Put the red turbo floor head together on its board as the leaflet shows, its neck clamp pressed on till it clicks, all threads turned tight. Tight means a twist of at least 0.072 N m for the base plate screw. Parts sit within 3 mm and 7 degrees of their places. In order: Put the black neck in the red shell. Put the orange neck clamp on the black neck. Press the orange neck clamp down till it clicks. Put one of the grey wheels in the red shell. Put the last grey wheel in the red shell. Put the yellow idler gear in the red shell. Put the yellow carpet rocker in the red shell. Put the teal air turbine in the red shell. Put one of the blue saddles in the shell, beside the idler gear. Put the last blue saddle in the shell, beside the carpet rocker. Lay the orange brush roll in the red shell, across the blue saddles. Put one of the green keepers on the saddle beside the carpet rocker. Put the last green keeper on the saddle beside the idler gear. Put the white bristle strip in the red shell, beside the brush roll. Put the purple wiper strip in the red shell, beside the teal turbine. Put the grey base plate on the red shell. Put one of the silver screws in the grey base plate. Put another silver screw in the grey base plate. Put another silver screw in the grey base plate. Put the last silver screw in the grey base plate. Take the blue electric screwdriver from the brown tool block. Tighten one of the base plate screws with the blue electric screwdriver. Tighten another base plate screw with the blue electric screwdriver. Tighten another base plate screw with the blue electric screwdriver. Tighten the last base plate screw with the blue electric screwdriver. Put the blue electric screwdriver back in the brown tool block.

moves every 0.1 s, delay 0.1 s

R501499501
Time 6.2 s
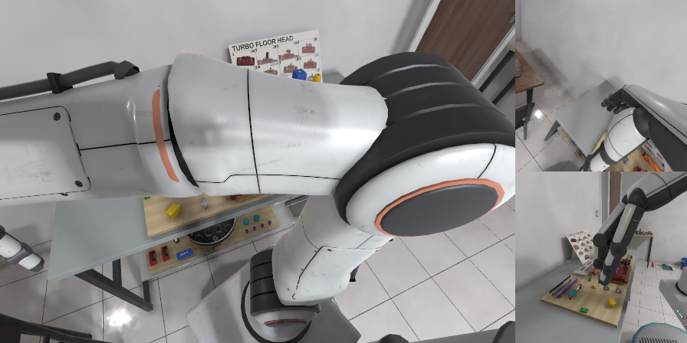C551 R397599296499600500437499577136t521485675i530648677m506649678r482650673l460647646e526532277

R501499501 B497497495
B489490481
B479481463
B470474449
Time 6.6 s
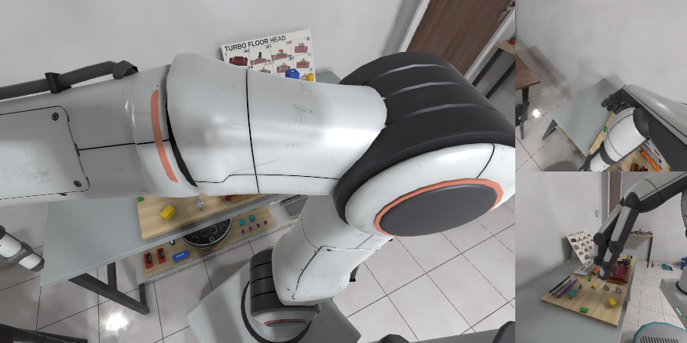C552 R401600302500600500439500580136t521484675i530648677m506649678r482650673l460647646e529532278

B465470440
B464469438
B467472443
B474477453
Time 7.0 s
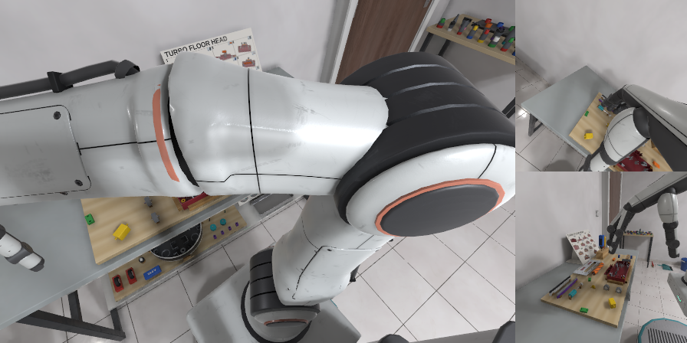C551 R404599302499600500440500580136t521484675i530648677m506649678r482650673l460647646e532531279

B483485468
hold
hold
hold
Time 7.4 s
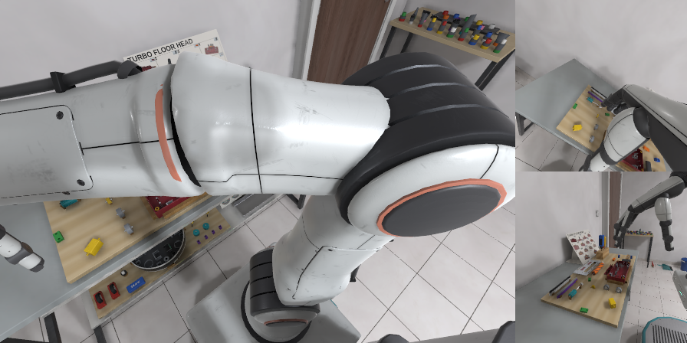C551 R394597298499600500437499578136t521484675i530648677m506649678r482650673l460647646e523530279

hold
hold
R501500501
R501504501e500504500
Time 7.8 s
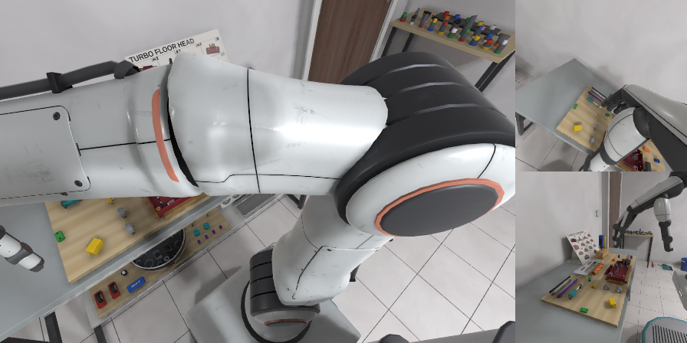C551 R395597299499600500437499578136t521484675i530648677m506649678r482650673l460647646e524530279

R501510500e500510500
R501516500e500517500
R501520501e500520500
R501526501e500521500
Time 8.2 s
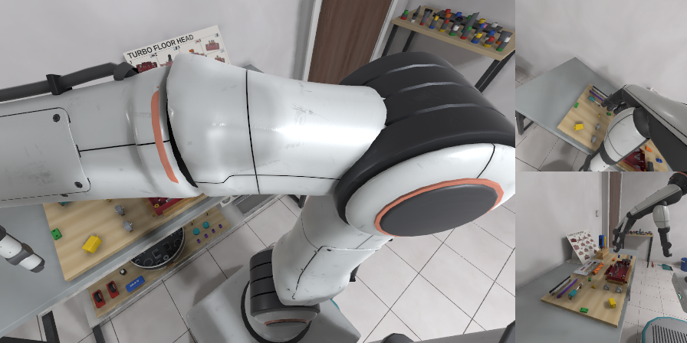C552 R399604298499600500437499577136t521484675i530648677m506649678r482650673l460647646e528536279

R501524500e500521500
R501522500e500521500
R501520501e501521500
R501520501e500521500
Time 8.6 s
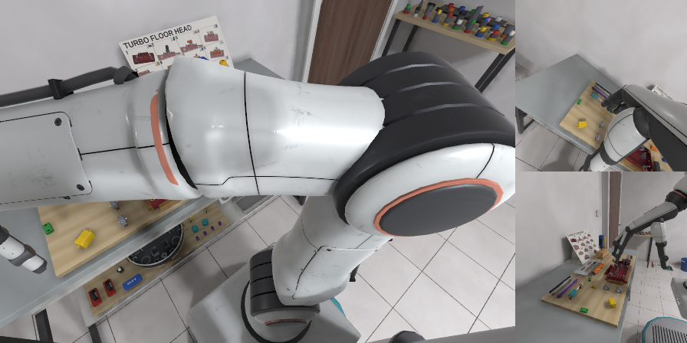C551 R397601299499600500437499578136t521484675i530648677m506649678r482650673l460647646e525530280

R501520501e500521500
R501519500e500521500
R501520500e500521500
R501520500e500521500
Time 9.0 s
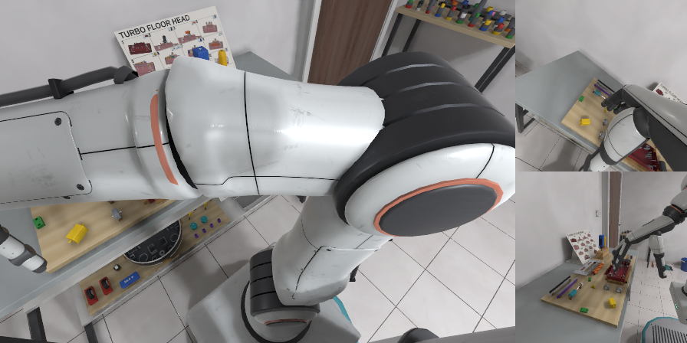C552 R396600298499600500437499578136t521484675i530648677m506649678r482650673l460647646e524530279

R501520501e500521500
R501520501e500521500
R501519501e500521500
R501515500e501521500
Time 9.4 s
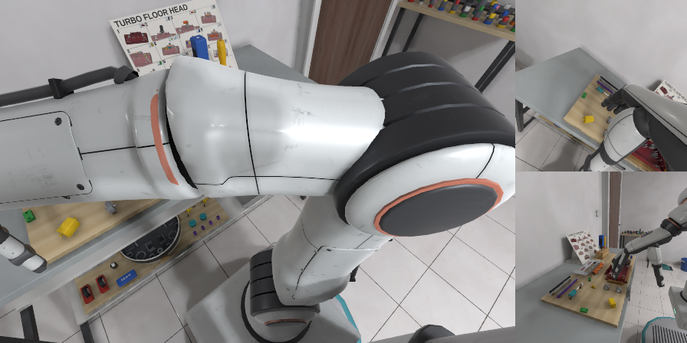C551 R396602298499600500437499578136t521484675i530648677m506649678r482650673l460647646e524531279

R501509500e501516500
hold
hold
hold
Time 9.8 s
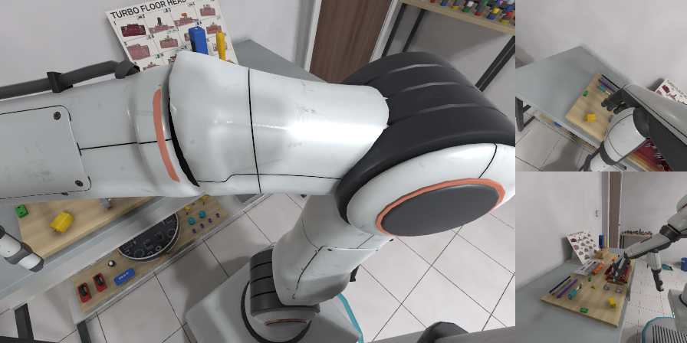C552 R396597296499600500436499577136t521484675i530648677m506649678r482650673l460647646e525530278

hold
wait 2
Ri498500500m500486500r500495501
Ri495500500m500451489r500467498l501482507
Ri493500499m502422457r502419471l506440504
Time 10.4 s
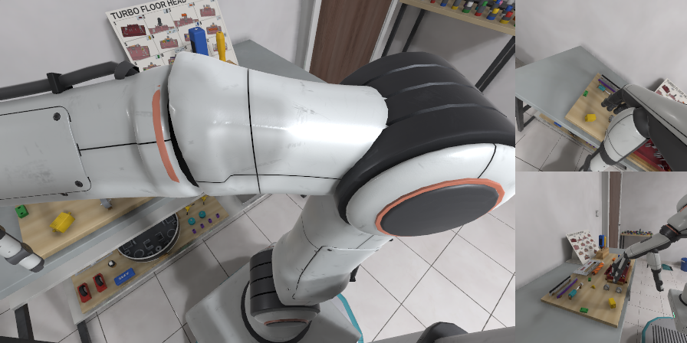C552 R396598296499600500436499577136t521485675i529649677m506641678r482647673l460647646e525530278

Ri494500499m503431436r503416436l510412472
Rm503463446r503446427l508430436
Rr501485451l503468439
Rm500497490r501499481l501498466
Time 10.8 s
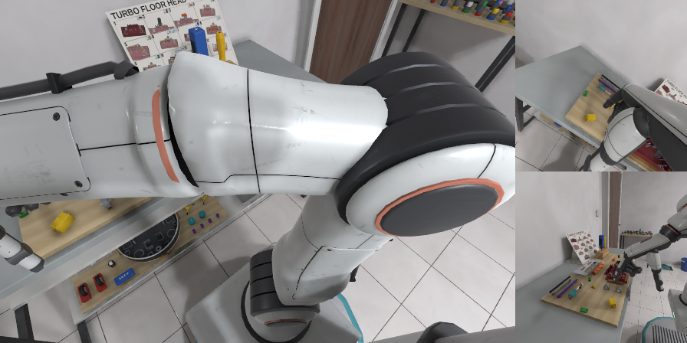C552 R396598296499600500437499577100t521484675i522648676m508563618r485557614l469558621e525530278

Rm501500493r500501495l501501493
Rr501501498l501500497
R504499506500502500500t500505501i500488502l500501497
R512499515500506500500t500510501i500482502r500500499l500501497
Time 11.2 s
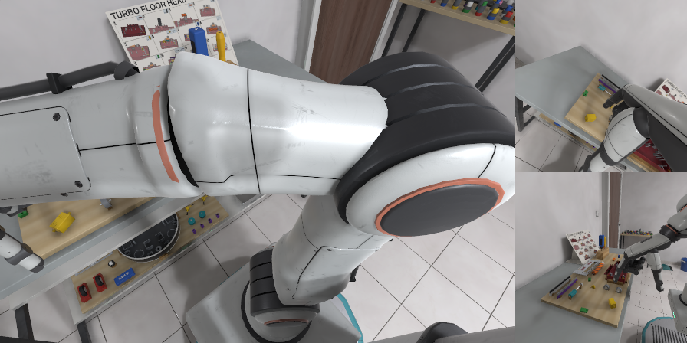C552 R397598297499600500437499577099t521484675i522648676m509562606r486557595l470554587e525530278

R521500525500511500500t500512501i500482501
R527500532500514500500t500513500i500487500
R530500537500516500500t499512500i499487500
R532499539500517500500t499513500i499486500
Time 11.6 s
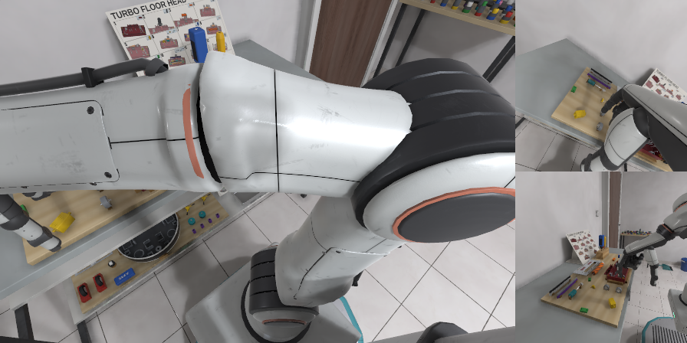C551 R405598308499600500451500587073t522500677i522626678m509562605r486557594l469555585e531531276

R533500541501519499500t500513500i500487500
R533499540501518499500t500512500i500488500
R533500540501518498500t500511500i500488500
R533500540501518498500t500511500i500488500
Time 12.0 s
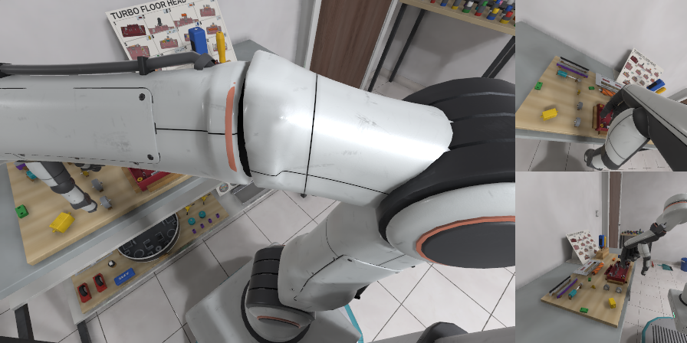C552 R417598323498600499472500596052t521513677i521611678m509562605r486557594l469555585e534532273

R532500540501518499500t500510500i500495500
R532500540501518499500t500510500i500496500
R532500540501518498500t500510500i500498500
R532500541501518498500t500501500i500496500
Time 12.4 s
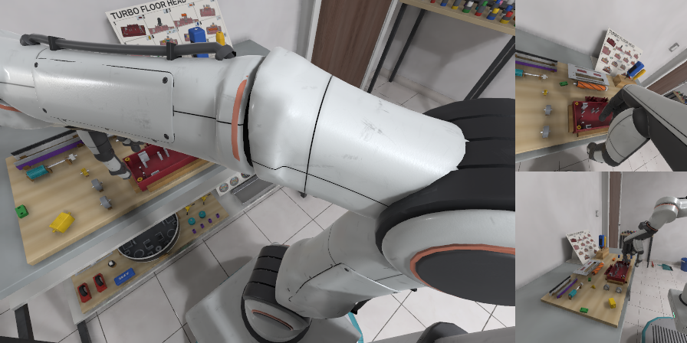C552 R431598340498600499499501600035t521526677i521602678m509562605r486557594l469555585e533532269

R533500541502518499500t501510498i501486497m500500497r500501497l501500497
R533500540502518499500t500503500i500499500m499500500r500500499l501500500
R532499540501519498500t501509499i501494499m500500499r500500499l501500499
R532500541501519498500t500497501i499507502m500500502r500500502l500500501
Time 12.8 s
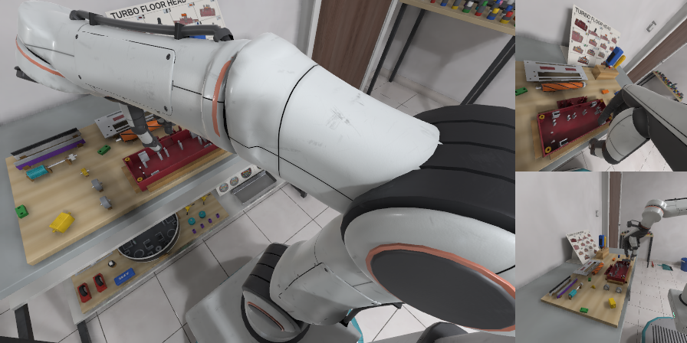C552 R445598358498600499525501597021t522535676i522592676m509562603r486557592l470556583e528531266

R532500541501518498500t500499501m500500501
R533500540501518499500i499505501
R533500540501518499500
R532501540501518498500
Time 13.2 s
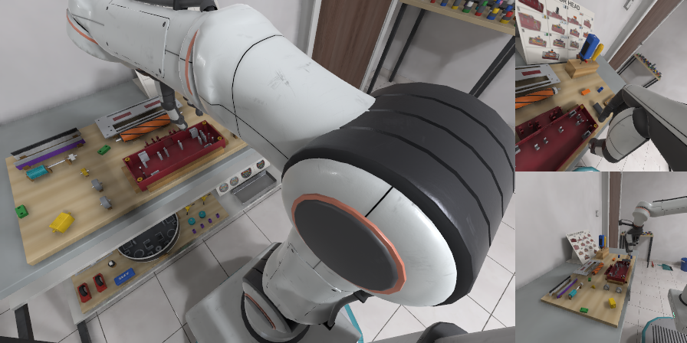C552 R459598375499600498550502586025t521534677i522599678m509562605r486557594l470556584e519530270

R530505538501517498500
R528512535502515498500
R523519529502513499500
R518525522501510499500
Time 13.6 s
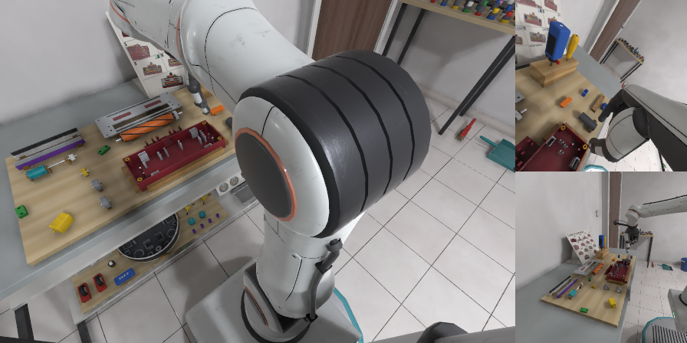C552 R473601393499600499572501570025t521534677i522599678m509562605r486557594l470556584e509529282

R513528515501507499500
R508530509501505499500
R504528505
R502525502
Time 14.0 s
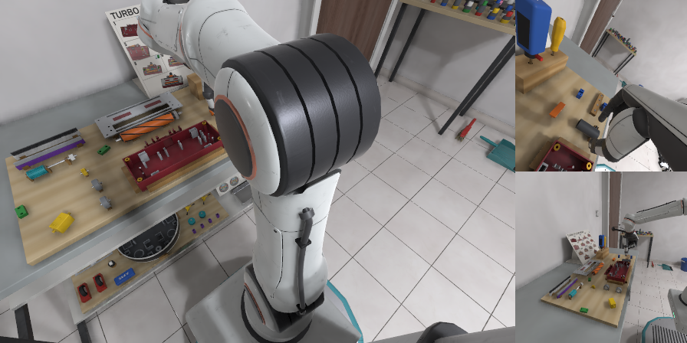C552 R477612399499600499578501563025t521534677i522599678m509562605r486557594l470556584e506530287

R501518501
R501508500501501500500
hold
hold
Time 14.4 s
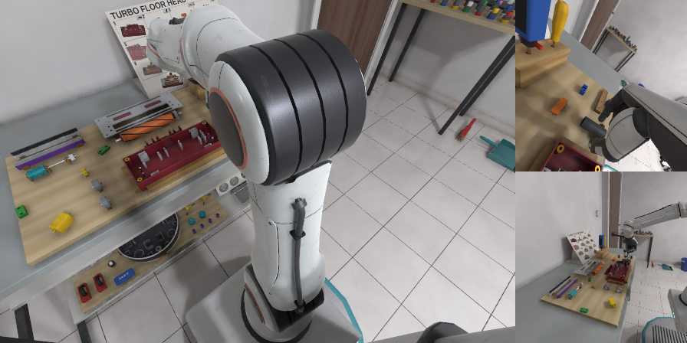C552 R478620400500600500579500562025t521534677i522599678m509562605r486557594l470556584e505530289

R500500499
R502503501
R506509505500499500500
R508514506
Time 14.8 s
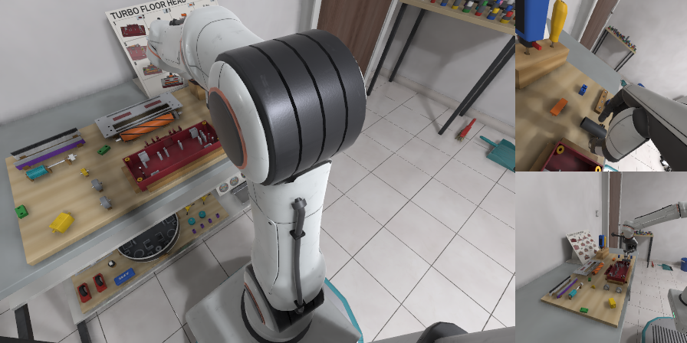C552 R478621400500600500579500562025t521534677i522599678m509562605r486557594l470556584e505530289

R506515505500499500500
R504514503
R502513501
R501510499
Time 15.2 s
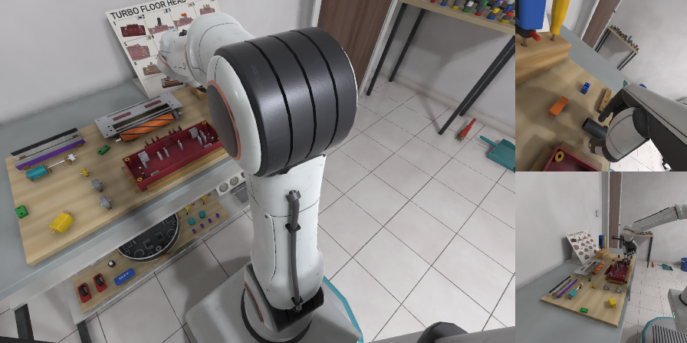C552 R481628402500600499578500563025t521534677i522599678m509562605r486557594l470556584e504531291

hold
hold
hold
Rt500507500i500494500
Ri500489500
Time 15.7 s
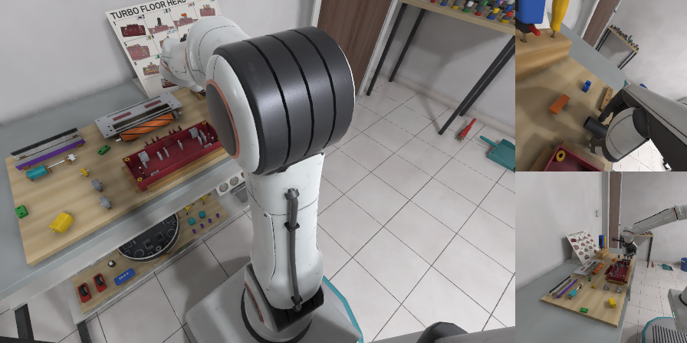C552 R481629402500600500578500563025t521534677i522599678m509562605r486557594l470556584e504531292

Rt500507500i500489500
Rt500505500i500494500
Rt500502499i500497499
Rt500508497i501492497m500500498r500500498l501500498
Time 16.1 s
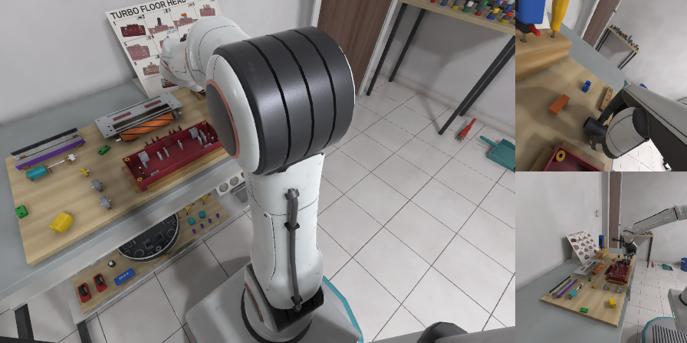C552 R481629402500600500578500563015t522540677i522590679m509562605r486557594l470556584e504531292

Rt501513496i502486496m500499495r500500496l501500496
Rt501516496i502485496r500500496
Rm500500495r500500496l501501496
Rm500500495r500500496l501501496
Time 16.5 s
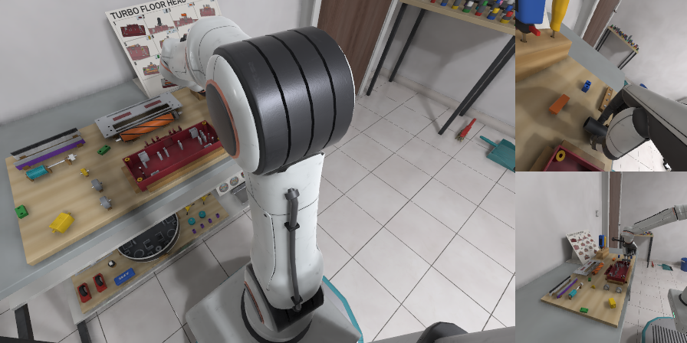C552 R481629402500600500578500563013t521541676i522589678m509561601r486557590l470556581e504531292

Rr500500496
Rm500500496r500501496l500501497
Rm500500496r500501496l500501497
hold
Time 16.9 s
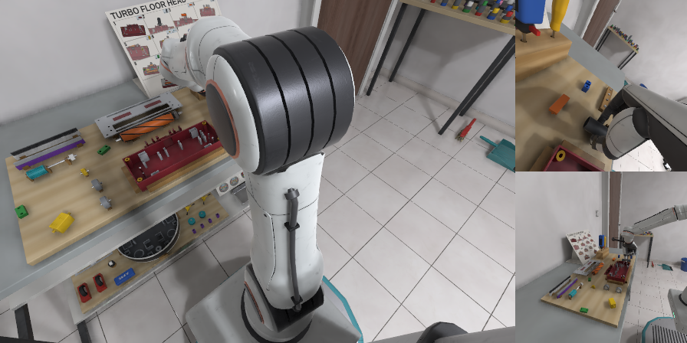C552 R481629402500600500578500563013t521541676i522589678m509562596r486557585l470557577e504531292

Rm500500496r499501496l500501497
hold
R501499500m500501497r499501497l500501498
hold
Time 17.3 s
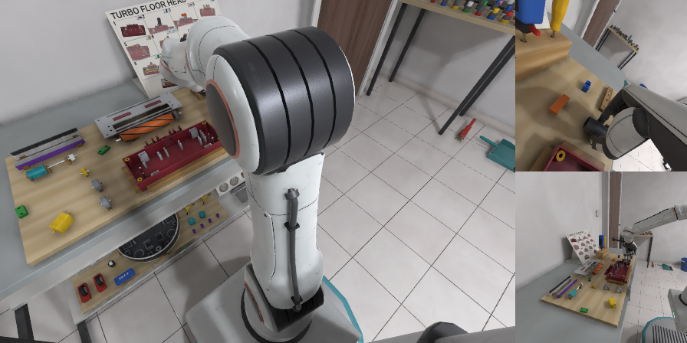C552 R481629402500600500578500563013t521541676i522589678m509562592r486558581l469558573e504531292

Rm500502498r500502499l500501499
hold
R500498499
R500491499r499502499
R499483499
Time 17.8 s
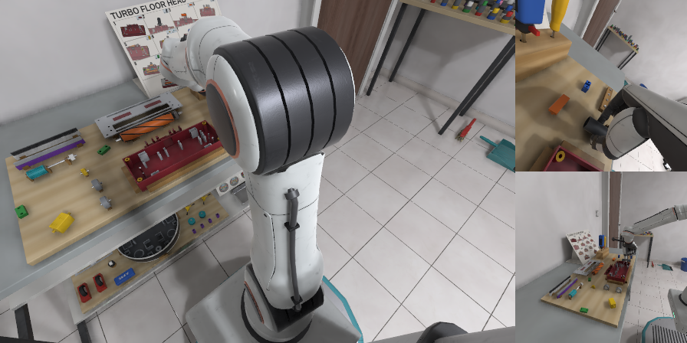C552 R481629402500600500578500563014t521541676i522589678m510564589r486560580l469560572e504531292

R496477499
R491475498
R481477497
R471482495
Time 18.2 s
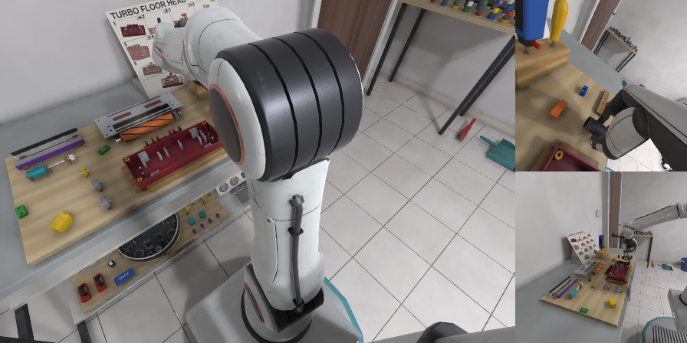C552 R478619402500600500578500563014t521541676i522589678m510564589r485561579l469560572e504530290

R462488493
R456492492
R452497491
R450500491
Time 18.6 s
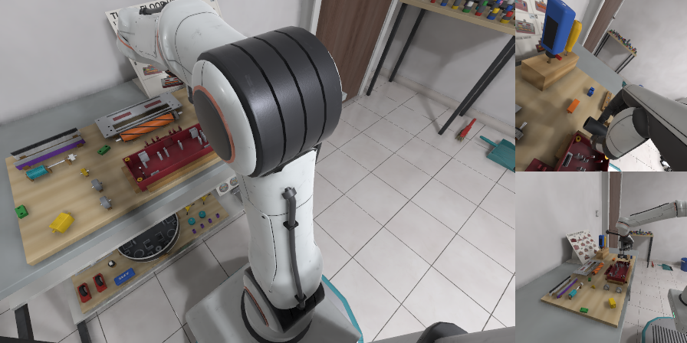C552 R461614398500600500578499563014t521541676i522589678m510564589r485561579l469560572e499532294

R450501491
R452501491
R455502491
R459503492
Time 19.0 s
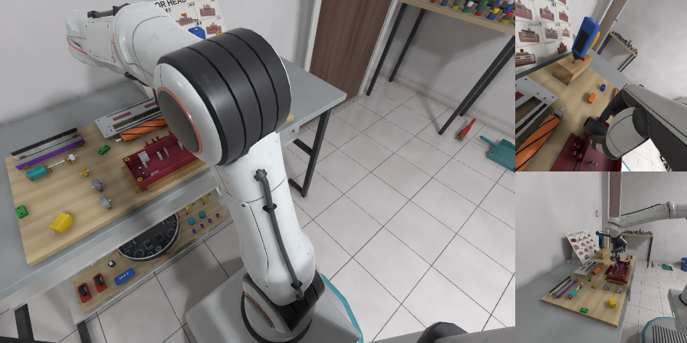C552 R439615394501600500578499563014t521541676i522589678m510564589r485561579l469560572e488535299

R466506494
R472510495
R483514497500499501500
R494514498
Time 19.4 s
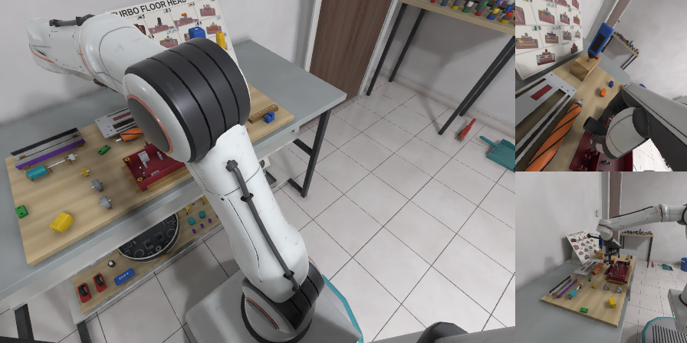C552 R425618392501600500578499563014t521541676i522589678m510564589r485561579l469560572e481539303

R500509499
hold
hold
hold
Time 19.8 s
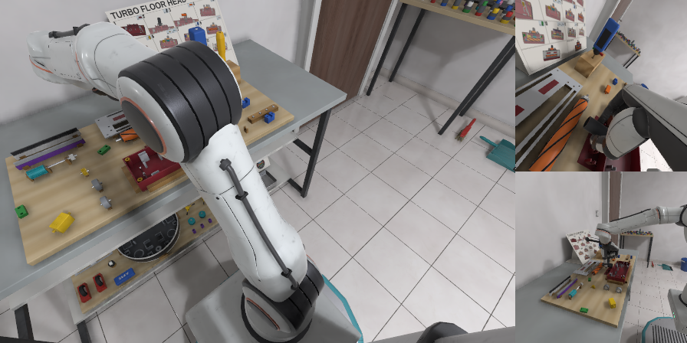C552 R424622391500600500578500563014t521541676i522589678m510564589r485561579l469560572e481539303

hold
hold
hold
R502499500
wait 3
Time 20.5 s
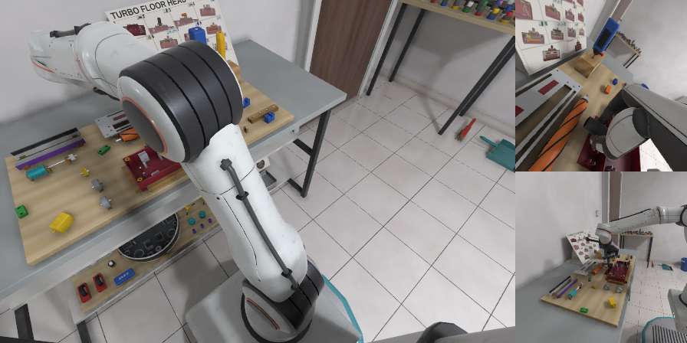C552 R424622392500600500577500563014t521541676i522589678m510564589r485561579l469560572e481539303

R500501499501499501500
R500504498501498501500
R501506498
R501506499
R501507499
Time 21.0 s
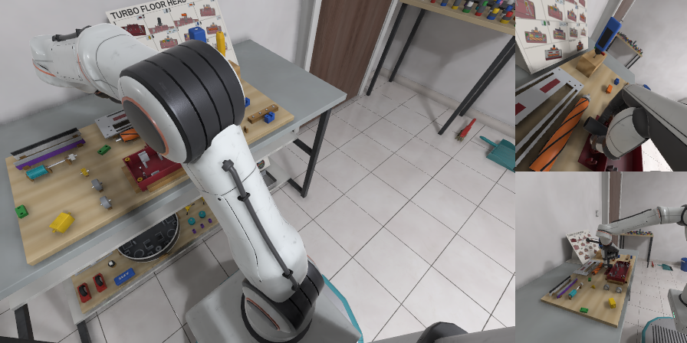C552 R424624391499600501576500565014t521541676i522589678m510564589r485561579l469560572e481538302

R501507499
R501508500
R501507500t502511497i502490497
R501504500t500504499i500496499
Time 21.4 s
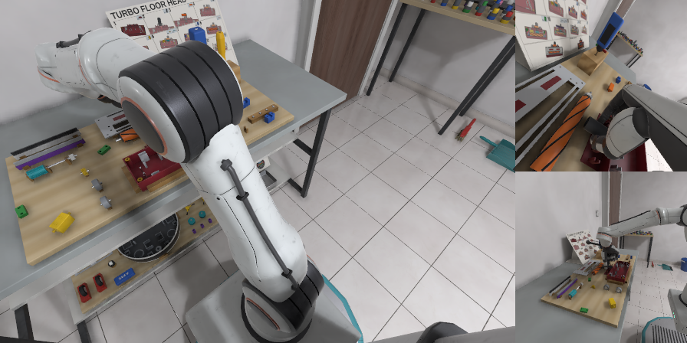C552 R424627391499600501576500565014t522541676i522589678m510564589r485561579l469560572e481539302

Rt500499500i500501500
Rt499499500
Rt500498500i500502500
Rt500498500i500502500
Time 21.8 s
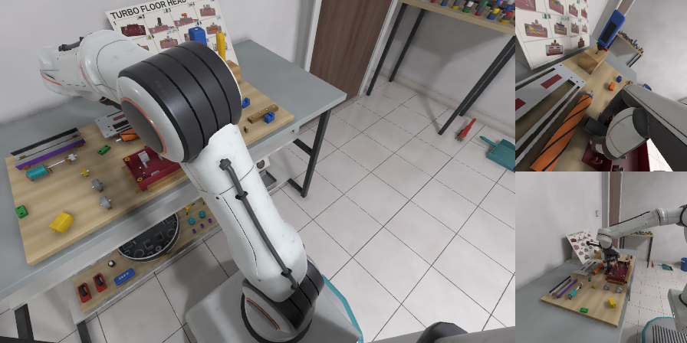C552 R424628391499600501576500565016t522540677i522591678m510564589r485561579l469560572e481539303

R501499499t500495500i500506500m500499502r500499502l500499502
Ri500505500m500500503
Rt499497500i500503500m500498510r500497508l501497507
Rm499500508r500498505l502496506
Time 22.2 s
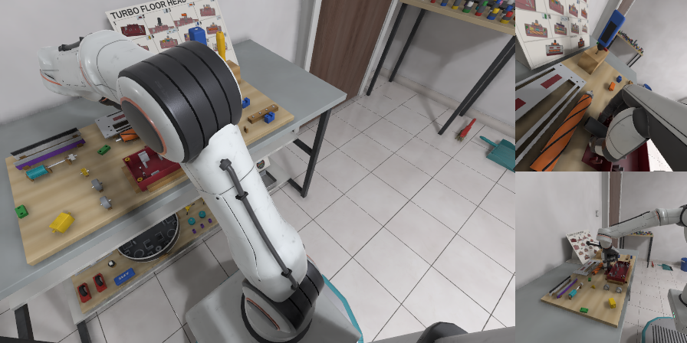C552 R424628391499600501576500565023t522535677i522596678m510563593r485559582l468558575e481539303

Rt499499500m499499505r500498509l501498507
Rm500500503r500499507l500500504
Rm500500503r500499506l500501504
Rt498499500m500502505
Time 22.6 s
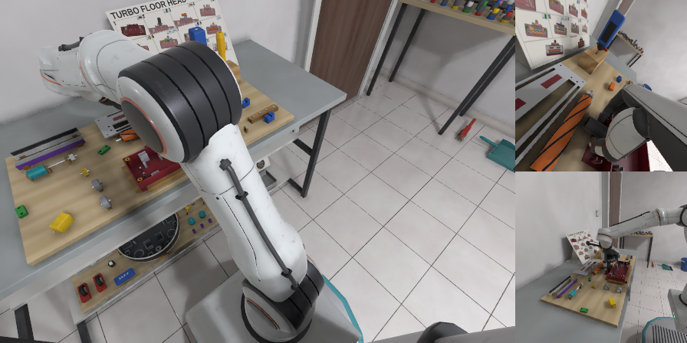C552 R424628391499600501576500565022t522535676i522596678m509562600r486557592l469556582e481539303

Rm500500503l501500502
R501497500m500500503r500500501
R501489500m500500502l501499501
R503481501t498495501i499503500m500500503
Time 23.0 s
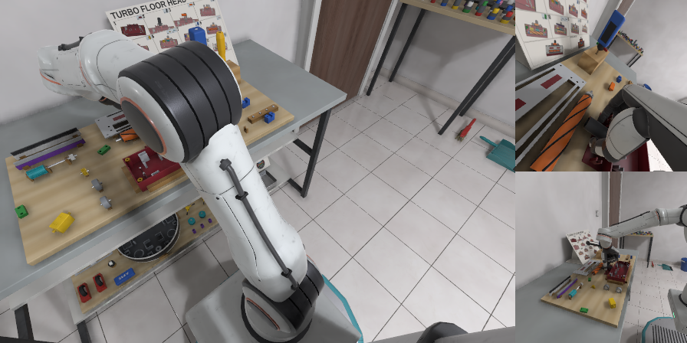C552 R424626391499600501576500565023t521535676i522596678m509562603r486557594l469556584e481539302

R512480508t499489500i500509499
R521484516t500487500i500510500
R529489523t501494500
R534493526t501500500
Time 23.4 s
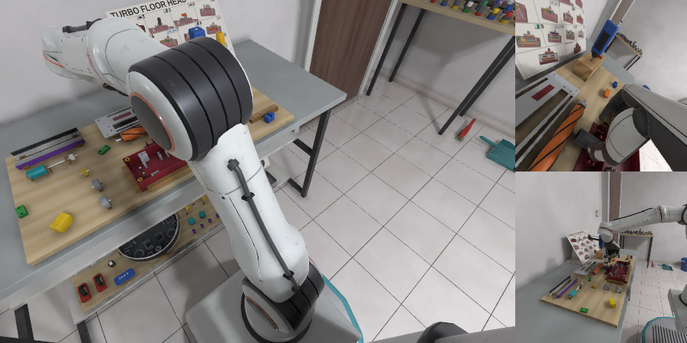C552 R430620396499600501576500565039t520524677i522605678m509562606r486557594l470555584e484538302

R537497528500501500500
R537498529
R537499530
R537499529501501499500
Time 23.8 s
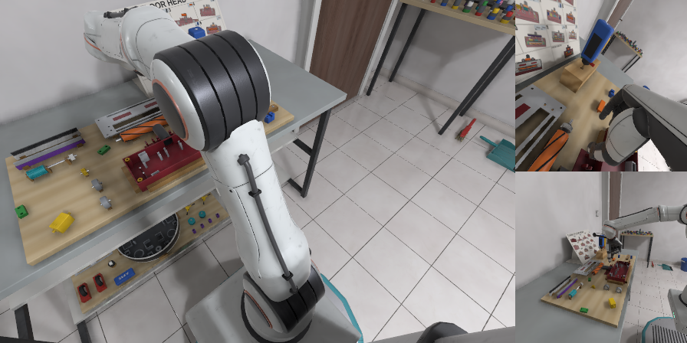C552 R445619409499600500577501564038t521525677i522607678m509562606r486557594l470555584e488537305

R533499526
R528499522
R522499516
R516499511500500499500
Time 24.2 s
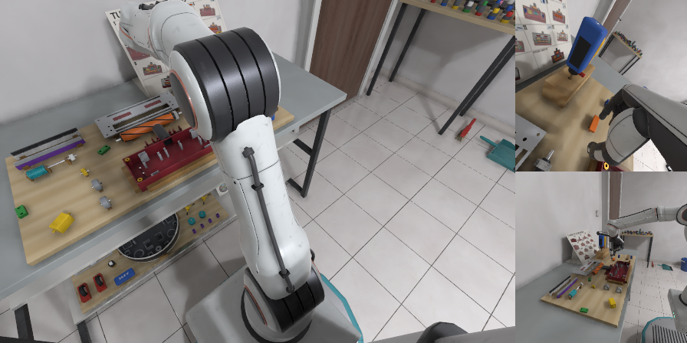C552 R458619420499600500577501564038t521526677i522607678m509562606r486557594l470555584e491538309

R508499506
hold
hold
hold
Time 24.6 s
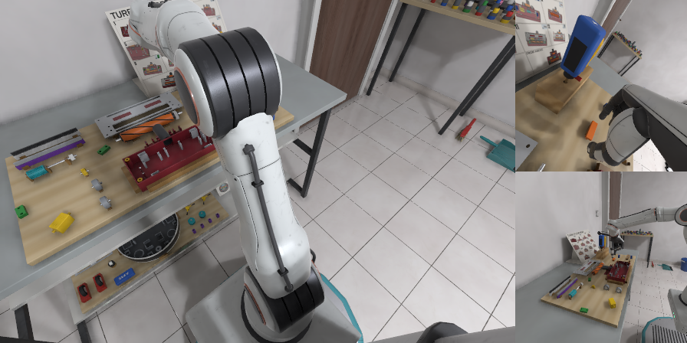C552 R461619422500600499577500563038t521526677i522607678m509562606r486557594l470555584e492538310

R501499499
R501500499
R503506501
R506513503
R506516503
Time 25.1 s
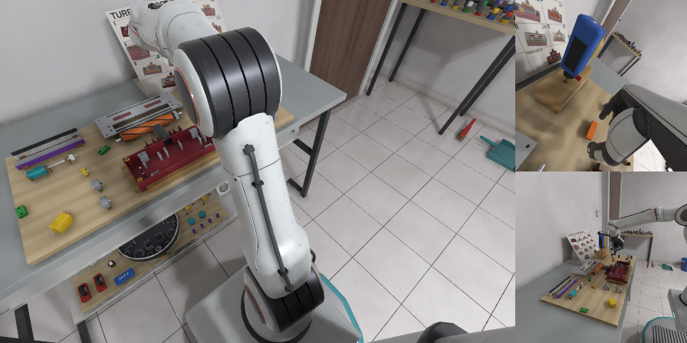C552 R462621423500600500577500564038t521526677i522607678m509562606r486557594l470555584e492538311

R504516502
R502513500
R501511499
R500506499
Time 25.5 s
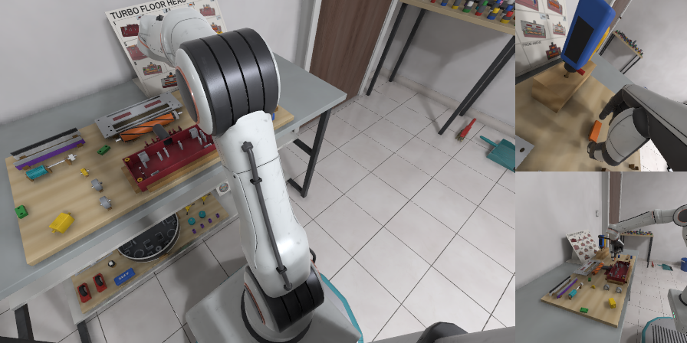C552 R463627424500600500577500563038t521526677i522607678m509562606r486557594l470555584e491539312

hold
hold
Rt500504500i499496500
Rt500506500i499494500
R501499499t500506500i500494500
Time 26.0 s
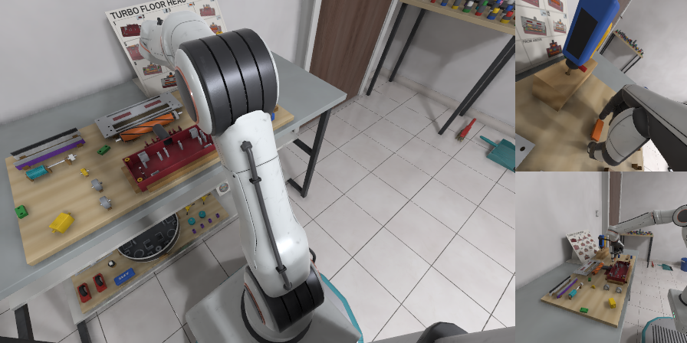C552 R463629424500600500577500563037t521526677i522606678m509562606r486557594l470555584e491539313

Rt500505500i500493500
Rt500505500i500494500
Rt500501499i500497499
Rt501505499i501494499m500500498r500500498l501500499
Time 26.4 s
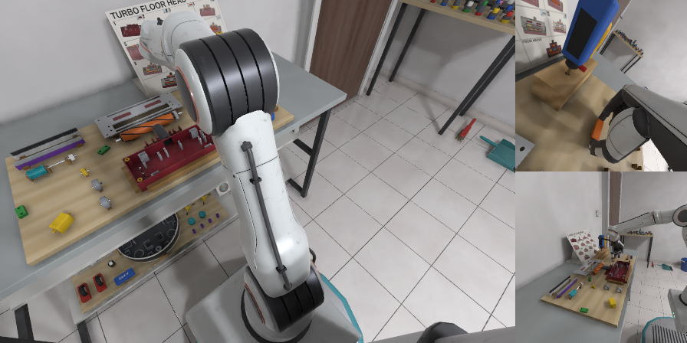C552 R463629424500600500577500563028t521532677i521600679m509562606r486557594l470555584e491539312

Rt501509498i501491498m500499495r500500496l501501496
Rt501511498i501490498r500500496
Rt501512498i501490498m500500495r500500496l501501496
Rt501511498m500500495r500500496l501501497
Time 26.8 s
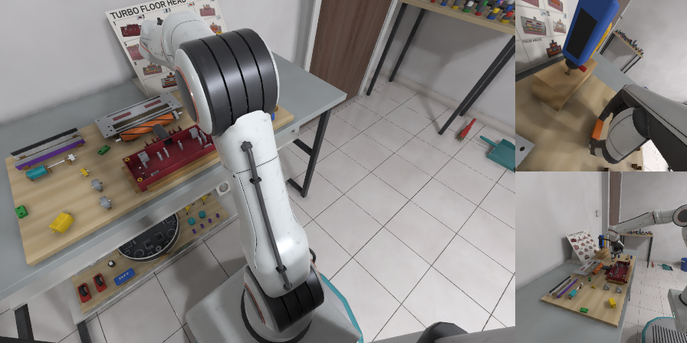C552 R463629424500600500577500563026t521532676i521599678m509561601r486557590l470556581e491539312

Rr500501496l501501497
Rm500500496r500501496l500501497
R500497499m500500496r500501496l500501497
R500490499
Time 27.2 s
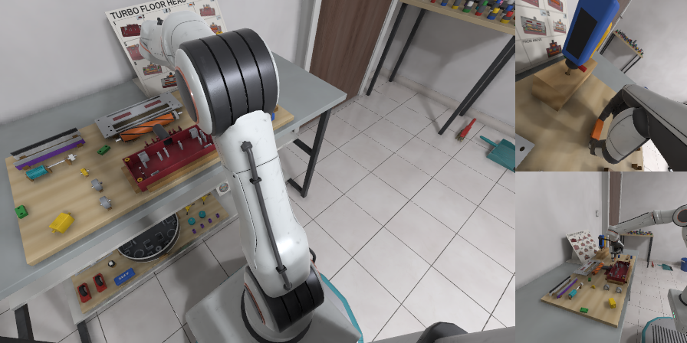C552 R463629424500600500577500563026t521533676i521599678m509562596r486557586l470558577e491539312

R500482499m500500496r500501496l500501497
R497477495
R492476490m500501497r500501497l500501497
R485478482
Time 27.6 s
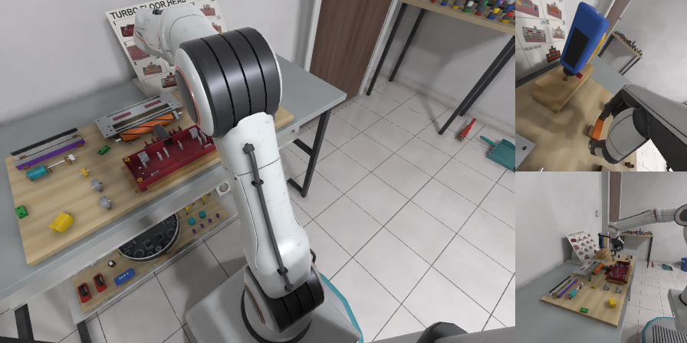C552 R462621422500600500577500563026t521533676i521599678m509562591r486558582l469559574e492538311

R478483475m500502498r499502498
R472490469500500500500
R468494465
R467498463
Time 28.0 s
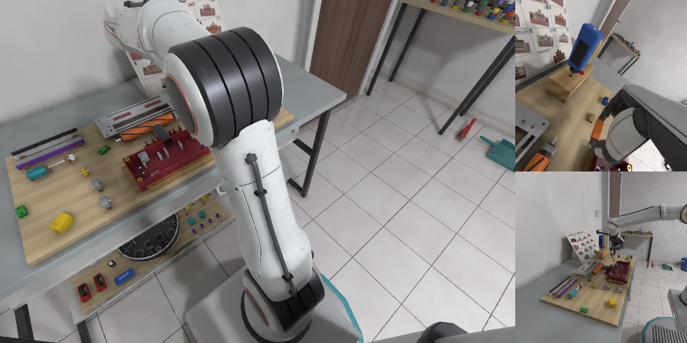C552 R450615409500600501577499563028t521533676i521599678m509564589r486560580l469559572e491536304

R467499462
R467500463
R470500466
R473502470
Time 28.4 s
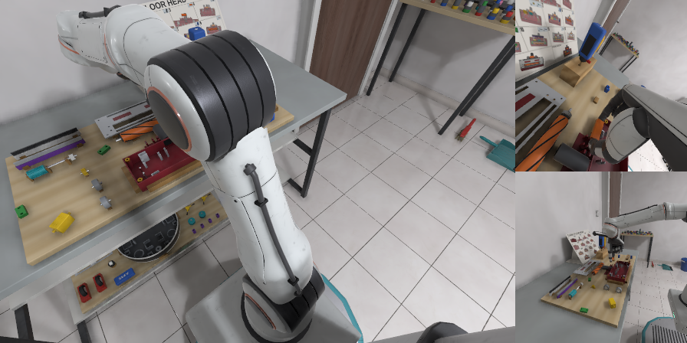C552 R437615396500600501577499563028t521533676i521599678m509564589r486560580l469559572e489535300

R478503474
R485507483
R492509491
R498507496
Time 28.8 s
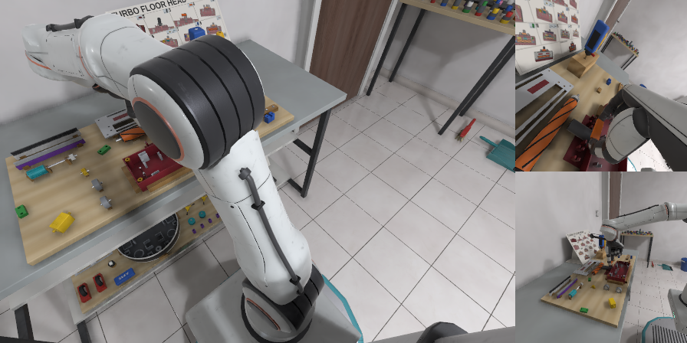C552 R429617386500600501577499563028t521533676i521599678m509564589r486560580l469559572e486535298

hold
hold
hold
R501503500
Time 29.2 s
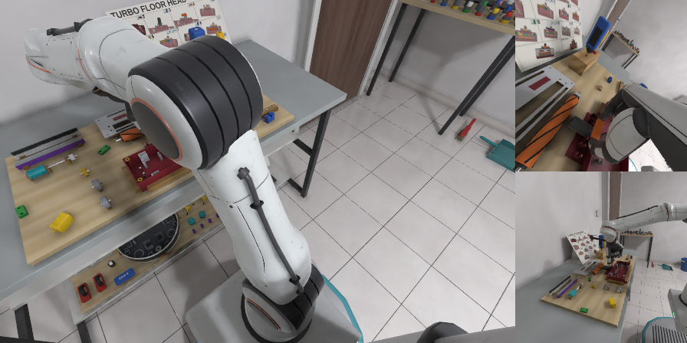C552 R428618386500600500577500563028t521533676i521599678m509564589r486560580l469559572e486535298

R501506500500501500500
R501507499
R501506499t500508499i501492499r500501500
R501504500t500503500i500497500
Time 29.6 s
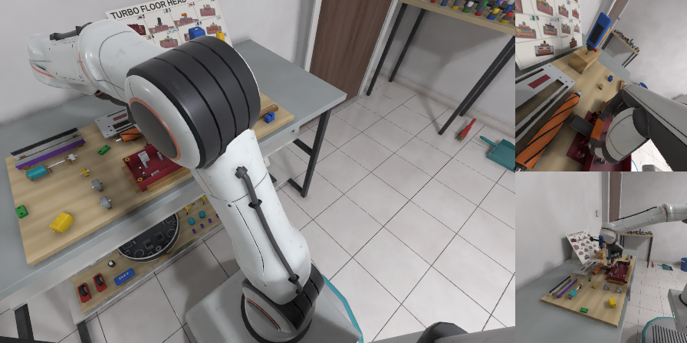C552 R429621385500600500578500563028t521533676i521599678m509564589r486560580l469559572e485536298

Rt500499500i500501500r500499500
Rt500499500i500501500r500499500
Rt500498500i500502500
R501499499t500498500i500502500
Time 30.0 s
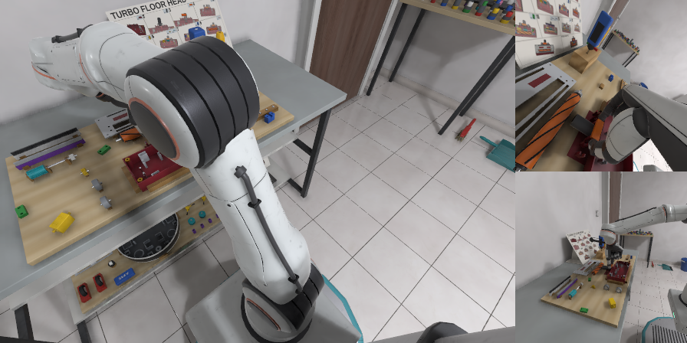C552 R428622386500600500578500563031t521531677i521601679m509564589r486559580l469559572e485536298

Rt500497500i500503500
Ri500504500m500499503r500500502l500499502
Rt500499500i500502500m500499508r500497504
Rm500497511r500498508l501497507
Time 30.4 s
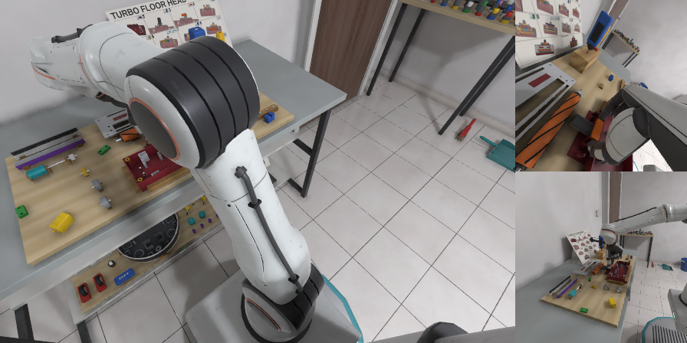C552 R428622385500600500578500563034t521528677i521604679m509563591r486559581l469559573e485536298

Rm499498510r500499506l501498505
Rm499500508r500500504l501498508
Rr500500503
Rm500501503r500500503l501499505
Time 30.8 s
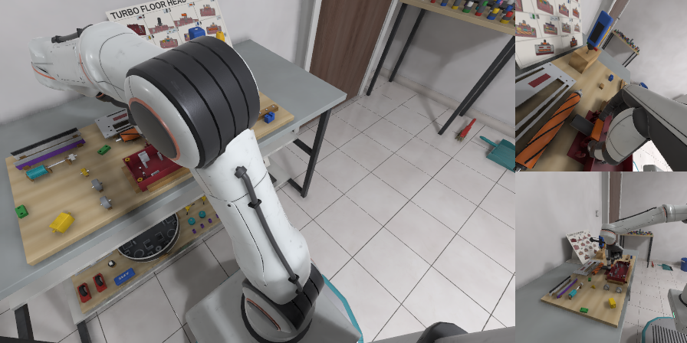C552 R428622385500600500578500563034t521528677i521605679m509562603r486557588l469556582e485536298

Rm500500502r500500503
R501498500r500500503
R501491500r500500503
R500484499t500503500i500495499
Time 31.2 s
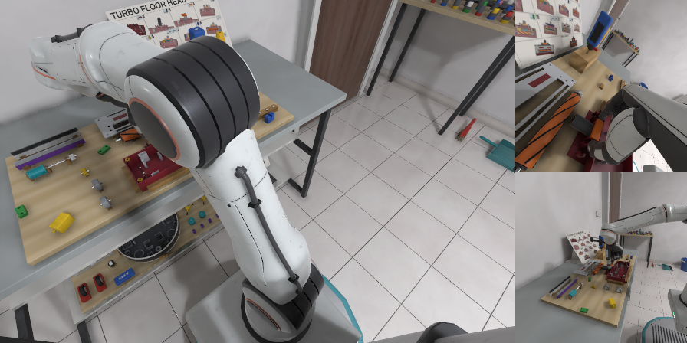C552 R429621386500600500578500563034t521528677i521605679m509561605r486557592l470555584e485536298

R495484495t500505500i500493499
R488490490t500505500
R485498488500499500500t500499500i500501500
R486502489t500503500i500497500m500500499r500500499
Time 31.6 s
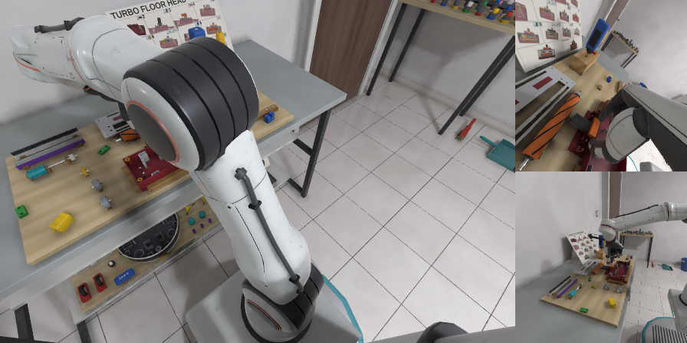C552 R425616383500600500578500563026t521533677i522599678m509561605r486557593l470555584e485536297

R492504493t500501500i500499500m500500501r500500501
R498506497m500501500r499500500
R500506499t500506499i500494499m500501498r500500498l500501498
R501505499t500502500i500499500m500501500r500501500l500501500
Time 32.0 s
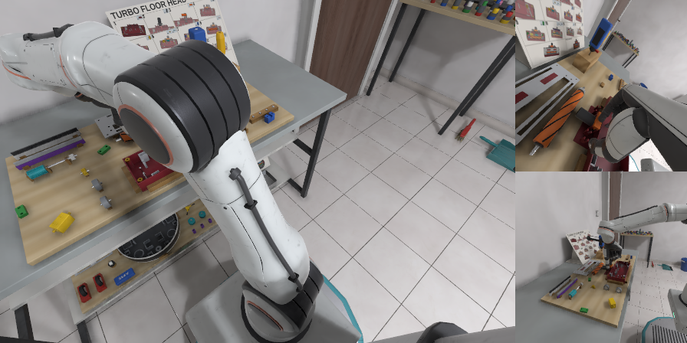C552 R422618380500600501577500563025t521534677i522599678m509562605r486557594l470555584e483536297

R501507499t500505499i500495499m500500499r500500499l500500499
R500509499t501506499i501492499m500500496r500500496l501501496
R500511499t501508499i501492499r500500496l501501496
R500511498m500500495r500500496l501501496
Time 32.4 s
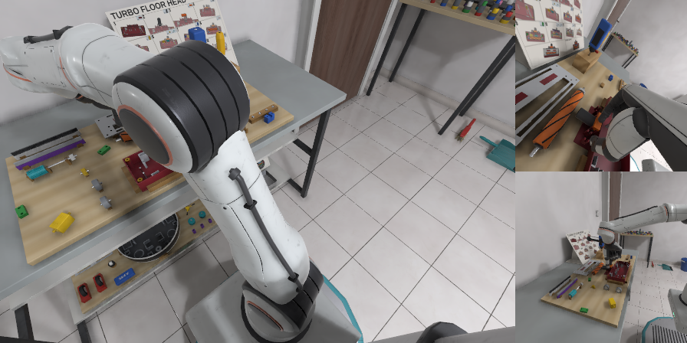C552 R422619381500600502577498563018t522540676i522596677m509562601r486557590l470556581e483536298

R499511498t499493501i499503501m500499505r500500503l500498504
R499511498m500499505r500500503l500498504
Ri500504502r500501504
Ri500503502m500501502r500500503l500501502
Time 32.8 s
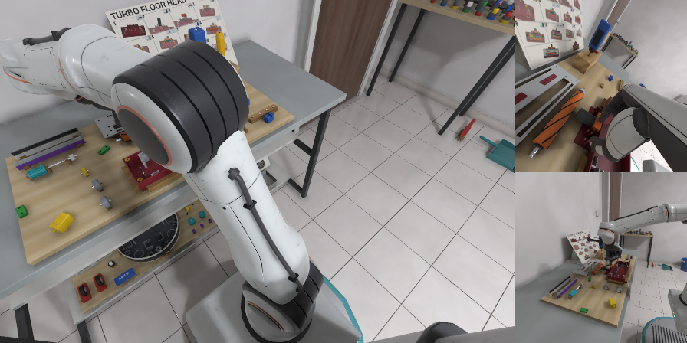C552 R421619381501600503577498563021t521536676i521597677m509561604r486557592l470555583e482537298

R501509498i500503502
R501500499
R500490498497499501500i500503501
R499486493498494501500l501500500
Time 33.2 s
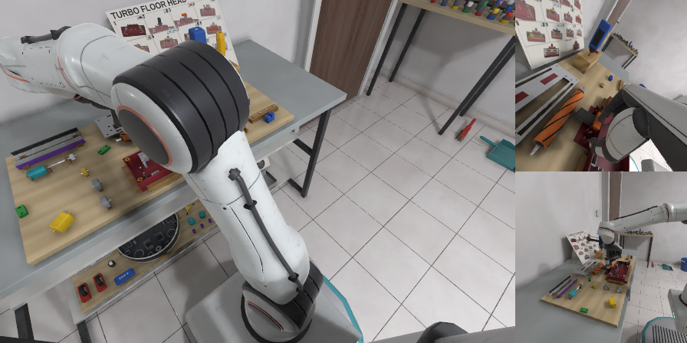C552 R421617380501600501577499564025t521535676i521600679m509562605r486557594l469556585e483536297

R497487486499488501500i500499499
R495494481500485501500i500498499
R494498479500483501500
R494500477499481501500
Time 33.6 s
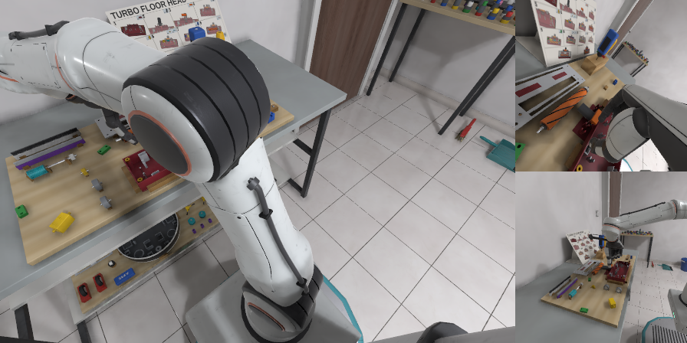C552 R419614374500600501564499577024t521535676i522599678m509562605r486557594l470556585e488534293

R495500478500481500500
R494500478500482501500
R494501478500482501500
R494501478500481501500
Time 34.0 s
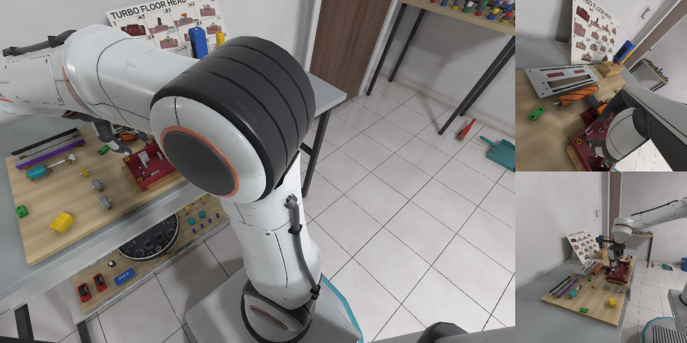C552 R416615365500600501540499592024t521535676i522598678m509562605r486557594l470556585e496531286

R494501477499481501500
R494501478499482501500
R494501478499482501500
R494501479500481500500
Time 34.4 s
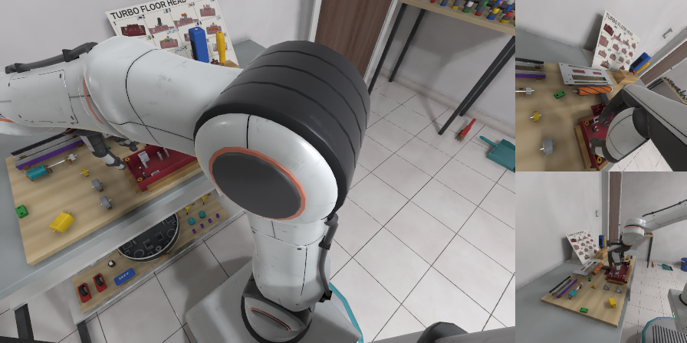C552 R413616355500600500513500599024t521535676i522598678m509562605r486557594l470556585e505529281

R494501478500481501500
R494501478499482501500
R494501478499482501500
R494501479499482501500
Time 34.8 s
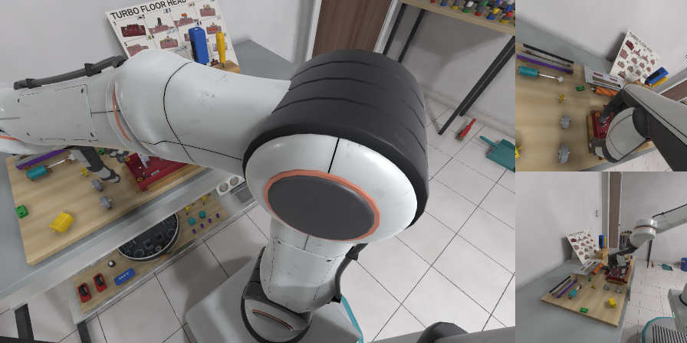C552 R410616344500600501481500598024t521535676i522598678m509562605r486557594l470556585e515529276

R494501479499481501500
R494501479500482501500
R494501478500482501500
R494501480499483501500
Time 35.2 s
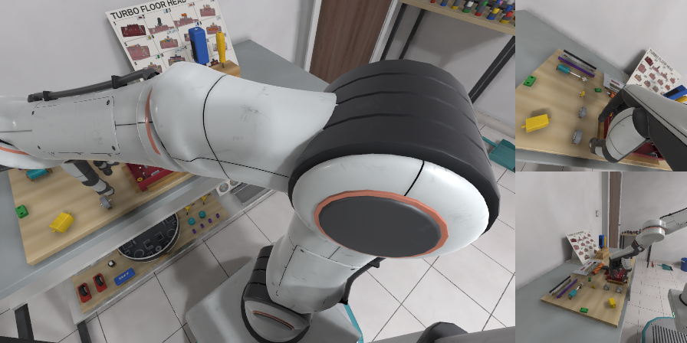C552 R407617335500600501455499589024t521535676i522598678m509562605r486557594l470556585e522530274

R495500482499484501500
R496501485499487501500
R497500489499490501500
R499500495
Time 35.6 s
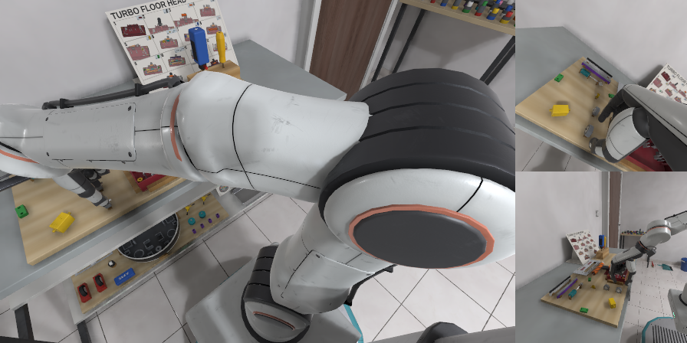C552 R405618328500600501439499579024t521535676i522598678m509562605r486557594l470556585e525530273

R500500499499499500500
hold
hold
hold
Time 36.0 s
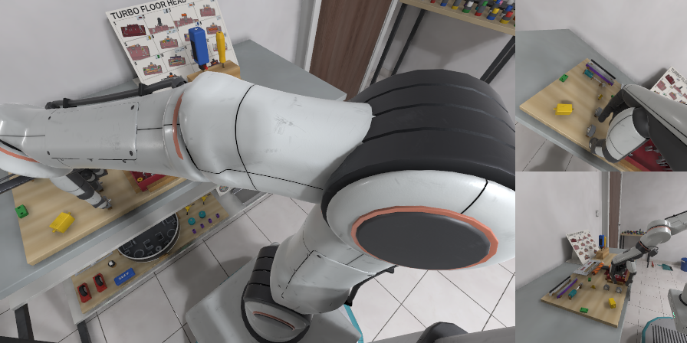C552 R405618327500600501437500577024t521535676i522598678m509562605r486557594l470556585e525530273

hold
hold
hold
R500500500
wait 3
R499507503
R497514506
R497518506
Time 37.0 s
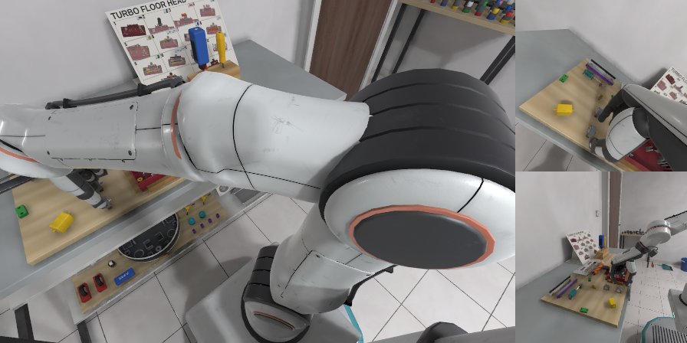C552 R404619328500600500437499577024t521535676i522598678m509562605r486557594l470556585e524530273

R499516503
R500514501
R501511501
R501506501
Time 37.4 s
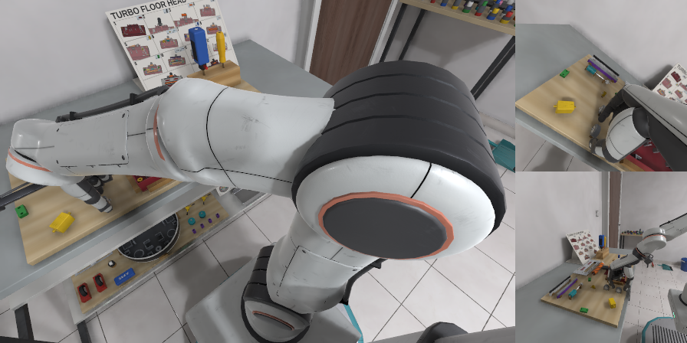C552 R403627329500600500437500577024t521535676i522598678m509562605r486557594l470556585e520530275

hold
hold
Rt500502500i499497500
Rt501508500i500492500
Rt500504500i500495500
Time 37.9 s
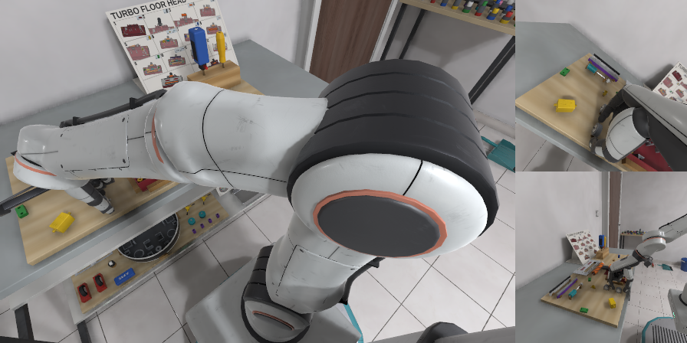C552 R403628330500600500437500577021t521537676i521596678m509562605r486557594l470556585e520530275

Rt500504499i500495499m500500499r500500498l500500499
Rt499500500i500498500m499500500r499500500l500499500
Rt500503500i500496500
Rt500502501r500500501l500500501
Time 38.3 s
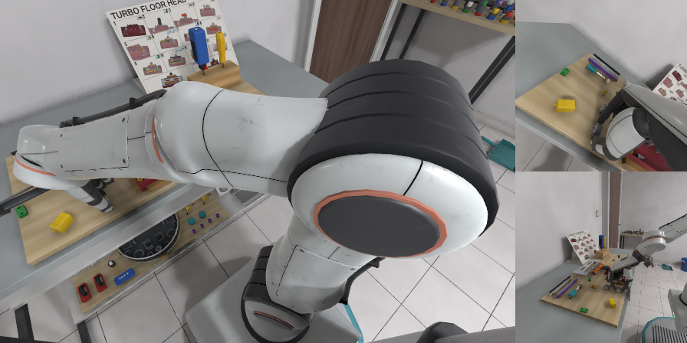C552 R403628330500600500437500577015t521540676i522592678m509562605r486557593l470555584e520530275

Rt500503501i499500500m500500501
Rt501500500i500497499
Rt501504499i501494499m500500499r500501498l501500498
Rt501507498i502490498m500499495r500500496l501500496
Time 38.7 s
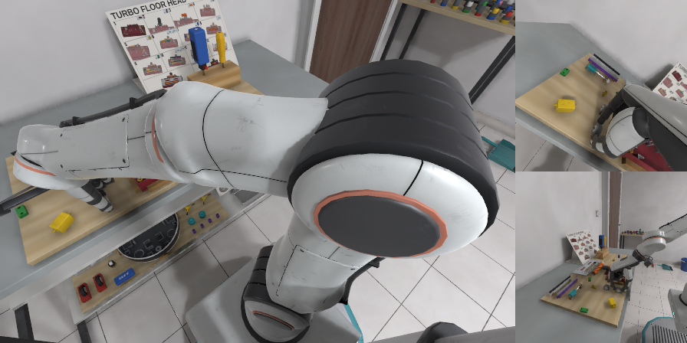C552 R403628330500600500437500577013t522542677i522591678m509562605r486557594l470556585e520530275

Rt500509497i501489497r500500496
Rt500510497i501489497m500500495r500500496l501501496
Rm500500495r500500496l501501496
Rr500500496
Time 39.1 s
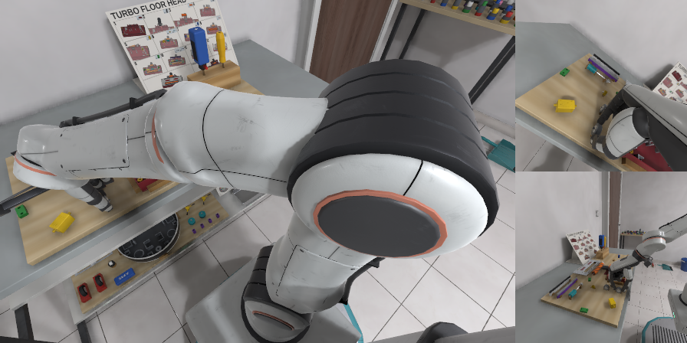C552 R403628330500600500437500577011t521543676i522589678m509561599r486557588l470556580e520530275

Rm500500496r500501496l500501497
Rm500500496r500501496l500501497
R501498500
R501491500m500500496r499501496l500501497
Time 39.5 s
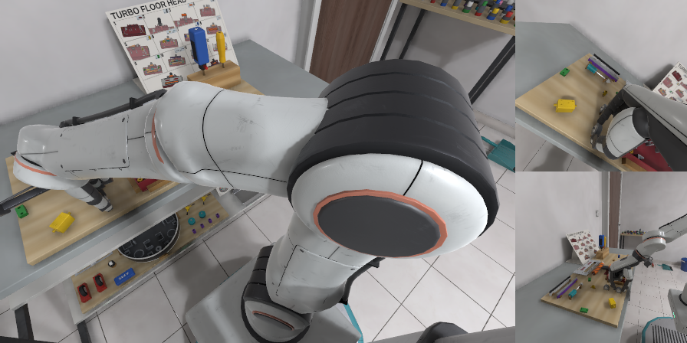C552 R403628330500600500437500577011t521543676i522589678m509561594r486558584l470558576e520530275

R501481503499500500500
R502476510497500498500t501510498m500501497r499501497l500501497
R504476519495500496500
R506481530493500494500m500502498r500502499l500501499
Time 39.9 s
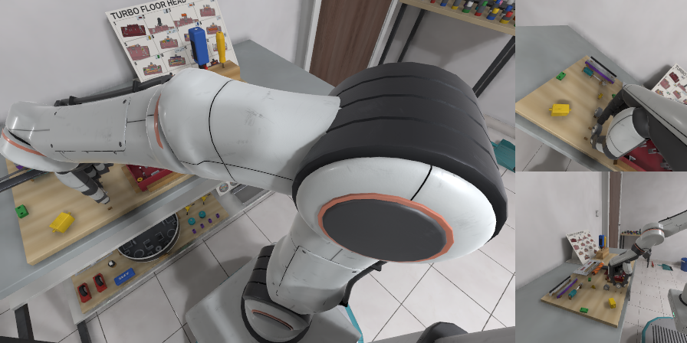C552 R404619334503600497437504577012t521542676i522589678m509562590r486558580l469559573e520530274

R509486539491500493500
R510493547489500491500
R511497552488500490500r499502499
R511500553488500490500
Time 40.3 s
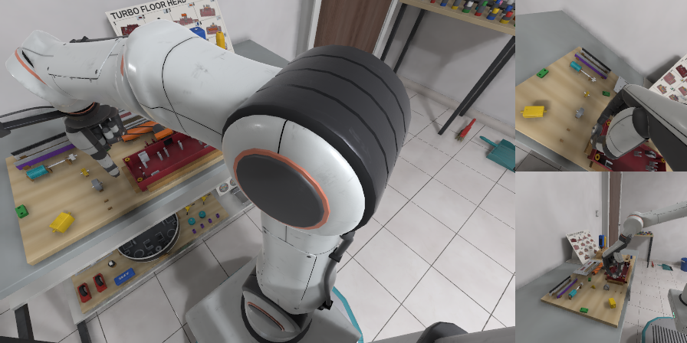C552 R408615349514598483438522576012t521543676i522589678m509564589r486560580l469559572e510529279

R512500552488500490500
R512502550489499490500
R511503546490499491500
R509504540491500492500
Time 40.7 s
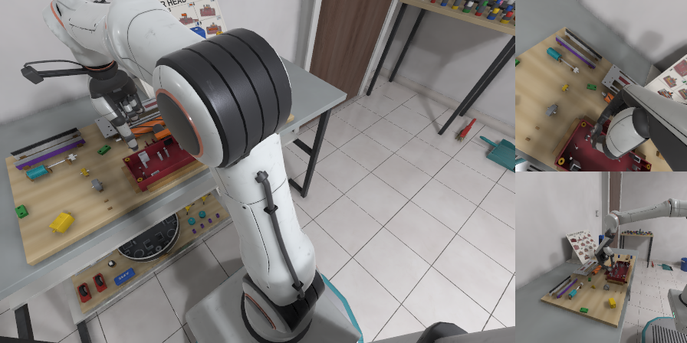C552 R413615370528590466443544569012t521543676i522589678m509564589r485561579l469560572e493533297

R508505534493500493500
R506509521495500496500
R503511510498500498500
R502508503
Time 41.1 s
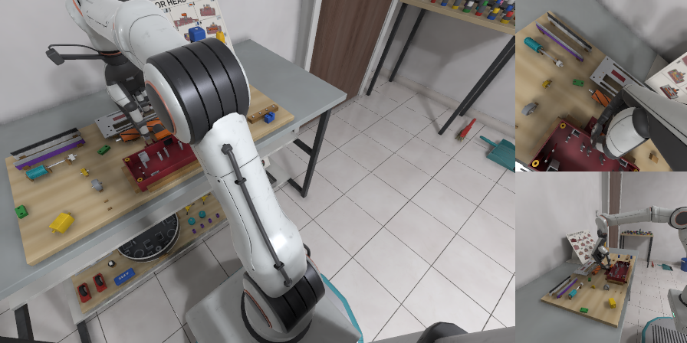C552 R416619382535583457447556564012t521543676i522589678m509564589r485561579l469560572e482542313

hold
hold
hold
hold
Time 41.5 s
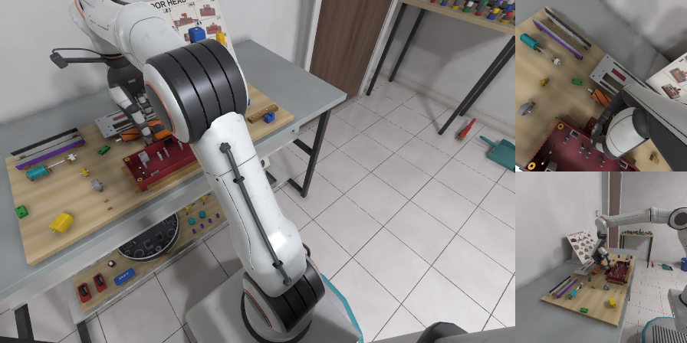C552 R416620383535583457447555564012t521543676i522589678m509564589r485561579l469560572e482542313

hold
hold
R501499499
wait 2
R501502499499501499500
R502506499
R502509499499501499500
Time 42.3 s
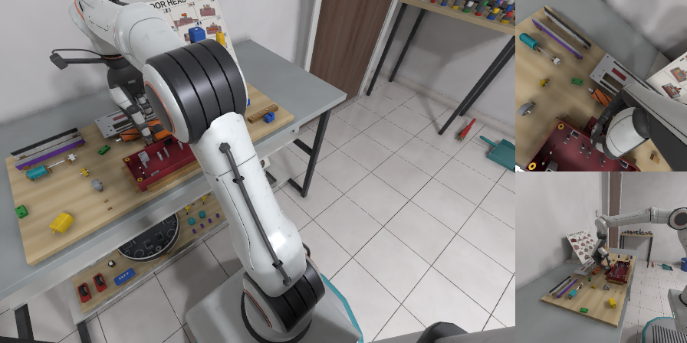C552 R416621382535583456448556564012t521543676i522589678m509564589r485561579l469560572e482543313

R501509499
R501509500
R501508500t501508498i501492498
R501504500t500503499i500497499
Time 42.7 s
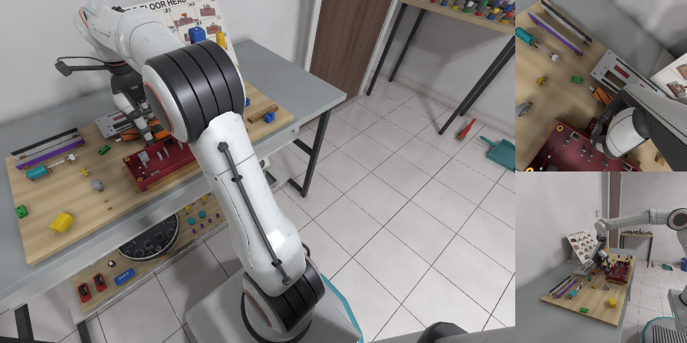C552 R417625382536582456449557564012t521543676i522589678m509564589r485561579l469560572e481543314

Rt500499500i500501500
Rt500499500i500501500
Rt500498500i500502500
Rt500498500i500502500
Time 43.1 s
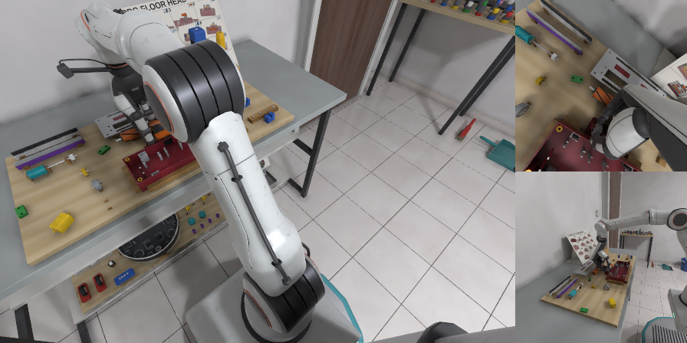C552 R417626382536582456449557564015t521541676i522591678m509564589r485561579l469560572e481543314

Rt500497500i500503500
Rt500499500
R501500499t500499500m500499506r500497504l501497503
Rr501496505l500498504
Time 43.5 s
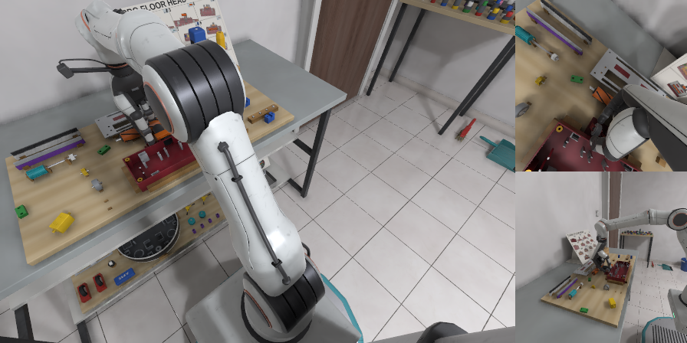C552 R417626382536582456449557564019t521539676i522594678m509563590r485560580l469559573e481543314

Ri499501500m500499511r501497509l500497508
Rr501499506l500500505
Rm499501506r500500504l501500503
Rm499500503r500500503l501500502
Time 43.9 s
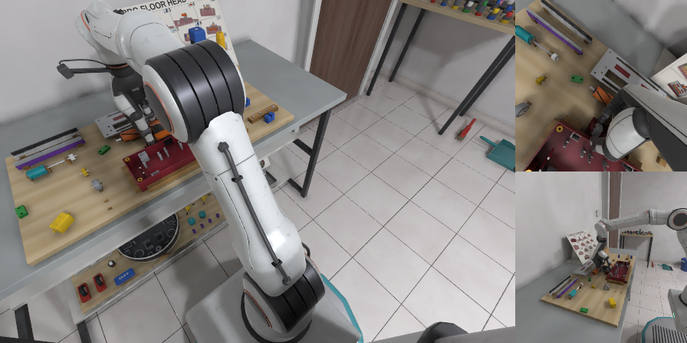C552 R417626382536582456449557564019t521539676i521595678m509562601r486557589l469557580e481543314

Rm500500503r499500503l501500502
R501497500m500500503l500500502
R500489500m500500503r500500503l500500502
R499481497501500501500t500497500i500502499
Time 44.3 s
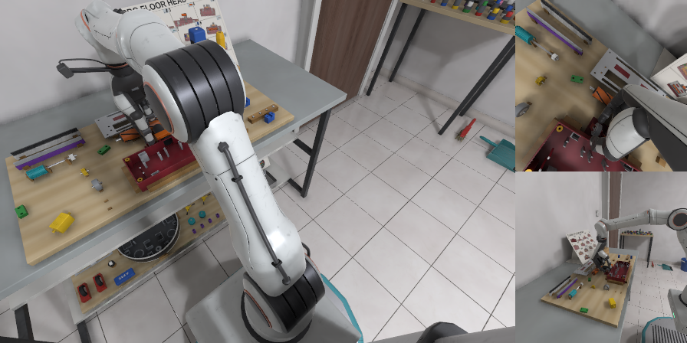C552 R417625382536582456449557564019t521538676i521595678m509562603r486557591l469557582e481543314

R494481485504500504500t500496500r500500502
R488486472508499507500i500502500l501499501
R483490463511499509500
R481493459513500510500l501499501
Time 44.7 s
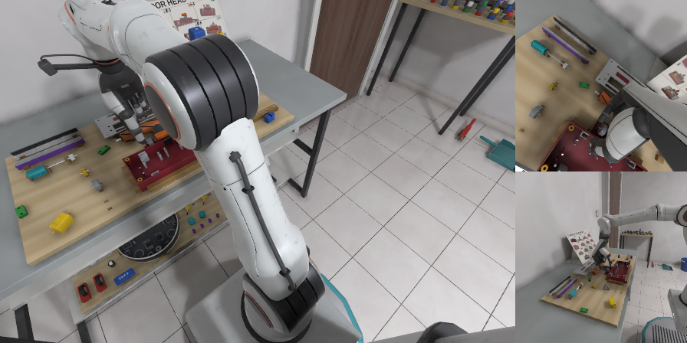C552 R412619375530588463445548568024t521535676i521597678m509562605r486557594l469556584e485539307

R481496459513500510500
R481498458513500511500
R482498459513500511500
R482498459512500510500
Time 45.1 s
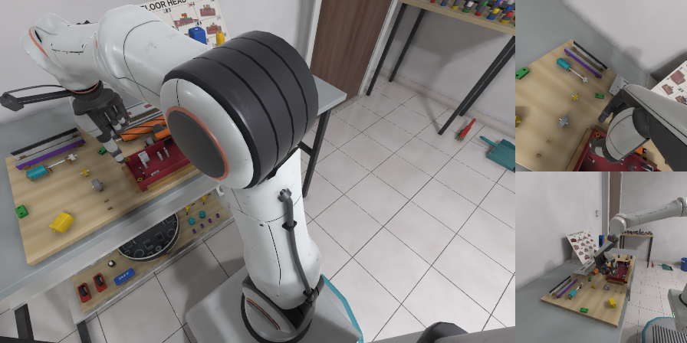C552 R403618358516597481439525575024t521535676i521598678m509562605r486557594l470555584e497531289

R484498463511500509500
R486500469509500508500
R490500476507499507500
R493500483505499505500
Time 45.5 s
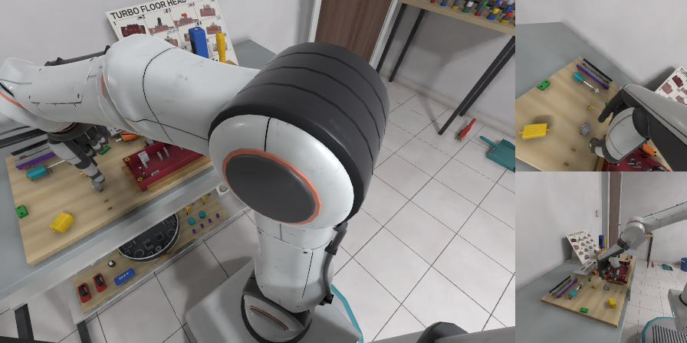C552 R395618344503600497437505577024t521535676i521598678m509562605r486557594l470555584e508529280

R496499491502500503500
hold
R501499500
hold
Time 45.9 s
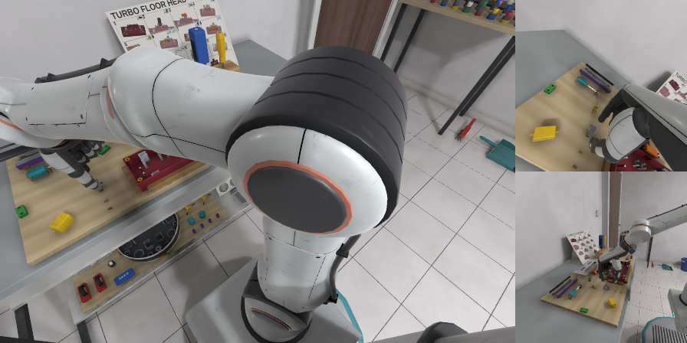C552 R394618341500600500437500577024t521535676i521598678m509562605r486557594l470555584e511529278

hold
hold
R501500501
hold
hold
R501499501
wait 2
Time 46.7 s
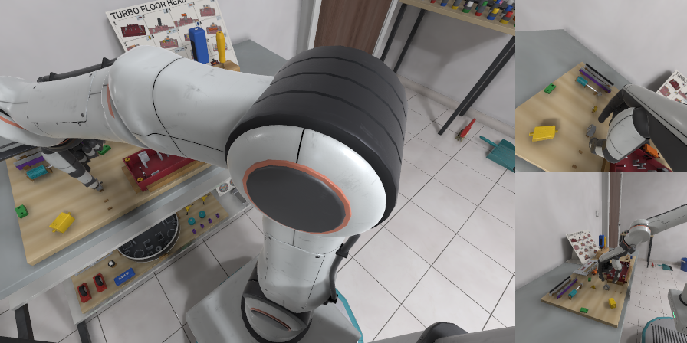C552 R394618341500600500437500577024t521535676i521598678m509562605r486557594l470555584e510529278

R498506503
R496514505
R497518505
R499516504
R500514502
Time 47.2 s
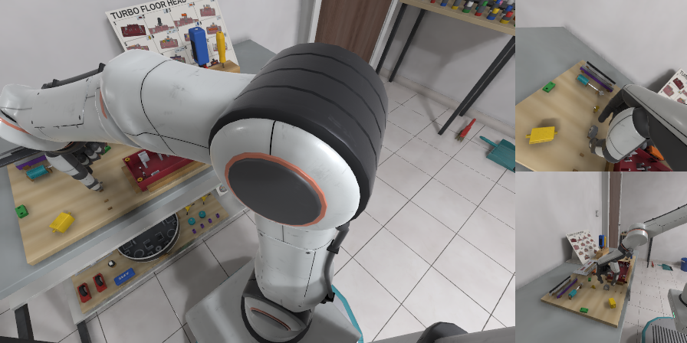C552 R392623343500600500436500577024t521535676i521598678m509562605r486557594l470555584e507529280

R501512500
R501506500
R501501500
hold
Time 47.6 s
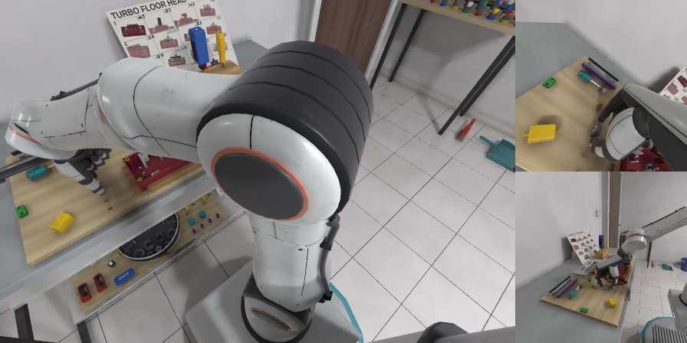C552 R392628343500600500436500577024t521535676i521598678m509562605r486557594l470555584e506529280

Rt501502500i500497500
Rt500508500i500491500
Rt500501500i500498500
Rt500504500i500495499m500500499r500500498l500500499
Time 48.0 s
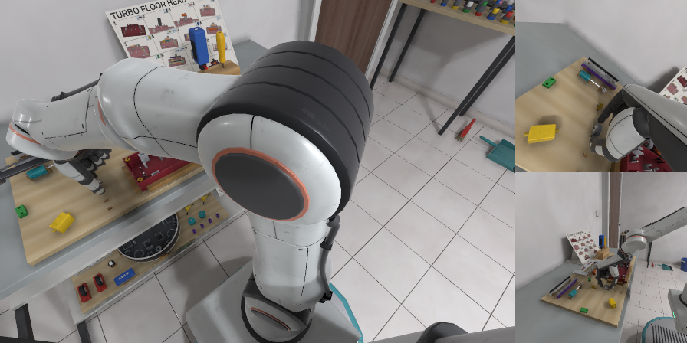C552 R392628343500600500436500577017t521539676i522593678m509562605r486557594l470555584e506529280

Rt500500501i500497500m500500501r500500501l500500501
Rt500504500i500495500r500500501
Rt500504500i500496500r500500501
Rt500502500i500498500
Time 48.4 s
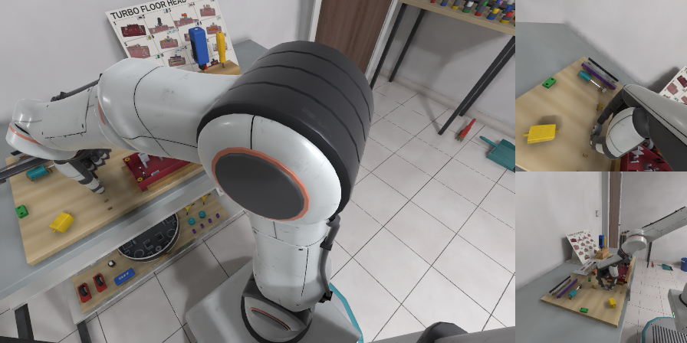C552 R392628343500600500436500577014t521541677i522590678m509562606r486557594l470555585e506529280

Rt500504499i500495499m500500499r500500498l501500499
Rt501508498i501491498m500500496r500500496l501500496
Rt501510498i502489497m500499495r500500496
Rt501509498m500500495r500500496l501501496
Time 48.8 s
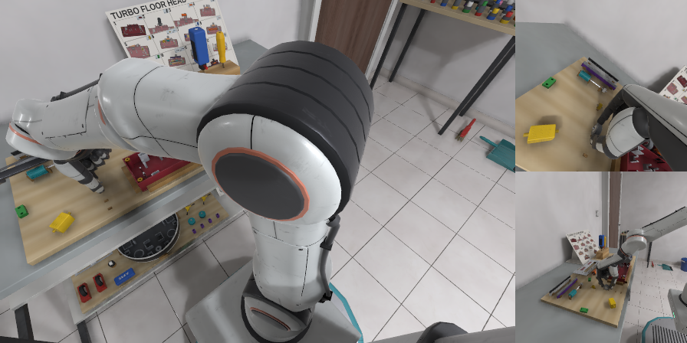C552 R392628343500600500437500577012t521542677i522589678m509562603r486557592l470555583e506529280

Rt501510498i502488497m500500495r500500496l501501496
Ri501489497m500500495r500500496
Rm500500496r500501496l500501497
R501498500m500500496r500501496l500501497
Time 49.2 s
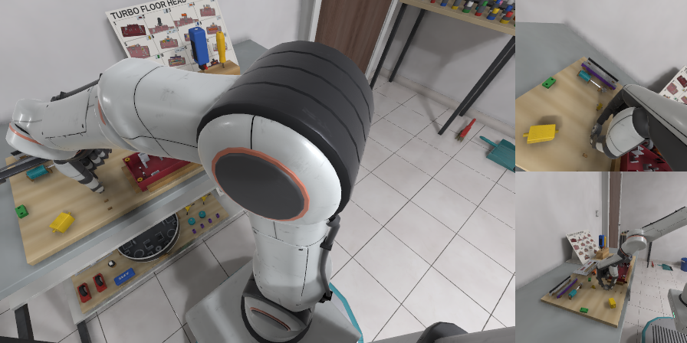C552 R392628343500600500437500577012t521542677i522589678m509562597r486557586l470557578e506529280

R501490500m500500496r500501496l500501497
R502481501
R504475505499500499500m500500496r499501497l500501497
R507474510498500498500
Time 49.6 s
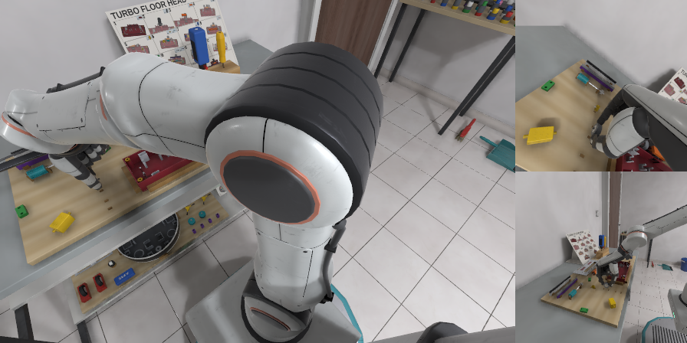C552 R393623344500600500437500577012t521542677i522589678m509562593r486558583l470558575e507529280

R513477518496500497500m500501497r499502498l500501498
R519480525494500495500
R523487532492500494500m500502499r500502499l500501499
R527492537491500493500
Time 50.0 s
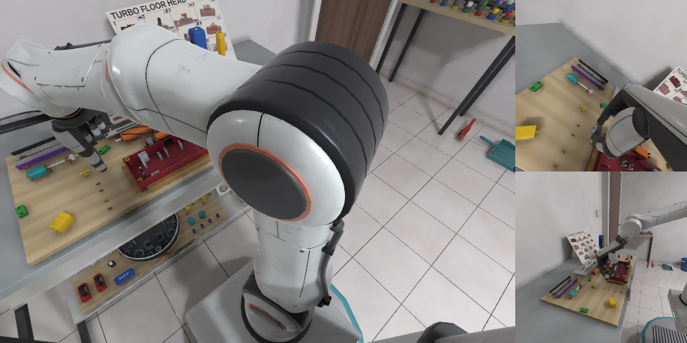C552 R400613354507599492437511577012t521542677i522589678m510563589r486559580l469559573e506529281

R529497541490500492500r500502499
R530499542490500492500
R531501542490500491500
R531500541491500491500
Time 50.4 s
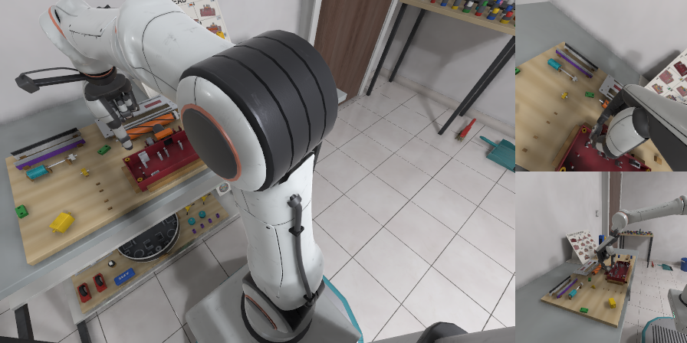C552 R412612369517596478439527574013t521542677i522589678m510564589r486561580l469560572e500531288

R531501542491500491500
R530501540491500492500
R528503537491500492500
R525505533493500493500
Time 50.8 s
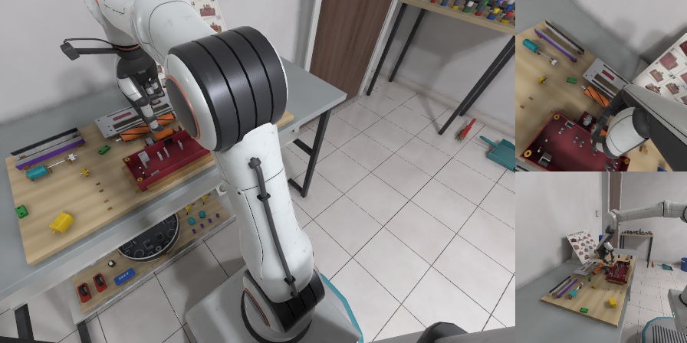C552 R425613385528590465443544569013t521542677i522589678m510564589r486561580l469560572e492535303

R521509528494500494500
R517511521495499495500
R510513513497499496500
R505513505499500498500
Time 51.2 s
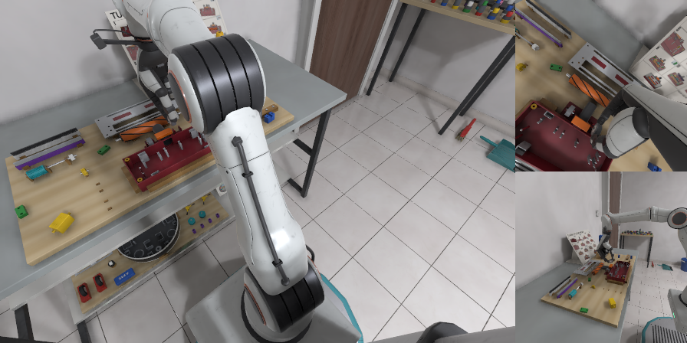C552 R434617396535583457447556564013t521542677i522589678m510564589r486561580l469560572e487543318

R502508500
R501502499
hold
hold
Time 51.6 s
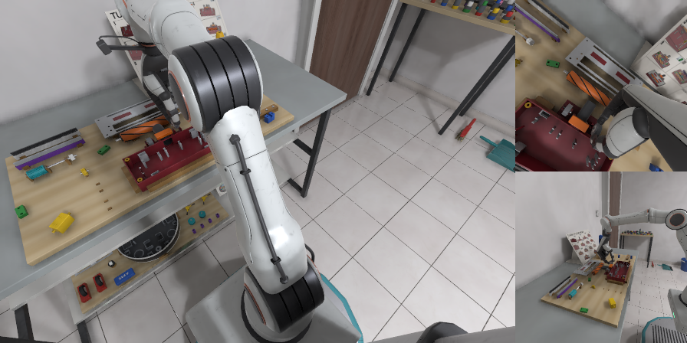C552 R434620397535583457447556564013t521542677i522589678m510564589r486561580l469560572e487543319

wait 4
R500500498
hold
R501499499
hold
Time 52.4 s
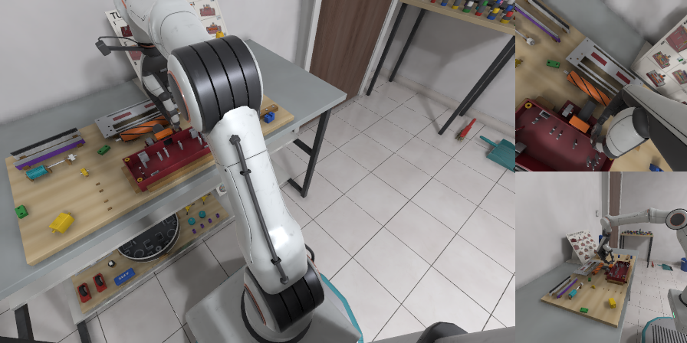C552 R434620397535583457447556564013t521542677i522589678m510564589r486561580l469560572e487543318

R501501500
R501505500499500500500
R501508500
R501509500
R501508499
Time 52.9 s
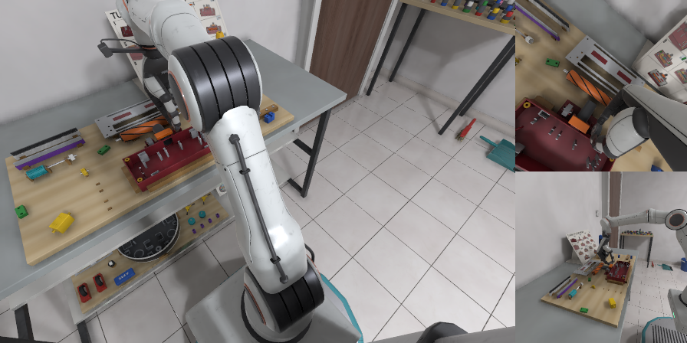C552 R434622397536583456447556564013t521542677i522589678m510564589r486561580l469560572e487544319

R501509499
R500506499t500505499i501494499
Rt500499500i500499500
R501500499i500501500
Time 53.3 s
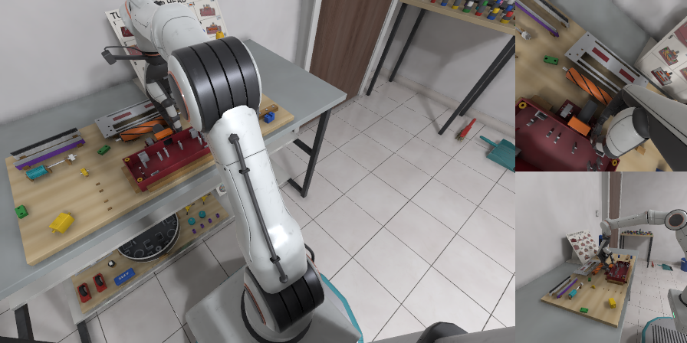C552 R434626397536582456447557564013t521542677i522589679m510564589r486561580l469560572e486544319

Rt500498500i500501500
R501499500t500498500i499502500
Rt500497500i499503500
Rt500497500i499505500m500498504r500497504l501498504
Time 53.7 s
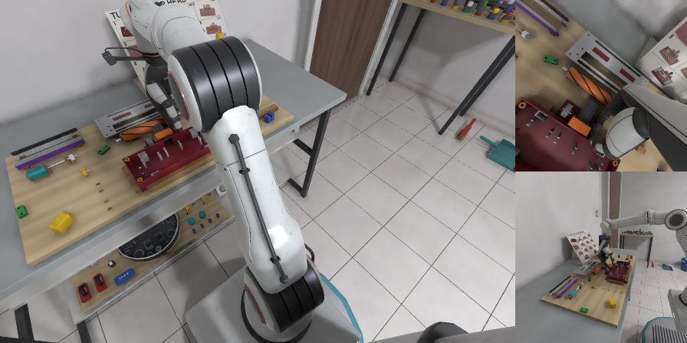C552 R434626397535583456447556564017t521539677i521591679m510564589r486561580l469560572e486544319

Rt500499500m500497506r500496505l500498504
Ri500502500m499498511r500497509l501497508
Rr500499505l500499505
Ri500499499r500500504l501500505
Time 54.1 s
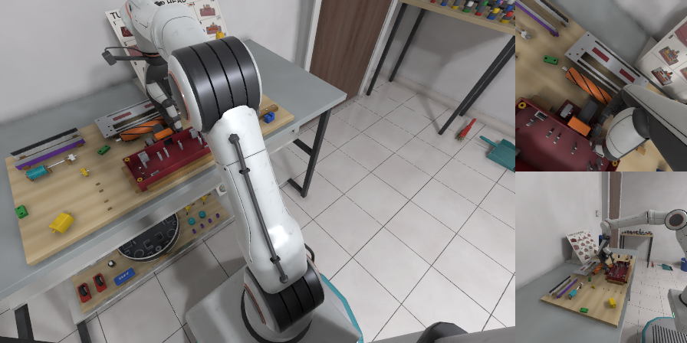C552 R434626397535583456447556564020t521538677i521596679m510561595r486557585l469557577e486544319

Ri500499499m500500503r500500503l501500502
Rm500500503l501500502
Rm500500503r500500503l500500502
Rm500500503r500500503l500500502
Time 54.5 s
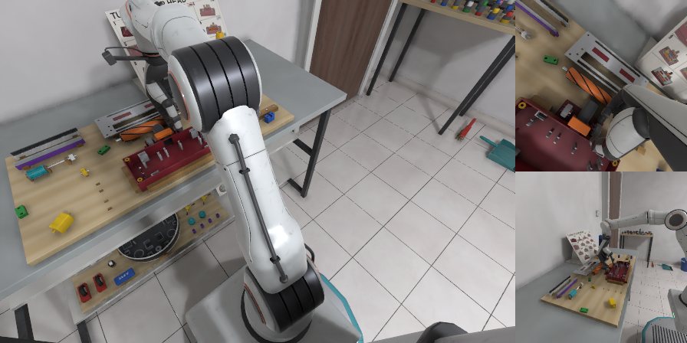C552 R434626397535583456447556564019t521538677i521596678m509561602r486557590l470557582e486544319

Rm500501503r500500503l500499502
Rl501499501
R500493499l501499501
R500482499
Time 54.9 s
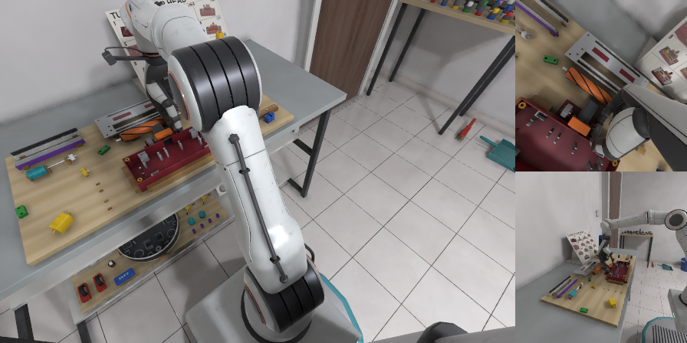C552 R434626397535583456447556564019t521538677i521596678m509561605r486557594l469556584e486544319

R496474495501500501500t500502500
R488472489503500502500t501508499i501494499m500500499r500500499l500500499
R478476480506500504500t500502500i500498500m500500501r499500500l501500500
R469483473508500506500t500505499i500496499m500501500r500500499l501500500
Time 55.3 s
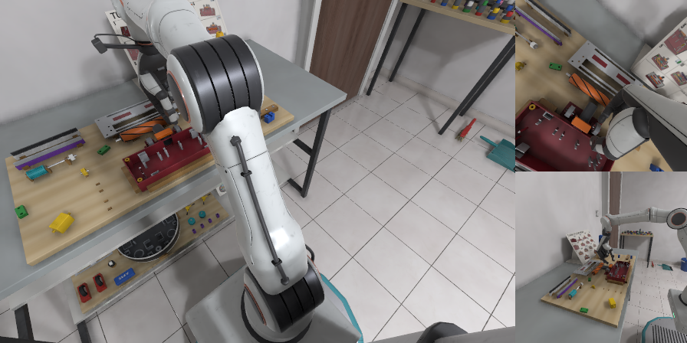C552 R432617395534584458447554565017t521540677i522595678m509561605r486557594l470556584e487542316

R464489468509500507500t501510497i501490498m500500497r500501497l500500497
R462495467510500508500t500498500i499500500m499500500r500500501l500500501
R461497465510500509500i499502501r500500501l500500501
R461498465510500509500
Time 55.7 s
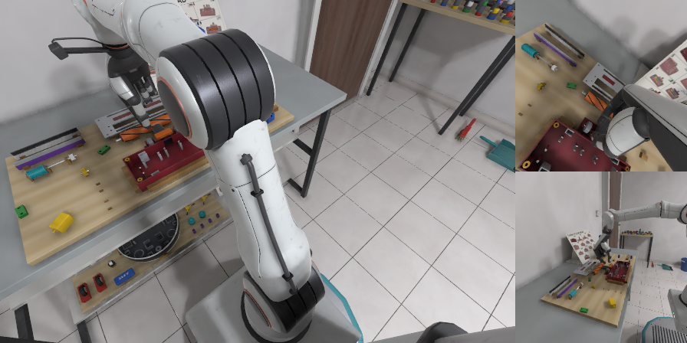C552 R416612383526592470442540571005t522548675i522587676m509562603r486557592l470556583e490536303

R462498465510500509500
R461499464510500509500
R462500466510500509500
R463502467510500509500i500501500
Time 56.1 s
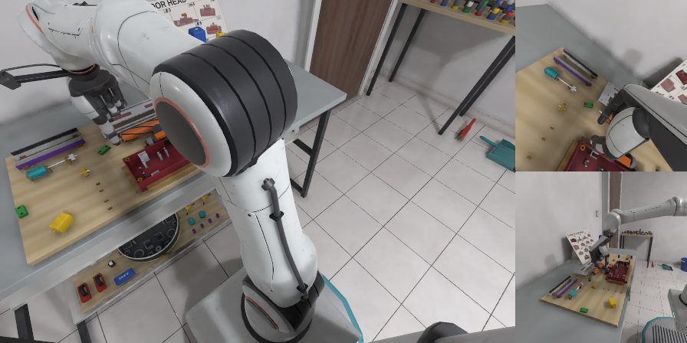C552 R398612368514598484438522575015t521541676i521592678m508561605r486557594l470556585e494532292

R467505470509500508500i501501500
R471510474507500507500m499500500
R479515481505500506500
R487517488503500504500
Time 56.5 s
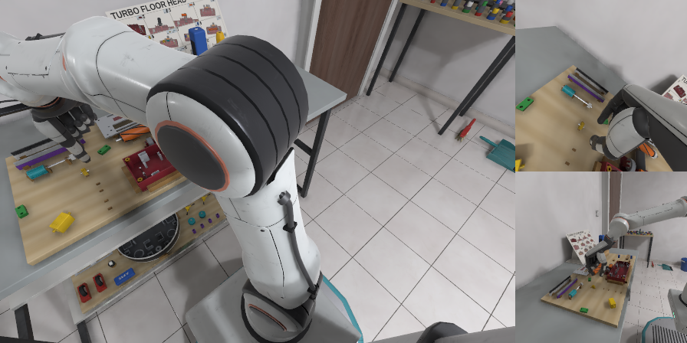C552 R381615355503600498436503577015t521540676i523592678m508562605r486557594l470556585e495531286

R495513495
R499507498m499500500
R501501500500500501500
hold
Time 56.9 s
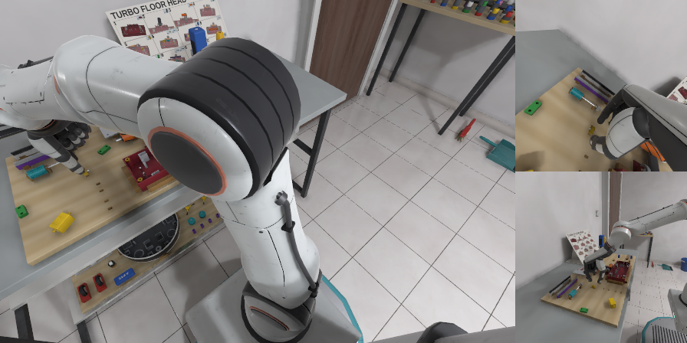C552 R379620353500600500436500577015t521540676i523592678m507562605r486557594l470556585e494531286

Ri501500500m499500500
hold
hold
R502499501i501501500m499500500
Ri500501500
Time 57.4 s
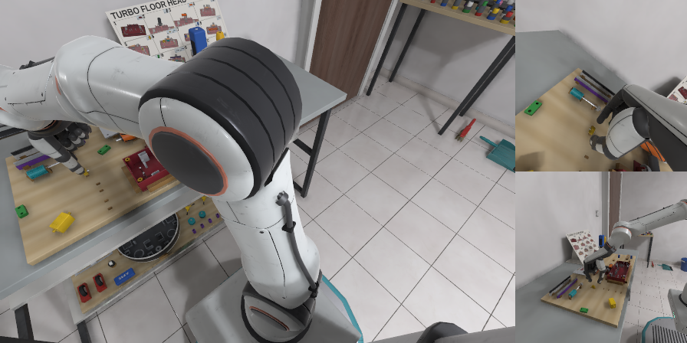C552 R379620353500600500436500577015t521540676i525592678m506562606r486557594l470556585e494531286

Rm499500500
hold
Ri500501500m499500500
R501500501
R499506503i501500500m499500500
R497513505m499500500
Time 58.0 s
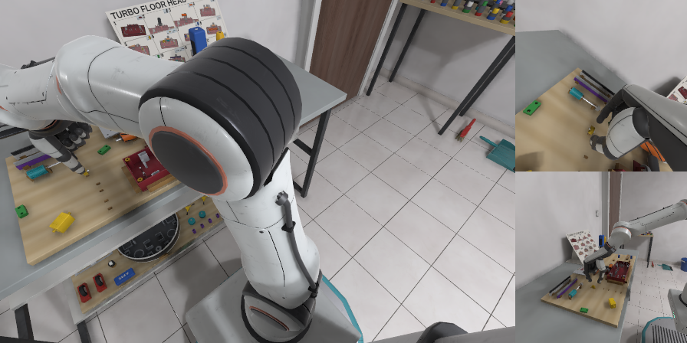C552 R379620354500600500436500577016t521540676i526592678m505562606r486557594l470556585e494531286

R497517505m498500500
R498516504i500501500
R500514502i500501500
R501510500i501501500m499500500
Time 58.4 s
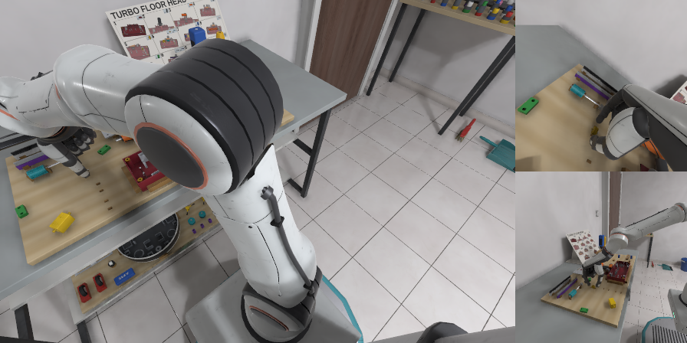C552 R377628356500600499436501577015t521540676i527592678m504562606r486557594l470556585e490533289

R501506499m498500500
hold
Ri500501500
Rt500503500i500503500m498500500
Rt500508500i501497500
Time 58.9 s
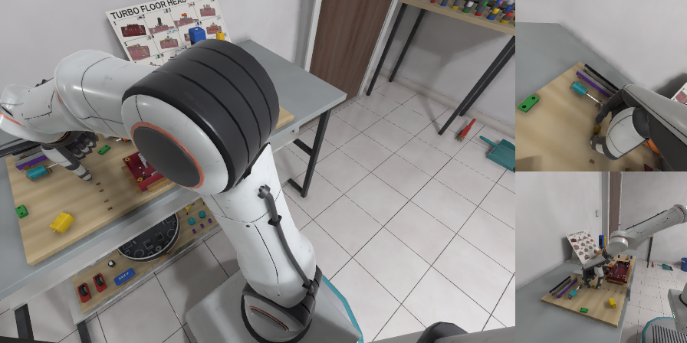C552 R377630355500600500436500577015t521541676i529593678m503562606r486557594l470556585e490533289

Rt500512500i501494500
Ri500494500
Rt500504500i500494500
Rt500499500i498493500m501500500
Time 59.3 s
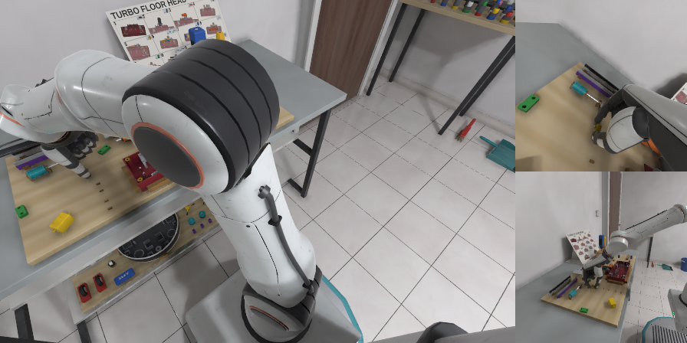C552 R377630355500600500436500577004t521550677i531590678m501561605r486557594l470556585e490533289

Ri497493500m502500500
Rt500501500i495500500m503500500
Rt501506498i496499498m503500499r500500499l500500499
Rt501509498i497497498m503500496r500500496l501500496
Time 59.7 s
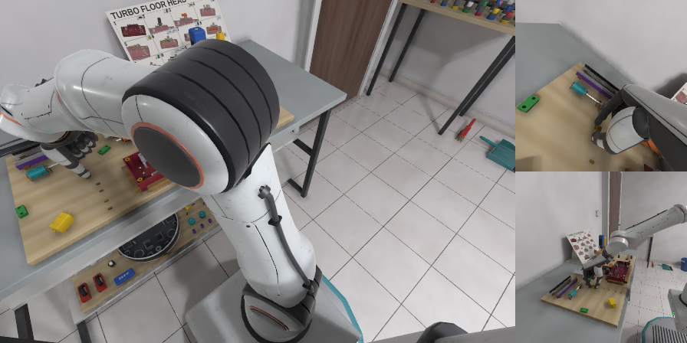C552 R377630355500600500436500577004t521549677i527586679m504561605r486557594l470556585e490533289

Rm502499495
Rt500506498i499494498m502500495r500500496l501501496
Rm501500495r500500496l501501496
Rt499506498i499494498m501500496r500500496
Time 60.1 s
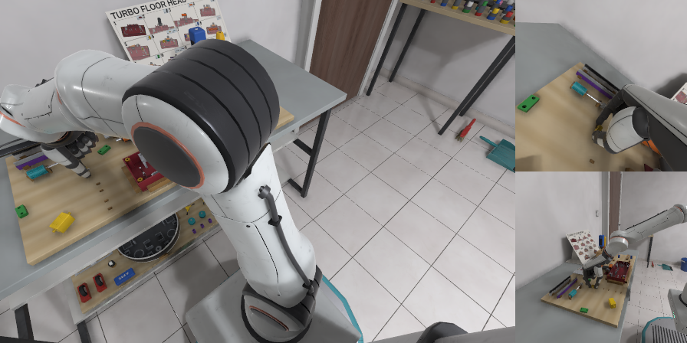C552 R377630355500600500436500577002t521551676i525587678m507561599r486557588l470556579e490533289

Rm501500496r500501496l500501497
R501497500m501500496r500501496l500501497
R502489500m500500497
R503480501t500506499i499495499m501501497r499501497l500501498
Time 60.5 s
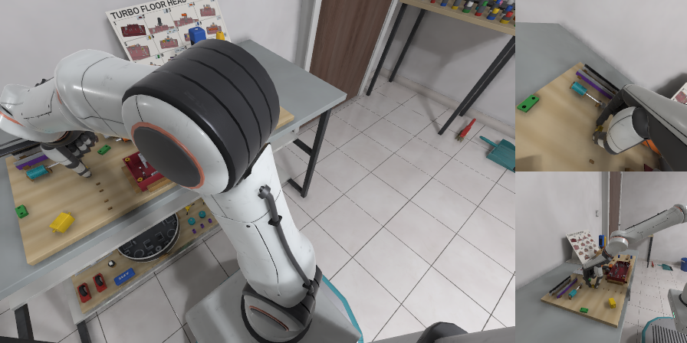C552 R377629355500600500436500577002t519551676i524587678m509561594r486558584l470558576e490533289

R507474503501500501500
R514472505m501502498r499502498l500501499
R524475508502500501500
R533480511502500502500
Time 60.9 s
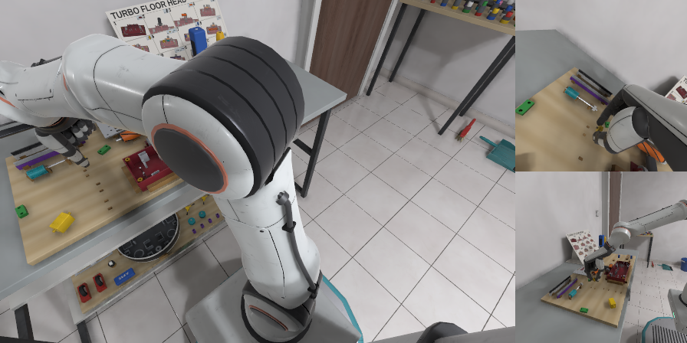C552 R381619357499600501436498577003t518551677i522587678m510563592r485559582l469559574e495531287

R542487514503500502500
R548493517503500502500
R550497518503500503500
R551499518504500503500
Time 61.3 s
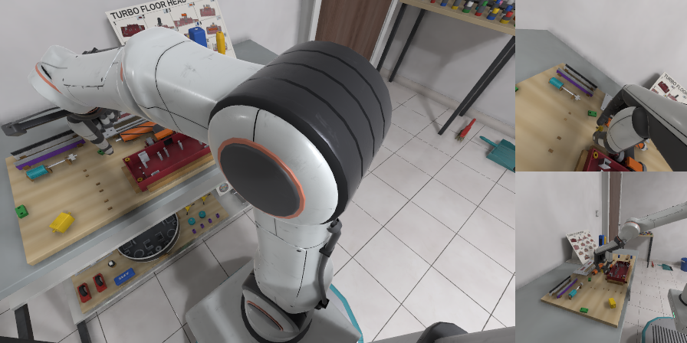C552 R399614364495600506436492577003t518551677i522587678m510563591r485560582l469559574e508529280

R551499517504501502500
R551499517504501502500
R551500518504500502500
R551500518503500502500
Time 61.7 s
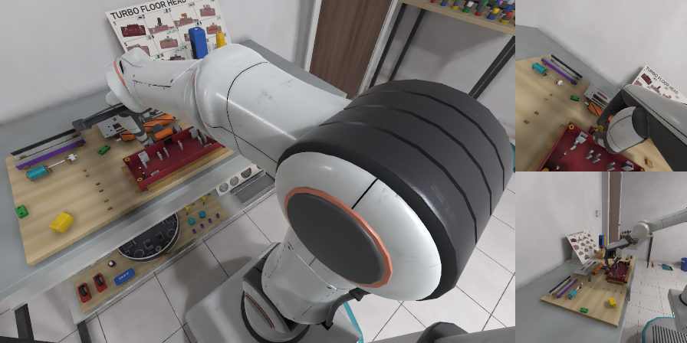C552 R424614373489599512437484576003t518551677i522587678m510563591r485560582l469559574e520530267

R549500518503500501500
R548500517504500501500
R546502516504501501500
R543503515503501502500
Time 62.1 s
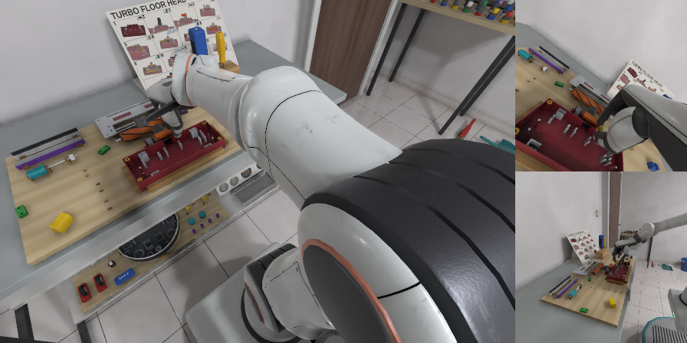C552 R442614380486598517438478575003t518551677i522587678m510563591r485560582l469559574e521531260

R537507514502500501500
R530511511502500500500
R519514507
R509516503
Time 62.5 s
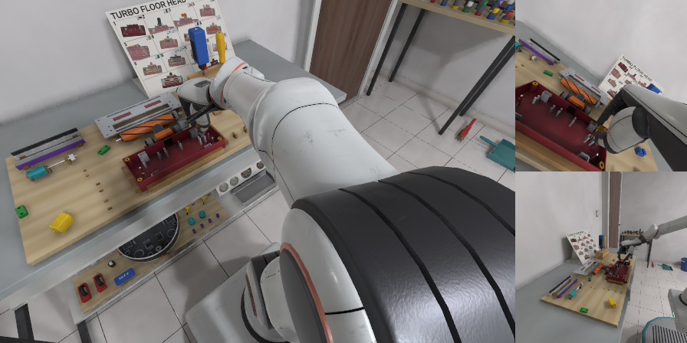C552 R457618386484597520439474575003t518551677i522587678m510563591r485560582l469559574e517532257

R502511501500500500500
R500504500
hold
hold
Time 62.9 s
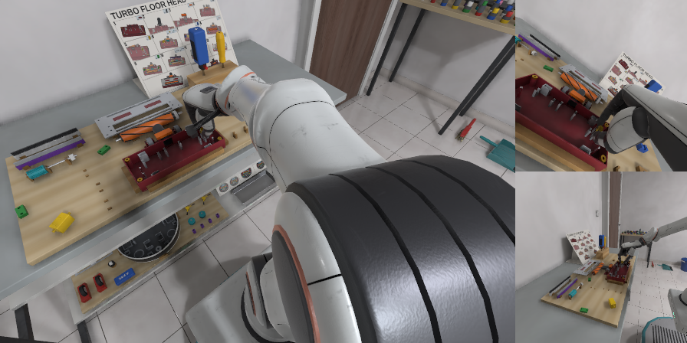C552 R457621386483597520439474575003t518551677i522587678m510563591r485560582l469559574e516531259

hold
hold
R499500499
hold
hold
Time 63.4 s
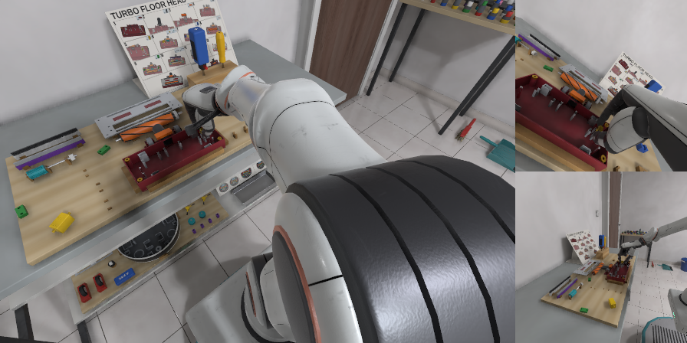C552 R457621386483597520439474575003t518551677i522587678m510563591r485560582l469559574e516531259

hold
R500501500500497500500
R499502500500494500500
R499502500499491501500
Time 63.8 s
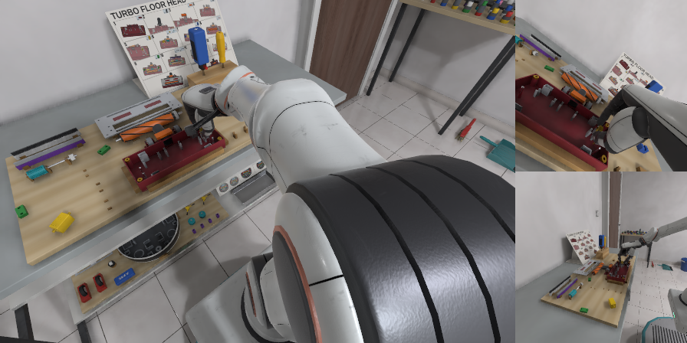C552 R457621386483597520437474573003t518551677i522587678m510563591r485560582l469559574e516531259

R499502500499490501500
R499501500499492501500
R499501500499494500500
hold
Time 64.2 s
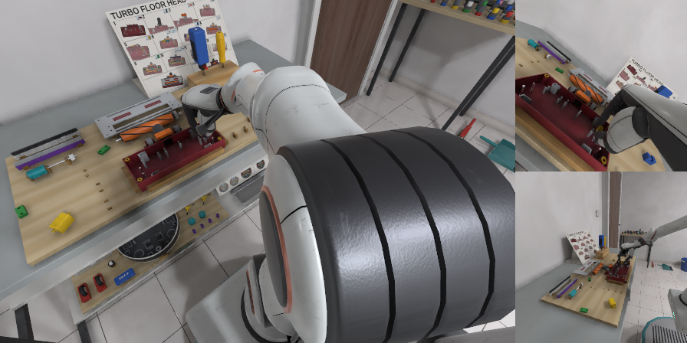C552 R456622386480597517428474565003t518551677i522587678m510563591r485560582l469559574e514530264

hold
R500499499500500501500
hold
R501500500
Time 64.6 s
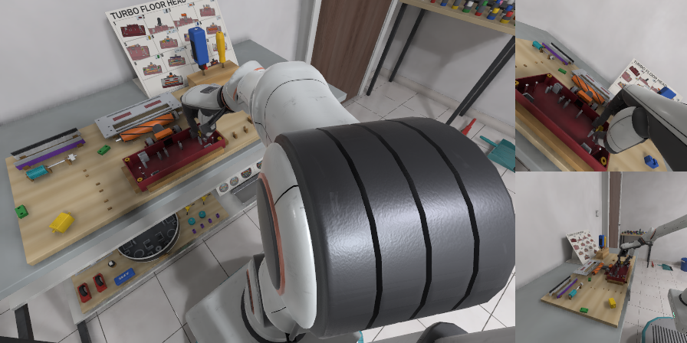C552 R456623385480597516427474563003t518551677i522587678m510563591r485560582l469559574e514530265

hold
R500500500499500500500
R499500500497500498500
R499501501495500496500
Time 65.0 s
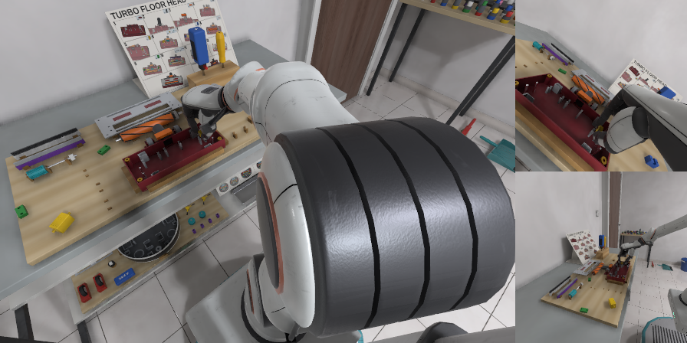C552 R456623386480597515427475563003t518551677i522587678m510563591r485560582l469559574e514530265

R499503501496500496500
R500505501497500497500
R500507500
R500507500t501504499i501495499
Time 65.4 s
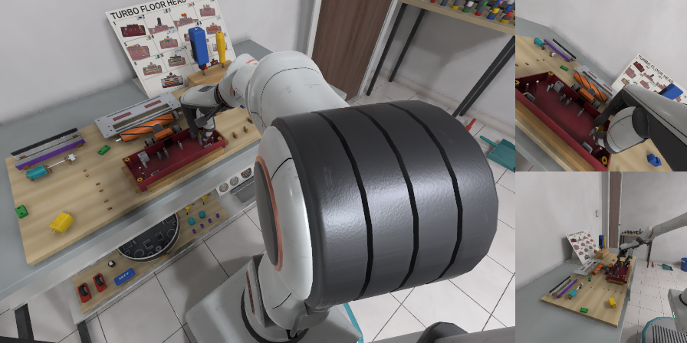C552 R456624386485598510426482564003t518551676i522587678m510563591r485560582l469559574e513530268

Rt500502500i500499500
Rt500501500i500501500
Rt500499500i500502500
Rt500499499i499503500
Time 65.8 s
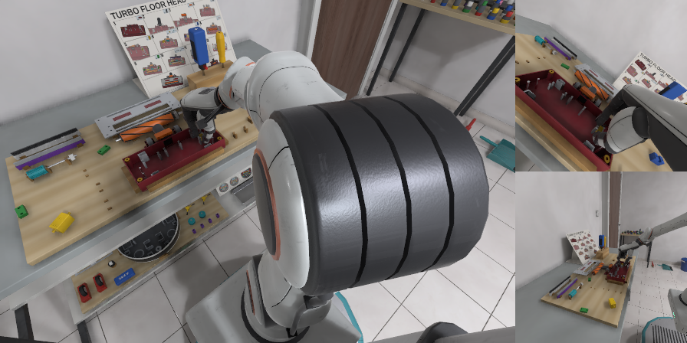C552 R456626386485598509426483564004t518550677i522587678m510563591r485560582l469559574e513530269

Rt500498499i499503500
R500500500
Ri500499500
Rt500498500i500498500m500499502r500499502l500499502
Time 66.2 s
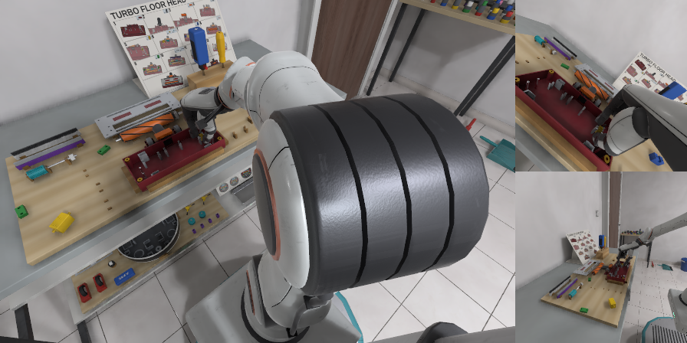C552 R456626386485598509426483565008t518548676i522590678m510563591r485560582l469559574e513530269

Rt502497500m500499507l501498505
Rm499500506r500498509l500499505
Rt503498500m499500505l500501504
Rm499500503l501499506
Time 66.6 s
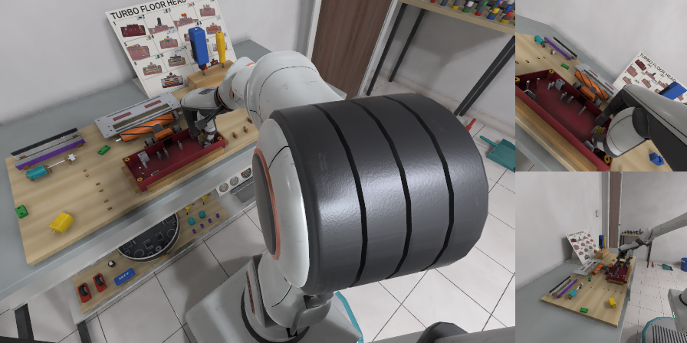C552 R456626386485598509426483564009t519545676i522589678m510562597r486558585l469557578e513530269

R501498500m500500503r500500503l501498504
R500489499m500500503r500500503l501498504
R497480497500499499500t500497500i499503500m500500503
R488480488500497498500t500494500i499506500m500500503
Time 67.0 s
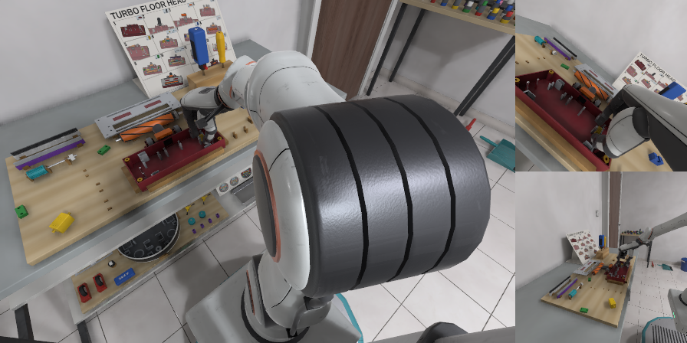C552 R456623385485598509425483564010t521544676i522589678m509562600r486557593l469556584e514530267

R478486478501496498500m500500503
R470492469502495497500m500500503
R467495466502494496500i500501500
R465498465501493497500m499500502
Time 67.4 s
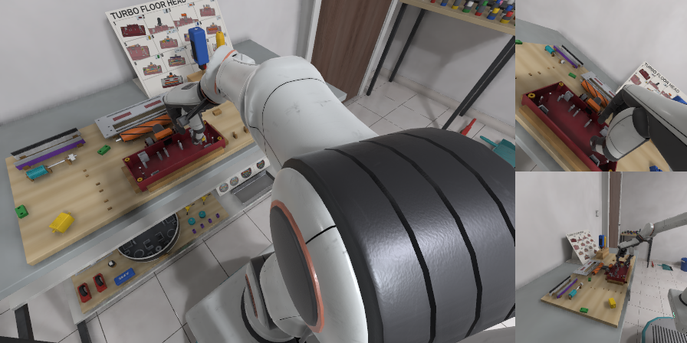C552 R446618375489599511421485559018t521539676i521594678m509562604r486557593l469556585e519531260

R464500464501493497500m499500501
R464500463502493497500
R464499463502493497500
R464499463501493497500i501500500
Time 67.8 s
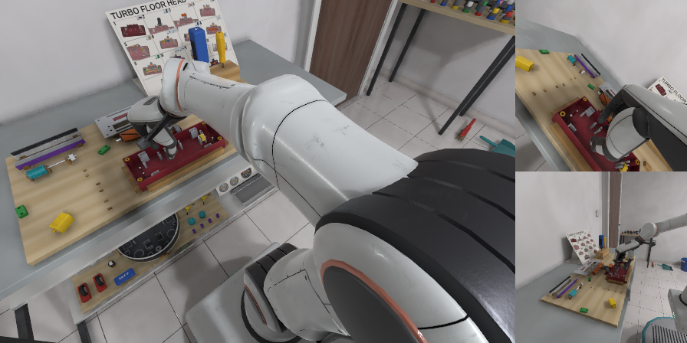C552 R432618361493599513415488552019t521538676i522594678m508562606r486557593l469556585e524532259

R463499463501493497500
R464500463501493497500m499500500
R464500463501493497500
R464500463501493498500
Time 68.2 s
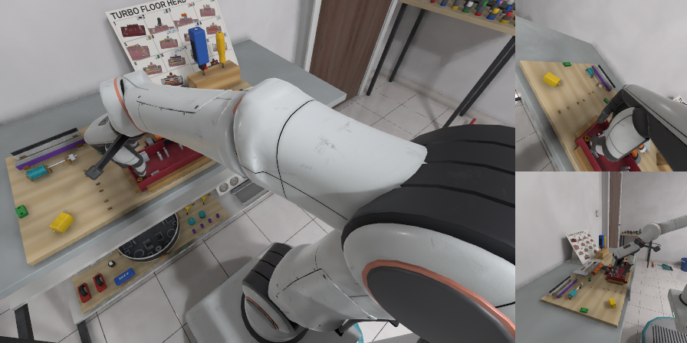C552 R417618346498599515410492543019t521538676i523594678m508562606r486557593l469556585e529532264

R464500464501493498500
R464500464500493497500
R464500463500493497500m499500500
R467500466501494497500
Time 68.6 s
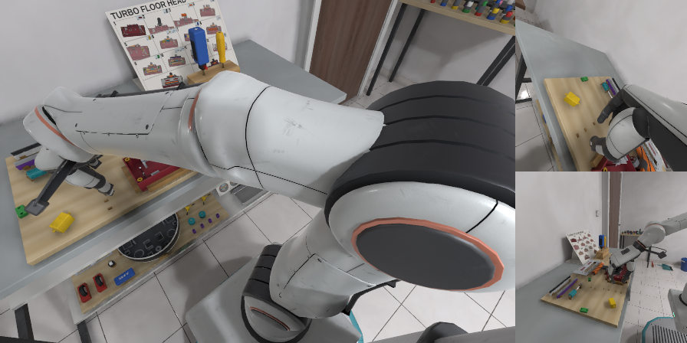C552 R399618328502598518405496532019t521538676i523594678m508562606r486557593l469556585e523530273

R471500470501494498500
R476501475500495499500i500501500m499500500
R483500482500497499500i501500500
R491500491m498500500
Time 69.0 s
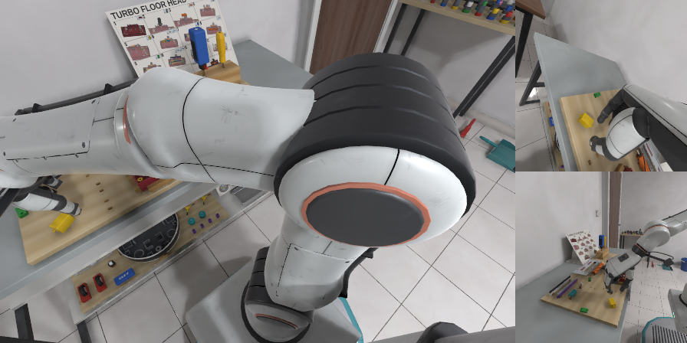C552 R388618315505598521403499525019t521538676i524594678m507562606r486557593l469556585e515529277

R498499498499499500500i501501500
Ri501501500
Ri501501500
Ri501501500m499499500
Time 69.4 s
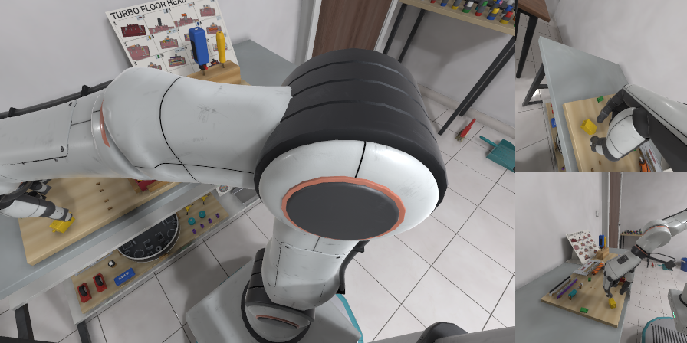C552 R386618314505598520403500524019t521538676i525594678m505562606r486557593l469556585e514529277

R501500500
R498503502500499501500m498500500
R493509505500498501500
R492515506500498500500i501500500
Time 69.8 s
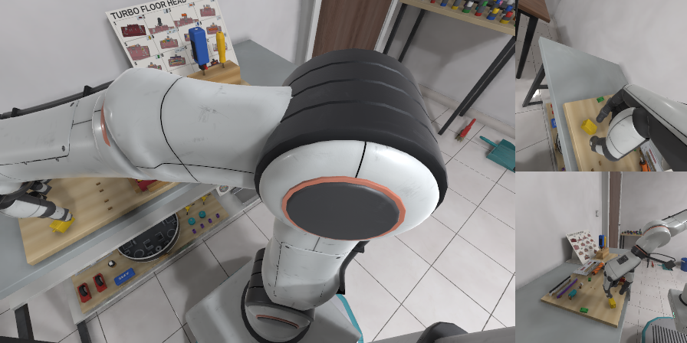C552 R386618314504598520403500523018t521538676i527594678m504562606r486557593l469556585e514529277

R493517504500498500500
R496516502m499500500
R499513501
R501509501i500501500m499500500
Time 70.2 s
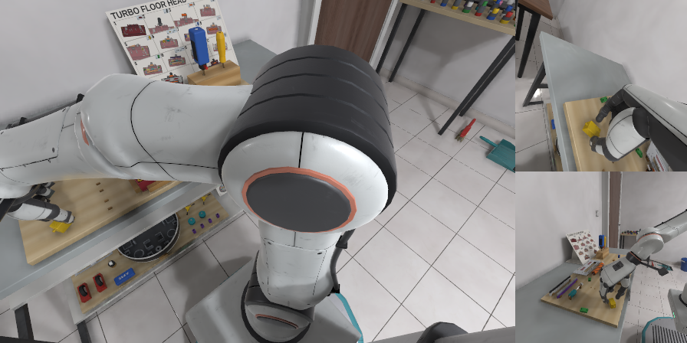C552 R382626316505598520402500521018t521538676i528594678m503562606r486557593l469556585e508529279

R502504500m499500500
Ri500501500m498500500
hold
Rt500505501i499499500m499500500
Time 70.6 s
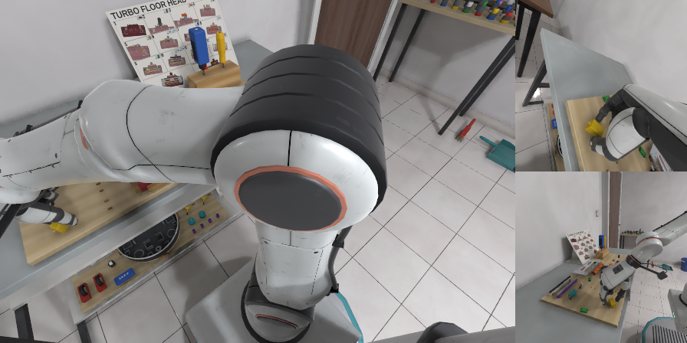C552 R382628316504598520402500521019t521538676i529595678m503562606r486557593l469556585e508529279

Rt500510501i499493500
Rt500511500i500493500m499500500
Rt500506500i500492500
Rt500503499i500491499
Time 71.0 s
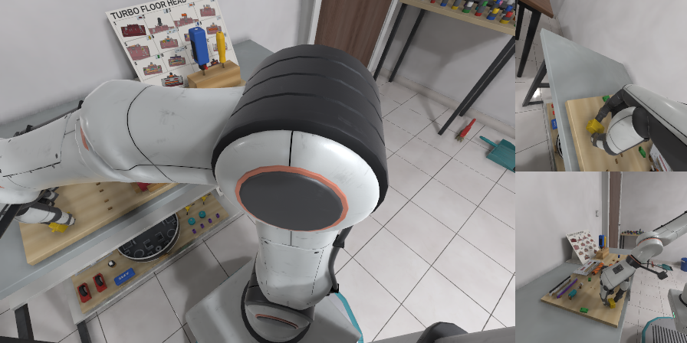C552 R382628316504598520402500521007t521548677i530591679m501561605r485557593l469556585e508529279

Rt501503499i498499498m501501500
Rt501508497i497497497m502501497r500501497l501500497
Rt502511497i497496497m503499495r500500496l501501496
Rt501509497i497494498m503499495r500500496
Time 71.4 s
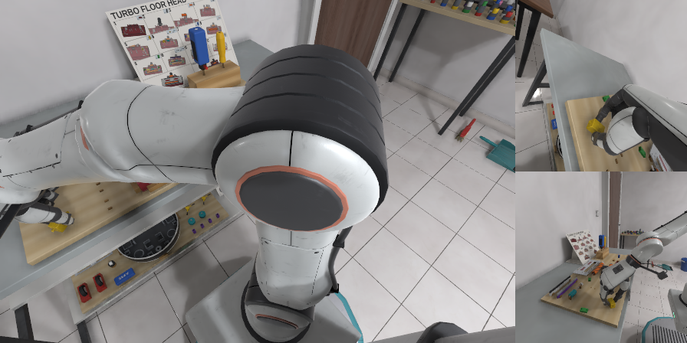C552 R382628316504598520402500521006t521550676i529591678m503562603r486558592l470556583e508529279

Rt501507498i497493498m503500495r500500496l501501496
Rm502500495r500501496
Ri498492498m502500496r500501496l501501497
Rm501500496r500501496l500501497
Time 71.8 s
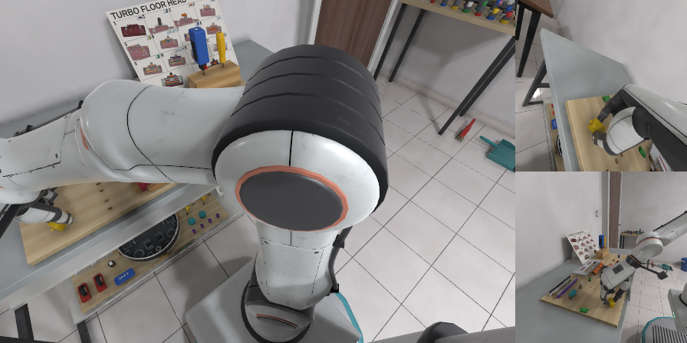C552 R382628316504598520402500521005t520550676i525592677m507561596r486558586l470557578e508529279

Rm501500496r500501496l500501497
Rt501506498m501501496r500501496l500501497
R501499501i501492498m500501497
Rt500507498i500492498m501502498r500501497l500501497
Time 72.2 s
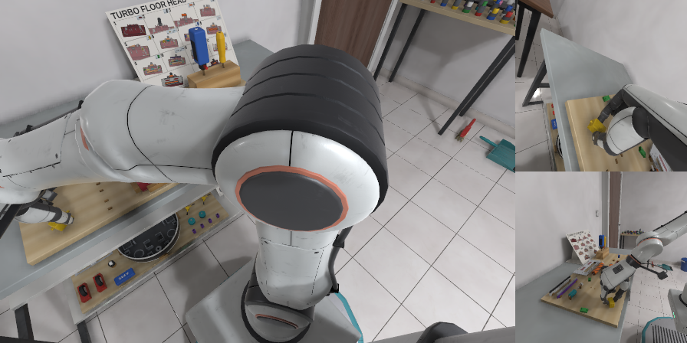C552 R382628316504598520402500521006t520550676i524591677m508562591r486559582l469559574e508529279

hold
Rm501502498r499502498
hold
R501497500
R502489501
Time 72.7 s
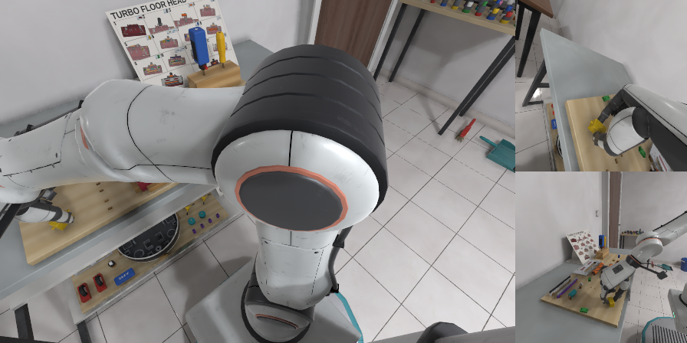C552 R382628316504598520402500521007t519550676i523591677m509564589r486560579l469560572e508529279

R503480503t500507498
R507474507501502501500
R511473512502505501500
R518476519503508502500
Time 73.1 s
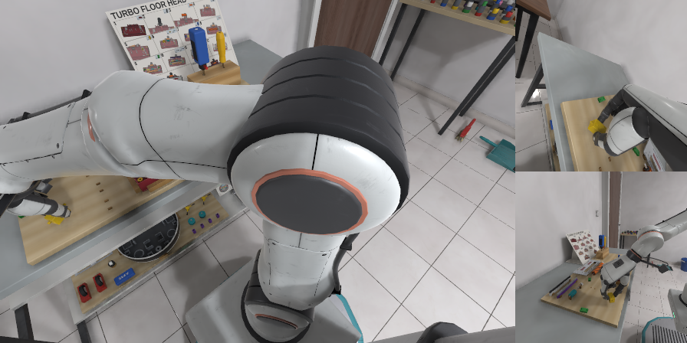C552 R384619318503598521403498523006t517550675i523591677m509564589r485560579l469560572e513529277

R524483526504511502500
R530490533505513503500
R534495537506515503500
R536498538507516503500
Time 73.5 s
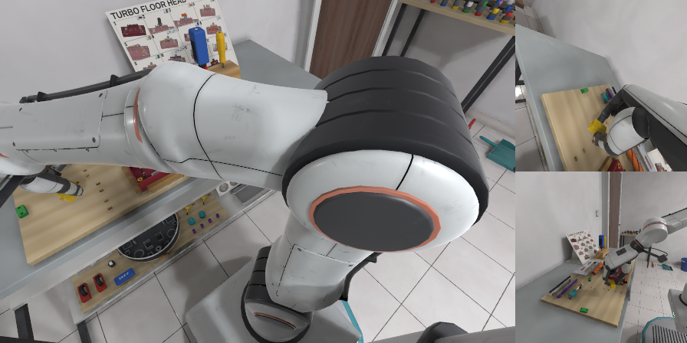C552 R395613331503597526408492539006t517550675i523591677m509564589r485560579l469560572e523530274

R535499539508516503500
R536500540508516503500
R535501539507516503500
R533503536507515503500
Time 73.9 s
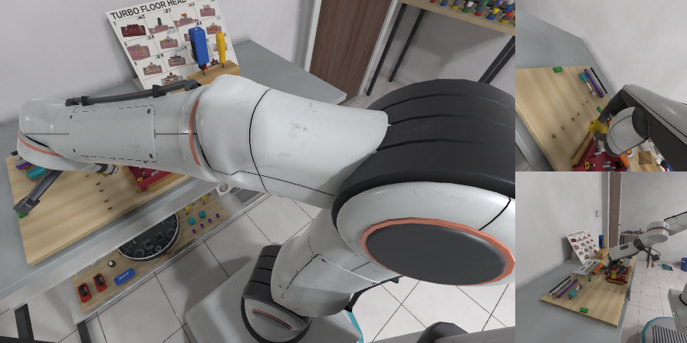C552 R408612346504594533419484556006t517550675i523591677m509564589r485560579l469560572e528531271

R529504533507513503500
R525507528506511502500
R521511522505509501500
R513515514504506500500
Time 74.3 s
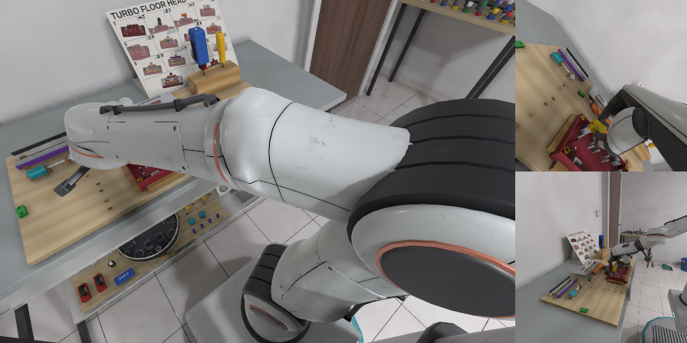C552 R421615361506592539434474570006t517550675i523591677m509564589r485560579l469560572e529531267

R506515506502503500500
R502510502
hold
hold
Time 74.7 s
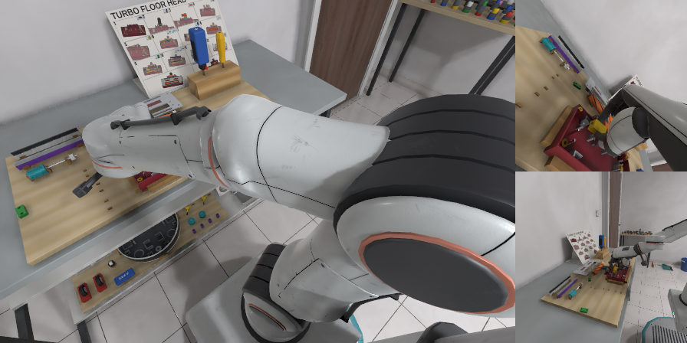C552 R424620364507591541437472572006t517550675i523591677m509564589r485560579l469560572e527531268

R500502499499499500500
R499503499497498501500
R499503500496498501500
R499502500496498501500
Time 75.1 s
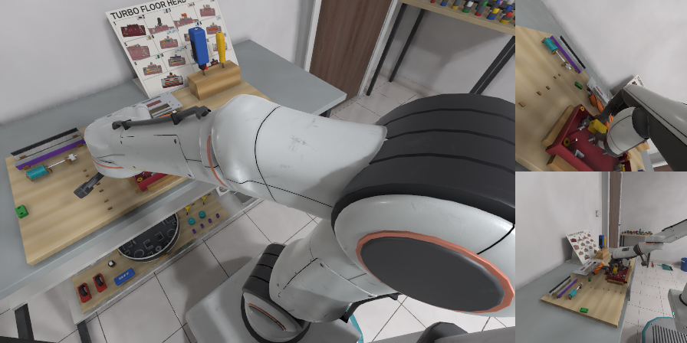C552 R424621364506592540436473572006t517550675i523591677m509564589r485560579l469560572e527531268

R500502500
R500502500
R499502499
R499501499500500501500
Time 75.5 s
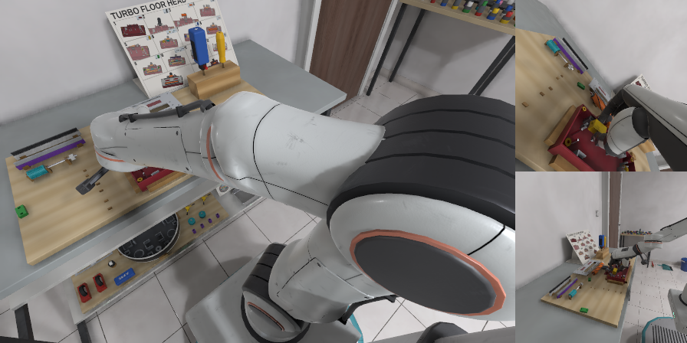C552 R423622364505593536435475571006t517550675i523591677m509564589r485560579l469560572e526531268

R501501500498500503500
R503502501496500504500
R503503502496500505500
R503504502496500506500
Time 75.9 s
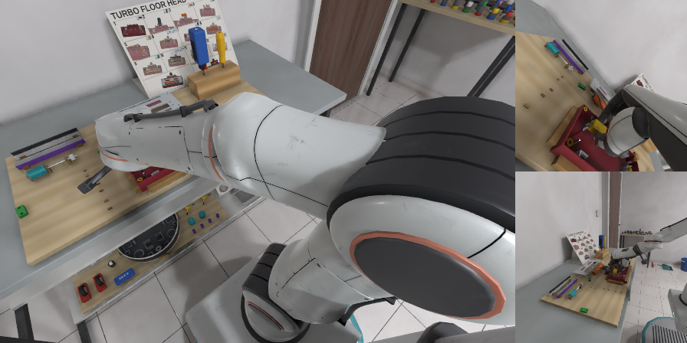C552 R423623364501594533435475572006t517550675i523591677m509564589r485560579l469560572e527531267

R503505502497500504500
R502506502498500503500
R501506501
R501507500t501505499i500495499
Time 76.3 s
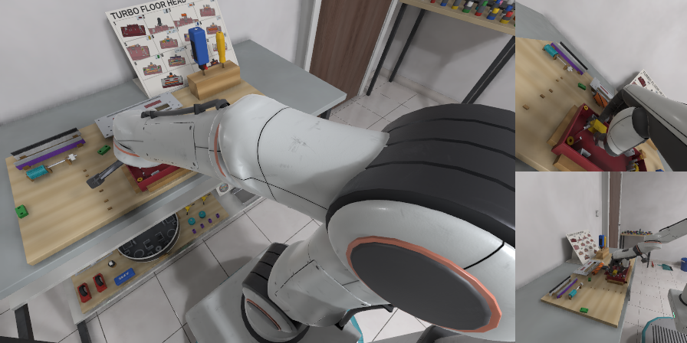C552 R423625364495596529437474573006t517550675i523591677m509564589r485560579l469560572e526531266

Rt500502500i500498500
Rt500499500i501500500
Rt500500499i501500500
Rt500501499
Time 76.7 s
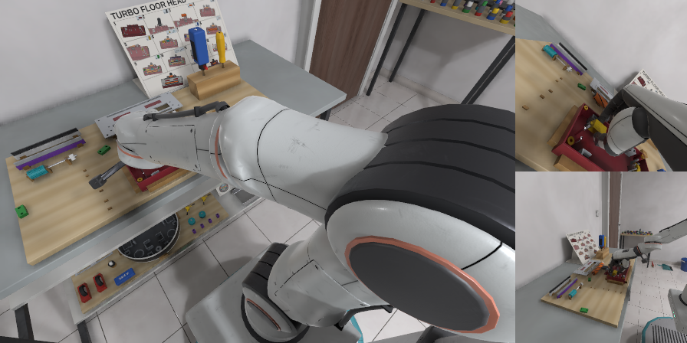C552 R423625364494595530437474573007t517549676i523591677m509564589r485560579l469560572e526531266

Rt500501500
Rt505497501i499504501m500498517r500497514l501496512
Rt505501500i499501500m500498515r500497513l501496511
R501503500499498499500t504505499i499497500m500499508r500499507l501498506
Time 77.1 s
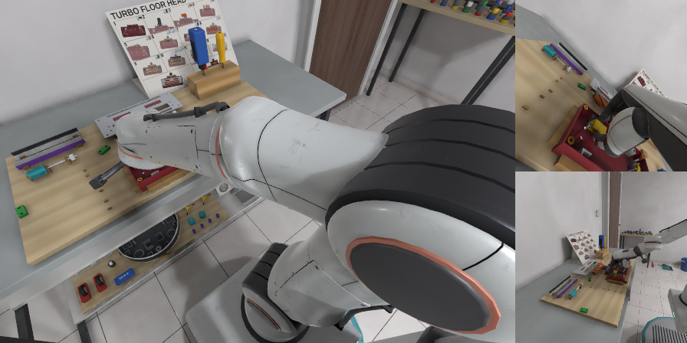C552 R423625364494595530437474573008t519547676i523592677m509562597r486558586l469557578e526531266

R501500501500496500500t502505498i500495499m500500495r500501496l501501496
R501499501t501507498m500500495r500500496l502501496
R501500501500499500500t500491501i499501501m500499505r500499504l501499504
Rt499488503i499502502m500498506r500498505l501498504
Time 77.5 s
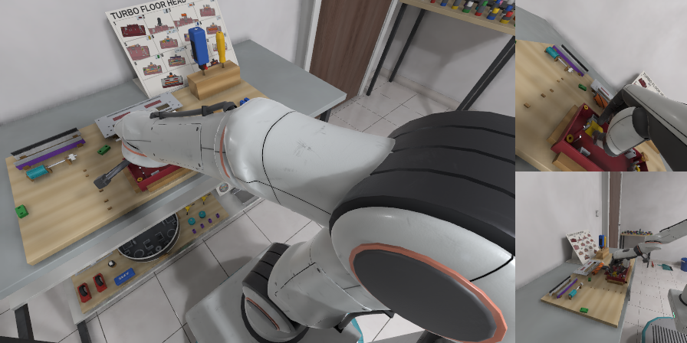C552 R424625364493595530435473571003t522551675i522589676m509562597r486558587l470557578e527531265

R500501500t499486503l500498504
Rt500495501i499501501m499501503r500500502l500500502
Rt500501500
R500499500
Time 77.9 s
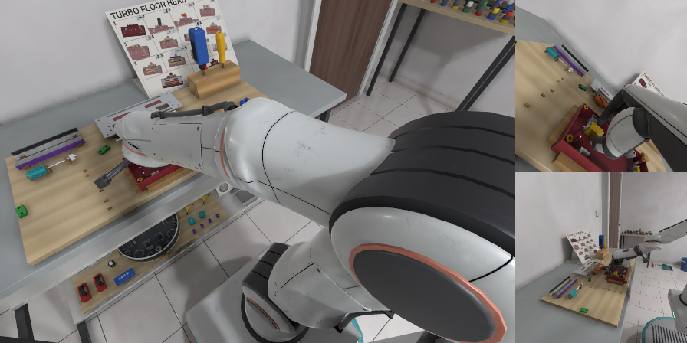C552 R424625364493595530435473571016t521539677i521591678m509560604r486556592l470554583e527531265

R499490500m500501501
R496481500t500499499i500502500
R484479498498500499500t500497500i501503500m499501500
R471484495496500499500t500497500
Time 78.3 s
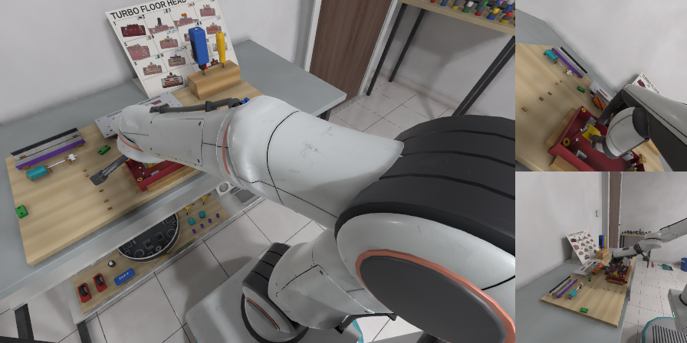C552 R423621364493595530435473571014t521541677i521592679m509561605r486557593l470555585e528532264

R460491493495500499500m499500500
R455496493495501499500
R451499493494501499500
R450500492494500500500
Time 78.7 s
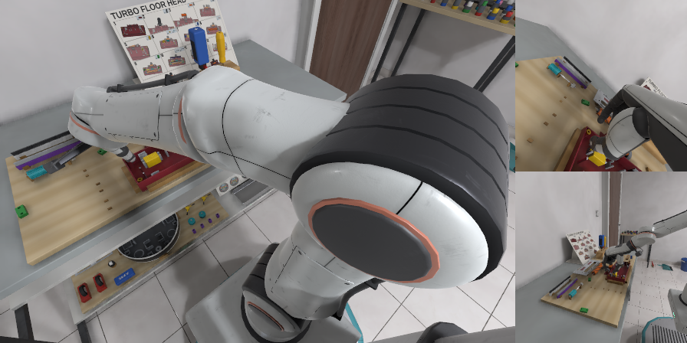C552 R407617361495597523435479573018t521539677i523594679m508562606r486557593l470555585e519530273

R451501492495500500500
R451501492495501500500m499500500
R451501492494501500500i500500499
R450500492494500500500
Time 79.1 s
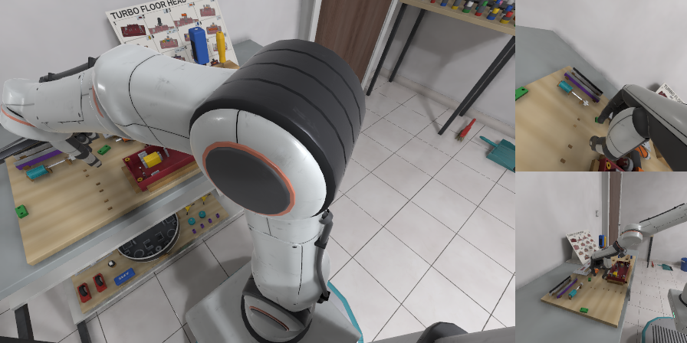C552 R383617356498599514436488576018t521538677i523594679m508562606r486557593l470555585e497531284

R451500492495500500500i500501500m499500500
R452500492495500501500i500502501
R456501493495500501500i501501501m498500500
R462500494496501501500
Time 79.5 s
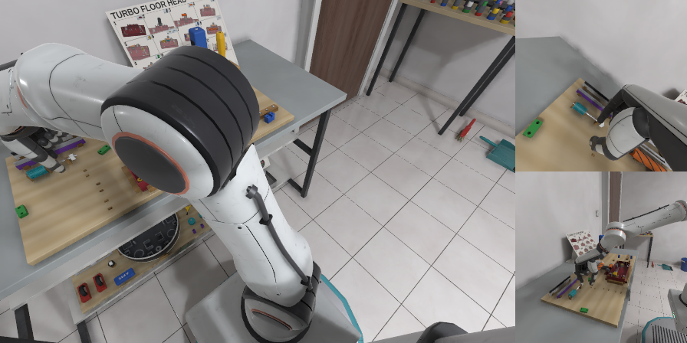C552 R364618352500600506436495577019t521538677i523594678m507562606r486557593l470555585e484535289

R469499495497501501500i501500500
R478499497498500501500
R489499498m499499499
R497499499499500501500i500501500m498499499
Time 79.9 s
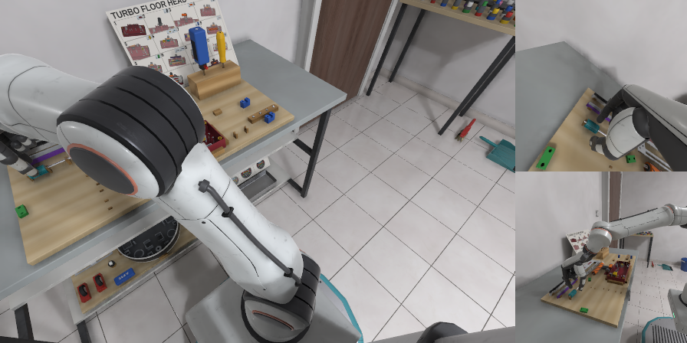C552 R349619350501600501436500577018t521538677i525594679m506562606r486557593l470555585e471541292

R501498500
Ri501501500m498500500
hold
Rm498500500
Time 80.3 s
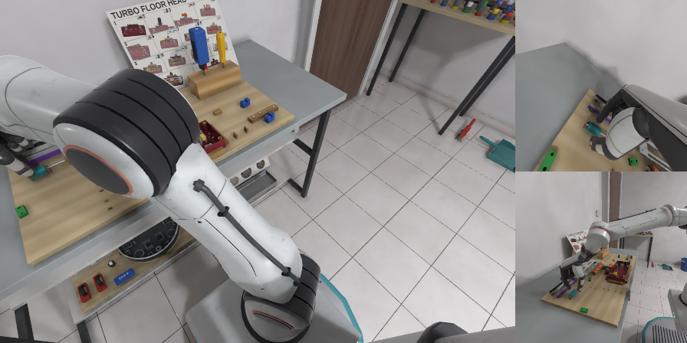C552 R349619350500600500437500577018t521538677i526594679m504562605r486557593l470555585e471541293

R502498500i500501500
Ri500501500m498500500
Ri500501500
R501498500i500501500m498500500
Ri501500500
Rm498500500
R500503502
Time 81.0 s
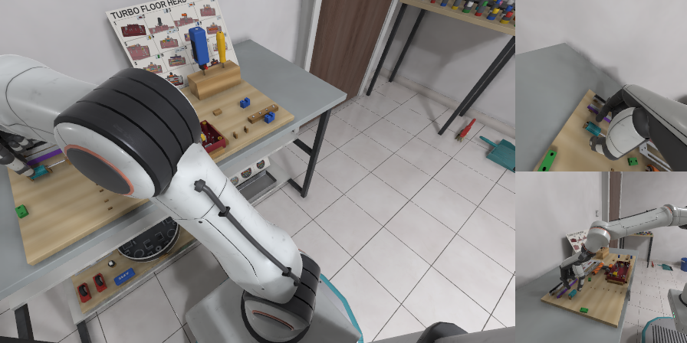C552 R349618350500600500437500577018t521538677i529595679m502561605r486557594l470555585e471541293

R497509507
R496514509
R497516508
R499515504
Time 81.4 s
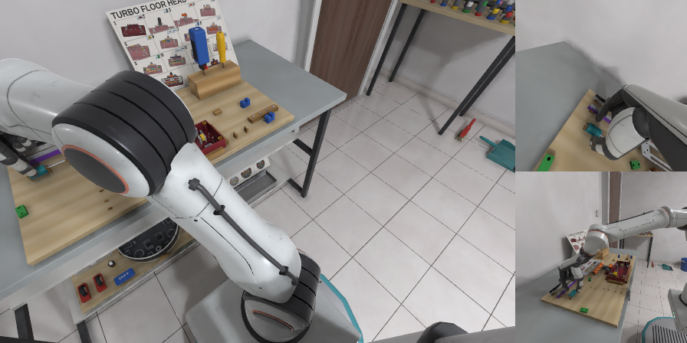C552 R348622352500600500437500577018t521538677i530595679m501561605r486557594l470555585e468542294

R500514502
R501509500
R502503500r499500500
hold
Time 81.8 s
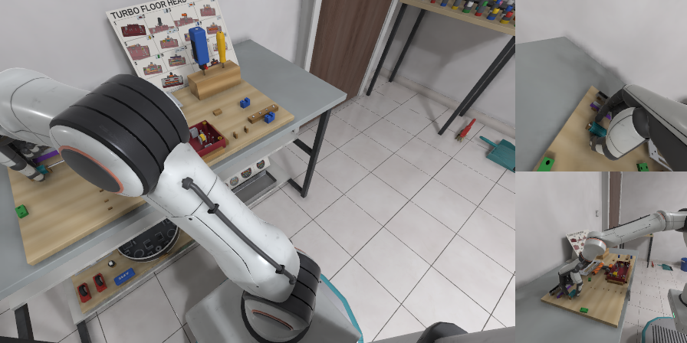C552 R347628353500600500437500577018t521538677i530595679m501561605r486557594l470555585e467544295

hold
Rt500506500i499498500
Ri499493500m500501501
Rt500506500i500492500
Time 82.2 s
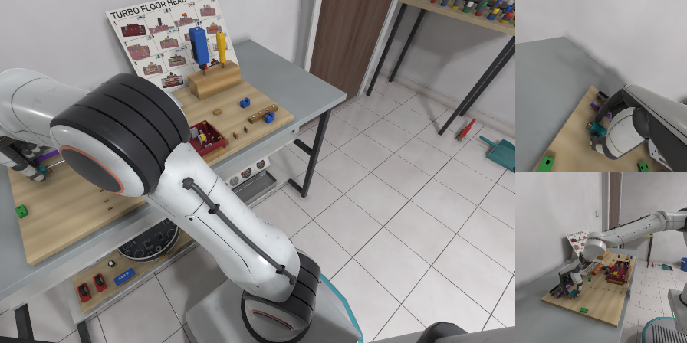C552 R347628353500600500437500577015t521541677i530594679m501561605r485557594l470555585e467543295

Rt500505500i500491499m500501501
Rt500505500i499496499
Rt500501500i497499499m501501501
Rt500504498i496495498m503501500r500500499l501500499
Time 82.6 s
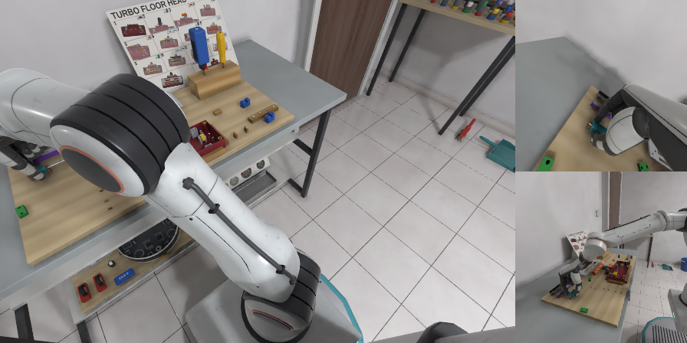C552 R347628353500600500437500577008t521546677i531590679m501561605r485557594l470555585e467543295

Rt501507497i497491497m504500497r501501496l501501497
Rt501510497i497488497m503499495r501500496l501501496
Rm502500495r501500496l501501496
Ri498490498m502500495r500500496l501501496
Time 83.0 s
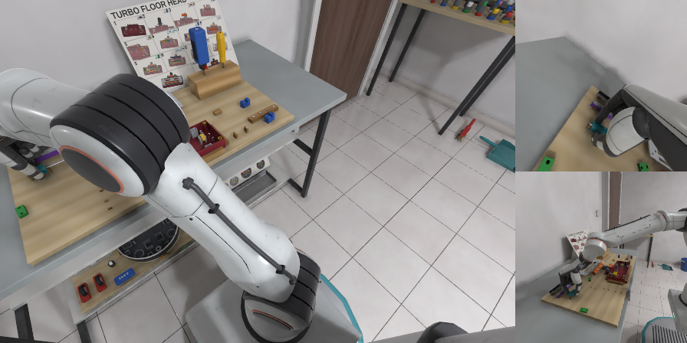C552 R347628353500600500437500577006t521547676i527588678m505561601r486557590l470556581e467543295

Rm502500495r500501496
Rt501509498m502500496r500501496l500501497
Ri499490497m501500496r500501496l500501497
Rm501500496r500501496l500501497
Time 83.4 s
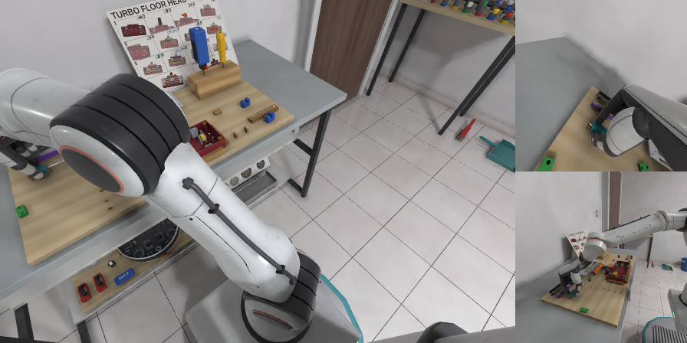C552 R347628353500600500437500577007t520547676i525588679m508561595r486558585l470557577e467543295

R502495500m501501496r500501496l500501497
R504487498i501490497
R510483493t500509498i500490497m501502498r500501497l500501498
R519487485
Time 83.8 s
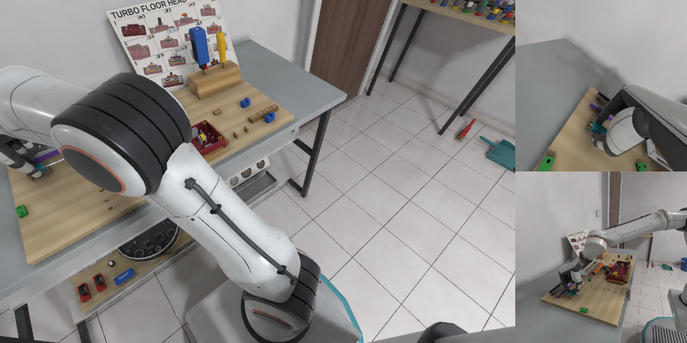C551 R349625355500600500436500577007t519546676i524587678m509562591r486559581l469559574e470542297

R522496483m500502498r499502498l500501499
R516504487
R509507492t500509497
hold
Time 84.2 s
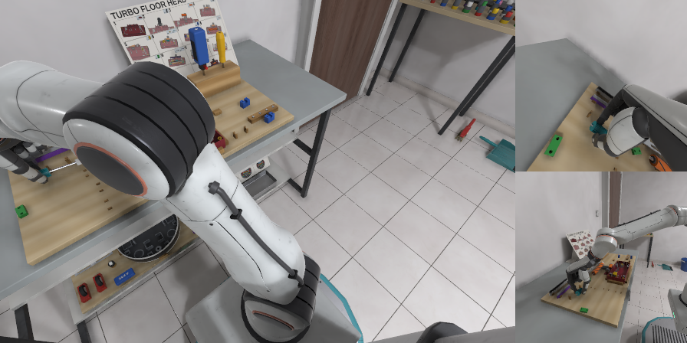C552 R355626346499600500437499577008t518546676i523587678m509564589r485560579l469560572e475538291

hold
hold
hold
R501503500
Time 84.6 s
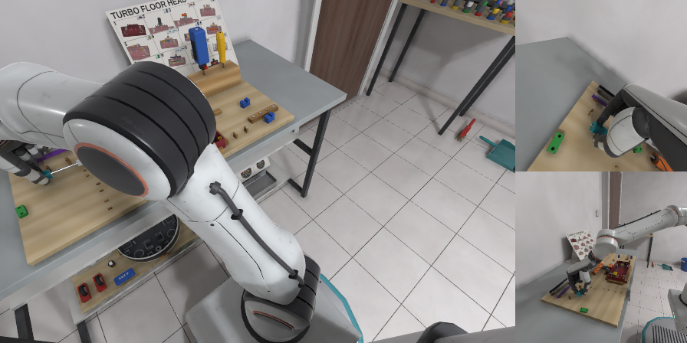C552 R355626346500600500437500577008t517546676i523587678m509564589r485560579l469560572e475538290

R501507500
R501509499
R501507499t501507499i501493498
R501504500t500502499i500498499
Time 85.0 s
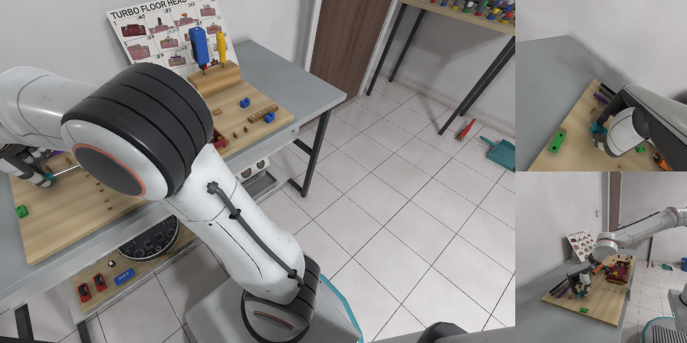C552 R355629346500600500437500577008t517546676i523587678m509564589r485560579l469560572e475539291

Rt500499500i500501500
R502499500t500499500
Rt500498500i500502500
Rt500498500i499502500
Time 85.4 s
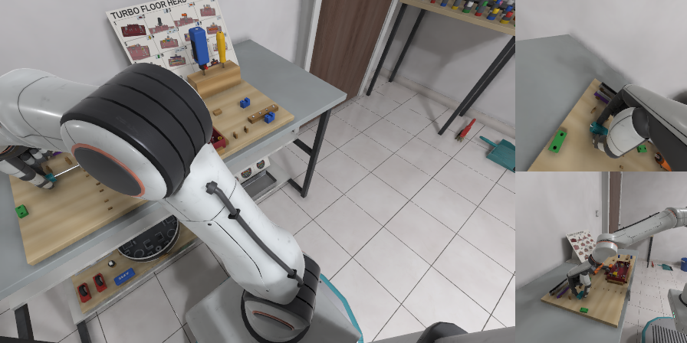C552 R355630346500600500437500577011t516544676i523589678m509564589r485560579l469560572e474539291

Rt500497500i499503500
Rt502498500m500500503r500499502l500499502
Rt503498500m500495506r501496505l501497507
Rt504499500m500499508r500498509l501498505
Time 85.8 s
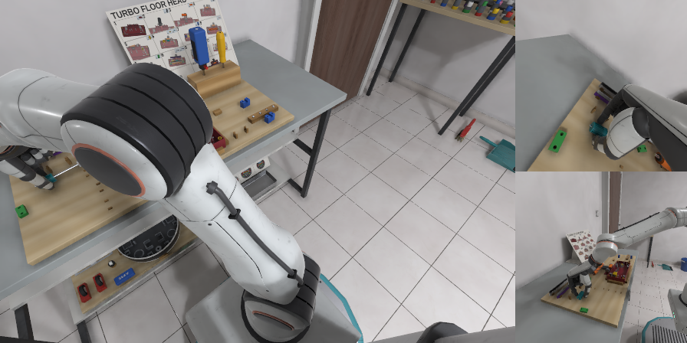C552 R355630346500600500437500577015t518542676i522592678m509563591r486559582l468558575e474539291

Rm500497507r500499505l501498507
Ri499500500m500501509r500500503l501499506
Rr500500503l501498504
Rm500502505l501499503
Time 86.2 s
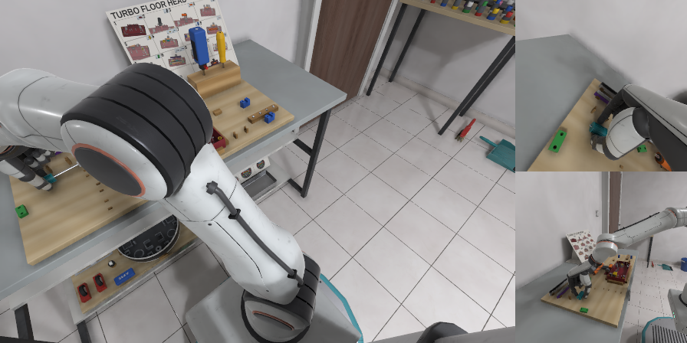C552 R355630346500600500437500577014t521541676i522592678m509561602r486557588l469556583e474539291

Rm499500503r500500503
R501498500m499500503r500500503
R502492499r500500503l500500501
R503486497m500501501r500500503
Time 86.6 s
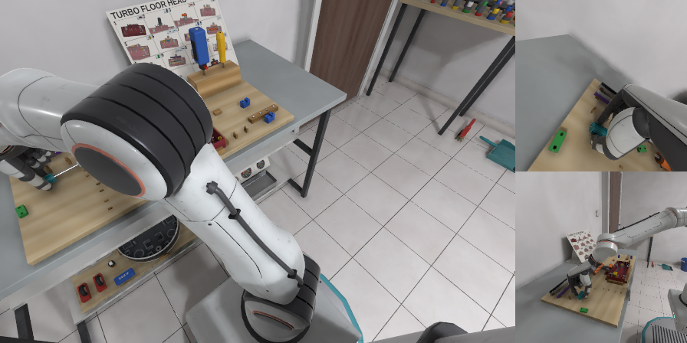C552 R355629346500600500437500577014t521541676i521593678m509561605r486557592l470555584e475538291

R504481496
R504480496
R504483497i501500500l501500500
R503487498m499500500
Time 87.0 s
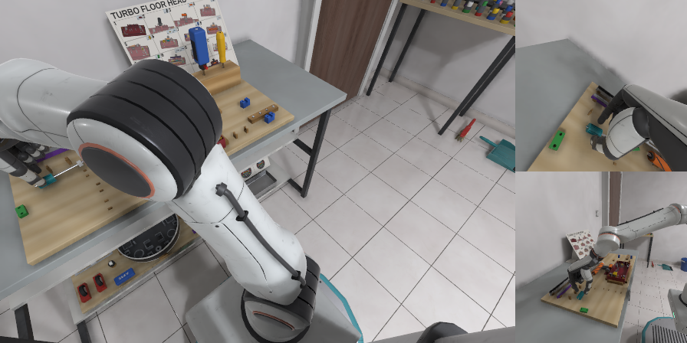C552 R356622345499600500437500577015t521541676i521593678m509562605r486557594l469555585e477537290

R502492499
hold
hold
hold
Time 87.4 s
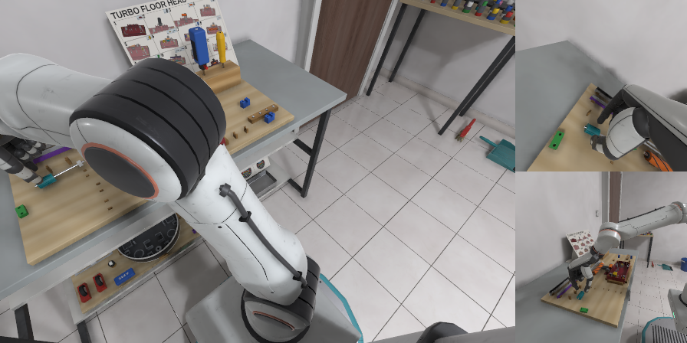C552 R356620344500600500437500577015t521541676i523593678m508562605r486557594l470555585e478537289

hold
R502499501500496500500t501497501i500502500
R503499501500493500500
R503499502500493501500
R502499501500494501500t500499500
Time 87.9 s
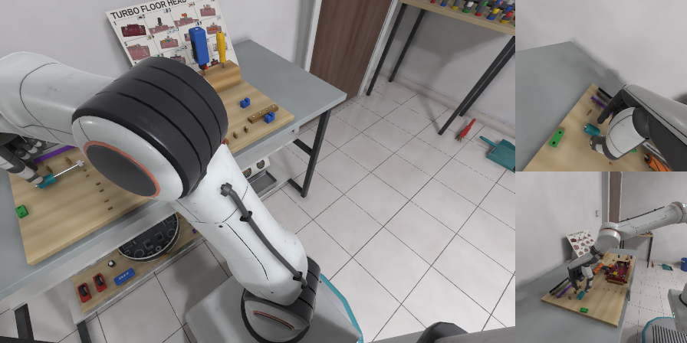C552 R357620344500600500433500574017t521539677i523594678m508562605r486557594l470555585e479536289

R501499501500496500500
Rm499500500
hold
hold
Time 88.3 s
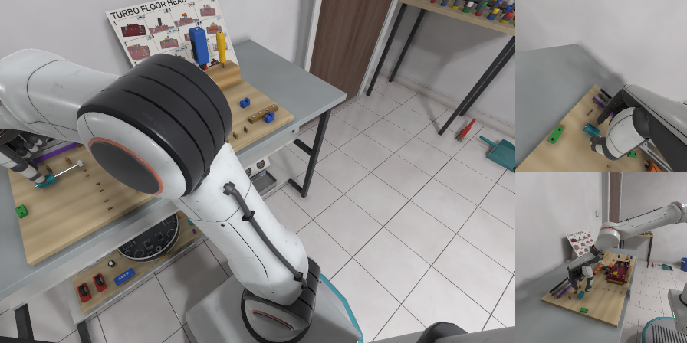C552 R357620345500600500428500570018t521538677i523594678m507562605r486557594l470555585e479536290

R500506502m499500500
R497513504i500501500
R497517504m499500500
R499515502i500501500
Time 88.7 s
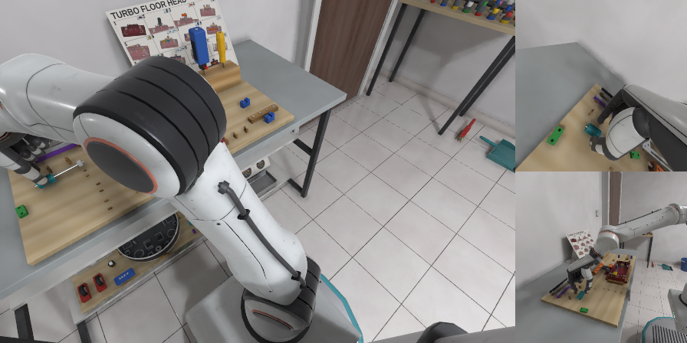C552 R355625346500600500428500570019t521538677i524594678m507562605r486557594l470555585e477537291

R500513501i501501500
R501511500
R501506500i501501500m499500500
hold
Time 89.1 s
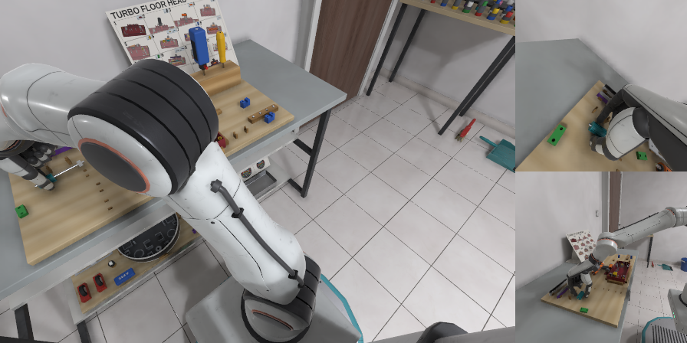C552 R355630346500600500428500570019t521538677i525594678m506562606r486557594l470555585e476538291

hold
Rt500504500i499499500
Rt500509500i500494500m499500500
Rt500506500i501490500
Rt500505500i501490500
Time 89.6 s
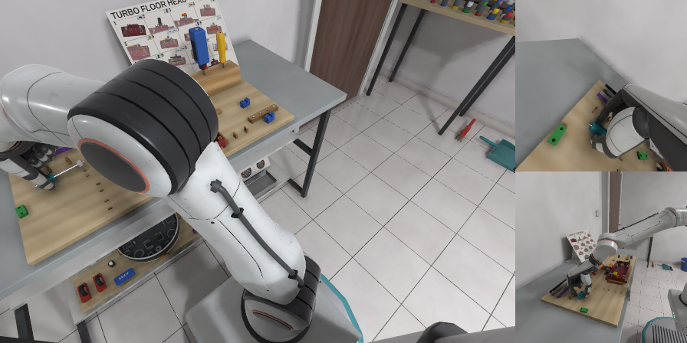C552 R355630346500600500428500570012t521544677i525592679m505562605r486557594l470555585e476538291

Rt500504500i501495500
Rt500504499i499498499
Rt501508497i499495497m501500497r500500497l500501497
Rt501511496i499491496m502499495r500500496l501500496
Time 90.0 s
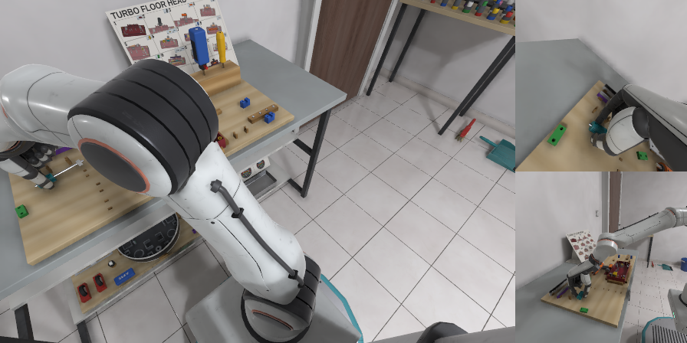C552 R355630346500600500428500570008t521545677i526588679m505562605r486557594l470555585e476538291

Ri499491497m502500495r500500496l501501496
Rm501500495r500500496l501501496
R502498500t502509498m501500496r500500496l501501496
Ri500491497m501500496r500500496
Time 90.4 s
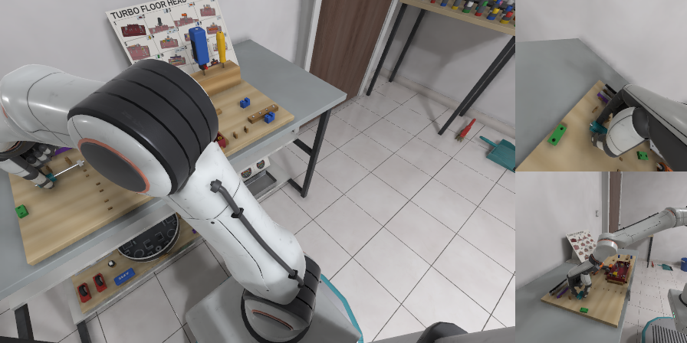C552 R355630346500600500428500570007t521547676i524588678m507562599r486557588l470557579e476538291

Rm501500496r500501496l500501497
R501497500i500491498m501500496r499501496l500501497
R501491500500498500500i499492498m501500496r499501496l500501497
R502484499500496500500m501500496r499501496l500501497
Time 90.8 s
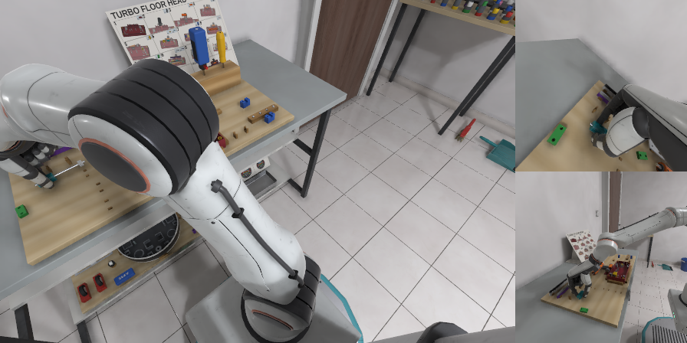C552 R355629346500600500428500569007t521546676i524588678m509562594r486558583l470558575e476538291

R504483499500491501500
R505488498500487501500t501509498i501491498m500501497r500502498l500501498
R507493498500485500500
R507496497499483500500
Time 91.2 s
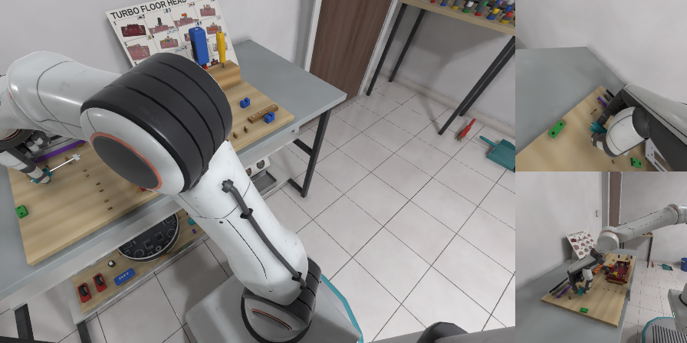C552 R356624346500600501418499558008t521546676i522588678m510563590r486559580l469559573e479537291

R507498497499483500500t500510497m500501499r499502499
R507498498499483500500
R507498498499483501500
R506498498499483501500
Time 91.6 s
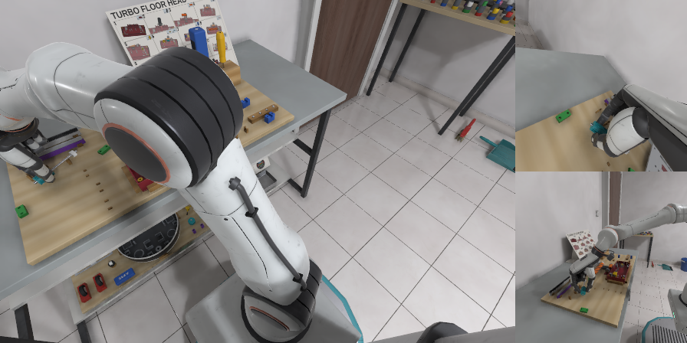C552 R359623345500600501406500535008t520546676i522588678m510564589r485561579l469559572e482536292

R507499498499483500500
R507500497499484500500
R506500497499485501500
R505501498499487501500
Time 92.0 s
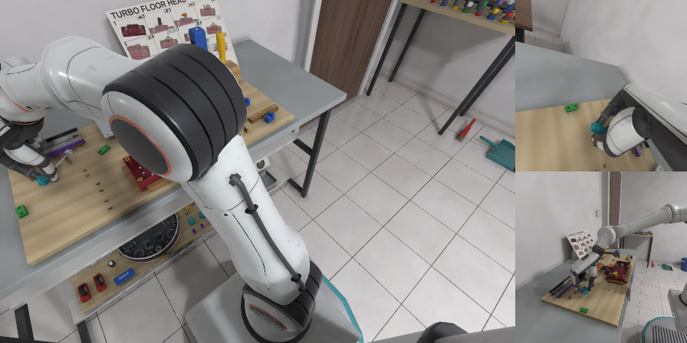C552 R361623343500600501401500511008t520546676i522588678m510564589r485561579l469559572e482536294

R504504499499491500500t500509498i502490497
R503506499499495500500
R502504499
R502501500
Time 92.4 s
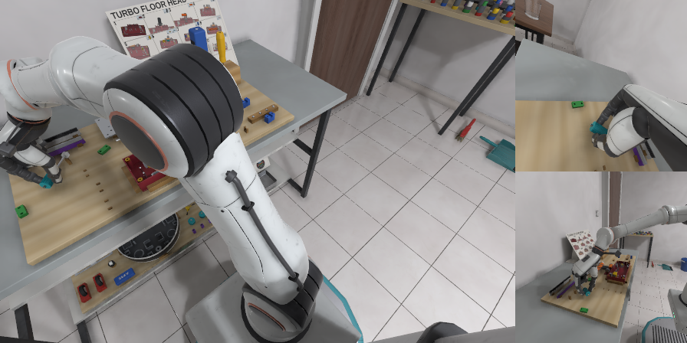C552 R362626343500600500400500499008t518546676i523587678m510564589r485561579l469559572e481537296

R502499500500500500500
hold
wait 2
R501501498499502500500
R501503497499503500500
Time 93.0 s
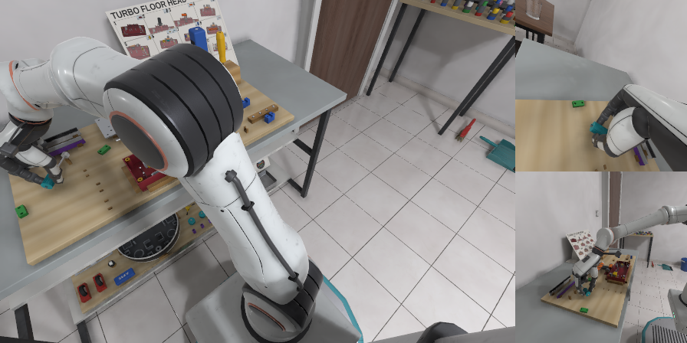C552 R362626343500600500400500499008t518546676i523587678m510564589r485561579l469559572e481537296

R501505498500503500500
R500505499
R501506499
R501507499t502508498i501494498
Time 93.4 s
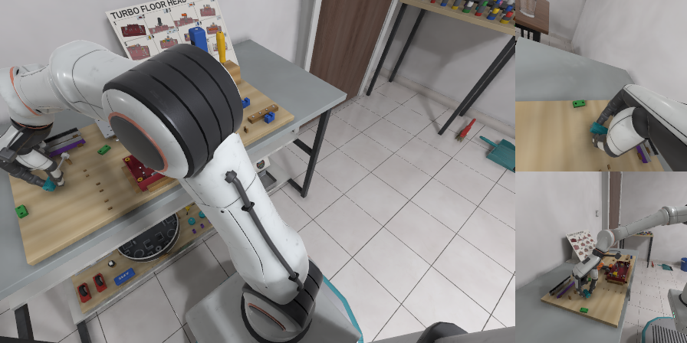C552 R362628342500600500400500502008t518546676i523587678m510564589r485561579l469559572e481537296

Rt500503499i500498499
Rt500499500i500501500
Ri500501500
Rt501498500i500502500
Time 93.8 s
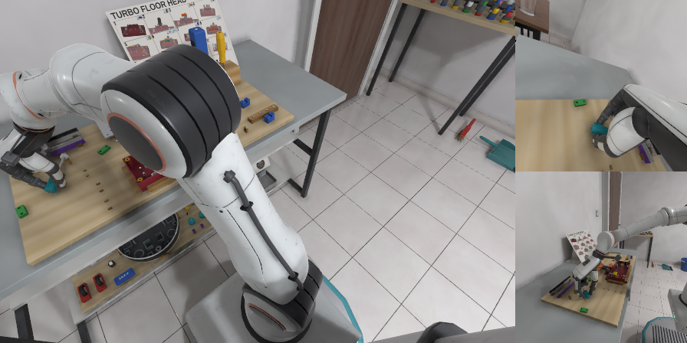C552 R362630342500600500400500502010t517544676i523588678m510564589r485561579l469559572e481537296

Rt501498500i500503500
Rt501497500i500503500
Rt501497500m500499502r500499501l500499501
Rt501498500i499501500m500498507r500499502l500499502
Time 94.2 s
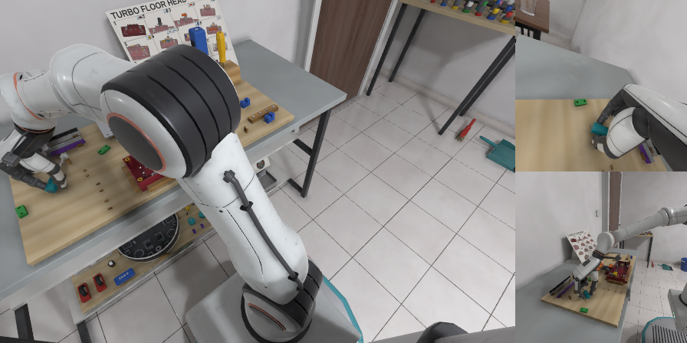C552 R362630342500600500400500502014t518542676i523590678m510564589r485561579l469559572e481537296

Rt501499500r500499502
Rt502500500i499501500m500500503r501496505l501496504
Rm499500503r500498508l501498507
Rt502500500m499500503r500500506l501500505
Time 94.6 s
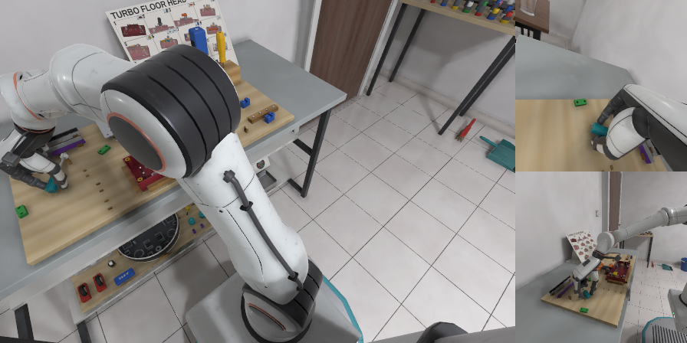C552 R362630342500600500400500502015t520541676i522592678m510562595r486557584l469556576e481537296

R502498500r500499505l501500504
R503492500m500500503r500499504l501500502
R505486500m500500503r500499504l500500502
R505481500m500500503r500500503l500500503
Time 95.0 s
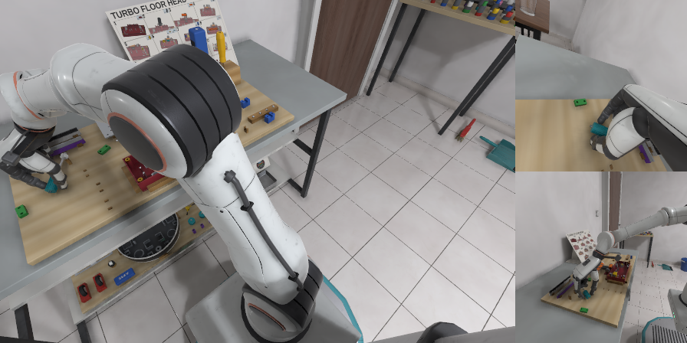C552 R363628342500600500400500502015t521541676i522593678m509562598r486556591l469556581e482536296

R506481500m500500503r500501502
R505483499m500500503
R504487499m500500503l501499501
R503493500m500500503
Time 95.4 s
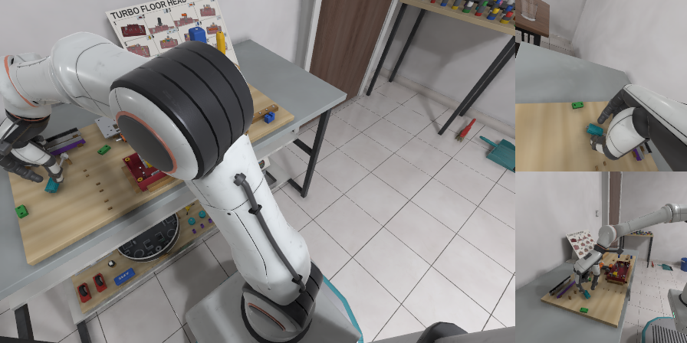C552 R364622342500600500400500502015t521541676i522593678m509561601r486557593l469556584e484535294

Rm500501503
R501499500
hold
hold
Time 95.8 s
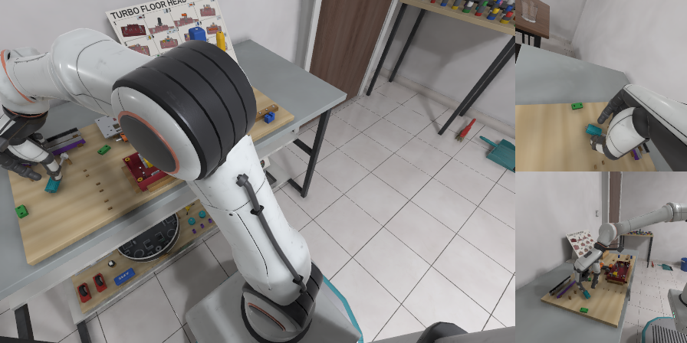C552 R365620342500600500400500502015t521541676i522593678m509562605r486557593l470555584e485535294

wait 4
R501498500500497501500t500497500i499502500
R501498502500494501500
R501498503500492500500
R501499504500491500500
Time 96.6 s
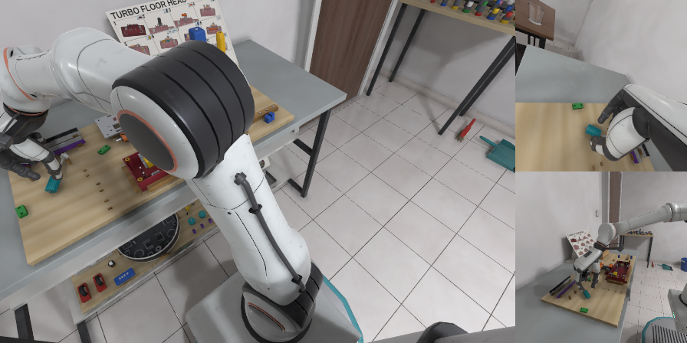C552 R365620343499600500400499497019t521538676i521594678m509562605r486557593l470555584e484535295

R500499503500492500500
R501499502500495500500
hold
R501499500500499500500
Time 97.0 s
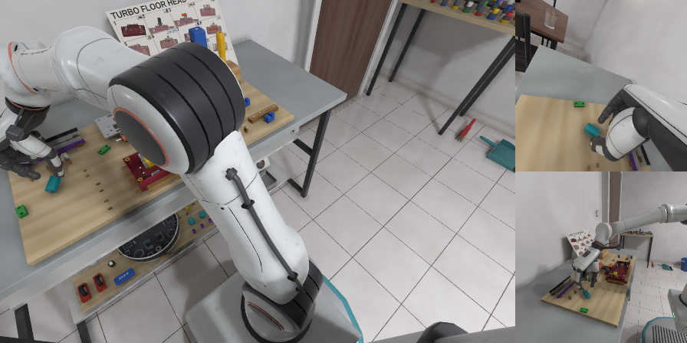C552 R364620344500600500401500487019t521538676i521594678m509562605r486557593l470555584e482537297

hold
hold
R498505499
R495513499
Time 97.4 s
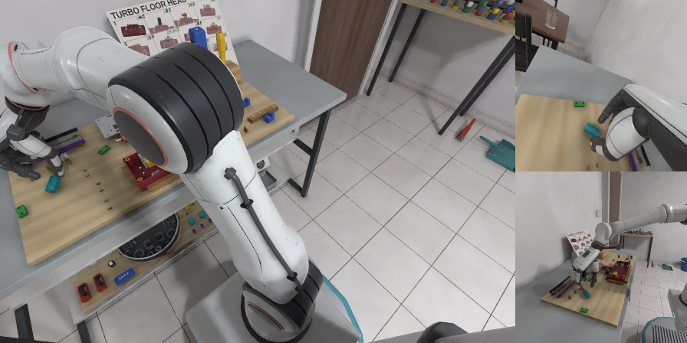C552 R364620344500600500401500486019t521538676i521594678m509562605r486557593l470555584e481537298

R495517499
R498516499
R500513499
R501510500
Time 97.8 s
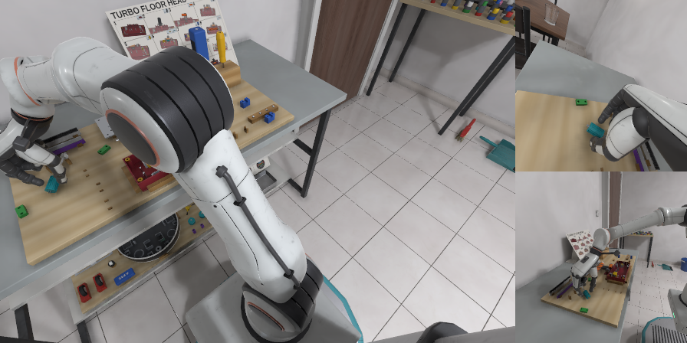C552 R362628343500600500401500486019t521538676i521594678m509562605r486557593l470555584e479538299

R501505500
hold
hold
Rt501503500i500498500
Rt501508500i501492500
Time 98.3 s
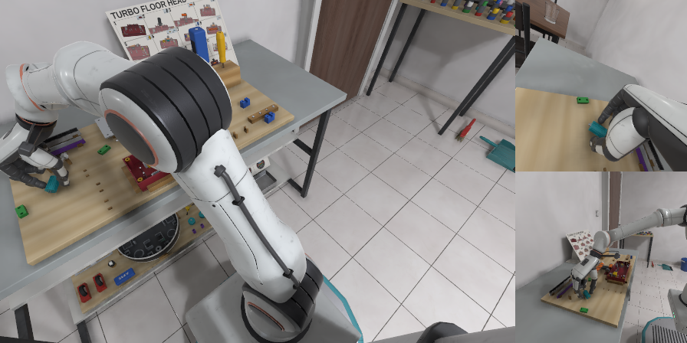C552 R362630343500600500401500486019t521538676i521594678m509562605r486557593l470555584e478539299

Rt500501500i500499500
Rt500505499i500495499m500500498r500500499l500501499
Rt500502500i500497500m499500500r500500501l500500501
Rl500500501
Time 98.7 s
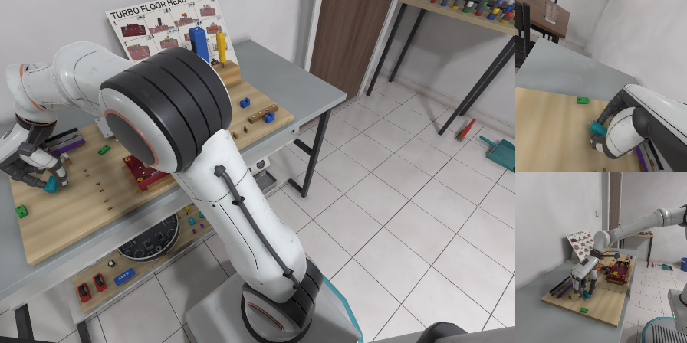C552 R362630343500600500401500486012t521543676i522589677m509562604r486557593l470556584e478539299

Rt500497501i500497501r500500501
Rt500501499i500499499r500500499l501500499
Rt500505498i500495498m500500497r500500496l501501497
Rt501510498i501493497m501500495l501501496
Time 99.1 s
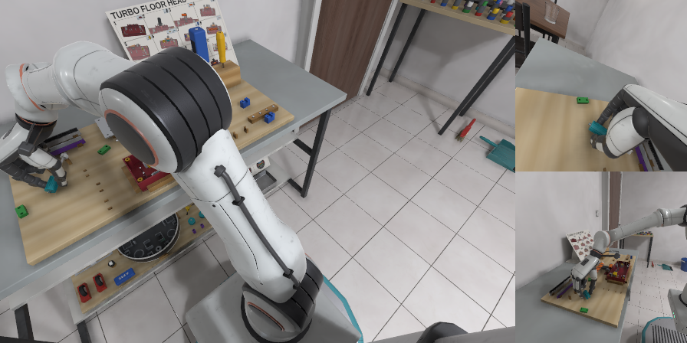C552 R362630343500600500401500486011t521542677i522587678m508562605r486557594l470555585e478539299

Rt501508498r500500496l501501496
Rt501508498i501493498m500500495r500500496l501501496
Ri501492498m500500496r500500496
Rm500500496r500500496l500501497
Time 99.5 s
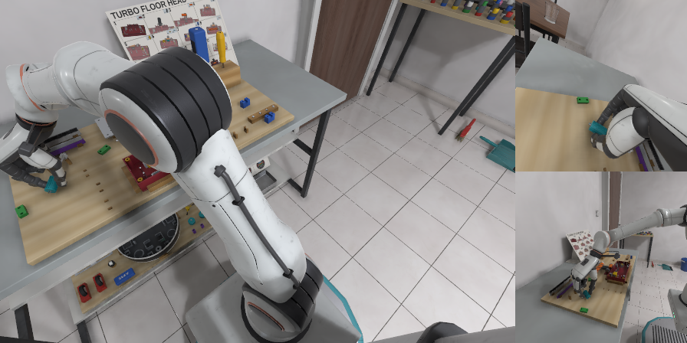C552 R362630343500600500401500486008t521545676i522586677m509562600r486557589l470557580e478539299

Rm500500496r500501496l500500497
R502497500m500500496r500501496l500501497
R502489500m500500496r499501496l500501497
R503480502m500500496r499501496l500501497
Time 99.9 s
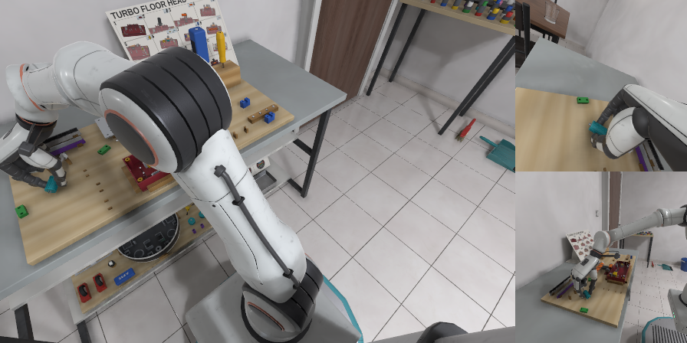C552 R362630343500600500401500486009t521544676i522586677m509563595r486558584l470557576e478539299

R509474507500501500500m500500496r499501497
R517474513500502500500m500501497r500502498l500501498
R526479520500503500500
R533486526500504500500
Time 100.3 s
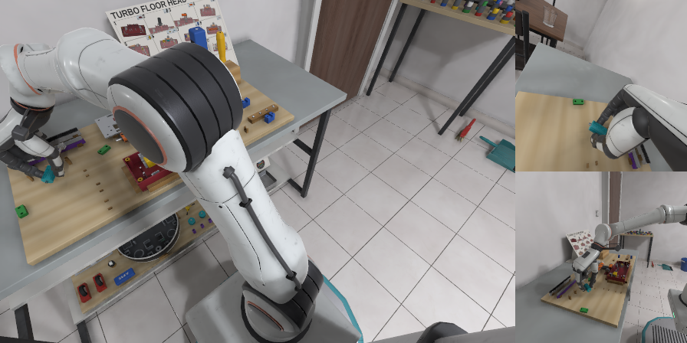C552 R366620346499600500401500488009t521544676i522586677m510563590r486559580l469559573e482537298

R539492532500505500500r499502499
R542496534500505499500
R543498535500505499500
R543499535500505499500
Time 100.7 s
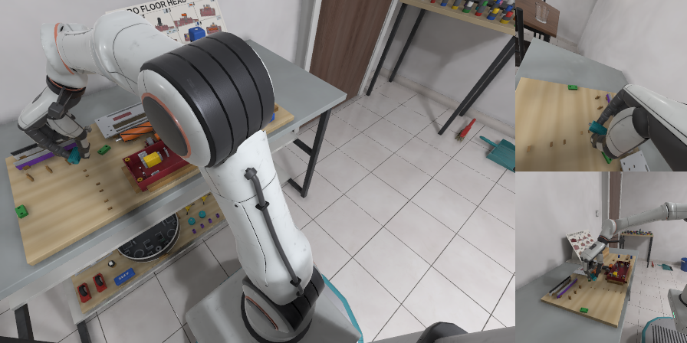C552 R381617359499600501400499494009t521544676i522586677m510564590r485561579l469559572e490534298

R543499535500505499500
R543500534500505499500
R544500536500505499500
R543500535500505499500
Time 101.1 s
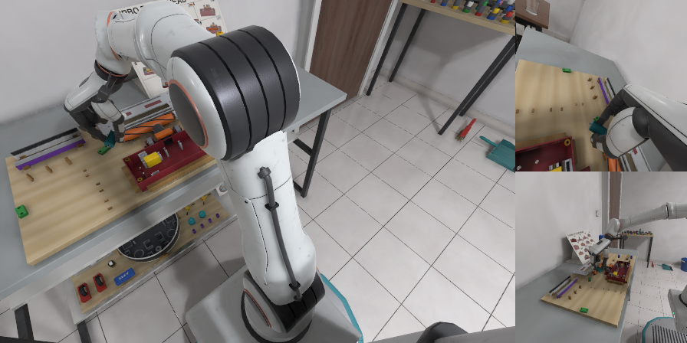C552 R399616375499600501400499502009t521544676i522586677m510564590r485561579l469559572e495533299

R543499535500505499500
R544499535500505499500
R544500536500505499500
R542500535501505498500
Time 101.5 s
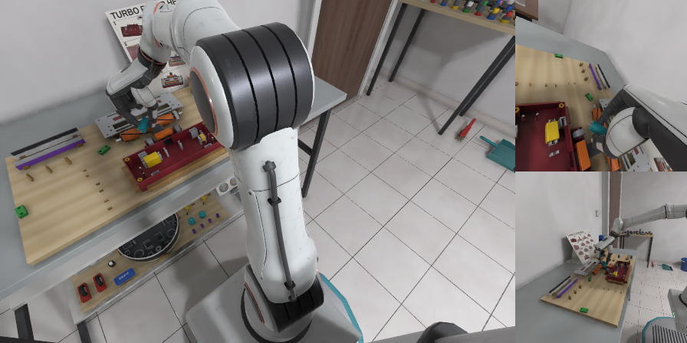C552 R418616390499600500400499510009t521544676i522586677m510564590r485561579l469559572e499534302

R542500535501505498500
R543499535500505499500
R544500535500505499500
R543499535500505499500
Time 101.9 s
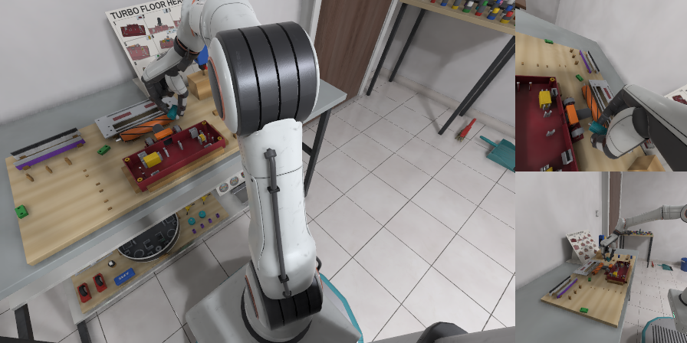C552 R436617406499600500401499517009t521544676i522586677m510564590r485561579l469559572e502535308

R543499535501505499500
R542500534501505499500
R542499534500506499500
R543499535500506499500
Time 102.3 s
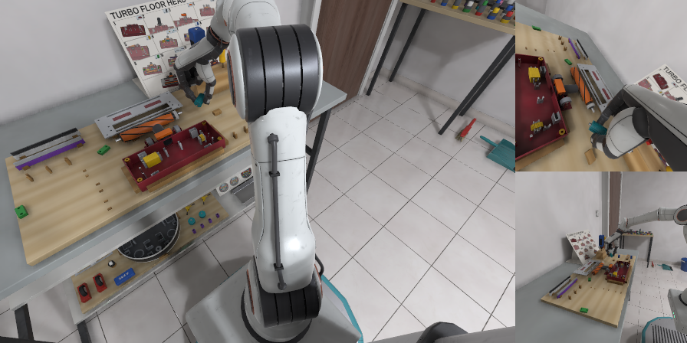C552 R454616421500600500403500524009t521544676i522586677m510564590r485561579l469559572e505539317

R542499534501505500500
R541500533501505500500
R538502531501505499500
R534506527501504499500
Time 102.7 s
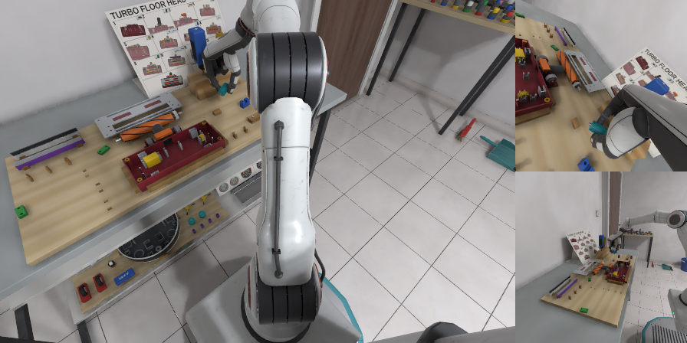C552 R472616437500600500405500532009t521544676i522586677m510564590r485561579l469559572e510545328

R527510522501503499500
R521514516501503499500
R513517509
R506516503
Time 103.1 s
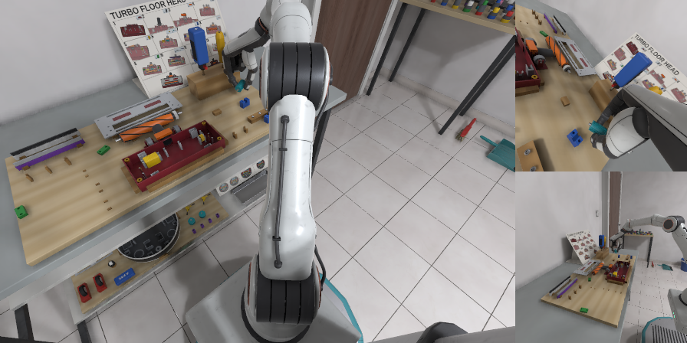C552 R484621447500600500407500537009t521544676i522586677m510564590r485561579l469559572e514552336

R500509500
R499502499
hold
hold
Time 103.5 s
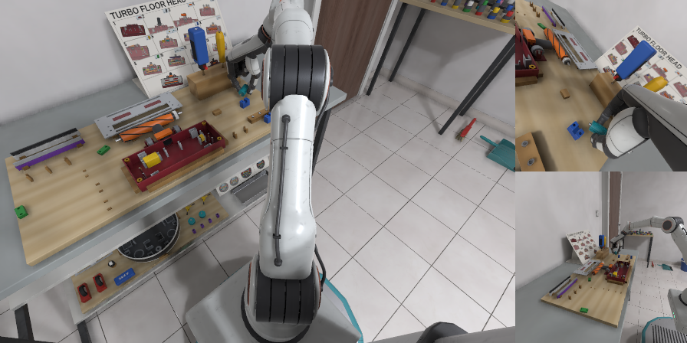C552 R486626448501600501407500538009t521544676i522586677m510564590r485561579l469559572e514553337

hold
hold
R499498498
hold
hold
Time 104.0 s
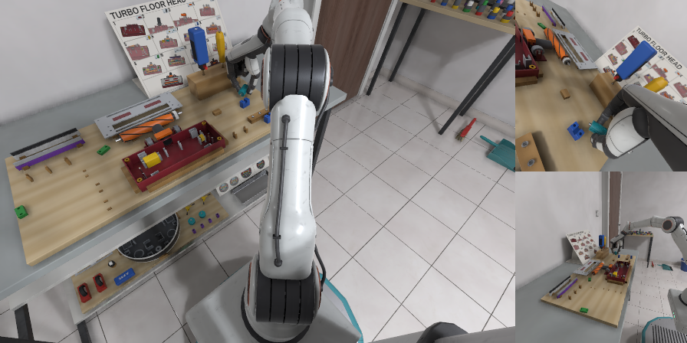C552 R486626448501600501407500538009t521544676i522586677m510564590r485561579l469559572e514553337

hold
R501501499497499501500
R501503499495499501500
R501506500
R501506499498500500500
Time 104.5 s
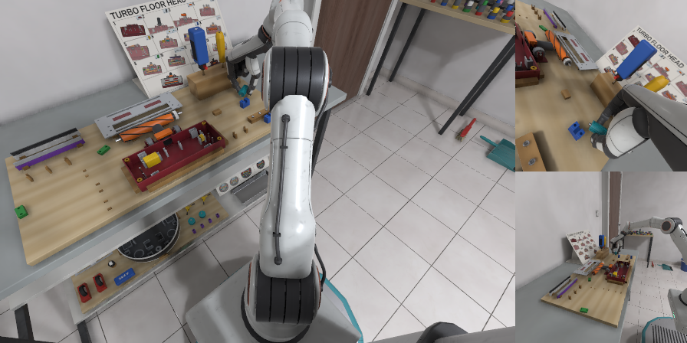C552 R486627448500600497407501537009t521544676i522586677m510564590r485561579l469559572e514555340

R501506498
R500506499t501506499i501495499
Rt500502500i500498500
R500500499t500499500i500501500
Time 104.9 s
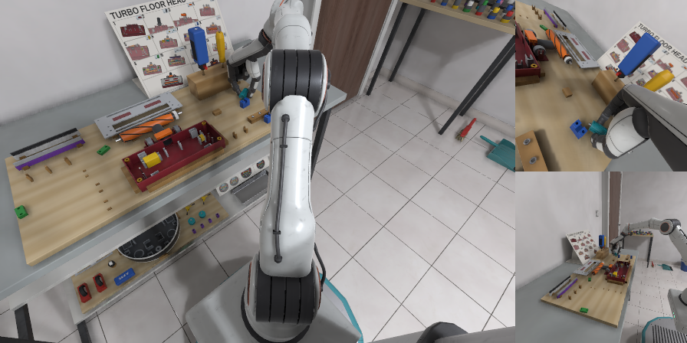C552 R486630448500600495407502537009t521544676i522586678m510564590r485561579l469559572e515556341

Rt500498500
Rt500498500i500502500
Ri500501500
hold
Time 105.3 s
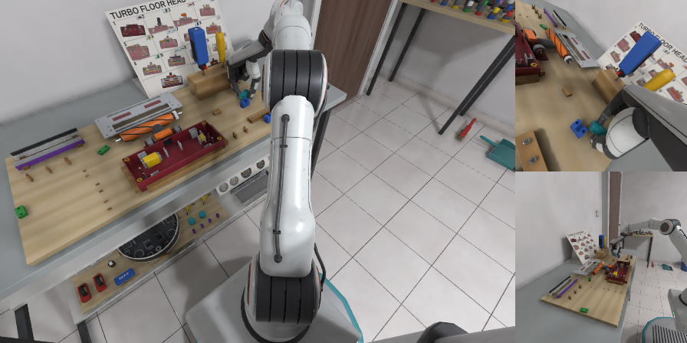C552 R486630448500600495407502537012t521542676i522588678m510564590r485561579l469559572e515556341

Ri499502500m500500503r500499502l500499502
Ri499503500m500501506r501495505l501496504
Rt500499500m500499506r500499507l500498506
Rm500496507r500499505l501499504
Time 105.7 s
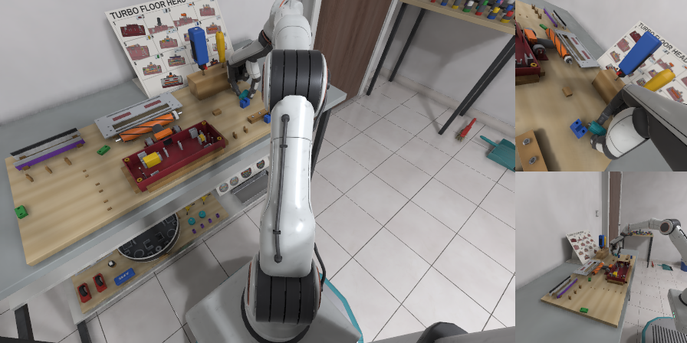C552 R486630448500600495407502537014t521542676i522590678m510564592r486559582l469558574e515556341

Rm499497506r500500503l501500503
Rm499498506r500500503l501500502
R500498499r500500503l500500502
R501492498i499500500m500500503r500500503l500500502
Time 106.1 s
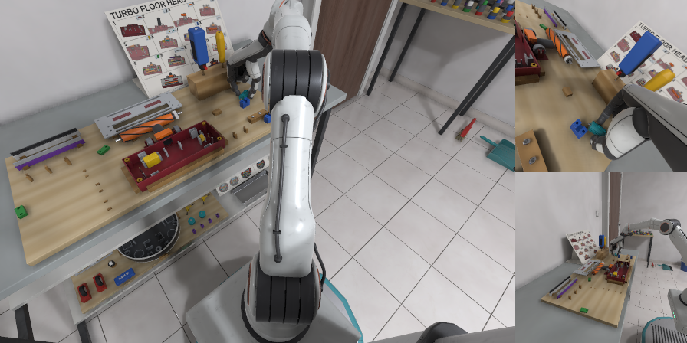C552 R486630448500600495407502537014t521541676i521592678m509560600r486558587l469556579e515556341

R503486497i499500500m500501503r500500503l500500502
R504481497i499500500r500500503l501500502
R504481498i500499500m500501502r500500503l501500502
R504483498m500501502l501500502
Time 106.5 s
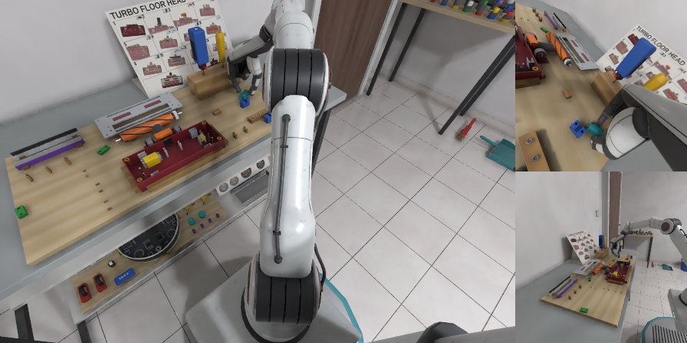C552 R487625447500600495407502537014t521541676i521593678m509560603r486558591l469556581e515555340

R503487498r500499502
R502492498l500499502
hold
Rm499501500
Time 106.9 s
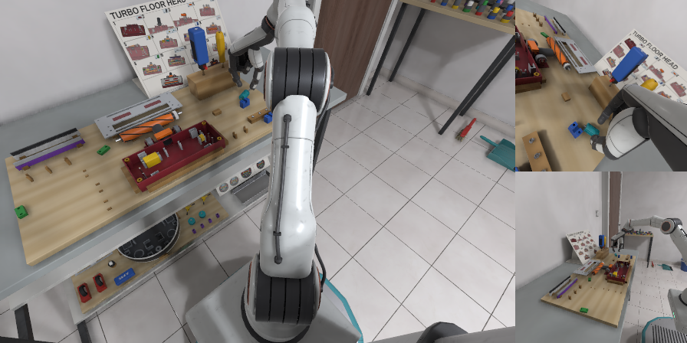C552 R488620447500600495407502537014t521541676i521592678m509561605r486557594l469556584e515555339

Ri501500500l501500500
R499498499l501500500
R499490499
R500480498
R501471498
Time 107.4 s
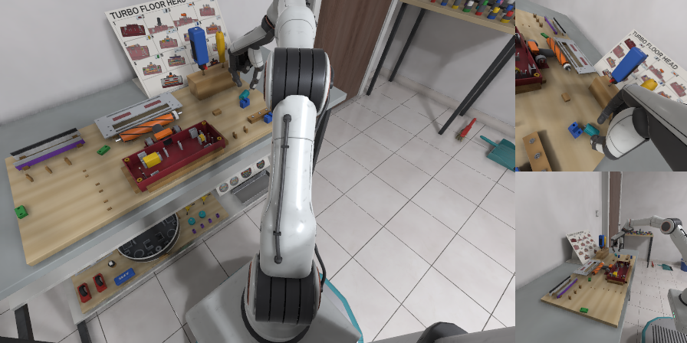C552 R488618447500600495407502537015t521541676i523592678m508562605r486557594l470555584e515555339

R500468499
R499467499
R499468499
R500467499
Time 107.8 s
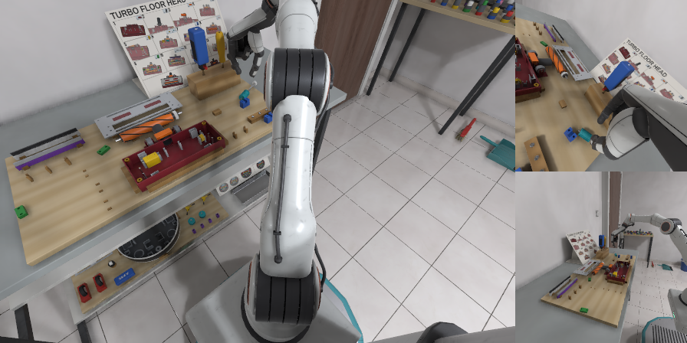C552 R488604447500600496407502537015t521541676i523592678m508562605r486557594l470555584e515556341

R500469499m499500501
R500475498
R500482498
R500490499
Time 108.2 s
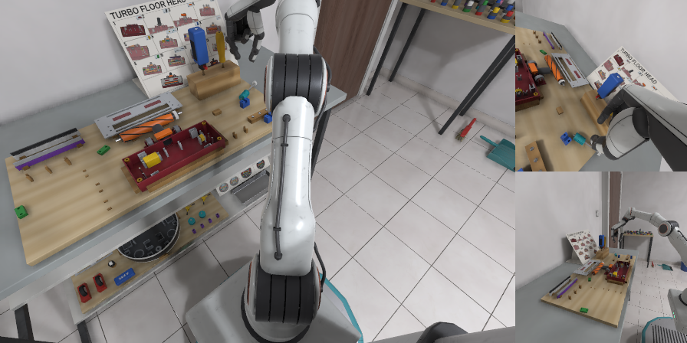C552 R488593447500600496407502537015t521541676i523592678m508562606r486557594l470555584e516560345

R500497499m499500500
Ri501500500
Rm499500500
Rm498500500
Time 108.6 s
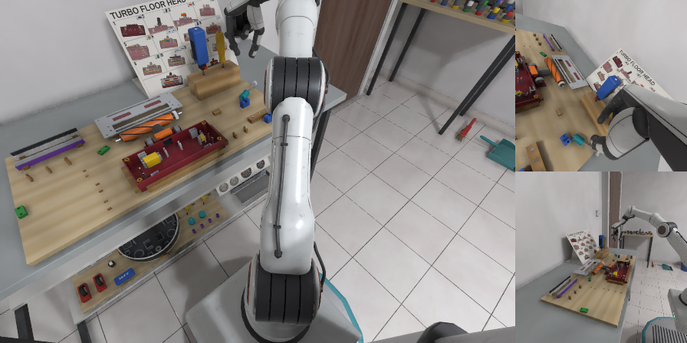C552 R488591447500600495407502537014t521541676i524592678m507562606r486557594l470555584e516561345

Rt500493502i500509502m498500506
Rt500477504i503527504m498503527
Rt500460502i505536502m499532558
Rt501456498i511543497m500575563
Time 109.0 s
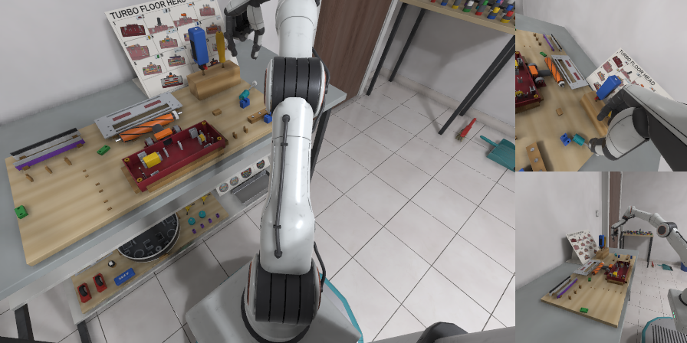C552 R488591447500600495407502537050t521520680i529617682m506565636r486557594l470555584e516562345

Rt501467496i508527496m500580542
Rt500480496i507516497m498549513
Ri502508498m501523500
Ri500505499m501509500
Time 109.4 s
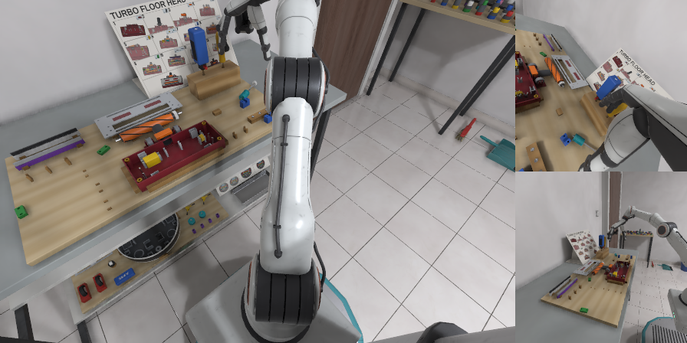C552 R488591447500600495407502537135t521487676i537644678m506641678r486557594l470555584e516562345

Ri499503499
Rt500502501i498499500m501499500
R505496496501500501500t500511501i498491501m501492500
R513491492502501502500t500517501i499486501m501488500
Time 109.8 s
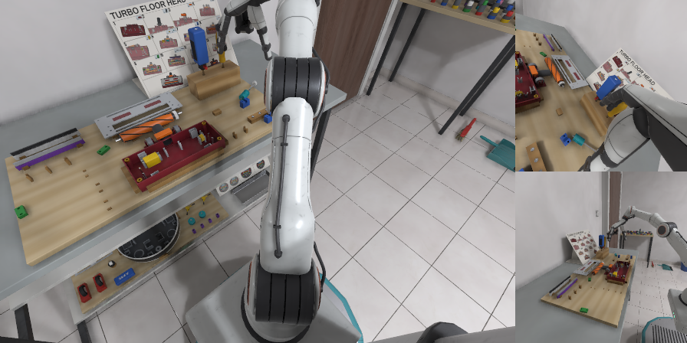C552 R488591447500600495407502537136t521486676i535647677m507648678r486557594l470555584e516562345

R519489496504502505500i499486500m501488500
R521494505506503507500t500511500i500489500m501488500
R514506516506504507500t500512500i499489500m501488500
R501516523505503505500t500515500i499487500m501488500
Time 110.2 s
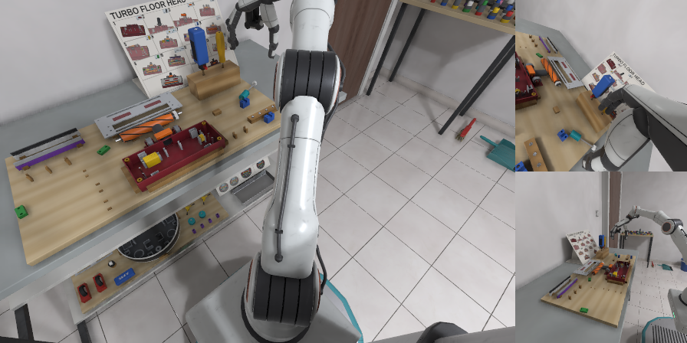C552 R496589449491600503409491540102t521506677i534628678m508630678r486557594l470555584e521557341

R494526520503502503500t500513500i499488500m501488500
R494532512502501501500t500511500i500488500m500488500
R497533505t500510500i500488500m500488500
R498532502502500500500t500509500i500488500m500488500
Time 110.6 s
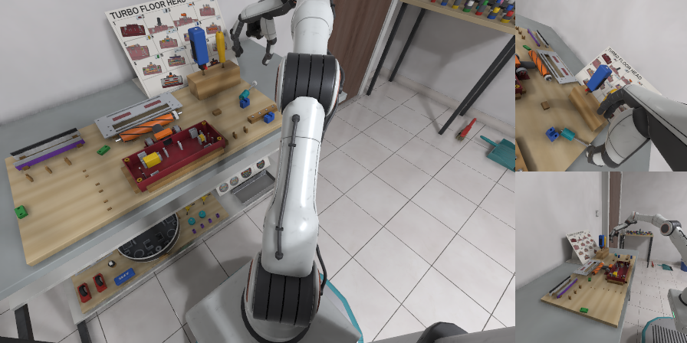C552 R494601456488599505410487542075t521520677i533614678m509617678r486557594l470555584e521559343

R499531500t500509500i500488500m500488500
R499528499t500509500i500488500m500488500
R499526499t500509500i500488500m500488500
R500523499t500509500i500488500m500488500
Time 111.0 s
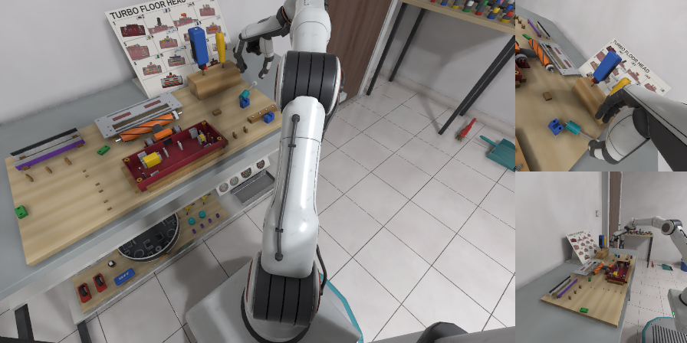C552 R494614456488599506410487541048t521531677i533599678m509602678r486557594l470555584e520557341

R500516499t500509500i500489500m500488500
Rt500510500i500494500m500495500
Rt500509500i500496500m500495500
R500498498t500502499i500497499m500497499r500500499
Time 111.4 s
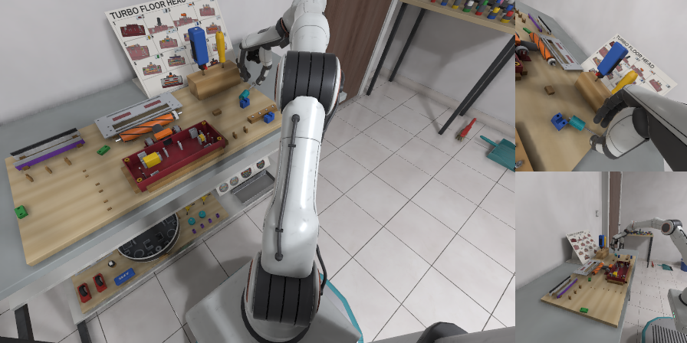C552 R494620457488599506410487541025t521542677i533587678m509590678r486557594l470555584e520557341

Rt501511497i499492498m500491498r500500497l500501497
Rt500501500i500499500m500499500r500500499l500500501
R497503500t501509498i500497499m500497499r500500498l500500499
R494510501t499496502i501505501m500503501r500500502l500499502
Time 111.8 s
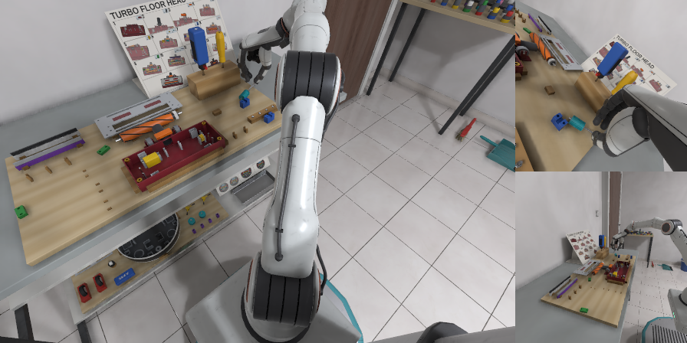C552 R494620457488599507410487541014t522549676i533583677m509585677r486557592l470556584e520557341

R494516501t500498501
R496516501
R498514500
R499511499
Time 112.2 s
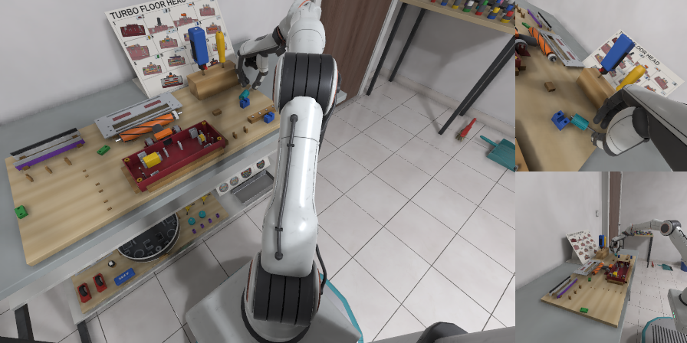C552 R492628458488599506410487541018t522547676i534586678m509586678r486557594l469555585e519559343

R500507498
R500503499
hold
R500500499t499500500
Rt499504500i500495500m500496500
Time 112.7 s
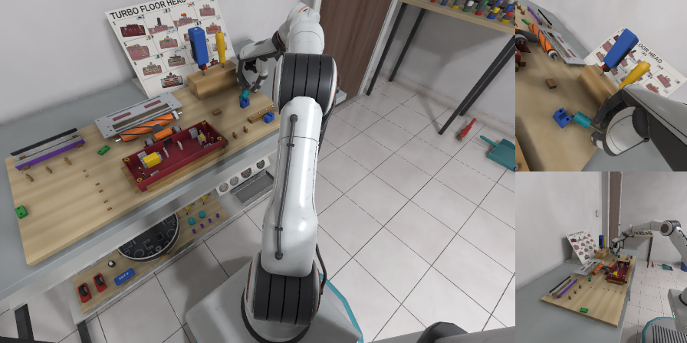C552 R491630458488599506410487541018t522547676i534586678m509586678r486557594l469555585e519559343

hold
Rt499504500i500495500m500496500
Rt500505500i500495500m500495500
Rt500505500i500495500
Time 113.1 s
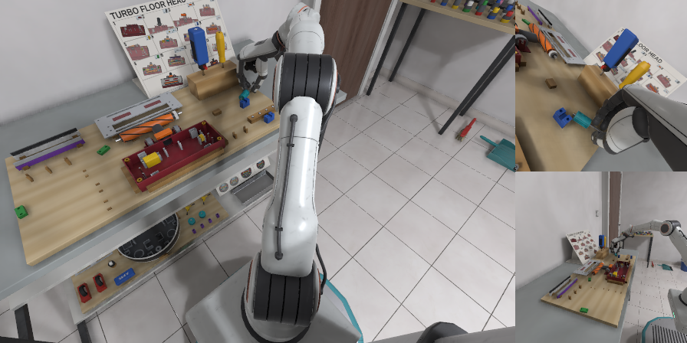C552 R492630458488599506410487541011t522549677i534581678m509582678r486557594l469555585e519559343

Rt500506500i500495500m500495500
Rt500506500i500494500m500495500
Rt500507499i500499500m500495500
Rt500505498i499498499m500499499
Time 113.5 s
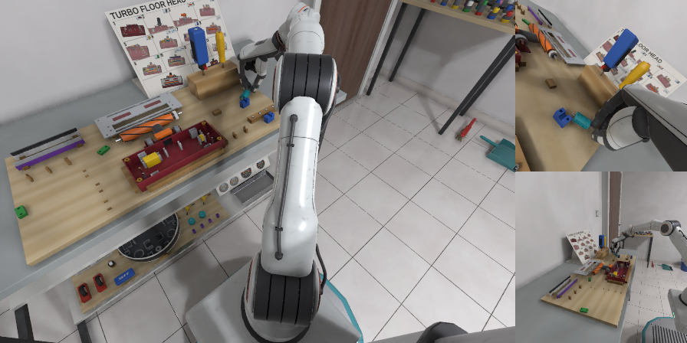C552 R492629458488599506410487541002t522553678i534576679m509577678r486557594l469555585e519559343

Rt500510496i498497498m500498498r500500497l501501497
Rt501514495i498494497m499496497r500500496l501501496
Rt501514495r500500496l502501496
Ri499494498m499494497r500500496l501501496
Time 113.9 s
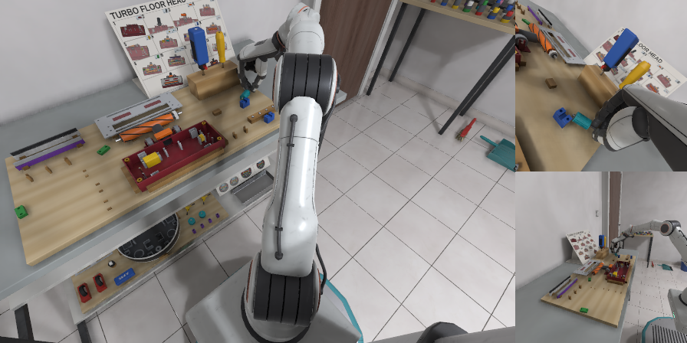C552 R492630458488599506410487541000t521555677i533576678m509577678r486557590l470556581e519559343

Rr500500496l501501496
Rr500500496
Rr500501496l500501497
Rr500501496l500501497
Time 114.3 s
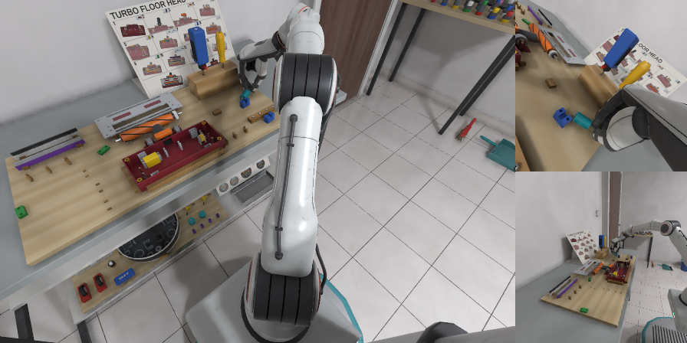C552 R491630458488599506410487541000t521555676i534576678m508577678r486557586l470557577e519559343

R500498499
R500492499r499501496l500501497
R500483498
R497475494501501501500
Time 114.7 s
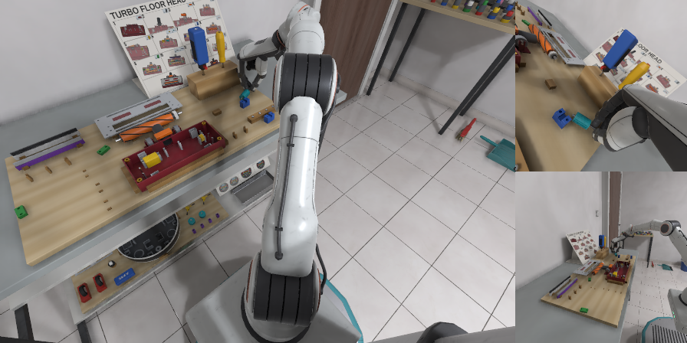C552 R491628458488599506410487541000t521555676i534576678m508577677r486558582l470558574e519559343

R493473487501502501500i498493498r500502499l500501499
R487476478500503500500
R482482470501504499500
R477488463501506500500r499502499
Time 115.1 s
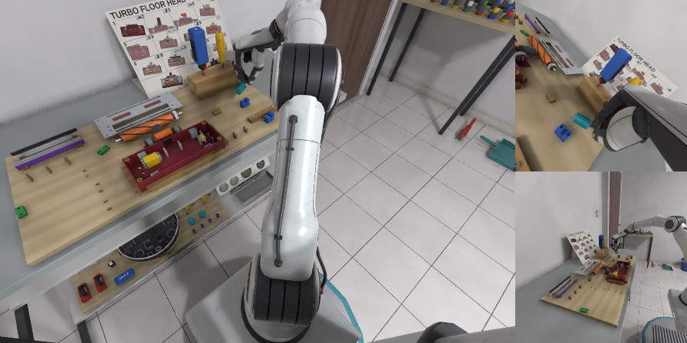C552 R488618451488599508412486544000t521555676i533576678m508577677r486560580l469560573e518552336

R474493458501507500500
R472497455501507500500
R472498454502507500500
R472498454502507500500
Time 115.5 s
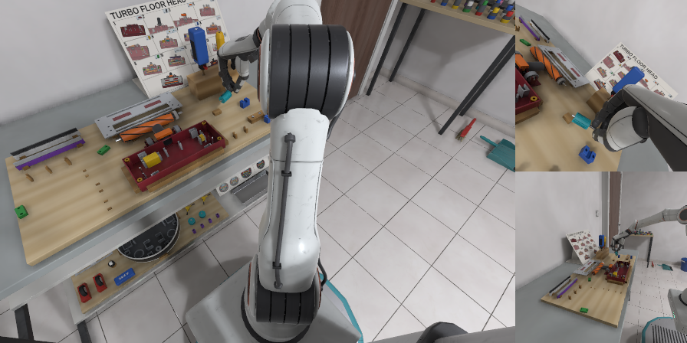C552 R475616431489599513418484554000t521555676i533576678m508577677r485561579l469560572e512535309

R472498453501507500500
R473499454501507500500
R473499455501507500500
R472499455501507500500
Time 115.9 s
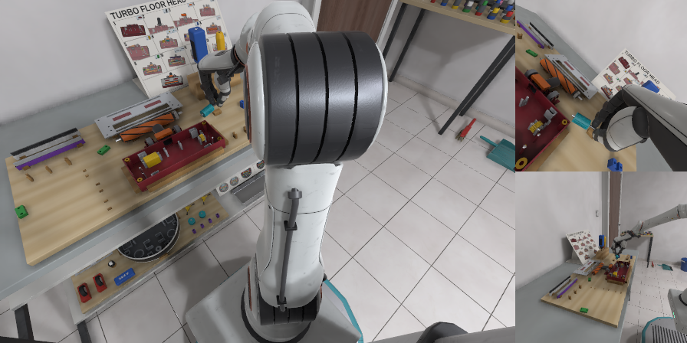C552 R463616412490598517425482563000t521555676i533576678m508577677r485561579l469560572e510530286

R472500454501507500500
R473500456501506500500
R475499460501506500500
R477500464501505501500
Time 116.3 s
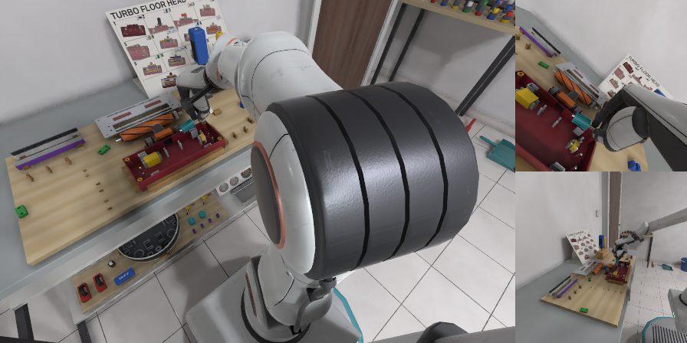C552 R453616396492598520431480570000t521555676i533576678m508577677r485561579l469560572e513529271

R480501468500505501500
R486505477
R492508487500502500500t501512497i499493497
R497507495
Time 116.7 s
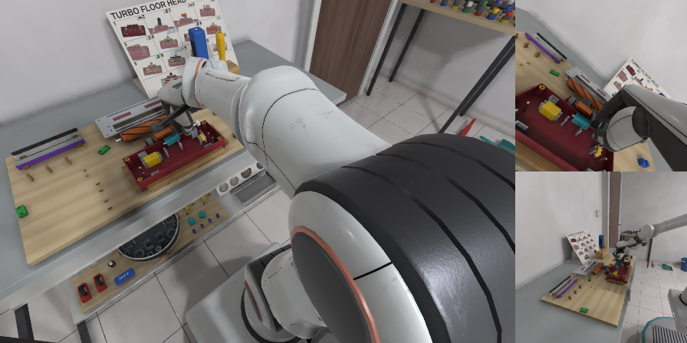C552 R446618384493597522436479574000t521555676i533576678m508577677r485561579l469560572e520531261

R499503498499500501500
hold
hold
hold
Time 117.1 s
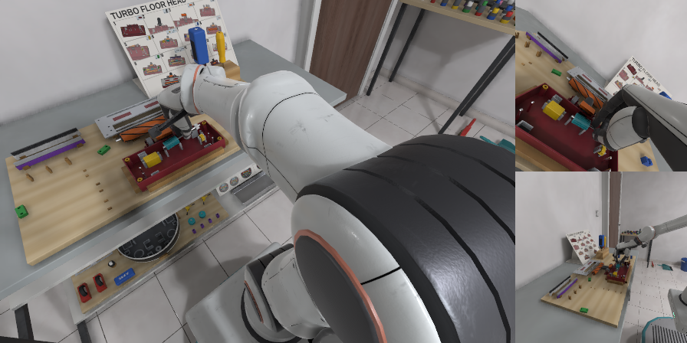C552 R445619383492597521436479574000t521555677i534575678m508577677r485561579l469560572e520531261

hold
R501499501
R501500501
hold
hold
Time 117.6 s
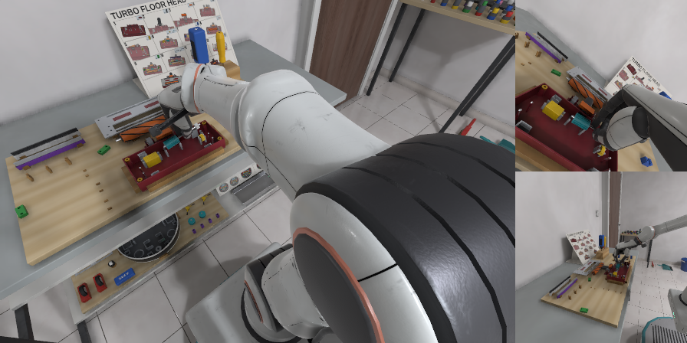C552 R445619383492597521436479574000t521555677i534575678m508577677r485561579l469560572e520531261

hold
R500499501500501500500
R499499501499503501500
R499500501
R500502500
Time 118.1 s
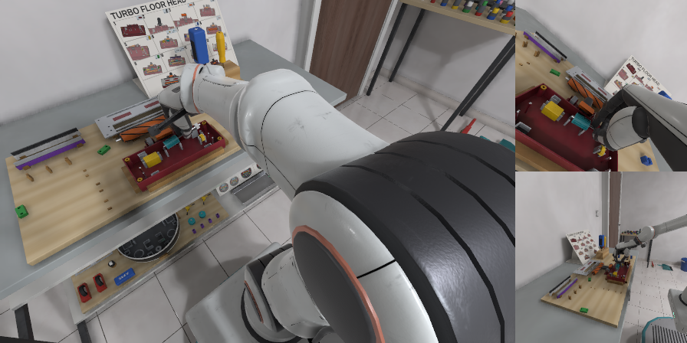C552 R445619383492598520438479576000t521555677i534575678m508577677r485561579l469560572e520531262

R501503500
R500503500
hold
R499501499
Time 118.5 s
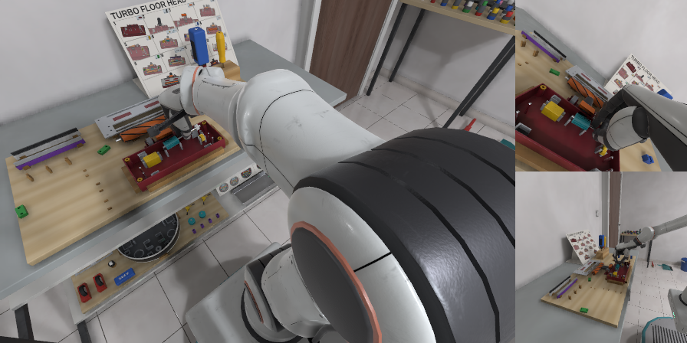C552 R445621384492598520438479576000t521555677i534575678m508577677r485561579l469560572e519531262

R499501499500500501500
R500501499
R502503500498500502500
R502505501497500504500
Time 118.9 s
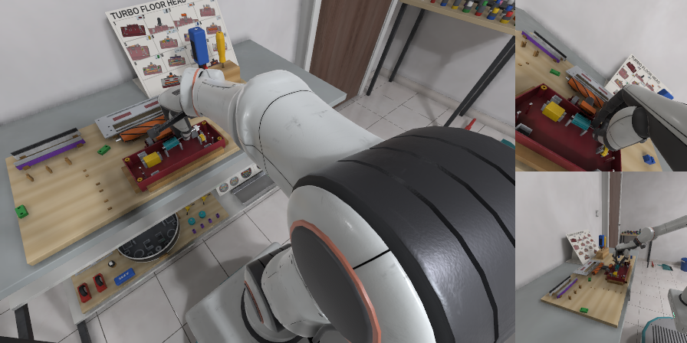C552 R444621383491597520438479576000t521555677i534575678m508577677r485561579l469560572e520531262

R502507502496500505500
R502507502497500504500
R502506501498500503500
R502505500t502509497i499496498m500496498
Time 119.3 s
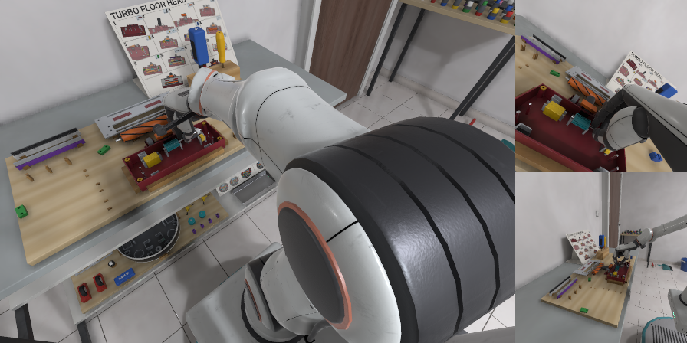C552 R445624384486598516440479577000t521555677i534575678m508577677r485561579l469560572e518530264

R501504501499500501500t501503499i500499500m500499500
Rt500499500i500501500m500501500
Ri500501500m500502500
Rt500499500i500502500m500503500
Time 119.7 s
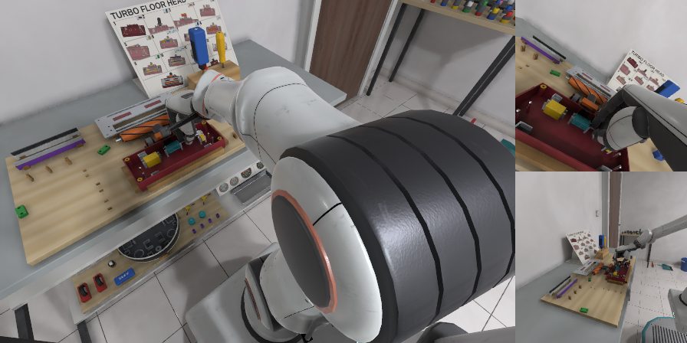C552 R445625384484598514440479577002t521552677i534575678m509577677r485561579l469560572e517530265

Rt500498500i500503500m500503500
Rt500497499i500504500m500504500
Rm500505500
Rm500505501
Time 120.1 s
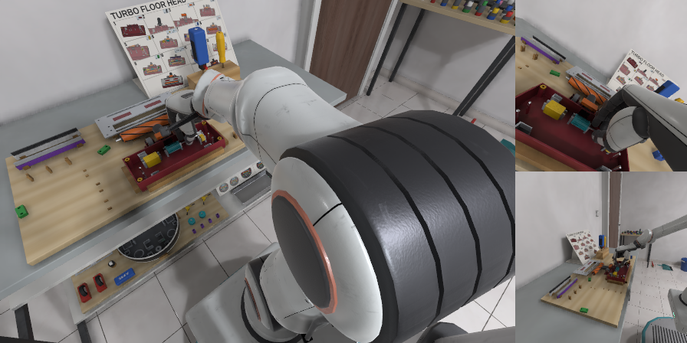C552 R445625384484598514440479577008t521550677i534579678m508579676r485561579l469560572e517530265

hold
Rm500504502r501500500l499500500
Rm500504502
hold
Rm500504502
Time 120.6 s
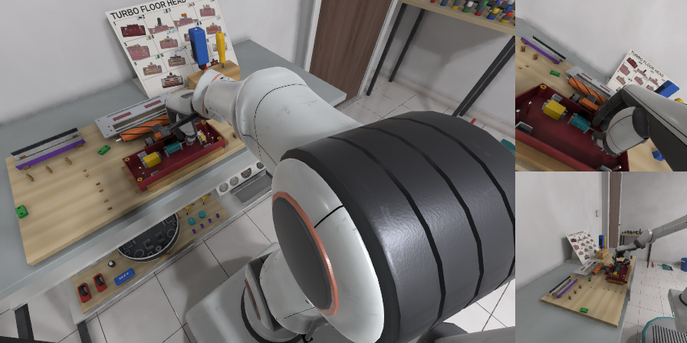C552 R445625384484598514440479577010t521549676i534580678m508581677r486561579l467560572e517530265

Rm500505502r499500500l501500500
R500499500
R500490500
R502480503t500497500i500505500m500509502r500499502l501498503
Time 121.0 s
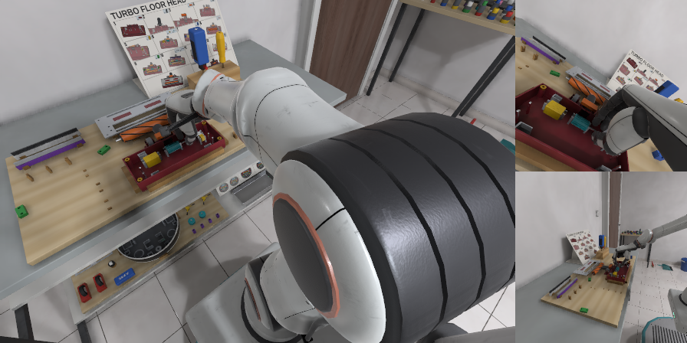C552 R445625384484598514440479577011t521549676i534580678m508583677r486561579l468560572e517530265

R511478513499499499500t500492500i500511500m500510500r500498506l501499504
R521482524498498498500m500506499r500498505l501497507
R527490532497497497500m501502499r500498509l501499504
R531496537497497496500l502497505
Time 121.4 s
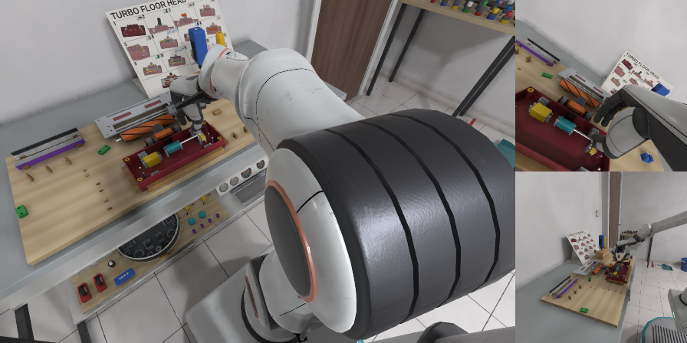C552 R453616393486598512437482576028t521542676i534590678m508593678r486558586l469557579e514530269

R533500539497497496500i500501500r500499507l501498504
R534501539498497496500r500500503l501498504
R535501540498497496500r500500503
R534501540498497495500l501501502
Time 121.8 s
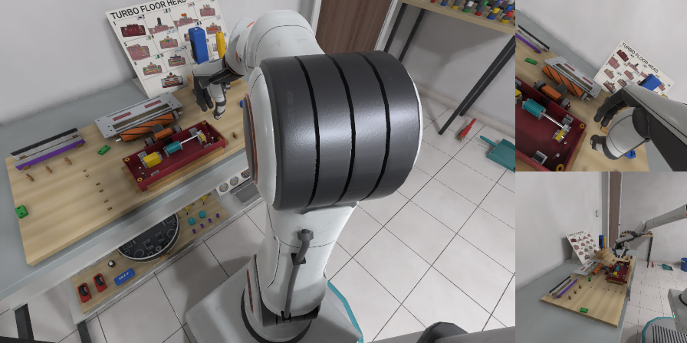C552 R466617407491599507433488573029t521541676i534591678m509592678r486557592l470555583e511529281

R533502539498497495500
R533502539498497496500l500501501
R531501536498497497500
R528501531498497497500
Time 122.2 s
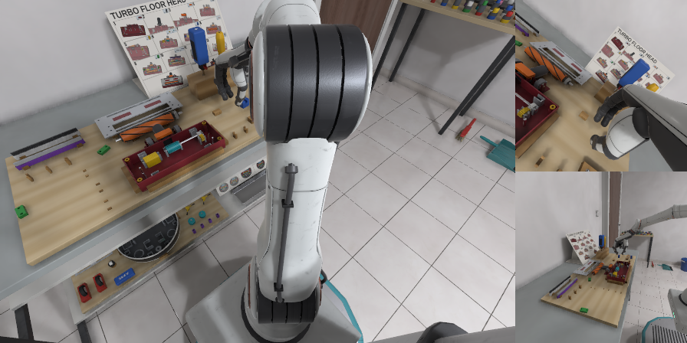C552 R480618424496600503429496570029t521541676i534591678m509592678r486557594l470556584e511532300

R522500524499498497500
R515500517500499497500
R508499508
hold
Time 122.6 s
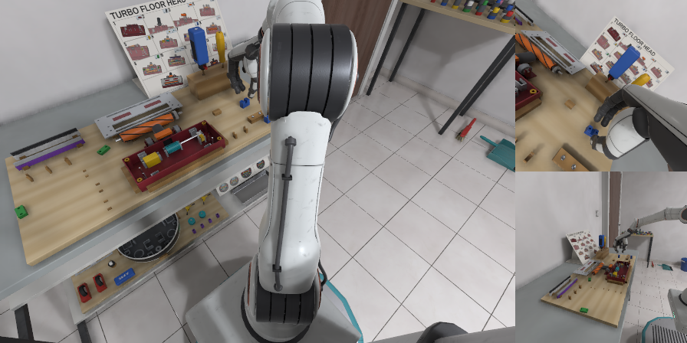C552 R489618434500600500427500568029t521541676i534591678m509592678r486557594l470556585e513537313

R500498500501500500500
hold
R500499499
hold
hold
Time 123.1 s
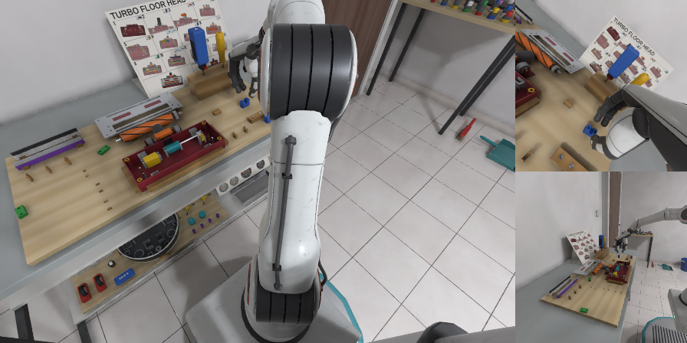C552 R489618434500600501427500568029t521541676i534591678m509592678r486557594l470556585e513537313

hold
R499499498
hold
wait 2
R498506501
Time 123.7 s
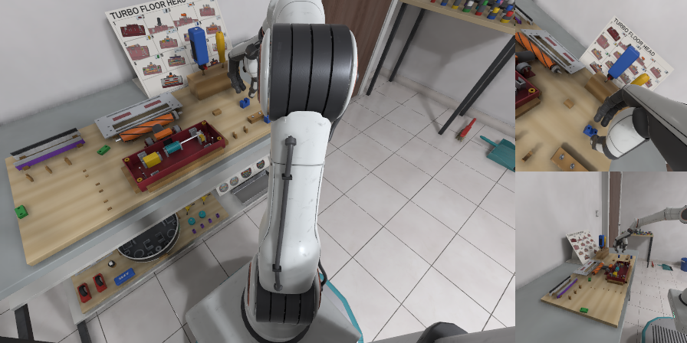C552 R489618434500600501427500568029t521541676i534591678m509592678r486557594l470556585e513537313

R496513503
R496517503
R497516502
R499514500
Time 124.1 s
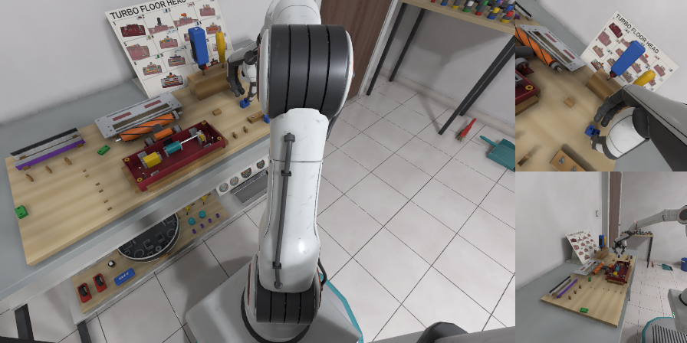C552 R487623435500600500427500568029t521541676i534591678m509592678r486557594l470556585e513538315

R500511499
R500505499
hold
hold
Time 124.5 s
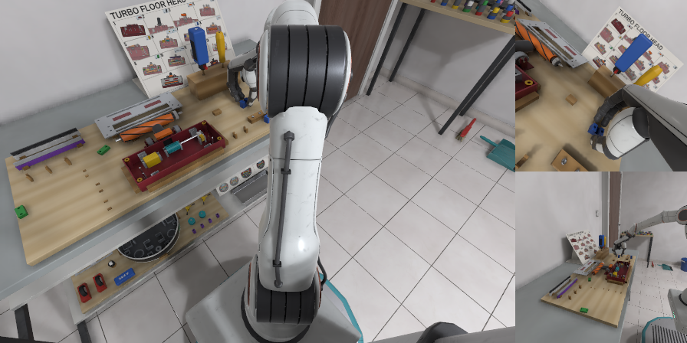C552 R487628436500600501427500568029t521541676i534591678m509592678r486557594l470556585e513538316

Rt500502500i500498500m500498500
Rt500508500i500493500m500492500
Rt500511500i500489500m500488500
Rt500502500i499500500m500499500r500500499
Rt501505499i499498500m499498499r500500497l501500497
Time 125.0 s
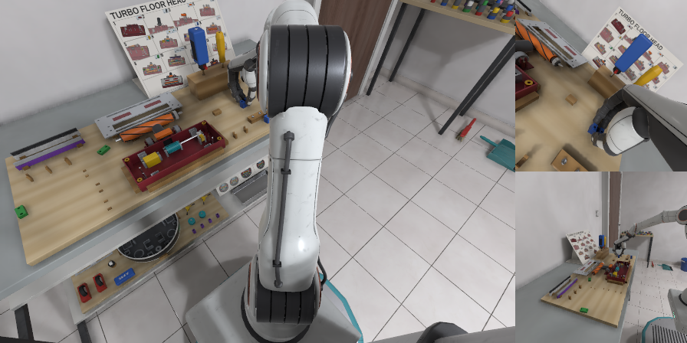C552 R487628436500600501427500568015t521548677i534584678m509584678r486557594l470556585e513538316

Rt501509497i499498499m499498498r500500496l501501496
Ri500495499m500495499r500500496
Rt501508498m500496499r500500496l501501496
Ri499495498r500500496
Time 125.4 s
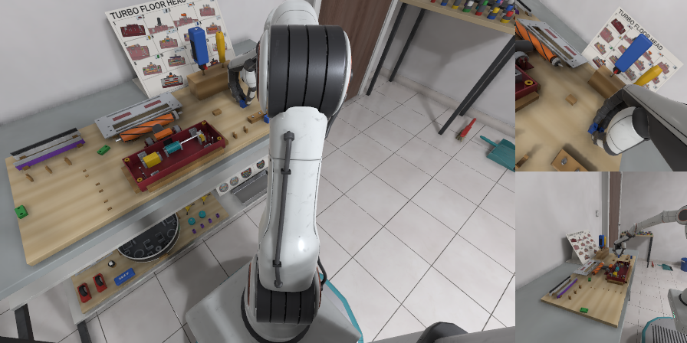C552 R487628436500600501427500568013t521550676i534585678m509585678r486557590l470556581e513538316

Rm500496498r500500496l501501497
Rr500501496l500501497
R500498499t501508498r500501496l500501497
R500490498500499500500
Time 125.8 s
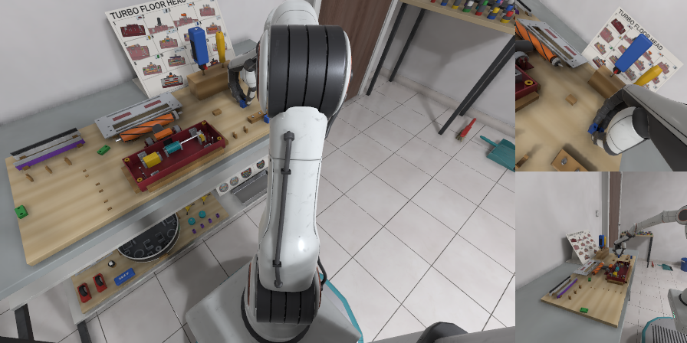C552 R487628435500600501427500568013t521550676i533584677m509584677r486558584l470558576e513538316

R499480496500498500500i500496499r499501496l500501497
R497474492500494500500
R494474487500490500500
R492480482500486500500r500502498l500501499
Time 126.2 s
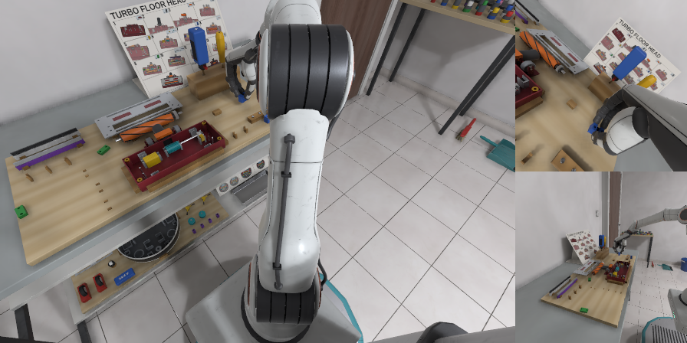C552 R486618432501600501421500561013t522550676i534584678m509584677r486559581l469559573e513537314

R490485479500484500500
R490490478499482500500
R490494478498482500500
R489496478498482501500
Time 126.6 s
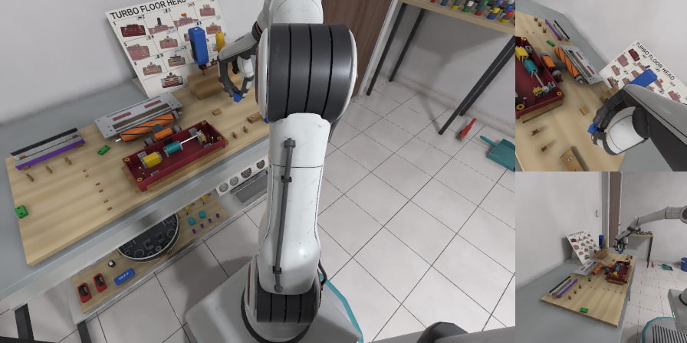C552 R482614425501600502409500542013t522550676i534584678m509584677r486560580l469560572e512536312

R489497477499482501500
R490499477499482500500
R489500477498482500500
R489500477498482500500
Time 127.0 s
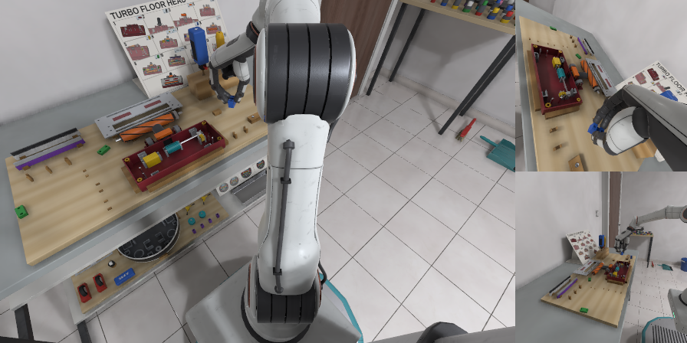C552 R477613414501600502401500514013t522550676i534584678m509584677r486560580l469560572e511536311

R490500478499482500500
R490499477499482500500
R489500477498482500500
R489500478498482500500
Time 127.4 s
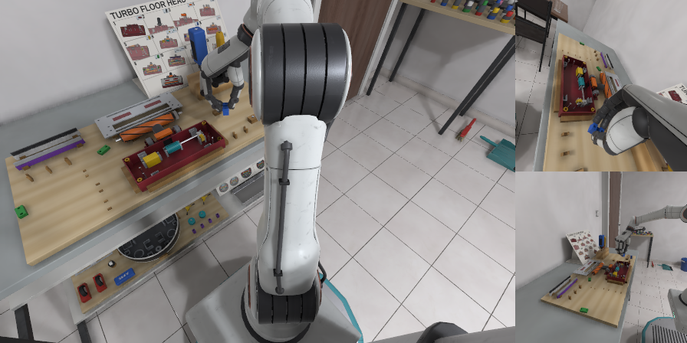C552 R473613406500600502400501490013t522550676i534584678m509584677r486560580l469560572e510536311

R489500478498482500500
R489500477498482500500
R490500477499482500500
R490501478499482500500
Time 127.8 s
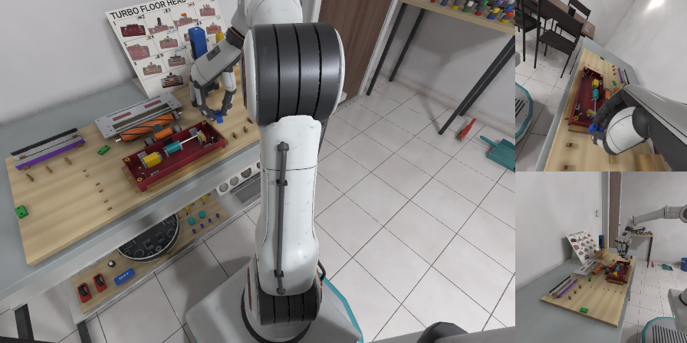C552 R469613396500600502407501464013t522550676i534584678m509584677r486560580l469560572e509536310

R490501478498482500500
R490502479498484500500
R491502483499486500500
R494506488499490500500
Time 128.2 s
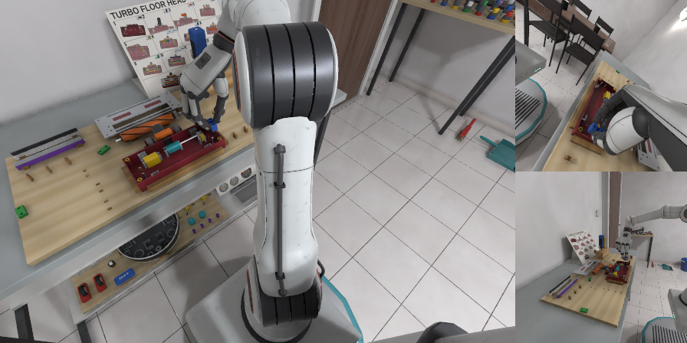C552 R464614387500600502420501440013t522550676i534584678m509584677r486560580l469560572e506535309

R497509493498495500500
R499507496498498500500
hold
hold
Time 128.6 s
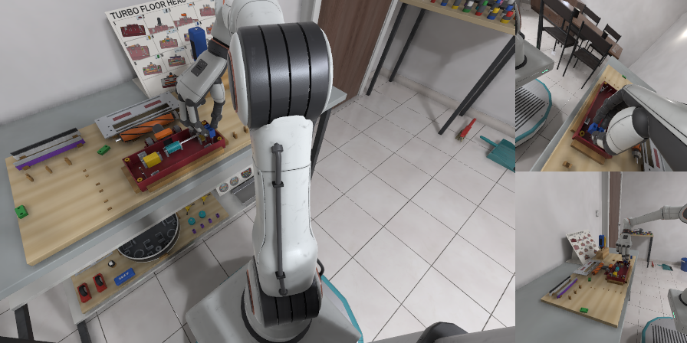C552 R464617385500600501423500436013t522550676i534584678m509584677r486560580l469560572e505536310

hold
hold
hold
R501500500
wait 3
R500501499501501501500
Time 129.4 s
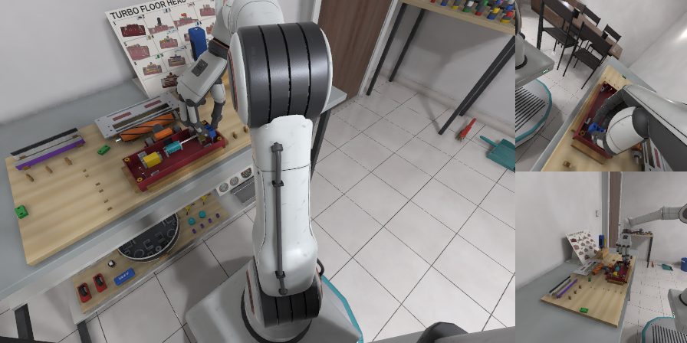C552 R464617385500600500423500436013t522550676i534584678m509584677r486560580l469560572e505536310

R500503499
R501504499501501501500
R501504499
hold
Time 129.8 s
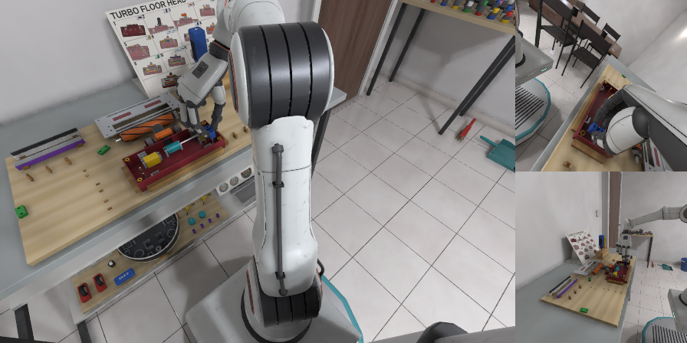C552 R464618385499600502422500437013t522550676i534584678m509584677r486560580l469560572e506535309

R500500499
hold
hold
R500502500
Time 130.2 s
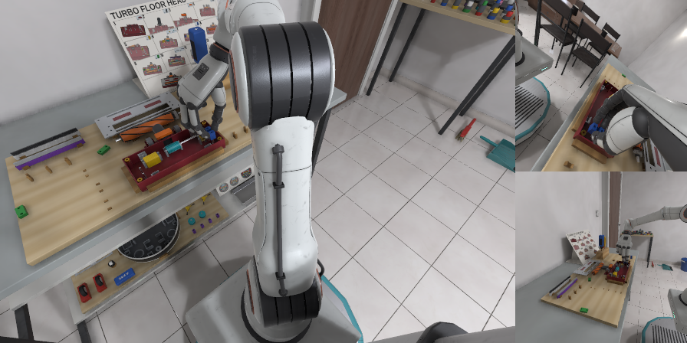C552 R464619385499600502422500437013t522550676i534584678m509584677r486560580l469560572e506535309

R500504500
R501505499
R501505499t501506498i499497499
Rt500502500i500499500m500499500
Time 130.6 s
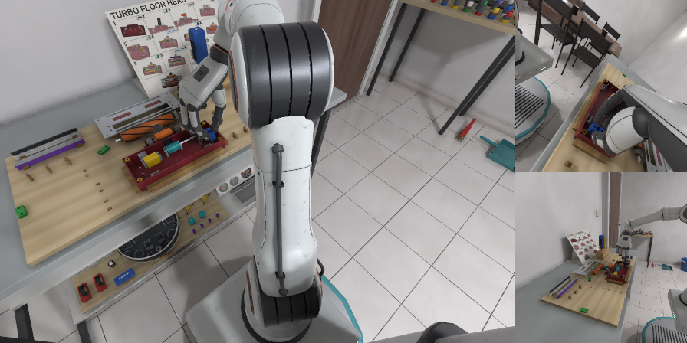C552 R464620385499600502422500437013t522550676i534584678m509584677r486560580l469560572e506536310

Rt500499500i500501500m500501500
Rt500499500i500501500m500502500
Rt500498500i500502500m500502500
Rt500498500i500502500m500502500
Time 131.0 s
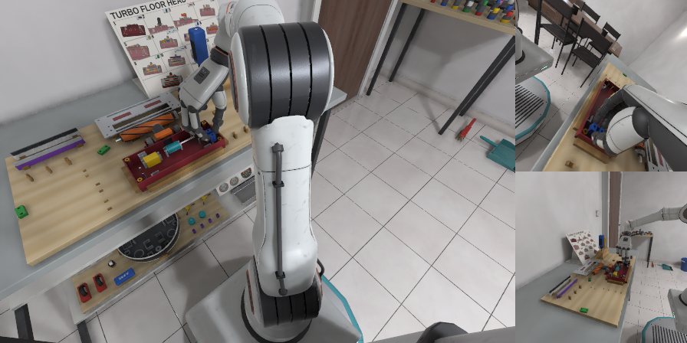C552 R464621385499600502422500437016t521549676i534586678m509586678r486560580l469560572e506536310

hold
Rt500497500
hold
hold
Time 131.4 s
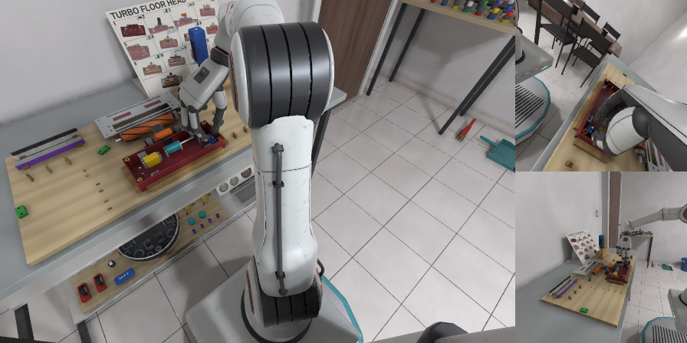C552 R464621385499600502422500437019t521548676i534587678m509588678r486560580l469560572e506536310

hold
R500494499t500497501
R500489499
R500491499r500499502l501498503
Rm500501500r500499505l500498504
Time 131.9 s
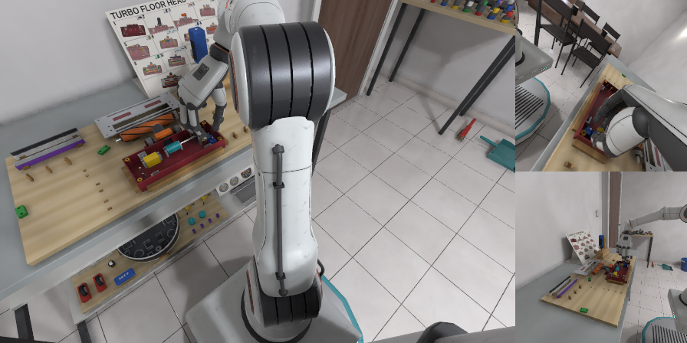C552 R464618385499600502422500437022t521545677i534587678m509588678r486560580l469559573e506535309

Ri500501500r500496507l501497508
Rr500498508l500499505
Rr500499503
Rt500494502i500509503m499495497r500499502l500500502
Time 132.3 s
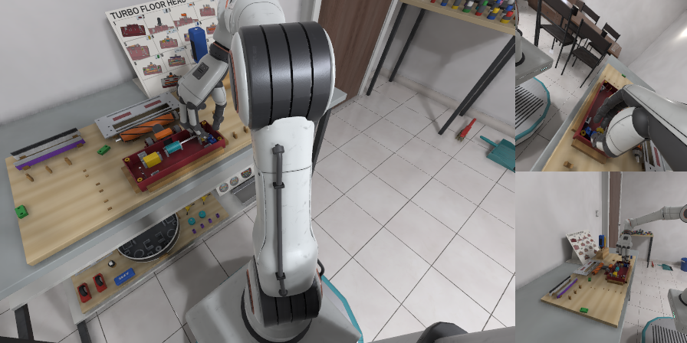C552 R464618385499600502422500437023t521544677i534588678m509589678r486557588l469557580e506535309

Rt499476504i497528505m498480480r500499501l501499503
Rt500460502i493544502m498474455r500500503l501499504
Rt501449497i490547496m500480440r500500503l501500502
Rt501462495i491533494m501494456r500500503l501500502
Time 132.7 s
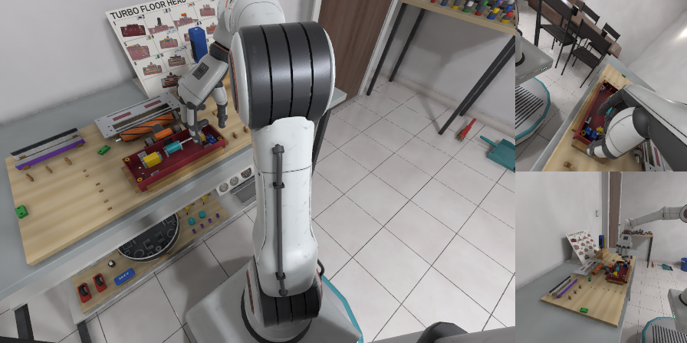C552 R464618385499600502422500437058t521515680i529624682m507564644r486556590l469556583e506535309

Ri494517495m501499478r500500503l501499501
Rt500493498m501499492r500501502
Rm501500493
R501499500
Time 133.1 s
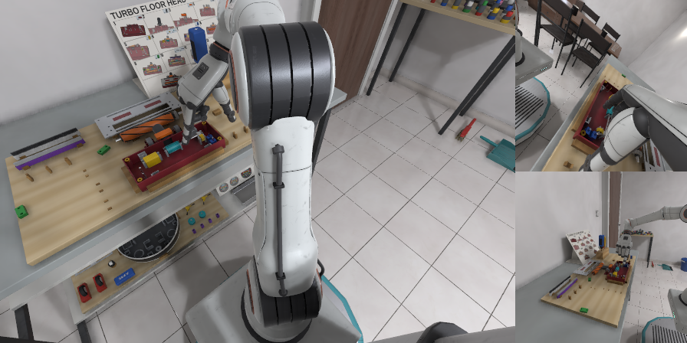C552 R464618385499600502422500437097t521485675i522645677m509561608r486557594l470555584e506535309

R503499501500504500500
R505499502500508500500
R507498503500512501500
R508498504500515501500t500507502i500497501
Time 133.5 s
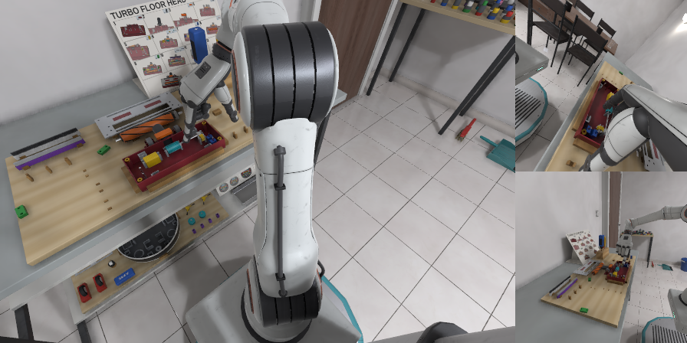C552 R465618386499600501417500444098t521485675i522645677m509562605r486557594l470555584e506535309

R509499505500518500500t500512502i500492501
R509499505500518500500t500515501i500489500
R510499505501518500500t500511500i500489500
R510499504501518500500t500508499i500491499
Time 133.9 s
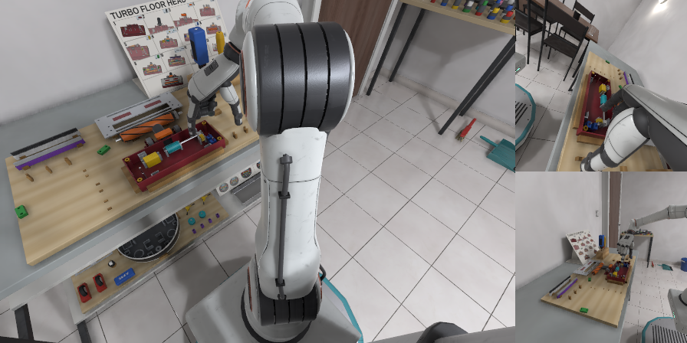C552 R469618389499600501404499471076t522500677i522633678m509562605r486557594l470555584e509533303

R510499504501518500500t500510500i500488500
R510499505501518500500t500511500i500489500
R510499505501518500500t500511500i500488500
R509499505501518500500t500510500i500488500
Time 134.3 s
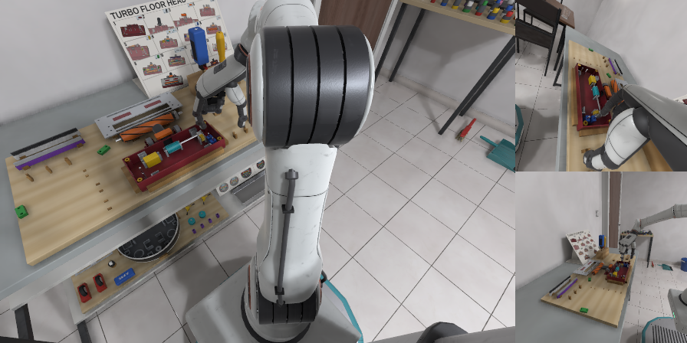C552 R473618391499600501400499498058t522512677i522619678m509562605r486557594l470555584e511531296

R509499505501518500500t500509500i500488500
R509499505501518500500t500510500i500488500
R510499504501518500500t500509500i500488500
R510499505501518500500t500510500i500495500
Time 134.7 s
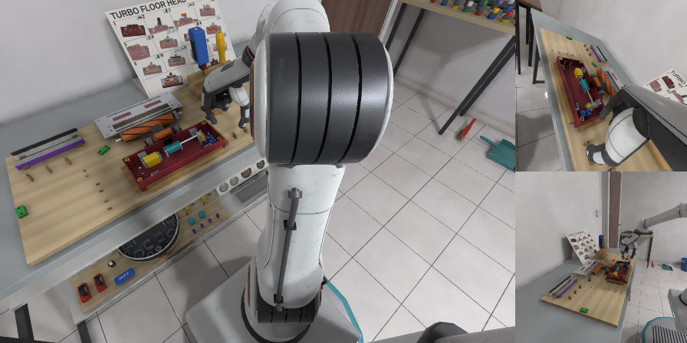C552 R477618393499600501402499522041t522522677i522606678m509562605r486557594l470555584e511530292

R509499505501518500500t500510500i500496500
R509499505501517500500t500506499i500492499m500500499r500500499l500500499
R509499505501517499500t500501500i500498500m499500500r499500500l500501500
R510500505501518499500t500502500i500498500
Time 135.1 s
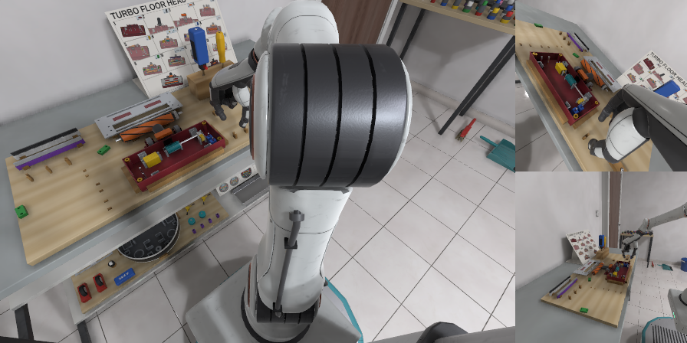C552 R481618396499600501412498547026t522532676i522597678m509562605r486557593l470555584e512530285

R509499505501518500500i499503500r500500501l500500501
R509499505501518500500t500502500
R509499505501518499500
R508499504501517499500
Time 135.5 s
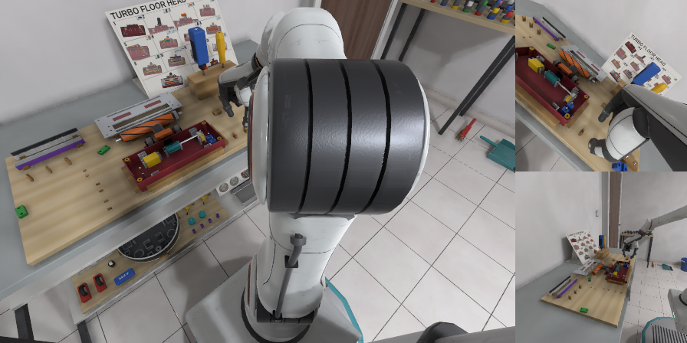C552 R485618399499600501428498569026t522533677i522599678m508562605r486557594l470555585e512529279

R505499502501510499500
hold
hold
hold
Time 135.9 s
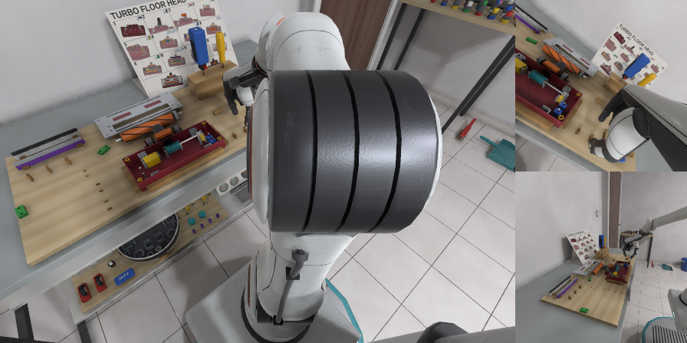C552 R486618400500600502437498578026t522533677i522599678m508562605r486557594l470555585e512529276

R500499500500500500500
R501500500500502500500
R504500502500508500500
R507500504500514500500
R509500505500517500500
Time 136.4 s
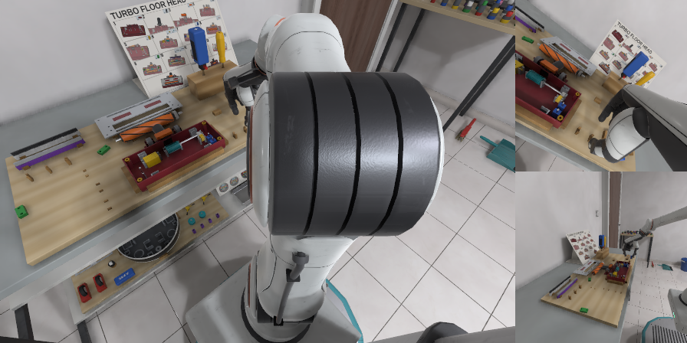C552 R487618400500600502441498581026t522533677i522599678m508562605r486557594l470555585e512529275

R510500505500518499500
R510499506500519499500
R509499506500518500500
R509499505500518499500
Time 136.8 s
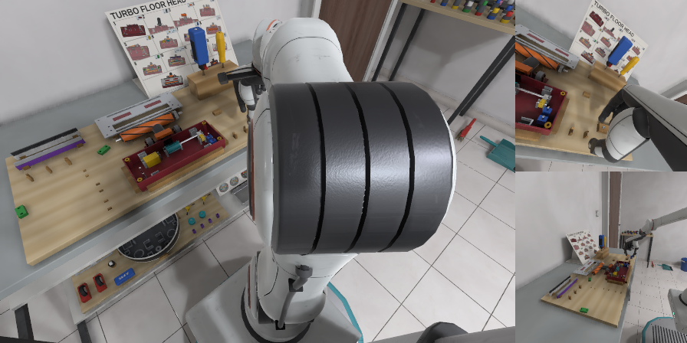C552 R492618403500600501468499595026t522533677i521599678m508562605r486557594l470555585e512529273

R509499505500518499500
R509499506501518499500
R509500506501518499500
R509500505500518499500
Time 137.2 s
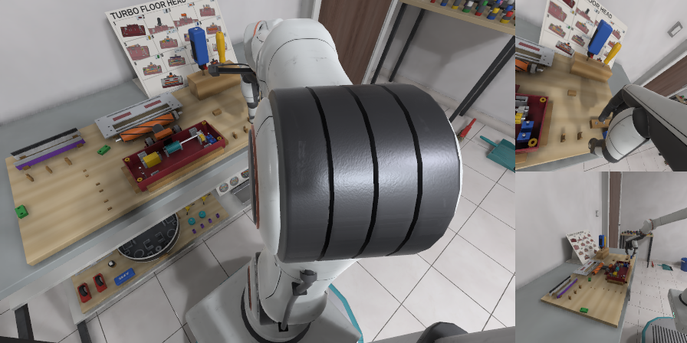C552 R495618405499600501492499600026t522533677i521599678m508562605r486557594l470555585e512529272

R509500505500518499500
R510500506500518499500
R510499506500518499500
R510499506499518499500
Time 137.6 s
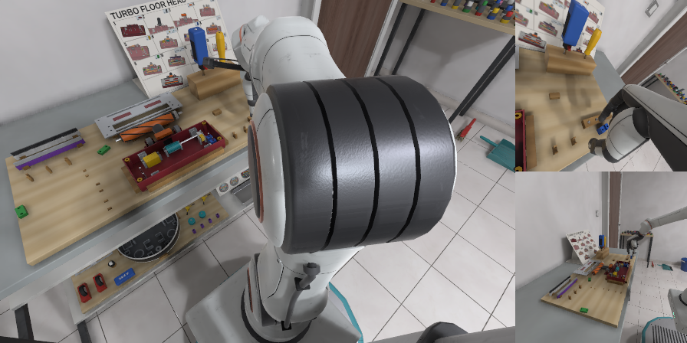C552 R499618408499600501519499598026t522533677i521599678m508562605r486557594l470555585e512529274

R509500505499518499500
R509500506500518498500
R509500506500518498500
R509500505500517499500
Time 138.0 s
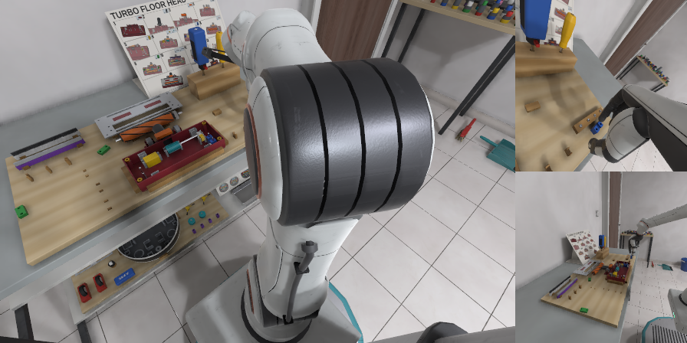C552 R503618410500600501545499589026t522533677i521599678m508562605r486557594l470555585e511529279

R508500504499516499500
R507499504499514499500
R506500504500511499500
R504500502500506500500
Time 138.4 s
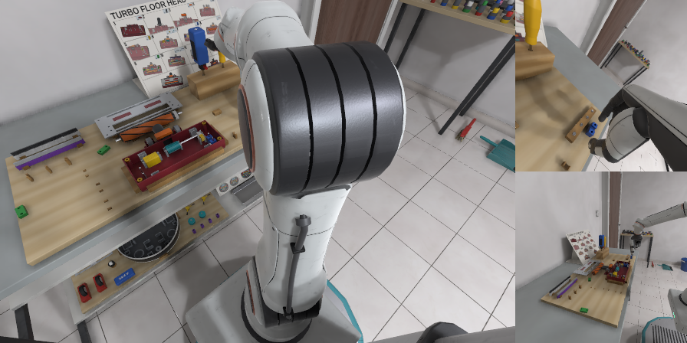C552 R506618412500600501565500576026t522533677i521599678m508562605r486557594l470555585e510530285

hold
hold
hold
R502506502
R504514505
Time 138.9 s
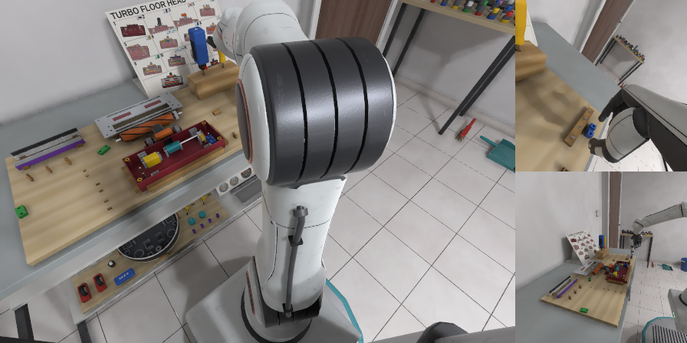C552 R507618413500600501569500572026t522533677i521599678m508562605r486557594l470555585e510530287

R504518505
R503516503500499500500
R502514500
R501511499
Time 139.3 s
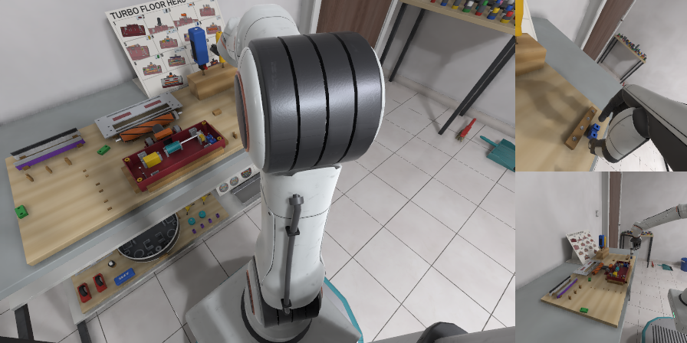C552 R509625415500600500568500573026t522533677i521599678m508562605r486557594l470555585e509530291

R500506499
hold
hold
Rt500503500i500498500
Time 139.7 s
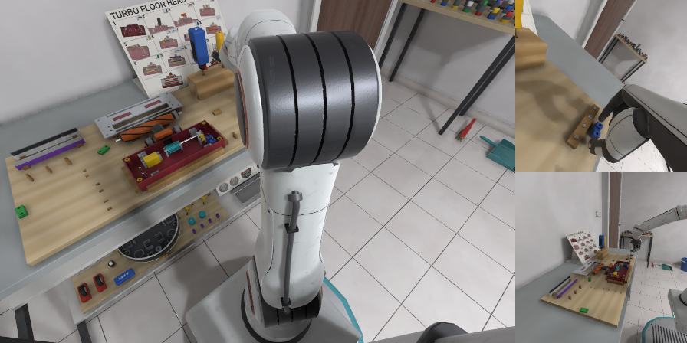C552 R509628415500600500568500573026t522533677i521599678m508562605r486557594l470555585e509530291

Rt500509500i500493500
Rt500501500i500499500
Rt500504499i500496499m500500499r500500498l501500498
Rt500501500i500498500m500500501r499500500l501500500
Rt500504500i500497500
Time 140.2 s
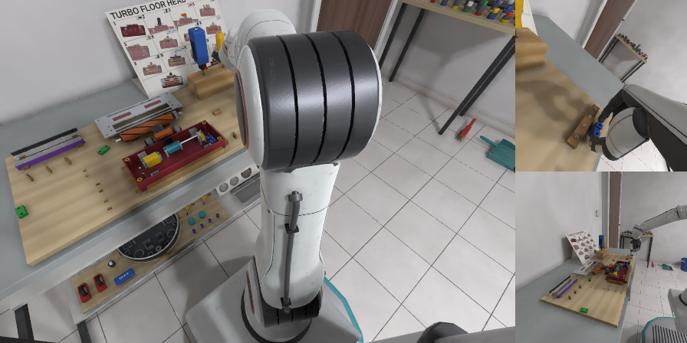C552 R509628415500600500568500573020t522537677i522596678m508562605r486557594l470555585e509530291

Rm500500501r500500501l500500501
Rt499504500i499496500
Rt499500500
Rt500501500i500499500
Rt501505499i501496499m500500498r500501498l500500498
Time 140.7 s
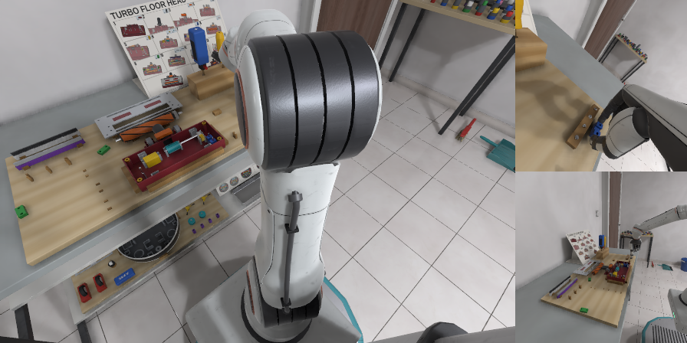C552 R509628415500600501568500573016t521540677i521594678m509561605r486557594l470555585e509530291

Rt501510498i501493498m500499495r500500496l501500496
Rt501510497i501492497r500500496l501501496
Rt501511498i501490498m500500495r500500496l501501496
Rm500500495r500500496l501501496
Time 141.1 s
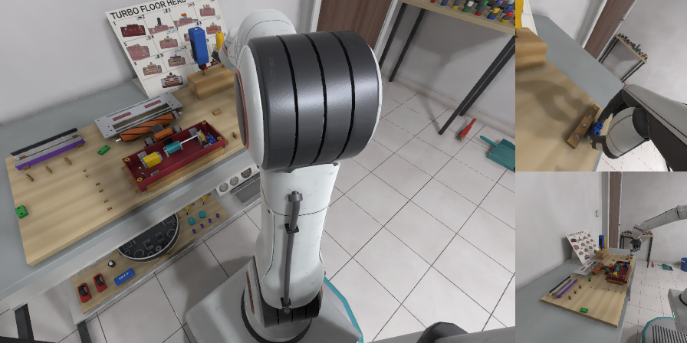C552 R509628415500600500568500573013t522542676i522593678m509561601r486557590l470556581e509530291

Rr500500496
Rm500500496r500501496l500501497
R500498500t501510497m500500496r500501496l500501497
R499490499
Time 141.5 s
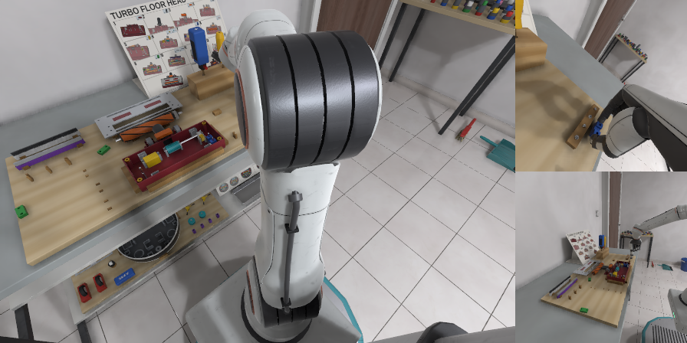C552 R509628415500600500568500573013t522543677i522593678m509561596r486557585l470557577e509530291

R498480498500499500500m500500496r499501496l500501497
R492473494500496500500
R486473489500493500500i501490497m500501497r499501497l500501498
R477478482500489500500m500502498r500502498l500501498
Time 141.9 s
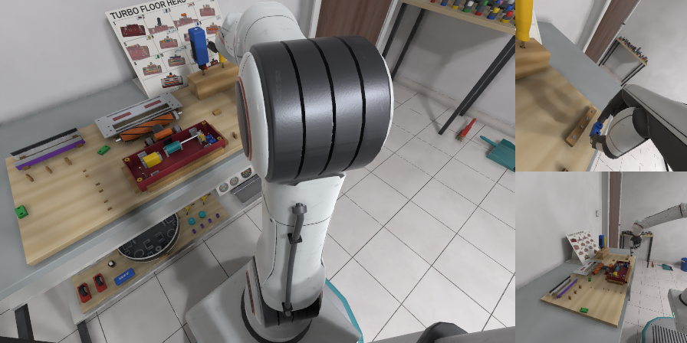C552 R506619413500600501565499576013t522543676i522593678m509561591r486558581l469558574e509530288

R469484477500485500500
R464490474500483500500
R462496471499482500500
R461499471499482501500
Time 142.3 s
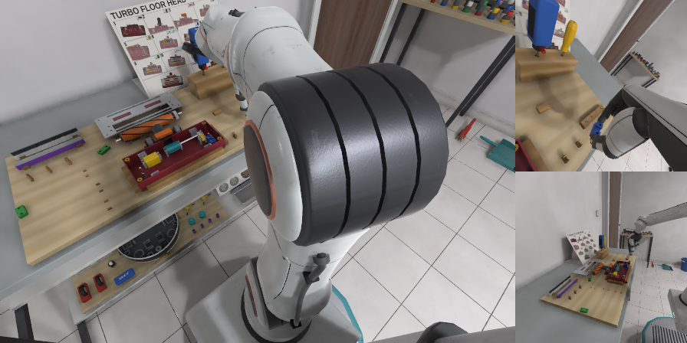C552 R493613403501600501547498588014t522543676i522593678m509563589r486560580l469559572e512529276

R461500471499481501500
R461500471499481501500
R461500471499481502500
R460500471499481502500
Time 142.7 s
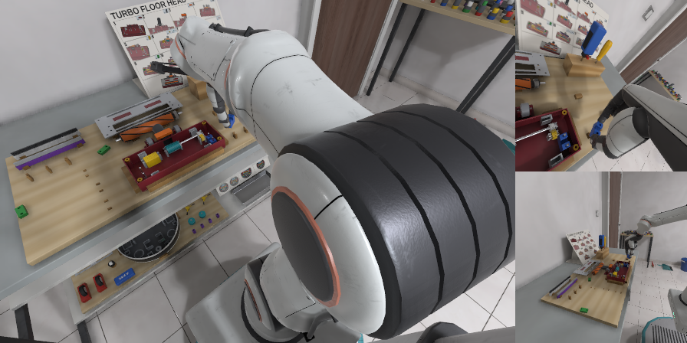C552 R474613389501600501517498599014t522543676i522593678m509563589r486560580l469559572e518530264

R460500471499481502500
R460500471499481501500
R461500471499481501500
R460500470498481502500
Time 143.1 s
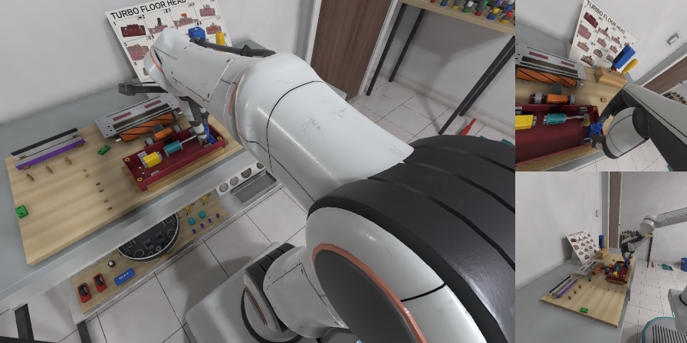C552 R459613378502600502492498600014t522543676i522593678m509563589r486560580l469559572e522531261

R461500472498481502500
R461500472499481502500
R460501471499481502500
R461500471499482501500
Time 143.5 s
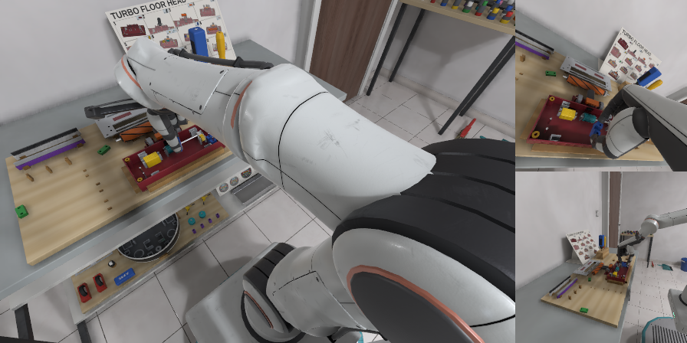C552 R442613365501600502465499594014t522543676i522593678m509563589r486560580l469559572e527532261

R463501473499482501500
R466501475498483502500
R470503478498486502500
R479506485499491502500
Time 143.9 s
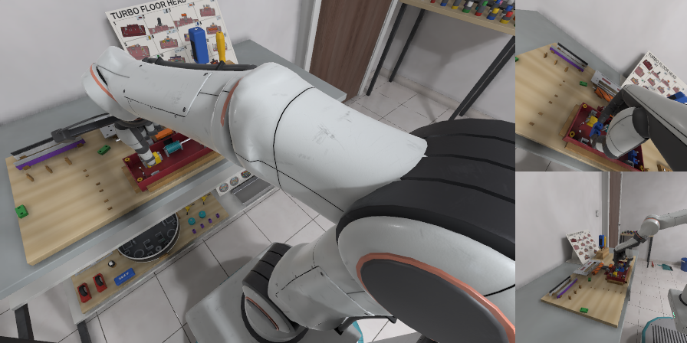C552 R426613354501600501442500581014t522543676i522593678m509563589r486560580l469559572e528532264

R489509493499495502500
R496507497
R499503499499499501500
hold
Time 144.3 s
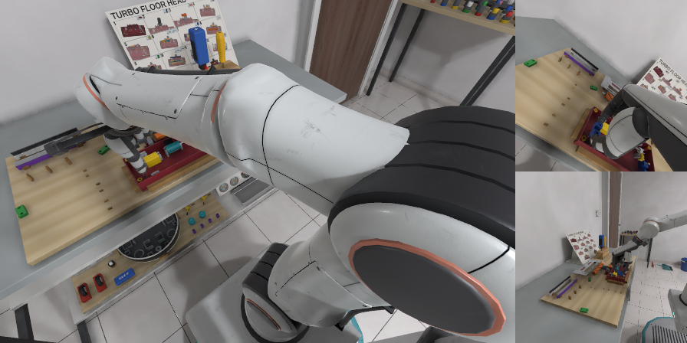C552 R422616350500600501436500577014t522543676i522593678m509563589r486560580l469559572e527531266

hold
hold
Rt500509498m500501499r499501499
R500501501
R500503501
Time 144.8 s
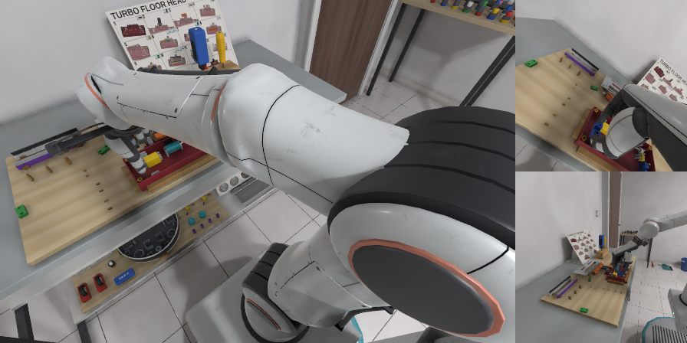C552 R422616350500600501436500577014t522543676i522593678m509564589r486560579l469559572e527531266

R500504500
R501504500
R501503500
hold
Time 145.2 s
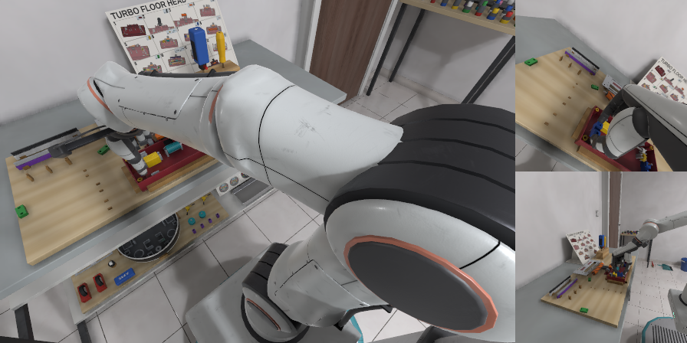C552 R422618351500600500436500577015t521542677i522593678m509564589r485561579l469559572e526531266

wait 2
R500501500
R500504500
R501506500
R501506500t500507498i501493498
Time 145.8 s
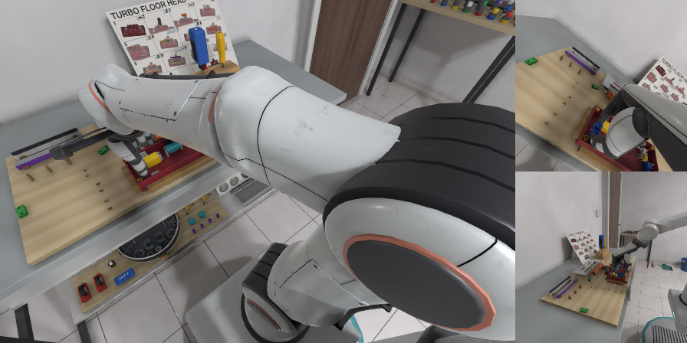C552 R422620351500600500436500577015t521542677i522593678m509564589r485561579l469559572e526531266

Rt500502500i500498500
Rt500499500i500501500
Rt500499500i500501500
Rt500498500i500502500
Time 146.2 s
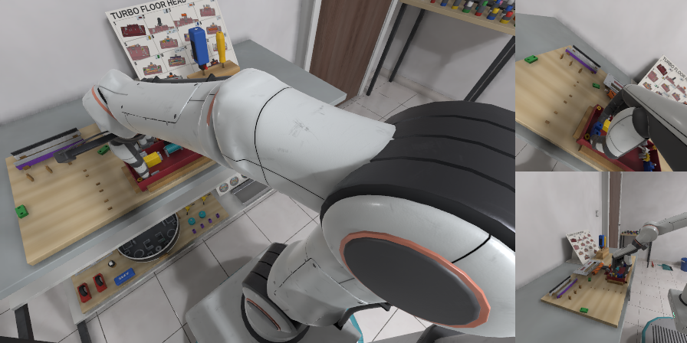C552 R422621351500600500436500577017t521541677i521594678m509564589r485561579l469559572e526531267

Rt500497500i500502500
Ri500502500
Rt500497500
Rt500497500i500499500
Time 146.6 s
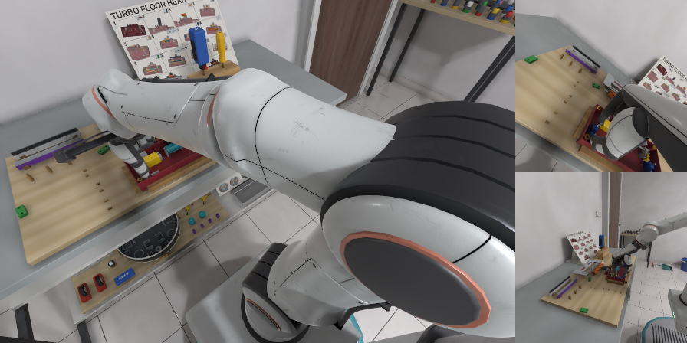C552 R422621351500600501436500577019t521540676i521596678m509564589r485561579l469559572e526531267

Rt500496500r501500500l499500500
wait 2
R501494500
R501489500t501496501r499500500l501500500
R500491500m500499505r499498503l502498503
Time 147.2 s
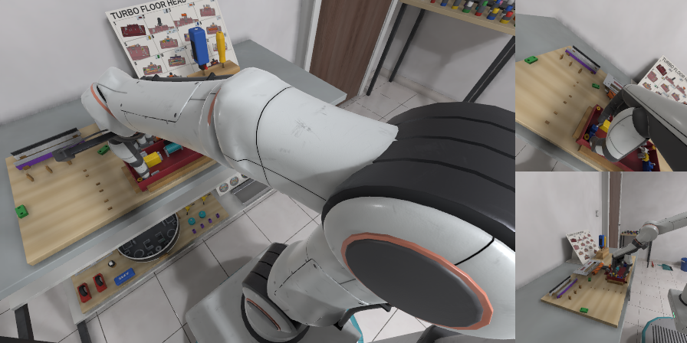C552 R422620351500600500436500577021t521537676i521595678m509564589r486561579l467559572e526531266

Rt500499500i500501500m500499508r499497508l502496505
Rt500501500m500499508r500498507l501498505
Rl501499504
Rm500497506r500500503l501500507
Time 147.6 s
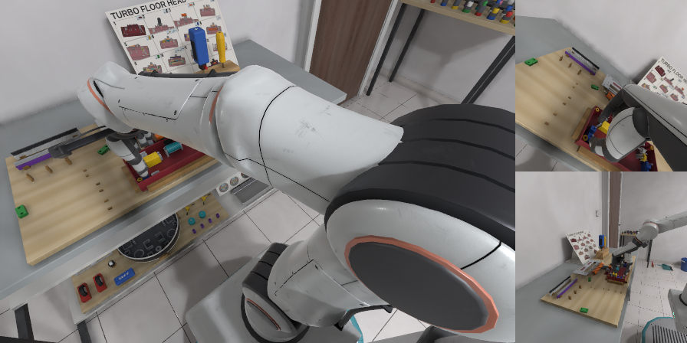C552 R422618350500600500436500577022t522536677i522597678m509563597r486558586l469556577e526531266

Rm500498506r500500503
R501499501r500500503l501500505
Rm500500503r500500503
R500500501m500501503r500500503l500500502
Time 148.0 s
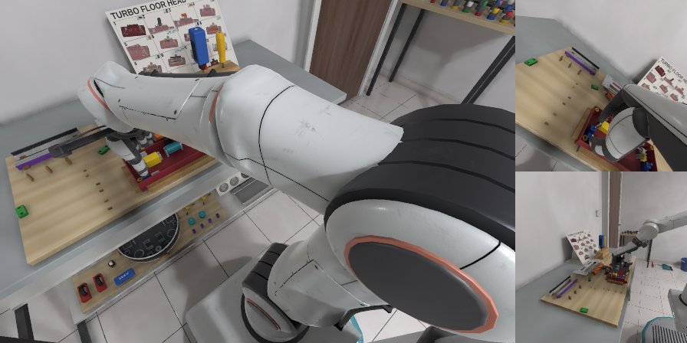C552 R422618351500600500436500577021t522537677i522597678m509560602r486558590l470556583e526531266

Rr500500503
hold
Rm499501501r500499502
Rt500498500i500503501m499501502
Rt499488502i500515503m499499514
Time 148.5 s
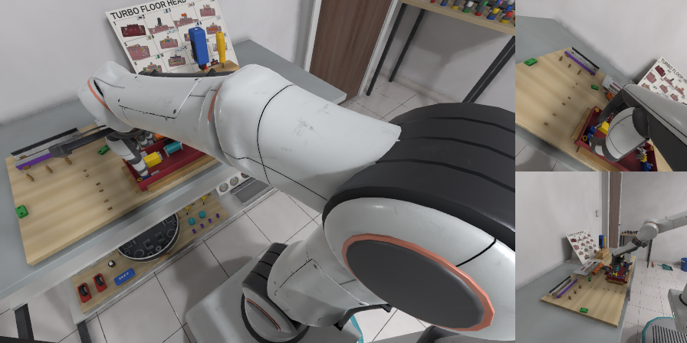C552 R422618351500600500436500577022t522536677i522597678m509561605r486557594l469556585e526531266

Rt499471503i503531503m498517546
Rt500456500i508541499m497558567
Rt501464498i509534497m499577557
Rt501475495i509521496m502563526
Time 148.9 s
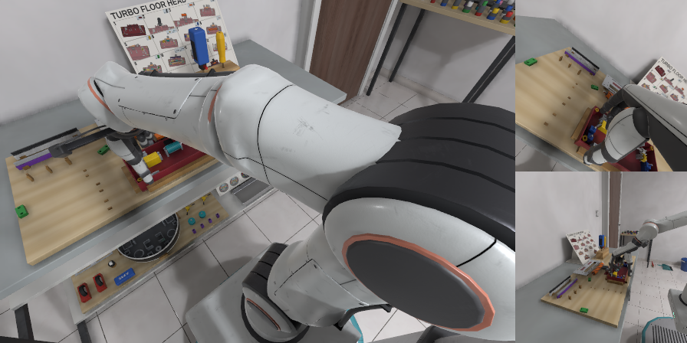C552 R422618351500600500436500577109t521494678i529640679m506610674r486557594l469556585e526531266

Rm503533503
Rm502517499
hold
hold
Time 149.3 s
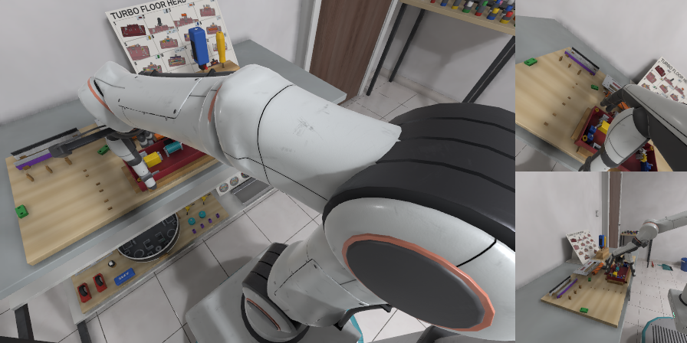C552 R422618351500600500436500577136t522484675i534648677m509648678r486557594l469556585e526531266

R501489501
R501478504t500509502i500497501m500497500
R501471512501500501500t500515502i500492501m500492500
R501472520t500517502i500488501m500488500
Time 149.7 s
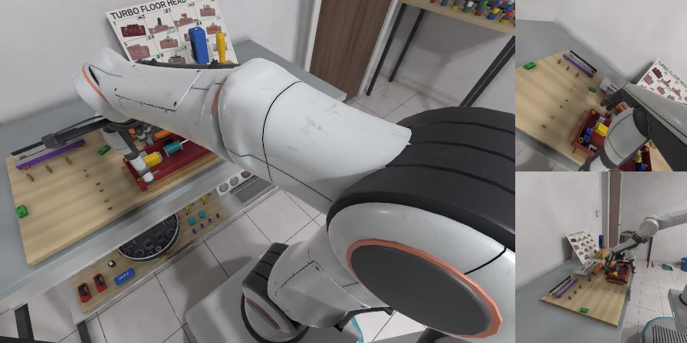C552 R422612352500600501436499577136t522488676i534647678m509647678r486557594l469556585e526531266

R501476530502500501500t500512500i500489500m500488500
R501483538502500502500t500510500i500490500m500488500
R501491544502500502500t499510500i500490500m500488500
R502497548503500502500t499513500i500490500m500488500
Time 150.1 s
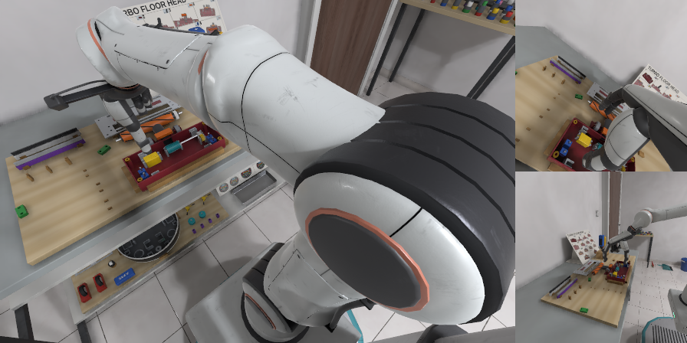C552 R422603366497600503436496577105t522506677i533632679m509632678r486557594l469556585e521530268

R502500549504501502500t500511500i500490500m500488500
R502500548504501503500t500509500i500490500m500488500
R502501547504500503500t500508500i500490500m500488500
R503505545504500503500t500508500i500490500m500488500
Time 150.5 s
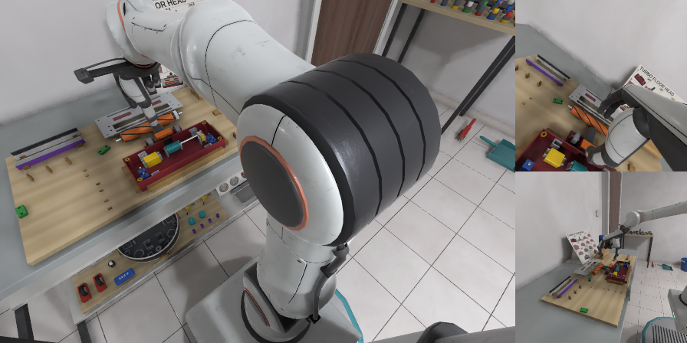C552 R422603387495600506436492577078t521519677i533619679m509616678r486557594l469556585e512529277

R502510540504501502500t500508500i500489500m500488500
R502516534503501502500t500509500i500488500m500488500
R501522525503500502500t500509500i500487500m500489500
R501525516t500510500i500493500m500495500
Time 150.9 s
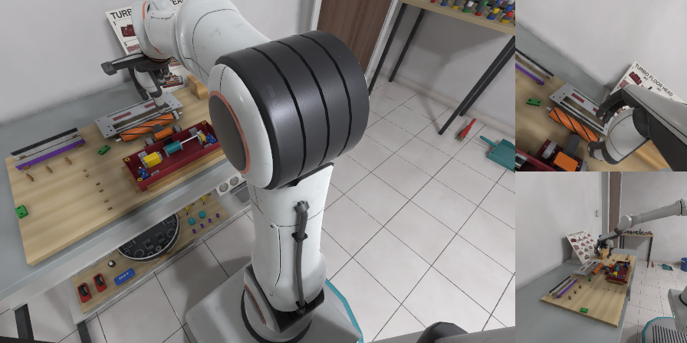C552 R422608404492599509437488576053t521529677i533605679m509601678r486557594l469556585e505530288

R501523508t500504500i500494500m500497500
R501519503t500504500
R501511500t500504499i500495499m500496499r500500499l501500499
R501503499t500501500i500499500m500499500r500501500l501500500
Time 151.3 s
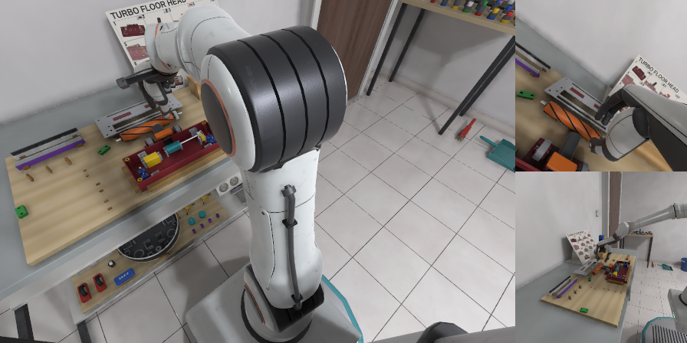C552 R422618408492599511436486576038t521537677i533596678m509596678r486557594l469556585e503531293

hold
Rt500499500i500501500
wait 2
R500499499
R500499498
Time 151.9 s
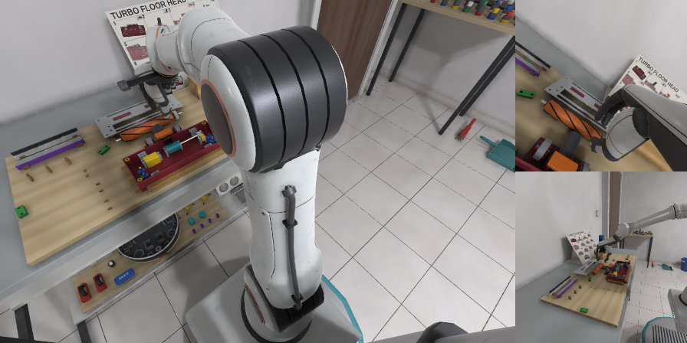C552 R422618407491599511437486576038t521537677i533596678m509596678r486558594l470556585e503531293

hold
hold
hold
R499506503
R497514505500501500500
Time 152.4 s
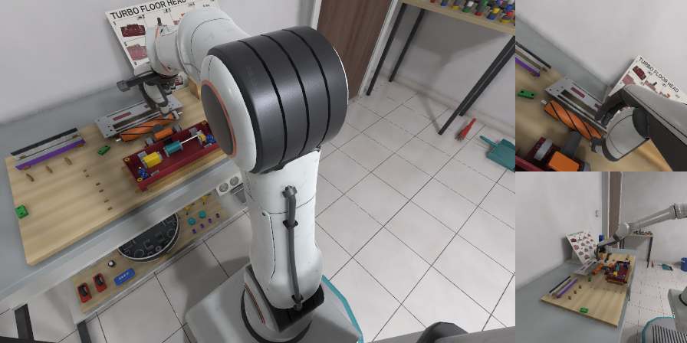C552 R422618407491599511437486576038t521537677i533596678m509596678r486558594l470556585e503531292

R497517505
R498516503
R500514501
R501511499
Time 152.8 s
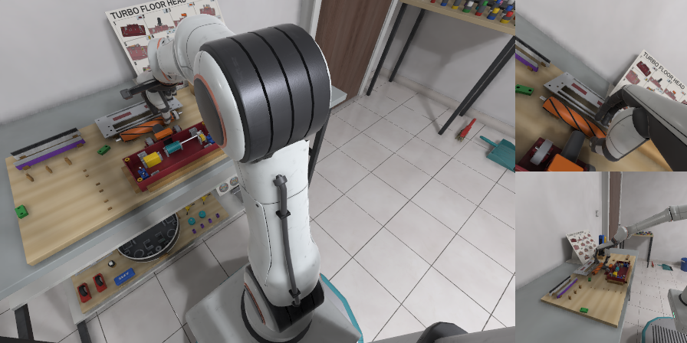C552 R421625409492599511437486577038t521537677i533596678m509596678r486558594l470556585e501532296

R501506499
hold
hold
Rt500503500i500498500m500497500
Rt500508500i500492500m500491500
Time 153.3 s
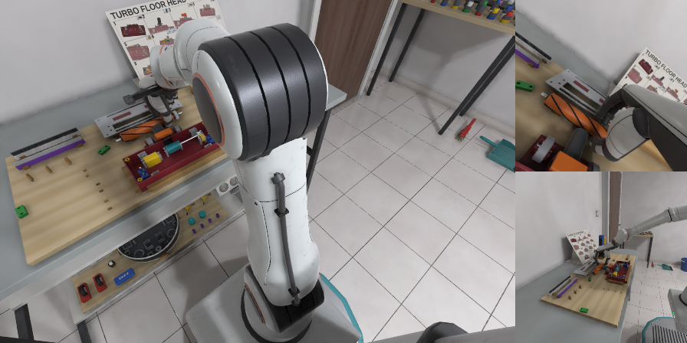C552 R421628409491599511437486577037t521537677i533596678m509595678r486558594l470556585e500532297

Rt500505500i500495500m500496500
Rt501506499m500498499r500500498l500500499
Rt501514496i499495498m500495497r500500496l500500496
Rt502523493i499491497m500490495r500500496l501500496
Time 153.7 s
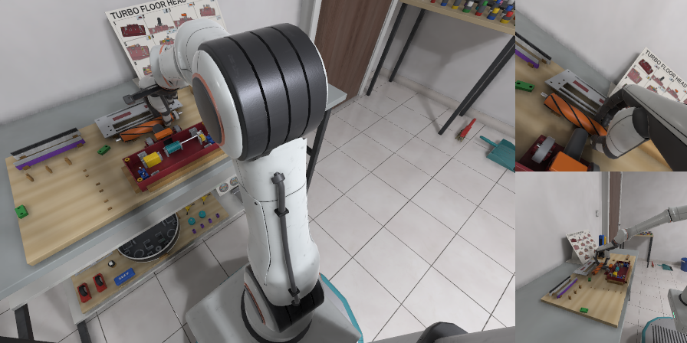C552 R421628409492599511437486577028t521542676i534592678m509592678r486557592l470556584e500532297

Rt502522493i499490496m500489495r500500496l501501496
Rt502523493i498488496m499487495r500500496l501501496
Ri498488497r500500496
Rm499488496r500501496l500501497
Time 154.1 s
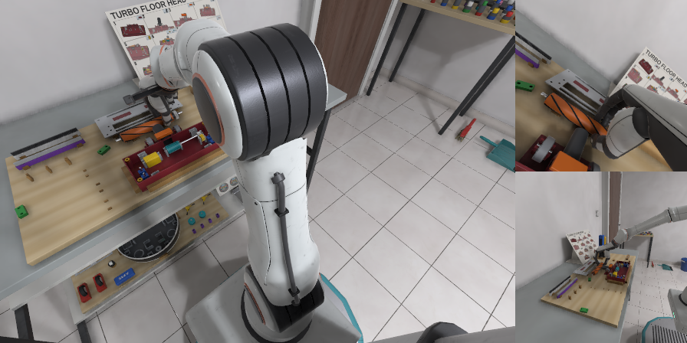C552 R421628409492599511437486577026t521544676i533591677m509591677r486557588l470557579e500532297

Rr500501496l500501497
R500497500
R501489499r499501496l500501497
R502481498
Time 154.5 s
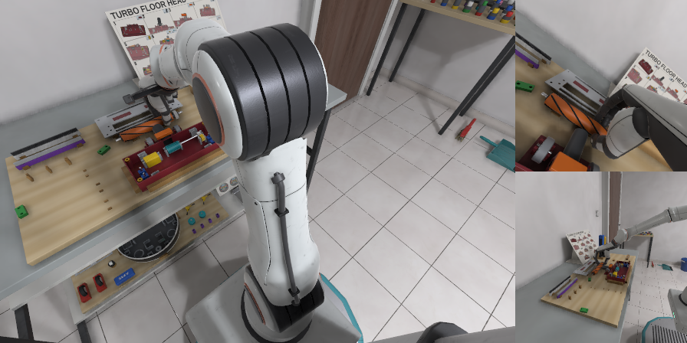C552 R421626409491599511437486577026t521543676i533591678m509591678r486558583l470558575e501532296

R504475496499500500500r499501497l500501497
R507473492498500499500
R513474486496500497500r500502498
R519478480494500496500
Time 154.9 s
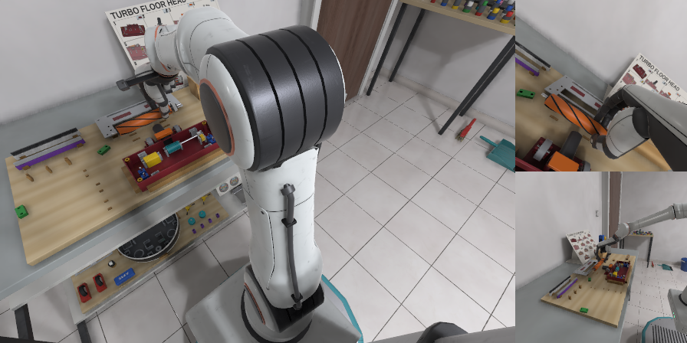C552 R423617407493599509437488577026t521543676i533591678m509591678r486559580l469559573e503531293

R525484474492500495500
R529490469491499493500
R531496466489499493500
R531499466489500493500
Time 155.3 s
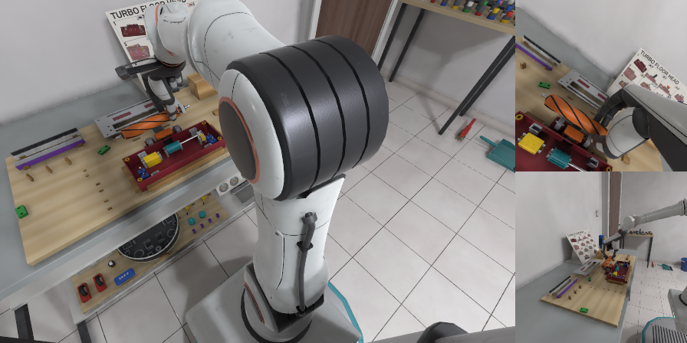C552 R436611392502600497437504577026t521543676i533591678m509591678r486560579l469559572e509529283

R530501468490500493500
R527504470490500493500
R523507475491500494500
R518511480493499495500
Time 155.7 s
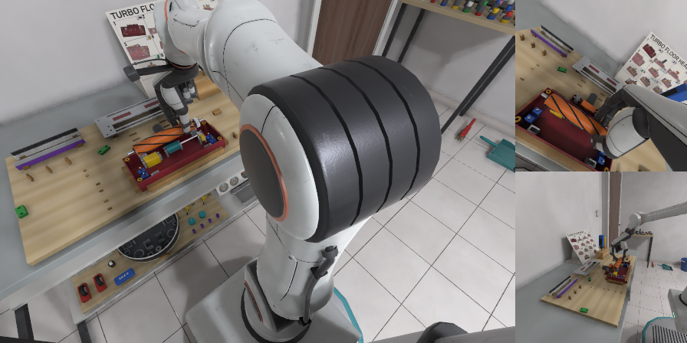C552 R448613379510598485438518576026t521543676i533591678m509591678r486560579l469559572e512529276

R512513488495499497500
R506514495497500498500
R502509499
R500504499
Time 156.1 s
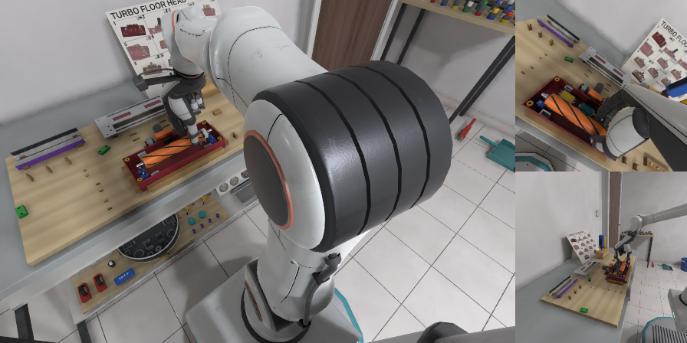C552 R451618376513597480438523575026t521543676i533591678m509591678r486560579l469559572e512529276

hold
hold
R500503500
R500506500500499500500
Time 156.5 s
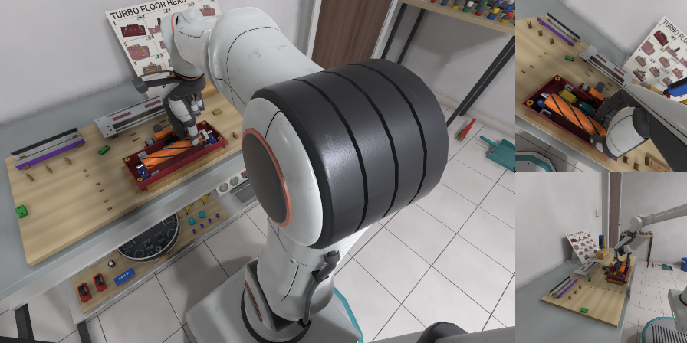C552 R451619376513597480438524575026t521543676i533591678m509591678r486560579l469559572e512529276

R500508500
R501508500
R501509500
R501508500t501517495i499491497m500492497
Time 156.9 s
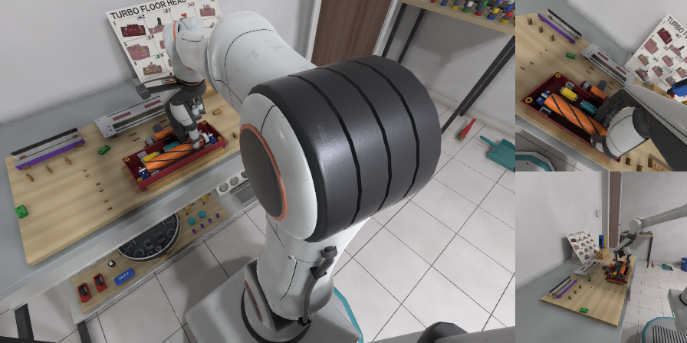C552 R451623376514597480438524575026t521543676i533591678m509591678r486560579l469559572e512529277

R500505499t500506498i500497499m500497499
Rt500499500i500501500m500501500
Rt500499500i500502500m500502500
hold
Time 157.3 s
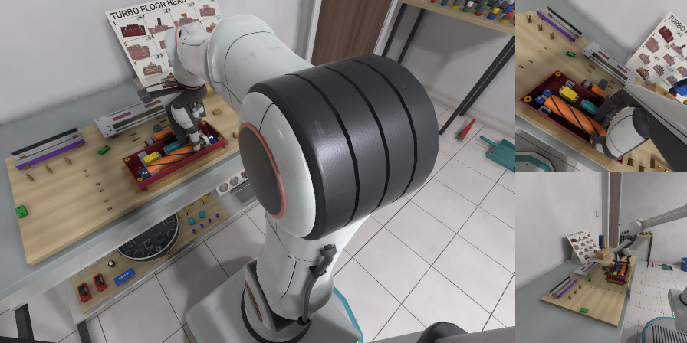C552 R451624376513597481438524575029t521542676i533592678m509591677r486560579l469559572e512529278

hold
hold
R501493500
R501484500m500502501
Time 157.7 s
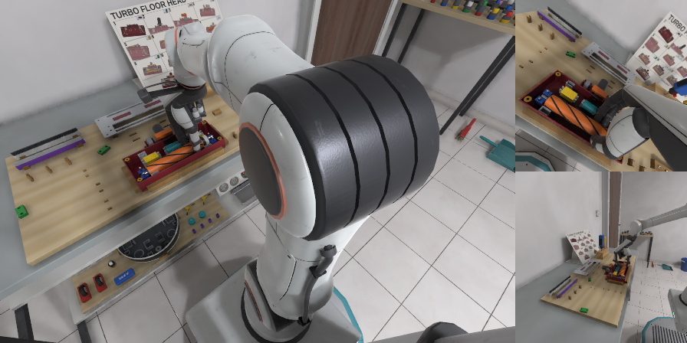C552 R451624376513597480438524575030t521542676i533593678m509592677r486560579l469559572e512529277

R500478500t500499500r500500501l500500501
R500477500m500500501r500496504l500499502
R500480500r500497509l501497507
R501485500r500499506l501498505
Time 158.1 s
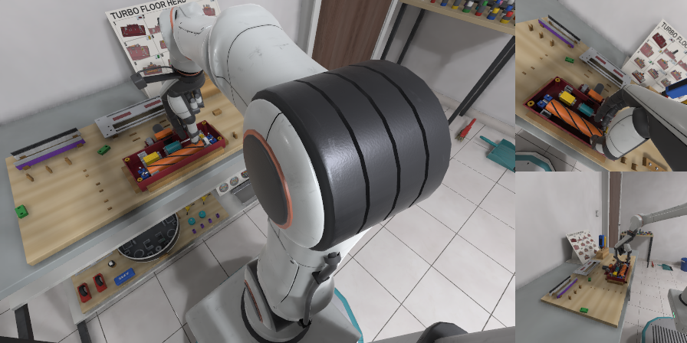C552 R451615376513597481438523575031t521541676i533593678m509593678r486558582l469559574e512529276

R500492499t500499500r500500504l501498508
Rr500500503l501499506
hold
R501500500r500500503
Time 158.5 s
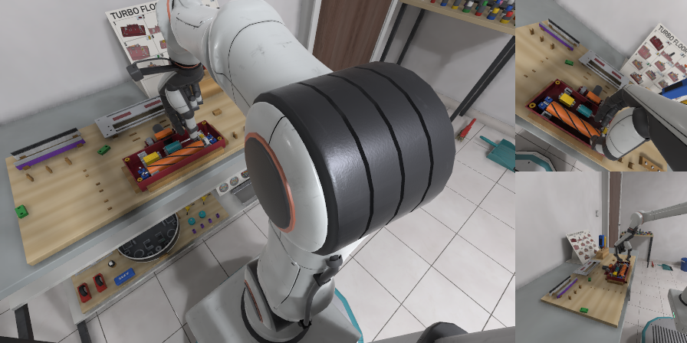C552 R451612376513597480438524575032t521540676i533593678m509593678r486557589l470556583e513529275

Rr500500503l500500501
Rr500500503l500500501
Rt500498501i500503501m500499499
Rt500487503i499516504m499489492
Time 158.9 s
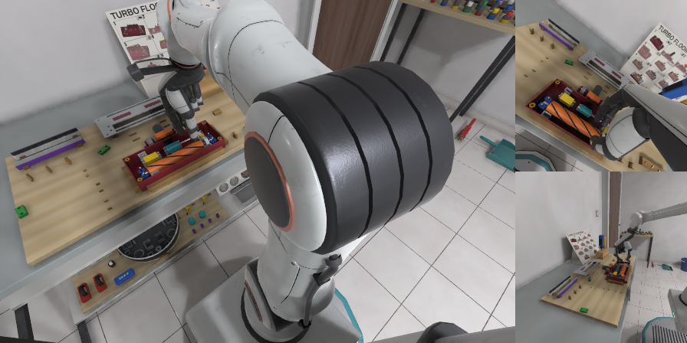C552 R451612376513597480438524575032t521540676i533593678m509593678r486557592l469555584e513529275

Rt499468503i496531503m498473467
Rt501458501i494541500m499471445r500500501
Rt501459496i491535496m499483447
Rt501473495i493525495m501494465
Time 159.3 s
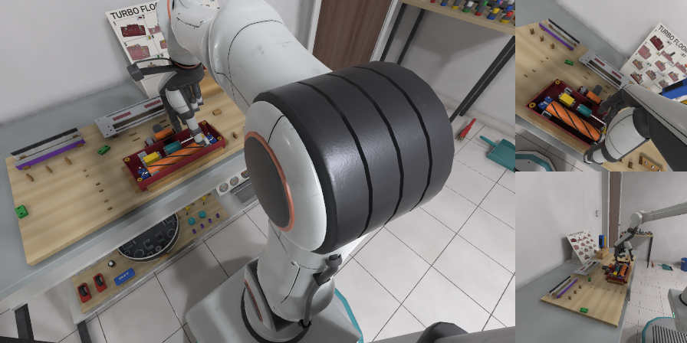C552 R451612376513597480438524575072t521503680i529630681m506563634r486557593l469555585e513529275

Ri494512496m502500482
Rm501500490
hold
Rt500503501i500498501
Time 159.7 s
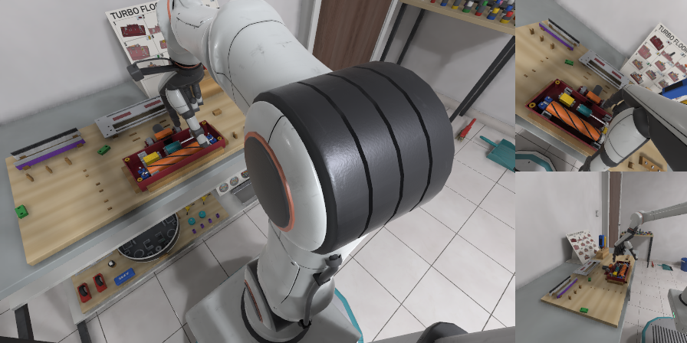C552 R451612376513597480438524575099t522484675i522648676m509562606r486557594l469555585e513529275

R494497497t500511502i500487502
R485494491501500501500t500517502i500482502
R474493485502499501500
R465495480502499501500t500510500i500490500
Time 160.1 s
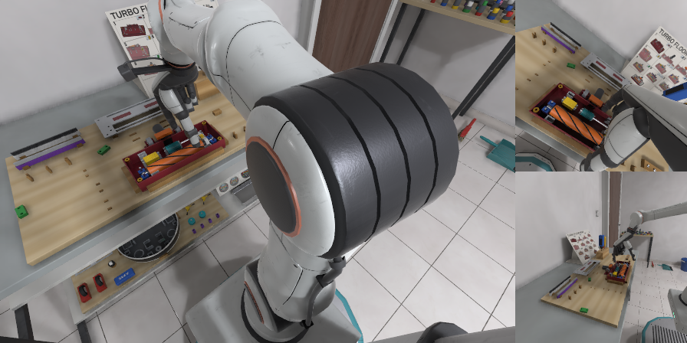C552 R447611373513597481438523575078t522498677i522633678m509562605r486557594l469555585e513529275

R457497476502498502500t500509500i500489500
R454498474503498503500t500509500i500489500
R453499473503498503500t500509500i500489500
R453499473503498503500t500509499i500489494
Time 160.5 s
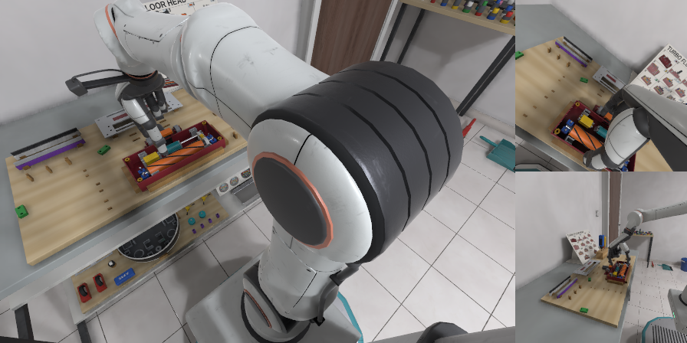C552 R428610363511598485435518574061t522509677i522620678m509562605r486557594l470555585e514529275

R452500473502499503500t500508499i500489488
R453500473502499503500t500508498i501488481
R453500474502498504500t500509493i502489484
R453499474502498504500t500511484i501496491
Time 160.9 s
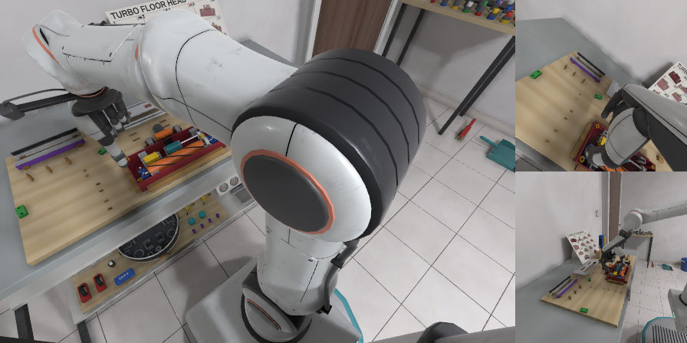C552 R407610352509599490433514573042t522519676i522603662m509562605r486557594l470555585e512529278

R453500473502498503500t501509484i501497497
R453500473503498503500t500504489
R454500474503498504500t501504492
R454499474502498504500
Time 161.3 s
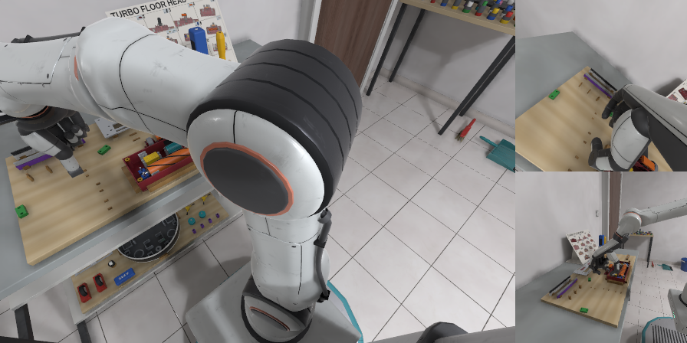C552 R386610340506600494431508572029t523530659i524599657m509562605r486557594l470555585e504530281

R454500474502498503500t501503497
R455502475502499503500t500499502i500499500
R458506477502499503500t499502502i500496499m500500499r500500499l501500499
R463512480502499503500t500501499i500499500m501500500r500500501l501500500
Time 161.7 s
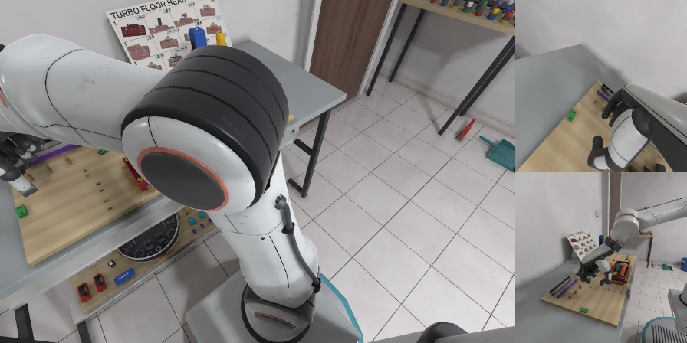C552 R364611328503600498429503570026t523532657i524598657m509562605r486557593l470555584e489532284

R471520484502499503500t500502498i500498499r499500500
R480526488t501505497i501495498m500500496r500501497l500501497
R489527494500499502500t501502499i500501500m499500500r499500500l500500501
R496524498t501500500r500500501l500500501
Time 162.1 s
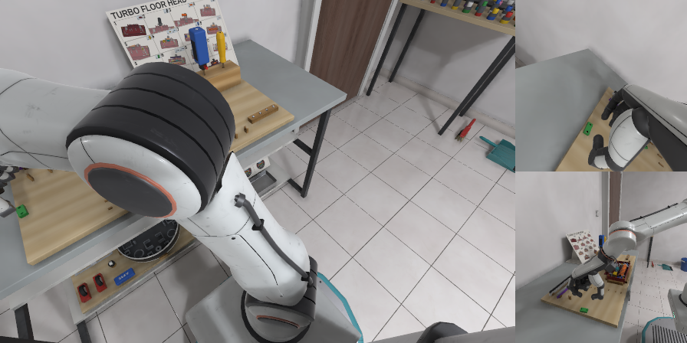C552 R354621322501600500428501569020t524537654i524594655m509562603r486558592l470556583e480535284

R500516500m500500503
R501506500
Ri500501500
hold
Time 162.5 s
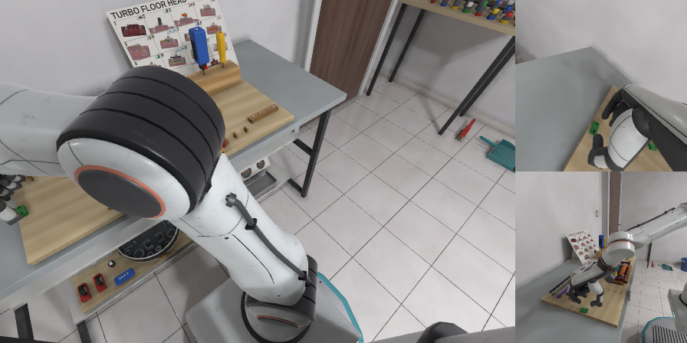C552 R353626322500600500428500569024t524535655i524598656m509562605r486557594l470556585e479536284

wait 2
R502499501
hold
R502499501
hold
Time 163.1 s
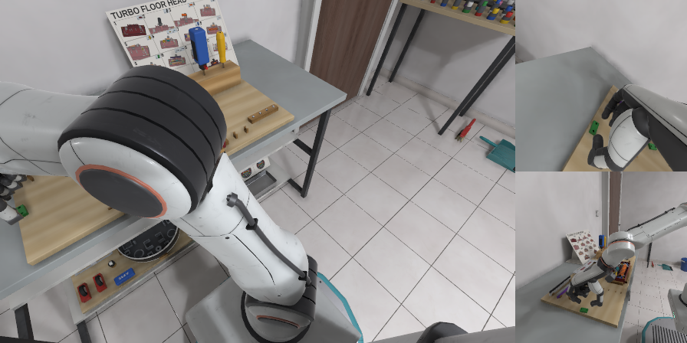C552 R353626322500600500428500569024t524535655i524598656m509562605r486557594l470556585e479536284

hold
R500500501
R498506503
R496512505
R496516505
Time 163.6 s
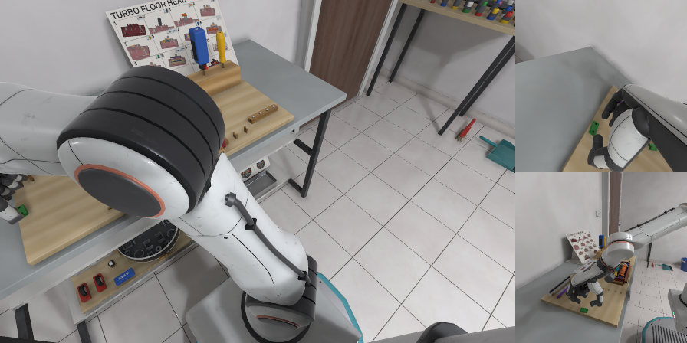C552 R353627323500600500428500569024t524535655i524598656m509562605r486557594l470556585e478536284

R498516503
R500514502
R501510501501501501500
R502506500
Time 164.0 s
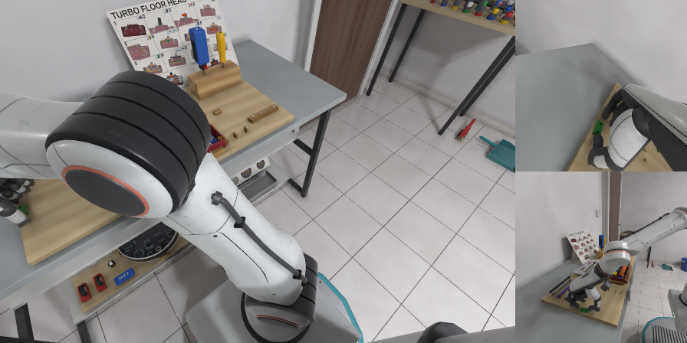C552 R351634325500600500428500569024t524535655i524598656m509562605r486557594l470556585e475538285

hold
hold
Rt500504500i500497500
Rt500506500i500495500
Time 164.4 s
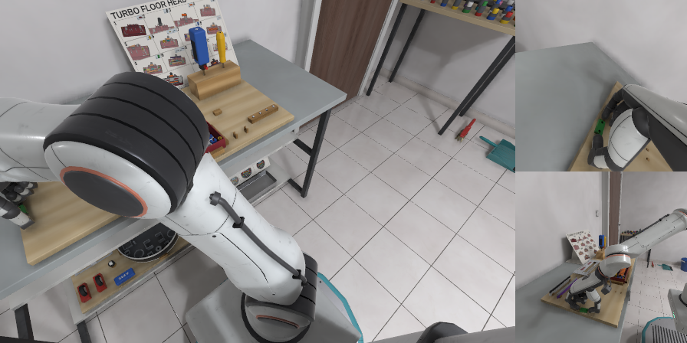C552 R351636325500600500428499570024t524535655i524598656m509562605r486557594l470556585e475538285

hold
Ri501495500
Ri501495500
Rt500501500i500499500
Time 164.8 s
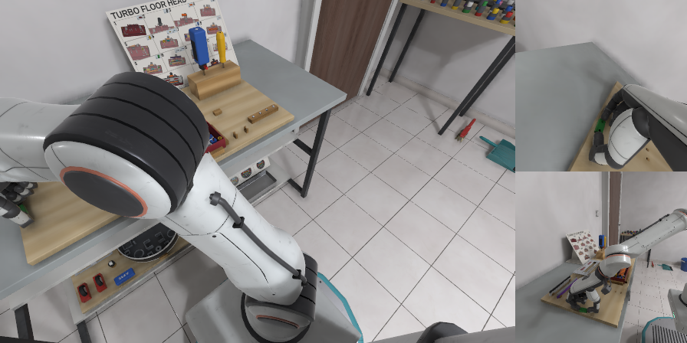C552 R351636325500600500428499570016t524540655i524593656m509562605r486557594l470556585e475538285

Rt500499499i500499499m500500499r500500499l501500499
R501499500t500501498i500498498m500500496r500500496l501500496
Rt500501499m500499495
Rt500503499i500496499m500500495r500500496l501500496
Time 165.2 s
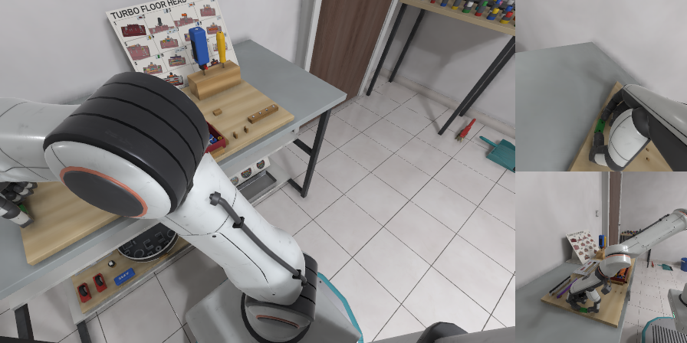C552 R351636325500600500428499570016t524540654i525592655m509562602r486557591l470556582e475538285

Rm500500495r500500496l501501496
Rm500500496r500500496
Rt501504500m500500496r500501496l500501497
R501497500m500500496r500501496l500501497
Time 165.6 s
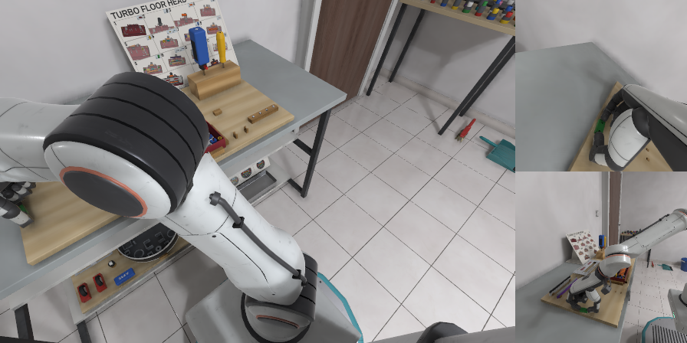C552 R351636325500600500428499570015t524540654i525591656m509561597r486557586l470557578e475538285

R502489500t501504499m500500496l500501497
R503481501i500496500m500501497r500501497
R508475503
R514473505m500502499r499502498l500501499
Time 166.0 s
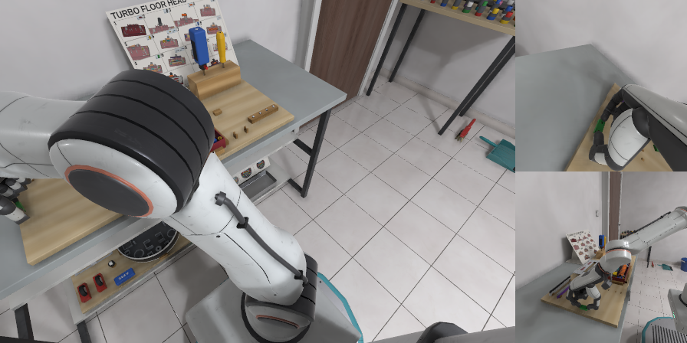C552 R352631325499600500428499570014t525541655i525590656m509562593r486558583l470558575e476537285

R524476509499501499500
R533482512
R540488515499502499500
R546493517499502499500
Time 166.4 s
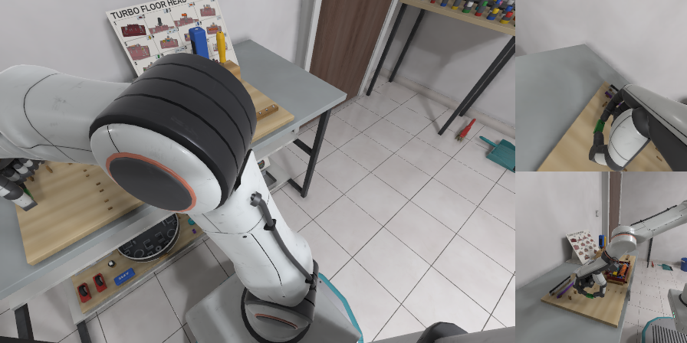C552 R366621330500600499430500571015t525541655i525590657m509564592r485559581l469559574e490532284

R549497518499502498500
R550498518499503498500
R550499518499503498500
R549500519499502498500
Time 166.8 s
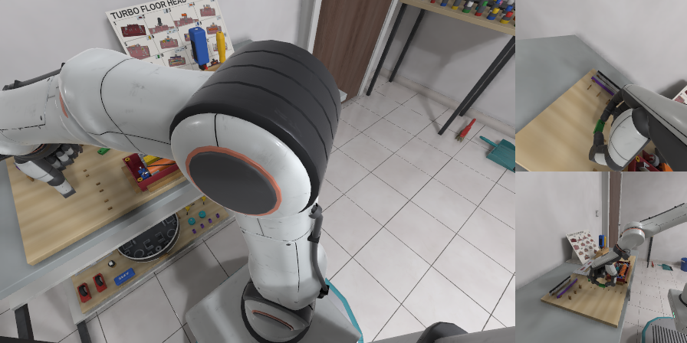C552 R384621337501600498432502573015t525541655i525590657m509564592r485559581l469559574e501530282

R549500519499502498500
R550499519499502498500
R547499517499502498500
R544500516499502498500
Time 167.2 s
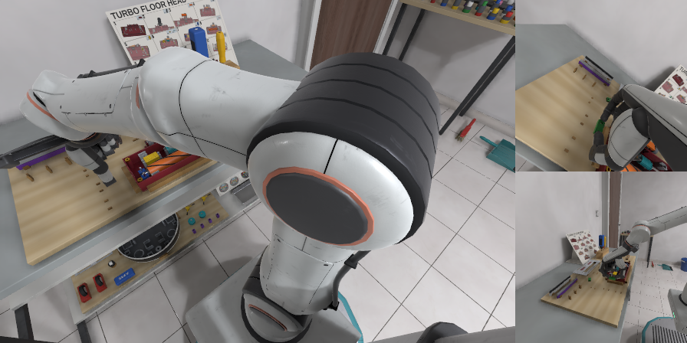C552 R405621345502600497434504575015t525541655i525590657m509564592r485559581l469559574e514529276

R539501515499502498500
R534502513499502498500
R523506509
R512509505500501498500
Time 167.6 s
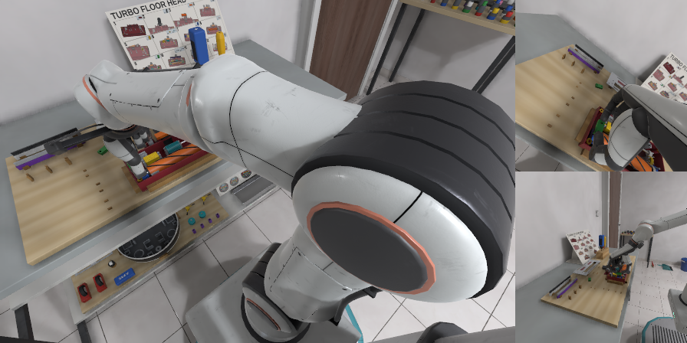C552 R420622351503600495436506577015t525540655i525590657m509564592r485559581l469559574e521530270

R505507502
hold
hold
hold
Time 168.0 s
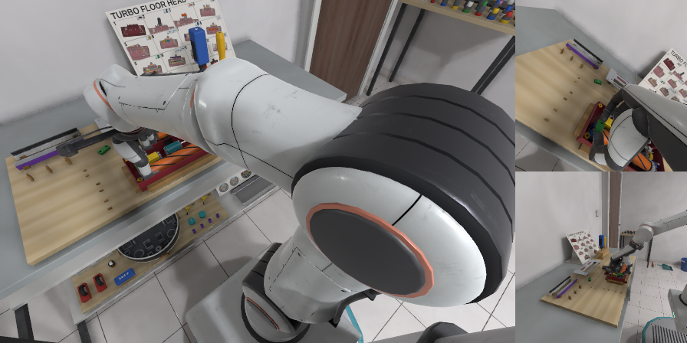C552 R422624352504600495437507577015t525540655i525590657m509564592r485559581l469559574e521530269

hold
hold
R500500500
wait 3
R501501500501500501500
R501503501502501502500
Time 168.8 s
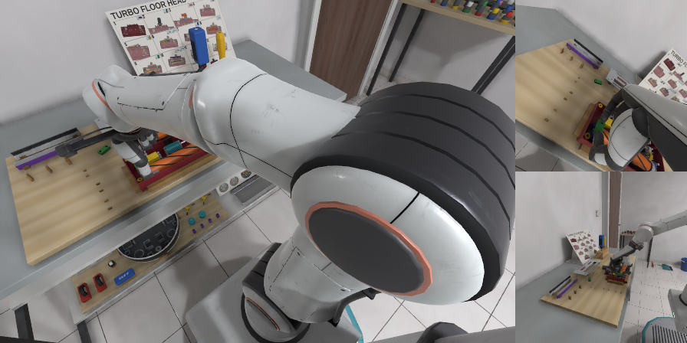C552 R422624352504600495437507577015t525540655i525590657m509564592r485559581l469559574e521530270

R501504501501501502500
R501504500
R501503500
R501502500
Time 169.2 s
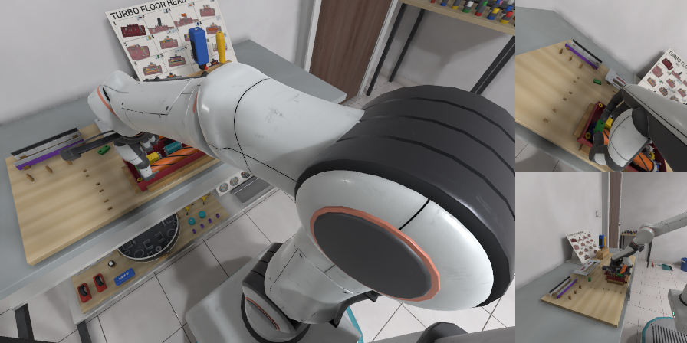C552 R422626352502600496437504578015t525540654i525590657m509564592r485559581l469559574e522530269

hold
hold
Rt500503499
Rt500501500i500499500
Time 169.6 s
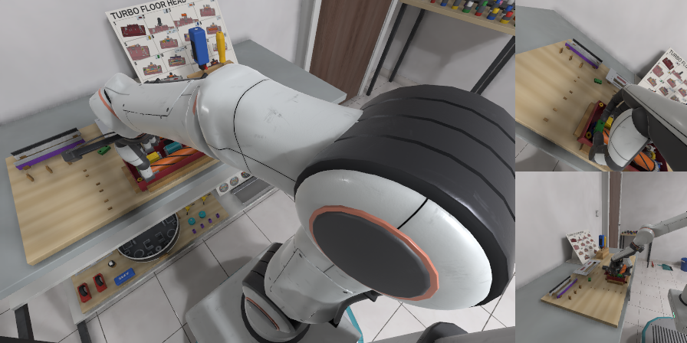C552 R422626352502600496437504578015t525540654i525590657m509564592r485559581l469559574e522530269

Rt500499500i500501500
Rt500498500i500502500
Rt500498500i500502500
Rt500497500i500503500m500500501r500500501l500500501
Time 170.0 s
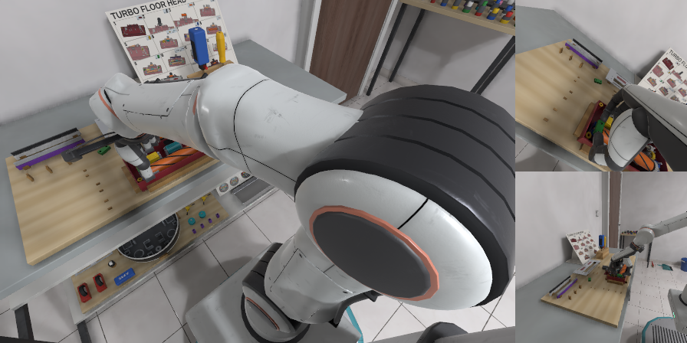C552 R422626352502600496437504578017t525539655i525591657m509564592r485559581l469559574e522530269

Rt499499500i499504500m500499506r500499503l501498505
Rm500498510r501496505l500499505
Rm500499510r500498508l500500505
Rm500499507l501498505
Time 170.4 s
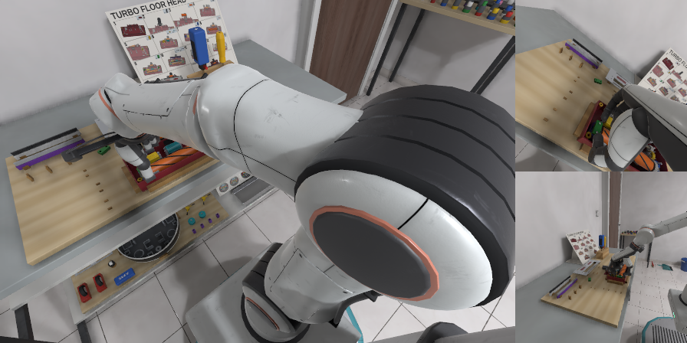C552 R422626352502600496437504578020t524537655i524595657m509562597r486558585l469557578e522530269

Rm500500504r500501505l501498504
Rr500500503l501498504
Rr500500503
hold
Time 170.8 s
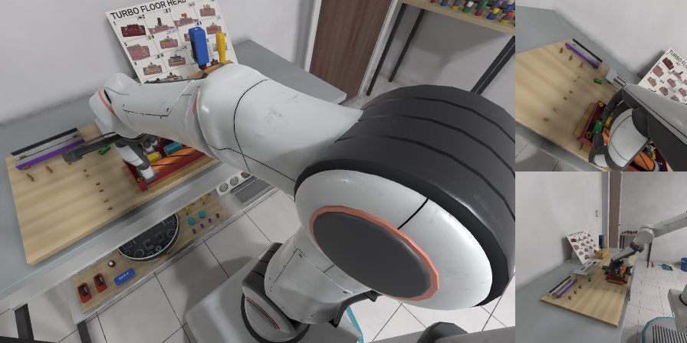C552 R422626352502600496437504578020t524537655i524595657m509562605r486557592l470556583e522530269

hold
R498490501
R494482504500498500500t500503500i500496500
R483486512501494501500t501505500i501495500
R471497520501490501500
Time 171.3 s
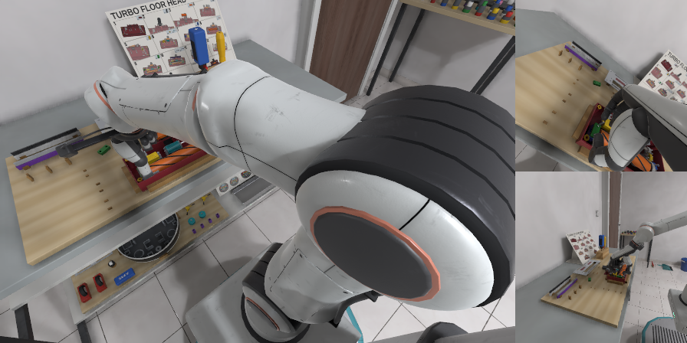C552 R420621353502600497435504576018t524539655i524594657m509562605r486557594l470556585e520530271

R462504525501487501500t500499500i500499499
R459505528501486501500t500502499i501495498m500500499r500501499l500500499
R458506529501486502500t500499500i500499500m500500501r500501500l501500500
R459506529501487503500t500501499i500498499m500500501
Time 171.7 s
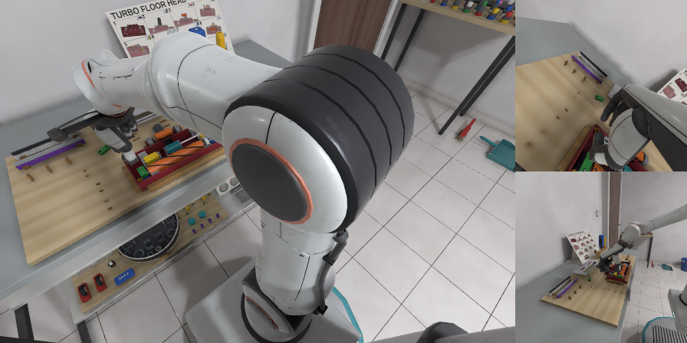C552 R404623364503600498422503562013t524542654i525589656m509562604r486557593l469556584e503530285

R462505526502487503500t500501501i499502501r500500501
R467504523502489503500
R474503518501492503500
R481502513501494503500
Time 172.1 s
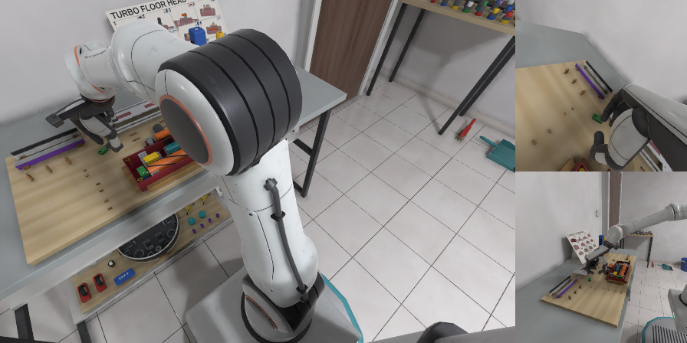C552 R388625375502600500412502547012t524543655i524590657m509562606r486557594l470556585e491534297

R491500506501497502500
R498499502
R501499500
hold
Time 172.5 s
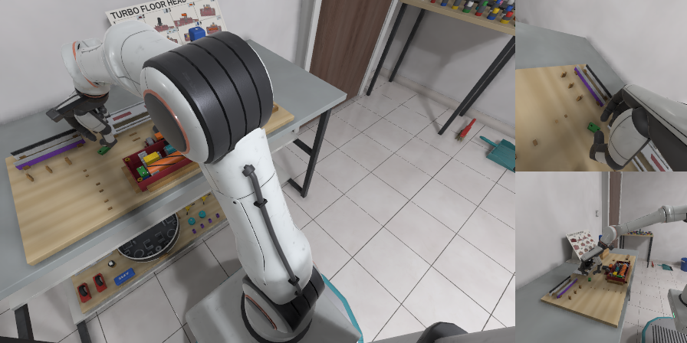C552 R384626377501600500410500543012t524543655i524591657m509562606r486557594l470556585e489535299

hold
hold
hold
R501498499
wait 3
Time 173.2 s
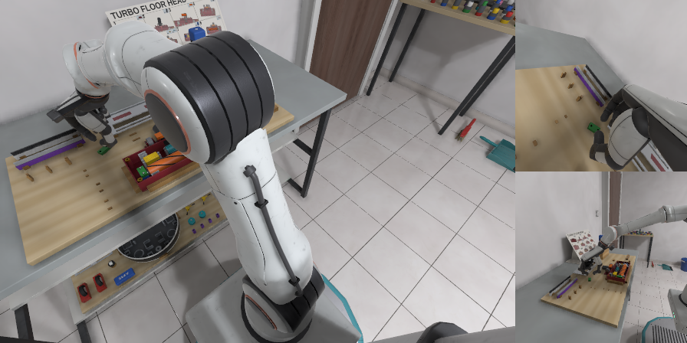C552 R384626377500600500410500544012t524543655i524591657m509562606r486557594l470556585e489535299

R499506502
R496513504
R496517503
R498516501
R500514500
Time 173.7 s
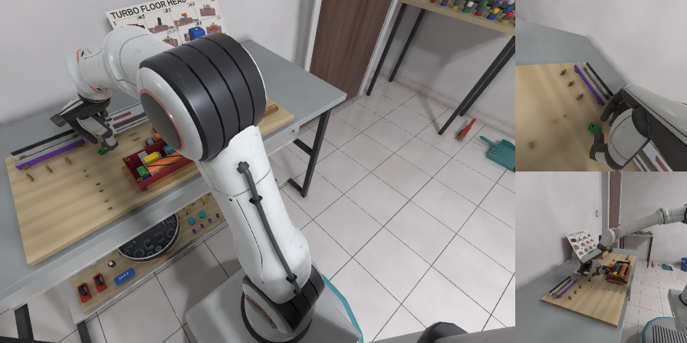C552 R382632378500600500410500544012t524543655i524591657m509562606r486557594l470556585e486537301

R501511500
R501506500
hold
hold
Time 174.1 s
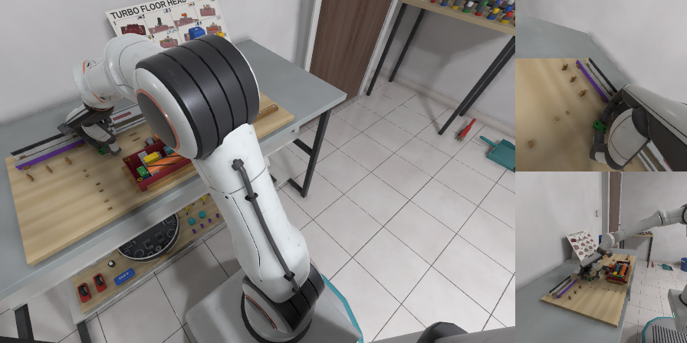C552 R382636378500600500410500544012t524543655i524591657m509562606r486557594l470556585e485537302

Rt500503500i501497500
Rt500505500i501495500
Ri501495500
Rt500503500i500495500
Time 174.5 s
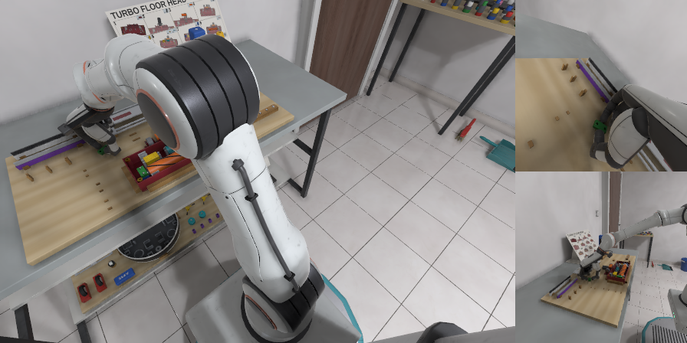C552 R382636378500600500410500544007t525546655i525587657m509562606r486557594l470556585e485537302

Rt500502500i500495500
Rt500502500i500495500
Rt500499499i500499499
Rt500501498i501497498m500500497r500500497l500500498
Rt500502498m500499495r500500496l500500496
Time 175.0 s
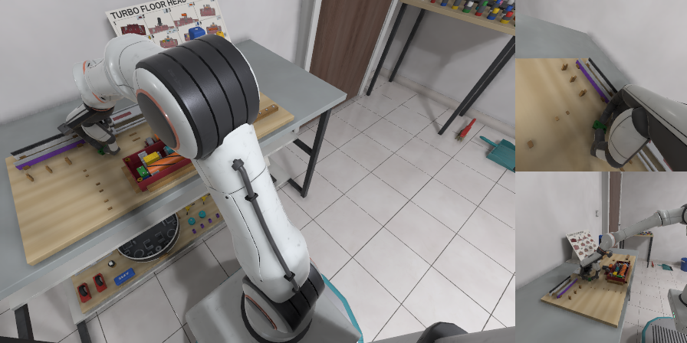C552 R382636378500600500410500544004t524547655i525583657m509562605r486557593l470556584e485537302

Rt500504498i500496498r500500496l501500496
Rm500500495r500500496l501501496
Ri500497499m500500495r500500496l501501496
Rr500500496
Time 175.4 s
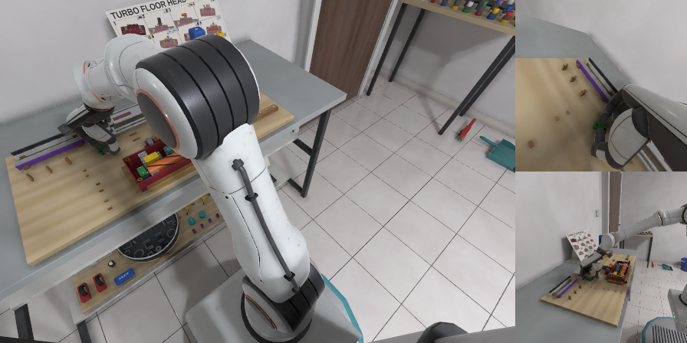C552 R382636378500600500410500544003t524548654i526582656m509561599r486557589l470556580e485537302

R501497500t501504499m500500496r500501496l500501497
R501489500m500500496r500501496l500501497
R503480500500499500500
R509473500500496500500i501496499m500501497r499502498l500501498
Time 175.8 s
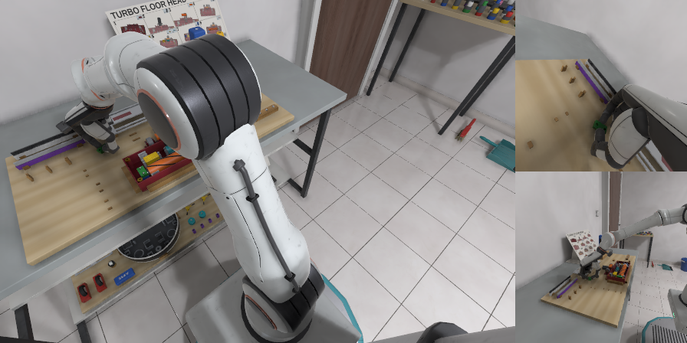C552 R382633378500600500410500543002t525548654i525583657m509561594r486558584l470558576e486537302

R516473501500493500500
R526477502500490500500
R537483503500486499500
R543489503499483498500
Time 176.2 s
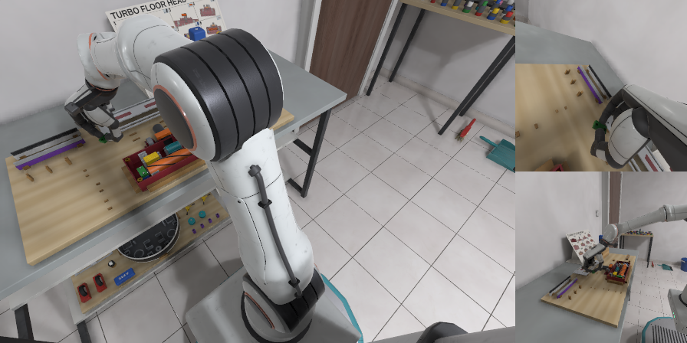C552 R390623379500600502405499532003t525548654i526582657m509562592r486559582l469558574e491535299

R546494504499482498500
R546498504499482498500
R547500503499481498500
R547500503499481498500
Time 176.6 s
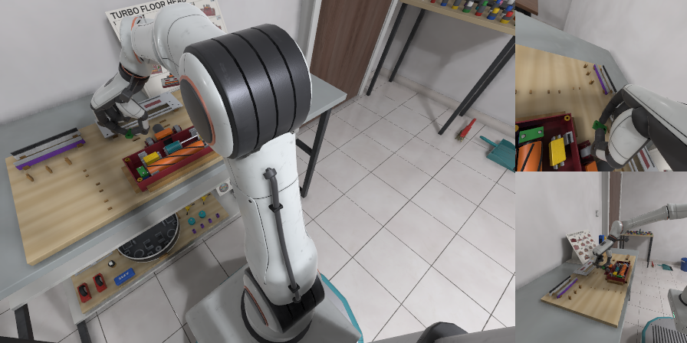C552 R412621381501600503400501502003t525548654i526582657m509562592r486559582l469558574e498533299

R547500504498481498500
R546500504498482497500
R546500504499482497500
R547500503499481497500
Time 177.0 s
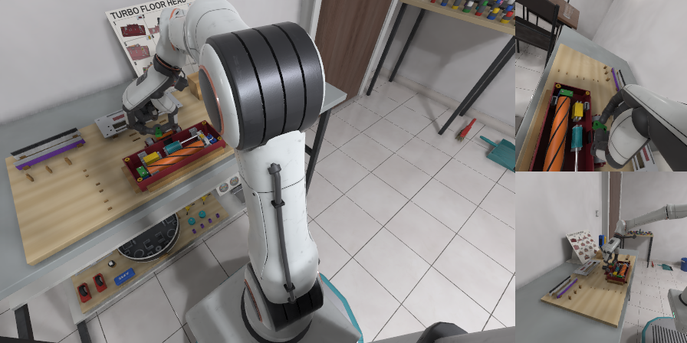C552 R429621383502600504402503478003t525548654i526582657m509562592r486559582l469558574e501533301

R547500503498481497500
R546501504498482497500
R545501504499482497500
R541502503499484497500
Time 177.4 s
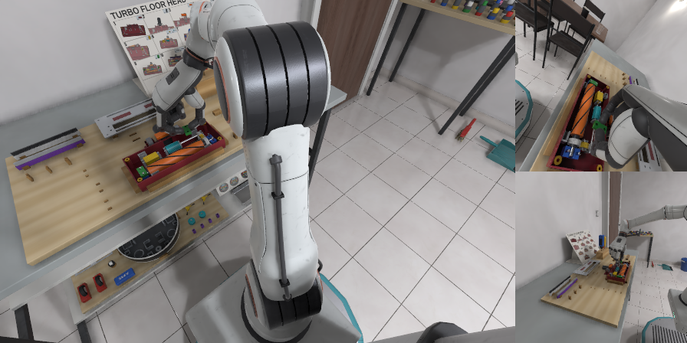C552 R451621385503600506414505449003t525548654i526582657m509562592r486559582l469558574e504534306

R536503503499486497500
R525507502499490497500
R514510500499495497500
R506507499
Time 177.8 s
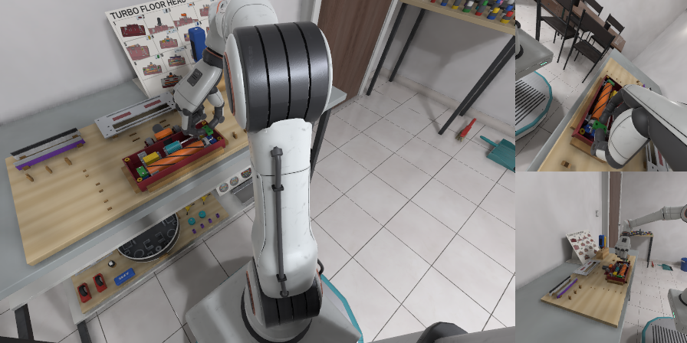C552 R462623386504600506423507437003t525548654i526582657m509562592r486559582l469558574e505535309

R502502500499499498500
R500500500
hold
hold
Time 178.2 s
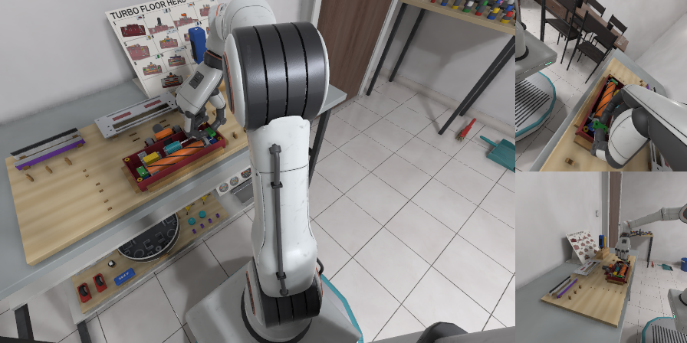C552 R463624386506600505423508436003t525548654i526582657m509562592r486559582l469558574e504536310

hold
hold
R500499498
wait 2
R501500500
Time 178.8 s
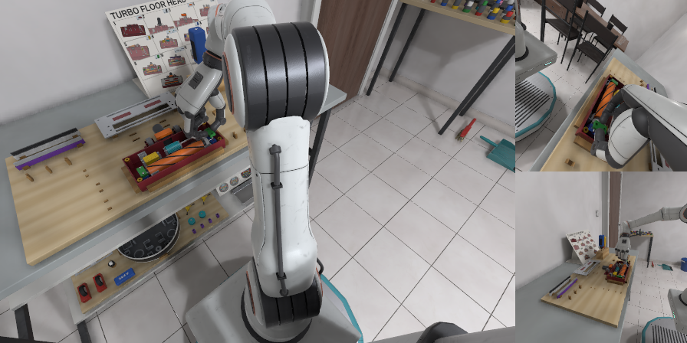C552 R463624385506600505423508436003t525548654i526582657m509562592r486559582l469558574e504536309

hold
R501500500499501501500
R500500500498502503500
R501502500498503503500
R501503499498502502500
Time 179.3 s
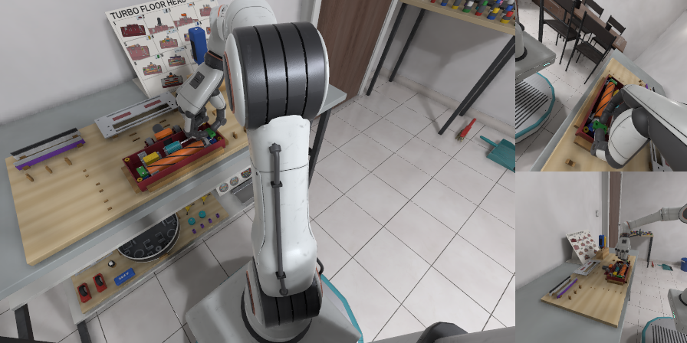C552 R463625386503600503422505438003t525548654i526582657m509562592r486559582l469558574e505536311

R500503499499501501500
R500503499
R500503499
hold
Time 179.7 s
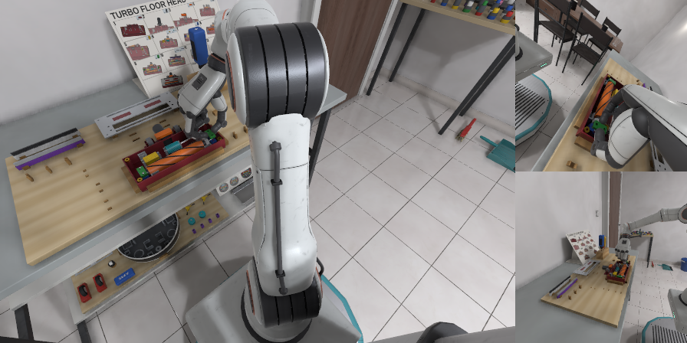C552 R463626386502600502421503439003t525548654i526582657m509562592r486559582l469558574e505536311

hold
hold
Rt500502500i500498499
Rt499500500i500499500
Rt500499500i500501500
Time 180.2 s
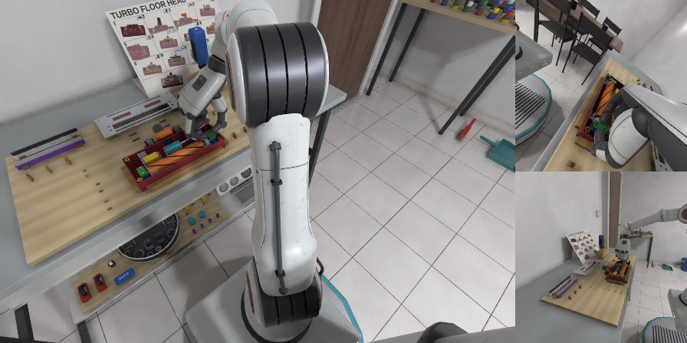C552 R463627386502600502421503439003t525548655i526582657m509562592r486559582l469558574e505536311

Rt500498499i500502500
Rt501498500i500503500
R501499500t501497500i500503500
Rt500499500i499503500m500500503r500499503l500499502
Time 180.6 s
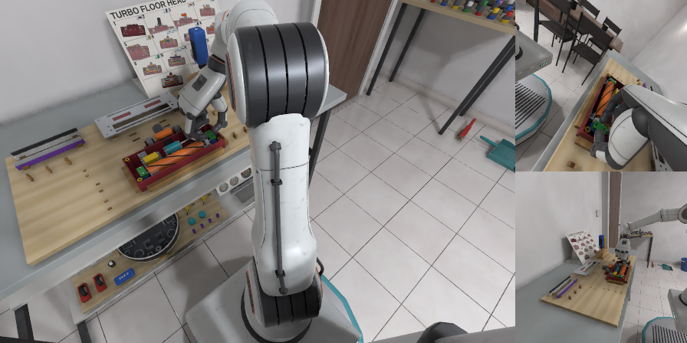C552 R463627386502600502421503439006t524546654i526584657m509562592r486559582l469558574e505536311

Rt500501500m500499508r500498506l500500504
Rm500500509r500499506l500500505
Ri500500499m500500509r500500505l500500504
Rm500500503r500500503
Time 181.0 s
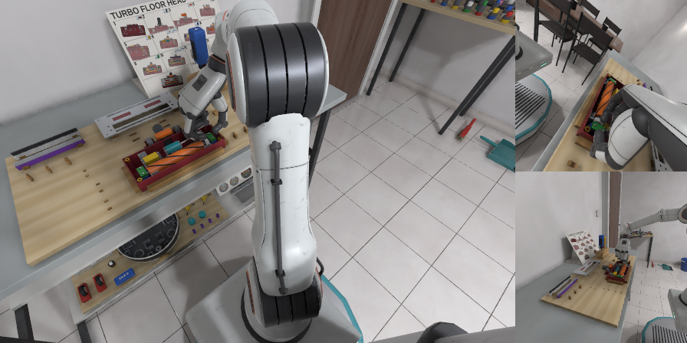C552 R463627386502600502421503439007t525546655i525587657m509561599r486558587l469558578e505536311

Rm499500503r500500503l500500502
Rm499500503r500500503l500500502
R500494499r500500503
R500484499l501499501
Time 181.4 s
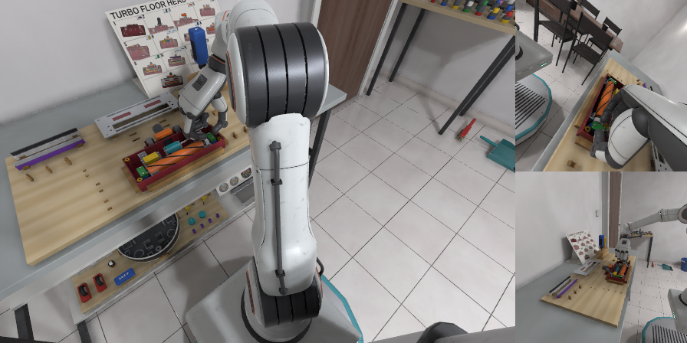C552 R463627386502600502421503439007t525546655i525587656m509561604r486558592l469558582e505536311

R500478499r500499501l501499501
R501479499
R501486499l500499501
R501493500
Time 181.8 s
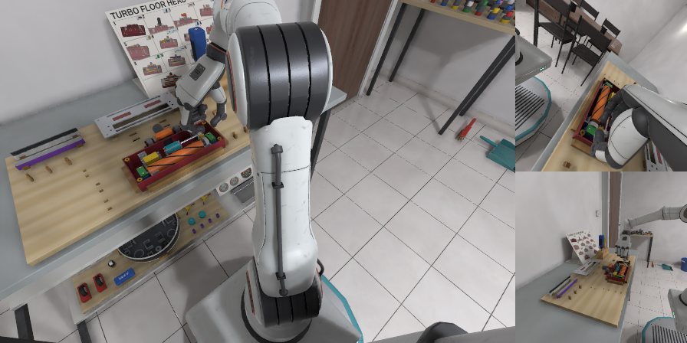C552 R463618386502600502421503439007t525546655i525588656m509561605r486557593l469557583e505535309

Rl501499501
Rl501499501
R500500499l501499501
hold
Ri500500501
Rt500495505i499505506m500501506
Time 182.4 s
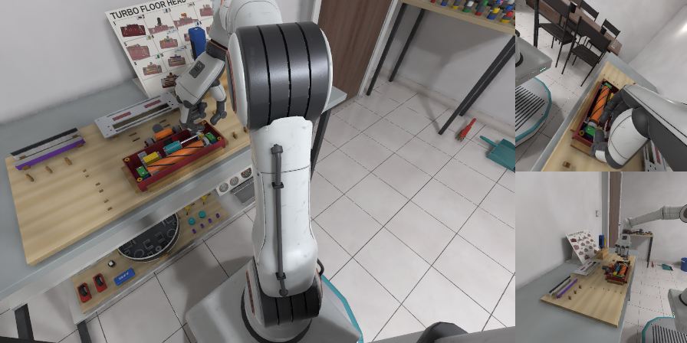C552 R463618386502600502421503439007t525546655i525588656m509561605r486557594l470555584e505535309

Rt499480517i497525519m499506529
Rt498457522i504545521m498535560
Rt500451516i507547513m497567563
Rt500462505i506532502m500571541
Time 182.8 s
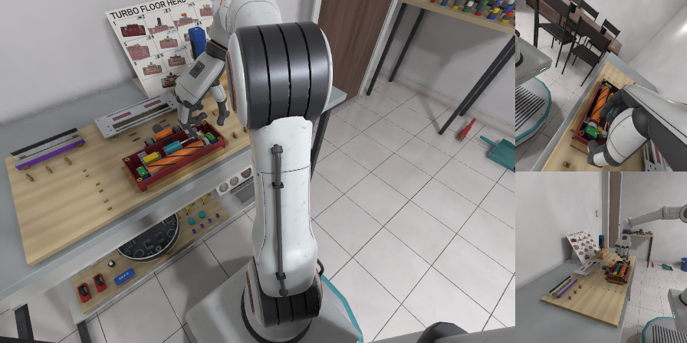C552 R463618386502600502421503439063t524516676i525624679m507577652r486557594l470555584e505535309

Rt498480498i506512499m503548513
Rt497490497i504507498m503526501
Rm502514500
Rt499497499
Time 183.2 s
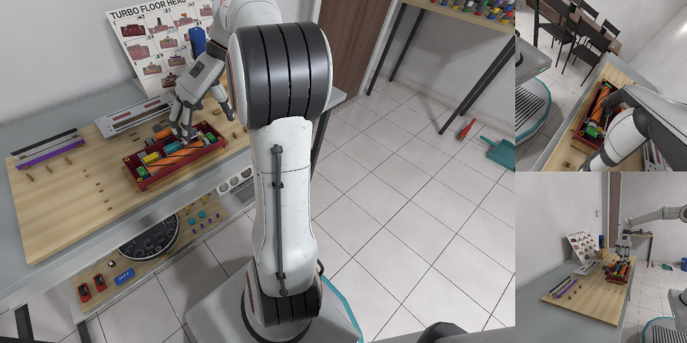C552 R463618385502600502421503439136t522486675i533646678m509643678r486557594l470555584e505535309

R497498499500501500500t500509502i500494501m500493501
R488493499500504501500t500516502i500487501m500488500
R477490499500509501500t500517501i500485501m500488500
R464492498500513500500t500512500i500488500m500489500
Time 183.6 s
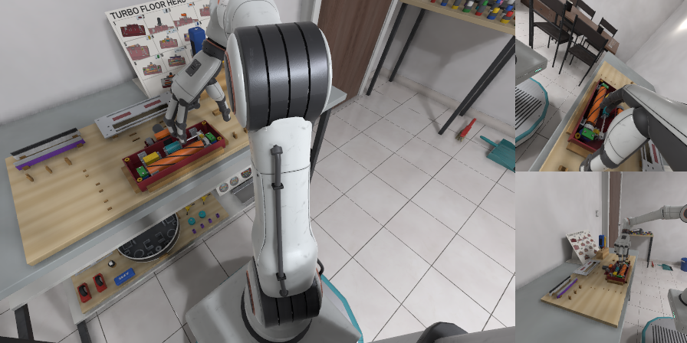C552 R459616385502600501418502443121t522496677i533638678m509638678r486557594l470555584e505535309

R455495497501516500500t500510500i500488500m500488500
R450497496501518501500t500512500i500488500m500488500
R448499496501519502500t500513500i500489500m500488500
R448500497502519502500t500511500i500488500m500488500
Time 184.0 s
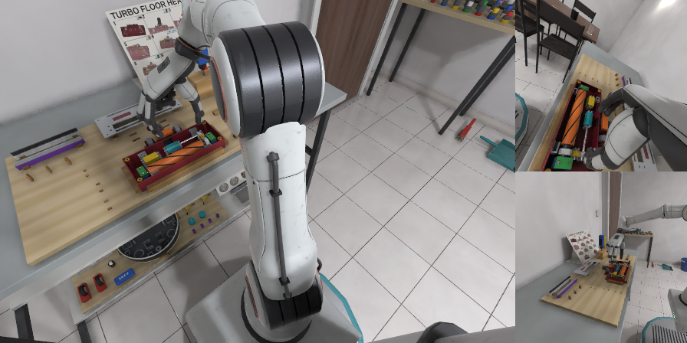C552 R439615384503600500407503465092t522511677i533623678m509624678r486557594l470555584e502534306

R448500497502519502500t500510500i500488500m500488500
R448499497502519502500t500509500i500488500m500488500
R448500497502518503500t500509500i500488500m500488500
R447499496502518503500t500509500i500488500m500488500
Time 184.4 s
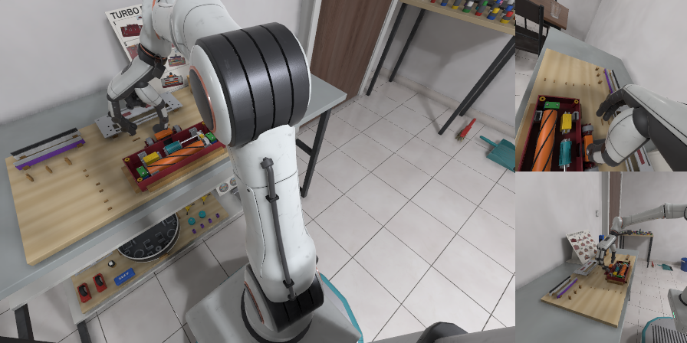C552 R417615383504600499400503492064t522523677i533608678m509609678r486557594l470555584e498534303

R448499496502519502500t500509500i500488500m500488500
R447499497502520502500t500510500i500488500m500488500
R447500497502519502500t500510500i500488500m500487500
R447500497503518502500t500511500i500494500m500494500
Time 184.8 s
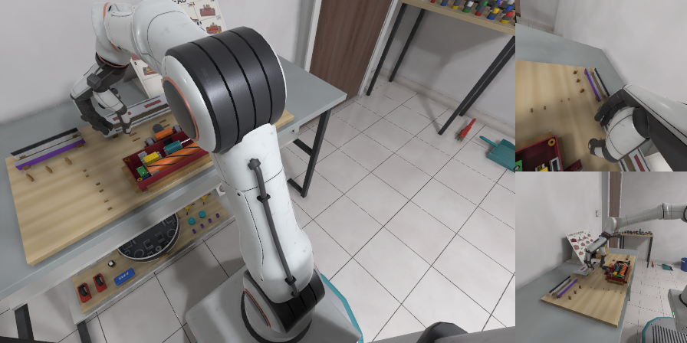C552 R394615382503600499402503521038t522534677i533593678m509594678r486557594l470555584e492535303

R448500497503519502500t500511500i500495500m500494500
R448499496502519503500t500505499i500496499m500496499
R447499497502519502500t499500500i500499500m500499500
R447500497502519502500t500501499i500499499m500499499
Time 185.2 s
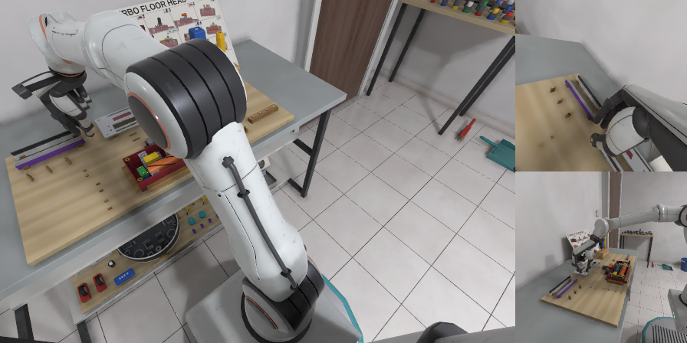C552 R368616381502600499414502551020t522544676i533585678m509586678r486557594l470555584e478540305

R448500497502518502500t501511497i499495498m500495498r500501498l500501498
R452499497502517501500t500503500i501500500m500499500r500500501l500500501
R456499498502516501500t500504499i500499500m500498499r500500499l500500499
R463500498502513501500t499494502i501504502m500503502r500500501l500500501
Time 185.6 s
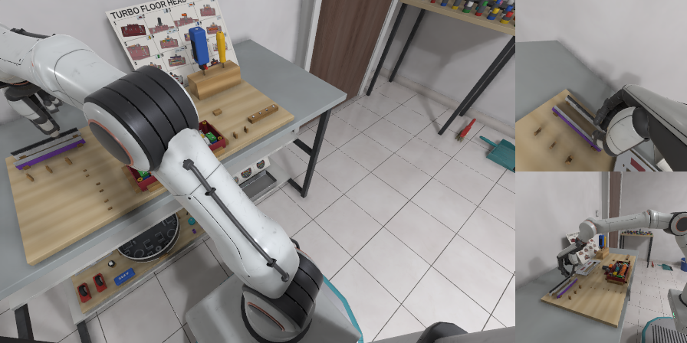C552 R349616379501600499428501569012t522550675i533584677m509584677r486557593l470556584e467547306

R474500499502510501500t500498501i500502501m500502501
R487499500
hold
hold
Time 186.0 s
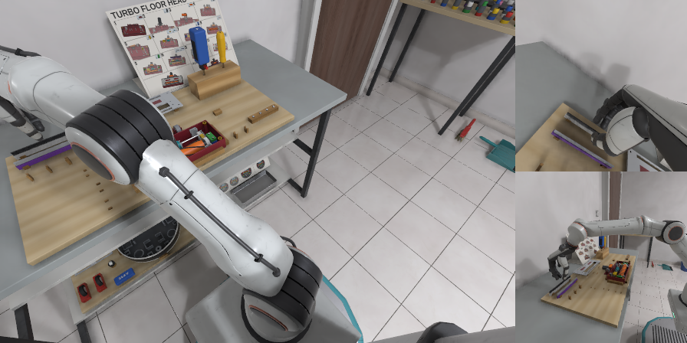C552 R340616379500600501437500577018t522547677i534586678m509586678r486557594l469556584e456556308

R502498500500500501500
R501501501
R499507504
R497514506
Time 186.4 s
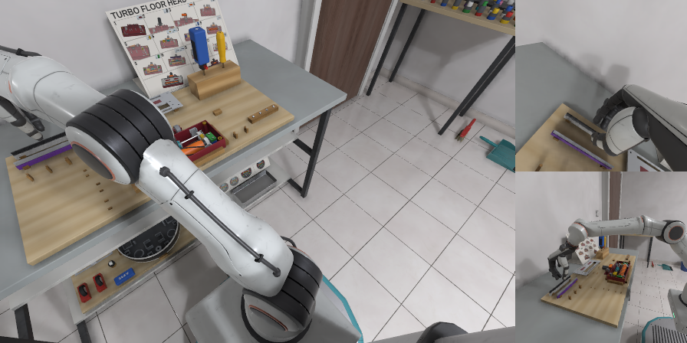C552 R339617380499600501437499577018t522547677i534586678m509586678r486557594l469556584e456556308

R497516505
R499515503
R500512501
R501510500
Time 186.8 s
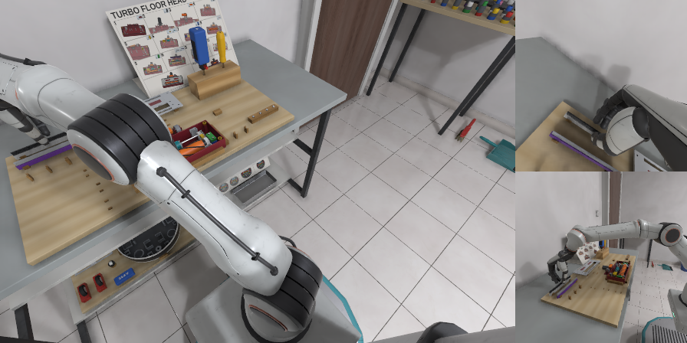C552 R338624381500600500437500577018t522547677i534586678m509586678r486557594l469556584e454559309

hold
hold
hold
Rt500504500i500495500m500496500
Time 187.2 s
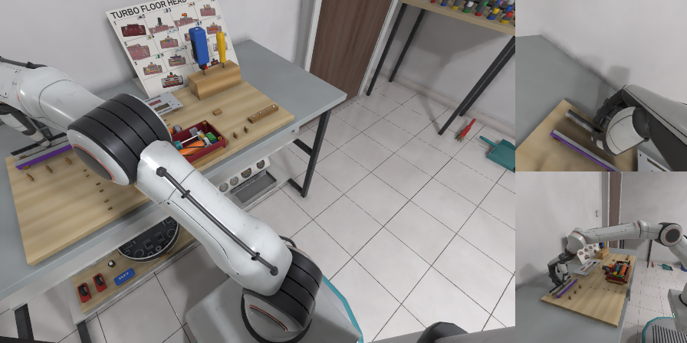C552 R338626381499600500437499577018t522547677i534586678m509586678r486557594l469556584e454559309

Rt500505500i500494500m500495500
Rt500505500i500494500m500494500
Rt500504500i500493500m500494500
Rt500504500i500494500m500494500
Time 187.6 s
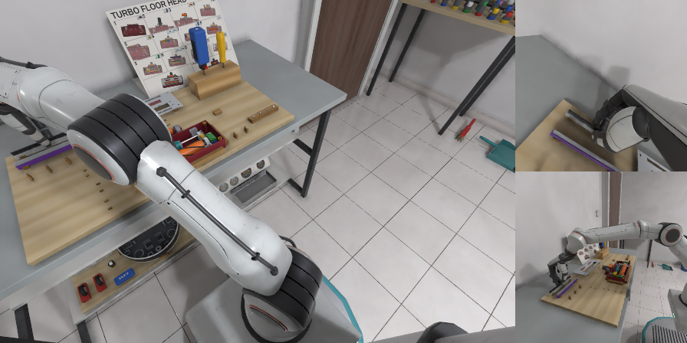C552 R338626381499600500437499577006t522552677i534579679m509580678r486557594l469556584e454559309

Rt499504500i500494500m500494500
Rt499500500i500497499m500499499
Rt500506498i499496498m500498498r500500499l501500499
Rt501512496i498494497m499496497r500500496l501501496
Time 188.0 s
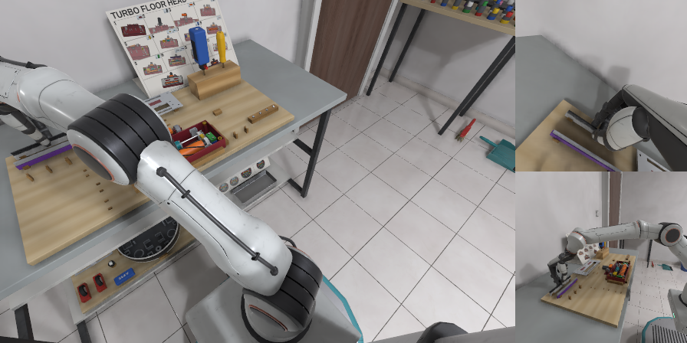C552 R338626381499600501437499577002t521553677i534575679m509576678r486557594l469556584e454559309

Rt502516494i498493497m499494497
Rr500500496l501501496
Rt502514495i498492497m500493497r500500496l501501497
Rr500500496l501501497
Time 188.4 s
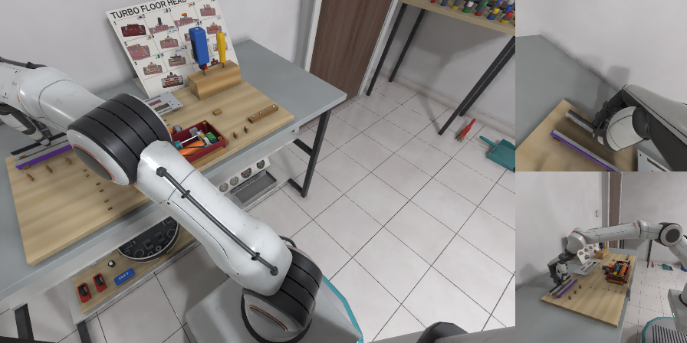C552 R338626381499600501437499577000t522555676i534575678m509576677r486557588l470557579e454559309

R502498500r500501496l500501497
Rr500501496l500500497
Rr500501496l500501497
hold
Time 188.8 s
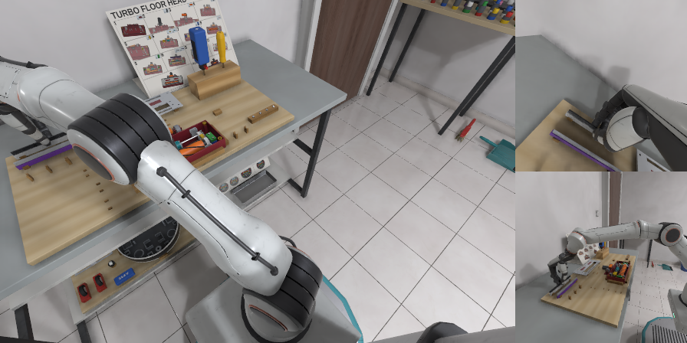C552 R338626382499600501437499577000t522555676i534575678m509576677r486558583l470558575e454558309

Rr499501497l500501497
hold
R502492500
R502484500r500502499
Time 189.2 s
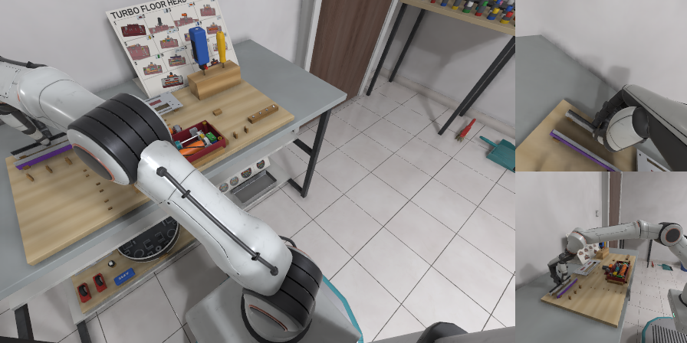C552 R338626381500600500437499577000t522555676i534575678m509576677r486559581l469559573e454558309

R505477499
R509475499
R520476497499500499500r499502499
R531481495
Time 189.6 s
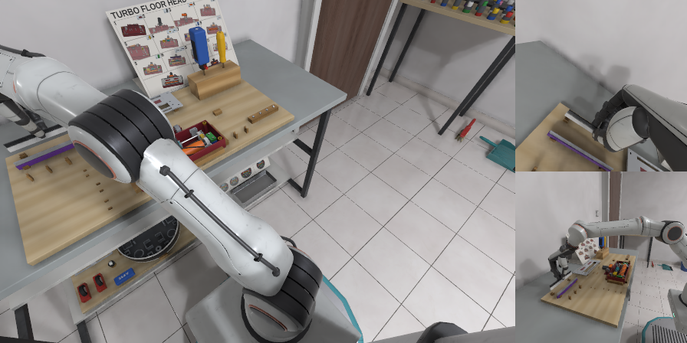C552 R342616381500600500437500577000t522555676i534575678m509576677r486560580l469559572e458555308

R541487493499500499500
R547492493499500499500
R551496492498500498500
R552498491
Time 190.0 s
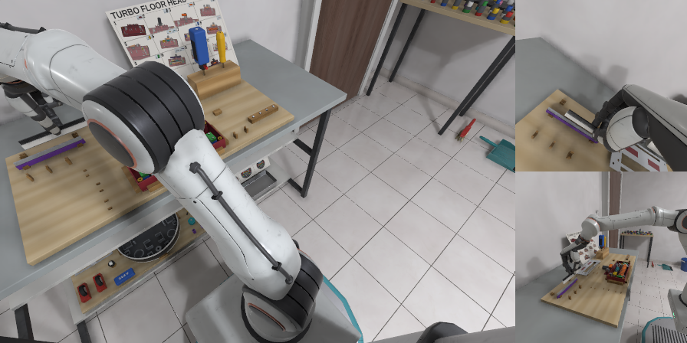C552 R361612378501600499436501577000t522555676i534575678m509576677r485561580l469559572e474542302

R553499491498500498500
R553499491498500497500
R554499492498500497500
R554499491
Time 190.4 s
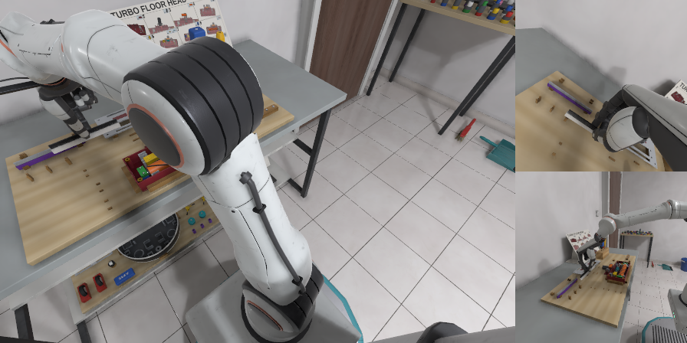C552 R384612374502600497437503577000t522555676i534575678m509576677r485561580l469559572e490533293

R554499491498500498500
R554499491498500497500
R553499492498500497500
R553499492498500497500
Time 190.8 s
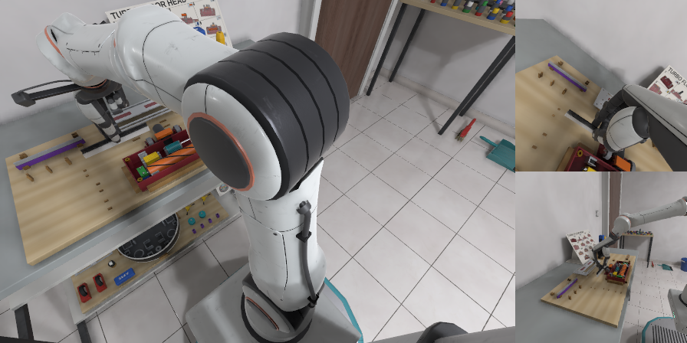C552 R404612371504600496437505577000t522555676i534575678m509576677r485561580l469559572e502530286

R553499492498500497500
R553499491498500497500
R550500491
R547500492498500498500
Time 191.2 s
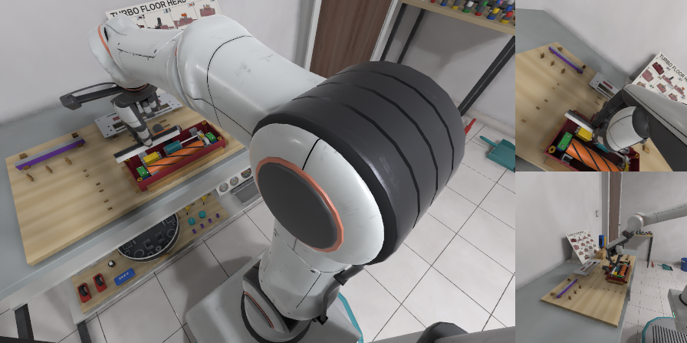C552 R429612367506600494437508577000t522555676i534575678m509576677r485561580l469559572e517530271

R543502494498500497500
R537503495
R526507496
R515511498499500498500
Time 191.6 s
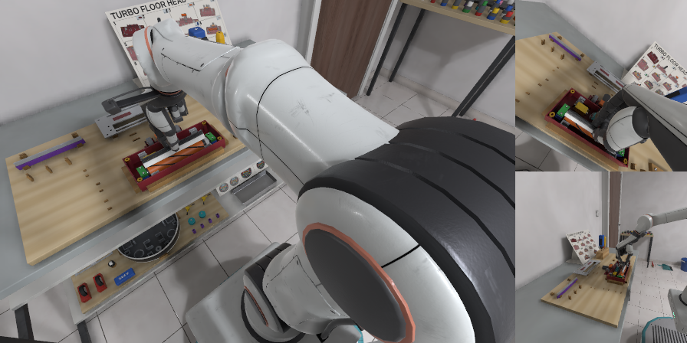C552 R444614365507600493437510577000t522555676i534575678m509576677r485561580l469559572e521531264

R507510500
hold
hold
R500499500
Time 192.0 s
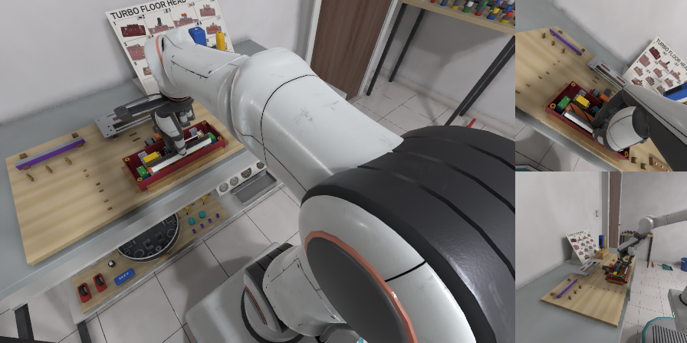C552 R446617364509599492437511577000t522555676i534575678m509576677r485561580l469559572e522531262

hold
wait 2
R499500500
hold
R500500500
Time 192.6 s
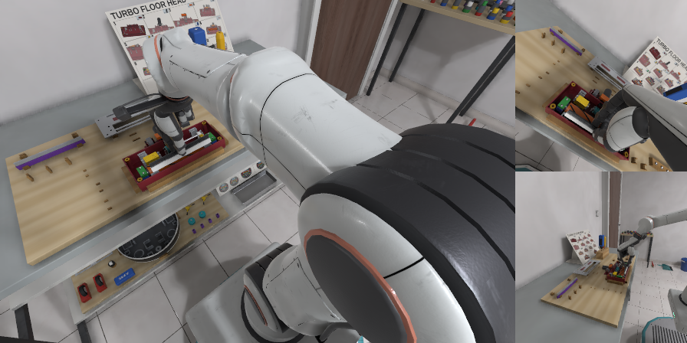C552 R446617364509599492437512577000t522555676i534575678m509576677r485561580l469559572e521531263

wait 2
R501502499501499502500
R501504498503499503500
R501505498
R501505499501500501500
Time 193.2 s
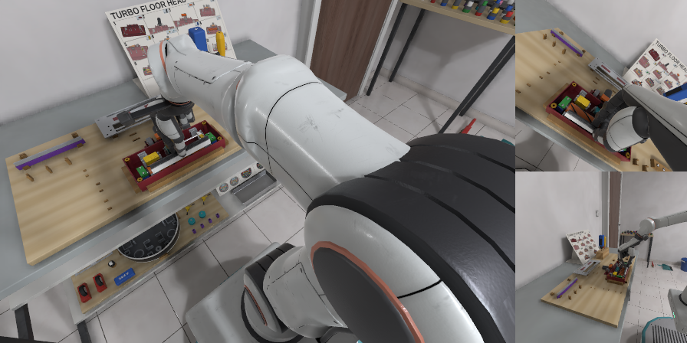C552 R446618364506600495436508577000t522555676i534575678m509576677r485561580l469559572e522531261

R501505500
R500503500
R500502500
R500502500
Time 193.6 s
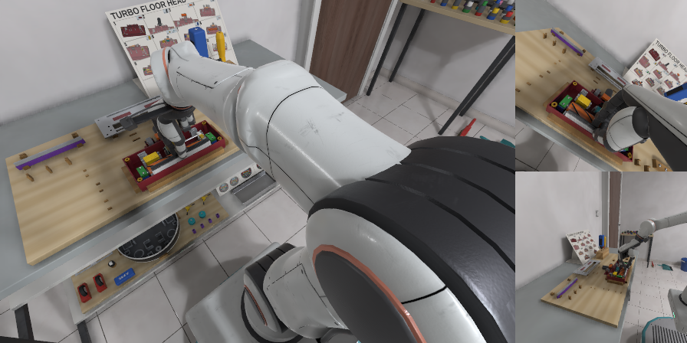C552 R446620364506600495436507577000t522555676i534575678m509576677r485561580l469559572e522531261

R500502499
R499502499499500501500
hold
hold
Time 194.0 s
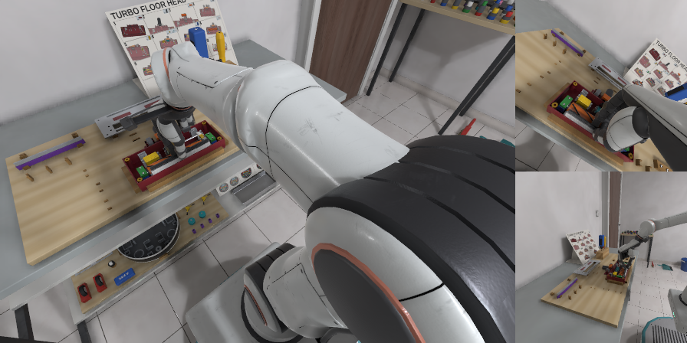C552 R445620364505600494436508576000t522555676i534575678m509576678r485561580l469559572e522531261

R500500501
R499500502
R499501502
hold
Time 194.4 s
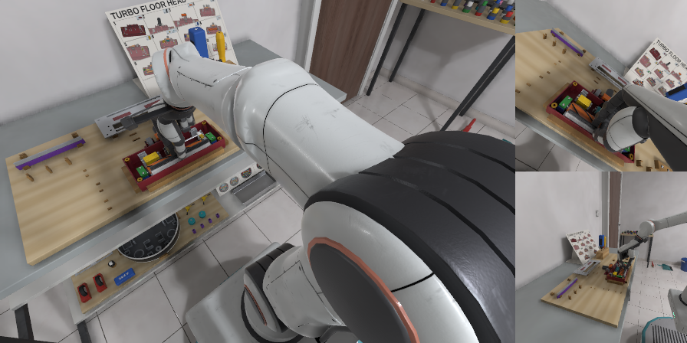C552 R445621364505600494436508576000t522555676i533575678m509575677r485561580l469559572e522531262

R501501500
hold
R501501500
R501500500
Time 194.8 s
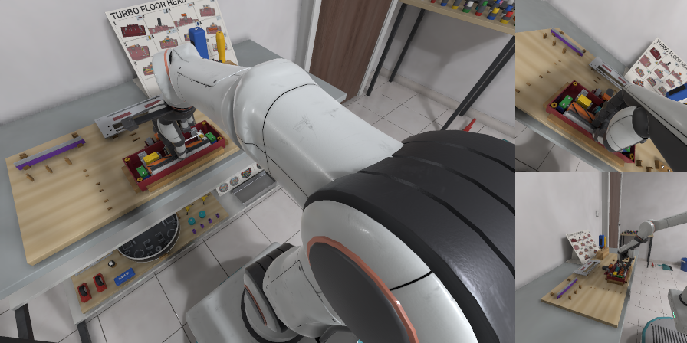C552 R445621364505600494436508576000t522555676i533575678m509575677r485561580l469559572e522531262

hold
hold
Rt502510497i499494498m499496498
Rt501504499i500498499m500498499
Rt500499500i500501500m500501500
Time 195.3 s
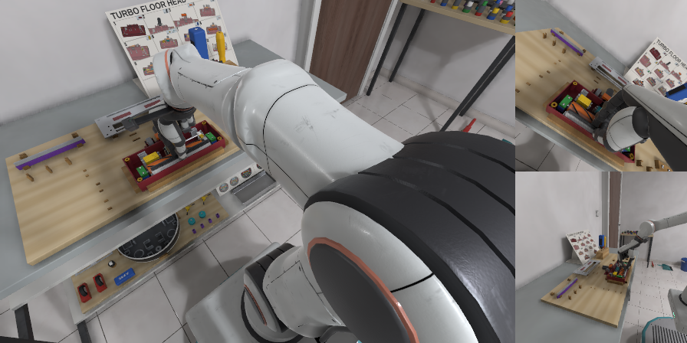C552 R446621364505600494436508576000t522555676i534575678m509575678r485561580l469559572e522531261

Rt500499500i500502500m500501500
Rt500498500i500502500m500502500
Rt500498500i500503500m500503500
Rt500498500i500504501
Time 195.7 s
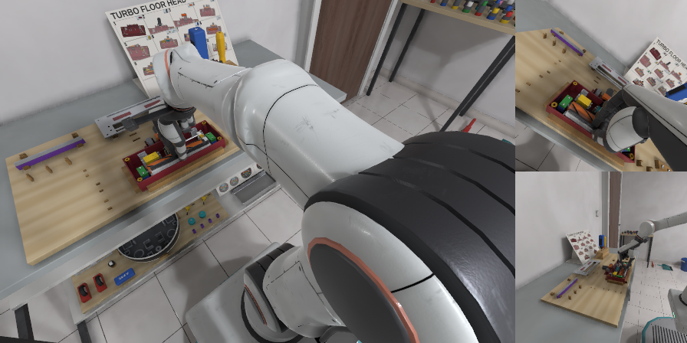C552 R445621364505600494436508576003t522553676i534576678m509577678r485561580l469559572e522531261

Ri500504501m500502500
Rt500500499i500504501
Rt500502500i500505501r501500500l499500500
hold
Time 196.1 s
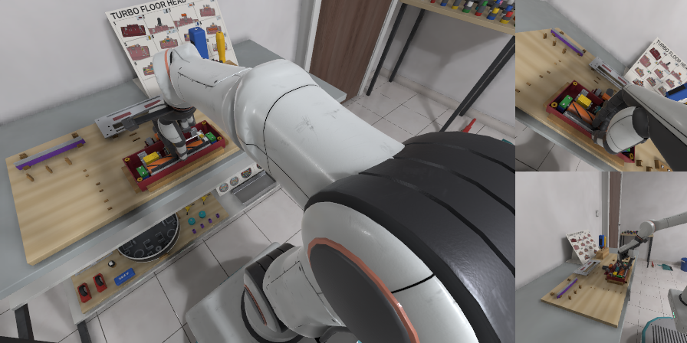C552 R445621364505600494436507576006t521551676i533578678m509579678r485561580l469559572e522531261

Rt500501500
Ri501505501
hold
Rr499500500l501500500
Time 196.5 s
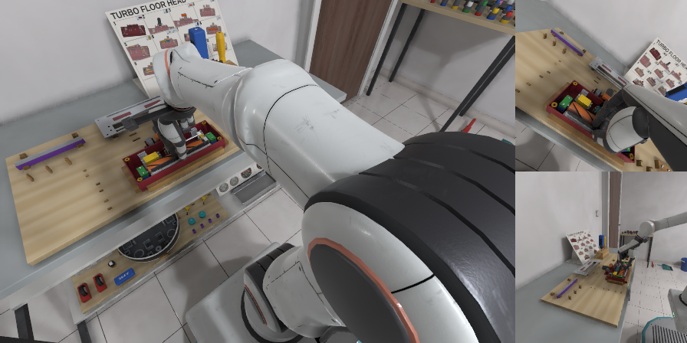C552 R445621364505600494436507576005t522553676i533579677m509580678r486561580l468559572e522531261

Ri501505501
R500499500
R498490501i502505502
R493483502t500497500i501510502m500505500r500499502l501500502
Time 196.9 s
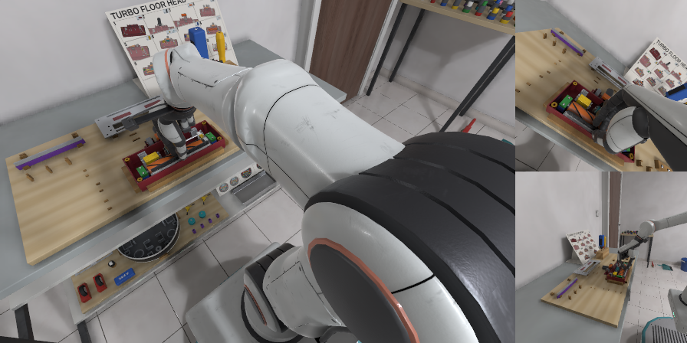C552 R446621364505600494436508576006t522553676i533580677m509580678r486561580l468559572e522531261

R479486503500500501500t500495500i500506500m500506500l501498505
R465493505i499502499r500497508l502496506
R457498507501500500500i500498499m500503500r500498505l501498507
R453500508501500501500t500498501r500496506
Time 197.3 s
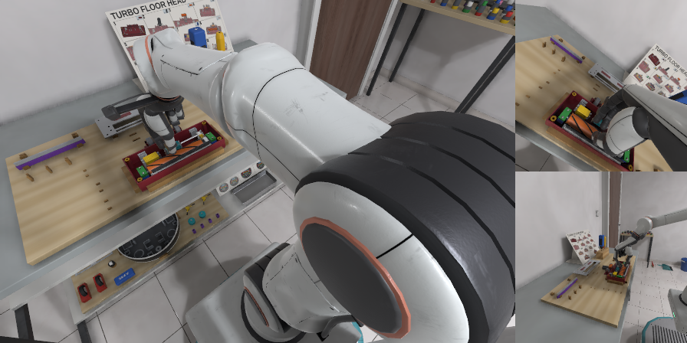C552 R434615366505600494436507577017t521548676i534588678m509585678r486559585l469556578e518530269

R451500508501500502500r500497505l501500505
R450500508502500502500
R450500507r500500503l500500503
R450500507502500502500r500501502l500500502
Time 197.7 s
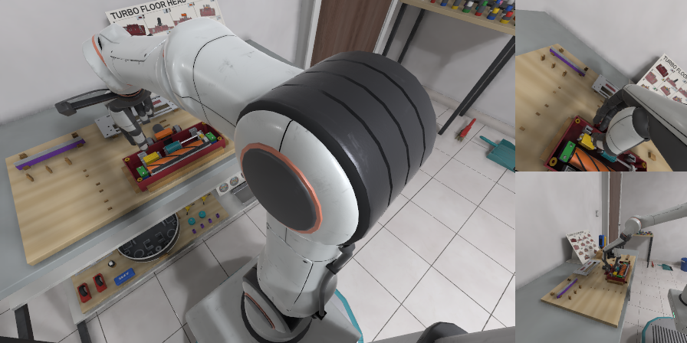C552 R416616369504600496436506577018t521546677i534586678m509586678r486555591l470556583e511529279

R450500508r500501502
R450500508502500503500r500501502
R451500508
R452500508
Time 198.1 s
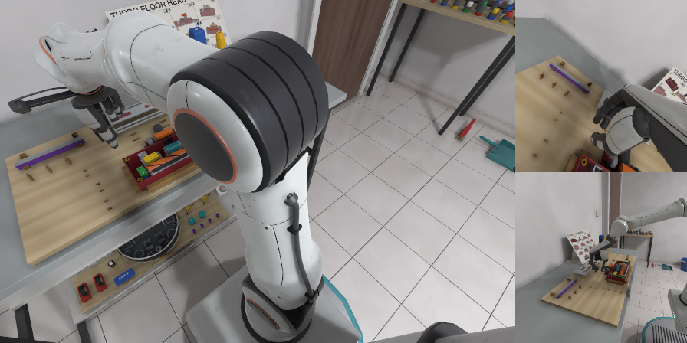C552 R391616373503600498436504577018t521546677i534586678m509586678r486557593l469556585e493532291

R451500508502500502500
R452500507502501503500
R456499507
R461499507502500502500
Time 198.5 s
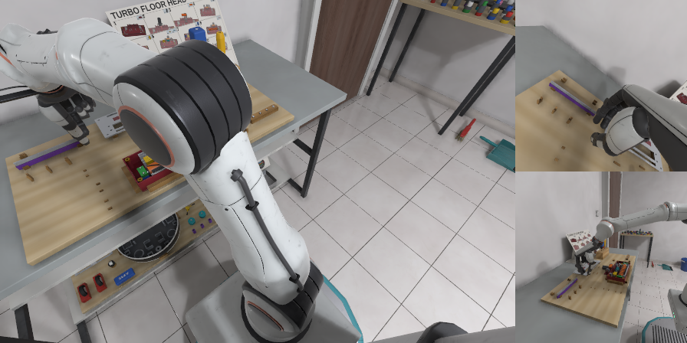C552 R372616375502600499436502577018t521546677i534586678m509586678r486557594l469556585e482537297

R469499505
R478499503501500502500
R489499502
R498499501
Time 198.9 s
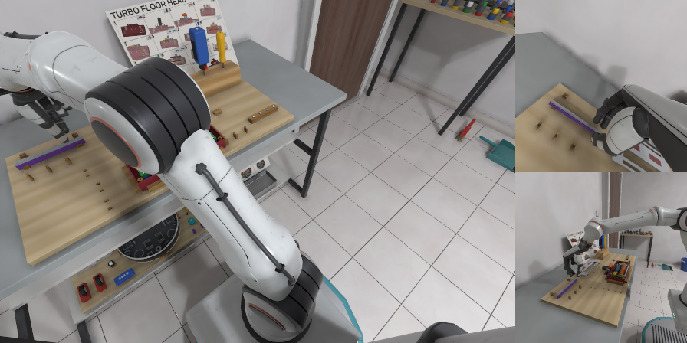C552 R357616377501600500437501577018t521546677i534586678m509586678r486557594l469556585e470544302

hold
hold
hold
hold
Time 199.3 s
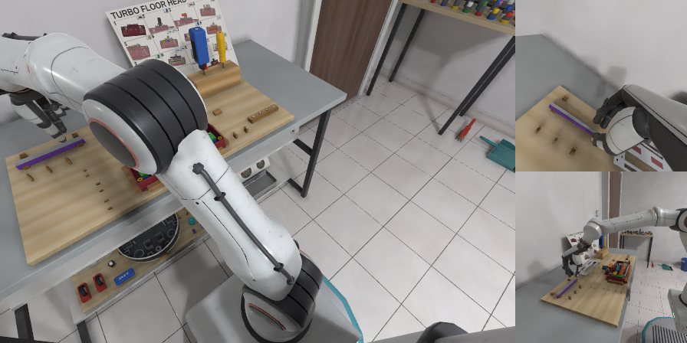C552 R357616378500600500436500577018t521546677i534586678m509586678r486557594l469556585e471543302

R502498500
hold
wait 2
R499506503
R497513506
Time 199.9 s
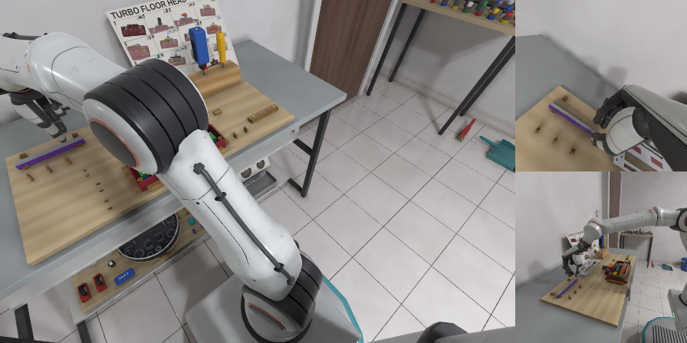C552 R357616378500600500436500577018t521546677i534586678m509586678r486557594l469556585e470544303

R498517506
R499516504
R500514501
R501511500
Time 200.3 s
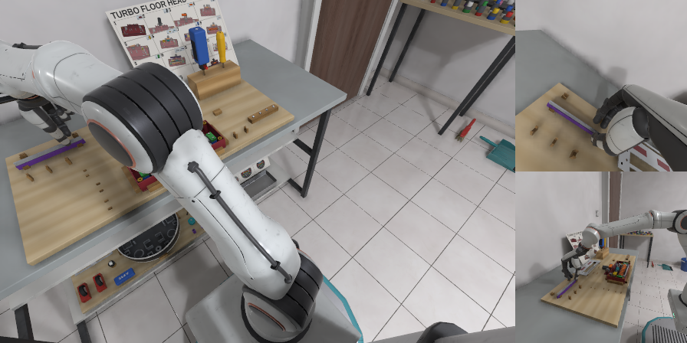C552 R356623380500600500436500577018t521546677i534586678m509586678r486557594l469556585e468545304

hold
R502501500
R502499500
Rt500504500i500497500m500498500
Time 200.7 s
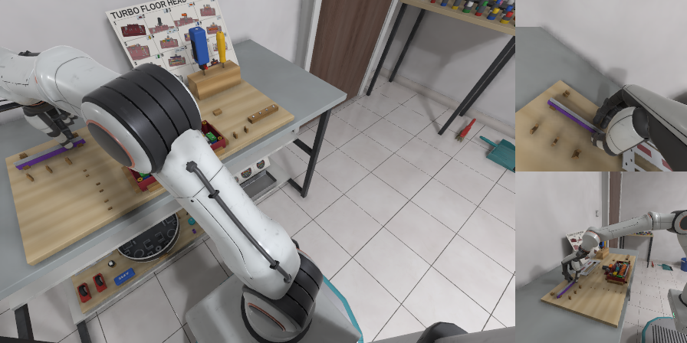C552 R356626380500600500437500577018t521546677i534586678m509586678r486557594l469556585e468546304

Rt500506500i500495500m500496500
Rm500496500
Rt500505500i500495500m500495500
Rt500505500i500495500m500495500
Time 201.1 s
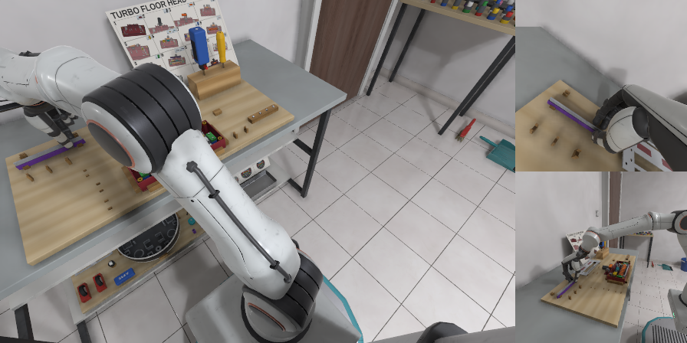C552 R356626380500600500437500577009t521552677i534581678m509583678r486557594l469556585e468546304

Rt500505500i500495500
Rt500505500i499495500m500495500
Rt500500499i499499500m500495501
Rt500502499i499498499m500498500
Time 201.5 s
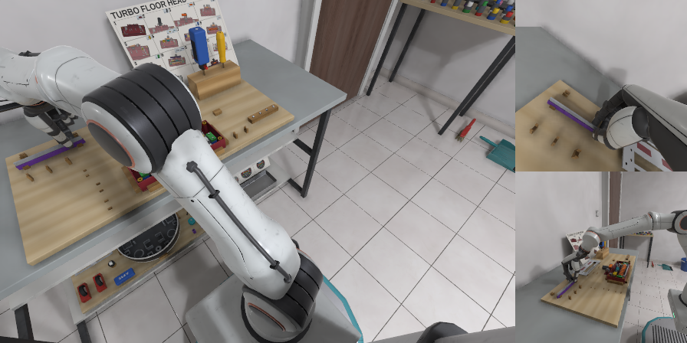C552 R356626380500600500437500577001t521555678i534577679m509577678r486557594l469556585e468546304

Rt500508497i499496498m499499498r500500499l501500499
Rt501515496i499494498m499498497r500500496l501500496
Rt502518495i499493498m499495497
Rt502516495m500494497r500500496l501501496
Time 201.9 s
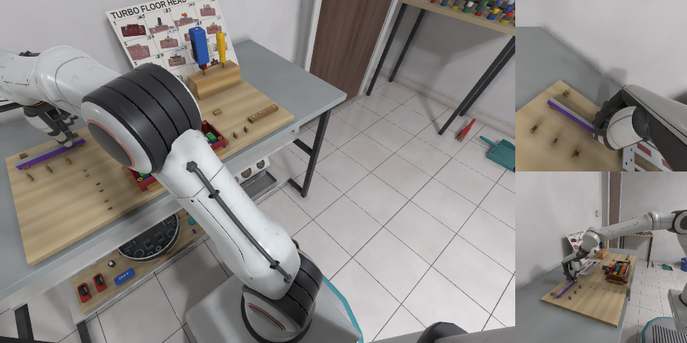C552 R356626380500600500437500577000t521556677i534576678m509577678r486557592l470556584e468546304

Ri498492497m500493497r500500496l501501496
Ri498491497r500500496
Rr500501496l500501497
Rr500501496l500501497
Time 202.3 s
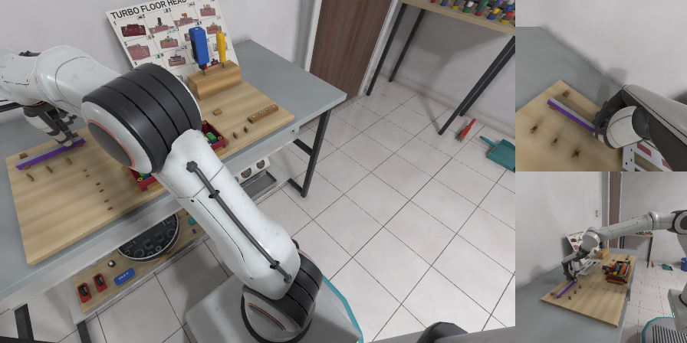C552 R356626380500600500437500577000t521558677i534577678m509577678r486557587l470557578e468546304

R501497500
R501490500r499501496l500501497
R502482500
R504476500r499502498l500501497
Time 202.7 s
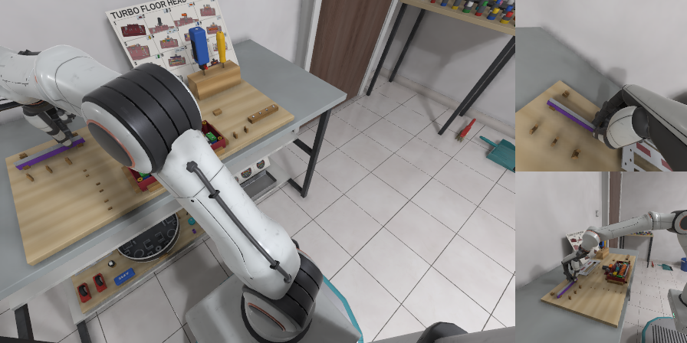C552 R356625380500600500437500577000t522557677i534577679m509577678r486557583l470558575e468546304

R507474501
R515476501r500502499
R524478502499500499500
R534482504r500502499
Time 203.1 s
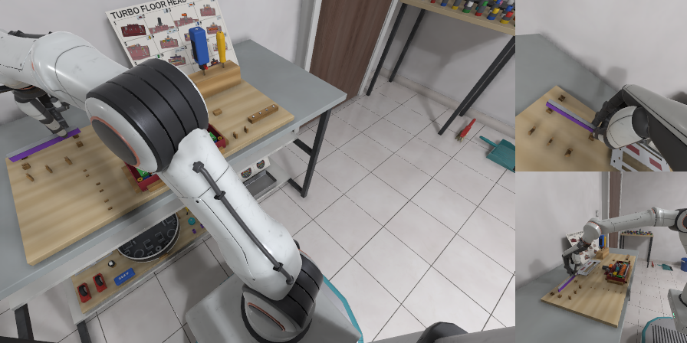C552 R359615380500600500437500577000t521557677i534576678m509577678r486559581l469559573e472543303

R541488504498500499500
R547494505498500498500
R551497505498500498500
R551499505498500498500
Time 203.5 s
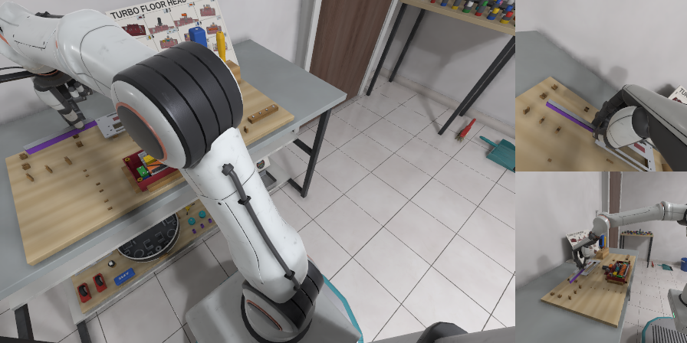C552 R376610382501600499437502577000t521557677i534576678m509577678r486561580l469559572e483537299

R552499506498500498500
R552499506498500497500
R551499505498500497500
R551499505
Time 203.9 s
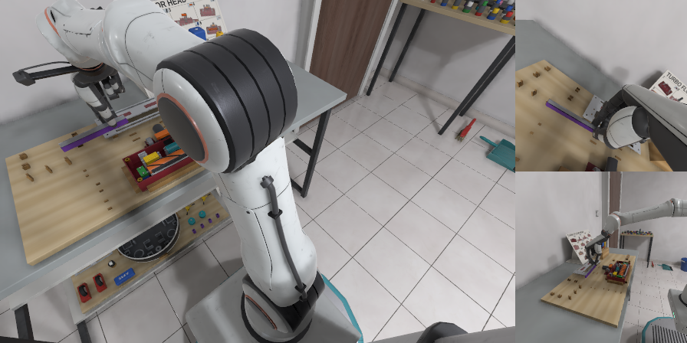C552 R400610385504600496437505577000t521557677i534576678m509577678r486561580l469559572e497532292

R551499506498500498500
R551500506498500497500
R550500505498500497500
R545501504498500498500
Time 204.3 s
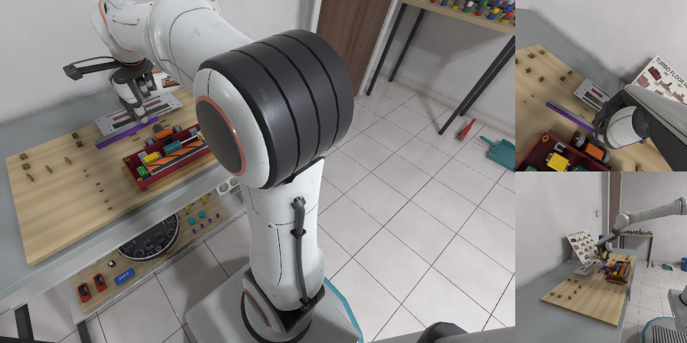C552 R419610387505600495437507577000t521557677i534576678m509577678r486561580l469559572e504530288

R541503504498500498500
R536507504
R528510503499500498500
R517513502
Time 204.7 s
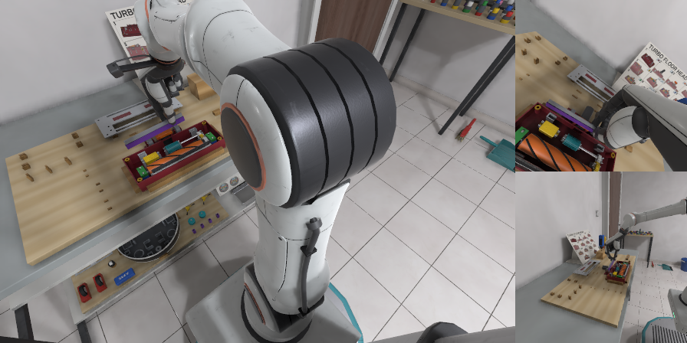C552 R437612389507599493437510577000t521557677i534576678m509577678r486561580l469559572e508529283

R507514501
R502509500
R501503499500500499500
hold
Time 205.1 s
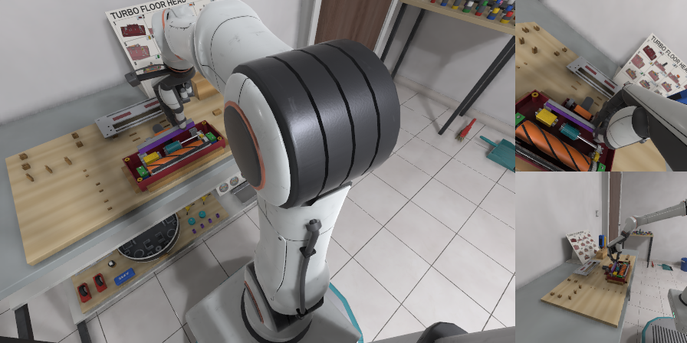C552 R442617390508599492437512577000t521557677i534576678m509577678r486561580l469559572e509529283

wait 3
R500499500
hold
R500500499
hold
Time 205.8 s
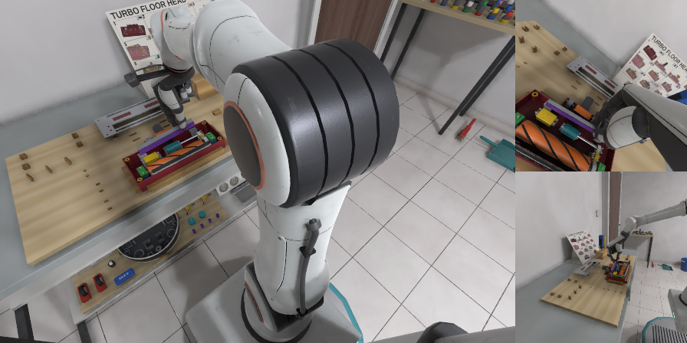C552 R442617390509599492437512577000t521557677i534576678m509577678r486561580l469559572e509529283

hold
hold
R501500500500502502500
R501502500500504503500
R501503499
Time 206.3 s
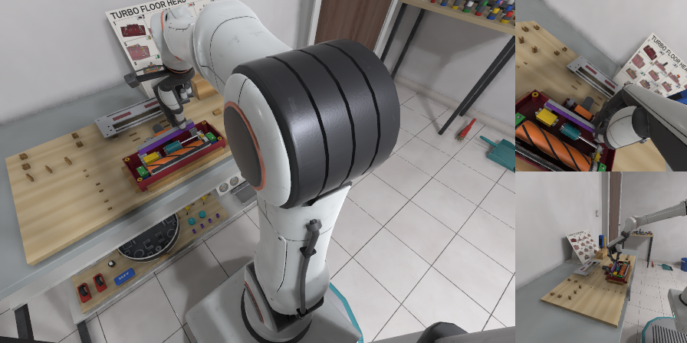C552 R442617390508599492438511577000t521557677i534576678m509577678r486561580l469559572e509529283

R501505499
R501505500
R501504500
hold
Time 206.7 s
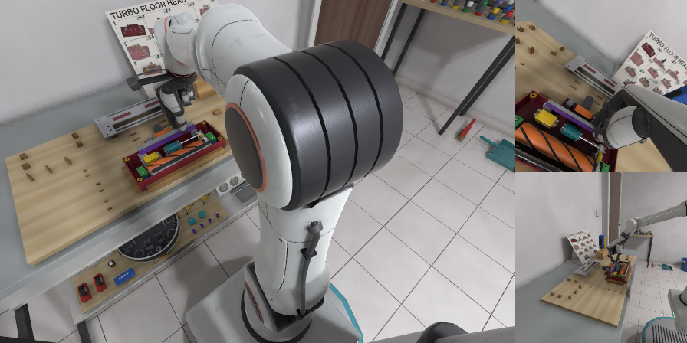C552 R442620390506599492439510579000t521557677i534576678m509577678r486561580l469559572e509529283

R500501499
hold
R499500499499500501500
R499500499
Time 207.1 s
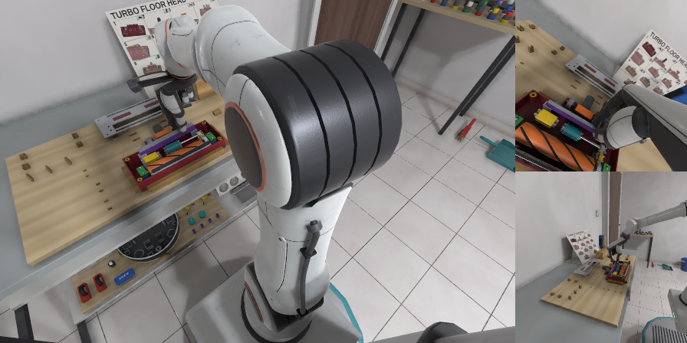C552 R441620389506599492439510579000t521557677i534576679m509577678r486561580l469559572e509529283

hold
R500500501
R500500502
hold
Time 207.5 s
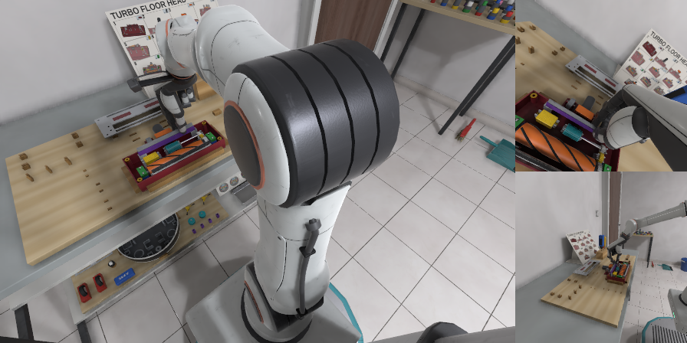C552 R441620389505599491439511579000t521557677i534576678m509577678r486561580l469559572e508529284

R500500500
hold
R501501499
hold
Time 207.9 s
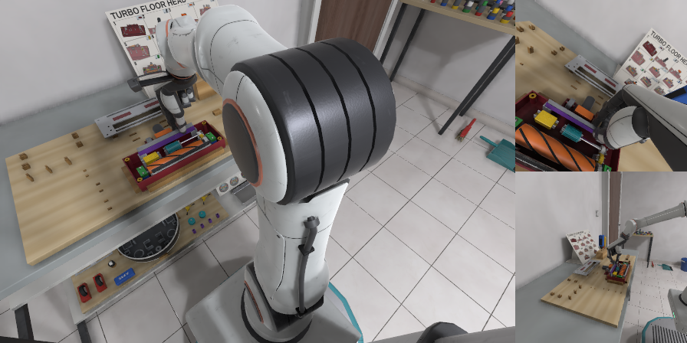C552 R441621390505599491439511579000t521557677i534576678m509577678r486561580l469559572e508530284

hold
R501500500t501514495
hold
Rt501510496i498494497m499495497
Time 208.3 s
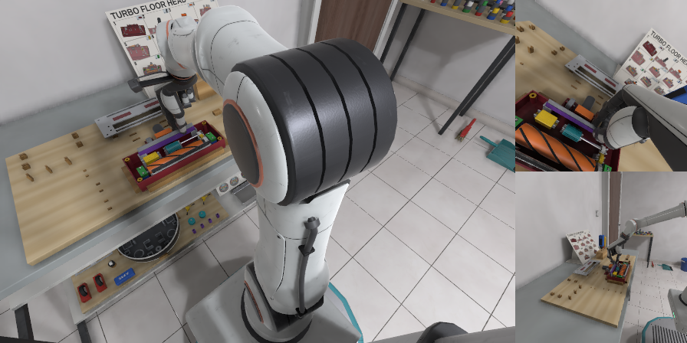C552 R441621390505599491439510579000t521557677i534576678m509577678r486561580l469559572e508529284

Rt500504499i499498499m500498499
Rt501500500i500501500m500501500
Rt500499500i500502500m500502500
Rt500499499i500502500m500503500
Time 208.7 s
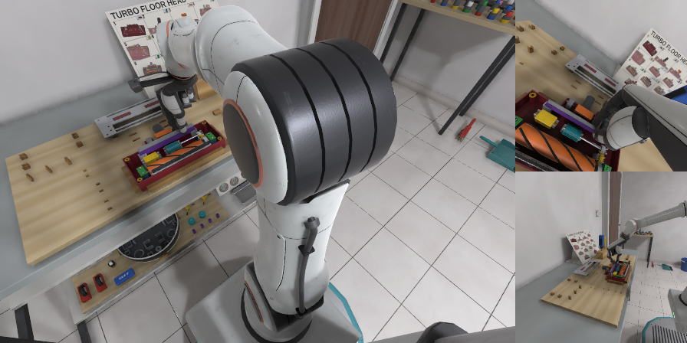C552 R441621390505599491439511579000t521556677i534577678m509577677r486561580l469559572e508530284

Rt500498499i500503500m500503500
Rt500495500i500505500m500505500r500499502l500499502
Ri500504500m500503500r500498506l501496504
Rt500498501m500501501r500498505l501497507
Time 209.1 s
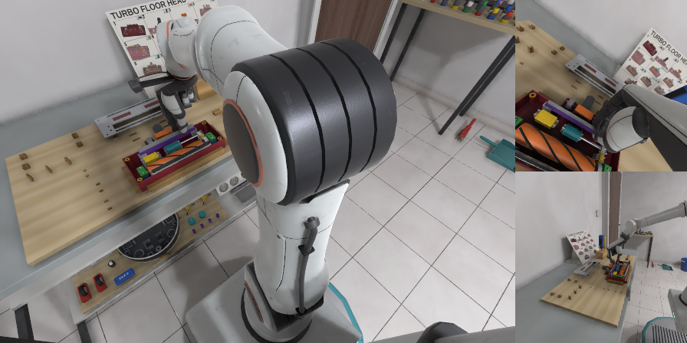C552 R441621390505599491439511579008t521552676i534581678m509582677r486560581l469558573e508529284

Rr500498509l501499505
Rl501500503
Rr500499507l501500502
Rr500500503l500500502
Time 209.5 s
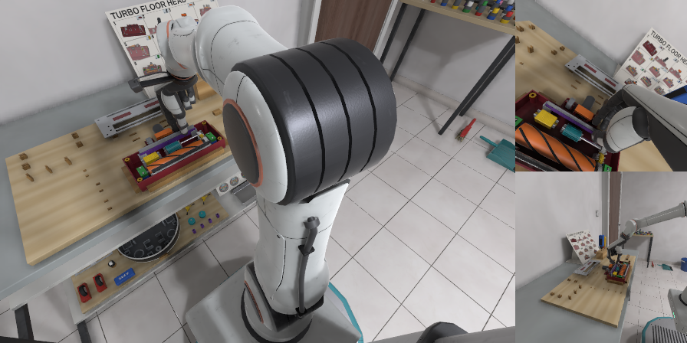C552 R441621390505599491439511579010t521551677i534583678m509582678r486557590l470556579e508530284

R500497500r500500503l500500502
R499489501l500500503
R497481505t500498500i500501500m500502500
R488485518501500501500t500493500i500507500m500507500l501500503
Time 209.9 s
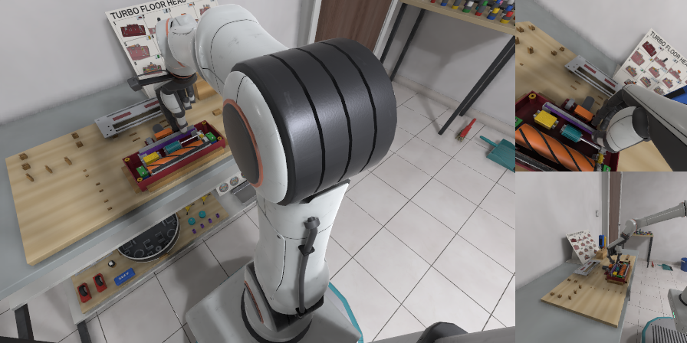C552 R441619390505599491439510579010t521551677i534583678m509582678r486557594l469556582e508530284

R479494531502499502500t500487500i500512500m500513500
R473503538503499501500t500484499i500516500m500516500
R471505542504499502500t500482499i500517500m500518500
R471506543504499502500t500482500i500518500m500518500
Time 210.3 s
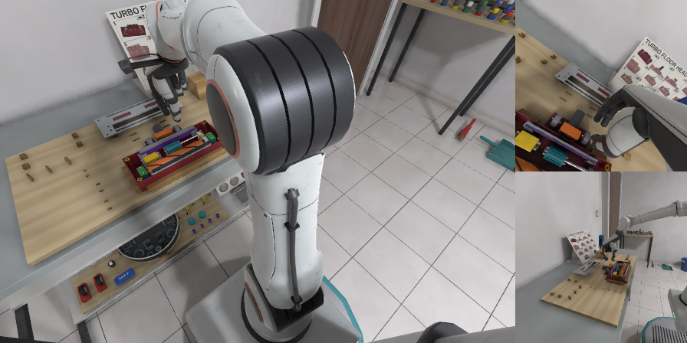C552 R433615402504600493438508578033t521539677i534594678m509594678r486557594l470556585e503531294

R471506543504499502500t500482500i500518500m500518500
R472505540504499503500t500482500i500518500m500517500
R475505536504499503500t500482500i500518500m500517500
R481503528t500481500i500517500m500517500
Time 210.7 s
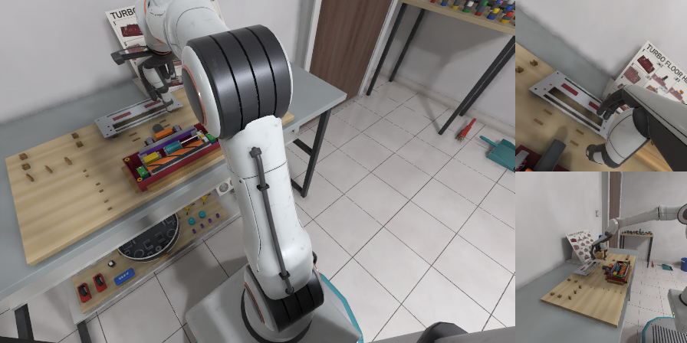C552 R420618420502600497437504578078t521517677i534617678m509617678r486557594l470556585e493538310

R487502519503500502500t500482500i500516500m500517500
R493501510i500511500
R498500503
hold
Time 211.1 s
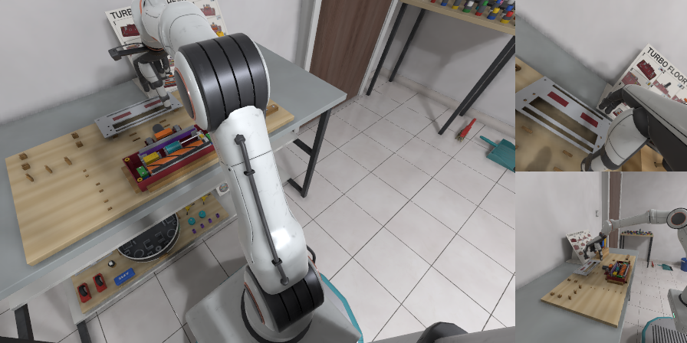C552 R414619429501600499436501577121t521495677i534638678m509637678r486557594l470556585e489543318

hold
R499507502
R496514505
R496517505
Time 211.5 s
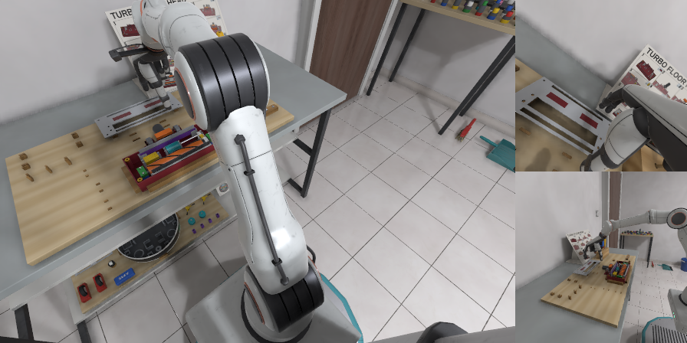C552 R413620430500600500437500577124t521494677i534639678m509639678r486557594l470556585e489543318

R498516503
R500513501
R501511500
R501506499
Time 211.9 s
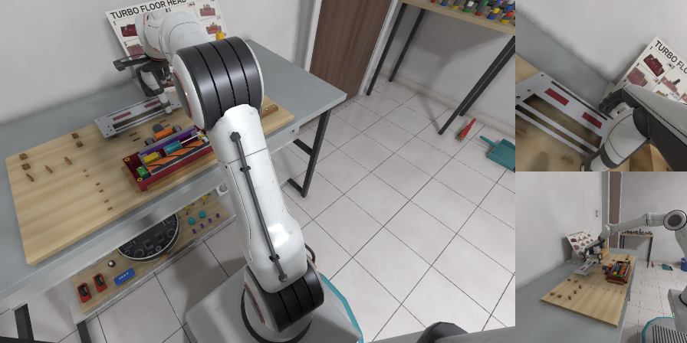C552 R412628431500600500437500577124t521494677i534639678m509639678r486557594l470556585e487545321

hold
hold
Rt500502500i500498500m500498500
Rt500508500i500493500m500492500
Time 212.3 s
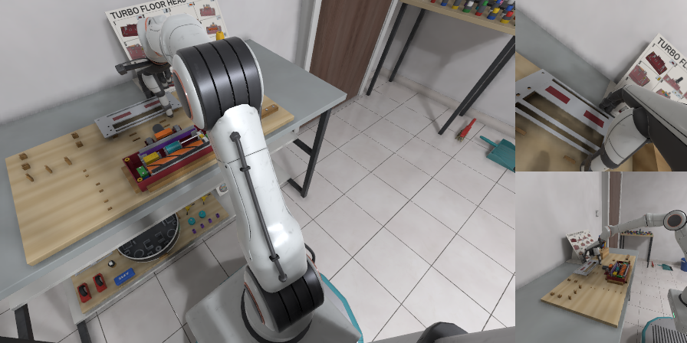C552 R412629431500600500437500577123t521494677i534639678m509639678r486557594l470556585e487545321

Rt500511500i500489500m500489500
Rt500510500i500490500m500490500
Rt500506501i500498500m500497500r500500498l500500499
Rt501520501i499495501m500493499r500500496l500500497
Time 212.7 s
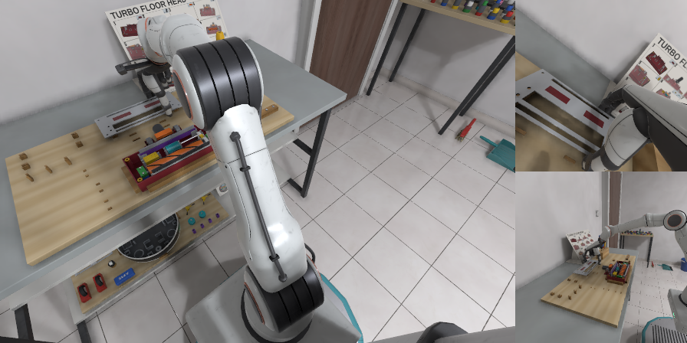C552 R412629431500600500437500577108t521500676i534630678m509630678r486557594l470556585e487545321

Rt501533500i499489501m499487499r500500496l501500496
Rt502533500i499486501m499485499r500500496l501501496
Rt501533499i499483501m499482499r500500496l501501496
Rm500482498r500500496
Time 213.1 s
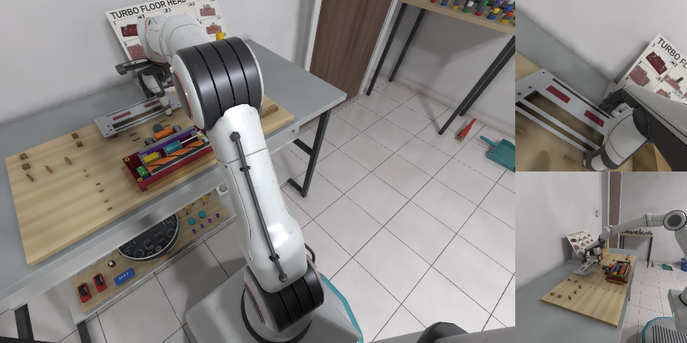C552 R412629431500600500437500577106t521504677i534631678m509631678r486557589l470556580e487545321

Rr500501496l500501497
Rr500501496l500501497
hold
R500498500r499501496l500501497
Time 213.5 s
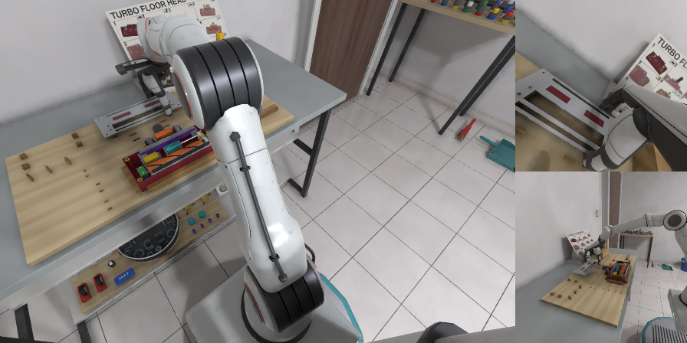C552 R412629431500600500437500577106t521504677i534631679m509631678r486558584l470558576e487545321

R500490500
R501481499
R504475496r500502498l500501498
R508474491
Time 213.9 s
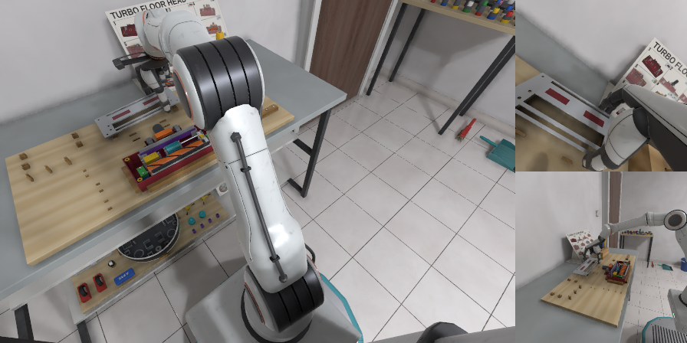C552 R412623431500600500437500577106t521504677i534631679m509631678r486559581l469559573e488544319

R515476483
R522481475
R529488468499500501500
R533493463
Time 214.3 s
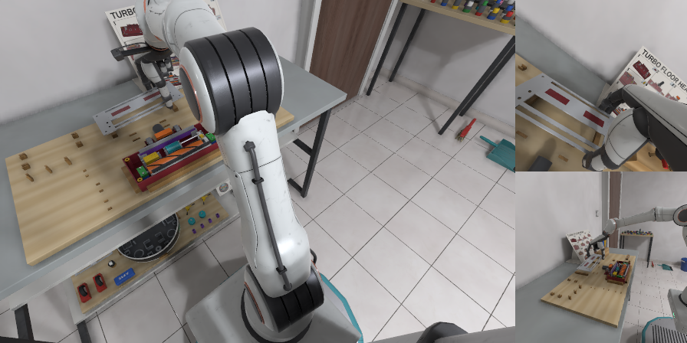C552 R419616423500600501437499577106t521504677i534631679m509631678r486560580l469559572e493539312

R534497461498500501500
R535498460
R535499460498499500500r499501499
R535499460498499500500
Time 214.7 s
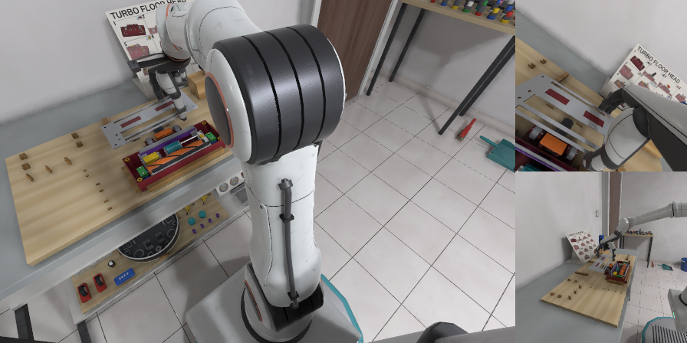C552 R434615407497600501437498577106t521504677i534631679m509631678r486560580l469559572e503531295

R534500462
R532500464497500500500
R528501468
R525502472
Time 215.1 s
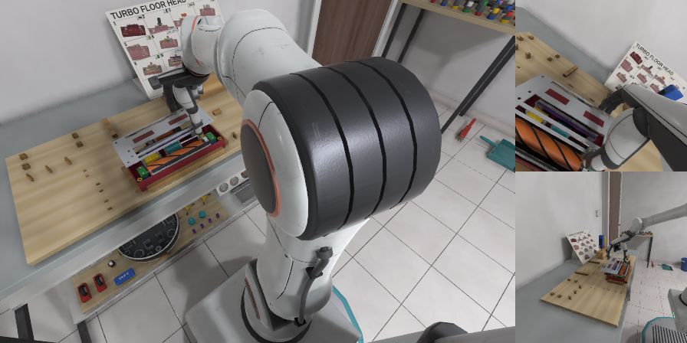C552 R448615391496600500437498577106t521504677i534631679m509631678r485561579l469559572e512529277

R517506481498500500500
R509509490
R503507496
R501502499
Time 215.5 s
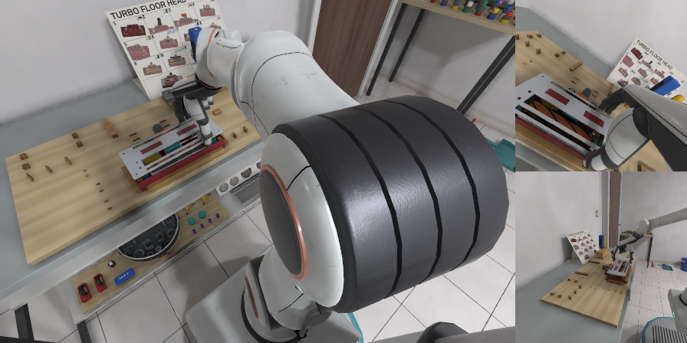C552 R454618384496600498437499577106t521504677i534631679m509631678r485561579l469559572e515530268

hold
hold
R500502501498500501500
R501505501497500502500
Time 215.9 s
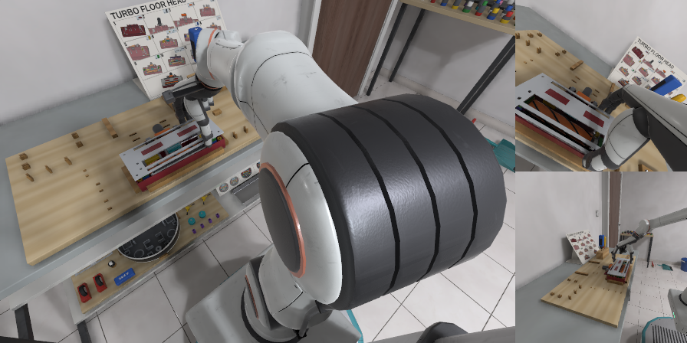C552 R454618384496600497436500577106t521504677i534631679m509631678r485561579l469559572e514530269

R501507501498500502500
R500507500
R500506499t500533498m500483499
R501506499
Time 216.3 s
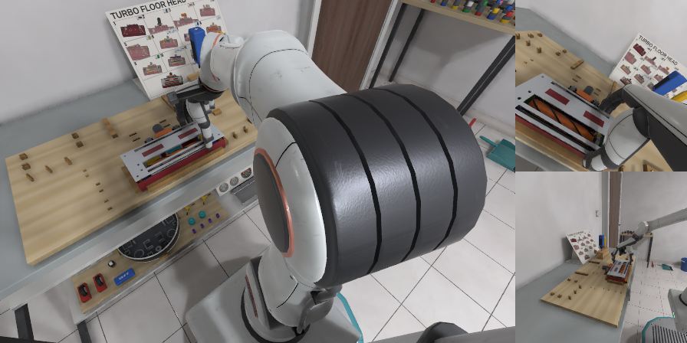C552 R454622384494600495436500577106t521504677i534631679m509631678r485561579l469559572e514529271

R501505500
R500504500t500525500i499488501m500487500
Rt500508501i500496500m500496500
Rt500499500i500501500m500501500
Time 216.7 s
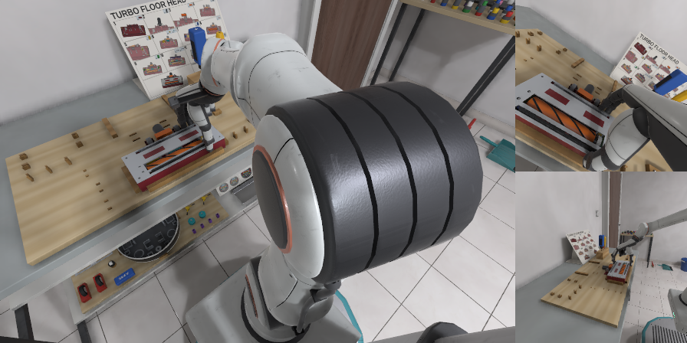C552 R454623384494600495436500577107t520503677i534631679m509631678r485561579l469559572e514529271

Rt500499500i500501500m500501500
Rt500499500i500502500m500502500
Rt500498500i500502500m500502500
Rt500497500i500504500m500504500
Ri500503500m500503500
R500500500t501497500i500501500m500503500r500499502l500499502
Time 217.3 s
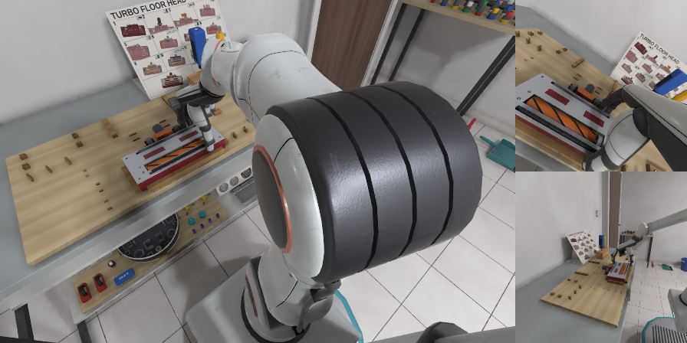C552 R454624384494600495436500577116t520498677i534635679m509636678r485561579l469559572e514529271

hold
Rr501499502
Rr501499503l500500502
Ri500502499
Rr499499503l501500502
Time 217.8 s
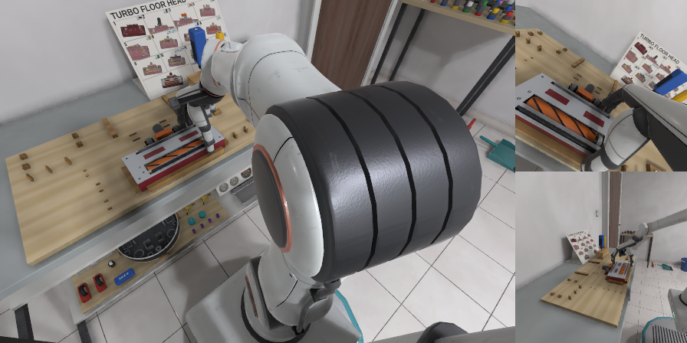C552 R454624384494600495436500577118t521496677i534635679m509637678r486559582l468558574e514529271

Rr499499503l501500502
R500498500i500502500l501499502
R501490500r500500501
R501483500
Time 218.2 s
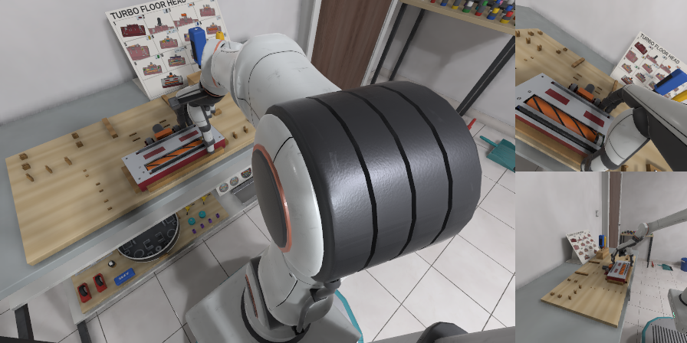C552 R454624384494600495436500577119t521496677i534635678m509637678r486558586l469558577e514529271

R500481500r500500501l501499501
R500484499r500500503l500500502
R500490500l500500502
Rr500500503l500500502
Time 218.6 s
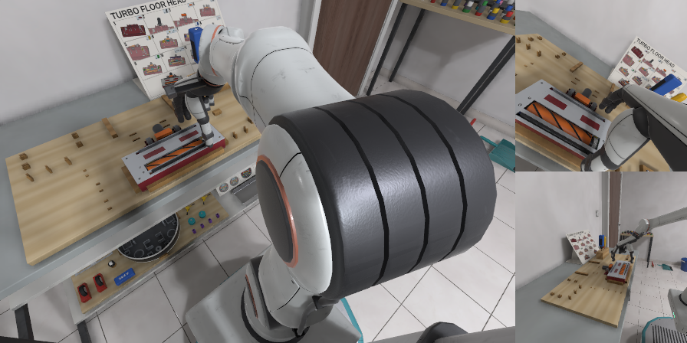C552 R454616384494600496437500577119t521496677i534637678m509637678r486558587l469557578e514530269

R500500500r500500503l500500502
Rr500500503l501500502
Rt500499500l501500502
Rt500498500i498502500m499491499
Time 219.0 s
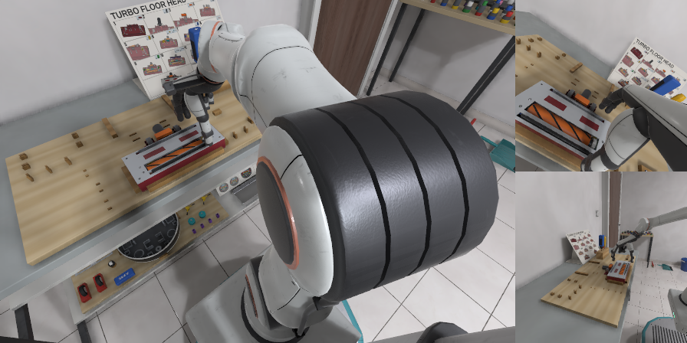C552 R454616384494600495436500577120t521496677i534637678m509637678r486558592l469557582e514530269

Rt500495500i494506500m497462489r500500501l500499501
Rt500492499i491508499m498433458l500499501
Rt500491499i491507499m500438436r500499501l500499501
Rt500493499i493505499m502465447r500499501l501499502
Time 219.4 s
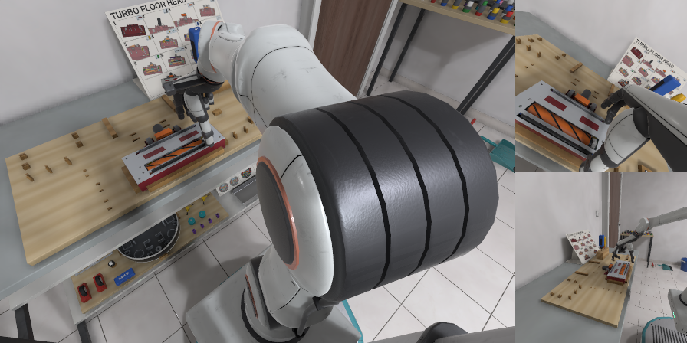C552 R454616384494600495436500577102t521490676i526644678m507582652r486558593l469556583e514530269

hold
Rm501497490
Rm500500493
R502500501t500504501i500497501
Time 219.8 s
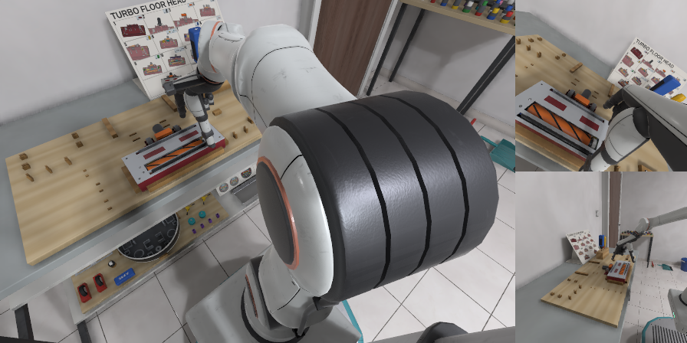C552 R454616384494600495436500577098t521484675i521647677m509561609r486557594l470555585e514530269

R509499506501496500500t500510501i500492501
R517499512501492500500t500515501i500488501
R525500518501488500500t500514500i500488500
R531500522501486499500t500512500i500489500
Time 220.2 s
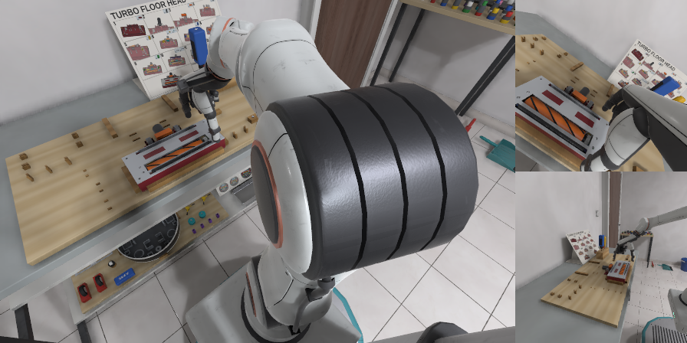C552 R459615388495600496430499572081t521497677i521636678m508562606r486557594l470555585e513529271

R536500525501484499500t500513500i500489500
R537500526501483499500t500515500i500488500
R538500527502483499500t500513500i500489500
R537500526502483498500t501510498i500489497
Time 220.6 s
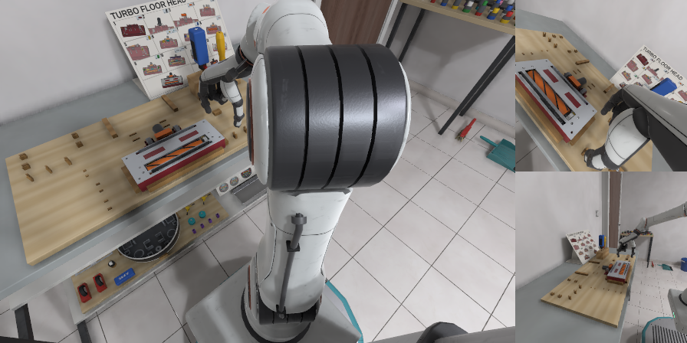C552 R476616400497600498413498550054t521516676i522619678m508562606r486557594l470555585e511530289

R537502525501483498500t500509493i500488490
R536504525501484499500t501509486i501488483
R533507523501485499500t501508485i502488482
R528510519501487498500t500503492i502490488
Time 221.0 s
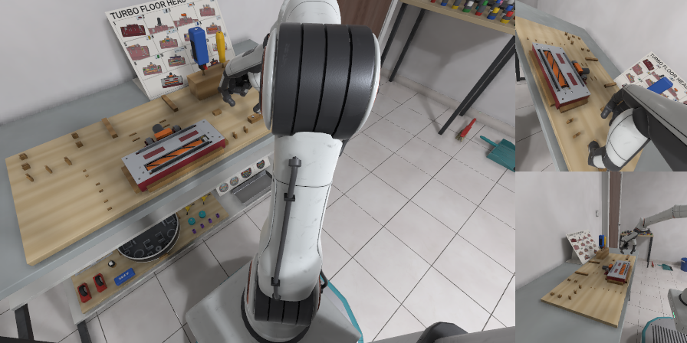C552 R492617411499600500404499527033t522528664i523603661m508562606r486557594l470555585e515534306

R519514513500491498500t501505491i502490495
R510514507500496499500t501510494i501491499
R503509502t502512494i501488500
Ri501490500
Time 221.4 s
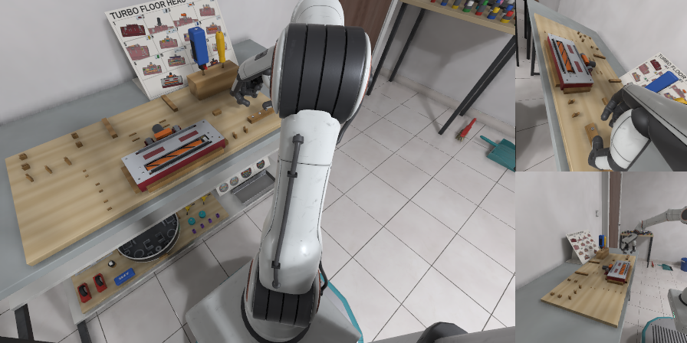C552 R497622415500600500402500518021t523535656i525592657m508562605r486557594l470555585e517537314

R500499499t501505500i501495500
Rt500506500i500496500
Rt500508500i500498500
R500499499500499500500t500498499i500497499
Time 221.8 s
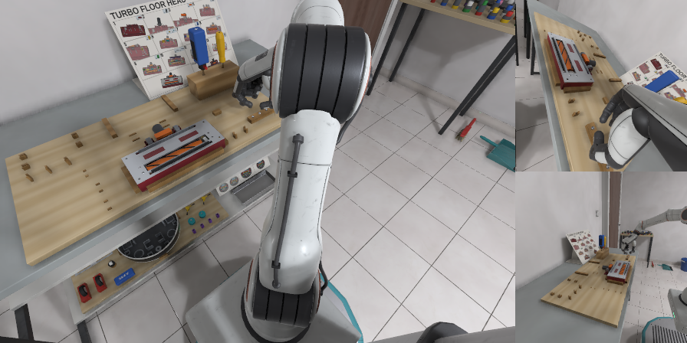C552 R498623415500600501402500519008t524544655i525585657m509562605r486557594l470555585e517537314

Rt501500499i501495498m500500497r500501497l500501498
Rt500499500i500499500m500500501r500500501l501500500
Rt500505500m500500501r500500501
Rt500503500i500499500l500500501
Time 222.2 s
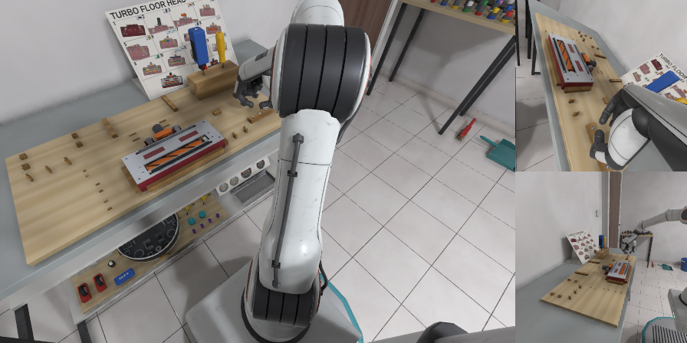C552 R498623415500600501402500518006t525545654i526582656m509562604r486557593l470556584e517537314

Rt500507498i501494497m500500497r500501497l500501498
Rt500502501i500501500m500500501r499500500l500500501
Rt500502501m500500501r500500501l500500501
Ri499504501
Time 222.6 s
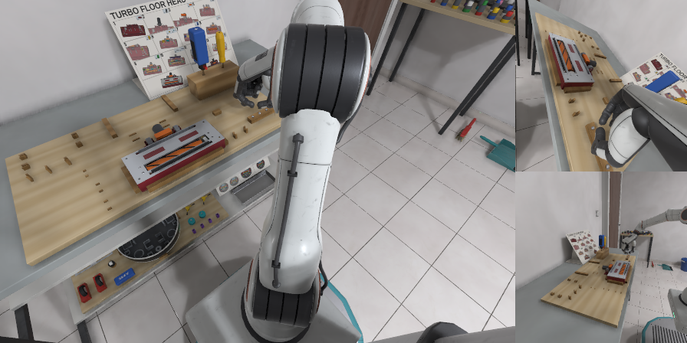C552 R498623415500600501402500518000t525550654i526581656m509561604r486557593l470556584e517537314

R499502499
R496509500
R493515500
R494517500
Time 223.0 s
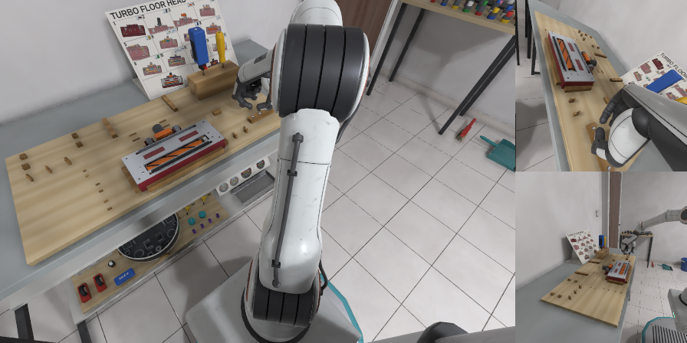C552 R496626416500600500402500518001t525550655i526584656m509562605r486557594l469556585e517538315

R497515499
R499512499
R500509499
hold
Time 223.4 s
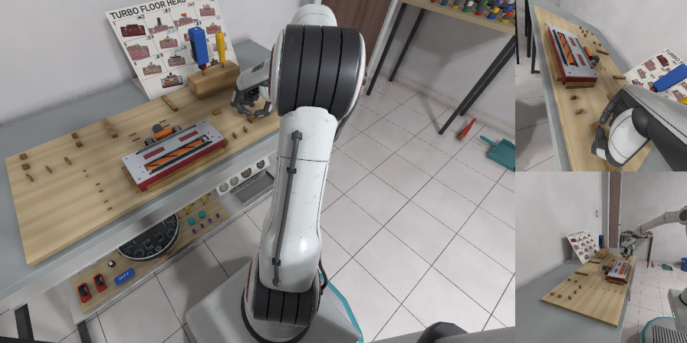C552 R495632416500600500402500518001t525550655i526584656m509562605r486557594l469556585e517539317

R500501499
Rt500502500i501499501m499500500
Rt499506500i500496501m500501500
hold
Rt500504500i500496501
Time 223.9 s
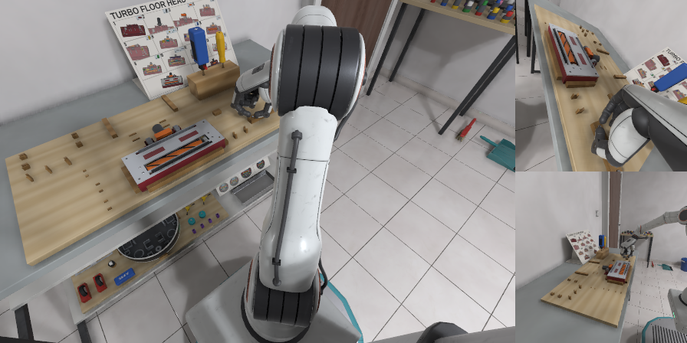C552 R495632416500600501402500518000t525552655i526582656m508562605r486557594l469556585e517539317

Rt500503500i500495500
Rt500498500
Rt500500499i500499499r500500499l501500499
Rt501503498i501498498m500500497r500500496l501500497
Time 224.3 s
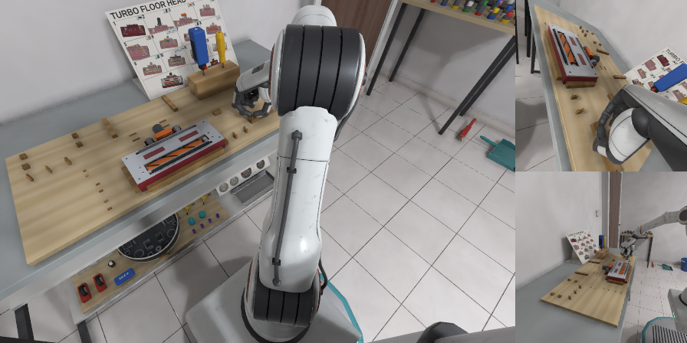C552 R495632416500600501402500518000t524555655i526578657m509562605r486557594l469556585e517539317

Rm500499495l501500496
Ri500498499m500500495r500500496
Rm500500495r500500496l501501496
Rm500500496r500500496
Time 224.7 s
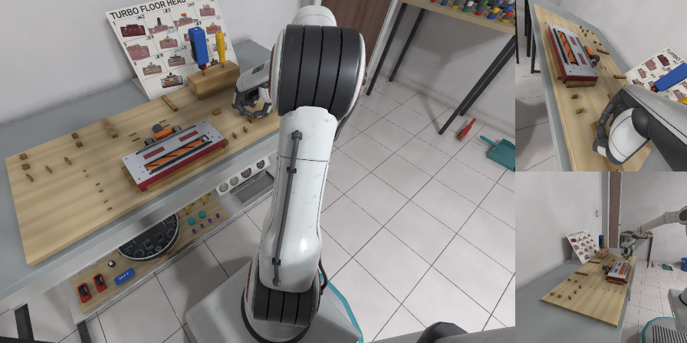C552 R495632416500600501402500518000t524555654i526579656m509562600r486557590l470556581e517539317

Rm500500496r500500496l501501497
Rm500500496r500501496l500501497
R500495499m500500496r500501496l500501497
R500489499
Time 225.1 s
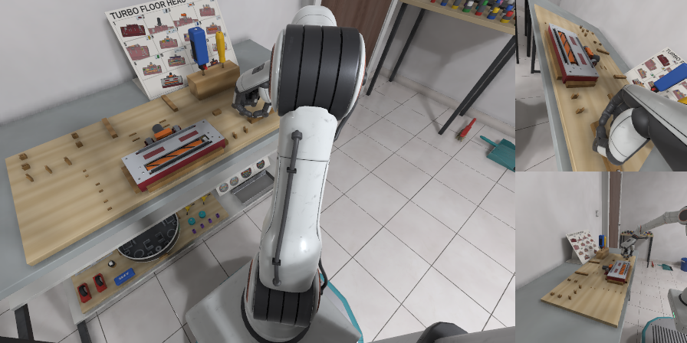C552 R495632415500600500402500518000t524555655i526579656m509562594r486558584l470558576e517539316

R499482498m500501497r499502498l500501498
R497480496t500502499i500499500m500501500l500500499
R494478492500499500500m500500502r499501501l500500501
R489478486500497500500r500500502l501499502
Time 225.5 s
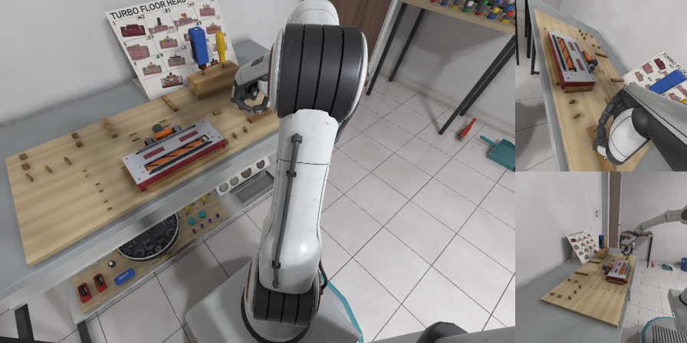C552 R494624414500600501402500517000t524556654i526579657m509563593r486559583l469558575e516537313

R483482478500495500500i500498499m500500503r500500502l501499502
R478487470500494500500r500500502l501499502
R474493464499493500500
R471496461499492500500
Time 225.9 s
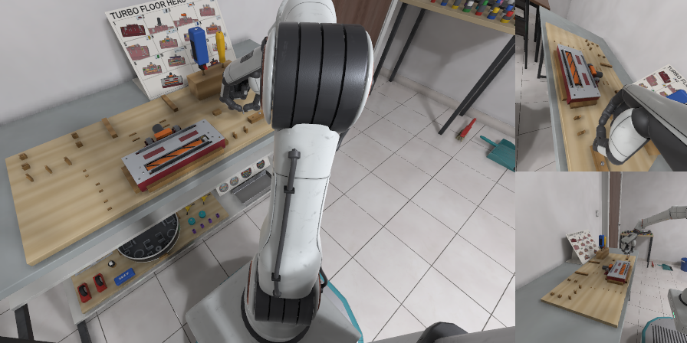C552 R487618404500600502401500510000t524556654i526579657m509563596r486559585l470557577e514534306

R472500463499492500500
R475501467499493500500i501497499r500500499l500500499
R482503476499495501500t501503499m500500499r500500498l500501499
R488506484499497501500i501496498m500500498r500501497l500501498
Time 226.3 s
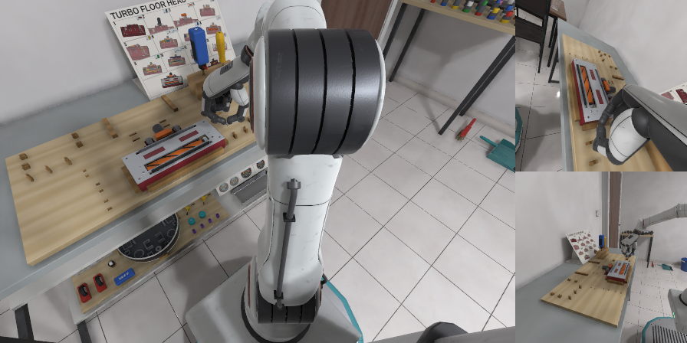C552 R476619389501600502400501499000t524556654i526579657m509563596r486559585l469557577e511531295

R495505492m500500497l501501498
R499502497t500502499i500497499
Ri500498499m499500500l501500500
Rm500500502r500500501l500499501
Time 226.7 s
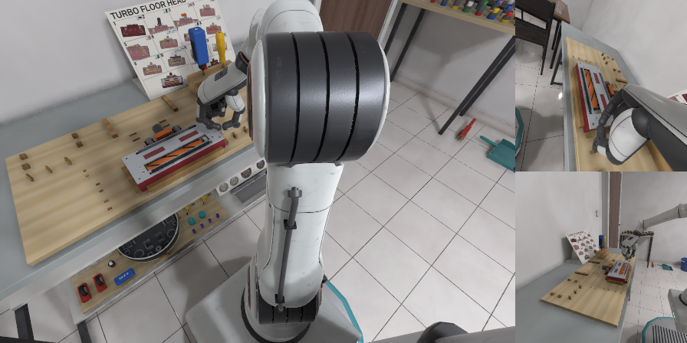C552 R473620386500600501400500498000t524556655i526578657m509563593r486560583l470558575e511530292

Rm500500503r500499502l500499502
R498501498
R495502496
R493503494
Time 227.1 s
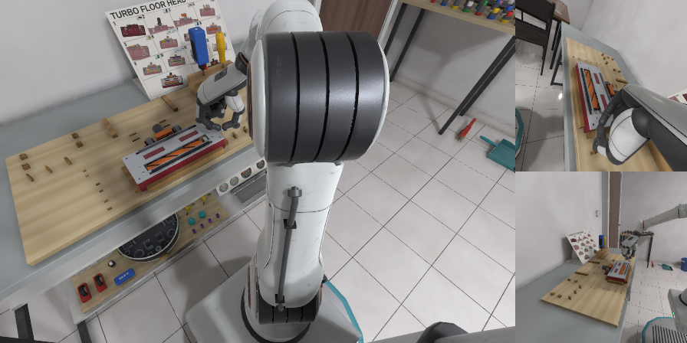C552 R473621386500600501400500498000t524556655i526578657m509562596r486559585l469557577e511530292

R493503494
R496503496
R499502498
R500502499
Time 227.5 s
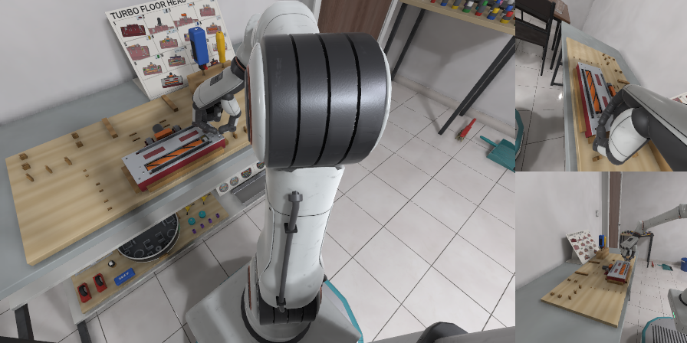C552 R470622384500600501400500498000t524556655i526578657m509563596r486559585l469557577e511530291

R500502500
R500502500
R500502500
hold
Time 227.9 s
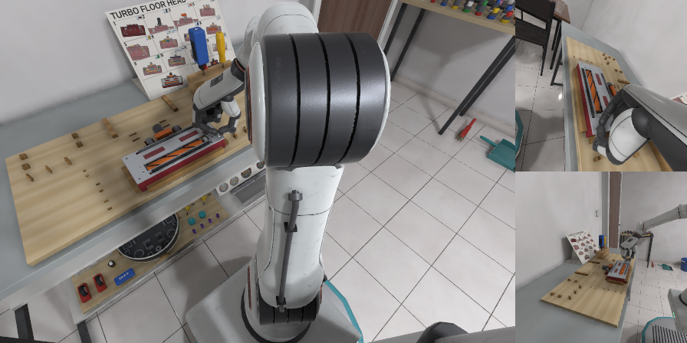C552 R470623384500600501400500498000t524556655i526578657m509563596r486559585l469557577e511530291

hold
R501500499
hold
hold
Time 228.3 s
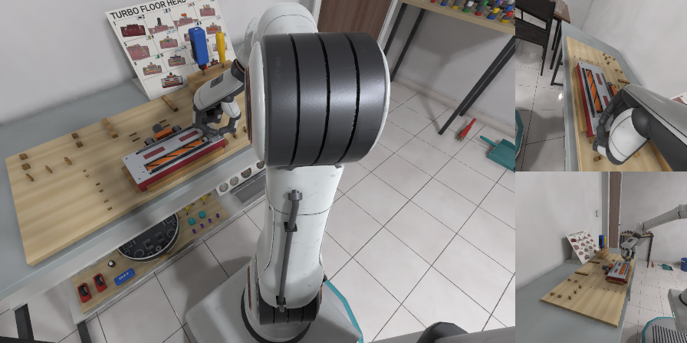C552 R470624384500600501400500498000t524556655i526578657m509563596r486559585l469557577e511530291

hold
R501500500499499502500
R501501500498499504500
R501501501498500504500
R501501500498501503500t500501499m500500501r500500501
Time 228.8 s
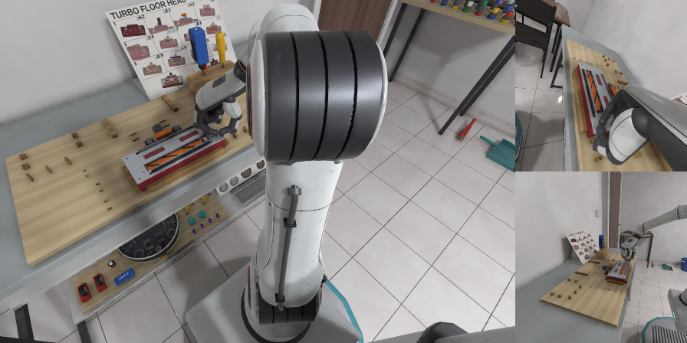C552 R471624384496600499400496497000t524556655i526578657m509563596r486559585l469557577e511531293

Rt500501500i500499500r500500501
R500500500499500501500t500499500i500501500m500500499r500500499
R500499500t500498500i500502500m500500499r500500499
Rt500497500i500503500
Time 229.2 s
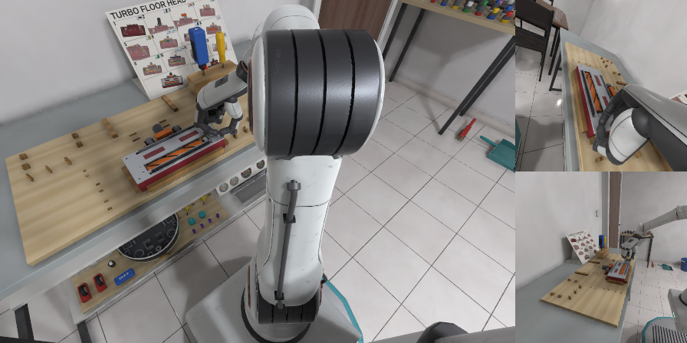C552 R470624384494600497400494498000t524555655i526579657m509562595r486559585l469557577e511531294

Rt500495500i499505500m500500503r500499503l500499502
hold
Rl500500502
Rm500500503r500500503l501500502
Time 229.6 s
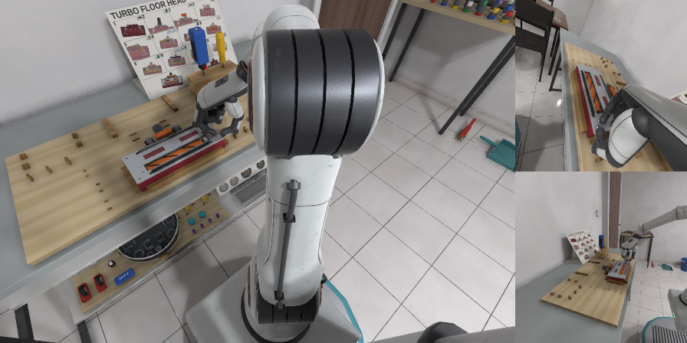C552 R471624384494600497400494498002t524550655i525584657m509562599r486558588l469556580e511531294

Rm499500503l501500502
Rm499500503r500500503l501500502
Rm500500503r500500503l500500502
Rm500500503l500500503
Rm500500503r500500503
Rm500500503
R501498500l501499501
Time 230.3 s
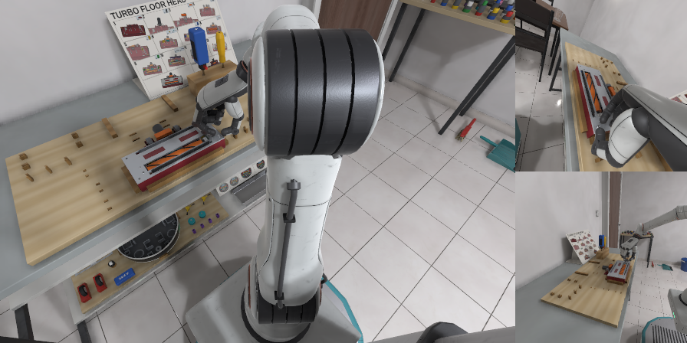C552 R471624384494600497400494498002t524550655i525585657m509562604r486558594l469556584e511531294

R503490502
R507483507501501499500
R516485517501503499500
R526492528500505499500
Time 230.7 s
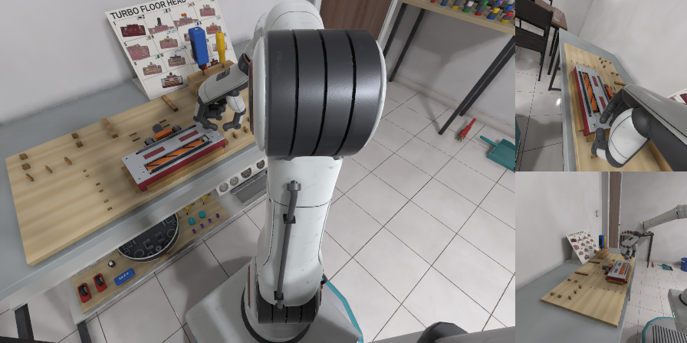C552 R474619388495600498400495500002t524550655i525585657m509562605r486557594l470555585e511531295

R533499534500506498500
R535503537501506498500
R536506538501507498500
R535506538501507497500
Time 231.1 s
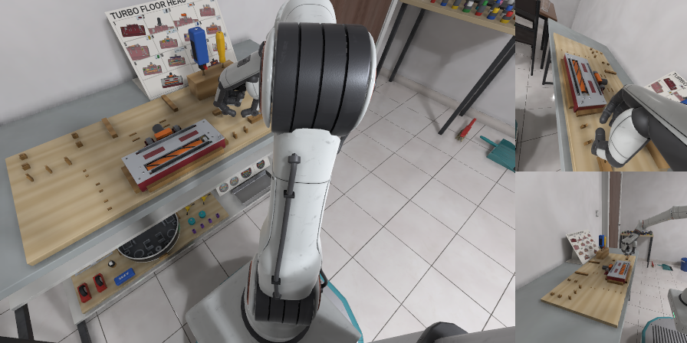C552 R487620402496600499400496507002t524550655i525585657m509562605r486557594l470555585e514533304

R533506535502506497500
R529505531502505497500
R523504524502504498500
R516502516502503499500
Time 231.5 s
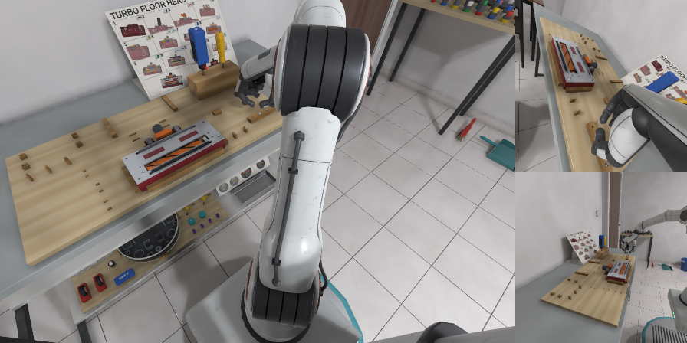C552 R500622416499600499401499516002t524550655i525585657m509562605r486557594l470555585e518538316

R508501508
R503500502501501499500
R500499499
hold
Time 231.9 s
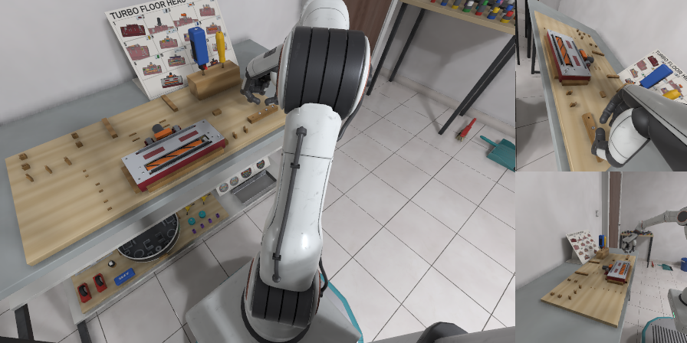C552 R503623420500600500402500518002t524550655i525585657m509562605r486557594l470555585e519540319

hold
hold
hold
R499499499
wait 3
R497506499
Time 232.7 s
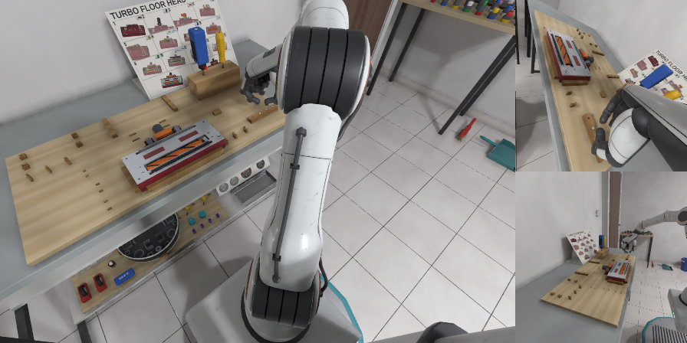C552 R503623420500600500402500518002t524550655i525585657m509562605r486557594l470555585e519540319

R494514500
R494517500
R496516500
R498513499
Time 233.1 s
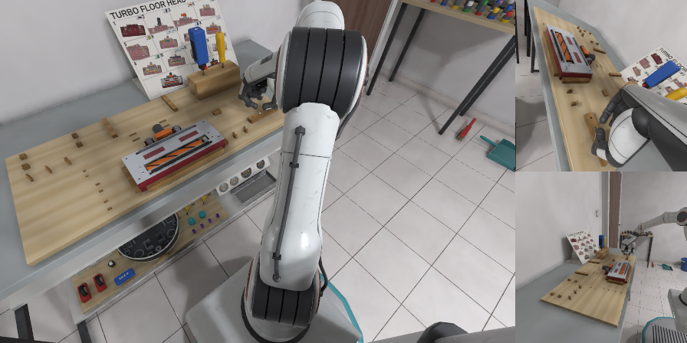C552 R501628420500600500402500518002t524550655i525585657m509562605r486557594l470555585e519540320

R499511499
R500506499
hold
Rt500503500i500498501
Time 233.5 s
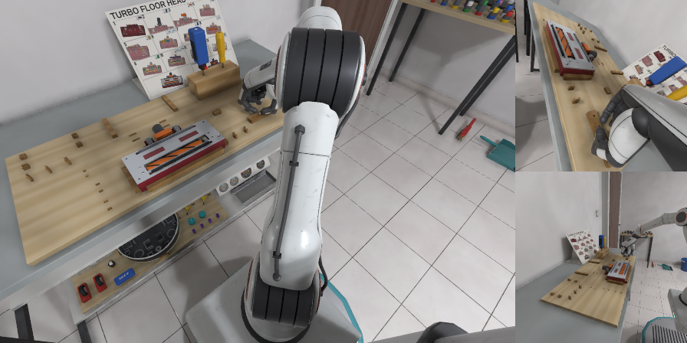C552 R501632420500600500402500518002t524550655i525584656m509562605r486557594l470555585e519541321

Rt500505500i500496501
Ri500495500
Rt500504500i500495500
Rt500503500i500495500
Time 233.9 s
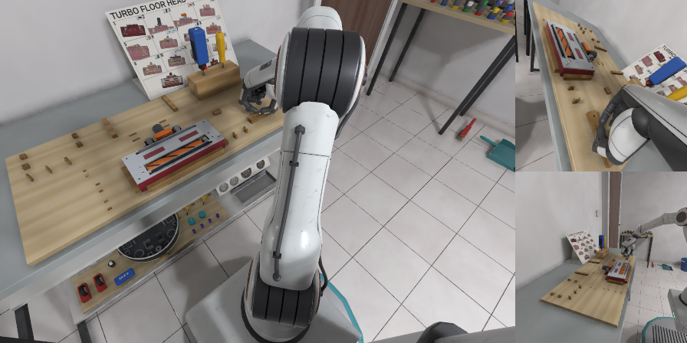C552 R501632420500600500402500518000t524554655i526580656m509562605r486557594l470555585e519541321

Rt500503500i500495500
Rt500500499i500499499
Rt501502498i501498498m500500497r499500496l500501497
Rm500499495l501500496
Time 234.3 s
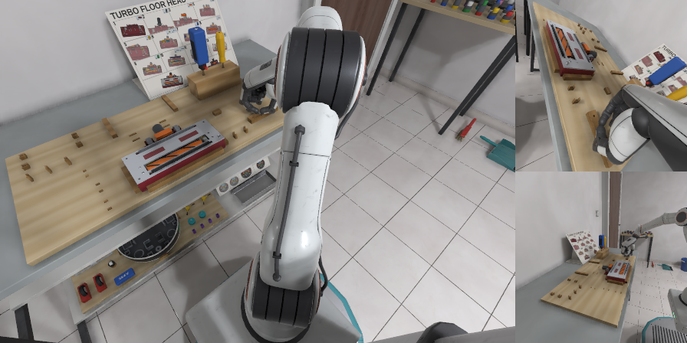C552 R501632420500600500402500518000t524555655i526578656m509562605r486557594l470555585e519541321

Rt501504498i501497499r500500496l501501496
Ri500497499m500500495r500500496l501501496
Rm500500495r500500496
Rr500501496l500501497
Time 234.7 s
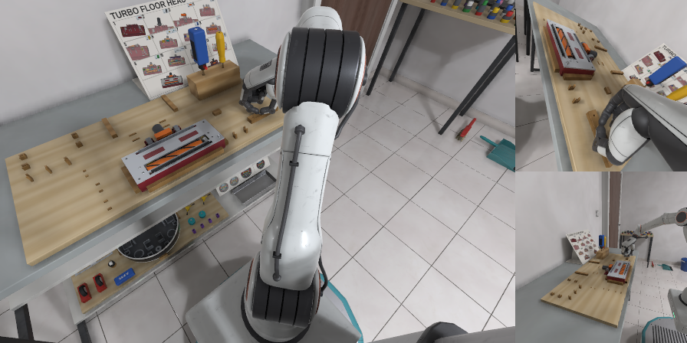C552 R501632420500600500402500518000t524555654i526578656m509561598r486557588l470557579e519541321

R500499499m500500496r500501496l500501497
R500493499
R500487499m500501497r500501497l500501497
R498481499
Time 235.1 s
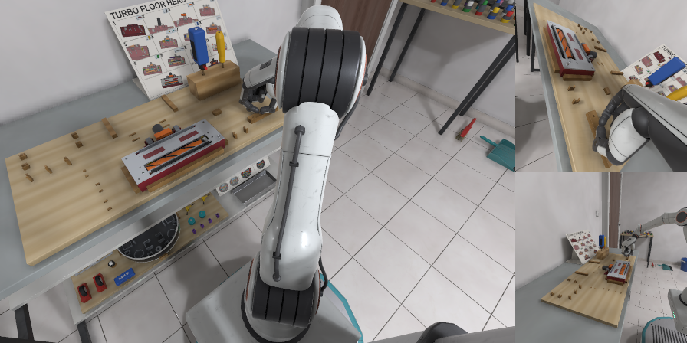C552 R501631420500600500402500518000t524555654i526578656m509561594r486558584l470558576e519541320

R496480498500499500500t500502499i500498499m500501499r499502498l500500499
R490479495500498500500m500501501r499501501l501499501
R483479492500498500500m500500502l501499502
R474482489500497500500m500500503r500499503l501499503
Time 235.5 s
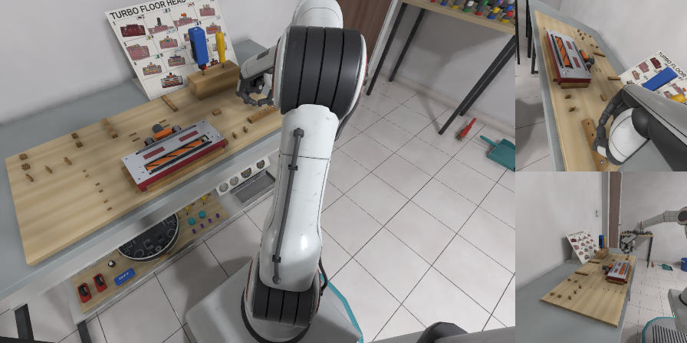C552 R498622419500600501401500517000t524555654i526578656m509563593r486559583l469558575e518540318

R466486486500495500500
R459492483500494500500
R455496481500494500500
R454499480500494500500
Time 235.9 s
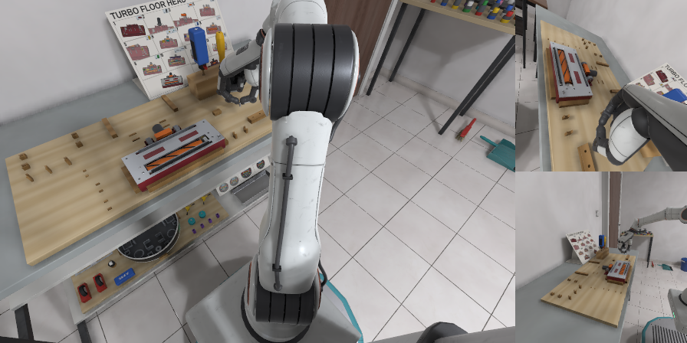C552 R480617412501600501400501508000t524555654i526578656m510562595r486559585l470557577e512536312

R456499481499494501500
R460500483500494501500
R465501485500495501500
R475503489500496501500
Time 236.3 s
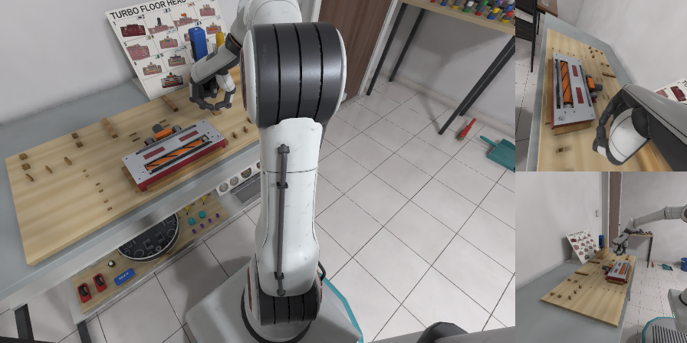C552 R462618404501600501400501499000t524555654i526578656m510562595r486559585l470557577e508535308

R484505493
R493505496i501497499m500500499r500501499l500501499
Ri500498499
Rm499500500
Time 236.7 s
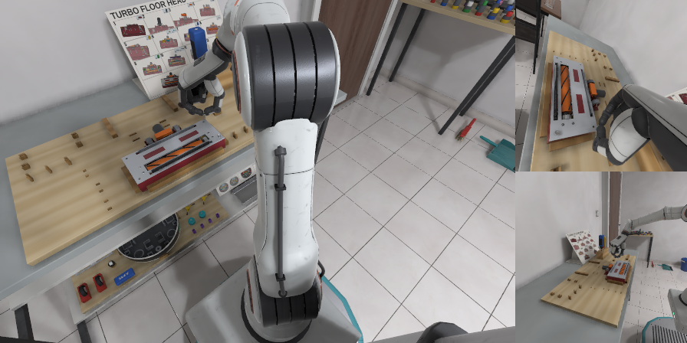C552 R458620402501600501400501498000t524555654i526578656m510562595r486559585l469557577e507535308

Rm499500501r500499501l501499501
Rm500500502
R498501498
R497503497
R496504496
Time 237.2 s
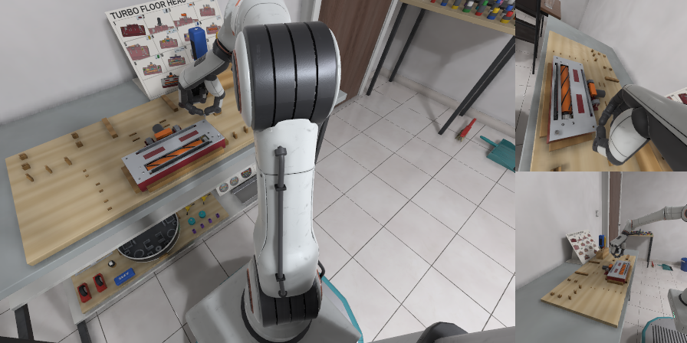C552 R458620402500600501400500498000t524555654i526578656m509562596r486558586l470557577e507535308

R497504496
R498504498
R500503499
R500502499
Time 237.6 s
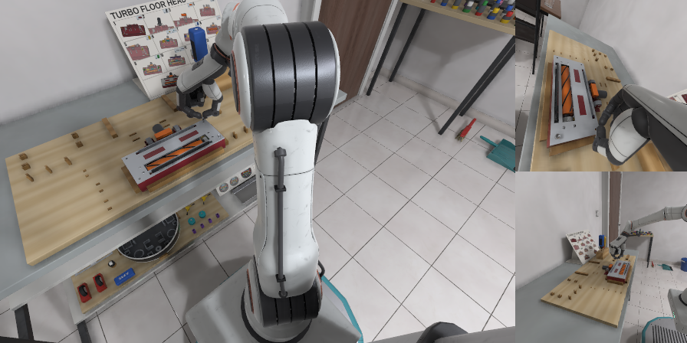C552 R456622401500600501400500498000t524555654i526578656m509562596r486558586l470557578e506535308

R501501499
R501502499
hold
R500501500
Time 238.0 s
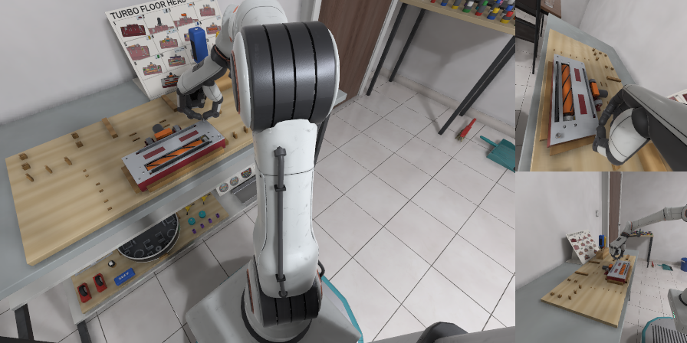C552 R456623401500600501400500498000t524555654i526578656m509562596r486558586l470557578e506535308

hold
R500499499
hold
hold
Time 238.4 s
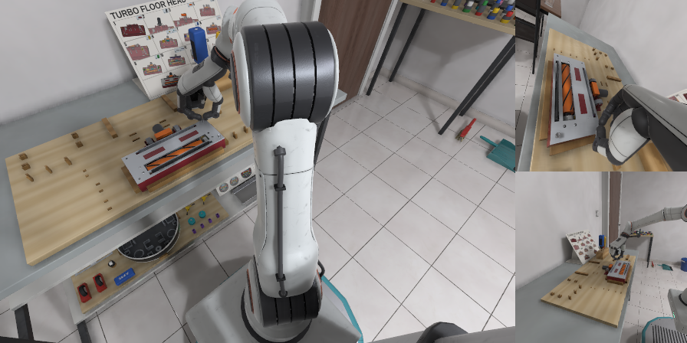C552 R456624401500600501400500498000t524555654i526578656m509562596r486558586l470557578e506535308

hold
R501500500499499502500
R501501500499499503500
R502501500499500504500
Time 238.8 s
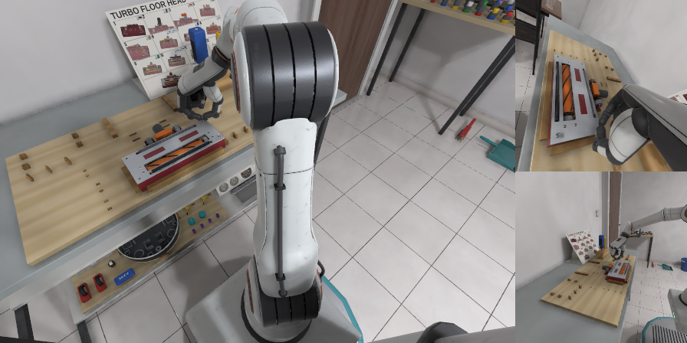C552 R456624401498600500400498497000t524555654i526578656m509562596r486558586l470557578e507535309

R501501499499500503500t500501500
R501501499499500502500i500499500
Rt500499500i500501500
Rt500498500i500502500
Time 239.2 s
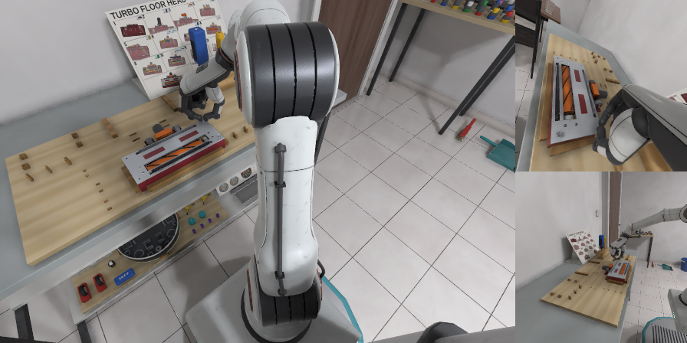C552 R456624401495600499400495497000t524555655i526578656m509562596r486558586l470557578e507536310

Rt500497500i500503500
Rt500495500i499504500m500500503r500500503l500500502
Ri499504500m500499505l500498503
Rm500498505r500501504l501498504
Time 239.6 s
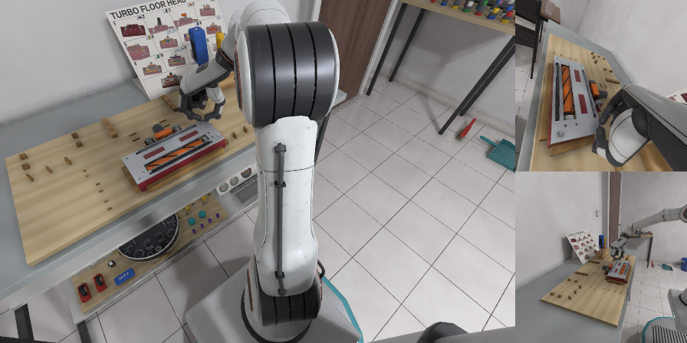C552 R456624401495600499400495497000t524551655i526582656m509562598r486558587l470556579e507536310

Rm499499505r500500503l501499504
Rm499500503r500500503
Rm499501503
Rm500501502r500499502l500501502
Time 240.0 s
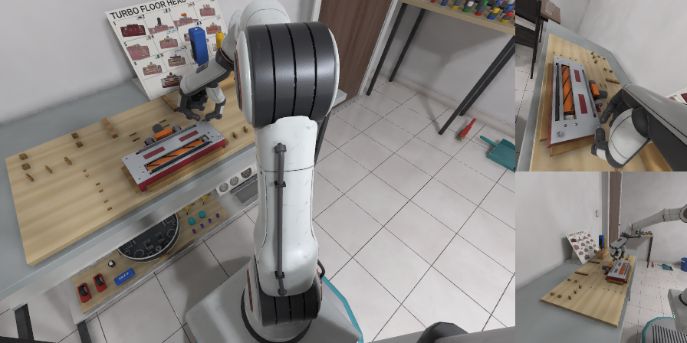C552 R456624401495600499400495497002t524549654i525585657m509561604r486558592l470555583e507536310

hold
R500497500r500499502l500500501
R502489500
R505480501500501500500
R516477506500502499500
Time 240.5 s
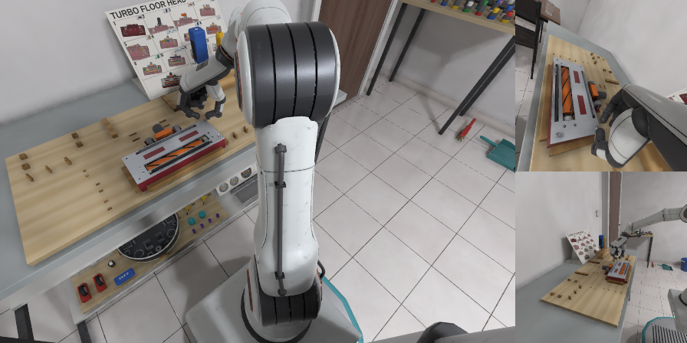C552 R457621401495600499400495497002t524549654i525585657m509561605r486557594l470555585e507535309

R527480511500503499500
R536486515500504499500
R542492517500505499500
R544497519500505498500
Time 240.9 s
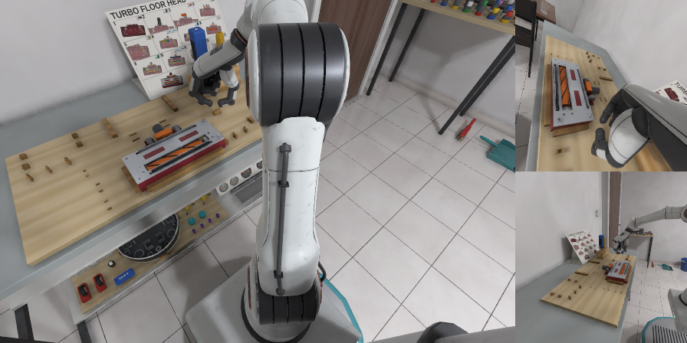C552 R469614407496600499400496502002t524550654i525585657m509561605r486557594l470555585e510535310

R546500520500505498500
R546500519501505498500
R546501519501505498500
R542501517500505498500
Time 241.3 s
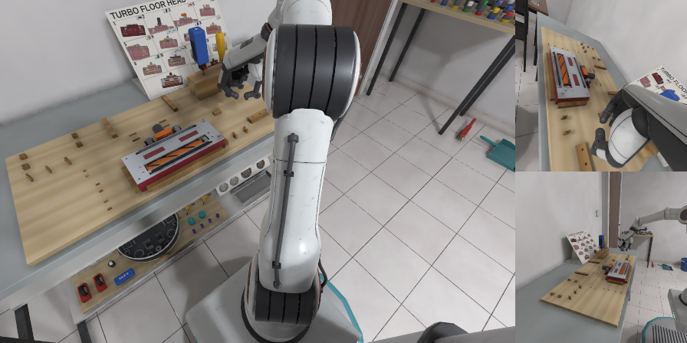C552 R491614417497600500401497511002t524550654i525585657m509561605r486557594l470555585e516538316

R540505517500505498500
R535510514501504498500
R528514511501503498500
R518516507
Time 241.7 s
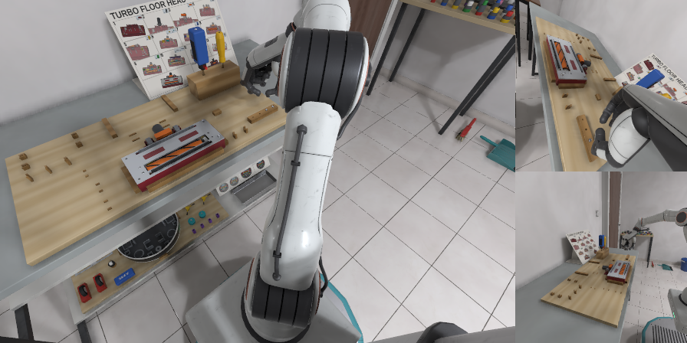C552 R505617423499600500401499517002t524550654i525585657m509561605r486557594l470555585e520541321

R509516503
R503510500
R500503499501501499500
hold
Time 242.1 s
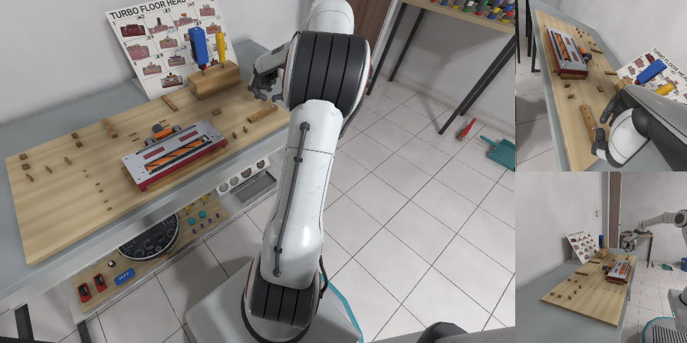C552 R509623424500600500402500518002t524550654i525585657m509561605r486557594l470555585e522543324

R499498499
R499500499
R497506500
R494513500
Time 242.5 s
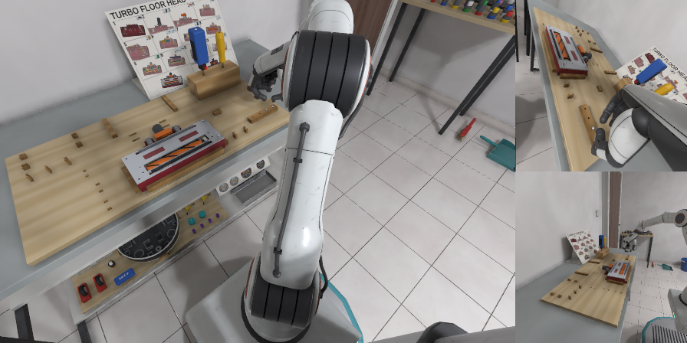C552 R509623424500600501402500518002t524550654i525585657m509561605r486557594l470555585e521543323

R494516500i500499500m499501501
R496515500
R498513499i501499500
R499511499
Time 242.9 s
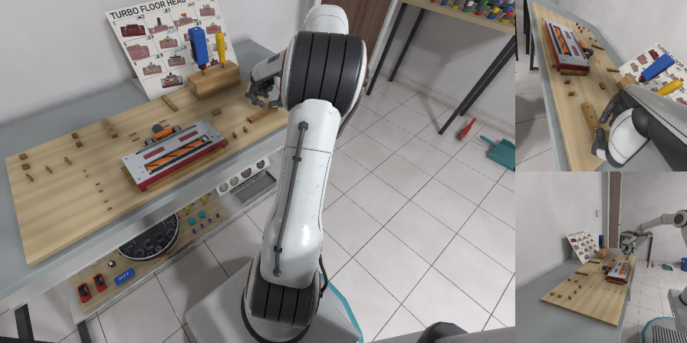C552 R507631425500600501402500518002t524550654i526585657m508562605r486557594l470555585e521544325

R500506499
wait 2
Rt500502500i500498500
Rt500505500i500495500
hold
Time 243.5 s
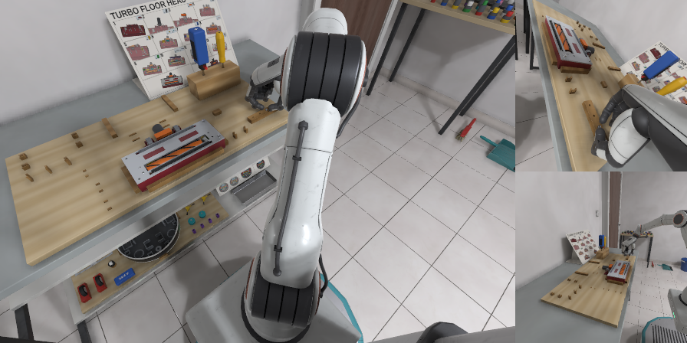C552 R507632425500600501402500518001t524550654i526583656m508562606r486557594l470555585e521544325

Rt500504500i500496500
Rt500503500i500496500
Rt500503500i500496500
Rt500499500i500499500
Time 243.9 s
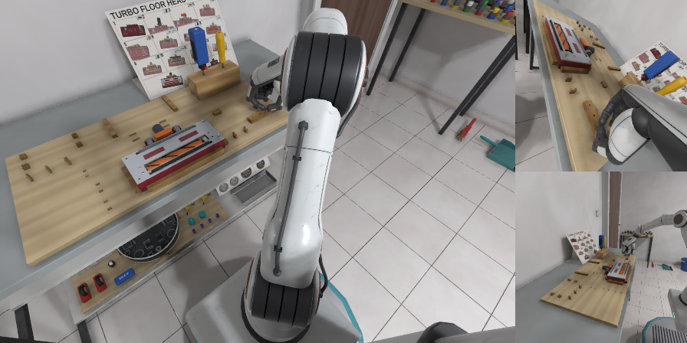C552 R507632425500600501402500518000t524555655i527579656m508562606r486557594l470555585e521544325

Rt501501499i500499499m501500499r500500499l501500499
Rt501502498i500497498m501499495r500500496l501501496
hold
Rt500503499m500500495r500500496l501501496
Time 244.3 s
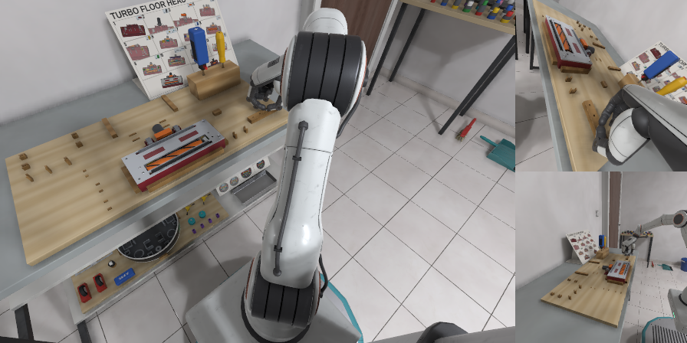C552 R507632425500600501402500518000t524555654i526578656m509562603r486557591l470556582e521544325

Rm500500495r500500496l501501496
Ri500498500r500500496
R499498499m500500496r500501496l500500497
R499493499t500502499m500501497r499501497l500501498
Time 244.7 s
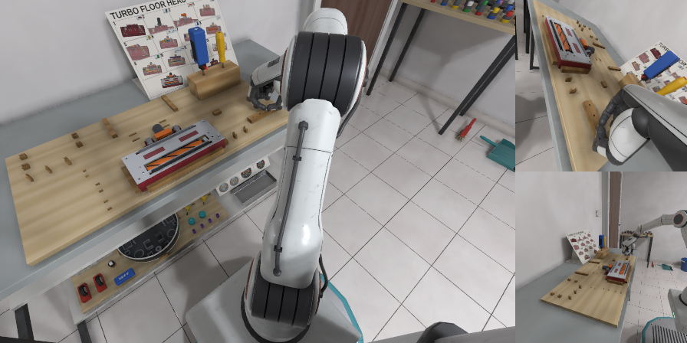C552 R507632425500600501402500518000t524555654i526578656m509561597r486557587l470557578e521544325

R499487499i500499499r499502498
R499481498500499500500m500501500r499501500
R496479497m500500501l500500501
R491478494500499500500i500498499r500500501
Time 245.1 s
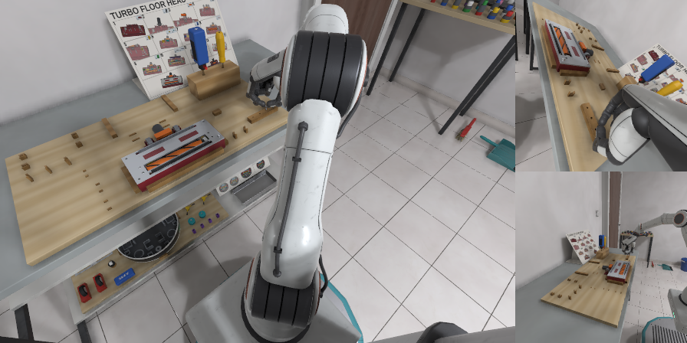C552 R506626425500600501402500518000t524555654i526578656m509563595r486558584l470558576e520543323

R485478490500497500500
R477481484499495500500
R469485479499494500500
R461491475500494500500
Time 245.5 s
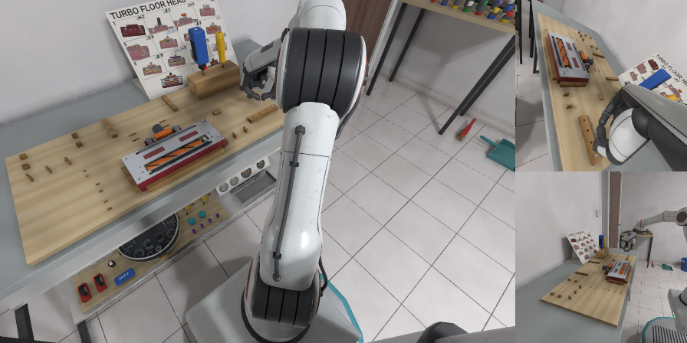C552 R498618420500600501401500513000t524555654i526578656m509562595r486558585l469558577e517539318

R457495472500493500500
R456498471499492500500
R455499471499491501500
R454499471500491501500
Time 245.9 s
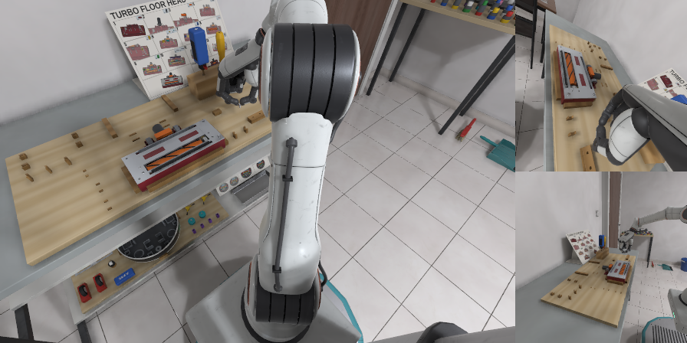C552 R480617408501600501400501501000t524555654i526578656m509562595r486558585l469558577e511535309

R455499471500492501500t500502499
R455499470499492501500t500503499i500497499r500501499
R456500471499492501500i501497499m500500498r500501498l501500499
R455500471500492501500m500501497r500501497l501500498
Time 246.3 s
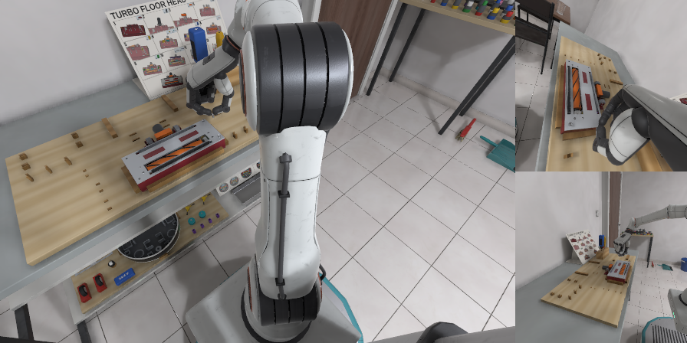C552 R460617395501600501401501489000t524555654i526578656m509562595r486559585l469558577e507533303

R455499471500492501500i501496498
R455499471500492501500m500501498r499501498l500501498
R456499471499492501500t501504498
R456499472499492501500
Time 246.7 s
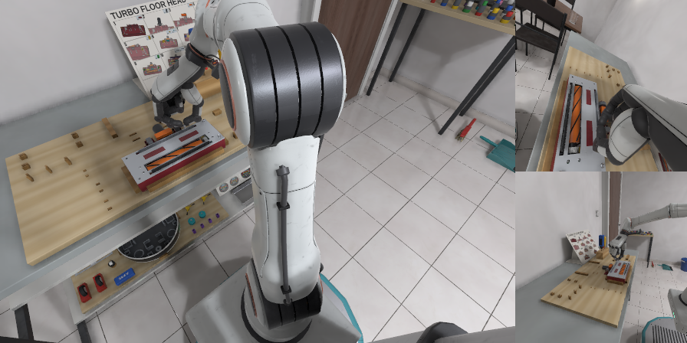C552 R443617384501600501402501478000t524555655i527578656m509563592r486559582l469558575e505532299

R456499472500492502500
R456499472500492502500
R458499473500492501500
R462500476499493501500
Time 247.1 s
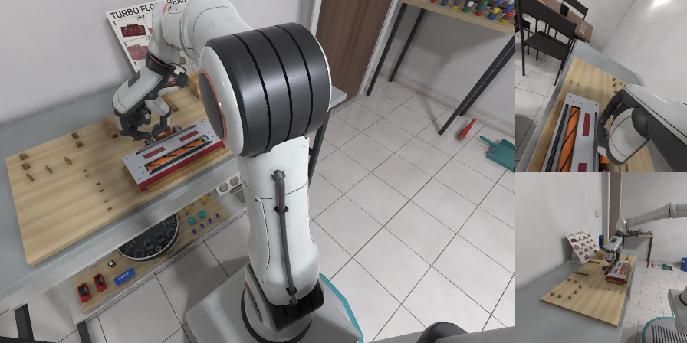C552 R424617372501600501406501466000t524555655i526578656m509564592r485560582l469559574e501532298

R467502479499494502500
R476504485500496502500
R485505490500498501500
R494503495
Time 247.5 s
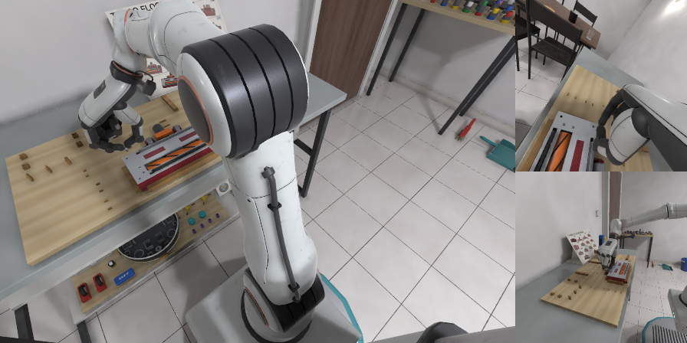C552 R409618363501600501409501458000t524555655i526578656m509564592r485560582l469559574e496533299

R499501499t501503499i500497499
Rt501502499i500498499m500499501r500500501l501499501
R502500500500500501500m500499503r500499502l501499502
Rr500499503
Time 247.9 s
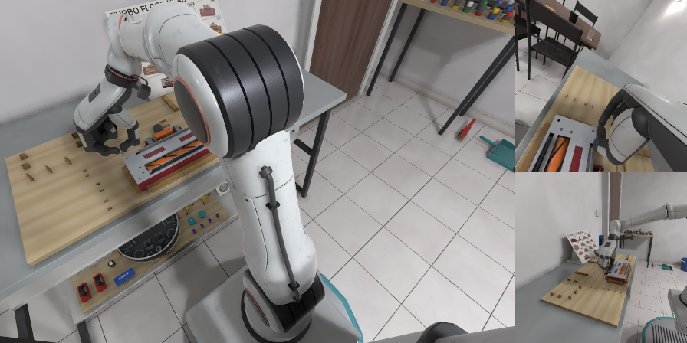C552 R408619362500600501410501457000t524555655i526578657m509563592r485560582l469559575e496533299

Rt500502499m500500503l501499502
R500502500
R501505500
R501506500
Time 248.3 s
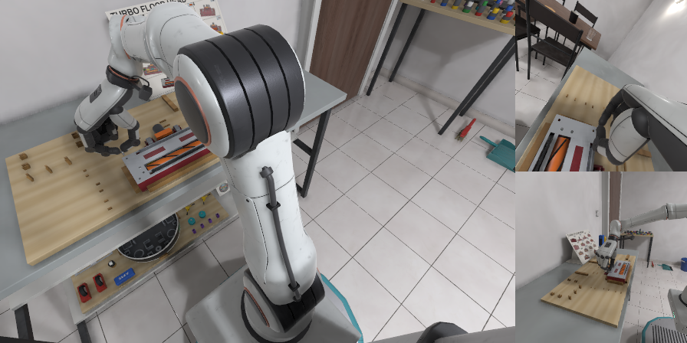C552 R408620362500600501410500457000t524555655i526578657m509562596r486559585l470557577e496534299

R501506500
R501505500
R501503499
R501502499
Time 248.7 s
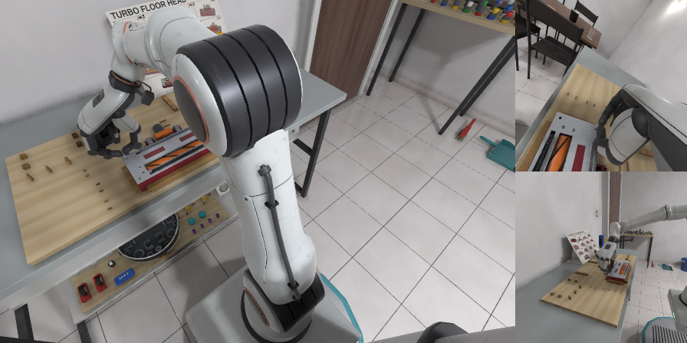C552 R408622362500600501410500457000t524555655i526578657m509562596r486559585l470557577e495534300

R501502500
R501501500
R501501500
hold
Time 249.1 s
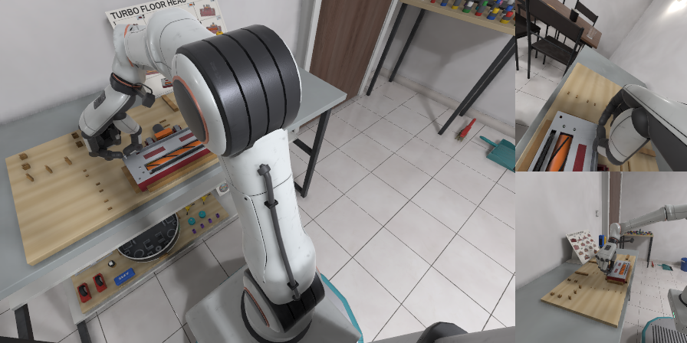C552 R408623362500600501410500457000t524555655i526578657m509562596r486559585l470557577e495534300

hold
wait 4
R502499500
hold
hold
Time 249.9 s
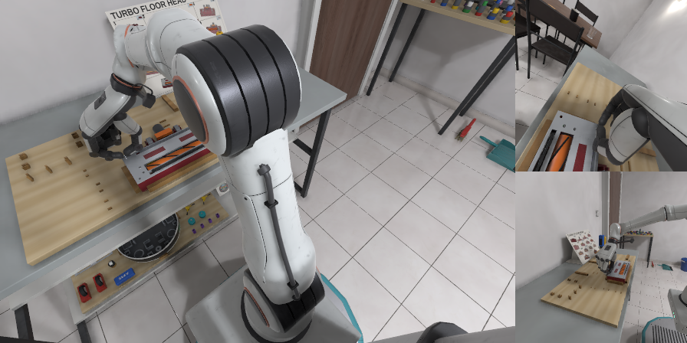C552 R408624362500600501410500457000t524555655i526578657m509562596r486559585l470557577e495534300

hold
R501500500499500503500
R502501500499500505500r500500501
R502501500t500501500i500499500r500500501
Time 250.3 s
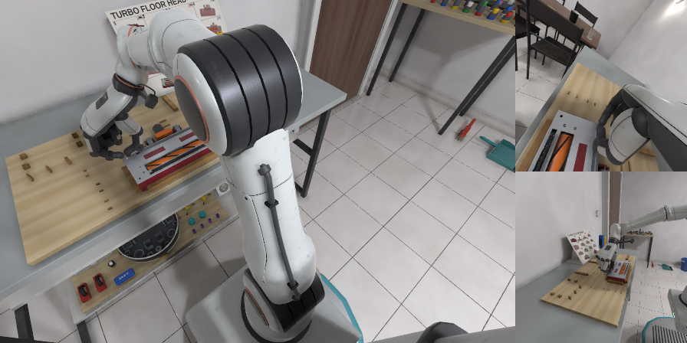C552 R408624362497600500410497457000t524555655i526578657m509562596r486559585l470557577e495534300

Rt500499500i500501500r500500499
Rt500498500i500501500r500500499
Rt500497500i500502500
Rt500496500i499504500m500500501r500500501l500500501
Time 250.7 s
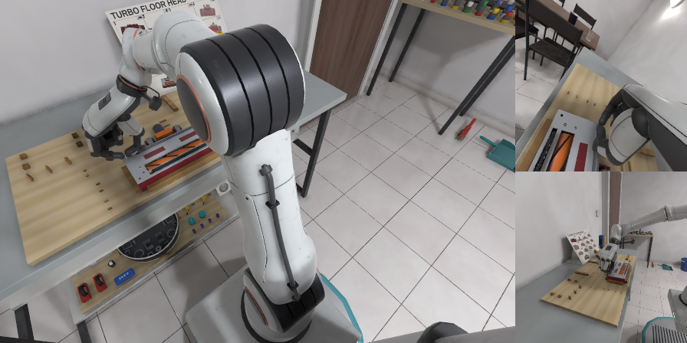C552 R408624362495600500410496457000t524554655i526579657m509563596r486559585l470557577e496534300

Rt500496500i499505500m500500503r500500503l500499502
Rr500501505l500500504
Rm499500503l500500504
Rm499500503r500500503l500500502
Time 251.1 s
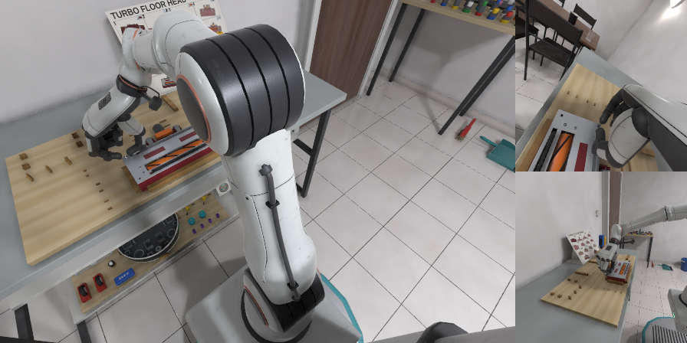C552 R408624362496600500410496457002t524550655i525584657m510563598r486559589l469557580e496534300

Rm499500503r500499502l500500502
Rm500500503r500499502
Rm500500503r500499502l501500502
Rm500500503r500499502l501499501
Rm500500503r500499502l501499501
R501497500l501499501
R503488501
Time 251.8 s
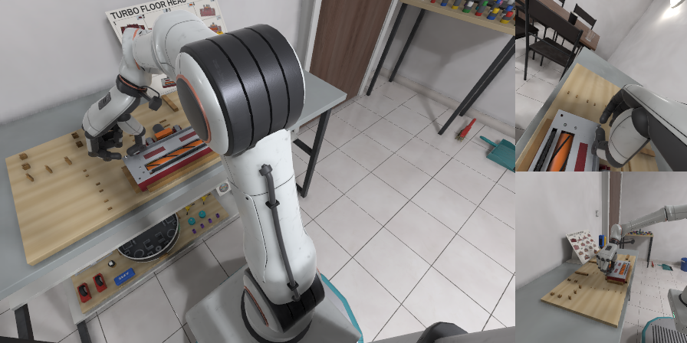C552 R408624362496600500410496457002t524550655i525585657m509562604r486557593l470556584e496534300

R507478503m500500501
R519476510500503500500
R531480518500505500500
R539487524499507500500
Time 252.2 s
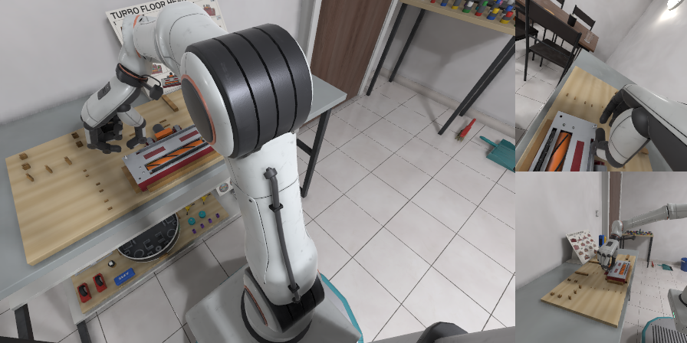C552 R412617364496600500409496459002t524550655i525585657m509561605r486557594l470555585e498533298

R544494527499507499500
R547499529500508499500
R548500529500508498500
R548500529500508498500
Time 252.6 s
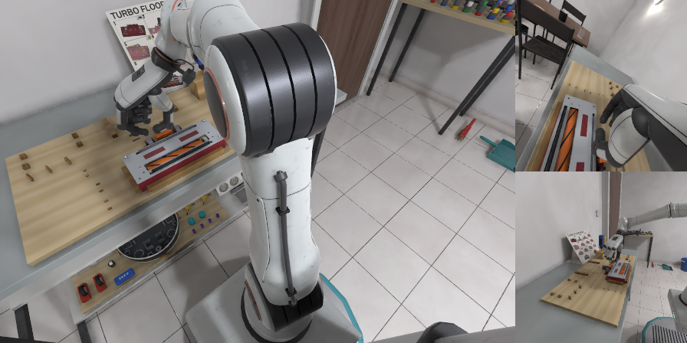C552 R429614375495600500405495469002t524550655i525585657m509561605r486557594l470555585e503532298

R548500529500507498500
R548500529500508498500
R548500529500508498500
R547500529500508498500
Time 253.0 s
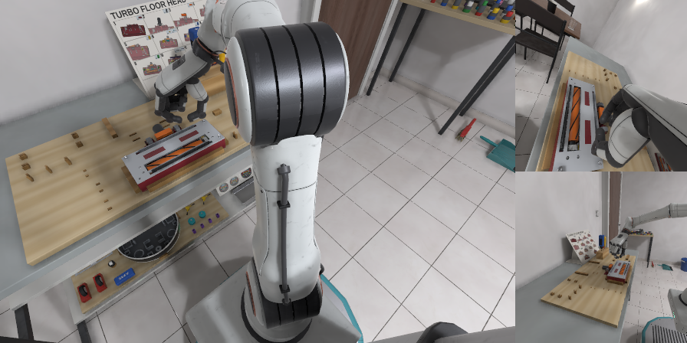C552 R450614388496600500402496480002t524550655i525585657m509561605r486557594l470555585e506533301

R547501529500508498500
R548500529500508498500
R548500529501507498500
R548500529501507498500
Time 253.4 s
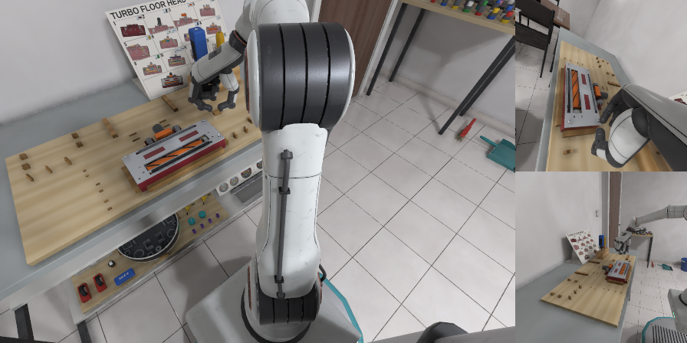C552 R473614403497600500400497494002t524550655i525585657m509561605r486557594l470555585e511535309

R548501529500508498500
R547501529500508498500
R546500529501508498500
R545501528501508498500
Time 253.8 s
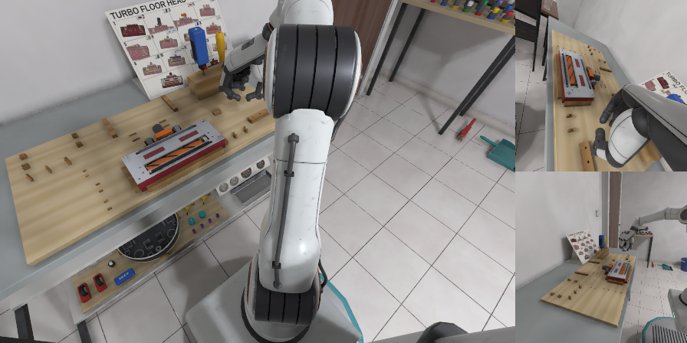C552 R493614416499600500400499505002t524550655i525585657m509561605r486557594l470555585e517539318

R542504525500507499500
R538509523500506499500
R532514519501505499500
R521518512501504499500
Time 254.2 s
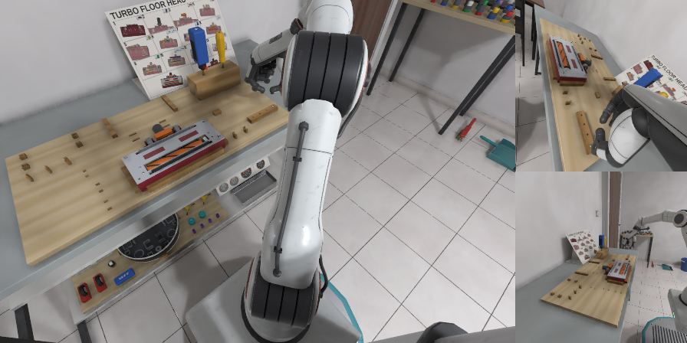C552 R509616425499600500401499514002t524550655i525585657m509561605r486557594l470555585e522544325

R510518506
R503511502
hold
R500498499501500499500
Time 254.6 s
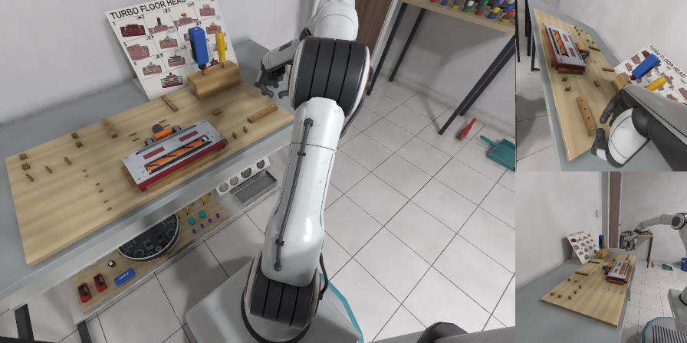C552 R515623429500600500402500518002t524550655i525585657m509561605r486557594l470555585e524547329

hold
hold
hold
R499499498
hold
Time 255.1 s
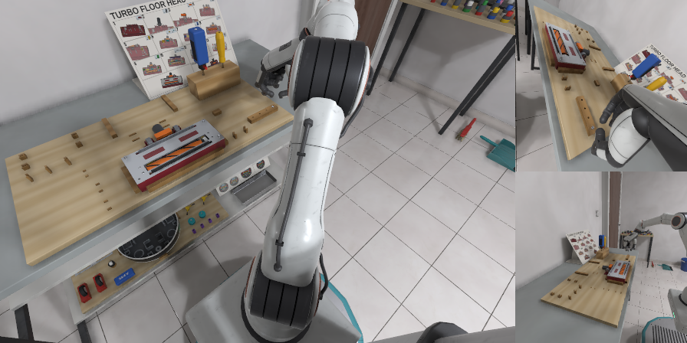C552 R515622429500600501402500518002t524550655i525585657m509561605r486557594l470555585e524547329

hold
hold
R496507499
R493514500
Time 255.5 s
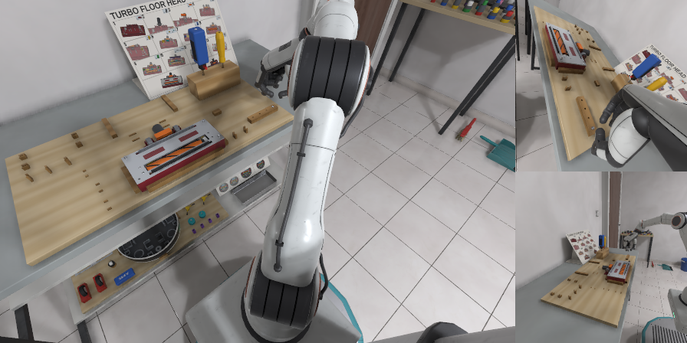C552 R515623429500600501402500518002t524550655i525585657m509561605r486557594l470555585e524547328

R493517500
R496515500
R498514499
R499511499
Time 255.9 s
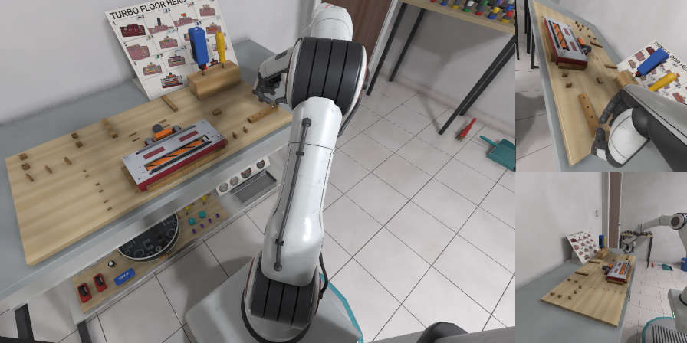C552 R512631430500600500402500518002t524550655i525585657m509561605r486557594l470555585e524548330

R500506499
hold
hold
Rt500503500i500497500
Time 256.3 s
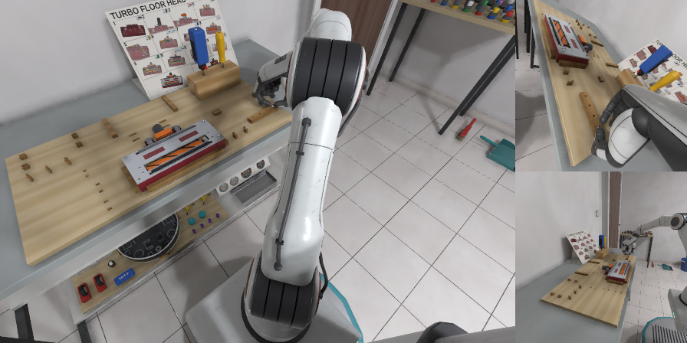C552 R512632430500600501402500518002t524550655i525584656m509561605r486557594l470555585e524548330

Rt500505500i500495500
hold
Rt500504500i500496501
Rt500503500i500496501
Rt500503500i500496501
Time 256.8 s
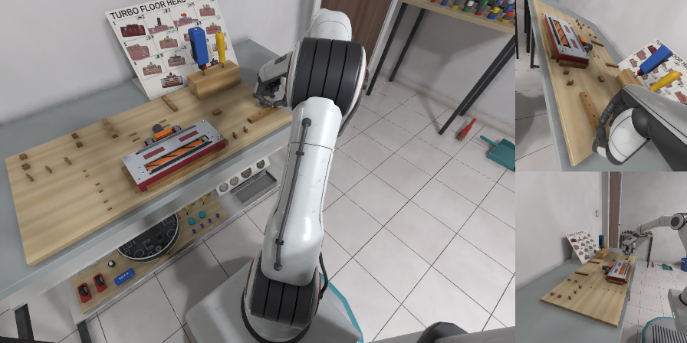C552 R512632430500600501402500518000t524555655i526579657m509561605r486557594l470555585e524548330

Rt500499500i500499500
Rt501502498i501498498m500500499r500500499l500500499
Rt501503497i501497497m500500495r500500496l500500496
Rl501500496
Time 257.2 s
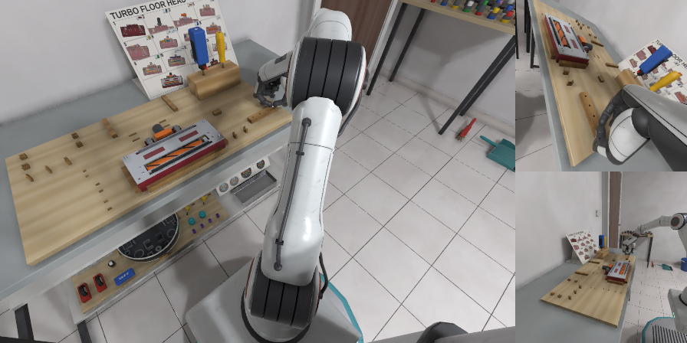C552 R512632430500600501402500518000t524555655i526578656m509561605r486557593l470555584e524548330

Ri500497499m500500495r500500496l501501496
Rm500500495r500500496l501501496
Rr500500496
R500499499t501504499m500500496r500501496l500501497
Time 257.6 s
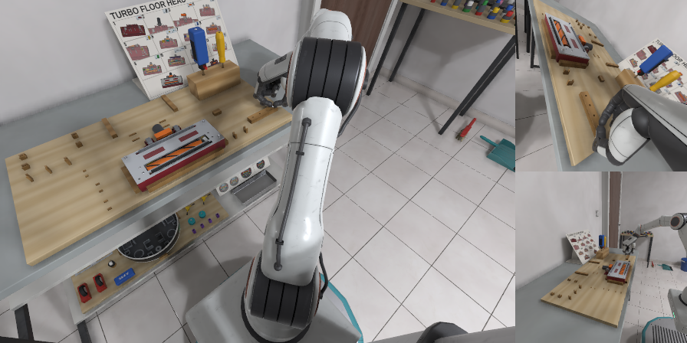C552 R512632430500600500402500518000t524555654i526578656m509562599r486557589l470556579e524548330

R500493499m500500496r500501496l500501497
R499487499
R498481498t500502499i500498499m500501498r499502498l500501498
R495479495m500501501r499502500l500500501
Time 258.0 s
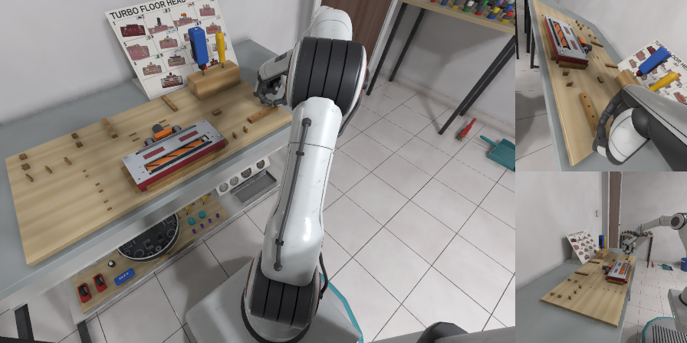C552 R512630429500600501402500518000t525555655i526578656m509562593r486558584l470557575e524547329

R489478490500498500500m500501502r499501501
R483481484500496500500m500500503r500500502l501499502
R477485477500495500500
R471489471500495500500
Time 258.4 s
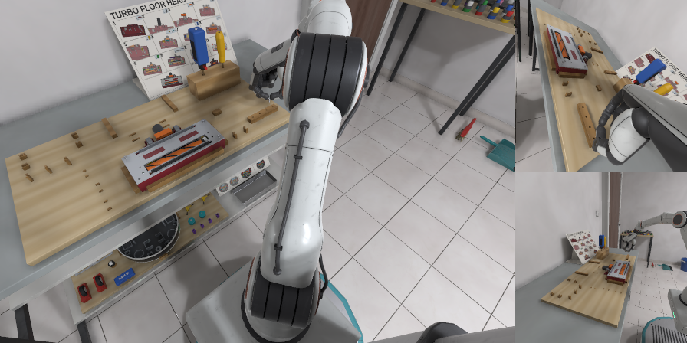C552 R507621424500600501401500514000t524555655i526578656m509562595r486559585l470557577e520542323

R465494467500494500500
R463497465499493500500
R461498463499492500500
R462499464499492501500t500503499
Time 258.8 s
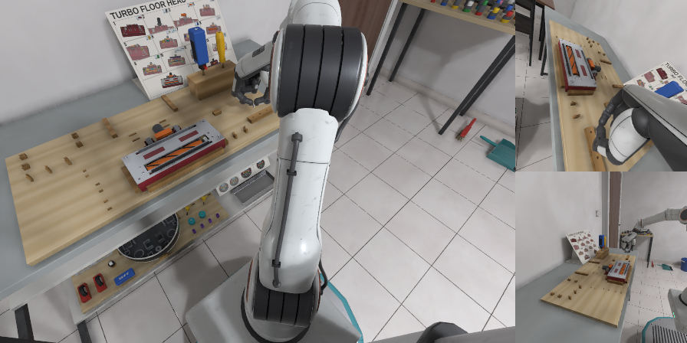C552 R494619412501600502400501506000t524555655i526578656m509562596r486559585l470557577e516537314

R461499463499493501500i501497499m500500499r500500499l500501499
R462499464499493501500t501504498m500501498r500501498
R462499464499493501500m500501497r500501497l500501498
R461499464499492501500
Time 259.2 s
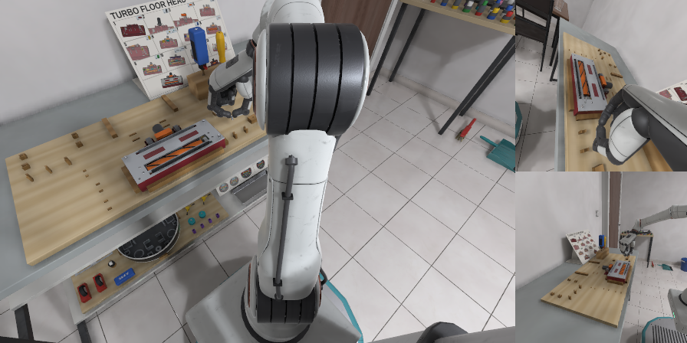C552 R475619395501600502400501494000t524555655i527578657m509563594r486559584l469558576e511532299

R462499464499492501500i500496498m500500498
R462499464499493501500
R461499464499493501500
R461499464499493501500
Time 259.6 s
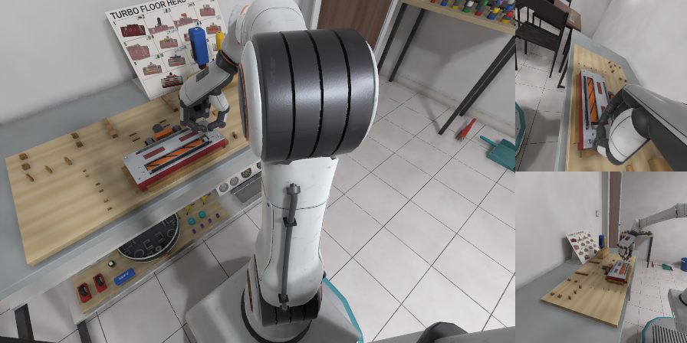C552 R461619381501600501401501484000t524555655i526578657m510563592r486560582l469558575e509530292

R462500465499493501500
R462499465500493501500
R462499464500492501500
R463499464499492501500
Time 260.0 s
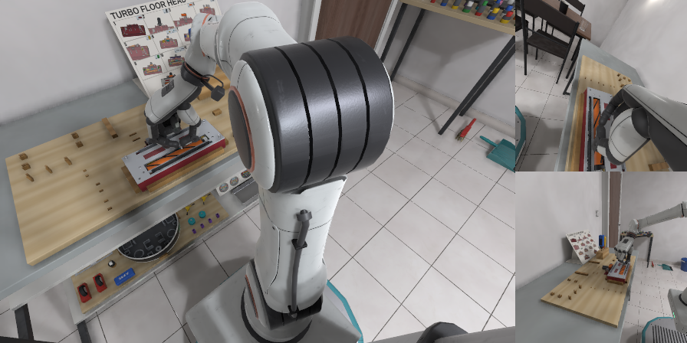C552 R444619366501600501404501473000t525555655i526578657m510563592r486560582l469558575e509530285

R463499465499493502500
R464499467499494502500
R467500470499494502500
R472501474500495502500
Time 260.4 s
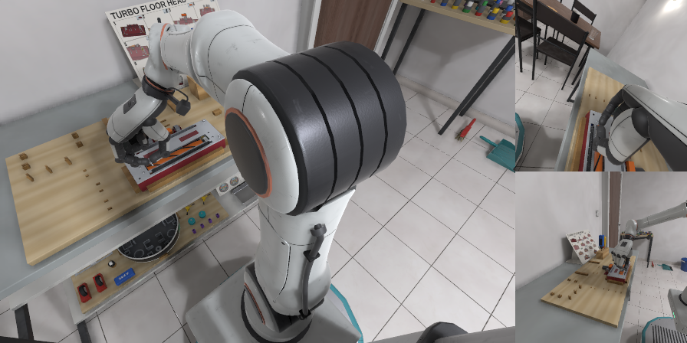C552 R426619349501600501408501462000t525555655i526578657m510563592r486560582l469558575e509529282

R480504481500496501500
R487505488
R494504496499499502500
R499501499
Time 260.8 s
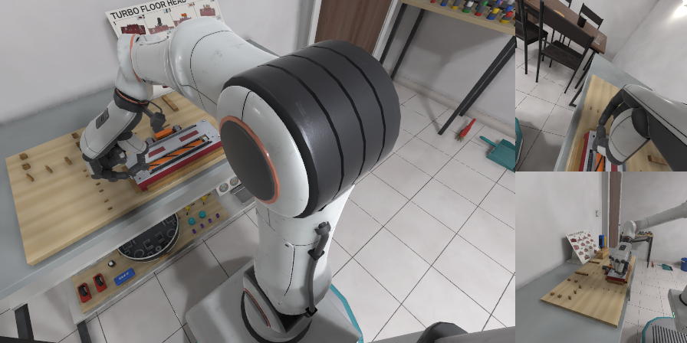C552 R419621342501600501410502457000t525555655i526578657m510563592r486560582l469558575e508529282

Rt500503499i501497499
Rt500502499m500500502r500500501l501500501
Rm500499503r500500502l501499502
Rm500499503r500499502
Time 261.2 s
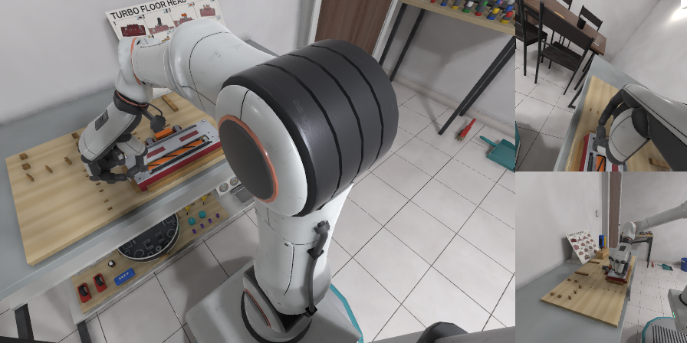C552 R418621341499600501410500457000t524555655i527578657m510563593r486560583l470558575e508529282

R501500501m500500503r500499502
R502500501
hold
hold
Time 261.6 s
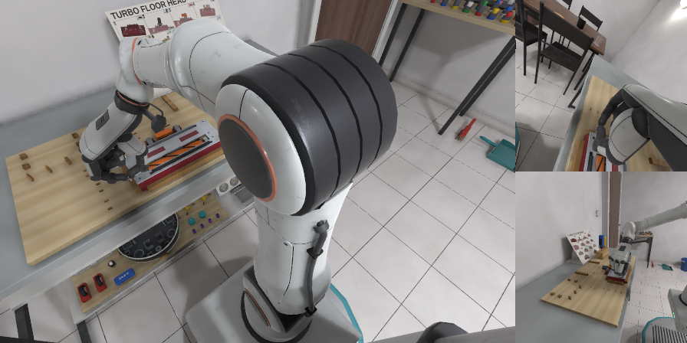C552 R419621342499600501410500457000t524555655i527578657m510563596r486558585l470557577e508529282

hold
R503500502
R505501504
R506501505
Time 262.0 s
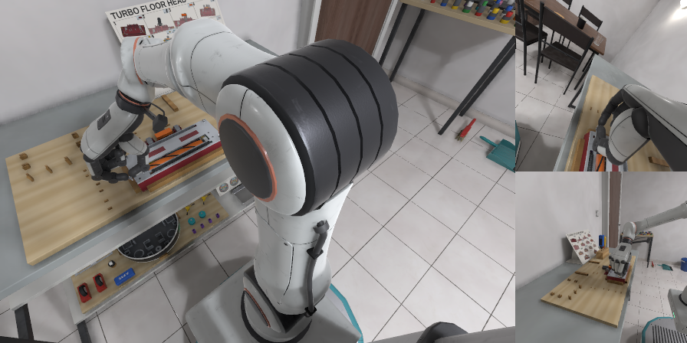C552 R420621342499600501410500457000t524555655i527578657m510563596r486558585l470557577e508529282

R505501505
R506501505
R506501504
R504501502
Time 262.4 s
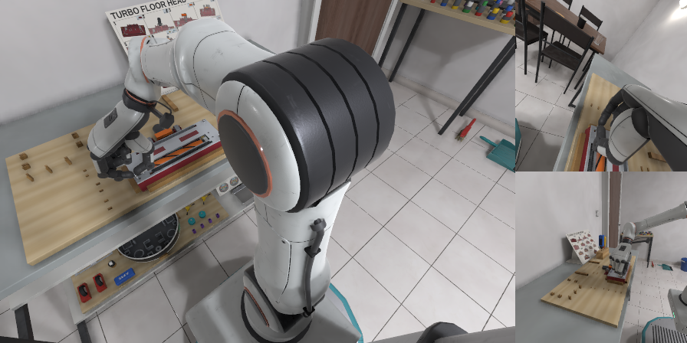C552 R422622344499600501410500457000t524555655i527578657m510563596r486558585l470557577e508529283

R501502500
R500502500
R500502500
R501502500
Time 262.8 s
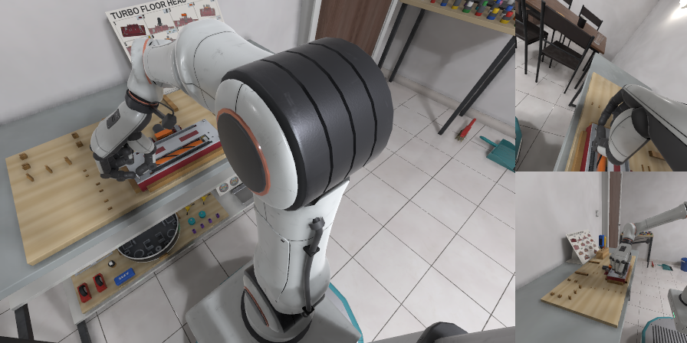C552 R422623345499600501410500457000t524555655i527578657m510563596r486558585l470557577e508529283

hold
R501500500
R500500500
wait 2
R501500500499500501500
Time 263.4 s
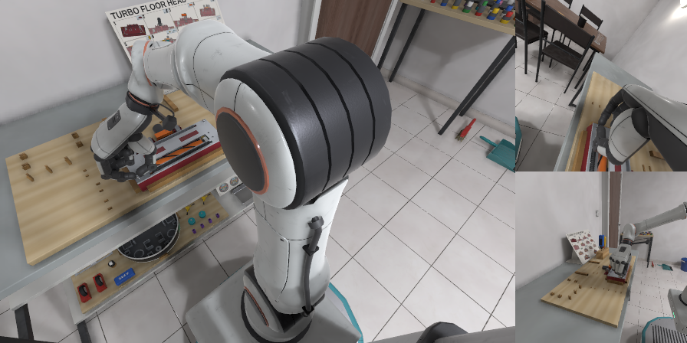C552 R422624345499600501410500457000t524555655i527578657m510563596r486558585l470557577e507529283

R502501500498500503500
R502501501498500503500
R501500501498500503500t501502499i500499499l500500501
R501500500t500501500i500499500
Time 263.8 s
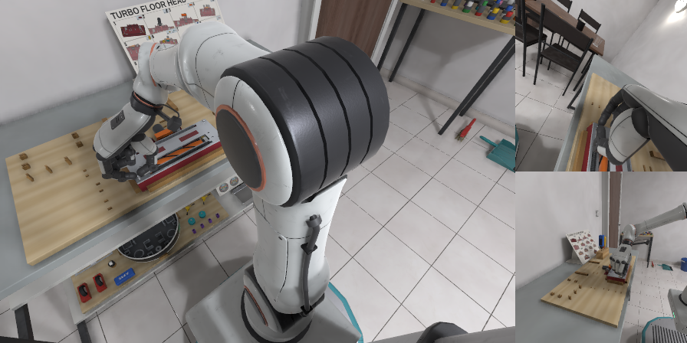C552 R422624345496600498410496457000t524555655i527578657m510563596r486558585l470557577e507530284

Rt500499500i500501500l500500499
Rt500498500i500502500l500500499
Rt500497500i500503500
Rt500495500i499506500m500500503r500499502l501500502
Ri499504500m500499506r500500503l500500502
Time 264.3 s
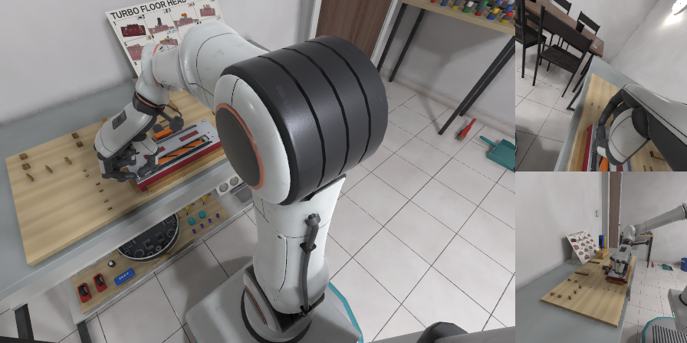C552 R422624345495600497410494457000t524554655i527580657m510563596r486558585l469557577e507530284

Rm499499507r499501505l500500502
Rr499501504l500500502
Rm499500503r500500503l500500502
Rr500499502l500500502
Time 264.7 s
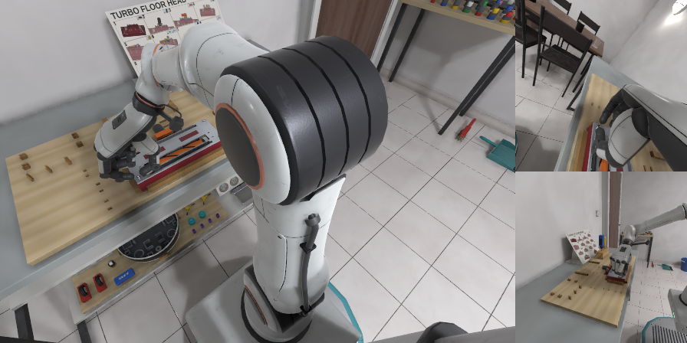C552 R422624345495600497410494457002t524550655i526584657m509562603r486559590l469557579e507530284

Rm500500502r500499502l500500502
Rr500499502l501500502
Rr500499502l501500502
Rl501500502
Rl500499502
R501495500e500496500
R501488500l501499501e500488500
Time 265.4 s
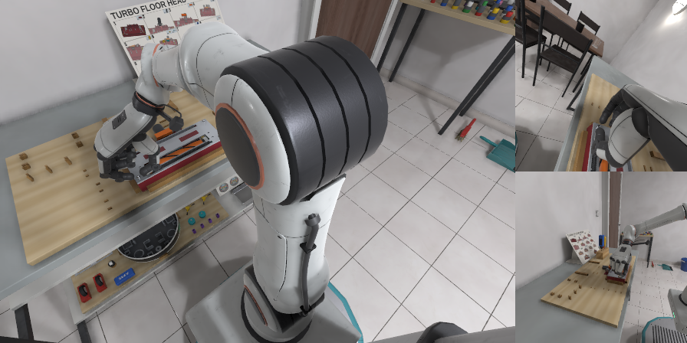C552 R422624345495600497410494457002t524549655i526584657m509561605r486557594l469556584e507530284

R501480500e500481499
R500475500e501478499
R500473500e501478498
R501476500e501479499
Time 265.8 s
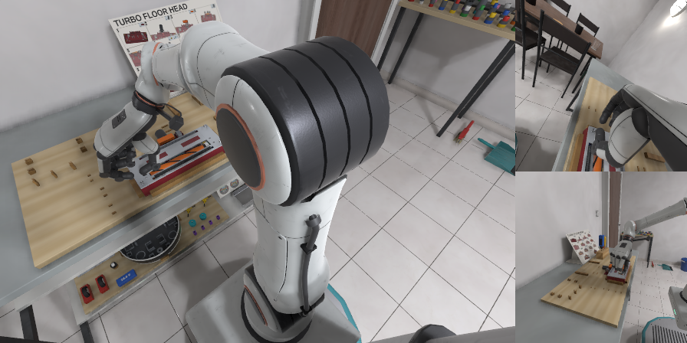C552 R421622346495600498410494457002t524549655i526584657m509561605r486557594l470555584e507527285

R501478500e500479499
R501479500e500479500
R500479500e500479500
R501480500e500480500
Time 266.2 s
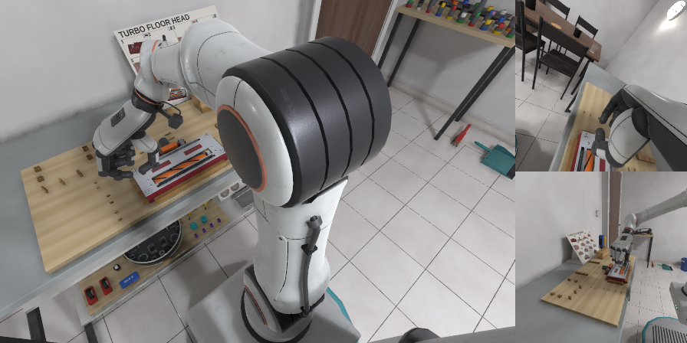C552 R422621347495600498410494457002t524549655i526584657m509561605r486557594l470555584e507528285

R501483500e500480500
R501488500e499482501
hold
hold
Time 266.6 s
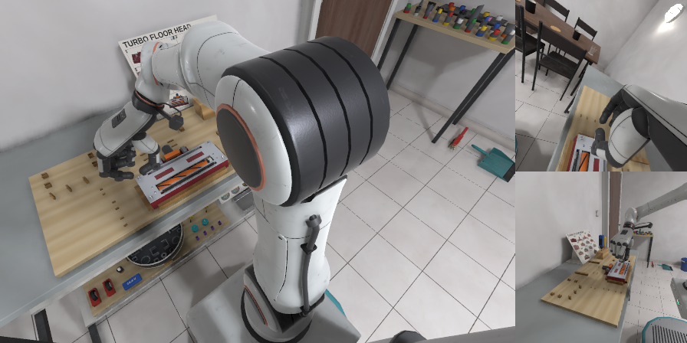C551 R423623347495600498410495457002t524549655i526584657m509561605r486557594l470555584e507528286

hold
hold
hold
Ri500501501
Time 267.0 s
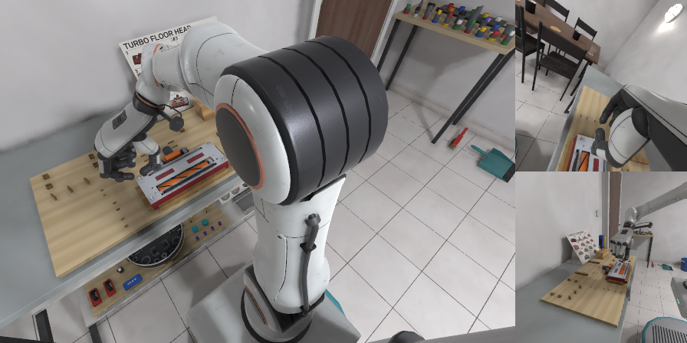C552 R424626346495600498410494457002t524549655i526584657m509561605r486557594l470555584e509531285

Rt500492509i499512512m499502508
Rt500474520i499533521m498513541
Rt500454522i504552519m497551567
Rt498449512i508549507m498582560
Rt498461502i508530499m502574531
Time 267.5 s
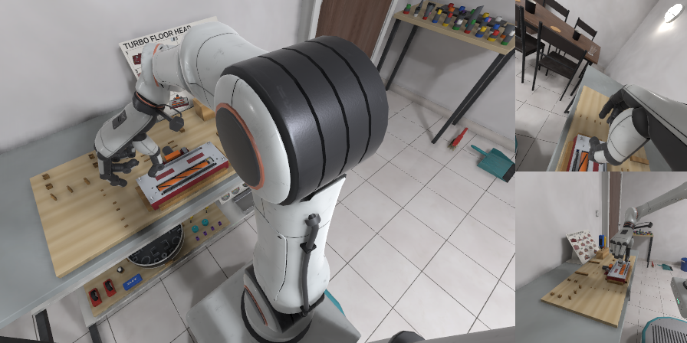C552 R424626346495600498410494457050t524525674i525618679m507574647r486557594l470555584e509531285

Rt498479497i505512497m503535505
Rt499491498i502504499m503513499
hold
hold
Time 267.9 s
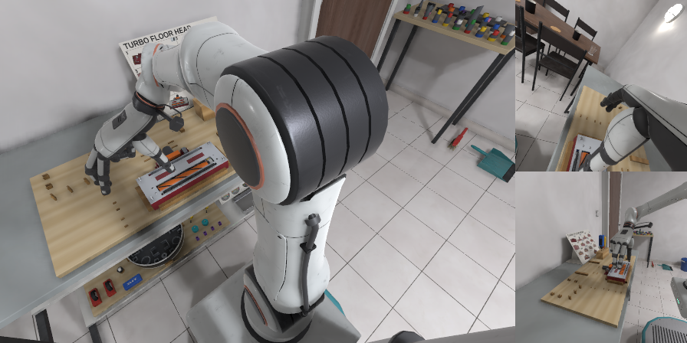C552 R424626346495600498410494457136t522485675i533649677m509646678r486557594l470555584e509531285

R501489500m500502500
R501476501
R501466503500501500500
R502463506500503500500t499506501i500498500m500498500
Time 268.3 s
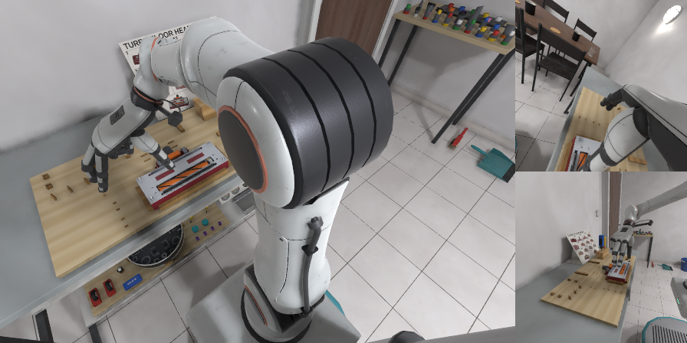C552 R424619346495600498410494457136t522484675i533649677m509649678r486557594l470555584e510531283

R504461512500504500500t499511501i500493501m500492500
R505462518500506500500t500515501i500488501m500488500
R507468528500509499500t500513500i500486500m500488500
R510475538499513499500t500512500i500488500m500488500
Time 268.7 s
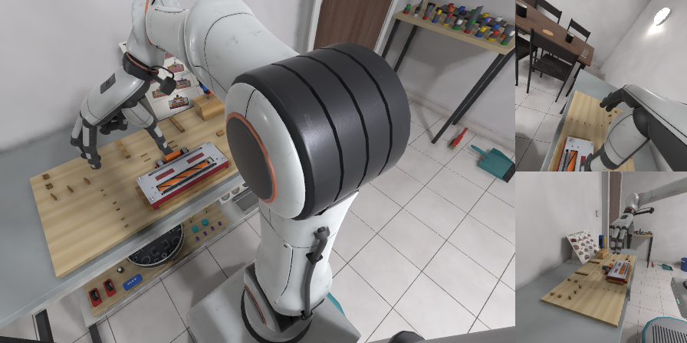C552 R425603352494600498407494465120t521498677i533638678m509640678r486557594l470555584e510531282

R512485547499516499500t500513500i500489500m500488500
R513494551500517499500t500515500i500487500m500488500
R514499553501518499500t500514500i500488500m500488500
R514500553501518499500t500511500i500489500m500488500
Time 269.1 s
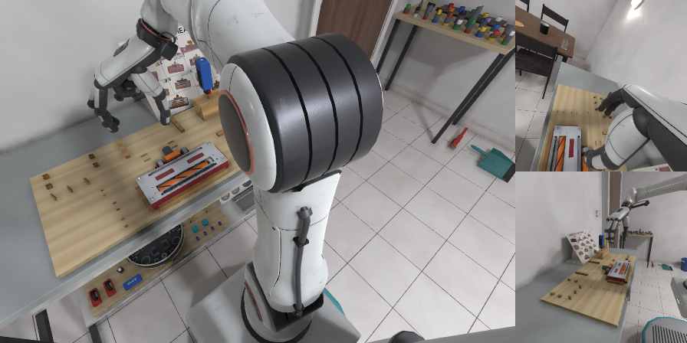C552 R430597370495600498401495484093t521512677i533625678m509626678r486557594l470555584e508531288

R514500553501518499500t500509500i500488500m500488500
R514501554502518499500t500501500i500490500m500488500
R514501553502518499500t500501500i500495500m500495500
R514500553502519499500t500502500i500497500m500496500
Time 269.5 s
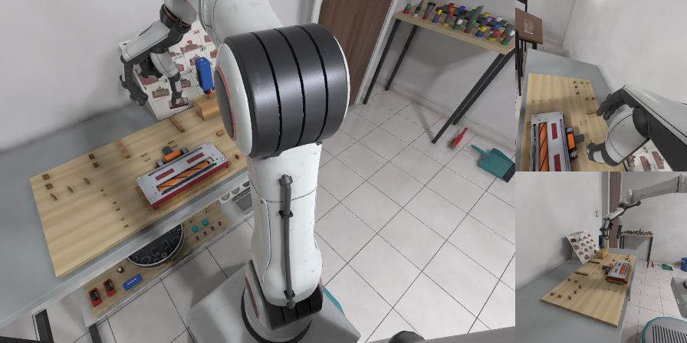C552 R435597393496600498401496511066t521524677i533610678m509611678r486557594l470555584e506533298

R514500554502519499500
R514500554502518499500t500501500
R513501553502518499500t500508499i500495499m500495499r500501497l500500498
R513501553502518499500t500501500i501500500m500499500r500501500l500500501
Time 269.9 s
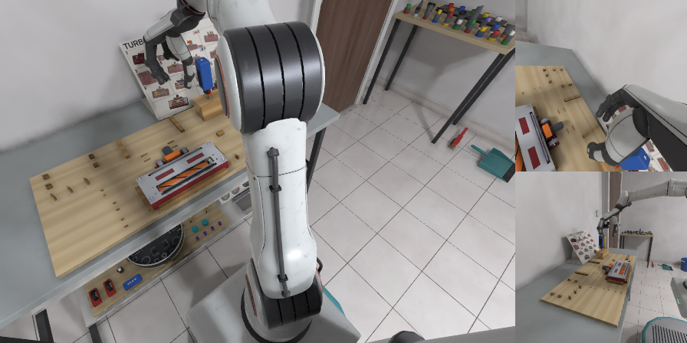C552 R441597416497600499408498538061t521525677i533607678m509608678r486557594l470555584e504537310

R513500553502518499500i500501500r500500501l500500501
R514500553502518499500m500502501r500500501
R513500550502518499500i500501500
R512500547502517499500m500501500
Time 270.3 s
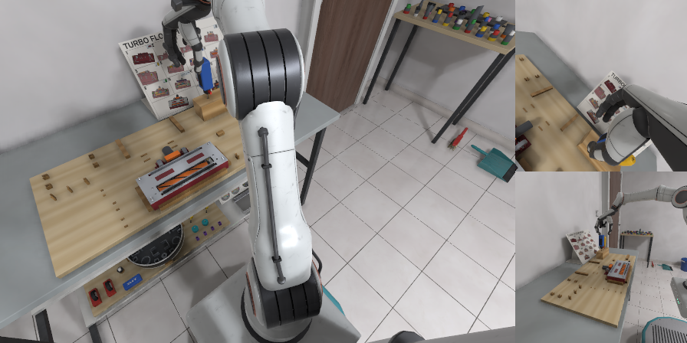C552 R448597442499600499423500564059t521526677i533607678m509607678r486557594l470555585e501547327

R510500539502513499500
R508500532502510499500
R505500518502507499500
R502500506
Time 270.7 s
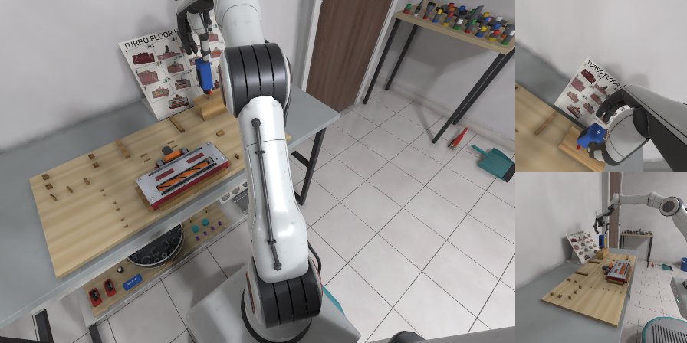C552 R451597456500600499435501576060t521526677i534607678m509607678r486557594l470555585e500554336

hold
hold
hold
hold
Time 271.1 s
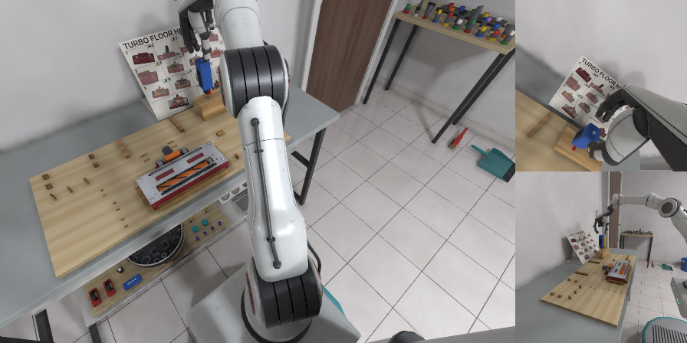C552 R452597458500600500437500578060t521526677i534607678m509607678r486557594l470555585e500555337

R500499499
hold
R499499498
hold
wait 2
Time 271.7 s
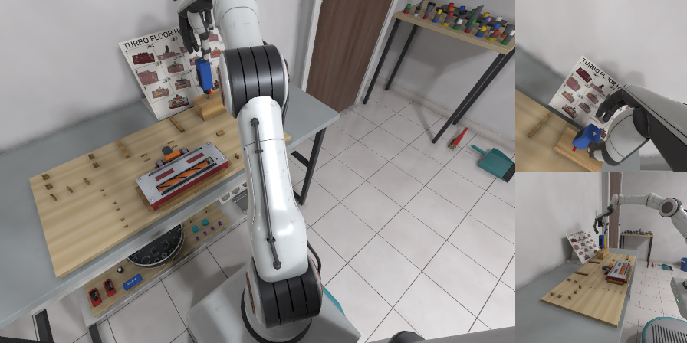C552 R451597458500600500437500578060t521526677i534607678m509607678r486557594l470555585e499555336

R502508499500502501500
R504518499501503501500
R503525499
R501526499501501500500
R500527499500501500500
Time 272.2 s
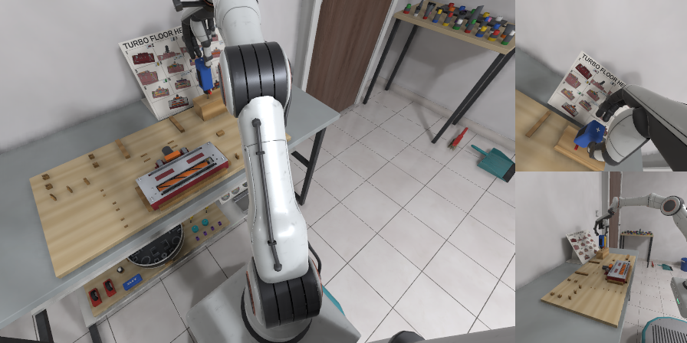C552 R452606458499600501439499579060t521526677i534607678m509607678r486557594l470555585e500552334

R500526498
R501522499
R501517499
R501509499
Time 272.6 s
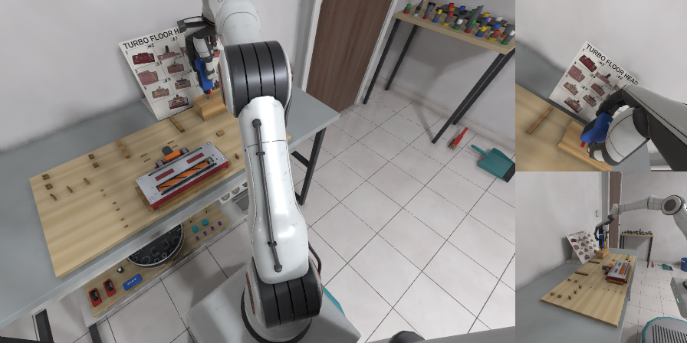C552 R452616458499600501440499580060t521526677i534607678m509607678r486557594l470555585e500552333

hold
hold
Rt500503500i500498500m500497500
Rt500509500i500492500m500492500
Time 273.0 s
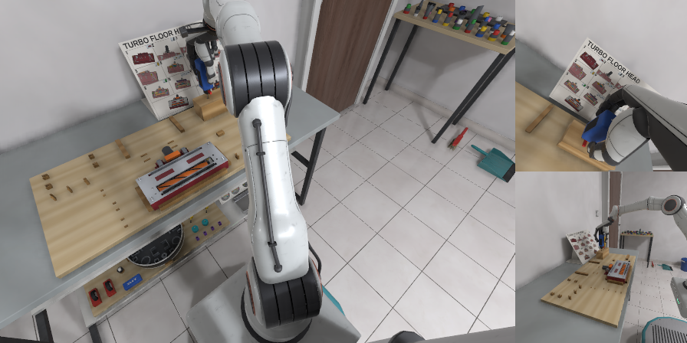C552 R452618458499600501440499580060t521526677i534607678m509607678r486557594l470555585e500552333

Rt500512500i500488500m500488500
Rt500511500i500488500m500488500
Rt500510500i500489500m500489500
Rt501506498i499498499m500498498r500500499l500500499
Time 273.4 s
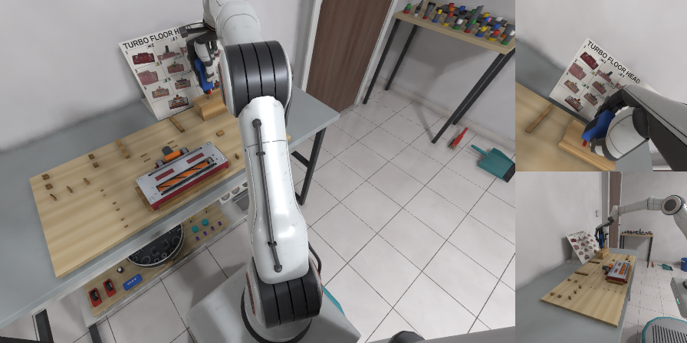C552 R452618458499600501440499580038t521536677i534595678m509596679r486557594l470555585e500552333

Rt502519494i498494497m500494496r500500496l501500496
Rt503531490i498489496m499489494
Ri498486496m499487495r500500496l501501496
Rt502529491i498484496m499484495r500500496l501501496
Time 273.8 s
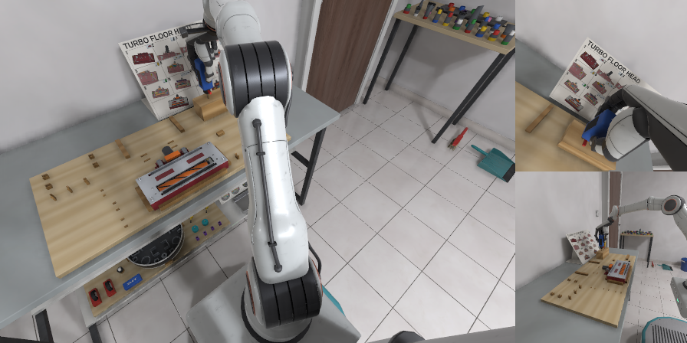C552 R452619458499600501440499580036t522539676i533596678m509596677r486557590l470556581e500552333

Rr500500496
Rr500501496l501501497
Rr500501496l500501497
hold
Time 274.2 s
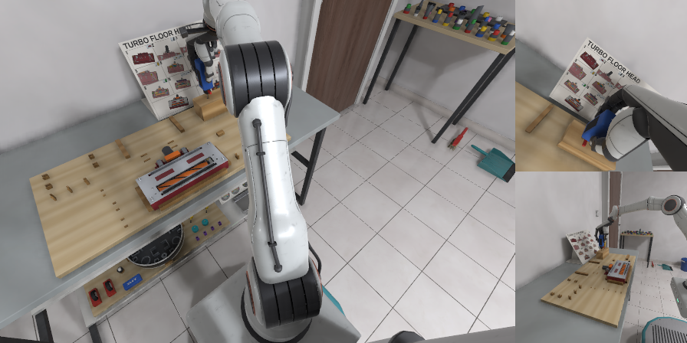C552 R452619458499600501440499580036t522538676i533596678m509596678r486558586l470557577e500552333

Ri499485496r499501496l500501497
hold
R500497498r499501497l500501497
hold
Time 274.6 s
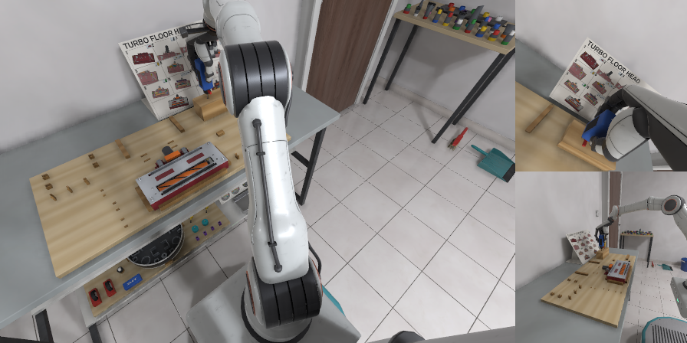C552 R452619458499600501440499580036t522538676i534596678m509596678r486558581l469558574e500552333

Rt502530491r500502498l500501499
hold
hold
R501488499
R501478499
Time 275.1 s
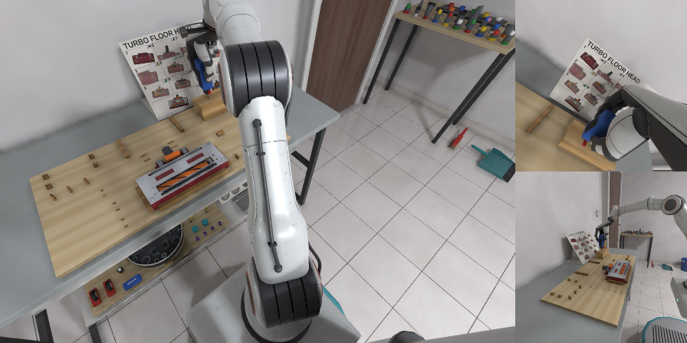C552 R452618458499600501440499580036t522538676i534595678m509596678r486560580l469559572e500552333

R501471499
R500471499
R500471499
R500472498
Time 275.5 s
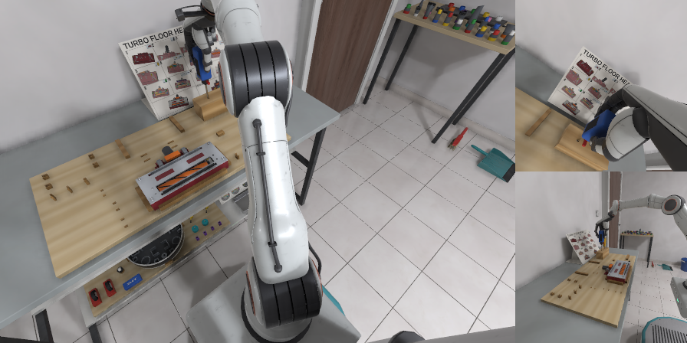C552 R452606458499600501440499580036t522538676i534595678m509596678r486560580l469559572e500552333

R501472494
R501475488
R502480476500499500500
R504487464
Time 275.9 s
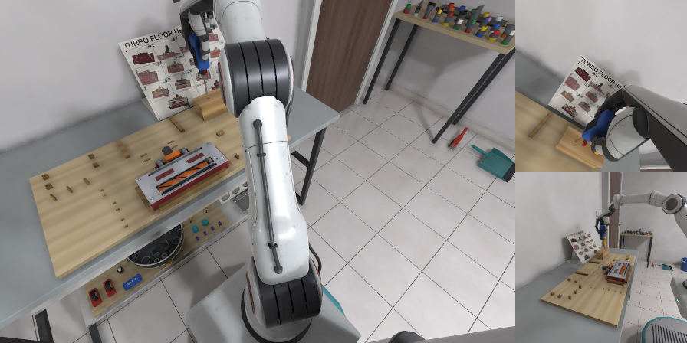C552 R453596453499600501440499580036t522538676i534595678m509596678r486560580l469559572e501548329

R505492455
R505495452500499500500
R505497450
R505498449499499499500
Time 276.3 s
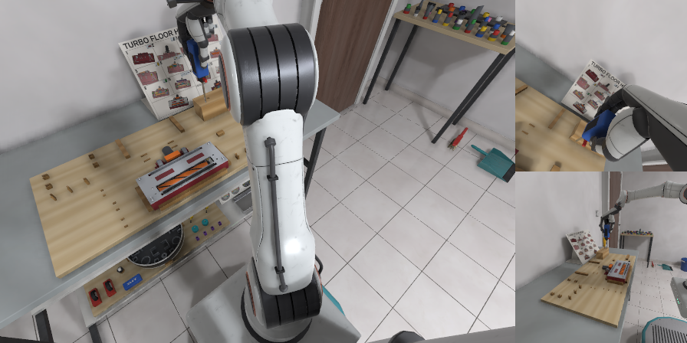C552 R455594433499600502439497579036t522538676i534595678m509596678r486560580l469559572e505537308

R505498449498498499500
R505499451
R505503454
R505507458499499499500
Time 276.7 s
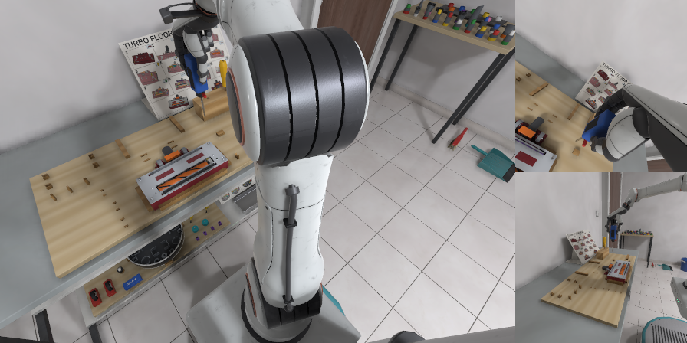C552 R457595412499600502438498578036t522538676i534595678m509596678r486560580l469559572e510531289

R504513466
R503518474
R502520485
R501517494
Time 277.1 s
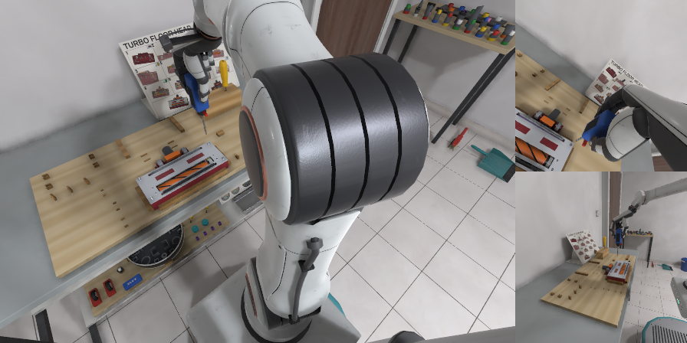C552 R458603401500600502437498578036t522538676i534595678m509596678r486560580l469559572e513531279

R500509498
hold
Rt501530491r500501499
R501498500
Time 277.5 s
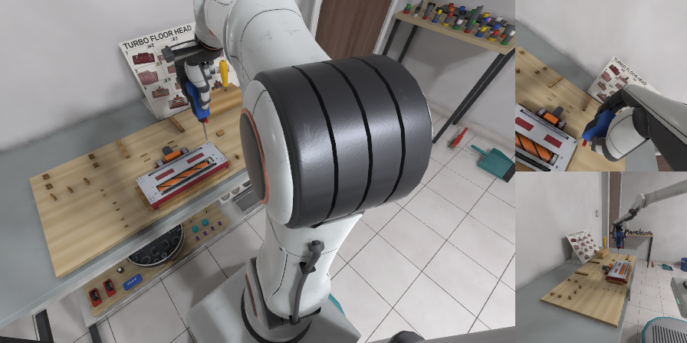C552 R458605400500600501437499578036t522538676i534595678m509596678r486560580l469559572e513531279

hold
R501502500499499499500
R500505501
R500507501500500499500
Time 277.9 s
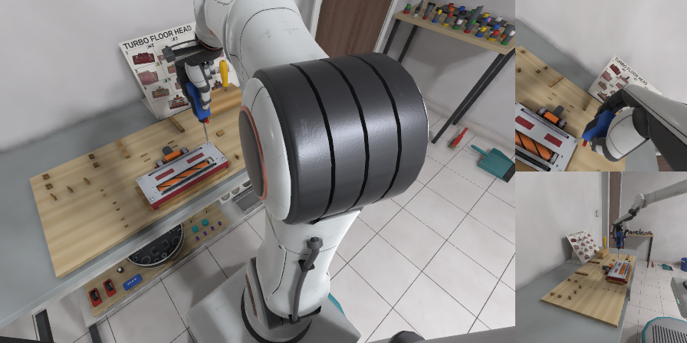C552 R458607401501600500436501577036t521538676i534595678m509596678r486561579l469559572e512531280

R501506500
R501505499
R501504499
R500505499
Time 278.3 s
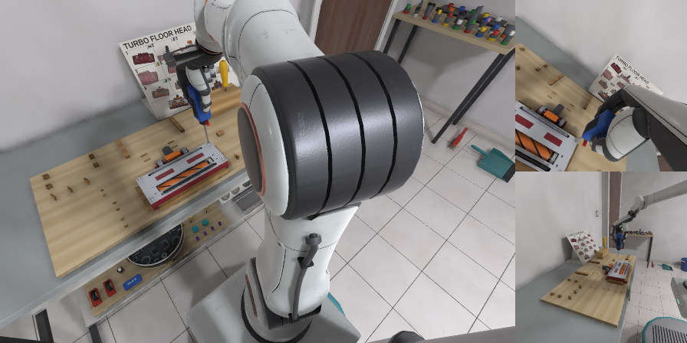C552 R459609401501600501437500577036t521538676i534595677m509596678r486561579l469559572e512531280

R500506499
hold
R501506499
hold
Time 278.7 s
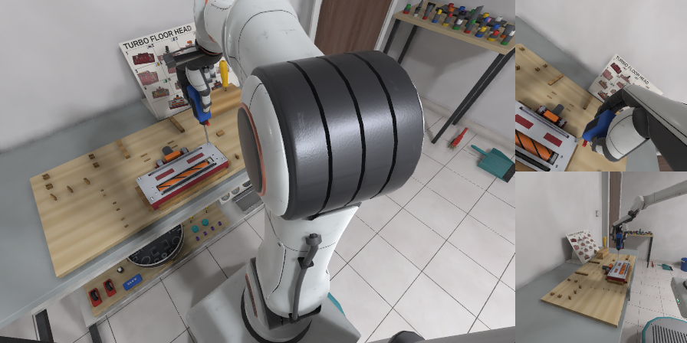C552 R458609401501600501437500577036t520538676i534595677m509596678r486561579l469559572e512531281

hold
hold
hold
R501506499
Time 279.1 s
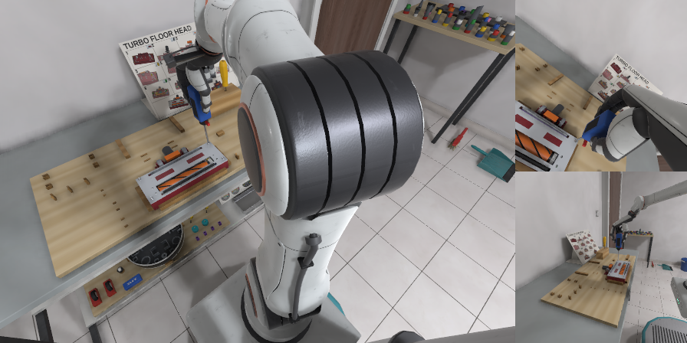C552 R458609401501600501437500577036t520538676i534595677m509596678r486561579l469559572e512531281

hold
hold
R500506499
Rt503529491
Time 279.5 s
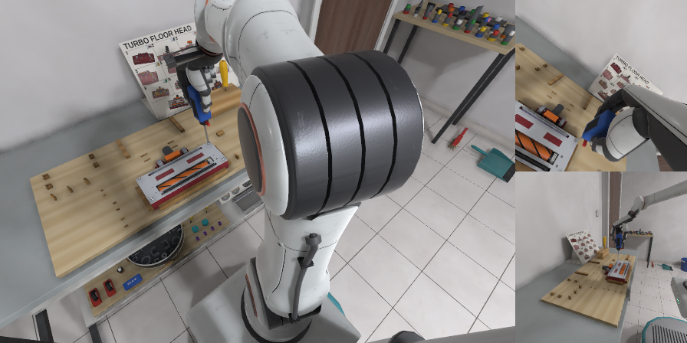C552 R458609401501600501437500577036t520538676i534595677m509596678r486561579l469559572e512531281

hold
R501506499
hold
hold
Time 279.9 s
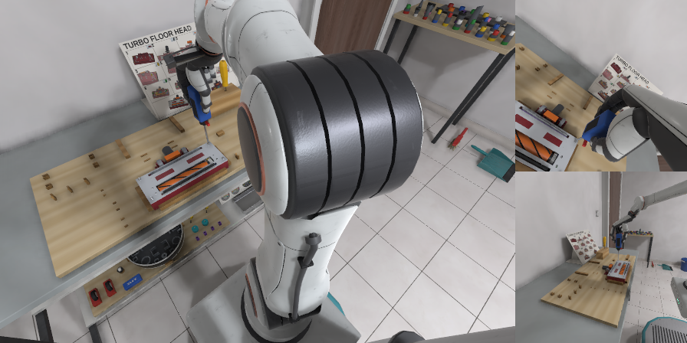C552 R458609401501600501437500577036t520538676i534595677m509596678r486561579l469559572e512531281

R500506498
hold
R501506499
hold
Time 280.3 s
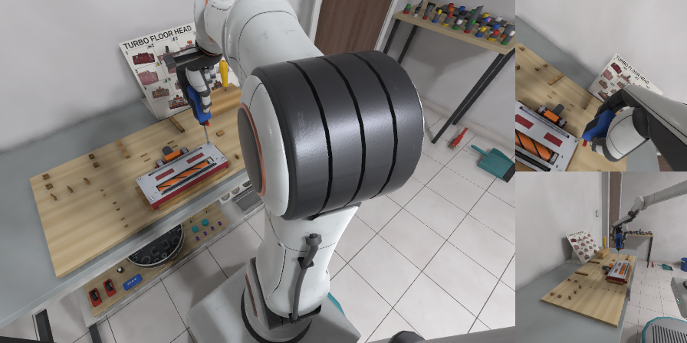C552 R458609401501600501437500577036t521538676i534595677m509596678r486561579l469559572e512531281

R501506499
hold
hold
R500507499
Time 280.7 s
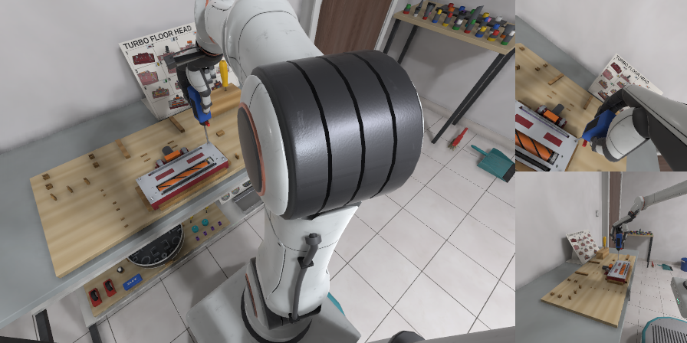C552 R458609401501600501437500577036t521538676i534595677m509596678r486561579l469559572e512531281

hold
hold
Rt504529491
hold
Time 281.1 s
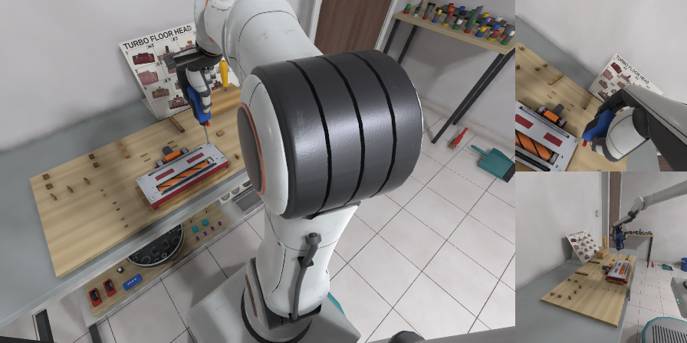C552 R458610401501600501437500577036t521538676i534595677m509596678r486561579l469559572e512531281

hold
hold
hold
hold
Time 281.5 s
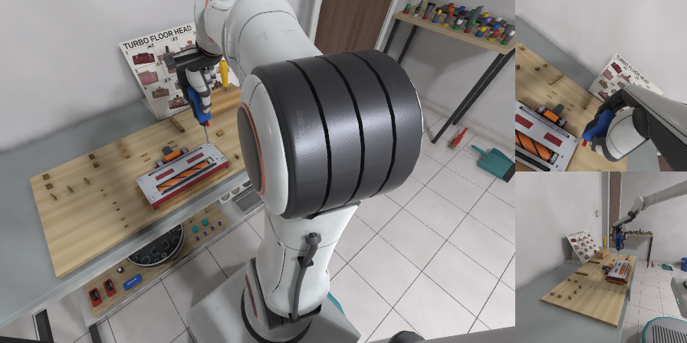C552 R458610401501600501437500577036t521538676i534595677m509596678r486561579l469559572e512531281

hold
R501506499
hold
hold
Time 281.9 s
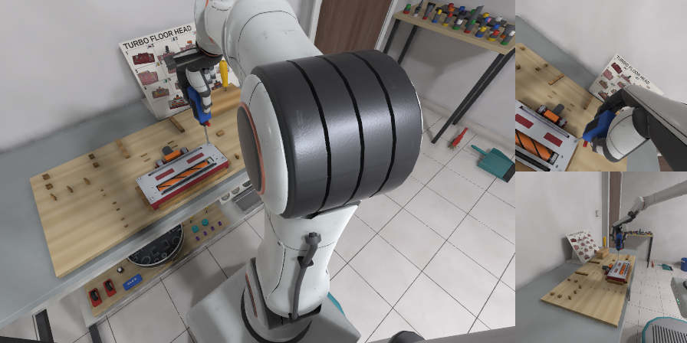C552 R458610401501600501436500577036t518538676i534594677m509596678r486561579l469559572e512531281

Rt509530491m499484494
hold
Rt514531491i498490497
hold
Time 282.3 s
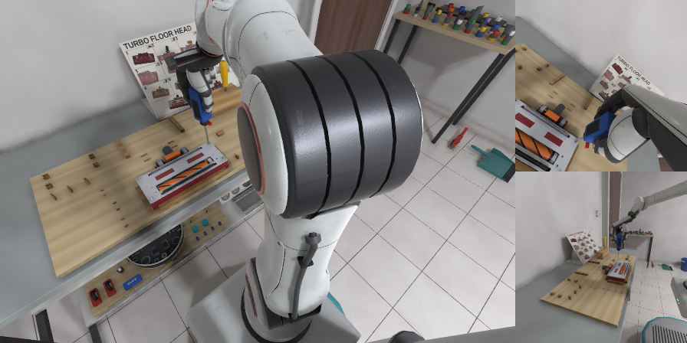C552 R458610401501600501435500576035t512538675i534591677m510597677r486561579l469559572e512531281

Rt518531492m498482494
hold
Rt519531491
hold
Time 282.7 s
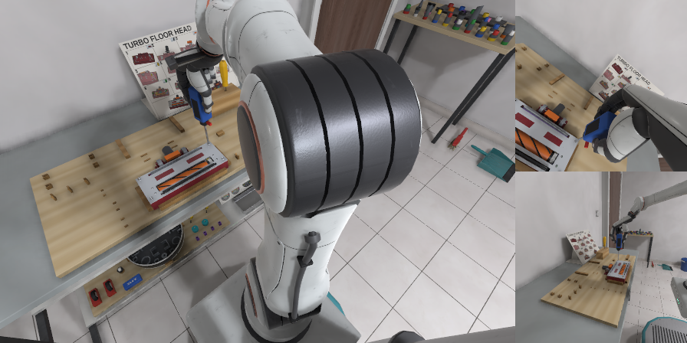C552 R458610401501600501435500576036t515538676i534592677m510597677r486561579l469559572e512531281

hold
R501503499499494500500
R501500499499486500500
R501499499500483500500
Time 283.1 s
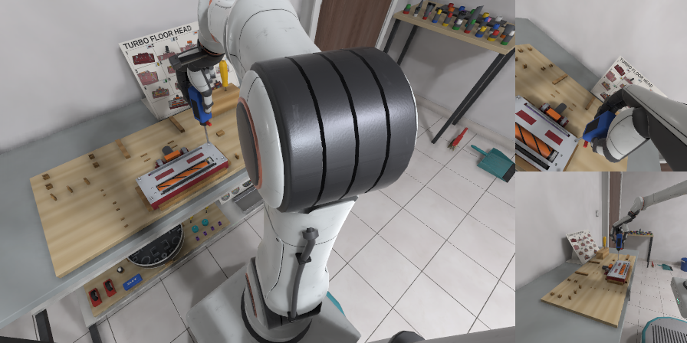C552 R459610401502600501430501571036t519538676i534594677m509596677r486561579l469559572e512531282

R500498499500483500500
R500497499500489500500i498486496m499486494
R500496500499495501500
R500495499499497501500t502531490i498484496m499488495
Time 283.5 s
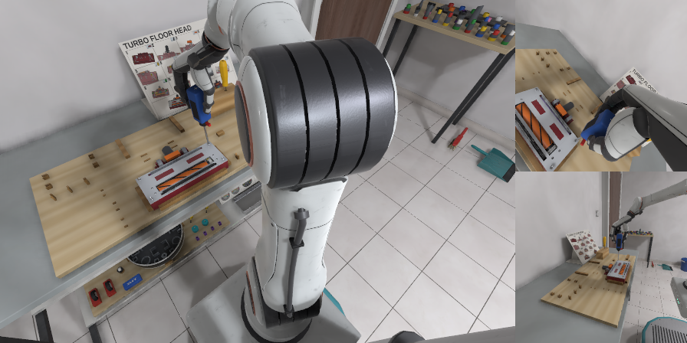C552 R459609401502600501416501554036t528538676i533596677m509593677r486561579l469559572e511531287

R501494500500496500500
R501493499500496500500
R501495499500496500500t500530491
R500496499500497500500
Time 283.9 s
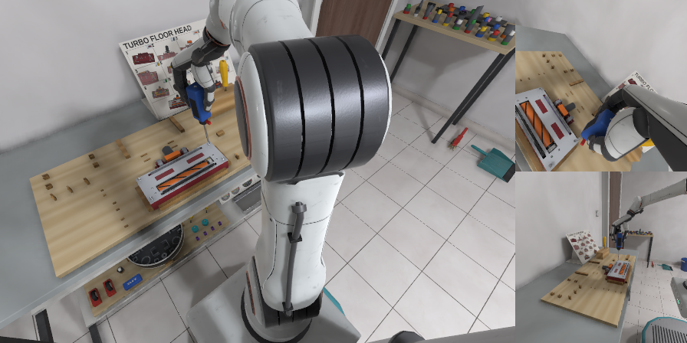C552 R459608401502600501413501549036t528538676i533596678m508593677r486561579l469559572e511531288

R500495500500497500500
Rt499530491
hold
hold
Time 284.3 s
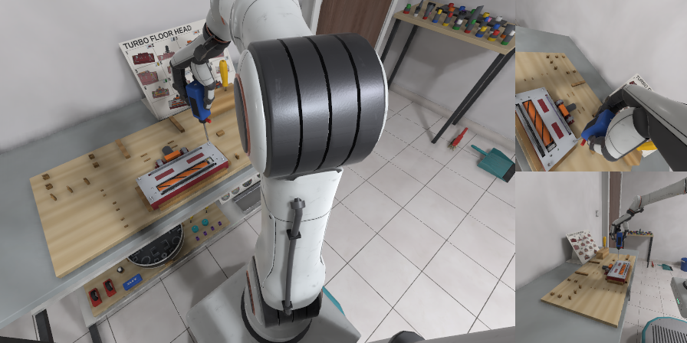C552 R459607401502600501411501546036t525538676i533596678m508594677r486561579l469559572e511531289

hold
hold
R500499499t500530491i499485496
hold
hold
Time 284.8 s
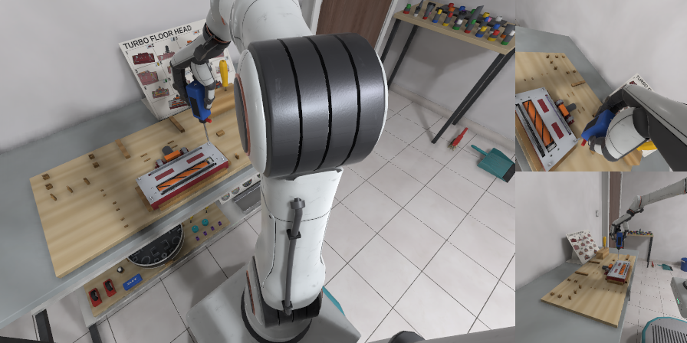C552 R459607401502600501411501546036t525538676i533595678m508594677r486561579l469559572e511531289

Rt500530491m500487495
hold
R501498499
R504494495500503500500
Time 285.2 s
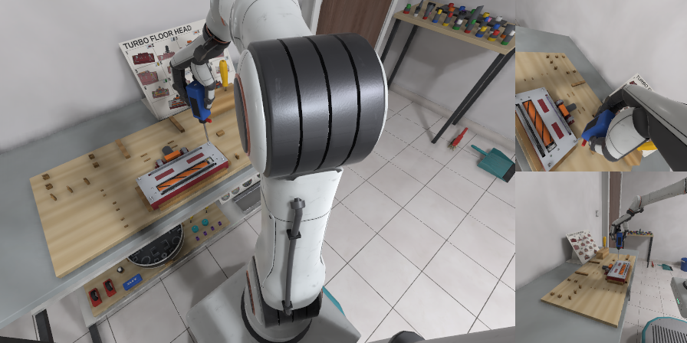C552 R458607401502600501411501546036t523538676i533595678m509595677r486561579l469559572e511531289

R509490490500506500500
R513490483500510500500t500530491
R516494479500513500500
R519496476500515500500
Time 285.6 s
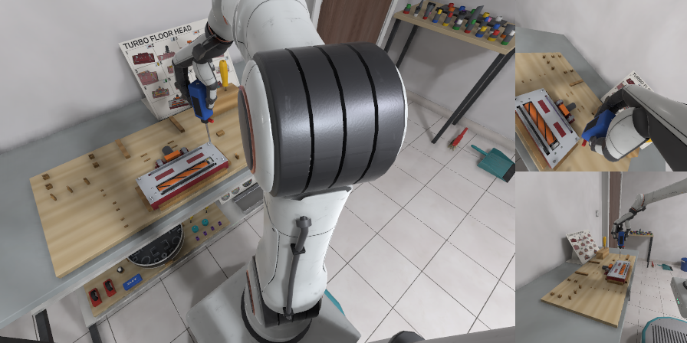C552 R462604397502600501415501553036t523538676i533595678m509595677r486561579l469559572e512531283

R520498476500516500500
R518499478500514500500
R515500481500512499500
R511503487499508499500
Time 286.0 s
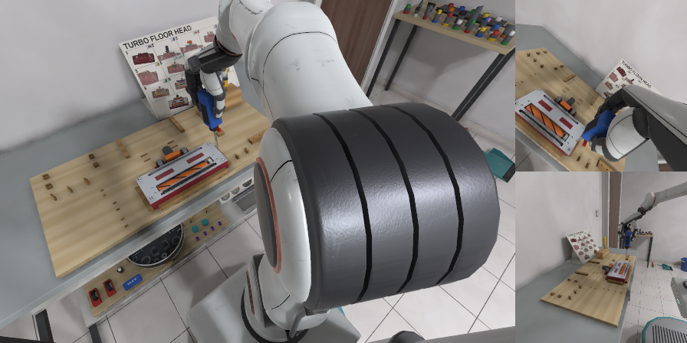C552 R469604387500600501430500571036t521538676i534595678m509595677r486561579l469559572e515531266

R506505492499505499500
R503503496
hold
hold
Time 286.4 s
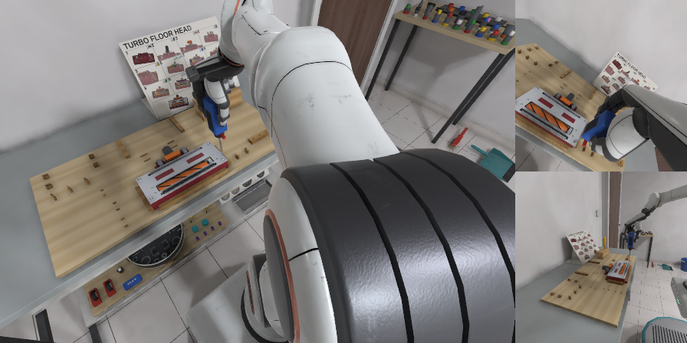C552 R473606383501600500437501577036t521538676i534595678m509595677r486561579l469559572e516532260

hold
R500503500
R500506501
R500507501
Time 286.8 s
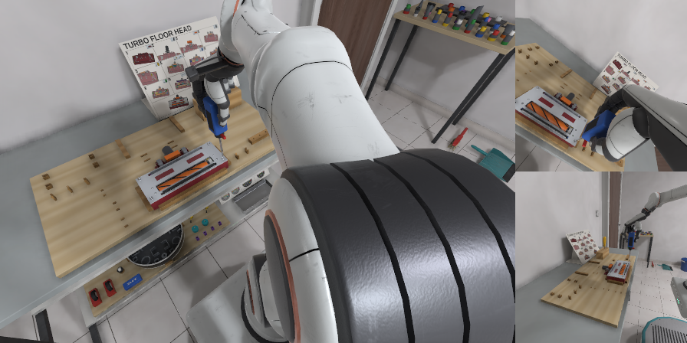C552 R473607383502600500436501577036t521538676i534595678m509595677r486561579l469559572e516532261

R500505500500501501500
R500505499
R501506499500500500500
R501507500
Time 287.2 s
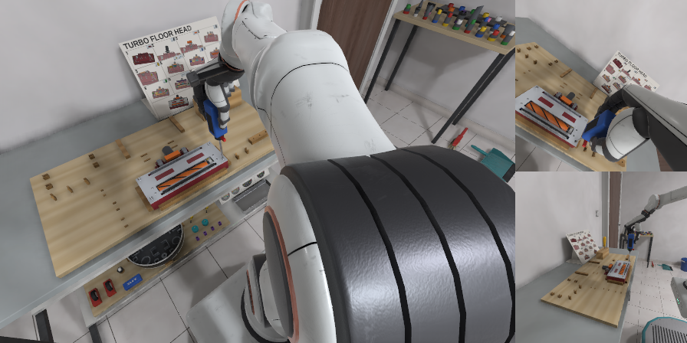C552 R473609384501600500437500578036t521538676i534595678m509595677r486561579l469559572e516532261

R500508500
R500508499
hold
hold
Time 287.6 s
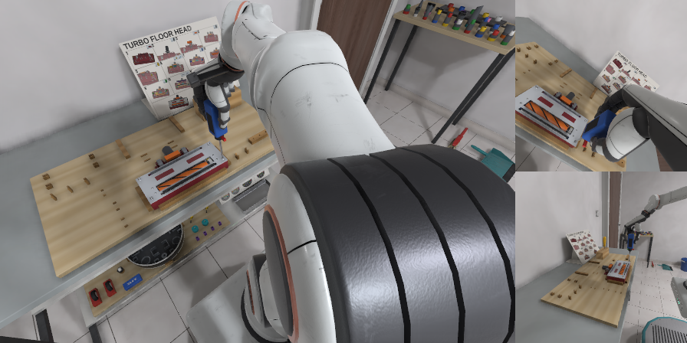C552 R472609384501600501437500577036t520538676i534595677m509596677r486561579l469559572e516532261

hold
R500508499
hold
hold
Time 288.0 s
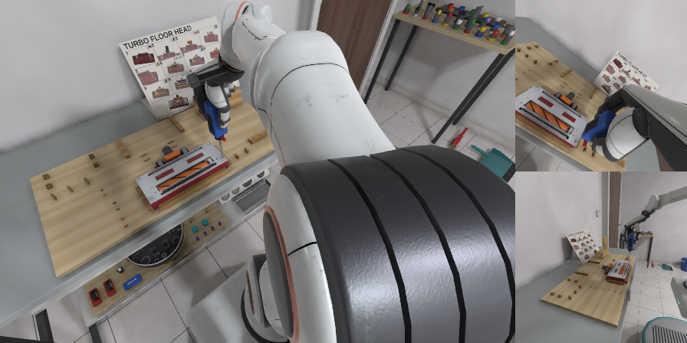C552 R472609384501600501437500577036t520538676i534595677m509596677r486561579l469559572e516532261

R501508499
hold
R500508499
hold
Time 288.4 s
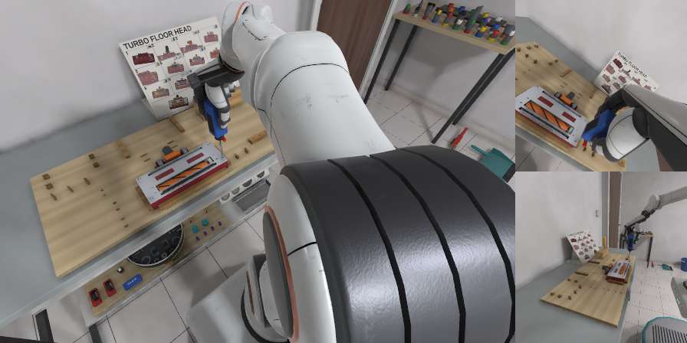C552 R473609384501600501437500577036t520538676i534595677m509596677r486561579l469559572e516532261

hold
hold
R501508499
hold
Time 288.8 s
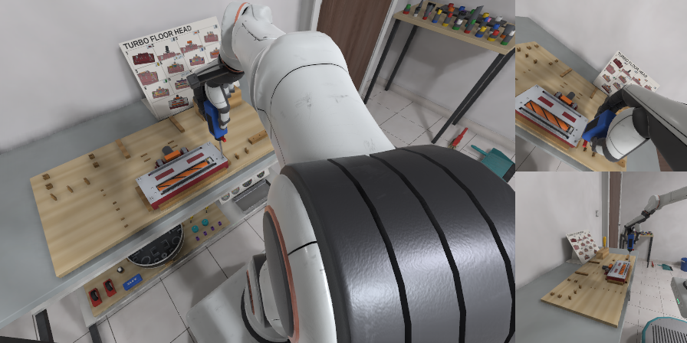C552 R472609384501600501437500577036t520538676i534595677m509596677r486561579l469559572e516532261

hold
hold
R500508499
hold
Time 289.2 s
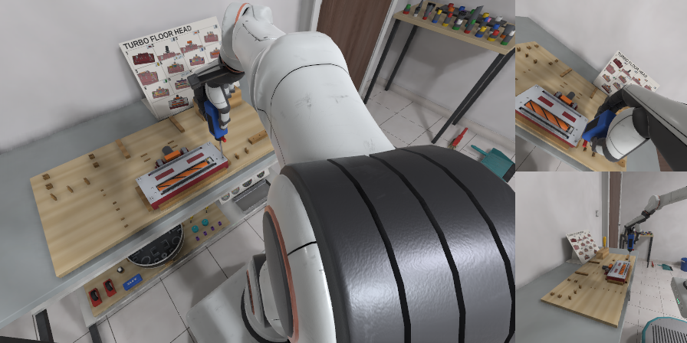C552 R473609384501600501437500577036t520538676i534595677m509596677r486561579l469559572e516532261

hold
hold
hold
hold
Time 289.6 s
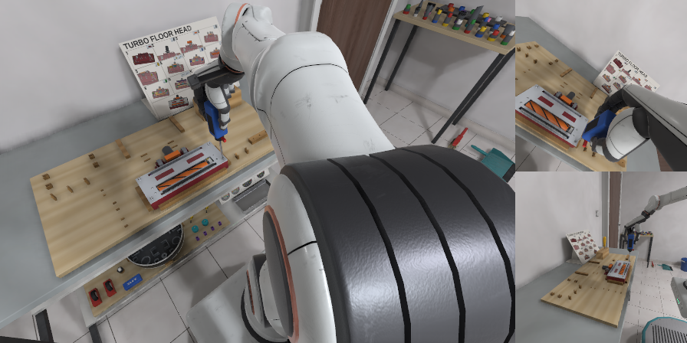C552 R473610384501600501437500577036t520538676i534595677m509596677r486561579l469559572e516532261

R500508499t504530491
hold
hold
hold
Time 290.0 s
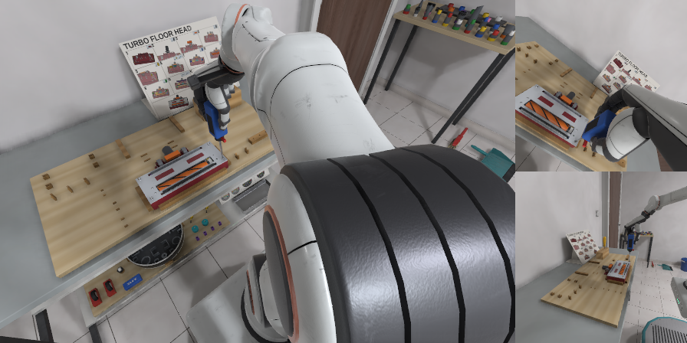C552 R472610384501600501437500577036t521538676i534595677m509596677r486561579l469559572e516532261

hold
hold
hold
R501507500t509529491m499483494
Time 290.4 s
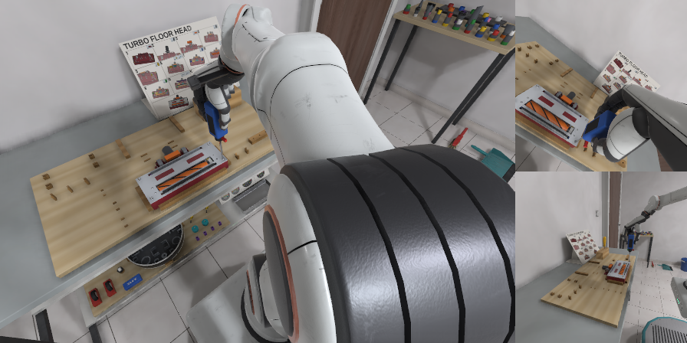C552 R472610384501600501436500577036t516538676i534593677m509597678r486561579l469559572e516532261

hold
Rt514530491i498490497m498482494
Rt517531492
hold
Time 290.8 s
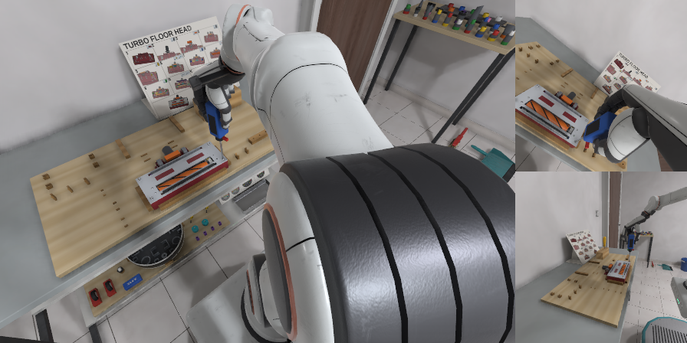C552 R472610384501600501436500577036t515538675i534592677m509597677r486561579l469559572e516532261

hold
hold
hold
hold
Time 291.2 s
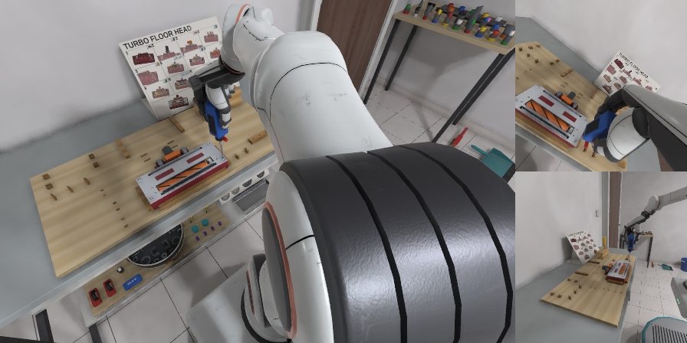C552 R473610384501600501436500577036t517538676i534593677m509597677r486561579l469559572e516532261

Rt510530491i498486497
hold
hold
hold
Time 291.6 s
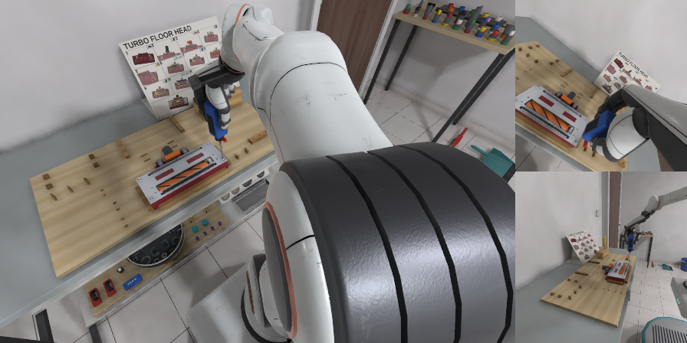C552 R472610384501600501436500577036t519538676i533594677m509596677r486561579l469559572e516532261

Rt513531491
hold
hold
Rt515531491i498488496
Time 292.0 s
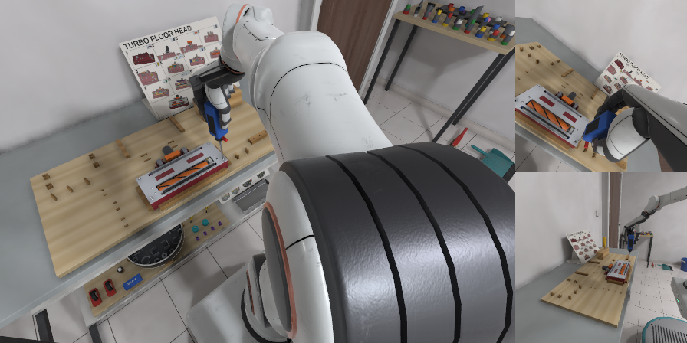C552 R472610384501600501435500576036t517538676i534593678m509597677r486561579l469559572e516532261

hold
hold
R501504500499494500500t516531491
R501501499499486500500
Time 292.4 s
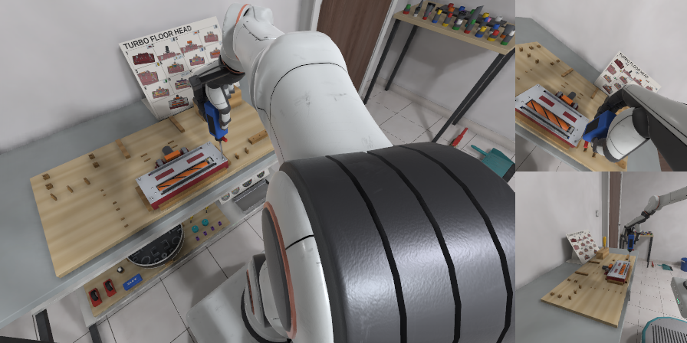C552 R472610384501600501435500576036t518538676i534593677m509597677r486561579l469559572e516532261

R500499499499484500500
R500497499500486500500
R500496500500490500500t507530491i498484496m499486495
R500495500499495501500t503530491
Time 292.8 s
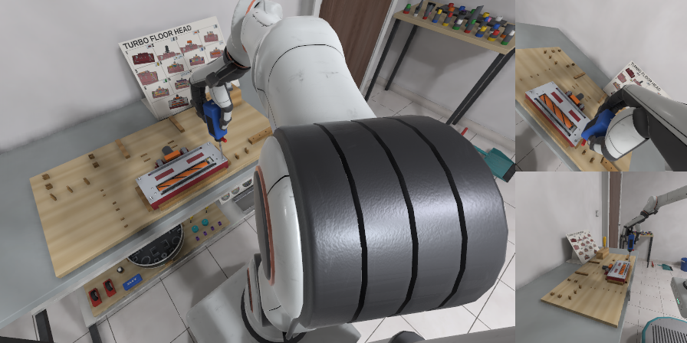C552 R473610383502600501418501558036t528538676i533596678m508594677r486561579l469559572e514531267

R500494500499497501500
R501494500500497500500t500530490m500488495
R501494499500497500500
R500496500500497500500
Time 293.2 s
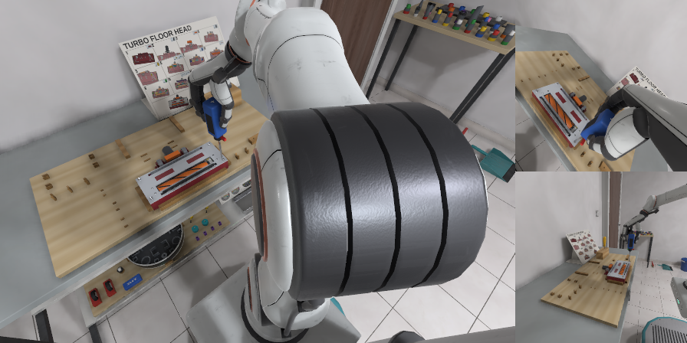C552 R473608383502600501415501553035t528538676i533596678m508594677r486561579l469559572e514531269

R500497500t499530490
hold
hold
R493494493499501501500t499529491
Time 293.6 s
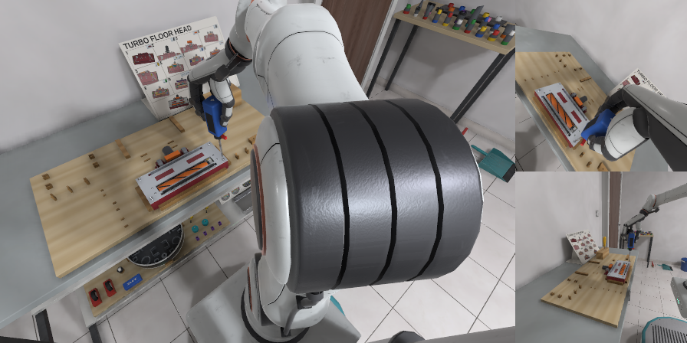C552 R473607384502600501414501551036t527538676i533596678m508594677r486561579l469559572e514531269

R483490486500503500500
R473490478500505500500
R467493472500507500500
R463496468500508500500t499529491
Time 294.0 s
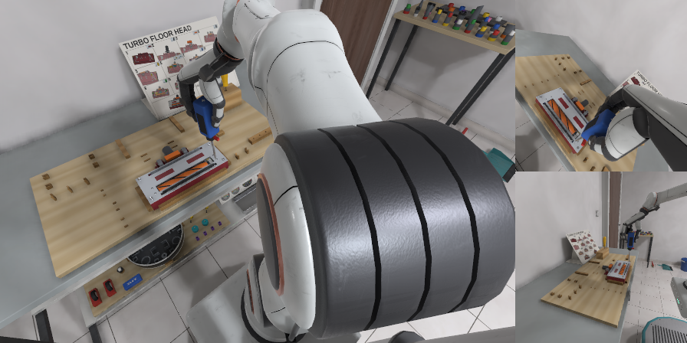C552 R466605378501600500416501555036t525538676i533596678m508595677r486561579l469559572e516532264

R460497467500509501500
R458498466500509501500
R459499466500508501500
R460499466500508501500
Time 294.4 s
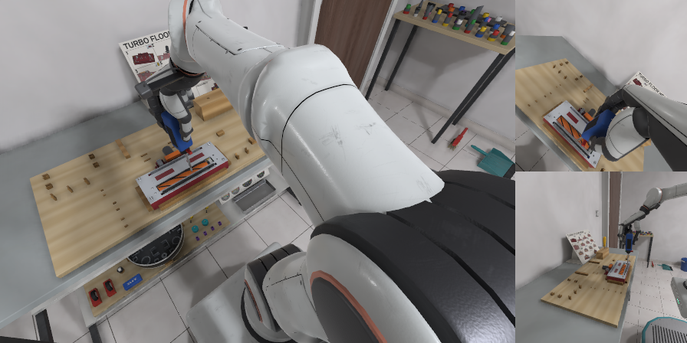C552 R449604364502600500424502565036t524538676i533596678m508595677r486561579l469559572e525534256

R461498467500508501500
R464499471500508501500t499529491i499484496
R468501474499507501500
R477503481499505501500
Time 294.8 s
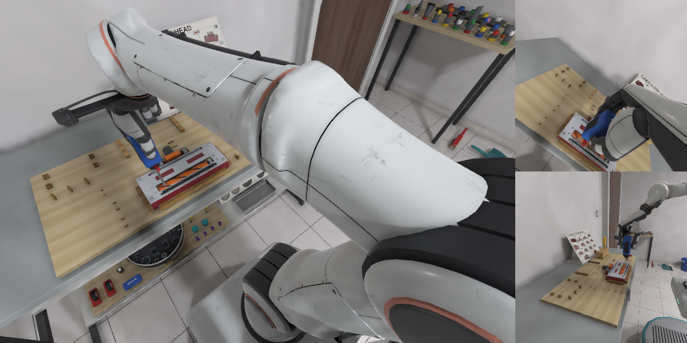C552 R430604349502600500434501575036t522538676i533595678m508595677r486561579l469559572e533535261

R485504488
R494503494499501502500
hold
hold
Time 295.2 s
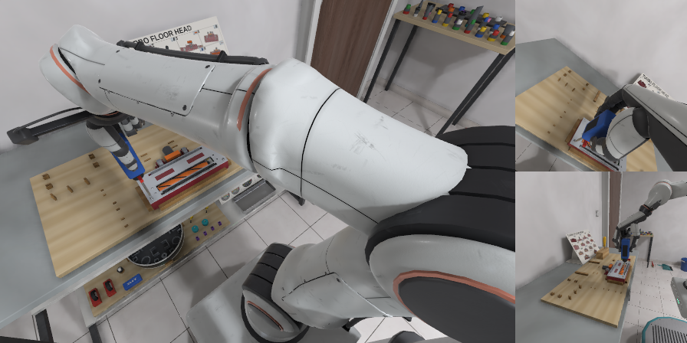C552 R424606344501600500437501578036t521538676i534595678m508596678r486561579l469559572e534534263

R500499501500500500500
R500499500
hold
hold
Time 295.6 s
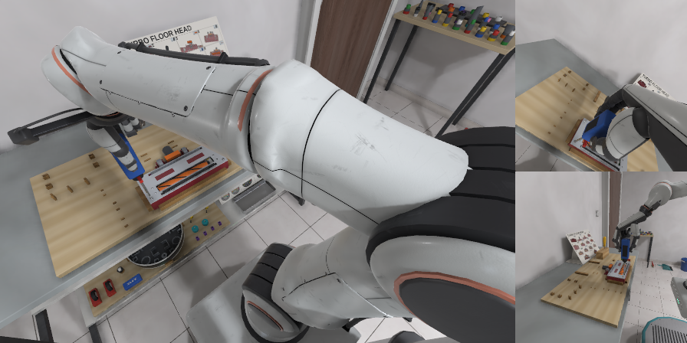C552 R424606344501600500437501578036t521538676i534595678m508596678r486561579l469559572e534534264

R501501500
R501505500500500499500
R500506500
R500506500
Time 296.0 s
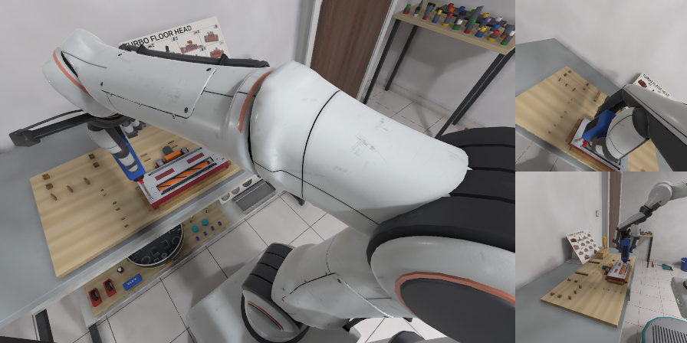C552 R424608344501600500437501578036t521538676i534595678m508596678r486561579l469559572e533534264

R501505501
R501504501
R501503500
R501502500
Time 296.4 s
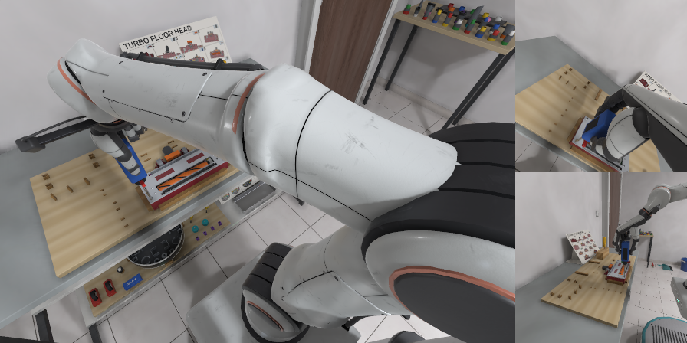C552 R424610344502600499437501578036t521538676i534595678m508596678r486561579l469559572e533534264

hold
hold
hold
hold
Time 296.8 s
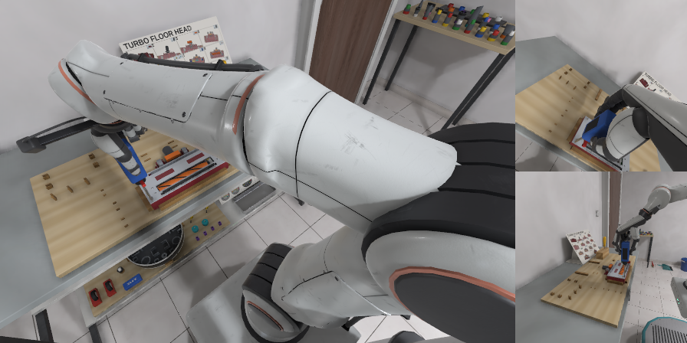C552 R424610344501600500437501578036t520538676i534595678m508596678r486561579l469559572e533534264

R500503500
hold
R501503500
hold
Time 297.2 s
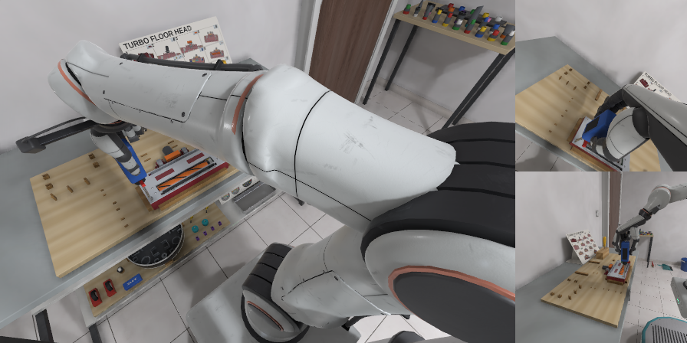C552 R424610344501600500437501578036t520539676i534595678m508596678r486561579l469559572e533534264

hold
hold
Rt504529491m500484494
hold
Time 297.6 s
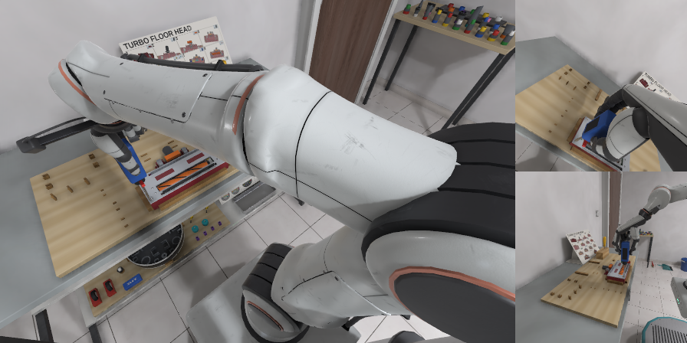C552 R424610344501600500437501578036t520539676i534595678m508596678r486561579l469559572e533534264

R501504500
hold
hold
hold
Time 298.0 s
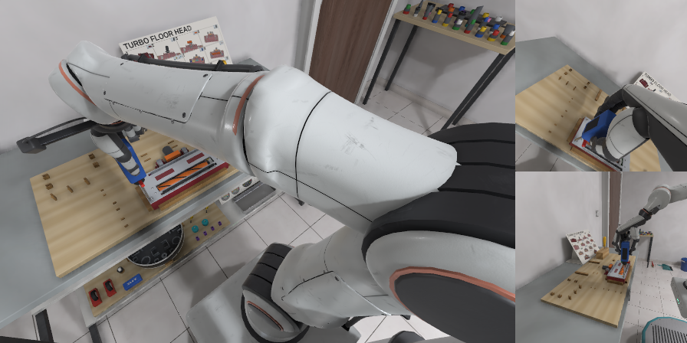C552 R424610344501600500437501578036t521538676i534595678m509596678r486561579l469559572e533534264

hold
hold
hold
hold
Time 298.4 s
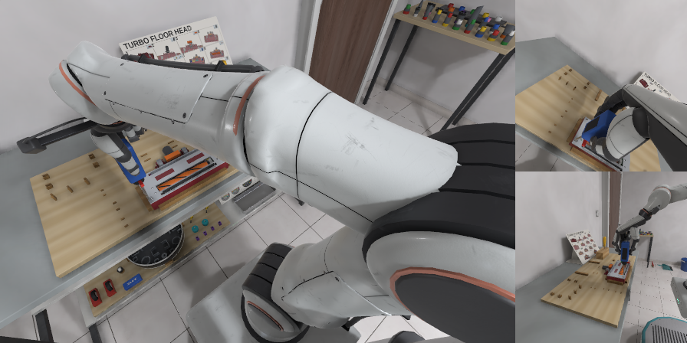C552 R424610344501600500437500578036t521538676i534595678m509596678r486561579l469559572e533534264

R502505500
hold
hold
R501505499
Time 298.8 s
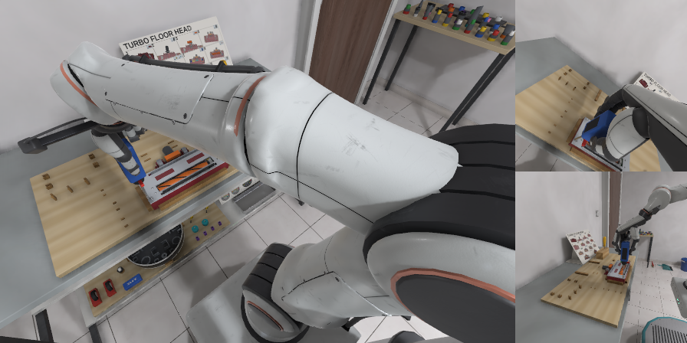C552 R424610345500600500437500578036t521538676i534595678m509596678r486561579l469559572e533534264

hold
hold
R502506499
hold
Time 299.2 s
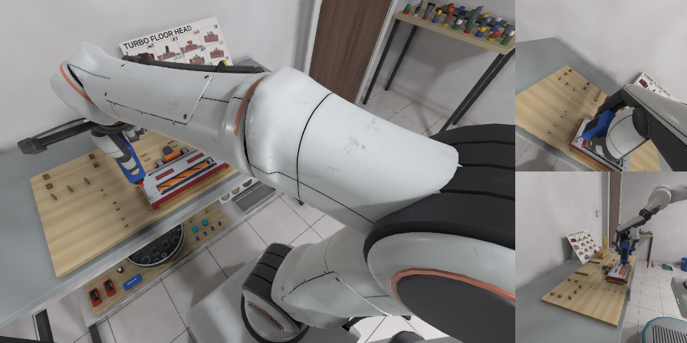C552 R424610345500600500437500578036t521538676i534595678m509596678r486561579l469559572e533534264

hold
hold
hold
hold
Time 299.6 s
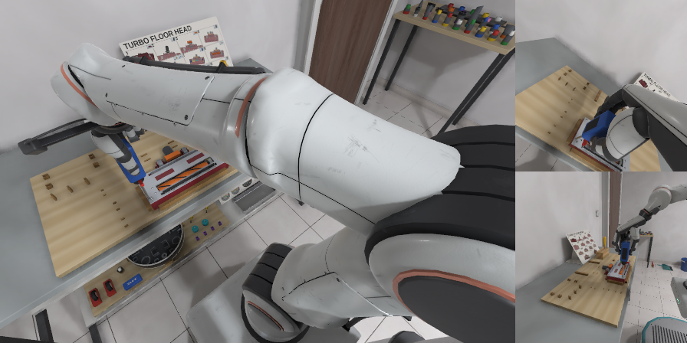C552 R424610345500600501437499578036t521538676i534594678m509596677r486561579l469559572e533534264

hold
hold
hold
hold
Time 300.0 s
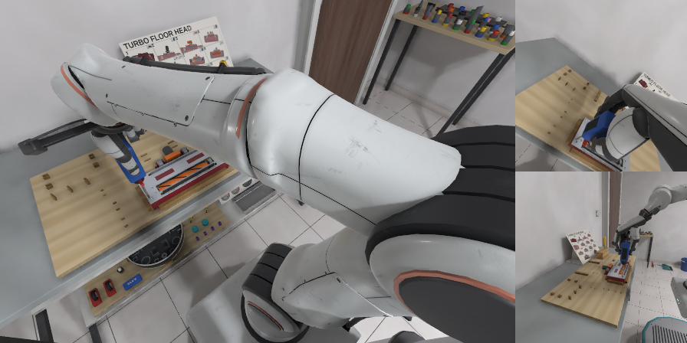C552 R424610345500600501437499578036t521538676i534594678m509595677r486561579l469559572e533534264

hold
hold
hold
hold
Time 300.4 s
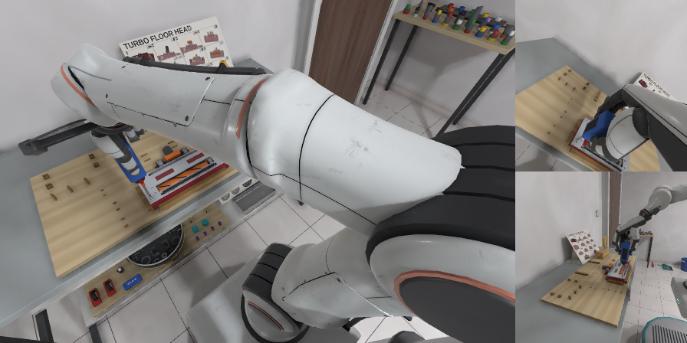C552 R424610345500600501437499578036t521538676i534594677m509595677r486561579l469559572e533534264

hold
Rt503530491i498486496m499486496
hold
hold
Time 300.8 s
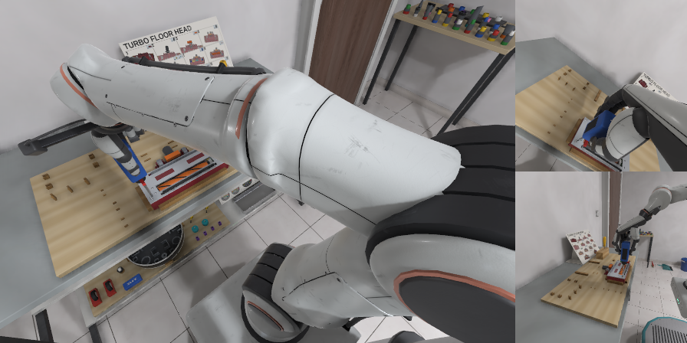C552 R424610345500600501437499578036t521538676i534594678m509595677r486561579l469559572e533534264

hold
hold
hold
hold
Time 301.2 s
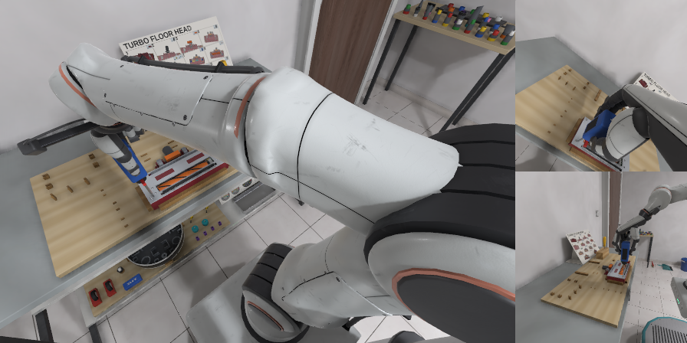C552 R424610345501600501437500578036t521538676i534594678m509595677r486561579l469559572e533534264

hold
hold
hold
hold
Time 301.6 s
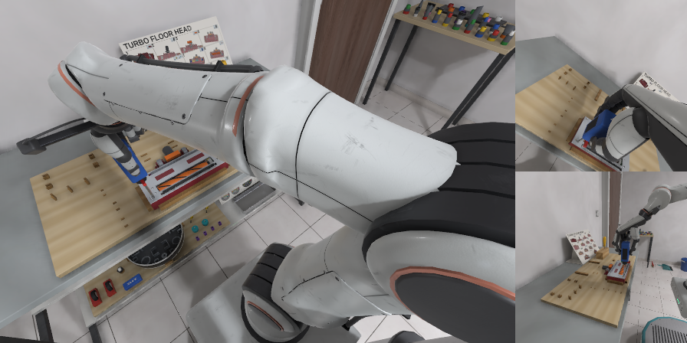C552 R424610345501600500437501578036t521538676i534594678m509595677r486561579l469559572e533534264

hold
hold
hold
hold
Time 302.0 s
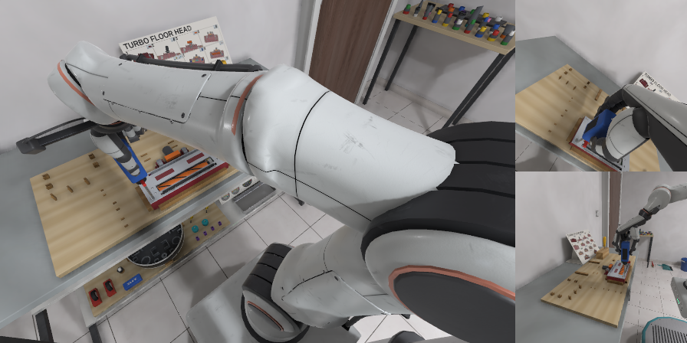C552 R424610344502600500437501578036t521538676i534595678m509596677r486561579l469559572e533534264

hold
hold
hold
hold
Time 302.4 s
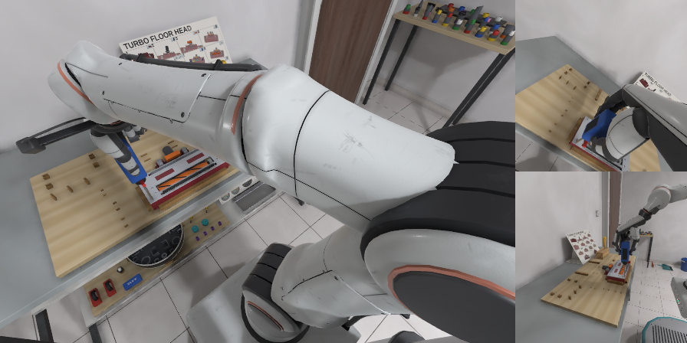C552 R424610344502600500437501578036t521538676i534595678m509596678r486561579l469559572e533534264

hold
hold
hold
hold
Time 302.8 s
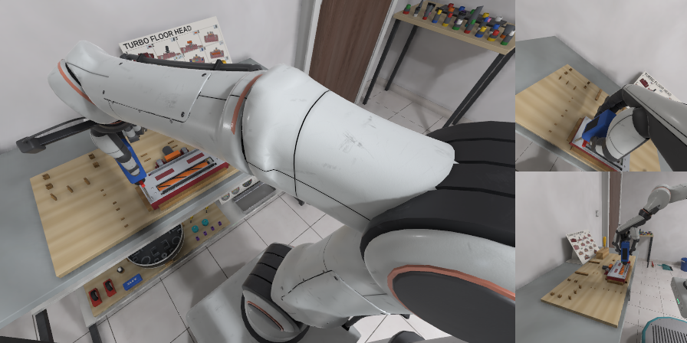C552 R424610344501600500437501578036t521538676i534595678m509596678r486561579l469559572e533534264

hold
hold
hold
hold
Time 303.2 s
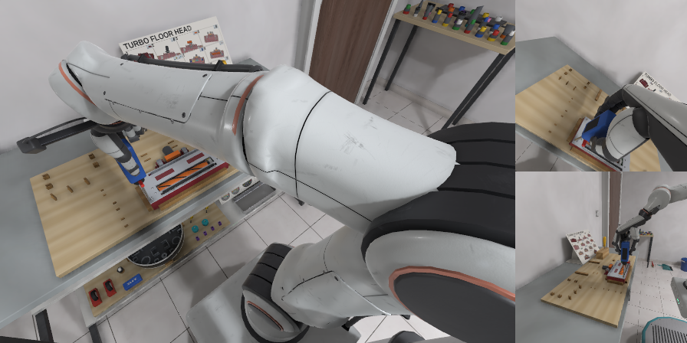C552 R424610345501600500437501578036t521538676i534595678m509596678r486561579l469559572e533534264

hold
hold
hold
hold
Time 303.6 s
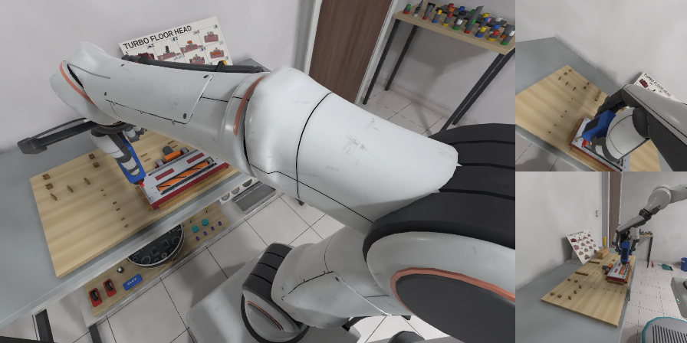C552 R424610345500600500437500578036t521538676i534595677m509596678r486561579l469559572e533534264

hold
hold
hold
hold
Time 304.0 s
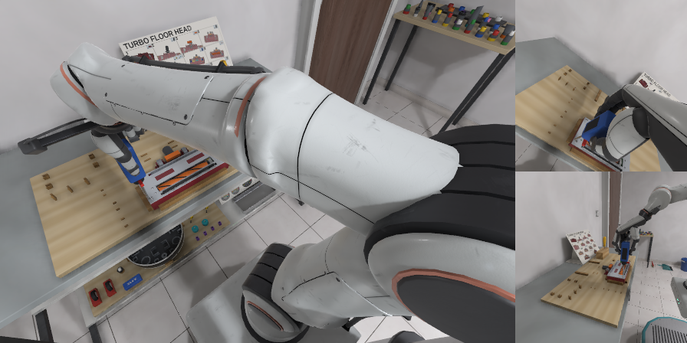C552 R424610345500600501437500578036t521538676i534595677m509596678r486561579l469559572e533534264

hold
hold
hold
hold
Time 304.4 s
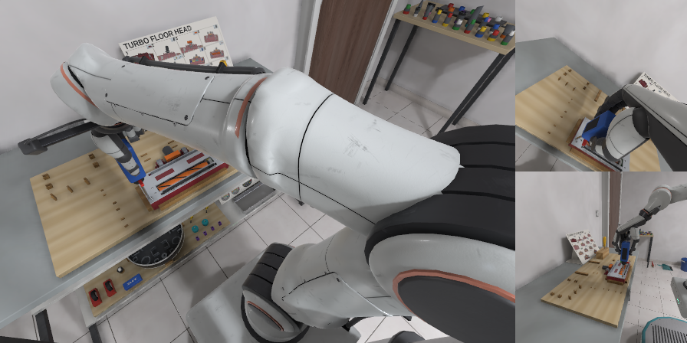C552 R424610345500600501437499578036t522538676i534594677m509595677r486561579l469559572e533534264

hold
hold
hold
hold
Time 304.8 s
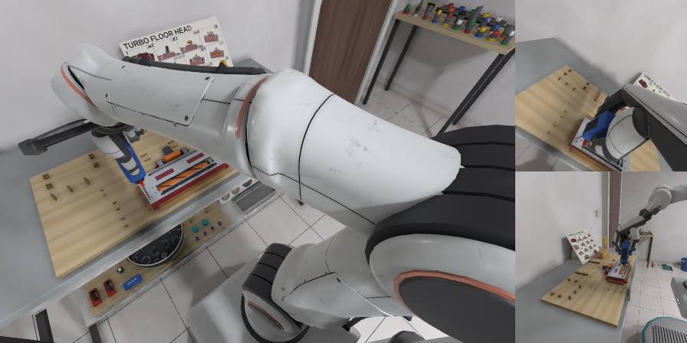C552 R424610345500600501437499578036t522538676i534594677m509595677r486561579l469559572e533534264

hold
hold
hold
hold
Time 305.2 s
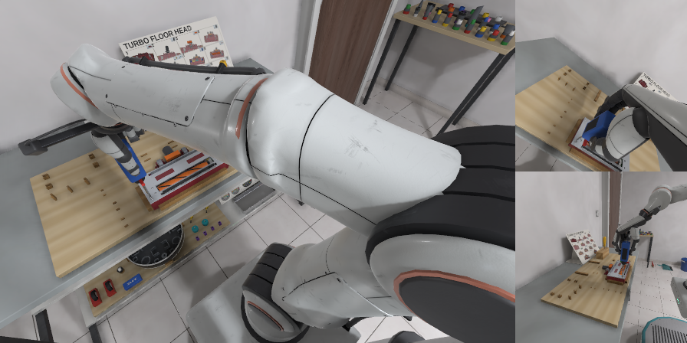C552 R424610345500600501437499578036t522537676i534594677m509595677r486561579l469559572e533534264

R501503499498498499500
R501500499498496499500
R501498499498495499500
R501496499499495499500
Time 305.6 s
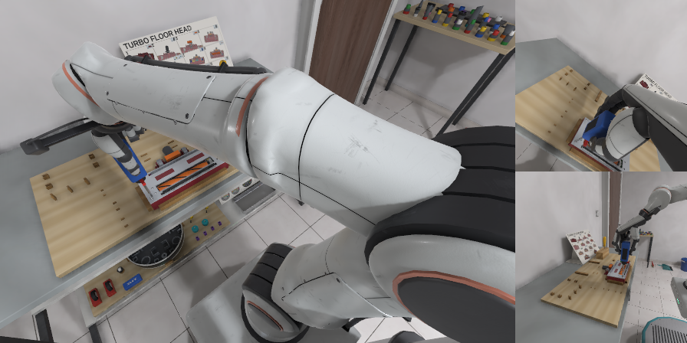C552 R424610345501600501434500575036t522537676i534594677m509595677r486561579l469559572e533534263

R501494500499495500500
R501494500499495500500
R501495500499496500500
R501496500499496500500
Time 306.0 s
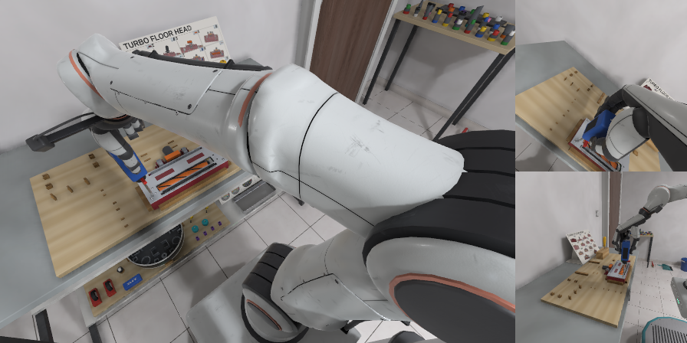C552 R424608344501600501429500570036t522538676i534594677m509595677r486561579l469559572e533534263

R500495500499497500500
R500495500499497501500
hold
hold
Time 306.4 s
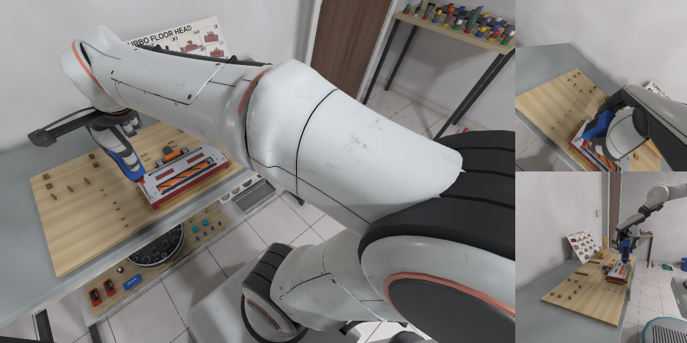C552 R424607344501600500425501566036t522538676i534594677m509595678r486561579l469559572e532534263

hold
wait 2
R501499501
hold
R501499501
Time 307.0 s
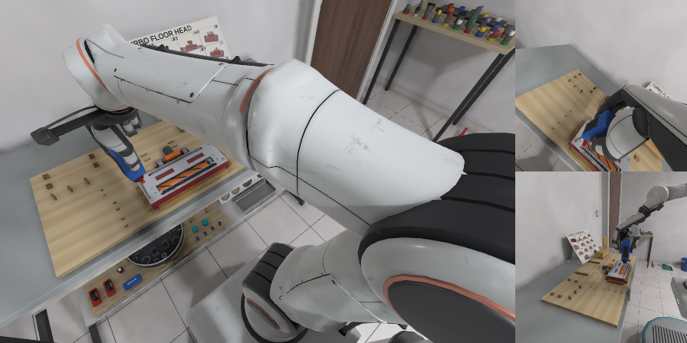C552 R424607344501600499425501566036t522538676i534594677m509595678r486561579l469559572e532534262

hold
hold
R501498500501503499500
R501498500501506499500
R500497500501508500500
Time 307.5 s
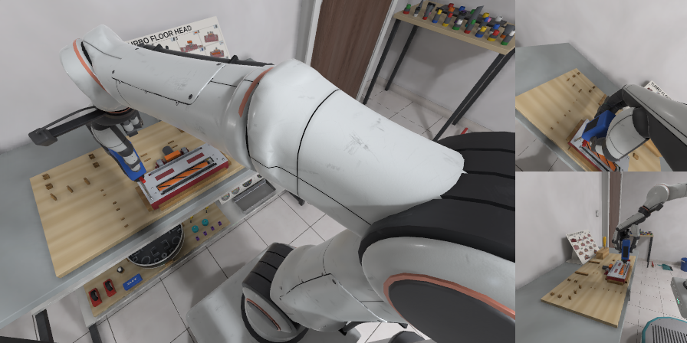C552 R425607344502600500428501569036t522538676i534594677m509595678r486561579l469559572e533534263

R500498500501509500500
R500498499500507499500
R501498500500505499500
R500498501501503500500t502530491
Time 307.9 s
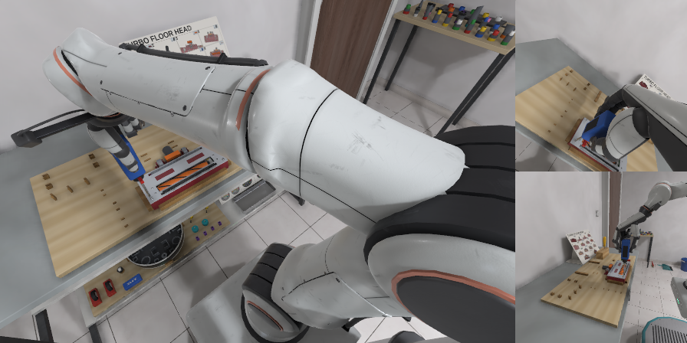C552 R424606345502600500436501577036t522538676i534594677m509595678r486561579l469559572e533534264

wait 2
R501499500
hold
R501500500
R501502499
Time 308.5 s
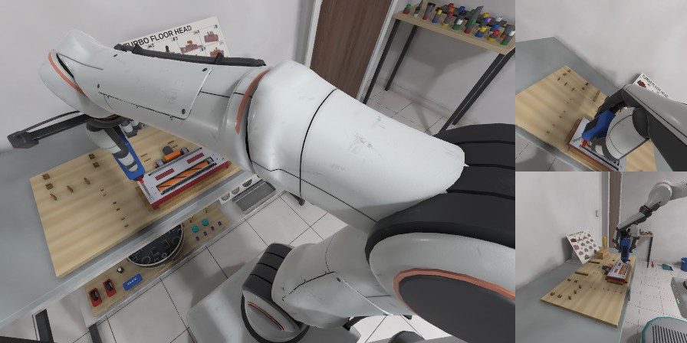C552 R424607345502600501437500578036t522538676i534594677m509595678r486561579l469559572e533534264

R501505499
R501505500
R501505501
R501505500
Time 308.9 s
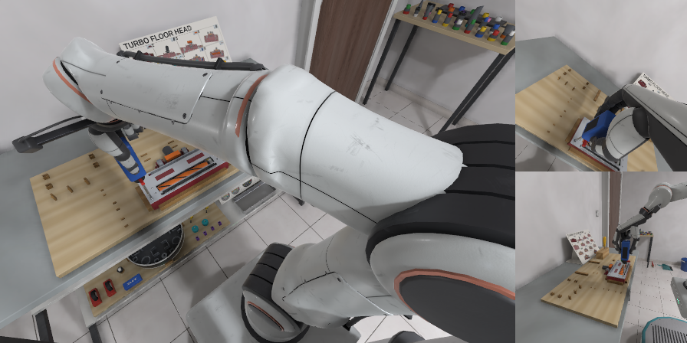C552 R424608345502600501437500578036t522538676i534594677m509595678r486561579l469559572e534534264

R501506500
R501507500
hold
R501507499
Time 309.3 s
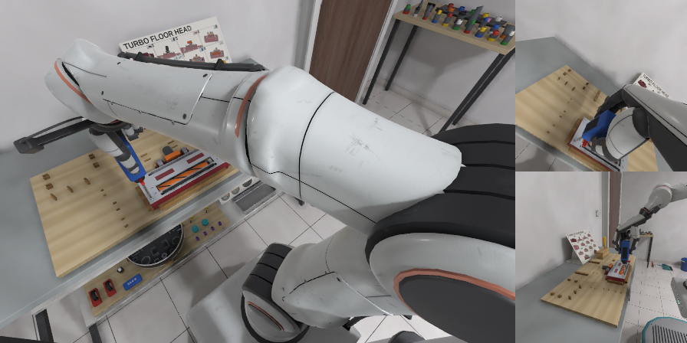C552 R424609345501600502437500578036t521538676i534594677m509595678r486561579l469559572e533534264

hold
R501508500
hold
hold
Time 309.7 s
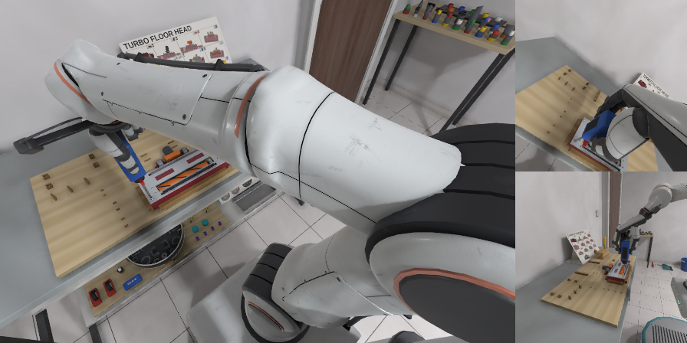C552 R424609345501600502437499578036t521538676i534594677m509595678r486561579l469559572e533534264

hold
hold
hold
hold
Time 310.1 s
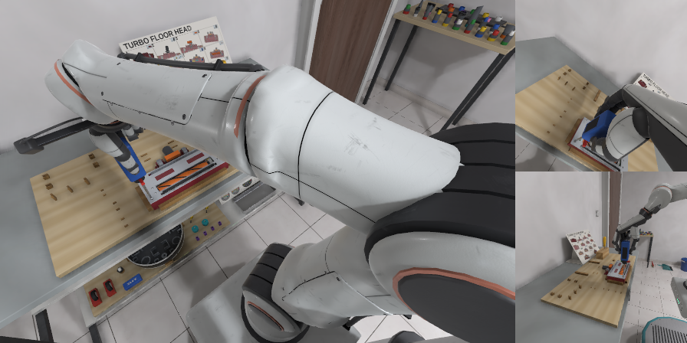C552 R424609345501600502437500578036t521538676i534594677m509595678r486561579l469559572e533534264

hold
R502507500
hold
hold
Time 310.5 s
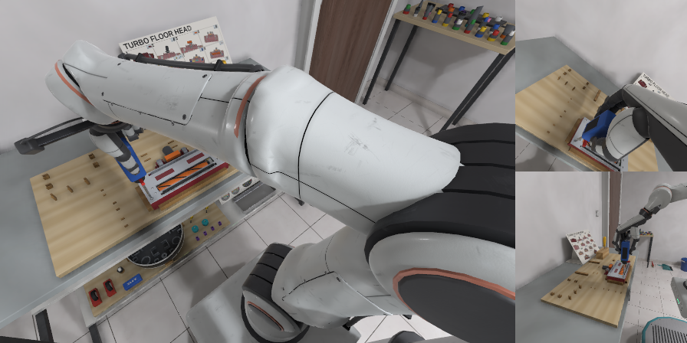C552 R424609345501600502437500578036t521538676i534594677m509595678r486561579l469559572e533534264

R501507499
hold
R501507500
hold
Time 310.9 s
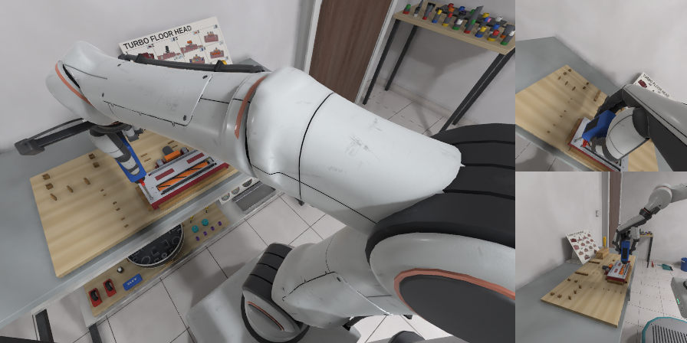C552 R424609345501600502437500578036t521538676i534594677m509595678r486561579l469559572e533534264

hold
hold
R501507500
hold
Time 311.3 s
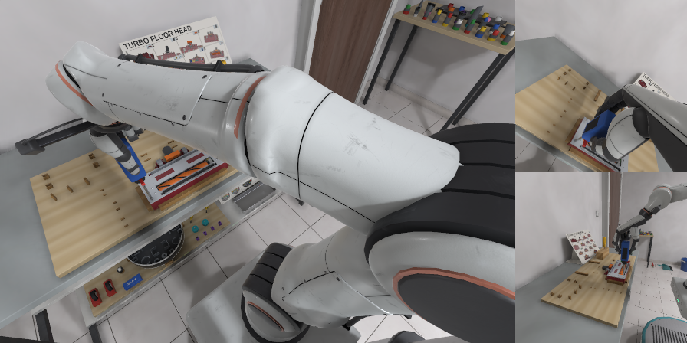C552 R424609345501600502437500578036t521538676i534594677m509595678r486561579l469559572e533534264

R502507499
hold
R501507500
R501507500
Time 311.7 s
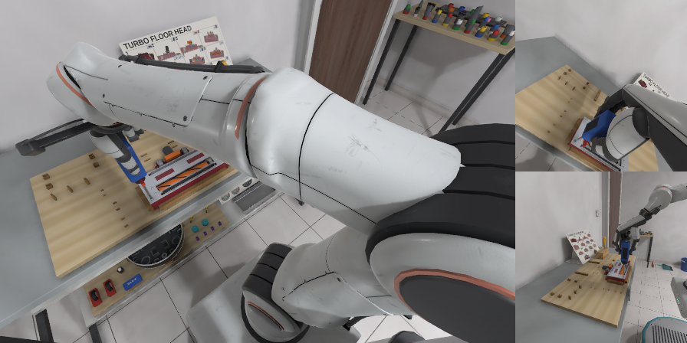C552 R424610345501600502437500578036t521538676i534594677m509596678r486561579l469559572e533534264

hold
hold
hold
hold
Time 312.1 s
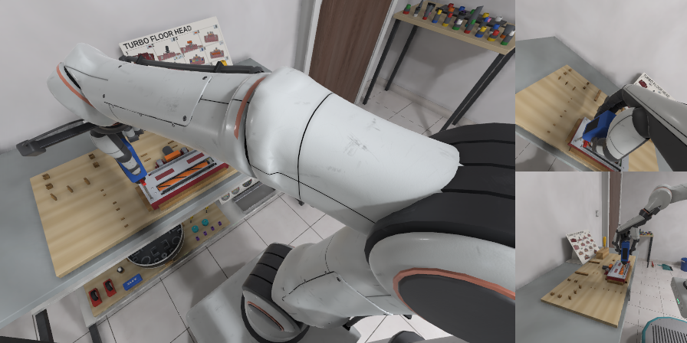C552 R424610345501600502437499577036t519538676i534594677m509596678r486561579l469559572e533534264

R502507500
Rt509530491
hold
Rt514530491i498489497m498482494
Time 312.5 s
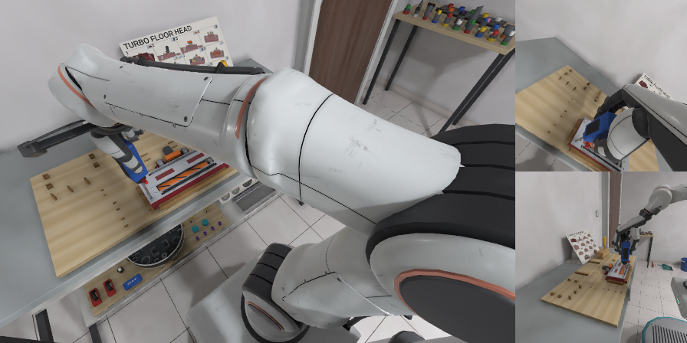C552 R424610345501600502436499577035t513538676i534592677m510598678r486561579l469559572e533534264

hold
Rt517531491i498491497
hold
Rt519532491
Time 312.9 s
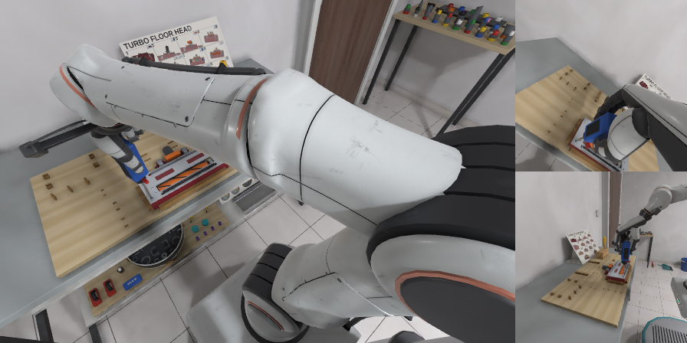C552 R424610345501600502435499576035t513537676i534591677m510597678r486561579l469559572e534534264

hold
hold
hold
R501503500499494499500t516532490i498489497
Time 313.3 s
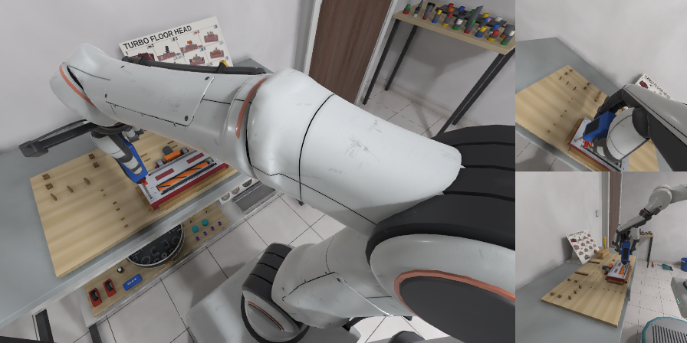C552 R424610345501600502435499576036t517537676i534592677m509597677r486561579l469559572e533534264

R501501500499486499500
R501499500500483500500
R501498500500483500500
R501497500499489500500t507531490i498485496m499487495
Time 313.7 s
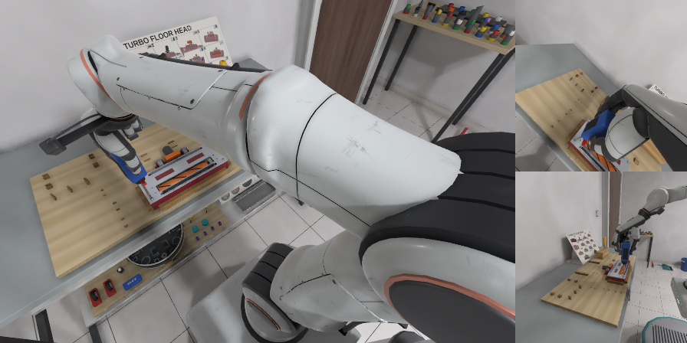C552 R424610344502600503421500561036t526538676i533595677m508594677r486561579l469559572e532534262

R501497500499495500500t503531491
R501495500500497501500
R501494500500496501500t500531491m500489496
R501494500500496500500
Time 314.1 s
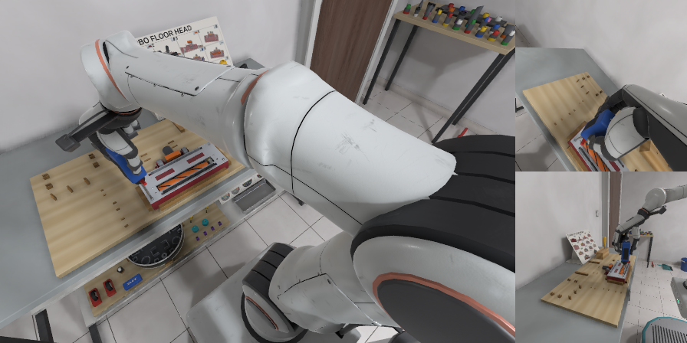C552 R425609344502600503415500552035t528538676i533596678m508594677r486561579l469559572e531534262

R500496500499497500500
R500495501499497500500t500530490m500488495
R501495501500497500500
R501497500500498500500t499530490
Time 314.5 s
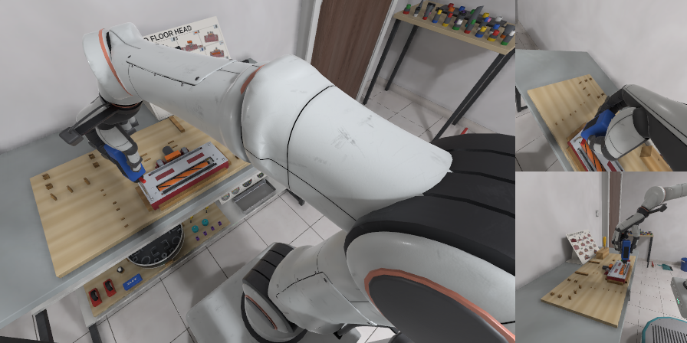C552 R424607344502600502412500548036t527538676i533596678m508594677r486561579l469559572e530534262

hold
hold
Rt499530491
R500497501
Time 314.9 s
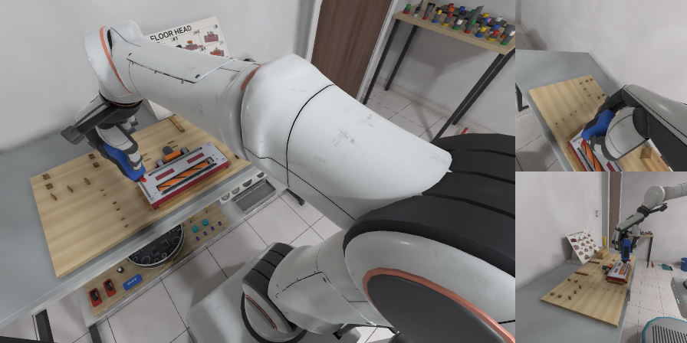C552 R424607344502600502411501546036t525538676i533596678m509595678r486561579l469559572e530534262

R497494505500503500500
R493490510500506500500
R488491515500510500500
R485494520500513500500t500530491m500486495
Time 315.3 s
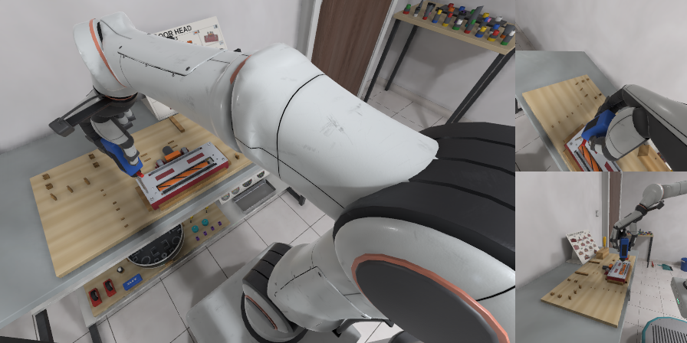C552 R421604348502600502416501554036t524538676i533595678m509595678r486561579l469559572e527533265

R483497522501515500500
R482499523501515500500
R483500521501514500500
R486501519501512501500
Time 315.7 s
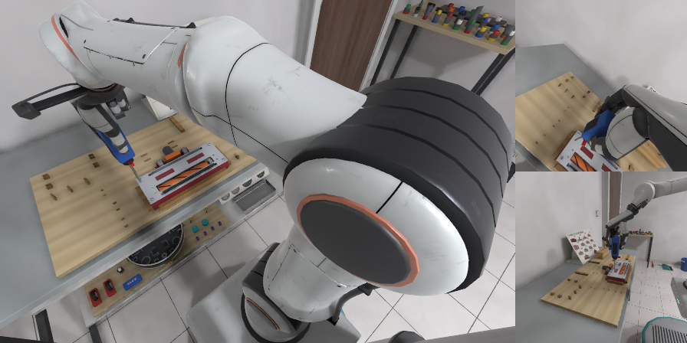C552 R414604358503600501430501571036t523538676i533595678m509595678r486561579l469559572e519531273

R490502513501508501500
R494504508501505500500t500530490i499485496
R498503503501503500500
hold
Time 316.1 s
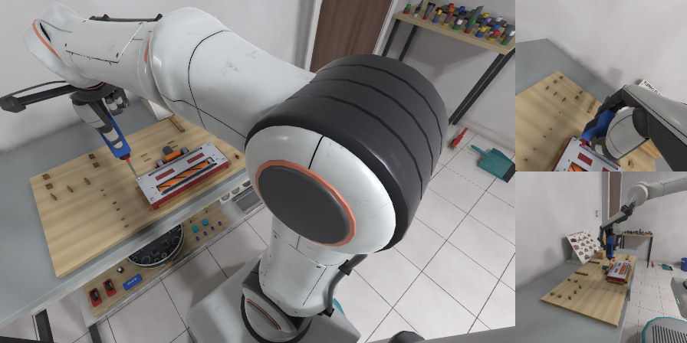C552 R410606362503600501437501577036t522538676i534595678m509596678r486561579l469559572e515531276

hold
R501498500
hold
R501502500501500500500
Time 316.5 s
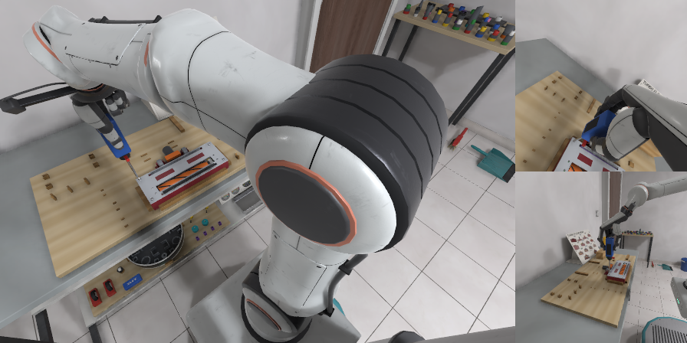C552 R410606362502600501437501578036t521538676i534595678m509596678r486561579l469559572e515531276

R502505500502500500500
R502506499
R501505499
R501505500
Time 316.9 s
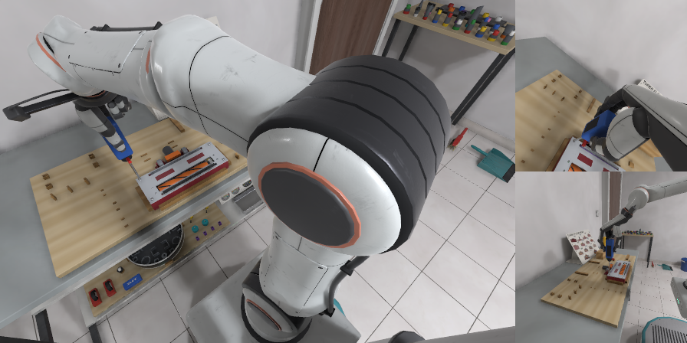C552 R410608362502600503437499578036t521538676i534595678m509596678r486561579l469559572e516531276

R501505500
R501506500
R501507499
hold
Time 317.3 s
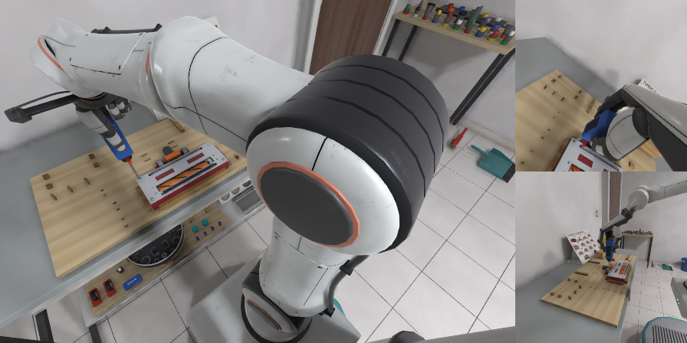C552 R410609362502600503437499578036t520538676i534595678m509596678r486561579l469559572e515531276

R502507499
hold
R502507500
hold
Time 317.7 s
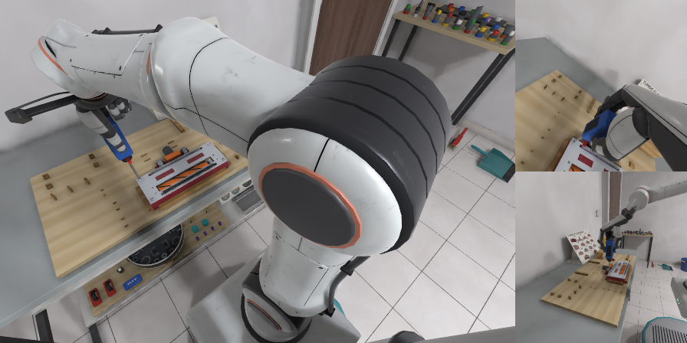C552 R410609362502600503437498578036t520538676i534595677m509596678r486561579l469559572e515531276

R501507500t503529491i498486496m499484494
hold
R501507499
hold
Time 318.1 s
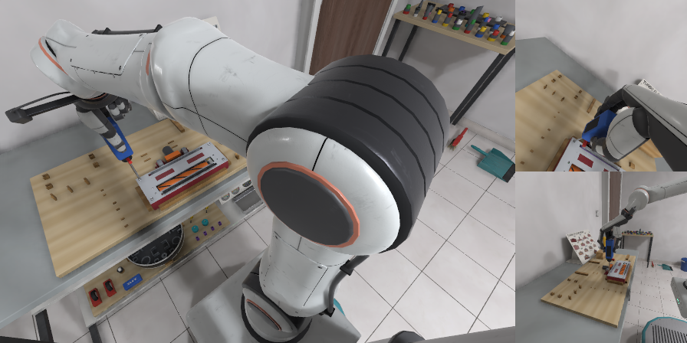C552 R410609362502600503437499578036t520538676i534594677m509596678r486561579l469559572e515531276

hold
R502507500
hold
R501507500t504530491
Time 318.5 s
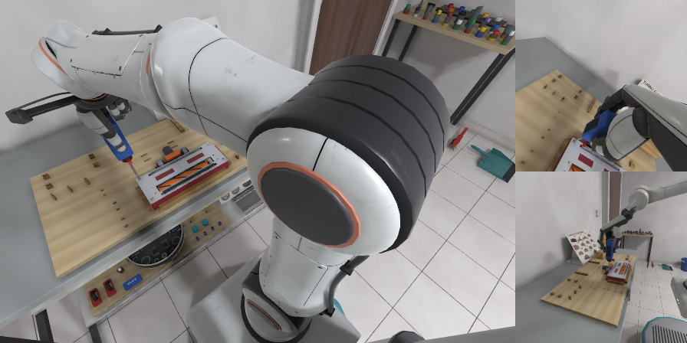C552 R410609362502600503437499578036t520538676i534594677m509596678r486561579l469559572e515531276

hold
hold
hold
R502507500
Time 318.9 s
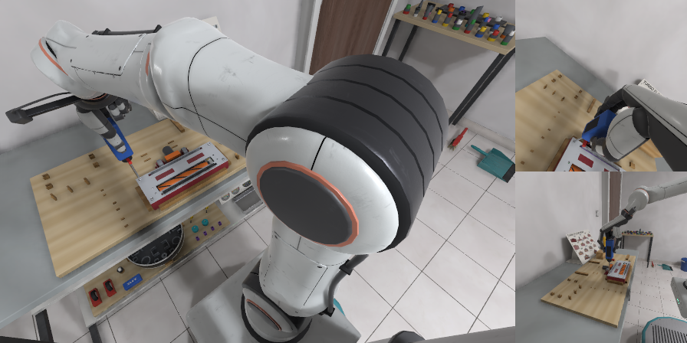C552 R410609362502600503437499578036t521538676i534594677m509596678r486561579l469559572e515531276

hold
hold
R501507499
hold
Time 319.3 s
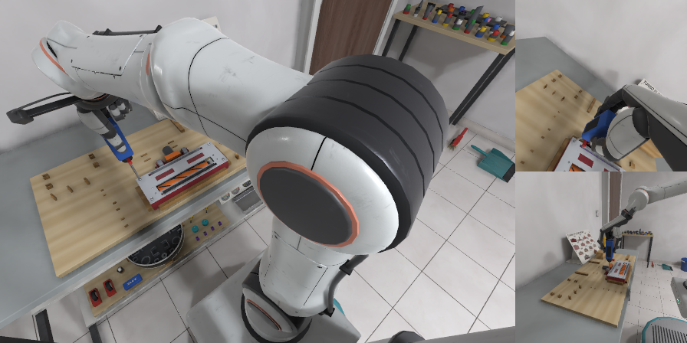C552 R410609362502600503437499578036t521538676i534594677m509596678r486561579l469559572e515531276

hold
R502507500
hold
R501507500
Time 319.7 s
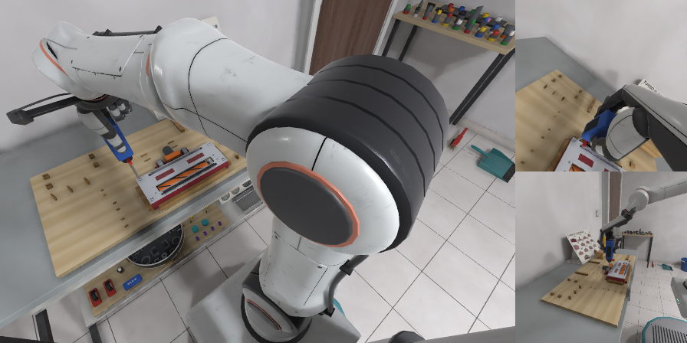C552 R410609362502600503437499578036t521538676i534594677m509596678r486561579l469559572e515531276

hold
hold
R502507499
hold
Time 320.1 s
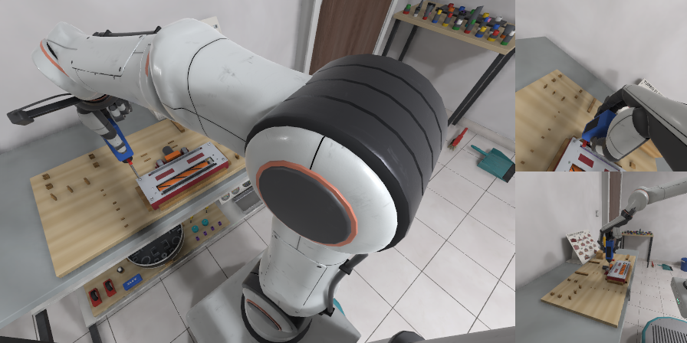C552 R410610362502600503437499577036t520538676i534594677m509596678r486561579l469559572e515531276

Rt506530491
hold
hold
hold
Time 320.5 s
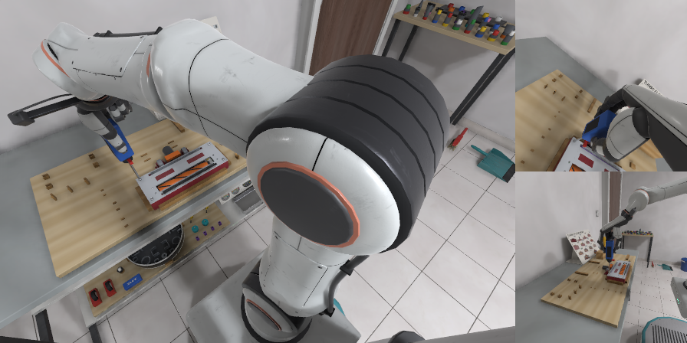C552 R410610362502600503436498577036t519538676i534594677m510597678r486561579l469559572e515531276

hold
Rt511530491i498488497m498482493
R502506501
Rt517531491i498490497m497481493
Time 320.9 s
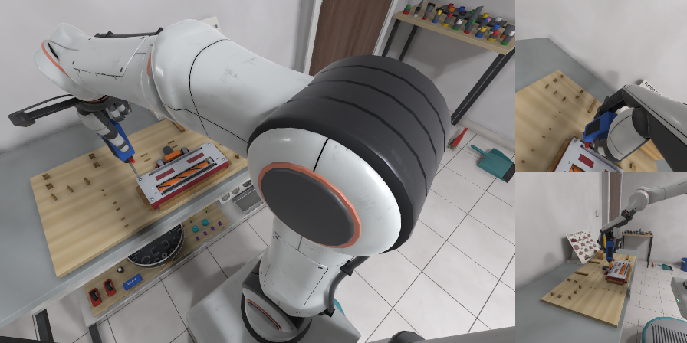C552 R410610362502600504435498576035t513538675i534591677m510598678r486561579l469559572e516531276

hold
hold
hold
Rt517531491
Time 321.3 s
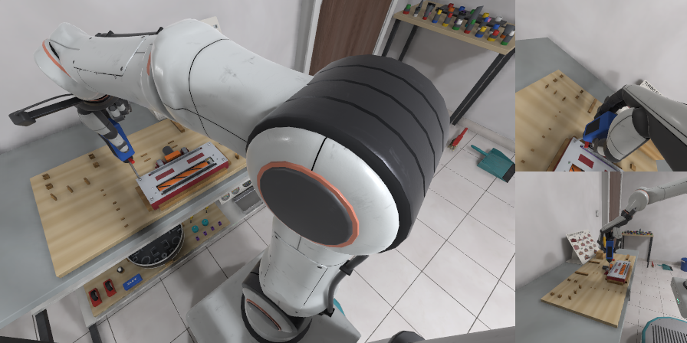C552 R410610362502600503435499576036t515538676i534592677m509598677r486561579l469559572e515531276

hold
hold
hold
Rt516531491i497488497
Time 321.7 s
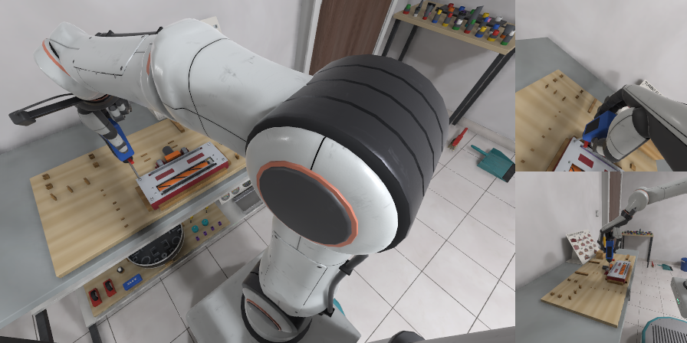C552 R410610362502600503435499576036t518538676i534593677m509597677r486561579l469559572e515531276

hold
hold
R502503500500494499500
R502500500500486499500
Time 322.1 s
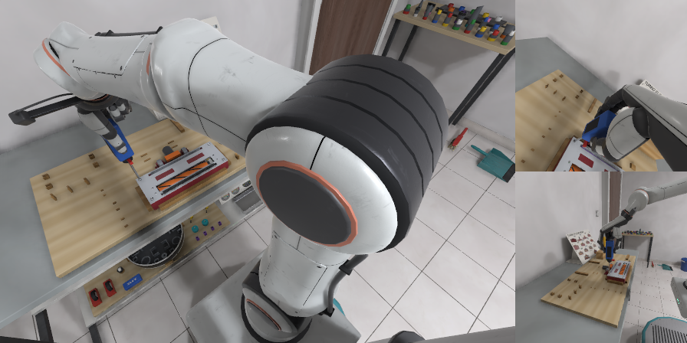C552 R410610362502600503435499576036t521538676i533594677m508596677r486561579l469559572e515531276

R502498500500487500500
R501497500500492501500t508531490i499485496m500486494
R501495500500494501500t505531491m500486495
R501494500500496501500
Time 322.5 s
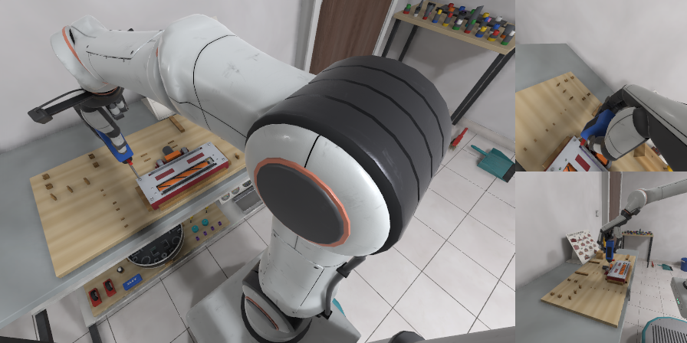C552 R411609362502600503422500562036t528538676i533596678m508594677r486561579l469559572e515531276

R501493500500497501500t501530490m499487495
R501494500500497500500
R501495500500497500500t499530491
R501495500500497500500
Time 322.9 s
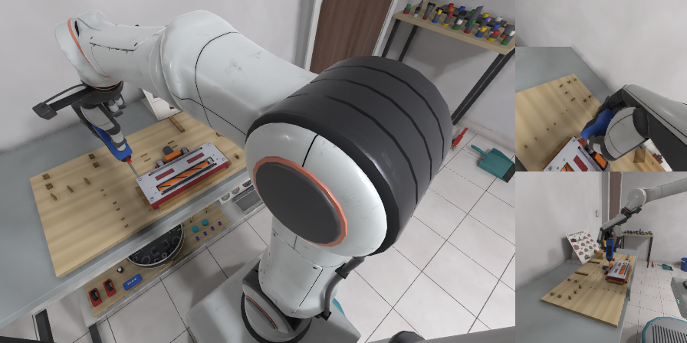C552 R410608362502600504418499558035t529538676i533596678m508593677r486561579l469559572e515531276

Rt498530491m500488495
R501498500500499500500
hold
hold
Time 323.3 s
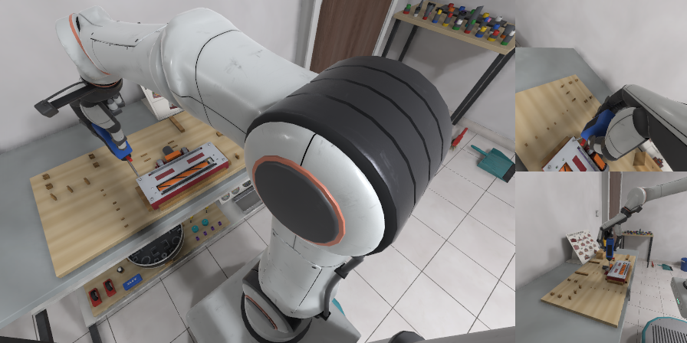C552 R411607362502600504417499555036t526538677i533596678m508594677r486561579l469559572e515531276

R502487504t499530491
R505477509500501500500
R510474520500503500500
R514479531499504500500t499530491
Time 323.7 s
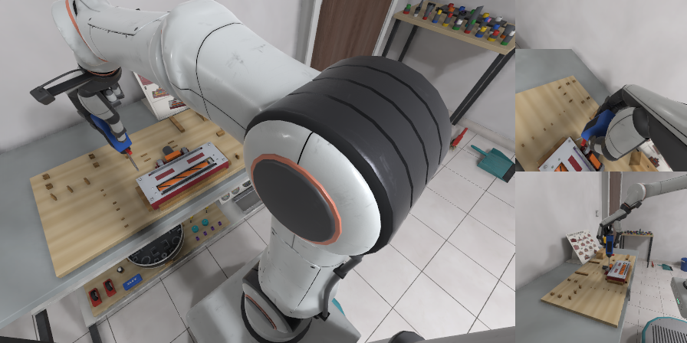C552 R413600366502600504418499557036t525538677i533595678m508595677r486561579l469559572e514531276

R518486541499505500500
R521493546500505500500
R522497549501506500500
R522498550501506500500
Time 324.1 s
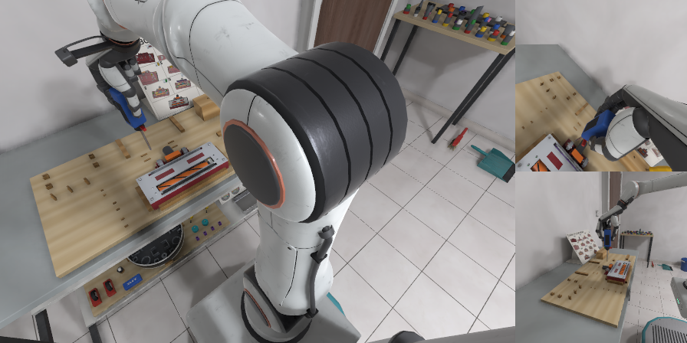C552 R420596383502600503422500562036t524538677i533595678m508595677r486561579l469559572e510531281

R523499550501506500500t499530491i499485496
R523499550501506500500
R523498550501506500500
R523498550501507500500
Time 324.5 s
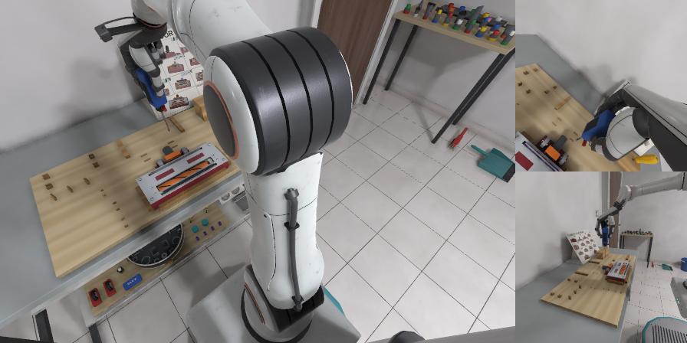C552 R429596405502600502427500569036t522538676i534595678m508596678r486561579l469559572e505532292

R523499550502507500500
R522499549502506500500
R522498550502506500500
R522498550501506500500
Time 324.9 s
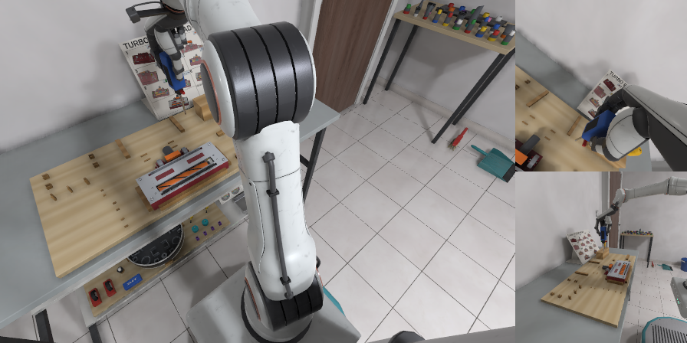C552 R439596427502600502434500575036t521538676i534594678m509596678r486561579l469559572e501536306

R522498548501506500500
R521498546502506500500
R519499543502506500500
R516501538501505500500
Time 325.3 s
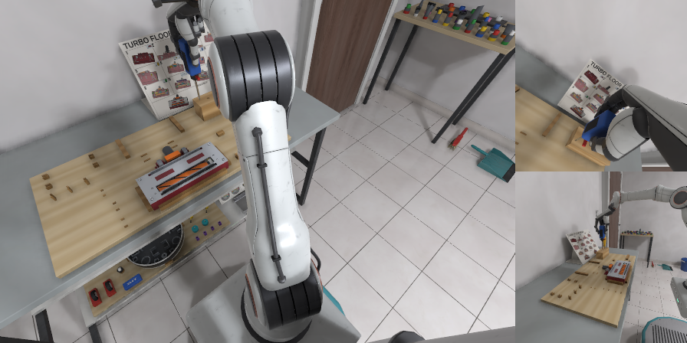C552 R449596450503600502442500581036t521538676i534594678m509596678r486561579l469559572e499547327

R511504526501503499500
R507505515
R503503505502501500500
hold
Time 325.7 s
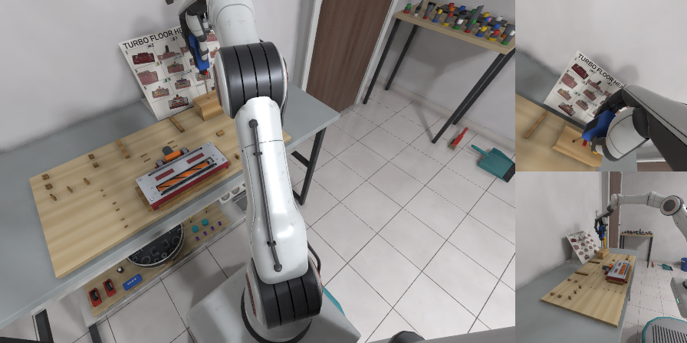C552 R452599458503600502444501583036t521538676i534594678m509596678r486561579l469559572e499552333

hold
hold
hold
R500498499
R500500499
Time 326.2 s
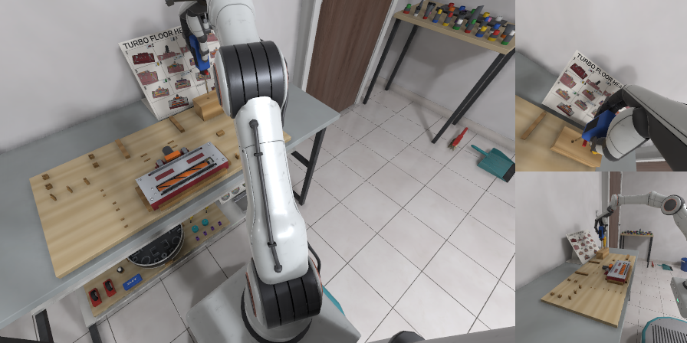C552 R452599458503600503445499583036t521538676i534594678m509596678r486561579l469559572e499552333

R500503498499500501500
R500506498
R501507498
R501507499
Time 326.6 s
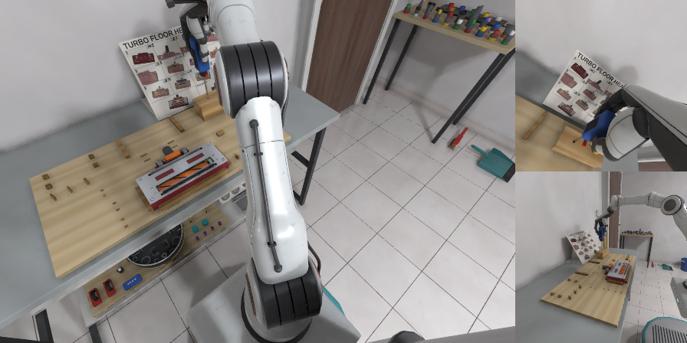C552 R452602458502600502445500583036t521538676i534594678m509596678r486561579l469559572e499552333

R501507499
R500506499
hold
hold
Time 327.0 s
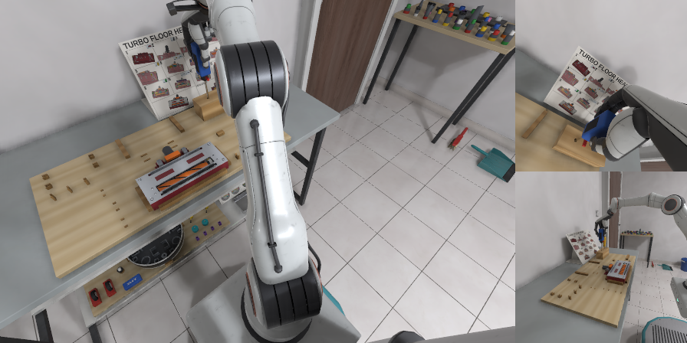C552 R452605458502600502445500583036t521538676i534594678m509596678r486561579l469559572e499551333

hold
hold
R501498498
R500497497
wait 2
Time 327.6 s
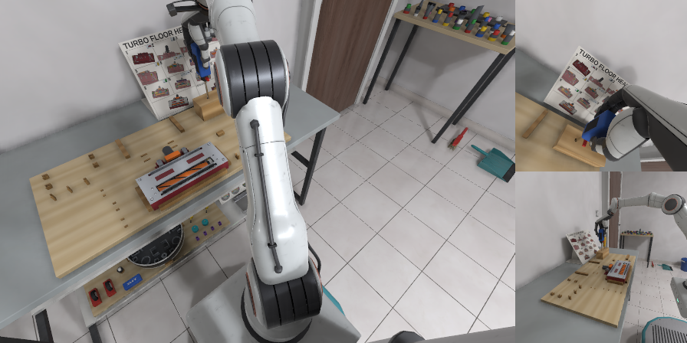C552 R452605458502600502445500583036t521538676i534594678m509596678r486561579l469559572e499551332

hold
R501506499
R501515499
R501520499
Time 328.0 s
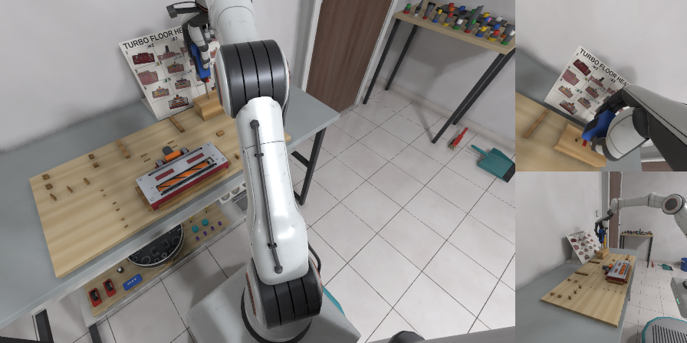C552 R452607458502600502445500583036t521538676i534594678m509596678r486561579l469559572e499551332

R500519498
R500515498
R500511499
R501507499
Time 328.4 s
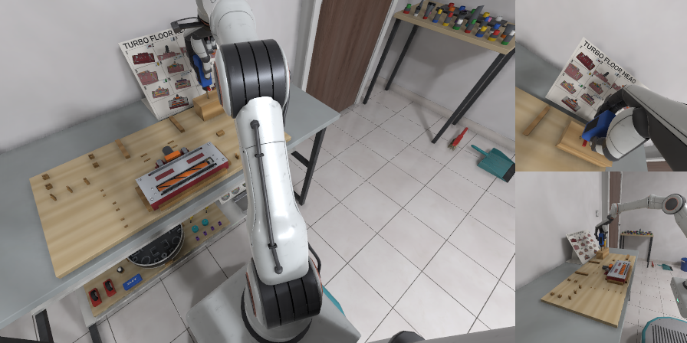C552 R452616458502600502445500583036t521538676i534594678m509596678r486561579l469559572e499551332

R501506498t502523493i498489497m500489496
R500502499t500508498i499496499m500496499
R500499499t500499500i500501500m500501500
Rt500499500
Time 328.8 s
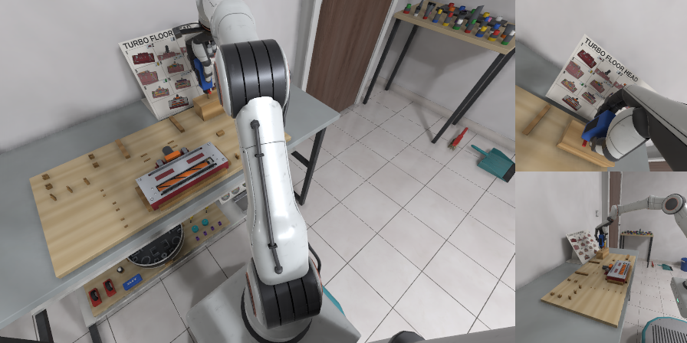C552 R452618458502600502445500583037t521537676i534595678m509596678r486561579l469559572e499551332

Rt500499500i500502500m500502500
Rt500499500i500502500m500502500
Rt500494500i500506500m500506500r500499502l500499502
Rt500490500i500510500m500510500l500500504
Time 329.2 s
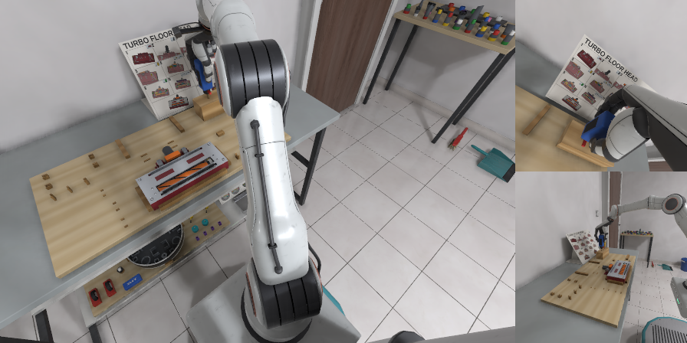C552 R452618458502600502445500583044t521534677i534598678m509600678r486561579l469559573e499551332

Rm500507500r500497509l500498505
Rt500495500r500498506l501497508
Rr500496506
Rr500498505l501500504
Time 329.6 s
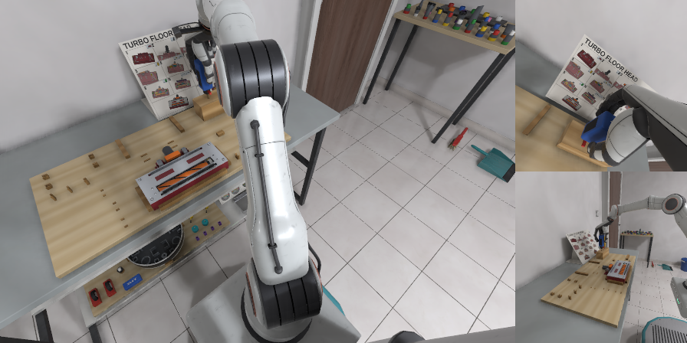C552 R452618458502600502445500583060t521526677i534607678m509607678r486558587l469556580e499551332

Rl501500502
Rr500500503l501500502
Rr500501502
Rr500501502l500499502
hold
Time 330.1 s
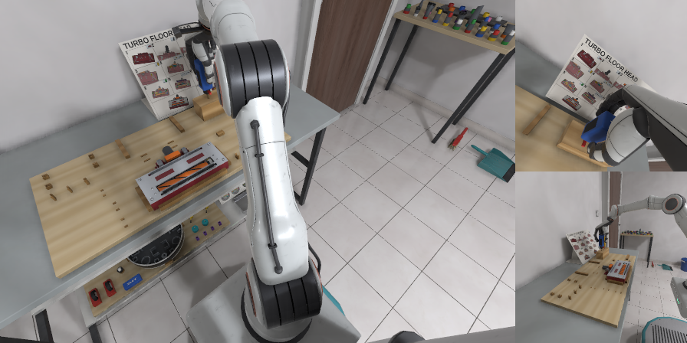C552 R452618458502600502445500583061t521525677i534607678m509607678r486556592l470556584e499551332

R500498499r500501501
R500490499
R501481499
R501472499
R500468498
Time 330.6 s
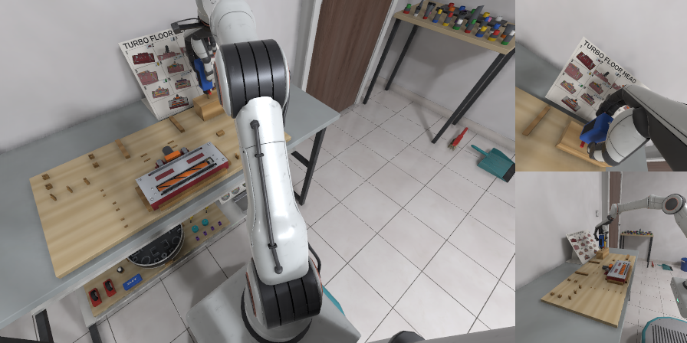C552 R452613458502600502445500583061t521525677i534607678m509607678r486557593l469555585e499551332

R500466499
R501467498
R504471494
R508477490
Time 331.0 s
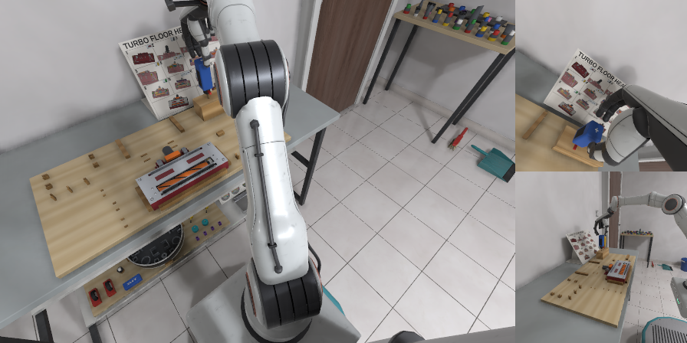C552 R452599457502600502445499583061t521525677i534607678m509607678r486557593l469555585e499551332

R509483488
R508490488
R505496492
hold
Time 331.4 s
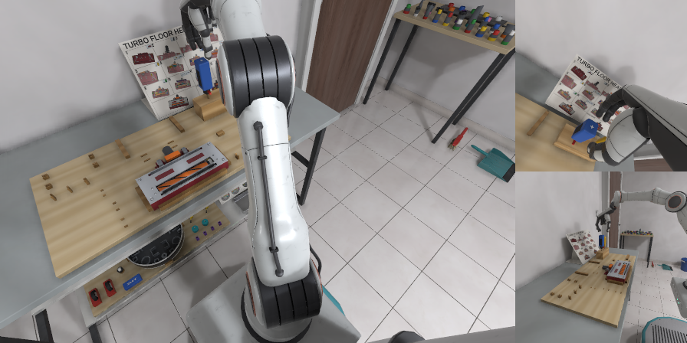C552 R455593453502600502445499583061t521525677i534607678m509607678r486557593l469555585e501548328

hold
hold
hold
hold
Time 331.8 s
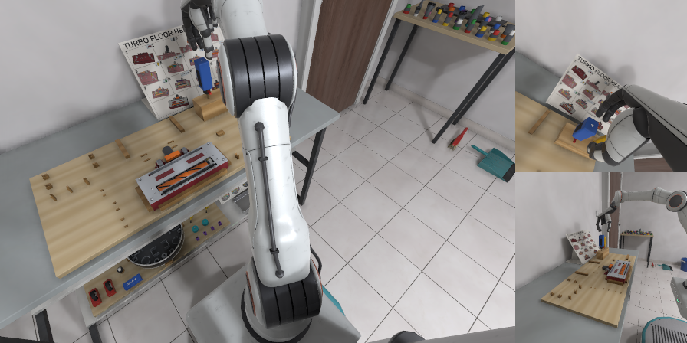C552 R456593453502600502445500583061t521525677i534607678m509607678r486557593l469555585e501547328

hold
hold
hold
hold
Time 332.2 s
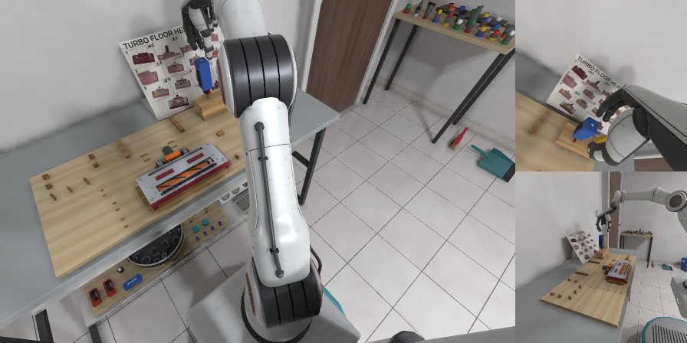C552 R456593453502600502445500583061t521525677i534607678m509607678r486557593l469555585e501547328

hold
hold
hold
hold
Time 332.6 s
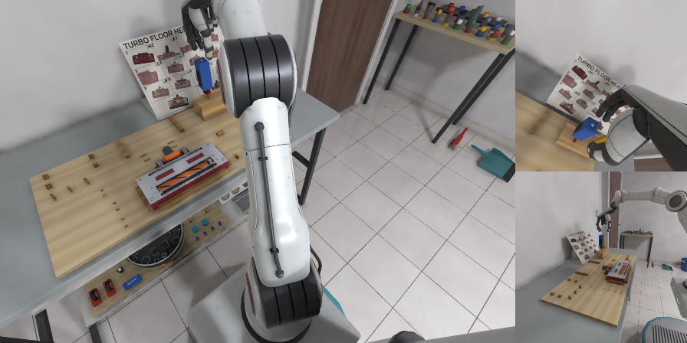C552 R456593453502600502445500583061t521525677i534607678m509607678r486557593l469555585e501548328

done
